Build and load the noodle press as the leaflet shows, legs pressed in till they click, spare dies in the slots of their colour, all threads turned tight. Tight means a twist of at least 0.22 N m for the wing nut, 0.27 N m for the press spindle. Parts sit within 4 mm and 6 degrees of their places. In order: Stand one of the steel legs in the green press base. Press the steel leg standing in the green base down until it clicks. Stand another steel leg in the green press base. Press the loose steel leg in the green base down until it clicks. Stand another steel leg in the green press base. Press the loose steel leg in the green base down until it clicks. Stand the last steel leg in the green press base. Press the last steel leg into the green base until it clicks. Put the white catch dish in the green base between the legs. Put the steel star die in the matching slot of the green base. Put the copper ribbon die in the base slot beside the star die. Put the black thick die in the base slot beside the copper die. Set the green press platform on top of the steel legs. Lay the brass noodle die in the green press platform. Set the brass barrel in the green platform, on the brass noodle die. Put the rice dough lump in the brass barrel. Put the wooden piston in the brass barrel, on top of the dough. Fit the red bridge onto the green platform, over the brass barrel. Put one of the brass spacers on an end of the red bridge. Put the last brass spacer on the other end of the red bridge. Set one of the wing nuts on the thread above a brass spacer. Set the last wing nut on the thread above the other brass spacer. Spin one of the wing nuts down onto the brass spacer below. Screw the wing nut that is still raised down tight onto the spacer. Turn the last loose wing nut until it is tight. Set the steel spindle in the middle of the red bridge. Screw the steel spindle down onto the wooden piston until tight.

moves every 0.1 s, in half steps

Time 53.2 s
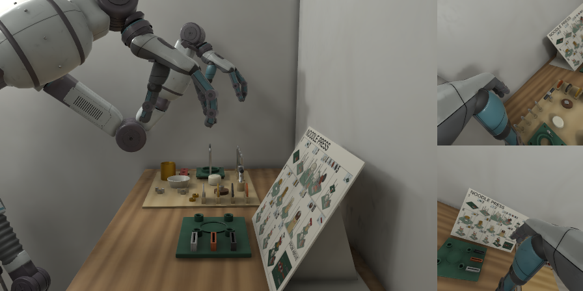C510 R480527464500600499597500475119t521486652i530630654m506630655e362520423 L505531634499600499403500525119t521513652i530370654m506370654e418567649

hold
B500499500
B500496500
B500493500
B500488500
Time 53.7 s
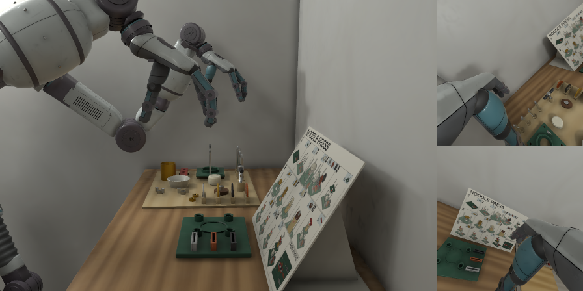C510 R480527464500600499597500475119t521486652i530630654m506630655e361520422 L504531633499600499403500525119t521513652i530370654m506370654e417567647

B500484500
B500480500
B500477500
B500474500
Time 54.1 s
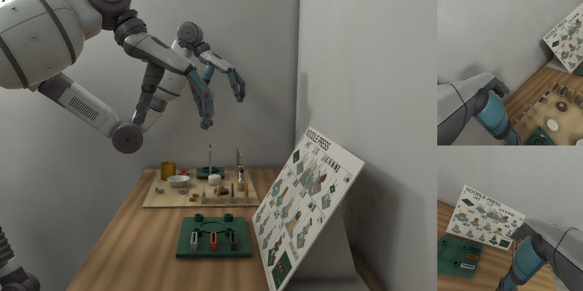C510 R478527456500600499597500475119t521486652i530630654m506630655e359520415 L502531626499600499403500525119t521513652i530370654m506370654e416567640

B500471500
B500468500
B500466500
B500463500
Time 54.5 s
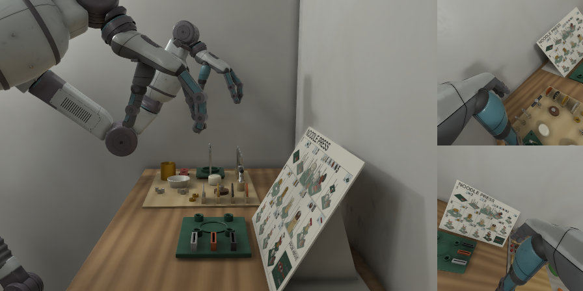C510 R475527444500600499597500475119t521486652i530630654m506630655e356520403 L499531614499600499403500525119t521513652i530370654m506370654e412567628

B500461500
B500460500
B500459500
B500458500
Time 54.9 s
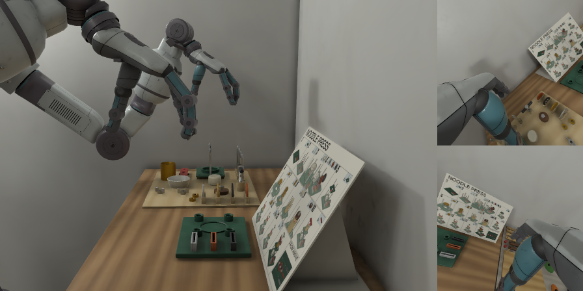C510 R471527429500600499597500475119t521486652i530630654m506630655e352520388 L495531598499600499403500525119t521513652i530370654m506370654e408567613

B500458500
B500458500
B500458500
B499458500
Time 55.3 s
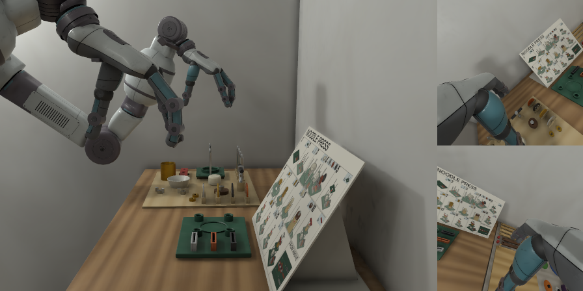C510 R466527412500600499597500475119t521486652i530630654m506630655e348520371 L491531582499600499403500525119t521513652i530370654m506370654e404567597

B499460500
B500462500
B500464500
B500466500
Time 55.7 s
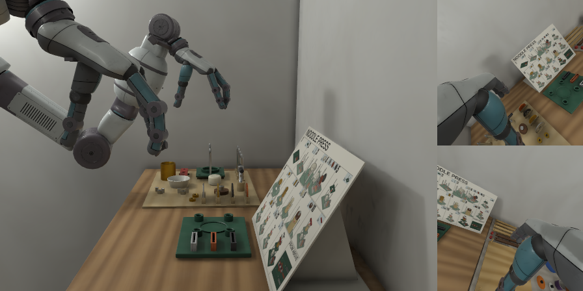C510 R462527397500600499597500475119t521486652i530630654m506630655e344520356 L487531567500600499403500525119t521513652i530370654m506370654e400567582

B500468500
B500471500
B500474500
B500477500
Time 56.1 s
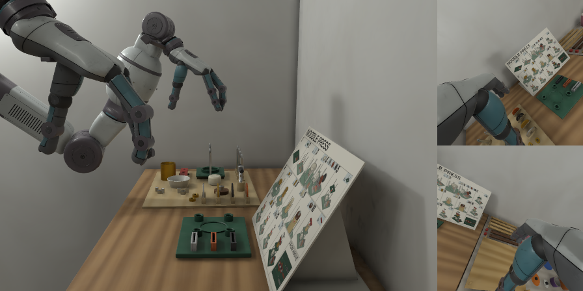C510 R459527386500600499597500475119t521486652i530630654m506630655e341520345 L484531555499600499403500525119t521513652i530370654m506370654e397567570

B500481500
B500485500
B500489500
B500493500
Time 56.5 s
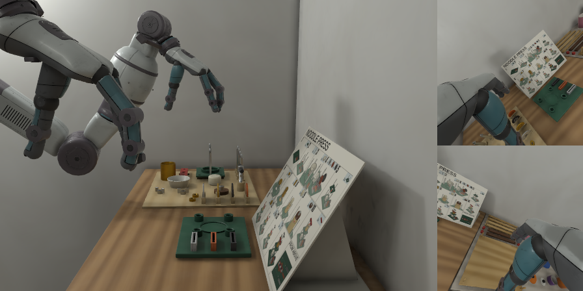C510 R458527379500600499597500475119t521486652i530630654m506630655e339520339 L482531549499600499403500525119t521513652i530370654m506370654e395567564

hold
hold
hold
hold
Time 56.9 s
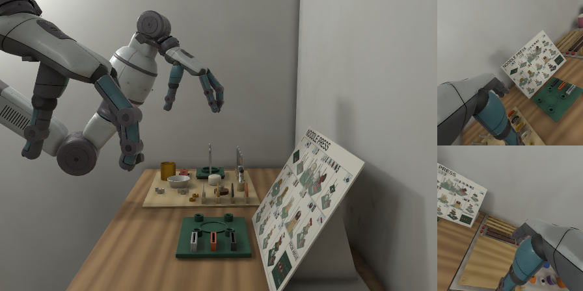C510 R457527379500600499597500475119t521486652i530630654m506630655e339520338 L482531549499600499403500525119t521513652i530370654m506370654e395567563

Li501500500
Li502500500m501500500
Li503500500m503500500
hold
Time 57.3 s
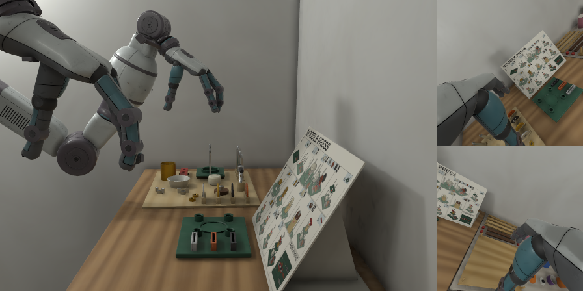C510 R457527379500600499597500475119t521486652i530630654m506630655e339520338 L482531548499600499403500525119t521514652i532371654m507370655e395567563

hold
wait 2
Li501500500
L502502506t500497501i501506501m500503500
L510510521500498500500t500494501i500509501m500507500
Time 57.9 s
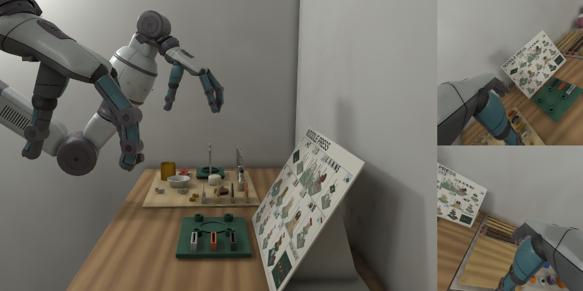C510 R457527379500600499597500475119t521486652i530630654m506630655e339520338 L482531549499600499403500525119t521513652i534372654m509370654e395567563

L519518545500496500500t500491501i500511500m500510500
L529530570500492500500t500490501i500510500m500511500
L537536588500490500500t500490500i500510500m500511500
L539540597500490500500t500489500i500511500m500511500
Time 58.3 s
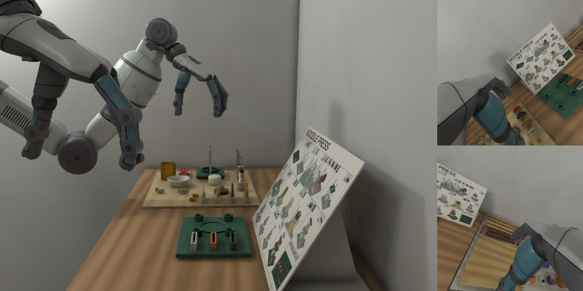C510 R457527379500600499597500475119t521486652i530630654m506630655e339520338 L487536561499600499402499521096t522501654i534386655m509383654e393568569

L542540601500490498500t500489500i500511500m500511500
L544542603500490498500t500490500i500511500m500511500
L544544601502490498500t500489500i500511500m500511500e490494533
L542542601502490498500t500490500i500511500m500511500
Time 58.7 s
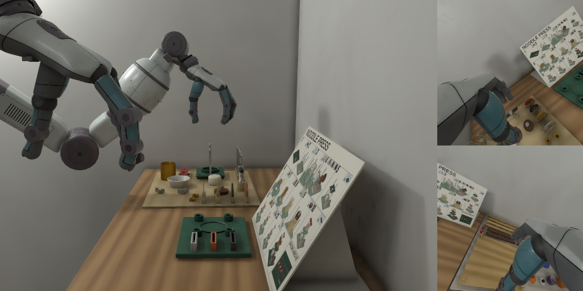C510 R457527379500600499597500475119t521486652i530630654m506630655e339520338 L496544581499600499401499514069t522488653i533400655m509397654e391566578

L542542601502488498500t500490500i500511500m500511500
L544542603502488498500t500491500i500511500m500511500
L544542601500490498500t500491500i500511500m500511500
L544542601500490498500t500490500i500505500m500511500
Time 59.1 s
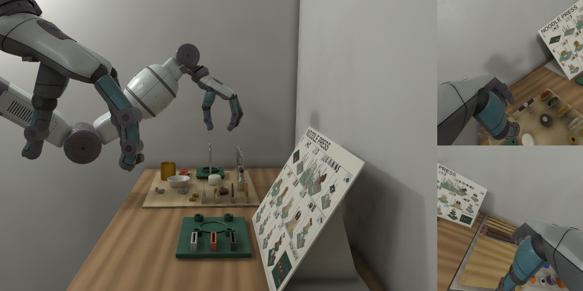C510 R457527379500600499597500475119t521486652i530630654m506630655e339520338 L504553601499600499400499507044t522477653i534414655m509411655e391563584

L542542601502490498500t500490500i500505500m500505500
L542542603502488498500t500490500i500503500m500505500
L544542601502488498500t500492498i500507499m500505499
L544544601502490498500t500500499i500501500m501501500e518460523
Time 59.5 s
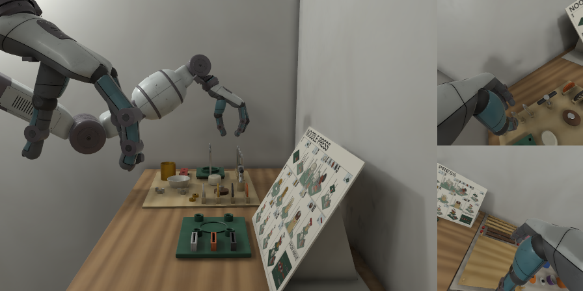C510 R457527379500600499597500475119t521486652i530630654m506630655e339520338 L513562621499600498400499500026t522465653i534420655m509419654e393556591

L541546599502490498500t500499500m501501500
L541546597502490498500t501489498i499505499m500505498
L536544586502490498500t500501501i500499500m500501500
L527538566502492498500t500501500i500499500
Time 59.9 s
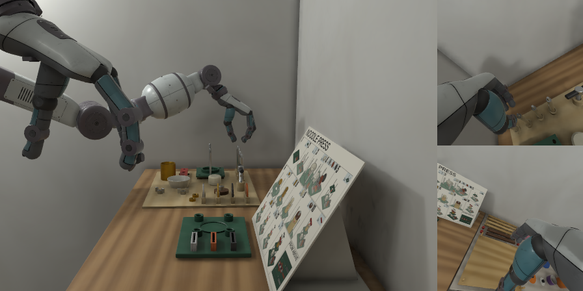C510 R458527379500600499597500475119t521486652i530630654m506630655e339520338 L521571640499600498400499493016t522459652i533423654m509423653e398545596

L519530543t499505501m500497501
L512518523504498498500
L505510508
hold
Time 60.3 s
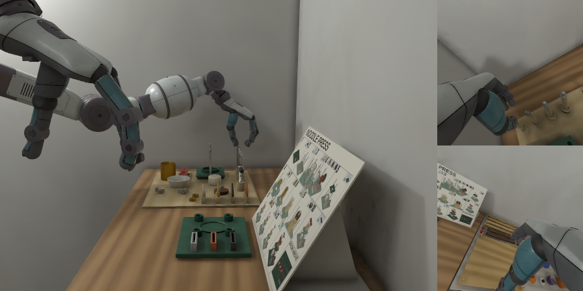C510 R457527379500600499597500475119t521486652i530630654m506630655e339520338 L524575646499600499400499491024t521464653i533420654m509420654e399540597

hold
L502500500
hold
hold
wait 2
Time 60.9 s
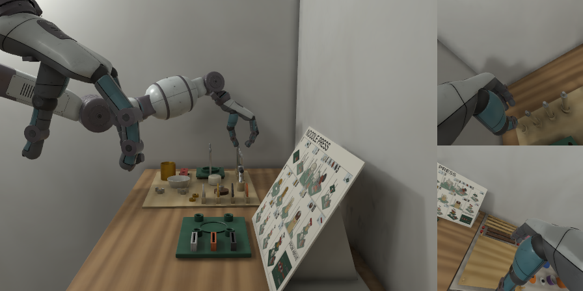C510 R457527379500600499597500475119t521486652i530630654m506630655e339520338 L524576646500600499400500491024t521464653i533420654m509420654e399541597

L502510504
L505522508498498500500
L504534506
L502540504t500499500i500501500m500501500
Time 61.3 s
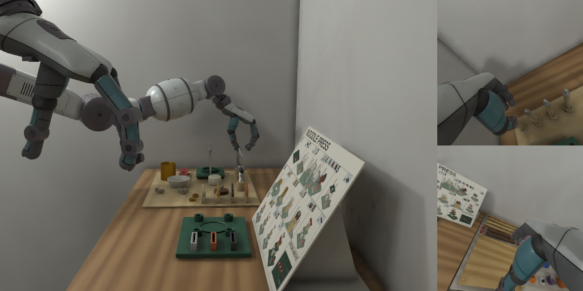C510 R457527379500600499597500475119t521486652i530630654m506630655e339520338 L524580647500600498400500490024t521464653i533420654m509420654e399540597

L500538500t500495500i500504500m500504500
L500528500t500500501
L500514500t500501500i500502500m500501500
L500506500t500496499i500501499m500501499
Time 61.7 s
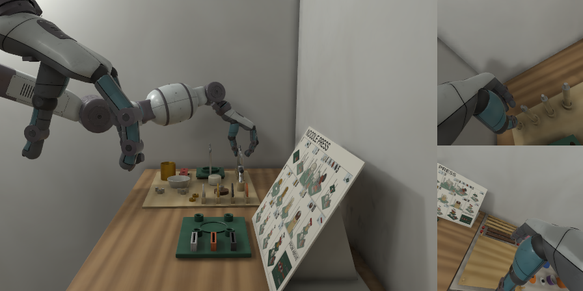C510 R457527379500600499597500475119t521486652i530630654m506630655e339520338 L524585647500600498400500490020t521463653i533423654m509423654e399541597

Lt500498500i500501500m500501500
Lt500495500i500504500m500504500
Li500503501
Lt500495500i500504500m500504500
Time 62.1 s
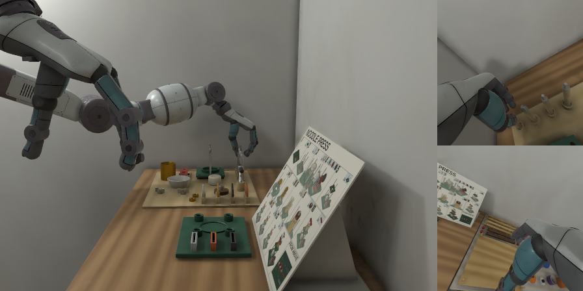C510 R457527379500600499597500475119t521486652i530630654m506630655e339520338 L524585647500600499400500490012t522458653i533426655m509426654e399541597

Lt500496500i500505500m500504500
Lt500496500i500505500m500504500
Lt500496500i500505500m500504500
Lt499496500i500505500m500504500
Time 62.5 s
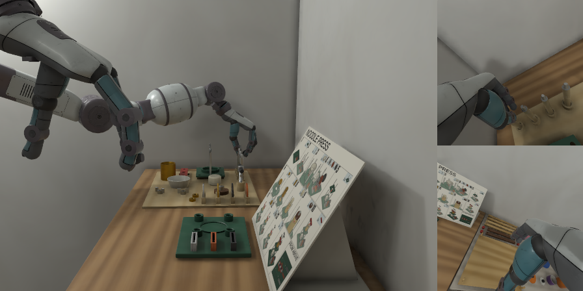C510 R457527379500600499597500475119t521486652i530630654m506630655e339520338 L524585647500600499400500490002t522454653i533432655m509431654e399541597

Lt499496500i500504500m500504500
Lt500495500m500504500
Lt500496499i500502499m500501500
Lt500492497i499505498m500503498
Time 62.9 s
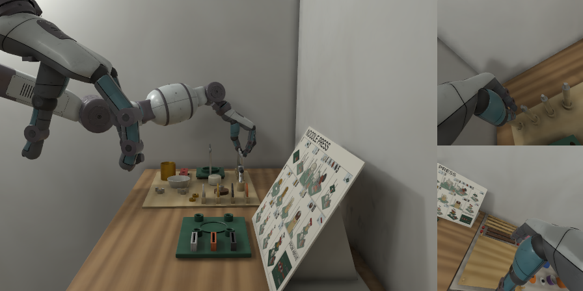C510 R457527379500600499597500475119t521486652i530630654m506630655e339520338 L524585647500600499400500490000t522449653i534436654m509435654e399541597

Lt501487495i499507497m499506497
Lt501489496i499506498m499505498
Lt500498500i499502500m500501500
Lt501500500i499500500m500499500
Lt500506501i501493501m501493501
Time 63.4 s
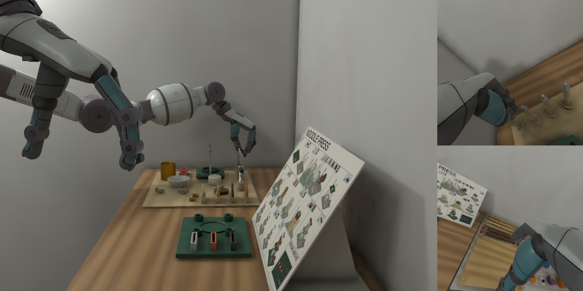C510 R457527379500600499597500475119t521486652i530630654m506630655e339520338 L524585647500600499400500490000t521449653i533436655m509436654e399541597

Lt500513501i501485502m500487501
Lt500515500i500485500m500486500
Lt500511500m500490500
hold
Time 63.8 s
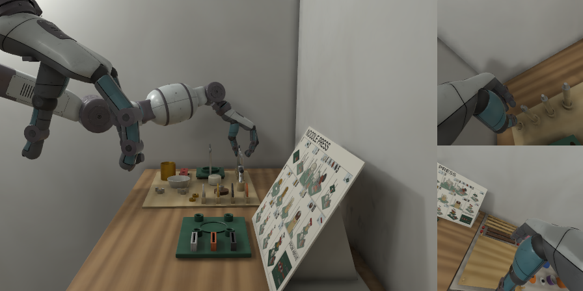C510 R457527379500600499597500475119t521486652i530630654m506630655e339520338 L524585647500600499400500490021t521463653i534422655m509421654e399541597

hold
hold
L500492500
L500476500
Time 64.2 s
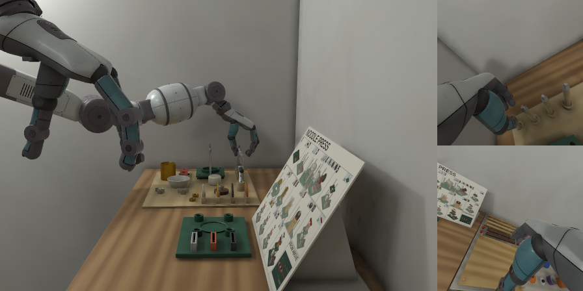C510 R457527379500600499597500475119t521486652i530630654m506630655e339520338 L524584647500600499400500490024t521464653i534420655m509420654e399541597

L500460500
L500454500
L500460500
L500474500
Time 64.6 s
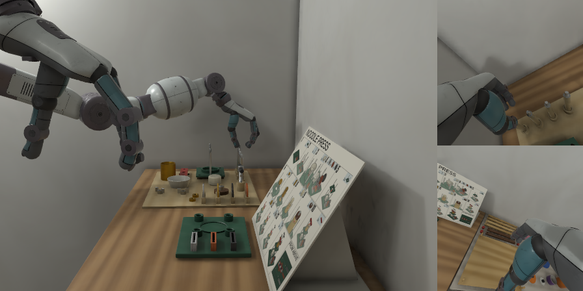C510 R457527379500600499597500475119t521486652i530630654m506630655e339520338 L524576647500600499400500490024t521464653i534420655m509420654e400539598

L500490500
L500498500
hold
hold
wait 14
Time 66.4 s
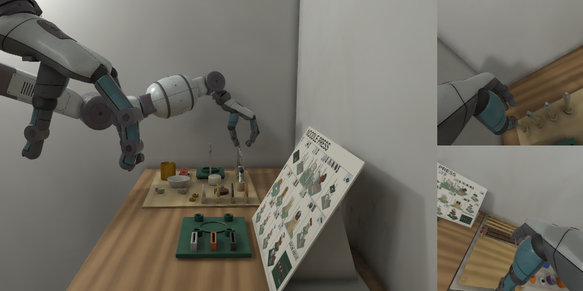C510 R457527379500600499597500475119t521486652i530630654m506630655e339520338 L524575647500600499400500490024t521464653i534420655m509420654e400539598

L503502510502500500500
L505508518
L505518516
L503528508
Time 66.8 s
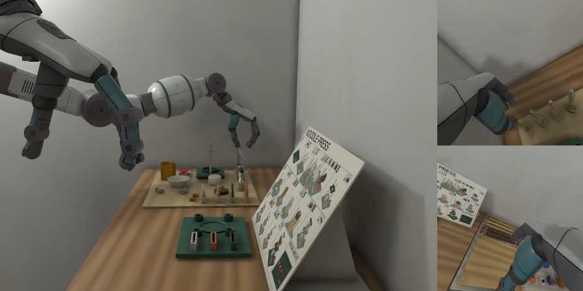C510 R457527379500600499597500475119t521486652i530630654m506630655e339520338 L525578649500600499400500490024t521464653i534420655m509420654e401536599

L500532502
L500532498
L500530496
L500526494t499499500i500502500m500501500
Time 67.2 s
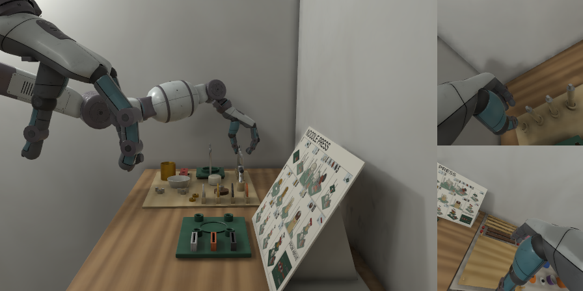C510 R457527379500600499597500475119t521486652i530630654m506630655e339520338 L525584649500600499400500490025t522465653i534420655m509420654e400538598

L497516490i500505500m500504500
L497508484
Lt500498500i500501500m500499500
L500498494t500494499i500501500m500501500
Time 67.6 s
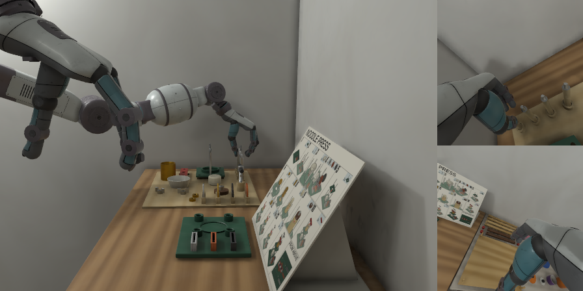C510 R457527379500600499597500475119t521486652i530630654m506630655e339520338 L525585647500600500400500490020t522463653i534424655m509422654e399542597

Lt500498500i500501500
Lt500496500i500505500m500505500
Lt500496500i500505500m500505500
Lt500495500i500505500m500505500
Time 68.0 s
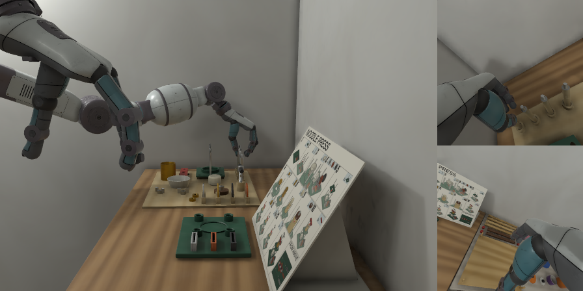C510 R457527379500600499597500475119t521486652i530630654m506630655e339520338 L525585647500600499400500490010t522458653i534428655m509427654e399542597

Lt500495500i500506500m500505500
Lt500496500i500506500m500505500
Lt500496500i500505500m500505500
Lt500496500m500505500
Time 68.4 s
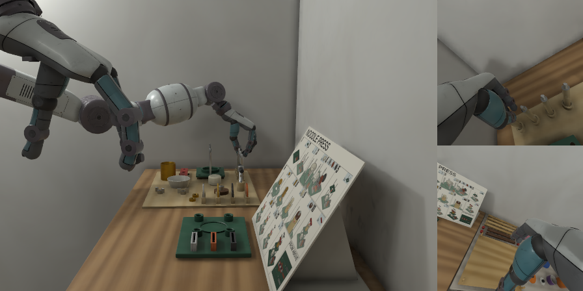C510 R457527379500600499597500475119t521486652i530630654m506630655e339520338 L525585647500600499400500490000t522453653i534435655m509433654e399542597

Lt500496500
Lm500501500
Lt500496499i499503499m500502499
Lt500492497i499505498m499504498
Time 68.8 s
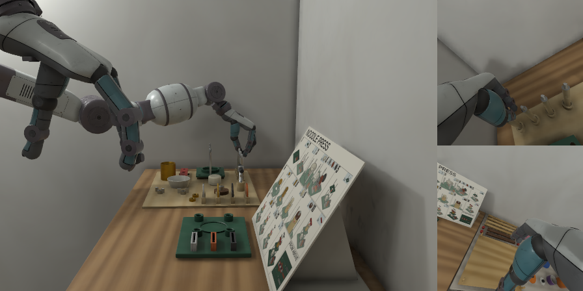C510 R457527379500600499597500475119t521486652i530630654m506630655e339520338 L525585647500600499400500490000t522450653i533436655m509435654e399542597

Lt501487495i498507497m499507497
Lt501491497i499505498m499505498
Lt500499500i500501500m500501500
Lm500499500
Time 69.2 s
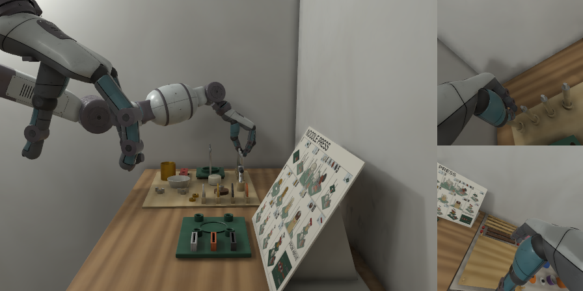C510 R457527379500600499597500475119t521486652i530630654m506630655e339520338 L525585647500600499400500490000t521449653i534436655m509437654e399542597

Lt500499500
Lt500502500i500497500m500496500
Lt500509500i501489500m501489500
Lt500514500i502483501m500485500
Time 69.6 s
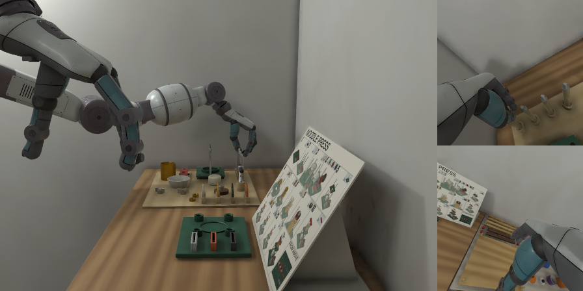C510 R457527379500600499597500475119t521486652i530630654m506630655e339520338 L525585647500600499400500490004t521454653i534431655m509430654e399542597

Lt500513500i500486500m500487501
hold
hold
hold
L500498500
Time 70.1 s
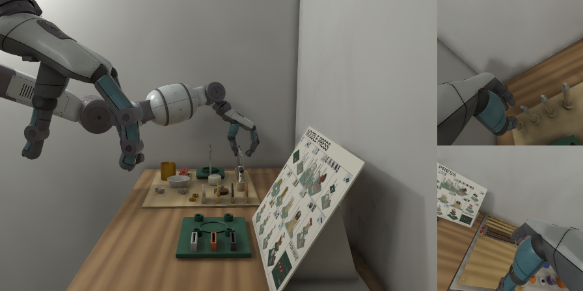C510 R457527379500600499597500475119t521486652i530630654m506630655e339520338 L525585647500600499400500490024t521464653i534420655m509420655e399542597

L500484500
L500468500
L500454500
L500454500
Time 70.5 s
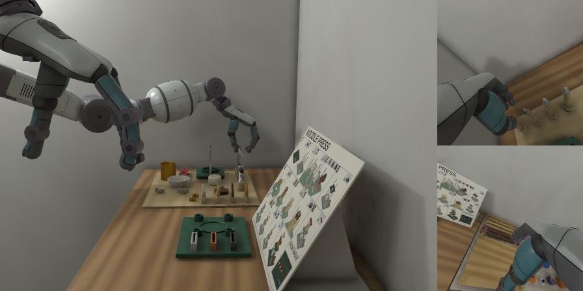C510 R458527379500600499597500475119t521486652i530630654m506630655e339520338 L525580647500600499400500490024t521464653i534420655m509420655e399540598

L500466500
L500482500
L500494500
hold
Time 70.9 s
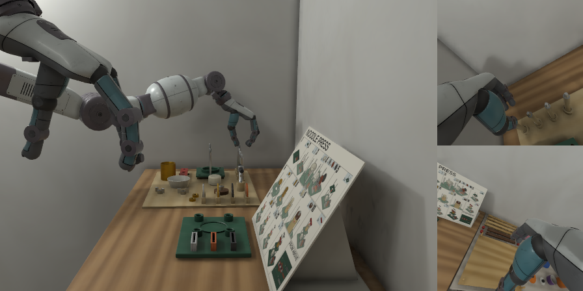C510 R457527379500600499597500475119t521486652i530630654m506630655e339520338 L525575647500600499400500490024t521464653i534420655m509420655e400539598

hold
hold
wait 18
L503504510
L505510518
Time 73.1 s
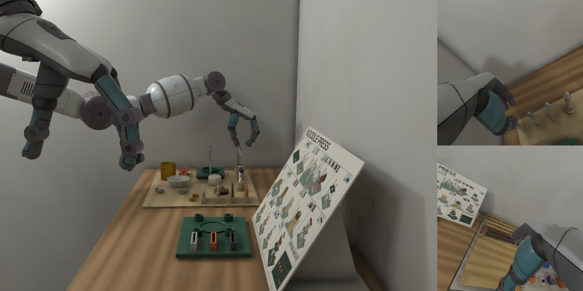C510 R457527379500600499597500475119t521486652i530630654m506630655e339520338 L525576648500600499400500490024t521464653i534420655m509420655e400539598

L505518516
L503528508
L500534502500502500500
L500534498
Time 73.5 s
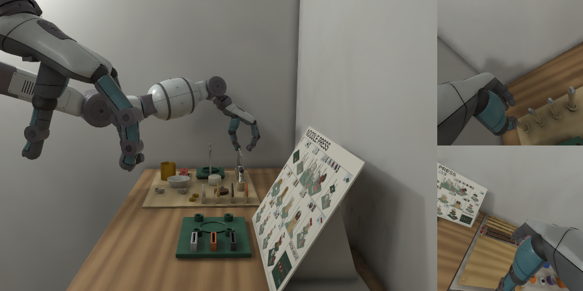C510 R457527379500600499597500475119t521486652i530630654m506630655e339520338 L525581649500600499400500491025t522465653i534420655m509420655e400537599

L500530496
L500526496i500502500m500502500
L497516492i500505500m500505500
L495508486i500505500m500505500
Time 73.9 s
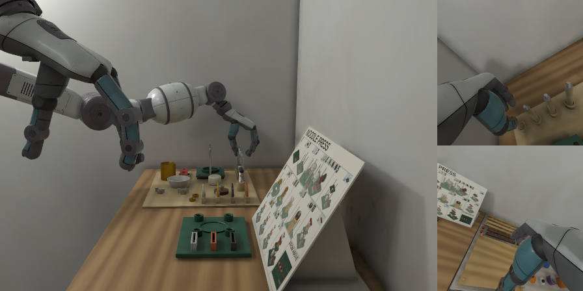C510 R457527379500600499597500475119t521486652i530630654m506630655e339520338 L525585648500600499400500491022t522465653i534422655m509423655e400539598

L495502488t500498500i500501500m500501500
Lt500492499i499502499m500502499
L500500498t500500501i500501500m500501500
Lt500498500i500503500m500503500
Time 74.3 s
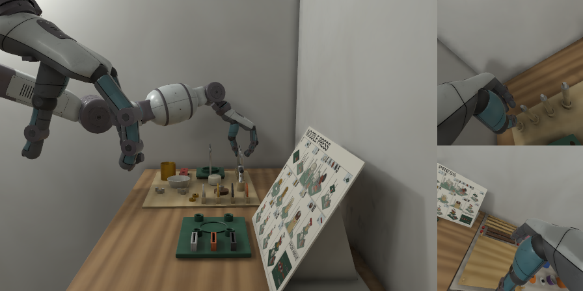C510 R457527379500600499597500475119t521486652i530630654m506630655e339520338 L524585647500600499400500491016t522462653i534425654m509425654e399541597

Lt500497500i500503500m500504500
Lt500495500i500505500m500505500
Li500504500m500505500
Lt500496500i500504500m500505500
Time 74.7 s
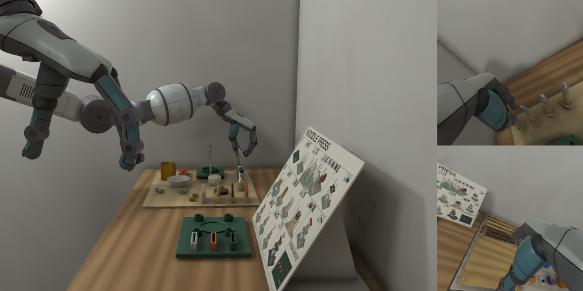C510 R457527379500600499597500475119t521486652i530630654m506630655e339520338 L524585647500600499400500491007t522457653i534430655m509430655e399541597

Lt500496500i500505500m500505500
Lt500496500i500505500m500505500
Lt500496500i500505500m500503500
Lt500496500i500503500
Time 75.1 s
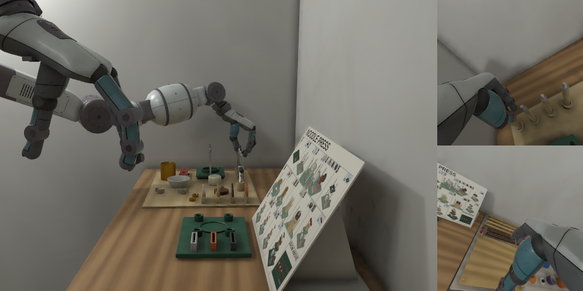C510 R457527379500600499597500475119t521486652i530630654m506630655e339520338 L524585647500600499400500491000t522453653i534435655m509436655e399541597

Lt499496500
Lt500499500i500501500m500501500
Lt500495498i499503499m500503499
Lt501490496i498506497m500505497
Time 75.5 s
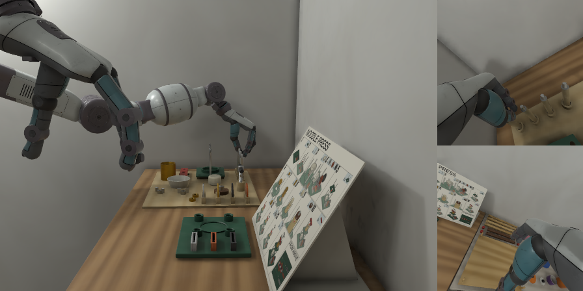C510 R457527379500600499597500475119t521486652i530630654m506630655e339520338 L524585647500600499400500491000t522450653i534437655m509437654e399541597

Lt501487495i498507497m499506496
Lt500495499i500502499m500502499
Lt500499500i500501500m500500501
hold
Lt500502500i500498500m500497500
Lt500508500i501490501m500490500
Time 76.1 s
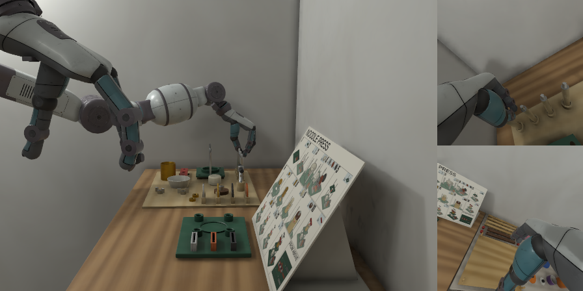C510 R457527379500600499597500475119t521486652i530630654m506630655e339520338 L524585647500600499400500491000t521450653i534436654m509436655e399541597

Lt500513500i502485500m500484500
Lt500513500i500486500m500486500
hold
hold
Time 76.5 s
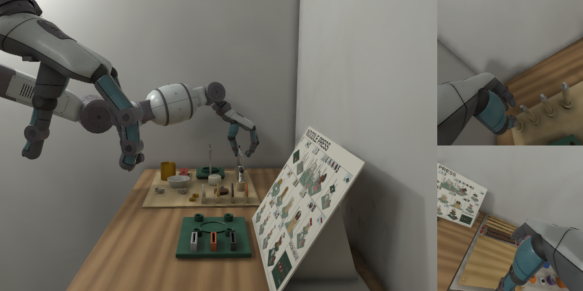C510 R457527379500600499597500475119t521486652i530630654m506630655e339520338 L524585647500600499400500491022t521463653i534421654m509421654e399541597

hold
L500498500
L500486500
L500470500
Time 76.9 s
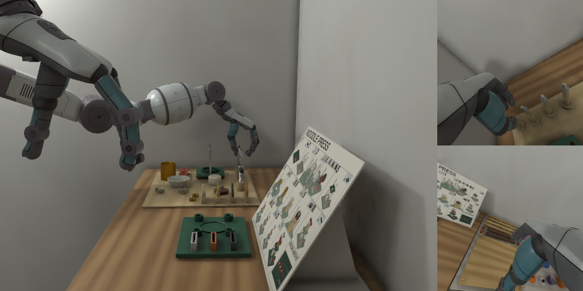C510 R458527379500600499597500475119t521486652i530630654m506630655e339520338 L525584647500600499400500491024t521464653i534420654m509420654e399541597

L500458500
L500454500
L500462500
L500476500
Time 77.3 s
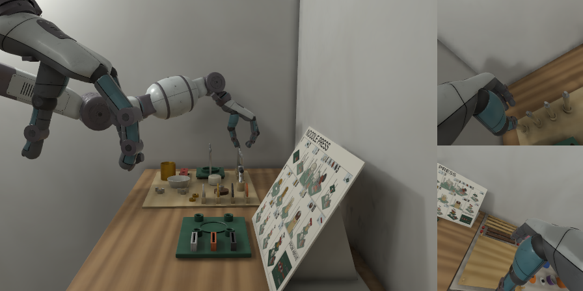C510 R457527379500600499597500475119t521486652i530630654m506630655e339520338 L524576647500600499400500491024t521464653i534420654m509420654e399539598

hold
hold
hold
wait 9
L503502512500498500500
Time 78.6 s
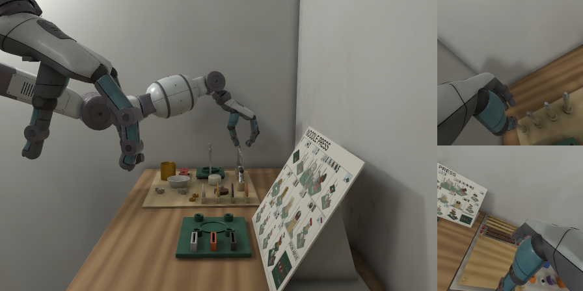C510 R457527379500600499597500475119t521486652i530630654m506630655e339520338 L524575647500600499400500491024t521464653i534420654m509420654e400539598

L505508520
L505518518
L503528508
L500534502500500498500
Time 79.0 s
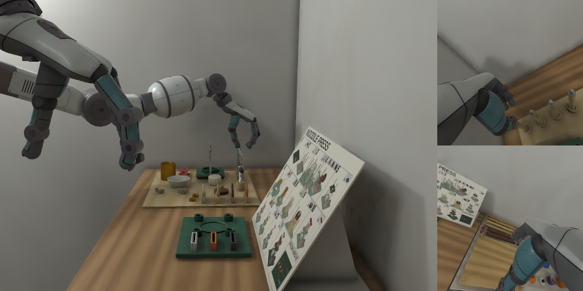C510 R457527379500600499597500475119t521486652i530630654m506630655e339520338 L525579650500600499400500490024t521464653i534420654m509420654e401536599

L500534498
L500530496t500500501
L500526494t499501500i500501500m500501500
L497516490t499501500i500505500m500504500
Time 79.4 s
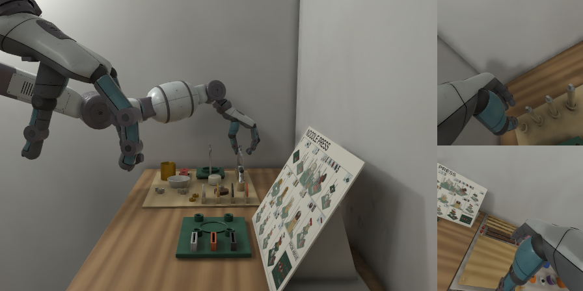C510 R457527379500600499597500475119t521486652i530630654m506630655e339520338 L525584649500600499400500490025t522466653i534420654m509420654e400539598

L495508484
Lt500499500i500501500m500501500
L498500494t500495499i499500499m500501499
Lt501490498i499502499m500503499
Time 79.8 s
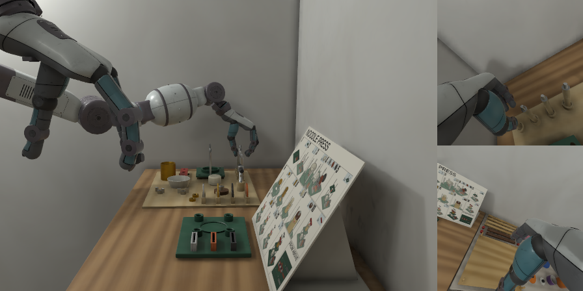C510 R457527379500600499597500475119t521486652i530630654m506630655e339520338 L524585647501600499400500490021t521465653i534424654m509423654e398542598

Lt500498500i500504500m500503500
Lt500498501i501502501m500503501
Li501503501m500503501
Lt500497500i500504500m500504500
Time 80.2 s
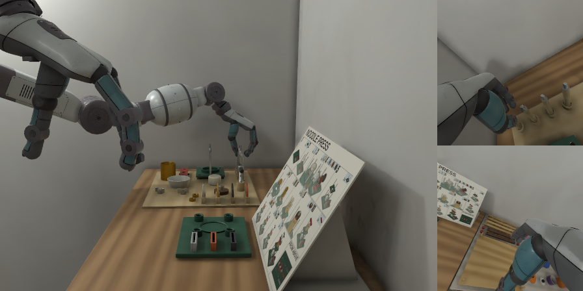C510 R458527379500600499597500475119t521486652i530630654m506630655e339520338 L524585647500600499400500490014t522461653i534427655m509427654e398542598

Lt500496500i500506500m500505500
Lt500495500i500506500m500505500
Li500505500m500505500
Lt500496500i500504500m500505500
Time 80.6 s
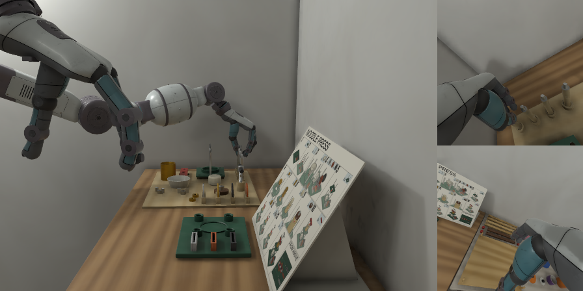C510 R457527379500600499597500475119t521486652i530630654m506630655e339520338 L524585647500600499400500490002t522456653i534433655m509432655e398542598

Lt500496500
Lt500496500
Lt499496500
Lt499500500
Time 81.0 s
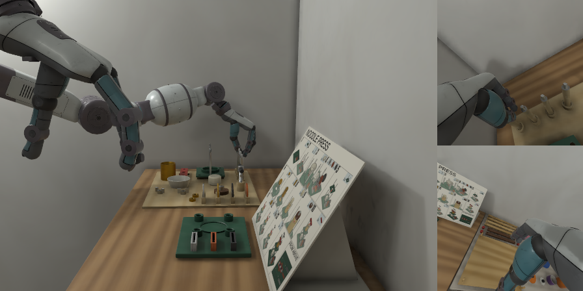C510 R457527379500600499597500475119t521486652i530630654m506630655e339520338 L524585647500600499400500490000t522451653i534436655m509436655e398542598

Lt500496499i499503499m500502499
Lt501491497i498505498m499505498
Lt501487495i498507497m499506497
Lt501491497i499504498m500504498
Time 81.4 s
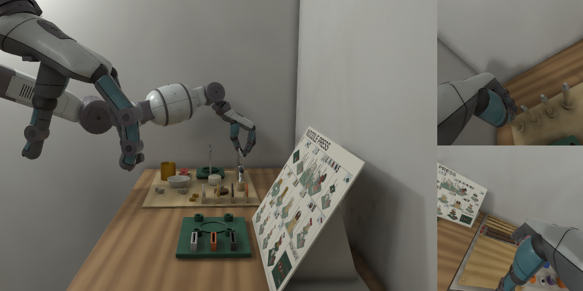C510 R457527379500600499597500475119t521486652i530630654m506630655e339520338 L524585647500600499400500490000t521449652i533437654m508438654e398542598

Lt500499500i500500499m501500500
Lt501500500i500499500
Lt500503500i500496500m500496500
Lt500509500i501490501m500489500
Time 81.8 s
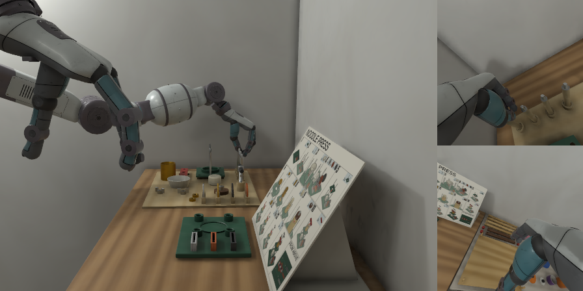C510 R457527379500600499597500475119t521486652i530630654m506630655e339520338 L524585647500600499400500490000t522450653i534435654m509436654e398542598

Lt500514500i501488500m501484500
Lt500512501i500487501m500487501
hold
Lm499497500
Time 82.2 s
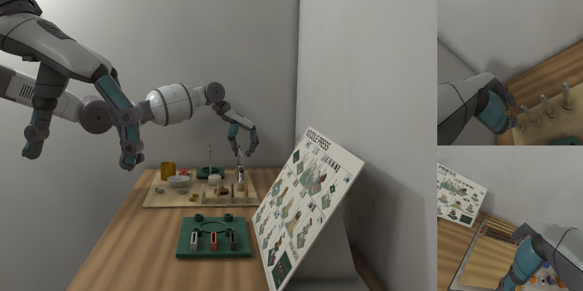C510 R457527379500600499597500475119t521486652i530630654m506630655e339520338 L524585647500600499400500490022t521463653i534421655m510421655e398542598

hold
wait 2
L500498500
L500484500
L500468500
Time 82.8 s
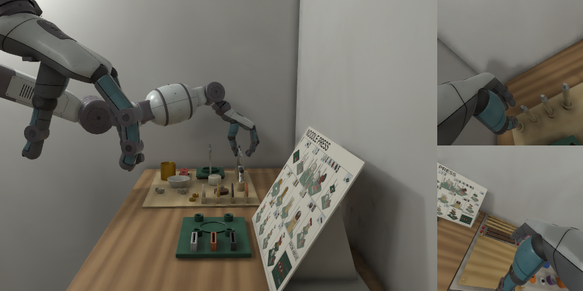C510 R457527379500600499597500475119t521486652i530630654m506630655e339520338 L524584647500600499400500490024t522464654i534420655m509419654e398542598

L500454500
L500454500
L500468500e508488495
L500482500e508492495
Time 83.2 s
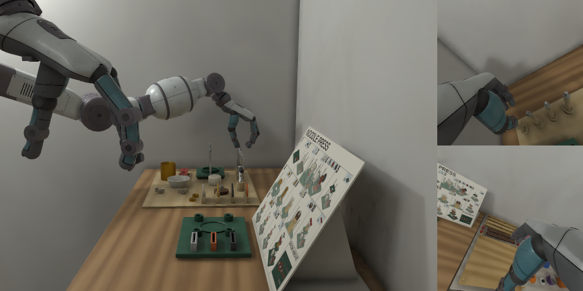C510 R457527379500600499597500475119t521486652i530630654m506630655e339520338 L524576647501600499400500490024t522464654i534420655m509419654e399540598

hold
hold
hold
hold
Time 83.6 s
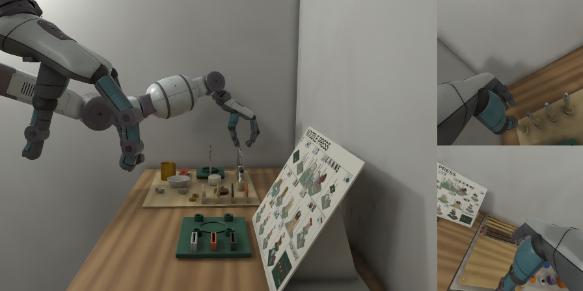C510 R458527379500600499597500475119t521486652i530630654m506630655e339520338 L525575647500600499400500490024t522464654i534420655m509419654e400539597

hold
hold
hold
L500500500
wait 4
L503504510
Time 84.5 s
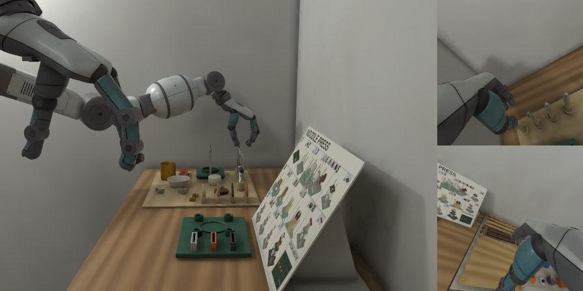C510 R457527379500600499597500475119t521486652i530630654m506630655e339520338 L525575647500600499400500490024t522464654i534420655m509419654e400539597

L505508520500500502500
L503518518
L501526508
L500536502
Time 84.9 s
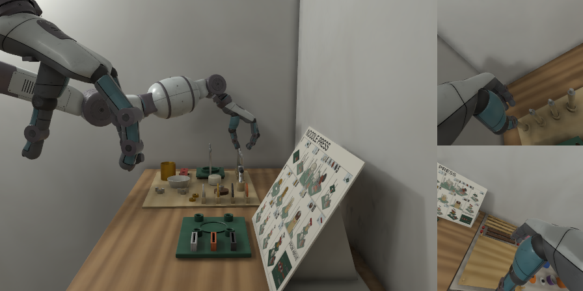C510 R457527379500600499597500475119t521486652i530630654m506630655e339520338 L525579649499600499400499490024t522464654i534420655m509419654e401536598

L500534500
L500530496
L500526494t499498499i500503499m500501500
L499514488i500505499m500505500
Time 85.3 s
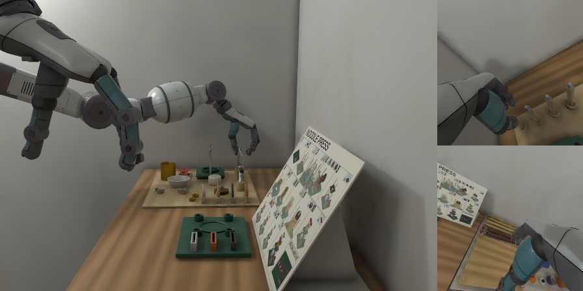C510 R457527379500600499597500475119t521486652i530630654m506630655e339520338 L525585649500600499401499490023t522464653i534422655m509420654e400538598

L497508484t499498500i500505500
L497502488t499500500m500504500
Lt500496500i500501500m500500499
Lt500499500m500501500
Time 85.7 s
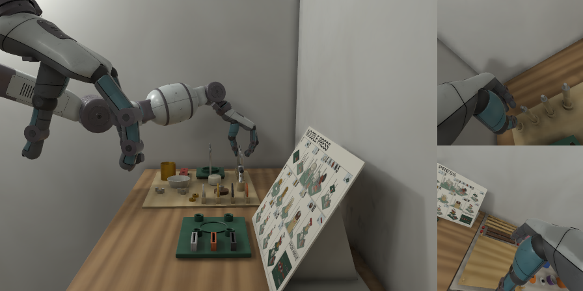C510 R457527379500600499597500475119t521486652i530630654m506630655e339520338 L525585647500600499400500490017t521462653i534426655m509424654e399541597

Lt500496500i500502500m500503500
Lt500495500i500505500
Lm500504500
Lt500495500i500506500m500504500
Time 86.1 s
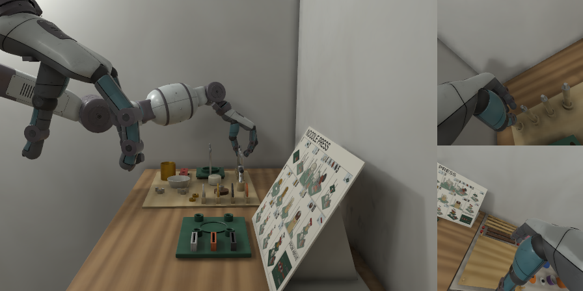C510 R457527379500600499597500475119t521486652i530630654m506630655e339520338 L525585647500600499400500490008t522457653i534430655m509428654e399541597

Lt500496500i500505500m500504500
Lt500496500i500505500m500504500
Lt500496500m500504500
Lt500496500m500504500
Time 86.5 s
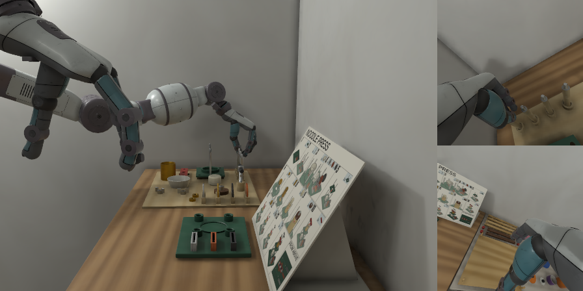C510 R457527379500600499597500475119t521486652i530630654m506630655e339520338 L525585647500600499400500490000t522452653i534435655m509433654e399541597

Lt500496500m500503500
Lt500497499i500502499m500501499
Lt500492497i499505498m500503498
Lt501488495i498507497m499505497
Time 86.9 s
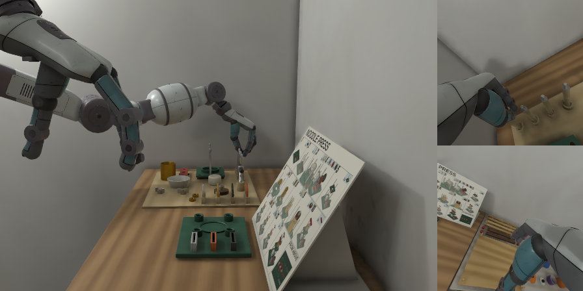C510 R457527379500600499597500475119t521486652i530630654m506630655e339520338 L525585647500600499400500490000t522449652i534436654m509435653e399541597

Lt501490497i498505499m499504499
Lt500499500i499501500m500500501
Li500501500
Lt501500500i500500499m501499500
Lt500505500i501494500m500494500
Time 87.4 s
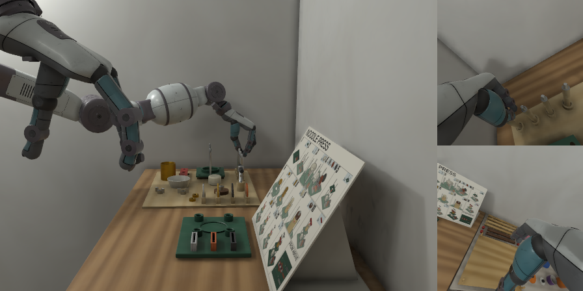C510 R457527379500600499597500475119t521486652i530630654m506630655e339520338 L525585647500600499400500490000t521449653i533436655m509435654e399541597

Lt500512500i501488500m500487500
Lt500514501i501488500m500485501
Li500489500
hold
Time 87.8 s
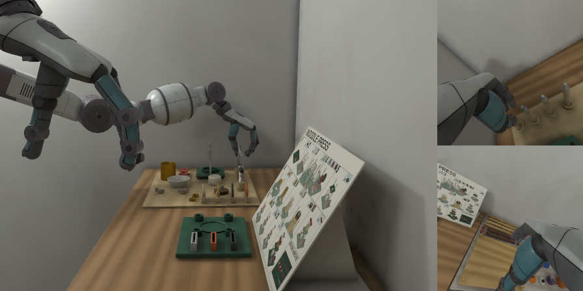C510 R457527379500600499597500475119t521486652i530630654m506630655e339520338 L525585647500600499400500490019t521462653i534424654m509421655e399541597

Lt500502500m500499500
hold
hold
hold
L500492500
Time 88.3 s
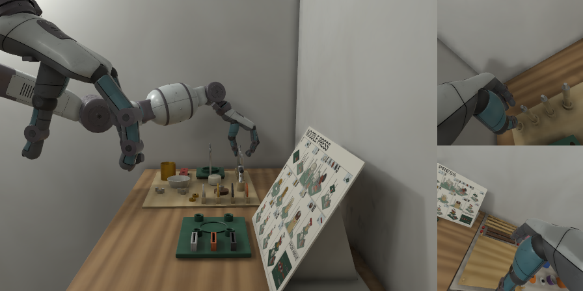C510 R457527379500600499597500475119t521486652i530630654m506630655e339520338 L525585647500600499400499490023t521464653i534420654m509420655e399541597

L500478500
L500462500
L500454500
L500458500
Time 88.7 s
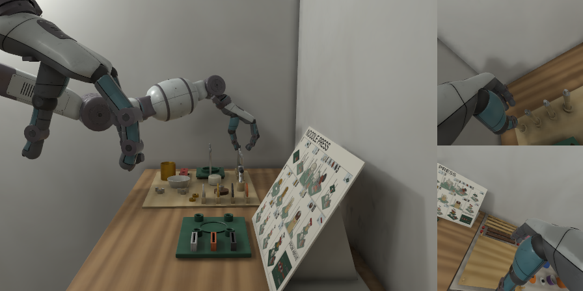C510 R457527379500600499597500475119t521486652i530630654m506630655e339520338 L525578647500600499400500490023t521464653i534420654m509420655e399540597

L500472500
L500488500
hold
hold
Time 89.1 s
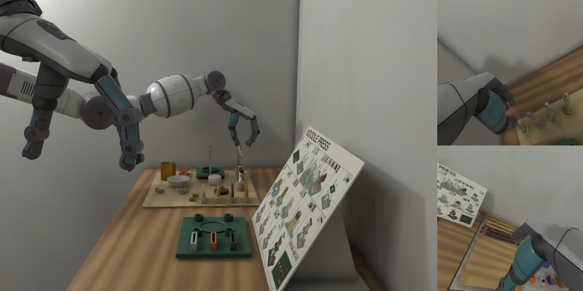C510 R458527379500600499597500475119t521486652i530630654m506630655e339520338 L525575647500600499400500490023t521464653i534420654m509420655e400538598

hold
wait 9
L505504508
L507510518
L507518516
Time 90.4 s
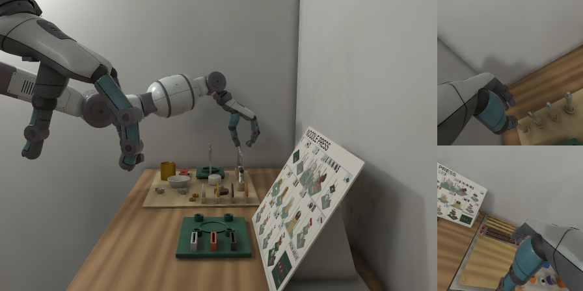C510 R457527379500600499597500475119t521486652i530630654m506630655e339520338 L525576648499600499400499490023t521464653i534420654m509420655e401536598

L503528508
L500536500
L498534498500500498500
L498530496
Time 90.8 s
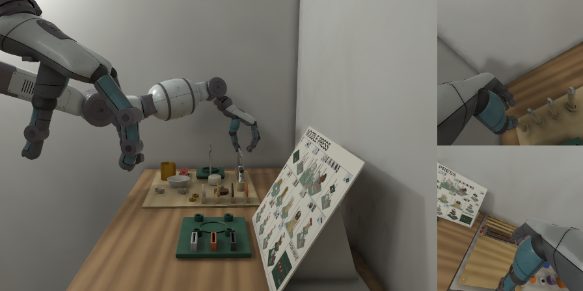C510 R457527379500600499597500475119t521486652i530630654m506630655e339520338 L525582649500600499400500490024t522464654i534420654m509420655e400537598

L498524494t499499500i500501500m500502500
L497514488i500504500m500505500
L493506484m500505500
L495502488t500497499i499500500m500501499
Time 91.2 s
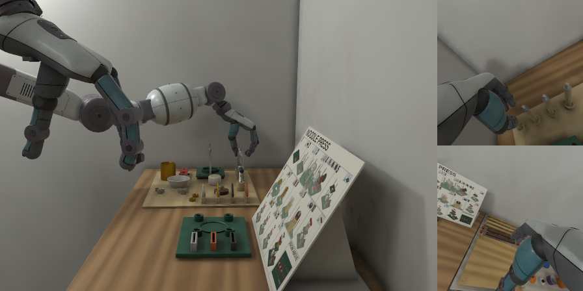C510 R458527379500600499597500475119t521486652i530630654m506630655e339520338 L525585647500600499400500490020t521464654i534423654m509424655e399541597

Lt500493499i499501500m500501499
Lt500498500i500501500m500501500
L500498500t500496500i500504500m500503500
Lt500497500i500504500m500504500
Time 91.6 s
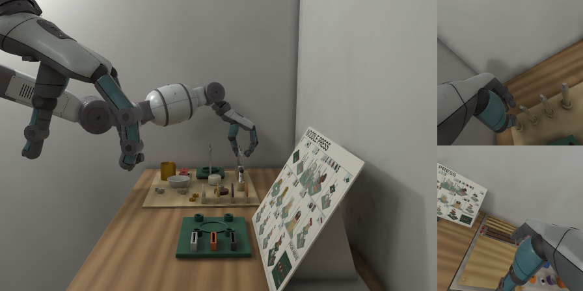C510 R457527379500600499597500475119t521486652i530630654m506630655e339520338 L524585646500600499400500490014t521460653i533425654m509425654e398542597

Lt500496500i500505500m500505500
Lt500496500i500505500
Lt500496500i500505500m500504500
Lt500496500i500505500m500505500
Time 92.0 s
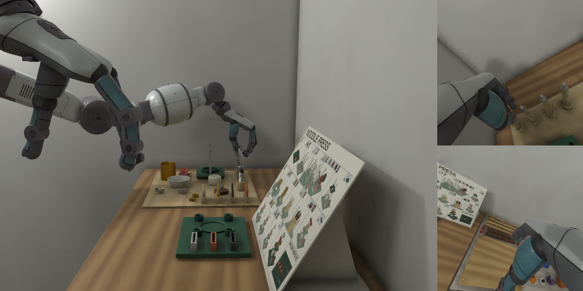C510 R457527379500600499597500475119t521486652i530630654m506630655e339520338 L524585646500600499400500490004t522455653i533430655m509430654e398542597

Lt500496500i500505500
Lt500496500i500504500m500504500
Lt500496500
Lt500498499i500502499
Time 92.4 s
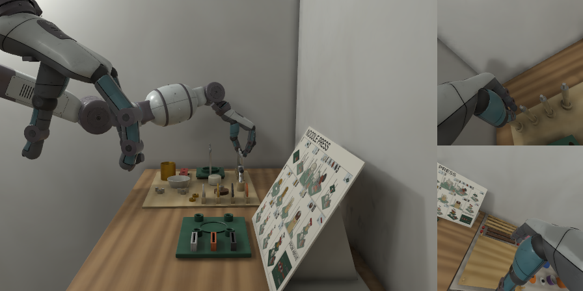C510 R457527379500600499597500475119t521486652i530630654m506630655e339520338 L524585646500600499400500490000t522450653i534435655m509435654e398542597

Lt500493497i499505498m499504498
Lt501488495i498507497m499507497
Lt501490497i499505498m499505498
Lt500498500i500501500m500501500
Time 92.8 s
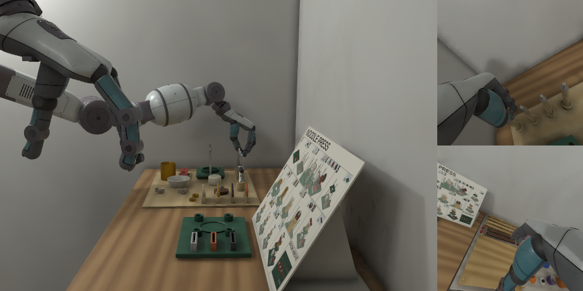C510 R457527379500600499597500475119t521486652i530630654m506630655e339520338 L524585646500600499400500490000t522448652i533437654m509437654e398542597

Lt500499500
L500492500t500501500i500499500m500499500
L500478500t500506500i500494500m501492500
L498462502t500512501i501489500m500486501
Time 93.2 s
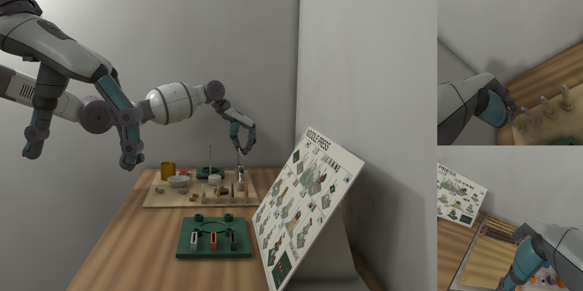C510 R458527379500600499597500475119t521486652i530630654m506630655e339520338 L524583646500600499400500490000t521452653i534433654m509433654e398542597

L494452504t500514501i500485501m500485501
L489456511i500489500
L483466515m500495500
L483482513
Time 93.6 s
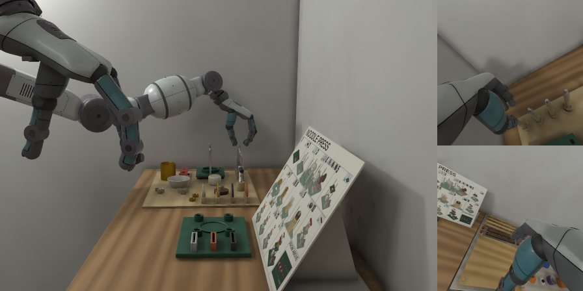C510 R457527379500600499597500475119t521486652i530630654m506630655e339520338 L522575649500600499400500490023t521464654i534421654m509420655e398541599

L489494509i500499500
hold
hold
hold
L502500502500496502500
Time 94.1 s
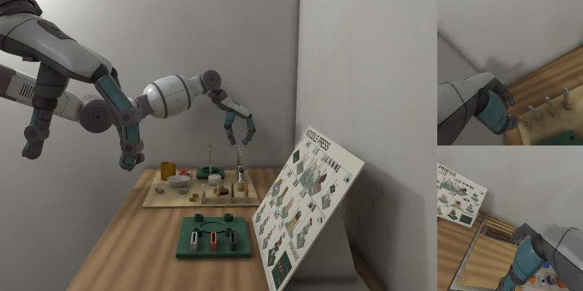C510 R458527379500600499597500475119t521486652i530630654m506630655e339520338 L521574649500600499400500490024t522464654i534420654m509420655e397541600

L502500506498492502500
L503500508494484504500
L503500512492478505500
L505502514490474507500
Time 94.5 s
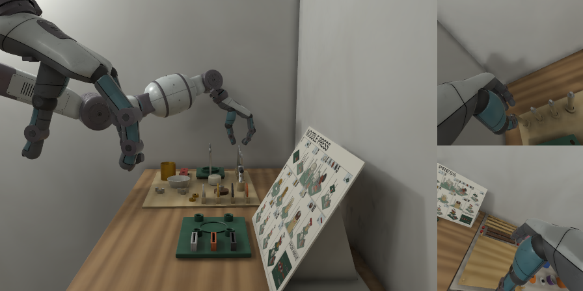C510 R457527379500600499597500475119t521486652i530630654m506630655e339520338 L521574651498600495402497481024t522464654i534420654m509420655e399539599

L505502516490472507500
L505500516490472507500
L503500514492476505500
L503502510494482504500
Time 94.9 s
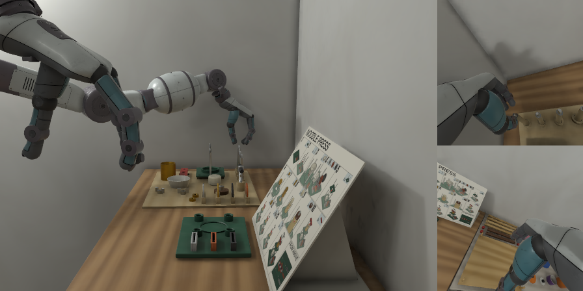C510 R457527379500600499597500475119t521486652i530630654m506630655e339520338 L522575653495599488407491463024t522464654i534420654m509420655e402533600

L502504506496488502500
L500512502498492502500
L500522498
L500536494
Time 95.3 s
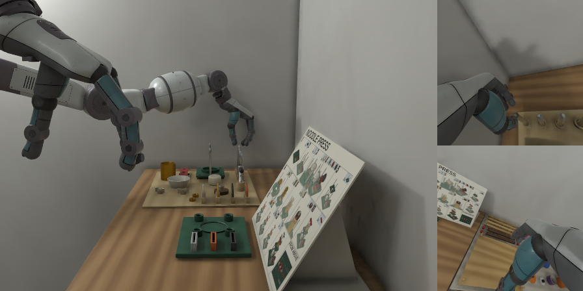C510 R457527379500600499597500475119t521486652i530630654m506630655e339520338 L522577654494599485410488458024t522464654i534420654m509419655e402531599

L498542494t500497500i500501501m500502500
L498540494t500494500i500504501m500506500
L498530496i500505500
L500514498t500496499i500503499m500502499
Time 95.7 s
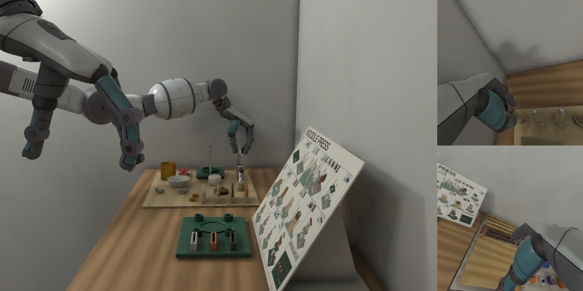C510 R458527379500600499597500475119t521486652i530630654m506630655e339520338 L522584653494599486410488458016t522460654i534423655m509424655e401535599

Lt500499500i500502500m500501500
Li500501500
Lt500499500m500501500
Lt500496500i500505500m500505500
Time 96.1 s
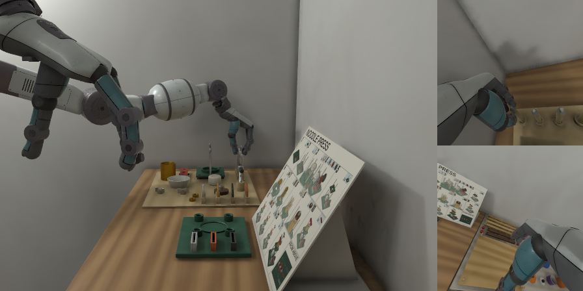C510 R457527379500600499597500475119t521486652i530630654m506630655e339520338 L522585653494599486410488458013t522459653i534425655m509425655e401535599

Lt500494500i500506500m500505500
Li500506500m500505500
Lt499500500i500502500m500506500
hold
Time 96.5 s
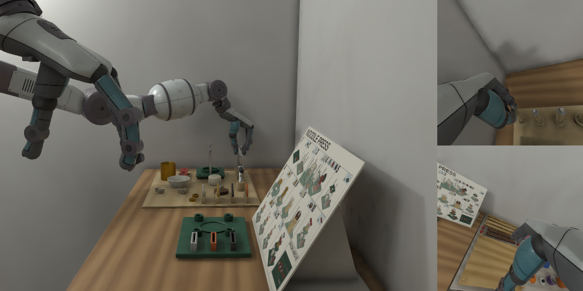C510 R457527379500600499597500475119t521486652i530630654m506630655e339520338 L522585653494599486410488458004t521455654i534430655m509431655e401535599

Lt500496499i499504499m500501499
Lt501490497i499506498m500501498
Lt502485495i498508497m500503497
Lt502486495i499507497m500504497
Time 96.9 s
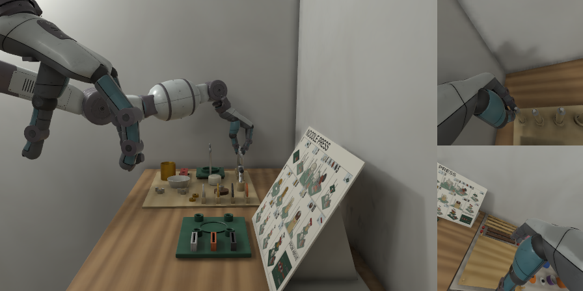C510 R457527379500600499597500475119t521486652i530630654m506630655e339520338 L522585653494599486410488458000t522448652i533435654m509434653e401535599

Lt501491497m500504498
hold
Li499504499
Lm499503499
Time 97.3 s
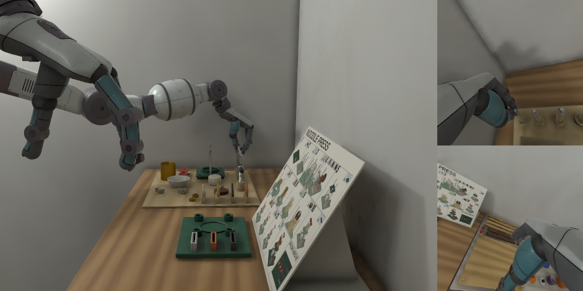C510 R457527379500600499597500475119t521486652i530630654m506630655e339520338 L522585653494599486410488458000t522447651i534435653m509435652e401535599

hold
Lt501495499i499503499m499502500
L500496502t500502501i500499500m500498501
L500486504t500502501
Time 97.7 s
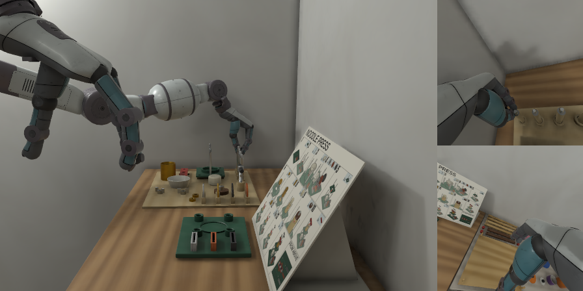C510 R457527379500600499597500475119t521486652i530630654m506630655e339520338 L522584653494599486410488458000t521448652i534434654m508434653e401535599

L500474506i500501500
L500462506i500501500
L500458504502502498500t500502500i500499500m500499500
L498460496506504498500t500507501i500494501m500494501
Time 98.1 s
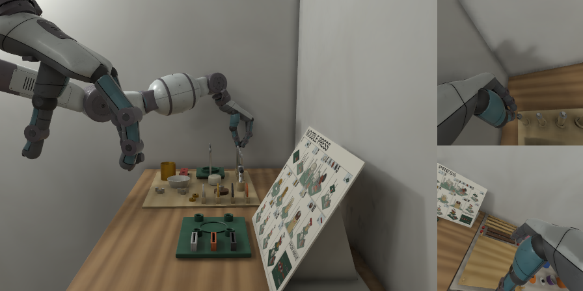C510 R457527379500600499597500475119t521486652i530630654m506630655e339520338 L522577654495599487410490458000t521450652i534434654m509432654e402533599

L495472486512508495500t500513501i500488501m500489501
L494486476518510493500t500514501i500487501m500488501
L492498475518512493500i500491500
L492502478512508495500e481550487
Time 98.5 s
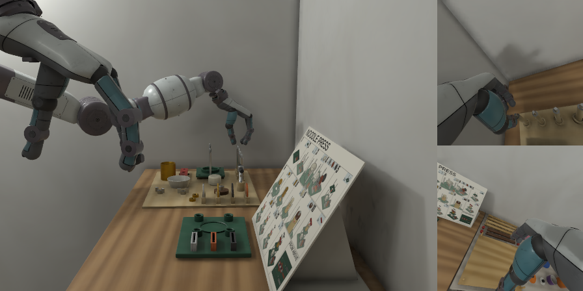C510 R457527379500600499597500475119t521486652i530630654m506630655e339520338 L521574650499600498407498464023t521464653i534420655m509420655e397543598

L495500488506506498500e491528489
Le498510494
hold
L500500500500500500500
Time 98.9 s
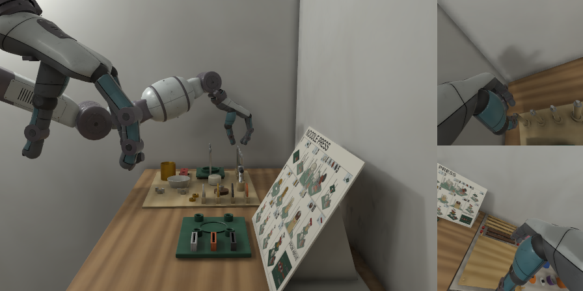C510 R458527379500600499597500475119t521486652i530630654m506630655e339520338 L520574649500600499406499466024t521464653i534420655m509420655e396546597

hold
hold
hold
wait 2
L500510500
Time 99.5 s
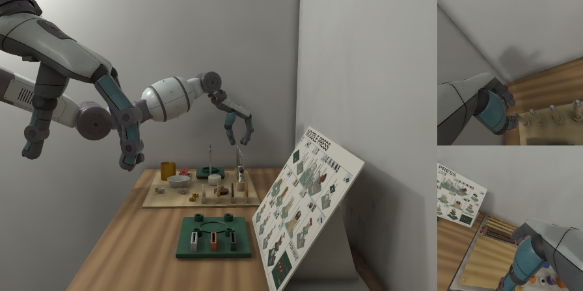C510 R457527379500600499597500475119t521486652i530630654m506630655e339520338 L520574649500600499406500466024t521464653i534420655m509420655e396547597

L502524500
L502538500
L502542500t500497500i500503500m500502500
L500538500t500494500i500506500m500506500
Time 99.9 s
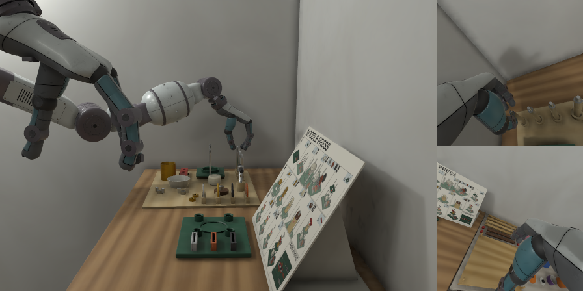C510 R457527379500600499597500475119t521486652i530630654m506630655e339520338 L521581649499600499406499466024t521464653i534420655m509420655e395548596

L500528500t500495499i500503499m500502499
L500514500t500499500i500502500m500501500
Lt500499500i500502500m500501500
Lt501494499i499504499m500504499
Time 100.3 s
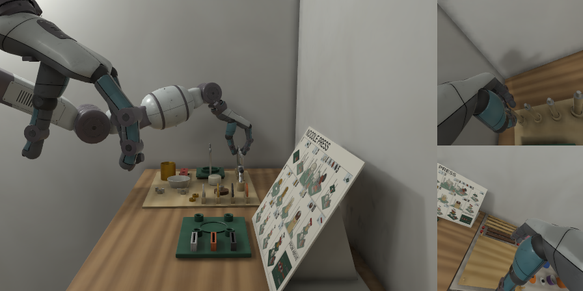C510 R457527379500600499597500475119t521486652i530630654m506630655e339520338 L521584649500600499406500466016t521460653i534424655m509423655e395549596

L500502500t500499500i500502500m500501500
Lt500497500i500504500m500503500
Lt500498501m500504501
Lt500497500i500505500
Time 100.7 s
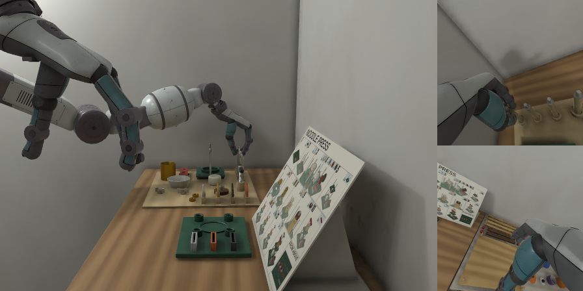C510 R457527379500600499597500475119t521486652i530630654m506630655e339520338 L521585649500600499406500466009t522457653i534429655m509427655e395549596

Li500505500m500505500
Lt500501500i500501500m500506500
Lm500506500
L500500500t500496499i499503499m500501499
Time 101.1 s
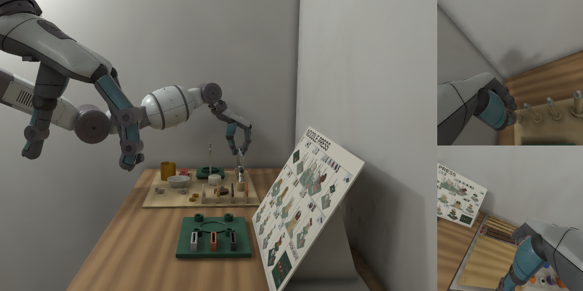C510 R457527379500600499597500475119t521486652i530630654m506630655e339520338 L521584649500600499406500466006t522458654i534431655m509433655e395549596

Lt501490497i499506498m500501498
Li499505498m500500498
Lt501491497m500502498
Lt501490497i499505498m500503498
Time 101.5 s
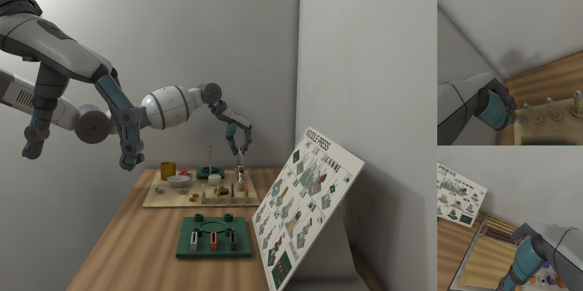C510 R458527379500600499597500475119t521486652i530630654m506630655e339520338 L521585649500600499406499466003t521455653i534431655m509431654e395549596

Li499506498m500504498
hold
hold
L500480500
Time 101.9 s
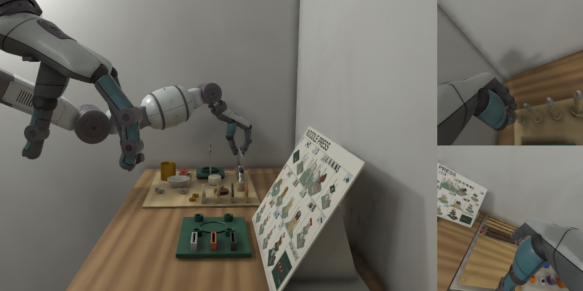C510 R457527379500600499597500475119t521486652i530630654m506630655e339520338 L521585649500600499406500466003t521455653i534432654m509432654e395549596

L500460500
L500432498t501490497
L498414494
L497396484t502489497i498507498
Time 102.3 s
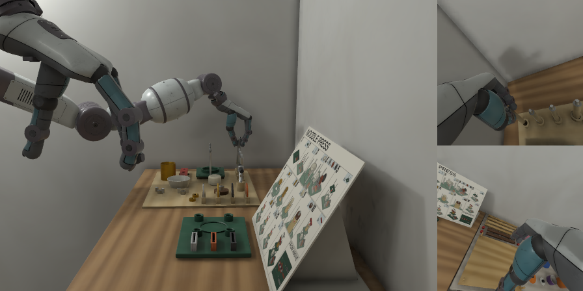C510 R458527379500600499597500475119t521486652i530630654m506630655e339520338 L521573649500600500406500466003t521455653i534432654m509432654e396547597

L496392468t502488497m499505498
L494400446500500498500t502487496i498508498
L492414424i498508497
L491440404i498509497
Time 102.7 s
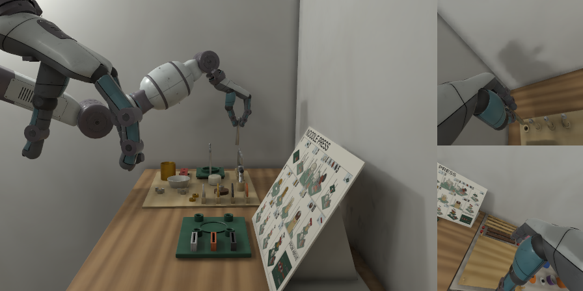C510 R457527379500600499597500475119t521486652i530630654m506630655e339520338 L519554640501600500406501465001t521454653i534432655m508433654e398545595

L490462390
L489488382
L489504380500500500500
L489516382
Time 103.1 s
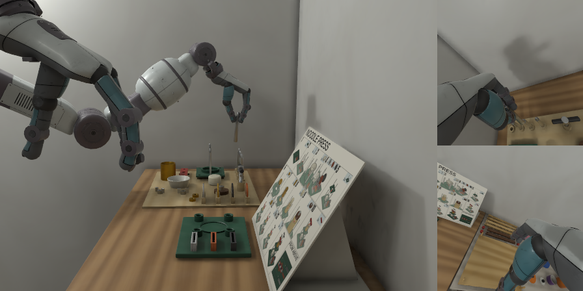C510 R458527379500600499597500475119t521486652i530630654m506630655e339520338 L517549617502600500406502465001t521454653i534432655m508433654e398553586

L489524382e491548438
L489528382500500500500
L489528382
L490530384500500500500
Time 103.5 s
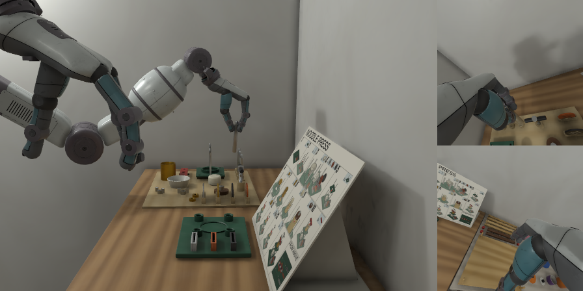C510 R457527379500600499597500475119t521486652i530630654m506630655e339520338 L515554594502600501406503465001t521454653i534432655m508433654e395563574

L490526384
L490528384
L488528385500500500500
L490528384
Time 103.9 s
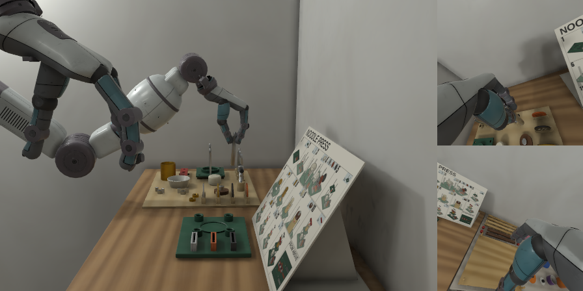C510 R458527379500600499597500475119t521486652i530630654m506630655e339520338 L512559571503600501406503465001t521454653i534432655m508433654e393570563

L488528385
L490528384500500498500
L488528385
L488530385t503488496i498510496m500503499
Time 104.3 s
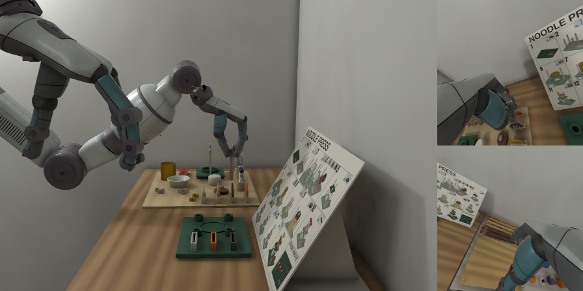C510 R458527379500600499597500475119t521486652i530630654m506630655e339520338 L510565548504600501407504465001t521454653i534432655m508433654e390576551

L490530386e489514463
L490532390500500500500e491510483
L490534396e491510481
L490532415t502487496i498507497m500505497e491508487
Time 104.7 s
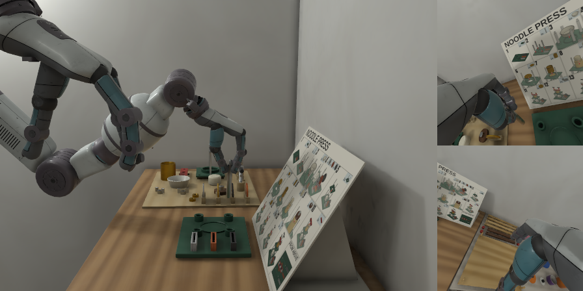C510 R458527379500600499597500475119t521486652i530630654m506630655e339520338 L508572526504600502407505465001t521454653i534432655m508433654e388578545

L493528436e496504502
L498518468e497500512
L499514486e496502506
hold
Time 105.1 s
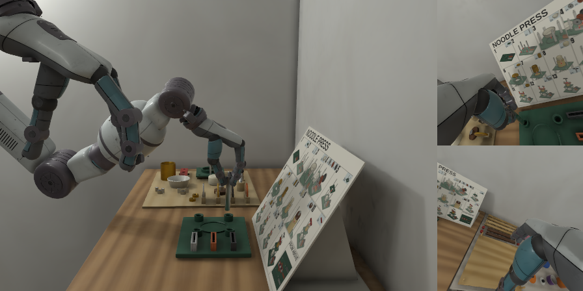C510 R458527379500600499597500475119t521486652i530630654m506630655e339520338 L507576517504600501407505465001t521453653i535432655m509433653e387579545

hold
hold
L500498500500500498500
hold
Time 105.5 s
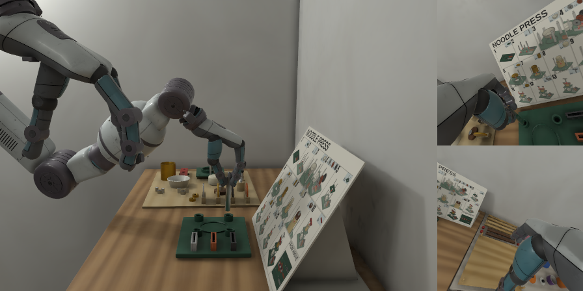C510 R458527379500600499597500475119t521486652i530630654m506630655e339520338 L507576517505600501407505465001t521453653i535432655m509433653e387579545

L500500500
hold
hold
L498502500500500498500
L498502502498500496500
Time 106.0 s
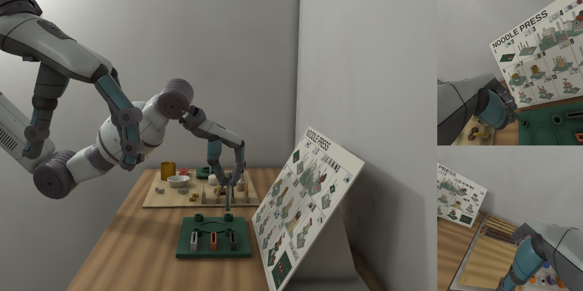C510 R458527379500600499597500475119t521486652i530630654m506630655e339520338 L507577517506600501407506465001t521453653i535432655m509433653e387579546

L496504502498500494500
L498502502
L498508500
L500510500500500498500
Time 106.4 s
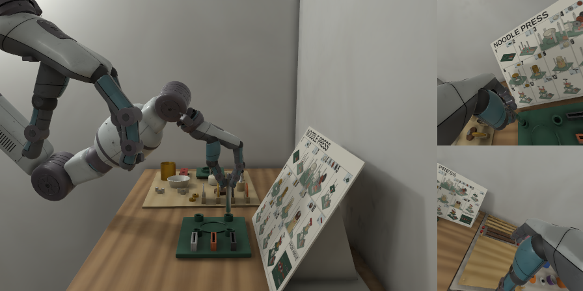C510 R457527379500600499597500475119t521486652i530630654m506630655e339520338 L506578518508600500407508465001t521453653i535432655m509433653e385581546

L500518500
L500520500
L500520500
L500520500m500504499
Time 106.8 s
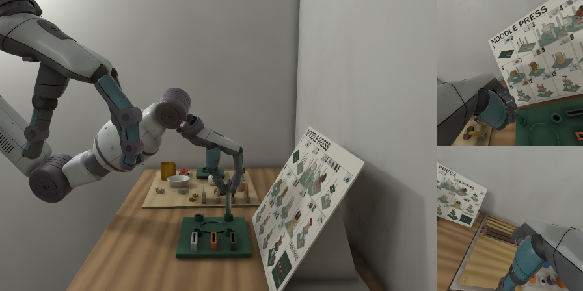C510 R457527379500600499597500475119t521486652i530630654m506630655e339520338 L506582518509600500407508465001t521453653i535432655m509433653e383582546

L500514500
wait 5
Lt501494498i499504499m500502499
Lt500501500i500501500m500501500
Li500499500m500499500
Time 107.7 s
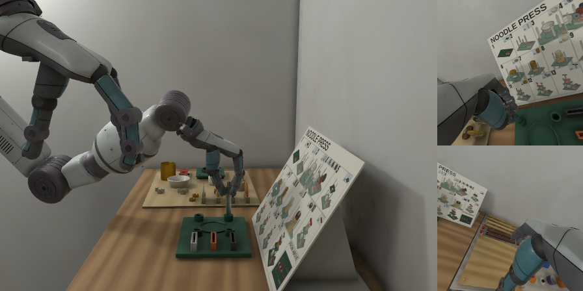C510 R457527379500600499597500475119t521486652i530630654m506630655e339520338 L506583518509600500407508465002t521454653i535431655m509433654e382583547

hold
Lt500500499i500499500m500498500
Lt500501500i500499500m500498500
Lt500505500i500495499m500494500
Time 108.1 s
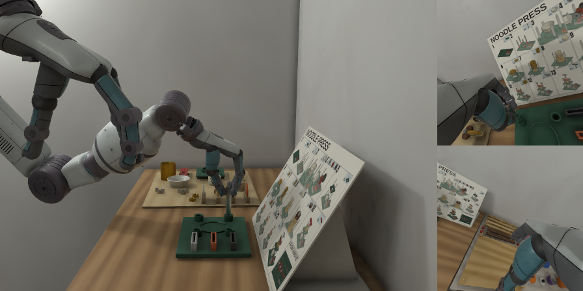C510 R457527379500600499597500475119t521486652i530630654m506630655e339520338 L506583518509600500407508465004t521455652i535430655m509431654e382583547

Lt500509500i499489499m500488500
Lt500509500i499488499m500486500
Lt500505500i499493500m500493500
Lt500502501i499499501m500499501
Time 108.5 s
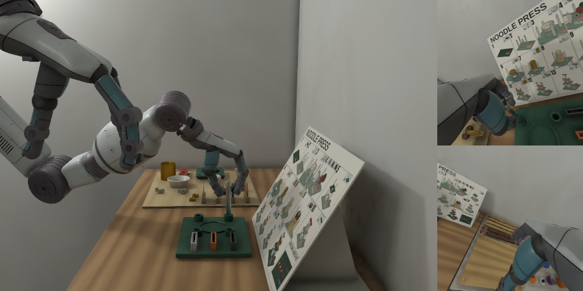C510 R457527379500600499597500475119t521486652i530630654m506630655e339520338 L506583518509600500407508464026t521464653i534418654m509418654e382583547

hold
hold
hold
L500492500
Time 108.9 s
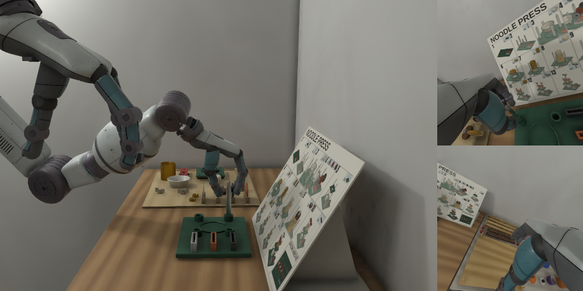C510 R457527379500600499597500475119t521486652i530630654m506630655e339520338 L506583518509600500407508464025t521465654i533420655m509420655e382583547

L500480500
L500462500
L500448502
L510450505
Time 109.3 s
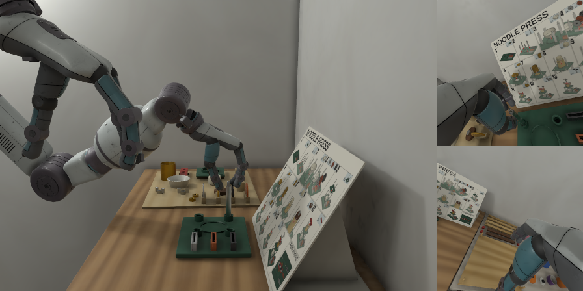C510 R457527379500600499597500475119t521486652i530630654m506630655e339520338 L507577518509600500407508464025t521465654i533420655m509420655e385581546

L525466510
L533488512
L527504510
L516512505
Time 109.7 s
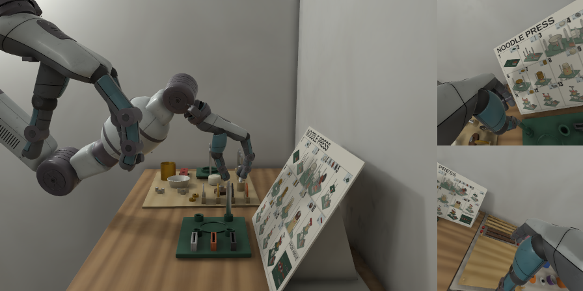C510 R458527379500600499597500475119t521486652i530630654m506630655e339520338 L512573520508600500407508465025t521465654i533420655m509420655e389577546

L506512502
L500514500
L498524500
L500534500
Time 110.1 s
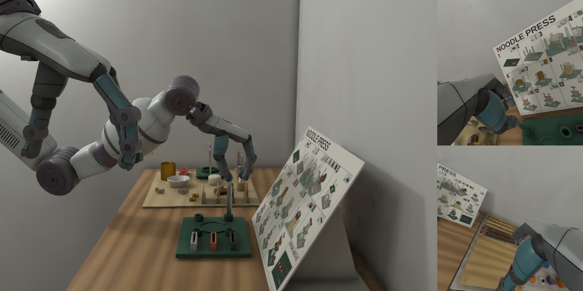C510 R457527379500600499597500475119t521486652i530630654m506630655e339520338 L512574520509600500407508465021t521461653i533420655m509420655e389577546

L502540500t501504501
L504544500
L506544502t502505502
Lt502506502
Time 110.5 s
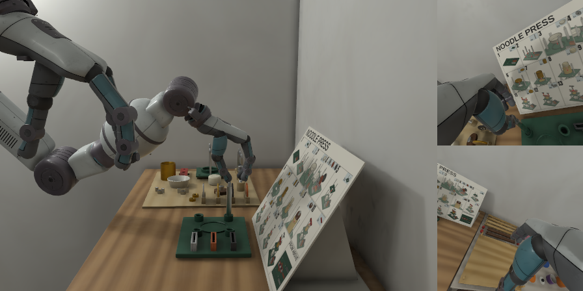C510 R456527379500600499597499475119t521486652i530630654m506630655e339520338 L511574520509600499407508465020t520460652i533420655m509420655e389577546

Lt502507502
Lt502508503
Lt503509503
Lt503509503
L506540502t503510503
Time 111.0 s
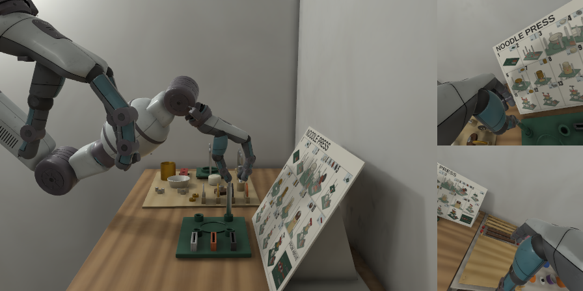C510 R456527379500600499597499475119t521486652i530630654m506630655e339520338 L512574520508600499407507465021t521461652i533420655m509420655e389577546

L506526502t503510503
L506508506t503511503
L508488523502504500500t503511503
L507474548500508500500
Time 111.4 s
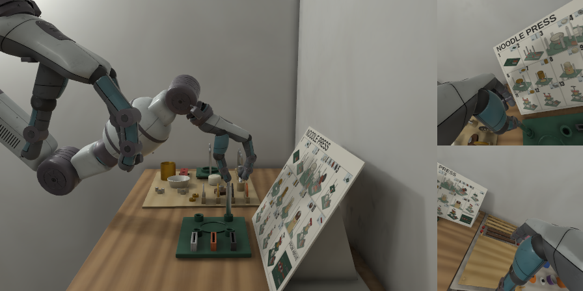C510 R457527379500600499597500475119t521486652i530630654m506630655e339520338 L512573521507600499406507465027t524468655i533420655m509420655e390577546

L506470582500512500500t500505501
L504478608500514500500t498496499e498488576
L505494620500516502500t498493498
L507502622500518502500t498493498
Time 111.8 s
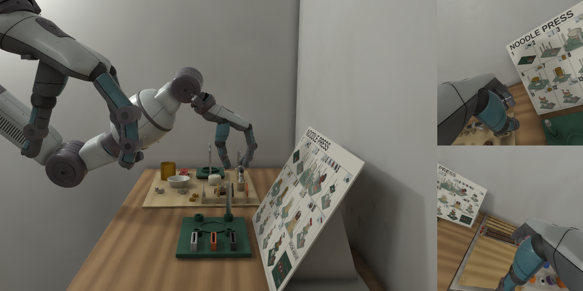C510 R457526379500600499597499475119t521486652i530630654m506630655e339520338 L514569540507600499404506474028t523468655i533420655m509420655e390574559

L511504618500518502500
L509504618500518502500
L509504618500518502500
L507504620500518502500
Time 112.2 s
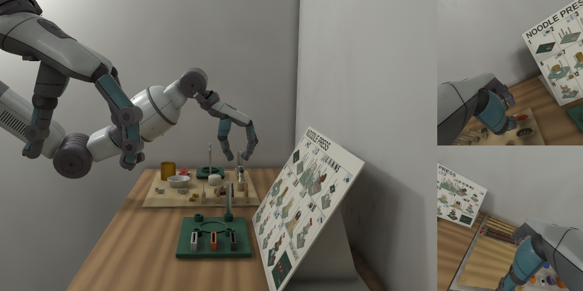C510 R458527379500600499597500475119t521486652i530630654m506630655e339520338 L516569563505600498401505487025t522465653i533420655m509420655e389571574

L507506618500518502500
L509504618500516502500
L509506618500516502500
L509504618500516502500
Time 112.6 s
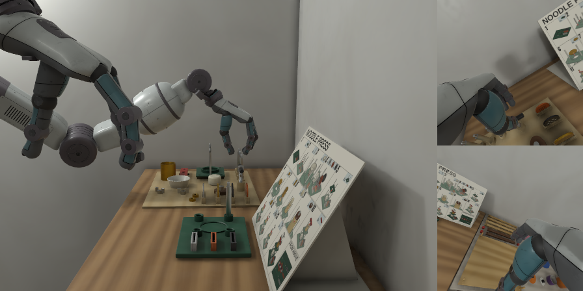C510 R457527379500600499597500475119t521486652i530630654m506630655e339520338 L517570587503600498400503499025t522465653i533420655m509420655e388565587

L507504618502518502500
L507504618502518502500
L507506618502518502500
L508508616500516502500
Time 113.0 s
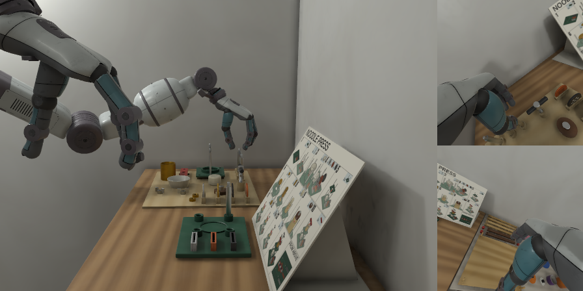C510 R457527379500600499597500475119t521486652i530630654m506630655e339520338 L519570610501600499401502512025t522465653i533420655m509420655e390555597

L508510616500516502500
L508512610502516502500
L505514590502514502500
L503514566502510500500
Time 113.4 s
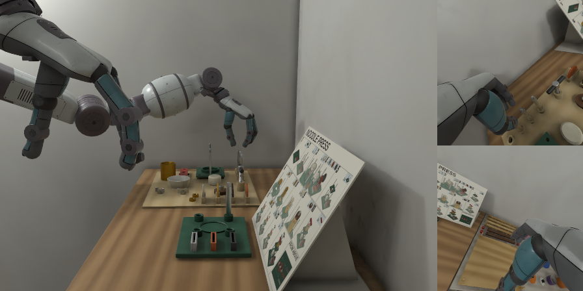C510 R457527379500600499597500475119t521486652i530630654m506630655e339520338 L521572632500600499403500523025t522465653i533420655m509420655e394542604

L501514536
L501510518502502500500
hold
L502502500
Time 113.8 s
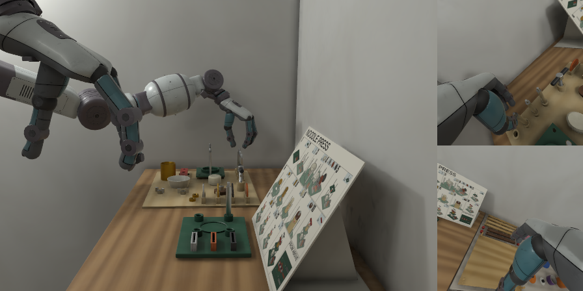C510 R457527379500600499597500475119t521486652i530630654m506630655e339520338 L521574637500600499403500525025t522465653i533420655m509420655e395538605

hold
hold
hold
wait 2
L500512500
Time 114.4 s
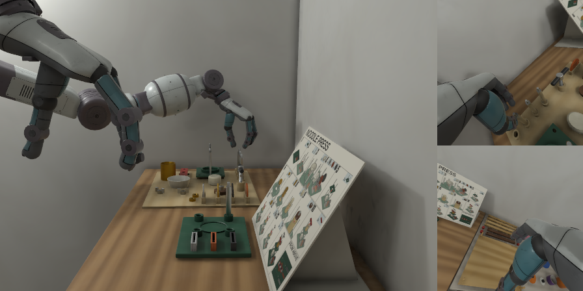C510 R457527379500600499597500475119t521486652i530630654m506630655e339520338 L521575637500600499403500525025t522465653i533420655m509420655e395538605

L500524498
L500538498
L500540500t500498500i500503500m500502500
L500538500t500495500i500506500m500505500
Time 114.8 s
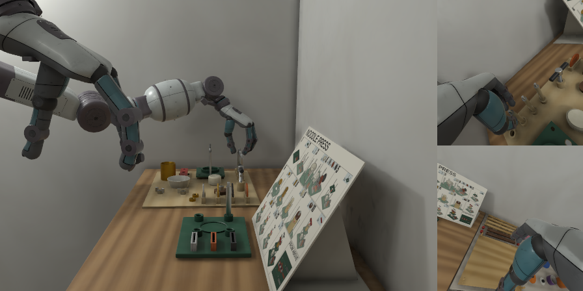C510 R457527379500600499597500475119t521486652i530630654m506630655e339520338 L521582637500600499403500525023t522464653i533421655m509421655e395540604

L500528500
L500516500t500498499i500502499m500501499
Lt500494499i500504499m500503499
Lt499500500i500501500m500501500
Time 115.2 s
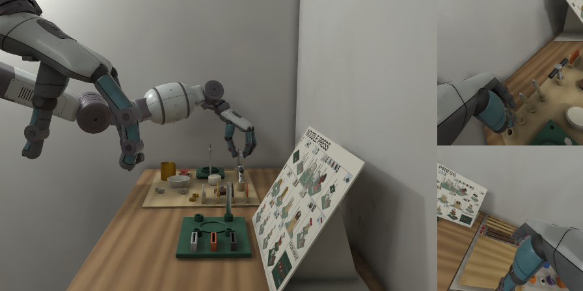C510 R457527379500600499597500475119t521486652i530630654m506630655e339520338 L521584637500600499403500525012t522458653i533426654m509425654e395541604

Lt500496499i500503499m500503499
Lt500501500i501500500m500500501
Lt500497500i500504500m500503500
Lm500503501
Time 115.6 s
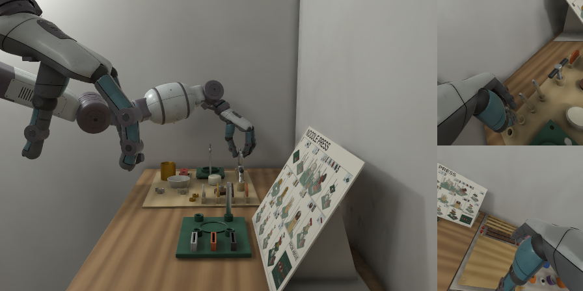C510 R457527379500600499597500475119t521486652i530630654m506630655e339520338 L521584637500600499403500525009t522457653i534429655m509427654e395541604

Li500504500m500505500
Lt500501500i500501500m500505500
Li500499500m500505500
Lm500505500
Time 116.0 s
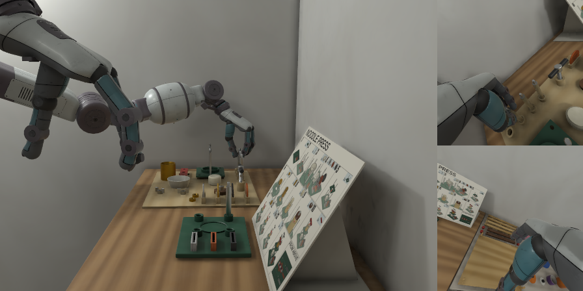C510 R457527379500600499597500475119t521486652i530630654m506630655e339520338 L521584637500600499403500525007t521458653i534430655m509433655e395541604

Lt500494499i499503499m500501499
Lt501490498i499506499m500502498
Lt500493498i499504499m500500498
Lt501494498i499504498m500502498
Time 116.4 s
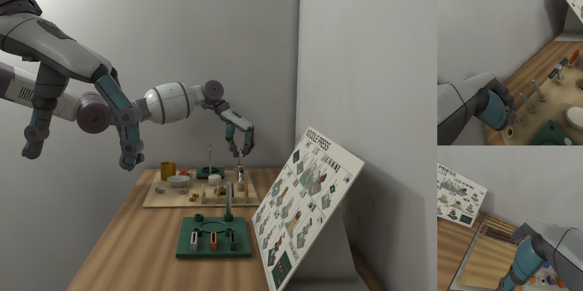C510 R457527379500600499597500475119t521486652i530630654m506630655e339520338 L521584637500600499403500525004t521456653i534430655m509433654e395541604

Lt501493498i499505498
Lt501492498m500503499
hold
Li499506498
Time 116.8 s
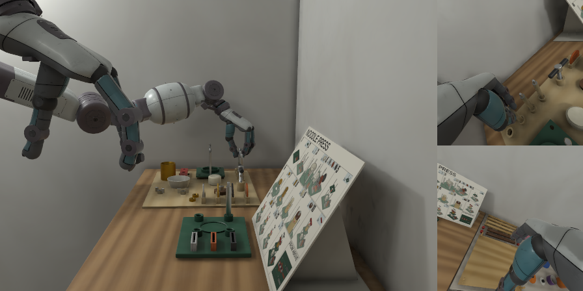C510 R457527379500600499597500475119t521486652i530630654m506630655e339520338 L521584637500600499403500525003t521455653i534430655m509433654e395541604

L500490500
L500472500
L500448498
L498426496
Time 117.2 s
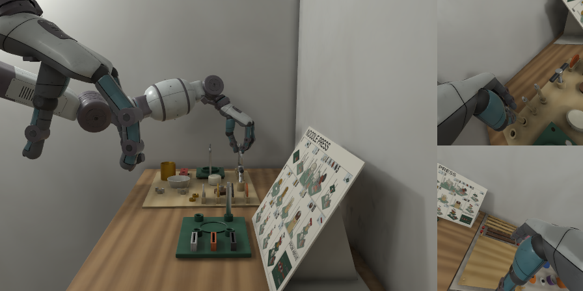C510 R458527379500600499597500475119t521486652i530630654m506630655e339520338 L521578636500600499403500525003t521455653i534430655m509433654e395540604

L497406490t501491498i499507498m499503499
L497394480t502490497m499504498
L497392462t502488496i498508497
L496400442
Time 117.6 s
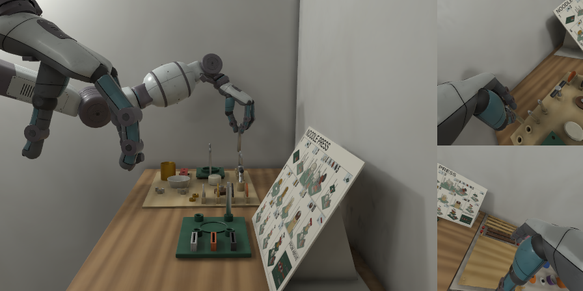C510 R457527379500600499597500475119t521486652i530630654m506630655e339520338 L520557631500600500403500525001t521454652i534430655m508435653e396536605

L492416422500500500500t502488497i498509497m500503499
L491434404
L490454392498500500500e503534466
L492470386
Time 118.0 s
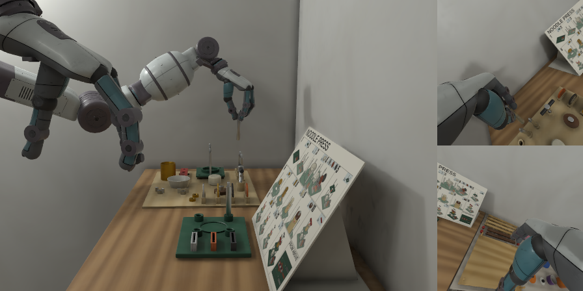C510 R457527379500600499597500475119t521486652i530630654m506630655e339520338 L518545612501600500403501525000t521453653i535430655m508436653e397540602

L492488384498500500500t502488496m500504498
L491498382
L489506382498500500500
L489506382
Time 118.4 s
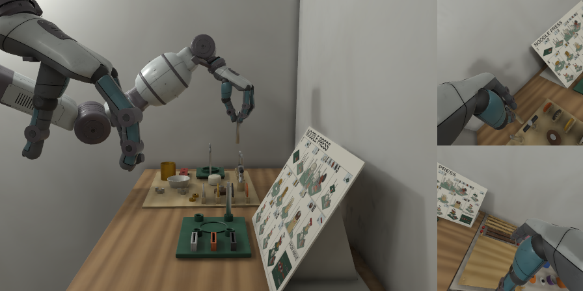C510 R458527379500600499597500475119t521486652i530630654m506630655e339520338 L516544589501600499403501525000t521452653i535430655m509437652e397548594

L489510382
L489510382
L489510382
L489510382
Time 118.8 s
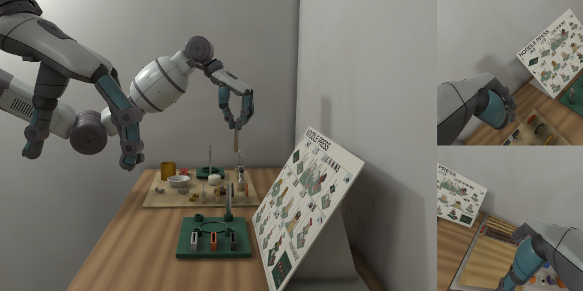C510 R458527379500600499597500475119t521486652i530630654m506630655e339520338 L514547566501600499403501525000t521452653i535430655m509437652e397555585

L489510382
L489510382498500498500e506528439
L489508382
L489508382
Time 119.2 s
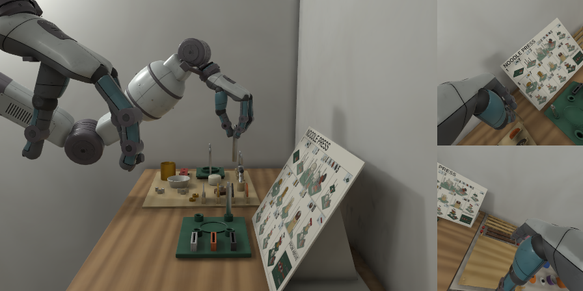C510 R457527379500600499597500475119t521486652i530630654m506630655e339520338 L512549542502600498403502525000t521452653i535430655m509437652e398560573

L490510384
L490514384
L489520382
L490524384
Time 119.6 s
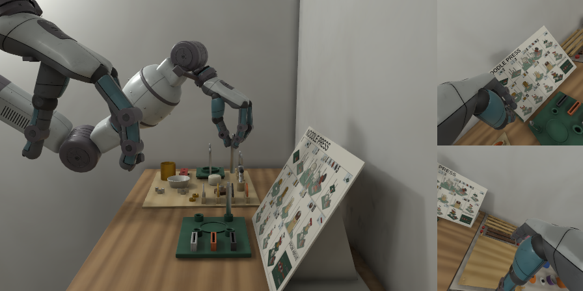C510 R457527379500600499597500475119t521486652i530630654m506630655e339520338 L510552519502600498403502525000t521452653i535430655m509437652e399563562

L490536390
L490548394
L491564406498502498500
L492580422
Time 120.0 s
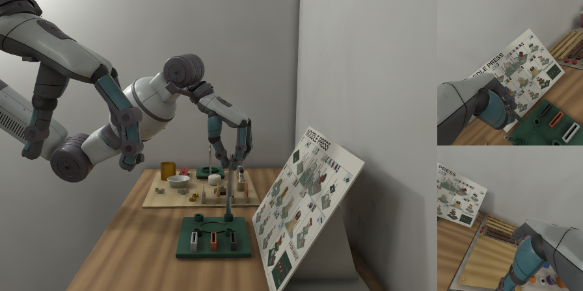C510 R457527379500600499597500475119t521486652i530630654m506630655e339520338 L508562499502600498403502525000t521452653i535430655m509437652e397568551

L494584448
L496572470
L499550488
L500530496
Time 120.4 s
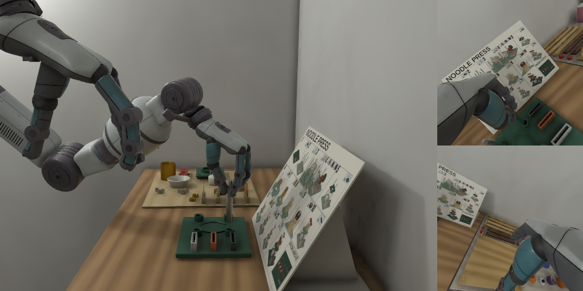C510 R458527379500600499597500475119t521486652i530630654m506630655e339520338 L507575493502600498403503525000t521452653i535430655m509437652e392574548

L500512500
hold
L500500500
hold
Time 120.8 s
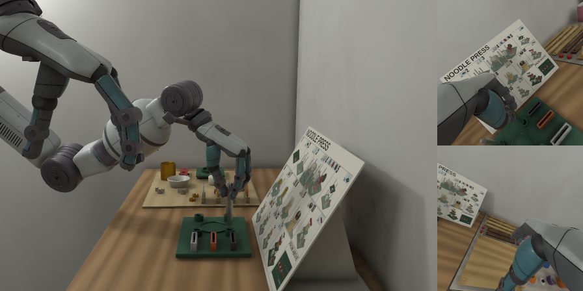C510 R457527379500600499597500475119t521486652i530630654m506630655e339520338 L507577493502600497403503525000t521452653i535430655m509437652e391575548

hold
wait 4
L498500502496500498500
L498502504494500496500
L498504504494500496500
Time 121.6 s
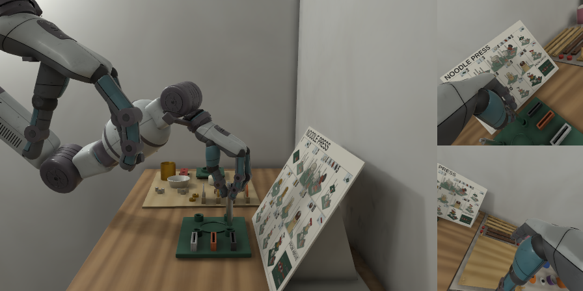C510 R458527379500600499597500475119t521486652i530630654m506630655e339520338 L507577493503600495403504525000t521452653i535430655m509437652e390576548

L498502502494500498500
L498502502494500498500
L498506502
L500512500
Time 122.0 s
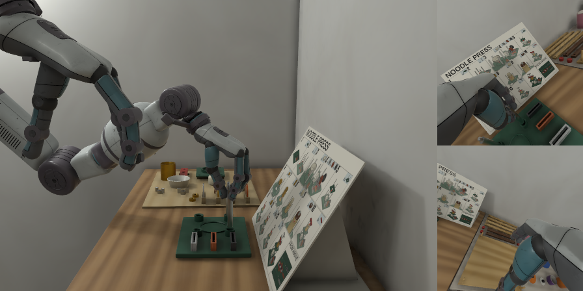C510 R458527379500600499597500475119t521486652i530630654m506630655e339520338 L507578494505600492403507525000t521452653i535430655m509437652e389577549

L500514500
L500518500
L500518500
L500518500
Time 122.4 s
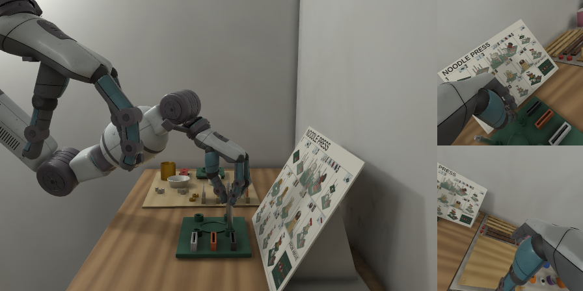C510 R458527379500600499597500475119t521486652i530630654m506630655e339520338 L507581494505600492403506525000t521452653i535430655m509437652e387578549

L500512500
hold
hold
hold
Lt502490497i497508498m500501500
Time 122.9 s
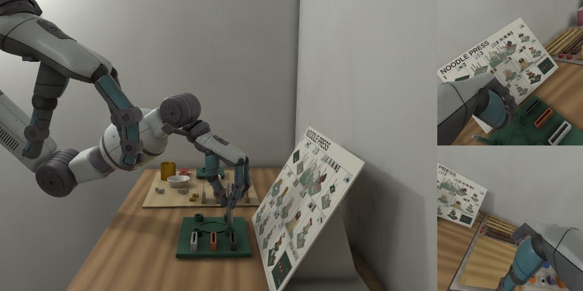C510 R457527379500600499597500475119t521486652i530630654m506630655e339520338 L507583494505600492403507525000t521452653i535430655m509437652e387579549

Lt501499499i499501499m500494501
Lt501509500i500493499m500486502
Lt501512501i500491499m500484502
Lt500512501i500491499m501484502
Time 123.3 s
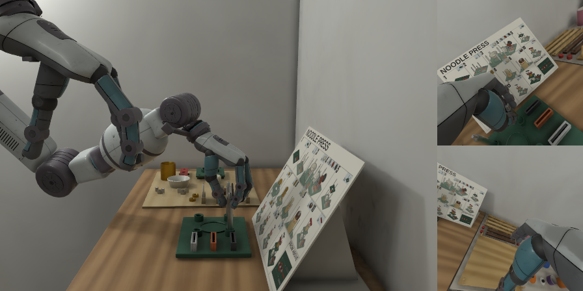C510 R457527379500600499597500475119t521486652i530630654m506630655e339520338 L507583494505600492403507525013t522459653i535424654m509425654e387579549

Lt500506501i499495500m500493501
Lt500502500m500498500
Lm500501500
hold
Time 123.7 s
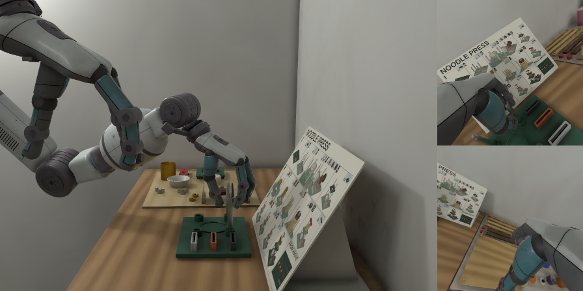C510 R457527379500600499597500475119t521486652i530630654m506630655e339520338 L507583494505600492403507525025t521464653i534419654m509419655e387579549

Lm500501500
L500492500
L500480500
L500462500
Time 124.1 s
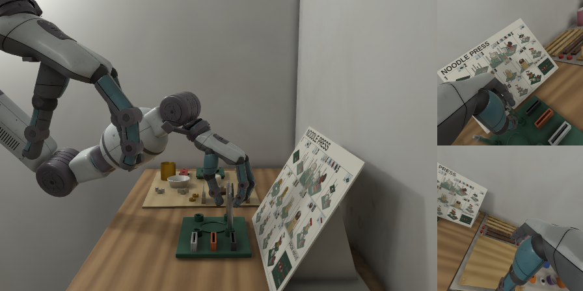C510 R457527379500600499597500475119t521486652i530630654m506630655e339520338 L507581494505600492403507525025t522464653i534419654m509419655e387578549

L500448498
L510450495
L525466492
L533490490
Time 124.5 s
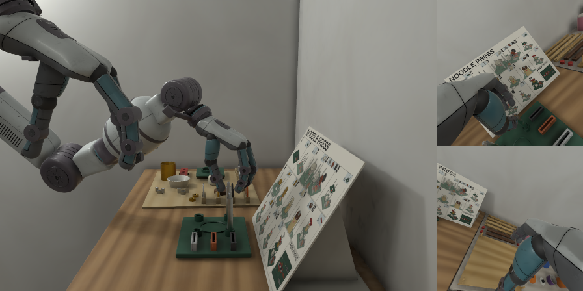C510 R457527379500600499597500475119t521486652i530630654m506630655e339520338 L509572493505600492403507525025t522464653i534419654m509420655e392574548

L529504492
L518512495
L508512499
L500514500
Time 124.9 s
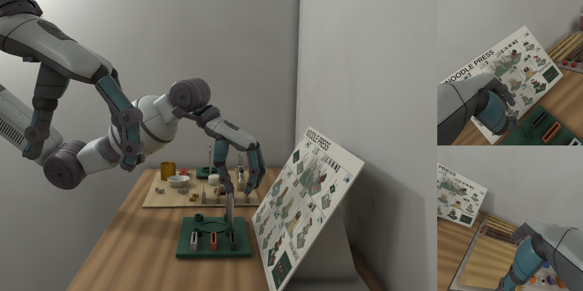C510 R458527379500600499597500475119t521486652i530630654m506630655e339520338 L513573492504600492403506525024t522464653i534419654m509420655e394572546

L498524500
L500532500
L502540500
L502540500t499507502
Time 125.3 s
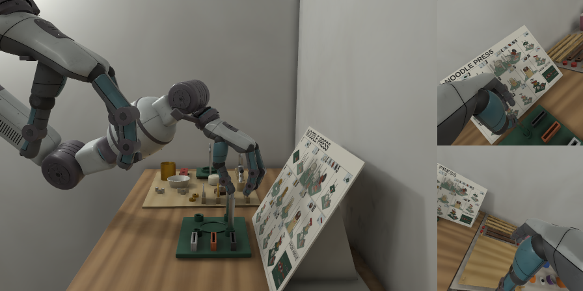C510 R457527379500600499597499475119t521486652i530630654m506630655e339520338 L512574491505599491403507525022t521462652i534419654m509419655e393572546

L504542502
Lt500504502
Lt500505503
L508542499t500505503
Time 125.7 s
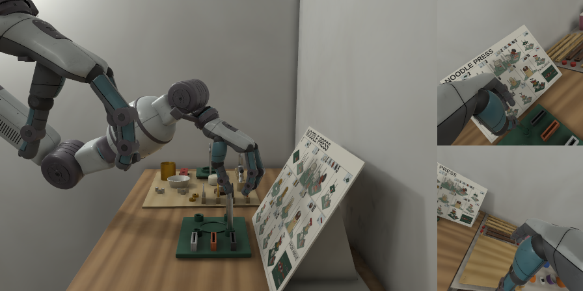C510 R456527379500600499597500475119t521486652i530630654m506630655e339520338 L512574492504600492403506525023t521463652i534419654m509419655e394572546

Lt500505503
Lt500506502
L506542500
L506526500
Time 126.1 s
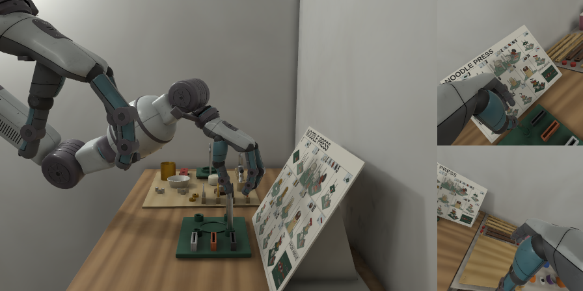C510 R456527379500600499597499475119t521486652i530630654m506630655e339520338 L512574492504600492403506525023t521463653i534419654m509419655e394572546

L506508504t500507501
L508488525
L506472554500498498500
L504468588t499502500
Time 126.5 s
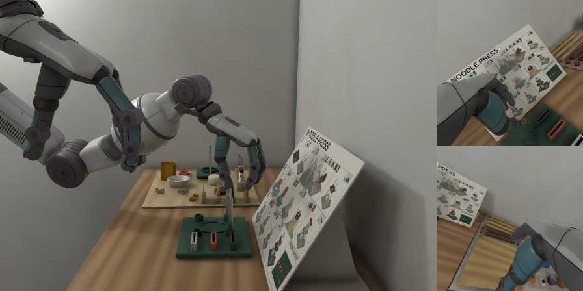C510 R458527379500600499597500475119t521486652i530630654m506630655e339520338 L514570498504600492403506524029t522469654i534419654m509419655e395572548

L502478608502500500500t500497499
L505496622t500496499
L509502622502500502500t500496499
L511504622502500502500
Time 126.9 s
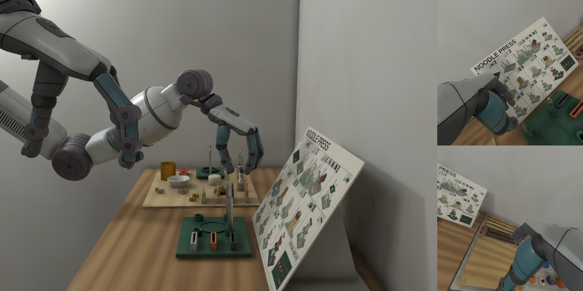C510 R457527379500600499597499475119t521486652i530630654m506630655e339520338 L515569522504600493403505524025t522465653i534419654m509419655e394570561

L509504620502500502500
L505504620502500502500
L505504620502500502500
L507504620502500502500
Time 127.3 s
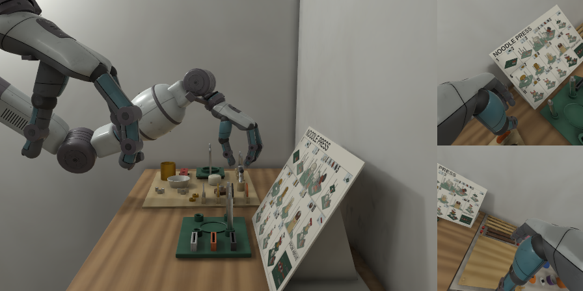C510 R457527379500600499597500475119t521486652i530630654m506630655e339520338 L516569546503600495403504525025t522465653i534419654m509419655e392567574

L509504622502500502500
L507506620502500502500
L507504620502500502500e495478546
L507504620502500502500
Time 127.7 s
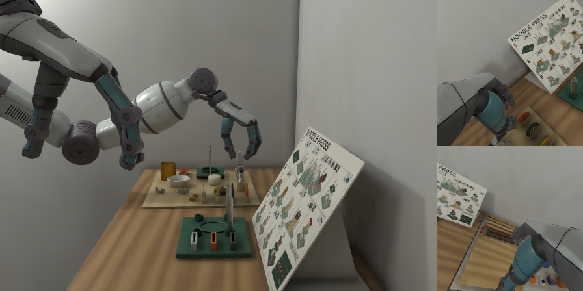C510 R457527379500600499597500475119t521486652i530630654m506630655e339520338 L518569570501600496403502525025t522465653i534419654m509419655e391563584

L507504620
L507506620504500502500
L507506620
L507504620
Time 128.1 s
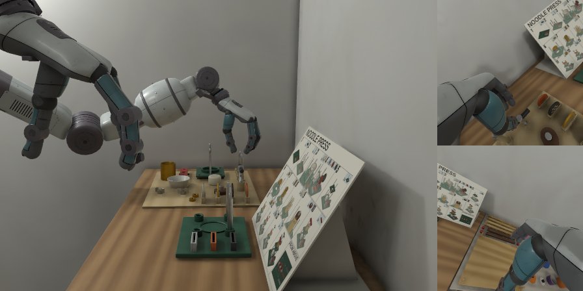C510 R457527379500600499597500475119t521486652i530630654m506630655e339520338 L519570594500600497403501525025t522465653i534419654m509419655e391557593

L507506620502498502500
L507508618
L506512612504500502500
L505514592
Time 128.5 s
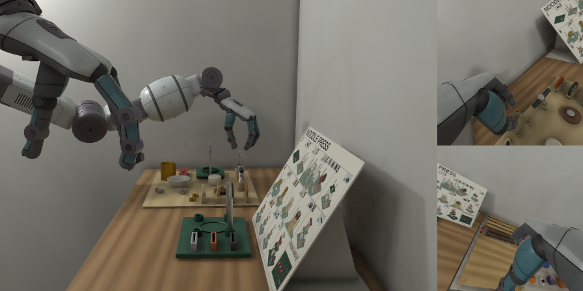C510 R457527379500600499597500475119t521486652i530630654m506630655e339520338 L521572617499600498403500525025t522465653i534419654m509419655e392548601

L503516570
L503514540
L501512518
L500506504
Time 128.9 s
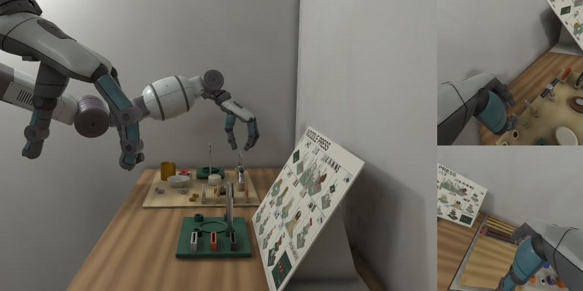C510 R457527379500600499597500475119t521486652i530630654m506630655e339520338 L521574624499600499403500525025t522465653i534419654m509419655e393544603

hold
hold
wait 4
L500512498
L500524498
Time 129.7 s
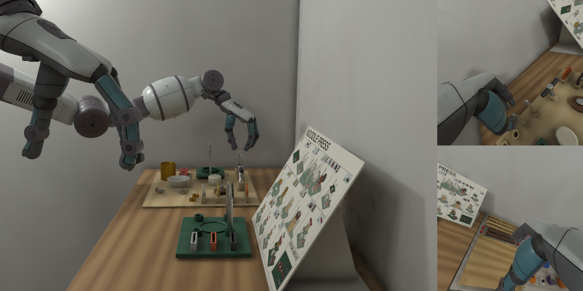C510 R457527379500600499597500475119t521486652i530630654m506630655e339520338 L521575624499600499403500525025t522465653i534419654m509419655e393544603

L500538498
L502542500t500499500i500501500m500502500
L500540500t500496500i500504500m500505500
L500530502i500504500m500505500
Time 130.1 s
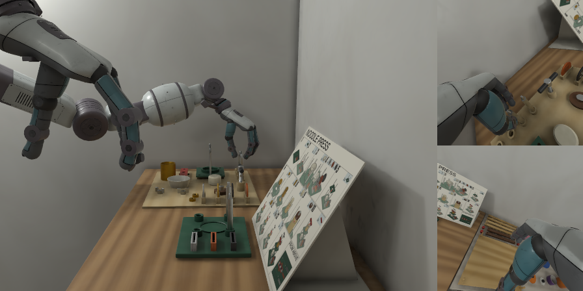C510 R458527379500600499597500475119t521486652i530630654m506630655e339520338 L521583624499600499403499525022t522464653i534421654m509421655e392547602

L500514502t500496500i500504500
Lt500498500i500501500
L500500500t500494498i499503499m500503498
Lt500498500i500502500m500503500
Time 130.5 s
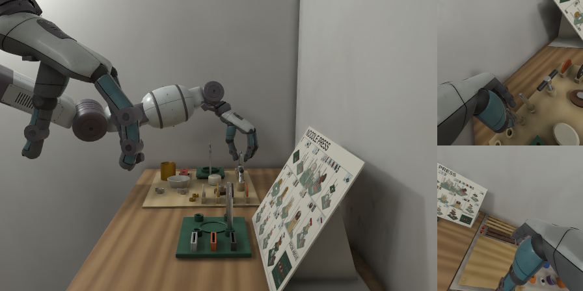C510 R457527379500600499597500475119t521486652i530630654m506630655e339520338 L521584624499600499403500525014t522459653i533424654m509425654e392547602

Lt500497500i500504500m500505500
hold
Lt500497500i500504500m500505500
Lt500497500i500504500m500505500
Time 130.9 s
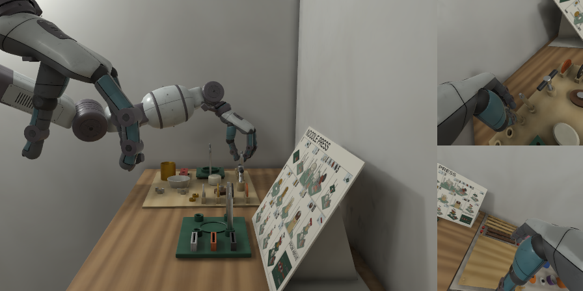C510 R457527379500600499597500475119t521486652i530630654m506630655e339520338 L521585624499600499403500525007t522457653i534428654m509430654e392547602

Lt499501500i500504500m500502500
Lt499500500i500500499
Lt500494498i499501499m500502498
Lt501487497i499503499m500504498
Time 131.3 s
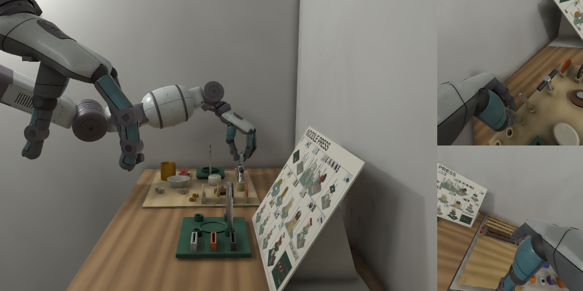C510 R457527379500600499597500475119t521486652i530630654m506630655e339520338 L521585624499600499403500525006t521457653i534430654m509432654e392547602

Lt502485495i499505498m500506497
Lt501488496i499506498
Lt501488496i499507498m499507497
hold
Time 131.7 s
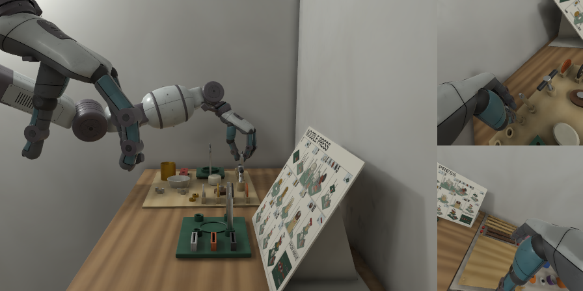C510 R457527379500600499597500475119t521486652i530630654m506630655e339520338 L521585624499600499403500525002t522454652i534430654m509433654e392547602

hold
L500482500t501493498i499505498m500502499
L500462500
L500434498t501492498i498506498
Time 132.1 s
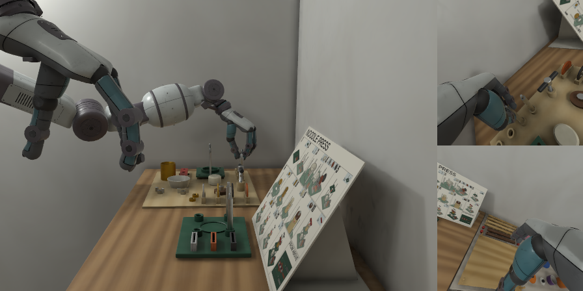C510 R458527379500600499597500475119t521486652i530630654m506630655e339520338 L521581624499600499403500525001t522454652i534430654m509435653e392547602

L498418494
L495400484500502500500t501491497
L490394473500504500500t501490497i499507498m500503499
L485398453500504498500t501488496i499508497
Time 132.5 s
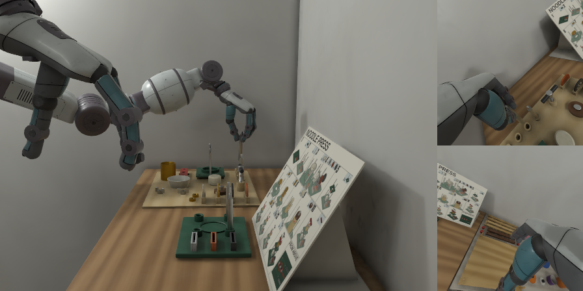C510 R457527379500600499597500475119t521486652i530630654m506630655e339520338 L521563621500600499404500526001t522453653i534429655m509434653e394542604

L479410435498504498500
L472432416498506500500t501488496i498509497m500504498e501520484
L469450402498508500500
L466474390498508500500
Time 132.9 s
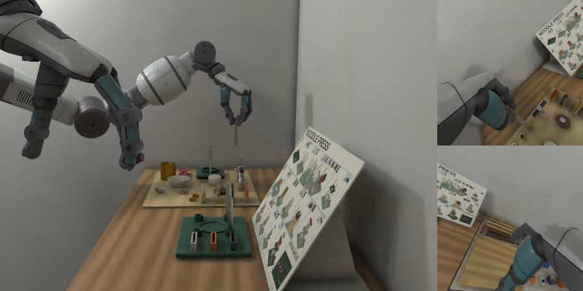C510 R457527379500600499597500475119t521486652i530630654m506630655e339520338 L515548606501600499405501530001t522453653i534430655m509434654e393546602

L466488388498508500500
L466504388498508500500
L466512388498508500500
L464518388498508500500
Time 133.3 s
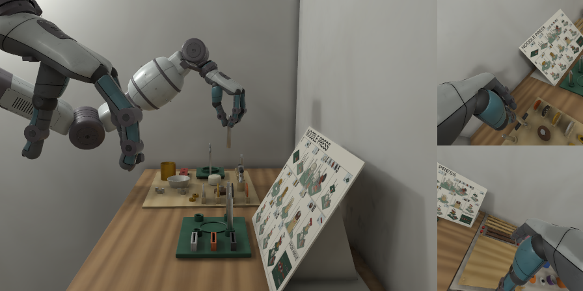C510 R457527379500600499597500475119t521486652i530630654m506630655e339520338 L508547584502600499406503535001t522453653i534430655m509435654e390554597

L464520386498508500500
L466522388498508500500
L466520388496508500500
L466522390498508500500e489542455
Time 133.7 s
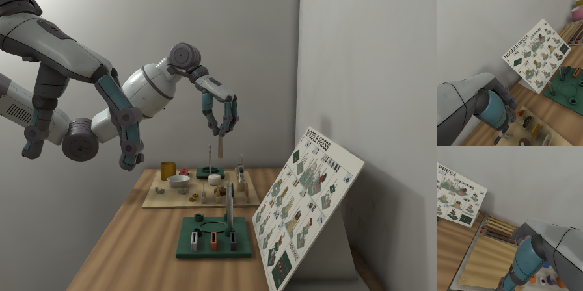C510 R457527379500600499597500475119t521486652i530630654m506630655e339520338 L501551562503600498408503539001t522453653i534430655m509435654e388563591

L464524390498508500500
L464526390498508500500
L466530392498508500500
L468538394498508498500
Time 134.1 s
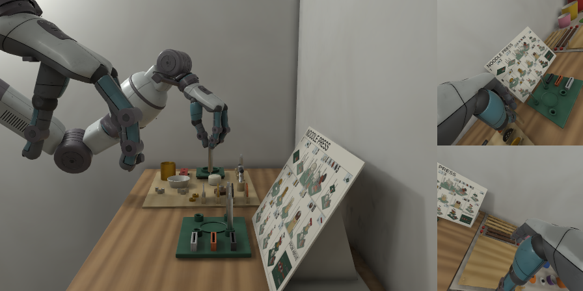C510 R457527379500600499597500475119t521486652i530630654m506630655e339520338 L494556540503600497410504544001t522453653i534430655m509435654e385571582

L469548400498506498500
L469560410498506500500
L474568424498506500500
L484566449
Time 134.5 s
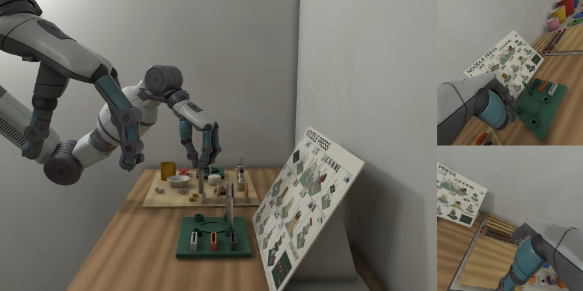C510 R457527379500600499597500475119t521486652i530630654m506630655e339520338 L488568522504600496412505548001t522453653i534430655m509435654e380578575

L492558473t502488496i498509497m499503499e473528482
L497536490500502500500
L498522496
hold
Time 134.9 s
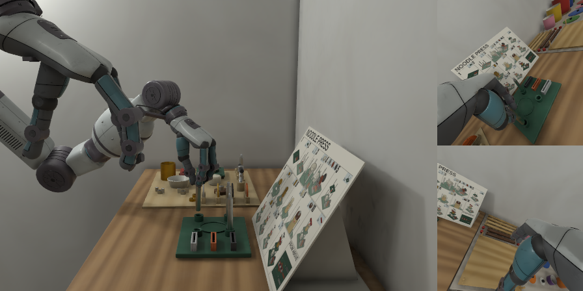C510 R458527379500600499597500475119t521486652i530630654m506630655e339520338 L487576518504600496413505549000t522453652i534430655m508435654e376582573

hold
hold
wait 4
L500502502498500498500
L500502502496500496500
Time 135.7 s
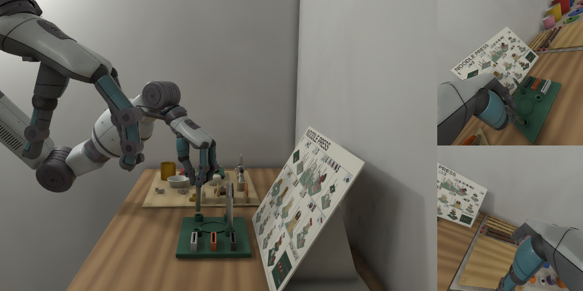C510 R457527379500600499597500475119t521486652i530630654m506630655e339520338 L487576518504600496413506549000t522453652i534430655m508435654e376583573

L498504502494500496500
L498504500494500496500
L498510500
L500512500i497510496
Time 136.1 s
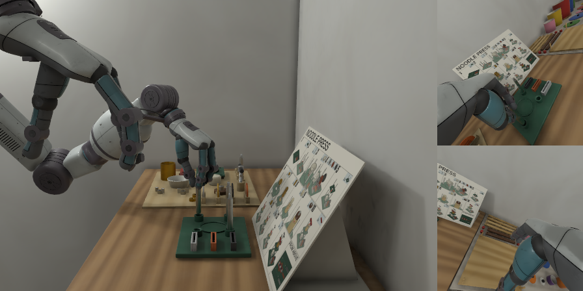C510 R457527379500600499597500475119t521486652i530630654m506630655e339520338 L487578518506599492413509549000t522453652i534430655m508435654e373584573

L502516500
L500518500
L500522500
L500520500
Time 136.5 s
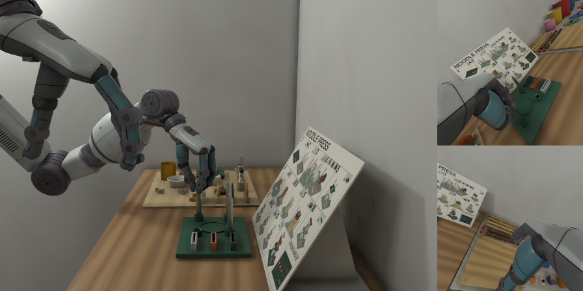C510 R458527379500600499597500475119t521486652i530630654m506630655e339520338 L487581519506599492413509549000t522453652i534430655m508435654e372585573

L500514500
hold
Lm500502499
hold
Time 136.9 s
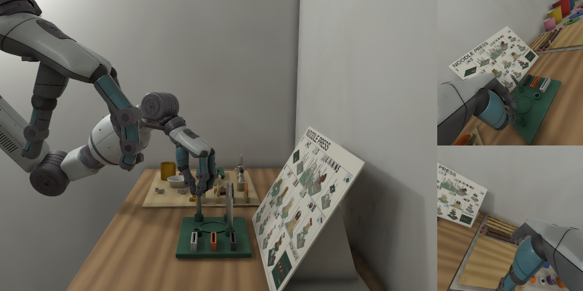C510 R457527379500600499597500475119t521486652i530630654m506630655e339520338 L487583519506599492413510549000t522453652i533430655m508435654e371586573

hold
Lt502491497i499507497m500501500
Lt501497499i499503499
Lt500501500i500499500m500499500
hold
Lt500501500i500499500m500498500
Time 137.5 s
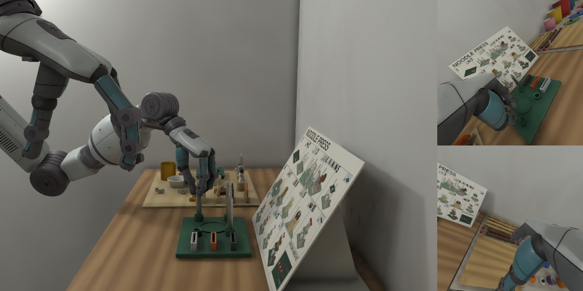C510 R457527379500600499597500475119t521486652i530630654m506630655e339520338 L487583519506599492413510549003t522455653i534429655m508434654e371586573

Lt500501500
Lt500503500i499497500m500496500
Lt500507500i499493500m500489501
Lt500509500i499490499m500483500
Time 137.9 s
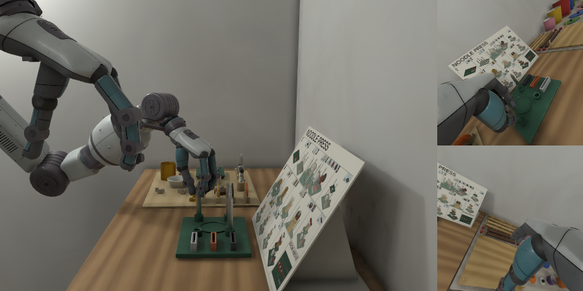C510 R457527379500600499597500475119t521486652i530630654m506630655e339520338 L487583519506599492413509549014t521460653i533424655m508427654e371586573

Li500493500m501489501
Lt500503500i501497500m501496500
hold
Lt500500501i500501500m500501500
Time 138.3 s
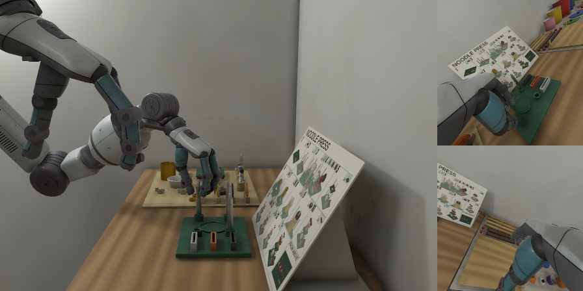C510 R457527379500600499597500475119t521486652i530630654m506630655e339520338 L487583519506599492413509549025t521464653i534419655m509419654e371586573

Li500501500
L500498500
L500486500
L500472500
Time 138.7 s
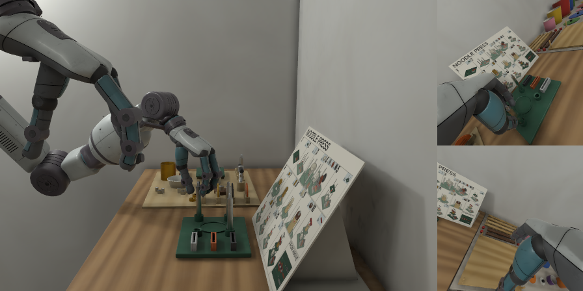C510 R457527379500600499597500475119t521486652i530630654m506630655e339520338 L487581519506599492413509549024t521464654i534420655m509420654e371586573

L500454500
L502448498
L515456491
L529476482
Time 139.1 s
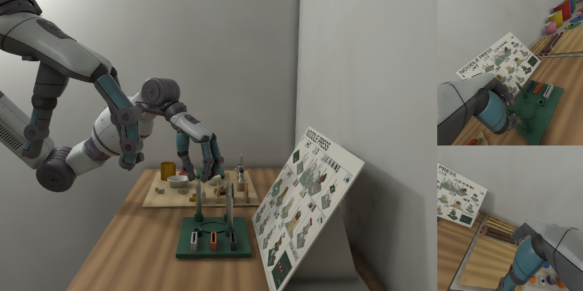C510 R457527379500600499597500475119t521486652i530630654m506630655e339520338 L489572517506599492413510549024t521464654i534420654m509420654e376582573

L529498482
L519508487
L510512495
L502512500
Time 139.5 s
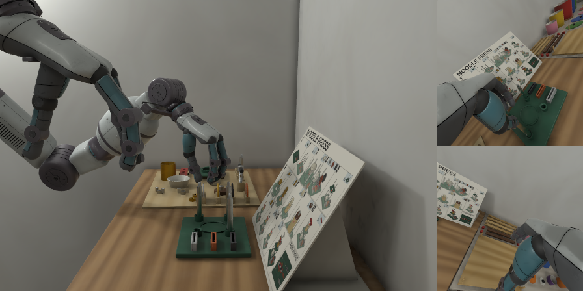C510 R457527379500600499597500475119t521486652i530630654m506630655e339520338 L492573515506599492413509549023t521463653i534420655m509420654e379580570

L500520500
L500530500
L502536500t500504500
L502542500
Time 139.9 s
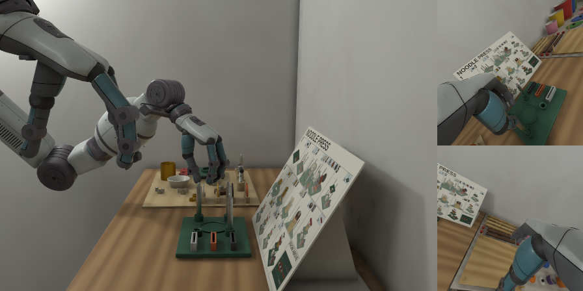C510 R456527379500600499597499475119t521486652i530630654m506630655e339520338 L491574516506599492413509549022t521462652i534420655m509420654e379581571

L506544498t500503501
Lt500504502
Lt500505503
Lt501506503
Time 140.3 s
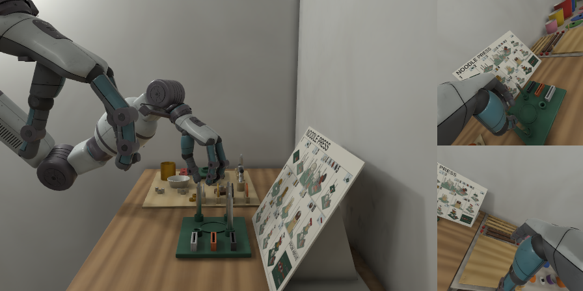C510 R456527379500600499597500475119t521486652i530630654m506630655e339520338 L491574516506600493413509549022t521462652i534420655m509420654e379581571

hold
Lt501507503
hold
L508534497t501508503
L508518497
L511500507t501508502e498504498
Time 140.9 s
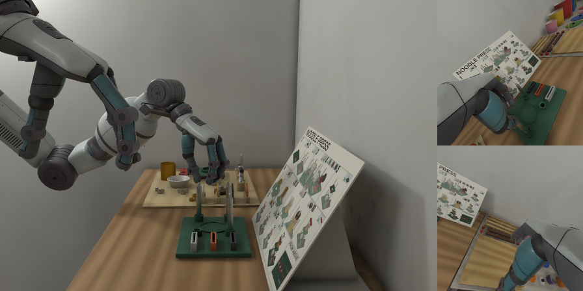C510 R457527379500600499597500475119t521486652i530630654m506630655e339520338 L491574515505600493413508549023t521463653i534420655m509420654e380580570

L514482527498498498500t501508502
L518472557500496498500
L524472586500492498500t499500500
L528486604502492500500t499495498
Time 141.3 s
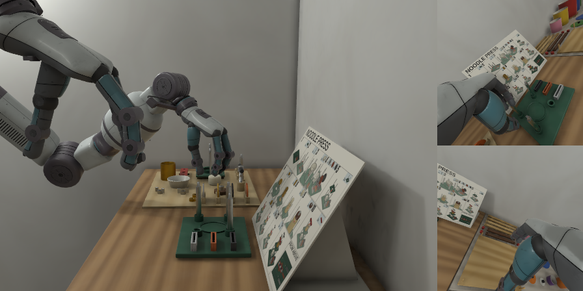C510 R458526379500600499597499475119t521486652i530630654m506630655e339520338 L495569525506600493412509546030t522471655i534420655m509420654e381578574

L532500610502492502500t499494498
L536502610502492504500
L536504610502490504500
L532504608502490502500e504476534
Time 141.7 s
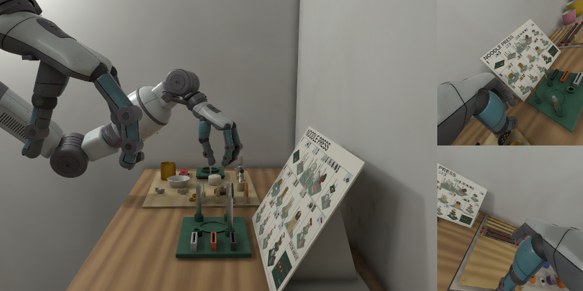C510 R458527379500600499597500475119t521486652i530630654m506630655e339520338 L502569547504600494409506541025t521465653i534420655m509420654e383572583

L530504610502492502500e504476532
L530504608502492502500
L532504610504492502500
L534506608504492502500
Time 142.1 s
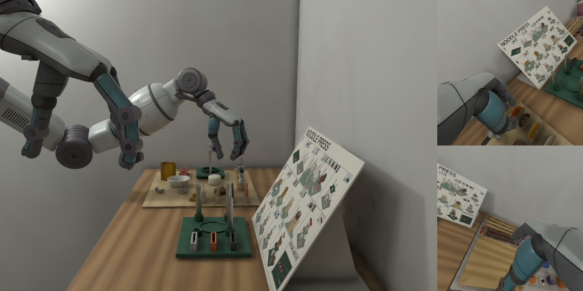C510 R457527379500600499597500475119t521486652i530630654m506630655e339520338 L508569569503600496407504536025t521465653i534420655m509420654e384567590

L534506610504490502500
L532506608502490502500
L532506608502492502500
L532508606502492502500
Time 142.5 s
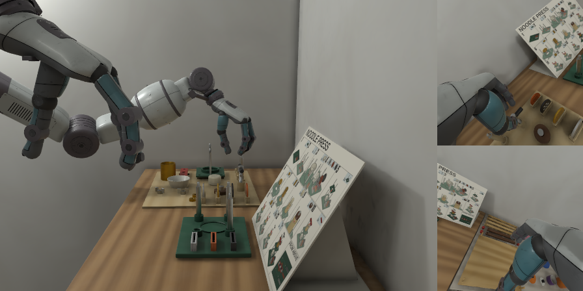C510 R457527379500600499597500475119t521486652i530630654m506630655e339520338 L515570590501600497405502531025t521465653i534420655m509420654e388559596

L532512604504492502500
L527514590504492502500
L521516569
L513514543502496500500
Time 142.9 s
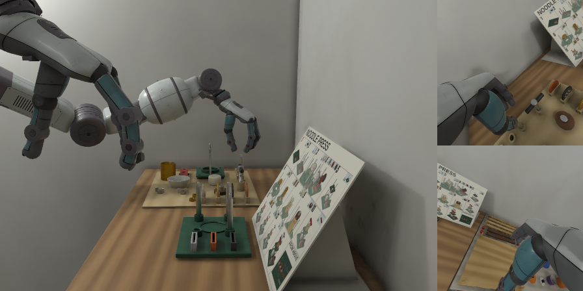C510 R458527379500600499597500475119t521486652i530630654m506630655e339520338 L521573608500600498404500526025t521465653i534420655m509420654e392550600

L508512522
L503508508
hold
hold
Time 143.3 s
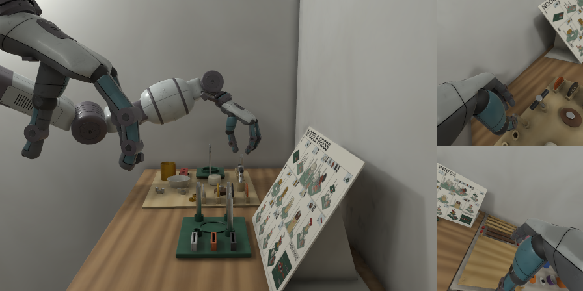C510 R457527379500600499597500475119t521486652i530630654m506630655e339520338 L522574611500600499403500525025t521465653i534420655m509420654e392549600

hold
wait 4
L500512500
L500524500
L498538500
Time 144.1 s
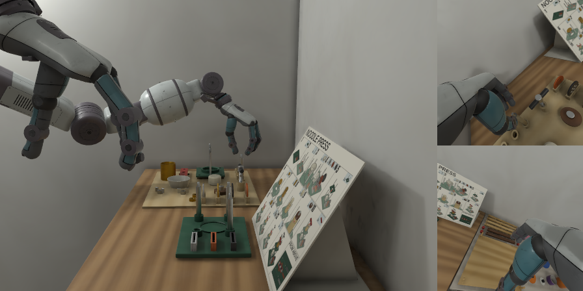C510 R457527379500600499597500475119t521486652i530630654m506630655e339520338 L522577611500600499403500525025t521465653i534420655m509420654e392550600

L500542500t500498500i500501500m500501500
L500538500t500495500i500505500m500505500
L500530500
Lt500499500i500502500m500501500
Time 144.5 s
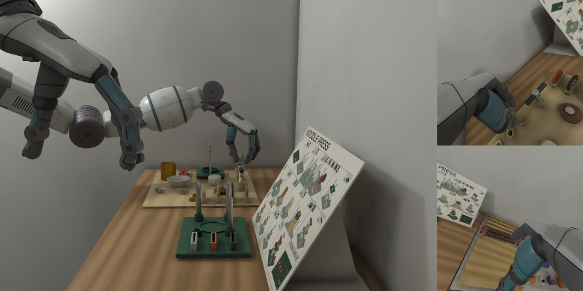C510 R458527379500600499597500475119t521486652i530630654m506630655e339520338 L522584611500600499403500525017t521461653i534423655m509423654e390552599

L500506500t500496499i500502500m500501500
Lt500499500m500501500
Lt500496500i500505500m500505500
Lt500497500i500505500
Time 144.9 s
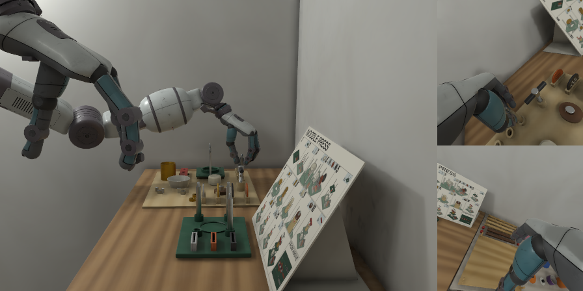C510 R457527379500600499597500475119t521486652i530630654m506630655e339520338 L522584611500600499403500525013t522459653i534426655m509425654e390553599

Lt500496500i500505500m500505500
Lt500496500i500505500m500505500
Lt500496500i500506500m500505500
Lt500499500i500501500m500501500
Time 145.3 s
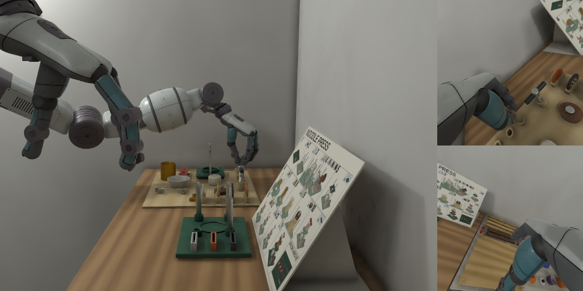C510 R457527379500600499597500475119t521486652i530630654m506630655e339520338 L522584611500600499403500525005t522456654i534431655m509430655e390553599

Lt500494498i499502499m500502499
Lt501488496i498504498m499504497
Lt501486495i498506497m499506496
hold
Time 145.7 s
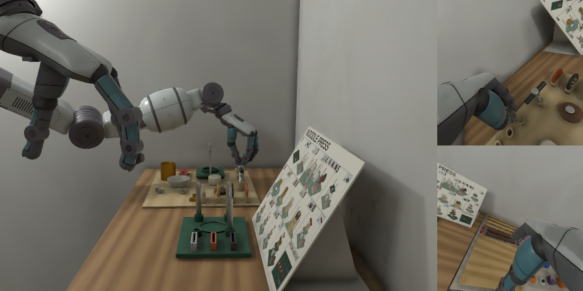C510 R457527379500600499597500475119t521486652i530630654m506630655e339520338 L522585611500600499403500525002t522454653i533432655m509431654e390553599

Lt501487496i499507497m500507497
hold
hold
L500482500
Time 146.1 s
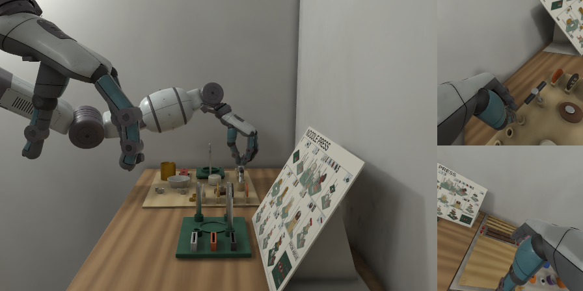C510 R457527379500600499597500475119t521486652i530630654m506630655e339520338 L522585611500600499403500525002t522453653i534432654m509431654e390553599

L500462500
L500432498
L495418492
L492404477500498500500
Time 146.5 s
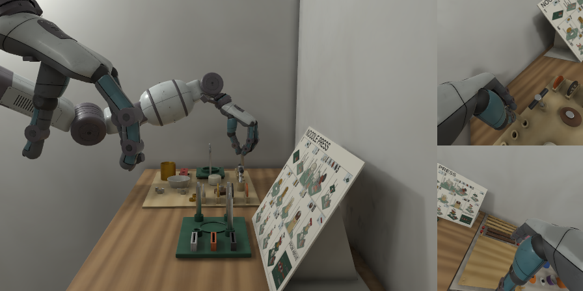C510 R458527379500600499597500475119t521486652i530630654m506630655e339520338 L521574611500600499403500525001t522453653i534432654m509431654e392550600

L487402455e512490493
L481416429
L475436410
L470462396
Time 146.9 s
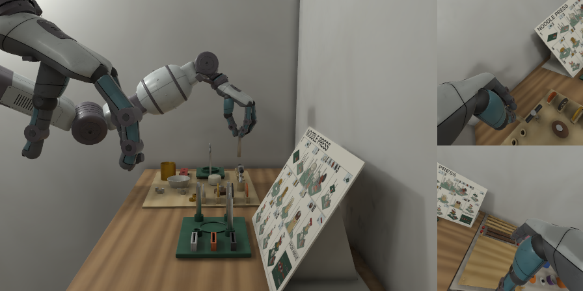C510 R457527379500600499597500475119t521486652i530630654m506630655e339520338 L518557599500600499403500525001t522453653i534432654m509431654e393550598

L468478390498500500500
L468496386
L468506388
L468516386498502502500
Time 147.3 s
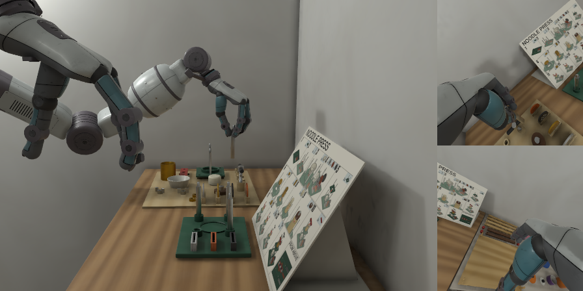C510 R457527379500600499597500475119t521486652i530630654m506630655e339520338 L511555577501600499403501524001t522453653i534432654m509431654e391558593

L468516388
L470518388
L470518388498500500500e492540450
L468520388
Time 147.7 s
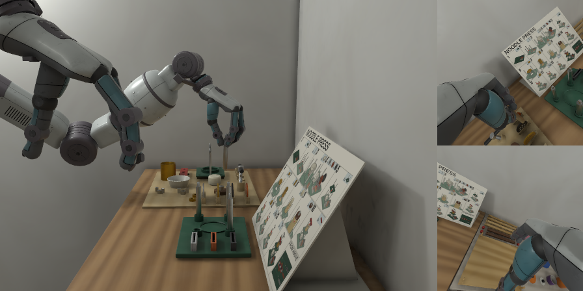C510 R458527379500600499597500475119t521486652i530630654m506630655e339520338 L505558555500600498403501525001t522453653i534432654m509431654e389565585

L468520388
L468518390
L468520390498500502500
L468522388
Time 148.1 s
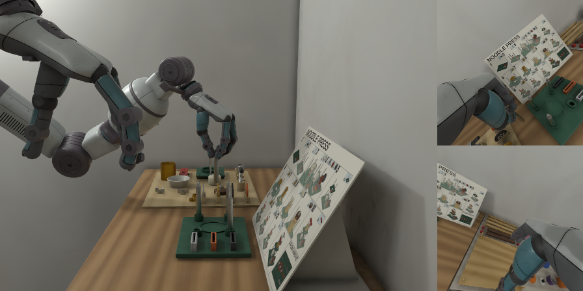C510 R457527379500600499597500475119t521486652i530630654m506630655e339520338 L498562532500600498403501525001t522453653i534432654m509431654e387572575

L470522388
L468524390498502500500
L468526392
L468530394
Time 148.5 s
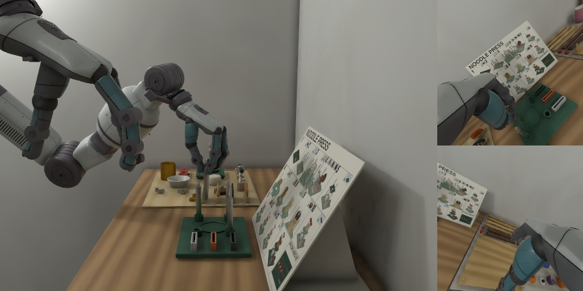C510 R458527379500600499597500475119t521486652i530630654m506630655e339520338 L492567510500600497403500525001t522453653i534432654m509431654e386577564

L473536402
L478540423
L484536447
L492526473
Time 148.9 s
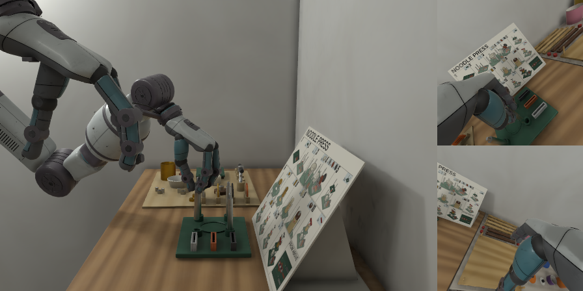C510 R458527379500600499597500475119t521486652i530630654m506630655e339520338 L487574494499600497403500525001t522453653i534432654m509431654e383581556

L497514490
L500506500
hold
hold
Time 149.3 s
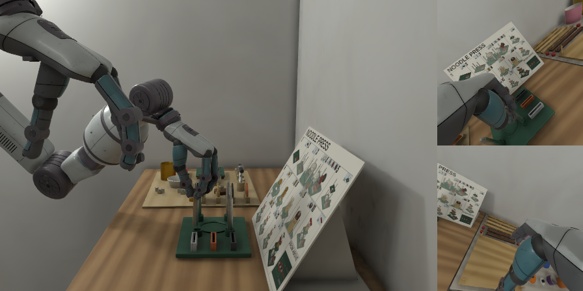C510 R457527379500600499597500475119t521486652i530630654m506630655e339520338 L487576493499600496403500525001t522453653i534432654m509431654e382582555

hold
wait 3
L500500500500500498500
L500500498502500496500
L498502498502500494500
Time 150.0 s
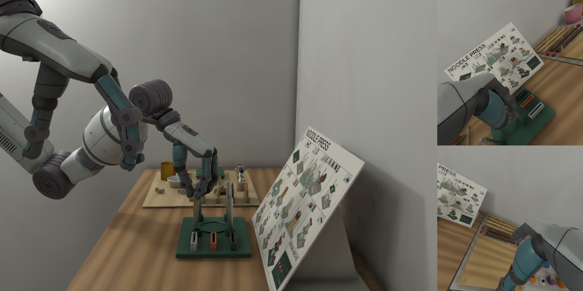C510 R458527379500600499597500475119t521486652i530630654m506630655e339520338 L487577493501600497403501525001t522453653i534432654m509431654e382582555

L498502498504500494500
L500504500504500494500
hold
L500506500
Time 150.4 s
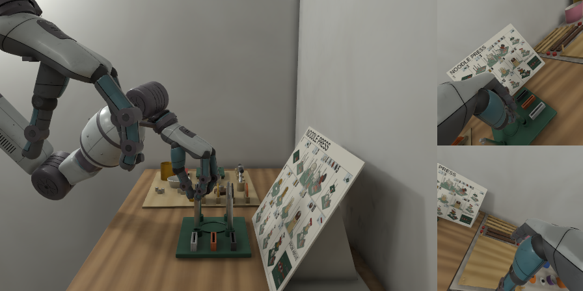C510 R457527379500600499597500475119t521486652i530630654m506630655e339520338 L487577493504600499403505525001t522453653i534432654m509431654e380583556

L500510498500500498500
L500516498
L500518500
L500520500
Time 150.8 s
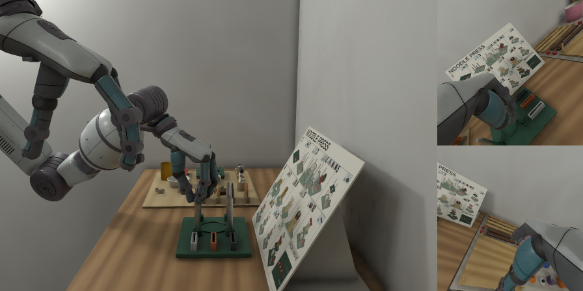C510 R457527379500600499597500475119t521486652i530630654m506630655e339520338 L487580493505600499403505525001t522453653i534432654m509431654e379584557

L498522500
L500514500
hold
hold
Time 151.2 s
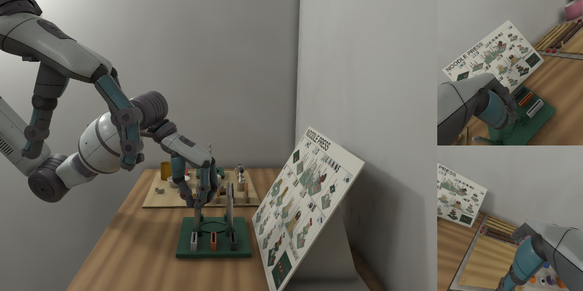C510 R457527379500600499597500475119t521486652i530630654m506630655e339520338 L487583493505600499403505525001t522453653i534432654m509431654e378585557

L500500500
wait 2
Lt501490497i498505498m500505498
Lt500498498i499499499m500498499
Lt500508500i500491500m500491500
Lt500511500i501489500m500489500
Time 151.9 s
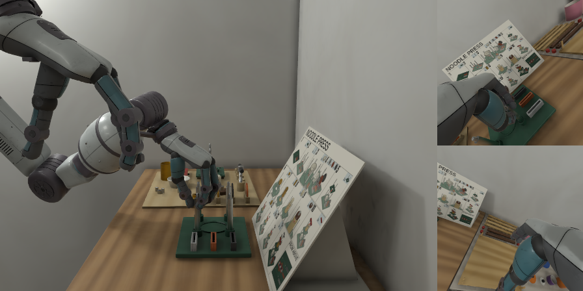C510 R457527379500600499597500475119t521486652i530630654m506630655e339520338 L487583493505600499403505525010t522456652i534427654m509426654e377585557

Lt500511501i500489500m500490501
Li500495501m500496501
Lt500502501
hold
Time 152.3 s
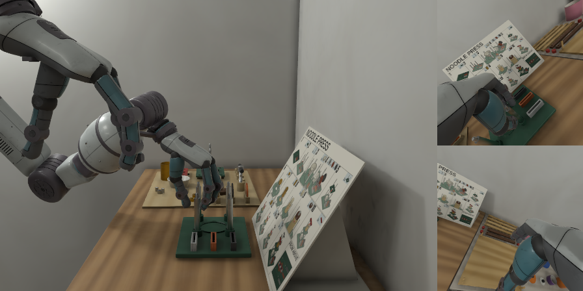C510 R457527379500600499597500475119t521486652i530630654m506630655e339520338 L487583493505600499403506525025t522465653i534419655m509419655e377585557

hold
hold
L500492500
L500480500
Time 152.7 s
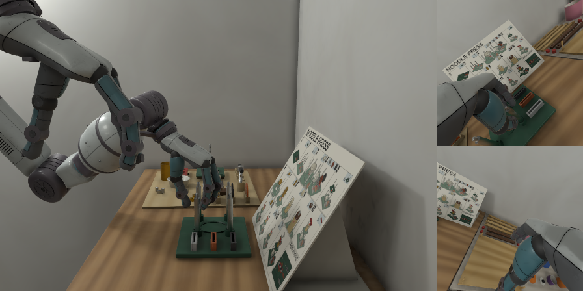C510 R457527379500600499597500475119t521486652i530630654m506630655e339520338 L487582493505600499403506525025t522465654i534419655m509419655e378585557

L500462500
L500450500
L510452497
L528468494
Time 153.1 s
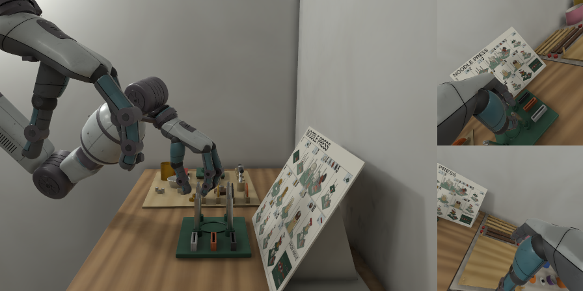C510 R457527379500600499597500475119t521486652i530630654m506630655e339520338 L488573492506600499403506525025t522465654i534419655m509419655e382582556

L535488491
L530504494
L516512497
L506512500
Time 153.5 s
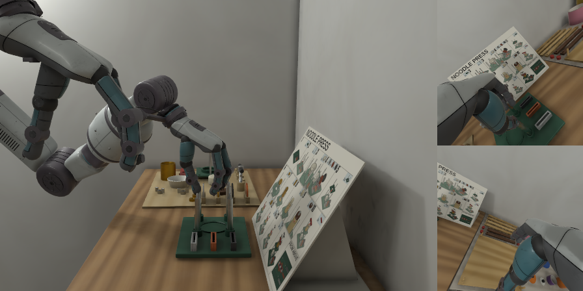C510 R458527379500600499597500475119t521486652i530630654m506630655e339520338 L493573491505600499403505525024t521464653i534419655m509419655e385580554

L500516500
L500526500
L500534500
L502544500
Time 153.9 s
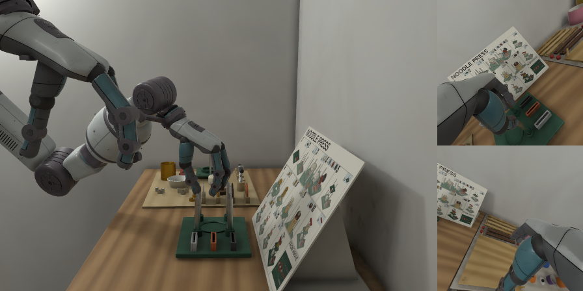C510 R457527379500600499597499475119t521486652i530630654m506630655e339520338 L492574491505600499403506525022t521462653i534419655m509419655e385580553

L504546500
Lt501504501
hold
Lt502506502
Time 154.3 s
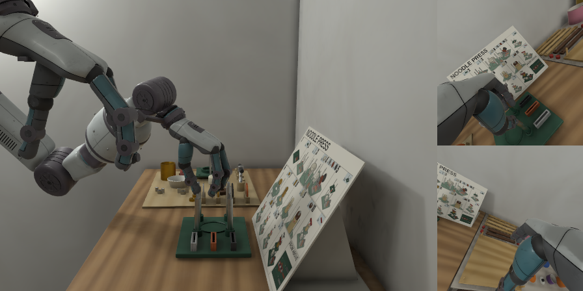C510 R456527379500600499597500475119t521486652i530630654m506630655e339520338 L492574491505600499403505525022t520461652i534419655m509419655e385580553

hold
L506544502t502506503
Lt503507503
L506542502
L508526499t503509503
L506510504t503512503i500498500m500498500
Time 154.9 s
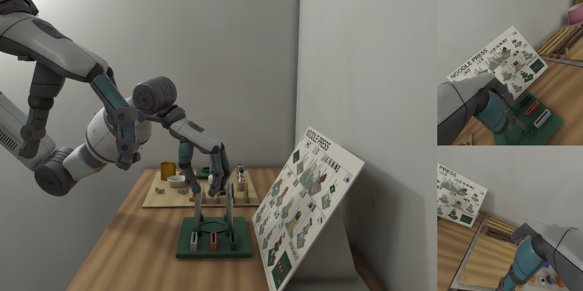C510 R456527379500600499597500475119t521486652i530630654m506630655e339520338 L492574491504600499403504525022t521462652i534419655m509419655e385580553

L500494522t503516503i500495500m500494500
L490482549500498498500t502519502i500491500m500491500
L480484582t500519500i500489500m500490500
L474494604500500500500t498508499i500489500m500489500
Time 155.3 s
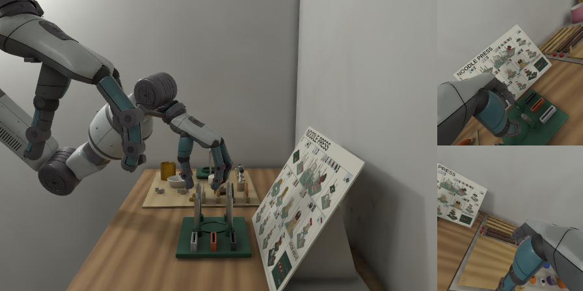C510 R458527379500600499597500475119t521486652i530630654m506630655e339520338 L492571499505600499403505524050t524481655i534411655m509411655e384580559

L468514615t498504498i500489500m500489500
L472520614t498503499i500489500m500489500
L474522612500500502500t499507499i500489500m500489500
L474524612500500504500t499510500i500489500m500489500
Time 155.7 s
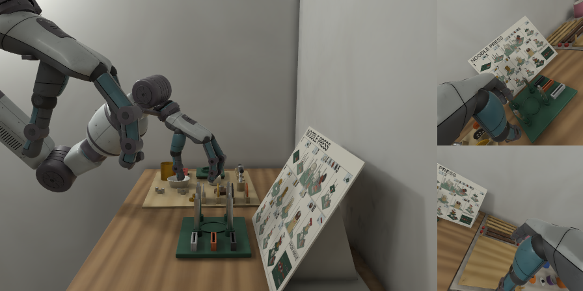C510 R457527379500600499597500475119t521486652i530630654m506630655e339520338 L486574522505600499403505525070t522487654i534397655m509397655e375583575

L472522612t500509500i500491500m500491500
L470522612
L472524614500500502500e446504560
L472524612500500504500
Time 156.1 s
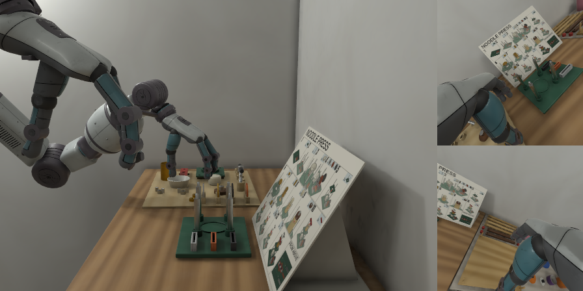C510 R457527379500600499597500475119t521486652i530630654m506630655e339520338 L480578545503600499403504525087t522496654i534388655m509389655e364583589

L474524612
L472524612
L472524612500500502500
L472524612
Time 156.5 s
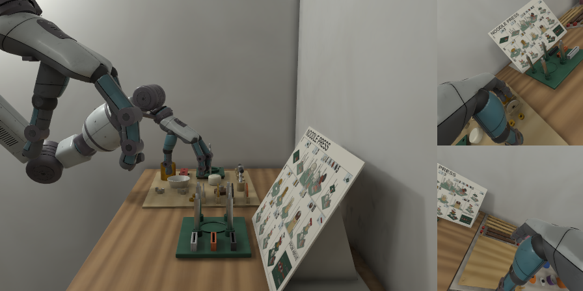C510 R458527379500600499597500475119t521486652i530630654m506630655e339520338 L475582567502600499403502525087t522496654i534388655m509388655e353583600

L472524612500498504500e453494544
L474526610e455494539
L474528606e456492535
L476530604500500502500e456490533
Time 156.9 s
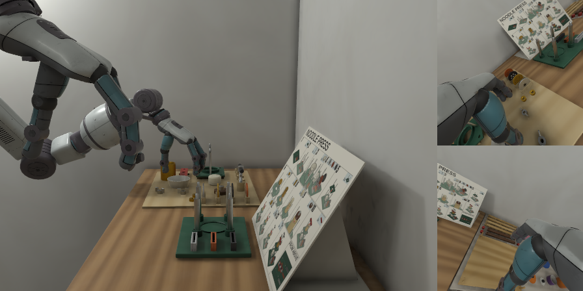C510 R457527379500600499597500475119t521486652i530630654m506630655e339520338 L469587589501600499403501525087t522496654i534388655m509388655e344581609

L478528586e466492525
L484526561e475496518
L492520533502500502500e487498509
L497514514
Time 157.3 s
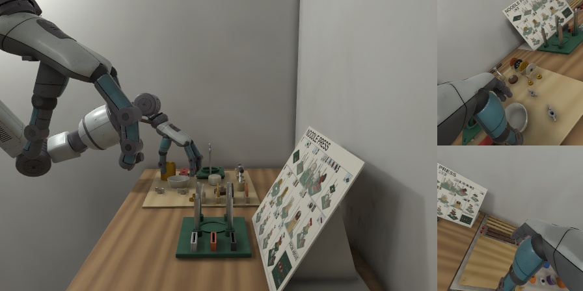C510 R457527379500600499597500475119t521486652i530630654m506630655e339520338 L466592603500600498403500525087t522496654i534388655m509388655e338580613

hold
hold
hold
hold
hold
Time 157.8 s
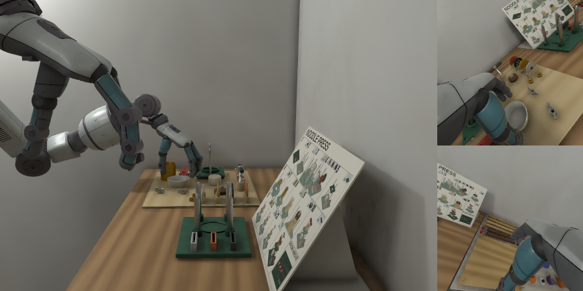C510 R457527379500600499597500475119t521486652i530630654m506630655e339520338 L466592603500600499403500525087t522496654i534388655m509388655e338580613

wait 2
L498510502
L498520504
L498530502500502498500
L500532500
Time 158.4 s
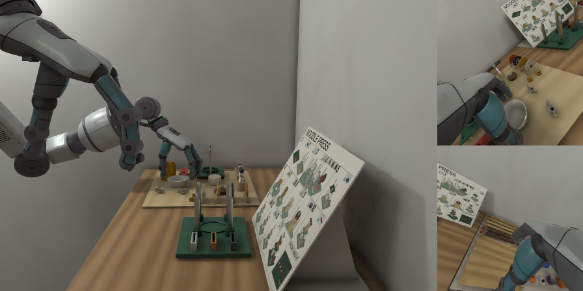C510 R457527379500600499597500475119t521486652i530630654m506630655e339520338 L466595604500600499403500525087t522496654i534388655m509388655e337581612

L500530500500500500500
L500524500
hold
L498506500
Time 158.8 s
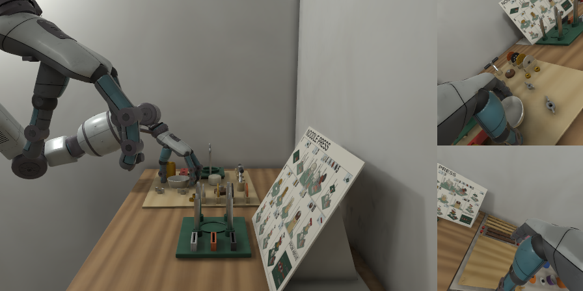C510 R457527379500600499597500475119t521486652i530630654m506630655e339520338 L466600604500600499403500525087t522496654i534388655m509388655e336582611

L500500500
Lt500498500i500501500m500503500
Lt500496500i500502500m500505500
L500500500
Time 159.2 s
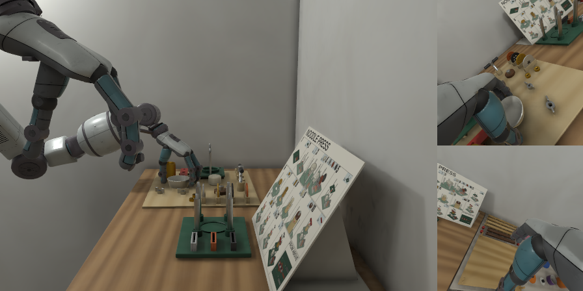C510 R457527379500600499597500475119t521486652i530630654m506630655e339520338 L466600604500600499403500525084t522495654i534389655m509391655e335582611

Lt500497500i500502500m500505500
Lt500497500i500502500m500505500
Lt500497500i500502500m500505500
Lt500497500i500503500m500505500
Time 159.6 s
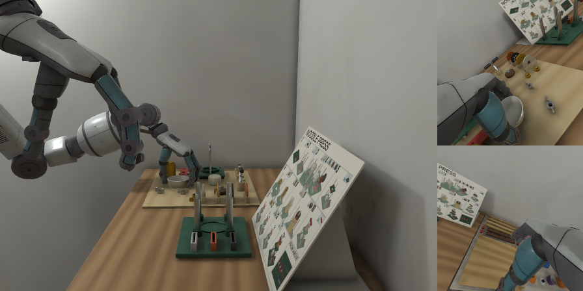C510 R457527379500600499597500475119t521486652i530630654m506630655e339520338 L466600604500600499403500525076t522491654i534391655m509397655e335582611

Lt500497500m500505500
Lt500497500i500503500m500506500
Lt500501500i500503500m500500499
hold
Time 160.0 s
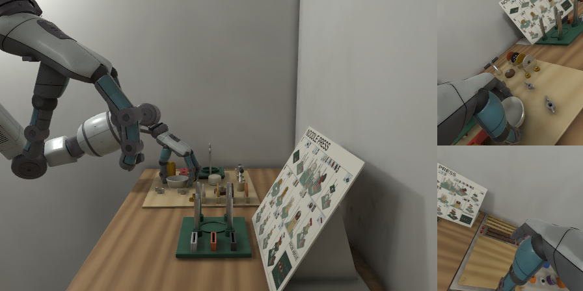C510 R457527379500600499597500475119t521486652i530630654m506630655e339520338 L466600604500600499403500525072t522490654i534395655m509400655e335582611

Li500503500
Li500504499
hold
Li500505500
Li500505500
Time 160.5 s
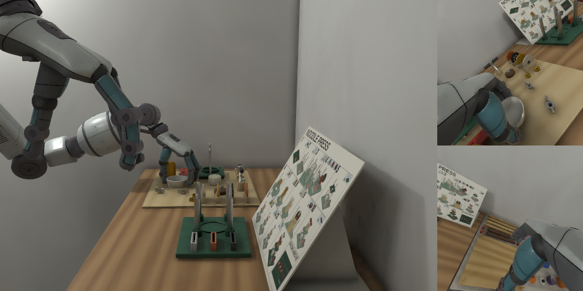C510 R457527379500600499597500475119t521486652i530630654m506630655e339520338 L466600604500600499403500525071t522491654i534400655m509399654e335582611

Li500501500
Lt500494500i500501500m500502500
Lt500488500i499503500m500505500
Lt500484499i499506499m500506499
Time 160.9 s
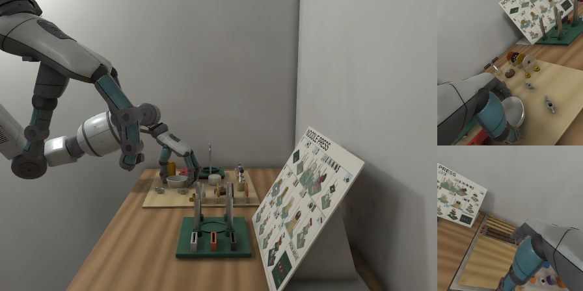C510 R457527379500600499597500475119t521486652i530630654m506630655e339520338 L466600604500600499403500525068t522488654i534400655m509400654e335582611

Lt501487499i499507499m500506499
Lt501486499i499510499m500508499
hold
hold
L502484496
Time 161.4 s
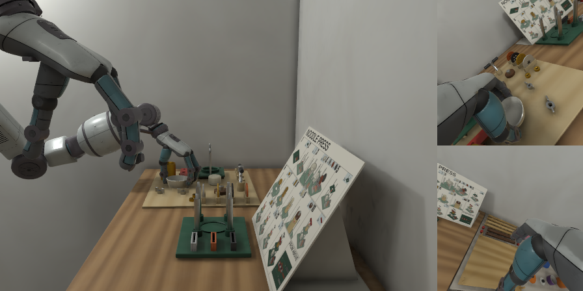C510 R457527379500600499597500475119t521486652i530630654m506630655e339520338 L466600604500600499403500525066t522488653i534401654m509401654e335582611

L505466486
L513450459
L521446432500498500500
L529444410e552502472
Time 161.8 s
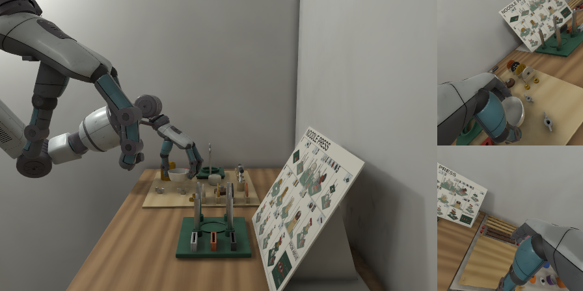C510 R457527379500600499597500475119t521486652i530630654m506630655e339520338 L469591595500600499403501524066t522488653i534401654m509401654e340581611

L533446401500498500500
L535450397500498500500
L535450399500496500500
L533450399
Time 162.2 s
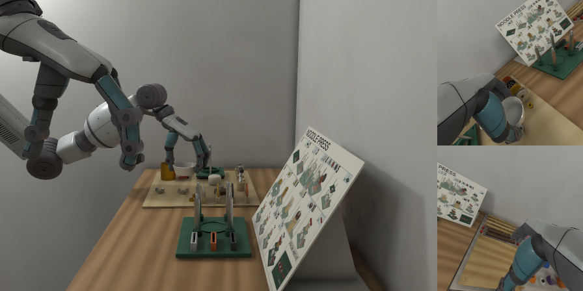C510 R458527379500600499597500475119t521486652i530630654m506630655e339520338 L475581574500600499403500522066t522488653i534401654m509401654e353581604

L533450399498498498500
L535452397498498498500
L534452395
L535452397500498500500e572490439
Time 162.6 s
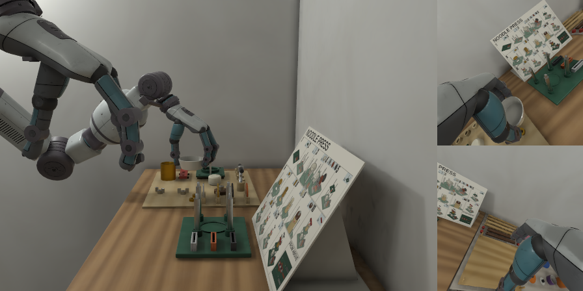C510 R457527379500600499597500475119t521486652i530630654m506630655e339520338 L482571554501600499402501521066t522488653i534401654m509401654e366579595

L533452397500498498500
L533456397500498498500
L534460395500498498500
L536470393
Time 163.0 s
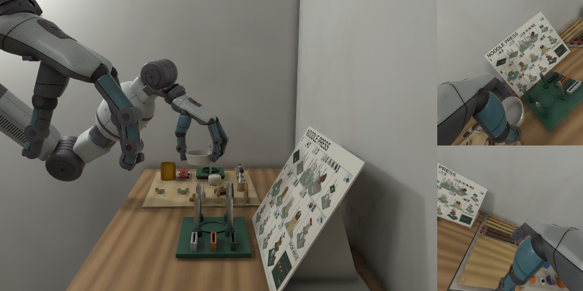C510 R457527379500600499597500475119t521486652i530630654m506630655e339520338 L489563533501600499402501520066t522488653i534401654m509401654e380576581

L536486391500498500500
L534514395498496500500
L533542401
L526572422500498498500
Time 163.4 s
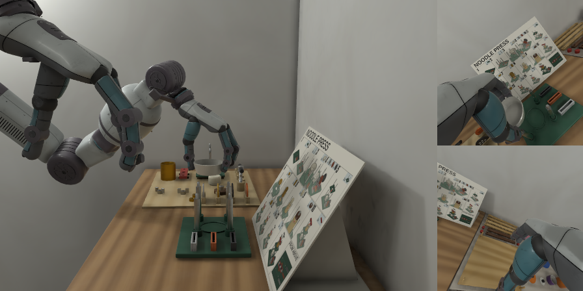C510 R458527379500600499597500475119t521486652i530630654m506630655e339520338 L496567512500600499402501518066t522488653i534401654m509401654e388574567

L520592442
L510608467
L505610482
L502594494
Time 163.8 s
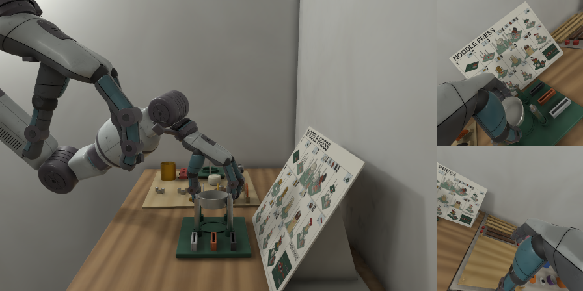C510 R458527379500600499597500475119t521486652i530630654m506630655e339520338 L498587506501600499402501517066t522488653i534402654m509401654e383580562

L500572498
L500542502
L500524502
hold
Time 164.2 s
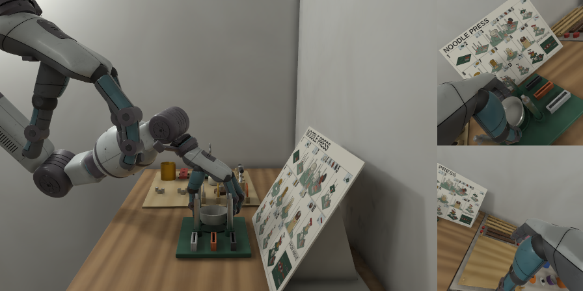C510 R457527379500600499597500475119t521486652i530630654m506630655e339520338 L498595506501600499402501517066t522488653i534402654m509401654e379583562

hold
hold
L500500500500498500500
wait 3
L500502498
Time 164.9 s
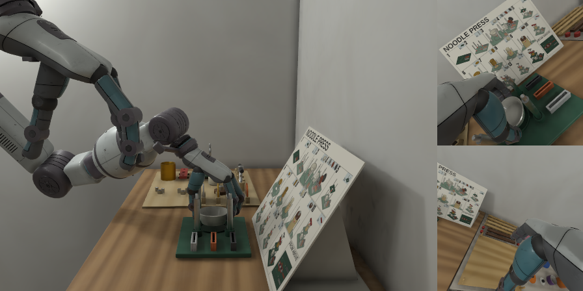C510 R457527379500600499597500475119t521486652i530630654m506630655e339520338 L498595506501600499401501516066t522488653i534402654m509401654e379583562

L500506498502500500500
L500510498
L500514500
L500516500
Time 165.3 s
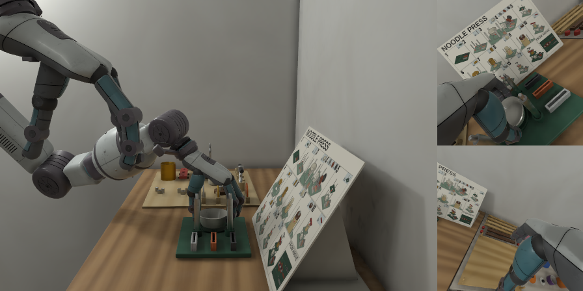C510 R457527379500600499597500475119t521486652i530630654m506630655e339520338 L498597505501600500401501516066t522488653i534402654m509401654e378584561

L500516500
L500510500
hold
hold
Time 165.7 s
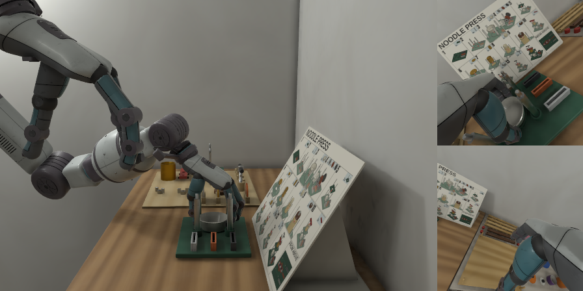C510 R457527379500600499597500475119t521486652i530630654m506630655e339520338 L498599505501600500401501516067t522488653i534401655m509401654e378584561

Lt501489500i500506500m500506499
Lt500496500i500502500m500502500
Lt500501500i500499500m500499500
hold
Lt500501500m500499500
Li500499500m500499500
Lt500503500i500497500m500497500
Lt500506500i499490500m500491500
Lt500508500i500490500m500490500
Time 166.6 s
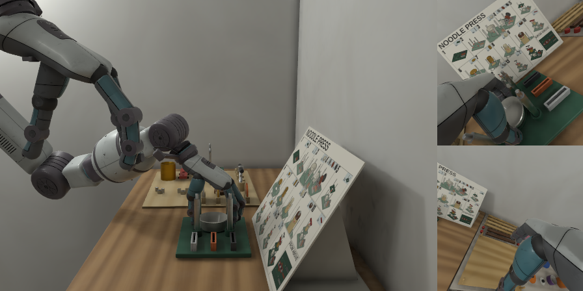C510 R457527379500600499597500475119t521486652i530630654m506630655e339520338 L498599505501600500401501516079t521494653i534394655m509394655e378584561

Lt500504500
Lt500501500i500497500
Lt500499500
L500496500t500498500i500502500m500502500
L500482500t500495500i500506500m500506500
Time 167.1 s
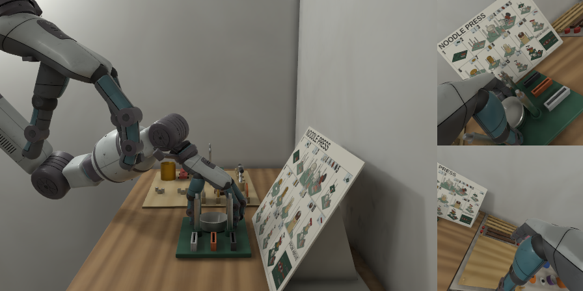C510 R457527379500600499597500475119t521486652i530630654m506630655e339520338 L498599505501600500401501516085t521495653i534390655m509390654e378584561

L500462502t500491500i500509500m500509500
L500432504500498500500t500489500i500510500m500510500
L499408510t500489500i500511500m500511500
L496394522500496502500t500490500i500511500m500511500
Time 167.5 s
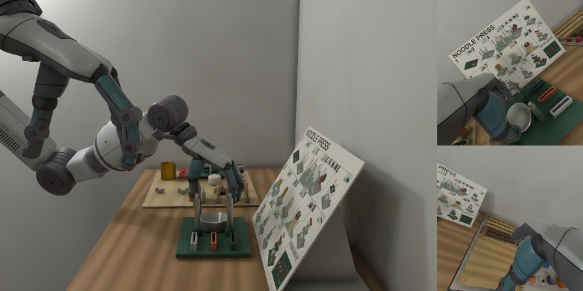C510 R457527379500600499597500475119t521486652i530630654m506630655e339520338 L498585507502600500401502515060t522483653i534403655m509403655e382581562

L493394537500494502500t500490500i500511500m500511500
L490408561500492502500t500491500i500511500m500511500
L488426581500492500500t500491500i500511500m500511500
L483456599498492502500t500490500i500511500m500511500
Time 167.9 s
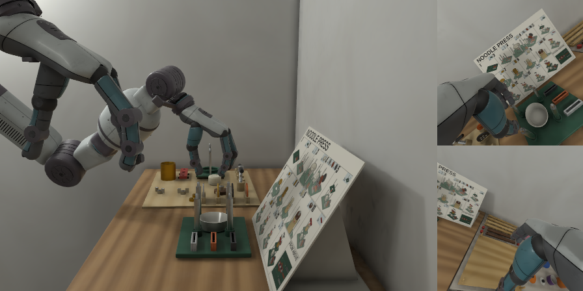C510 R457527379500600499597500475119t521486652i530630654m506630655e339520338 L496567519502600500401502510036t522472653i534416655m509417655e386576567

L482482610498490502500t500490500i500506500m500505500
L482506614500490502500t500489500i500506500m500505500
L482522612500490502500t500499499i500503499m500502499
L482532610500490502500t500494498i499506498m500506498
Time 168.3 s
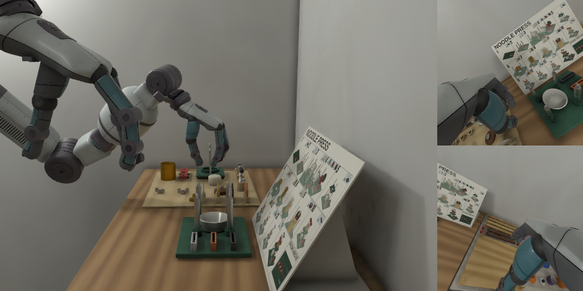C510 R457527379500600499597500475119t521486652i530630654m506630655e339520338 L492569542500600499400501504020t522463653i534424654m509423654e380577579

L482542608500490502500t500499500i500502500m500502500
L483552599500492502500t500498501
L486560587500492500500t500499501
L490562561500494500500t500498500i500501500m500502500
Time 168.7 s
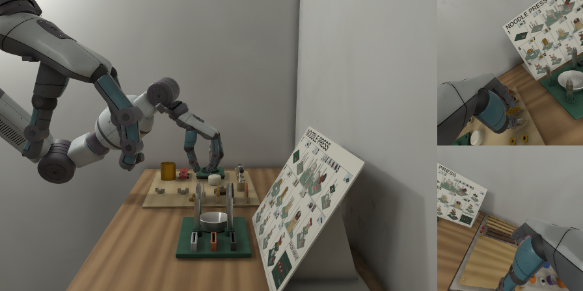C510 R457527379500600499597500475119t521486652i530630654m506630655e339520338 L489579561500600498400500498016t522461653i534425655m509424654e370580589

L495554534502496500500t500491498i499504499m500505499
L499536514t500499500i500499500m500501500
L500520504i500499500m500498500
L500508500
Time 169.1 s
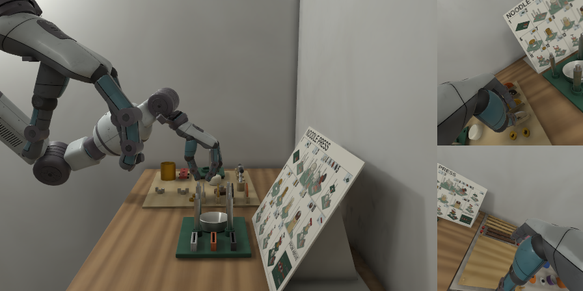C510 R457527379500600499597500475119t521486652i530630654m506630655e339520338 L489586564500600499400500497013t522459653i533425654m509425654e365582591

hold
hold
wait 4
L500514500
L502528498
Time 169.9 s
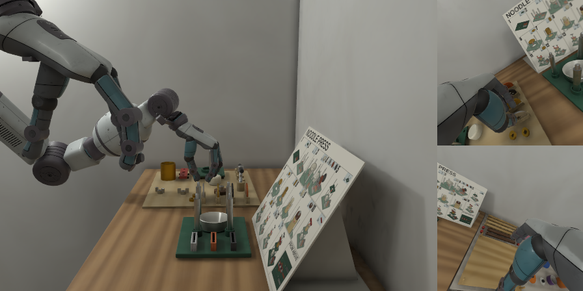C510 R457527379500600499597500475119t521486652i530630654m506630655e339520338 L489587564500600499400500497014t522459653i533425654m509424654e364582591

L500538498500500502500
L500532500
L500518500
Lt500498500i500501500m500501500
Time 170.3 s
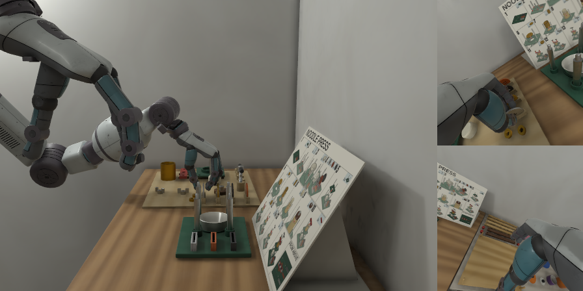C510 R458527379500600499597500475119t521486652i530630654m506630655e339520338 L489593564499600499400499497014t522459653i533425654m509424654e363584590

L504500500t500495500i500504500m500504500
hold
L504500500t500495500i500505500m500504500
Lt500496500i500505500m500504500
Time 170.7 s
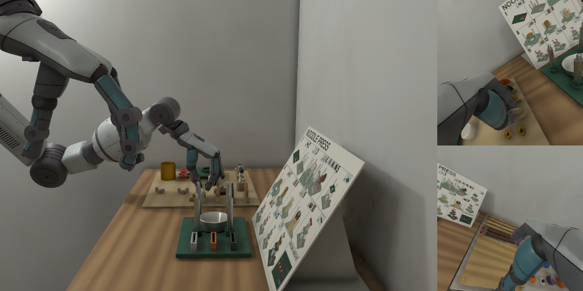C510 R457527379500600499597500475119t521486652i530630654m506630655e339520338 L489593563499600499400499497005t522455653i534429655m509428654e363584590

Lt500496500i500505500m500504500
Lt499500500i500503500m500505500
Lt500499500i500501500m500501500
Lt500492497i499503498m500502498
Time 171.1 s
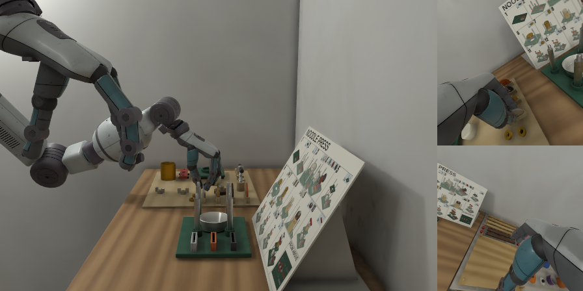C510 R457527379500600499597500475119t521486652i530630654m506630655e339520338 L489593563499600499400499497002t522454654i534432655m509432655e363584590

Lt501484494i499506497m499504497
Lt502481493i498508497m499507497e499494512
Li498509497m499507497e499480536
Le498468554
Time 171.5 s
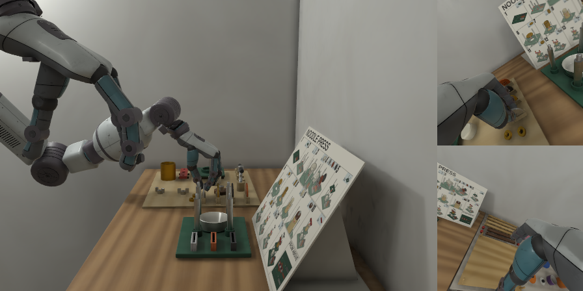C510 R458527379500600499597500475119t521486652i530630654m506630655e339520338 L489593563499600499400499497000t522451653i534432655m509432654e363582593

L500500502e498462560
Le500460560
Le500458558
Le501464546
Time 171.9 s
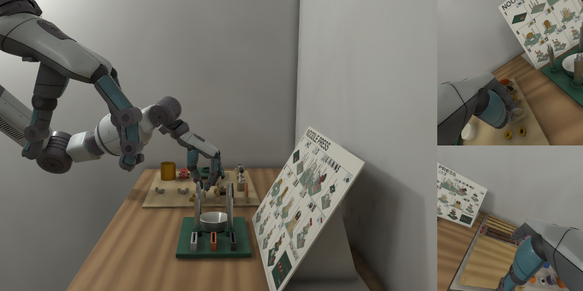C510 R457527379500600499597500475119t521486652i530630654m506630655e339520338 L489593563499600500400499497000t522451653i534433654m509432654e363574604

hold
hold
hold
hold
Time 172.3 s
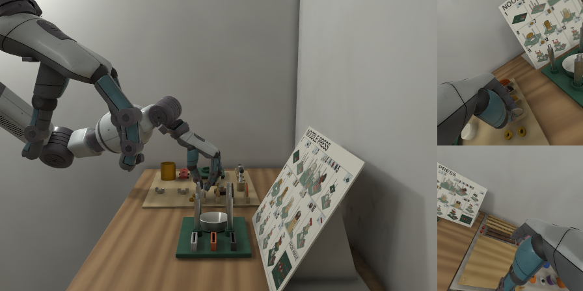C510 R457527379500600499597500475119t521486652i530630654m506630655e339520338 L489593563499600499400499497000t522451653i534433655m509432654e363572607

L500484502
L500464500
L500440494
L499428482
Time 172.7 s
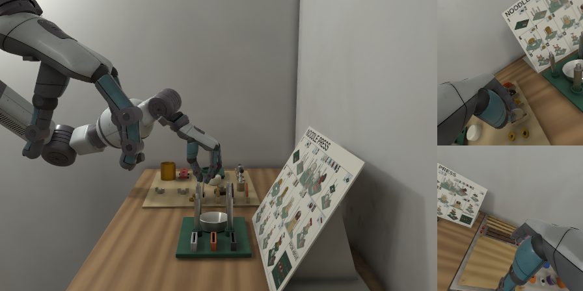C510 R458527379500600499597500475119t521486652i530630654m506630655e339520338 L489585563499600499400499497000t522451653i534433654m509432654e365570608

L499422458
L497424432500500500500
L497434410
L499440402500500498500
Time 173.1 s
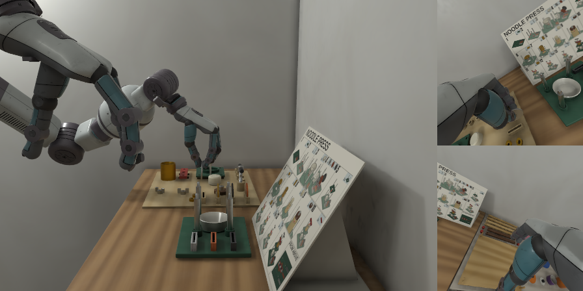C510 R457527379500600499597500475119t521486652i530630654m506630655e339520338 L489571549500600499400500497000t522451653i534433654m509432654e374568602

L498450394
L496456394
L496460392
L496462392
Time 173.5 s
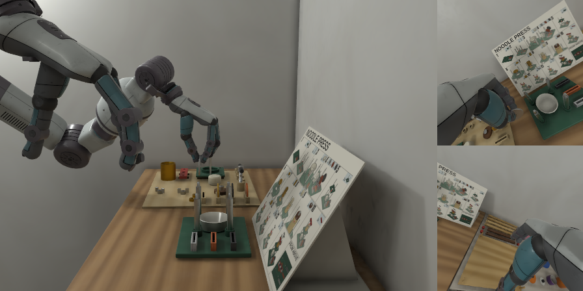C510 R457527379500600499597500475119t521486652i530630654m506630655e339520338 L488562528500600499400500497000t522451653i534433654m509432654e384567590

L498464390500500498500
L498470390
L496478388e541492427
L496488388
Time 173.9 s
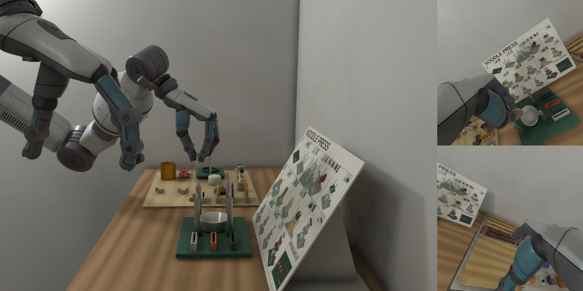C510 R457527379500600499597500475119t521486652i530630654m506630655e339520338 L487557506501600499400501496000t522451653i534433654m509432654e393566575

L498502388500500498500
L498522390
L497550404
L498572422
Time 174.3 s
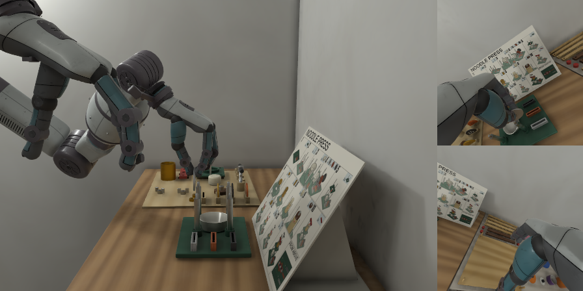C510 R457527379500600499597500475119t521486652i530630654m506630655e339520338 L487563485502600499400502496000t522451653i534433654m509432654e396568560

L498590446
L497596464e469534490
L499584482e470528504
L499562492e477522508
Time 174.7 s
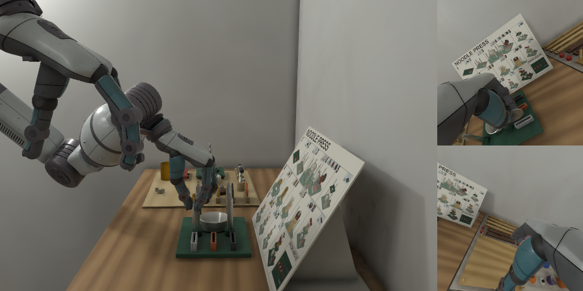C510 R458527379500600499597500475119t521486652i530630654m506630655e339520338 L487580478502600499400502496000t522451653i534433654m509432654e391574556

L500538498
L500522500
L500506500500500498500
hold
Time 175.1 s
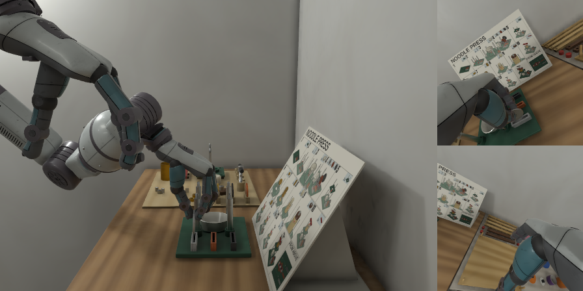C510 R458527379500600499597500475119t521486652i530630654m506630655e339520338 L487584478502600499400502496000t522451653i534433654m509432654e389576557

hold
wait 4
L500502498
L500506498500500498500t502484495
L498512498
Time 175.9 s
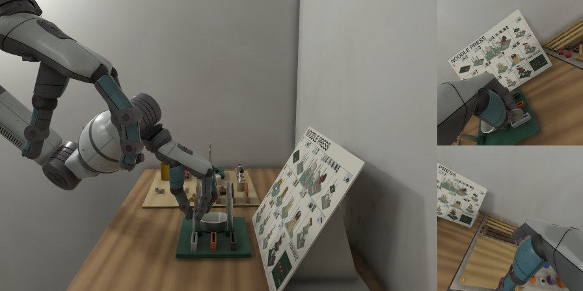C510 R457527379500600499597500475119t521486652i530630654m506630655e339520338 L487585478503600499400503496000t521451653i534433654m509432654e389576557

L498516498500500498500
L500518500
L500522500
L500524500
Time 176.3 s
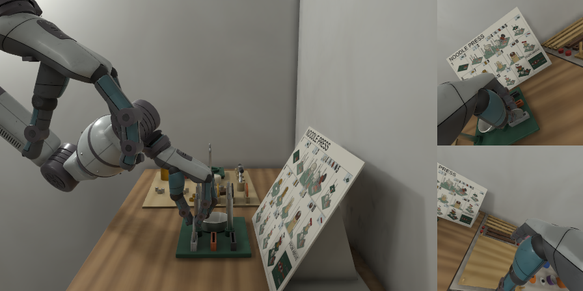C510 R457527379500600499597500475119t521486652i530630654m506630655e339520338 L486588478504600499400504496000t521451653i534433655m509432654e387577558

L500526500
L500516500
hold
L500502500
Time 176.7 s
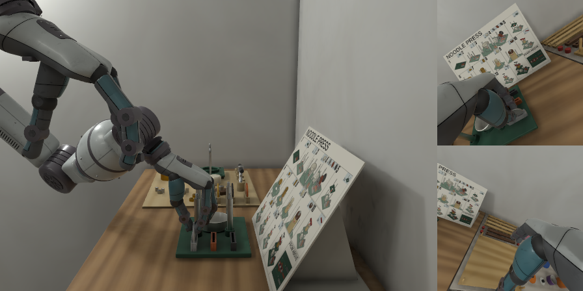C510 R457527379500600499597500475119t521486652i530630654m506630655e339520338 L486591478504600499400504496000t521451653i534433655m509432654e386579558

hold
hold
Lt501492497i499505498m500504498
Lt500501500i500501500m500501500
Li500499500m500499500
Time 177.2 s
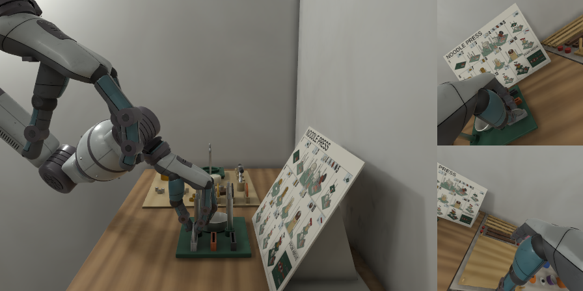C510 R457527379500600499597500475119t521486652i530630654m506630655e339520338 L486591478504600499400504496001t521453653i534432655m509431654e386579558

hold
Lt500500499i500498500m500498500
L500502500t500501500
Lt500505500i500494500m500495500
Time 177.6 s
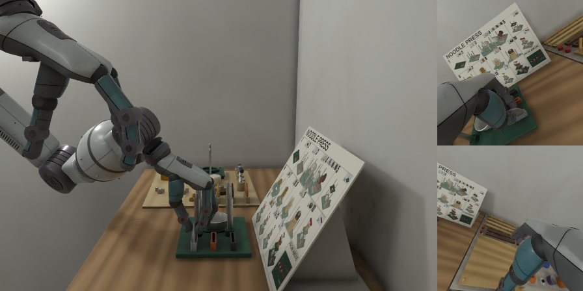C510 R457527379500600499597500475119t521486652i530630654m506630655e339520338 L486592478504600499400504496004t521454653i534430655m509429654e386579558

Lt500507500i500493500m500493500
Lm500495500
Lt500503500
hold
hold
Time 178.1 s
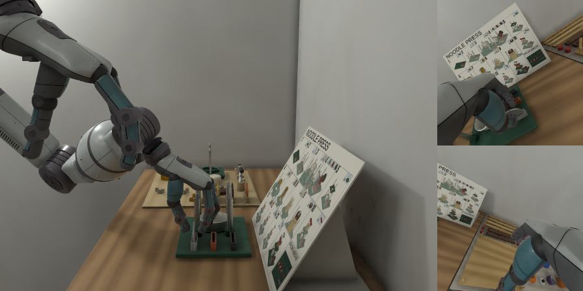C510 R457527379500600499597500475119t521486652i530630654m506630655e339520338 L486592478504600499400504496016t521460653i534423655m509424654e386579558

L500490500t500499500i500501500m500501500
L500474500
L502446506
L505422514i500501500e530470504
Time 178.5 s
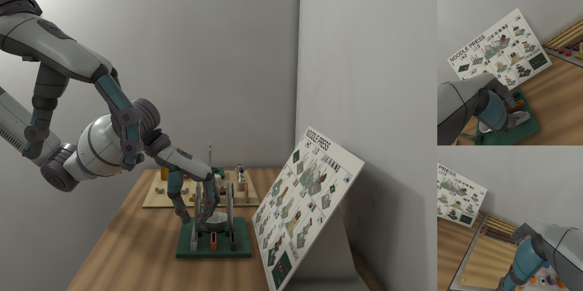C510 R457527379500600499597500475119t521486652i530630654m506630655e339520338 L487585478504600499400504496015t521460653i534424655m509425654e387577557

L512408533
L524410554500500502500
L532430578
L539450593
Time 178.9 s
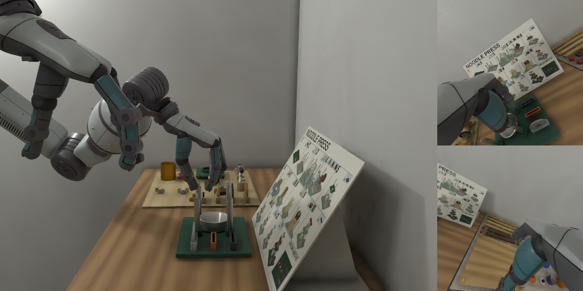C510 R457527379500600499597500475119t521486652i530630654m506630655e339520338 L492569490503600499400503496014t521459653i534425655m509425654e393570562

L542474605500500502500
L544490609e499478562
L544504609e495480563
L544514607500498502500e490484559
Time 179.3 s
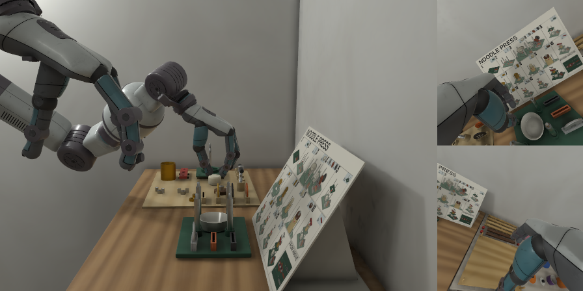C510 R457527379500600499597500475119t521486652i530630654m506630655e339520338 L500567511502600499400502497014t521459653i534425655m509425654e393566574

L542520607
L542522607
L544524607500500500500
L544526605
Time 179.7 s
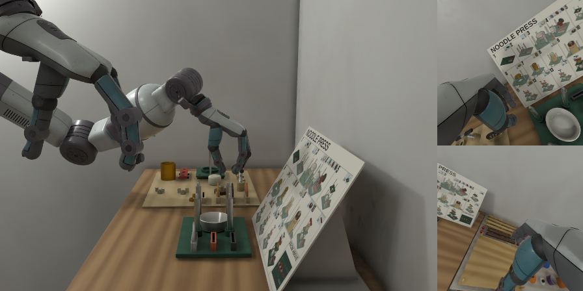C510 R457527379500600499597500475119t521486652i530630654m506630655e339520338 L509572533501600499400501496014t521459653i534425655m509425654e391563583

L542528605500500502500
L542530605
L542532603
L539536599500500500500
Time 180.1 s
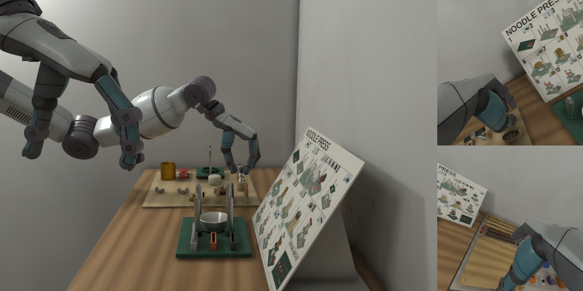C510 R457527379500600499597500475119t521486652i530630654m506630655e339520338 L518578553499600499400499496014t521459653i534425655m509425654e390560590

L532540584
L525540562
L515534535
L507522516
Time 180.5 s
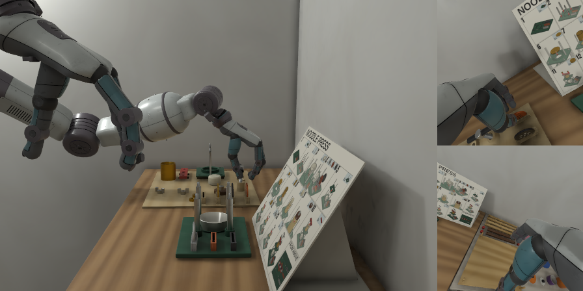C510 R458527379500600499597500475119t521486652i530630654m506630655e339520338 L522585565499600498400499496014t521459653i534425655m509425654e390559593

L502510504
hold
hold
hold
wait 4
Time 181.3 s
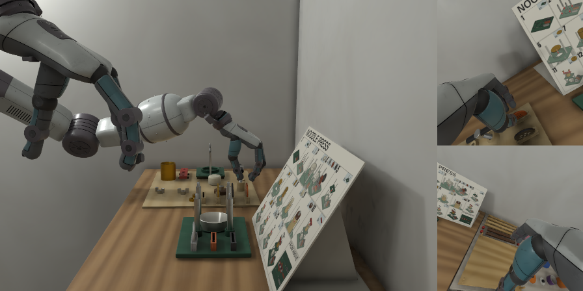C510 R457527379500600499597500475119t521486652i530630654m506630655e339520338 L522586565500600499400500496014t521459653i534425655m509425654e389559593

L500508498
L500518498
L500528498
L502530498500502500500
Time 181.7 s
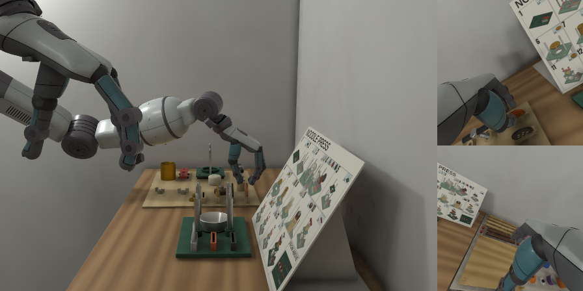C510 R457527379500600499597500475119t521486652i530630654m506630655e339520338 L522590564499600499400499496014t521459653i534425655m509425654e389560593

L502526498
L500520500
hold
Lt500499500i500502500m500501500
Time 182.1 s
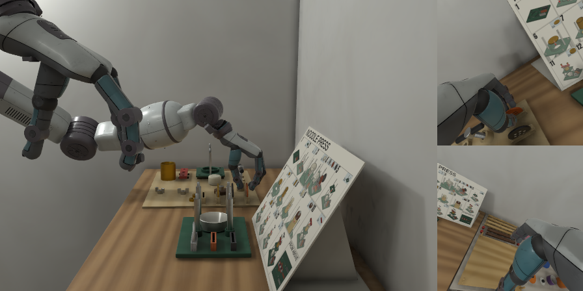C510 R457527379500600499597500475119t521486652i530630654m506630655e339520338 L522593564500600499400499497014t521459653i534425655m509425654e388561592

L502500500t500496500i500506500m500504500
L504500500t500496500
L504500500t500496500i500506499m500504500
Lt500496500i500506499m500504500
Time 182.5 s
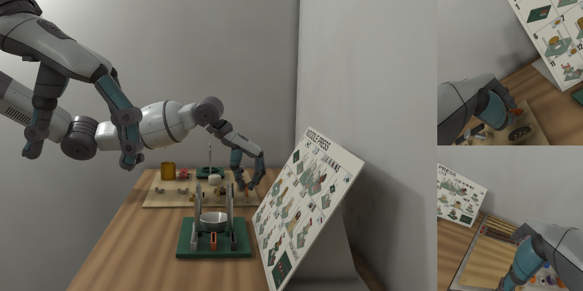C510 R458527379500600499597500475119t521486652i530630654m506630655e339520338 L523593564500600499400499497005t521455653i534432654m509429654e388561592

Lt500496500i500505500m500504500
L500500500t500501500i500499500m500505500
Lm500505500
Lt501493498i499504499m500502499
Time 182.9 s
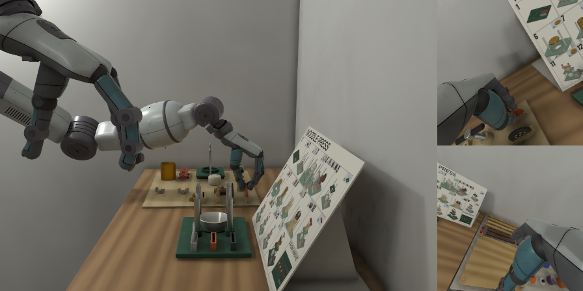C510 R457527379500600499597500475119t521486652i530630654m506630655e339520338 L523593564500600499400500497003t521456653i534432654m509434655e389561592

Lt501484496i498508498m500503498
L500492500t502479493i498510497m499505496
L500476500t502482494
L500452500i498510496m499508496
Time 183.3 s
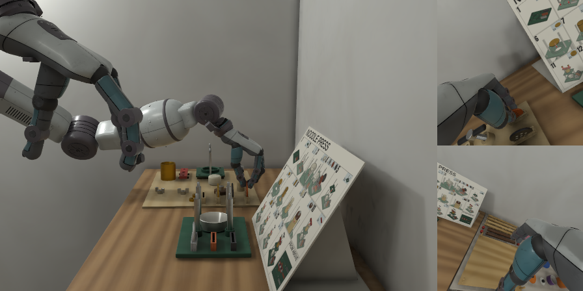C510 R458527379500600499597500475119t521486652i530630654m506630655e339520338 L523590564500600499400500497000t521452653i534434655m509432654e389560592

L498432498
L495416484e519470507
L489408465e522470500
L484412441500500502500e525478488
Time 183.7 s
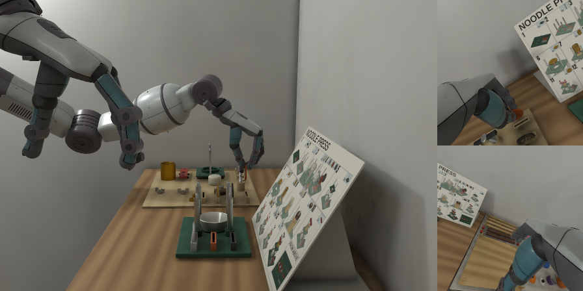C510 R457527379500600499597500475119t521486652i530630654m506630655e339520338 L522573560500600499400500497000t521452653i534434655m509432654e392556593

L478428421
L475446404
L474458396500502502500
L472472392
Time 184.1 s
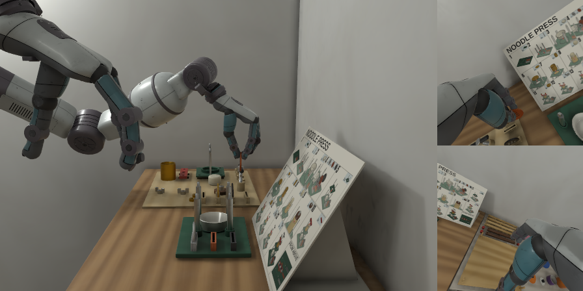C510 R458527379500600499597500475119t521486652i530630654m506630655e339520338 L516563541499600499400499498000t521452653i534434655m509432654e396555587

L470484390
L470488390500502500500
L470494390
L470498390
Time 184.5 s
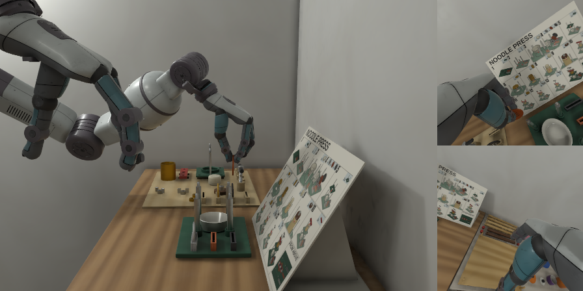C510 R457527379500600499597500475119t521486652i530630654m506630655e339520338 L510561519499600499400499499000t521452653i534434655m509432654e399558577

L470504390
L470510390500502502500e510510445
L470516390
L472524394
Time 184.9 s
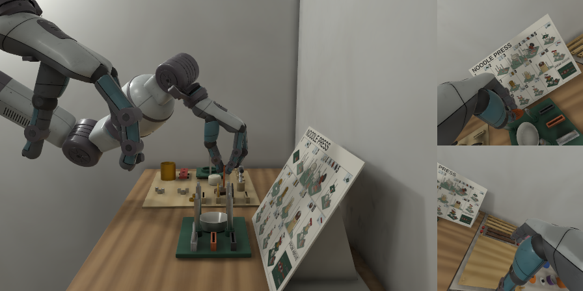C510 R457527379500600499597500475119t521486652i530630654m506630655e339520338 L504563497498600500400498499000t521452653i534434655m509432654e401560565

L472538398498502502500
L475556410
L480572425
L486578449
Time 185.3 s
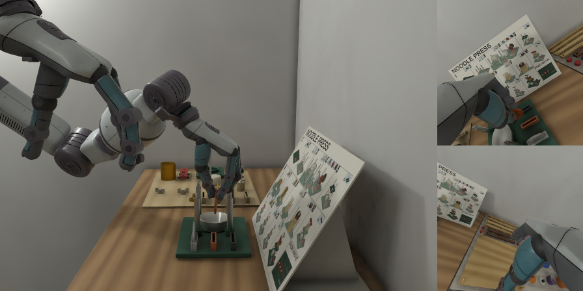C510 R457527379500600499597500475119t521486652i530630654m506630655e339520338 L499575480497600499400497500000t521452653i534434655m509432654e399565554

L492568473
L497548490
L498528498
Le497502508
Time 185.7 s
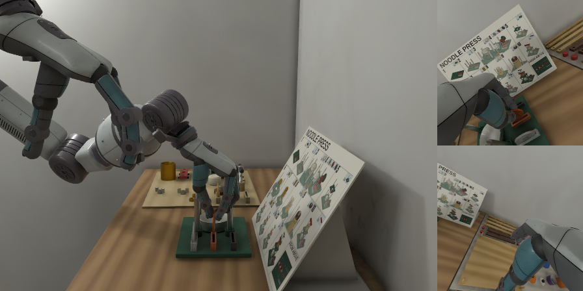C510 R458527379500600499597500475119t521486652i530630654m506630655e339520338 L498584478497600499400497500000t521452653i534434655m509432654e396569553

L500502500
hold
hold
hold
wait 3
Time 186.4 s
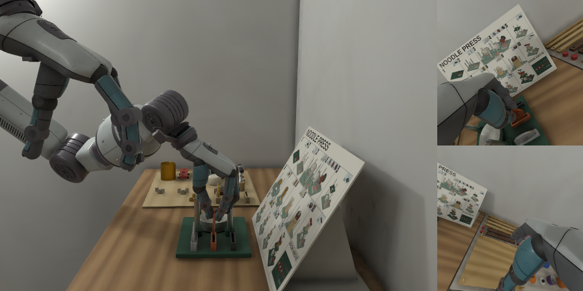C510 R457527379500600499597500475119t521486652i530630654m506630655e339520338 L499584478497600499400497500000t521452653i534434655m509432654e396569553

L498500500500498498500
L498502500500496498500
L498504500500494498500
L498502498500494498500
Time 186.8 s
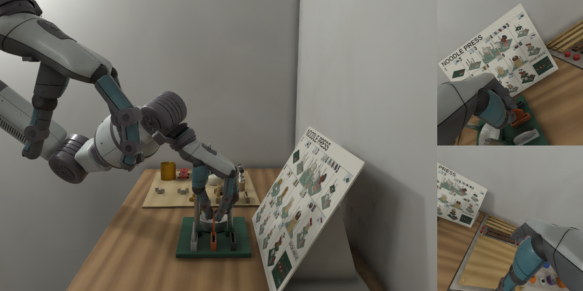C510 R457527379500600499597500475119t521486652i530630654m506630655e339520338 L498585478498600498400498497000t521452653i534434655m509432654e395570553

L498502498502494498500
L498502500502494498500
L500506500
L500514500
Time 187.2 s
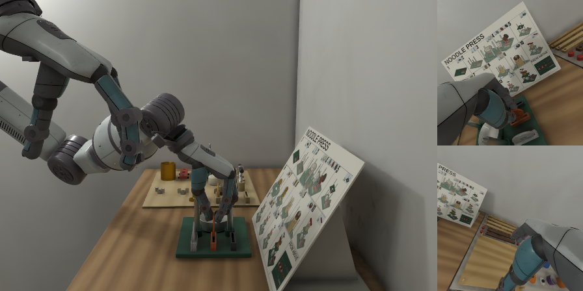C510 R457527379500600499597500475119t521486652i530630654m506630655e339520338 L498586478500600499400500494000t521452653i534434655m509432654e395570553

L500520500
L498524500
L500524500
L500524500
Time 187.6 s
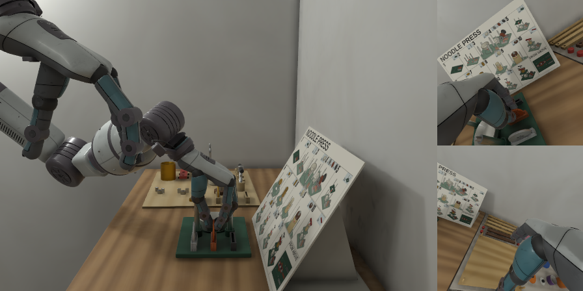C510 R457527379500600499597500475119t521486652i530630654m506630655e339520338 L498590478499600499400499494000t521452653i534434655m509432654e393572553

L500514500i497511496
L500506500
hold
hold
Lt501492497i499505498m500504498
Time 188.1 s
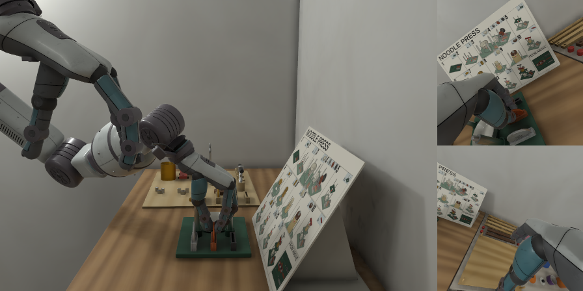C510 R457527379500600499597500475119t521486652i530630654m506630655e339520338 L498591478500600499400500494000t521452653i534434655m509432654e393572553

Lt501500500i501500500m500501500
Lt500501500i500499500m500499500
hold
Li499499500m500498500
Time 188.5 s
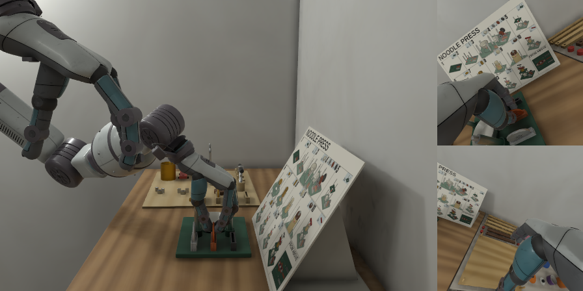C510 R457527379500600499597500475119t521486652i530630654m506630655e339520338 L498592478500600499400500494002t521455653i534433655m509431654e393573553

Lt500501500i500499500
Lt500504500i500494500m500495500
Lt500508500i500490500m500493500
Lt500506500i500492500m500494500
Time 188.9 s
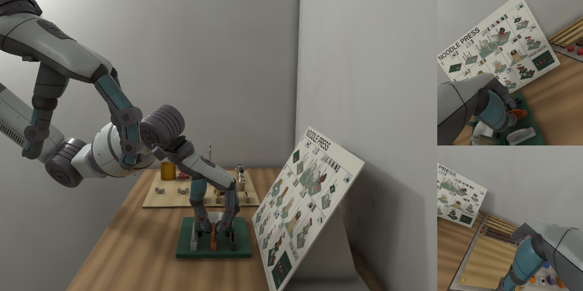C510 R457527379500600499597500475119t521486652i530630654m506630655e339520338 L498592478500600499400499494014t521460653i534426655m509425654e393573553

Lt500502500m500497500
hold
hold
L500490500t500499500i500501500m500501500
L500472500t500499500
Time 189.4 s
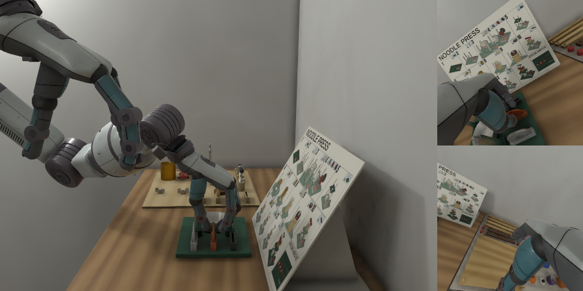C510 R457527379500600499597500475119t521486652i530630654m506630655e339520338 L498591478500600499400500494016t521460653i534424655m509424654e393572553

L501444508
L501418518
L505406540e526466524
L511410565e523464542
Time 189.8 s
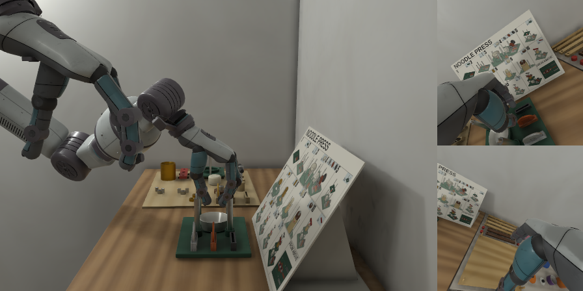C510 R457527379500600499597500475119t521486652i530630654m506630655e339520338 L499575483500600499400500494015t521460653i534424655m509425654e397568554

L515432591
L516458607498502502500
L516480615
L517498619
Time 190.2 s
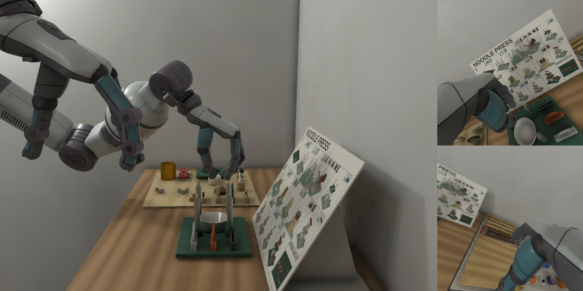C510 R458527379500600499597500475119t521486652i530630654m506630655e339520338 L502567504500600498400499495015t521460653i534424655m509425654e397564567

L517512619
L517520619
L517522619500502500500e471492574
L517526619e471492574
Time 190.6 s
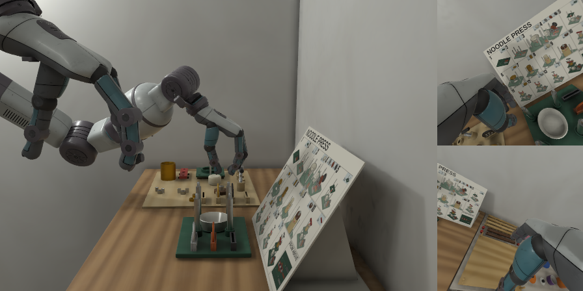C510 R457527379500600499597500475119t521486652i530630654m506630655e339520338 L506571528499600498400499496015t521460653i534424655m509425654e392563581

L517528617
L516534615
L518534613500502500500
L516540609
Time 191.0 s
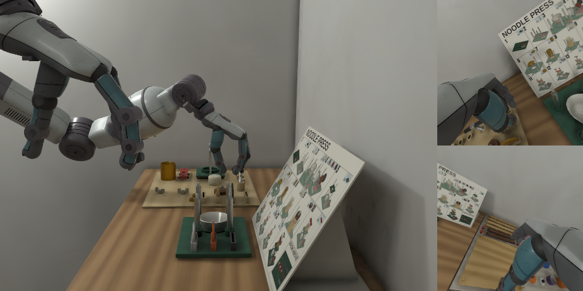C510 R457527379500600499597500475119t521486652i530630654m506630655e339520338 L509577551499600498400499497015t521459653i534424655m509425654e386562594

L513544595
L509544572
L507534542
L503526520
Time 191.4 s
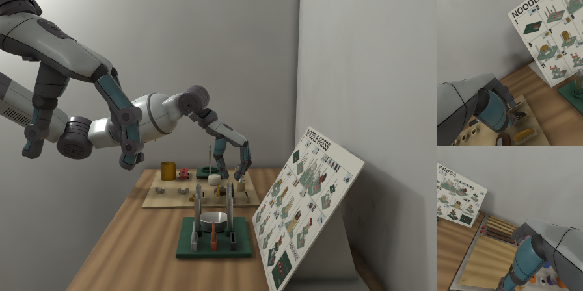C510 R457527379500600499597500475119t521486652i530630654m506630655e339520338 L511585563499600498400499497015t521459653i534424655m509425654e382562600

L502512506
hold
hold
hold
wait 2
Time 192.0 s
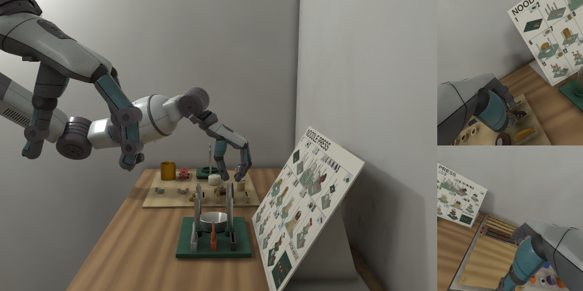C510 R457527379500600499597500475119t521486652i530630654m506630655e339520338 L511586564499600498400499497015t521459653i534424655m509425654e381562600

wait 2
L498514500502500500500
L498528500
L498536500
L500530500
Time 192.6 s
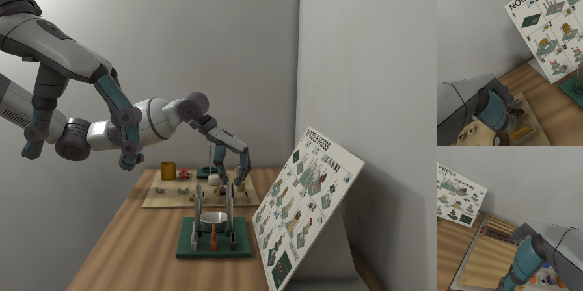C510 R457527379500600499597500475119t521486652i530630654m506630655e339520338 L511590564499600499400499497015t521459653i534424655m509425654e380564600

L500520500
Lt500498500i500503500m500501500
L502500500t500495500i500506500m500505500
L504498500t500495500i500506500
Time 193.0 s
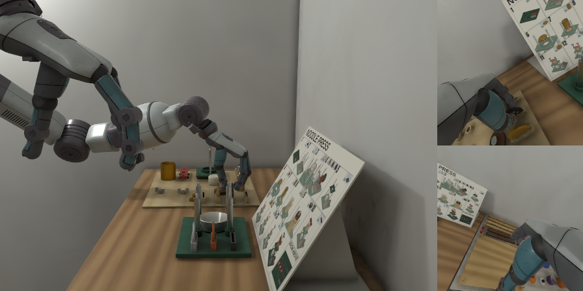C510 R457527379500600499597500475119t521486652i530630654m506630655e339520338 L511593564499600499400499497011t521458653i534427655m509426654e380565599

Lt500495500i500507499m500505500
Lt500495500i500507499m500505500
Lt500495500m500505500
Lt500499500i499501500m500502500
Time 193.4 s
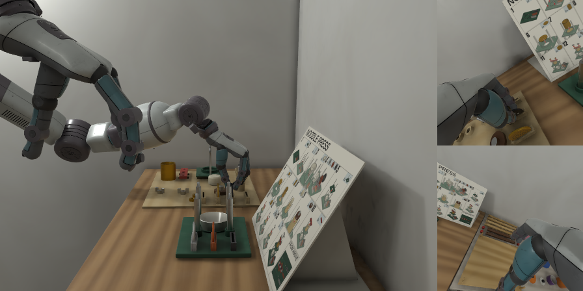C510 R457527379500600499597500475119t521486652i530630654m506630655e339520338 L511593564499600499400499497001t521454654i534433655m509432655e380564599

Lt501492497i499503498m499502498
Lt501486495i498506497m499504497
Lt502481493i498509496m499507496
L502490500t502483494
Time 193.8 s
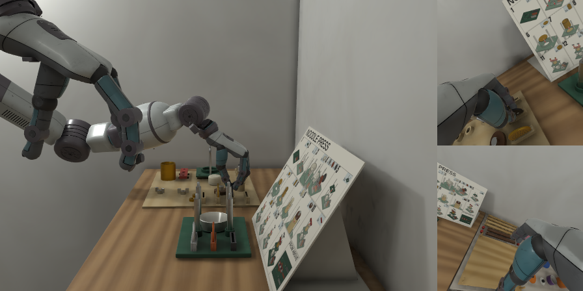C510 R458527379500600499597500475119t521486652i530630654m506630655e339520338 L511593564499600499400499497000t521452653i534433654m509432654e380564599

L500472500
L499448492
L498432478i498509497
L498428452
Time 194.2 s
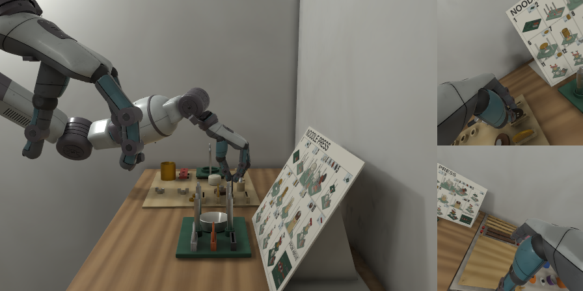C510 R457527379500600499597500475119t521486652i530630654m506630655e339520338 L511584562500600499400500497000t521452653i534433654m509432654e382562599

L500430424
L499438400500502502500
L500444388
L498450386e546486442
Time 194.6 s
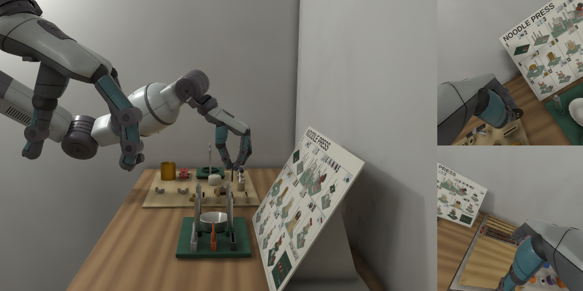C510 R458527379500600499597500475119t521486652i530630654m506630655e339520338 L511572545499600499400499498000t521452653i534433655m509432654e390560590

L498452386500500502500
L498454388500502502500
L498456386
L499462384500502502500
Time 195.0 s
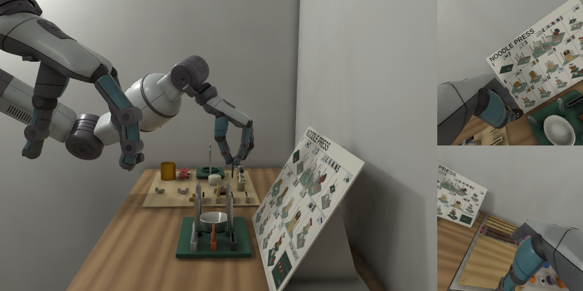C510 R457527379500600499597500475119t521486652i530630654m506630655e339520338 L511563522498600499400498499000t521452653i534433655m509432654e399557577

L499464382
L499476380
L497490380500500502500
L498516386
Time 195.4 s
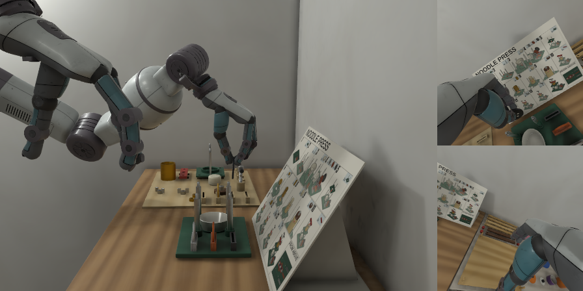C510 R457527379500600499597500475119t521486652i530630654m506630655e339520338 L510558498497600499400497499000t521452653i534433655m509432654e405555561

L498542396500502500500e507506435
L500574416500502500500e493520452
L500594440e484530467
L499598464498500500500e477536482
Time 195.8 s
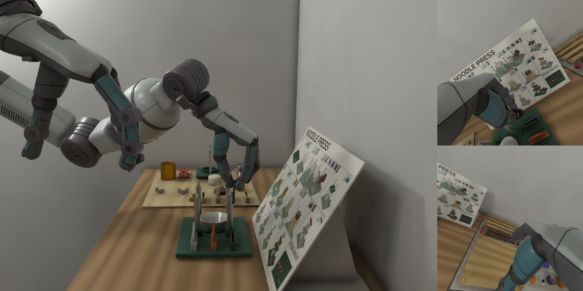C510 R457527379500600499597500475119t521486652i530630654m506630655e339520338 L510570480496600500400496500000t521452653i534433655m509432654e405558550

L499588484
L502558496
L500534498
L500514500
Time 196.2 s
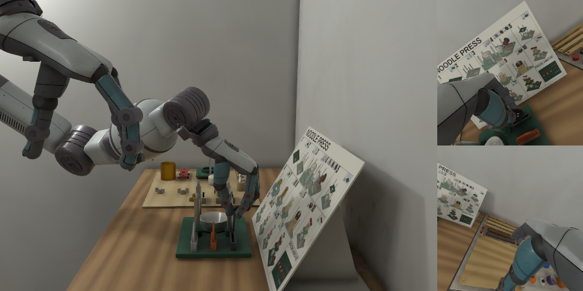C510 R458527379500600499597500475119t521486652i530630654m506630655e339520338 L510583478496600499400496500000t521452653i534433655m509432654e402563549

hold
hold
hold
hold
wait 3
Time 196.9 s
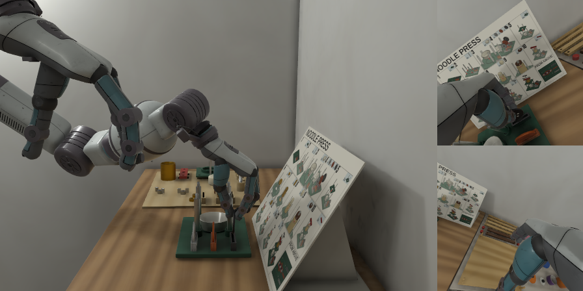C510 R457527379500600499597500475119t521486652i530630654m506630655e339520338 L510584478496600499400496500000t521452653i534433655m509432654e401563549

L498502498500498498500
L496502498500496496500
L494504498500496494500
L496504500502496494500
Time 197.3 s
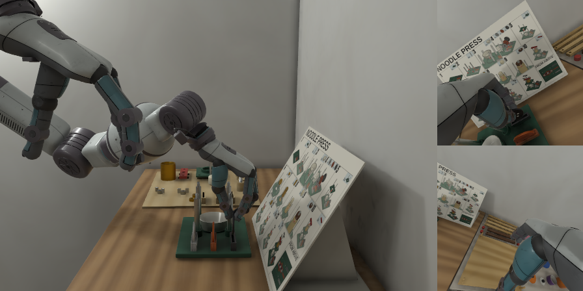C510 R458527379500600499597500475119t521486652i530630654m506630655e339520338 L509585478499600499400499497000t521452653i534433655m509432654e400564549

L498508498
L500514498
L500520500
L500524500
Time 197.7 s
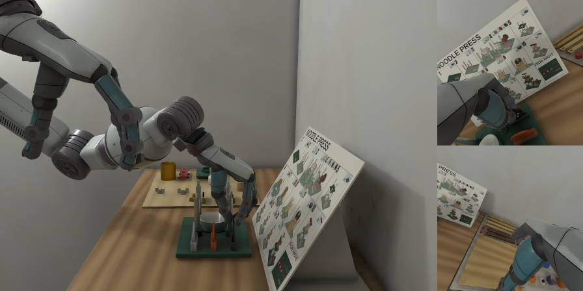C510 R457527379500600499597500475119t521486652i530630654m506630655e339520338 L509588478500600500400500497000t521452653i534433655m509432654e399566549

L500526500
L500526500
L500518500
L500506500
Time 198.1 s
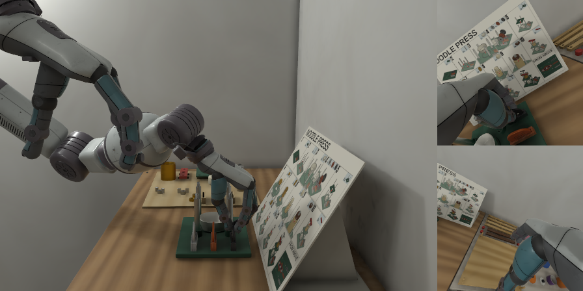C510 R457527379500600499597500475119t521486652i530630654m506630655e339520338 L509591478500600500400500497000t521452653i534433655m509432654e398567549

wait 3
Lt501488496i498507497m500506497
Lt500496499i499502499m500502499
Lt500501500i500499500m500499500
hold
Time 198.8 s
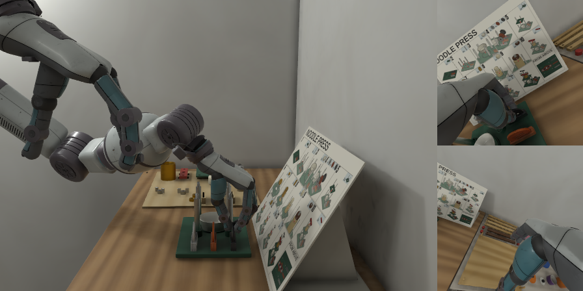C510 R457527379500600499597500475119t521486652i530630654m506630655e339520338 L509591478500600500400500497001t521453653i533432655m509431654e398567549

Lt500501500i500499500m500499500
Li500499500m500499500
Lt500503500i500497500m500497500
Lt501507500i500492500m500493500
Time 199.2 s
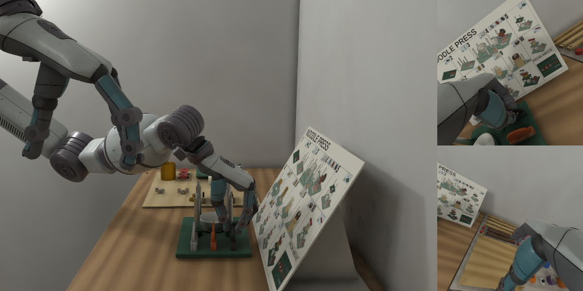C510 R458527379500600499597500475119t521486652i530630654m506630655e339520338 L509592478500600500400500497004t521454653i534431655m509430654e398567549

Li500493500
Lt500504500m500496500
Lt500501500
hold
L500498500t500501500i500499500m500499500
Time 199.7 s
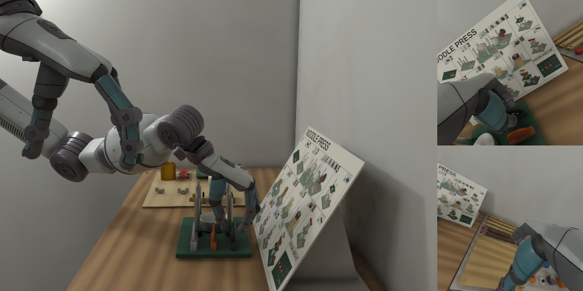C510 R457527379500600499597500475119t521486652i530630654m506630655e339520338 L509592478500600500400500497016t521460653i534424655m509424654e398567549

L500482500t500505500i500495500m500495500
L500460504t500508500i500492500m500492500
L499432518t500511500i500490500m500490500
L495418536t500511500i500489500m500489500e516474529
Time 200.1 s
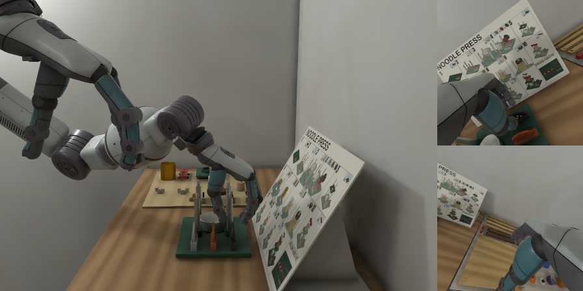C510 R458527379500600499597500475119t521486652i530630654m506630655e339520338 L509585479500600500400500497031t521468653i534416655m509416654e399565550

L493420565t500512500i500489500m500489500e510478549
L490432589t500511500i500489500m500489500e501484566
L488458609t500512500i500489500m500489500e490494577
L488474615t500512500i500489500m500489500e482498584
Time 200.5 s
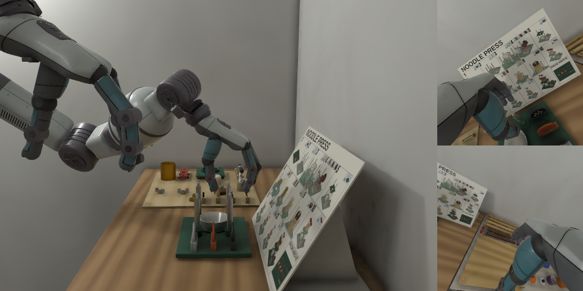C510 R457527379500600499597500475119t521486652i530630654m506630655e339520338 L507571495500600500400500497059t521481653i534402655m509402654e400562562

L489488619t500512500i500489500m500489500
L487498617t500511500i500489500m500489500
L487504617t500511500i500489500m500489500
L487508619t500511500i500489500m500488500
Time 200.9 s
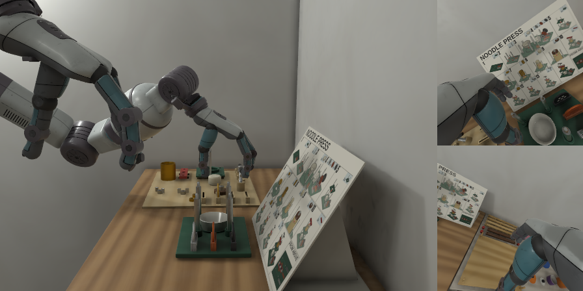C510 R457527379500600499597500475119t521486652i530630654m506630655e339520338 L505570518500600499400500497087t521495653i534388655m509388654e394563579

L489510619498500502500t500512500i500489500m500488500
L489510619t500511499i500491500m500489500
L489512617i500493499
L487512619i500496500
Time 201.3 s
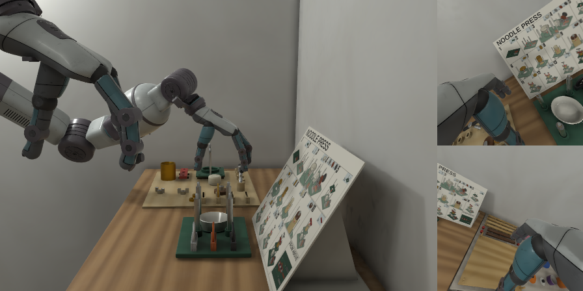C510 R457527379500600499597500475119t521486652i530630654m506630655e339520338 L503572542500600499400500497113t521509653i534376655m509375654e385563594

L487512617i500498500
L487510619e455482573
L487510619
L489510619
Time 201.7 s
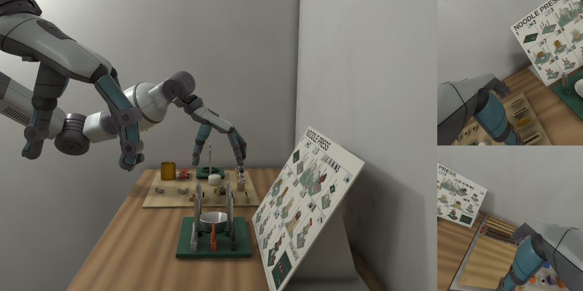C510 R457527379500600499597500475119t521486652i530630654m506630655e339520338 L500574566500600499400500497116t521510653i534374655m509374654e376560609

L487512617
L487512617
L487512619
L489512619
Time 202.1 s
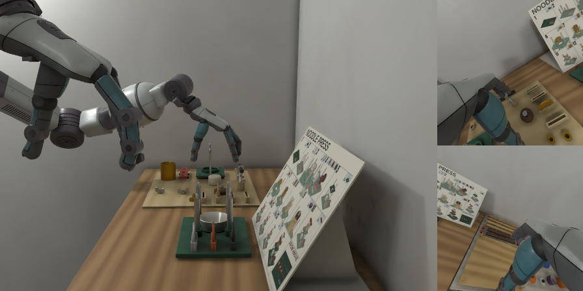C510 R457527379500600499597500475119t521486652i530630654m506630655e339520338 L498576589500600499400500497116t521510653i534374655m509374654e367556620

L489514619
L487516617500502500500
L486522615
L488526615
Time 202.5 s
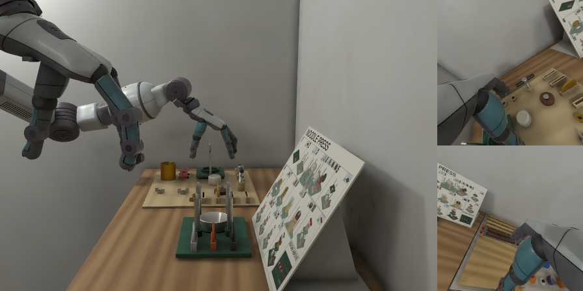C510 R457527379500600499597500475119t521486652i530630654m506630655e339520338 L495579613500600498400500498116t521510653i534374655m509374654e360552628

L488538609
L489546599
L491552573
L495546546
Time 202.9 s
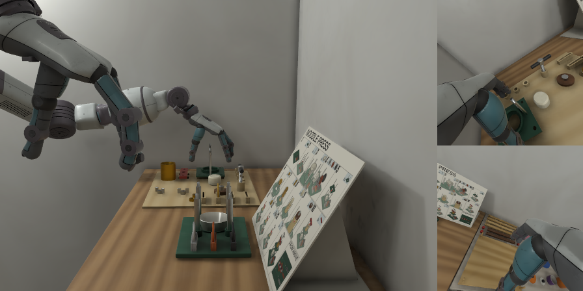C510 R457527379500600499597500475119t521486652i530630654m506630655e339520338 L493588633500600498400500498116t521510653i534374655m509374654e356551631

L497536520
L501520508
L500506500
L500502498
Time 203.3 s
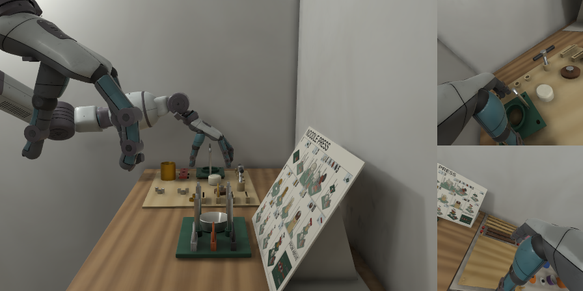C510 R457527379500600499597500475119t521486652i530630654m506630655e339520338 L493593635500600498400500498116t521510653i534374655m509374654e355552631

hold
hold
hold
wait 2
L500510500
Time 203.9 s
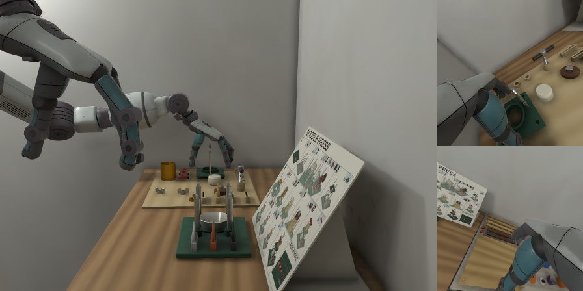C510 R457527379500600499597500475119t521486652i530630654m506630655e339520338 L493593635500600499400500498116t521510653i534374655m509374654e355552631

L500520500502498500500
L500528500
L500528500
L500526500
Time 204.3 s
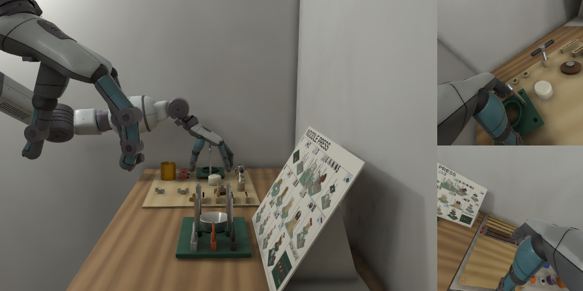C510 R458527379500600499597500475119t521486652i530630654m506630655e339520338 L493598635500600499400500497116t521510653i534374655m509374654e355554630

L500524500
hold
L500504500
hold
Lt500494501i500503500m500504500
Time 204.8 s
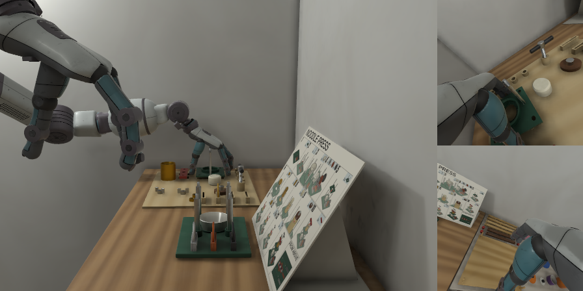C510 R457527379500600499597500475119t521486652i530630654m506630655e339520338 L493600635500600499400500497116t521510653i534374655m509374654e355555629

Lt500492501i500504500m500505500
Li500504499m500506500
Lt500496500i500504500m500506500
Lt500501500i500505500m500505500
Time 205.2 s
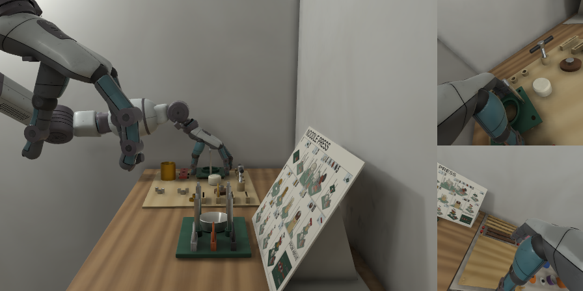C510 R457527379500600499597500475119t521486652i530630654m506630655e339520338 L493601635500600499400500497104t521504653i534380655m509380654e355555629

Lt501500500i500501500m500501500
Lt500488502i500505501m500505501
L498500500t501474502i499510502m500510501
Lt501466501i499515502m500515500
hold
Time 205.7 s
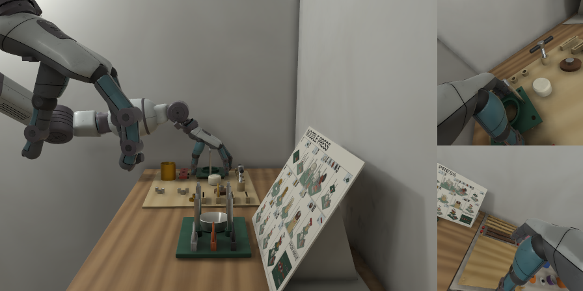C510 R457527379500600499597500475119t521486652i530630654m506630655e339520338 L493600635500600499400500497100t522501654i534381655m509381655e354555629

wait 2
L500482498m499516499
L501464492
L503446464
L503436430
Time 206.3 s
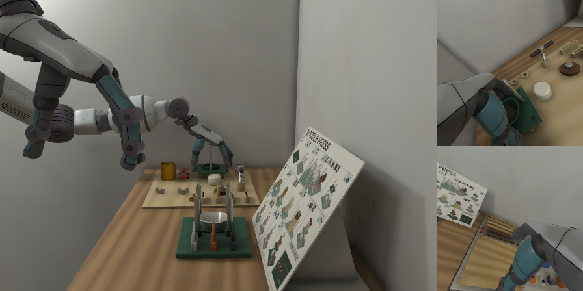C510 R458527379500600499597500475119t521486652i530630654m506630655e339520338 L493596633500600499400500497100t521501654i533381655m509381655e355554630

L503442400500502500500
L504450389
L504464385
L504468385
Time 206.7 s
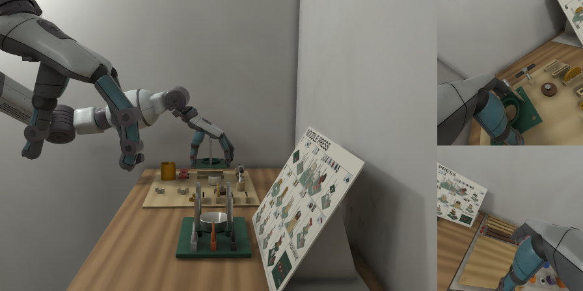C510 R458527379500600499597500475119t521486652i530630654m506630655e339520338 L494586612500600500400500497100t521501654i533381655m509381655e358555627

L505470383
L505472383
L503472381
L503474381500502500500
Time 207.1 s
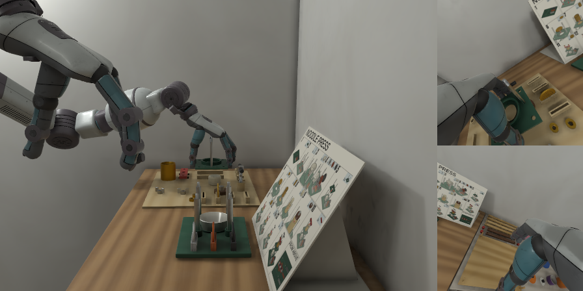C510 R458527379500600499597500475119t521486652i530630654m506630655e339520338 L495582589500600500400500497100t522501654i533381655m509381655e364558621

L503474381t500470500
L503476383
L503474383498502500500
L503474383
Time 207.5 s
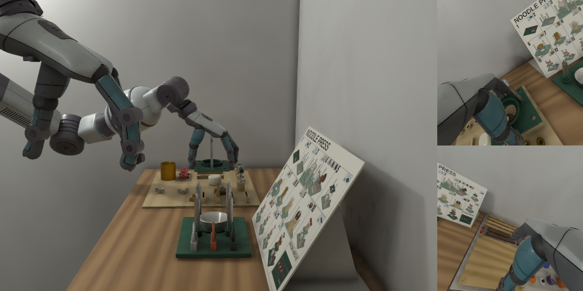C510 R458527379500600499597500475119t521486652i530630654m506630655e339520338 L495577566500600500400500498100t521501654i533381655m509381655e372562611

L505474383
L503476383
L503474383
L503476383500502500500
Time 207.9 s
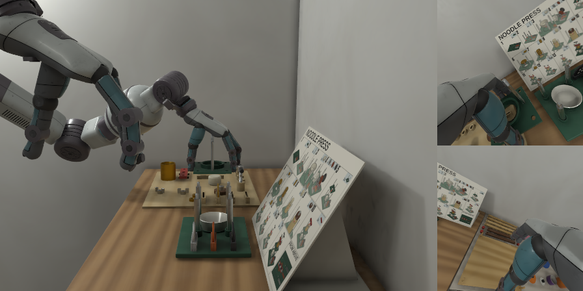C510 R458527379500600499597500475119t521486652i530630654m506630655e339520338 L496573543499600499400499499100t521501654i533381655m509381655e381564598

L503478381
L503482383
L503486383
L504494389
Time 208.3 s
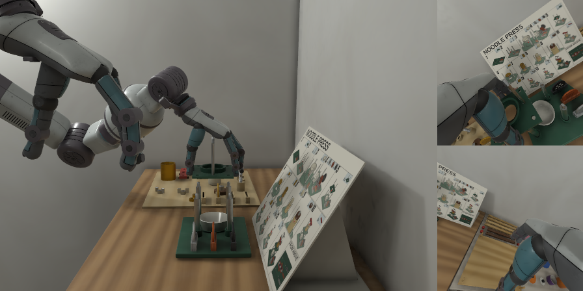C510 R458527379500600499597500475119t521486652i530630654m506630655e339520338 L497570519499600499400499500100t521501654i533381655m509381655e390566583

L501504410
L501512436
L502514468
L499510486
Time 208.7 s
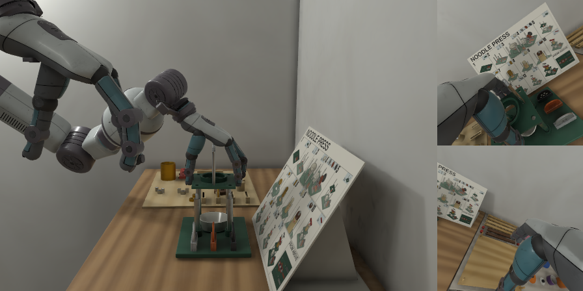C510 R458527379500600499597500475119t521486652i530630654m506630655e339520338 L498573505499600499400499500100t521501654i533381655m509381655e393567573

hold
L498498502
hold
hold
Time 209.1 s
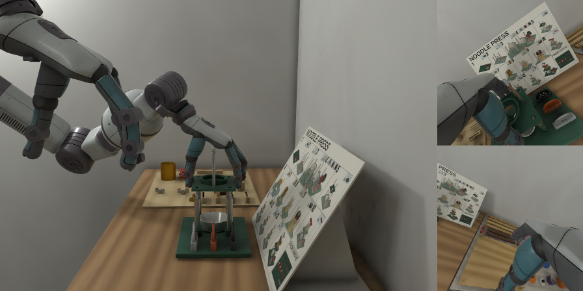C510 R458527379500600499597500475119t521486652i530630654m506630655e339520338 L498574505499600499400499500100t521501654i533381655m509381655e392567573

hold
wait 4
L498494498
Lt499470500m500515499
hold
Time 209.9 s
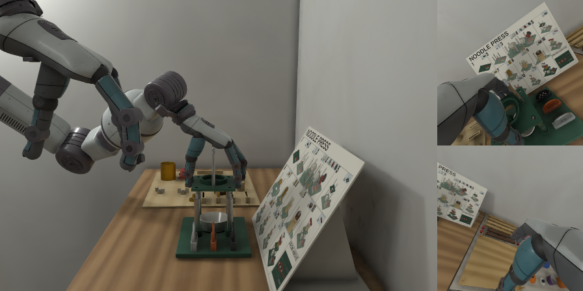C510 R458527379500600499597500475119t521486652i530630654m506630655e339520338 L497573505499600499400499500100t521501654i533381655m509381655e392567573

hold
L498498500502500500500
L498502498502500498500
L500506498
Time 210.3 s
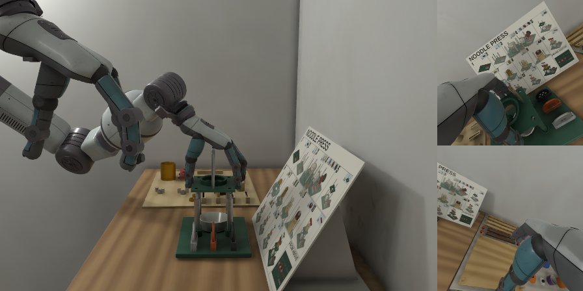C510 R458527379500600499597500475119t521486652i530630654m506630655e339520338 L497574504500600500400500500100t520501654i534381655m509380655e392568573

L500508498
L500510500
L498512500
L498512500t502470500m500516499
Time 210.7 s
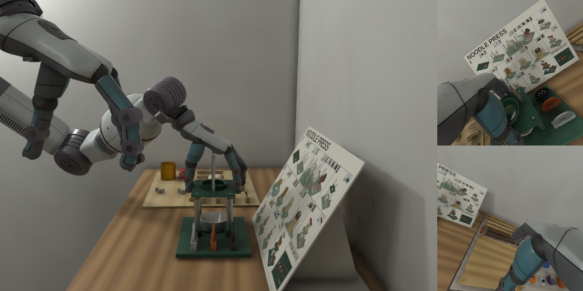C510 R458527379500600499597500475119t521486652i530630654m506630655e339520338 L497577504500600500400500500100t520501654i534381655m509381655e391569573

L500512500
L500506500
hold
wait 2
L500502500t500485501i500508501m500508500
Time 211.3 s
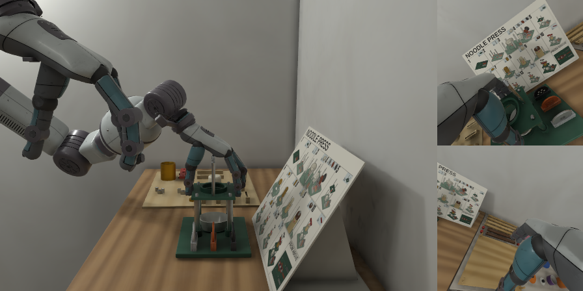C510 R458527379500600499597500475119t521486652i530630654m506630655e339520338 L497579504500600500400500500100t520501653i534381655m509381655e390569573

Lt501500500i500500501m500501500
Lt500501500i500499500m500499500
L498500500i500499500m500499500
Lm500499500
Lt500500501i500499500m500499500
Lt500504500i500496500m500496500
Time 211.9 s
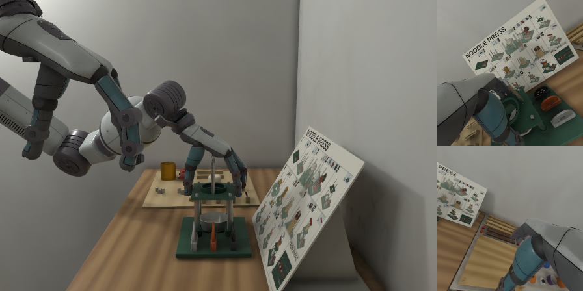C510 R458527379500600499597500475119t521486652i530630654m506630655e339520338 L497579504500600500400500500105t521504653i534378655m509378654e390570573

Li500496500m500495500
Lt500503500m500497500
Lt500502500i500501500
L500490502t501497500i500503500m500504500
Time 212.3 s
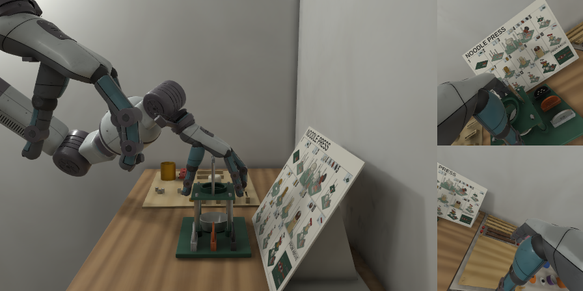C510 R457527379500600499597500475119t521486652i530630654m506630655e339520338 L497579504500600500400500500113t520508653i534375655m509374655e390570573

L500472504t501492500i500506500m500508500
L502458522t501490500i500508500m500510500
L502452552t500491500i500510500m500511500e507474536
L502466586t500491500i500510500m500511500
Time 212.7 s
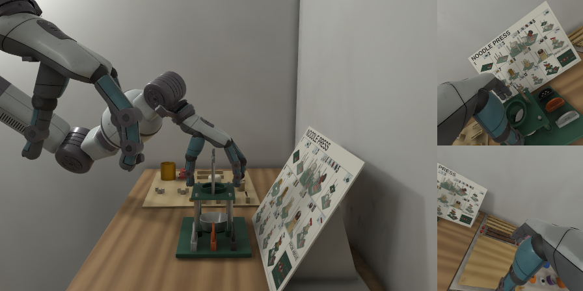C510 R457527379500600499597500475119t521486652i530630654m506630655e339520338 L497572509500600500400500500093t522498654i534384655m509385655e392567576

L504488608500498502500t500490500i500510500m500511500
L504516616t500491500i500510500m500511500
L504526614t500491500i500510500m500511500
L504530612500498500500t500492500i500510500m500511500
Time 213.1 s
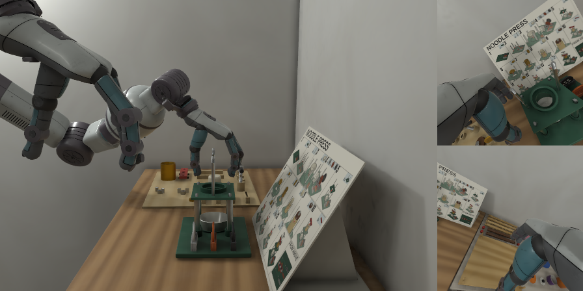C510 R457527379500600499597500475119t521486652i530630654m506630655e339520338 L498573531499600500400499499069t521487654i534397655m509399655e386565589

L504534612t500492500i500511500m500511500
L504538612t500491500i500511500m500511500
L504540610498498500500t500491500i500511500m500511500
L503538594t500490500i500511500m500511500
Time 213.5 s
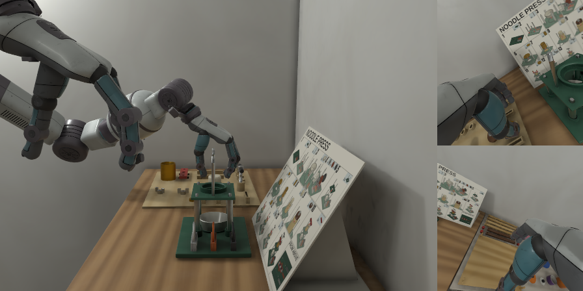C510 R457527379500600499597500475119t521486652i530630654m506630655e339520338 L499580553500600500400499498045t521477654i534411655m509412655e377565601

L503536572t500490500i500511500m500511500
L501530544t500489500i500507500m500506500
L502518522t500489500i500507500m500505500
L501510508t500496499i500504499m500503499
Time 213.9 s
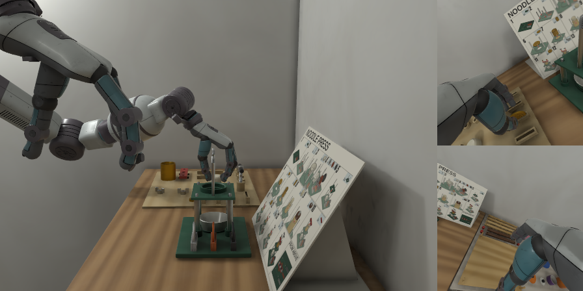C510 R457527379500600499597500475119t521486652i530630654m506630655e339520338 L500586564499600499400499497022t521464654i534421655m509422655e373565606

Lt501488496i499510497m499508497
Lt500497500i500502500m500501500
Lt500493498i499503499m500502499
Lt501486496i499505498m500505498
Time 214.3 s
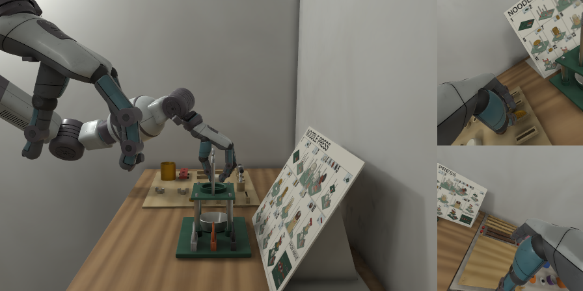C510 R457527379500600499597500475119t521486652i530630654m506630655e339520338 L500587564500600499400500497010t522457653i533427654m509426654e373565606

Lt499502501i500498501m500498501
Lt499506502
Li501495502
hold
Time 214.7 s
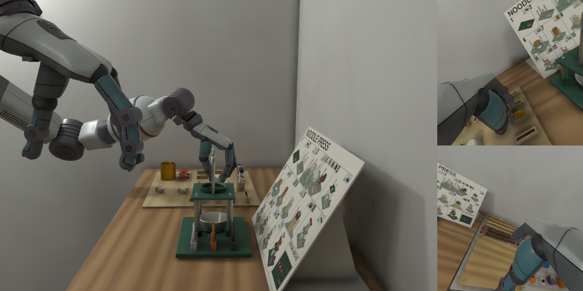C510 R457527379500600499597500475119t521486652i530630654m506630655e339520338 L500586564500600499400500497012t521458653i533425655m509425654e373565606

hold
L500508500
L500516500
L500528500
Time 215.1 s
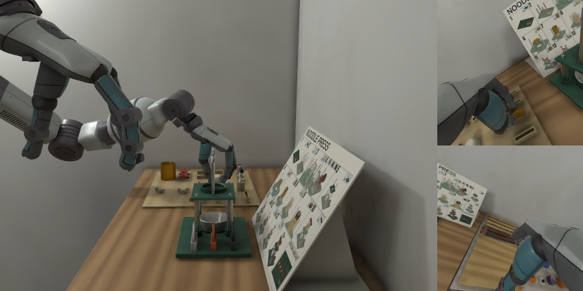C510 R457527379500600499597500475119t521486652i530630654m506630655e339520338 L500589564500600499400500497014t521459653i534425655m509425655e372565606

L502530500
L500528500
L500520500
hold
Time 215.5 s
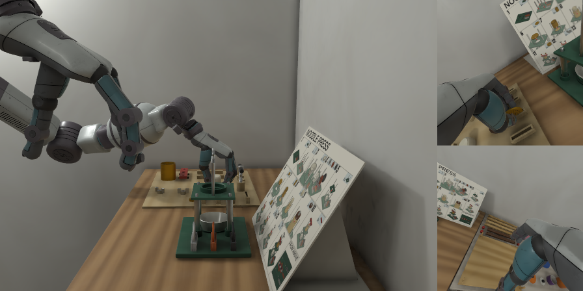C510 R458527379500600499597500475119t521486652i530630654m506630655e339520338 L500593564500600499400500497014t521459653i534425655m509425655e371567606

L500504500t500498500i500502500m500502500
L502500500t500495500i500506500m500505500
L504500500m500505500
L504500500t500496500i500506500m500505500
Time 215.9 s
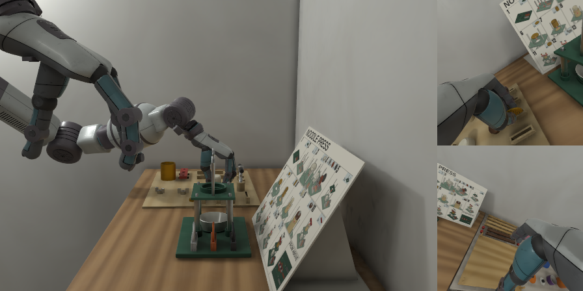C510 R457527379500600499597500475119t521486652i530630654m506630655e339520338 L500594564500600499400500497005t521455653i534430655m509429655e371567605

Lt500496500i500506500m500505500
Lt500496500m500505500
Lt500498499i499503499m500501499
Lt501491497i499505498m499503498
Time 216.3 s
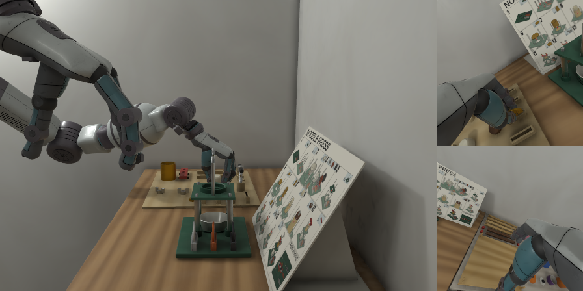C510 R457527379500600499597500475119t521486652i530630654m506630655e339520338 L500594564500600499400500497001t521454653i534433655m509432655e372567605

Lt502484494i498507496m499506496
Lt502483494i498508496
L500490500t502483494i498509496m500508496
L500472500i498510497e509486509
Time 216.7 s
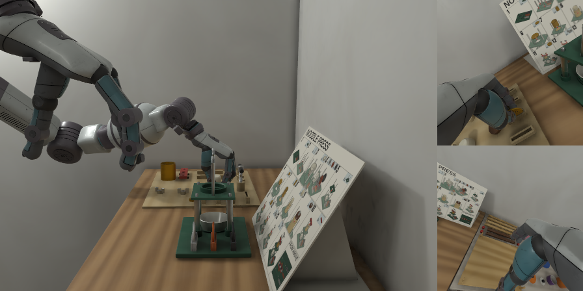C510 R458527379500600499597500475119t521486652i530630654m506630655e339520338 L500593564500600499400500497000t521452653i534433655m509432654e372567605

L500446500
L500426498
L497410488500502498500
L496398474502504496500
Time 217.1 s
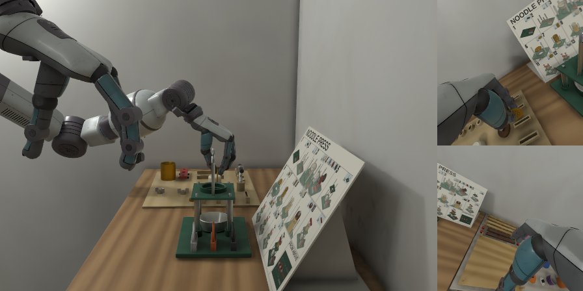C510 R458527379500600499597500475119t521486652i530630654m506630655e339520338 L500578562501600499400501498000t521452653i534434655m510433654e375563607

L495392458501506492500
L494394442499508488500
L489404431499512482500
L488414421498518478500
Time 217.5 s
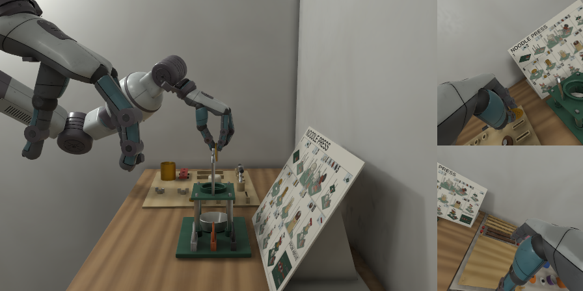C510 R458527379500600499597500475119t521486652i530630654m506630655e339520338 L499557551511599499401511505000t521452653i534434655m510433654e380559605

L486424415498520474500
L486434415496522470500
L486446419494524468500
L486458425492524467500
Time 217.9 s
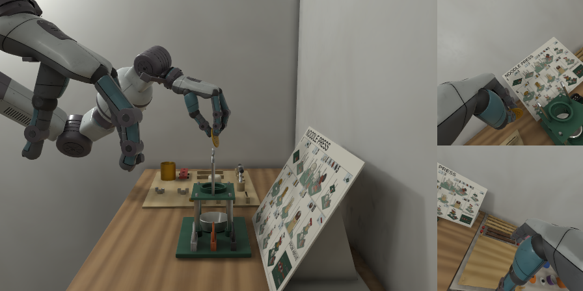C510 R457527379500600499597500475119t521486652i530630654m506630655e339520338 L497544534530595493407531519000t521452653i534434655m510433654e380561603

L489470431490524467500
L489480433490524469500
L489492437488524469500
L490504441488524469500
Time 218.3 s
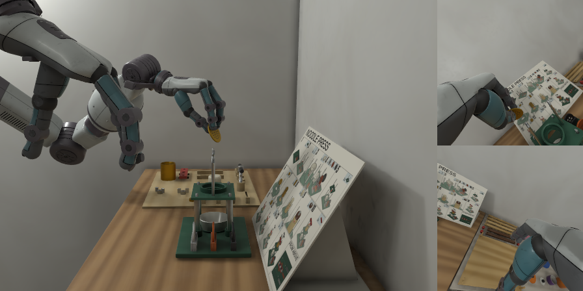C510 R457527379500600499597500475119t521486652i530630654m506630655e339520338 L496540520548585481420552530000t521452653i534434655m510433654e376567601

L490528445486524469500
L492548448484524471500
L493576456484524473500
L496596468484522473500
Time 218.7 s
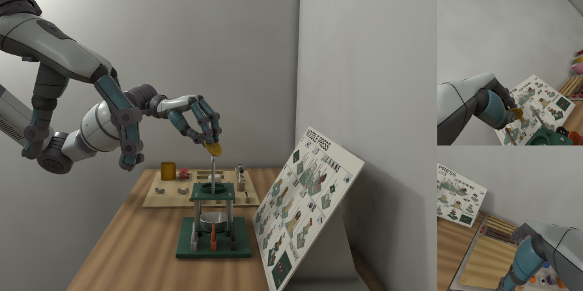C510 R457527379500600499597500475119t521486652i530630654m506630655e339520338 L494550509559572464437569536000t521452653i534434655m510432654e365575601

L497602480484520477500
L497590492487514483500
L500560500491510489500
L498536500496506494500
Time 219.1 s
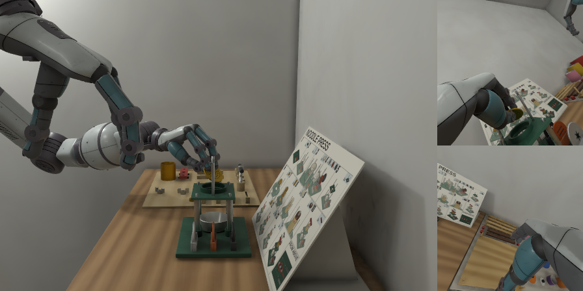C510 R457527379500600499597500475119t521486652i530630654m506630655e339520338 L494565507563562453449578535000t521452653i534434655m510433654e357576606

L500514502
hold
hold
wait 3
L500500500
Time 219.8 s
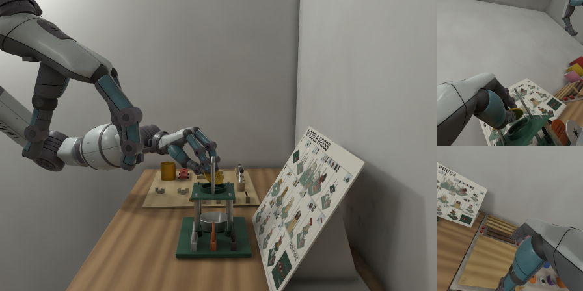C510 R457527379500600499597500475119t521486652i530630654m506630655e339520338 L494566507563562453449579535000t521452653i534434655m510433654e357575608

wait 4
L502500500
hold
hold
Lt503483494m499507497
hold
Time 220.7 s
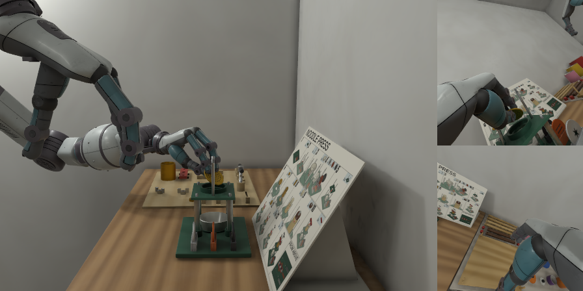C510 R458527379500600499597500475119t521486652i530630654m506630655e339520338 L495566507563562453449579535000t521452653i534434655m510432654e358575608

hold
L498502500498500498500
L498506500496498496500
L498508502494498494500
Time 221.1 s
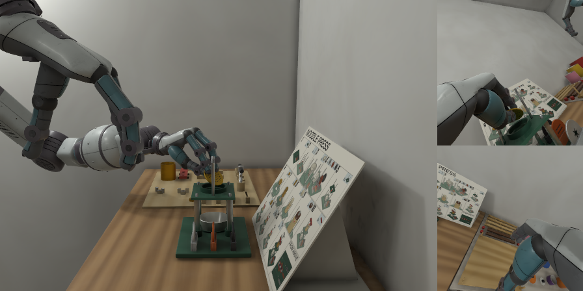C510 R458527379500600499597500475119t521486652i530630654m506630655e339520338 L494567507564560452450580534000t521452653i534434655m510432654e357576607

L498508502491498493500
L500512502
L500518498
L502516498
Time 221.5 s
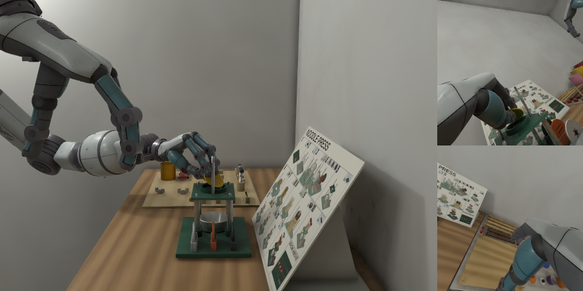C510 R457527379500600499597500475119t521486652i530630654m506630655e339520338 L494569508566556451452582530000t521452653i534434655m510432654e355578606

L502516498
hold
L500504500
hold
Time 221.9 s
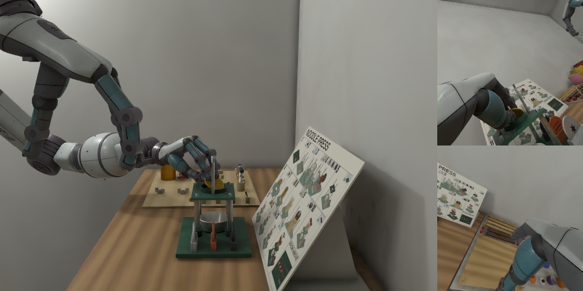C510 R458527379500600499597500475119t521486652i530630654m506630655e339520338 L495571507566556451452582530000t521452653i534434655m510432654e355578606

hold
L500500500t502492497i499505498m499504498
Lt500499500i500501500m500501500
Lt500501500i500499500m500499500
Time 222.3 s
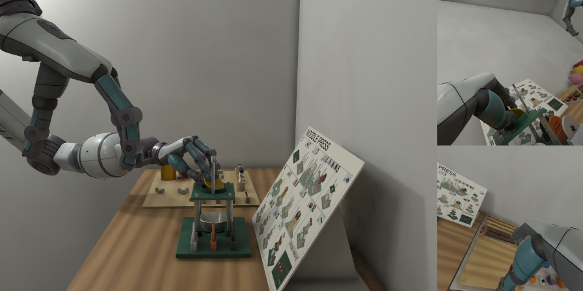C510 R457527379500600499597500475119t521486652i530630654m506630655e339520338 L495571507566556451452582530001t521454653i534433655m510432655e355578606

hold
Lt500500499i500499500m500499500
Lt500501500i500498500m500498500
Lt500505500i500494500m500494500
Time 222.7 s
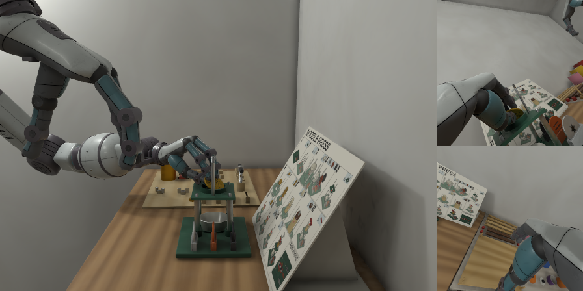C510 R457527379500600499597500475119t521486652i530630654m506630655e339520338 L495571507566556451452582530003t521455653i534432655m510430655e355578606

Lt500507500i499492499m500494499
Lt501509501m500496500
Lt501509501i500497500
L496502504t501510501
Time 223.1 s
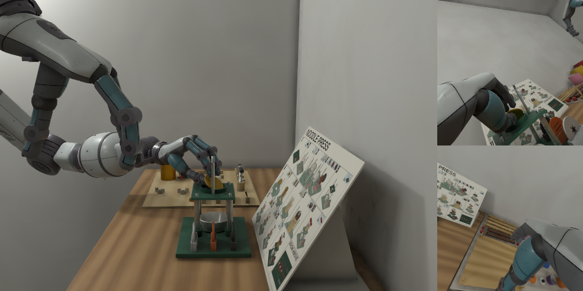C510 R457527379500600499597500475119t521486652i530630654m506630655e339520338 L495571507566556451452583530012t522457652i534424655m510425654e355578606

L489502509t500510502m499500500
L481502513t500510502
L477500516t499510503
L477500516t499511503
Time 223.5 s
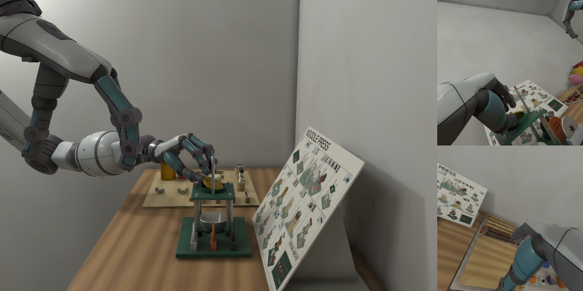C510 R457527379500600499597500475119t521486652i530630654m506630655e339520338 L491570510566556451452583530014t522459652i534425655m509425654e352578608

L479500516
L481490513t499515501i500495500m500495500
L485470511t500512500i500492500m500492500
L491436509502498502500t500506499i500489500m500489500
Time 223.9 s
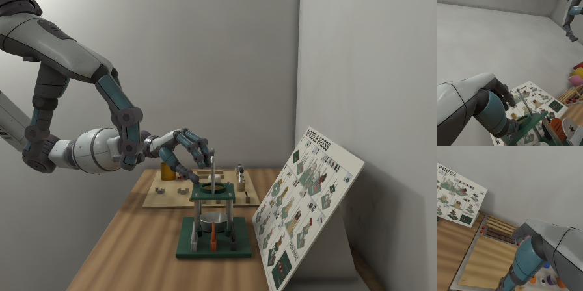C510 R458527379500600499597500475119t521486652i530630654m506630655e339520338 L488566513566556451452582530035t521474654i534419655m509419654e349577611

L492414507504496506500t500504499i500489500m500489500
L490416527507494510500t500505499i500489500m500488500
L480446562509490515500t500508500i500489500m500489500
L473484594511488519500t500509500i500489500m500490500
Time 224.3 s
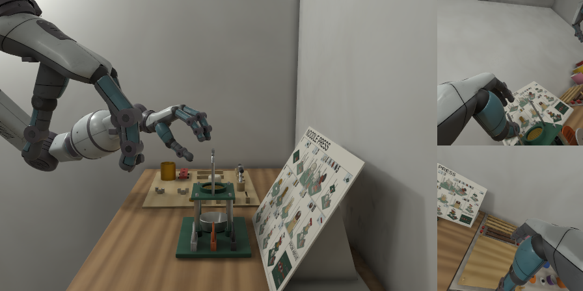C510 R458527379500600499597500475119t521486652i530630654m506630655e339520338 L485553521564564458444576532055t521481653i534405655m509405654e349576612

L470510608514486521500t500506500i500493500
L470522610514486521500t500502500
L470528607514486523500
L470528605512486523500
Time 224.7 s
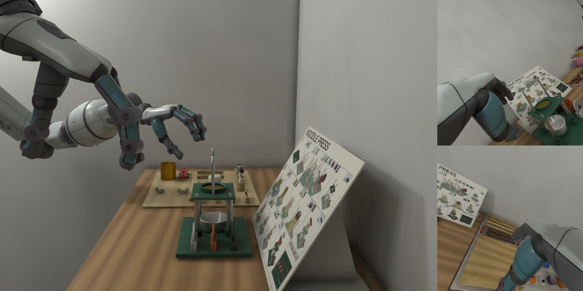C510 R457527379500600499597500475119t521486652i530630654m506630655e339520338 L478557543557577470431564532064t521484653i534400655m509400654e340568625

L470528607512486523500
L470530608512486525500
L472530610512486525500e460444551
L472530608510486525500e461448545
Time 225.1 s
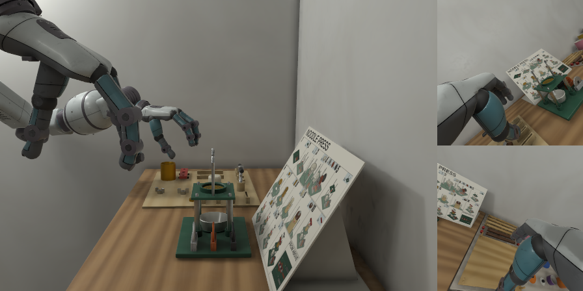C510 R457527379500600499597500475119t521486652i530630654m506630655e339520338 L472564565546587480418550529064t521484653i534400655m509400654e330557637

L472530608510486525500e463450539
L472528608510486525500
L472528608510486525500
L472532608510486525500
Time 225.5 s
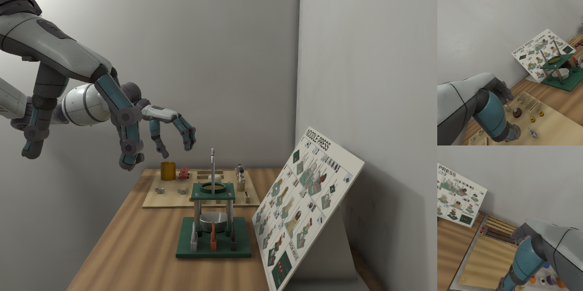C510 R457527379500600499597500475119t521486652i530630654m506630655e339520338 L466570587532594489409533524064t521484653i534400655m509400654e323547644

L472530608508486525500
L472530610508486525500
L472530610506486528500
L474530608506486528500
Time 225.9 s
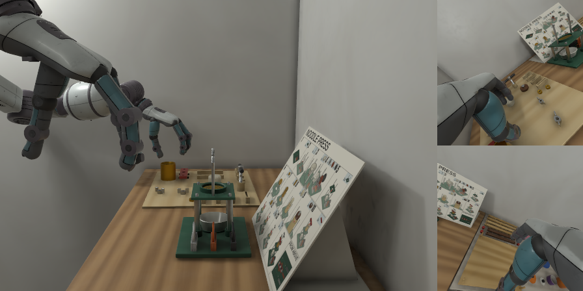C510 R457527379500600499597500475119t521486652i530630654m506630655e339520338 L459576609515599495403516516064t521484653i534400655m509400654e318541648

L474530606506486526500
L477534594506488522500
L481536572503490518500
L489532543503494512500
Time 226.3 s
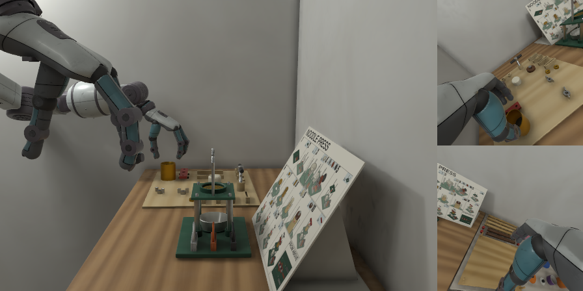C510 R457527379500600499597500475119t521486652i530630654m506630655e339520338 L454583626502600498400502509064t521484653i534400655m509400654e316538650

L495522518
L500510504
L500504500
hold
hold
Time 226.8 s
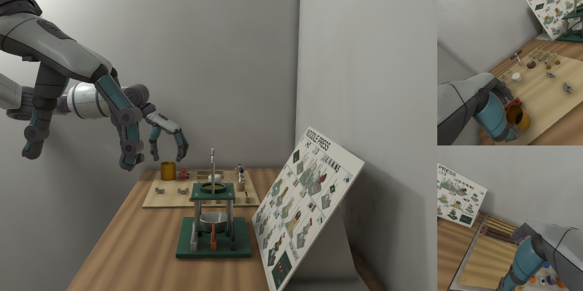C510 R457527379500600499597500475119t521486652i530630654m506630655e339520338 L454585628500600499400500509064t521484653i534400655m509400654e316538650

hold
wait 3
L502508500500498500500
L502518498
L500530498
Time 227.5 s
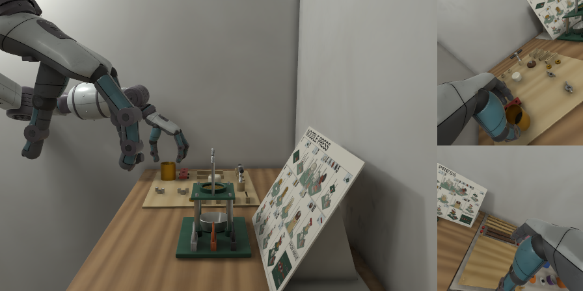C510 R457527379500600499597500475119t521486652i530630654m506630655e339520338 L454586627500600499400500508064t521484653i534400655m509400654e316538650

L500534500
L500532500
L500524502
hold
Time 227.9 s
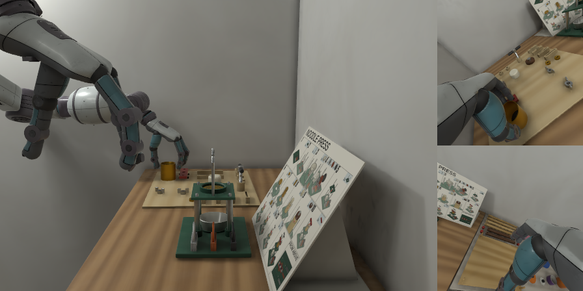C510 R457527379500600499597500475119t521486652i530630654m506630655e339520338 L454592627500600499400500508064t521484653i534400655m509400654e316540649

hold
L500500498
Lt500495500i500504500m500503500
Lt500494500i500505500m500505500
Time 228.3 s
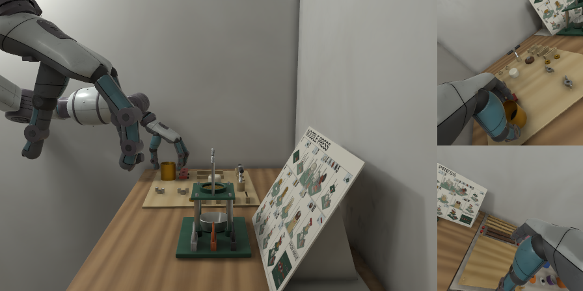C510 R457527379500600499597500475119t521486652i530630654m506630655e339520338 L454593627500600499400500508062t521483653i534401655m509401654e316540649

Li500505500m500505500
Lt500496500i500506500m500505500
Lt500501500i500506500m500505500
Li500506500m500505500
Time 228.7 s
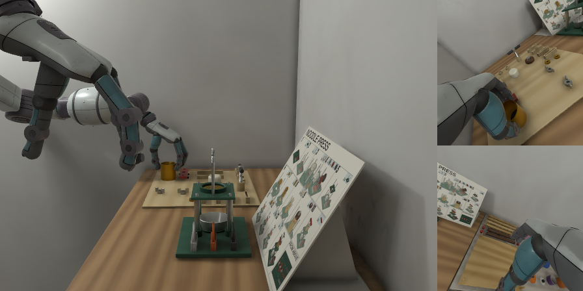C510 R457527379500600499597500475119t521486652i530630654m506630655e339520338 L454593627500600499400501508052t521479654i534407655m509407655e316540649

Lt501497499i500502499m500501499
Lt501488498i499503499m500502499
Lt502481497i499505498m500504498
Li499507499m500506499
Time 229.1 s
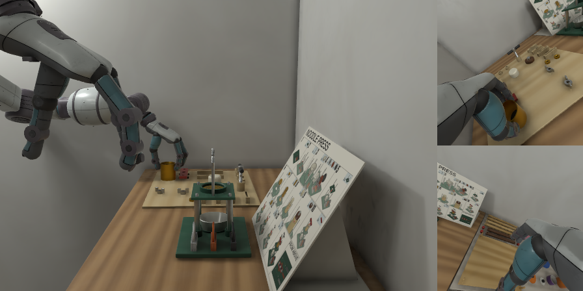C510 R457527379500600499597500475119t521486652i530630654m506630655e339520338 L454593627500600499400500508049t521478653i534408654m509408654e316540649

Lt501483498i499509499m500508499
hold
Lm500508498
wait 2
L502482498
L505464490
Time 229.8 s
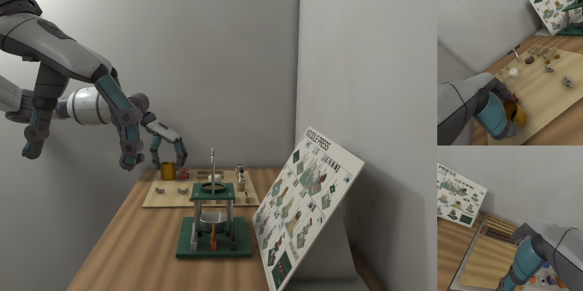C510 R458527379500600499597500475119t521486652i530630654m506630655e339520338 L454592627500600499400500508048t522477653i534409655m509408654e316540649

L513446463
L521438434
L532436413e555454512
L535440405
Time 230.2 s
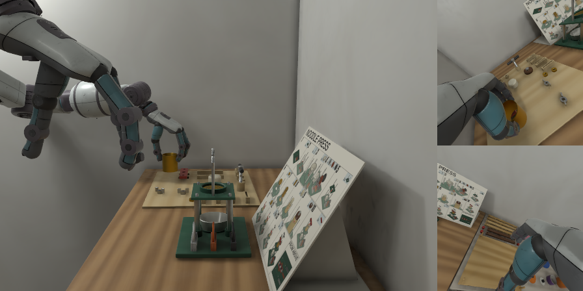C510 R457527379500600499597500475119t521486652i530630654m506630655e339520338 L458581616500600499400501508048t522477653i534409655m509408654e323534650

L537446401
L535448403
L526458422
L520468442
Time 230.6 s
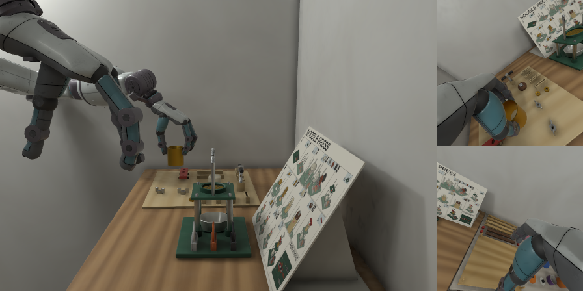C510 R458527379500600499597500475119t521486652i530630654m506630655e339520338 L465571598500600500400500508048t522477653i534409655m509408654e336522652

L515476455e538434505
L515474457e538426505
L515474457e538464495
L515476457e529532484
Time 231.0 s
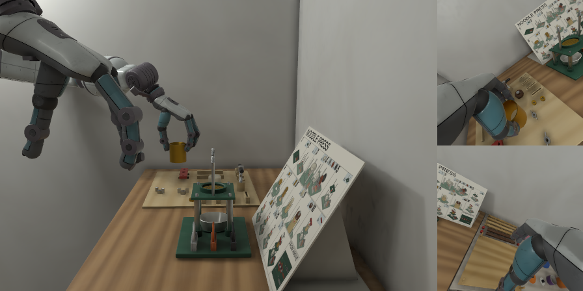C510 R457527379500600499597500475119t521486652i530630654m506630655e339520338 L468567589500600500400500508048t522477653i534409655m509408654e344511652

L517474455t500483497m500507498e532572472
L517476455e536584465
L518474449e543590455
L523466432e560602437
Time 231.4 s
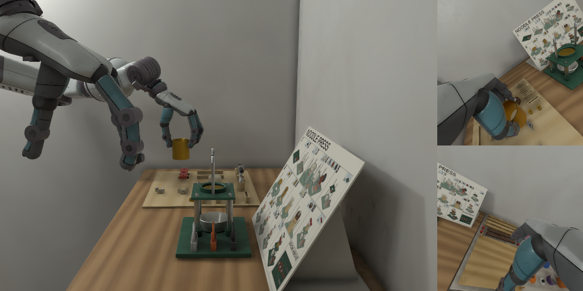C510 R457527379500600499597500475119t521486652i530630654m506630655e339520338 L471562580500600499400500508048t521477653i534409655m509408654e350526646

L532452413e581586426
L535450401
L537446399
L537446399
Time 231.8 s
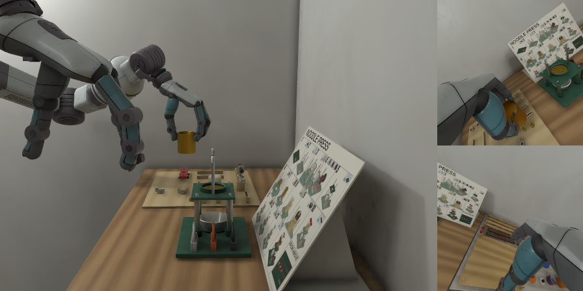C510 R458527379500600499597500475119t521486652i530630654m506630655e339520338 L478553561500600499400500508048t521477653i534409655m509408654e367540631

L535448401
L535446401
L535446399
L535446399500500498500
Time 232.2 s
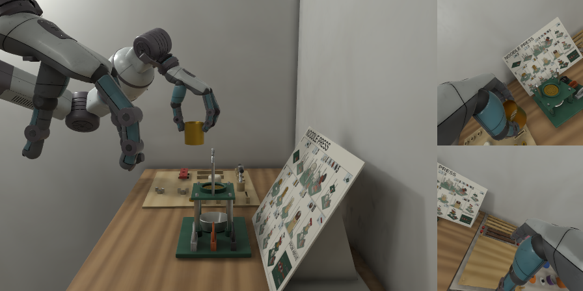C510 R458527379500600499597500475119t521486652i530630654m506630655e339520338 L485543542500600499400500508048t521477653i534409655m509408654e385542614

L535448399
L535448399
L535452399
L537472399
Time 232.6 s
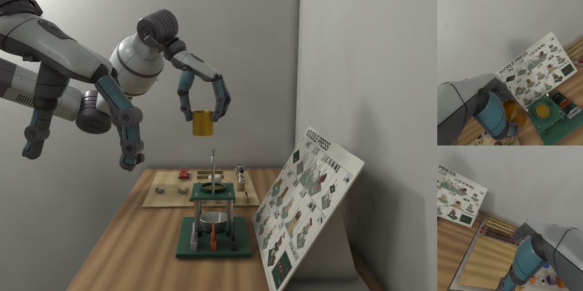C510 R458527379500600499597500475119t521486652i530630654m506630655e339520338 L492533521500600499400500508048t521477653i534409655m509408654e401540596

L535502401
L527550424
L517586455e492534478
L507610483e472546504
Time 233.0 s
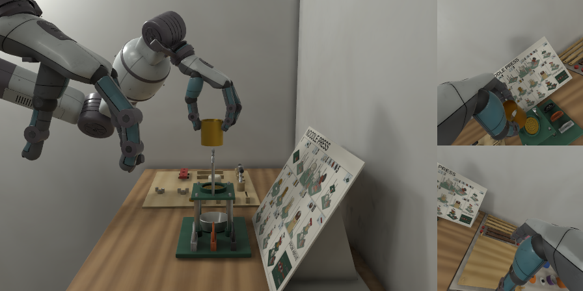C510 R458527378500600499597500475119t521486652i530630654m506630655e339520338 L497540505500600500400500508048t521477653i534409655m509408654e406542584

L502608498e467546512
L498592504
L498570502
L498540500
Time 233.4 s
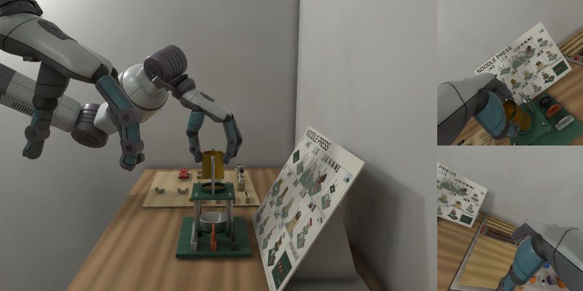C510 R458527379500600499597500475119t521486652i530630654m506630655e339520338 L497559505500600499400500508048t521477653i534409655m509408654e400550586

L498520498
L498506500
hold
hold
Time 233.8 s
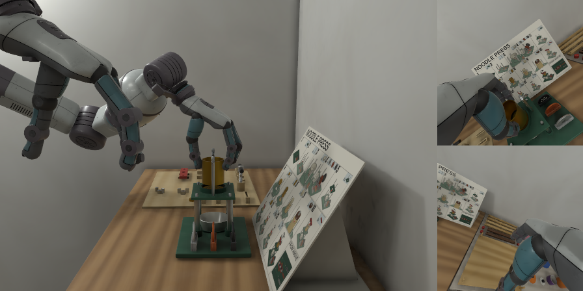C510 R458527379500600499597500475119t521486652i530630654m506630655e339520338 L497562505501600499400501508048t521477653i534409655m509408654e399552586

hold
hold
L500498500
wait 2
L500500500
L500504498
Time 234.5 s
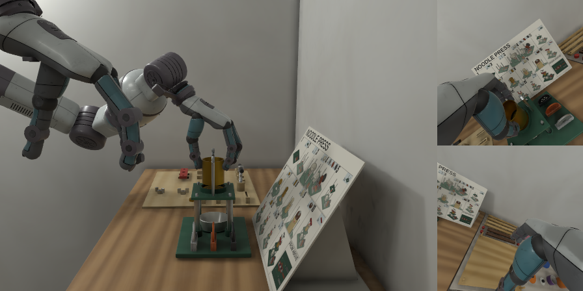C510 R458527379500600499597500475119t521486652i530630654m506630655e339520338 L497562505501600499400501508048t521477653i534409655m509408654e399552586

L500510498
L500514498
L500514500
L500514500
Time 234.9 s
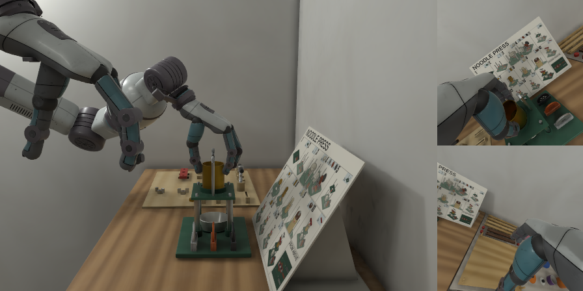C510 R458527379500600499597500475119t521486652i530630654m506630655e339520338 L497565505501600499400501508048t521477653i534409655m509408654e398553586

L500508500
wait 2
L500502500t501492499i500504499m500504499
Lt500500499i500501500m500501500
Lt500501500i500499500m500499500
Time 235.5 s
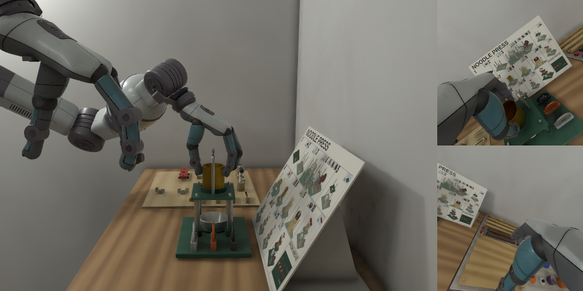C510 R457527379500600499597500475119t521486652i530630654m506630655e339520338 L497566505501600499400501508050t521478653i534409655m509408654e398553586

L500500500
Lt500500501i500499500m500498500
Li500498500
Lt500504500i500494500m500495500
Lt501505500i500493500m500494500
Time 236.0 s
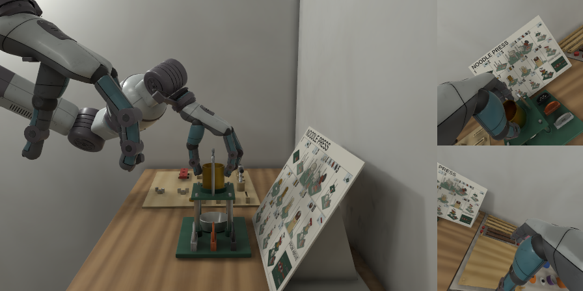C510 R457527379500600499597500475119t521486652i530630654m506630655e339520338 L497566505501600499400501508057t521481654i534404655m509404655e398553586

Lt501504500m500496500
Lt501501500i500498500
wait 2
L500490500t500496500i499504500m500504500
L500472502i499502500m500502500
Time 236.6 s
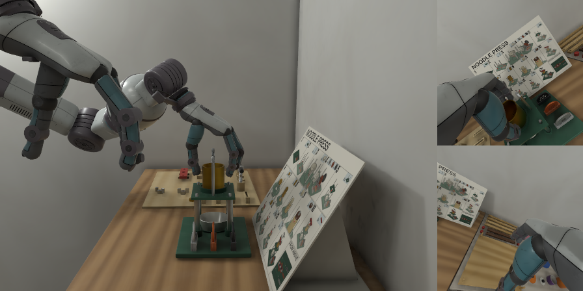C510 R457527379500600499597500475119t521486652i530630654m506630655e339520338 L497565505500600499400501508061t522483654i534401655m509401655e398553586

L499452520t500491499i499504499m500504499
L500442548500500502500t500498500i500502500m500502500
L498454582t500496499i500503499m500503499
L500480606t500502500i501500500m500500501e473478572
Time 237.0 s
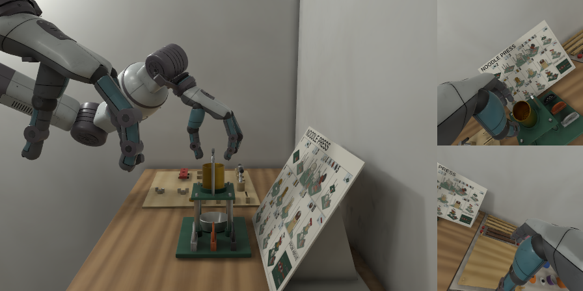C510 R457527379500600499597500475119t521486652i530630654m506630655e339520338 L497555513500600499400500508052t522477653i533405654m509405654e398549591

L499510618e458486583
L499526618m500499500
L500532614
L500538612
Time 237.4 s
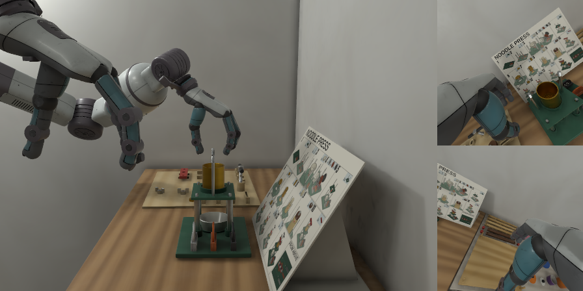C510 R458527379500600499597500475119t521486652i530630654m506630655e339520338 L497559536500600499400500508053t522479653i534405654m509405654e389547607

L500542612
L498544614
L498546614
L498546612
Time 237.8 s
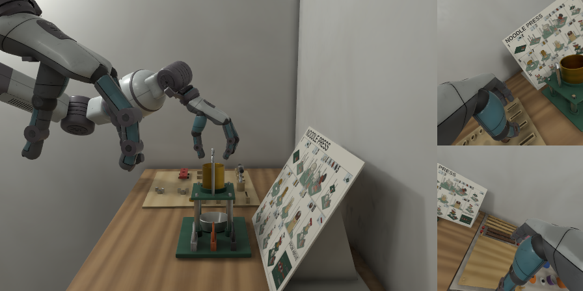C510 R457527379500600499597500475119t521486652i530630654m506630655e339520338 L497567559500600499400500508053t522479653i534405654m509405654e378545619

L500546612
L500544612e453478550
L500546612
L498546610
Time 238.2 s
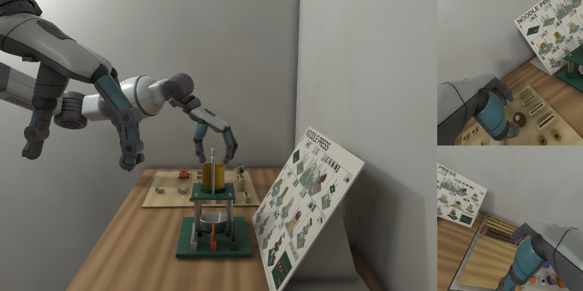C510 R457527379500600499597500475119t521486652i530630654m506630655e339520338 L497576581500600499400500508054t522479653i534405654m509405654e368542629

L498550608
L500550608
L499548594502500502500
L499542574
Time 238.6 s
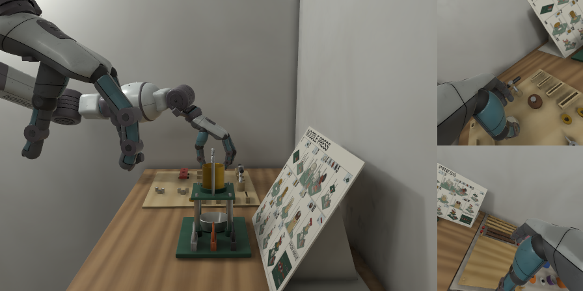C510 R457527379500600499597500475119t521486652i530630654m506630655e339520338 L497586602499600499400499508054t522479653i534405654m509405654e362539635

L499530546
L500522522
L501510508
hold
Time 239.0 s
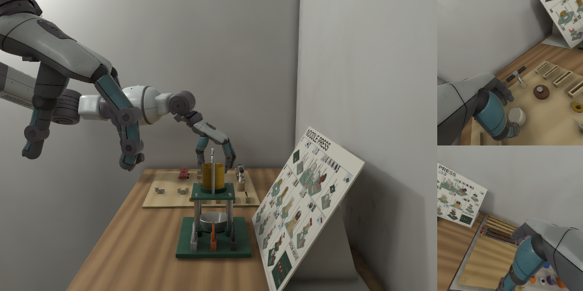C510 R457527379500600499597500475119t521486652i530630654m506630655e339520338 L497591609499600500400499508054t522479653i534405654m509405654e361539635

hold
L500500498
hold
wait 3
L500508500498500498500
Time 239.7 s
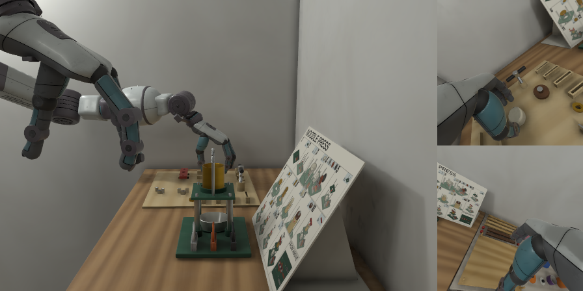C510 R457527379500600499597500475119t521486652i530630654m506630655e339520338 L497591609499600500400499508054t522479653i534405654m509405654e361539635

L500518498
L498530498
L500532500
L500528500
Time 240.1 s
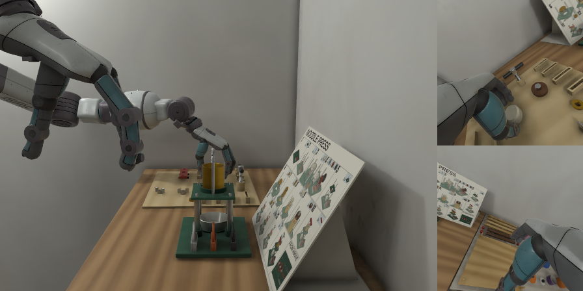C510 R457527379500600499597500475119t521486652i530630654m506630655e339520338 L497597609500600499400500508054t522479653i534405654m509405654e360542635

L500520500
L500510500
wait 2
Lt500498500i500501500m500501500
Lt500495500i500505500m500505500
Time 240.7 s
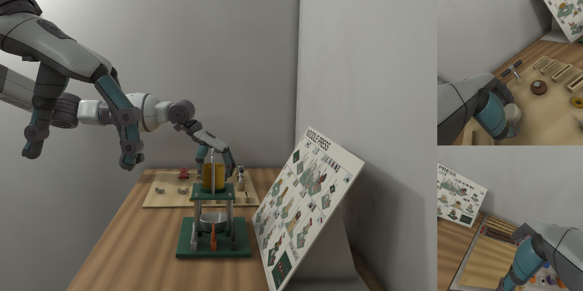C510 R457527379500600499597500475119t521486652i530630654m506630655e339520338 L497598608500600499400500508053t522478653i534405654m509405654e360543634

Li500508500m500508500
Lt500496500i500504500m500504500
Lt500496500i500504500m500504500
Li500504500m500504500
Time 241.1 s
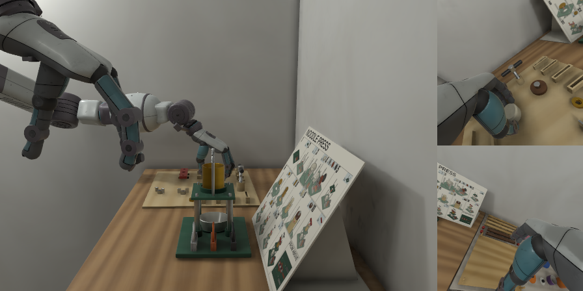C510 R457527379500600499597500475119t521486652i530630654m506630655e339520338 L497598608500600499400500508042t522473653i534411654m509411654e360543634

Lt500496500
Lt500499500i499499500m500499500
Lt500496499i499499500m500500499
hold
Lt500495499i500503500m500503500
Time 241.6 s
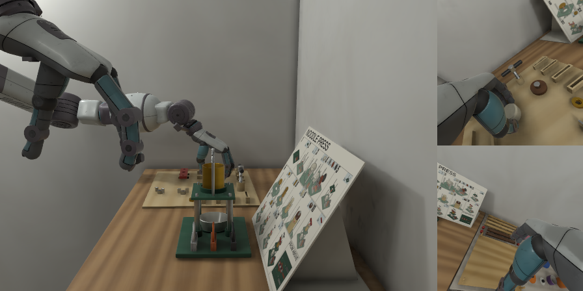C510 R457527379500600499597500475119t521486652i530630654m506630655e339520338 L497598608500600499400500508039t522471653i533412654m509412654e360543634

hold
Lt500497500m500503500
Lm500503499
L500492498t500496499
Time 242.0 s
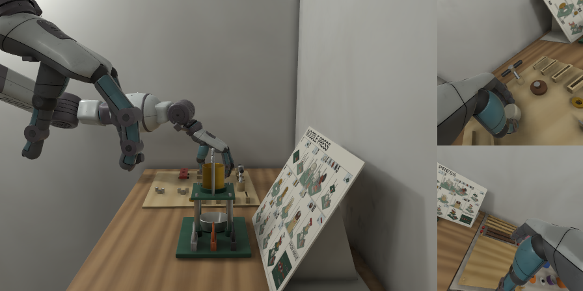C510 R457527379500600499597500475119t521486652i530630654m506630655e339520338 L497598608500600499400500508037t522471653i534414655m509413654e360543634

L500476494t500495499
L500454474
L500440446
L500434418
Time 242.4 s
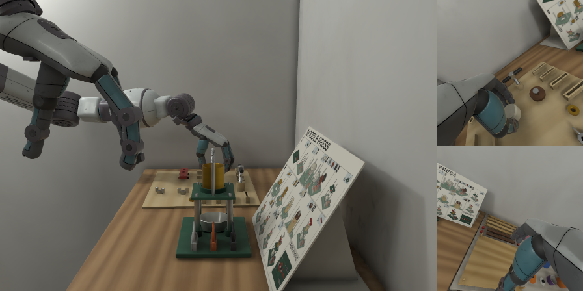C510 R457527379500600499597500475119t521486652i530630654m506630655e339520338 L497591604500600499400500508036t522470653i534414655m509414654e361541634

L501432404
L501432400
L501434400
L501436398
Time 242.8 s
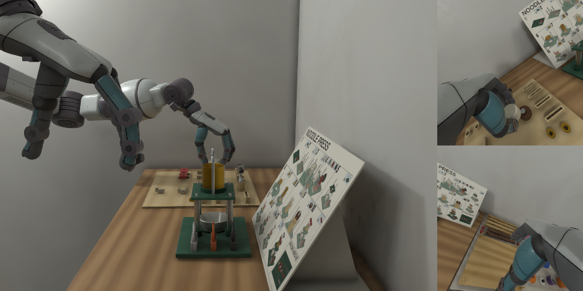C510 R458527379500600499597500475119t521486652i530630654m506630655e339520338 L497578584500600499400500508036t522470653i534414655m509414654e367542630

L501436398e544502467
L501436398
L501436398
L500440396
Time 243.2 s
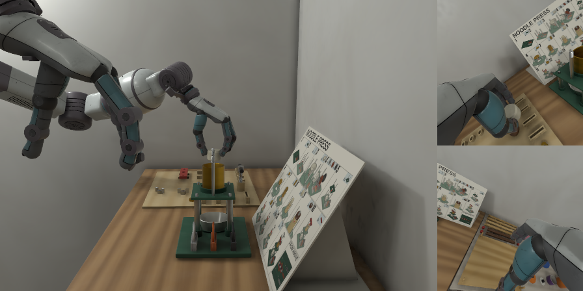C510 R457527379500600499597500475119t521486652i530630654m506630655e339520338 L497565564500600499400500508035t522470653i534414655m509414654e376543623

L500438396
L501438398498500500500
L501438398t500497500i500503500
L500440396
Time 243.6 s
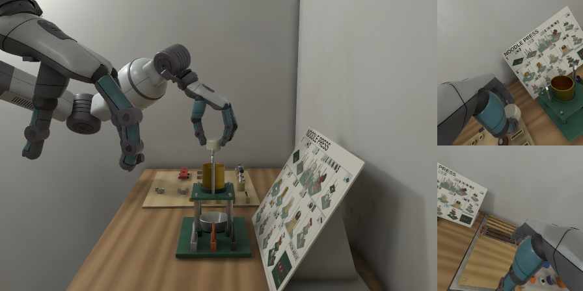C510 R458527379500600499597500475119t521486652i530630654m506630655e339520338 L497553543500600498400500508035t522469653i534414655m509414654e387543611

L500442394
L500450390t500496499m500503500
L500458388e555490426
L500484390e545498429
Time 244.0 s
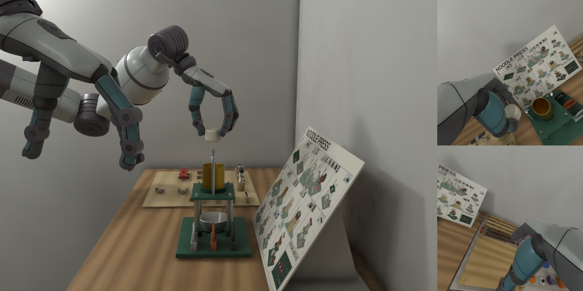C510 R457527379500600499597500475119t521486652i530630654m506630655e339520338 L497543522500600498400500508034t522470653i534415655m509415654e399542596

L501516398e529512436
L500548420t500497500
L501558454t500498500
L501550484500500498500i500501499m500501499
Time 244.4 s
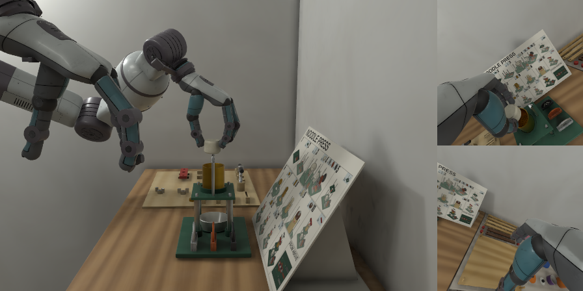C510 R458527379500600499597500475119t521486652i530630654m506630655e339520338 L497549505500600499400500508034t521470653i534415655m509415654e403546586

L500532500m500501500
L500512502t500498500
Lt501497500
Lt501495499i499502500m500502499
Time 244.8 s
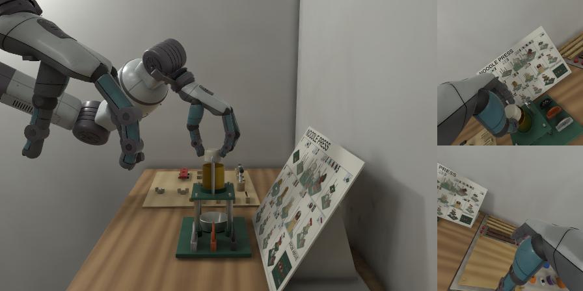C510 R457527379500600499597500475119t521486652i530630654m506630655e339520338 L497553505500600499400501508035t521470653i534415654m509415655e401548586

Lt501496499
hold
Lt500498500
Lt500497500i500502500
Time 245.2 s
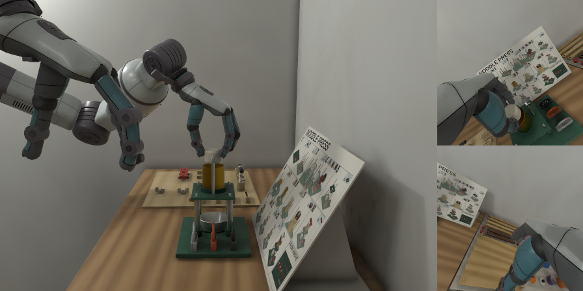C510 R458527379500600499597500475119t521486652i530630654m506630655e339520338 L497554505500600499400501508034t522470653i533415655m509415654e401548586

Lt500496500
hold
Lt500497499
Lm500501500
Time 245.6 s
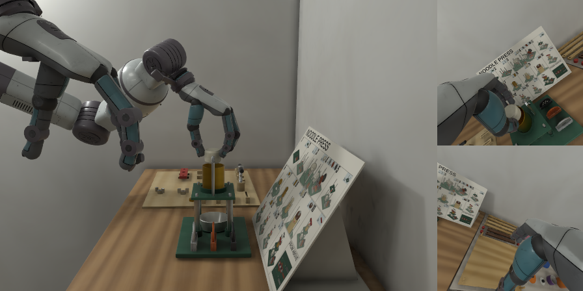C510 R457527379500600499597500475119t521486652i530630654m506630655e339520338 L497553505500600499400501508034t522470654i533415655m509415654e401548586

Lt500498499i500501499
L498502500498500500500
L498504500496500500500t500498500
L498504502494500500500t500497500
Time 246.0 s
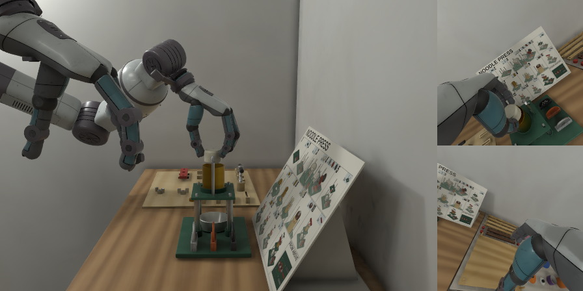C510 R457527379500600499597500475119t521486652i530630654m506630655e339520338 L497554505500600497400500508035t522470653i534415654m509415654e401548586

L500502502494500502500t500495499i500502500m500502499
L500506500m500503499
L500512498
L500514498t500496500m500502500
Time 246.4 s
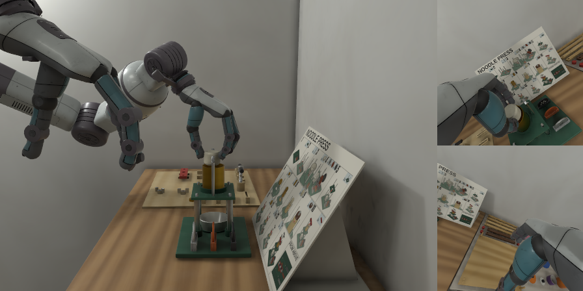C510 R457527379500600499597500475119t521486652i530630654m506630655e339520338 L497555505499600495400500508034t522469653i534415654m509415654e400549587

L500514500
L500514500
L500514502t500497499
L500508500t500498499i500501500
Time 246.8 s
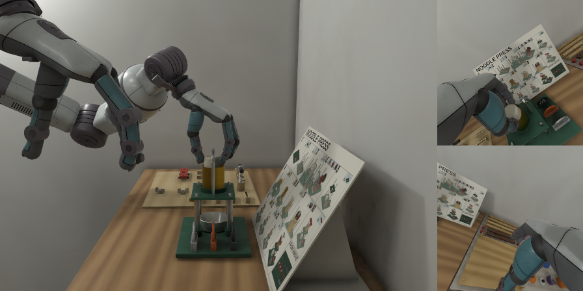C510 R457527379500600499597500475119t521486652i530630654m506630655e339520338 L497558505499600495400499508034t522469654i534415654m509415655e399550587

L500504500
Lt500498500m500501500
hold
Lt500498500
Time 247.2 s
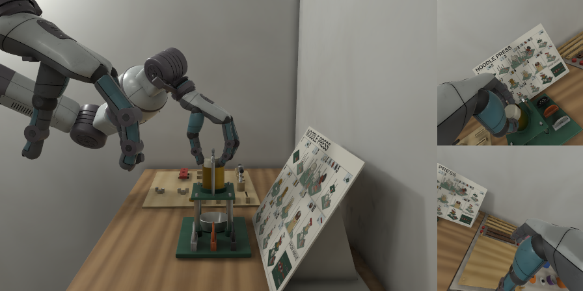C510 R457527379500600499597500475119t521486652i530630654m506630655e339520338 L497559505499600495400500508034t522470653i534415655m509415655e399551587

hold
hold
Lt500499500i500501500
Lt500499500i500501500m500501500
Lt500501500i500499500m500499500
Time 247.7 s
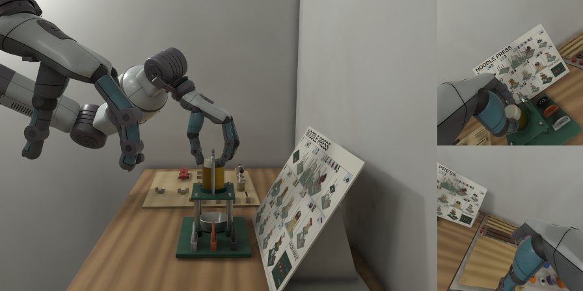C510 R457527379500600499597500475119t521486652i530630654m506630655e339520338 L497559505499600495400500508035t522471654i534415655m509415655e399551587

hold
Lt500501500i500498500m500498500
Lt500501500i500498500m500498500
Lt500505500i500495500m500494500
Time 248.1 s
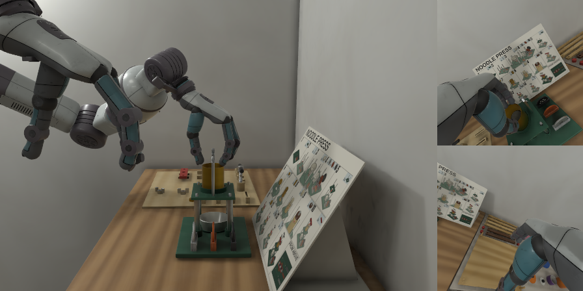C510 R457527379500600499597500475119t521486652i530630654m506630655e339520338 L497559505499600495400500508038t521472654i534413655m509413655e399551587

Lt500507500i500493500m500493500
hold
Lt500503500
hold
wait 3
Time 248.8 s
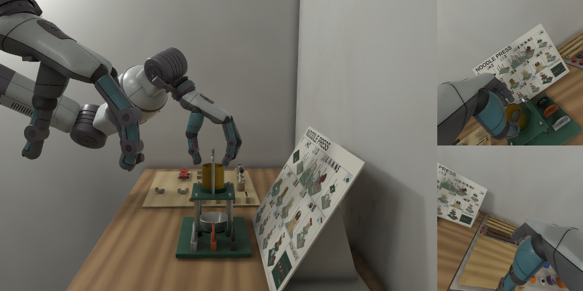C510 R457527379500600499597500475119t521486652i530630654m506630655e339520338 L497559505499600495400500508051t521478654i534407655m509406655e399551587

L500490500t500494500i500504500m500505500
L500476502t500491500i500508500m500508500
L501458516500494498500t500488500i500511500m500511500
L503452542500488500500t500494500i499506500m500506500
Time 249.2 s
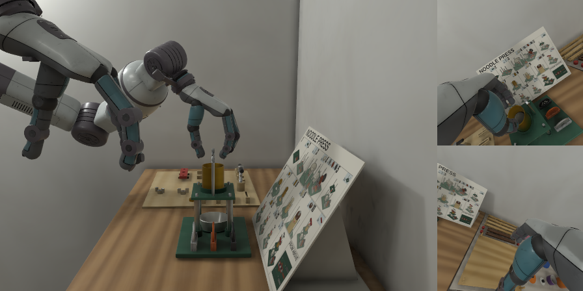C510 R458527379500600499597500475119t521486652i530630654m506630655e339520338 L497553507500600495400500506032t521468654i534415655m509416655e400549587

L505466570500482500500t500495500i499506500m500505500
L507496594502476502500t500498499i500502499m500502499e481488547
L506526604502474502500t500495498i500503499m500503498e470498556
L508542604502474500500t500499500i500501500m500501500e464504555
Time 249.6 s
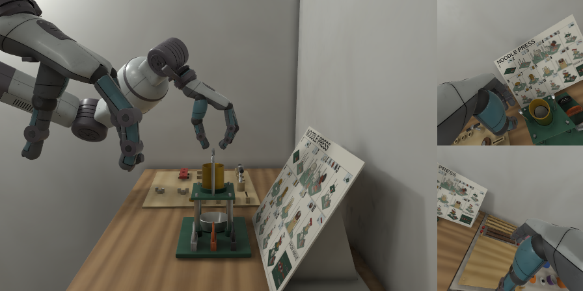C510 R457527379500600499597500475119t521486652i530630654m506630655e339520338 L498553525500600495401499490024t522464653i534419654m509419654e397547595

L507550600502476500500
L507556596502476500500m500500501
L507560594502476502500
L507560594502474502500
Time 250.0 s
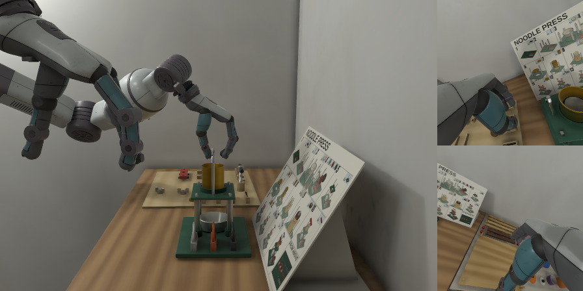C510 R457527379500600499597500475119t521486652i530630654m506630655e339520338 L500564544500600496404499473025t521465654i533419655m509419655e389549604

L509560594502476500500
L507562594502476500500
L507562594502476500500e468504530
L507560594504476500500e472502528
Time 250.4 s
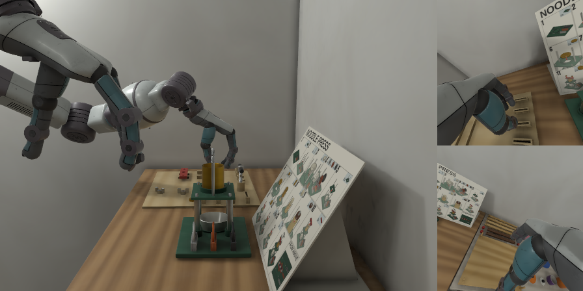C510 R457527379500600499597500475119t521486652i530630654m506630655e339520338 L501577563500600497410499457025t521465654i533419655m509419655e382551611

L507562590502478500500e474504524
L506566584502478502500e477508516
L507556574502480500500
L504546554502486500500
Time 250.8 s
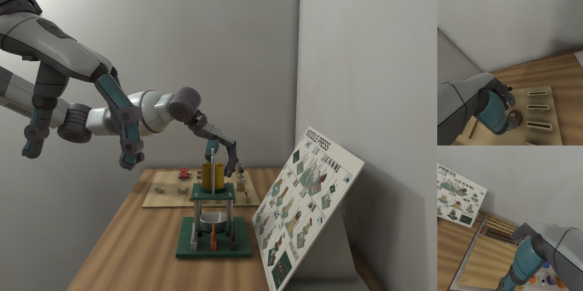C510 R458527379500600499597500475119t521486652i530630654m506630655e339520338 L503588579500600498417499445025t521465654i533419655m509419655e378552614

L500534534502492500500
L501520514
L500510506
L500504500500498500500
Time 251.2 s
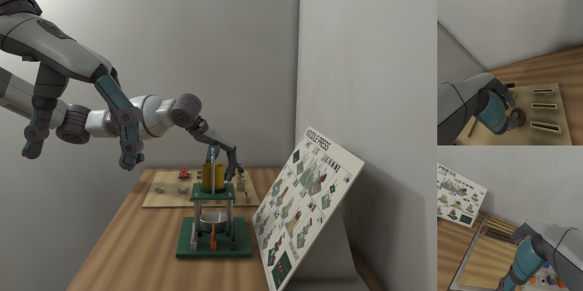C510 R457527379500600499597500475119t521486652i530630654m506630655e339520338 L503592583499600499418499443025t521465654i533419655m509419655e376553615

hold
hold
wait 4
L500514498
L502528498502502500500
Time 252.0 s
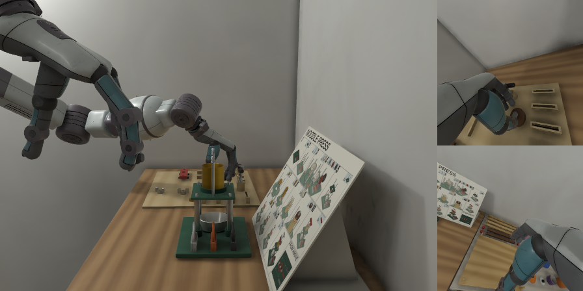C510 R457527379500600499597500475119t521486652i530630654m506630655e339520338 L503593582500600499419499442025t521465654i533419655m509419655e376553614

L500538498
L502530500
L500520502
hold
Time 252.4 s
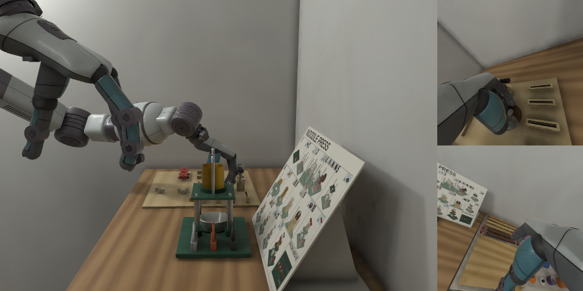C510 R458527379500600499597500475119t521486652i530630654m506630655e339520338 L503599582500600500418499443025t521465654i533419655m509420654e376555613

hold
Lt500497500i500502500m500502500
Lt500494500i500505500m500505500
Lt500494500i500505500
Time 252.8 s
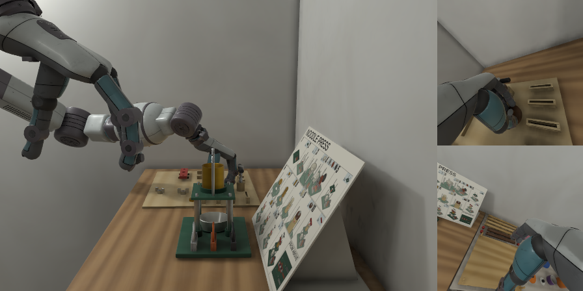C510 R457527379500600499597500475119t521486652i530630654m506630655e339520338 L503599582500600500418500443021t521463654i534421655m509423654e376555613

Lt500499499i500501499m500505500
Lt500499499i500500499m500505500
Lm500504500
Lm500504501
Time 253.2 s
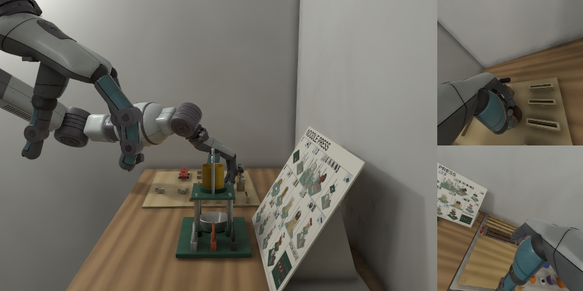C510 R457527379500600499597500475119t521486652i530630654m506630655e339520338 L503599582500600500418500443019t521463653i534421654m509428654e375555613

Lm500504500
Lt500498499m500499500
Lt500494499i499502500m500500499
Lt501493499m500501499
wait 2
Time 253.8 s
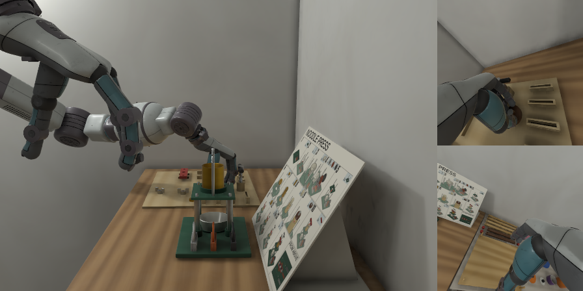C510 R457527379500600499597500475119t521486652i530630654m506630655e339520338 L503599582500600500418499443016t521461653i533420655m509428654e376555613

Li500503499
Lt500494499i500504499m500503499
Lt500494499m500504499
L500494500t500494498i500502499
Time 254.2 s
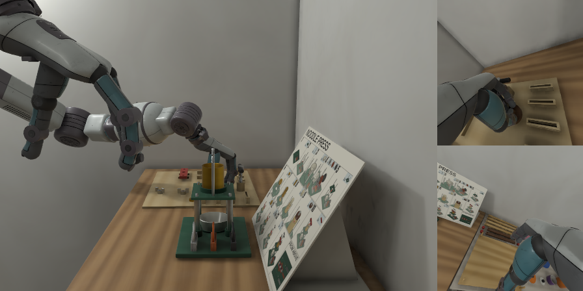C510 R457527379500600499597500475119t521486652i530630654m506630655e339520338 L503599582499600499418499443011t522458653i533424654m509429654e376555613

L500478500t500494498i500503499m499505498
L501450492m499505498
L499424480t500497500i500502500m500503499e516476505
L497408460500502498500
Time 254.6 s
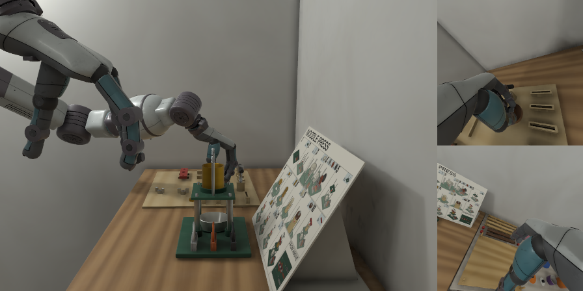C510 R458527379500600499597500475119t521486652i530630654m506630655e339520338 L503588580500600500418500443008t522456653i534424654m509432653e377553614

L496406446500504500500t500497499i499503500m500501500
L497410428500506500500t500495498i499503499
L496416420500506500500i499504499m500502499
L494424416500506500500
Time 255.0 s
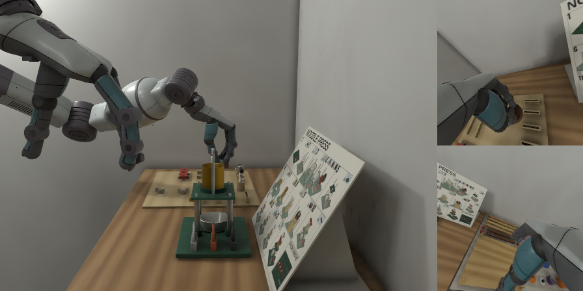C510 R457527379500600499597500475119t521486652i530630654m506630655e339520338 L502570566501600500416500446007t522456652i533425654m509432654e383550610

L494428412t500494499i499504499m500503499e545486459
L493432408500506502500
L493434404500506502500
L493438404498506500500t500493498i500505499
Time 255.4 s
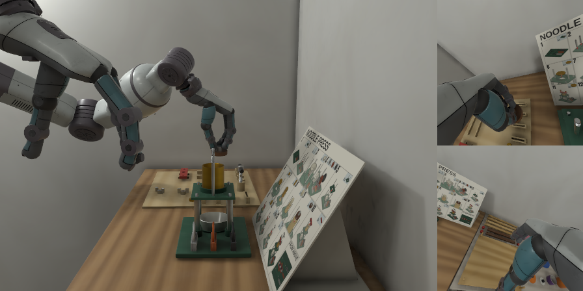C510 R457527379500600499597500475119t521486652i530630654m506630655e339520338 L500557547500600500414500449007t522456653i533425654m509433654e392547601

L495438402498506500500
L495442402500506500500
L493444400500506500500e548480438
L492454396500506500500e543482437
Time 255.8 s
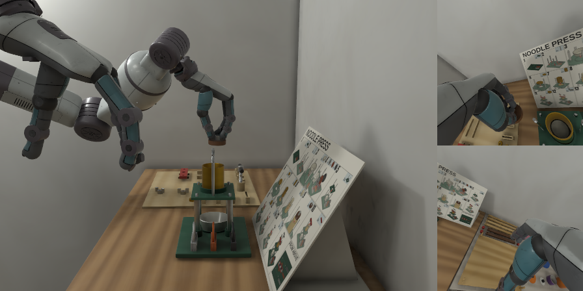C510 R457527379500600499597500475119t521486652i530630654m506630655e339520338 L499546528501600499412500453006t522456653i534425654m509433654e401545589

L492462394500506500500e541484431
L492488396500506500500
L493522406500506500500
L497550430498506500500
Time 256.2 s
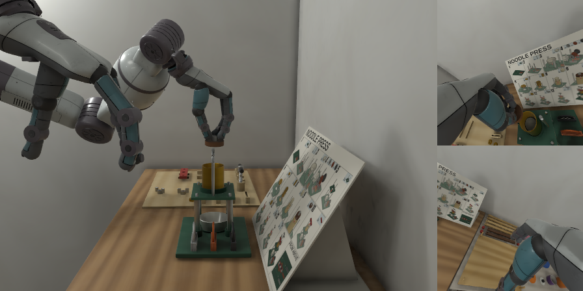C510 R457527379500600499597500475119t521486652i530630654m506630655e339520338 L497545508501600499410500456006t522456653i534425654m509433654e407544576

L499558462
L499546488
L498528498i498506498
L500510500
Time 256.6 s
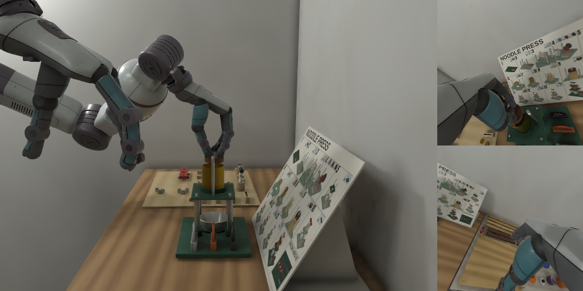C510 R458527379500600499597500475119t521486652i530630654m506630655e339520338 L497553505501600498410500457006t522456653i534425654m509433654e406549573

L500504500
hold
hold
hold
hold
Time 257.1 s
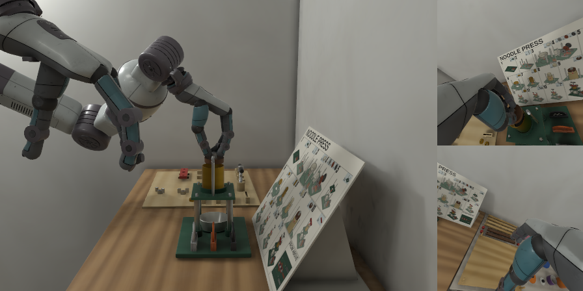C510 R458527379500600499597500475119t521486652i530630654m506630655e339520338 L497554505501600498410500457006t522456653i533426654m509433654e405549573

hold
hold
L498502502
L496504504496500500500
L496504506
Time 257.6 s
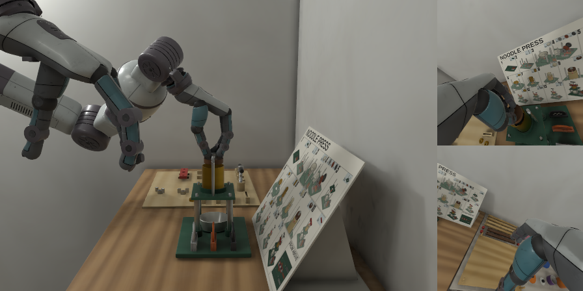C510 R458527379500600499597500475119t521486652i530630654m506630655e339520338 L497554505501600497410499457006t522456653i533426654m509433654e405550574

L498504506496500502500
L498506504
L500512502498500500500
L500516500
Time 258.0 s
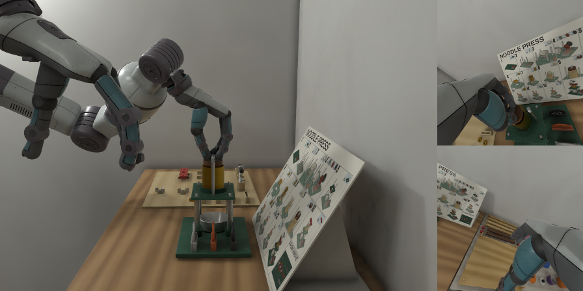C510 R457527379500600499597500475119t521486652i530630654m506630655e339520338 L497556506500600495410498457006t522456653i533426654m509433654e404551575

L500518500e495502508
L500518500
L500518502
L500514500
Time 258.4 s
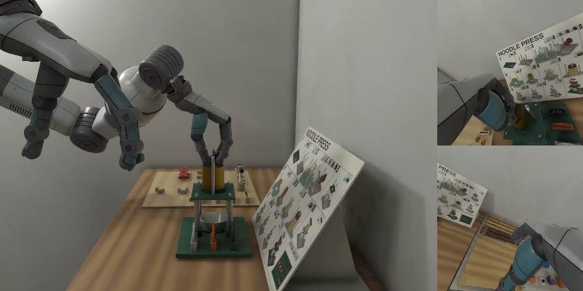C510 R457527379500600499597500475119t521486652i530630654m506630655e339520338 L497559506500600495410498457006t522456653i533426654m509433653e403552576

L500506500
hold
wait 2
Lt500496499i500503499m500501500
Lt499500500i500501500m500501500
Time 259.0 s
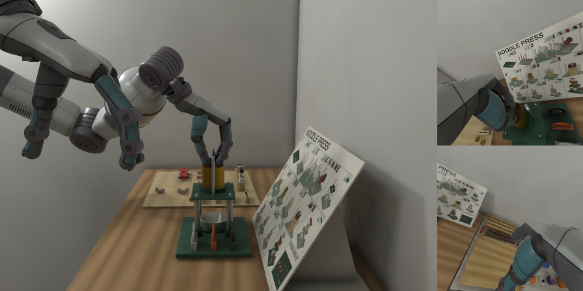C510 R457527379500600499597500475119t521486652i530630654m506630655e339520338 L497560506500600495410498457006t522456653i533426654m509433654e403552576

Lt500501500i500499500m500499500
Lt500501500
Lt500501500i500499500m500498500
Lt500501500i500498500m500498500
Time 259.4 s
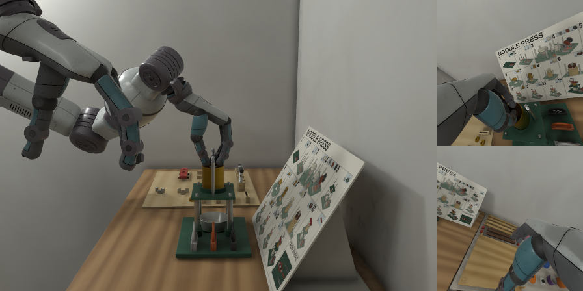C510 R457527379500600499597500475119t521486652i530630654m506630655e339520338 L497560506500600495410498457009t521458653i533425654m509432654e403552576

Lt500505500i500494500m500490500
Li500495500m500490500
Lt500505500i500498500
Lm500494502
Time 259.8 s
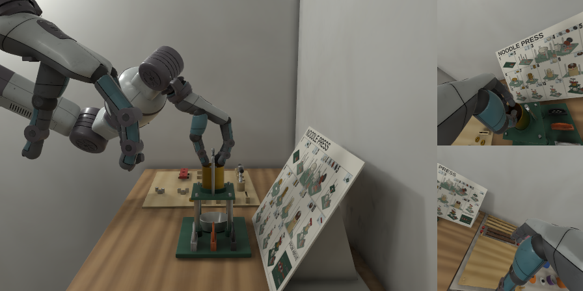C510 R457527379500600499597500475119t521486652i530630654m506630655e339520338 L497559506501600495410498457018t521460652i533420654m509424653e403552576

L500492500t500505501m500495502
L500476500m500495502
L499454510500502500500
L494432529500504500500t500500501m500501500
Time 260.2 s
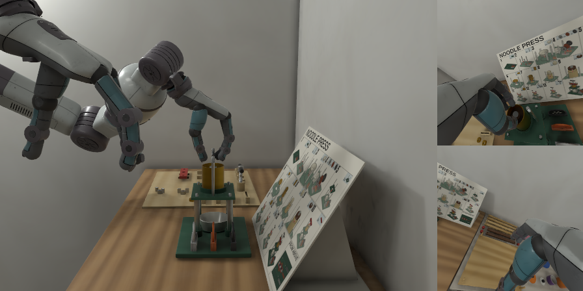C510 R458527379500600499597500475119t521486652i530630654m506630655e339520338 L497555506500600495409498458025t521465653i533420654m509419655e404550576

L486440557500506500500t500499500
L480470582500508500500
L480506588502506502500
L485524569500504502500e467506565
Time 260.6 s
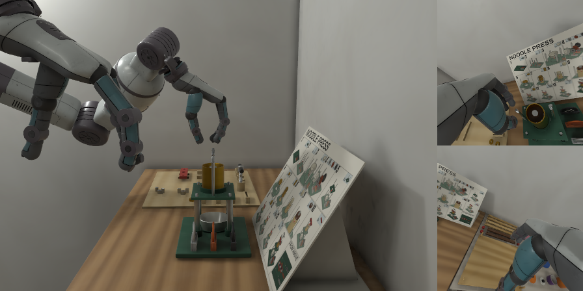C510 R457527379500600499597500475119t521486652i530630654m506630655e339520338 L493548520500600496408499462023t521464653i534420654m509420655e400548587

L493526539500504500500
L497522516
L500508502
hold
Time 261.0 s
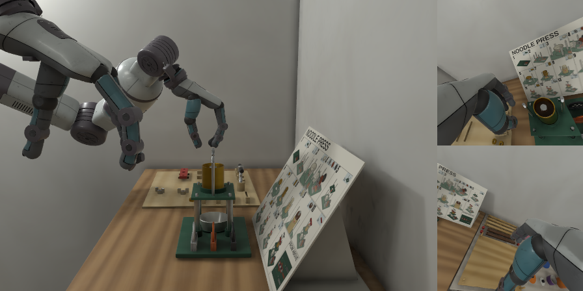C510 R458527379500600499597500475119t521486652i530630654m506630655e339520338 L492552525501600496407499463023t521464653i534420654m509421655e397549593

hold
hold
hold
hold
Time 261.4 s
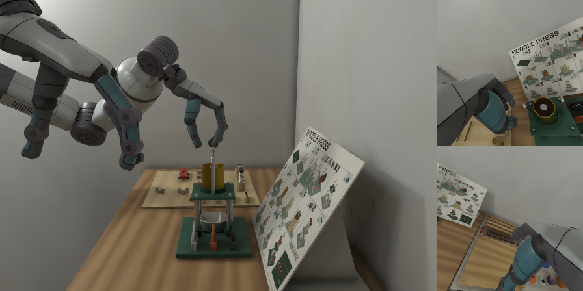C510 R457527379500600499597500475119t521486652i530630654m506630655e339520338 L492552525500600496407499463023t521464653i533420654m509421655e397549593

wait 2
Lt500501500i500498501m500501499
Lt500512502i499486503m499509493
Lt499529503i495468503m498523472
Lt500540500i491459499m499522454
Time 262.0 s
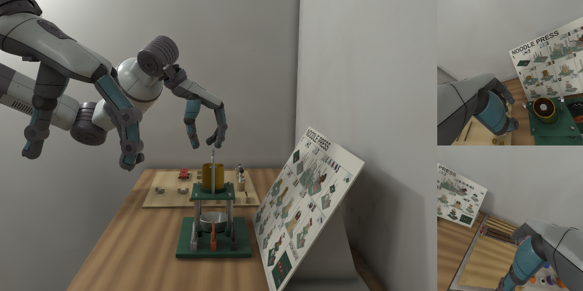C510 R457527379500600499597500475119t521486652i530630654m506630655e339520338 L492552525500600496407499463036t521475656i532405658m508432645e397549593

Lt500539496i492465495m500512452
Li493481495m501502469
Li496493497m501501485
Lm501501494
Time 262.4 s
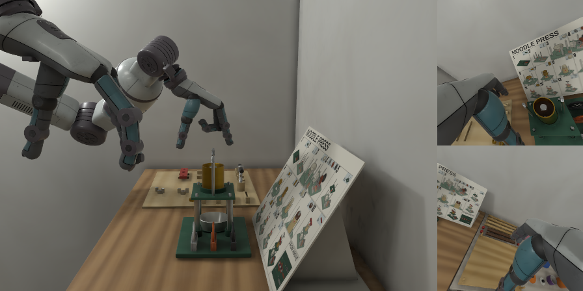C510 R457527379500600499597500475119t521486652i530630654m506630655e339520338 L492552525500600496407499463084t521513652i523373654m508445596e397549593

hold
hold
Le499508490
Le496526472
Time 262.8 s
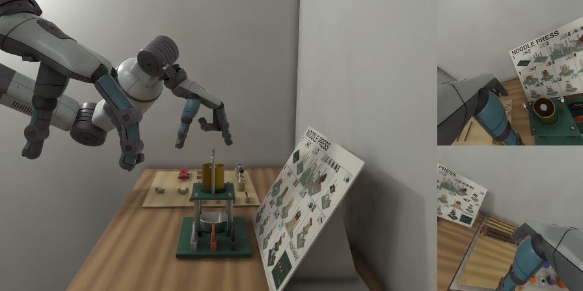C510 R457527379500600499597500475119t521486652i530630654m506630655e339520338 L492552525500600496407499463083t521514652i522375654m509445593e397550592

Le493544454
L500502498e494550446
Le494548444
L500500498e494544440
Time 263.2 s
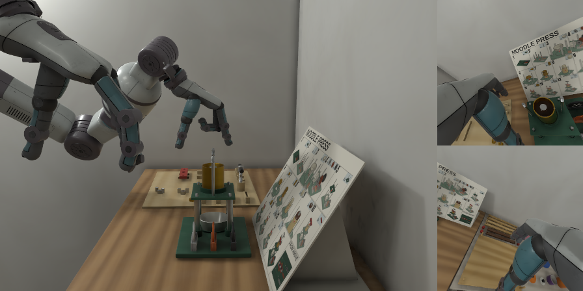C510 R457527379500600499597500475119t521486652i530630654m506630655e339520338 L492552525500600495407498463083t521514652i522375654m509445593e395559583

Le494536444
hold
hold
hold
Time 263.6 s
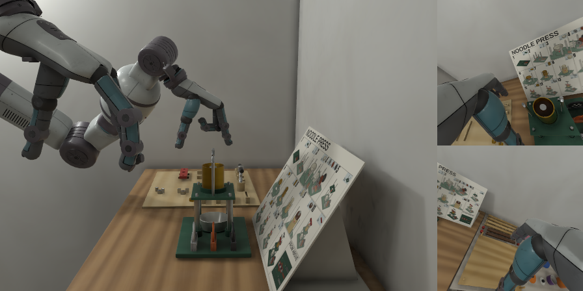C510 R457527379500600499597500475119t521486652i530630654m506630655e339520338 L492552525500600496407499463083t521514652i522375654m509445593e394564576

hold
hold
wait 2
L497506516500502500500t500492501i499504500
L493514535t500488501i499507500
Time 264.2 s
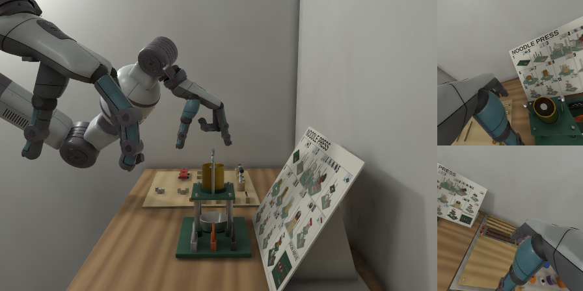C510 R457527379500600499597500475119t521486652i530630654m506630655e339520338 L492553527500600496407499464077t521510652i522379655m509445593e394564576

L487526563502506500500t500486501i499509500
L482532582502508500500t500488501i500507499
L479538598500508500500t500489500i500507499
L475540602500508500500t500489500i500509500
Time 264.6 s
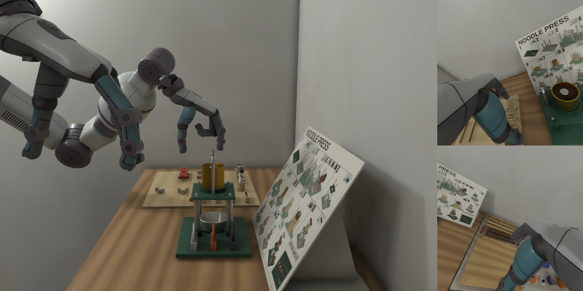C510 R457527379500600499597500475119t521486652i530630654m506630655e339520338 L489559543500600497405499468056t521494653i521389655m509445593e385567588

L476542604500510500500t500490496i500510496
L476542604502510500500t501489490i501511491
L478542606502510500500t502489484i502510485
L478542604502508500500t502492486i503509484
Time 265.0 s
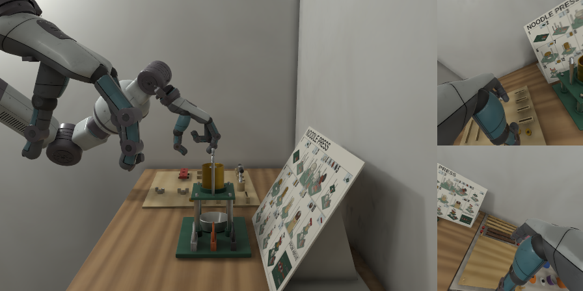C510 R457527379500600499597500475119t521486652i530630654m506630655e339520338 L484567564501600498403500475034t523479641i523405643m509445593e371569604

L478542606500508500500t501496490i501503492
L478542604500510500500t501496495i501503496
L478542604502510498500t501495497i500500502m500500499
L476544604502510498500t500493498i500502501m500500496
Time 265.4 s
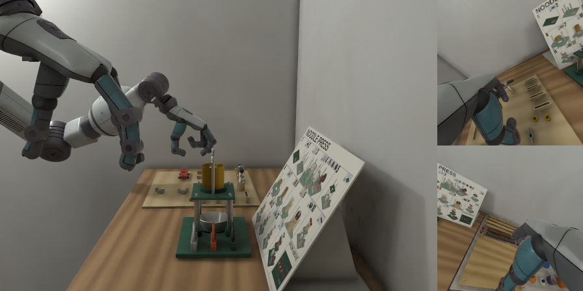C510 R457527379500600499597500475119t521486652i530630654m506630655e339520338 L480576585501600498402501482027t524474634i524408637m509445593e357568616

L476544604502508500500t500500499i500502498m500501500
L478542606502508500500t500503502i500500499m500500501
L478542604502508500500t501501500i501502497m500501500
L478544604500510500500t500501500i500500499m500500501
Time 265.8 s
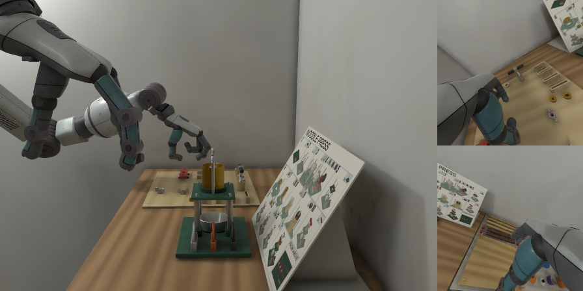C510 R457527379500600499597500475119t521486652i530630654m506630655e339520338 L475584606501600499401501488026t525474634i525410635m509446592e344566625

L477544602500510500500t500498499i500499500
L477546602502510498500t499500500i500499500
L477546598502508498500i500501500
L479546592502508500500i500501500
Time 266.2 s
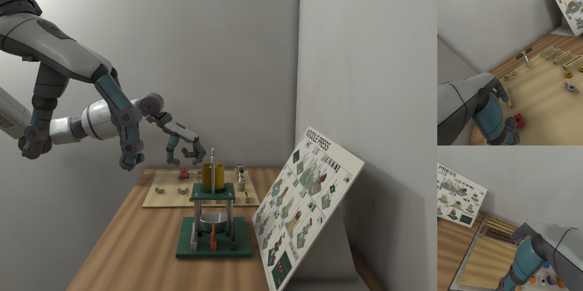C510 R457527379500600499597500475119t521486652i530630654m506630655e339520338 L470593626502600499400502495025t524473633i525410635m509446593e334565630

L483540575502506500500
L490534553502504500500e484504501
L494524529
L497514512
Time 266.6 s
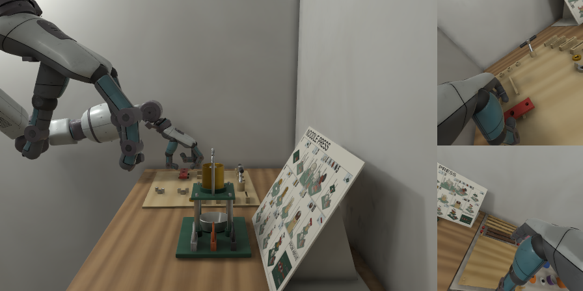C510 R457527379500600499597500475119t521486652i530630654m506630655e339520338 L468600636502600500400502497025t524473633i525410635m509446593e330565631

L498504504
L500502500
hold
hold
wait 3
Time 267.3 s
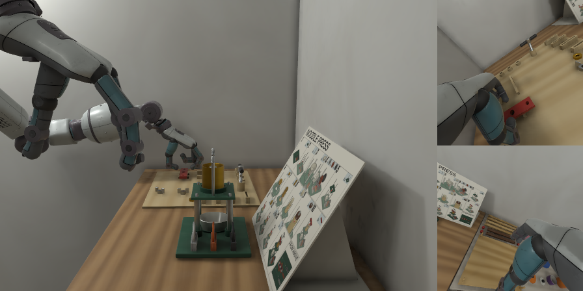C510 R457527379500600499597500475119t521486652i530630654m506630655e339520338 L468600636502600500400502497025t524473633i525410635m509446593e330565631

L498510500500502498500
L498522500
L498530500498500498500
L500526500
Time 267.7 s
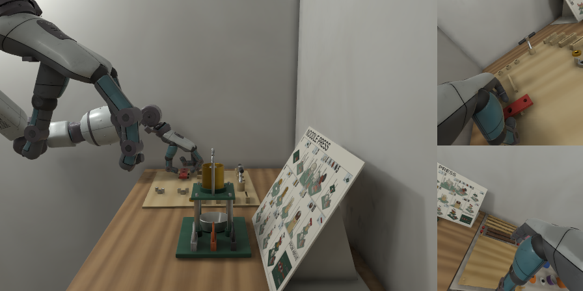C510 R457527379500600499597500475119t521486652i530630654m506630655e339520338 L468604636503600499400503498025t524473633i525410635m509446593e329566630

hold
L500506500
L500500500
Lt500496500i500504500
Lt501495500i501505500
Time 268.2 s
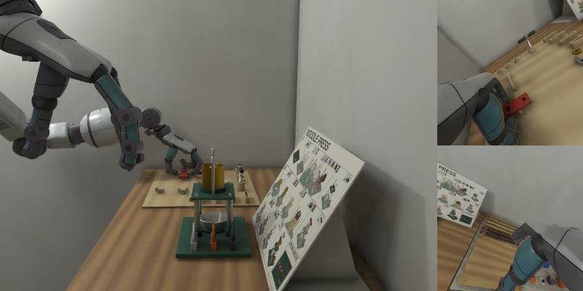C510 R457527379500600499597500475119t521486652i530630654m506630655e339520338 L468605636503600499400503497024t524473634i525411635m509446593e329567629

Li501505500
Lt500497500i501505500
Li501505500
Lt500498500i501505500
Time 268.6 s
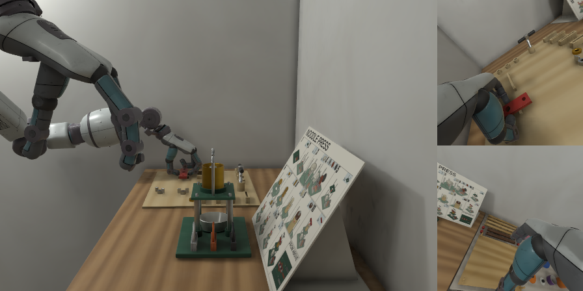C510 R457527379500600499597500475119t521486652i530630654m506630655e339520338 L468605636503600499400503497016t524468634i526417635m509446593e329567629

Lt500498500i500505500
Lt500497500i500505500
Lt500500499i500501500
Lt501492497i502508496m500500498
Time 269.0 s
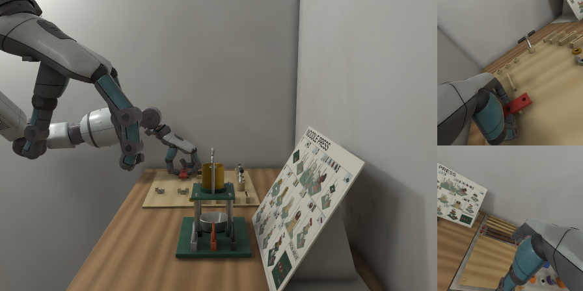C510 R457527379500600499597500475119t521486652i530630654m506630655e339520338 L468605636503600499400503497013t524467634i526421636m509446593e329567629

Lt502482492i504517491m500501496
Lt503475488i505523486
Lt503477489m500500496
Lt503476489i504524487m500500496
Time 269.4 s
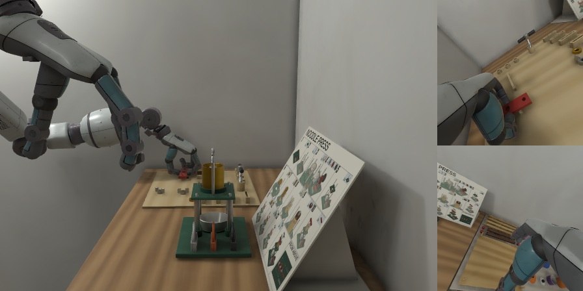C510 R458527379500600499597500475119t521486652i530630654m506630655e339520338 L468606636503600499400503497009t524464632i526423634m509446588e329567629

Lm500500496
Lm500500496
Lt503476489m500500496
L500498500
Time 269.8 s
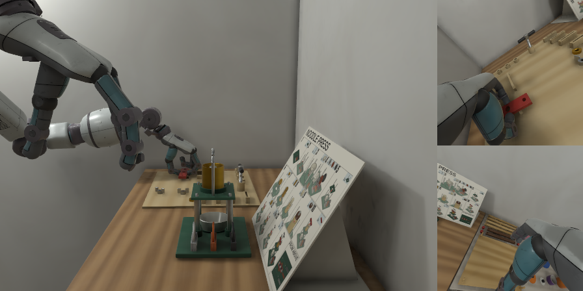C510 R457527379500600499597500475119t521486652i530630654m506630655e339520338 L468605636503600499400503497009t524464633i527423635m509446583e329567629

L500486498m500500496
L500472496
L505454480
L509442457m500498498
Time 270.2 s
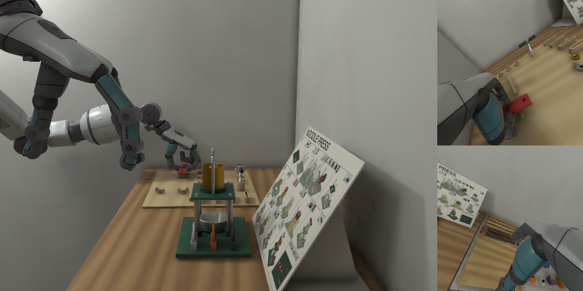C510 R458527379500600499597500475119t521486652i530630654m506630655e339520338 L469600634503600499400503497009t523464633i527423635m509446580e329566630

L515436429
L521436408
L524440396
L524442394
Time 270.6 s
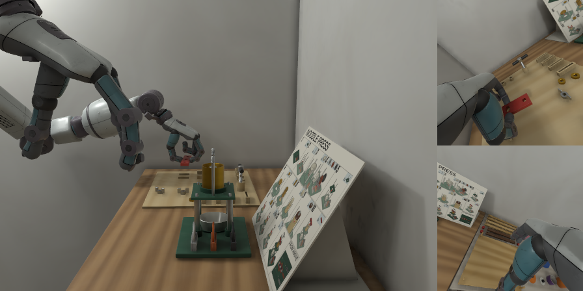C510 R458527379500600499597500475119t521486652i530630654m506630655e339520338 L473587616503600500400503497010t523464633i527423635m509444579e335565629

L524448392
L524450390
L524450390
L524452390
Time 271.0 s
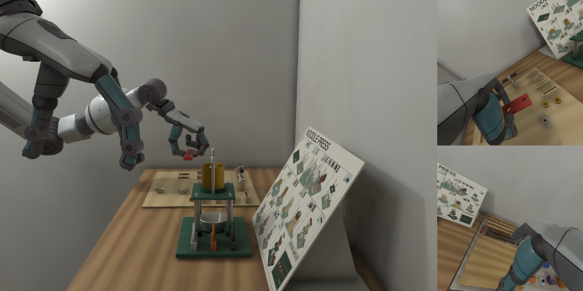C510 R458527379500600499597500475119t521486652i530630654m506630655e339520338 L477578594503600500400503497010t523464633i527423635m509444579e346564626

L524454390
L526452392
L526452392e572506447
L524452390e574506440
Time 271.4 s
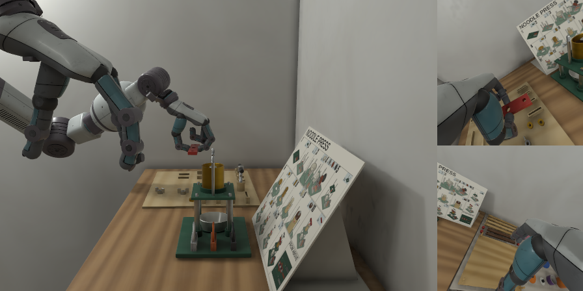C510 R458527379500600499597500475119t521486652i530630654m506630655e339520338 L483569572503600500400503497010t523464633i527423635m509444579e360565617

L524452388e574504438
L524452390e574498438
L524454390498500498500e573496434
L526452390
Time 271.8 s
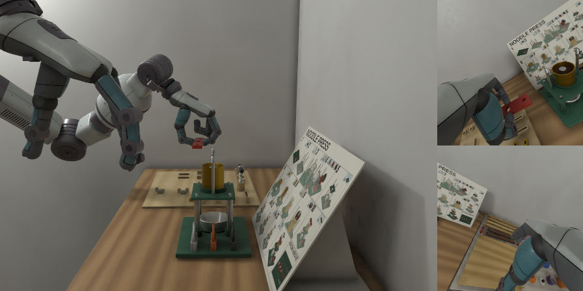C510 R458527379500600499597500475119t521486652i530630654m506630655e339520338 L487560550504600499400504497010t523464633i527423635m509444579e375565605

L524454390
L526454390500500500500
L524458388
L526464386
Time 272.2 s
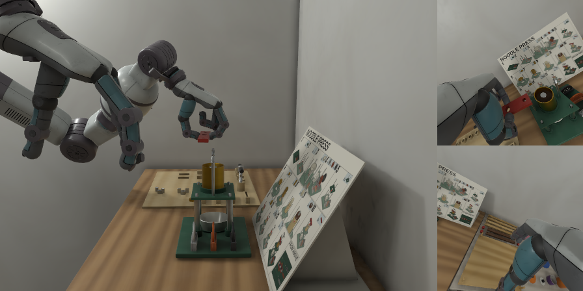C510 R458527379500600499597500475119t521486652i530630654m506630655e339520338 L492551528503600499400503497010t523464633i527423635m509444579e389562589

L526474386500500498500
L524486392
L518508414
L512524443
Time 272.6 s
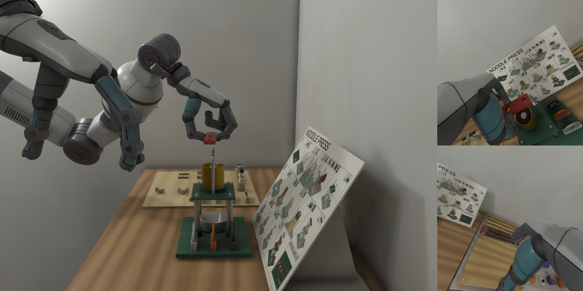C510 R458527379500600499597500475119t521486652i530630654m506630655e339520338 L497550508504600500400504497010t523464633i527423635m509444579e398560573

L506528473
L503518492
L500506500t505476488
hold
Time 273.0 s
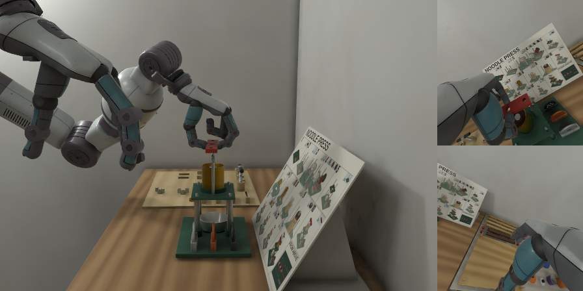C510 R458527379500600499597500475119t521486652i530630654m506630655e339520338 L497554506504600499400504497010t524464633i527423635m509444579e398562571

hold
hold
hold
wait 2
L502502504
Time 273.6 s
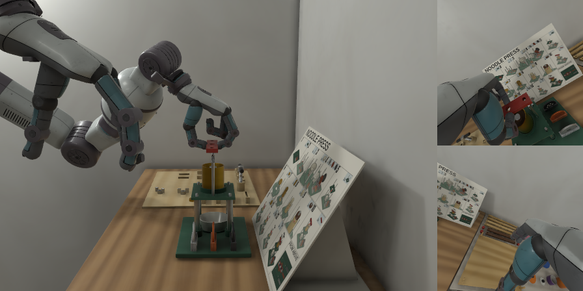C510 R458527379500600499597500475119t521486652i530630654m506630655e339520338 L497554506504600499400504497010t525464633i527423635m509444579e398562571

L504504504
L502510504
L500514502
L500518500
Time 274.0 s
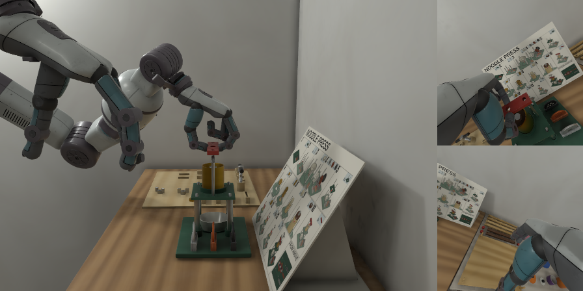C510 R458527379500600499597500475119t521486652i530630654m506630655e339520338 L498556506504600499400504497010t525464633i527423635m509444579e397563571

L500520500
L500526500
L500534500
L500532500
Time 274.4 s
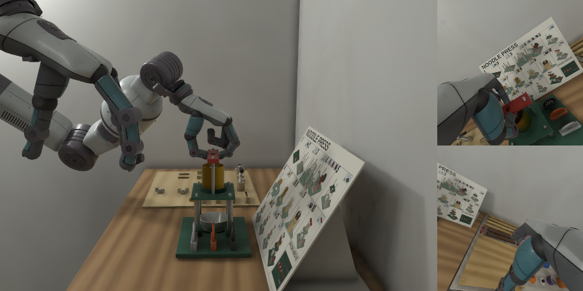C510 R458527379500600499597500475119t521486652i530630654m506630655e339520338 L498561506504600499400504497010t525464633i527423635m509444579e395565572

L498528500
L500516500
hold
hold
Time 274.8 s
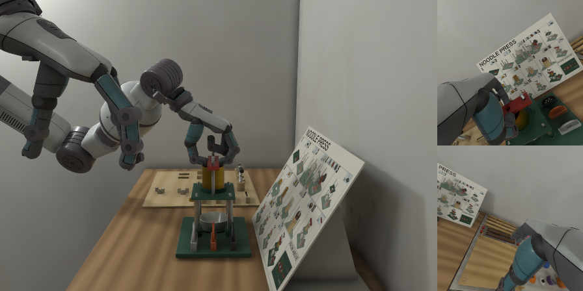C510 R457527379500600499597500475119t521486652i530630654m506630655e339520338 L498565506504600499400504497010t525463632i527423635m509444579e393567572

hold
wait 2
L500504500t501488496i502513494
Lt500501500i500501500
Li500500501
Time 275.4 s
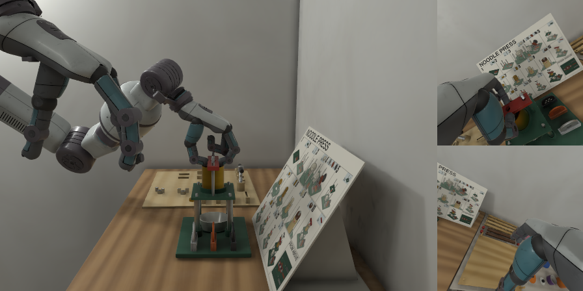C510 R457527379500600499597500475119t521486652i530630654m506630655e339520338 L498565506504600499400504497011t525464633i526422635m509444579e393567572

Lt500501500i501500500
Lt500501500i500500499
Lt500501500i500499499
Lt500505500i499496499m500500501
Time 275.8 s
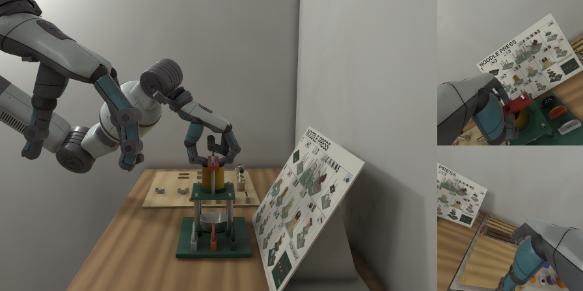C510 R457527379500600499597500475119t521486652i530630654m506630655e339520338 L498565506504600499400504497013t525465632i526420635m509444579e393567572

Lt500510501i498490500m500501506
Lt500514503i498486500m500502509
Lt500515503i498486500m500502509
Lt499513502m500500507
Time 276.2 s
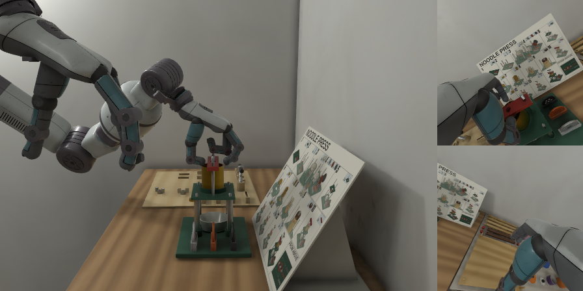C510 R457527379500600499597500475119t521486652i530630654m506630655e339520338 L498564506504600499400504497028t525475633i524407635m509446587e393566572

Lt499510501i500501500m500499505
L500498500t500497501i501506501m500499504
L500484500500498500500t500492500i501508500
L497458510500496498500e513482507
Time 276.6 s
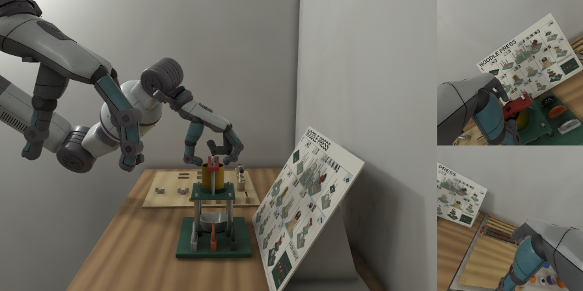C510 R457527379500600499597500475119t521486652i530630654m506630655e339520338 L498564506503600499400503497029t524477634i525410635m509446593e394566571

L494430525500494498500t500499500i500502500e519470515
L486442553500490500500t501496499i501505499m500500499
L482478580500486502500t500503500i500501501m499500500
L479520596500484504500t500499500i500502501
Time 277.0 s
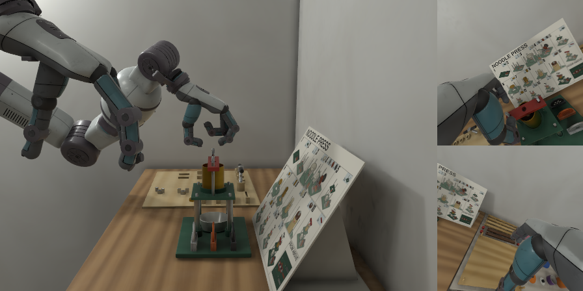C510 R457527379500600499597500475119t521486652i530630654m506630655e339520338 L496554516504600499401504490022t524472633i526414634m509446592e395563577

L479546598500484504500t500498500i500500501m500500501
L479562592500484504500t501490497i502509496m501500498
L480568586500486502500t500499500i500500499m501500500
L480570584500486502500t500499500i499500500
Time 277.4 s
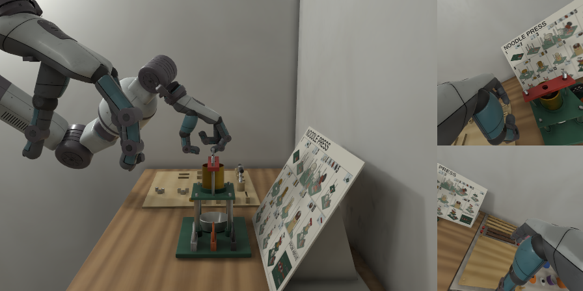C510 R458527379500600499597500475119t521486652i530630654m506630655e339520338 L491564534502600499402502480015t525467632i526419633m509446592e384568588

L482572584500486502500i499495502
L480576584500484502500
L482576582500486502500
L482576582500486502500e441514544
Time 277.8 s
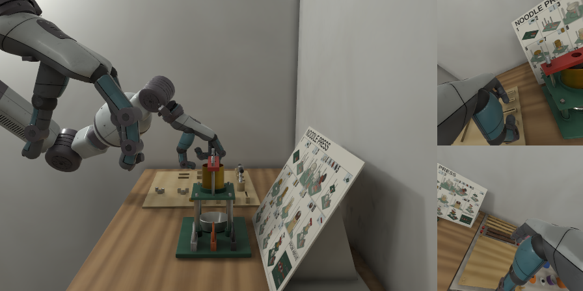C510 R457527379500600499597500475119t521486652i530630654m506630655e339520338 L488579551501600499405501470018t525469633i525414635m509446593e372573597

L482574580500486502500
L482576578500486502500
L481576576500486502500
L487568563500488500500
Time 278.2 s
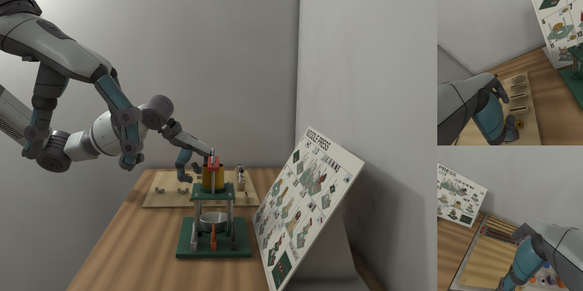C510 R457527379500600499597500475119t521486652i530630654m506630655e339520338 L484594567499600499408499461018t525469633i525414635m509446593e361575605

L489554547502492500500
L494538529502496500500
L497522514
L498510504500498500500
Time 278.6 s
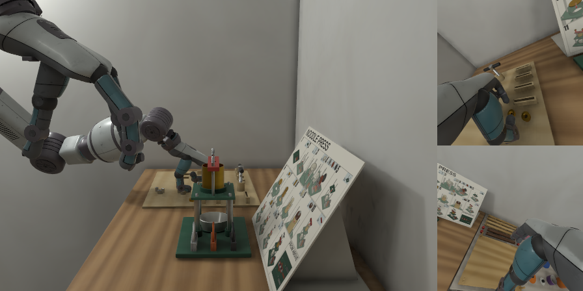C510 R457527379500600499597500475119t521486652i530630654m506630655e339520338 L483602574500600499410499457018t525469633i525414635m509446593e356577607

L500504500
hold
hold
hold
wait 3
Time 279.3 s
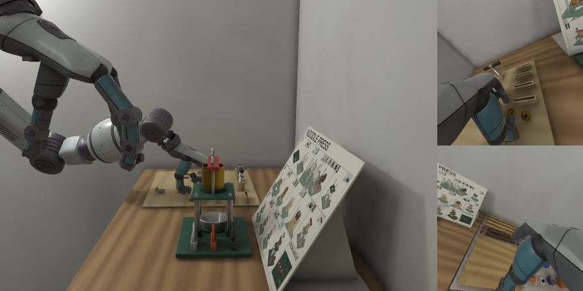C510 R457527379500600499597500475119t521486652i530630654m506630655e339520338 L483603574499600499410499457018t525469633i525414635m509446593e356577606

L498510500
L498522502
L498528502
L500524500
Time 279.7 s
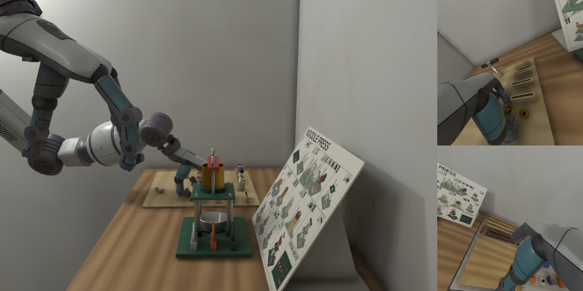C510 R457527379500600499597500475119t521486652i530630654m506630655e339520338 L482607574499600499410499457018t525469633i525414635m509446593e355578606

L500514498
hold
hold
Lt500499500i500501501
Lt499496500i500504501
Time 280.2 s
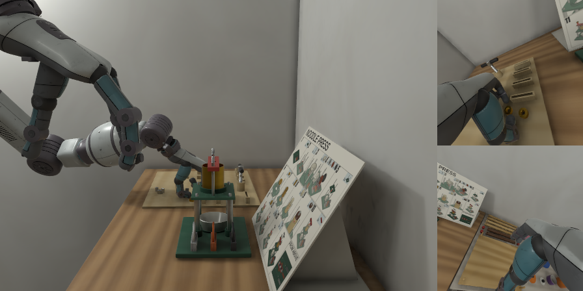C510 R457527379500600499597500475119t521486652i530630654m506630655e339520338 L482607574500600499410500457018t524469633i525414634m509446593e354578606

hold
Lt500496500i500504501
Li500504501
Li500504501
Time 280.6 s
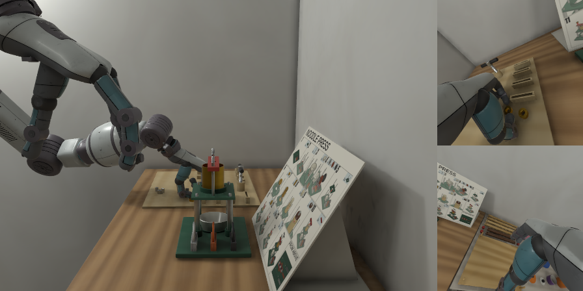C510 R457527379500600499597500475119t521486652i530630654m506630655e339520338 L482607574500600499410500457012t524464633i526419634m509446593e354578606

Lt500499500i500504501
Lt500498500i500504501
Lt500497500i500504501
Li500504501
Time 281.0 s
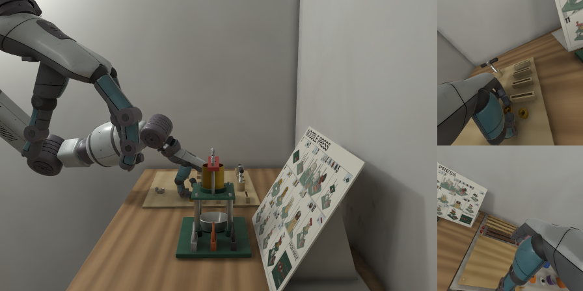C510 R457527379500600499597500475119t521486652i530630654m506630655e339520338 L482607574500600499410500457007t524462633i527424634m509446593e354578606

Lt500497500i500504501
Lt500498499i500502500
Lt501491496i501508496m500500497
Lt502484492i503514492m500501496
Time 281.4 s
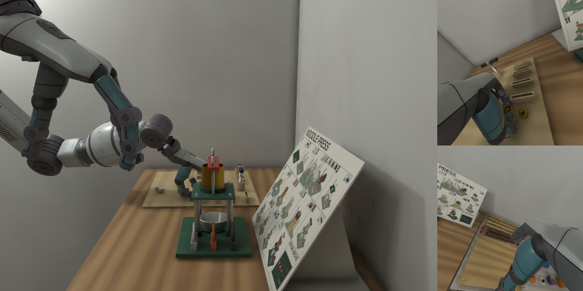C510 R457527379500600499597500475119t521486652i530630654m506630655e339520338 L482607574500600499410499457005t524461633i527426634m509446592e354578606

Lt502483492i503515492
Lt502481492i503517492m500500496
Lm500500496
Lm500500496
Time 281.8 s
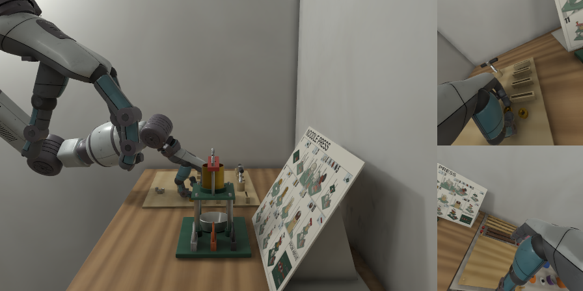C510 R457527379500600499597500475119t521486652i530630654m506630655e339520338 L482607574500600499410499457004t524460633i527426635m509446587e355578606

Lt503482491m500500496
hold
L500500500m500500496
L500488500
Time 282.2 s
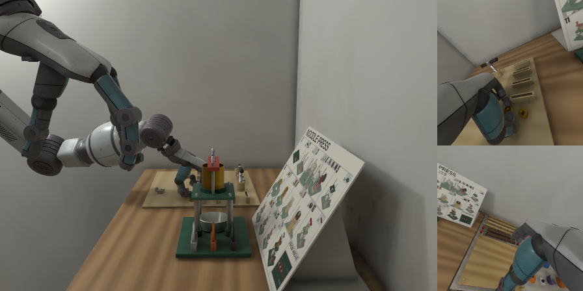C510 R457527379500600499597500475119t521486652i530630654m506630655e339520338 L482607574500600499410499457004t524460633i527426635m509446582e355578606

L500468498500502500500m500499497
L501444492
L505426480e532478504
L511412461500502500500
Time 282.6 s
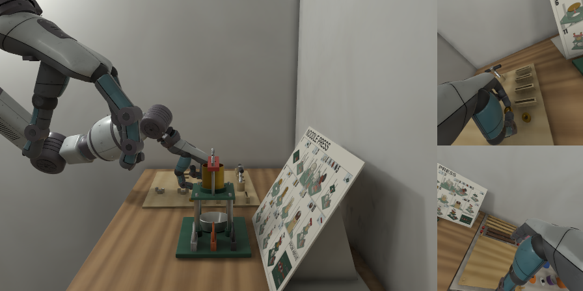C510 R457527379500600499597500475119t521486652i530630654m506630655e339520338 L483598572500600499410499457004t524460633i527426635m509445579e358576606

L516408447
L519412432500504500500
L520418422
L522424416500504502500
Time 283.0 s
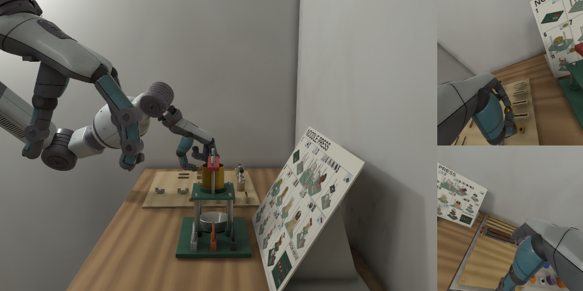C510 R458527379500600499597500475119t521486652i530630654m506630655e339520338 L486580560500600499409500459004t524460633i527426635m509445579e370572601

L524428412
L525434410500504500500
L525436408500504500500
L525438406500504500500
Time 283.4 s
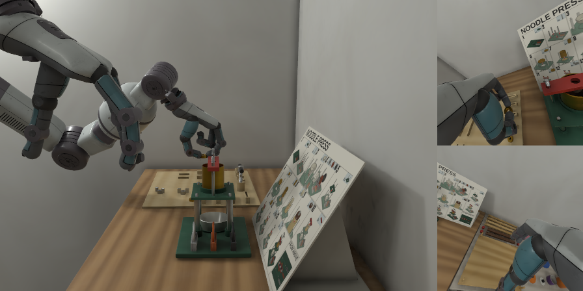C510 R457527379500600499597500475119t521486652i530630654m506630655e339520338 L491566542500600499408499462004t524460633i527426635m509445579e384568588

L525440406498504500500e563470435
L525444408498504500500
L522454418500504500500
L517466433
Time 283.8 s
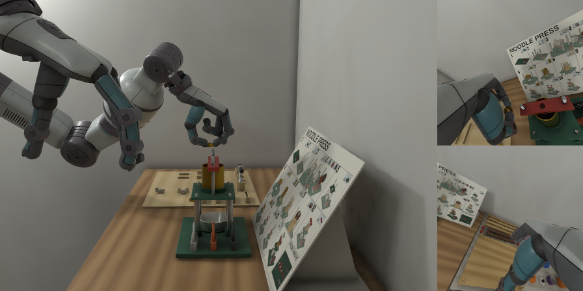C510 R457527379500600499597500475119t521486652i530630654m506630655e339520338 L496555524499600499407499464004t524460633i527426635m509445579e396562575

L513484455500502498500
L506496475
L503504492
hold
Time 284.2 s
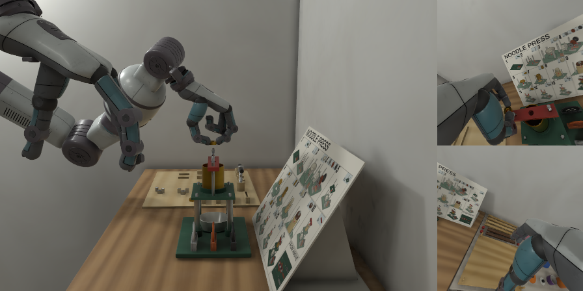C510 R457527379500600499597500475119t521486652i530630654m506630655e339520338 L497553517500600499406500465004t524460633i527426635m509445579e399561570

hold
hold
hold
hold
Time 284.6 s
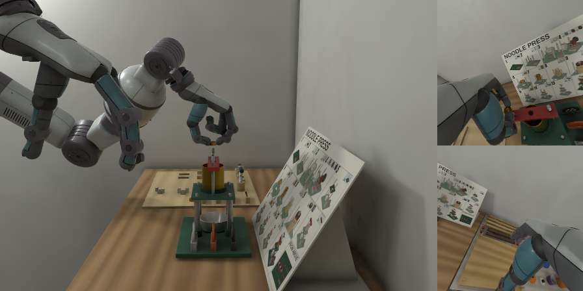C510 R457527379500600499597500475119t521486652i530630654m506630655e339520338 L498553517500600499406500465004t524460633i527426635m509445579e398561570

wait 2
L500502500
L500506500498500502500
L500512500
L500516500
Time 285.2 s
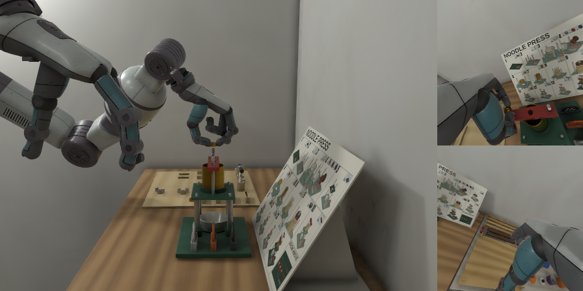C510 R457527379500600499597500475119t521486652i530630654m506630655e339520338 L498554517499600498406499465004t524460633i527426635m509445579e398562570

L500522500
L500526500
L500530500
L500528500
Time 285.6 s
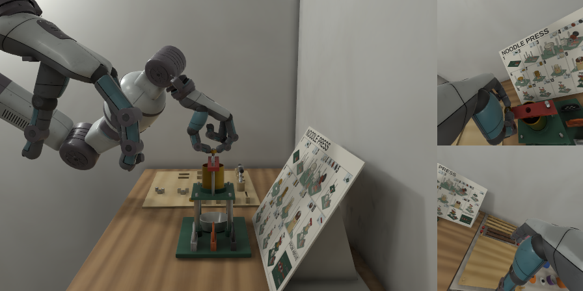C510 R457527379500600499597500475119t521486652i530630654m506630655e339520338 L498559517499600498406499465004t524460633i527426635m509445579e396564570

L500518500
hold
hold
hold
hold
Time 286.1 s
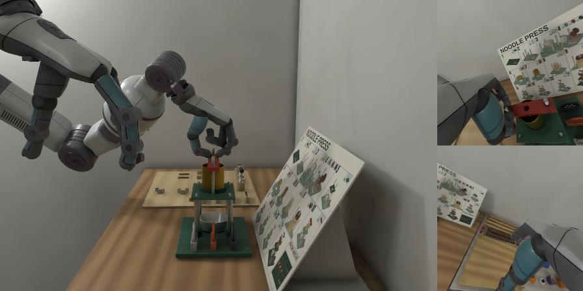C510 R457527379500600499597500475119t521486652i530630654m506630655e339520338 L498562517499600498406499465004t524460633i527426635m509445579e395565570

Lt502490496i502509496
Lt500501500i500501500
Li500499500
hold
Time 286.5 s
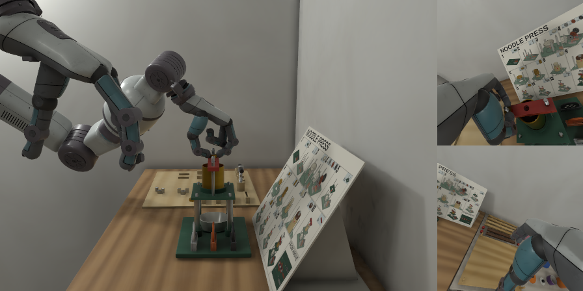C510 R457527379500600499597500475119t521486652i530630654m506630655e339520338 L498562517499600498406499465006t524462634i527425635m509445579e395565570

Lt500501500i500499500
Lt500501500i500499500
Lt500506500i499494500m500500501
Lt500508499i498489499m500501506
Lt500508501m500500507
Lt500504500i499494500m500500508
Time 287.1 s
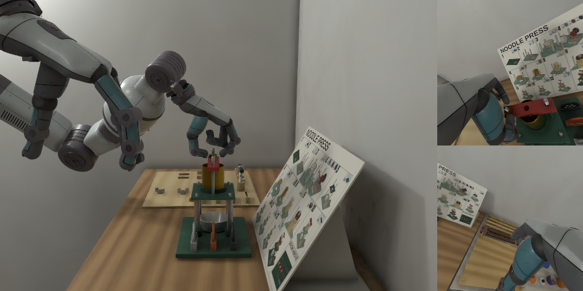C510 R457527379500600499597500475119t521486652i530630654m506630655e339520338 L498562517499600498406499465018t524469633i525415635m509446584e395565570

Lm499500507
Lm499500506
L500492500500502500500t500499500i500501500
L498474502500506500500m500500502
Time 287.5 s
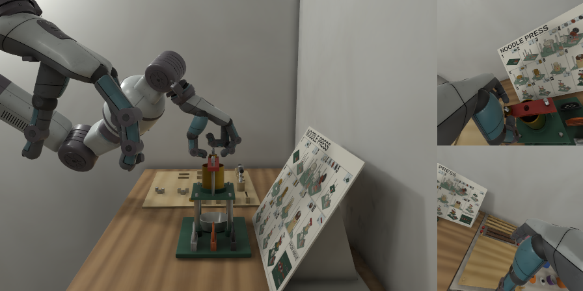C510 R457527379500600499597500475119t521486652i530630654m506630655e339520338 L497561517499600498406499465020t524470633i525413635m508446592e395565570

L497466510500516500500
L492472523500526500500
L488492533500536500500
L487508539500540500500e471500566
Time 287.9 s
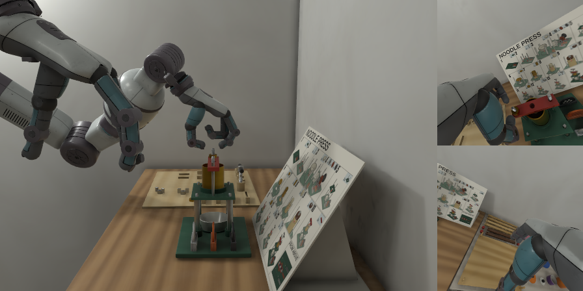C510 R457527379500600499597500475119t521486652i530630654m506630655e339520338 L496556521499600498402499481019t524470633i525414635m508446593e395563576

L485520539500542500500
L485528539500540500500
L485534537498542500500
L487536537498542500500
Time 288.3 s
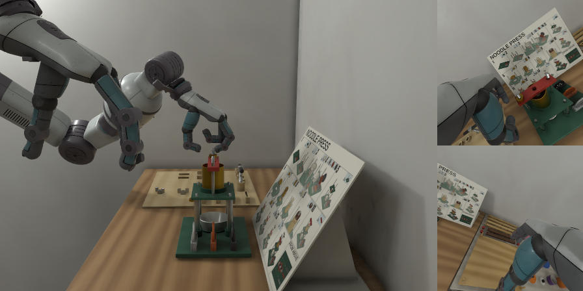C510 R457527379500600499597500475119t521486652i530630654m506630655e339520338 L493561528499600499400499509019t524470633i525414635m508446593e388564589

L487536539498542500500
L487538539500540500500
L487538539500540500500
L487540537500542500500
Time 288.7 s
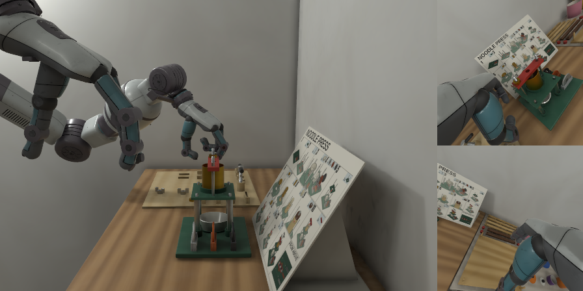C510 R457527379500600499597500475119t521486652i530630654m506630655e339520338 L491568536499600500407500537019t524470633i525414635m508446593e380564599

L487542537498542500500
L487542537498540500500
L487544537500540502500
L487540537500540500500
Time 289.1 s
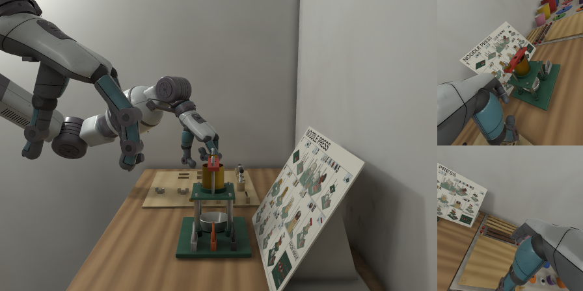C510 R457527379500600499597500475119t521486652i530630654m506630655e339520338 L488577543499600500421500562019t524470633i525414635m508446593e375563606

L487542537500542500500
L487542537500542500500
L487542537500542502500
L487544535500540502500
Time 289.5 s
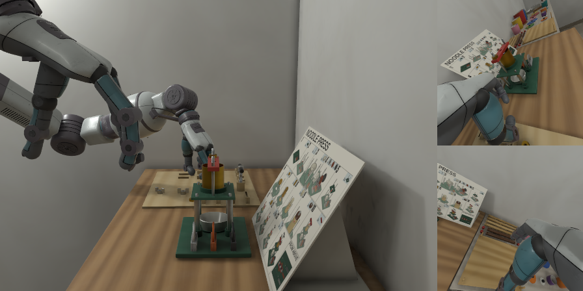C510 R457527379500600499597500475119t521486652i530630654m506630655e339520338 L485585550500600500443500582019t524470633i525414635m508446593e373561610

L487546535500540502500
L487546535500540500500
L487544537500540500500
L487546535500540500500
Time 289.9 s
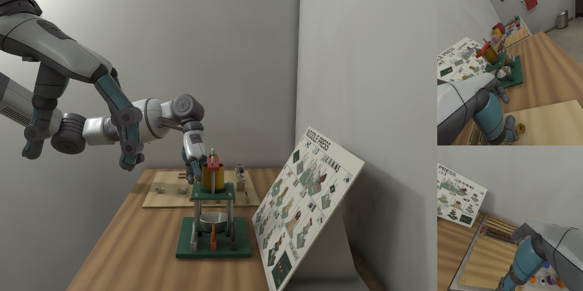C510 R457527379500600499597500475119t521486652i530630654m506630655e339520338 L482594557500600499467501595019t524470633i525414635m508446593e372560611

L488544531500538502500
L490540525500530502500
L495528516502520500500
L497518508502512500500
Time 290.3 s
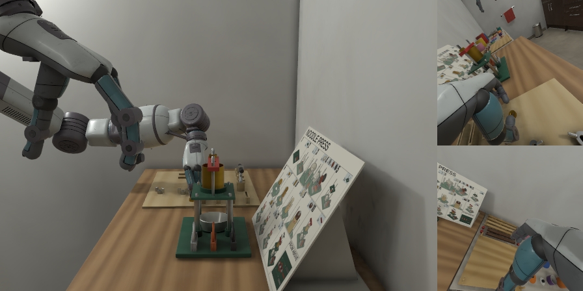C510 R458527379500600499597500475119t521486652i530630654m506630655e339520338 L480602563500600499488501599019t524470633i525414635m508446593e374560611

L498510504
hold
hold
L500500500
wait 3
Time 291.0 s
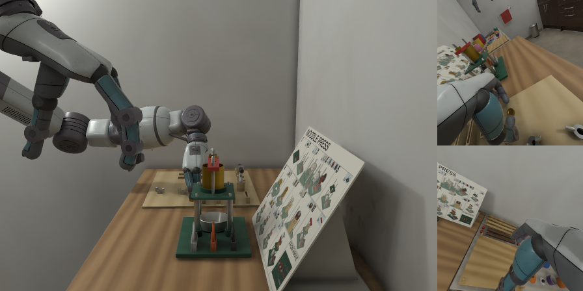C510 R457527379500600499597500475119t521486652i530630654m506630655e339520338 L480603563500600500491500600019t524470633i525414635m508446593e375560610

hold
L502510500
L502518498498500500500
L502524498
L502520500
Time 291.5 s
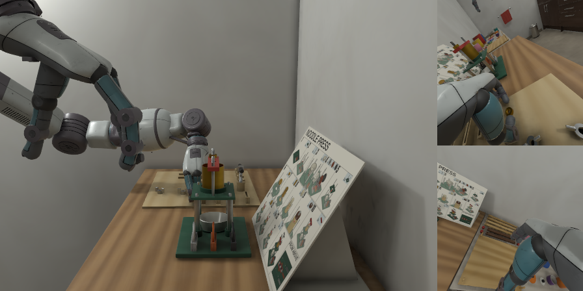C510 R457527379500600499597500475119t521486652i530630654m506630655e339520338 L480606563499600499491501600019t524470633i525414635m508446593e375561609

L500514500
hold
L500506500
Lt501499500i500501501
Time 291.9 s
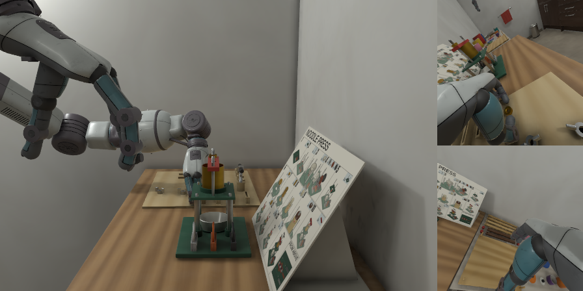C510 R457527379500600499597500475119t521486652i530630654m506630655e339520338 L481607563500600499490501600019t524469633i525415634m508446593e375561609

Lt500496500i500504501
hold
Lt500496500i500504501
Li500504501
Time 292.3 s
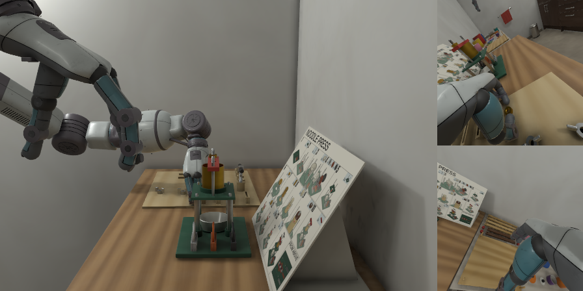C510 R457527379500600499597500475119t521486652i530630654m506630655e339520338 L481607563500600498490502600013t524465633i526419635m508446593e375561609

Lt500498500i500504501
Lt500498500i500504501
Lt500498500i500504501
Lt500497500i500504501
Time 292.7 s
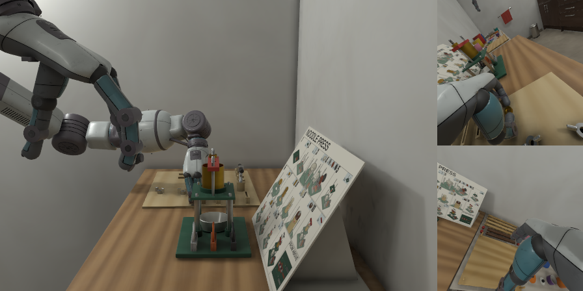C510 R457527379500600499597500475119t521486652i530630654m506630655e339520338 L481607563500600498490502600008t524463633i526423635m508446593e375561609

Lt500497500i500504501
Lt500497500i500504501
Lt500498499i500503499
Lt501491495i501509495m500500497
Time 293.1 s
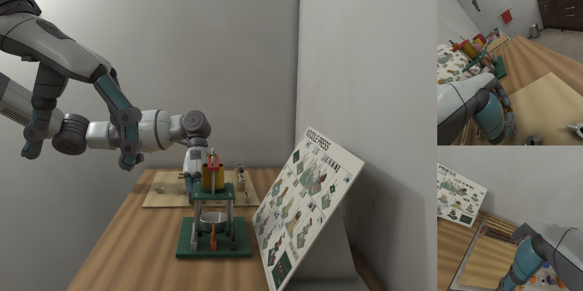C510 R457527379500600499597500475119t521486652i530630654m506630655e339520338 L481607563500600499490501600005t524461633i527426635m508446593e375561609

Lt502484492i503515492m500501496
Lt502483491i503516491
Lt502481491i503517491m500500496
Lt503481491m500500496
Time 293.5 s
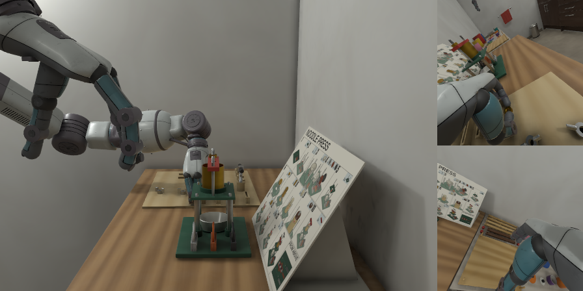C510 R457527379500600499597500475119t521486652i530630654m506630655e339520338 L481607563500600499490501600004t524461633i527426634m508446587e375561609

Lm500500496
Lm500500496
hold
L500498500m500500496
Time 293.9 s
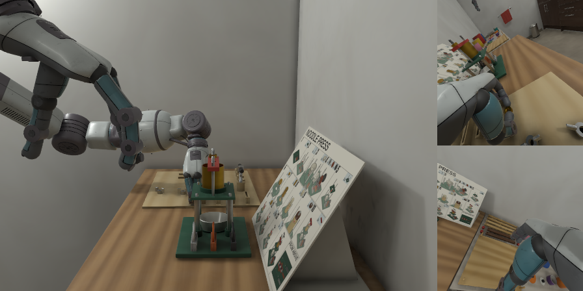C510 R457527379500600499597500475119t521486652i530630654m506630655e339520338 L481607563500600499490501600004t524461633i527426634m508446583e375561609

L500488500
L500468498m500499497
L502446496
L501424490
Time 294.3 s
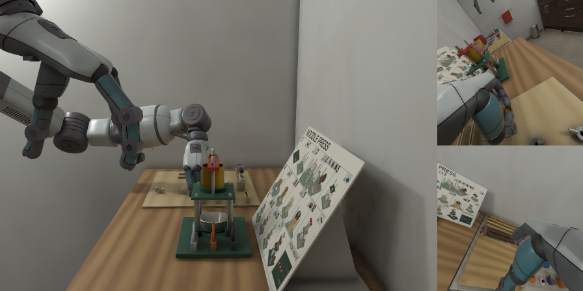C510 R458527379500600499597500475119t521486652i530630654m506630655e339520338 L481600562500600499491501600004t524461633i527426635m508445580e375559610

L505408482m500499499
L510398467
L513400453
L514408439
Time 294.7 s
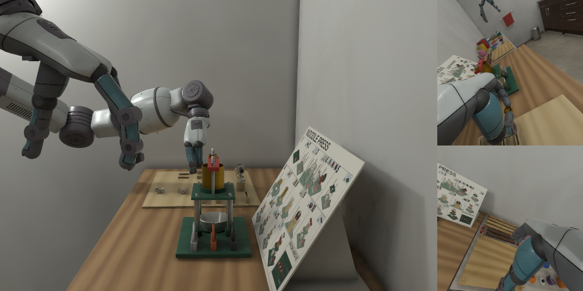C510 R457527379500600499597500475119t521486652i530630654m506630655e339520338 L482580555500600499491501600005t524461633i527426635m508444579e380554609

L517414429
L520422422
L522428416
L521436408
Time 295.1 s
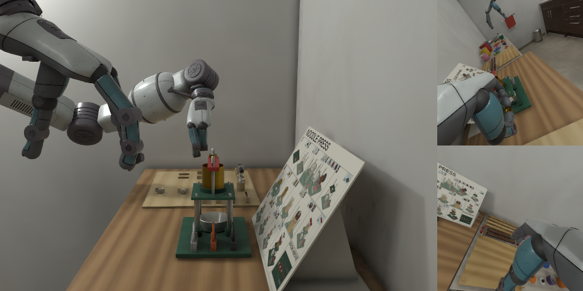C510 R457527379500600499597500475119t521486652i530630654m506630655e339520338 L486565539499600499491501600005t524461633i527426635m508444579e390550602

L523442404
L525448402
L525452400498500500500
L525456400
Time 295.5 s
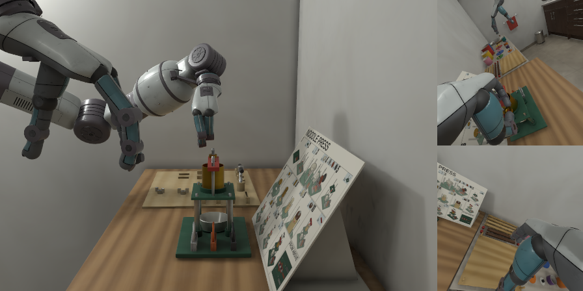C510 R457527379500600499597500475119t521486652i530630654m506630655e339520338 L491554520499600499491501600005t524461633i527426635m508444579e400547589

L525462398
L525470398
L525482398
L522500414
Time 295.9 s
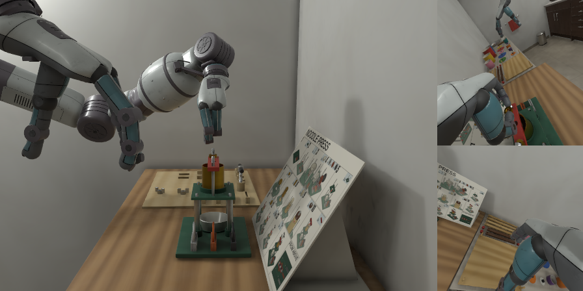C510 R457527379500600499597500475119t521486652i530630654m506630655e339520338 L496549499499600499491501600005t524461633i527426635m508444579e409542574

L516520439
L508528469
L503522490
L502510500
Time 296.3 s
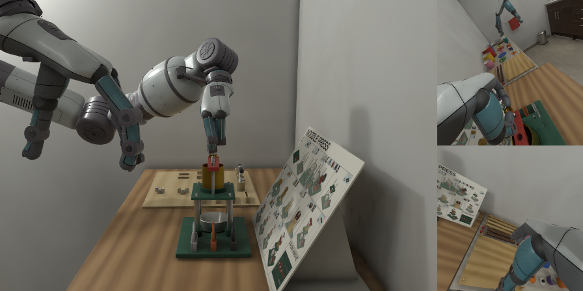C510 R458527379500600499597500475119t521486652i530630654m506630655e339520338 L498553493499600499491501600005t524461633i527426635m508444579e410543568

hold
hold
hold
hold
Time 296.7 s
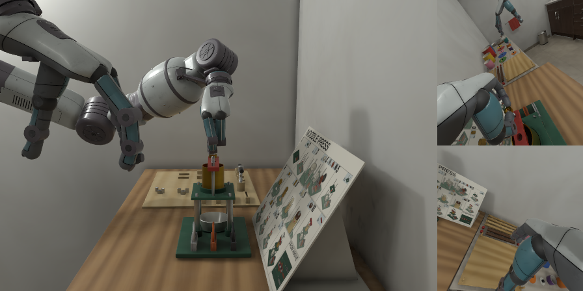C510 R457527379500600499597500475119t521486652i530630654m506630655e339520338 L498553493499600498491502600005t524461633i527426635m508444579e410543568

hold
hold
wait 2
L500504500
L500508498502500500500
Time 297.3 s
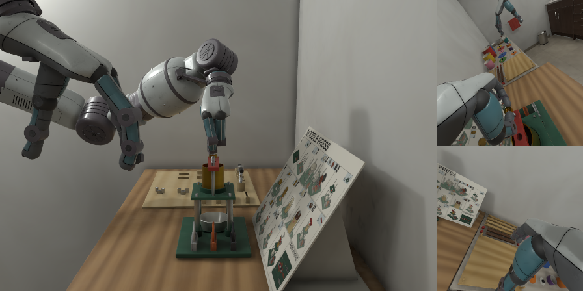C510 R457527379500600499597500475119t521486652i530630654m506630655e339520338 L498554493499600498491502600005t524461633i527426635m508444579e410543568

L500512498
L500514498
L500522500
L500526502
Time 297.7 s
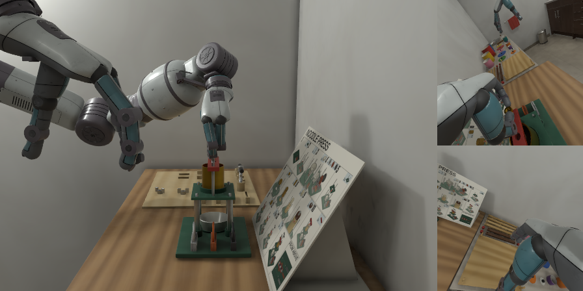C510 R457527379500600499597500475119t521486652i530630654m506630655e339520338 L498557493499600499491501600005t524461633i527426635m508444579e410545568

L500528502
L500524500
L500518500
hold
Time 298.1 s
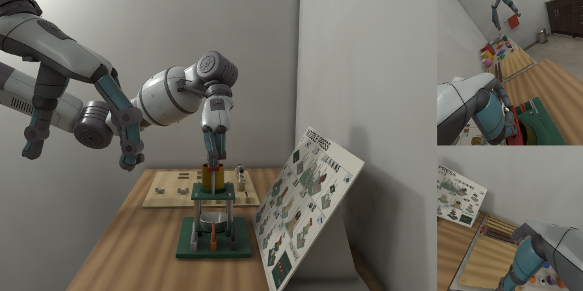C510 R457527379500600499597500475119t521486652i530630654m506630655e339520338 L498562493499600499491501600005t524461633i527426635m508444579e408547568

hold
hold
Lt503485493i502513493
Lt501495498i501505498
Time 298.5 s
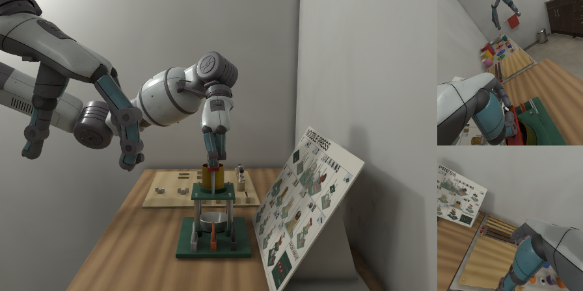C510 R457527379500600499597500475119t521486652i530630654m506630655e339520338 L498562493499600499491501600005t524461633i527426635m508444579e408547568

Lt500501500i501500500
Li500499500
Lt500501500
Lt500501500i499499500
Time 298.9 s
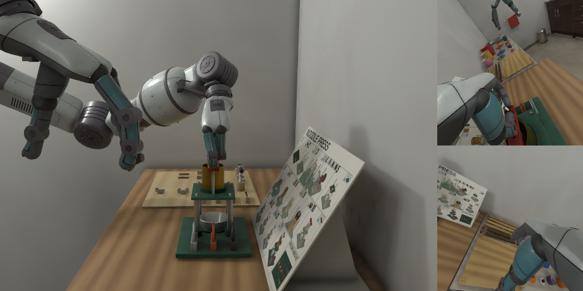C510 R457527379500600499597500475119t521486652i530630654m506630655e339520338 L498562493499600499491501600007t524462633i527425635m508444579e408547568

Lt500503500i499497500
Lt500508501i499491500m500501504
Lt500511502i498486500m500501508
Li499491500m500502509
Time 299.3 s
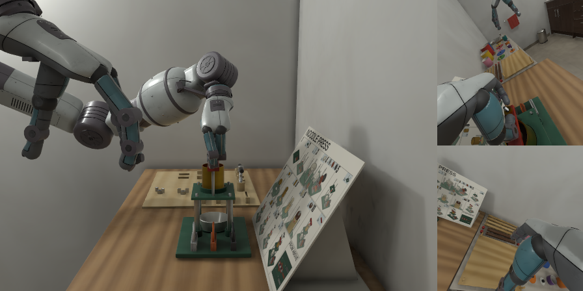C510 R457527379500600499597500475119t521486652i530630654m506630655e339520338 L498562493499600499491501600017t524468634i526417635m508446583e408547568

Lt501506499m500500508
Lm500500506
L500500500t500499499i500501500m500499505
L500482502t500498500
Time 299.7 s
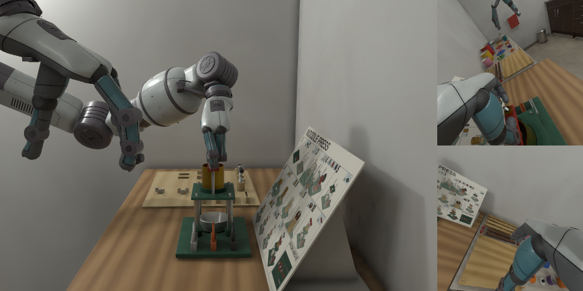C510 R457527379500600499597500475119t521486652i530630654m506630655e339520338 L498562493499600499491501600024t524473633i525413635m508446592e408547568

L498462506t500492499i501507498m500500499
L490446531t501486496i502513495m500501496
L482448559t500500501i500500501m500500501
L475470590498500500500t500504501i500497502m500500502
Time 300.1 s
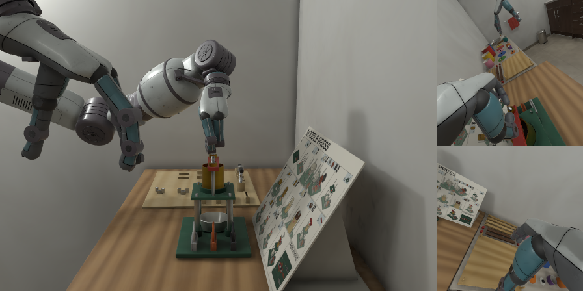C510 R458527379500600499597500475119t521486652i530630654m506630655e339520338 L496553499500600499491501600009t525463631i527422632m508446590e409544572

L470500607t500505502i499493503
L468526613498498502500t500501501
L470534608
L470542605
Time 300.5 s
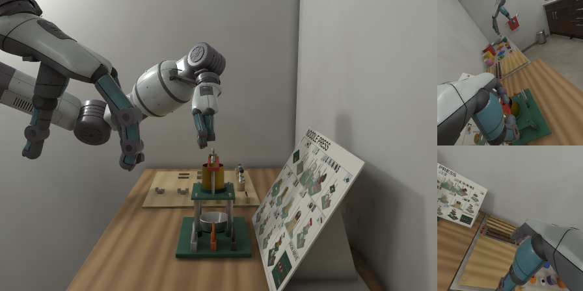C510 R457527379500600499597500475119t521486652i530630654m506630655e339520338 L490555520500600498490502599017t524468633i526415635m508446593e400548588

L470546605
L470548605500500500500
L470548605
L470552605
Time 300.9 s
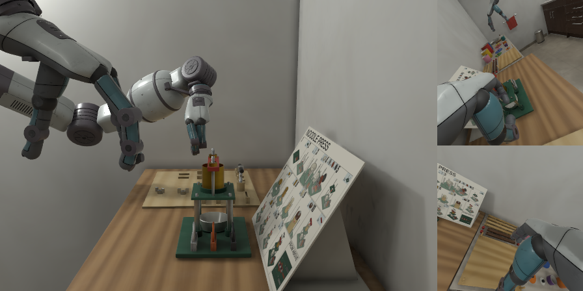C510 R457527379500600499597500475119t521486652i530630654m506630655e339520338 L484565541500600498490502599017t524468634i526415635m508446593e389551602

L469554603500498502500
L471556600
L473560596
L473566594500500500500
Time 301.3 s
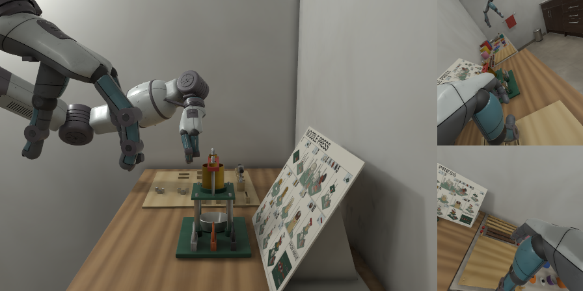C510 R457527379500600499597500475119t521486652i530630654m506630655e339520338 L478576561500600497489503599017t524468634i526415635m508446593e377553614

L474574588
L478582580
L481584566
L487578545
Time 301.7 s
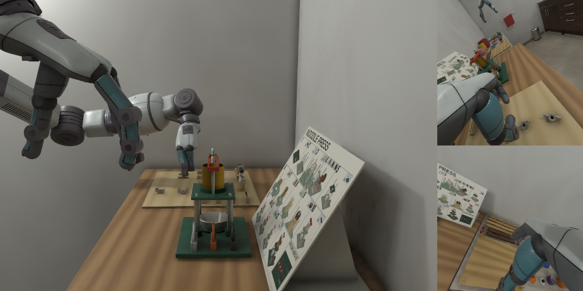C510 R457527379500600499597500475119t521486652i530630654m506630655e339520338 L474591577500600497489503599017t524468634i526415635m508446593e368555620

L494562525500500500500
L497540508
L498520502
L500508500
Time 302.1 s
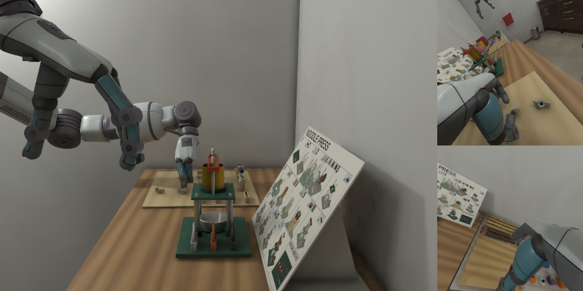C510 R458527379500600499597500475119t521486652i530630654m506630655e339520338 L473600580500600496489504599017t524468634i526415635m508446593e365557620

hold
hold
hold
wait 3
L500508500500498500500
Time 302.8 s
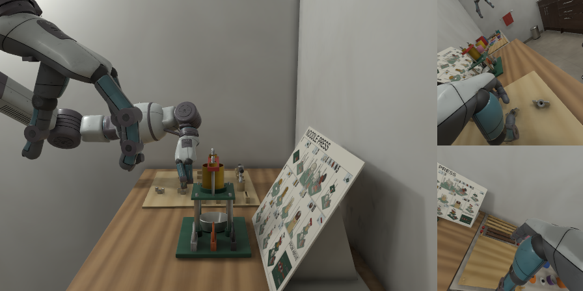C510 R457527379500600499597500475119t521486652i530630654m506630655e339520338 L473601580500600497489503599017t524468634i526415635m508446593e365558620

L500516500
L498524500
L500524500
L500522500
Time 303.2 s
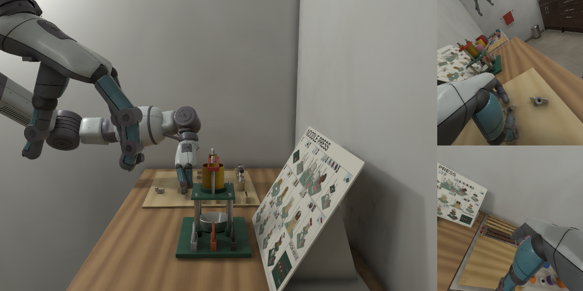C510 R457527379500600499597500475119t521486652i530630654m506630655e339520338 L473605580500600496488504599017t524468634i526415635m508446593e365559619

L500516500
L500508500
hold
Lt500498500i500501500
Lt500495500i500505500
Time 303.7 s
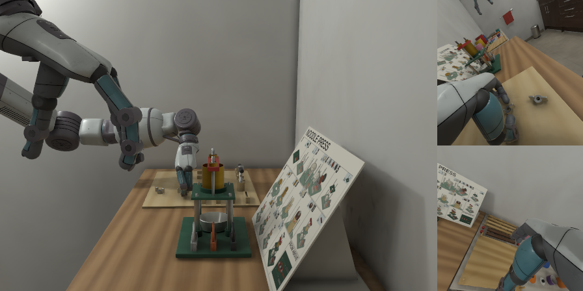C510 R457527379500600499597500475119t521486652i530630654m506630655e339520338 L473607580500600497488503599016t524467633i526416635m508446593e365559619

hold
L500502500i501505500
Li501504500
Li501504500
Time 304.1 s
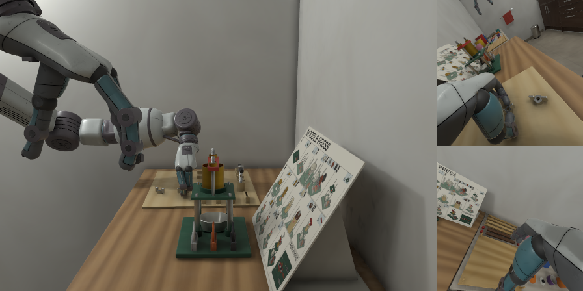C510 R457527379500600499597500475119t521486652i530630654m506630655e339520338 L473607580500600497488503599009t524463633i527422635m508446593e364560619

Lt500499500i500504500
Lt500497500i500504500
Li500504500
Lt500496500i500504500
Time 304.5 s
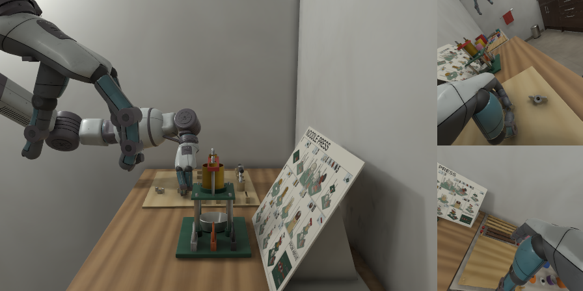C510 R457527379500600499597500475119t521486652i530630654m506630655e339520338 L473607580500600497488503599005t524461633i527426635m508446593e364560619

Lt500499499i500501499
Lt501496498i501504498m500500497
Lt501492496i501507496m500501496
Lt501491496i502508496
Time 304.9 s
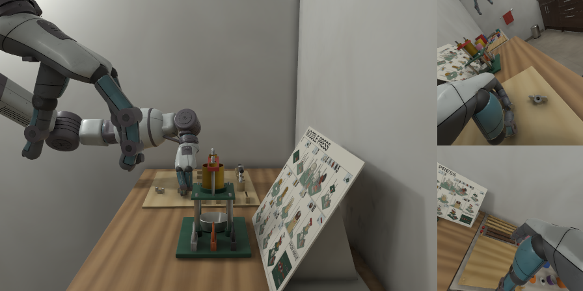C510 R457527379500600499597500475119t521486652i530630654m506630655e339520338 L473607580500600497488503599003t525460632i527427634m508446590e364560619

Lt500492497i501508497m500500496
Lt500494498i501506498m500500496
Lm500500496
Lm500500496
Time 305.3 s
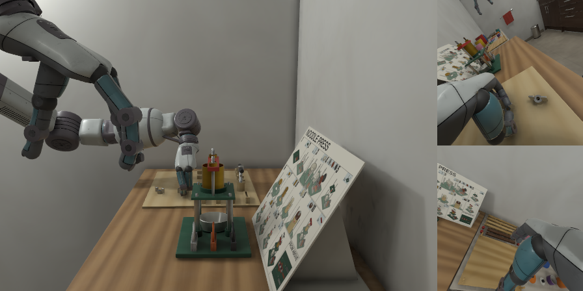C510 R457527379500600499597500475119t521486652i530630654m506630655e339520338 L473607580500600497488503599003t524460632i527427635m509446585e364560619

Lt501494498m500500496
hold
L500494500m500500497
L500484500
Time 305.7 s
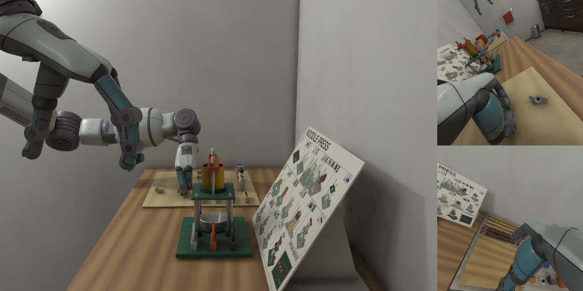C510 R457527379500600499597500475119t521486652i530630654m506630655e339520338 L473606580500600497488503599003t524460632i527427635m509446581e364560619

L504466494500498500500t501496499i501505498m500499498
L507450481500494500500t501497499i501504498m500499498
L513436465500490500500m500498498
L520428446500488500500
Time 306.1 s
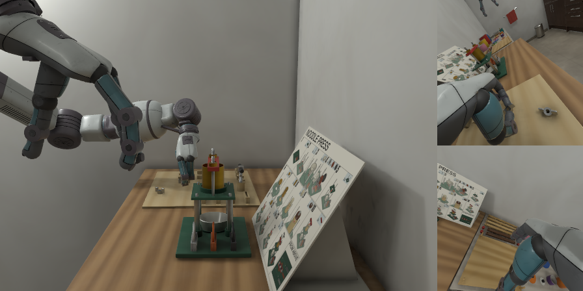C510 R457527379500600499597500475119t521486652i530630654m506630655e339520338 L474596576500600497483503598004t525460633i527427635m509445579e366558620

L527422432500486500500t500496499
L530420424498484500500
L532422423498484500500
L532424423498484500500
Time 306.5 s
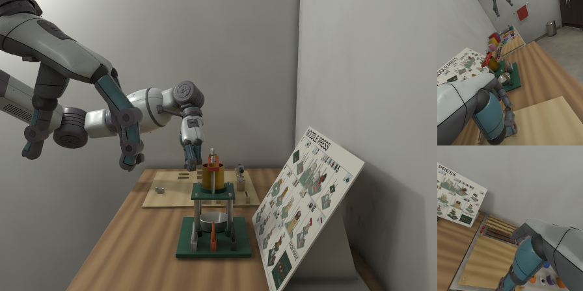C510 R457527379500600499597500475119t521486652i530630654m506630655e339520338 L480580561500600497473503596004t524460633i527427635m509444578e373556615

L532426421500484498500
L532426419500482498500
L532428417500482498500
L534430417498482500500
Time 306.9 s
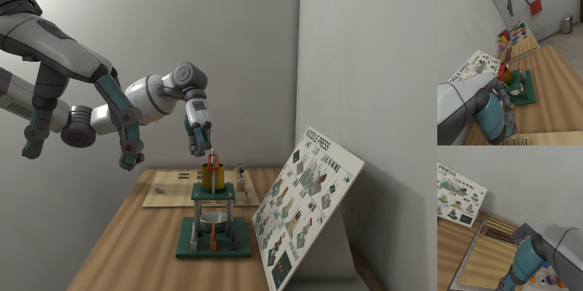C510 R457527379500600499597500475119t521486652i530630654m506630655e339520338 L487566545501600497461503592004t524460633i527427635m509444578e382554608

L534432415498482498500
L536434415500482498500
L534440413500482498500
L536450411500482498500
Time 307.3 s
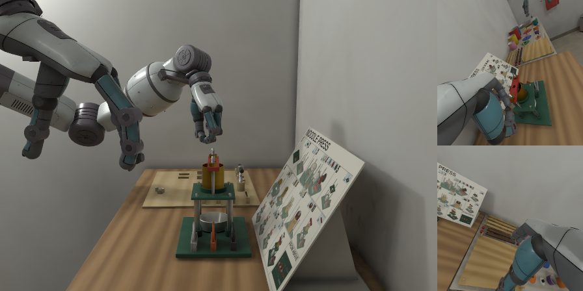C510 R457527379500600499597500475119t521486652i530630654m506630655e339520338 L494553528501600497450503587004t524460633i527427635m509444578e393550598

L530472422500484498500
L524500442500488498500
L514518469500492498500t501494498i501505498
L505520488t500496498
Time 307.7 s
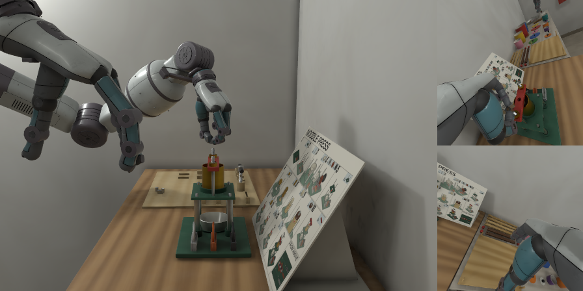C510 R458527379500600499597500475119t521486652i530630654m506630655e339520338 L498553517502600498443503582004t525460633i527427635m509444578e398550589

L500510498t500496499i500504499
Li500504498
hold
L500500500
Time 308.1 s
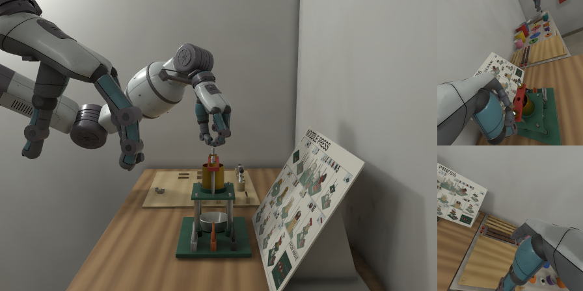C510 R457527379500600499597500475119t521486652i530630654m506630655e339520338 L498554517502600497444504582004t524460633i527427635m509444578e398551589

hold
hold
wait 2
L500502500498500502500
L500506500
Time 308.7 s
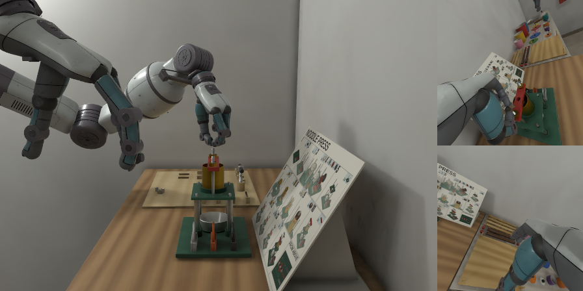C510 R457527379500600499597500475119t521486652i530630654m506630655e339520338 L498554517502600497443504582004t524460633i527427635m509444578e397551589

L500510500
L500512500
L500514500
L500514500
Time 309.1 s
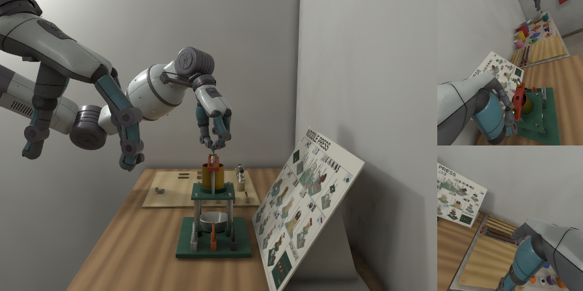C510 R457527379500600499597500475119t521486652i530630654m506630655e339520338 L498556517501600496443504582004t524460633i527427635m509444578e397552589

L500516500
L500516500t501496498i501505498
L500510500
Li501504498
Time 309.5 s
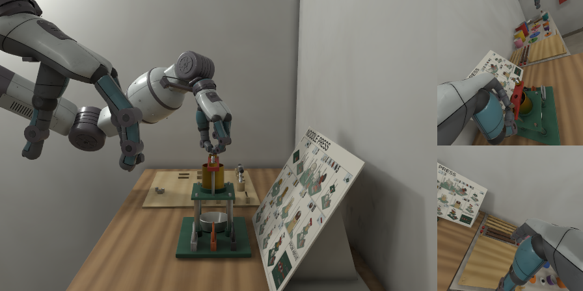C510 R458527379500600499597500475119t521486652i530630654m506630655e339520338 L498559517501600496443504582004t525460633i527427635m509444578e396553589

Lt500495498i501505498
Li501506498
Lt500494498i501507497
Lt501493497
Lt501492497i501509496
Lt501496498i501504498
Lt500501500i501500500
Li500499500
Lt500501500
Lt500501500i499499500
Lt500502500i500499500
Lt500506501i499495500m500500501
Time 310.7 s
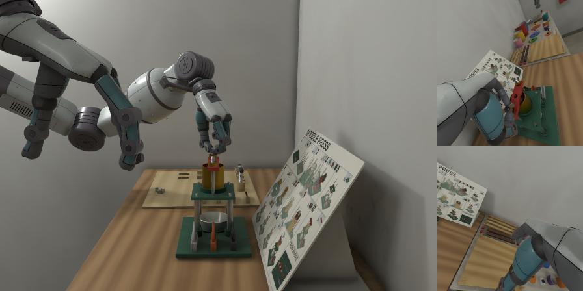C510 R457527379500600499597500475119t521486652i530630654m506630655e339520338 L498559517501600496443504582007t524462633i527424635m509444578e396553589

Lt500508501i499489500m500501506
Lt500509502i498488500m500500507
Lt500504500i499493500m500500507
Lm500500507
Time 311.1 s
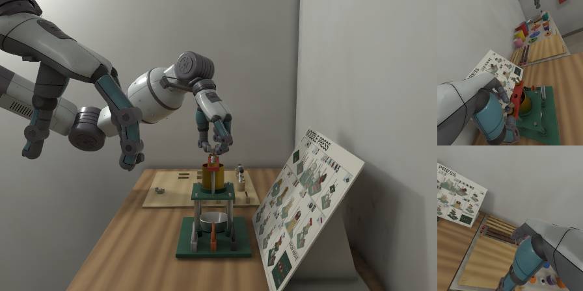C510 R457527379500600499597500475119t521486652i530630654m506630655e339520338 L498559517501600496443504582021t524470634i525413635m509445586e396553589

Lm500501506
L500490500500498500500m500501506
L500474500t500497499i500503499m500501502
L495458508500490500500t500499500i500501500m500500502
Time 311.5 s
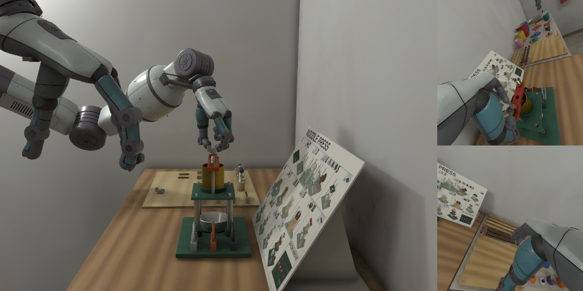C510 R458527379500600499597500475119t521486652i530630654m506630655e339520338 L498556517502600496443504582018t524469633i525414635m509446592e397552589

L484452521500478500500t500498500i500502500
L475462536500468500500t501495499i501505499m500500498
L467482543500462500500t500501500i500501500m500500501
L465504549500460500500t500497499i500504499m500500498
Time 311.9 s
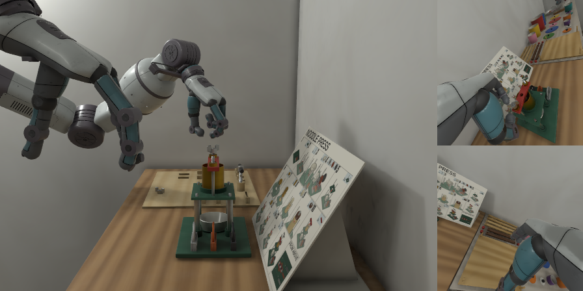C510 R457527379500600499597500475119t521486652i530630654m506630655e339520338 L493549524502600497426504567015t524467633i526417634m509446592e393552595

L467518547500460500500t500502501i500498501m500500501
L467524547500462502500i500498501m500500501
L467530545500462502500
L467532547500462502500
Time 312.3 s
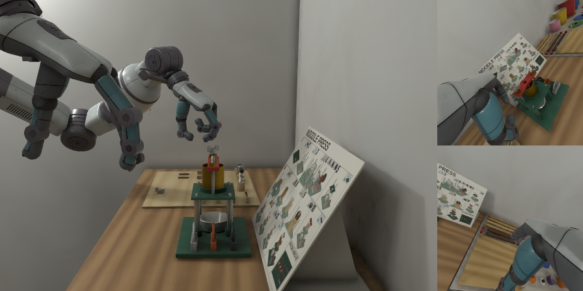C510 R458527379500600499597500475119t521486652i530630654m506630655e339520338 L486554534502600497410503544017t524468633i526415635m509446593e384556604

L467536547500460500500e452528526
L467536547502460500500
L467538545502460502500
L469538544502462502500
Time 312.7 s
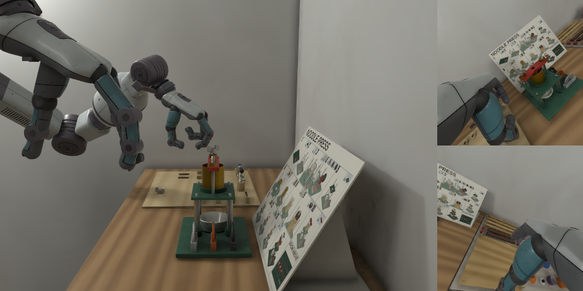C510 R457527379500600499597500475119t521486652i530630654m506630655e339520338 L480562543502600498402503518017t524468633i526415635m509446593e374561609

L467540547500462502500
L467542545500462500500
L467542547502460500500
L467542545502460502500
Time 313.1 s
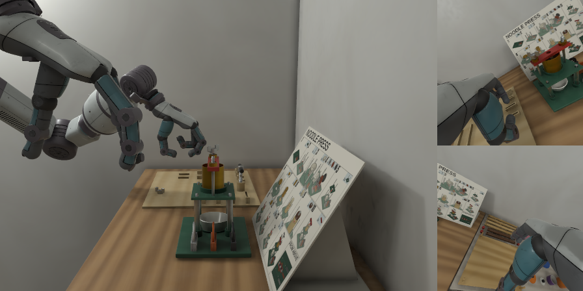C510 R457527379500600499597500475119t521486652i530630654m506630655e339520338 L473570553503600499400503491017t524468633i526415635m509446593e365566613

L467542545502460502500
L469542544502460502500
L469542544502462502500
L467542545500462502500
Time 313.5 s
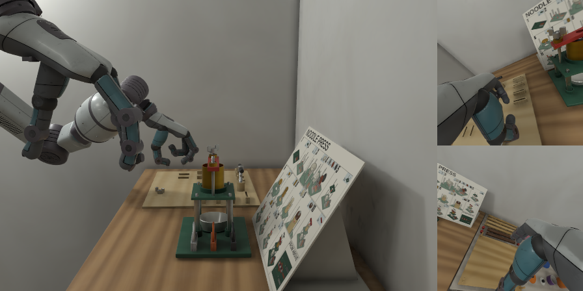C510 R457527379500600499597500475119t521486652i530630654m506630655e339520338 L467578562502600499407502464017t524468633i526415635m509446593e357571614

L467542547500460502500
L467544545502460502500
L469544544502460500500
L469546544502462502500
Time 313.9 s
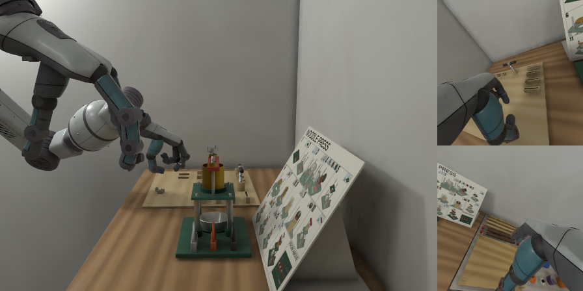C510 R457527379500600499597500475119t521486652i530630654m506630655e339520338 L461586571502600500420502440017t524468633i526415635m509446593e349575613

L467546545502462502500
L469546544502462502500
L469548542502462502500
L473544538500466502500e477518490
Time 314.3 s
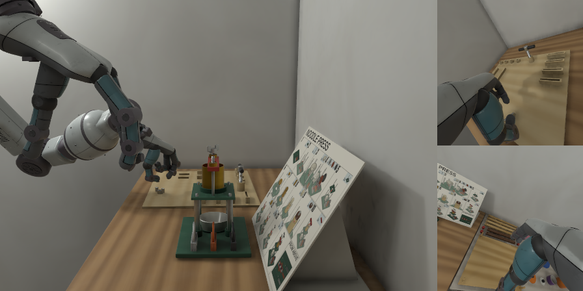C510 R457527379500600499597500475119t521486652i530630654m506630655e339520338 L454595580501600501438501421017t524468633i526415635m509446593e343580610

L478540530500472502500e481514491
L487530521502480500500
L493520511
L496510504502496502500
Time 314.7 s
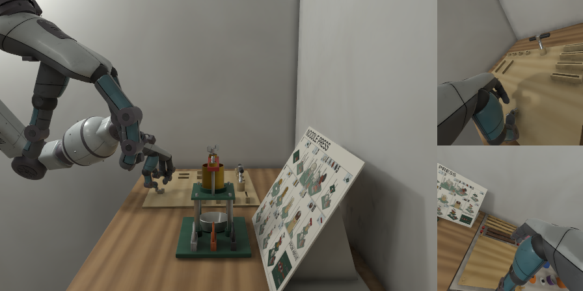C510 R457527379500600499597500475119t521486652i530630654m506630655e339520338 L452601584501600501448502415017t524468633i526415635m509446593e339583609

L500504500
hold
hold
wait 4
L500508500
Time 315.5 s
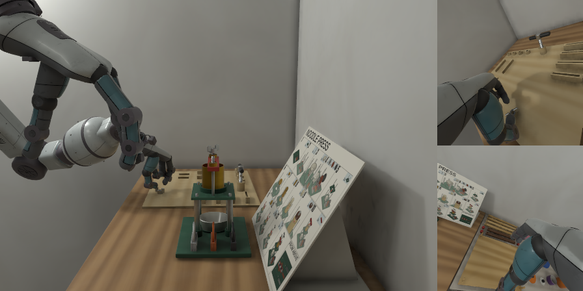C510 R457527379500600499597500475119t521486652i530630654m506630655e339520338 L452601584500600501448501414017t524468633i526415635m509446593e340583609

L500516500
L498524500
L500524502
L500522500
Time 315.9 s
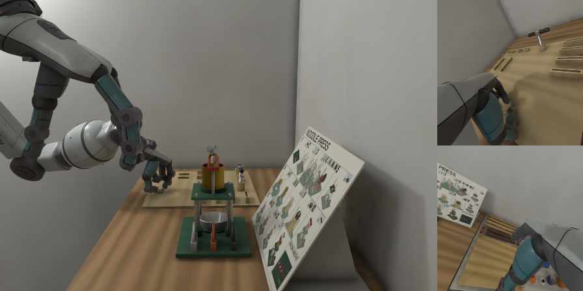C510 R457527379500600499597500475119t521486652i530630654m506630655e339520338 L452605584500600501448501414017t524468633i526415635m509446593e338584608

L500518500500502498500
hold
L500504500
hold
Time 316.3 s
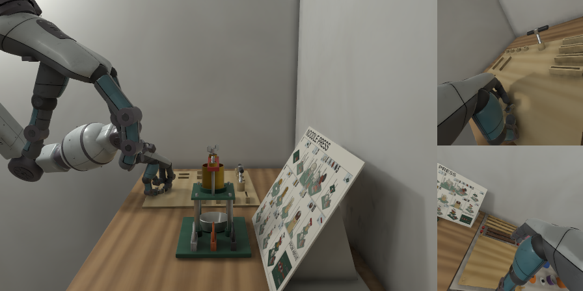C510 R457527379500600499597500475119t521486652i530630654m506630655e339520338 L452607584501600501448502415017t525468633i526415635m509446593e337584608

Lt500496500i500503500
Lt499495500i500505500
hold
Li501505500
Lt500499500i500504500
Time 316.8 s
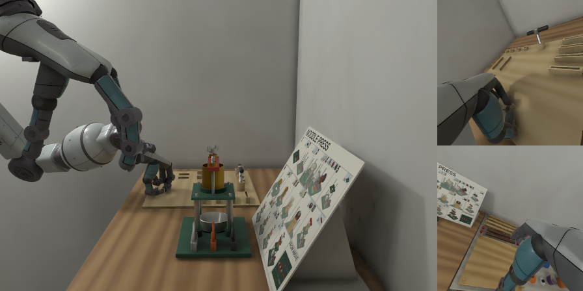C510 R457527379500600499597500475119t521486652i530630654m506630655e339520338 L452607584501600501448502415010t524463633i526420635m509446593e337584608

Li500504500
Lt500498500i500504501
Lt500497500i500504500
Lt500496500i500504500
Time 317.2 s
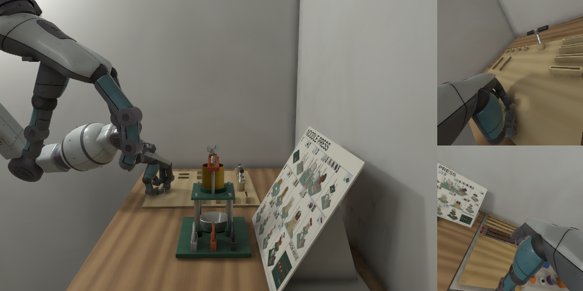C510 R457527379500600499597500475119t521486652i530630654m506630655e339520338 L452607584501600501448502415005t524461633i527425635m509446593e337584608

Lt500501500i500500501
Lt501497499i501503499m500500498
Lt501494497i501507497m500501496
Lt502490496i502509496
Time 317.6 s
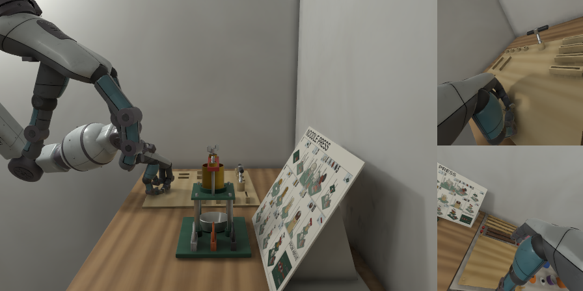C510 R457527379500600499597500475119t521486652i530630654m506630655e339520338 L452607584501600501448502415003t524460633i527427634m509446590e337584608

Lt501491496m500500496
Lt501490496i502509496m500500496
Li501509496m500500496
Lt501491497m500500496
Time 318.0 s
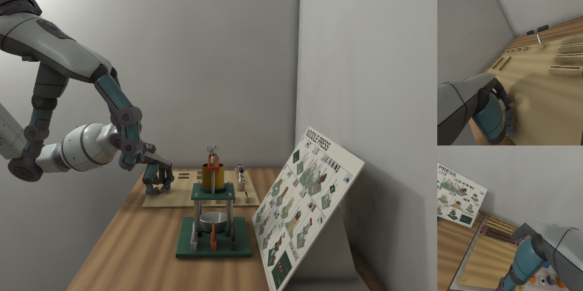C510 R457527379500600499597500475119t521486652i530630654m506630655e339520338 L452607584501600501448502415002t525459632i527427635m509446586e337584608

Lm500500496
hold
L500500500m500500496
L500490500
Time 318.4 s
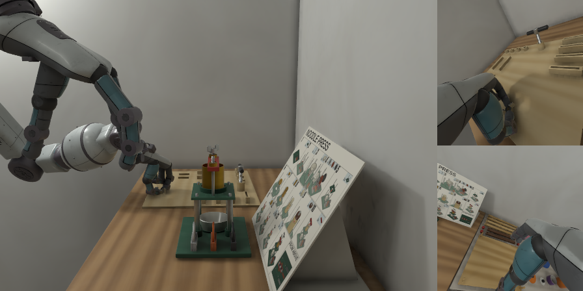C510 R457527379500600499597500475119t521486652i530630654m506630655e339520338 L452607584501600501448502415002t525459633i527427635m509446581e337584608

L502476498500502500500
L507456487500510500500m500498498
L514444473500518500500e527480514
L521438458500528500500
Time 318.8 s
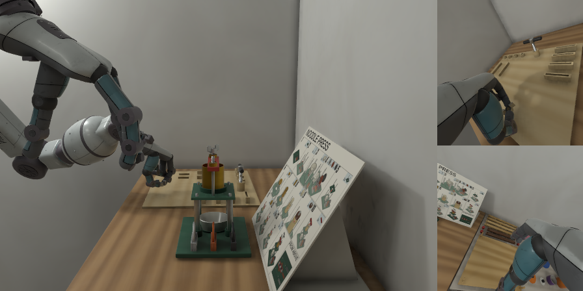C510 R457527379500600499597500475119t521486652i530630654m506630655e339520338 L454598580501600501441502419003t525459633i527427635m509444579e340582609

L528438448500536500500
L532442442498540500500
L532444440498540500500
L532446440498540500500
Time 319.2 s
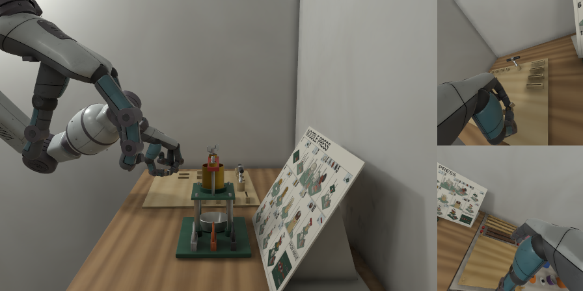C510 R458527379500600499597500475119t521486652i530630654m506630655e339520338 L460587569501600501421502438003t525459633i527427635m509444578e348578611

L532448440500540500500
L532450440500540500500
L532452438498540500500
L534452439498540498500e546476497
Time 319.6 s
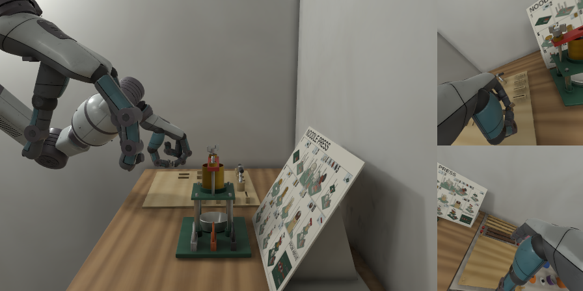C510 R457527379500600499597500475119t521486652i530630654m506630655e339520338 L466577556501600501408501462003t525459633i527427635m509444578e358573610

L534452439498540498500e546474495
L534452439498540498500
L532452438498540500500
L532456438498540500500
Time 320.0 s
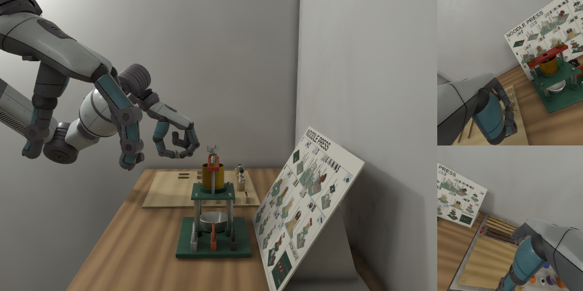C510 R457527379500600499597500475119t521486652i530630654m506630655e339520338 L472567544502600501401502489003t525459633i527427635m509444578e367568608

L534456437498538500500
L534454439498538498500
L534454439498540498500
L534452439498540498500
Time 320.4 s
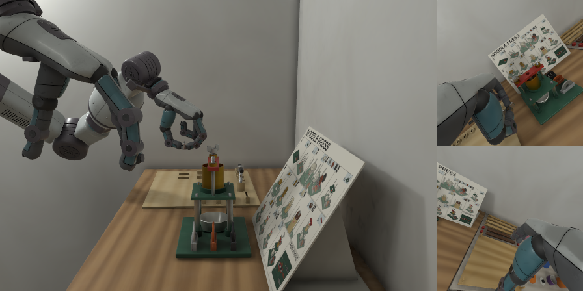C510 R457527379500600499597500475119t521486652i530630654m506630655e339520338 L479558532502600499401503516003t525459633i527427635m509444578e377564603

L534452439498540500500
L534454437498540500500
L532456438498540498500
L532458440498540498500
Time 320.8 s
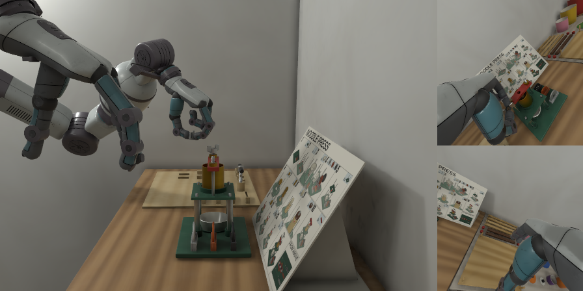C510 R458527379500600499597500475119t521486652i530630654m506630655e339520338 L485549519502600498409503542003t525459633i527427635m509444578e388558596

L532462440498540498500
L534466439498538500500
L534472437500538500500
L534480437500538500500
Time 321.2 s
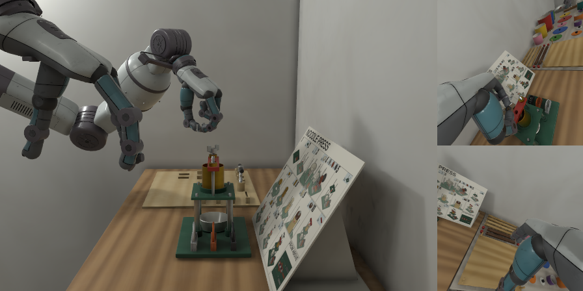C510 R457527379500600499597500475119t521486652i530630654m506630655e339520338 L492543507502600498424503565003t525459633i527427635m509444578e398552586

L534492437498540498500
L532514440498538498500
L528536446498536498500
L519552462500526500500
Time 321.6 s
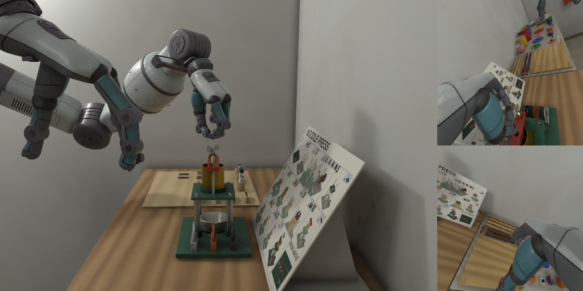C510 R457527379500600499597500475119t521486652i530630654m506630655e339520338 L498547495502600496443504582003t525459633i527427635m509444578e405549576

L511552481500518500500
L504538494
L500522500498504498500
hold
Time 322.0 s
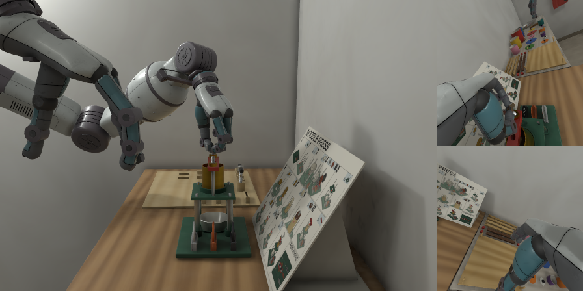C510 R458527379500600499597500475119t521486652i530630654m506630655e339520338 L499553494502600496448504585003t525459633i527427635m509444578e404551574

hold
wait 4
L500500500
hold
Lt500491497i502510495
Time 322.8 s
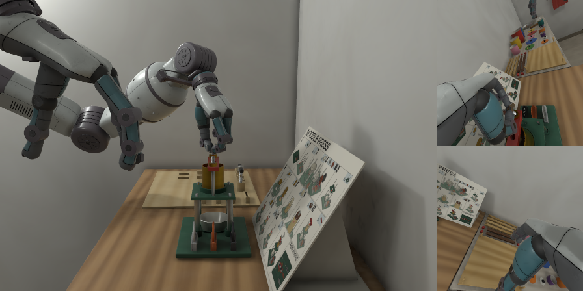C510 R457527379500600499597500475119t521486652i530630654m506630655e339520338 L499553494502600496448505585003t525459633i527427635m509444578e404551575

hold
hold
L500502500500500502500
L502506500500500504500
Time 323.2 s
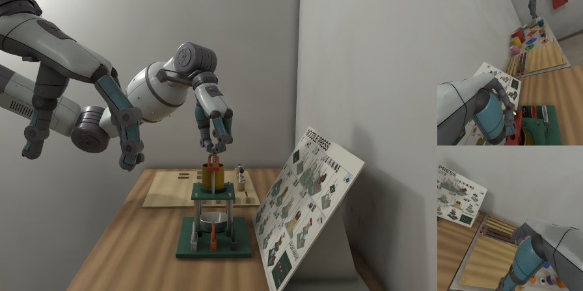C510 R457527379500600499597500475119t521486652i530630654m506630655e339520338 L499554494502600496448505585003t524459633i527427635m509444578e404551575

L502510500
L502514500
L500518500
L500518500
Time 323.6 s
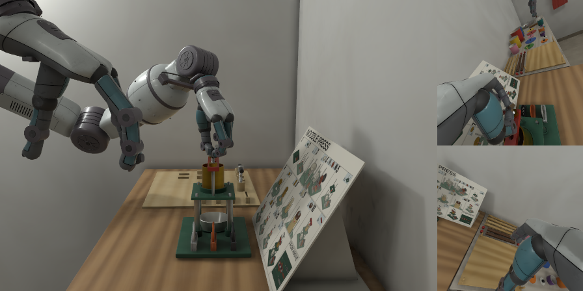C510 R458527379500600499597500475119t521486652i530630654m506630655e339520338 L499556494500600496448504585003t524459633i527427635m509444578e404552574

L500516500
L500514500
L500510500
hold
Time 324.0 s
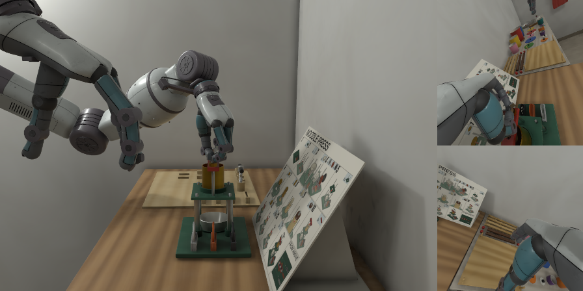C510 R457527379500600499597500475119t521486652i530630654m506630655e339520338 L499559494500600496448504585003t524459633i527427635m509444578e403553574

L498504502
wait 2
Lt500495498i501506498
Lt500501500i500501500
Li500499500
Lt500501500
Lt500501500i500499500
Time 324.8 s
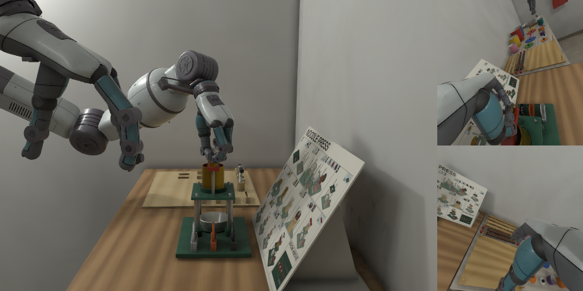C510 R457527379500600499597500475119t521486652i530630654m506630655e339520338 L499559494500600496448504585005t524460633i527426635m509444578e403553574

Lt500501500i500499500
Lt500506500i499495499m500500501
Lt500508500i498490499m500501506
Lt500510502i498487500m500502509
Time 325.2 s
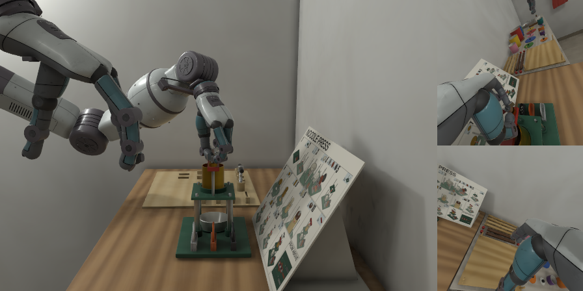C510 R457527379500600499597500475119t521486652i530630654m506630655e339520338 L499559494500600496448504585012t524465633i526421634m509445580e403553575

Lt501505501i499492501m500502509
Lt501502500i500497501m500500507
Li500501500m500499505
L500494500i500501500m500499504
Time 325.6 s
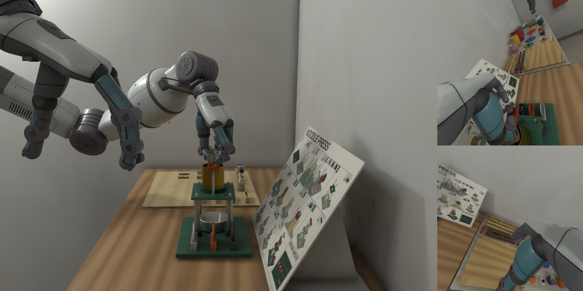C510 R457527379500600499597500475119t521486652i530630654m506630655e339520338 L499559494500600496448504585020t524470633i525413635m509446590e403553575

L500486500
L500478500
L500478500
L500482500
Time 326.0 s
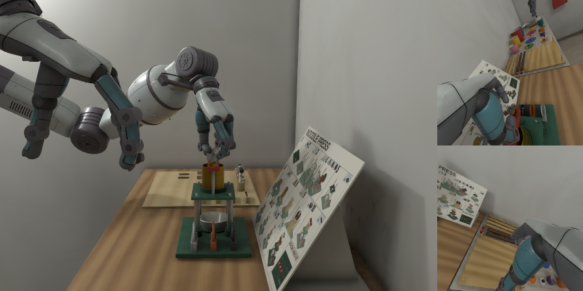C510 R457527379500600499597500475119t521486652i530630654m506630655e339520338 L499556494500600496448504585020t524470633i525413635m509445593e404552574

L500488500
hold
hold
hold
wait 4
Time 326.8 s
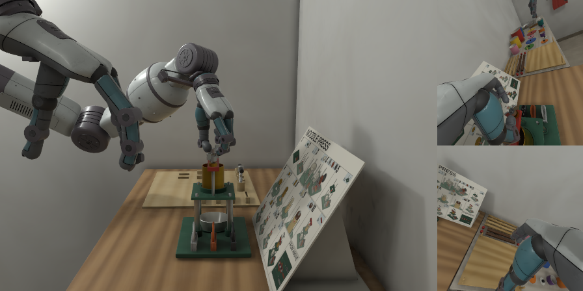C510 R457527379500600499597500475119t521486652i530630654m506630655e339520338 L499554494500600496448504585020t524470633i525413635m509445593e404551574

hold
Lt500501501i500499502m500500501
Lt500507510i500490512m499499514
Lt500522519i501474519m498482542
Lt499535517i505464515m499455556
Lt500535509i508470506m501429545
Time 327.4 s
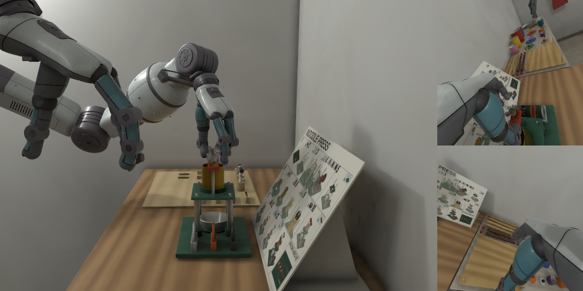C510 R457527379500600499597500475119t521486652i530630654m506630655e339520338 L499554494500600496448504585062t524491651i526387654m507430634e404551574

Lt497522501m502448520
Li504494499m502468503
Lt498503499m501487499
hold
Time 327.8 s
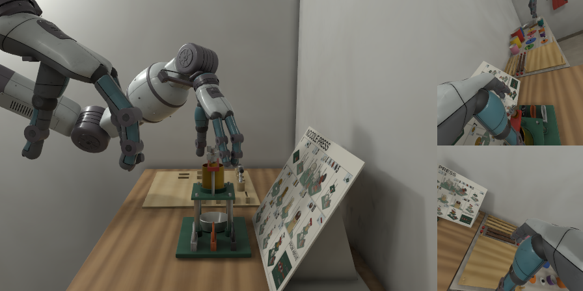C510 R457527379500600499597500475119t521486652i530630654m506630655e339520338 L499554494500600496448504585119t522513652i533370654m509374654e404551574

L504498494500498502500t500497501i501503501m500507500
L509496485502494502500t500493501i501507501m500512500
L513494479504492502500t500490501i500510501m500512500
L512496477504492500500t500489500i500511500m500509500
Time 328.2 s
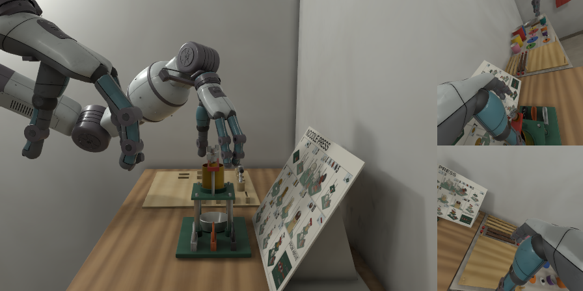C510 R457527379500600499597500475119t521486652i530630654m506630655e339520338 L500554492499600497445502584106t522506653i534378655m509382654e406550572

L509494481504492500500t499490500i500510500m500509500
L505498488t499489500i500510500m500505500
Lt500494500i500509500m500505500
Lt500495500i500503500m500504500
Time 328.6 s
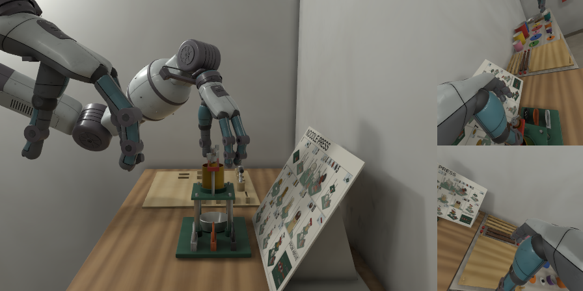C510 R457527379500600499597500475119t521486652i530630654m506630655e339520338 L501553489499600499442500582084t521494653i534391655m509390654e407549569

L500500500t500501500i500499500m500501500
Lt500489500i500503500m500505500
Lt500499500i500500499m500501500
Lt500497500m500502500
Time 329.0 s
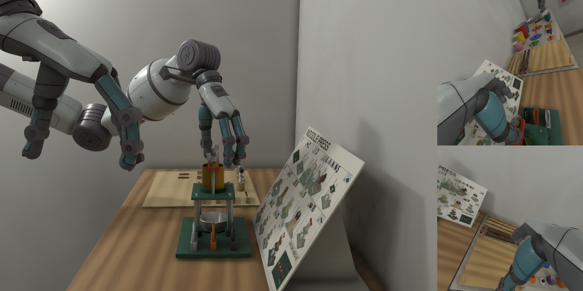C510 R457527379500600499597500475119t521486652i530630654m506630655e339520338 L501553489499600499443501582074t521488653i534393655m509394654e407549569

Lt500503500i500501500m500499500
Li500501500
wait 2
L510500501
L520500503
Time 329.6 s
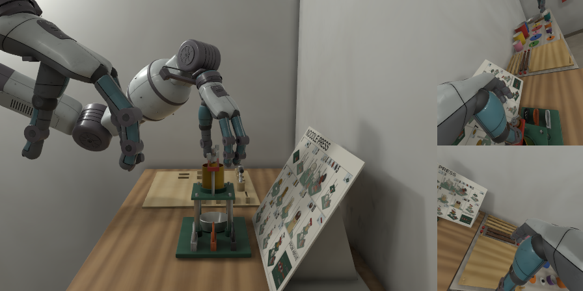C510 R457527379500600499597500475119t521486652i530630654m506630655e339520338 L502553489499600499443501582077t521491653i534393654m509394654e407548569

L532500498
L537500489
L534500475
L525500464
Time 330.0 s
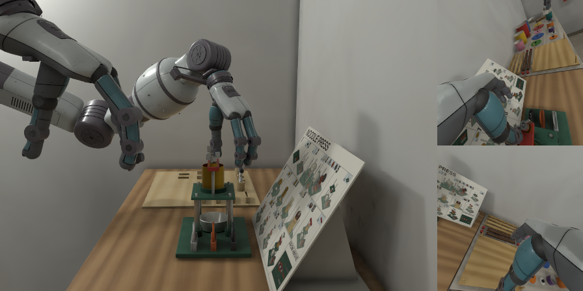C510 R457527379500600499597500475119t521486652i530630654m506630655e339520338 L508553487499600499443500582079t522493653i534393654m509394654e410545565

L509500455
L491500455t500496500
L471500464
L458500479500498500500t503496500
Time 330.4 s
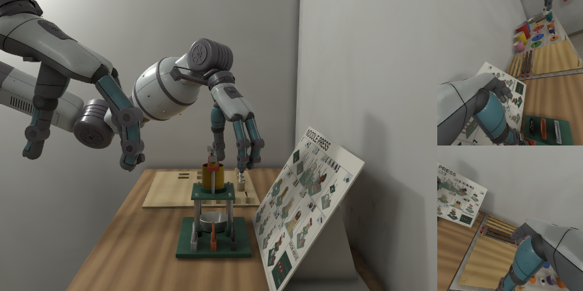C510 R458527379500600499597500475119t521486652i530630654m506630655e339520338 L508553479499600499443500582078t518492653i534393654m509394654e411545560

L452500502t505497500
L457500519
L473500538t505502500
L491502547
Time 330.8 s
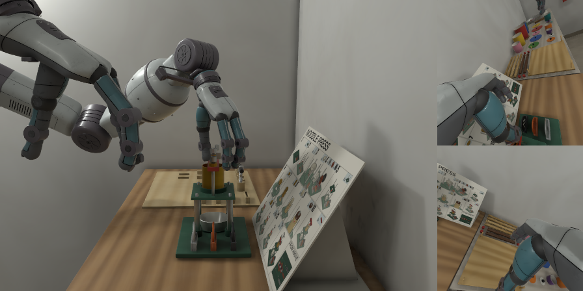C510 R457527379500600499597500475119t521486652i530630654m506630655e339520338 L500553481499600499442500582073t523486653i534393654m509394654e408549565

L513502545t501505500
L531502536t499505500
L543502517t497505500
L546500499t495504500
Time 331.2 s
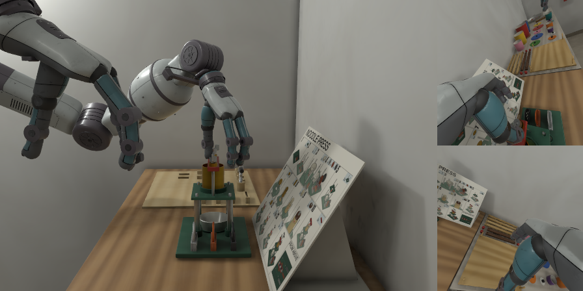C510 R457527379500600499597500475119t521486652i530630654m506630655e339520338 L504553489499600499442500581078t526492653i534393654m509394654e408547567

L538500475t495502500
L525500460t495499500
L505500454t496496500
L485500457t498494501
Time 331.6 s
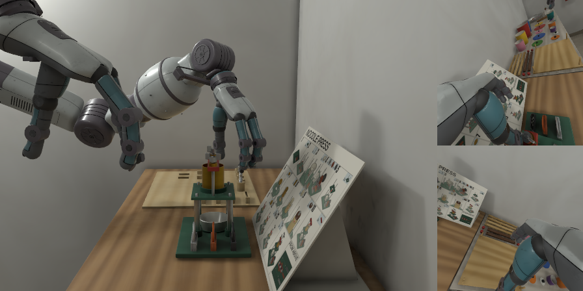C510 R458527379500600499597500475119t521486652i530630654m506630655e339520338 L510553483498600499442500581083t519496653i534393654m509394654e412544561

L466500468t500494501
L455502483t504494501
L452502506t509497501
L460502525t510500500
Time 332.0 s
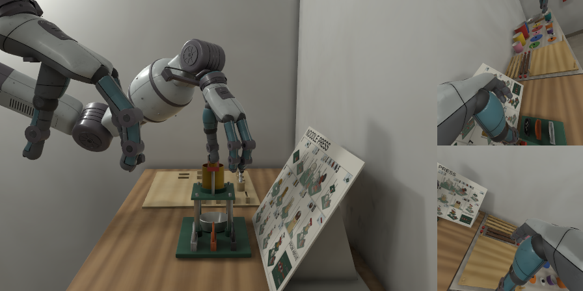C510 R458527379500600499597500475119t521486652i530630654m506630655e339520338 L503554479499600499443500582072t517485653i534393654m509394654e410548562

L477500542t508504500
L495502546t505507500
L517502545t502507500
L534502532t499507500
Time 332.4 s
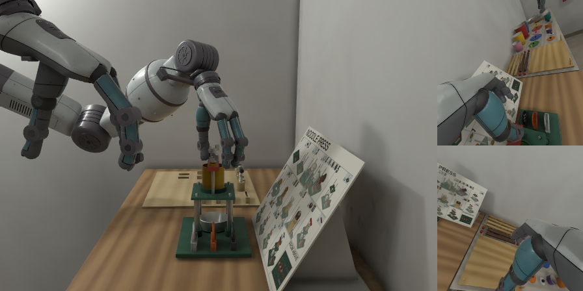C510 R457527379500600499597500475119t521486652i530630654m506630655e339520338 L501553486499600499442500581075t527488654i534393654m509394654e407549568

L543502511t496506499
L543500491t495504499
L534500471t494501500
L521500458t494497500
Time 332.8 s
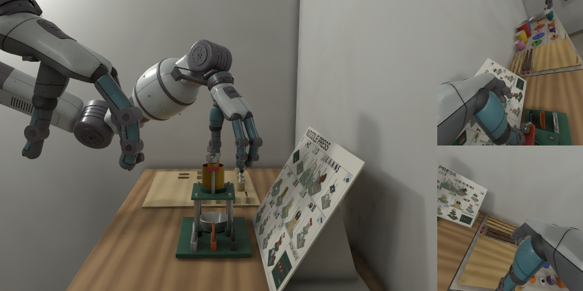C510 R457527379500600499597500475119t521486652i530630654m506630655e339520338 L509554486498600499442500581084t524497653i534393654m509394654e411545563

L499500454t495495500
L479502457t498492500
L462500473t501492501
L453502489t505494501
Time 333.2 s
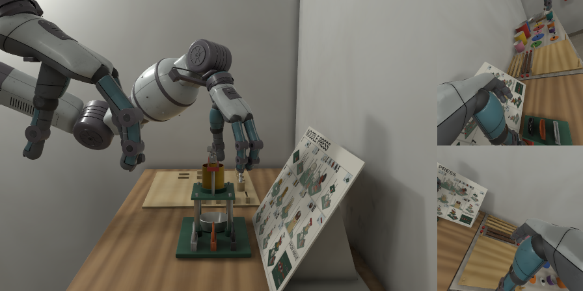C510 R458527379500600499597500475119t521486652i530630654m506630655e339520338 L507554479499600499442500582077t512491652i534393654m509393654e411546560

L453502511t510497501
L462502531t510501501
L481502543t508505501
L500504548t505507500
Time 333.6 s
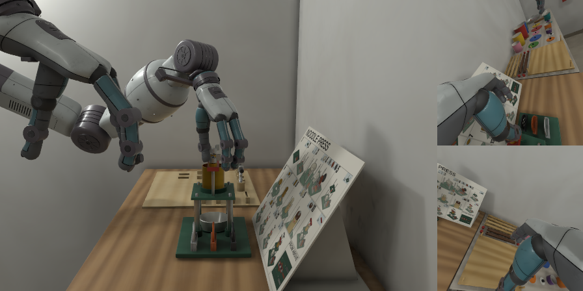C510 R457527379500600499597500475119t521486652i530630654m506630655e339520338 L500554482499600499442500582071t524485654i534393654m509394654e408550566

L523502540t501507500
L538502527t498507500
L544502505t496505500
L543500487t495503500
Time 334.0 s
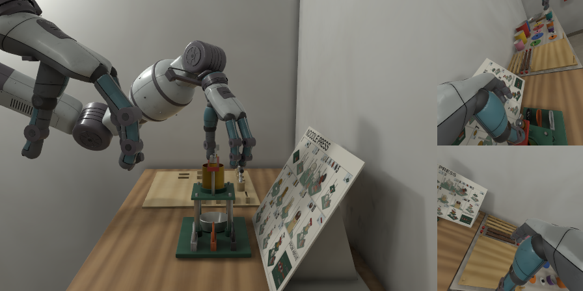C510 R457527379500600499597500475119t521486652i530630654m506630655e339520338 L506554488499600499442500581080t527494654i534393654m509394654e409547566

L530500468t494500499
L515500457t494497499
L491502455t496495500
L473500460t498493500
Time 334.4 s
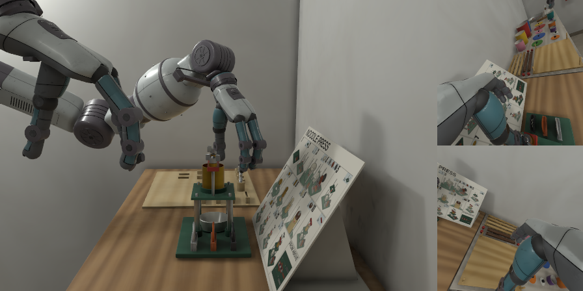C510 R458527379500600499597500475119t521486652i530630654m506630655e339520338 L509554481499600499442500581082t517496652i534393654m509393654e411545560

L458500477t503493501
L452502496500500500500t507495501
L455504517t511498501
L466504535t509502501
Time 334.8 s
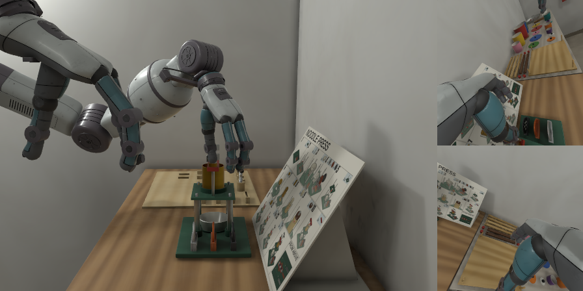C510 R457527379500600499597500475119t521486652i530630654m506630655e339520338 L502554479499600499443500582069t518483653i534393654m509393654e409549562

L487502545t507507501
L506502548t504508500
L525502538t501508500
L536504525t497506499
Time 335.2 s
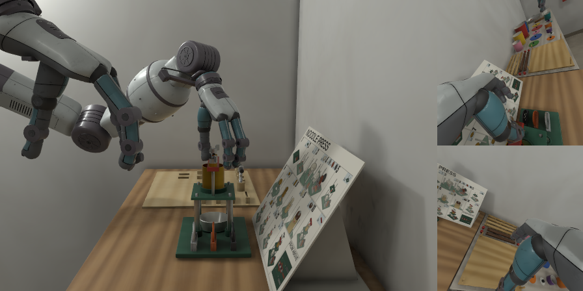C510 R457527379500600499597500475119t521486652i530630654m506630655e339520338 L502554487499600499442500582076t528490654i534393654m509393654e407549568

L535502509t495505500
L528500498t494502500
L516500495t494500500
Lt495497500
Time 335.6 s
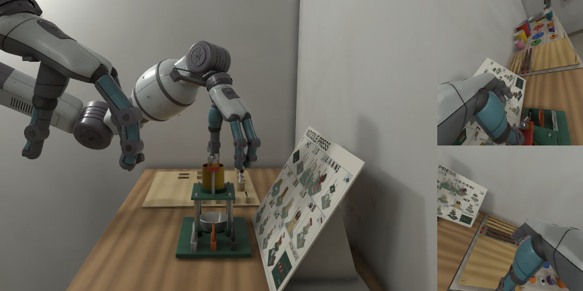C510 R457527379500600499597500475119t521486652i530630654m506630655e339520338 L507554488498600499442500582083t523497653i534393654m509393654e409546565

Lt496495500
Lt498494500
Lt500494500
L500498504500498500500t502500500i500504500m500503500
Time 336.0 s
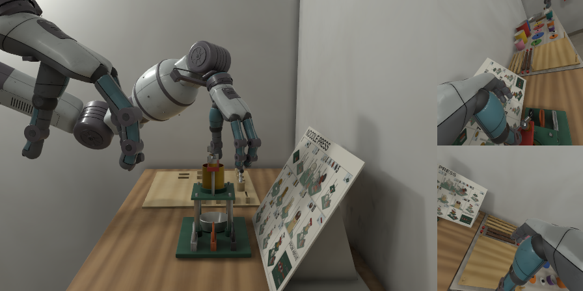C510 R457527379500600499597500475119t521486652i530630654m506630655e339520338 L508554488499600499442500582080t519493653i534393654m509393654e409546565

L499496514500492500500t502501500i500508500m500507500
L498492530500482500500i500511500m500510500
L497490546500474500500i500511500m500511500
L496488558500470500500t501501500i500511500m500511500
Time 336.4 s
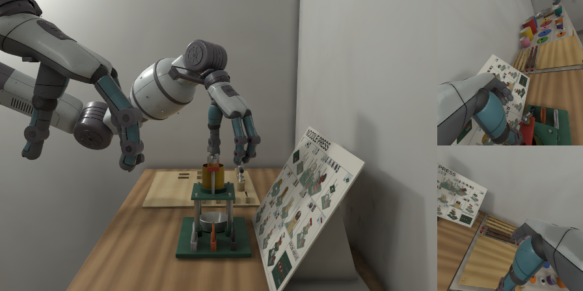C510 R458527379500600499597500475119t521486652i530630654m506630655e339520338 L507553493499600499434500575070t521494653i534404654m509403654e408547569

L495490565500468500500t501493500i500501500m500501499
L496496558500470500500t501476499i499506499m500506498
L497504544502476500500t500497500i500501500m500502500
L498508526502484500500t499500500i500504500
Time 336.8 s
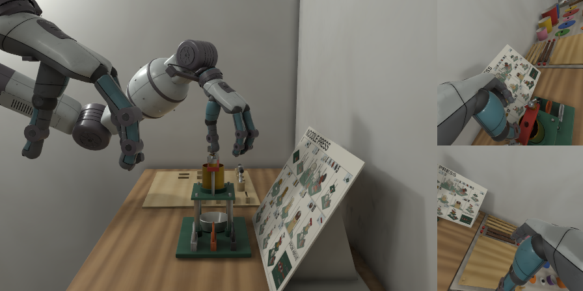C510 R457527379500600499597500475119t521486652i530630654m506630655e339520338 L507552505499600499420500560049t522480653i533411654m509410653e404549577

L499508514t500503500m500501501
L500508506500496500500t500496500
L500508504t499494500
Lt499494500
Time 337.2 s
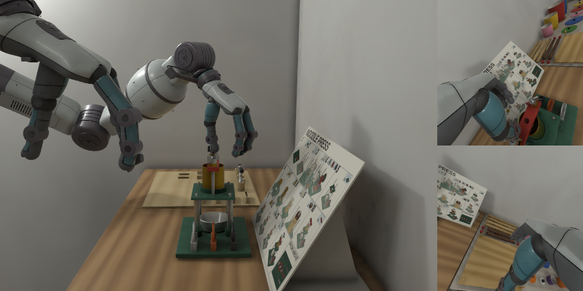C510 R457527379500600499597500475119t521486652i530630654m506630655e339520338 L507553506499600499418500557048t522479653i533412654m509411654e403550578

Lt499495500
Lt500495500
Lt501487498i500505499m500506498
Lt502472493i499514497m500514496
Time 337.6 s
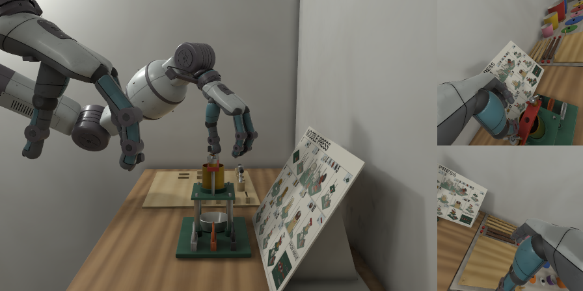C510 R457527379500600499597500475119t521486652i530630654m506630655e339520338 L507553507499600499418500557039t522472653i533413654m509412654e403550578

Lt500500501i500499501m500499501
Lt499509502
hold
hold
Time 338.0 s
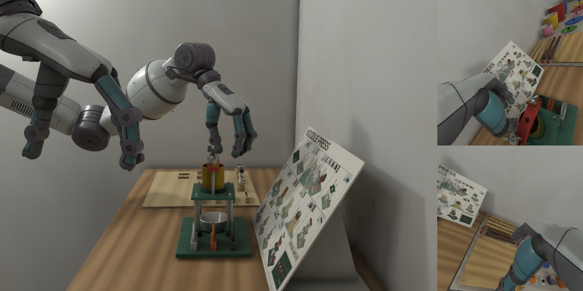C510 R457527379500600499597500475119t521486652i530630654m506630655e339520338 L507553507499600499418500557038t521470653i533413655m509412655e403550578

L490500499
L480500497
L468500504
L465500513
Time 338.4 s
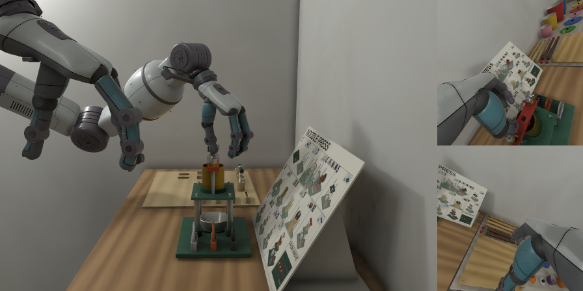C510 R458527379500600499597500475119t521486652i530630654m506630655e339520338 L503553507500600499418500557040t521472653i533412655m509411655e402552580

L468502528
L477502540
L496502548500492500500t500503501
L516502549500484500500
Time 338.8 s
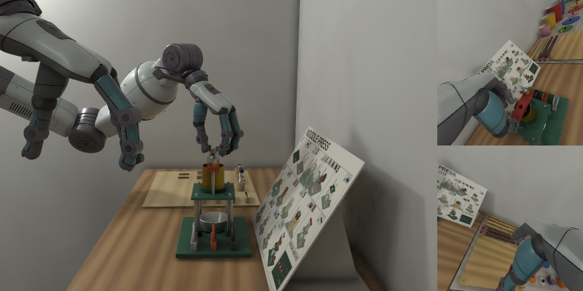C510 R457527379500600499597500475119t521486652i530630654m506630655e339520338 L499553513500600499417500556039t523471653i533412655m509411655e397553586

L535500538500478500500t498503501
L546500521500478502500t497502500
L548500496500478500500
L543500481502478500500t497498499
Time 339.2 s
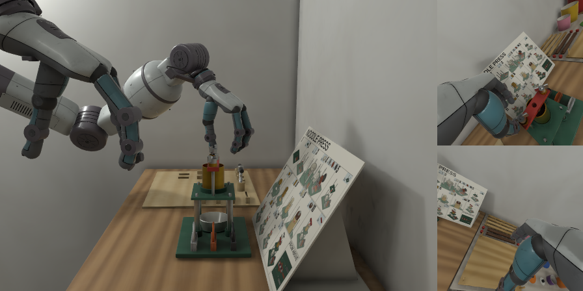C510 R457527379500600499597500475119t521486652i530630654m506630655e339520338 L506553518499600499409500542044t522477654i533412655m509411655e400552584

L524502466502478500500
L505500460500476498500t499495499
L483500463500476498500t502495499
L468500470500478498500t505496500
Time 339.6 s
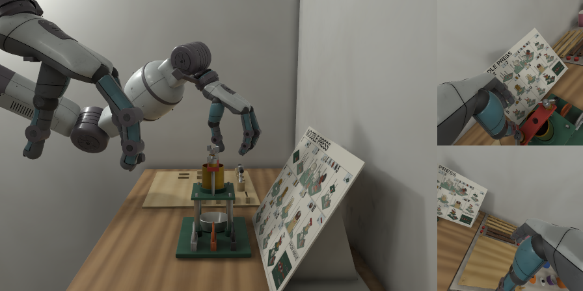C510 R458527379500600499597500475119t521486652i530630654m506630655e339520338 L509553512499600499404500527039t515471652i533412655m509411655e402552578

L457500489502478500500t507499500
L452504507500476500500t507503501
L462504531500476500500t505507502e478514530
L475504546500478500500t502508502
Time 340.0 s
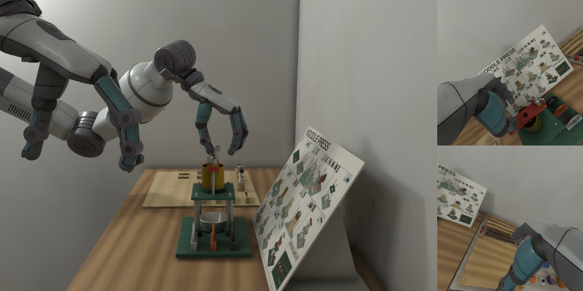C510 R457527378500600499597500475119t521486652i530630654m506630655e339520338 L501554512500600499401500512036t524468652i533412655m509411655e399556580

L500500554500478500500t500507501
L518502549500478502500t497505500
L535502534502478502500t496503500
L543500513502478500500t495500500
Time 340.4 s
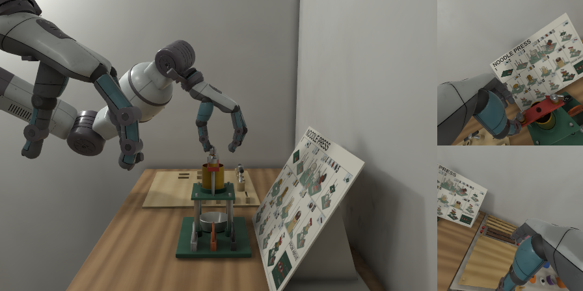C510 R457527379500600499597500475119t521486652i530630654m506630655e339520338 L503554522499600499400499496045t525477654i533412655m509411655e398555582

L544500493502478500500t496497500
L534500477500478500500t497495499
L517500463500478498500t500494499
L497500458500478498500t504494500
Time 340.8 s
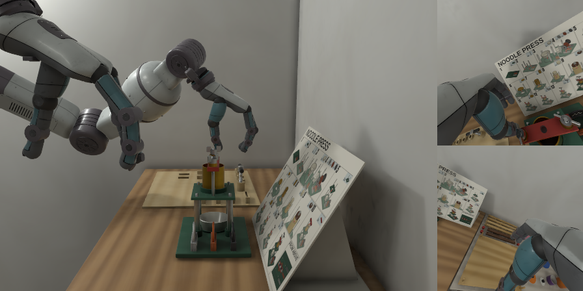C510 R458527379500600499597500475119t521486652i530630654m506630655e339520338 L510554520499600499402499481042t515474653i533412655m509411655e403553575

L475502460502478500500t507496500
L460502471502476500500t508500501
L451502492500476500500t507504501
L451504514500476500500t504508502
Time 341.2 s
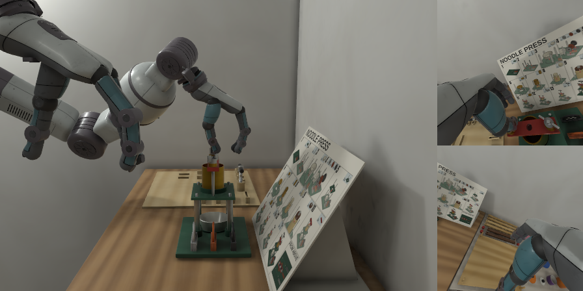C510 R458527379500600499597500475119t521486652i530630654m506630655e339520338 L504554514499600499406499466034t523466652i533412655m509411655e402556570

L465502537500478500500t502507501
L481500547500478500500t499506501
L504500552500478502500t497505500e499492518
L519500543502478502500t495503500
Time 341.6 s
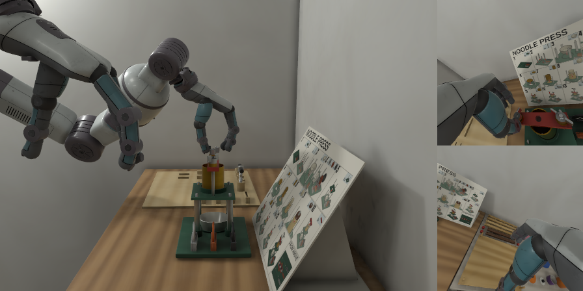C510 R457527379500600499597500475119t521486652i530630654m506630655e339520338 L500554522500600498413499452043t526476654i533412655m509411655e400558573

L536500527502478500500t495499500
L541502509502478500500t496496499
L539502487500478500500t498494499
L528500470500478500500t501493499
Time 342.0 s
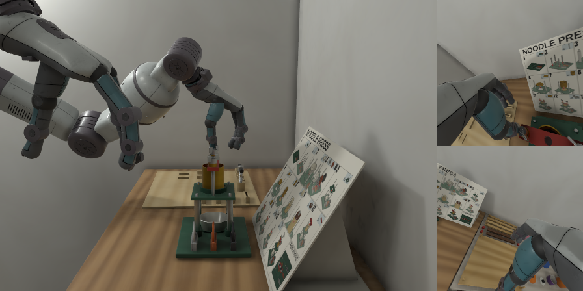C510 R457527379500600499597500475119t521486652i530630654m506630655e339520338 L506554526499600499421499439044t517476653i533412655m509411655e404554569

L509500457500478500500t504494500
L492498450500478498500t508497501e515488465
L481494457500480498500t507501501e522448530
L470498474502484498500t506505501e529404588
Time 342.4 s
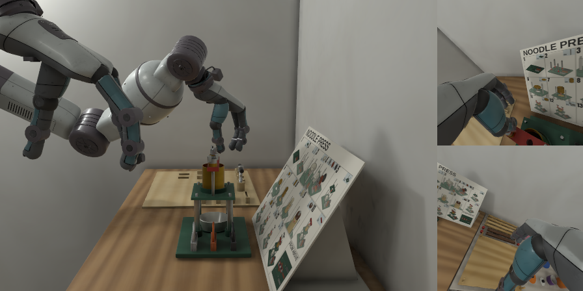C510 R458527379500600499597500475119t521486652i530630654m506630655e339520338 L507554517500600499430499428034t521466653i533412655m509411655e408549564

L466502497502484500500t503506501e526380608
L459506515498482502500t501506501e517384597
L456504527496480502500t498505501e508394586
L465504541496478504500t496504500e501414572
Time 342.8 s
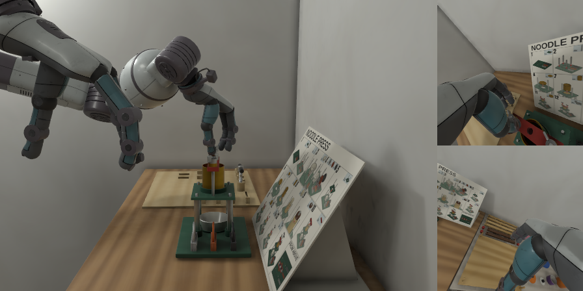C510 R457527379500600499597500475119t521486652i530630654m506630655e339520338 L499554519501600500440501420040t526473654i533412655m509411655e412527583

L479502548498478504500e498434552
L500500548498478502500t495500499e500452530
L517500541498478502500t495497499e505464510
L534500524498478502500t496495499e513470487
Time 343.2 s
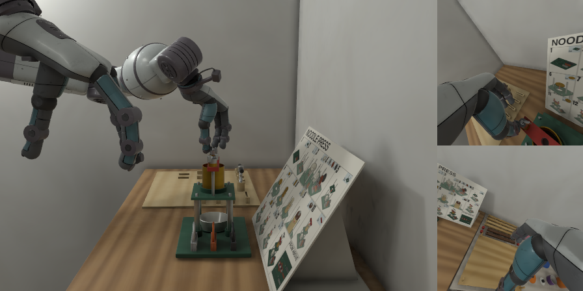C510 R457527379500600499597500475119t521486652i530630654m506630655e339520338 L498554527500600499453500411046t521478653i533412655m509411655e412517590

L540502505500478502500t498494500e522470466
L537500481500478500500t501494500e527462456
L526500466500478500500t504495500e528454450
L505500456500478500500t505497500e527446456
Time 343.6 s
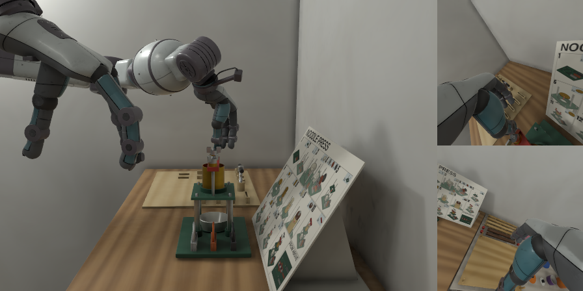C510 R457527379500600499597500475119t521486652i530630654m506630655e339520338 L505554526499600499468499405037t517469653i533412655m509411655e417509583

L487500453500478500500t506500501e521438464
L467502462500478500500t504504501e515436481
L456500475500478500500t502506501e506438496
L455500493500484500500t499507501e501456508
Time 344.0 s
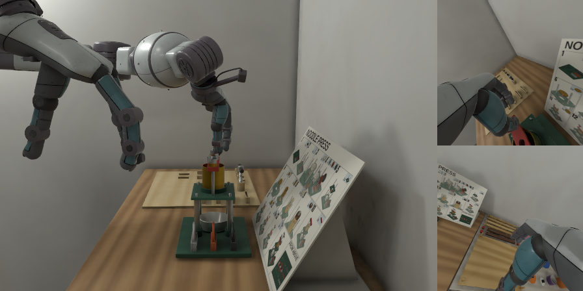C510 R458527379500600499597500475119t521486652i530630654m506630655e339520338 L500555519500600499482499402036t525468653i533412655m509411655e420497578

L466500506t497506500e495476516
L481502509t496505500
L492500505t496503500
Lt495500500
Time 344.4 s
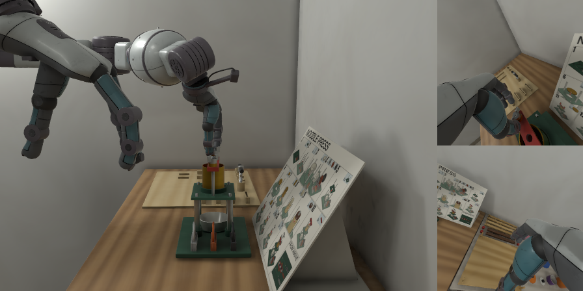C510 R457527379500600499597500475119t521486652i530630654m506630655e339520338 L495555520500600499486499401044t524476654i533412655m509411655e419494581

hold
Lt496497499
L498500500500498500500t499498500i500504500m500503500
L500500500500494500500t500495499i500503499m500502499e503492492
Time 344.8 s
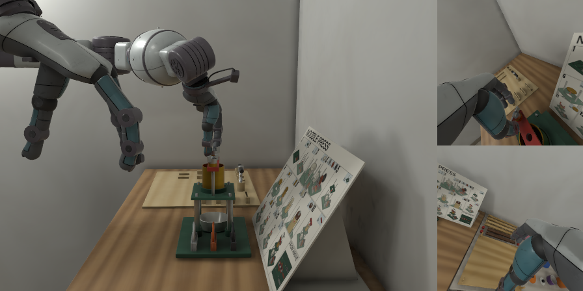C510 R457527379500600499597500475119t521486652i530630654m506630655e339520338 L495554519500600499486499401043t521476653i533412655m509412655e419494581

L502500498500488500500t501482497i499508498m500508498e507482483
L503500492500482500500t503466491i499514496m500514495e510472473
L503504490502476502500t505452482i498520493m499520492e512472467
L503502490502472502500t504464485i499515495m499513494e511472463
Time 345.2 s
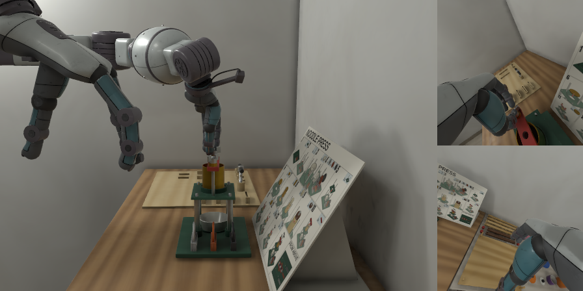C510 R457527379500600499597500475119t521486652i530630654m506630655e339520338 L495555517499600499497499400009t521457650i532427651m508427650e421490576

L504502496502472502500t500512504i501489504m501490505e509476465
L504500498500478500500t502520506i501488504e506478473
L504504502500486500500t503522506i501487504m501486506
L502504500500492500500t502511502i501496501m500495501e503488488
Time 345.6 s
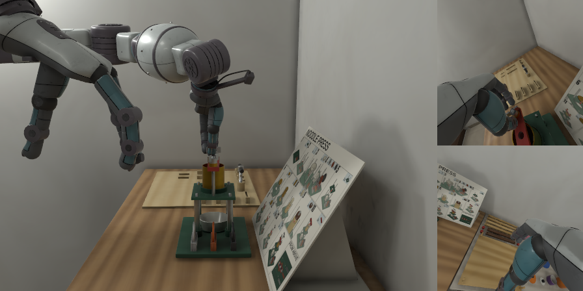C510 R457527379500600499597500475119t521486652i530630654m506630655e339520338 L496555517499600500513500401033t521469654i534415655m509417654e422486571

Lt501500500i500501500m500499500e501484492
L500498496500498500500t500496499i500503499
Lt499496499
hold
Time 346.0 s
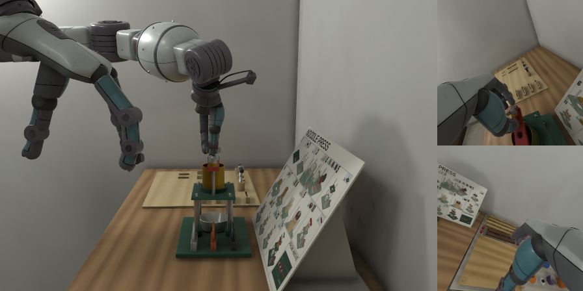C510 R457527379500600499597500475119t521486652i530630654m506630655e339520338 L496555516499600500515500401033t522469654i534416655m509416654e423484569

hold
Lt500499500
hold
hold
L500500500500506500500t500497500i500503500m500503500e500490502
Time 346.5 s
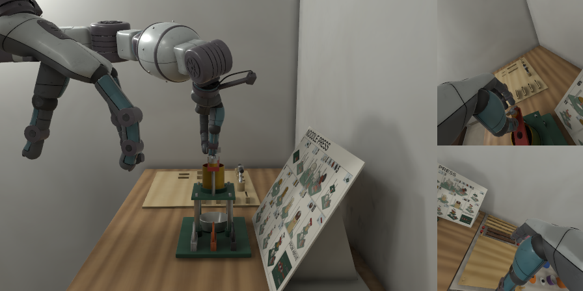C510 R457527379500600499597500475119t521486652i530630654m506630655e339520338 L496555516499600500515500401031t521468653i534416655m509416654e423484569

L500500500500512500500t500495500i500505500m500505500e498480506
L502498502500522500500t500495500i500505500m500505500e495468510
L502498502500528500500t500493498i499503499m500503499e493460513
L502498502500534500500t500499500i500501500m500501500e489452517
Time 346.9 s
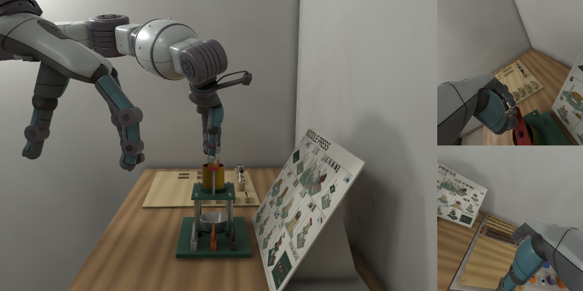C510 R458527379500600499597500475119t521486652i530630654m506630655e339520338 L497555516499600500501500400021t521463653i534422654m509421654e422479571

L498502502500536500500t500497499i500502499m500502499
L500500502498536500500t501489497i499506498m499506498
L502498502498532500500t500501500i500500501m500500501
L502502502500524500500t500498499i500500501m500501500
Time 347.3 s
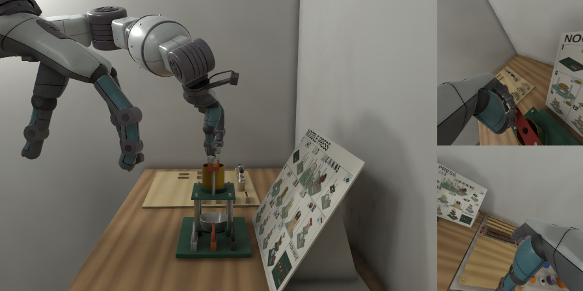C510 R457527379500600499597500475119t521486652i530630654m506630655e339520338 L496555516499600500477500403013t522458652i533425653m509425653e420474576

L502500502500516498500t501493498i500502499m500501499
L500502500500510500500t500502501i500499500m500498500
L500500502t500504502m500497501
L500500502500500500500t500505502i500497501
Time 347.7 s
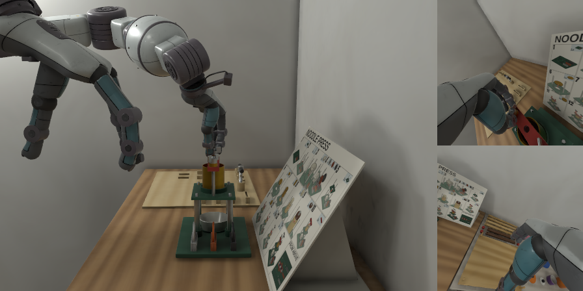C510 R457527379500600499597500475119t521486652i530630654m506630655e339520338 L496555517499600500469500405018t521461653i533423654m509423654e419474578

Lt500501501i500500501m500500501
Lt500495500i500504500m500504500
Lt500493500i500505500m500505500
Lt500493500i500506500m500505500
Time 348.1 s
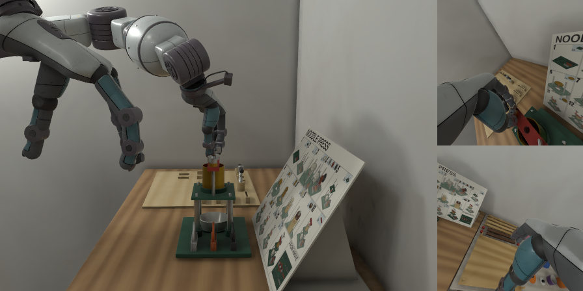C510 R457527379500600499597500475119t521486652i530630654m506630655e339520338 L496555517499600500470500405015t521460654i533425655m509425654e419474578

Lt500499499i500505500m500505500
Li500501499m500505500
Li500500499m500505500
Lm500505500
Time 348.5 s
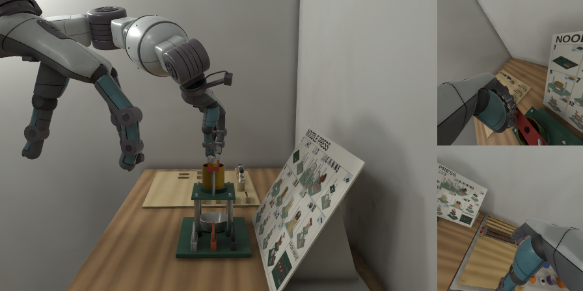C510 R457527379500600499597500475119t521486652i530630654m506630655e339520338 L496555517499600500470500405012t521461653i534426655m509431655e419474578

Li500501500m500500499
Lt501490498i499505499m500502498
Lt502486496i499508497m500504497
hold
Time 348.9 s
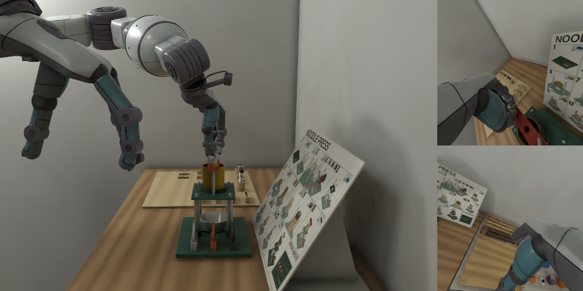C510 R457527379500600499597500475119t521486652i530630654m506630655e339520338 L496556517499600500470500405007t521458653i534427655m509435652e419474578

L502500502500502500500t502487496i499508497
L502500502500516500500t502485496i498510497m499503499e495488510
L502500504500532500500t503482495i498511497m499504499
L502498504498554500500t504480493i498512496m499504498
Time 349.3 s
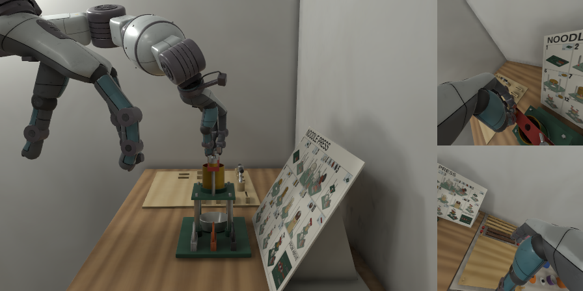C510 R457527379500600499597500475119t521486652i530630654m506630655e339520338 L496556517499600500457500410004t520457653i534427655m508438651e418473580

L502500506498570500500t504477492i497514495m500505497
L504500506498580500500t505475490i497516494m500506497e464492579
L504500506500582500500t505474490
L504500504498582500500e460498577
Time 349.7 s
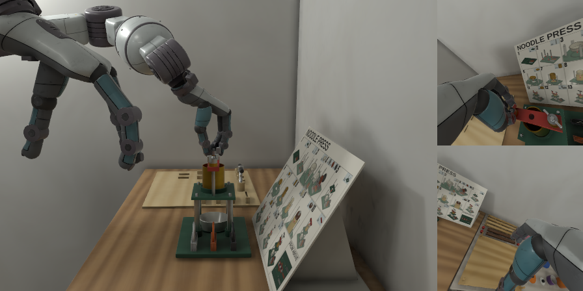C510 R457527379500600499597500475119t521486652i530630654m506630655e339520338 L497556517499600501417499445003t520456652i534427655m509439651e412471593

L506500504498582500500i497516494
L506500502498584500500
L506500502498584498500e461512563
L506502502496582500500
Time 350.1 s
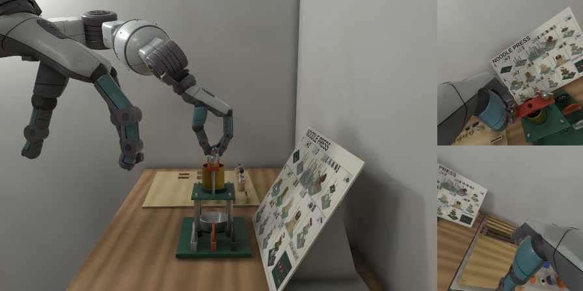C510 R457527379500600499597500475119t521486652i530630654m506630655e339520338 L498555518499600501400499497003t520456653i534427655m509440651e405473606

L506502502496580500500
L506502502498578500500e478506532
L506502500498574500500e487496517
L506502500498568500500
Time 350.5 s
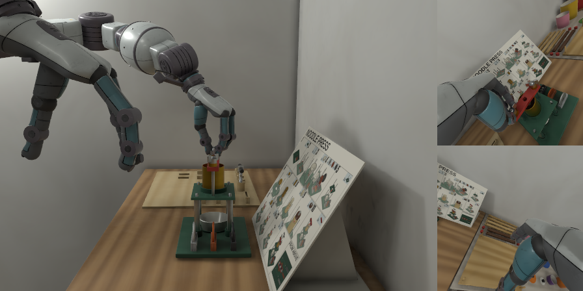C510 R457527379500600499597500475119t521486652i530630654m506630655e339520338 L498555517499600501412499547003t521456653i534427655m509440651e401474613

L506502500498564500500
L506502500498564500500
L506502498498566500500e512566495
L506502496498568500500i497518493m499502499e515584489
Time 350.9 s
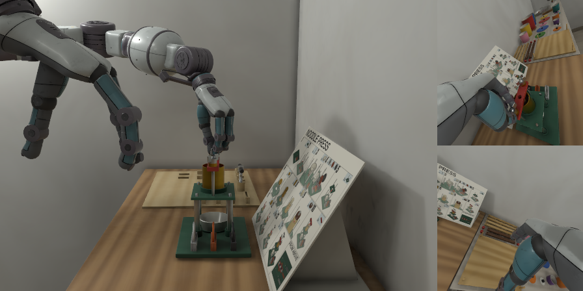C510 R457527379500600499597500475119t521486652i530630654m506630655e339520338 L499555517499600500440500580002t522456653i534426655m509441650e401481613

L506502498498562502500
L504502496500554502500
L504502496500536500500
L502502498500518500500
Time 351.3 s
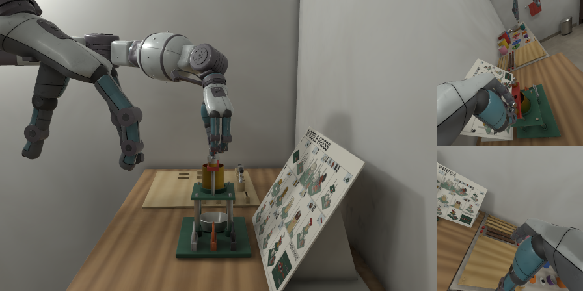C510 R457527379500600499597500475119t521486652i530630654m506630655e339520338 L499555517499600500467500594002t523456653i534426655m508442650e404490610

L502502498
hold
Lt500474490m501500500
hold
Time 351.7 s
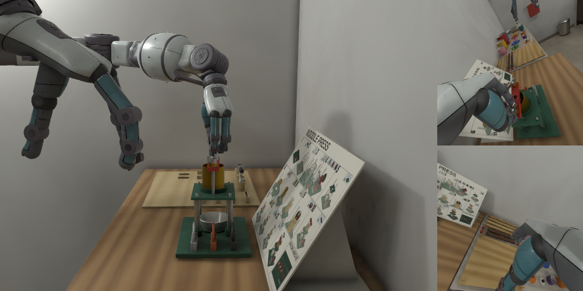C510 R457527379500600499597500475119t521486652i530630654m506630655e339520338 L499555517499600500468500595002t523456653i534425655m508442650e405491609

Lt500482494i498514496
L502502498500500500500t500495499i499504499
L502502498500498500500t500501500i500499500m499500500
Lm499499500
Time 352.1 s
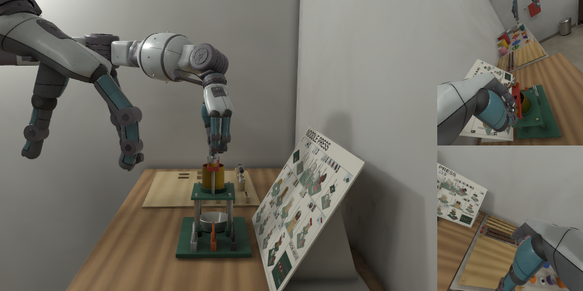C510 R457527379500600499597500475119t521486652i530630654m506630655e339520338 L499555517499600499466500594005t524459653i534424655m508441650e404491609

L502504500500498500500i500499500
Lt500500499i500499500m500498500
L500502500t500502499i500496499m500496500
Lt499506500i500493499m500488502
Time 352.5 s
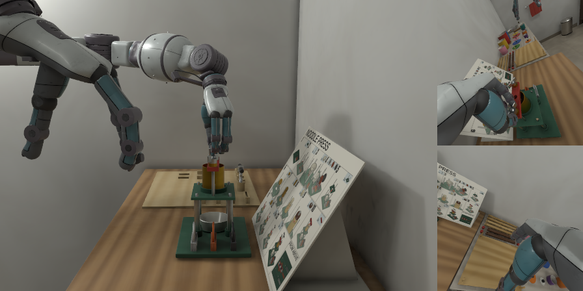C510 R457527379500600499597500475119t521486652i530630654m506630655e339520338 L499556517499600499466500594010t524460653i534422655m508438650e404491609

L500498500t498511500i500491499m501481503
L500492500500498500500t498509500i500494500m501482503
L500488500500494500500t498504500i500498500m501488502
L498494500500488500500t499499500i499501500m500494501
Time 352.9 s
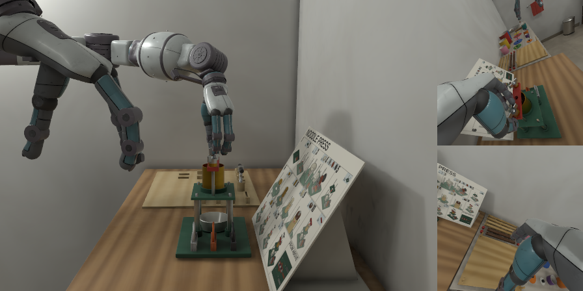C510 R458527379500600499597500475119t521486652i530630654m506630655e339520338 L500554517499600499463500593032t522469653i534415654m509419654e404490610

L496504502500484500500m500497501
L496508502500484500500
L498506504500486500500
L500502502500492500500
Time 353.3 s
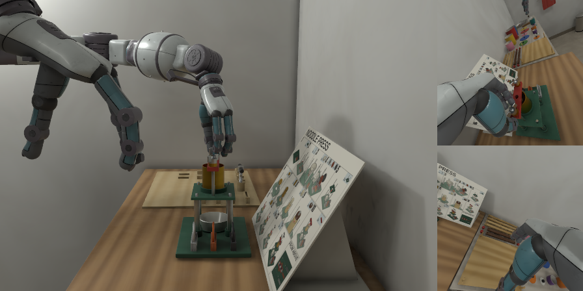C510 R457527379500600499597500475119t521486652i530630654m506630655e339520338 L499555517499600500454500589031t522468653i533416654m509417654e403489612

L500502500500496500500
hold
hold
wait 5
L500500500500498500500m500502500
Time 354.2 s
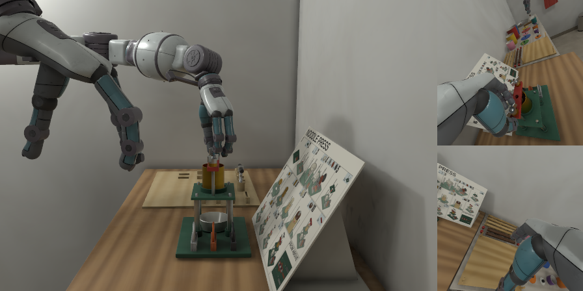C510 R457527379500600499597500475119t521486652i530630654m506630655e339520338 L499555517499600499453500588031t522468653i533416654m509417654e402489612

L500500498500496500500t500496500i500503500m500505500
L500500498500494500500
L498502496500494500500i500503500
Lt500497500i500503500
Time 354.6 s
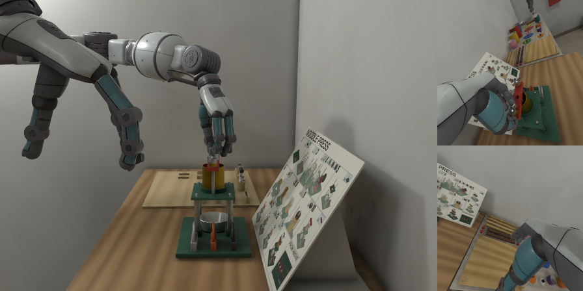C510 R457527379500600499597500475119t521486652i530630654m506630655e339520338 L499556517499600499450500586023t522464653i533419654m509421654e402489612

Lt500496499i500501500m500503499
Lt500501500i500499500m501500500
Lt500499500i500502500m500503500
Lt500499501i500503501m500504501
hold
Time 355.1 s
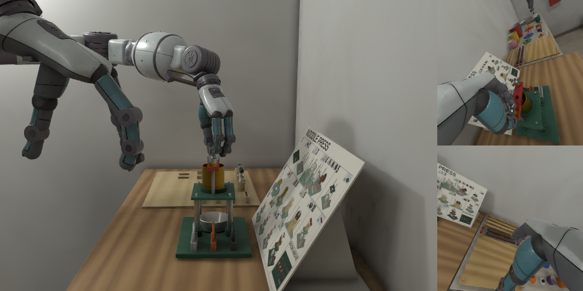C510 R457527379500600499597500475119t521486652i530630654m506630655e339520338 L499556517499600499450500586019t522462653i533421654m509424654e402489612

Lt500497500i500505500m500505500
Lt500496500i500506500m500506500
Lt499496500i500506500m500506500
Lt499501500i500501500m500505500
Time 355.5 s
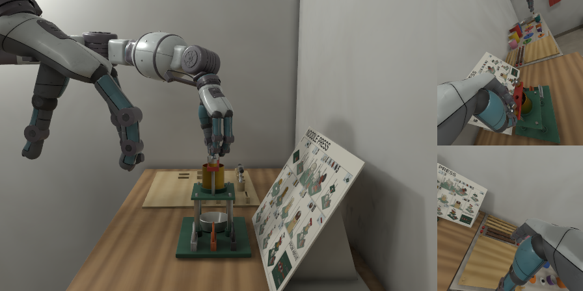C510 R457527379500600499597500475119t521486652i530630654m506630655e339520338 L499556517499600499450500586011t522460653i534426655m509431655e402489612

Lt500495499i500504499m500502499
Lt502484495i499509496m499506496
Lt503474491i498514495m499510494
L500500500500508500500t503471489i497516494m499510494
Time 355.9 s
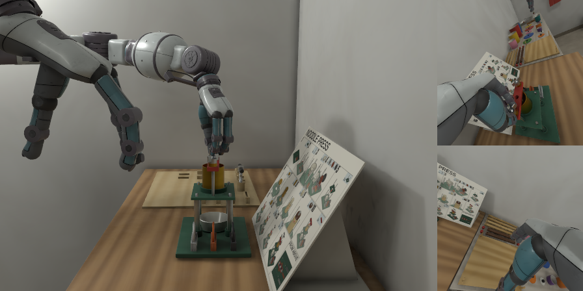C510 R457527379500600499597500475119t521486652i530630654m506630655e339520338 L499556517499600499450500586005t522457653i534427655m508438651e402489613

L502498498500522500500i497517494
L502500496500542500500m499506497
L502500496500560500500i497519494
L500500494500572500500i496519493m500503499e538520445
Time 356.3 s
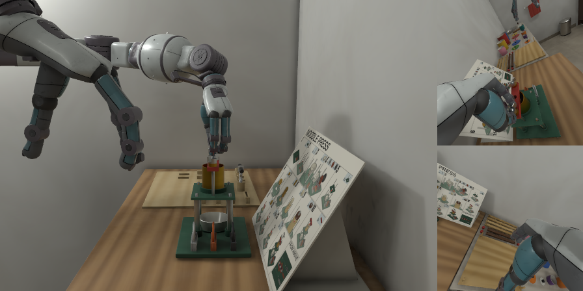C510 R457527379500600499597500475119t521486652i530630654m506630655e339520338 L499556517500600499472501596002t522456653i535425656m508442650e405492609

L500502494502576502500
L500502494502570502500
L500500494502556502500i497521492m500501500
L498502494500538502500i498521492m500502499
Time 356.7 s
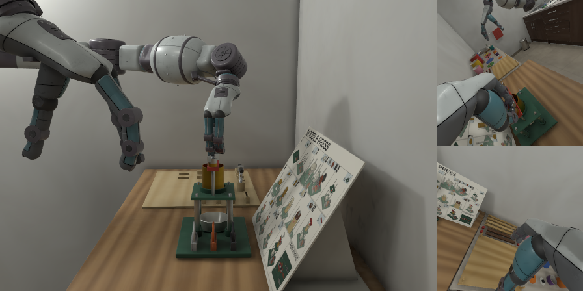C510 R458527379500600499597500475119t521486652i530630654m506630655e339520338 L499555516499600499517501599003t526457653i533424656m508443649e412496597

L496502496502520500500
Lt496473489i498520492
hold
hold
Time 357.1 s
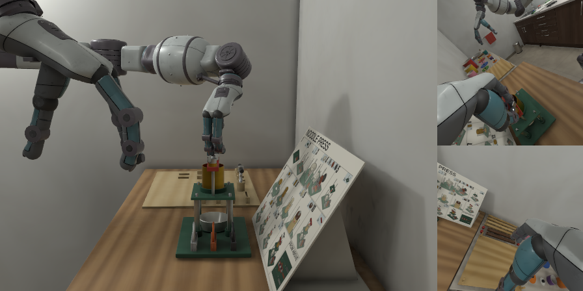C510 R458527379500600499597500475119t521486652i530630654m506630655e339520338 L500555516500600499524501597002t528457653i533424656m508445648e413496594

Lt494473489i498520493
L496502498500508502500
L494502498500524502500e514496473
L494502496502542502500
L494500494502552500500
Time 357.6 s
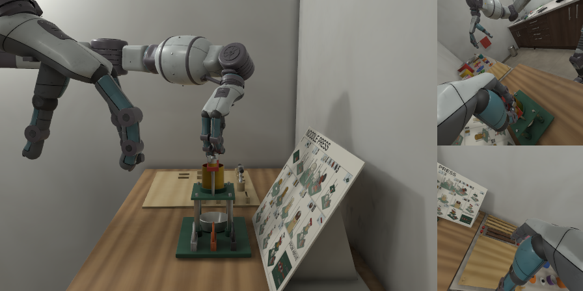C510 R457527379500600499597500475119t521486652i530630654m506630655e339520338 L499555516499600499535501593002t526456653i534424656m508445648e415495590

L496500494502552500500t494474490
L494502498502536502500
L492502501502520502500
Lt487472489i498520493
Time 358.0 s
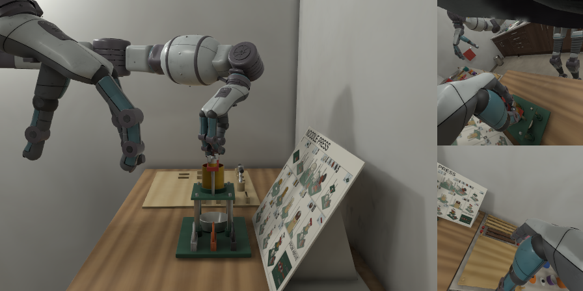C510 R458527379500600499597500475119t521486652i530630654m506630655e339520338 L500555515499600499555501584004t531458653i533424656m508445648e419496582

hold
L494502500
L494502500502512502500
L492502501502524502500t486472489
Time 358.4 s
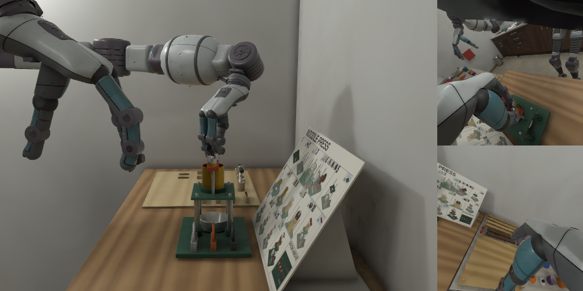C510 R458527379500600499597500475119t521486652i530630654m506630655e339520338 L500555515499600499556501583004t531458653i533423656m508445648e419496582

L492502501502534500500
L492502501500538500500t484472489e515492457
L492502503502532502500t493469489i499522493m500501500
hold
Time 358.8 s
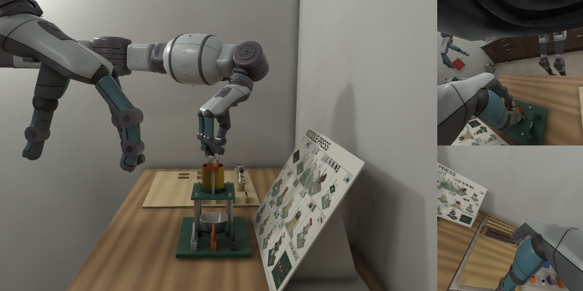C510 R458527379500600499597500475119t521486652i530630654m506630655e339520338 L500555514500600499569501572004t535458653i532423656m508445648e421495575

L492502505502512502500
Lt489469488i499523492m500502500
hold
Lt492471489i498524492
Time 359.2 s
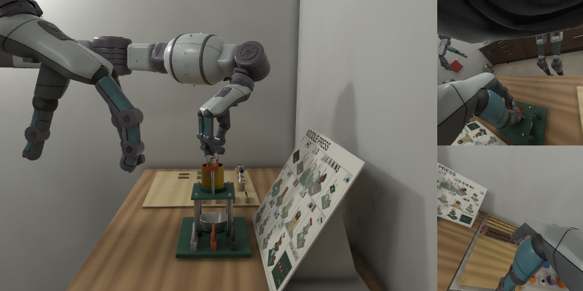C510 R458527379500600499597500475119t521486652i530630654m506630655e339520338 L500555514499600498571502571002t538457653i532423657m508447648e421495574

L492504507502496502500t491479493i499517494m500493502
L492504507502484502500t489497498i501503497m502479505
L494504506502468500500t489510500i502492499m501477505
L494504506502458500500t488512500i502493498m501477504
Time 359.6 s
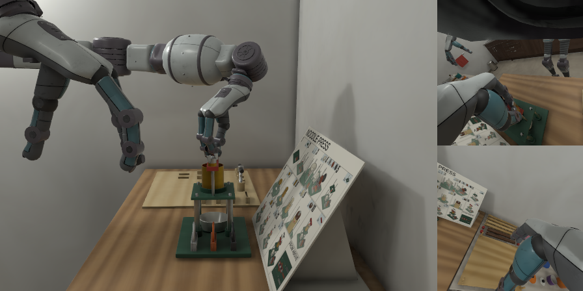C510 R458527379500600499597500475119t521486652i530630654m506630655e339520338 L499556515499600499561501579013t534460653i532423655m509430653e420496579

L496500506500458500500t486511500i502492499m500486502
L498498504500468500500t486507499i501496499e483496543
L500500502500482500500t494501500i500499500
Lt500498501i499501501
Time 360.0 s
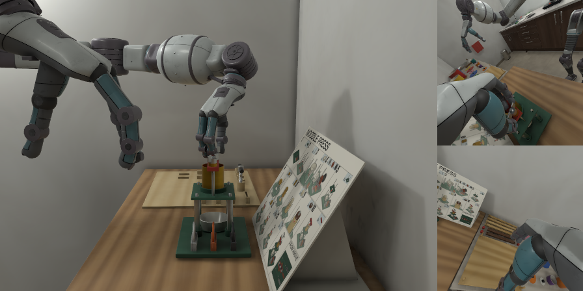C510 R457527379500600499597500475119t521486652i530630654m506630655e339520338 L499555516499600500542500591035t518470653i534415654m509416655e416495588

Lt503498501
L502498500
L500490502500496500500
L500480500500490500500
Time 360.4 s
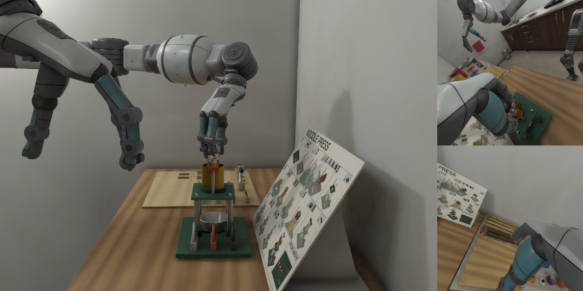C510 R458527379500600499597500475119t521486652i530630654m506630655e339520338 L499555515499600500540500591032t521468654i533416655m509416655e416495588

L500474500500478500500
L500474498498468500500
L498476498498462500500e477484546
L498478496500460500500
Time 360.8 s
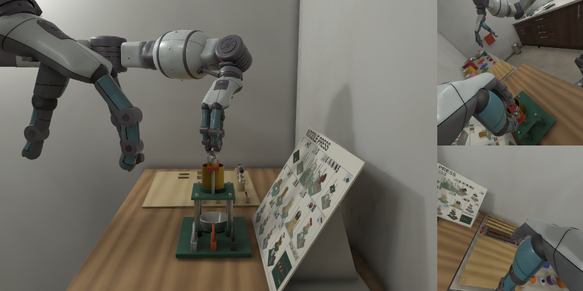C510 R457527379500600499597500475119t521486652i530630654m506630655e339520338 L499550515499600500522501598032t521468654i533416655m509416655e413493595

L498478494500460500500
L499482492500458498500
L499484492498458498500
L499486492498460500500e478482534
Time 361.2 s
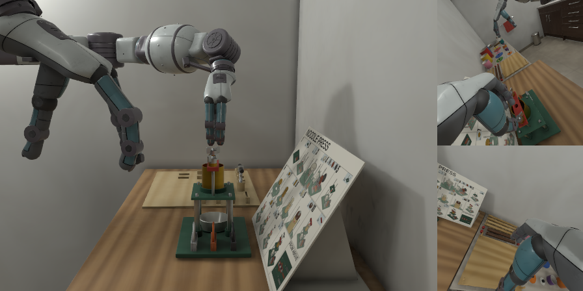C510 R457527379500600499597500475119t521486652i530630654m506630655e339520338 L499546514499600500493500600032t521468654i533416655m509416655e409490602

L498490494498460500500e480480532
L499490492500460498500e482478527
L497492490500458498500e480482528
L499490488500458500500e484480521
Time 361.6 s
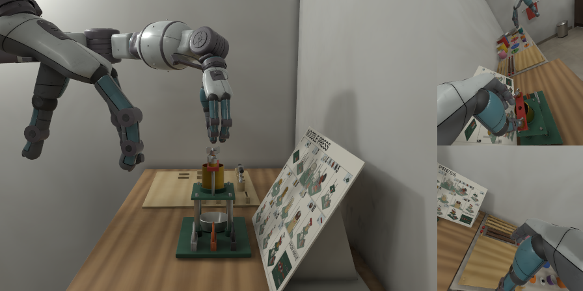C510 R457527379500600499597500475119t521486652i530630654m506630655e339520338 L498544512499600500466500594032t521468654i533416655m509416655e405486608

L499492490498458500500e487480517
L499498492500460500500e487478515
L499494490500460498500e489478513
L497494490500460498500e492474507
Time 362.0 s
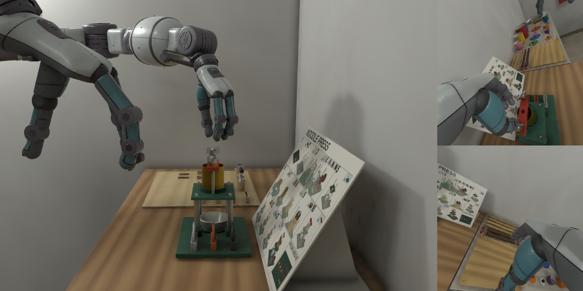C510 R458527379500600499597500475119t521486652i530630654m506630655e339520338 L498543510499600500441499580032t521468654i533416655m509416655e403481610

L497498490500458500500
L499492490500458500500
L499500490500458500500
L499500490500460498500
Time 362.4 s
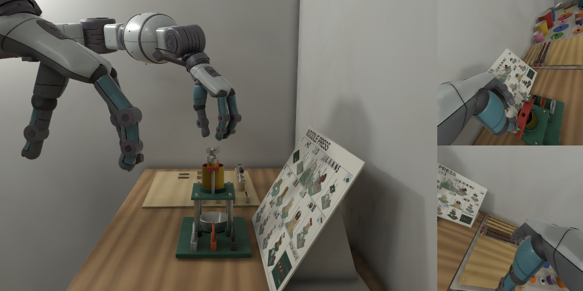C510 R457527379500600499597500475119t521486652i530630654m506630655e339520338 L498542508499600500420499560032t521468654i533416655m509416655e403477611

L499498490500460498500
L497498490500458500500e509484485
L499498490500458500500e511480481
L499498488500458500500
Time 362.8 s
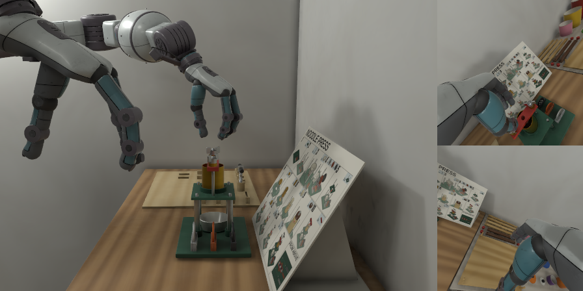C510 R457527379500600499597500475119t521486652i530630654m506630655e339520338 L498542507499600499406499535032t521468654i533416655m509416655e404474608

L499498488502460500500
L499500490502462500500
L500502494502474500500
L500500498
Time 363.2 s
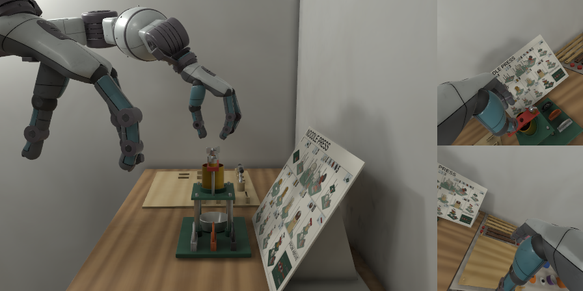C510 R457527379500600499597500475119t521486652i530630654m506630655e339520338 L498542505499600500401499511032t521468654i533416655m509416655e407473604

hold
hold
L500500496500484500500
L499502492500468500500e514486473
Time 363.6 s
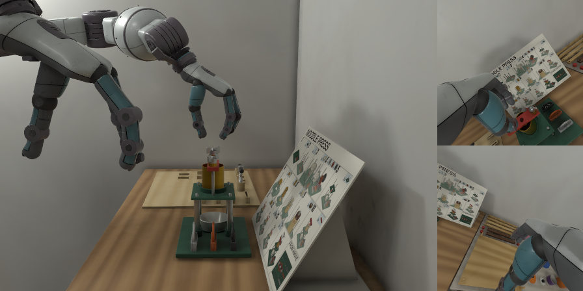C510 R457527379500600499597500475119t521486652i530630654m506630655e339520338 L498542505499600500400499507032t521468654i533416655m509416655e407473603

L499502488500460500500
L499500488500460500500
L497502490500458500500
L499502492502458500500
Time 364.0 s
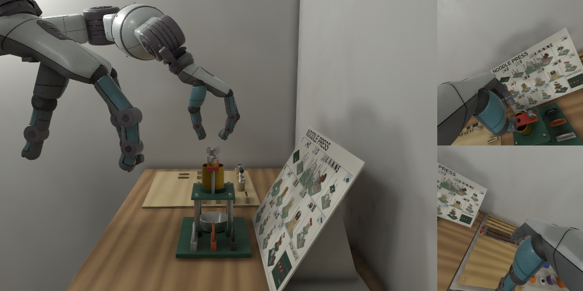C510 R457527379500600499597500475119t521486652i530630654m506630655e339520338 L497542502499600499402499479032t521468654i533416655m509416655e411471596

L499502492502458500500e523490452
L499504488502460500500e522490450
L499502488502460500500e521492452
L499502488502458500500e520496450
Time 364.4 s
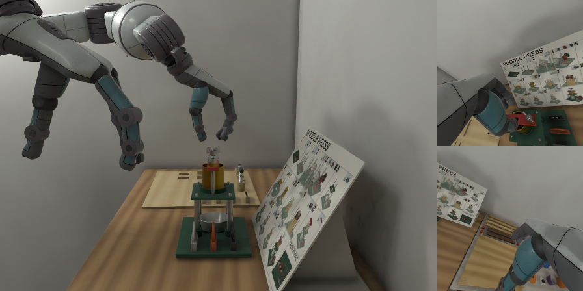C510 R457527379500600499597500475119t521486652i530630654m506630655e339520338 L497543501499600499412499452032t521468654i533416655m509416655e415469587

L499502490502458502500
L499504490500458502500
L499506490500460500500
L499506490502460500500
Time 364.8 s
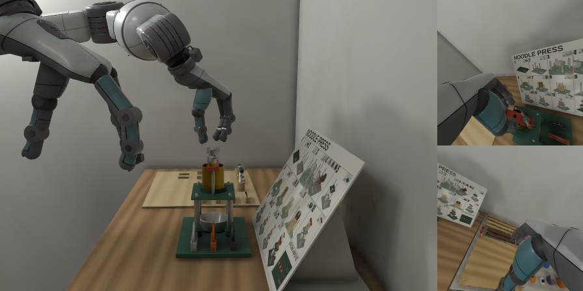C510 R457527379500600499597500475119t521486652i530630654m506630655e339520338 L497543499499600499430498429032t521468654i533416655m509416655e419470578

L499504490502460500500e516502449
L499506488502458500500e514502449
L499506490502458500500e514506449
L499508490500460502500e514512451
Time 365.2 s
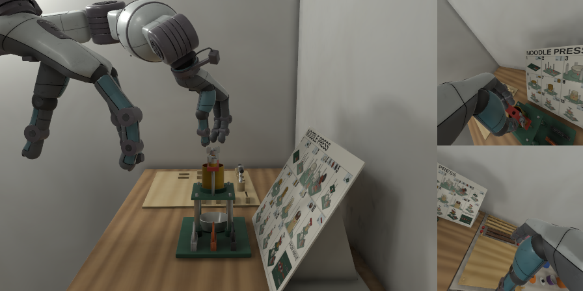C510 R457527379500600499597500475119t521486652i530630654m506630655e339520338 L497545497500600499453499412032t521468654i533416655m509416655e422471568

L499508490500460502500e512504449
L499510492500460500500e510488445
L499512490502458500500e504472442
L499510492502458500500e504480444
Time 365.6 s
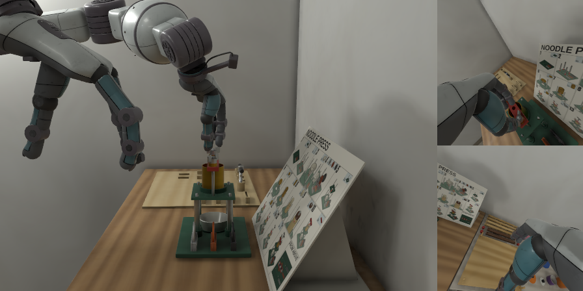C510 R458527379500600499597500475119t521486652i530630654m506630655e339520338 L497547495499600499480499402032t521468654i533416655m509416655e423470558

L499510490500460500500e506494447
L499516492500460500500e504496450
L500520494500460500500e506504451
L500520494500458502500e507516455
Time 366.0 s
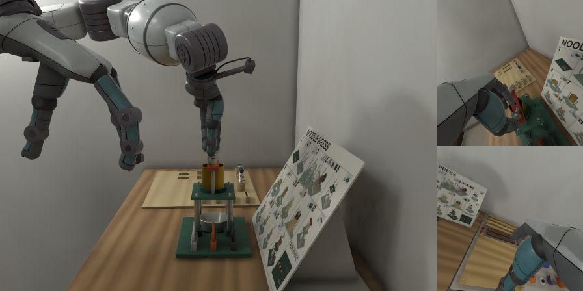C510 R457527379500600499597500475119t521486652i530630654m506630655e339520338 L496549493500600499508499400032t521468654i533416655m509416655e424468548

L500522496500460502500e505520460
L500522496500462500500e505512458
L500518498502466500500e501510464
L498518498500472500500
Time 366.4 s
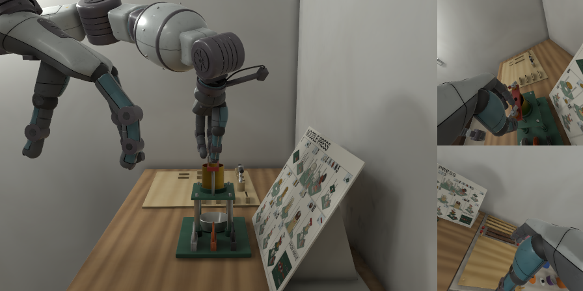C510 R458527379500600499597500475119t521486652i530630654m506630655e339520338 L496554493499600499534500406032t521468654i533416655m509416655e425471540

L500514500500482500500
L502504500500492500500
hold
hold
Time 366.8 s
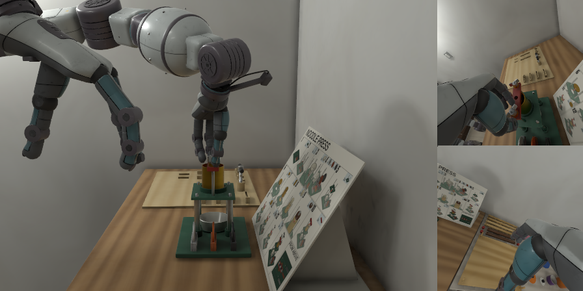C510 R457527379500600499597500475119t521486652i530630654m506630655e339520338 L496555492499600500542500409032t521468654i533416655m509416655e425474538

hold
hold
L500502502500498500500
hold
hold
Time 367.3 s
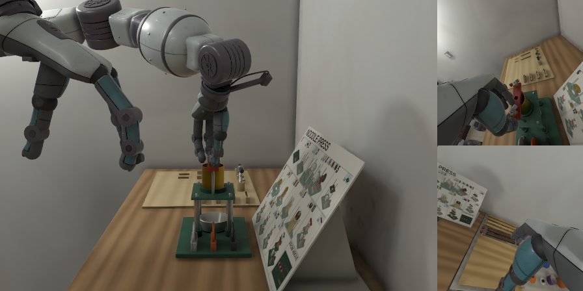C510 R458527379500600499597500475119t521486652i530630654m506630655e339520338 L496556493499600500543500410032t521468654i533416655m509416655e425474538

hold
Lt501497500i500503500m500502500
L500500498500498500500t501494500i500506500m500506500
L500500498500496500500i500506500
Lt500494500i500507500m500506500
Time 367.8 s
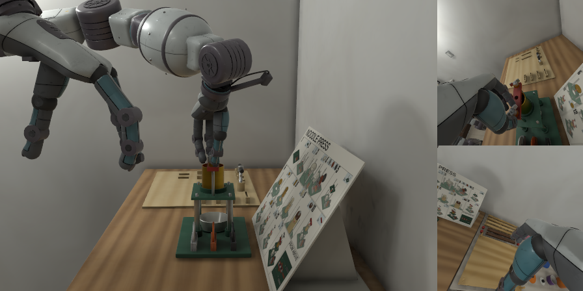C510 R457527379500600499597500475119t521486652i530630654m506630655e339520338 L496556492499600500544500410021t522463654i533422655m509421655e425474538

Lt500495500i500507500m500506500
L500500500t500495500i500507500m500506500
Lt500494500i500507500m500506500
Lt500500499i500502499m500506499
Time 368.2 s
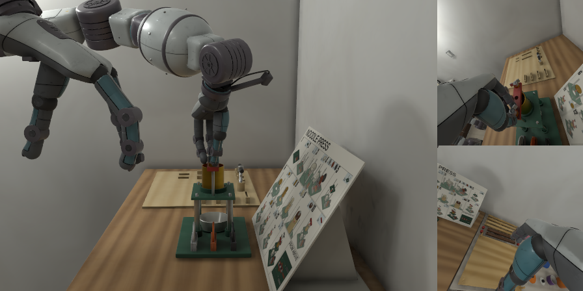C510 R457527379500600499597500475119t521486652i530630654m506630655e339520338 L496555492499600500544500410011t522460654i534427656m509428655e425474538

Lm500506500
Lt500500499m500506500
Lt500497499i500503499m499500500
Lt501487497i499508498m499503497
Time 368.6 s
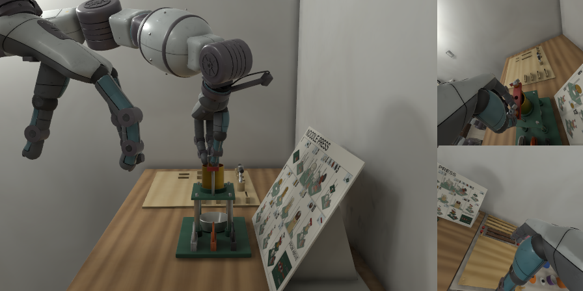C510 R458527379500600499597500475119t521486652i530630654m506630655e339520338 L496556492499600500544500410010t521460653i534427655m509433654e425474538

Lt502476493i498513496m499507495
L500500500500504500500t503470489i497517494m499511494
L500500502500516500500t503475491i497515495m499507497
L500500504500534500500t504473489i496518493m499505497
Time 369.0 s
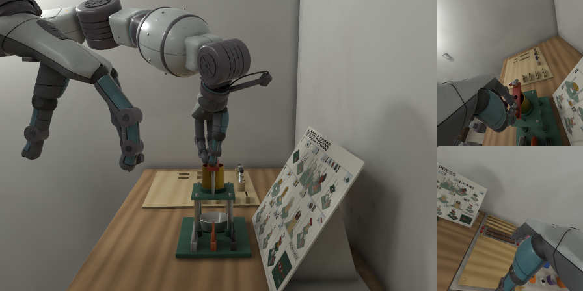C510 R458527379500600499597500475119t521486652i530630654m506630655e339520338 L496556492499600500538500407003t521456653i535427655m508439651e425474538

L500500504500556500500
L500500506500572500500e492458549
L500500506500582500500t504474490m500503498
L500500506498584500500
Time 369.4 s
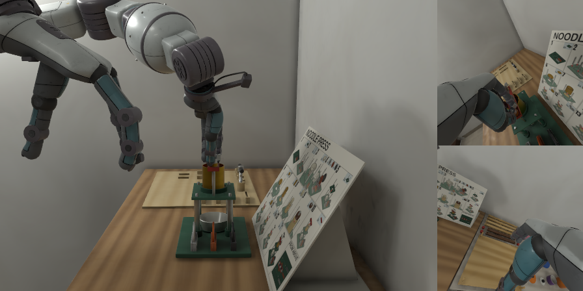C510 R457527379500600499597500475119t521486652i530630654m506630655e339520338 L496556493499600501490501400002t521456653i534427656m508440650e424467546

L502500506498584500500e485464573
L502500506498584500500
L502500506498586500500e480470580
L502500504498586500500i496520492m500501500
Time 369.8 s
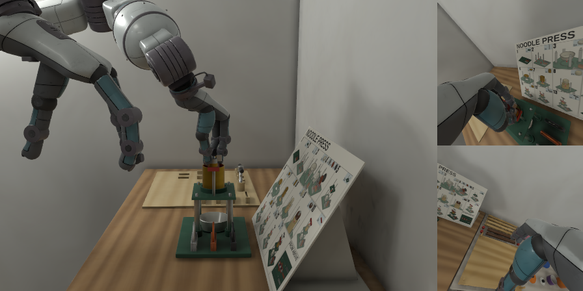C510 R457527379500600499597500475119t521486652i530630654m506630655e339520338 L496555494499600501438500422002t522456653i534427656m508441650e421461561

L504500504498584500500e476486586
L504502504498584500500
L504502504498584500500e472496586
L504502502496586500500i498520492m500502498
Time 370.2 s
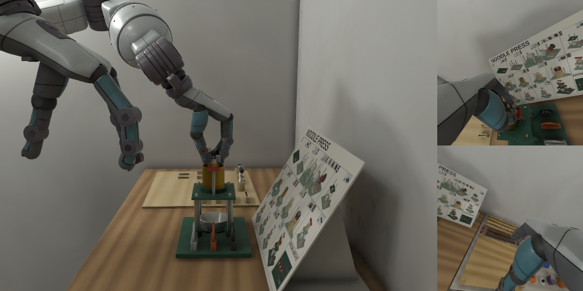C510 R457527379500600499597500475119t521486652i530630654m506630655e339520338 L497555494499600501405499467003t523457653i533426656m508441650e417459576

L506502502496586500500e472510580
L506502500496586500500e474534582
L506502500498584500500e477546574
L506504498498582500500
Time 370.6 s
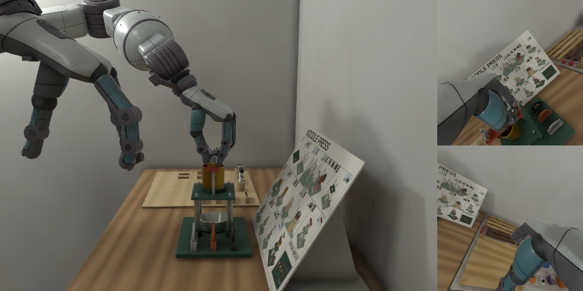C510 R457527379500600499597500475119t521486652i530630654m506630655e339520338 L498555495499600501403499523002t525457653i535426656m508443648e412464591

L506504498498576500500t499474490m500501500
L504504496496570502500
L504504496496566502500
L504504496498564500500
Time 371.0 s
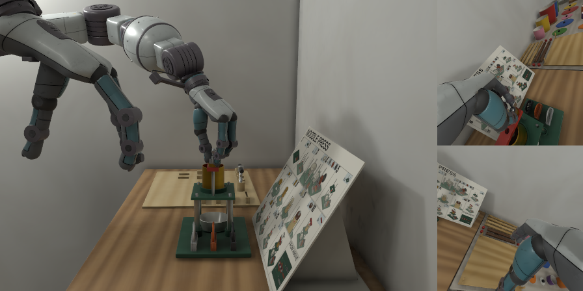C510 R457527379500600499597500475119t521486652i530630654m506630655e339520338 L499555494499600500423499564002t525457653i535426656m508443648e410470597

L504504494498562500500e505568510
L502504494498564502500e510596503
L502504494498570502500e515616491
L502504494498572502500t496474490e518610475
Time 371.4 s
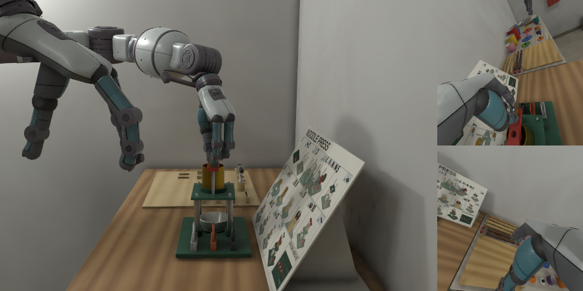C510 R457527379500600499597500475119t521486652i530630654m506630655e339520338 L499555494500600500457500590003t528457653i534425656m508443648e411486598

L500504494500564502500
L498504494500550502500t492474490i496520493
L496504494500530502500
hold
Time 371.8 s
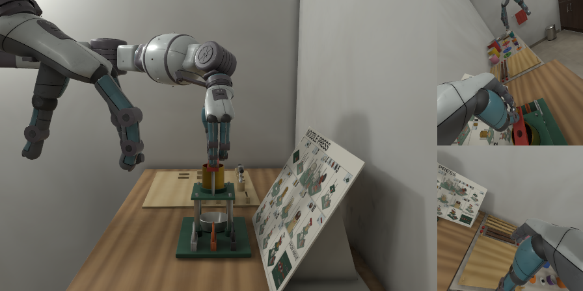C510 R457527379500600499597500475119t521486652i530630654m506630655e339520338 L499555493500600500482500598003t529457653i532424656m508443648e414495593

Lt490474490i498522492
hold
Lt490475490i499521492
L498504496500512500500
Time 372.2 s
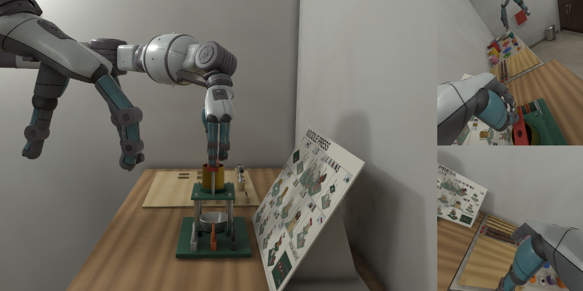C510 R457527379500600499597500475119t521486652i530630654m506630655e339520338 L500555493499600500482500598003t528457653i534424656m508443648e414495593

L498504494500524500500
L498504494500532502500t489475490i497520493
L498504494500536502500
L496504494500530502500
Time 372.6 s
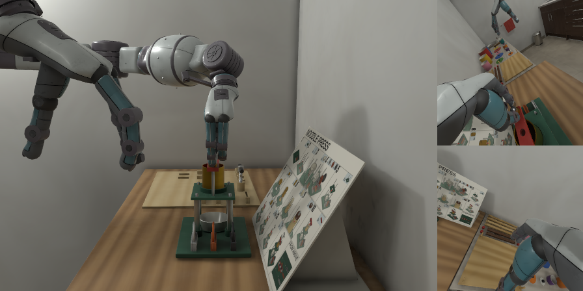C510 R458527379500600499597500475119t521486652i530630654m506630655e339520338 L500555493500600499500501600004t531458653i533423656m508443648e416497589

Lt485474489
hold
Lt483474489
hold
L496506496502510502500
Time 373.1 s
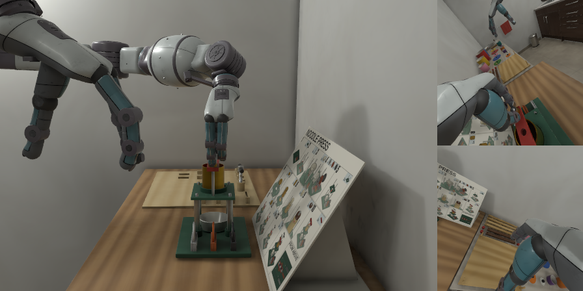C510 R458527379500600499597500475119t521486652i530630654m506630655e339520338 L500555493499600499502501600004t531458653i533423656m508443648e416498588

L496506496502518502500
L496506496500528502500
L496506494500532502500
L494506494500532502500t493470488i499522492m500501500
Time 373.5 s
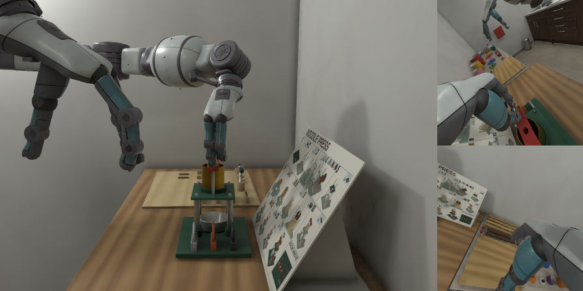C510 R458527379500600499597500475119t521486652i530630654m506630655e339520338 L500555493499600499514501599005t534458653i532423656m508443648e418499584

L494506496502524500500
hold
L490504499502510502500
hold
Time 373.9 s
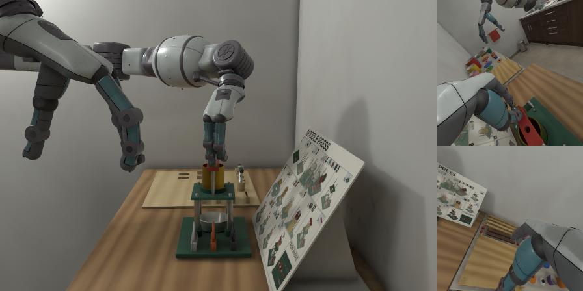C510 R458527379500600499597500475119t521486652i530630654m506630655e339520338 L500555492500600499519501598003t537457653i532423656m508444648e419499582

Lt493472490i498522493
L490504499502500502500t492476491i499519493m500497501
L490504501502486502500t490490497i500508497m501486504e493494517
L490504501502468502500t489506500i501496498m501476505e483490539
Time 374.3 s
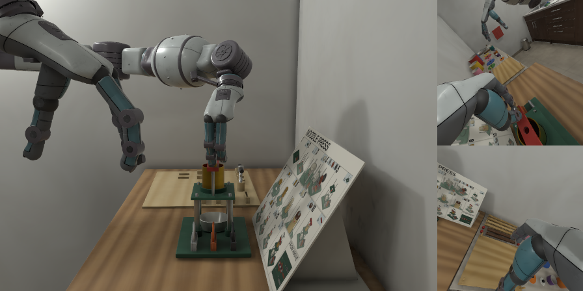C510 R458527379500600499597500475119t521486652i530630654m506630655e339520338 L500555493499600500511500599008t535458653i532423656m508436651e418499583

L492504503500450502500t489511501i501493499m501476505e478486554
L492504503500446500500t487511500i502492499
L496500502498454500500t486510500i502493500
L498498500498470500500t493503500i501497500
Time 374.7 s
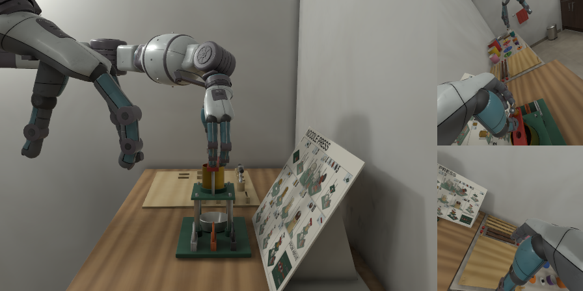C510 R457526379500600499597499475119t521486652i530630654m506630655e339520338 L499555493499600500477500597034t520470653i534415654m509416654e414496593

Lt499500500i500501500
Lt503498500
Li499501500
L500488502500498500500
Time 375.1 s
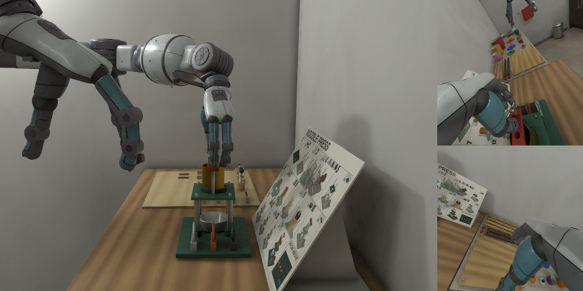C510 R458527379500600499597500475119t521486652i530630654m506630655e339520338 L499556493499600500474500597032t521469653i534416654m509416654e413495595

L500470504
L504450522500490500500
L510444549500480500500e479464538
L516456579500468500500
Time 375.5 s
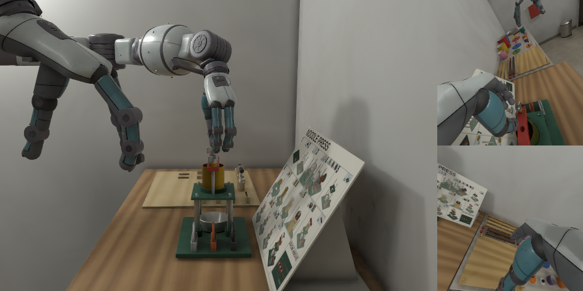C510 R458527379500600499597500475119t521486652i530630654m506630655e339520338 L501546499499600500465500594032t521468653i533416654m509416655e411491598

L519480597500462500500
L520510605500460500500
L522522607500460500500e460496559
L522530605500460500500e460494555
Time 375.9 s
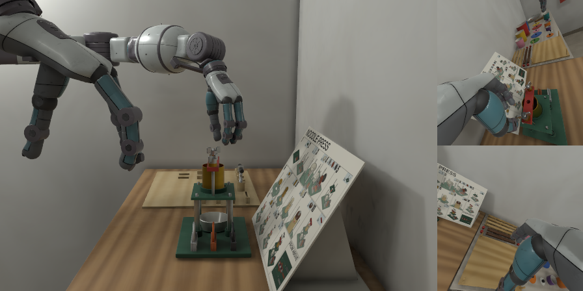C510 R457527379500600499597500475119t521486652i530630654m506630655e339520338 L505548520498600499441500581032t521468653i533416654m509416655e404489610

L522534605502458500500
L522538603502458498500
L522540605502460498500
L522542607500460500500e467504537
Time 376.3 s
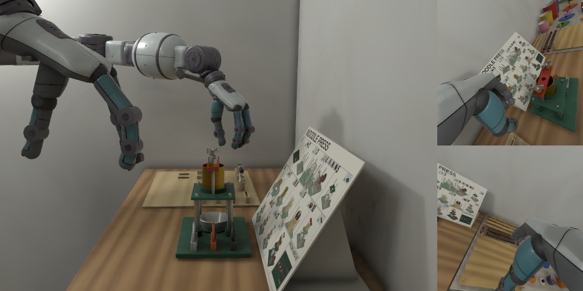C510 R457527379500600499597500475119t521486652i530630654m506630655e339520338 L509555541499600500420499561032t521468653i533416654m509416655e397490619

L522542605500460500500e472502530
L522542605500458500500e472504528
L520544603502458500500e476508524
L520544605502460498500e481508519
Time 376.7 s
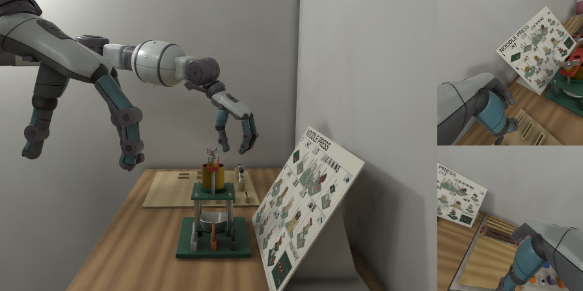C510 R457527379500600499597500475119t521486652i530630654m506630655e339520338 L514564561498600499406499535032t521468653i533416654m509416655e391491625

L522544605502460498500
L522546605502460498500
L521548601502460500500
L518546587502466500500
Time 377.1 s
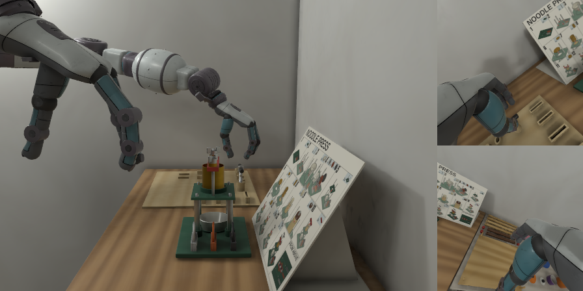C510 R457527379500600499597500475119t521486652i530630654m506630655e339520338 L518573582499600499400499508032t521468653i533416654m509416655e389494628

L515540569502472500500e502504498
L509530543502482498500e504502498
L505518520502490498500
L500510506
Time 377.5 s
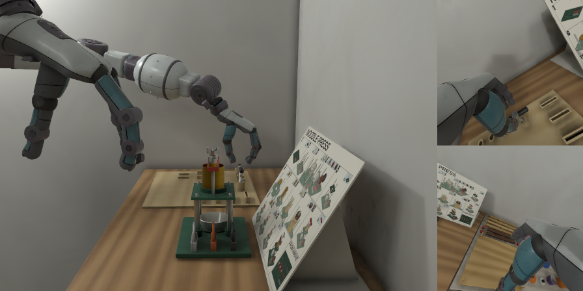C510 R457527379500600499597500475119t521486652i530630654m506630655e339520338 L520578590499600500400499497032t521468653i533416654m509416655e389495627

hold
L500500500500500500500
hold
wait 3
L502514498
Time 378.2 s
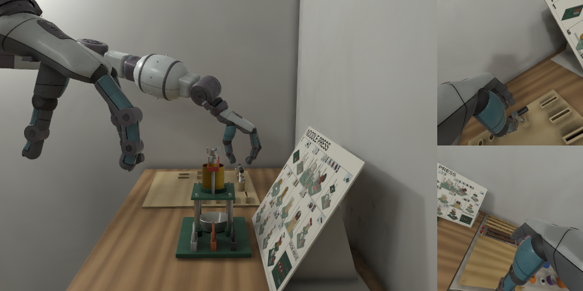C510 R457527379500600499597500475119t521486652i530630654m506630655e339520338 L520579590499600500400499497032t521468653i533416654m509416655e389495627

L502528496500502500500
L502538498
L502532498
L500520500
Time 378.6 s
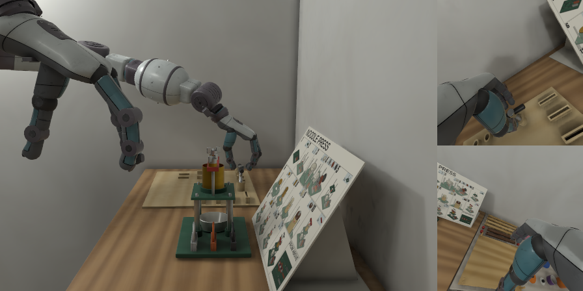C510 R458527379500600499597500475119t521486652i530630654m506630655e339520338 L520585590499600500400499498032t521468653i533416654m509416655e390497626

hold
hold
Lt500499500i500501500m500502500
L500500500t500496500i500504500m500505500
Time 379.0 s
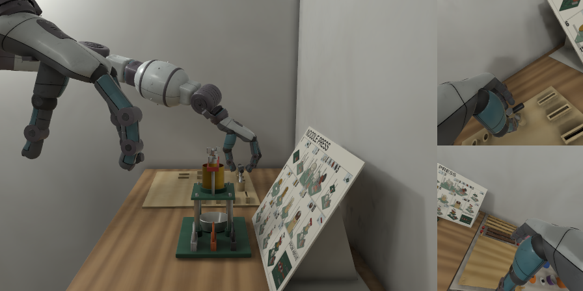C510 R457527379500600499597500475119t521486652i530630654m506630655e339520338 L520585590499600500400499498032t521468653i533416654m509416655e390498626

Lm500505500
Lt500496500i500504500m500505500
Lt500496500i500505500m500505500
Lm500505500
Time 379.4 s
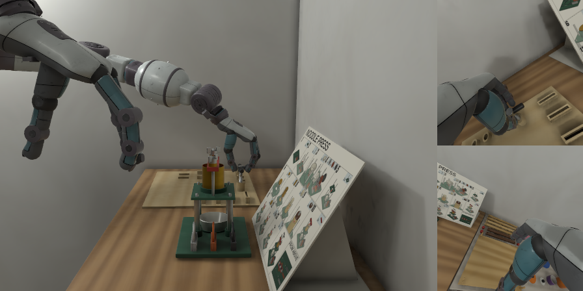C510 R458527379500600499597500475119t521486652i530630654m506630655e339520338 L520585590499600500400499498021t522464653i533421655m509423655e390498626

Lt500496500i500505500m500505500
Lt500496500i500505500m500505500
Lt500496500i500505500m500505500
Lt499500500i500501500m500501500
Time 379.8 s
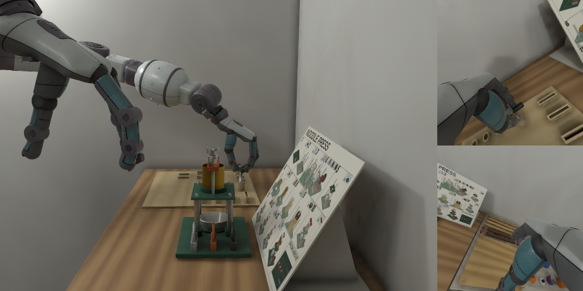C510 R457527379500600499597500475119t521486652i530630654m506630655e339520338 L520585590499600500400499498014t522461654i533426655m509428655e390497626

Lt500491497i500503498m500504497
Lt501482494i499507497m499507496
Lt502476492i498510497m499511495
Li498510496
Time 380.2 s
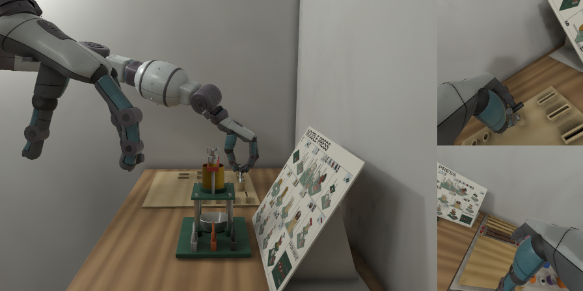C510 R458527379500600499597500475119t521486652i530630654m506630655e339520338 L520586590499600500400499498011t522459653i533427654m509428654e390498626

Li498511496m499511495
hold
hold
L500482500
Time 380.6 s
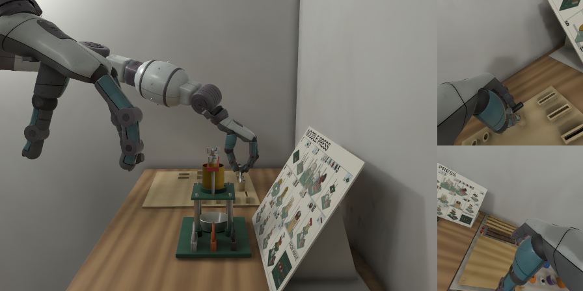C510 R457527379500600499597500475119t521486652i530630654m506630655e339520338 L520585590499600500400499498011t522459653i533427654m509429654e390498626

L500464500
L500442498
L500430494
L497414482500504500500e493470509
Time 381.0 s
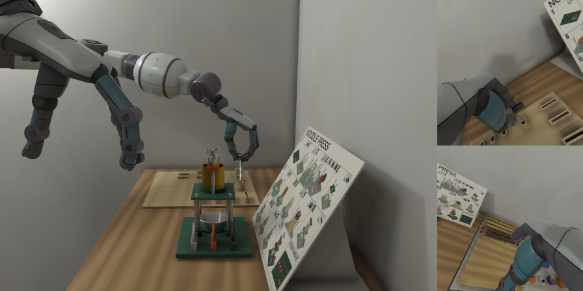C510 R457527379500600499597500475119t521486652i530630654m506630655e339520338 L520574589499600500400499498011t522459653i533427654m509429654e388495628

L492408467500508500500e493466509
L486408445500510500500e492468507
L481416429500512500500e496474502
L478426415500514500500e504476496
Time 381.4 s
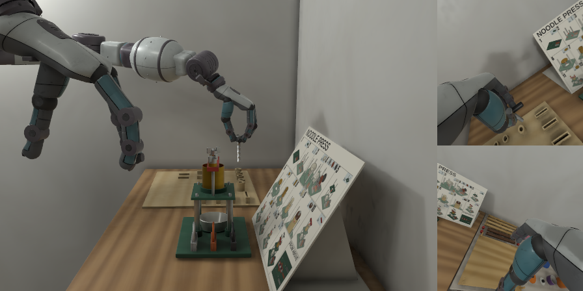C510 R457527379500600499597500475119t521486652i530630654m506630655e339520338 L517556578500600500400500505011t522459653i533427654m509429654e387489629

L477432407500514500500
L475442404500514502500
L475444402500516502500
L475450400500516500500e517480483
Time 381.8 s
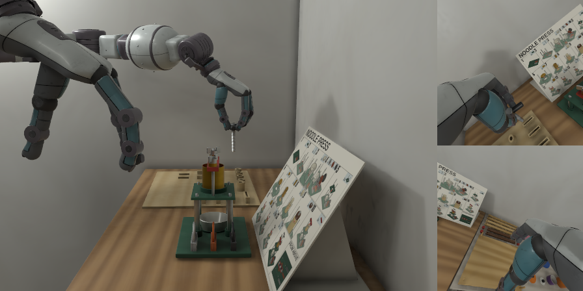C510 R458527379500600499597500475119t521486652i530630654m506630655e339520338 L512545559500600500401500516011t522459653i533427654m509429654e389485627

L474452398498516500500e519478481
L472454398498516500500e520480478
L472454398500516500500e524482474
L474454396500516500500e526480470
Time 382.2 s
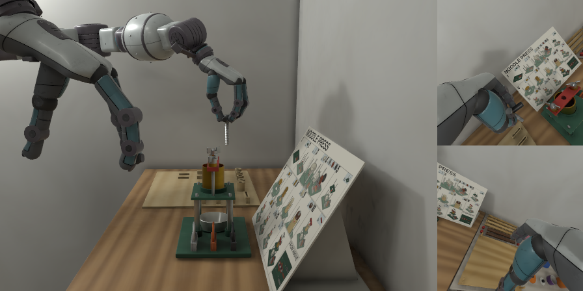C510 R457527379500600499597500475119t521486652i530630654m506630655e339520338 L506535538501600500404501526011t522459653i533427654m509429654e393481623

L474458394500516500500e530482466
L472468394500516500500e529482464
L470478394500518500500
L472494396498518500500
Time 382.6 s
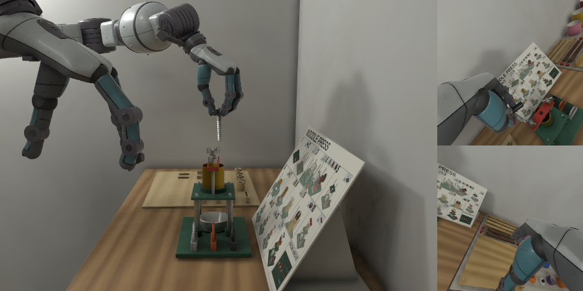C510 R458527379500600499597500475119t521486652i530630654m506630655e339520338 L501529517501600500407501538011t522459653i533427654m509429654e399478615

L475518406498516502500
L483538433500510500500e522508472
L493540462500506500500
L497534488
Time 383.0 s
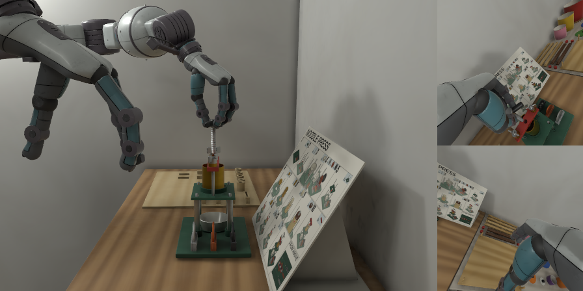C510 R458527379500600499597500475119t521486652i530630654m506630655e339520338 L497536505500600500410500544011t522459653i533427654m509429654e404479609

L498522498
hold
hold
hold
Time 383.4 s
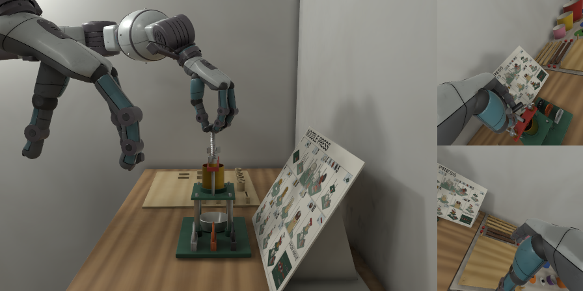C510 R457527379500600499597500475119t521486652i530630654m506630655e339520338 L497538505500600500410500544011t522459653i533427654m509429654e404480609

hold
hold
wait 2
L500500500
L502502498502500502500
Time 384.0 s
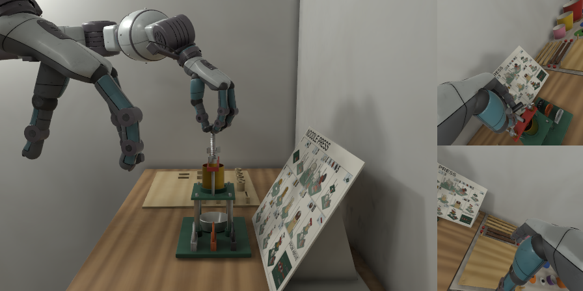C510 R457527379500600499597500475119t521486652i530630654m506630655e339520338 L497538505500600500410500544011t522459653i533427654m509429654e404480609

L502504496
L502504496
L502506498500500502500
L502508500
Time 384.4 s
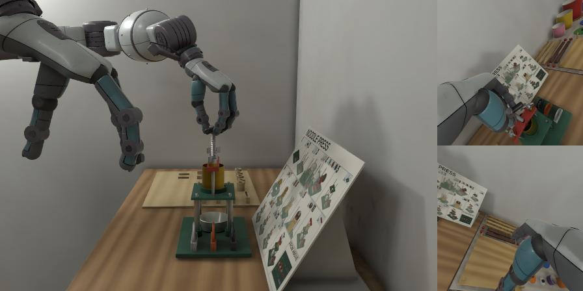C510 R458527379500600499597500475119t521486652i530630654m506630655e339520338 L498539504499600501410498544011t522459653i533427654m509429654e405481608

L500508500
L498508500
hold
L500502500
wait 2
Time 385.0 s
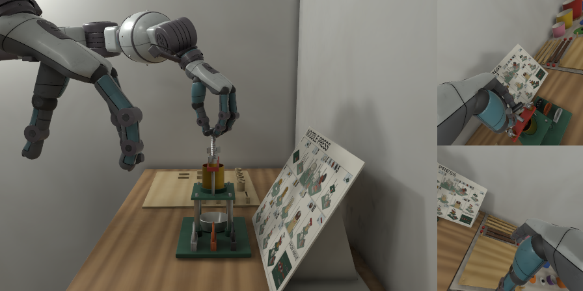C510 R457527379500600499597500475119t521486652i530630654m506630655e339520338 L498540504499600501410498544011t521459653i533427654m509429654e405481608

L500502500500520500500t504466486i498516494m499516492
L500502500500540500500t506457479i497521491m498520489
L498502500500560500500t506456479m498520489e496510506
L500502500500570500500i496522491m500521489
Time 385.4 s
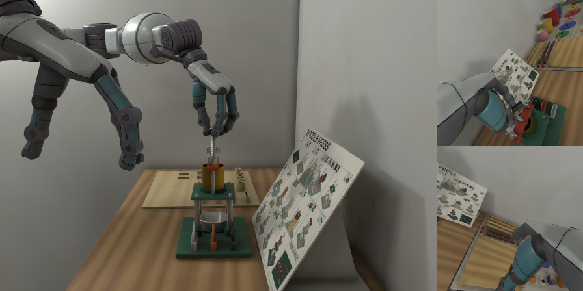C510 R457527379500600499597500475119t521486652i530630654m506630655e339520338 L498540504499600501422498563009t522458652i534427654m502430653e405483609

L500502500500572500500
L500502500500564500500
L500502500500548500500t502473490i498515495m504514493
L500502498500526500500t500495499i500503499m500502499
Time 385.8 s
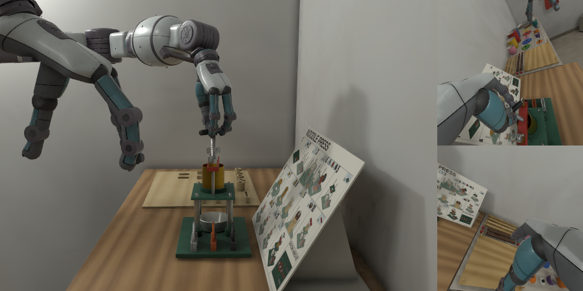C510 R457527379500600499597500475119t521486652i530630654m506630655e339520338 L498540505500600501456499590010t523458653i533426654m503431654e407487606

Lt499500500i500501500m499500500
L498502498t499500500i500500499
L498502500t499500499m499499499
Li500500499m499499499
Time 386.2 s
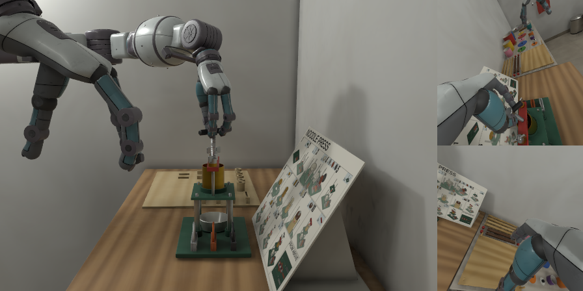C510 R457527379500600499597500475119t521486652i530630654m506630655e339520338 L498540504500600501459499591014t523461653i534424654m502429654e407488605

Lt499503500i500496500m500494500
Lt499507500i500492500m502489501
Lt499511500i500487500m503487501
Lt499511500i500488500m505487500
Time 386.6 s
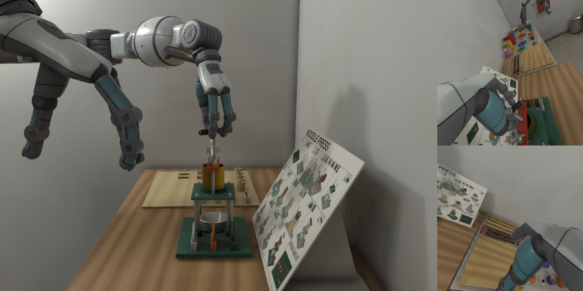C510 R457527379500600499597500475119t521486652i530630654m506630655e339520338 L497540504500600501459499591029t522467653i534417654m504419654e407488606

Lt500510500i500489500m504488500
Lt500510500i500491500m504488500
Lt500511500i500490500m502488500
Lt500509500m501491500
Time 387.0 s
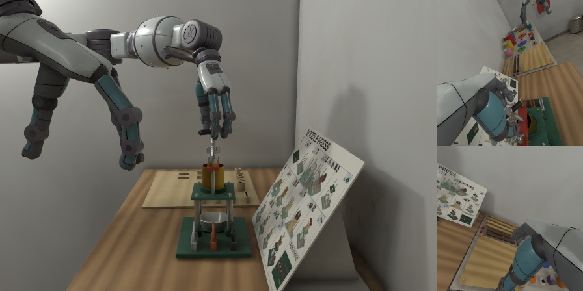C510 R457527379500600499597500475119t521486652i530630654m506630655e339520338 L498540504500600501459499591056t521480653i534403654m508404654e407488606

hold
hold
hold
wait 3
L516498497
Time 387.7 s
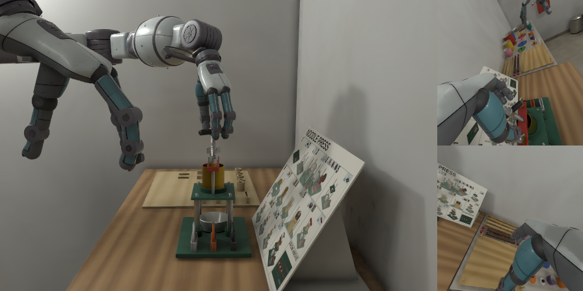C510 R457527379500600499597500475119t521486652i530630654m506630655e339520338 L498540504500600501459499591065t521485653i534399654m509399654e407488606

L532498494498500502500
L543498485e523498462
L544500475e525498456
L539498461e527496452
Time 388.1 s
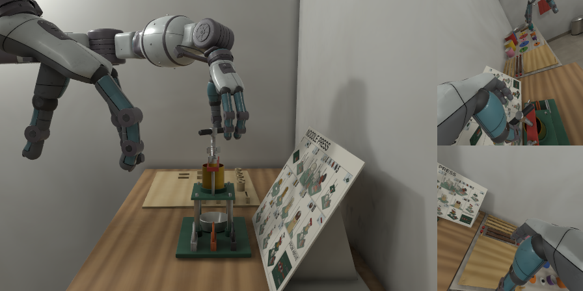C510 R458527379500600499597500475119t521486652i530630654m506630655e339520338 L506540501499600500459499591067t522487653i534399654m509399654e411488599

L527498452498500500500e525498454
L512500449498492498500
L500500452500482498500t500496500
L481500459500476498500t501494501
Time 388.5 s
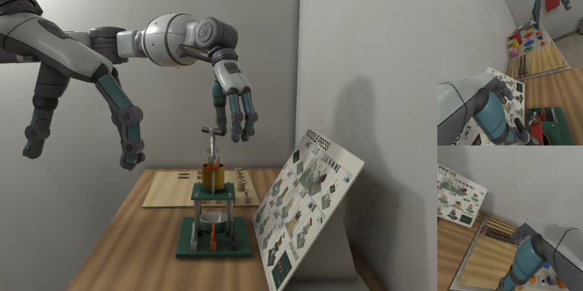C510 R458527379500600499597500475119t521486652i530630654m506630655e339520338 L508540492499600500453500588069t518489653i534399654m509399654e415487592

L466500472500476500500t503494501
L455500493498476500500t505494501
L455502513498474500500t506498500
L465500537500474498500e470482552
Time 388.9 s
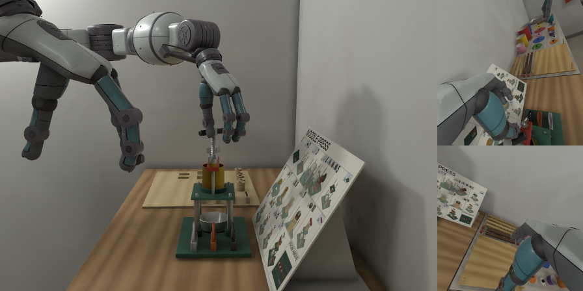C510 R458527379500600499597500475119t521486652i530630654m506630655e339520338 L501540491499600499439500579059t521479653i534399654m509399654e412484597

L478502552500474500500t505504500e468480551
L498502558500476500500t502507501
L518502559500476500500t500508501
L538504547500476500500t497508500
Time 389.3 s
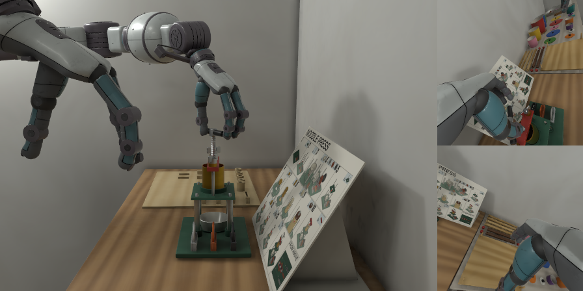C510 R457527379500600499597500475119t521486652i530630654m506630655e339520338 L501540501500600499427500568063t528483654i534399654m509399654e407481605

L551504534500476502500t495507500
L557502512500476500500t493504499
L554502492500476500500t493501500
L540502471502476498500t494497500
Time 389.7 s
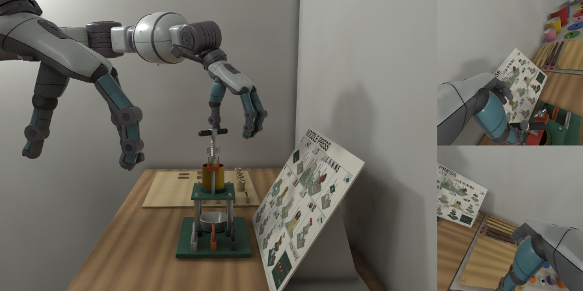C510 R457527379500600499597500475119t521486652i530630654m506630655e339520338 L511541503498600499416499554073t521493653i534399654m509399654e410481601

L523500460502476498500t496494500e523484458
L501498456502476498500t499491500e516480469
L481500459500476498500t502490500e507482483
L464500473500476498500t506492500e498484500
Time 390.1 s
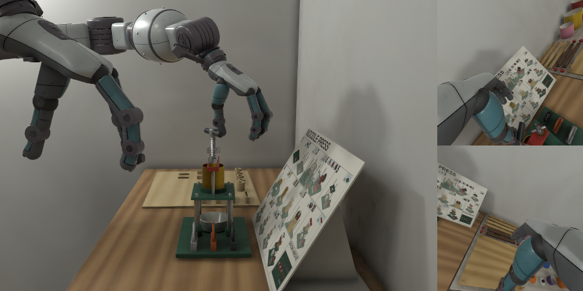C510 R458527379500600499597500475119t521486652i530630654m506630655e339520338 L512541496499600499408499540064t514483652i534399654m509399654e413479595

L453500489500476498500t508496500e491484513
L449502514500476500500t509501501
L454500531500476500500t507504501
L470504550500476502500t504507501
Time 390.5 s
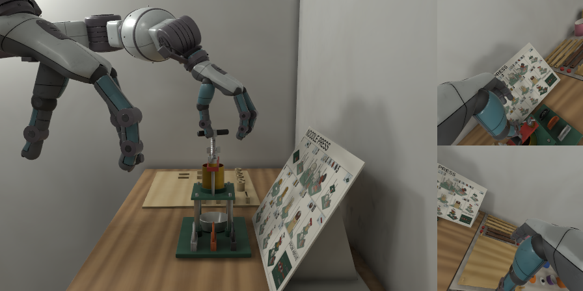C510 R457527379500600499597500475119t521486652i530630654m506630655e339520338 L503541498500600499403500525058t525478653i534399654m509399654e410476599

L486502559500476502500t501510501
L511502561500476502500t498509500
L528502554500476500500t495508500e495496508
L543502537500476500500t493504500
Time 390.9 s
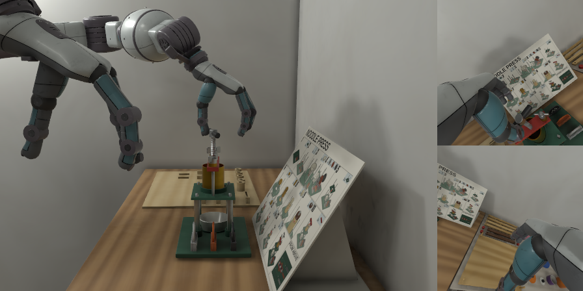C510 R457527379500600499597500475119t521486652i530630654m506630655e339520338 L506541509499600499400499508071t527490653i534399654m509399654e408477603

L549502516502476500500t492500500
L548502494502476500500t494496500
L540502477502476500500t496493500
L521502462500478500500t499492500
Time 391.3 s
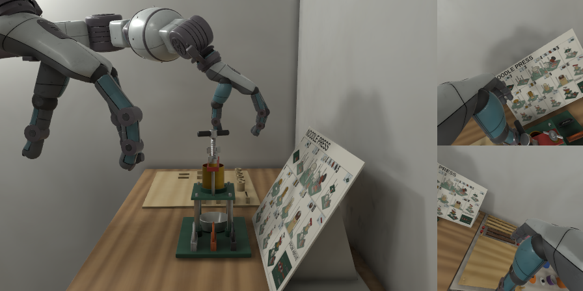C510 R457527379500600499597500475119t521486652i530630654m506630655e339520338 L514541508499600499400498491072t516491653i534399654m509399654e412476596

L503502456500478498500t502491500e523488452
L479500459502476498500t505493500
L461498467502474498500t508496500
L447500484500476500500t508501500
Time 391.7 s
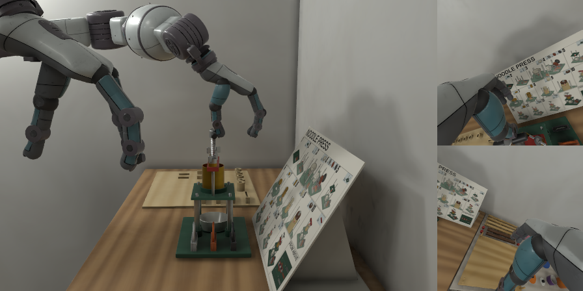C510 R458527379500600499597500475119t521486652i530630654m506630655e339520338 L510541502500600499403499475058t519477652i534399654m509399654e415474589

L444502506500476500500t507505501
L448504530500476502500t504509501
L459504545500476502500t501510501e486494527
L480502558500476502500t497509500
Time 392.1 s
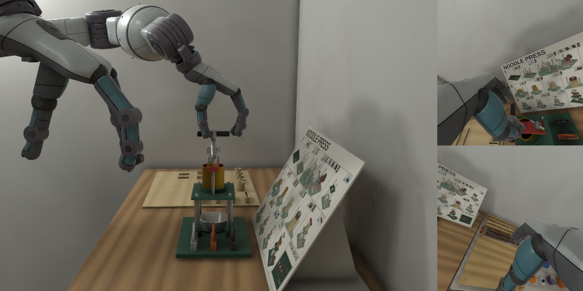C510 R457527379500600499597500475119t521486652i530630654m506630655e339520338 L501541507500600499409499459064t528484653i534399654m509399654e413474593

L498502560502476502500t495507500
L520502553502476502500t494504500
L537502539502476500500t493499500
L545502517500478500500t494496500
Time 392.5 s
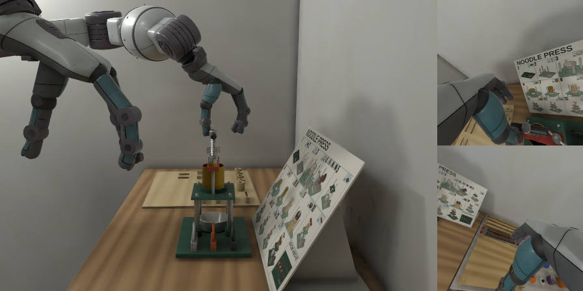C510 R457527379500600499597500475119t521486652i530630654m506630655e339520338 L506542517499600499417499444074t521493653i534399654m509399654e412474595

L546502497500478500500t496493500e523496452
L536500475502476500500t500492500
L521500462502476500500t503491500
L501500454502476498500t506492501
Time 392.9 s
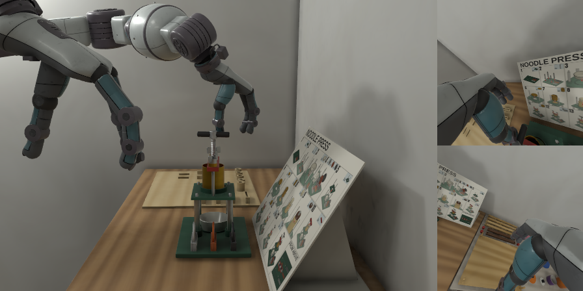C510 R457527379500600499597500475119t521486652i530630654m506630655e339520338 L511542513499600499427498432063t515483652i534399654m509399654e417474584

L481502453500476498500t508496501
L461502461500476500500t508501501
L448502476500476500500t506505501e505494486
L442502496500476500500t504510501e498492502
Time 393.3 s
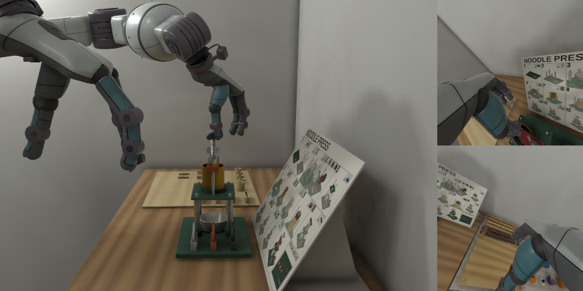C510 R458527379500600499597500475119t521486652i530630654m506630655e339520338 L505542507500600499439499421058t526477653i534399654m509399654e419474579

L445500512500478500500t500511500
L458500523500486502500t496510500
L474504524t494507499
L489504519t493504500
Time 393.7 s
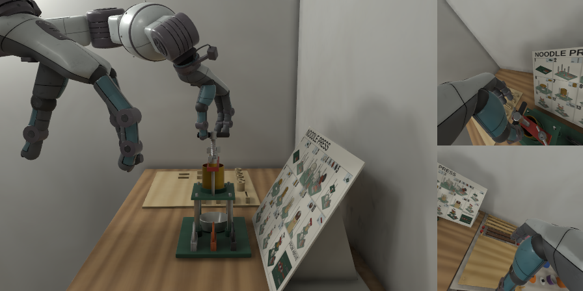C510 R457527379500600499597500475119t521486652i530630654m506630655e339520338 L497542511500600499446499416070t526490653i534399654m509399654e417474582

Lt494500500
Lt494498500
Lt495496500
Lt496495499
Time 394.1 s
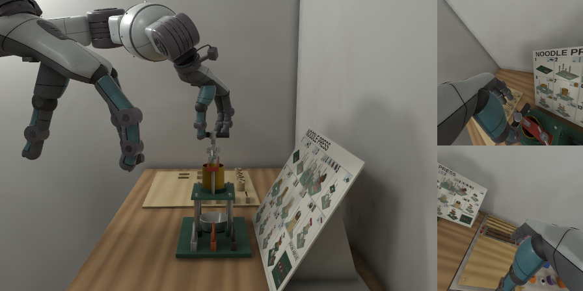C510 R457527379500600499597500475119t521486652i530630654m506630655e339520338 L497542512499600499446499416070t521490653i534399654m509399654e417474583

Lt497494499
hold
Lt499495500
Lt499495500
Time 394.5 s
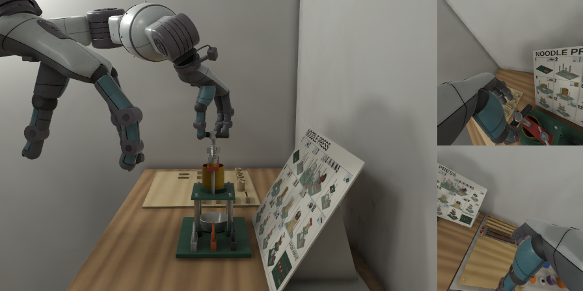C510 R457527379500600499597500475119t521486652i530630654m506630655e339520338 L497542512499600499446499416068t519487653i534399654m509399654e417474583

L500498500t501497500i500502500m501501500
L500494498500494500500t501499500i500505500m501504500
L500488494500488500500t502500500i500508500m500508500
L501482488500482500500i500510500m500510500
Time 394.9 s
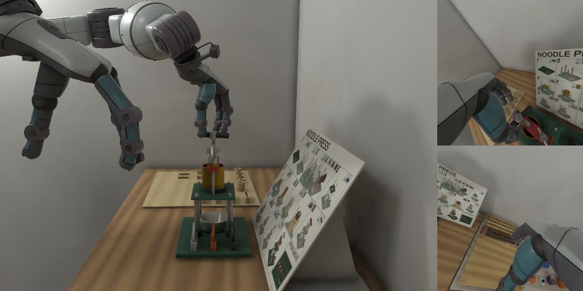C510 R457527379500600499597500475119t521486652i530630654m506630655e339520338 L497541511499600499451499413061t521486653i534405654m509405654e418474582

L501478484502476500500i500511500m500511500
L503476480502470500500t501495500i500500501m500501500e512476451
L502480476500466500500t501479498i499505499m500505498e512464443
L502496478500466500500t500497500i500501500m500502500e512466441
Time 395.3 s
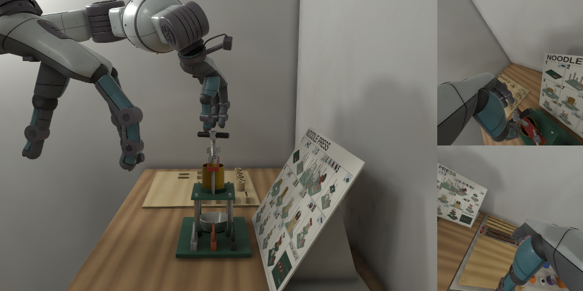C510 R458527379500600499597500475119t521486652i530630654m506630655e339520338 L497536507500600499470499405043t522475652i533412654m509412653e420470573

L501516482502468500500t500499501i500505500m500504501e510478445
L501528490502476500500t499502501m500502501e509490457
L502524494500482500500t500494500m500502500e506494471
L500520498500490500500e503492482
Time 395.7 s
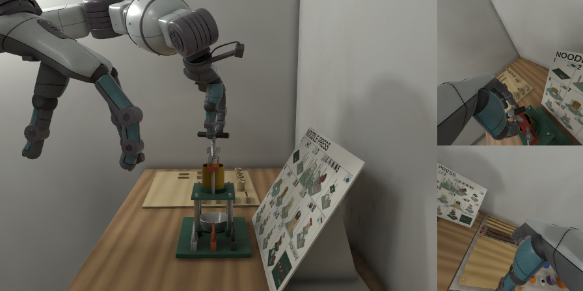C510 R458527379500600499597500475119t521486652i530630654m506630655e339520338 L497541505500600500486500401040t521475653i534415655m509415654e421467565

L498514500500494500500t500494500m500501500e501490488
Lt500495500e500490494
Lt500496500
L500500500t501488498i499507499m500506499
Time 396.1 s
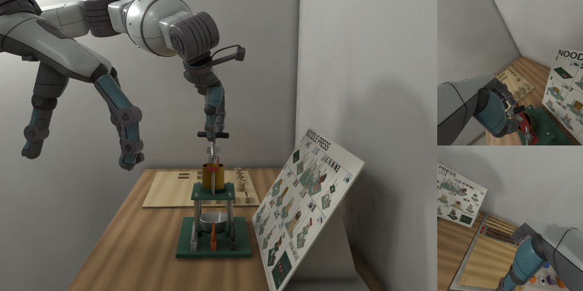C510 R457527379500600499597500475119t521486652i530630654m506630655e339520338 L497542505500600500487500401033t522469653i534416655m509416654e422465563

Lt499500500i500501500m500501500
Lt499501500i500499500m500499500
Lt499504501
L500500500
hold
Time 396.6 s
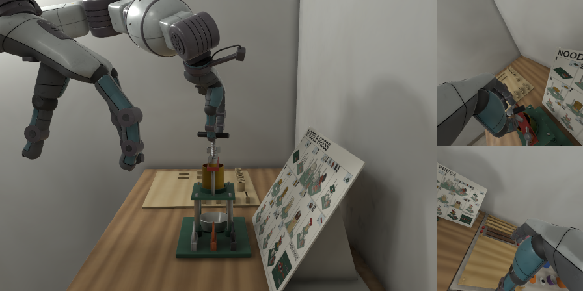C510 R457527379500600499597500475119t521486652i530630654m506630655e339520338 L497542505500600500487500401032t521468653i533416654m509416654e422465563

hold
L500500500500504500500t500496500i500503500m500502500
L500500500500510500500t500494500i500504500m500504500
L500500500500516500500i500504500m500504500
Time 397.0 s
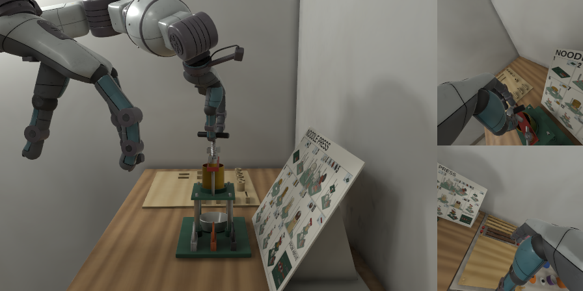C510 R458527379500600499597500475119t521486652i530630654m506630655e339520338 L497543505499600500483500401025t521464653i533419654m509418654e421465564

L500500500500520500500i500504500m500504500
L500500500500518500500t501493498i500503499m500503499
L500500498500514500500t502482495i499508498m499507497
Lt503473490i498513496m499512495
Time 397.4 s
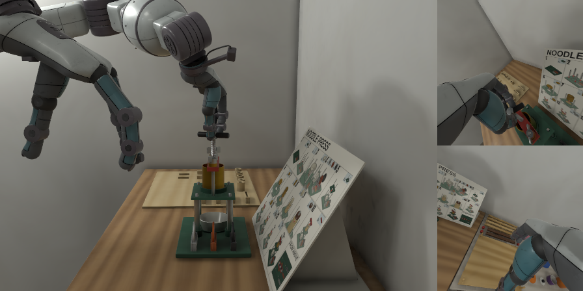C510 R457527379500600499597500475119t521486652i530630654m506630655e339520338 L497543504499600500472500404013t522458652i533425653m509424652e421464566

Lt502476492i499510497m499509497
Lt500505502i501496502m501496503
Lt501494499i500501500m500500501
Lt502480493i499508497m500507497
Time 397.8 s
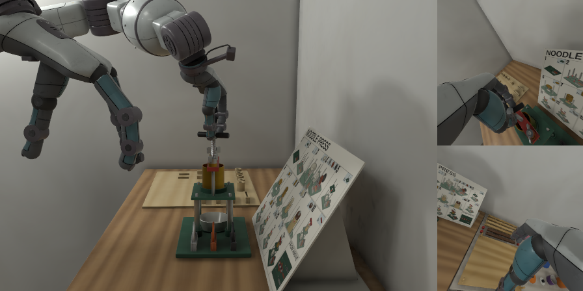C510 R457527379500600499597500475119t521486652i530630654m506630655e339520338 L497542504500600500472500404014t522459653i533425654m509424654e421464567

Lt504468487i498514495m499513494
L502502502
L502500504500510500500t504469487i498514495m499512495
L502500504500528500500e492488523
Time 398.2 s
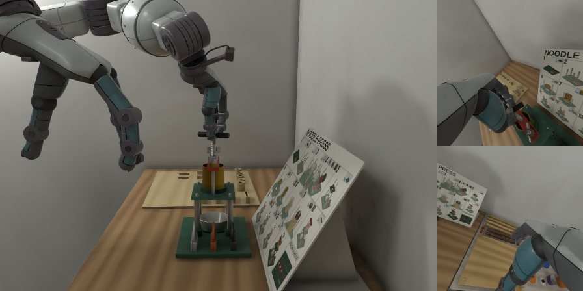C510 R457527379500600499597500475119t521486652i530630654m506630655e339520338 L497542504499600500467500405010t522457652i533426653m508426652e421464567

L502502504500552500500
L502502504498574500500
L502502504498588500500e470494586
L502502502498594500500
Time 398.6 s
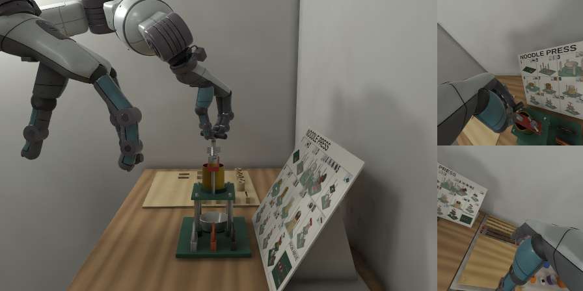C510 R457527379500600499597500475119t521486652i530630654m506630655e339520338 L497542504499600500426499433010t522457652i533426653m508427653e416462579

L502502502500596500500e461504595
L502502502498596500500e461510591
L502504500498596500500
L502504500498596500500e462524579
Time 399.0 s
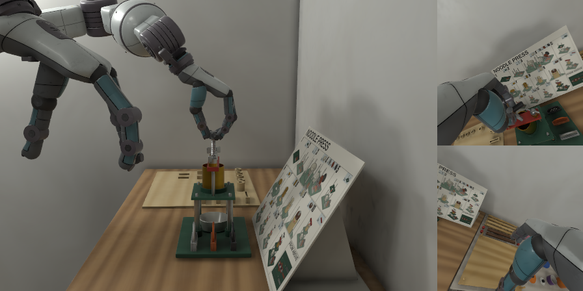C510 R457527379500600499597500475119t521486652i530630654m506630655e339520338 L497542505499600501400499492010t522457652i533426653m508427653e409464596

L502504500498592500500e467522565
L502504500496584500500e473510546
L502504498498578500500
L502504498498572500500t500470487i498517494m500508496
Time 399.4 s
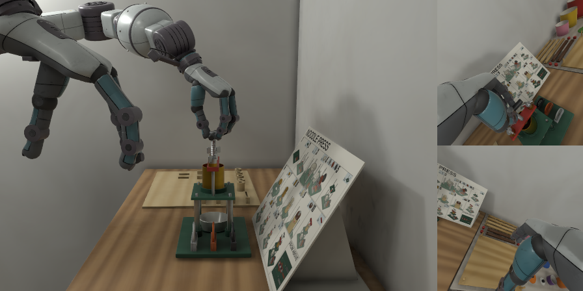C510 R457527379500600499597500475119t521486652i530630654m506630655e339520338 L498542505500600501412500547010t526457652i533423654m508430651e404466606

L502504496498570502500
L502504498498566502500t497469487i498519494m500505498
L500506496498562502500
L500506496500552500500t494469487i499520493m500502499
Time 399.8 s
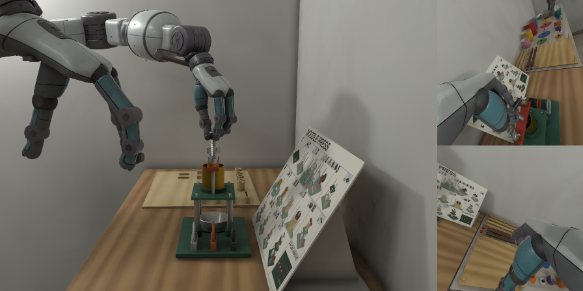C510 R457527379500600499597500475119t521486652i530630654m506630655e339520338 L498542505500600500438500579009t529457652i532421655m509433650e404473608

L500506494500534502500
L498506494t492469487i499519494m499500500
Lt490470487m499504498
hold
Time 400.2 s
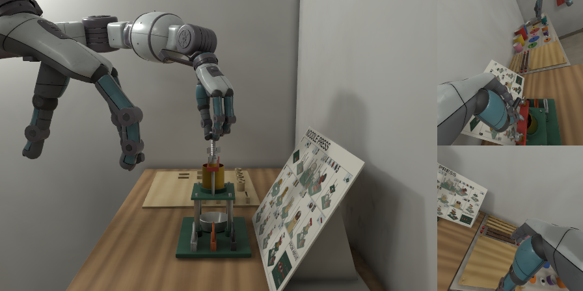C510 R457527379500600499597500475119t521486652i530630654m506630655e339520338 L498542505500600499445501584009t530457652i531421655m508435649e405476607

Lt489471487
L496506494500512502500
L496506494502522502500
L496506494502530502500t488470487i500520493m500501499
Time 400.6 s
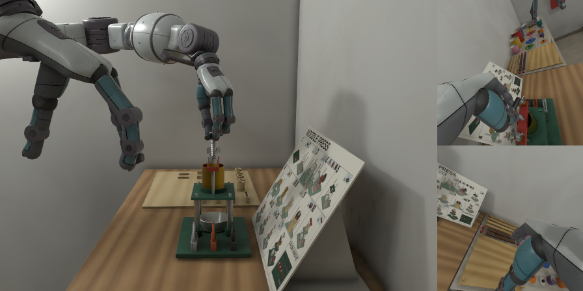C510 R457527379500600499597500475119t521486652i530630654m506630655e339520338 L499542505500600499451501587008t529457652i531420655m508436649e405477607

L495508492502534502500
L495508492500530502500t487471487m500501500
L493508492502520502500
L491508493502512502500t484471487
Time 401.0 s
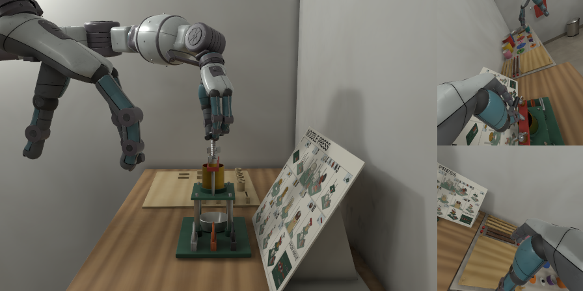C510 R458527379500600499597500475119t521486652i530630654m506630655e339520338 L499542505500600499462501593008t531457652i531419655m508437648e407480605

L491508493
Lt482471487i501521493
L491508493502510502500
L491508493502518502500
L491508493502526502500
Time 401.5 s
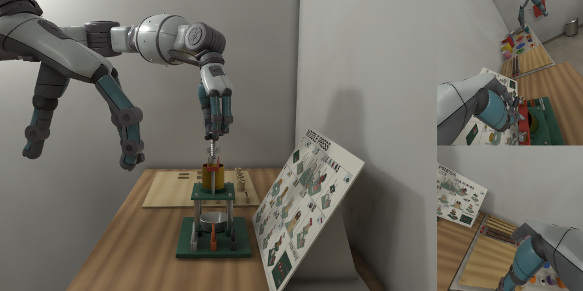C510 R458527379500600499597500475119t521486652i530630654m506630655e339520338 L499542505501600499464501593008t531457652i531419655m508438648e407481605

L491508493502532504500e514508477
L491508493502534504500
L489508493502528502500
hold
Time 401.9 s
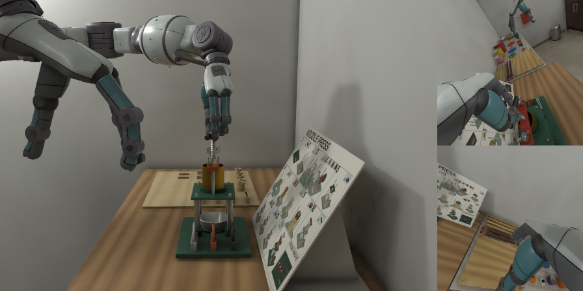C510 R458527379500600499597500475119t521486652i530630654m506630655e339520338 L499542505500600499477501597008t535457652i530419655m508438648e409482602

hold
hold
L489510493502496504500t492485496i501512497
L489508493502478504500t501500500i500501500
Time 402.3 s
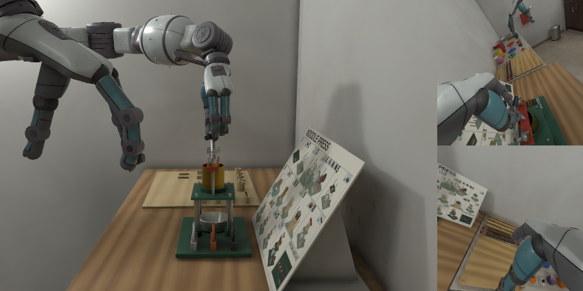C510 R458527379500600499597500475119t521486652i530630654m506630655e339520338 L499542505500600499475501597009t535457652i530419655m508438648e409481602

L488508495500458502500t500501500i500499500m500499500
L490508495500444502500i500498500e480466526
L492506497500444500500i500498500m500498500e481458519
L496500498500454500500t500501500m500498501
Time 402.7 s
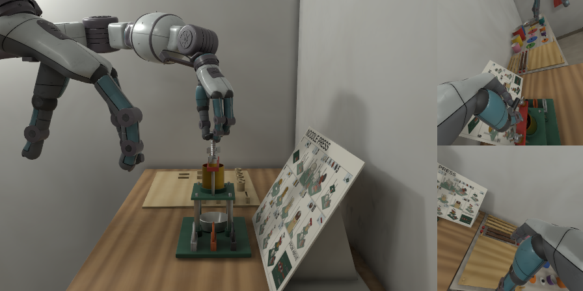C510 R457527379500600499597500475119t521486652i530630654m506630655e339520338 L498543505499600500443500582012t535459653i530417655m508436648e405476607

L496500498500472500500t500505500i500495500m500493501
L498502500500486500500t493510500i502494499m501483503
L498502498t490508501i503496500m501479505
L500500500t490503501i503502500m501485505
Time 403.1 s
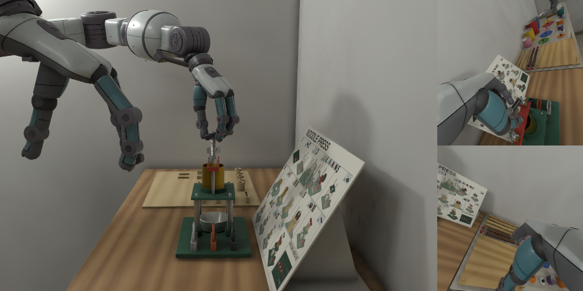C510 R457527379500600499597500475119t521486652i530630654m506630655e339520338 L498543505500600500433500574030t529467653i531412655m508420652e404473607

L498488498t493503500i502500500
L496468496500502500500t496505500i501496500m501496501
L485438487500504500500t498509500i501491500m500493500e496476500
L472416480500508502500t499511500i500489500m500491500e492464501
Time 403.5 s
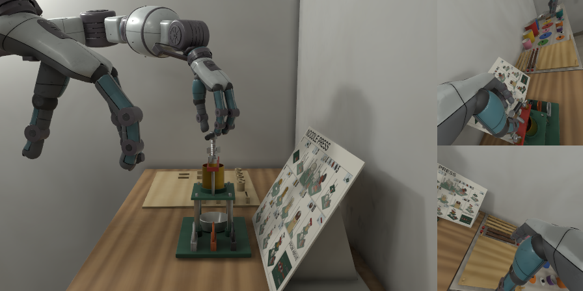C510 R458527379500600499597500475119t521486652i530630654m506630655e339520338 L497537504500600499434500575042t522472653i534409655m509411655e404471608

L464400473500510500500t499512500i500489500m500489500e492458499
L460396469500510500500t500512500i500489500m500489500
L462416471500508502500t500512500i500489500m500489500
L472436478500508502500t500512500i500489500m500489500
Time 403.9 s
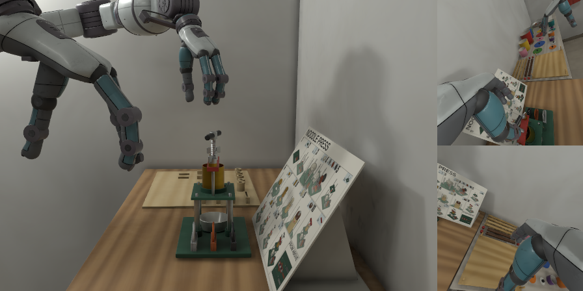C510 R457527379500600499597500475119t521486652i530630654m506630655e339520338 L489517498500600499439500579070t522486653i534395655m509397655e402464608

L485458485t500511500i500489500m500489500
L491480493t500511500i500489500m500489500
L496492496t500511500i500489500m500489500
Lt500512500m500489500
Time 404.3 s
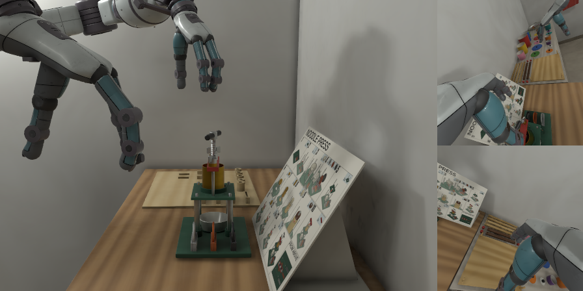C510 R458527379500600499597500475119t521486652i530630654m506630655e339520338 L487512496499600500441500580098t521500654i534380655m509384655e402462607

Lt500511499i500493500m500489500
Lt500509498i500493499m500490500
hold
hold
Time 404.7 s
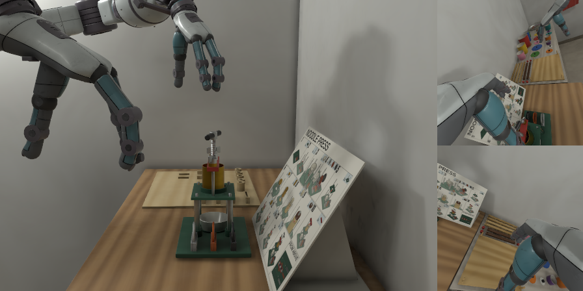C510 R457527379500600499597500475119t521486652i530630654m506630655e339520338 L487511496499600499441500580119t521512652i534371654m509371655e402462607

hold
hold
hold
hold
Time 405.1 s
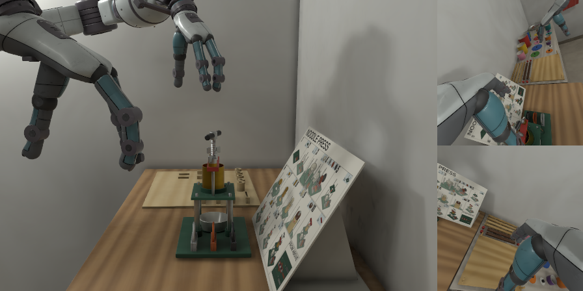C510 R457527379500600499597500475119t521486652i530630654m506630655e339520338 L487511496499600499441500580119t521513652i534372654m509370655e402462607

hold
hold
hold
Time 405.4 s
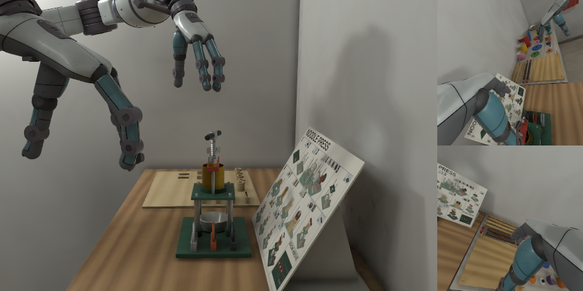C510 R457527379500600499597500475119t521486652i530630654m506630655e339520338 L487511496499600499441500580119t521514652i534372654m509370655e402462607

hold
hold
hold
hold
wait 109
done
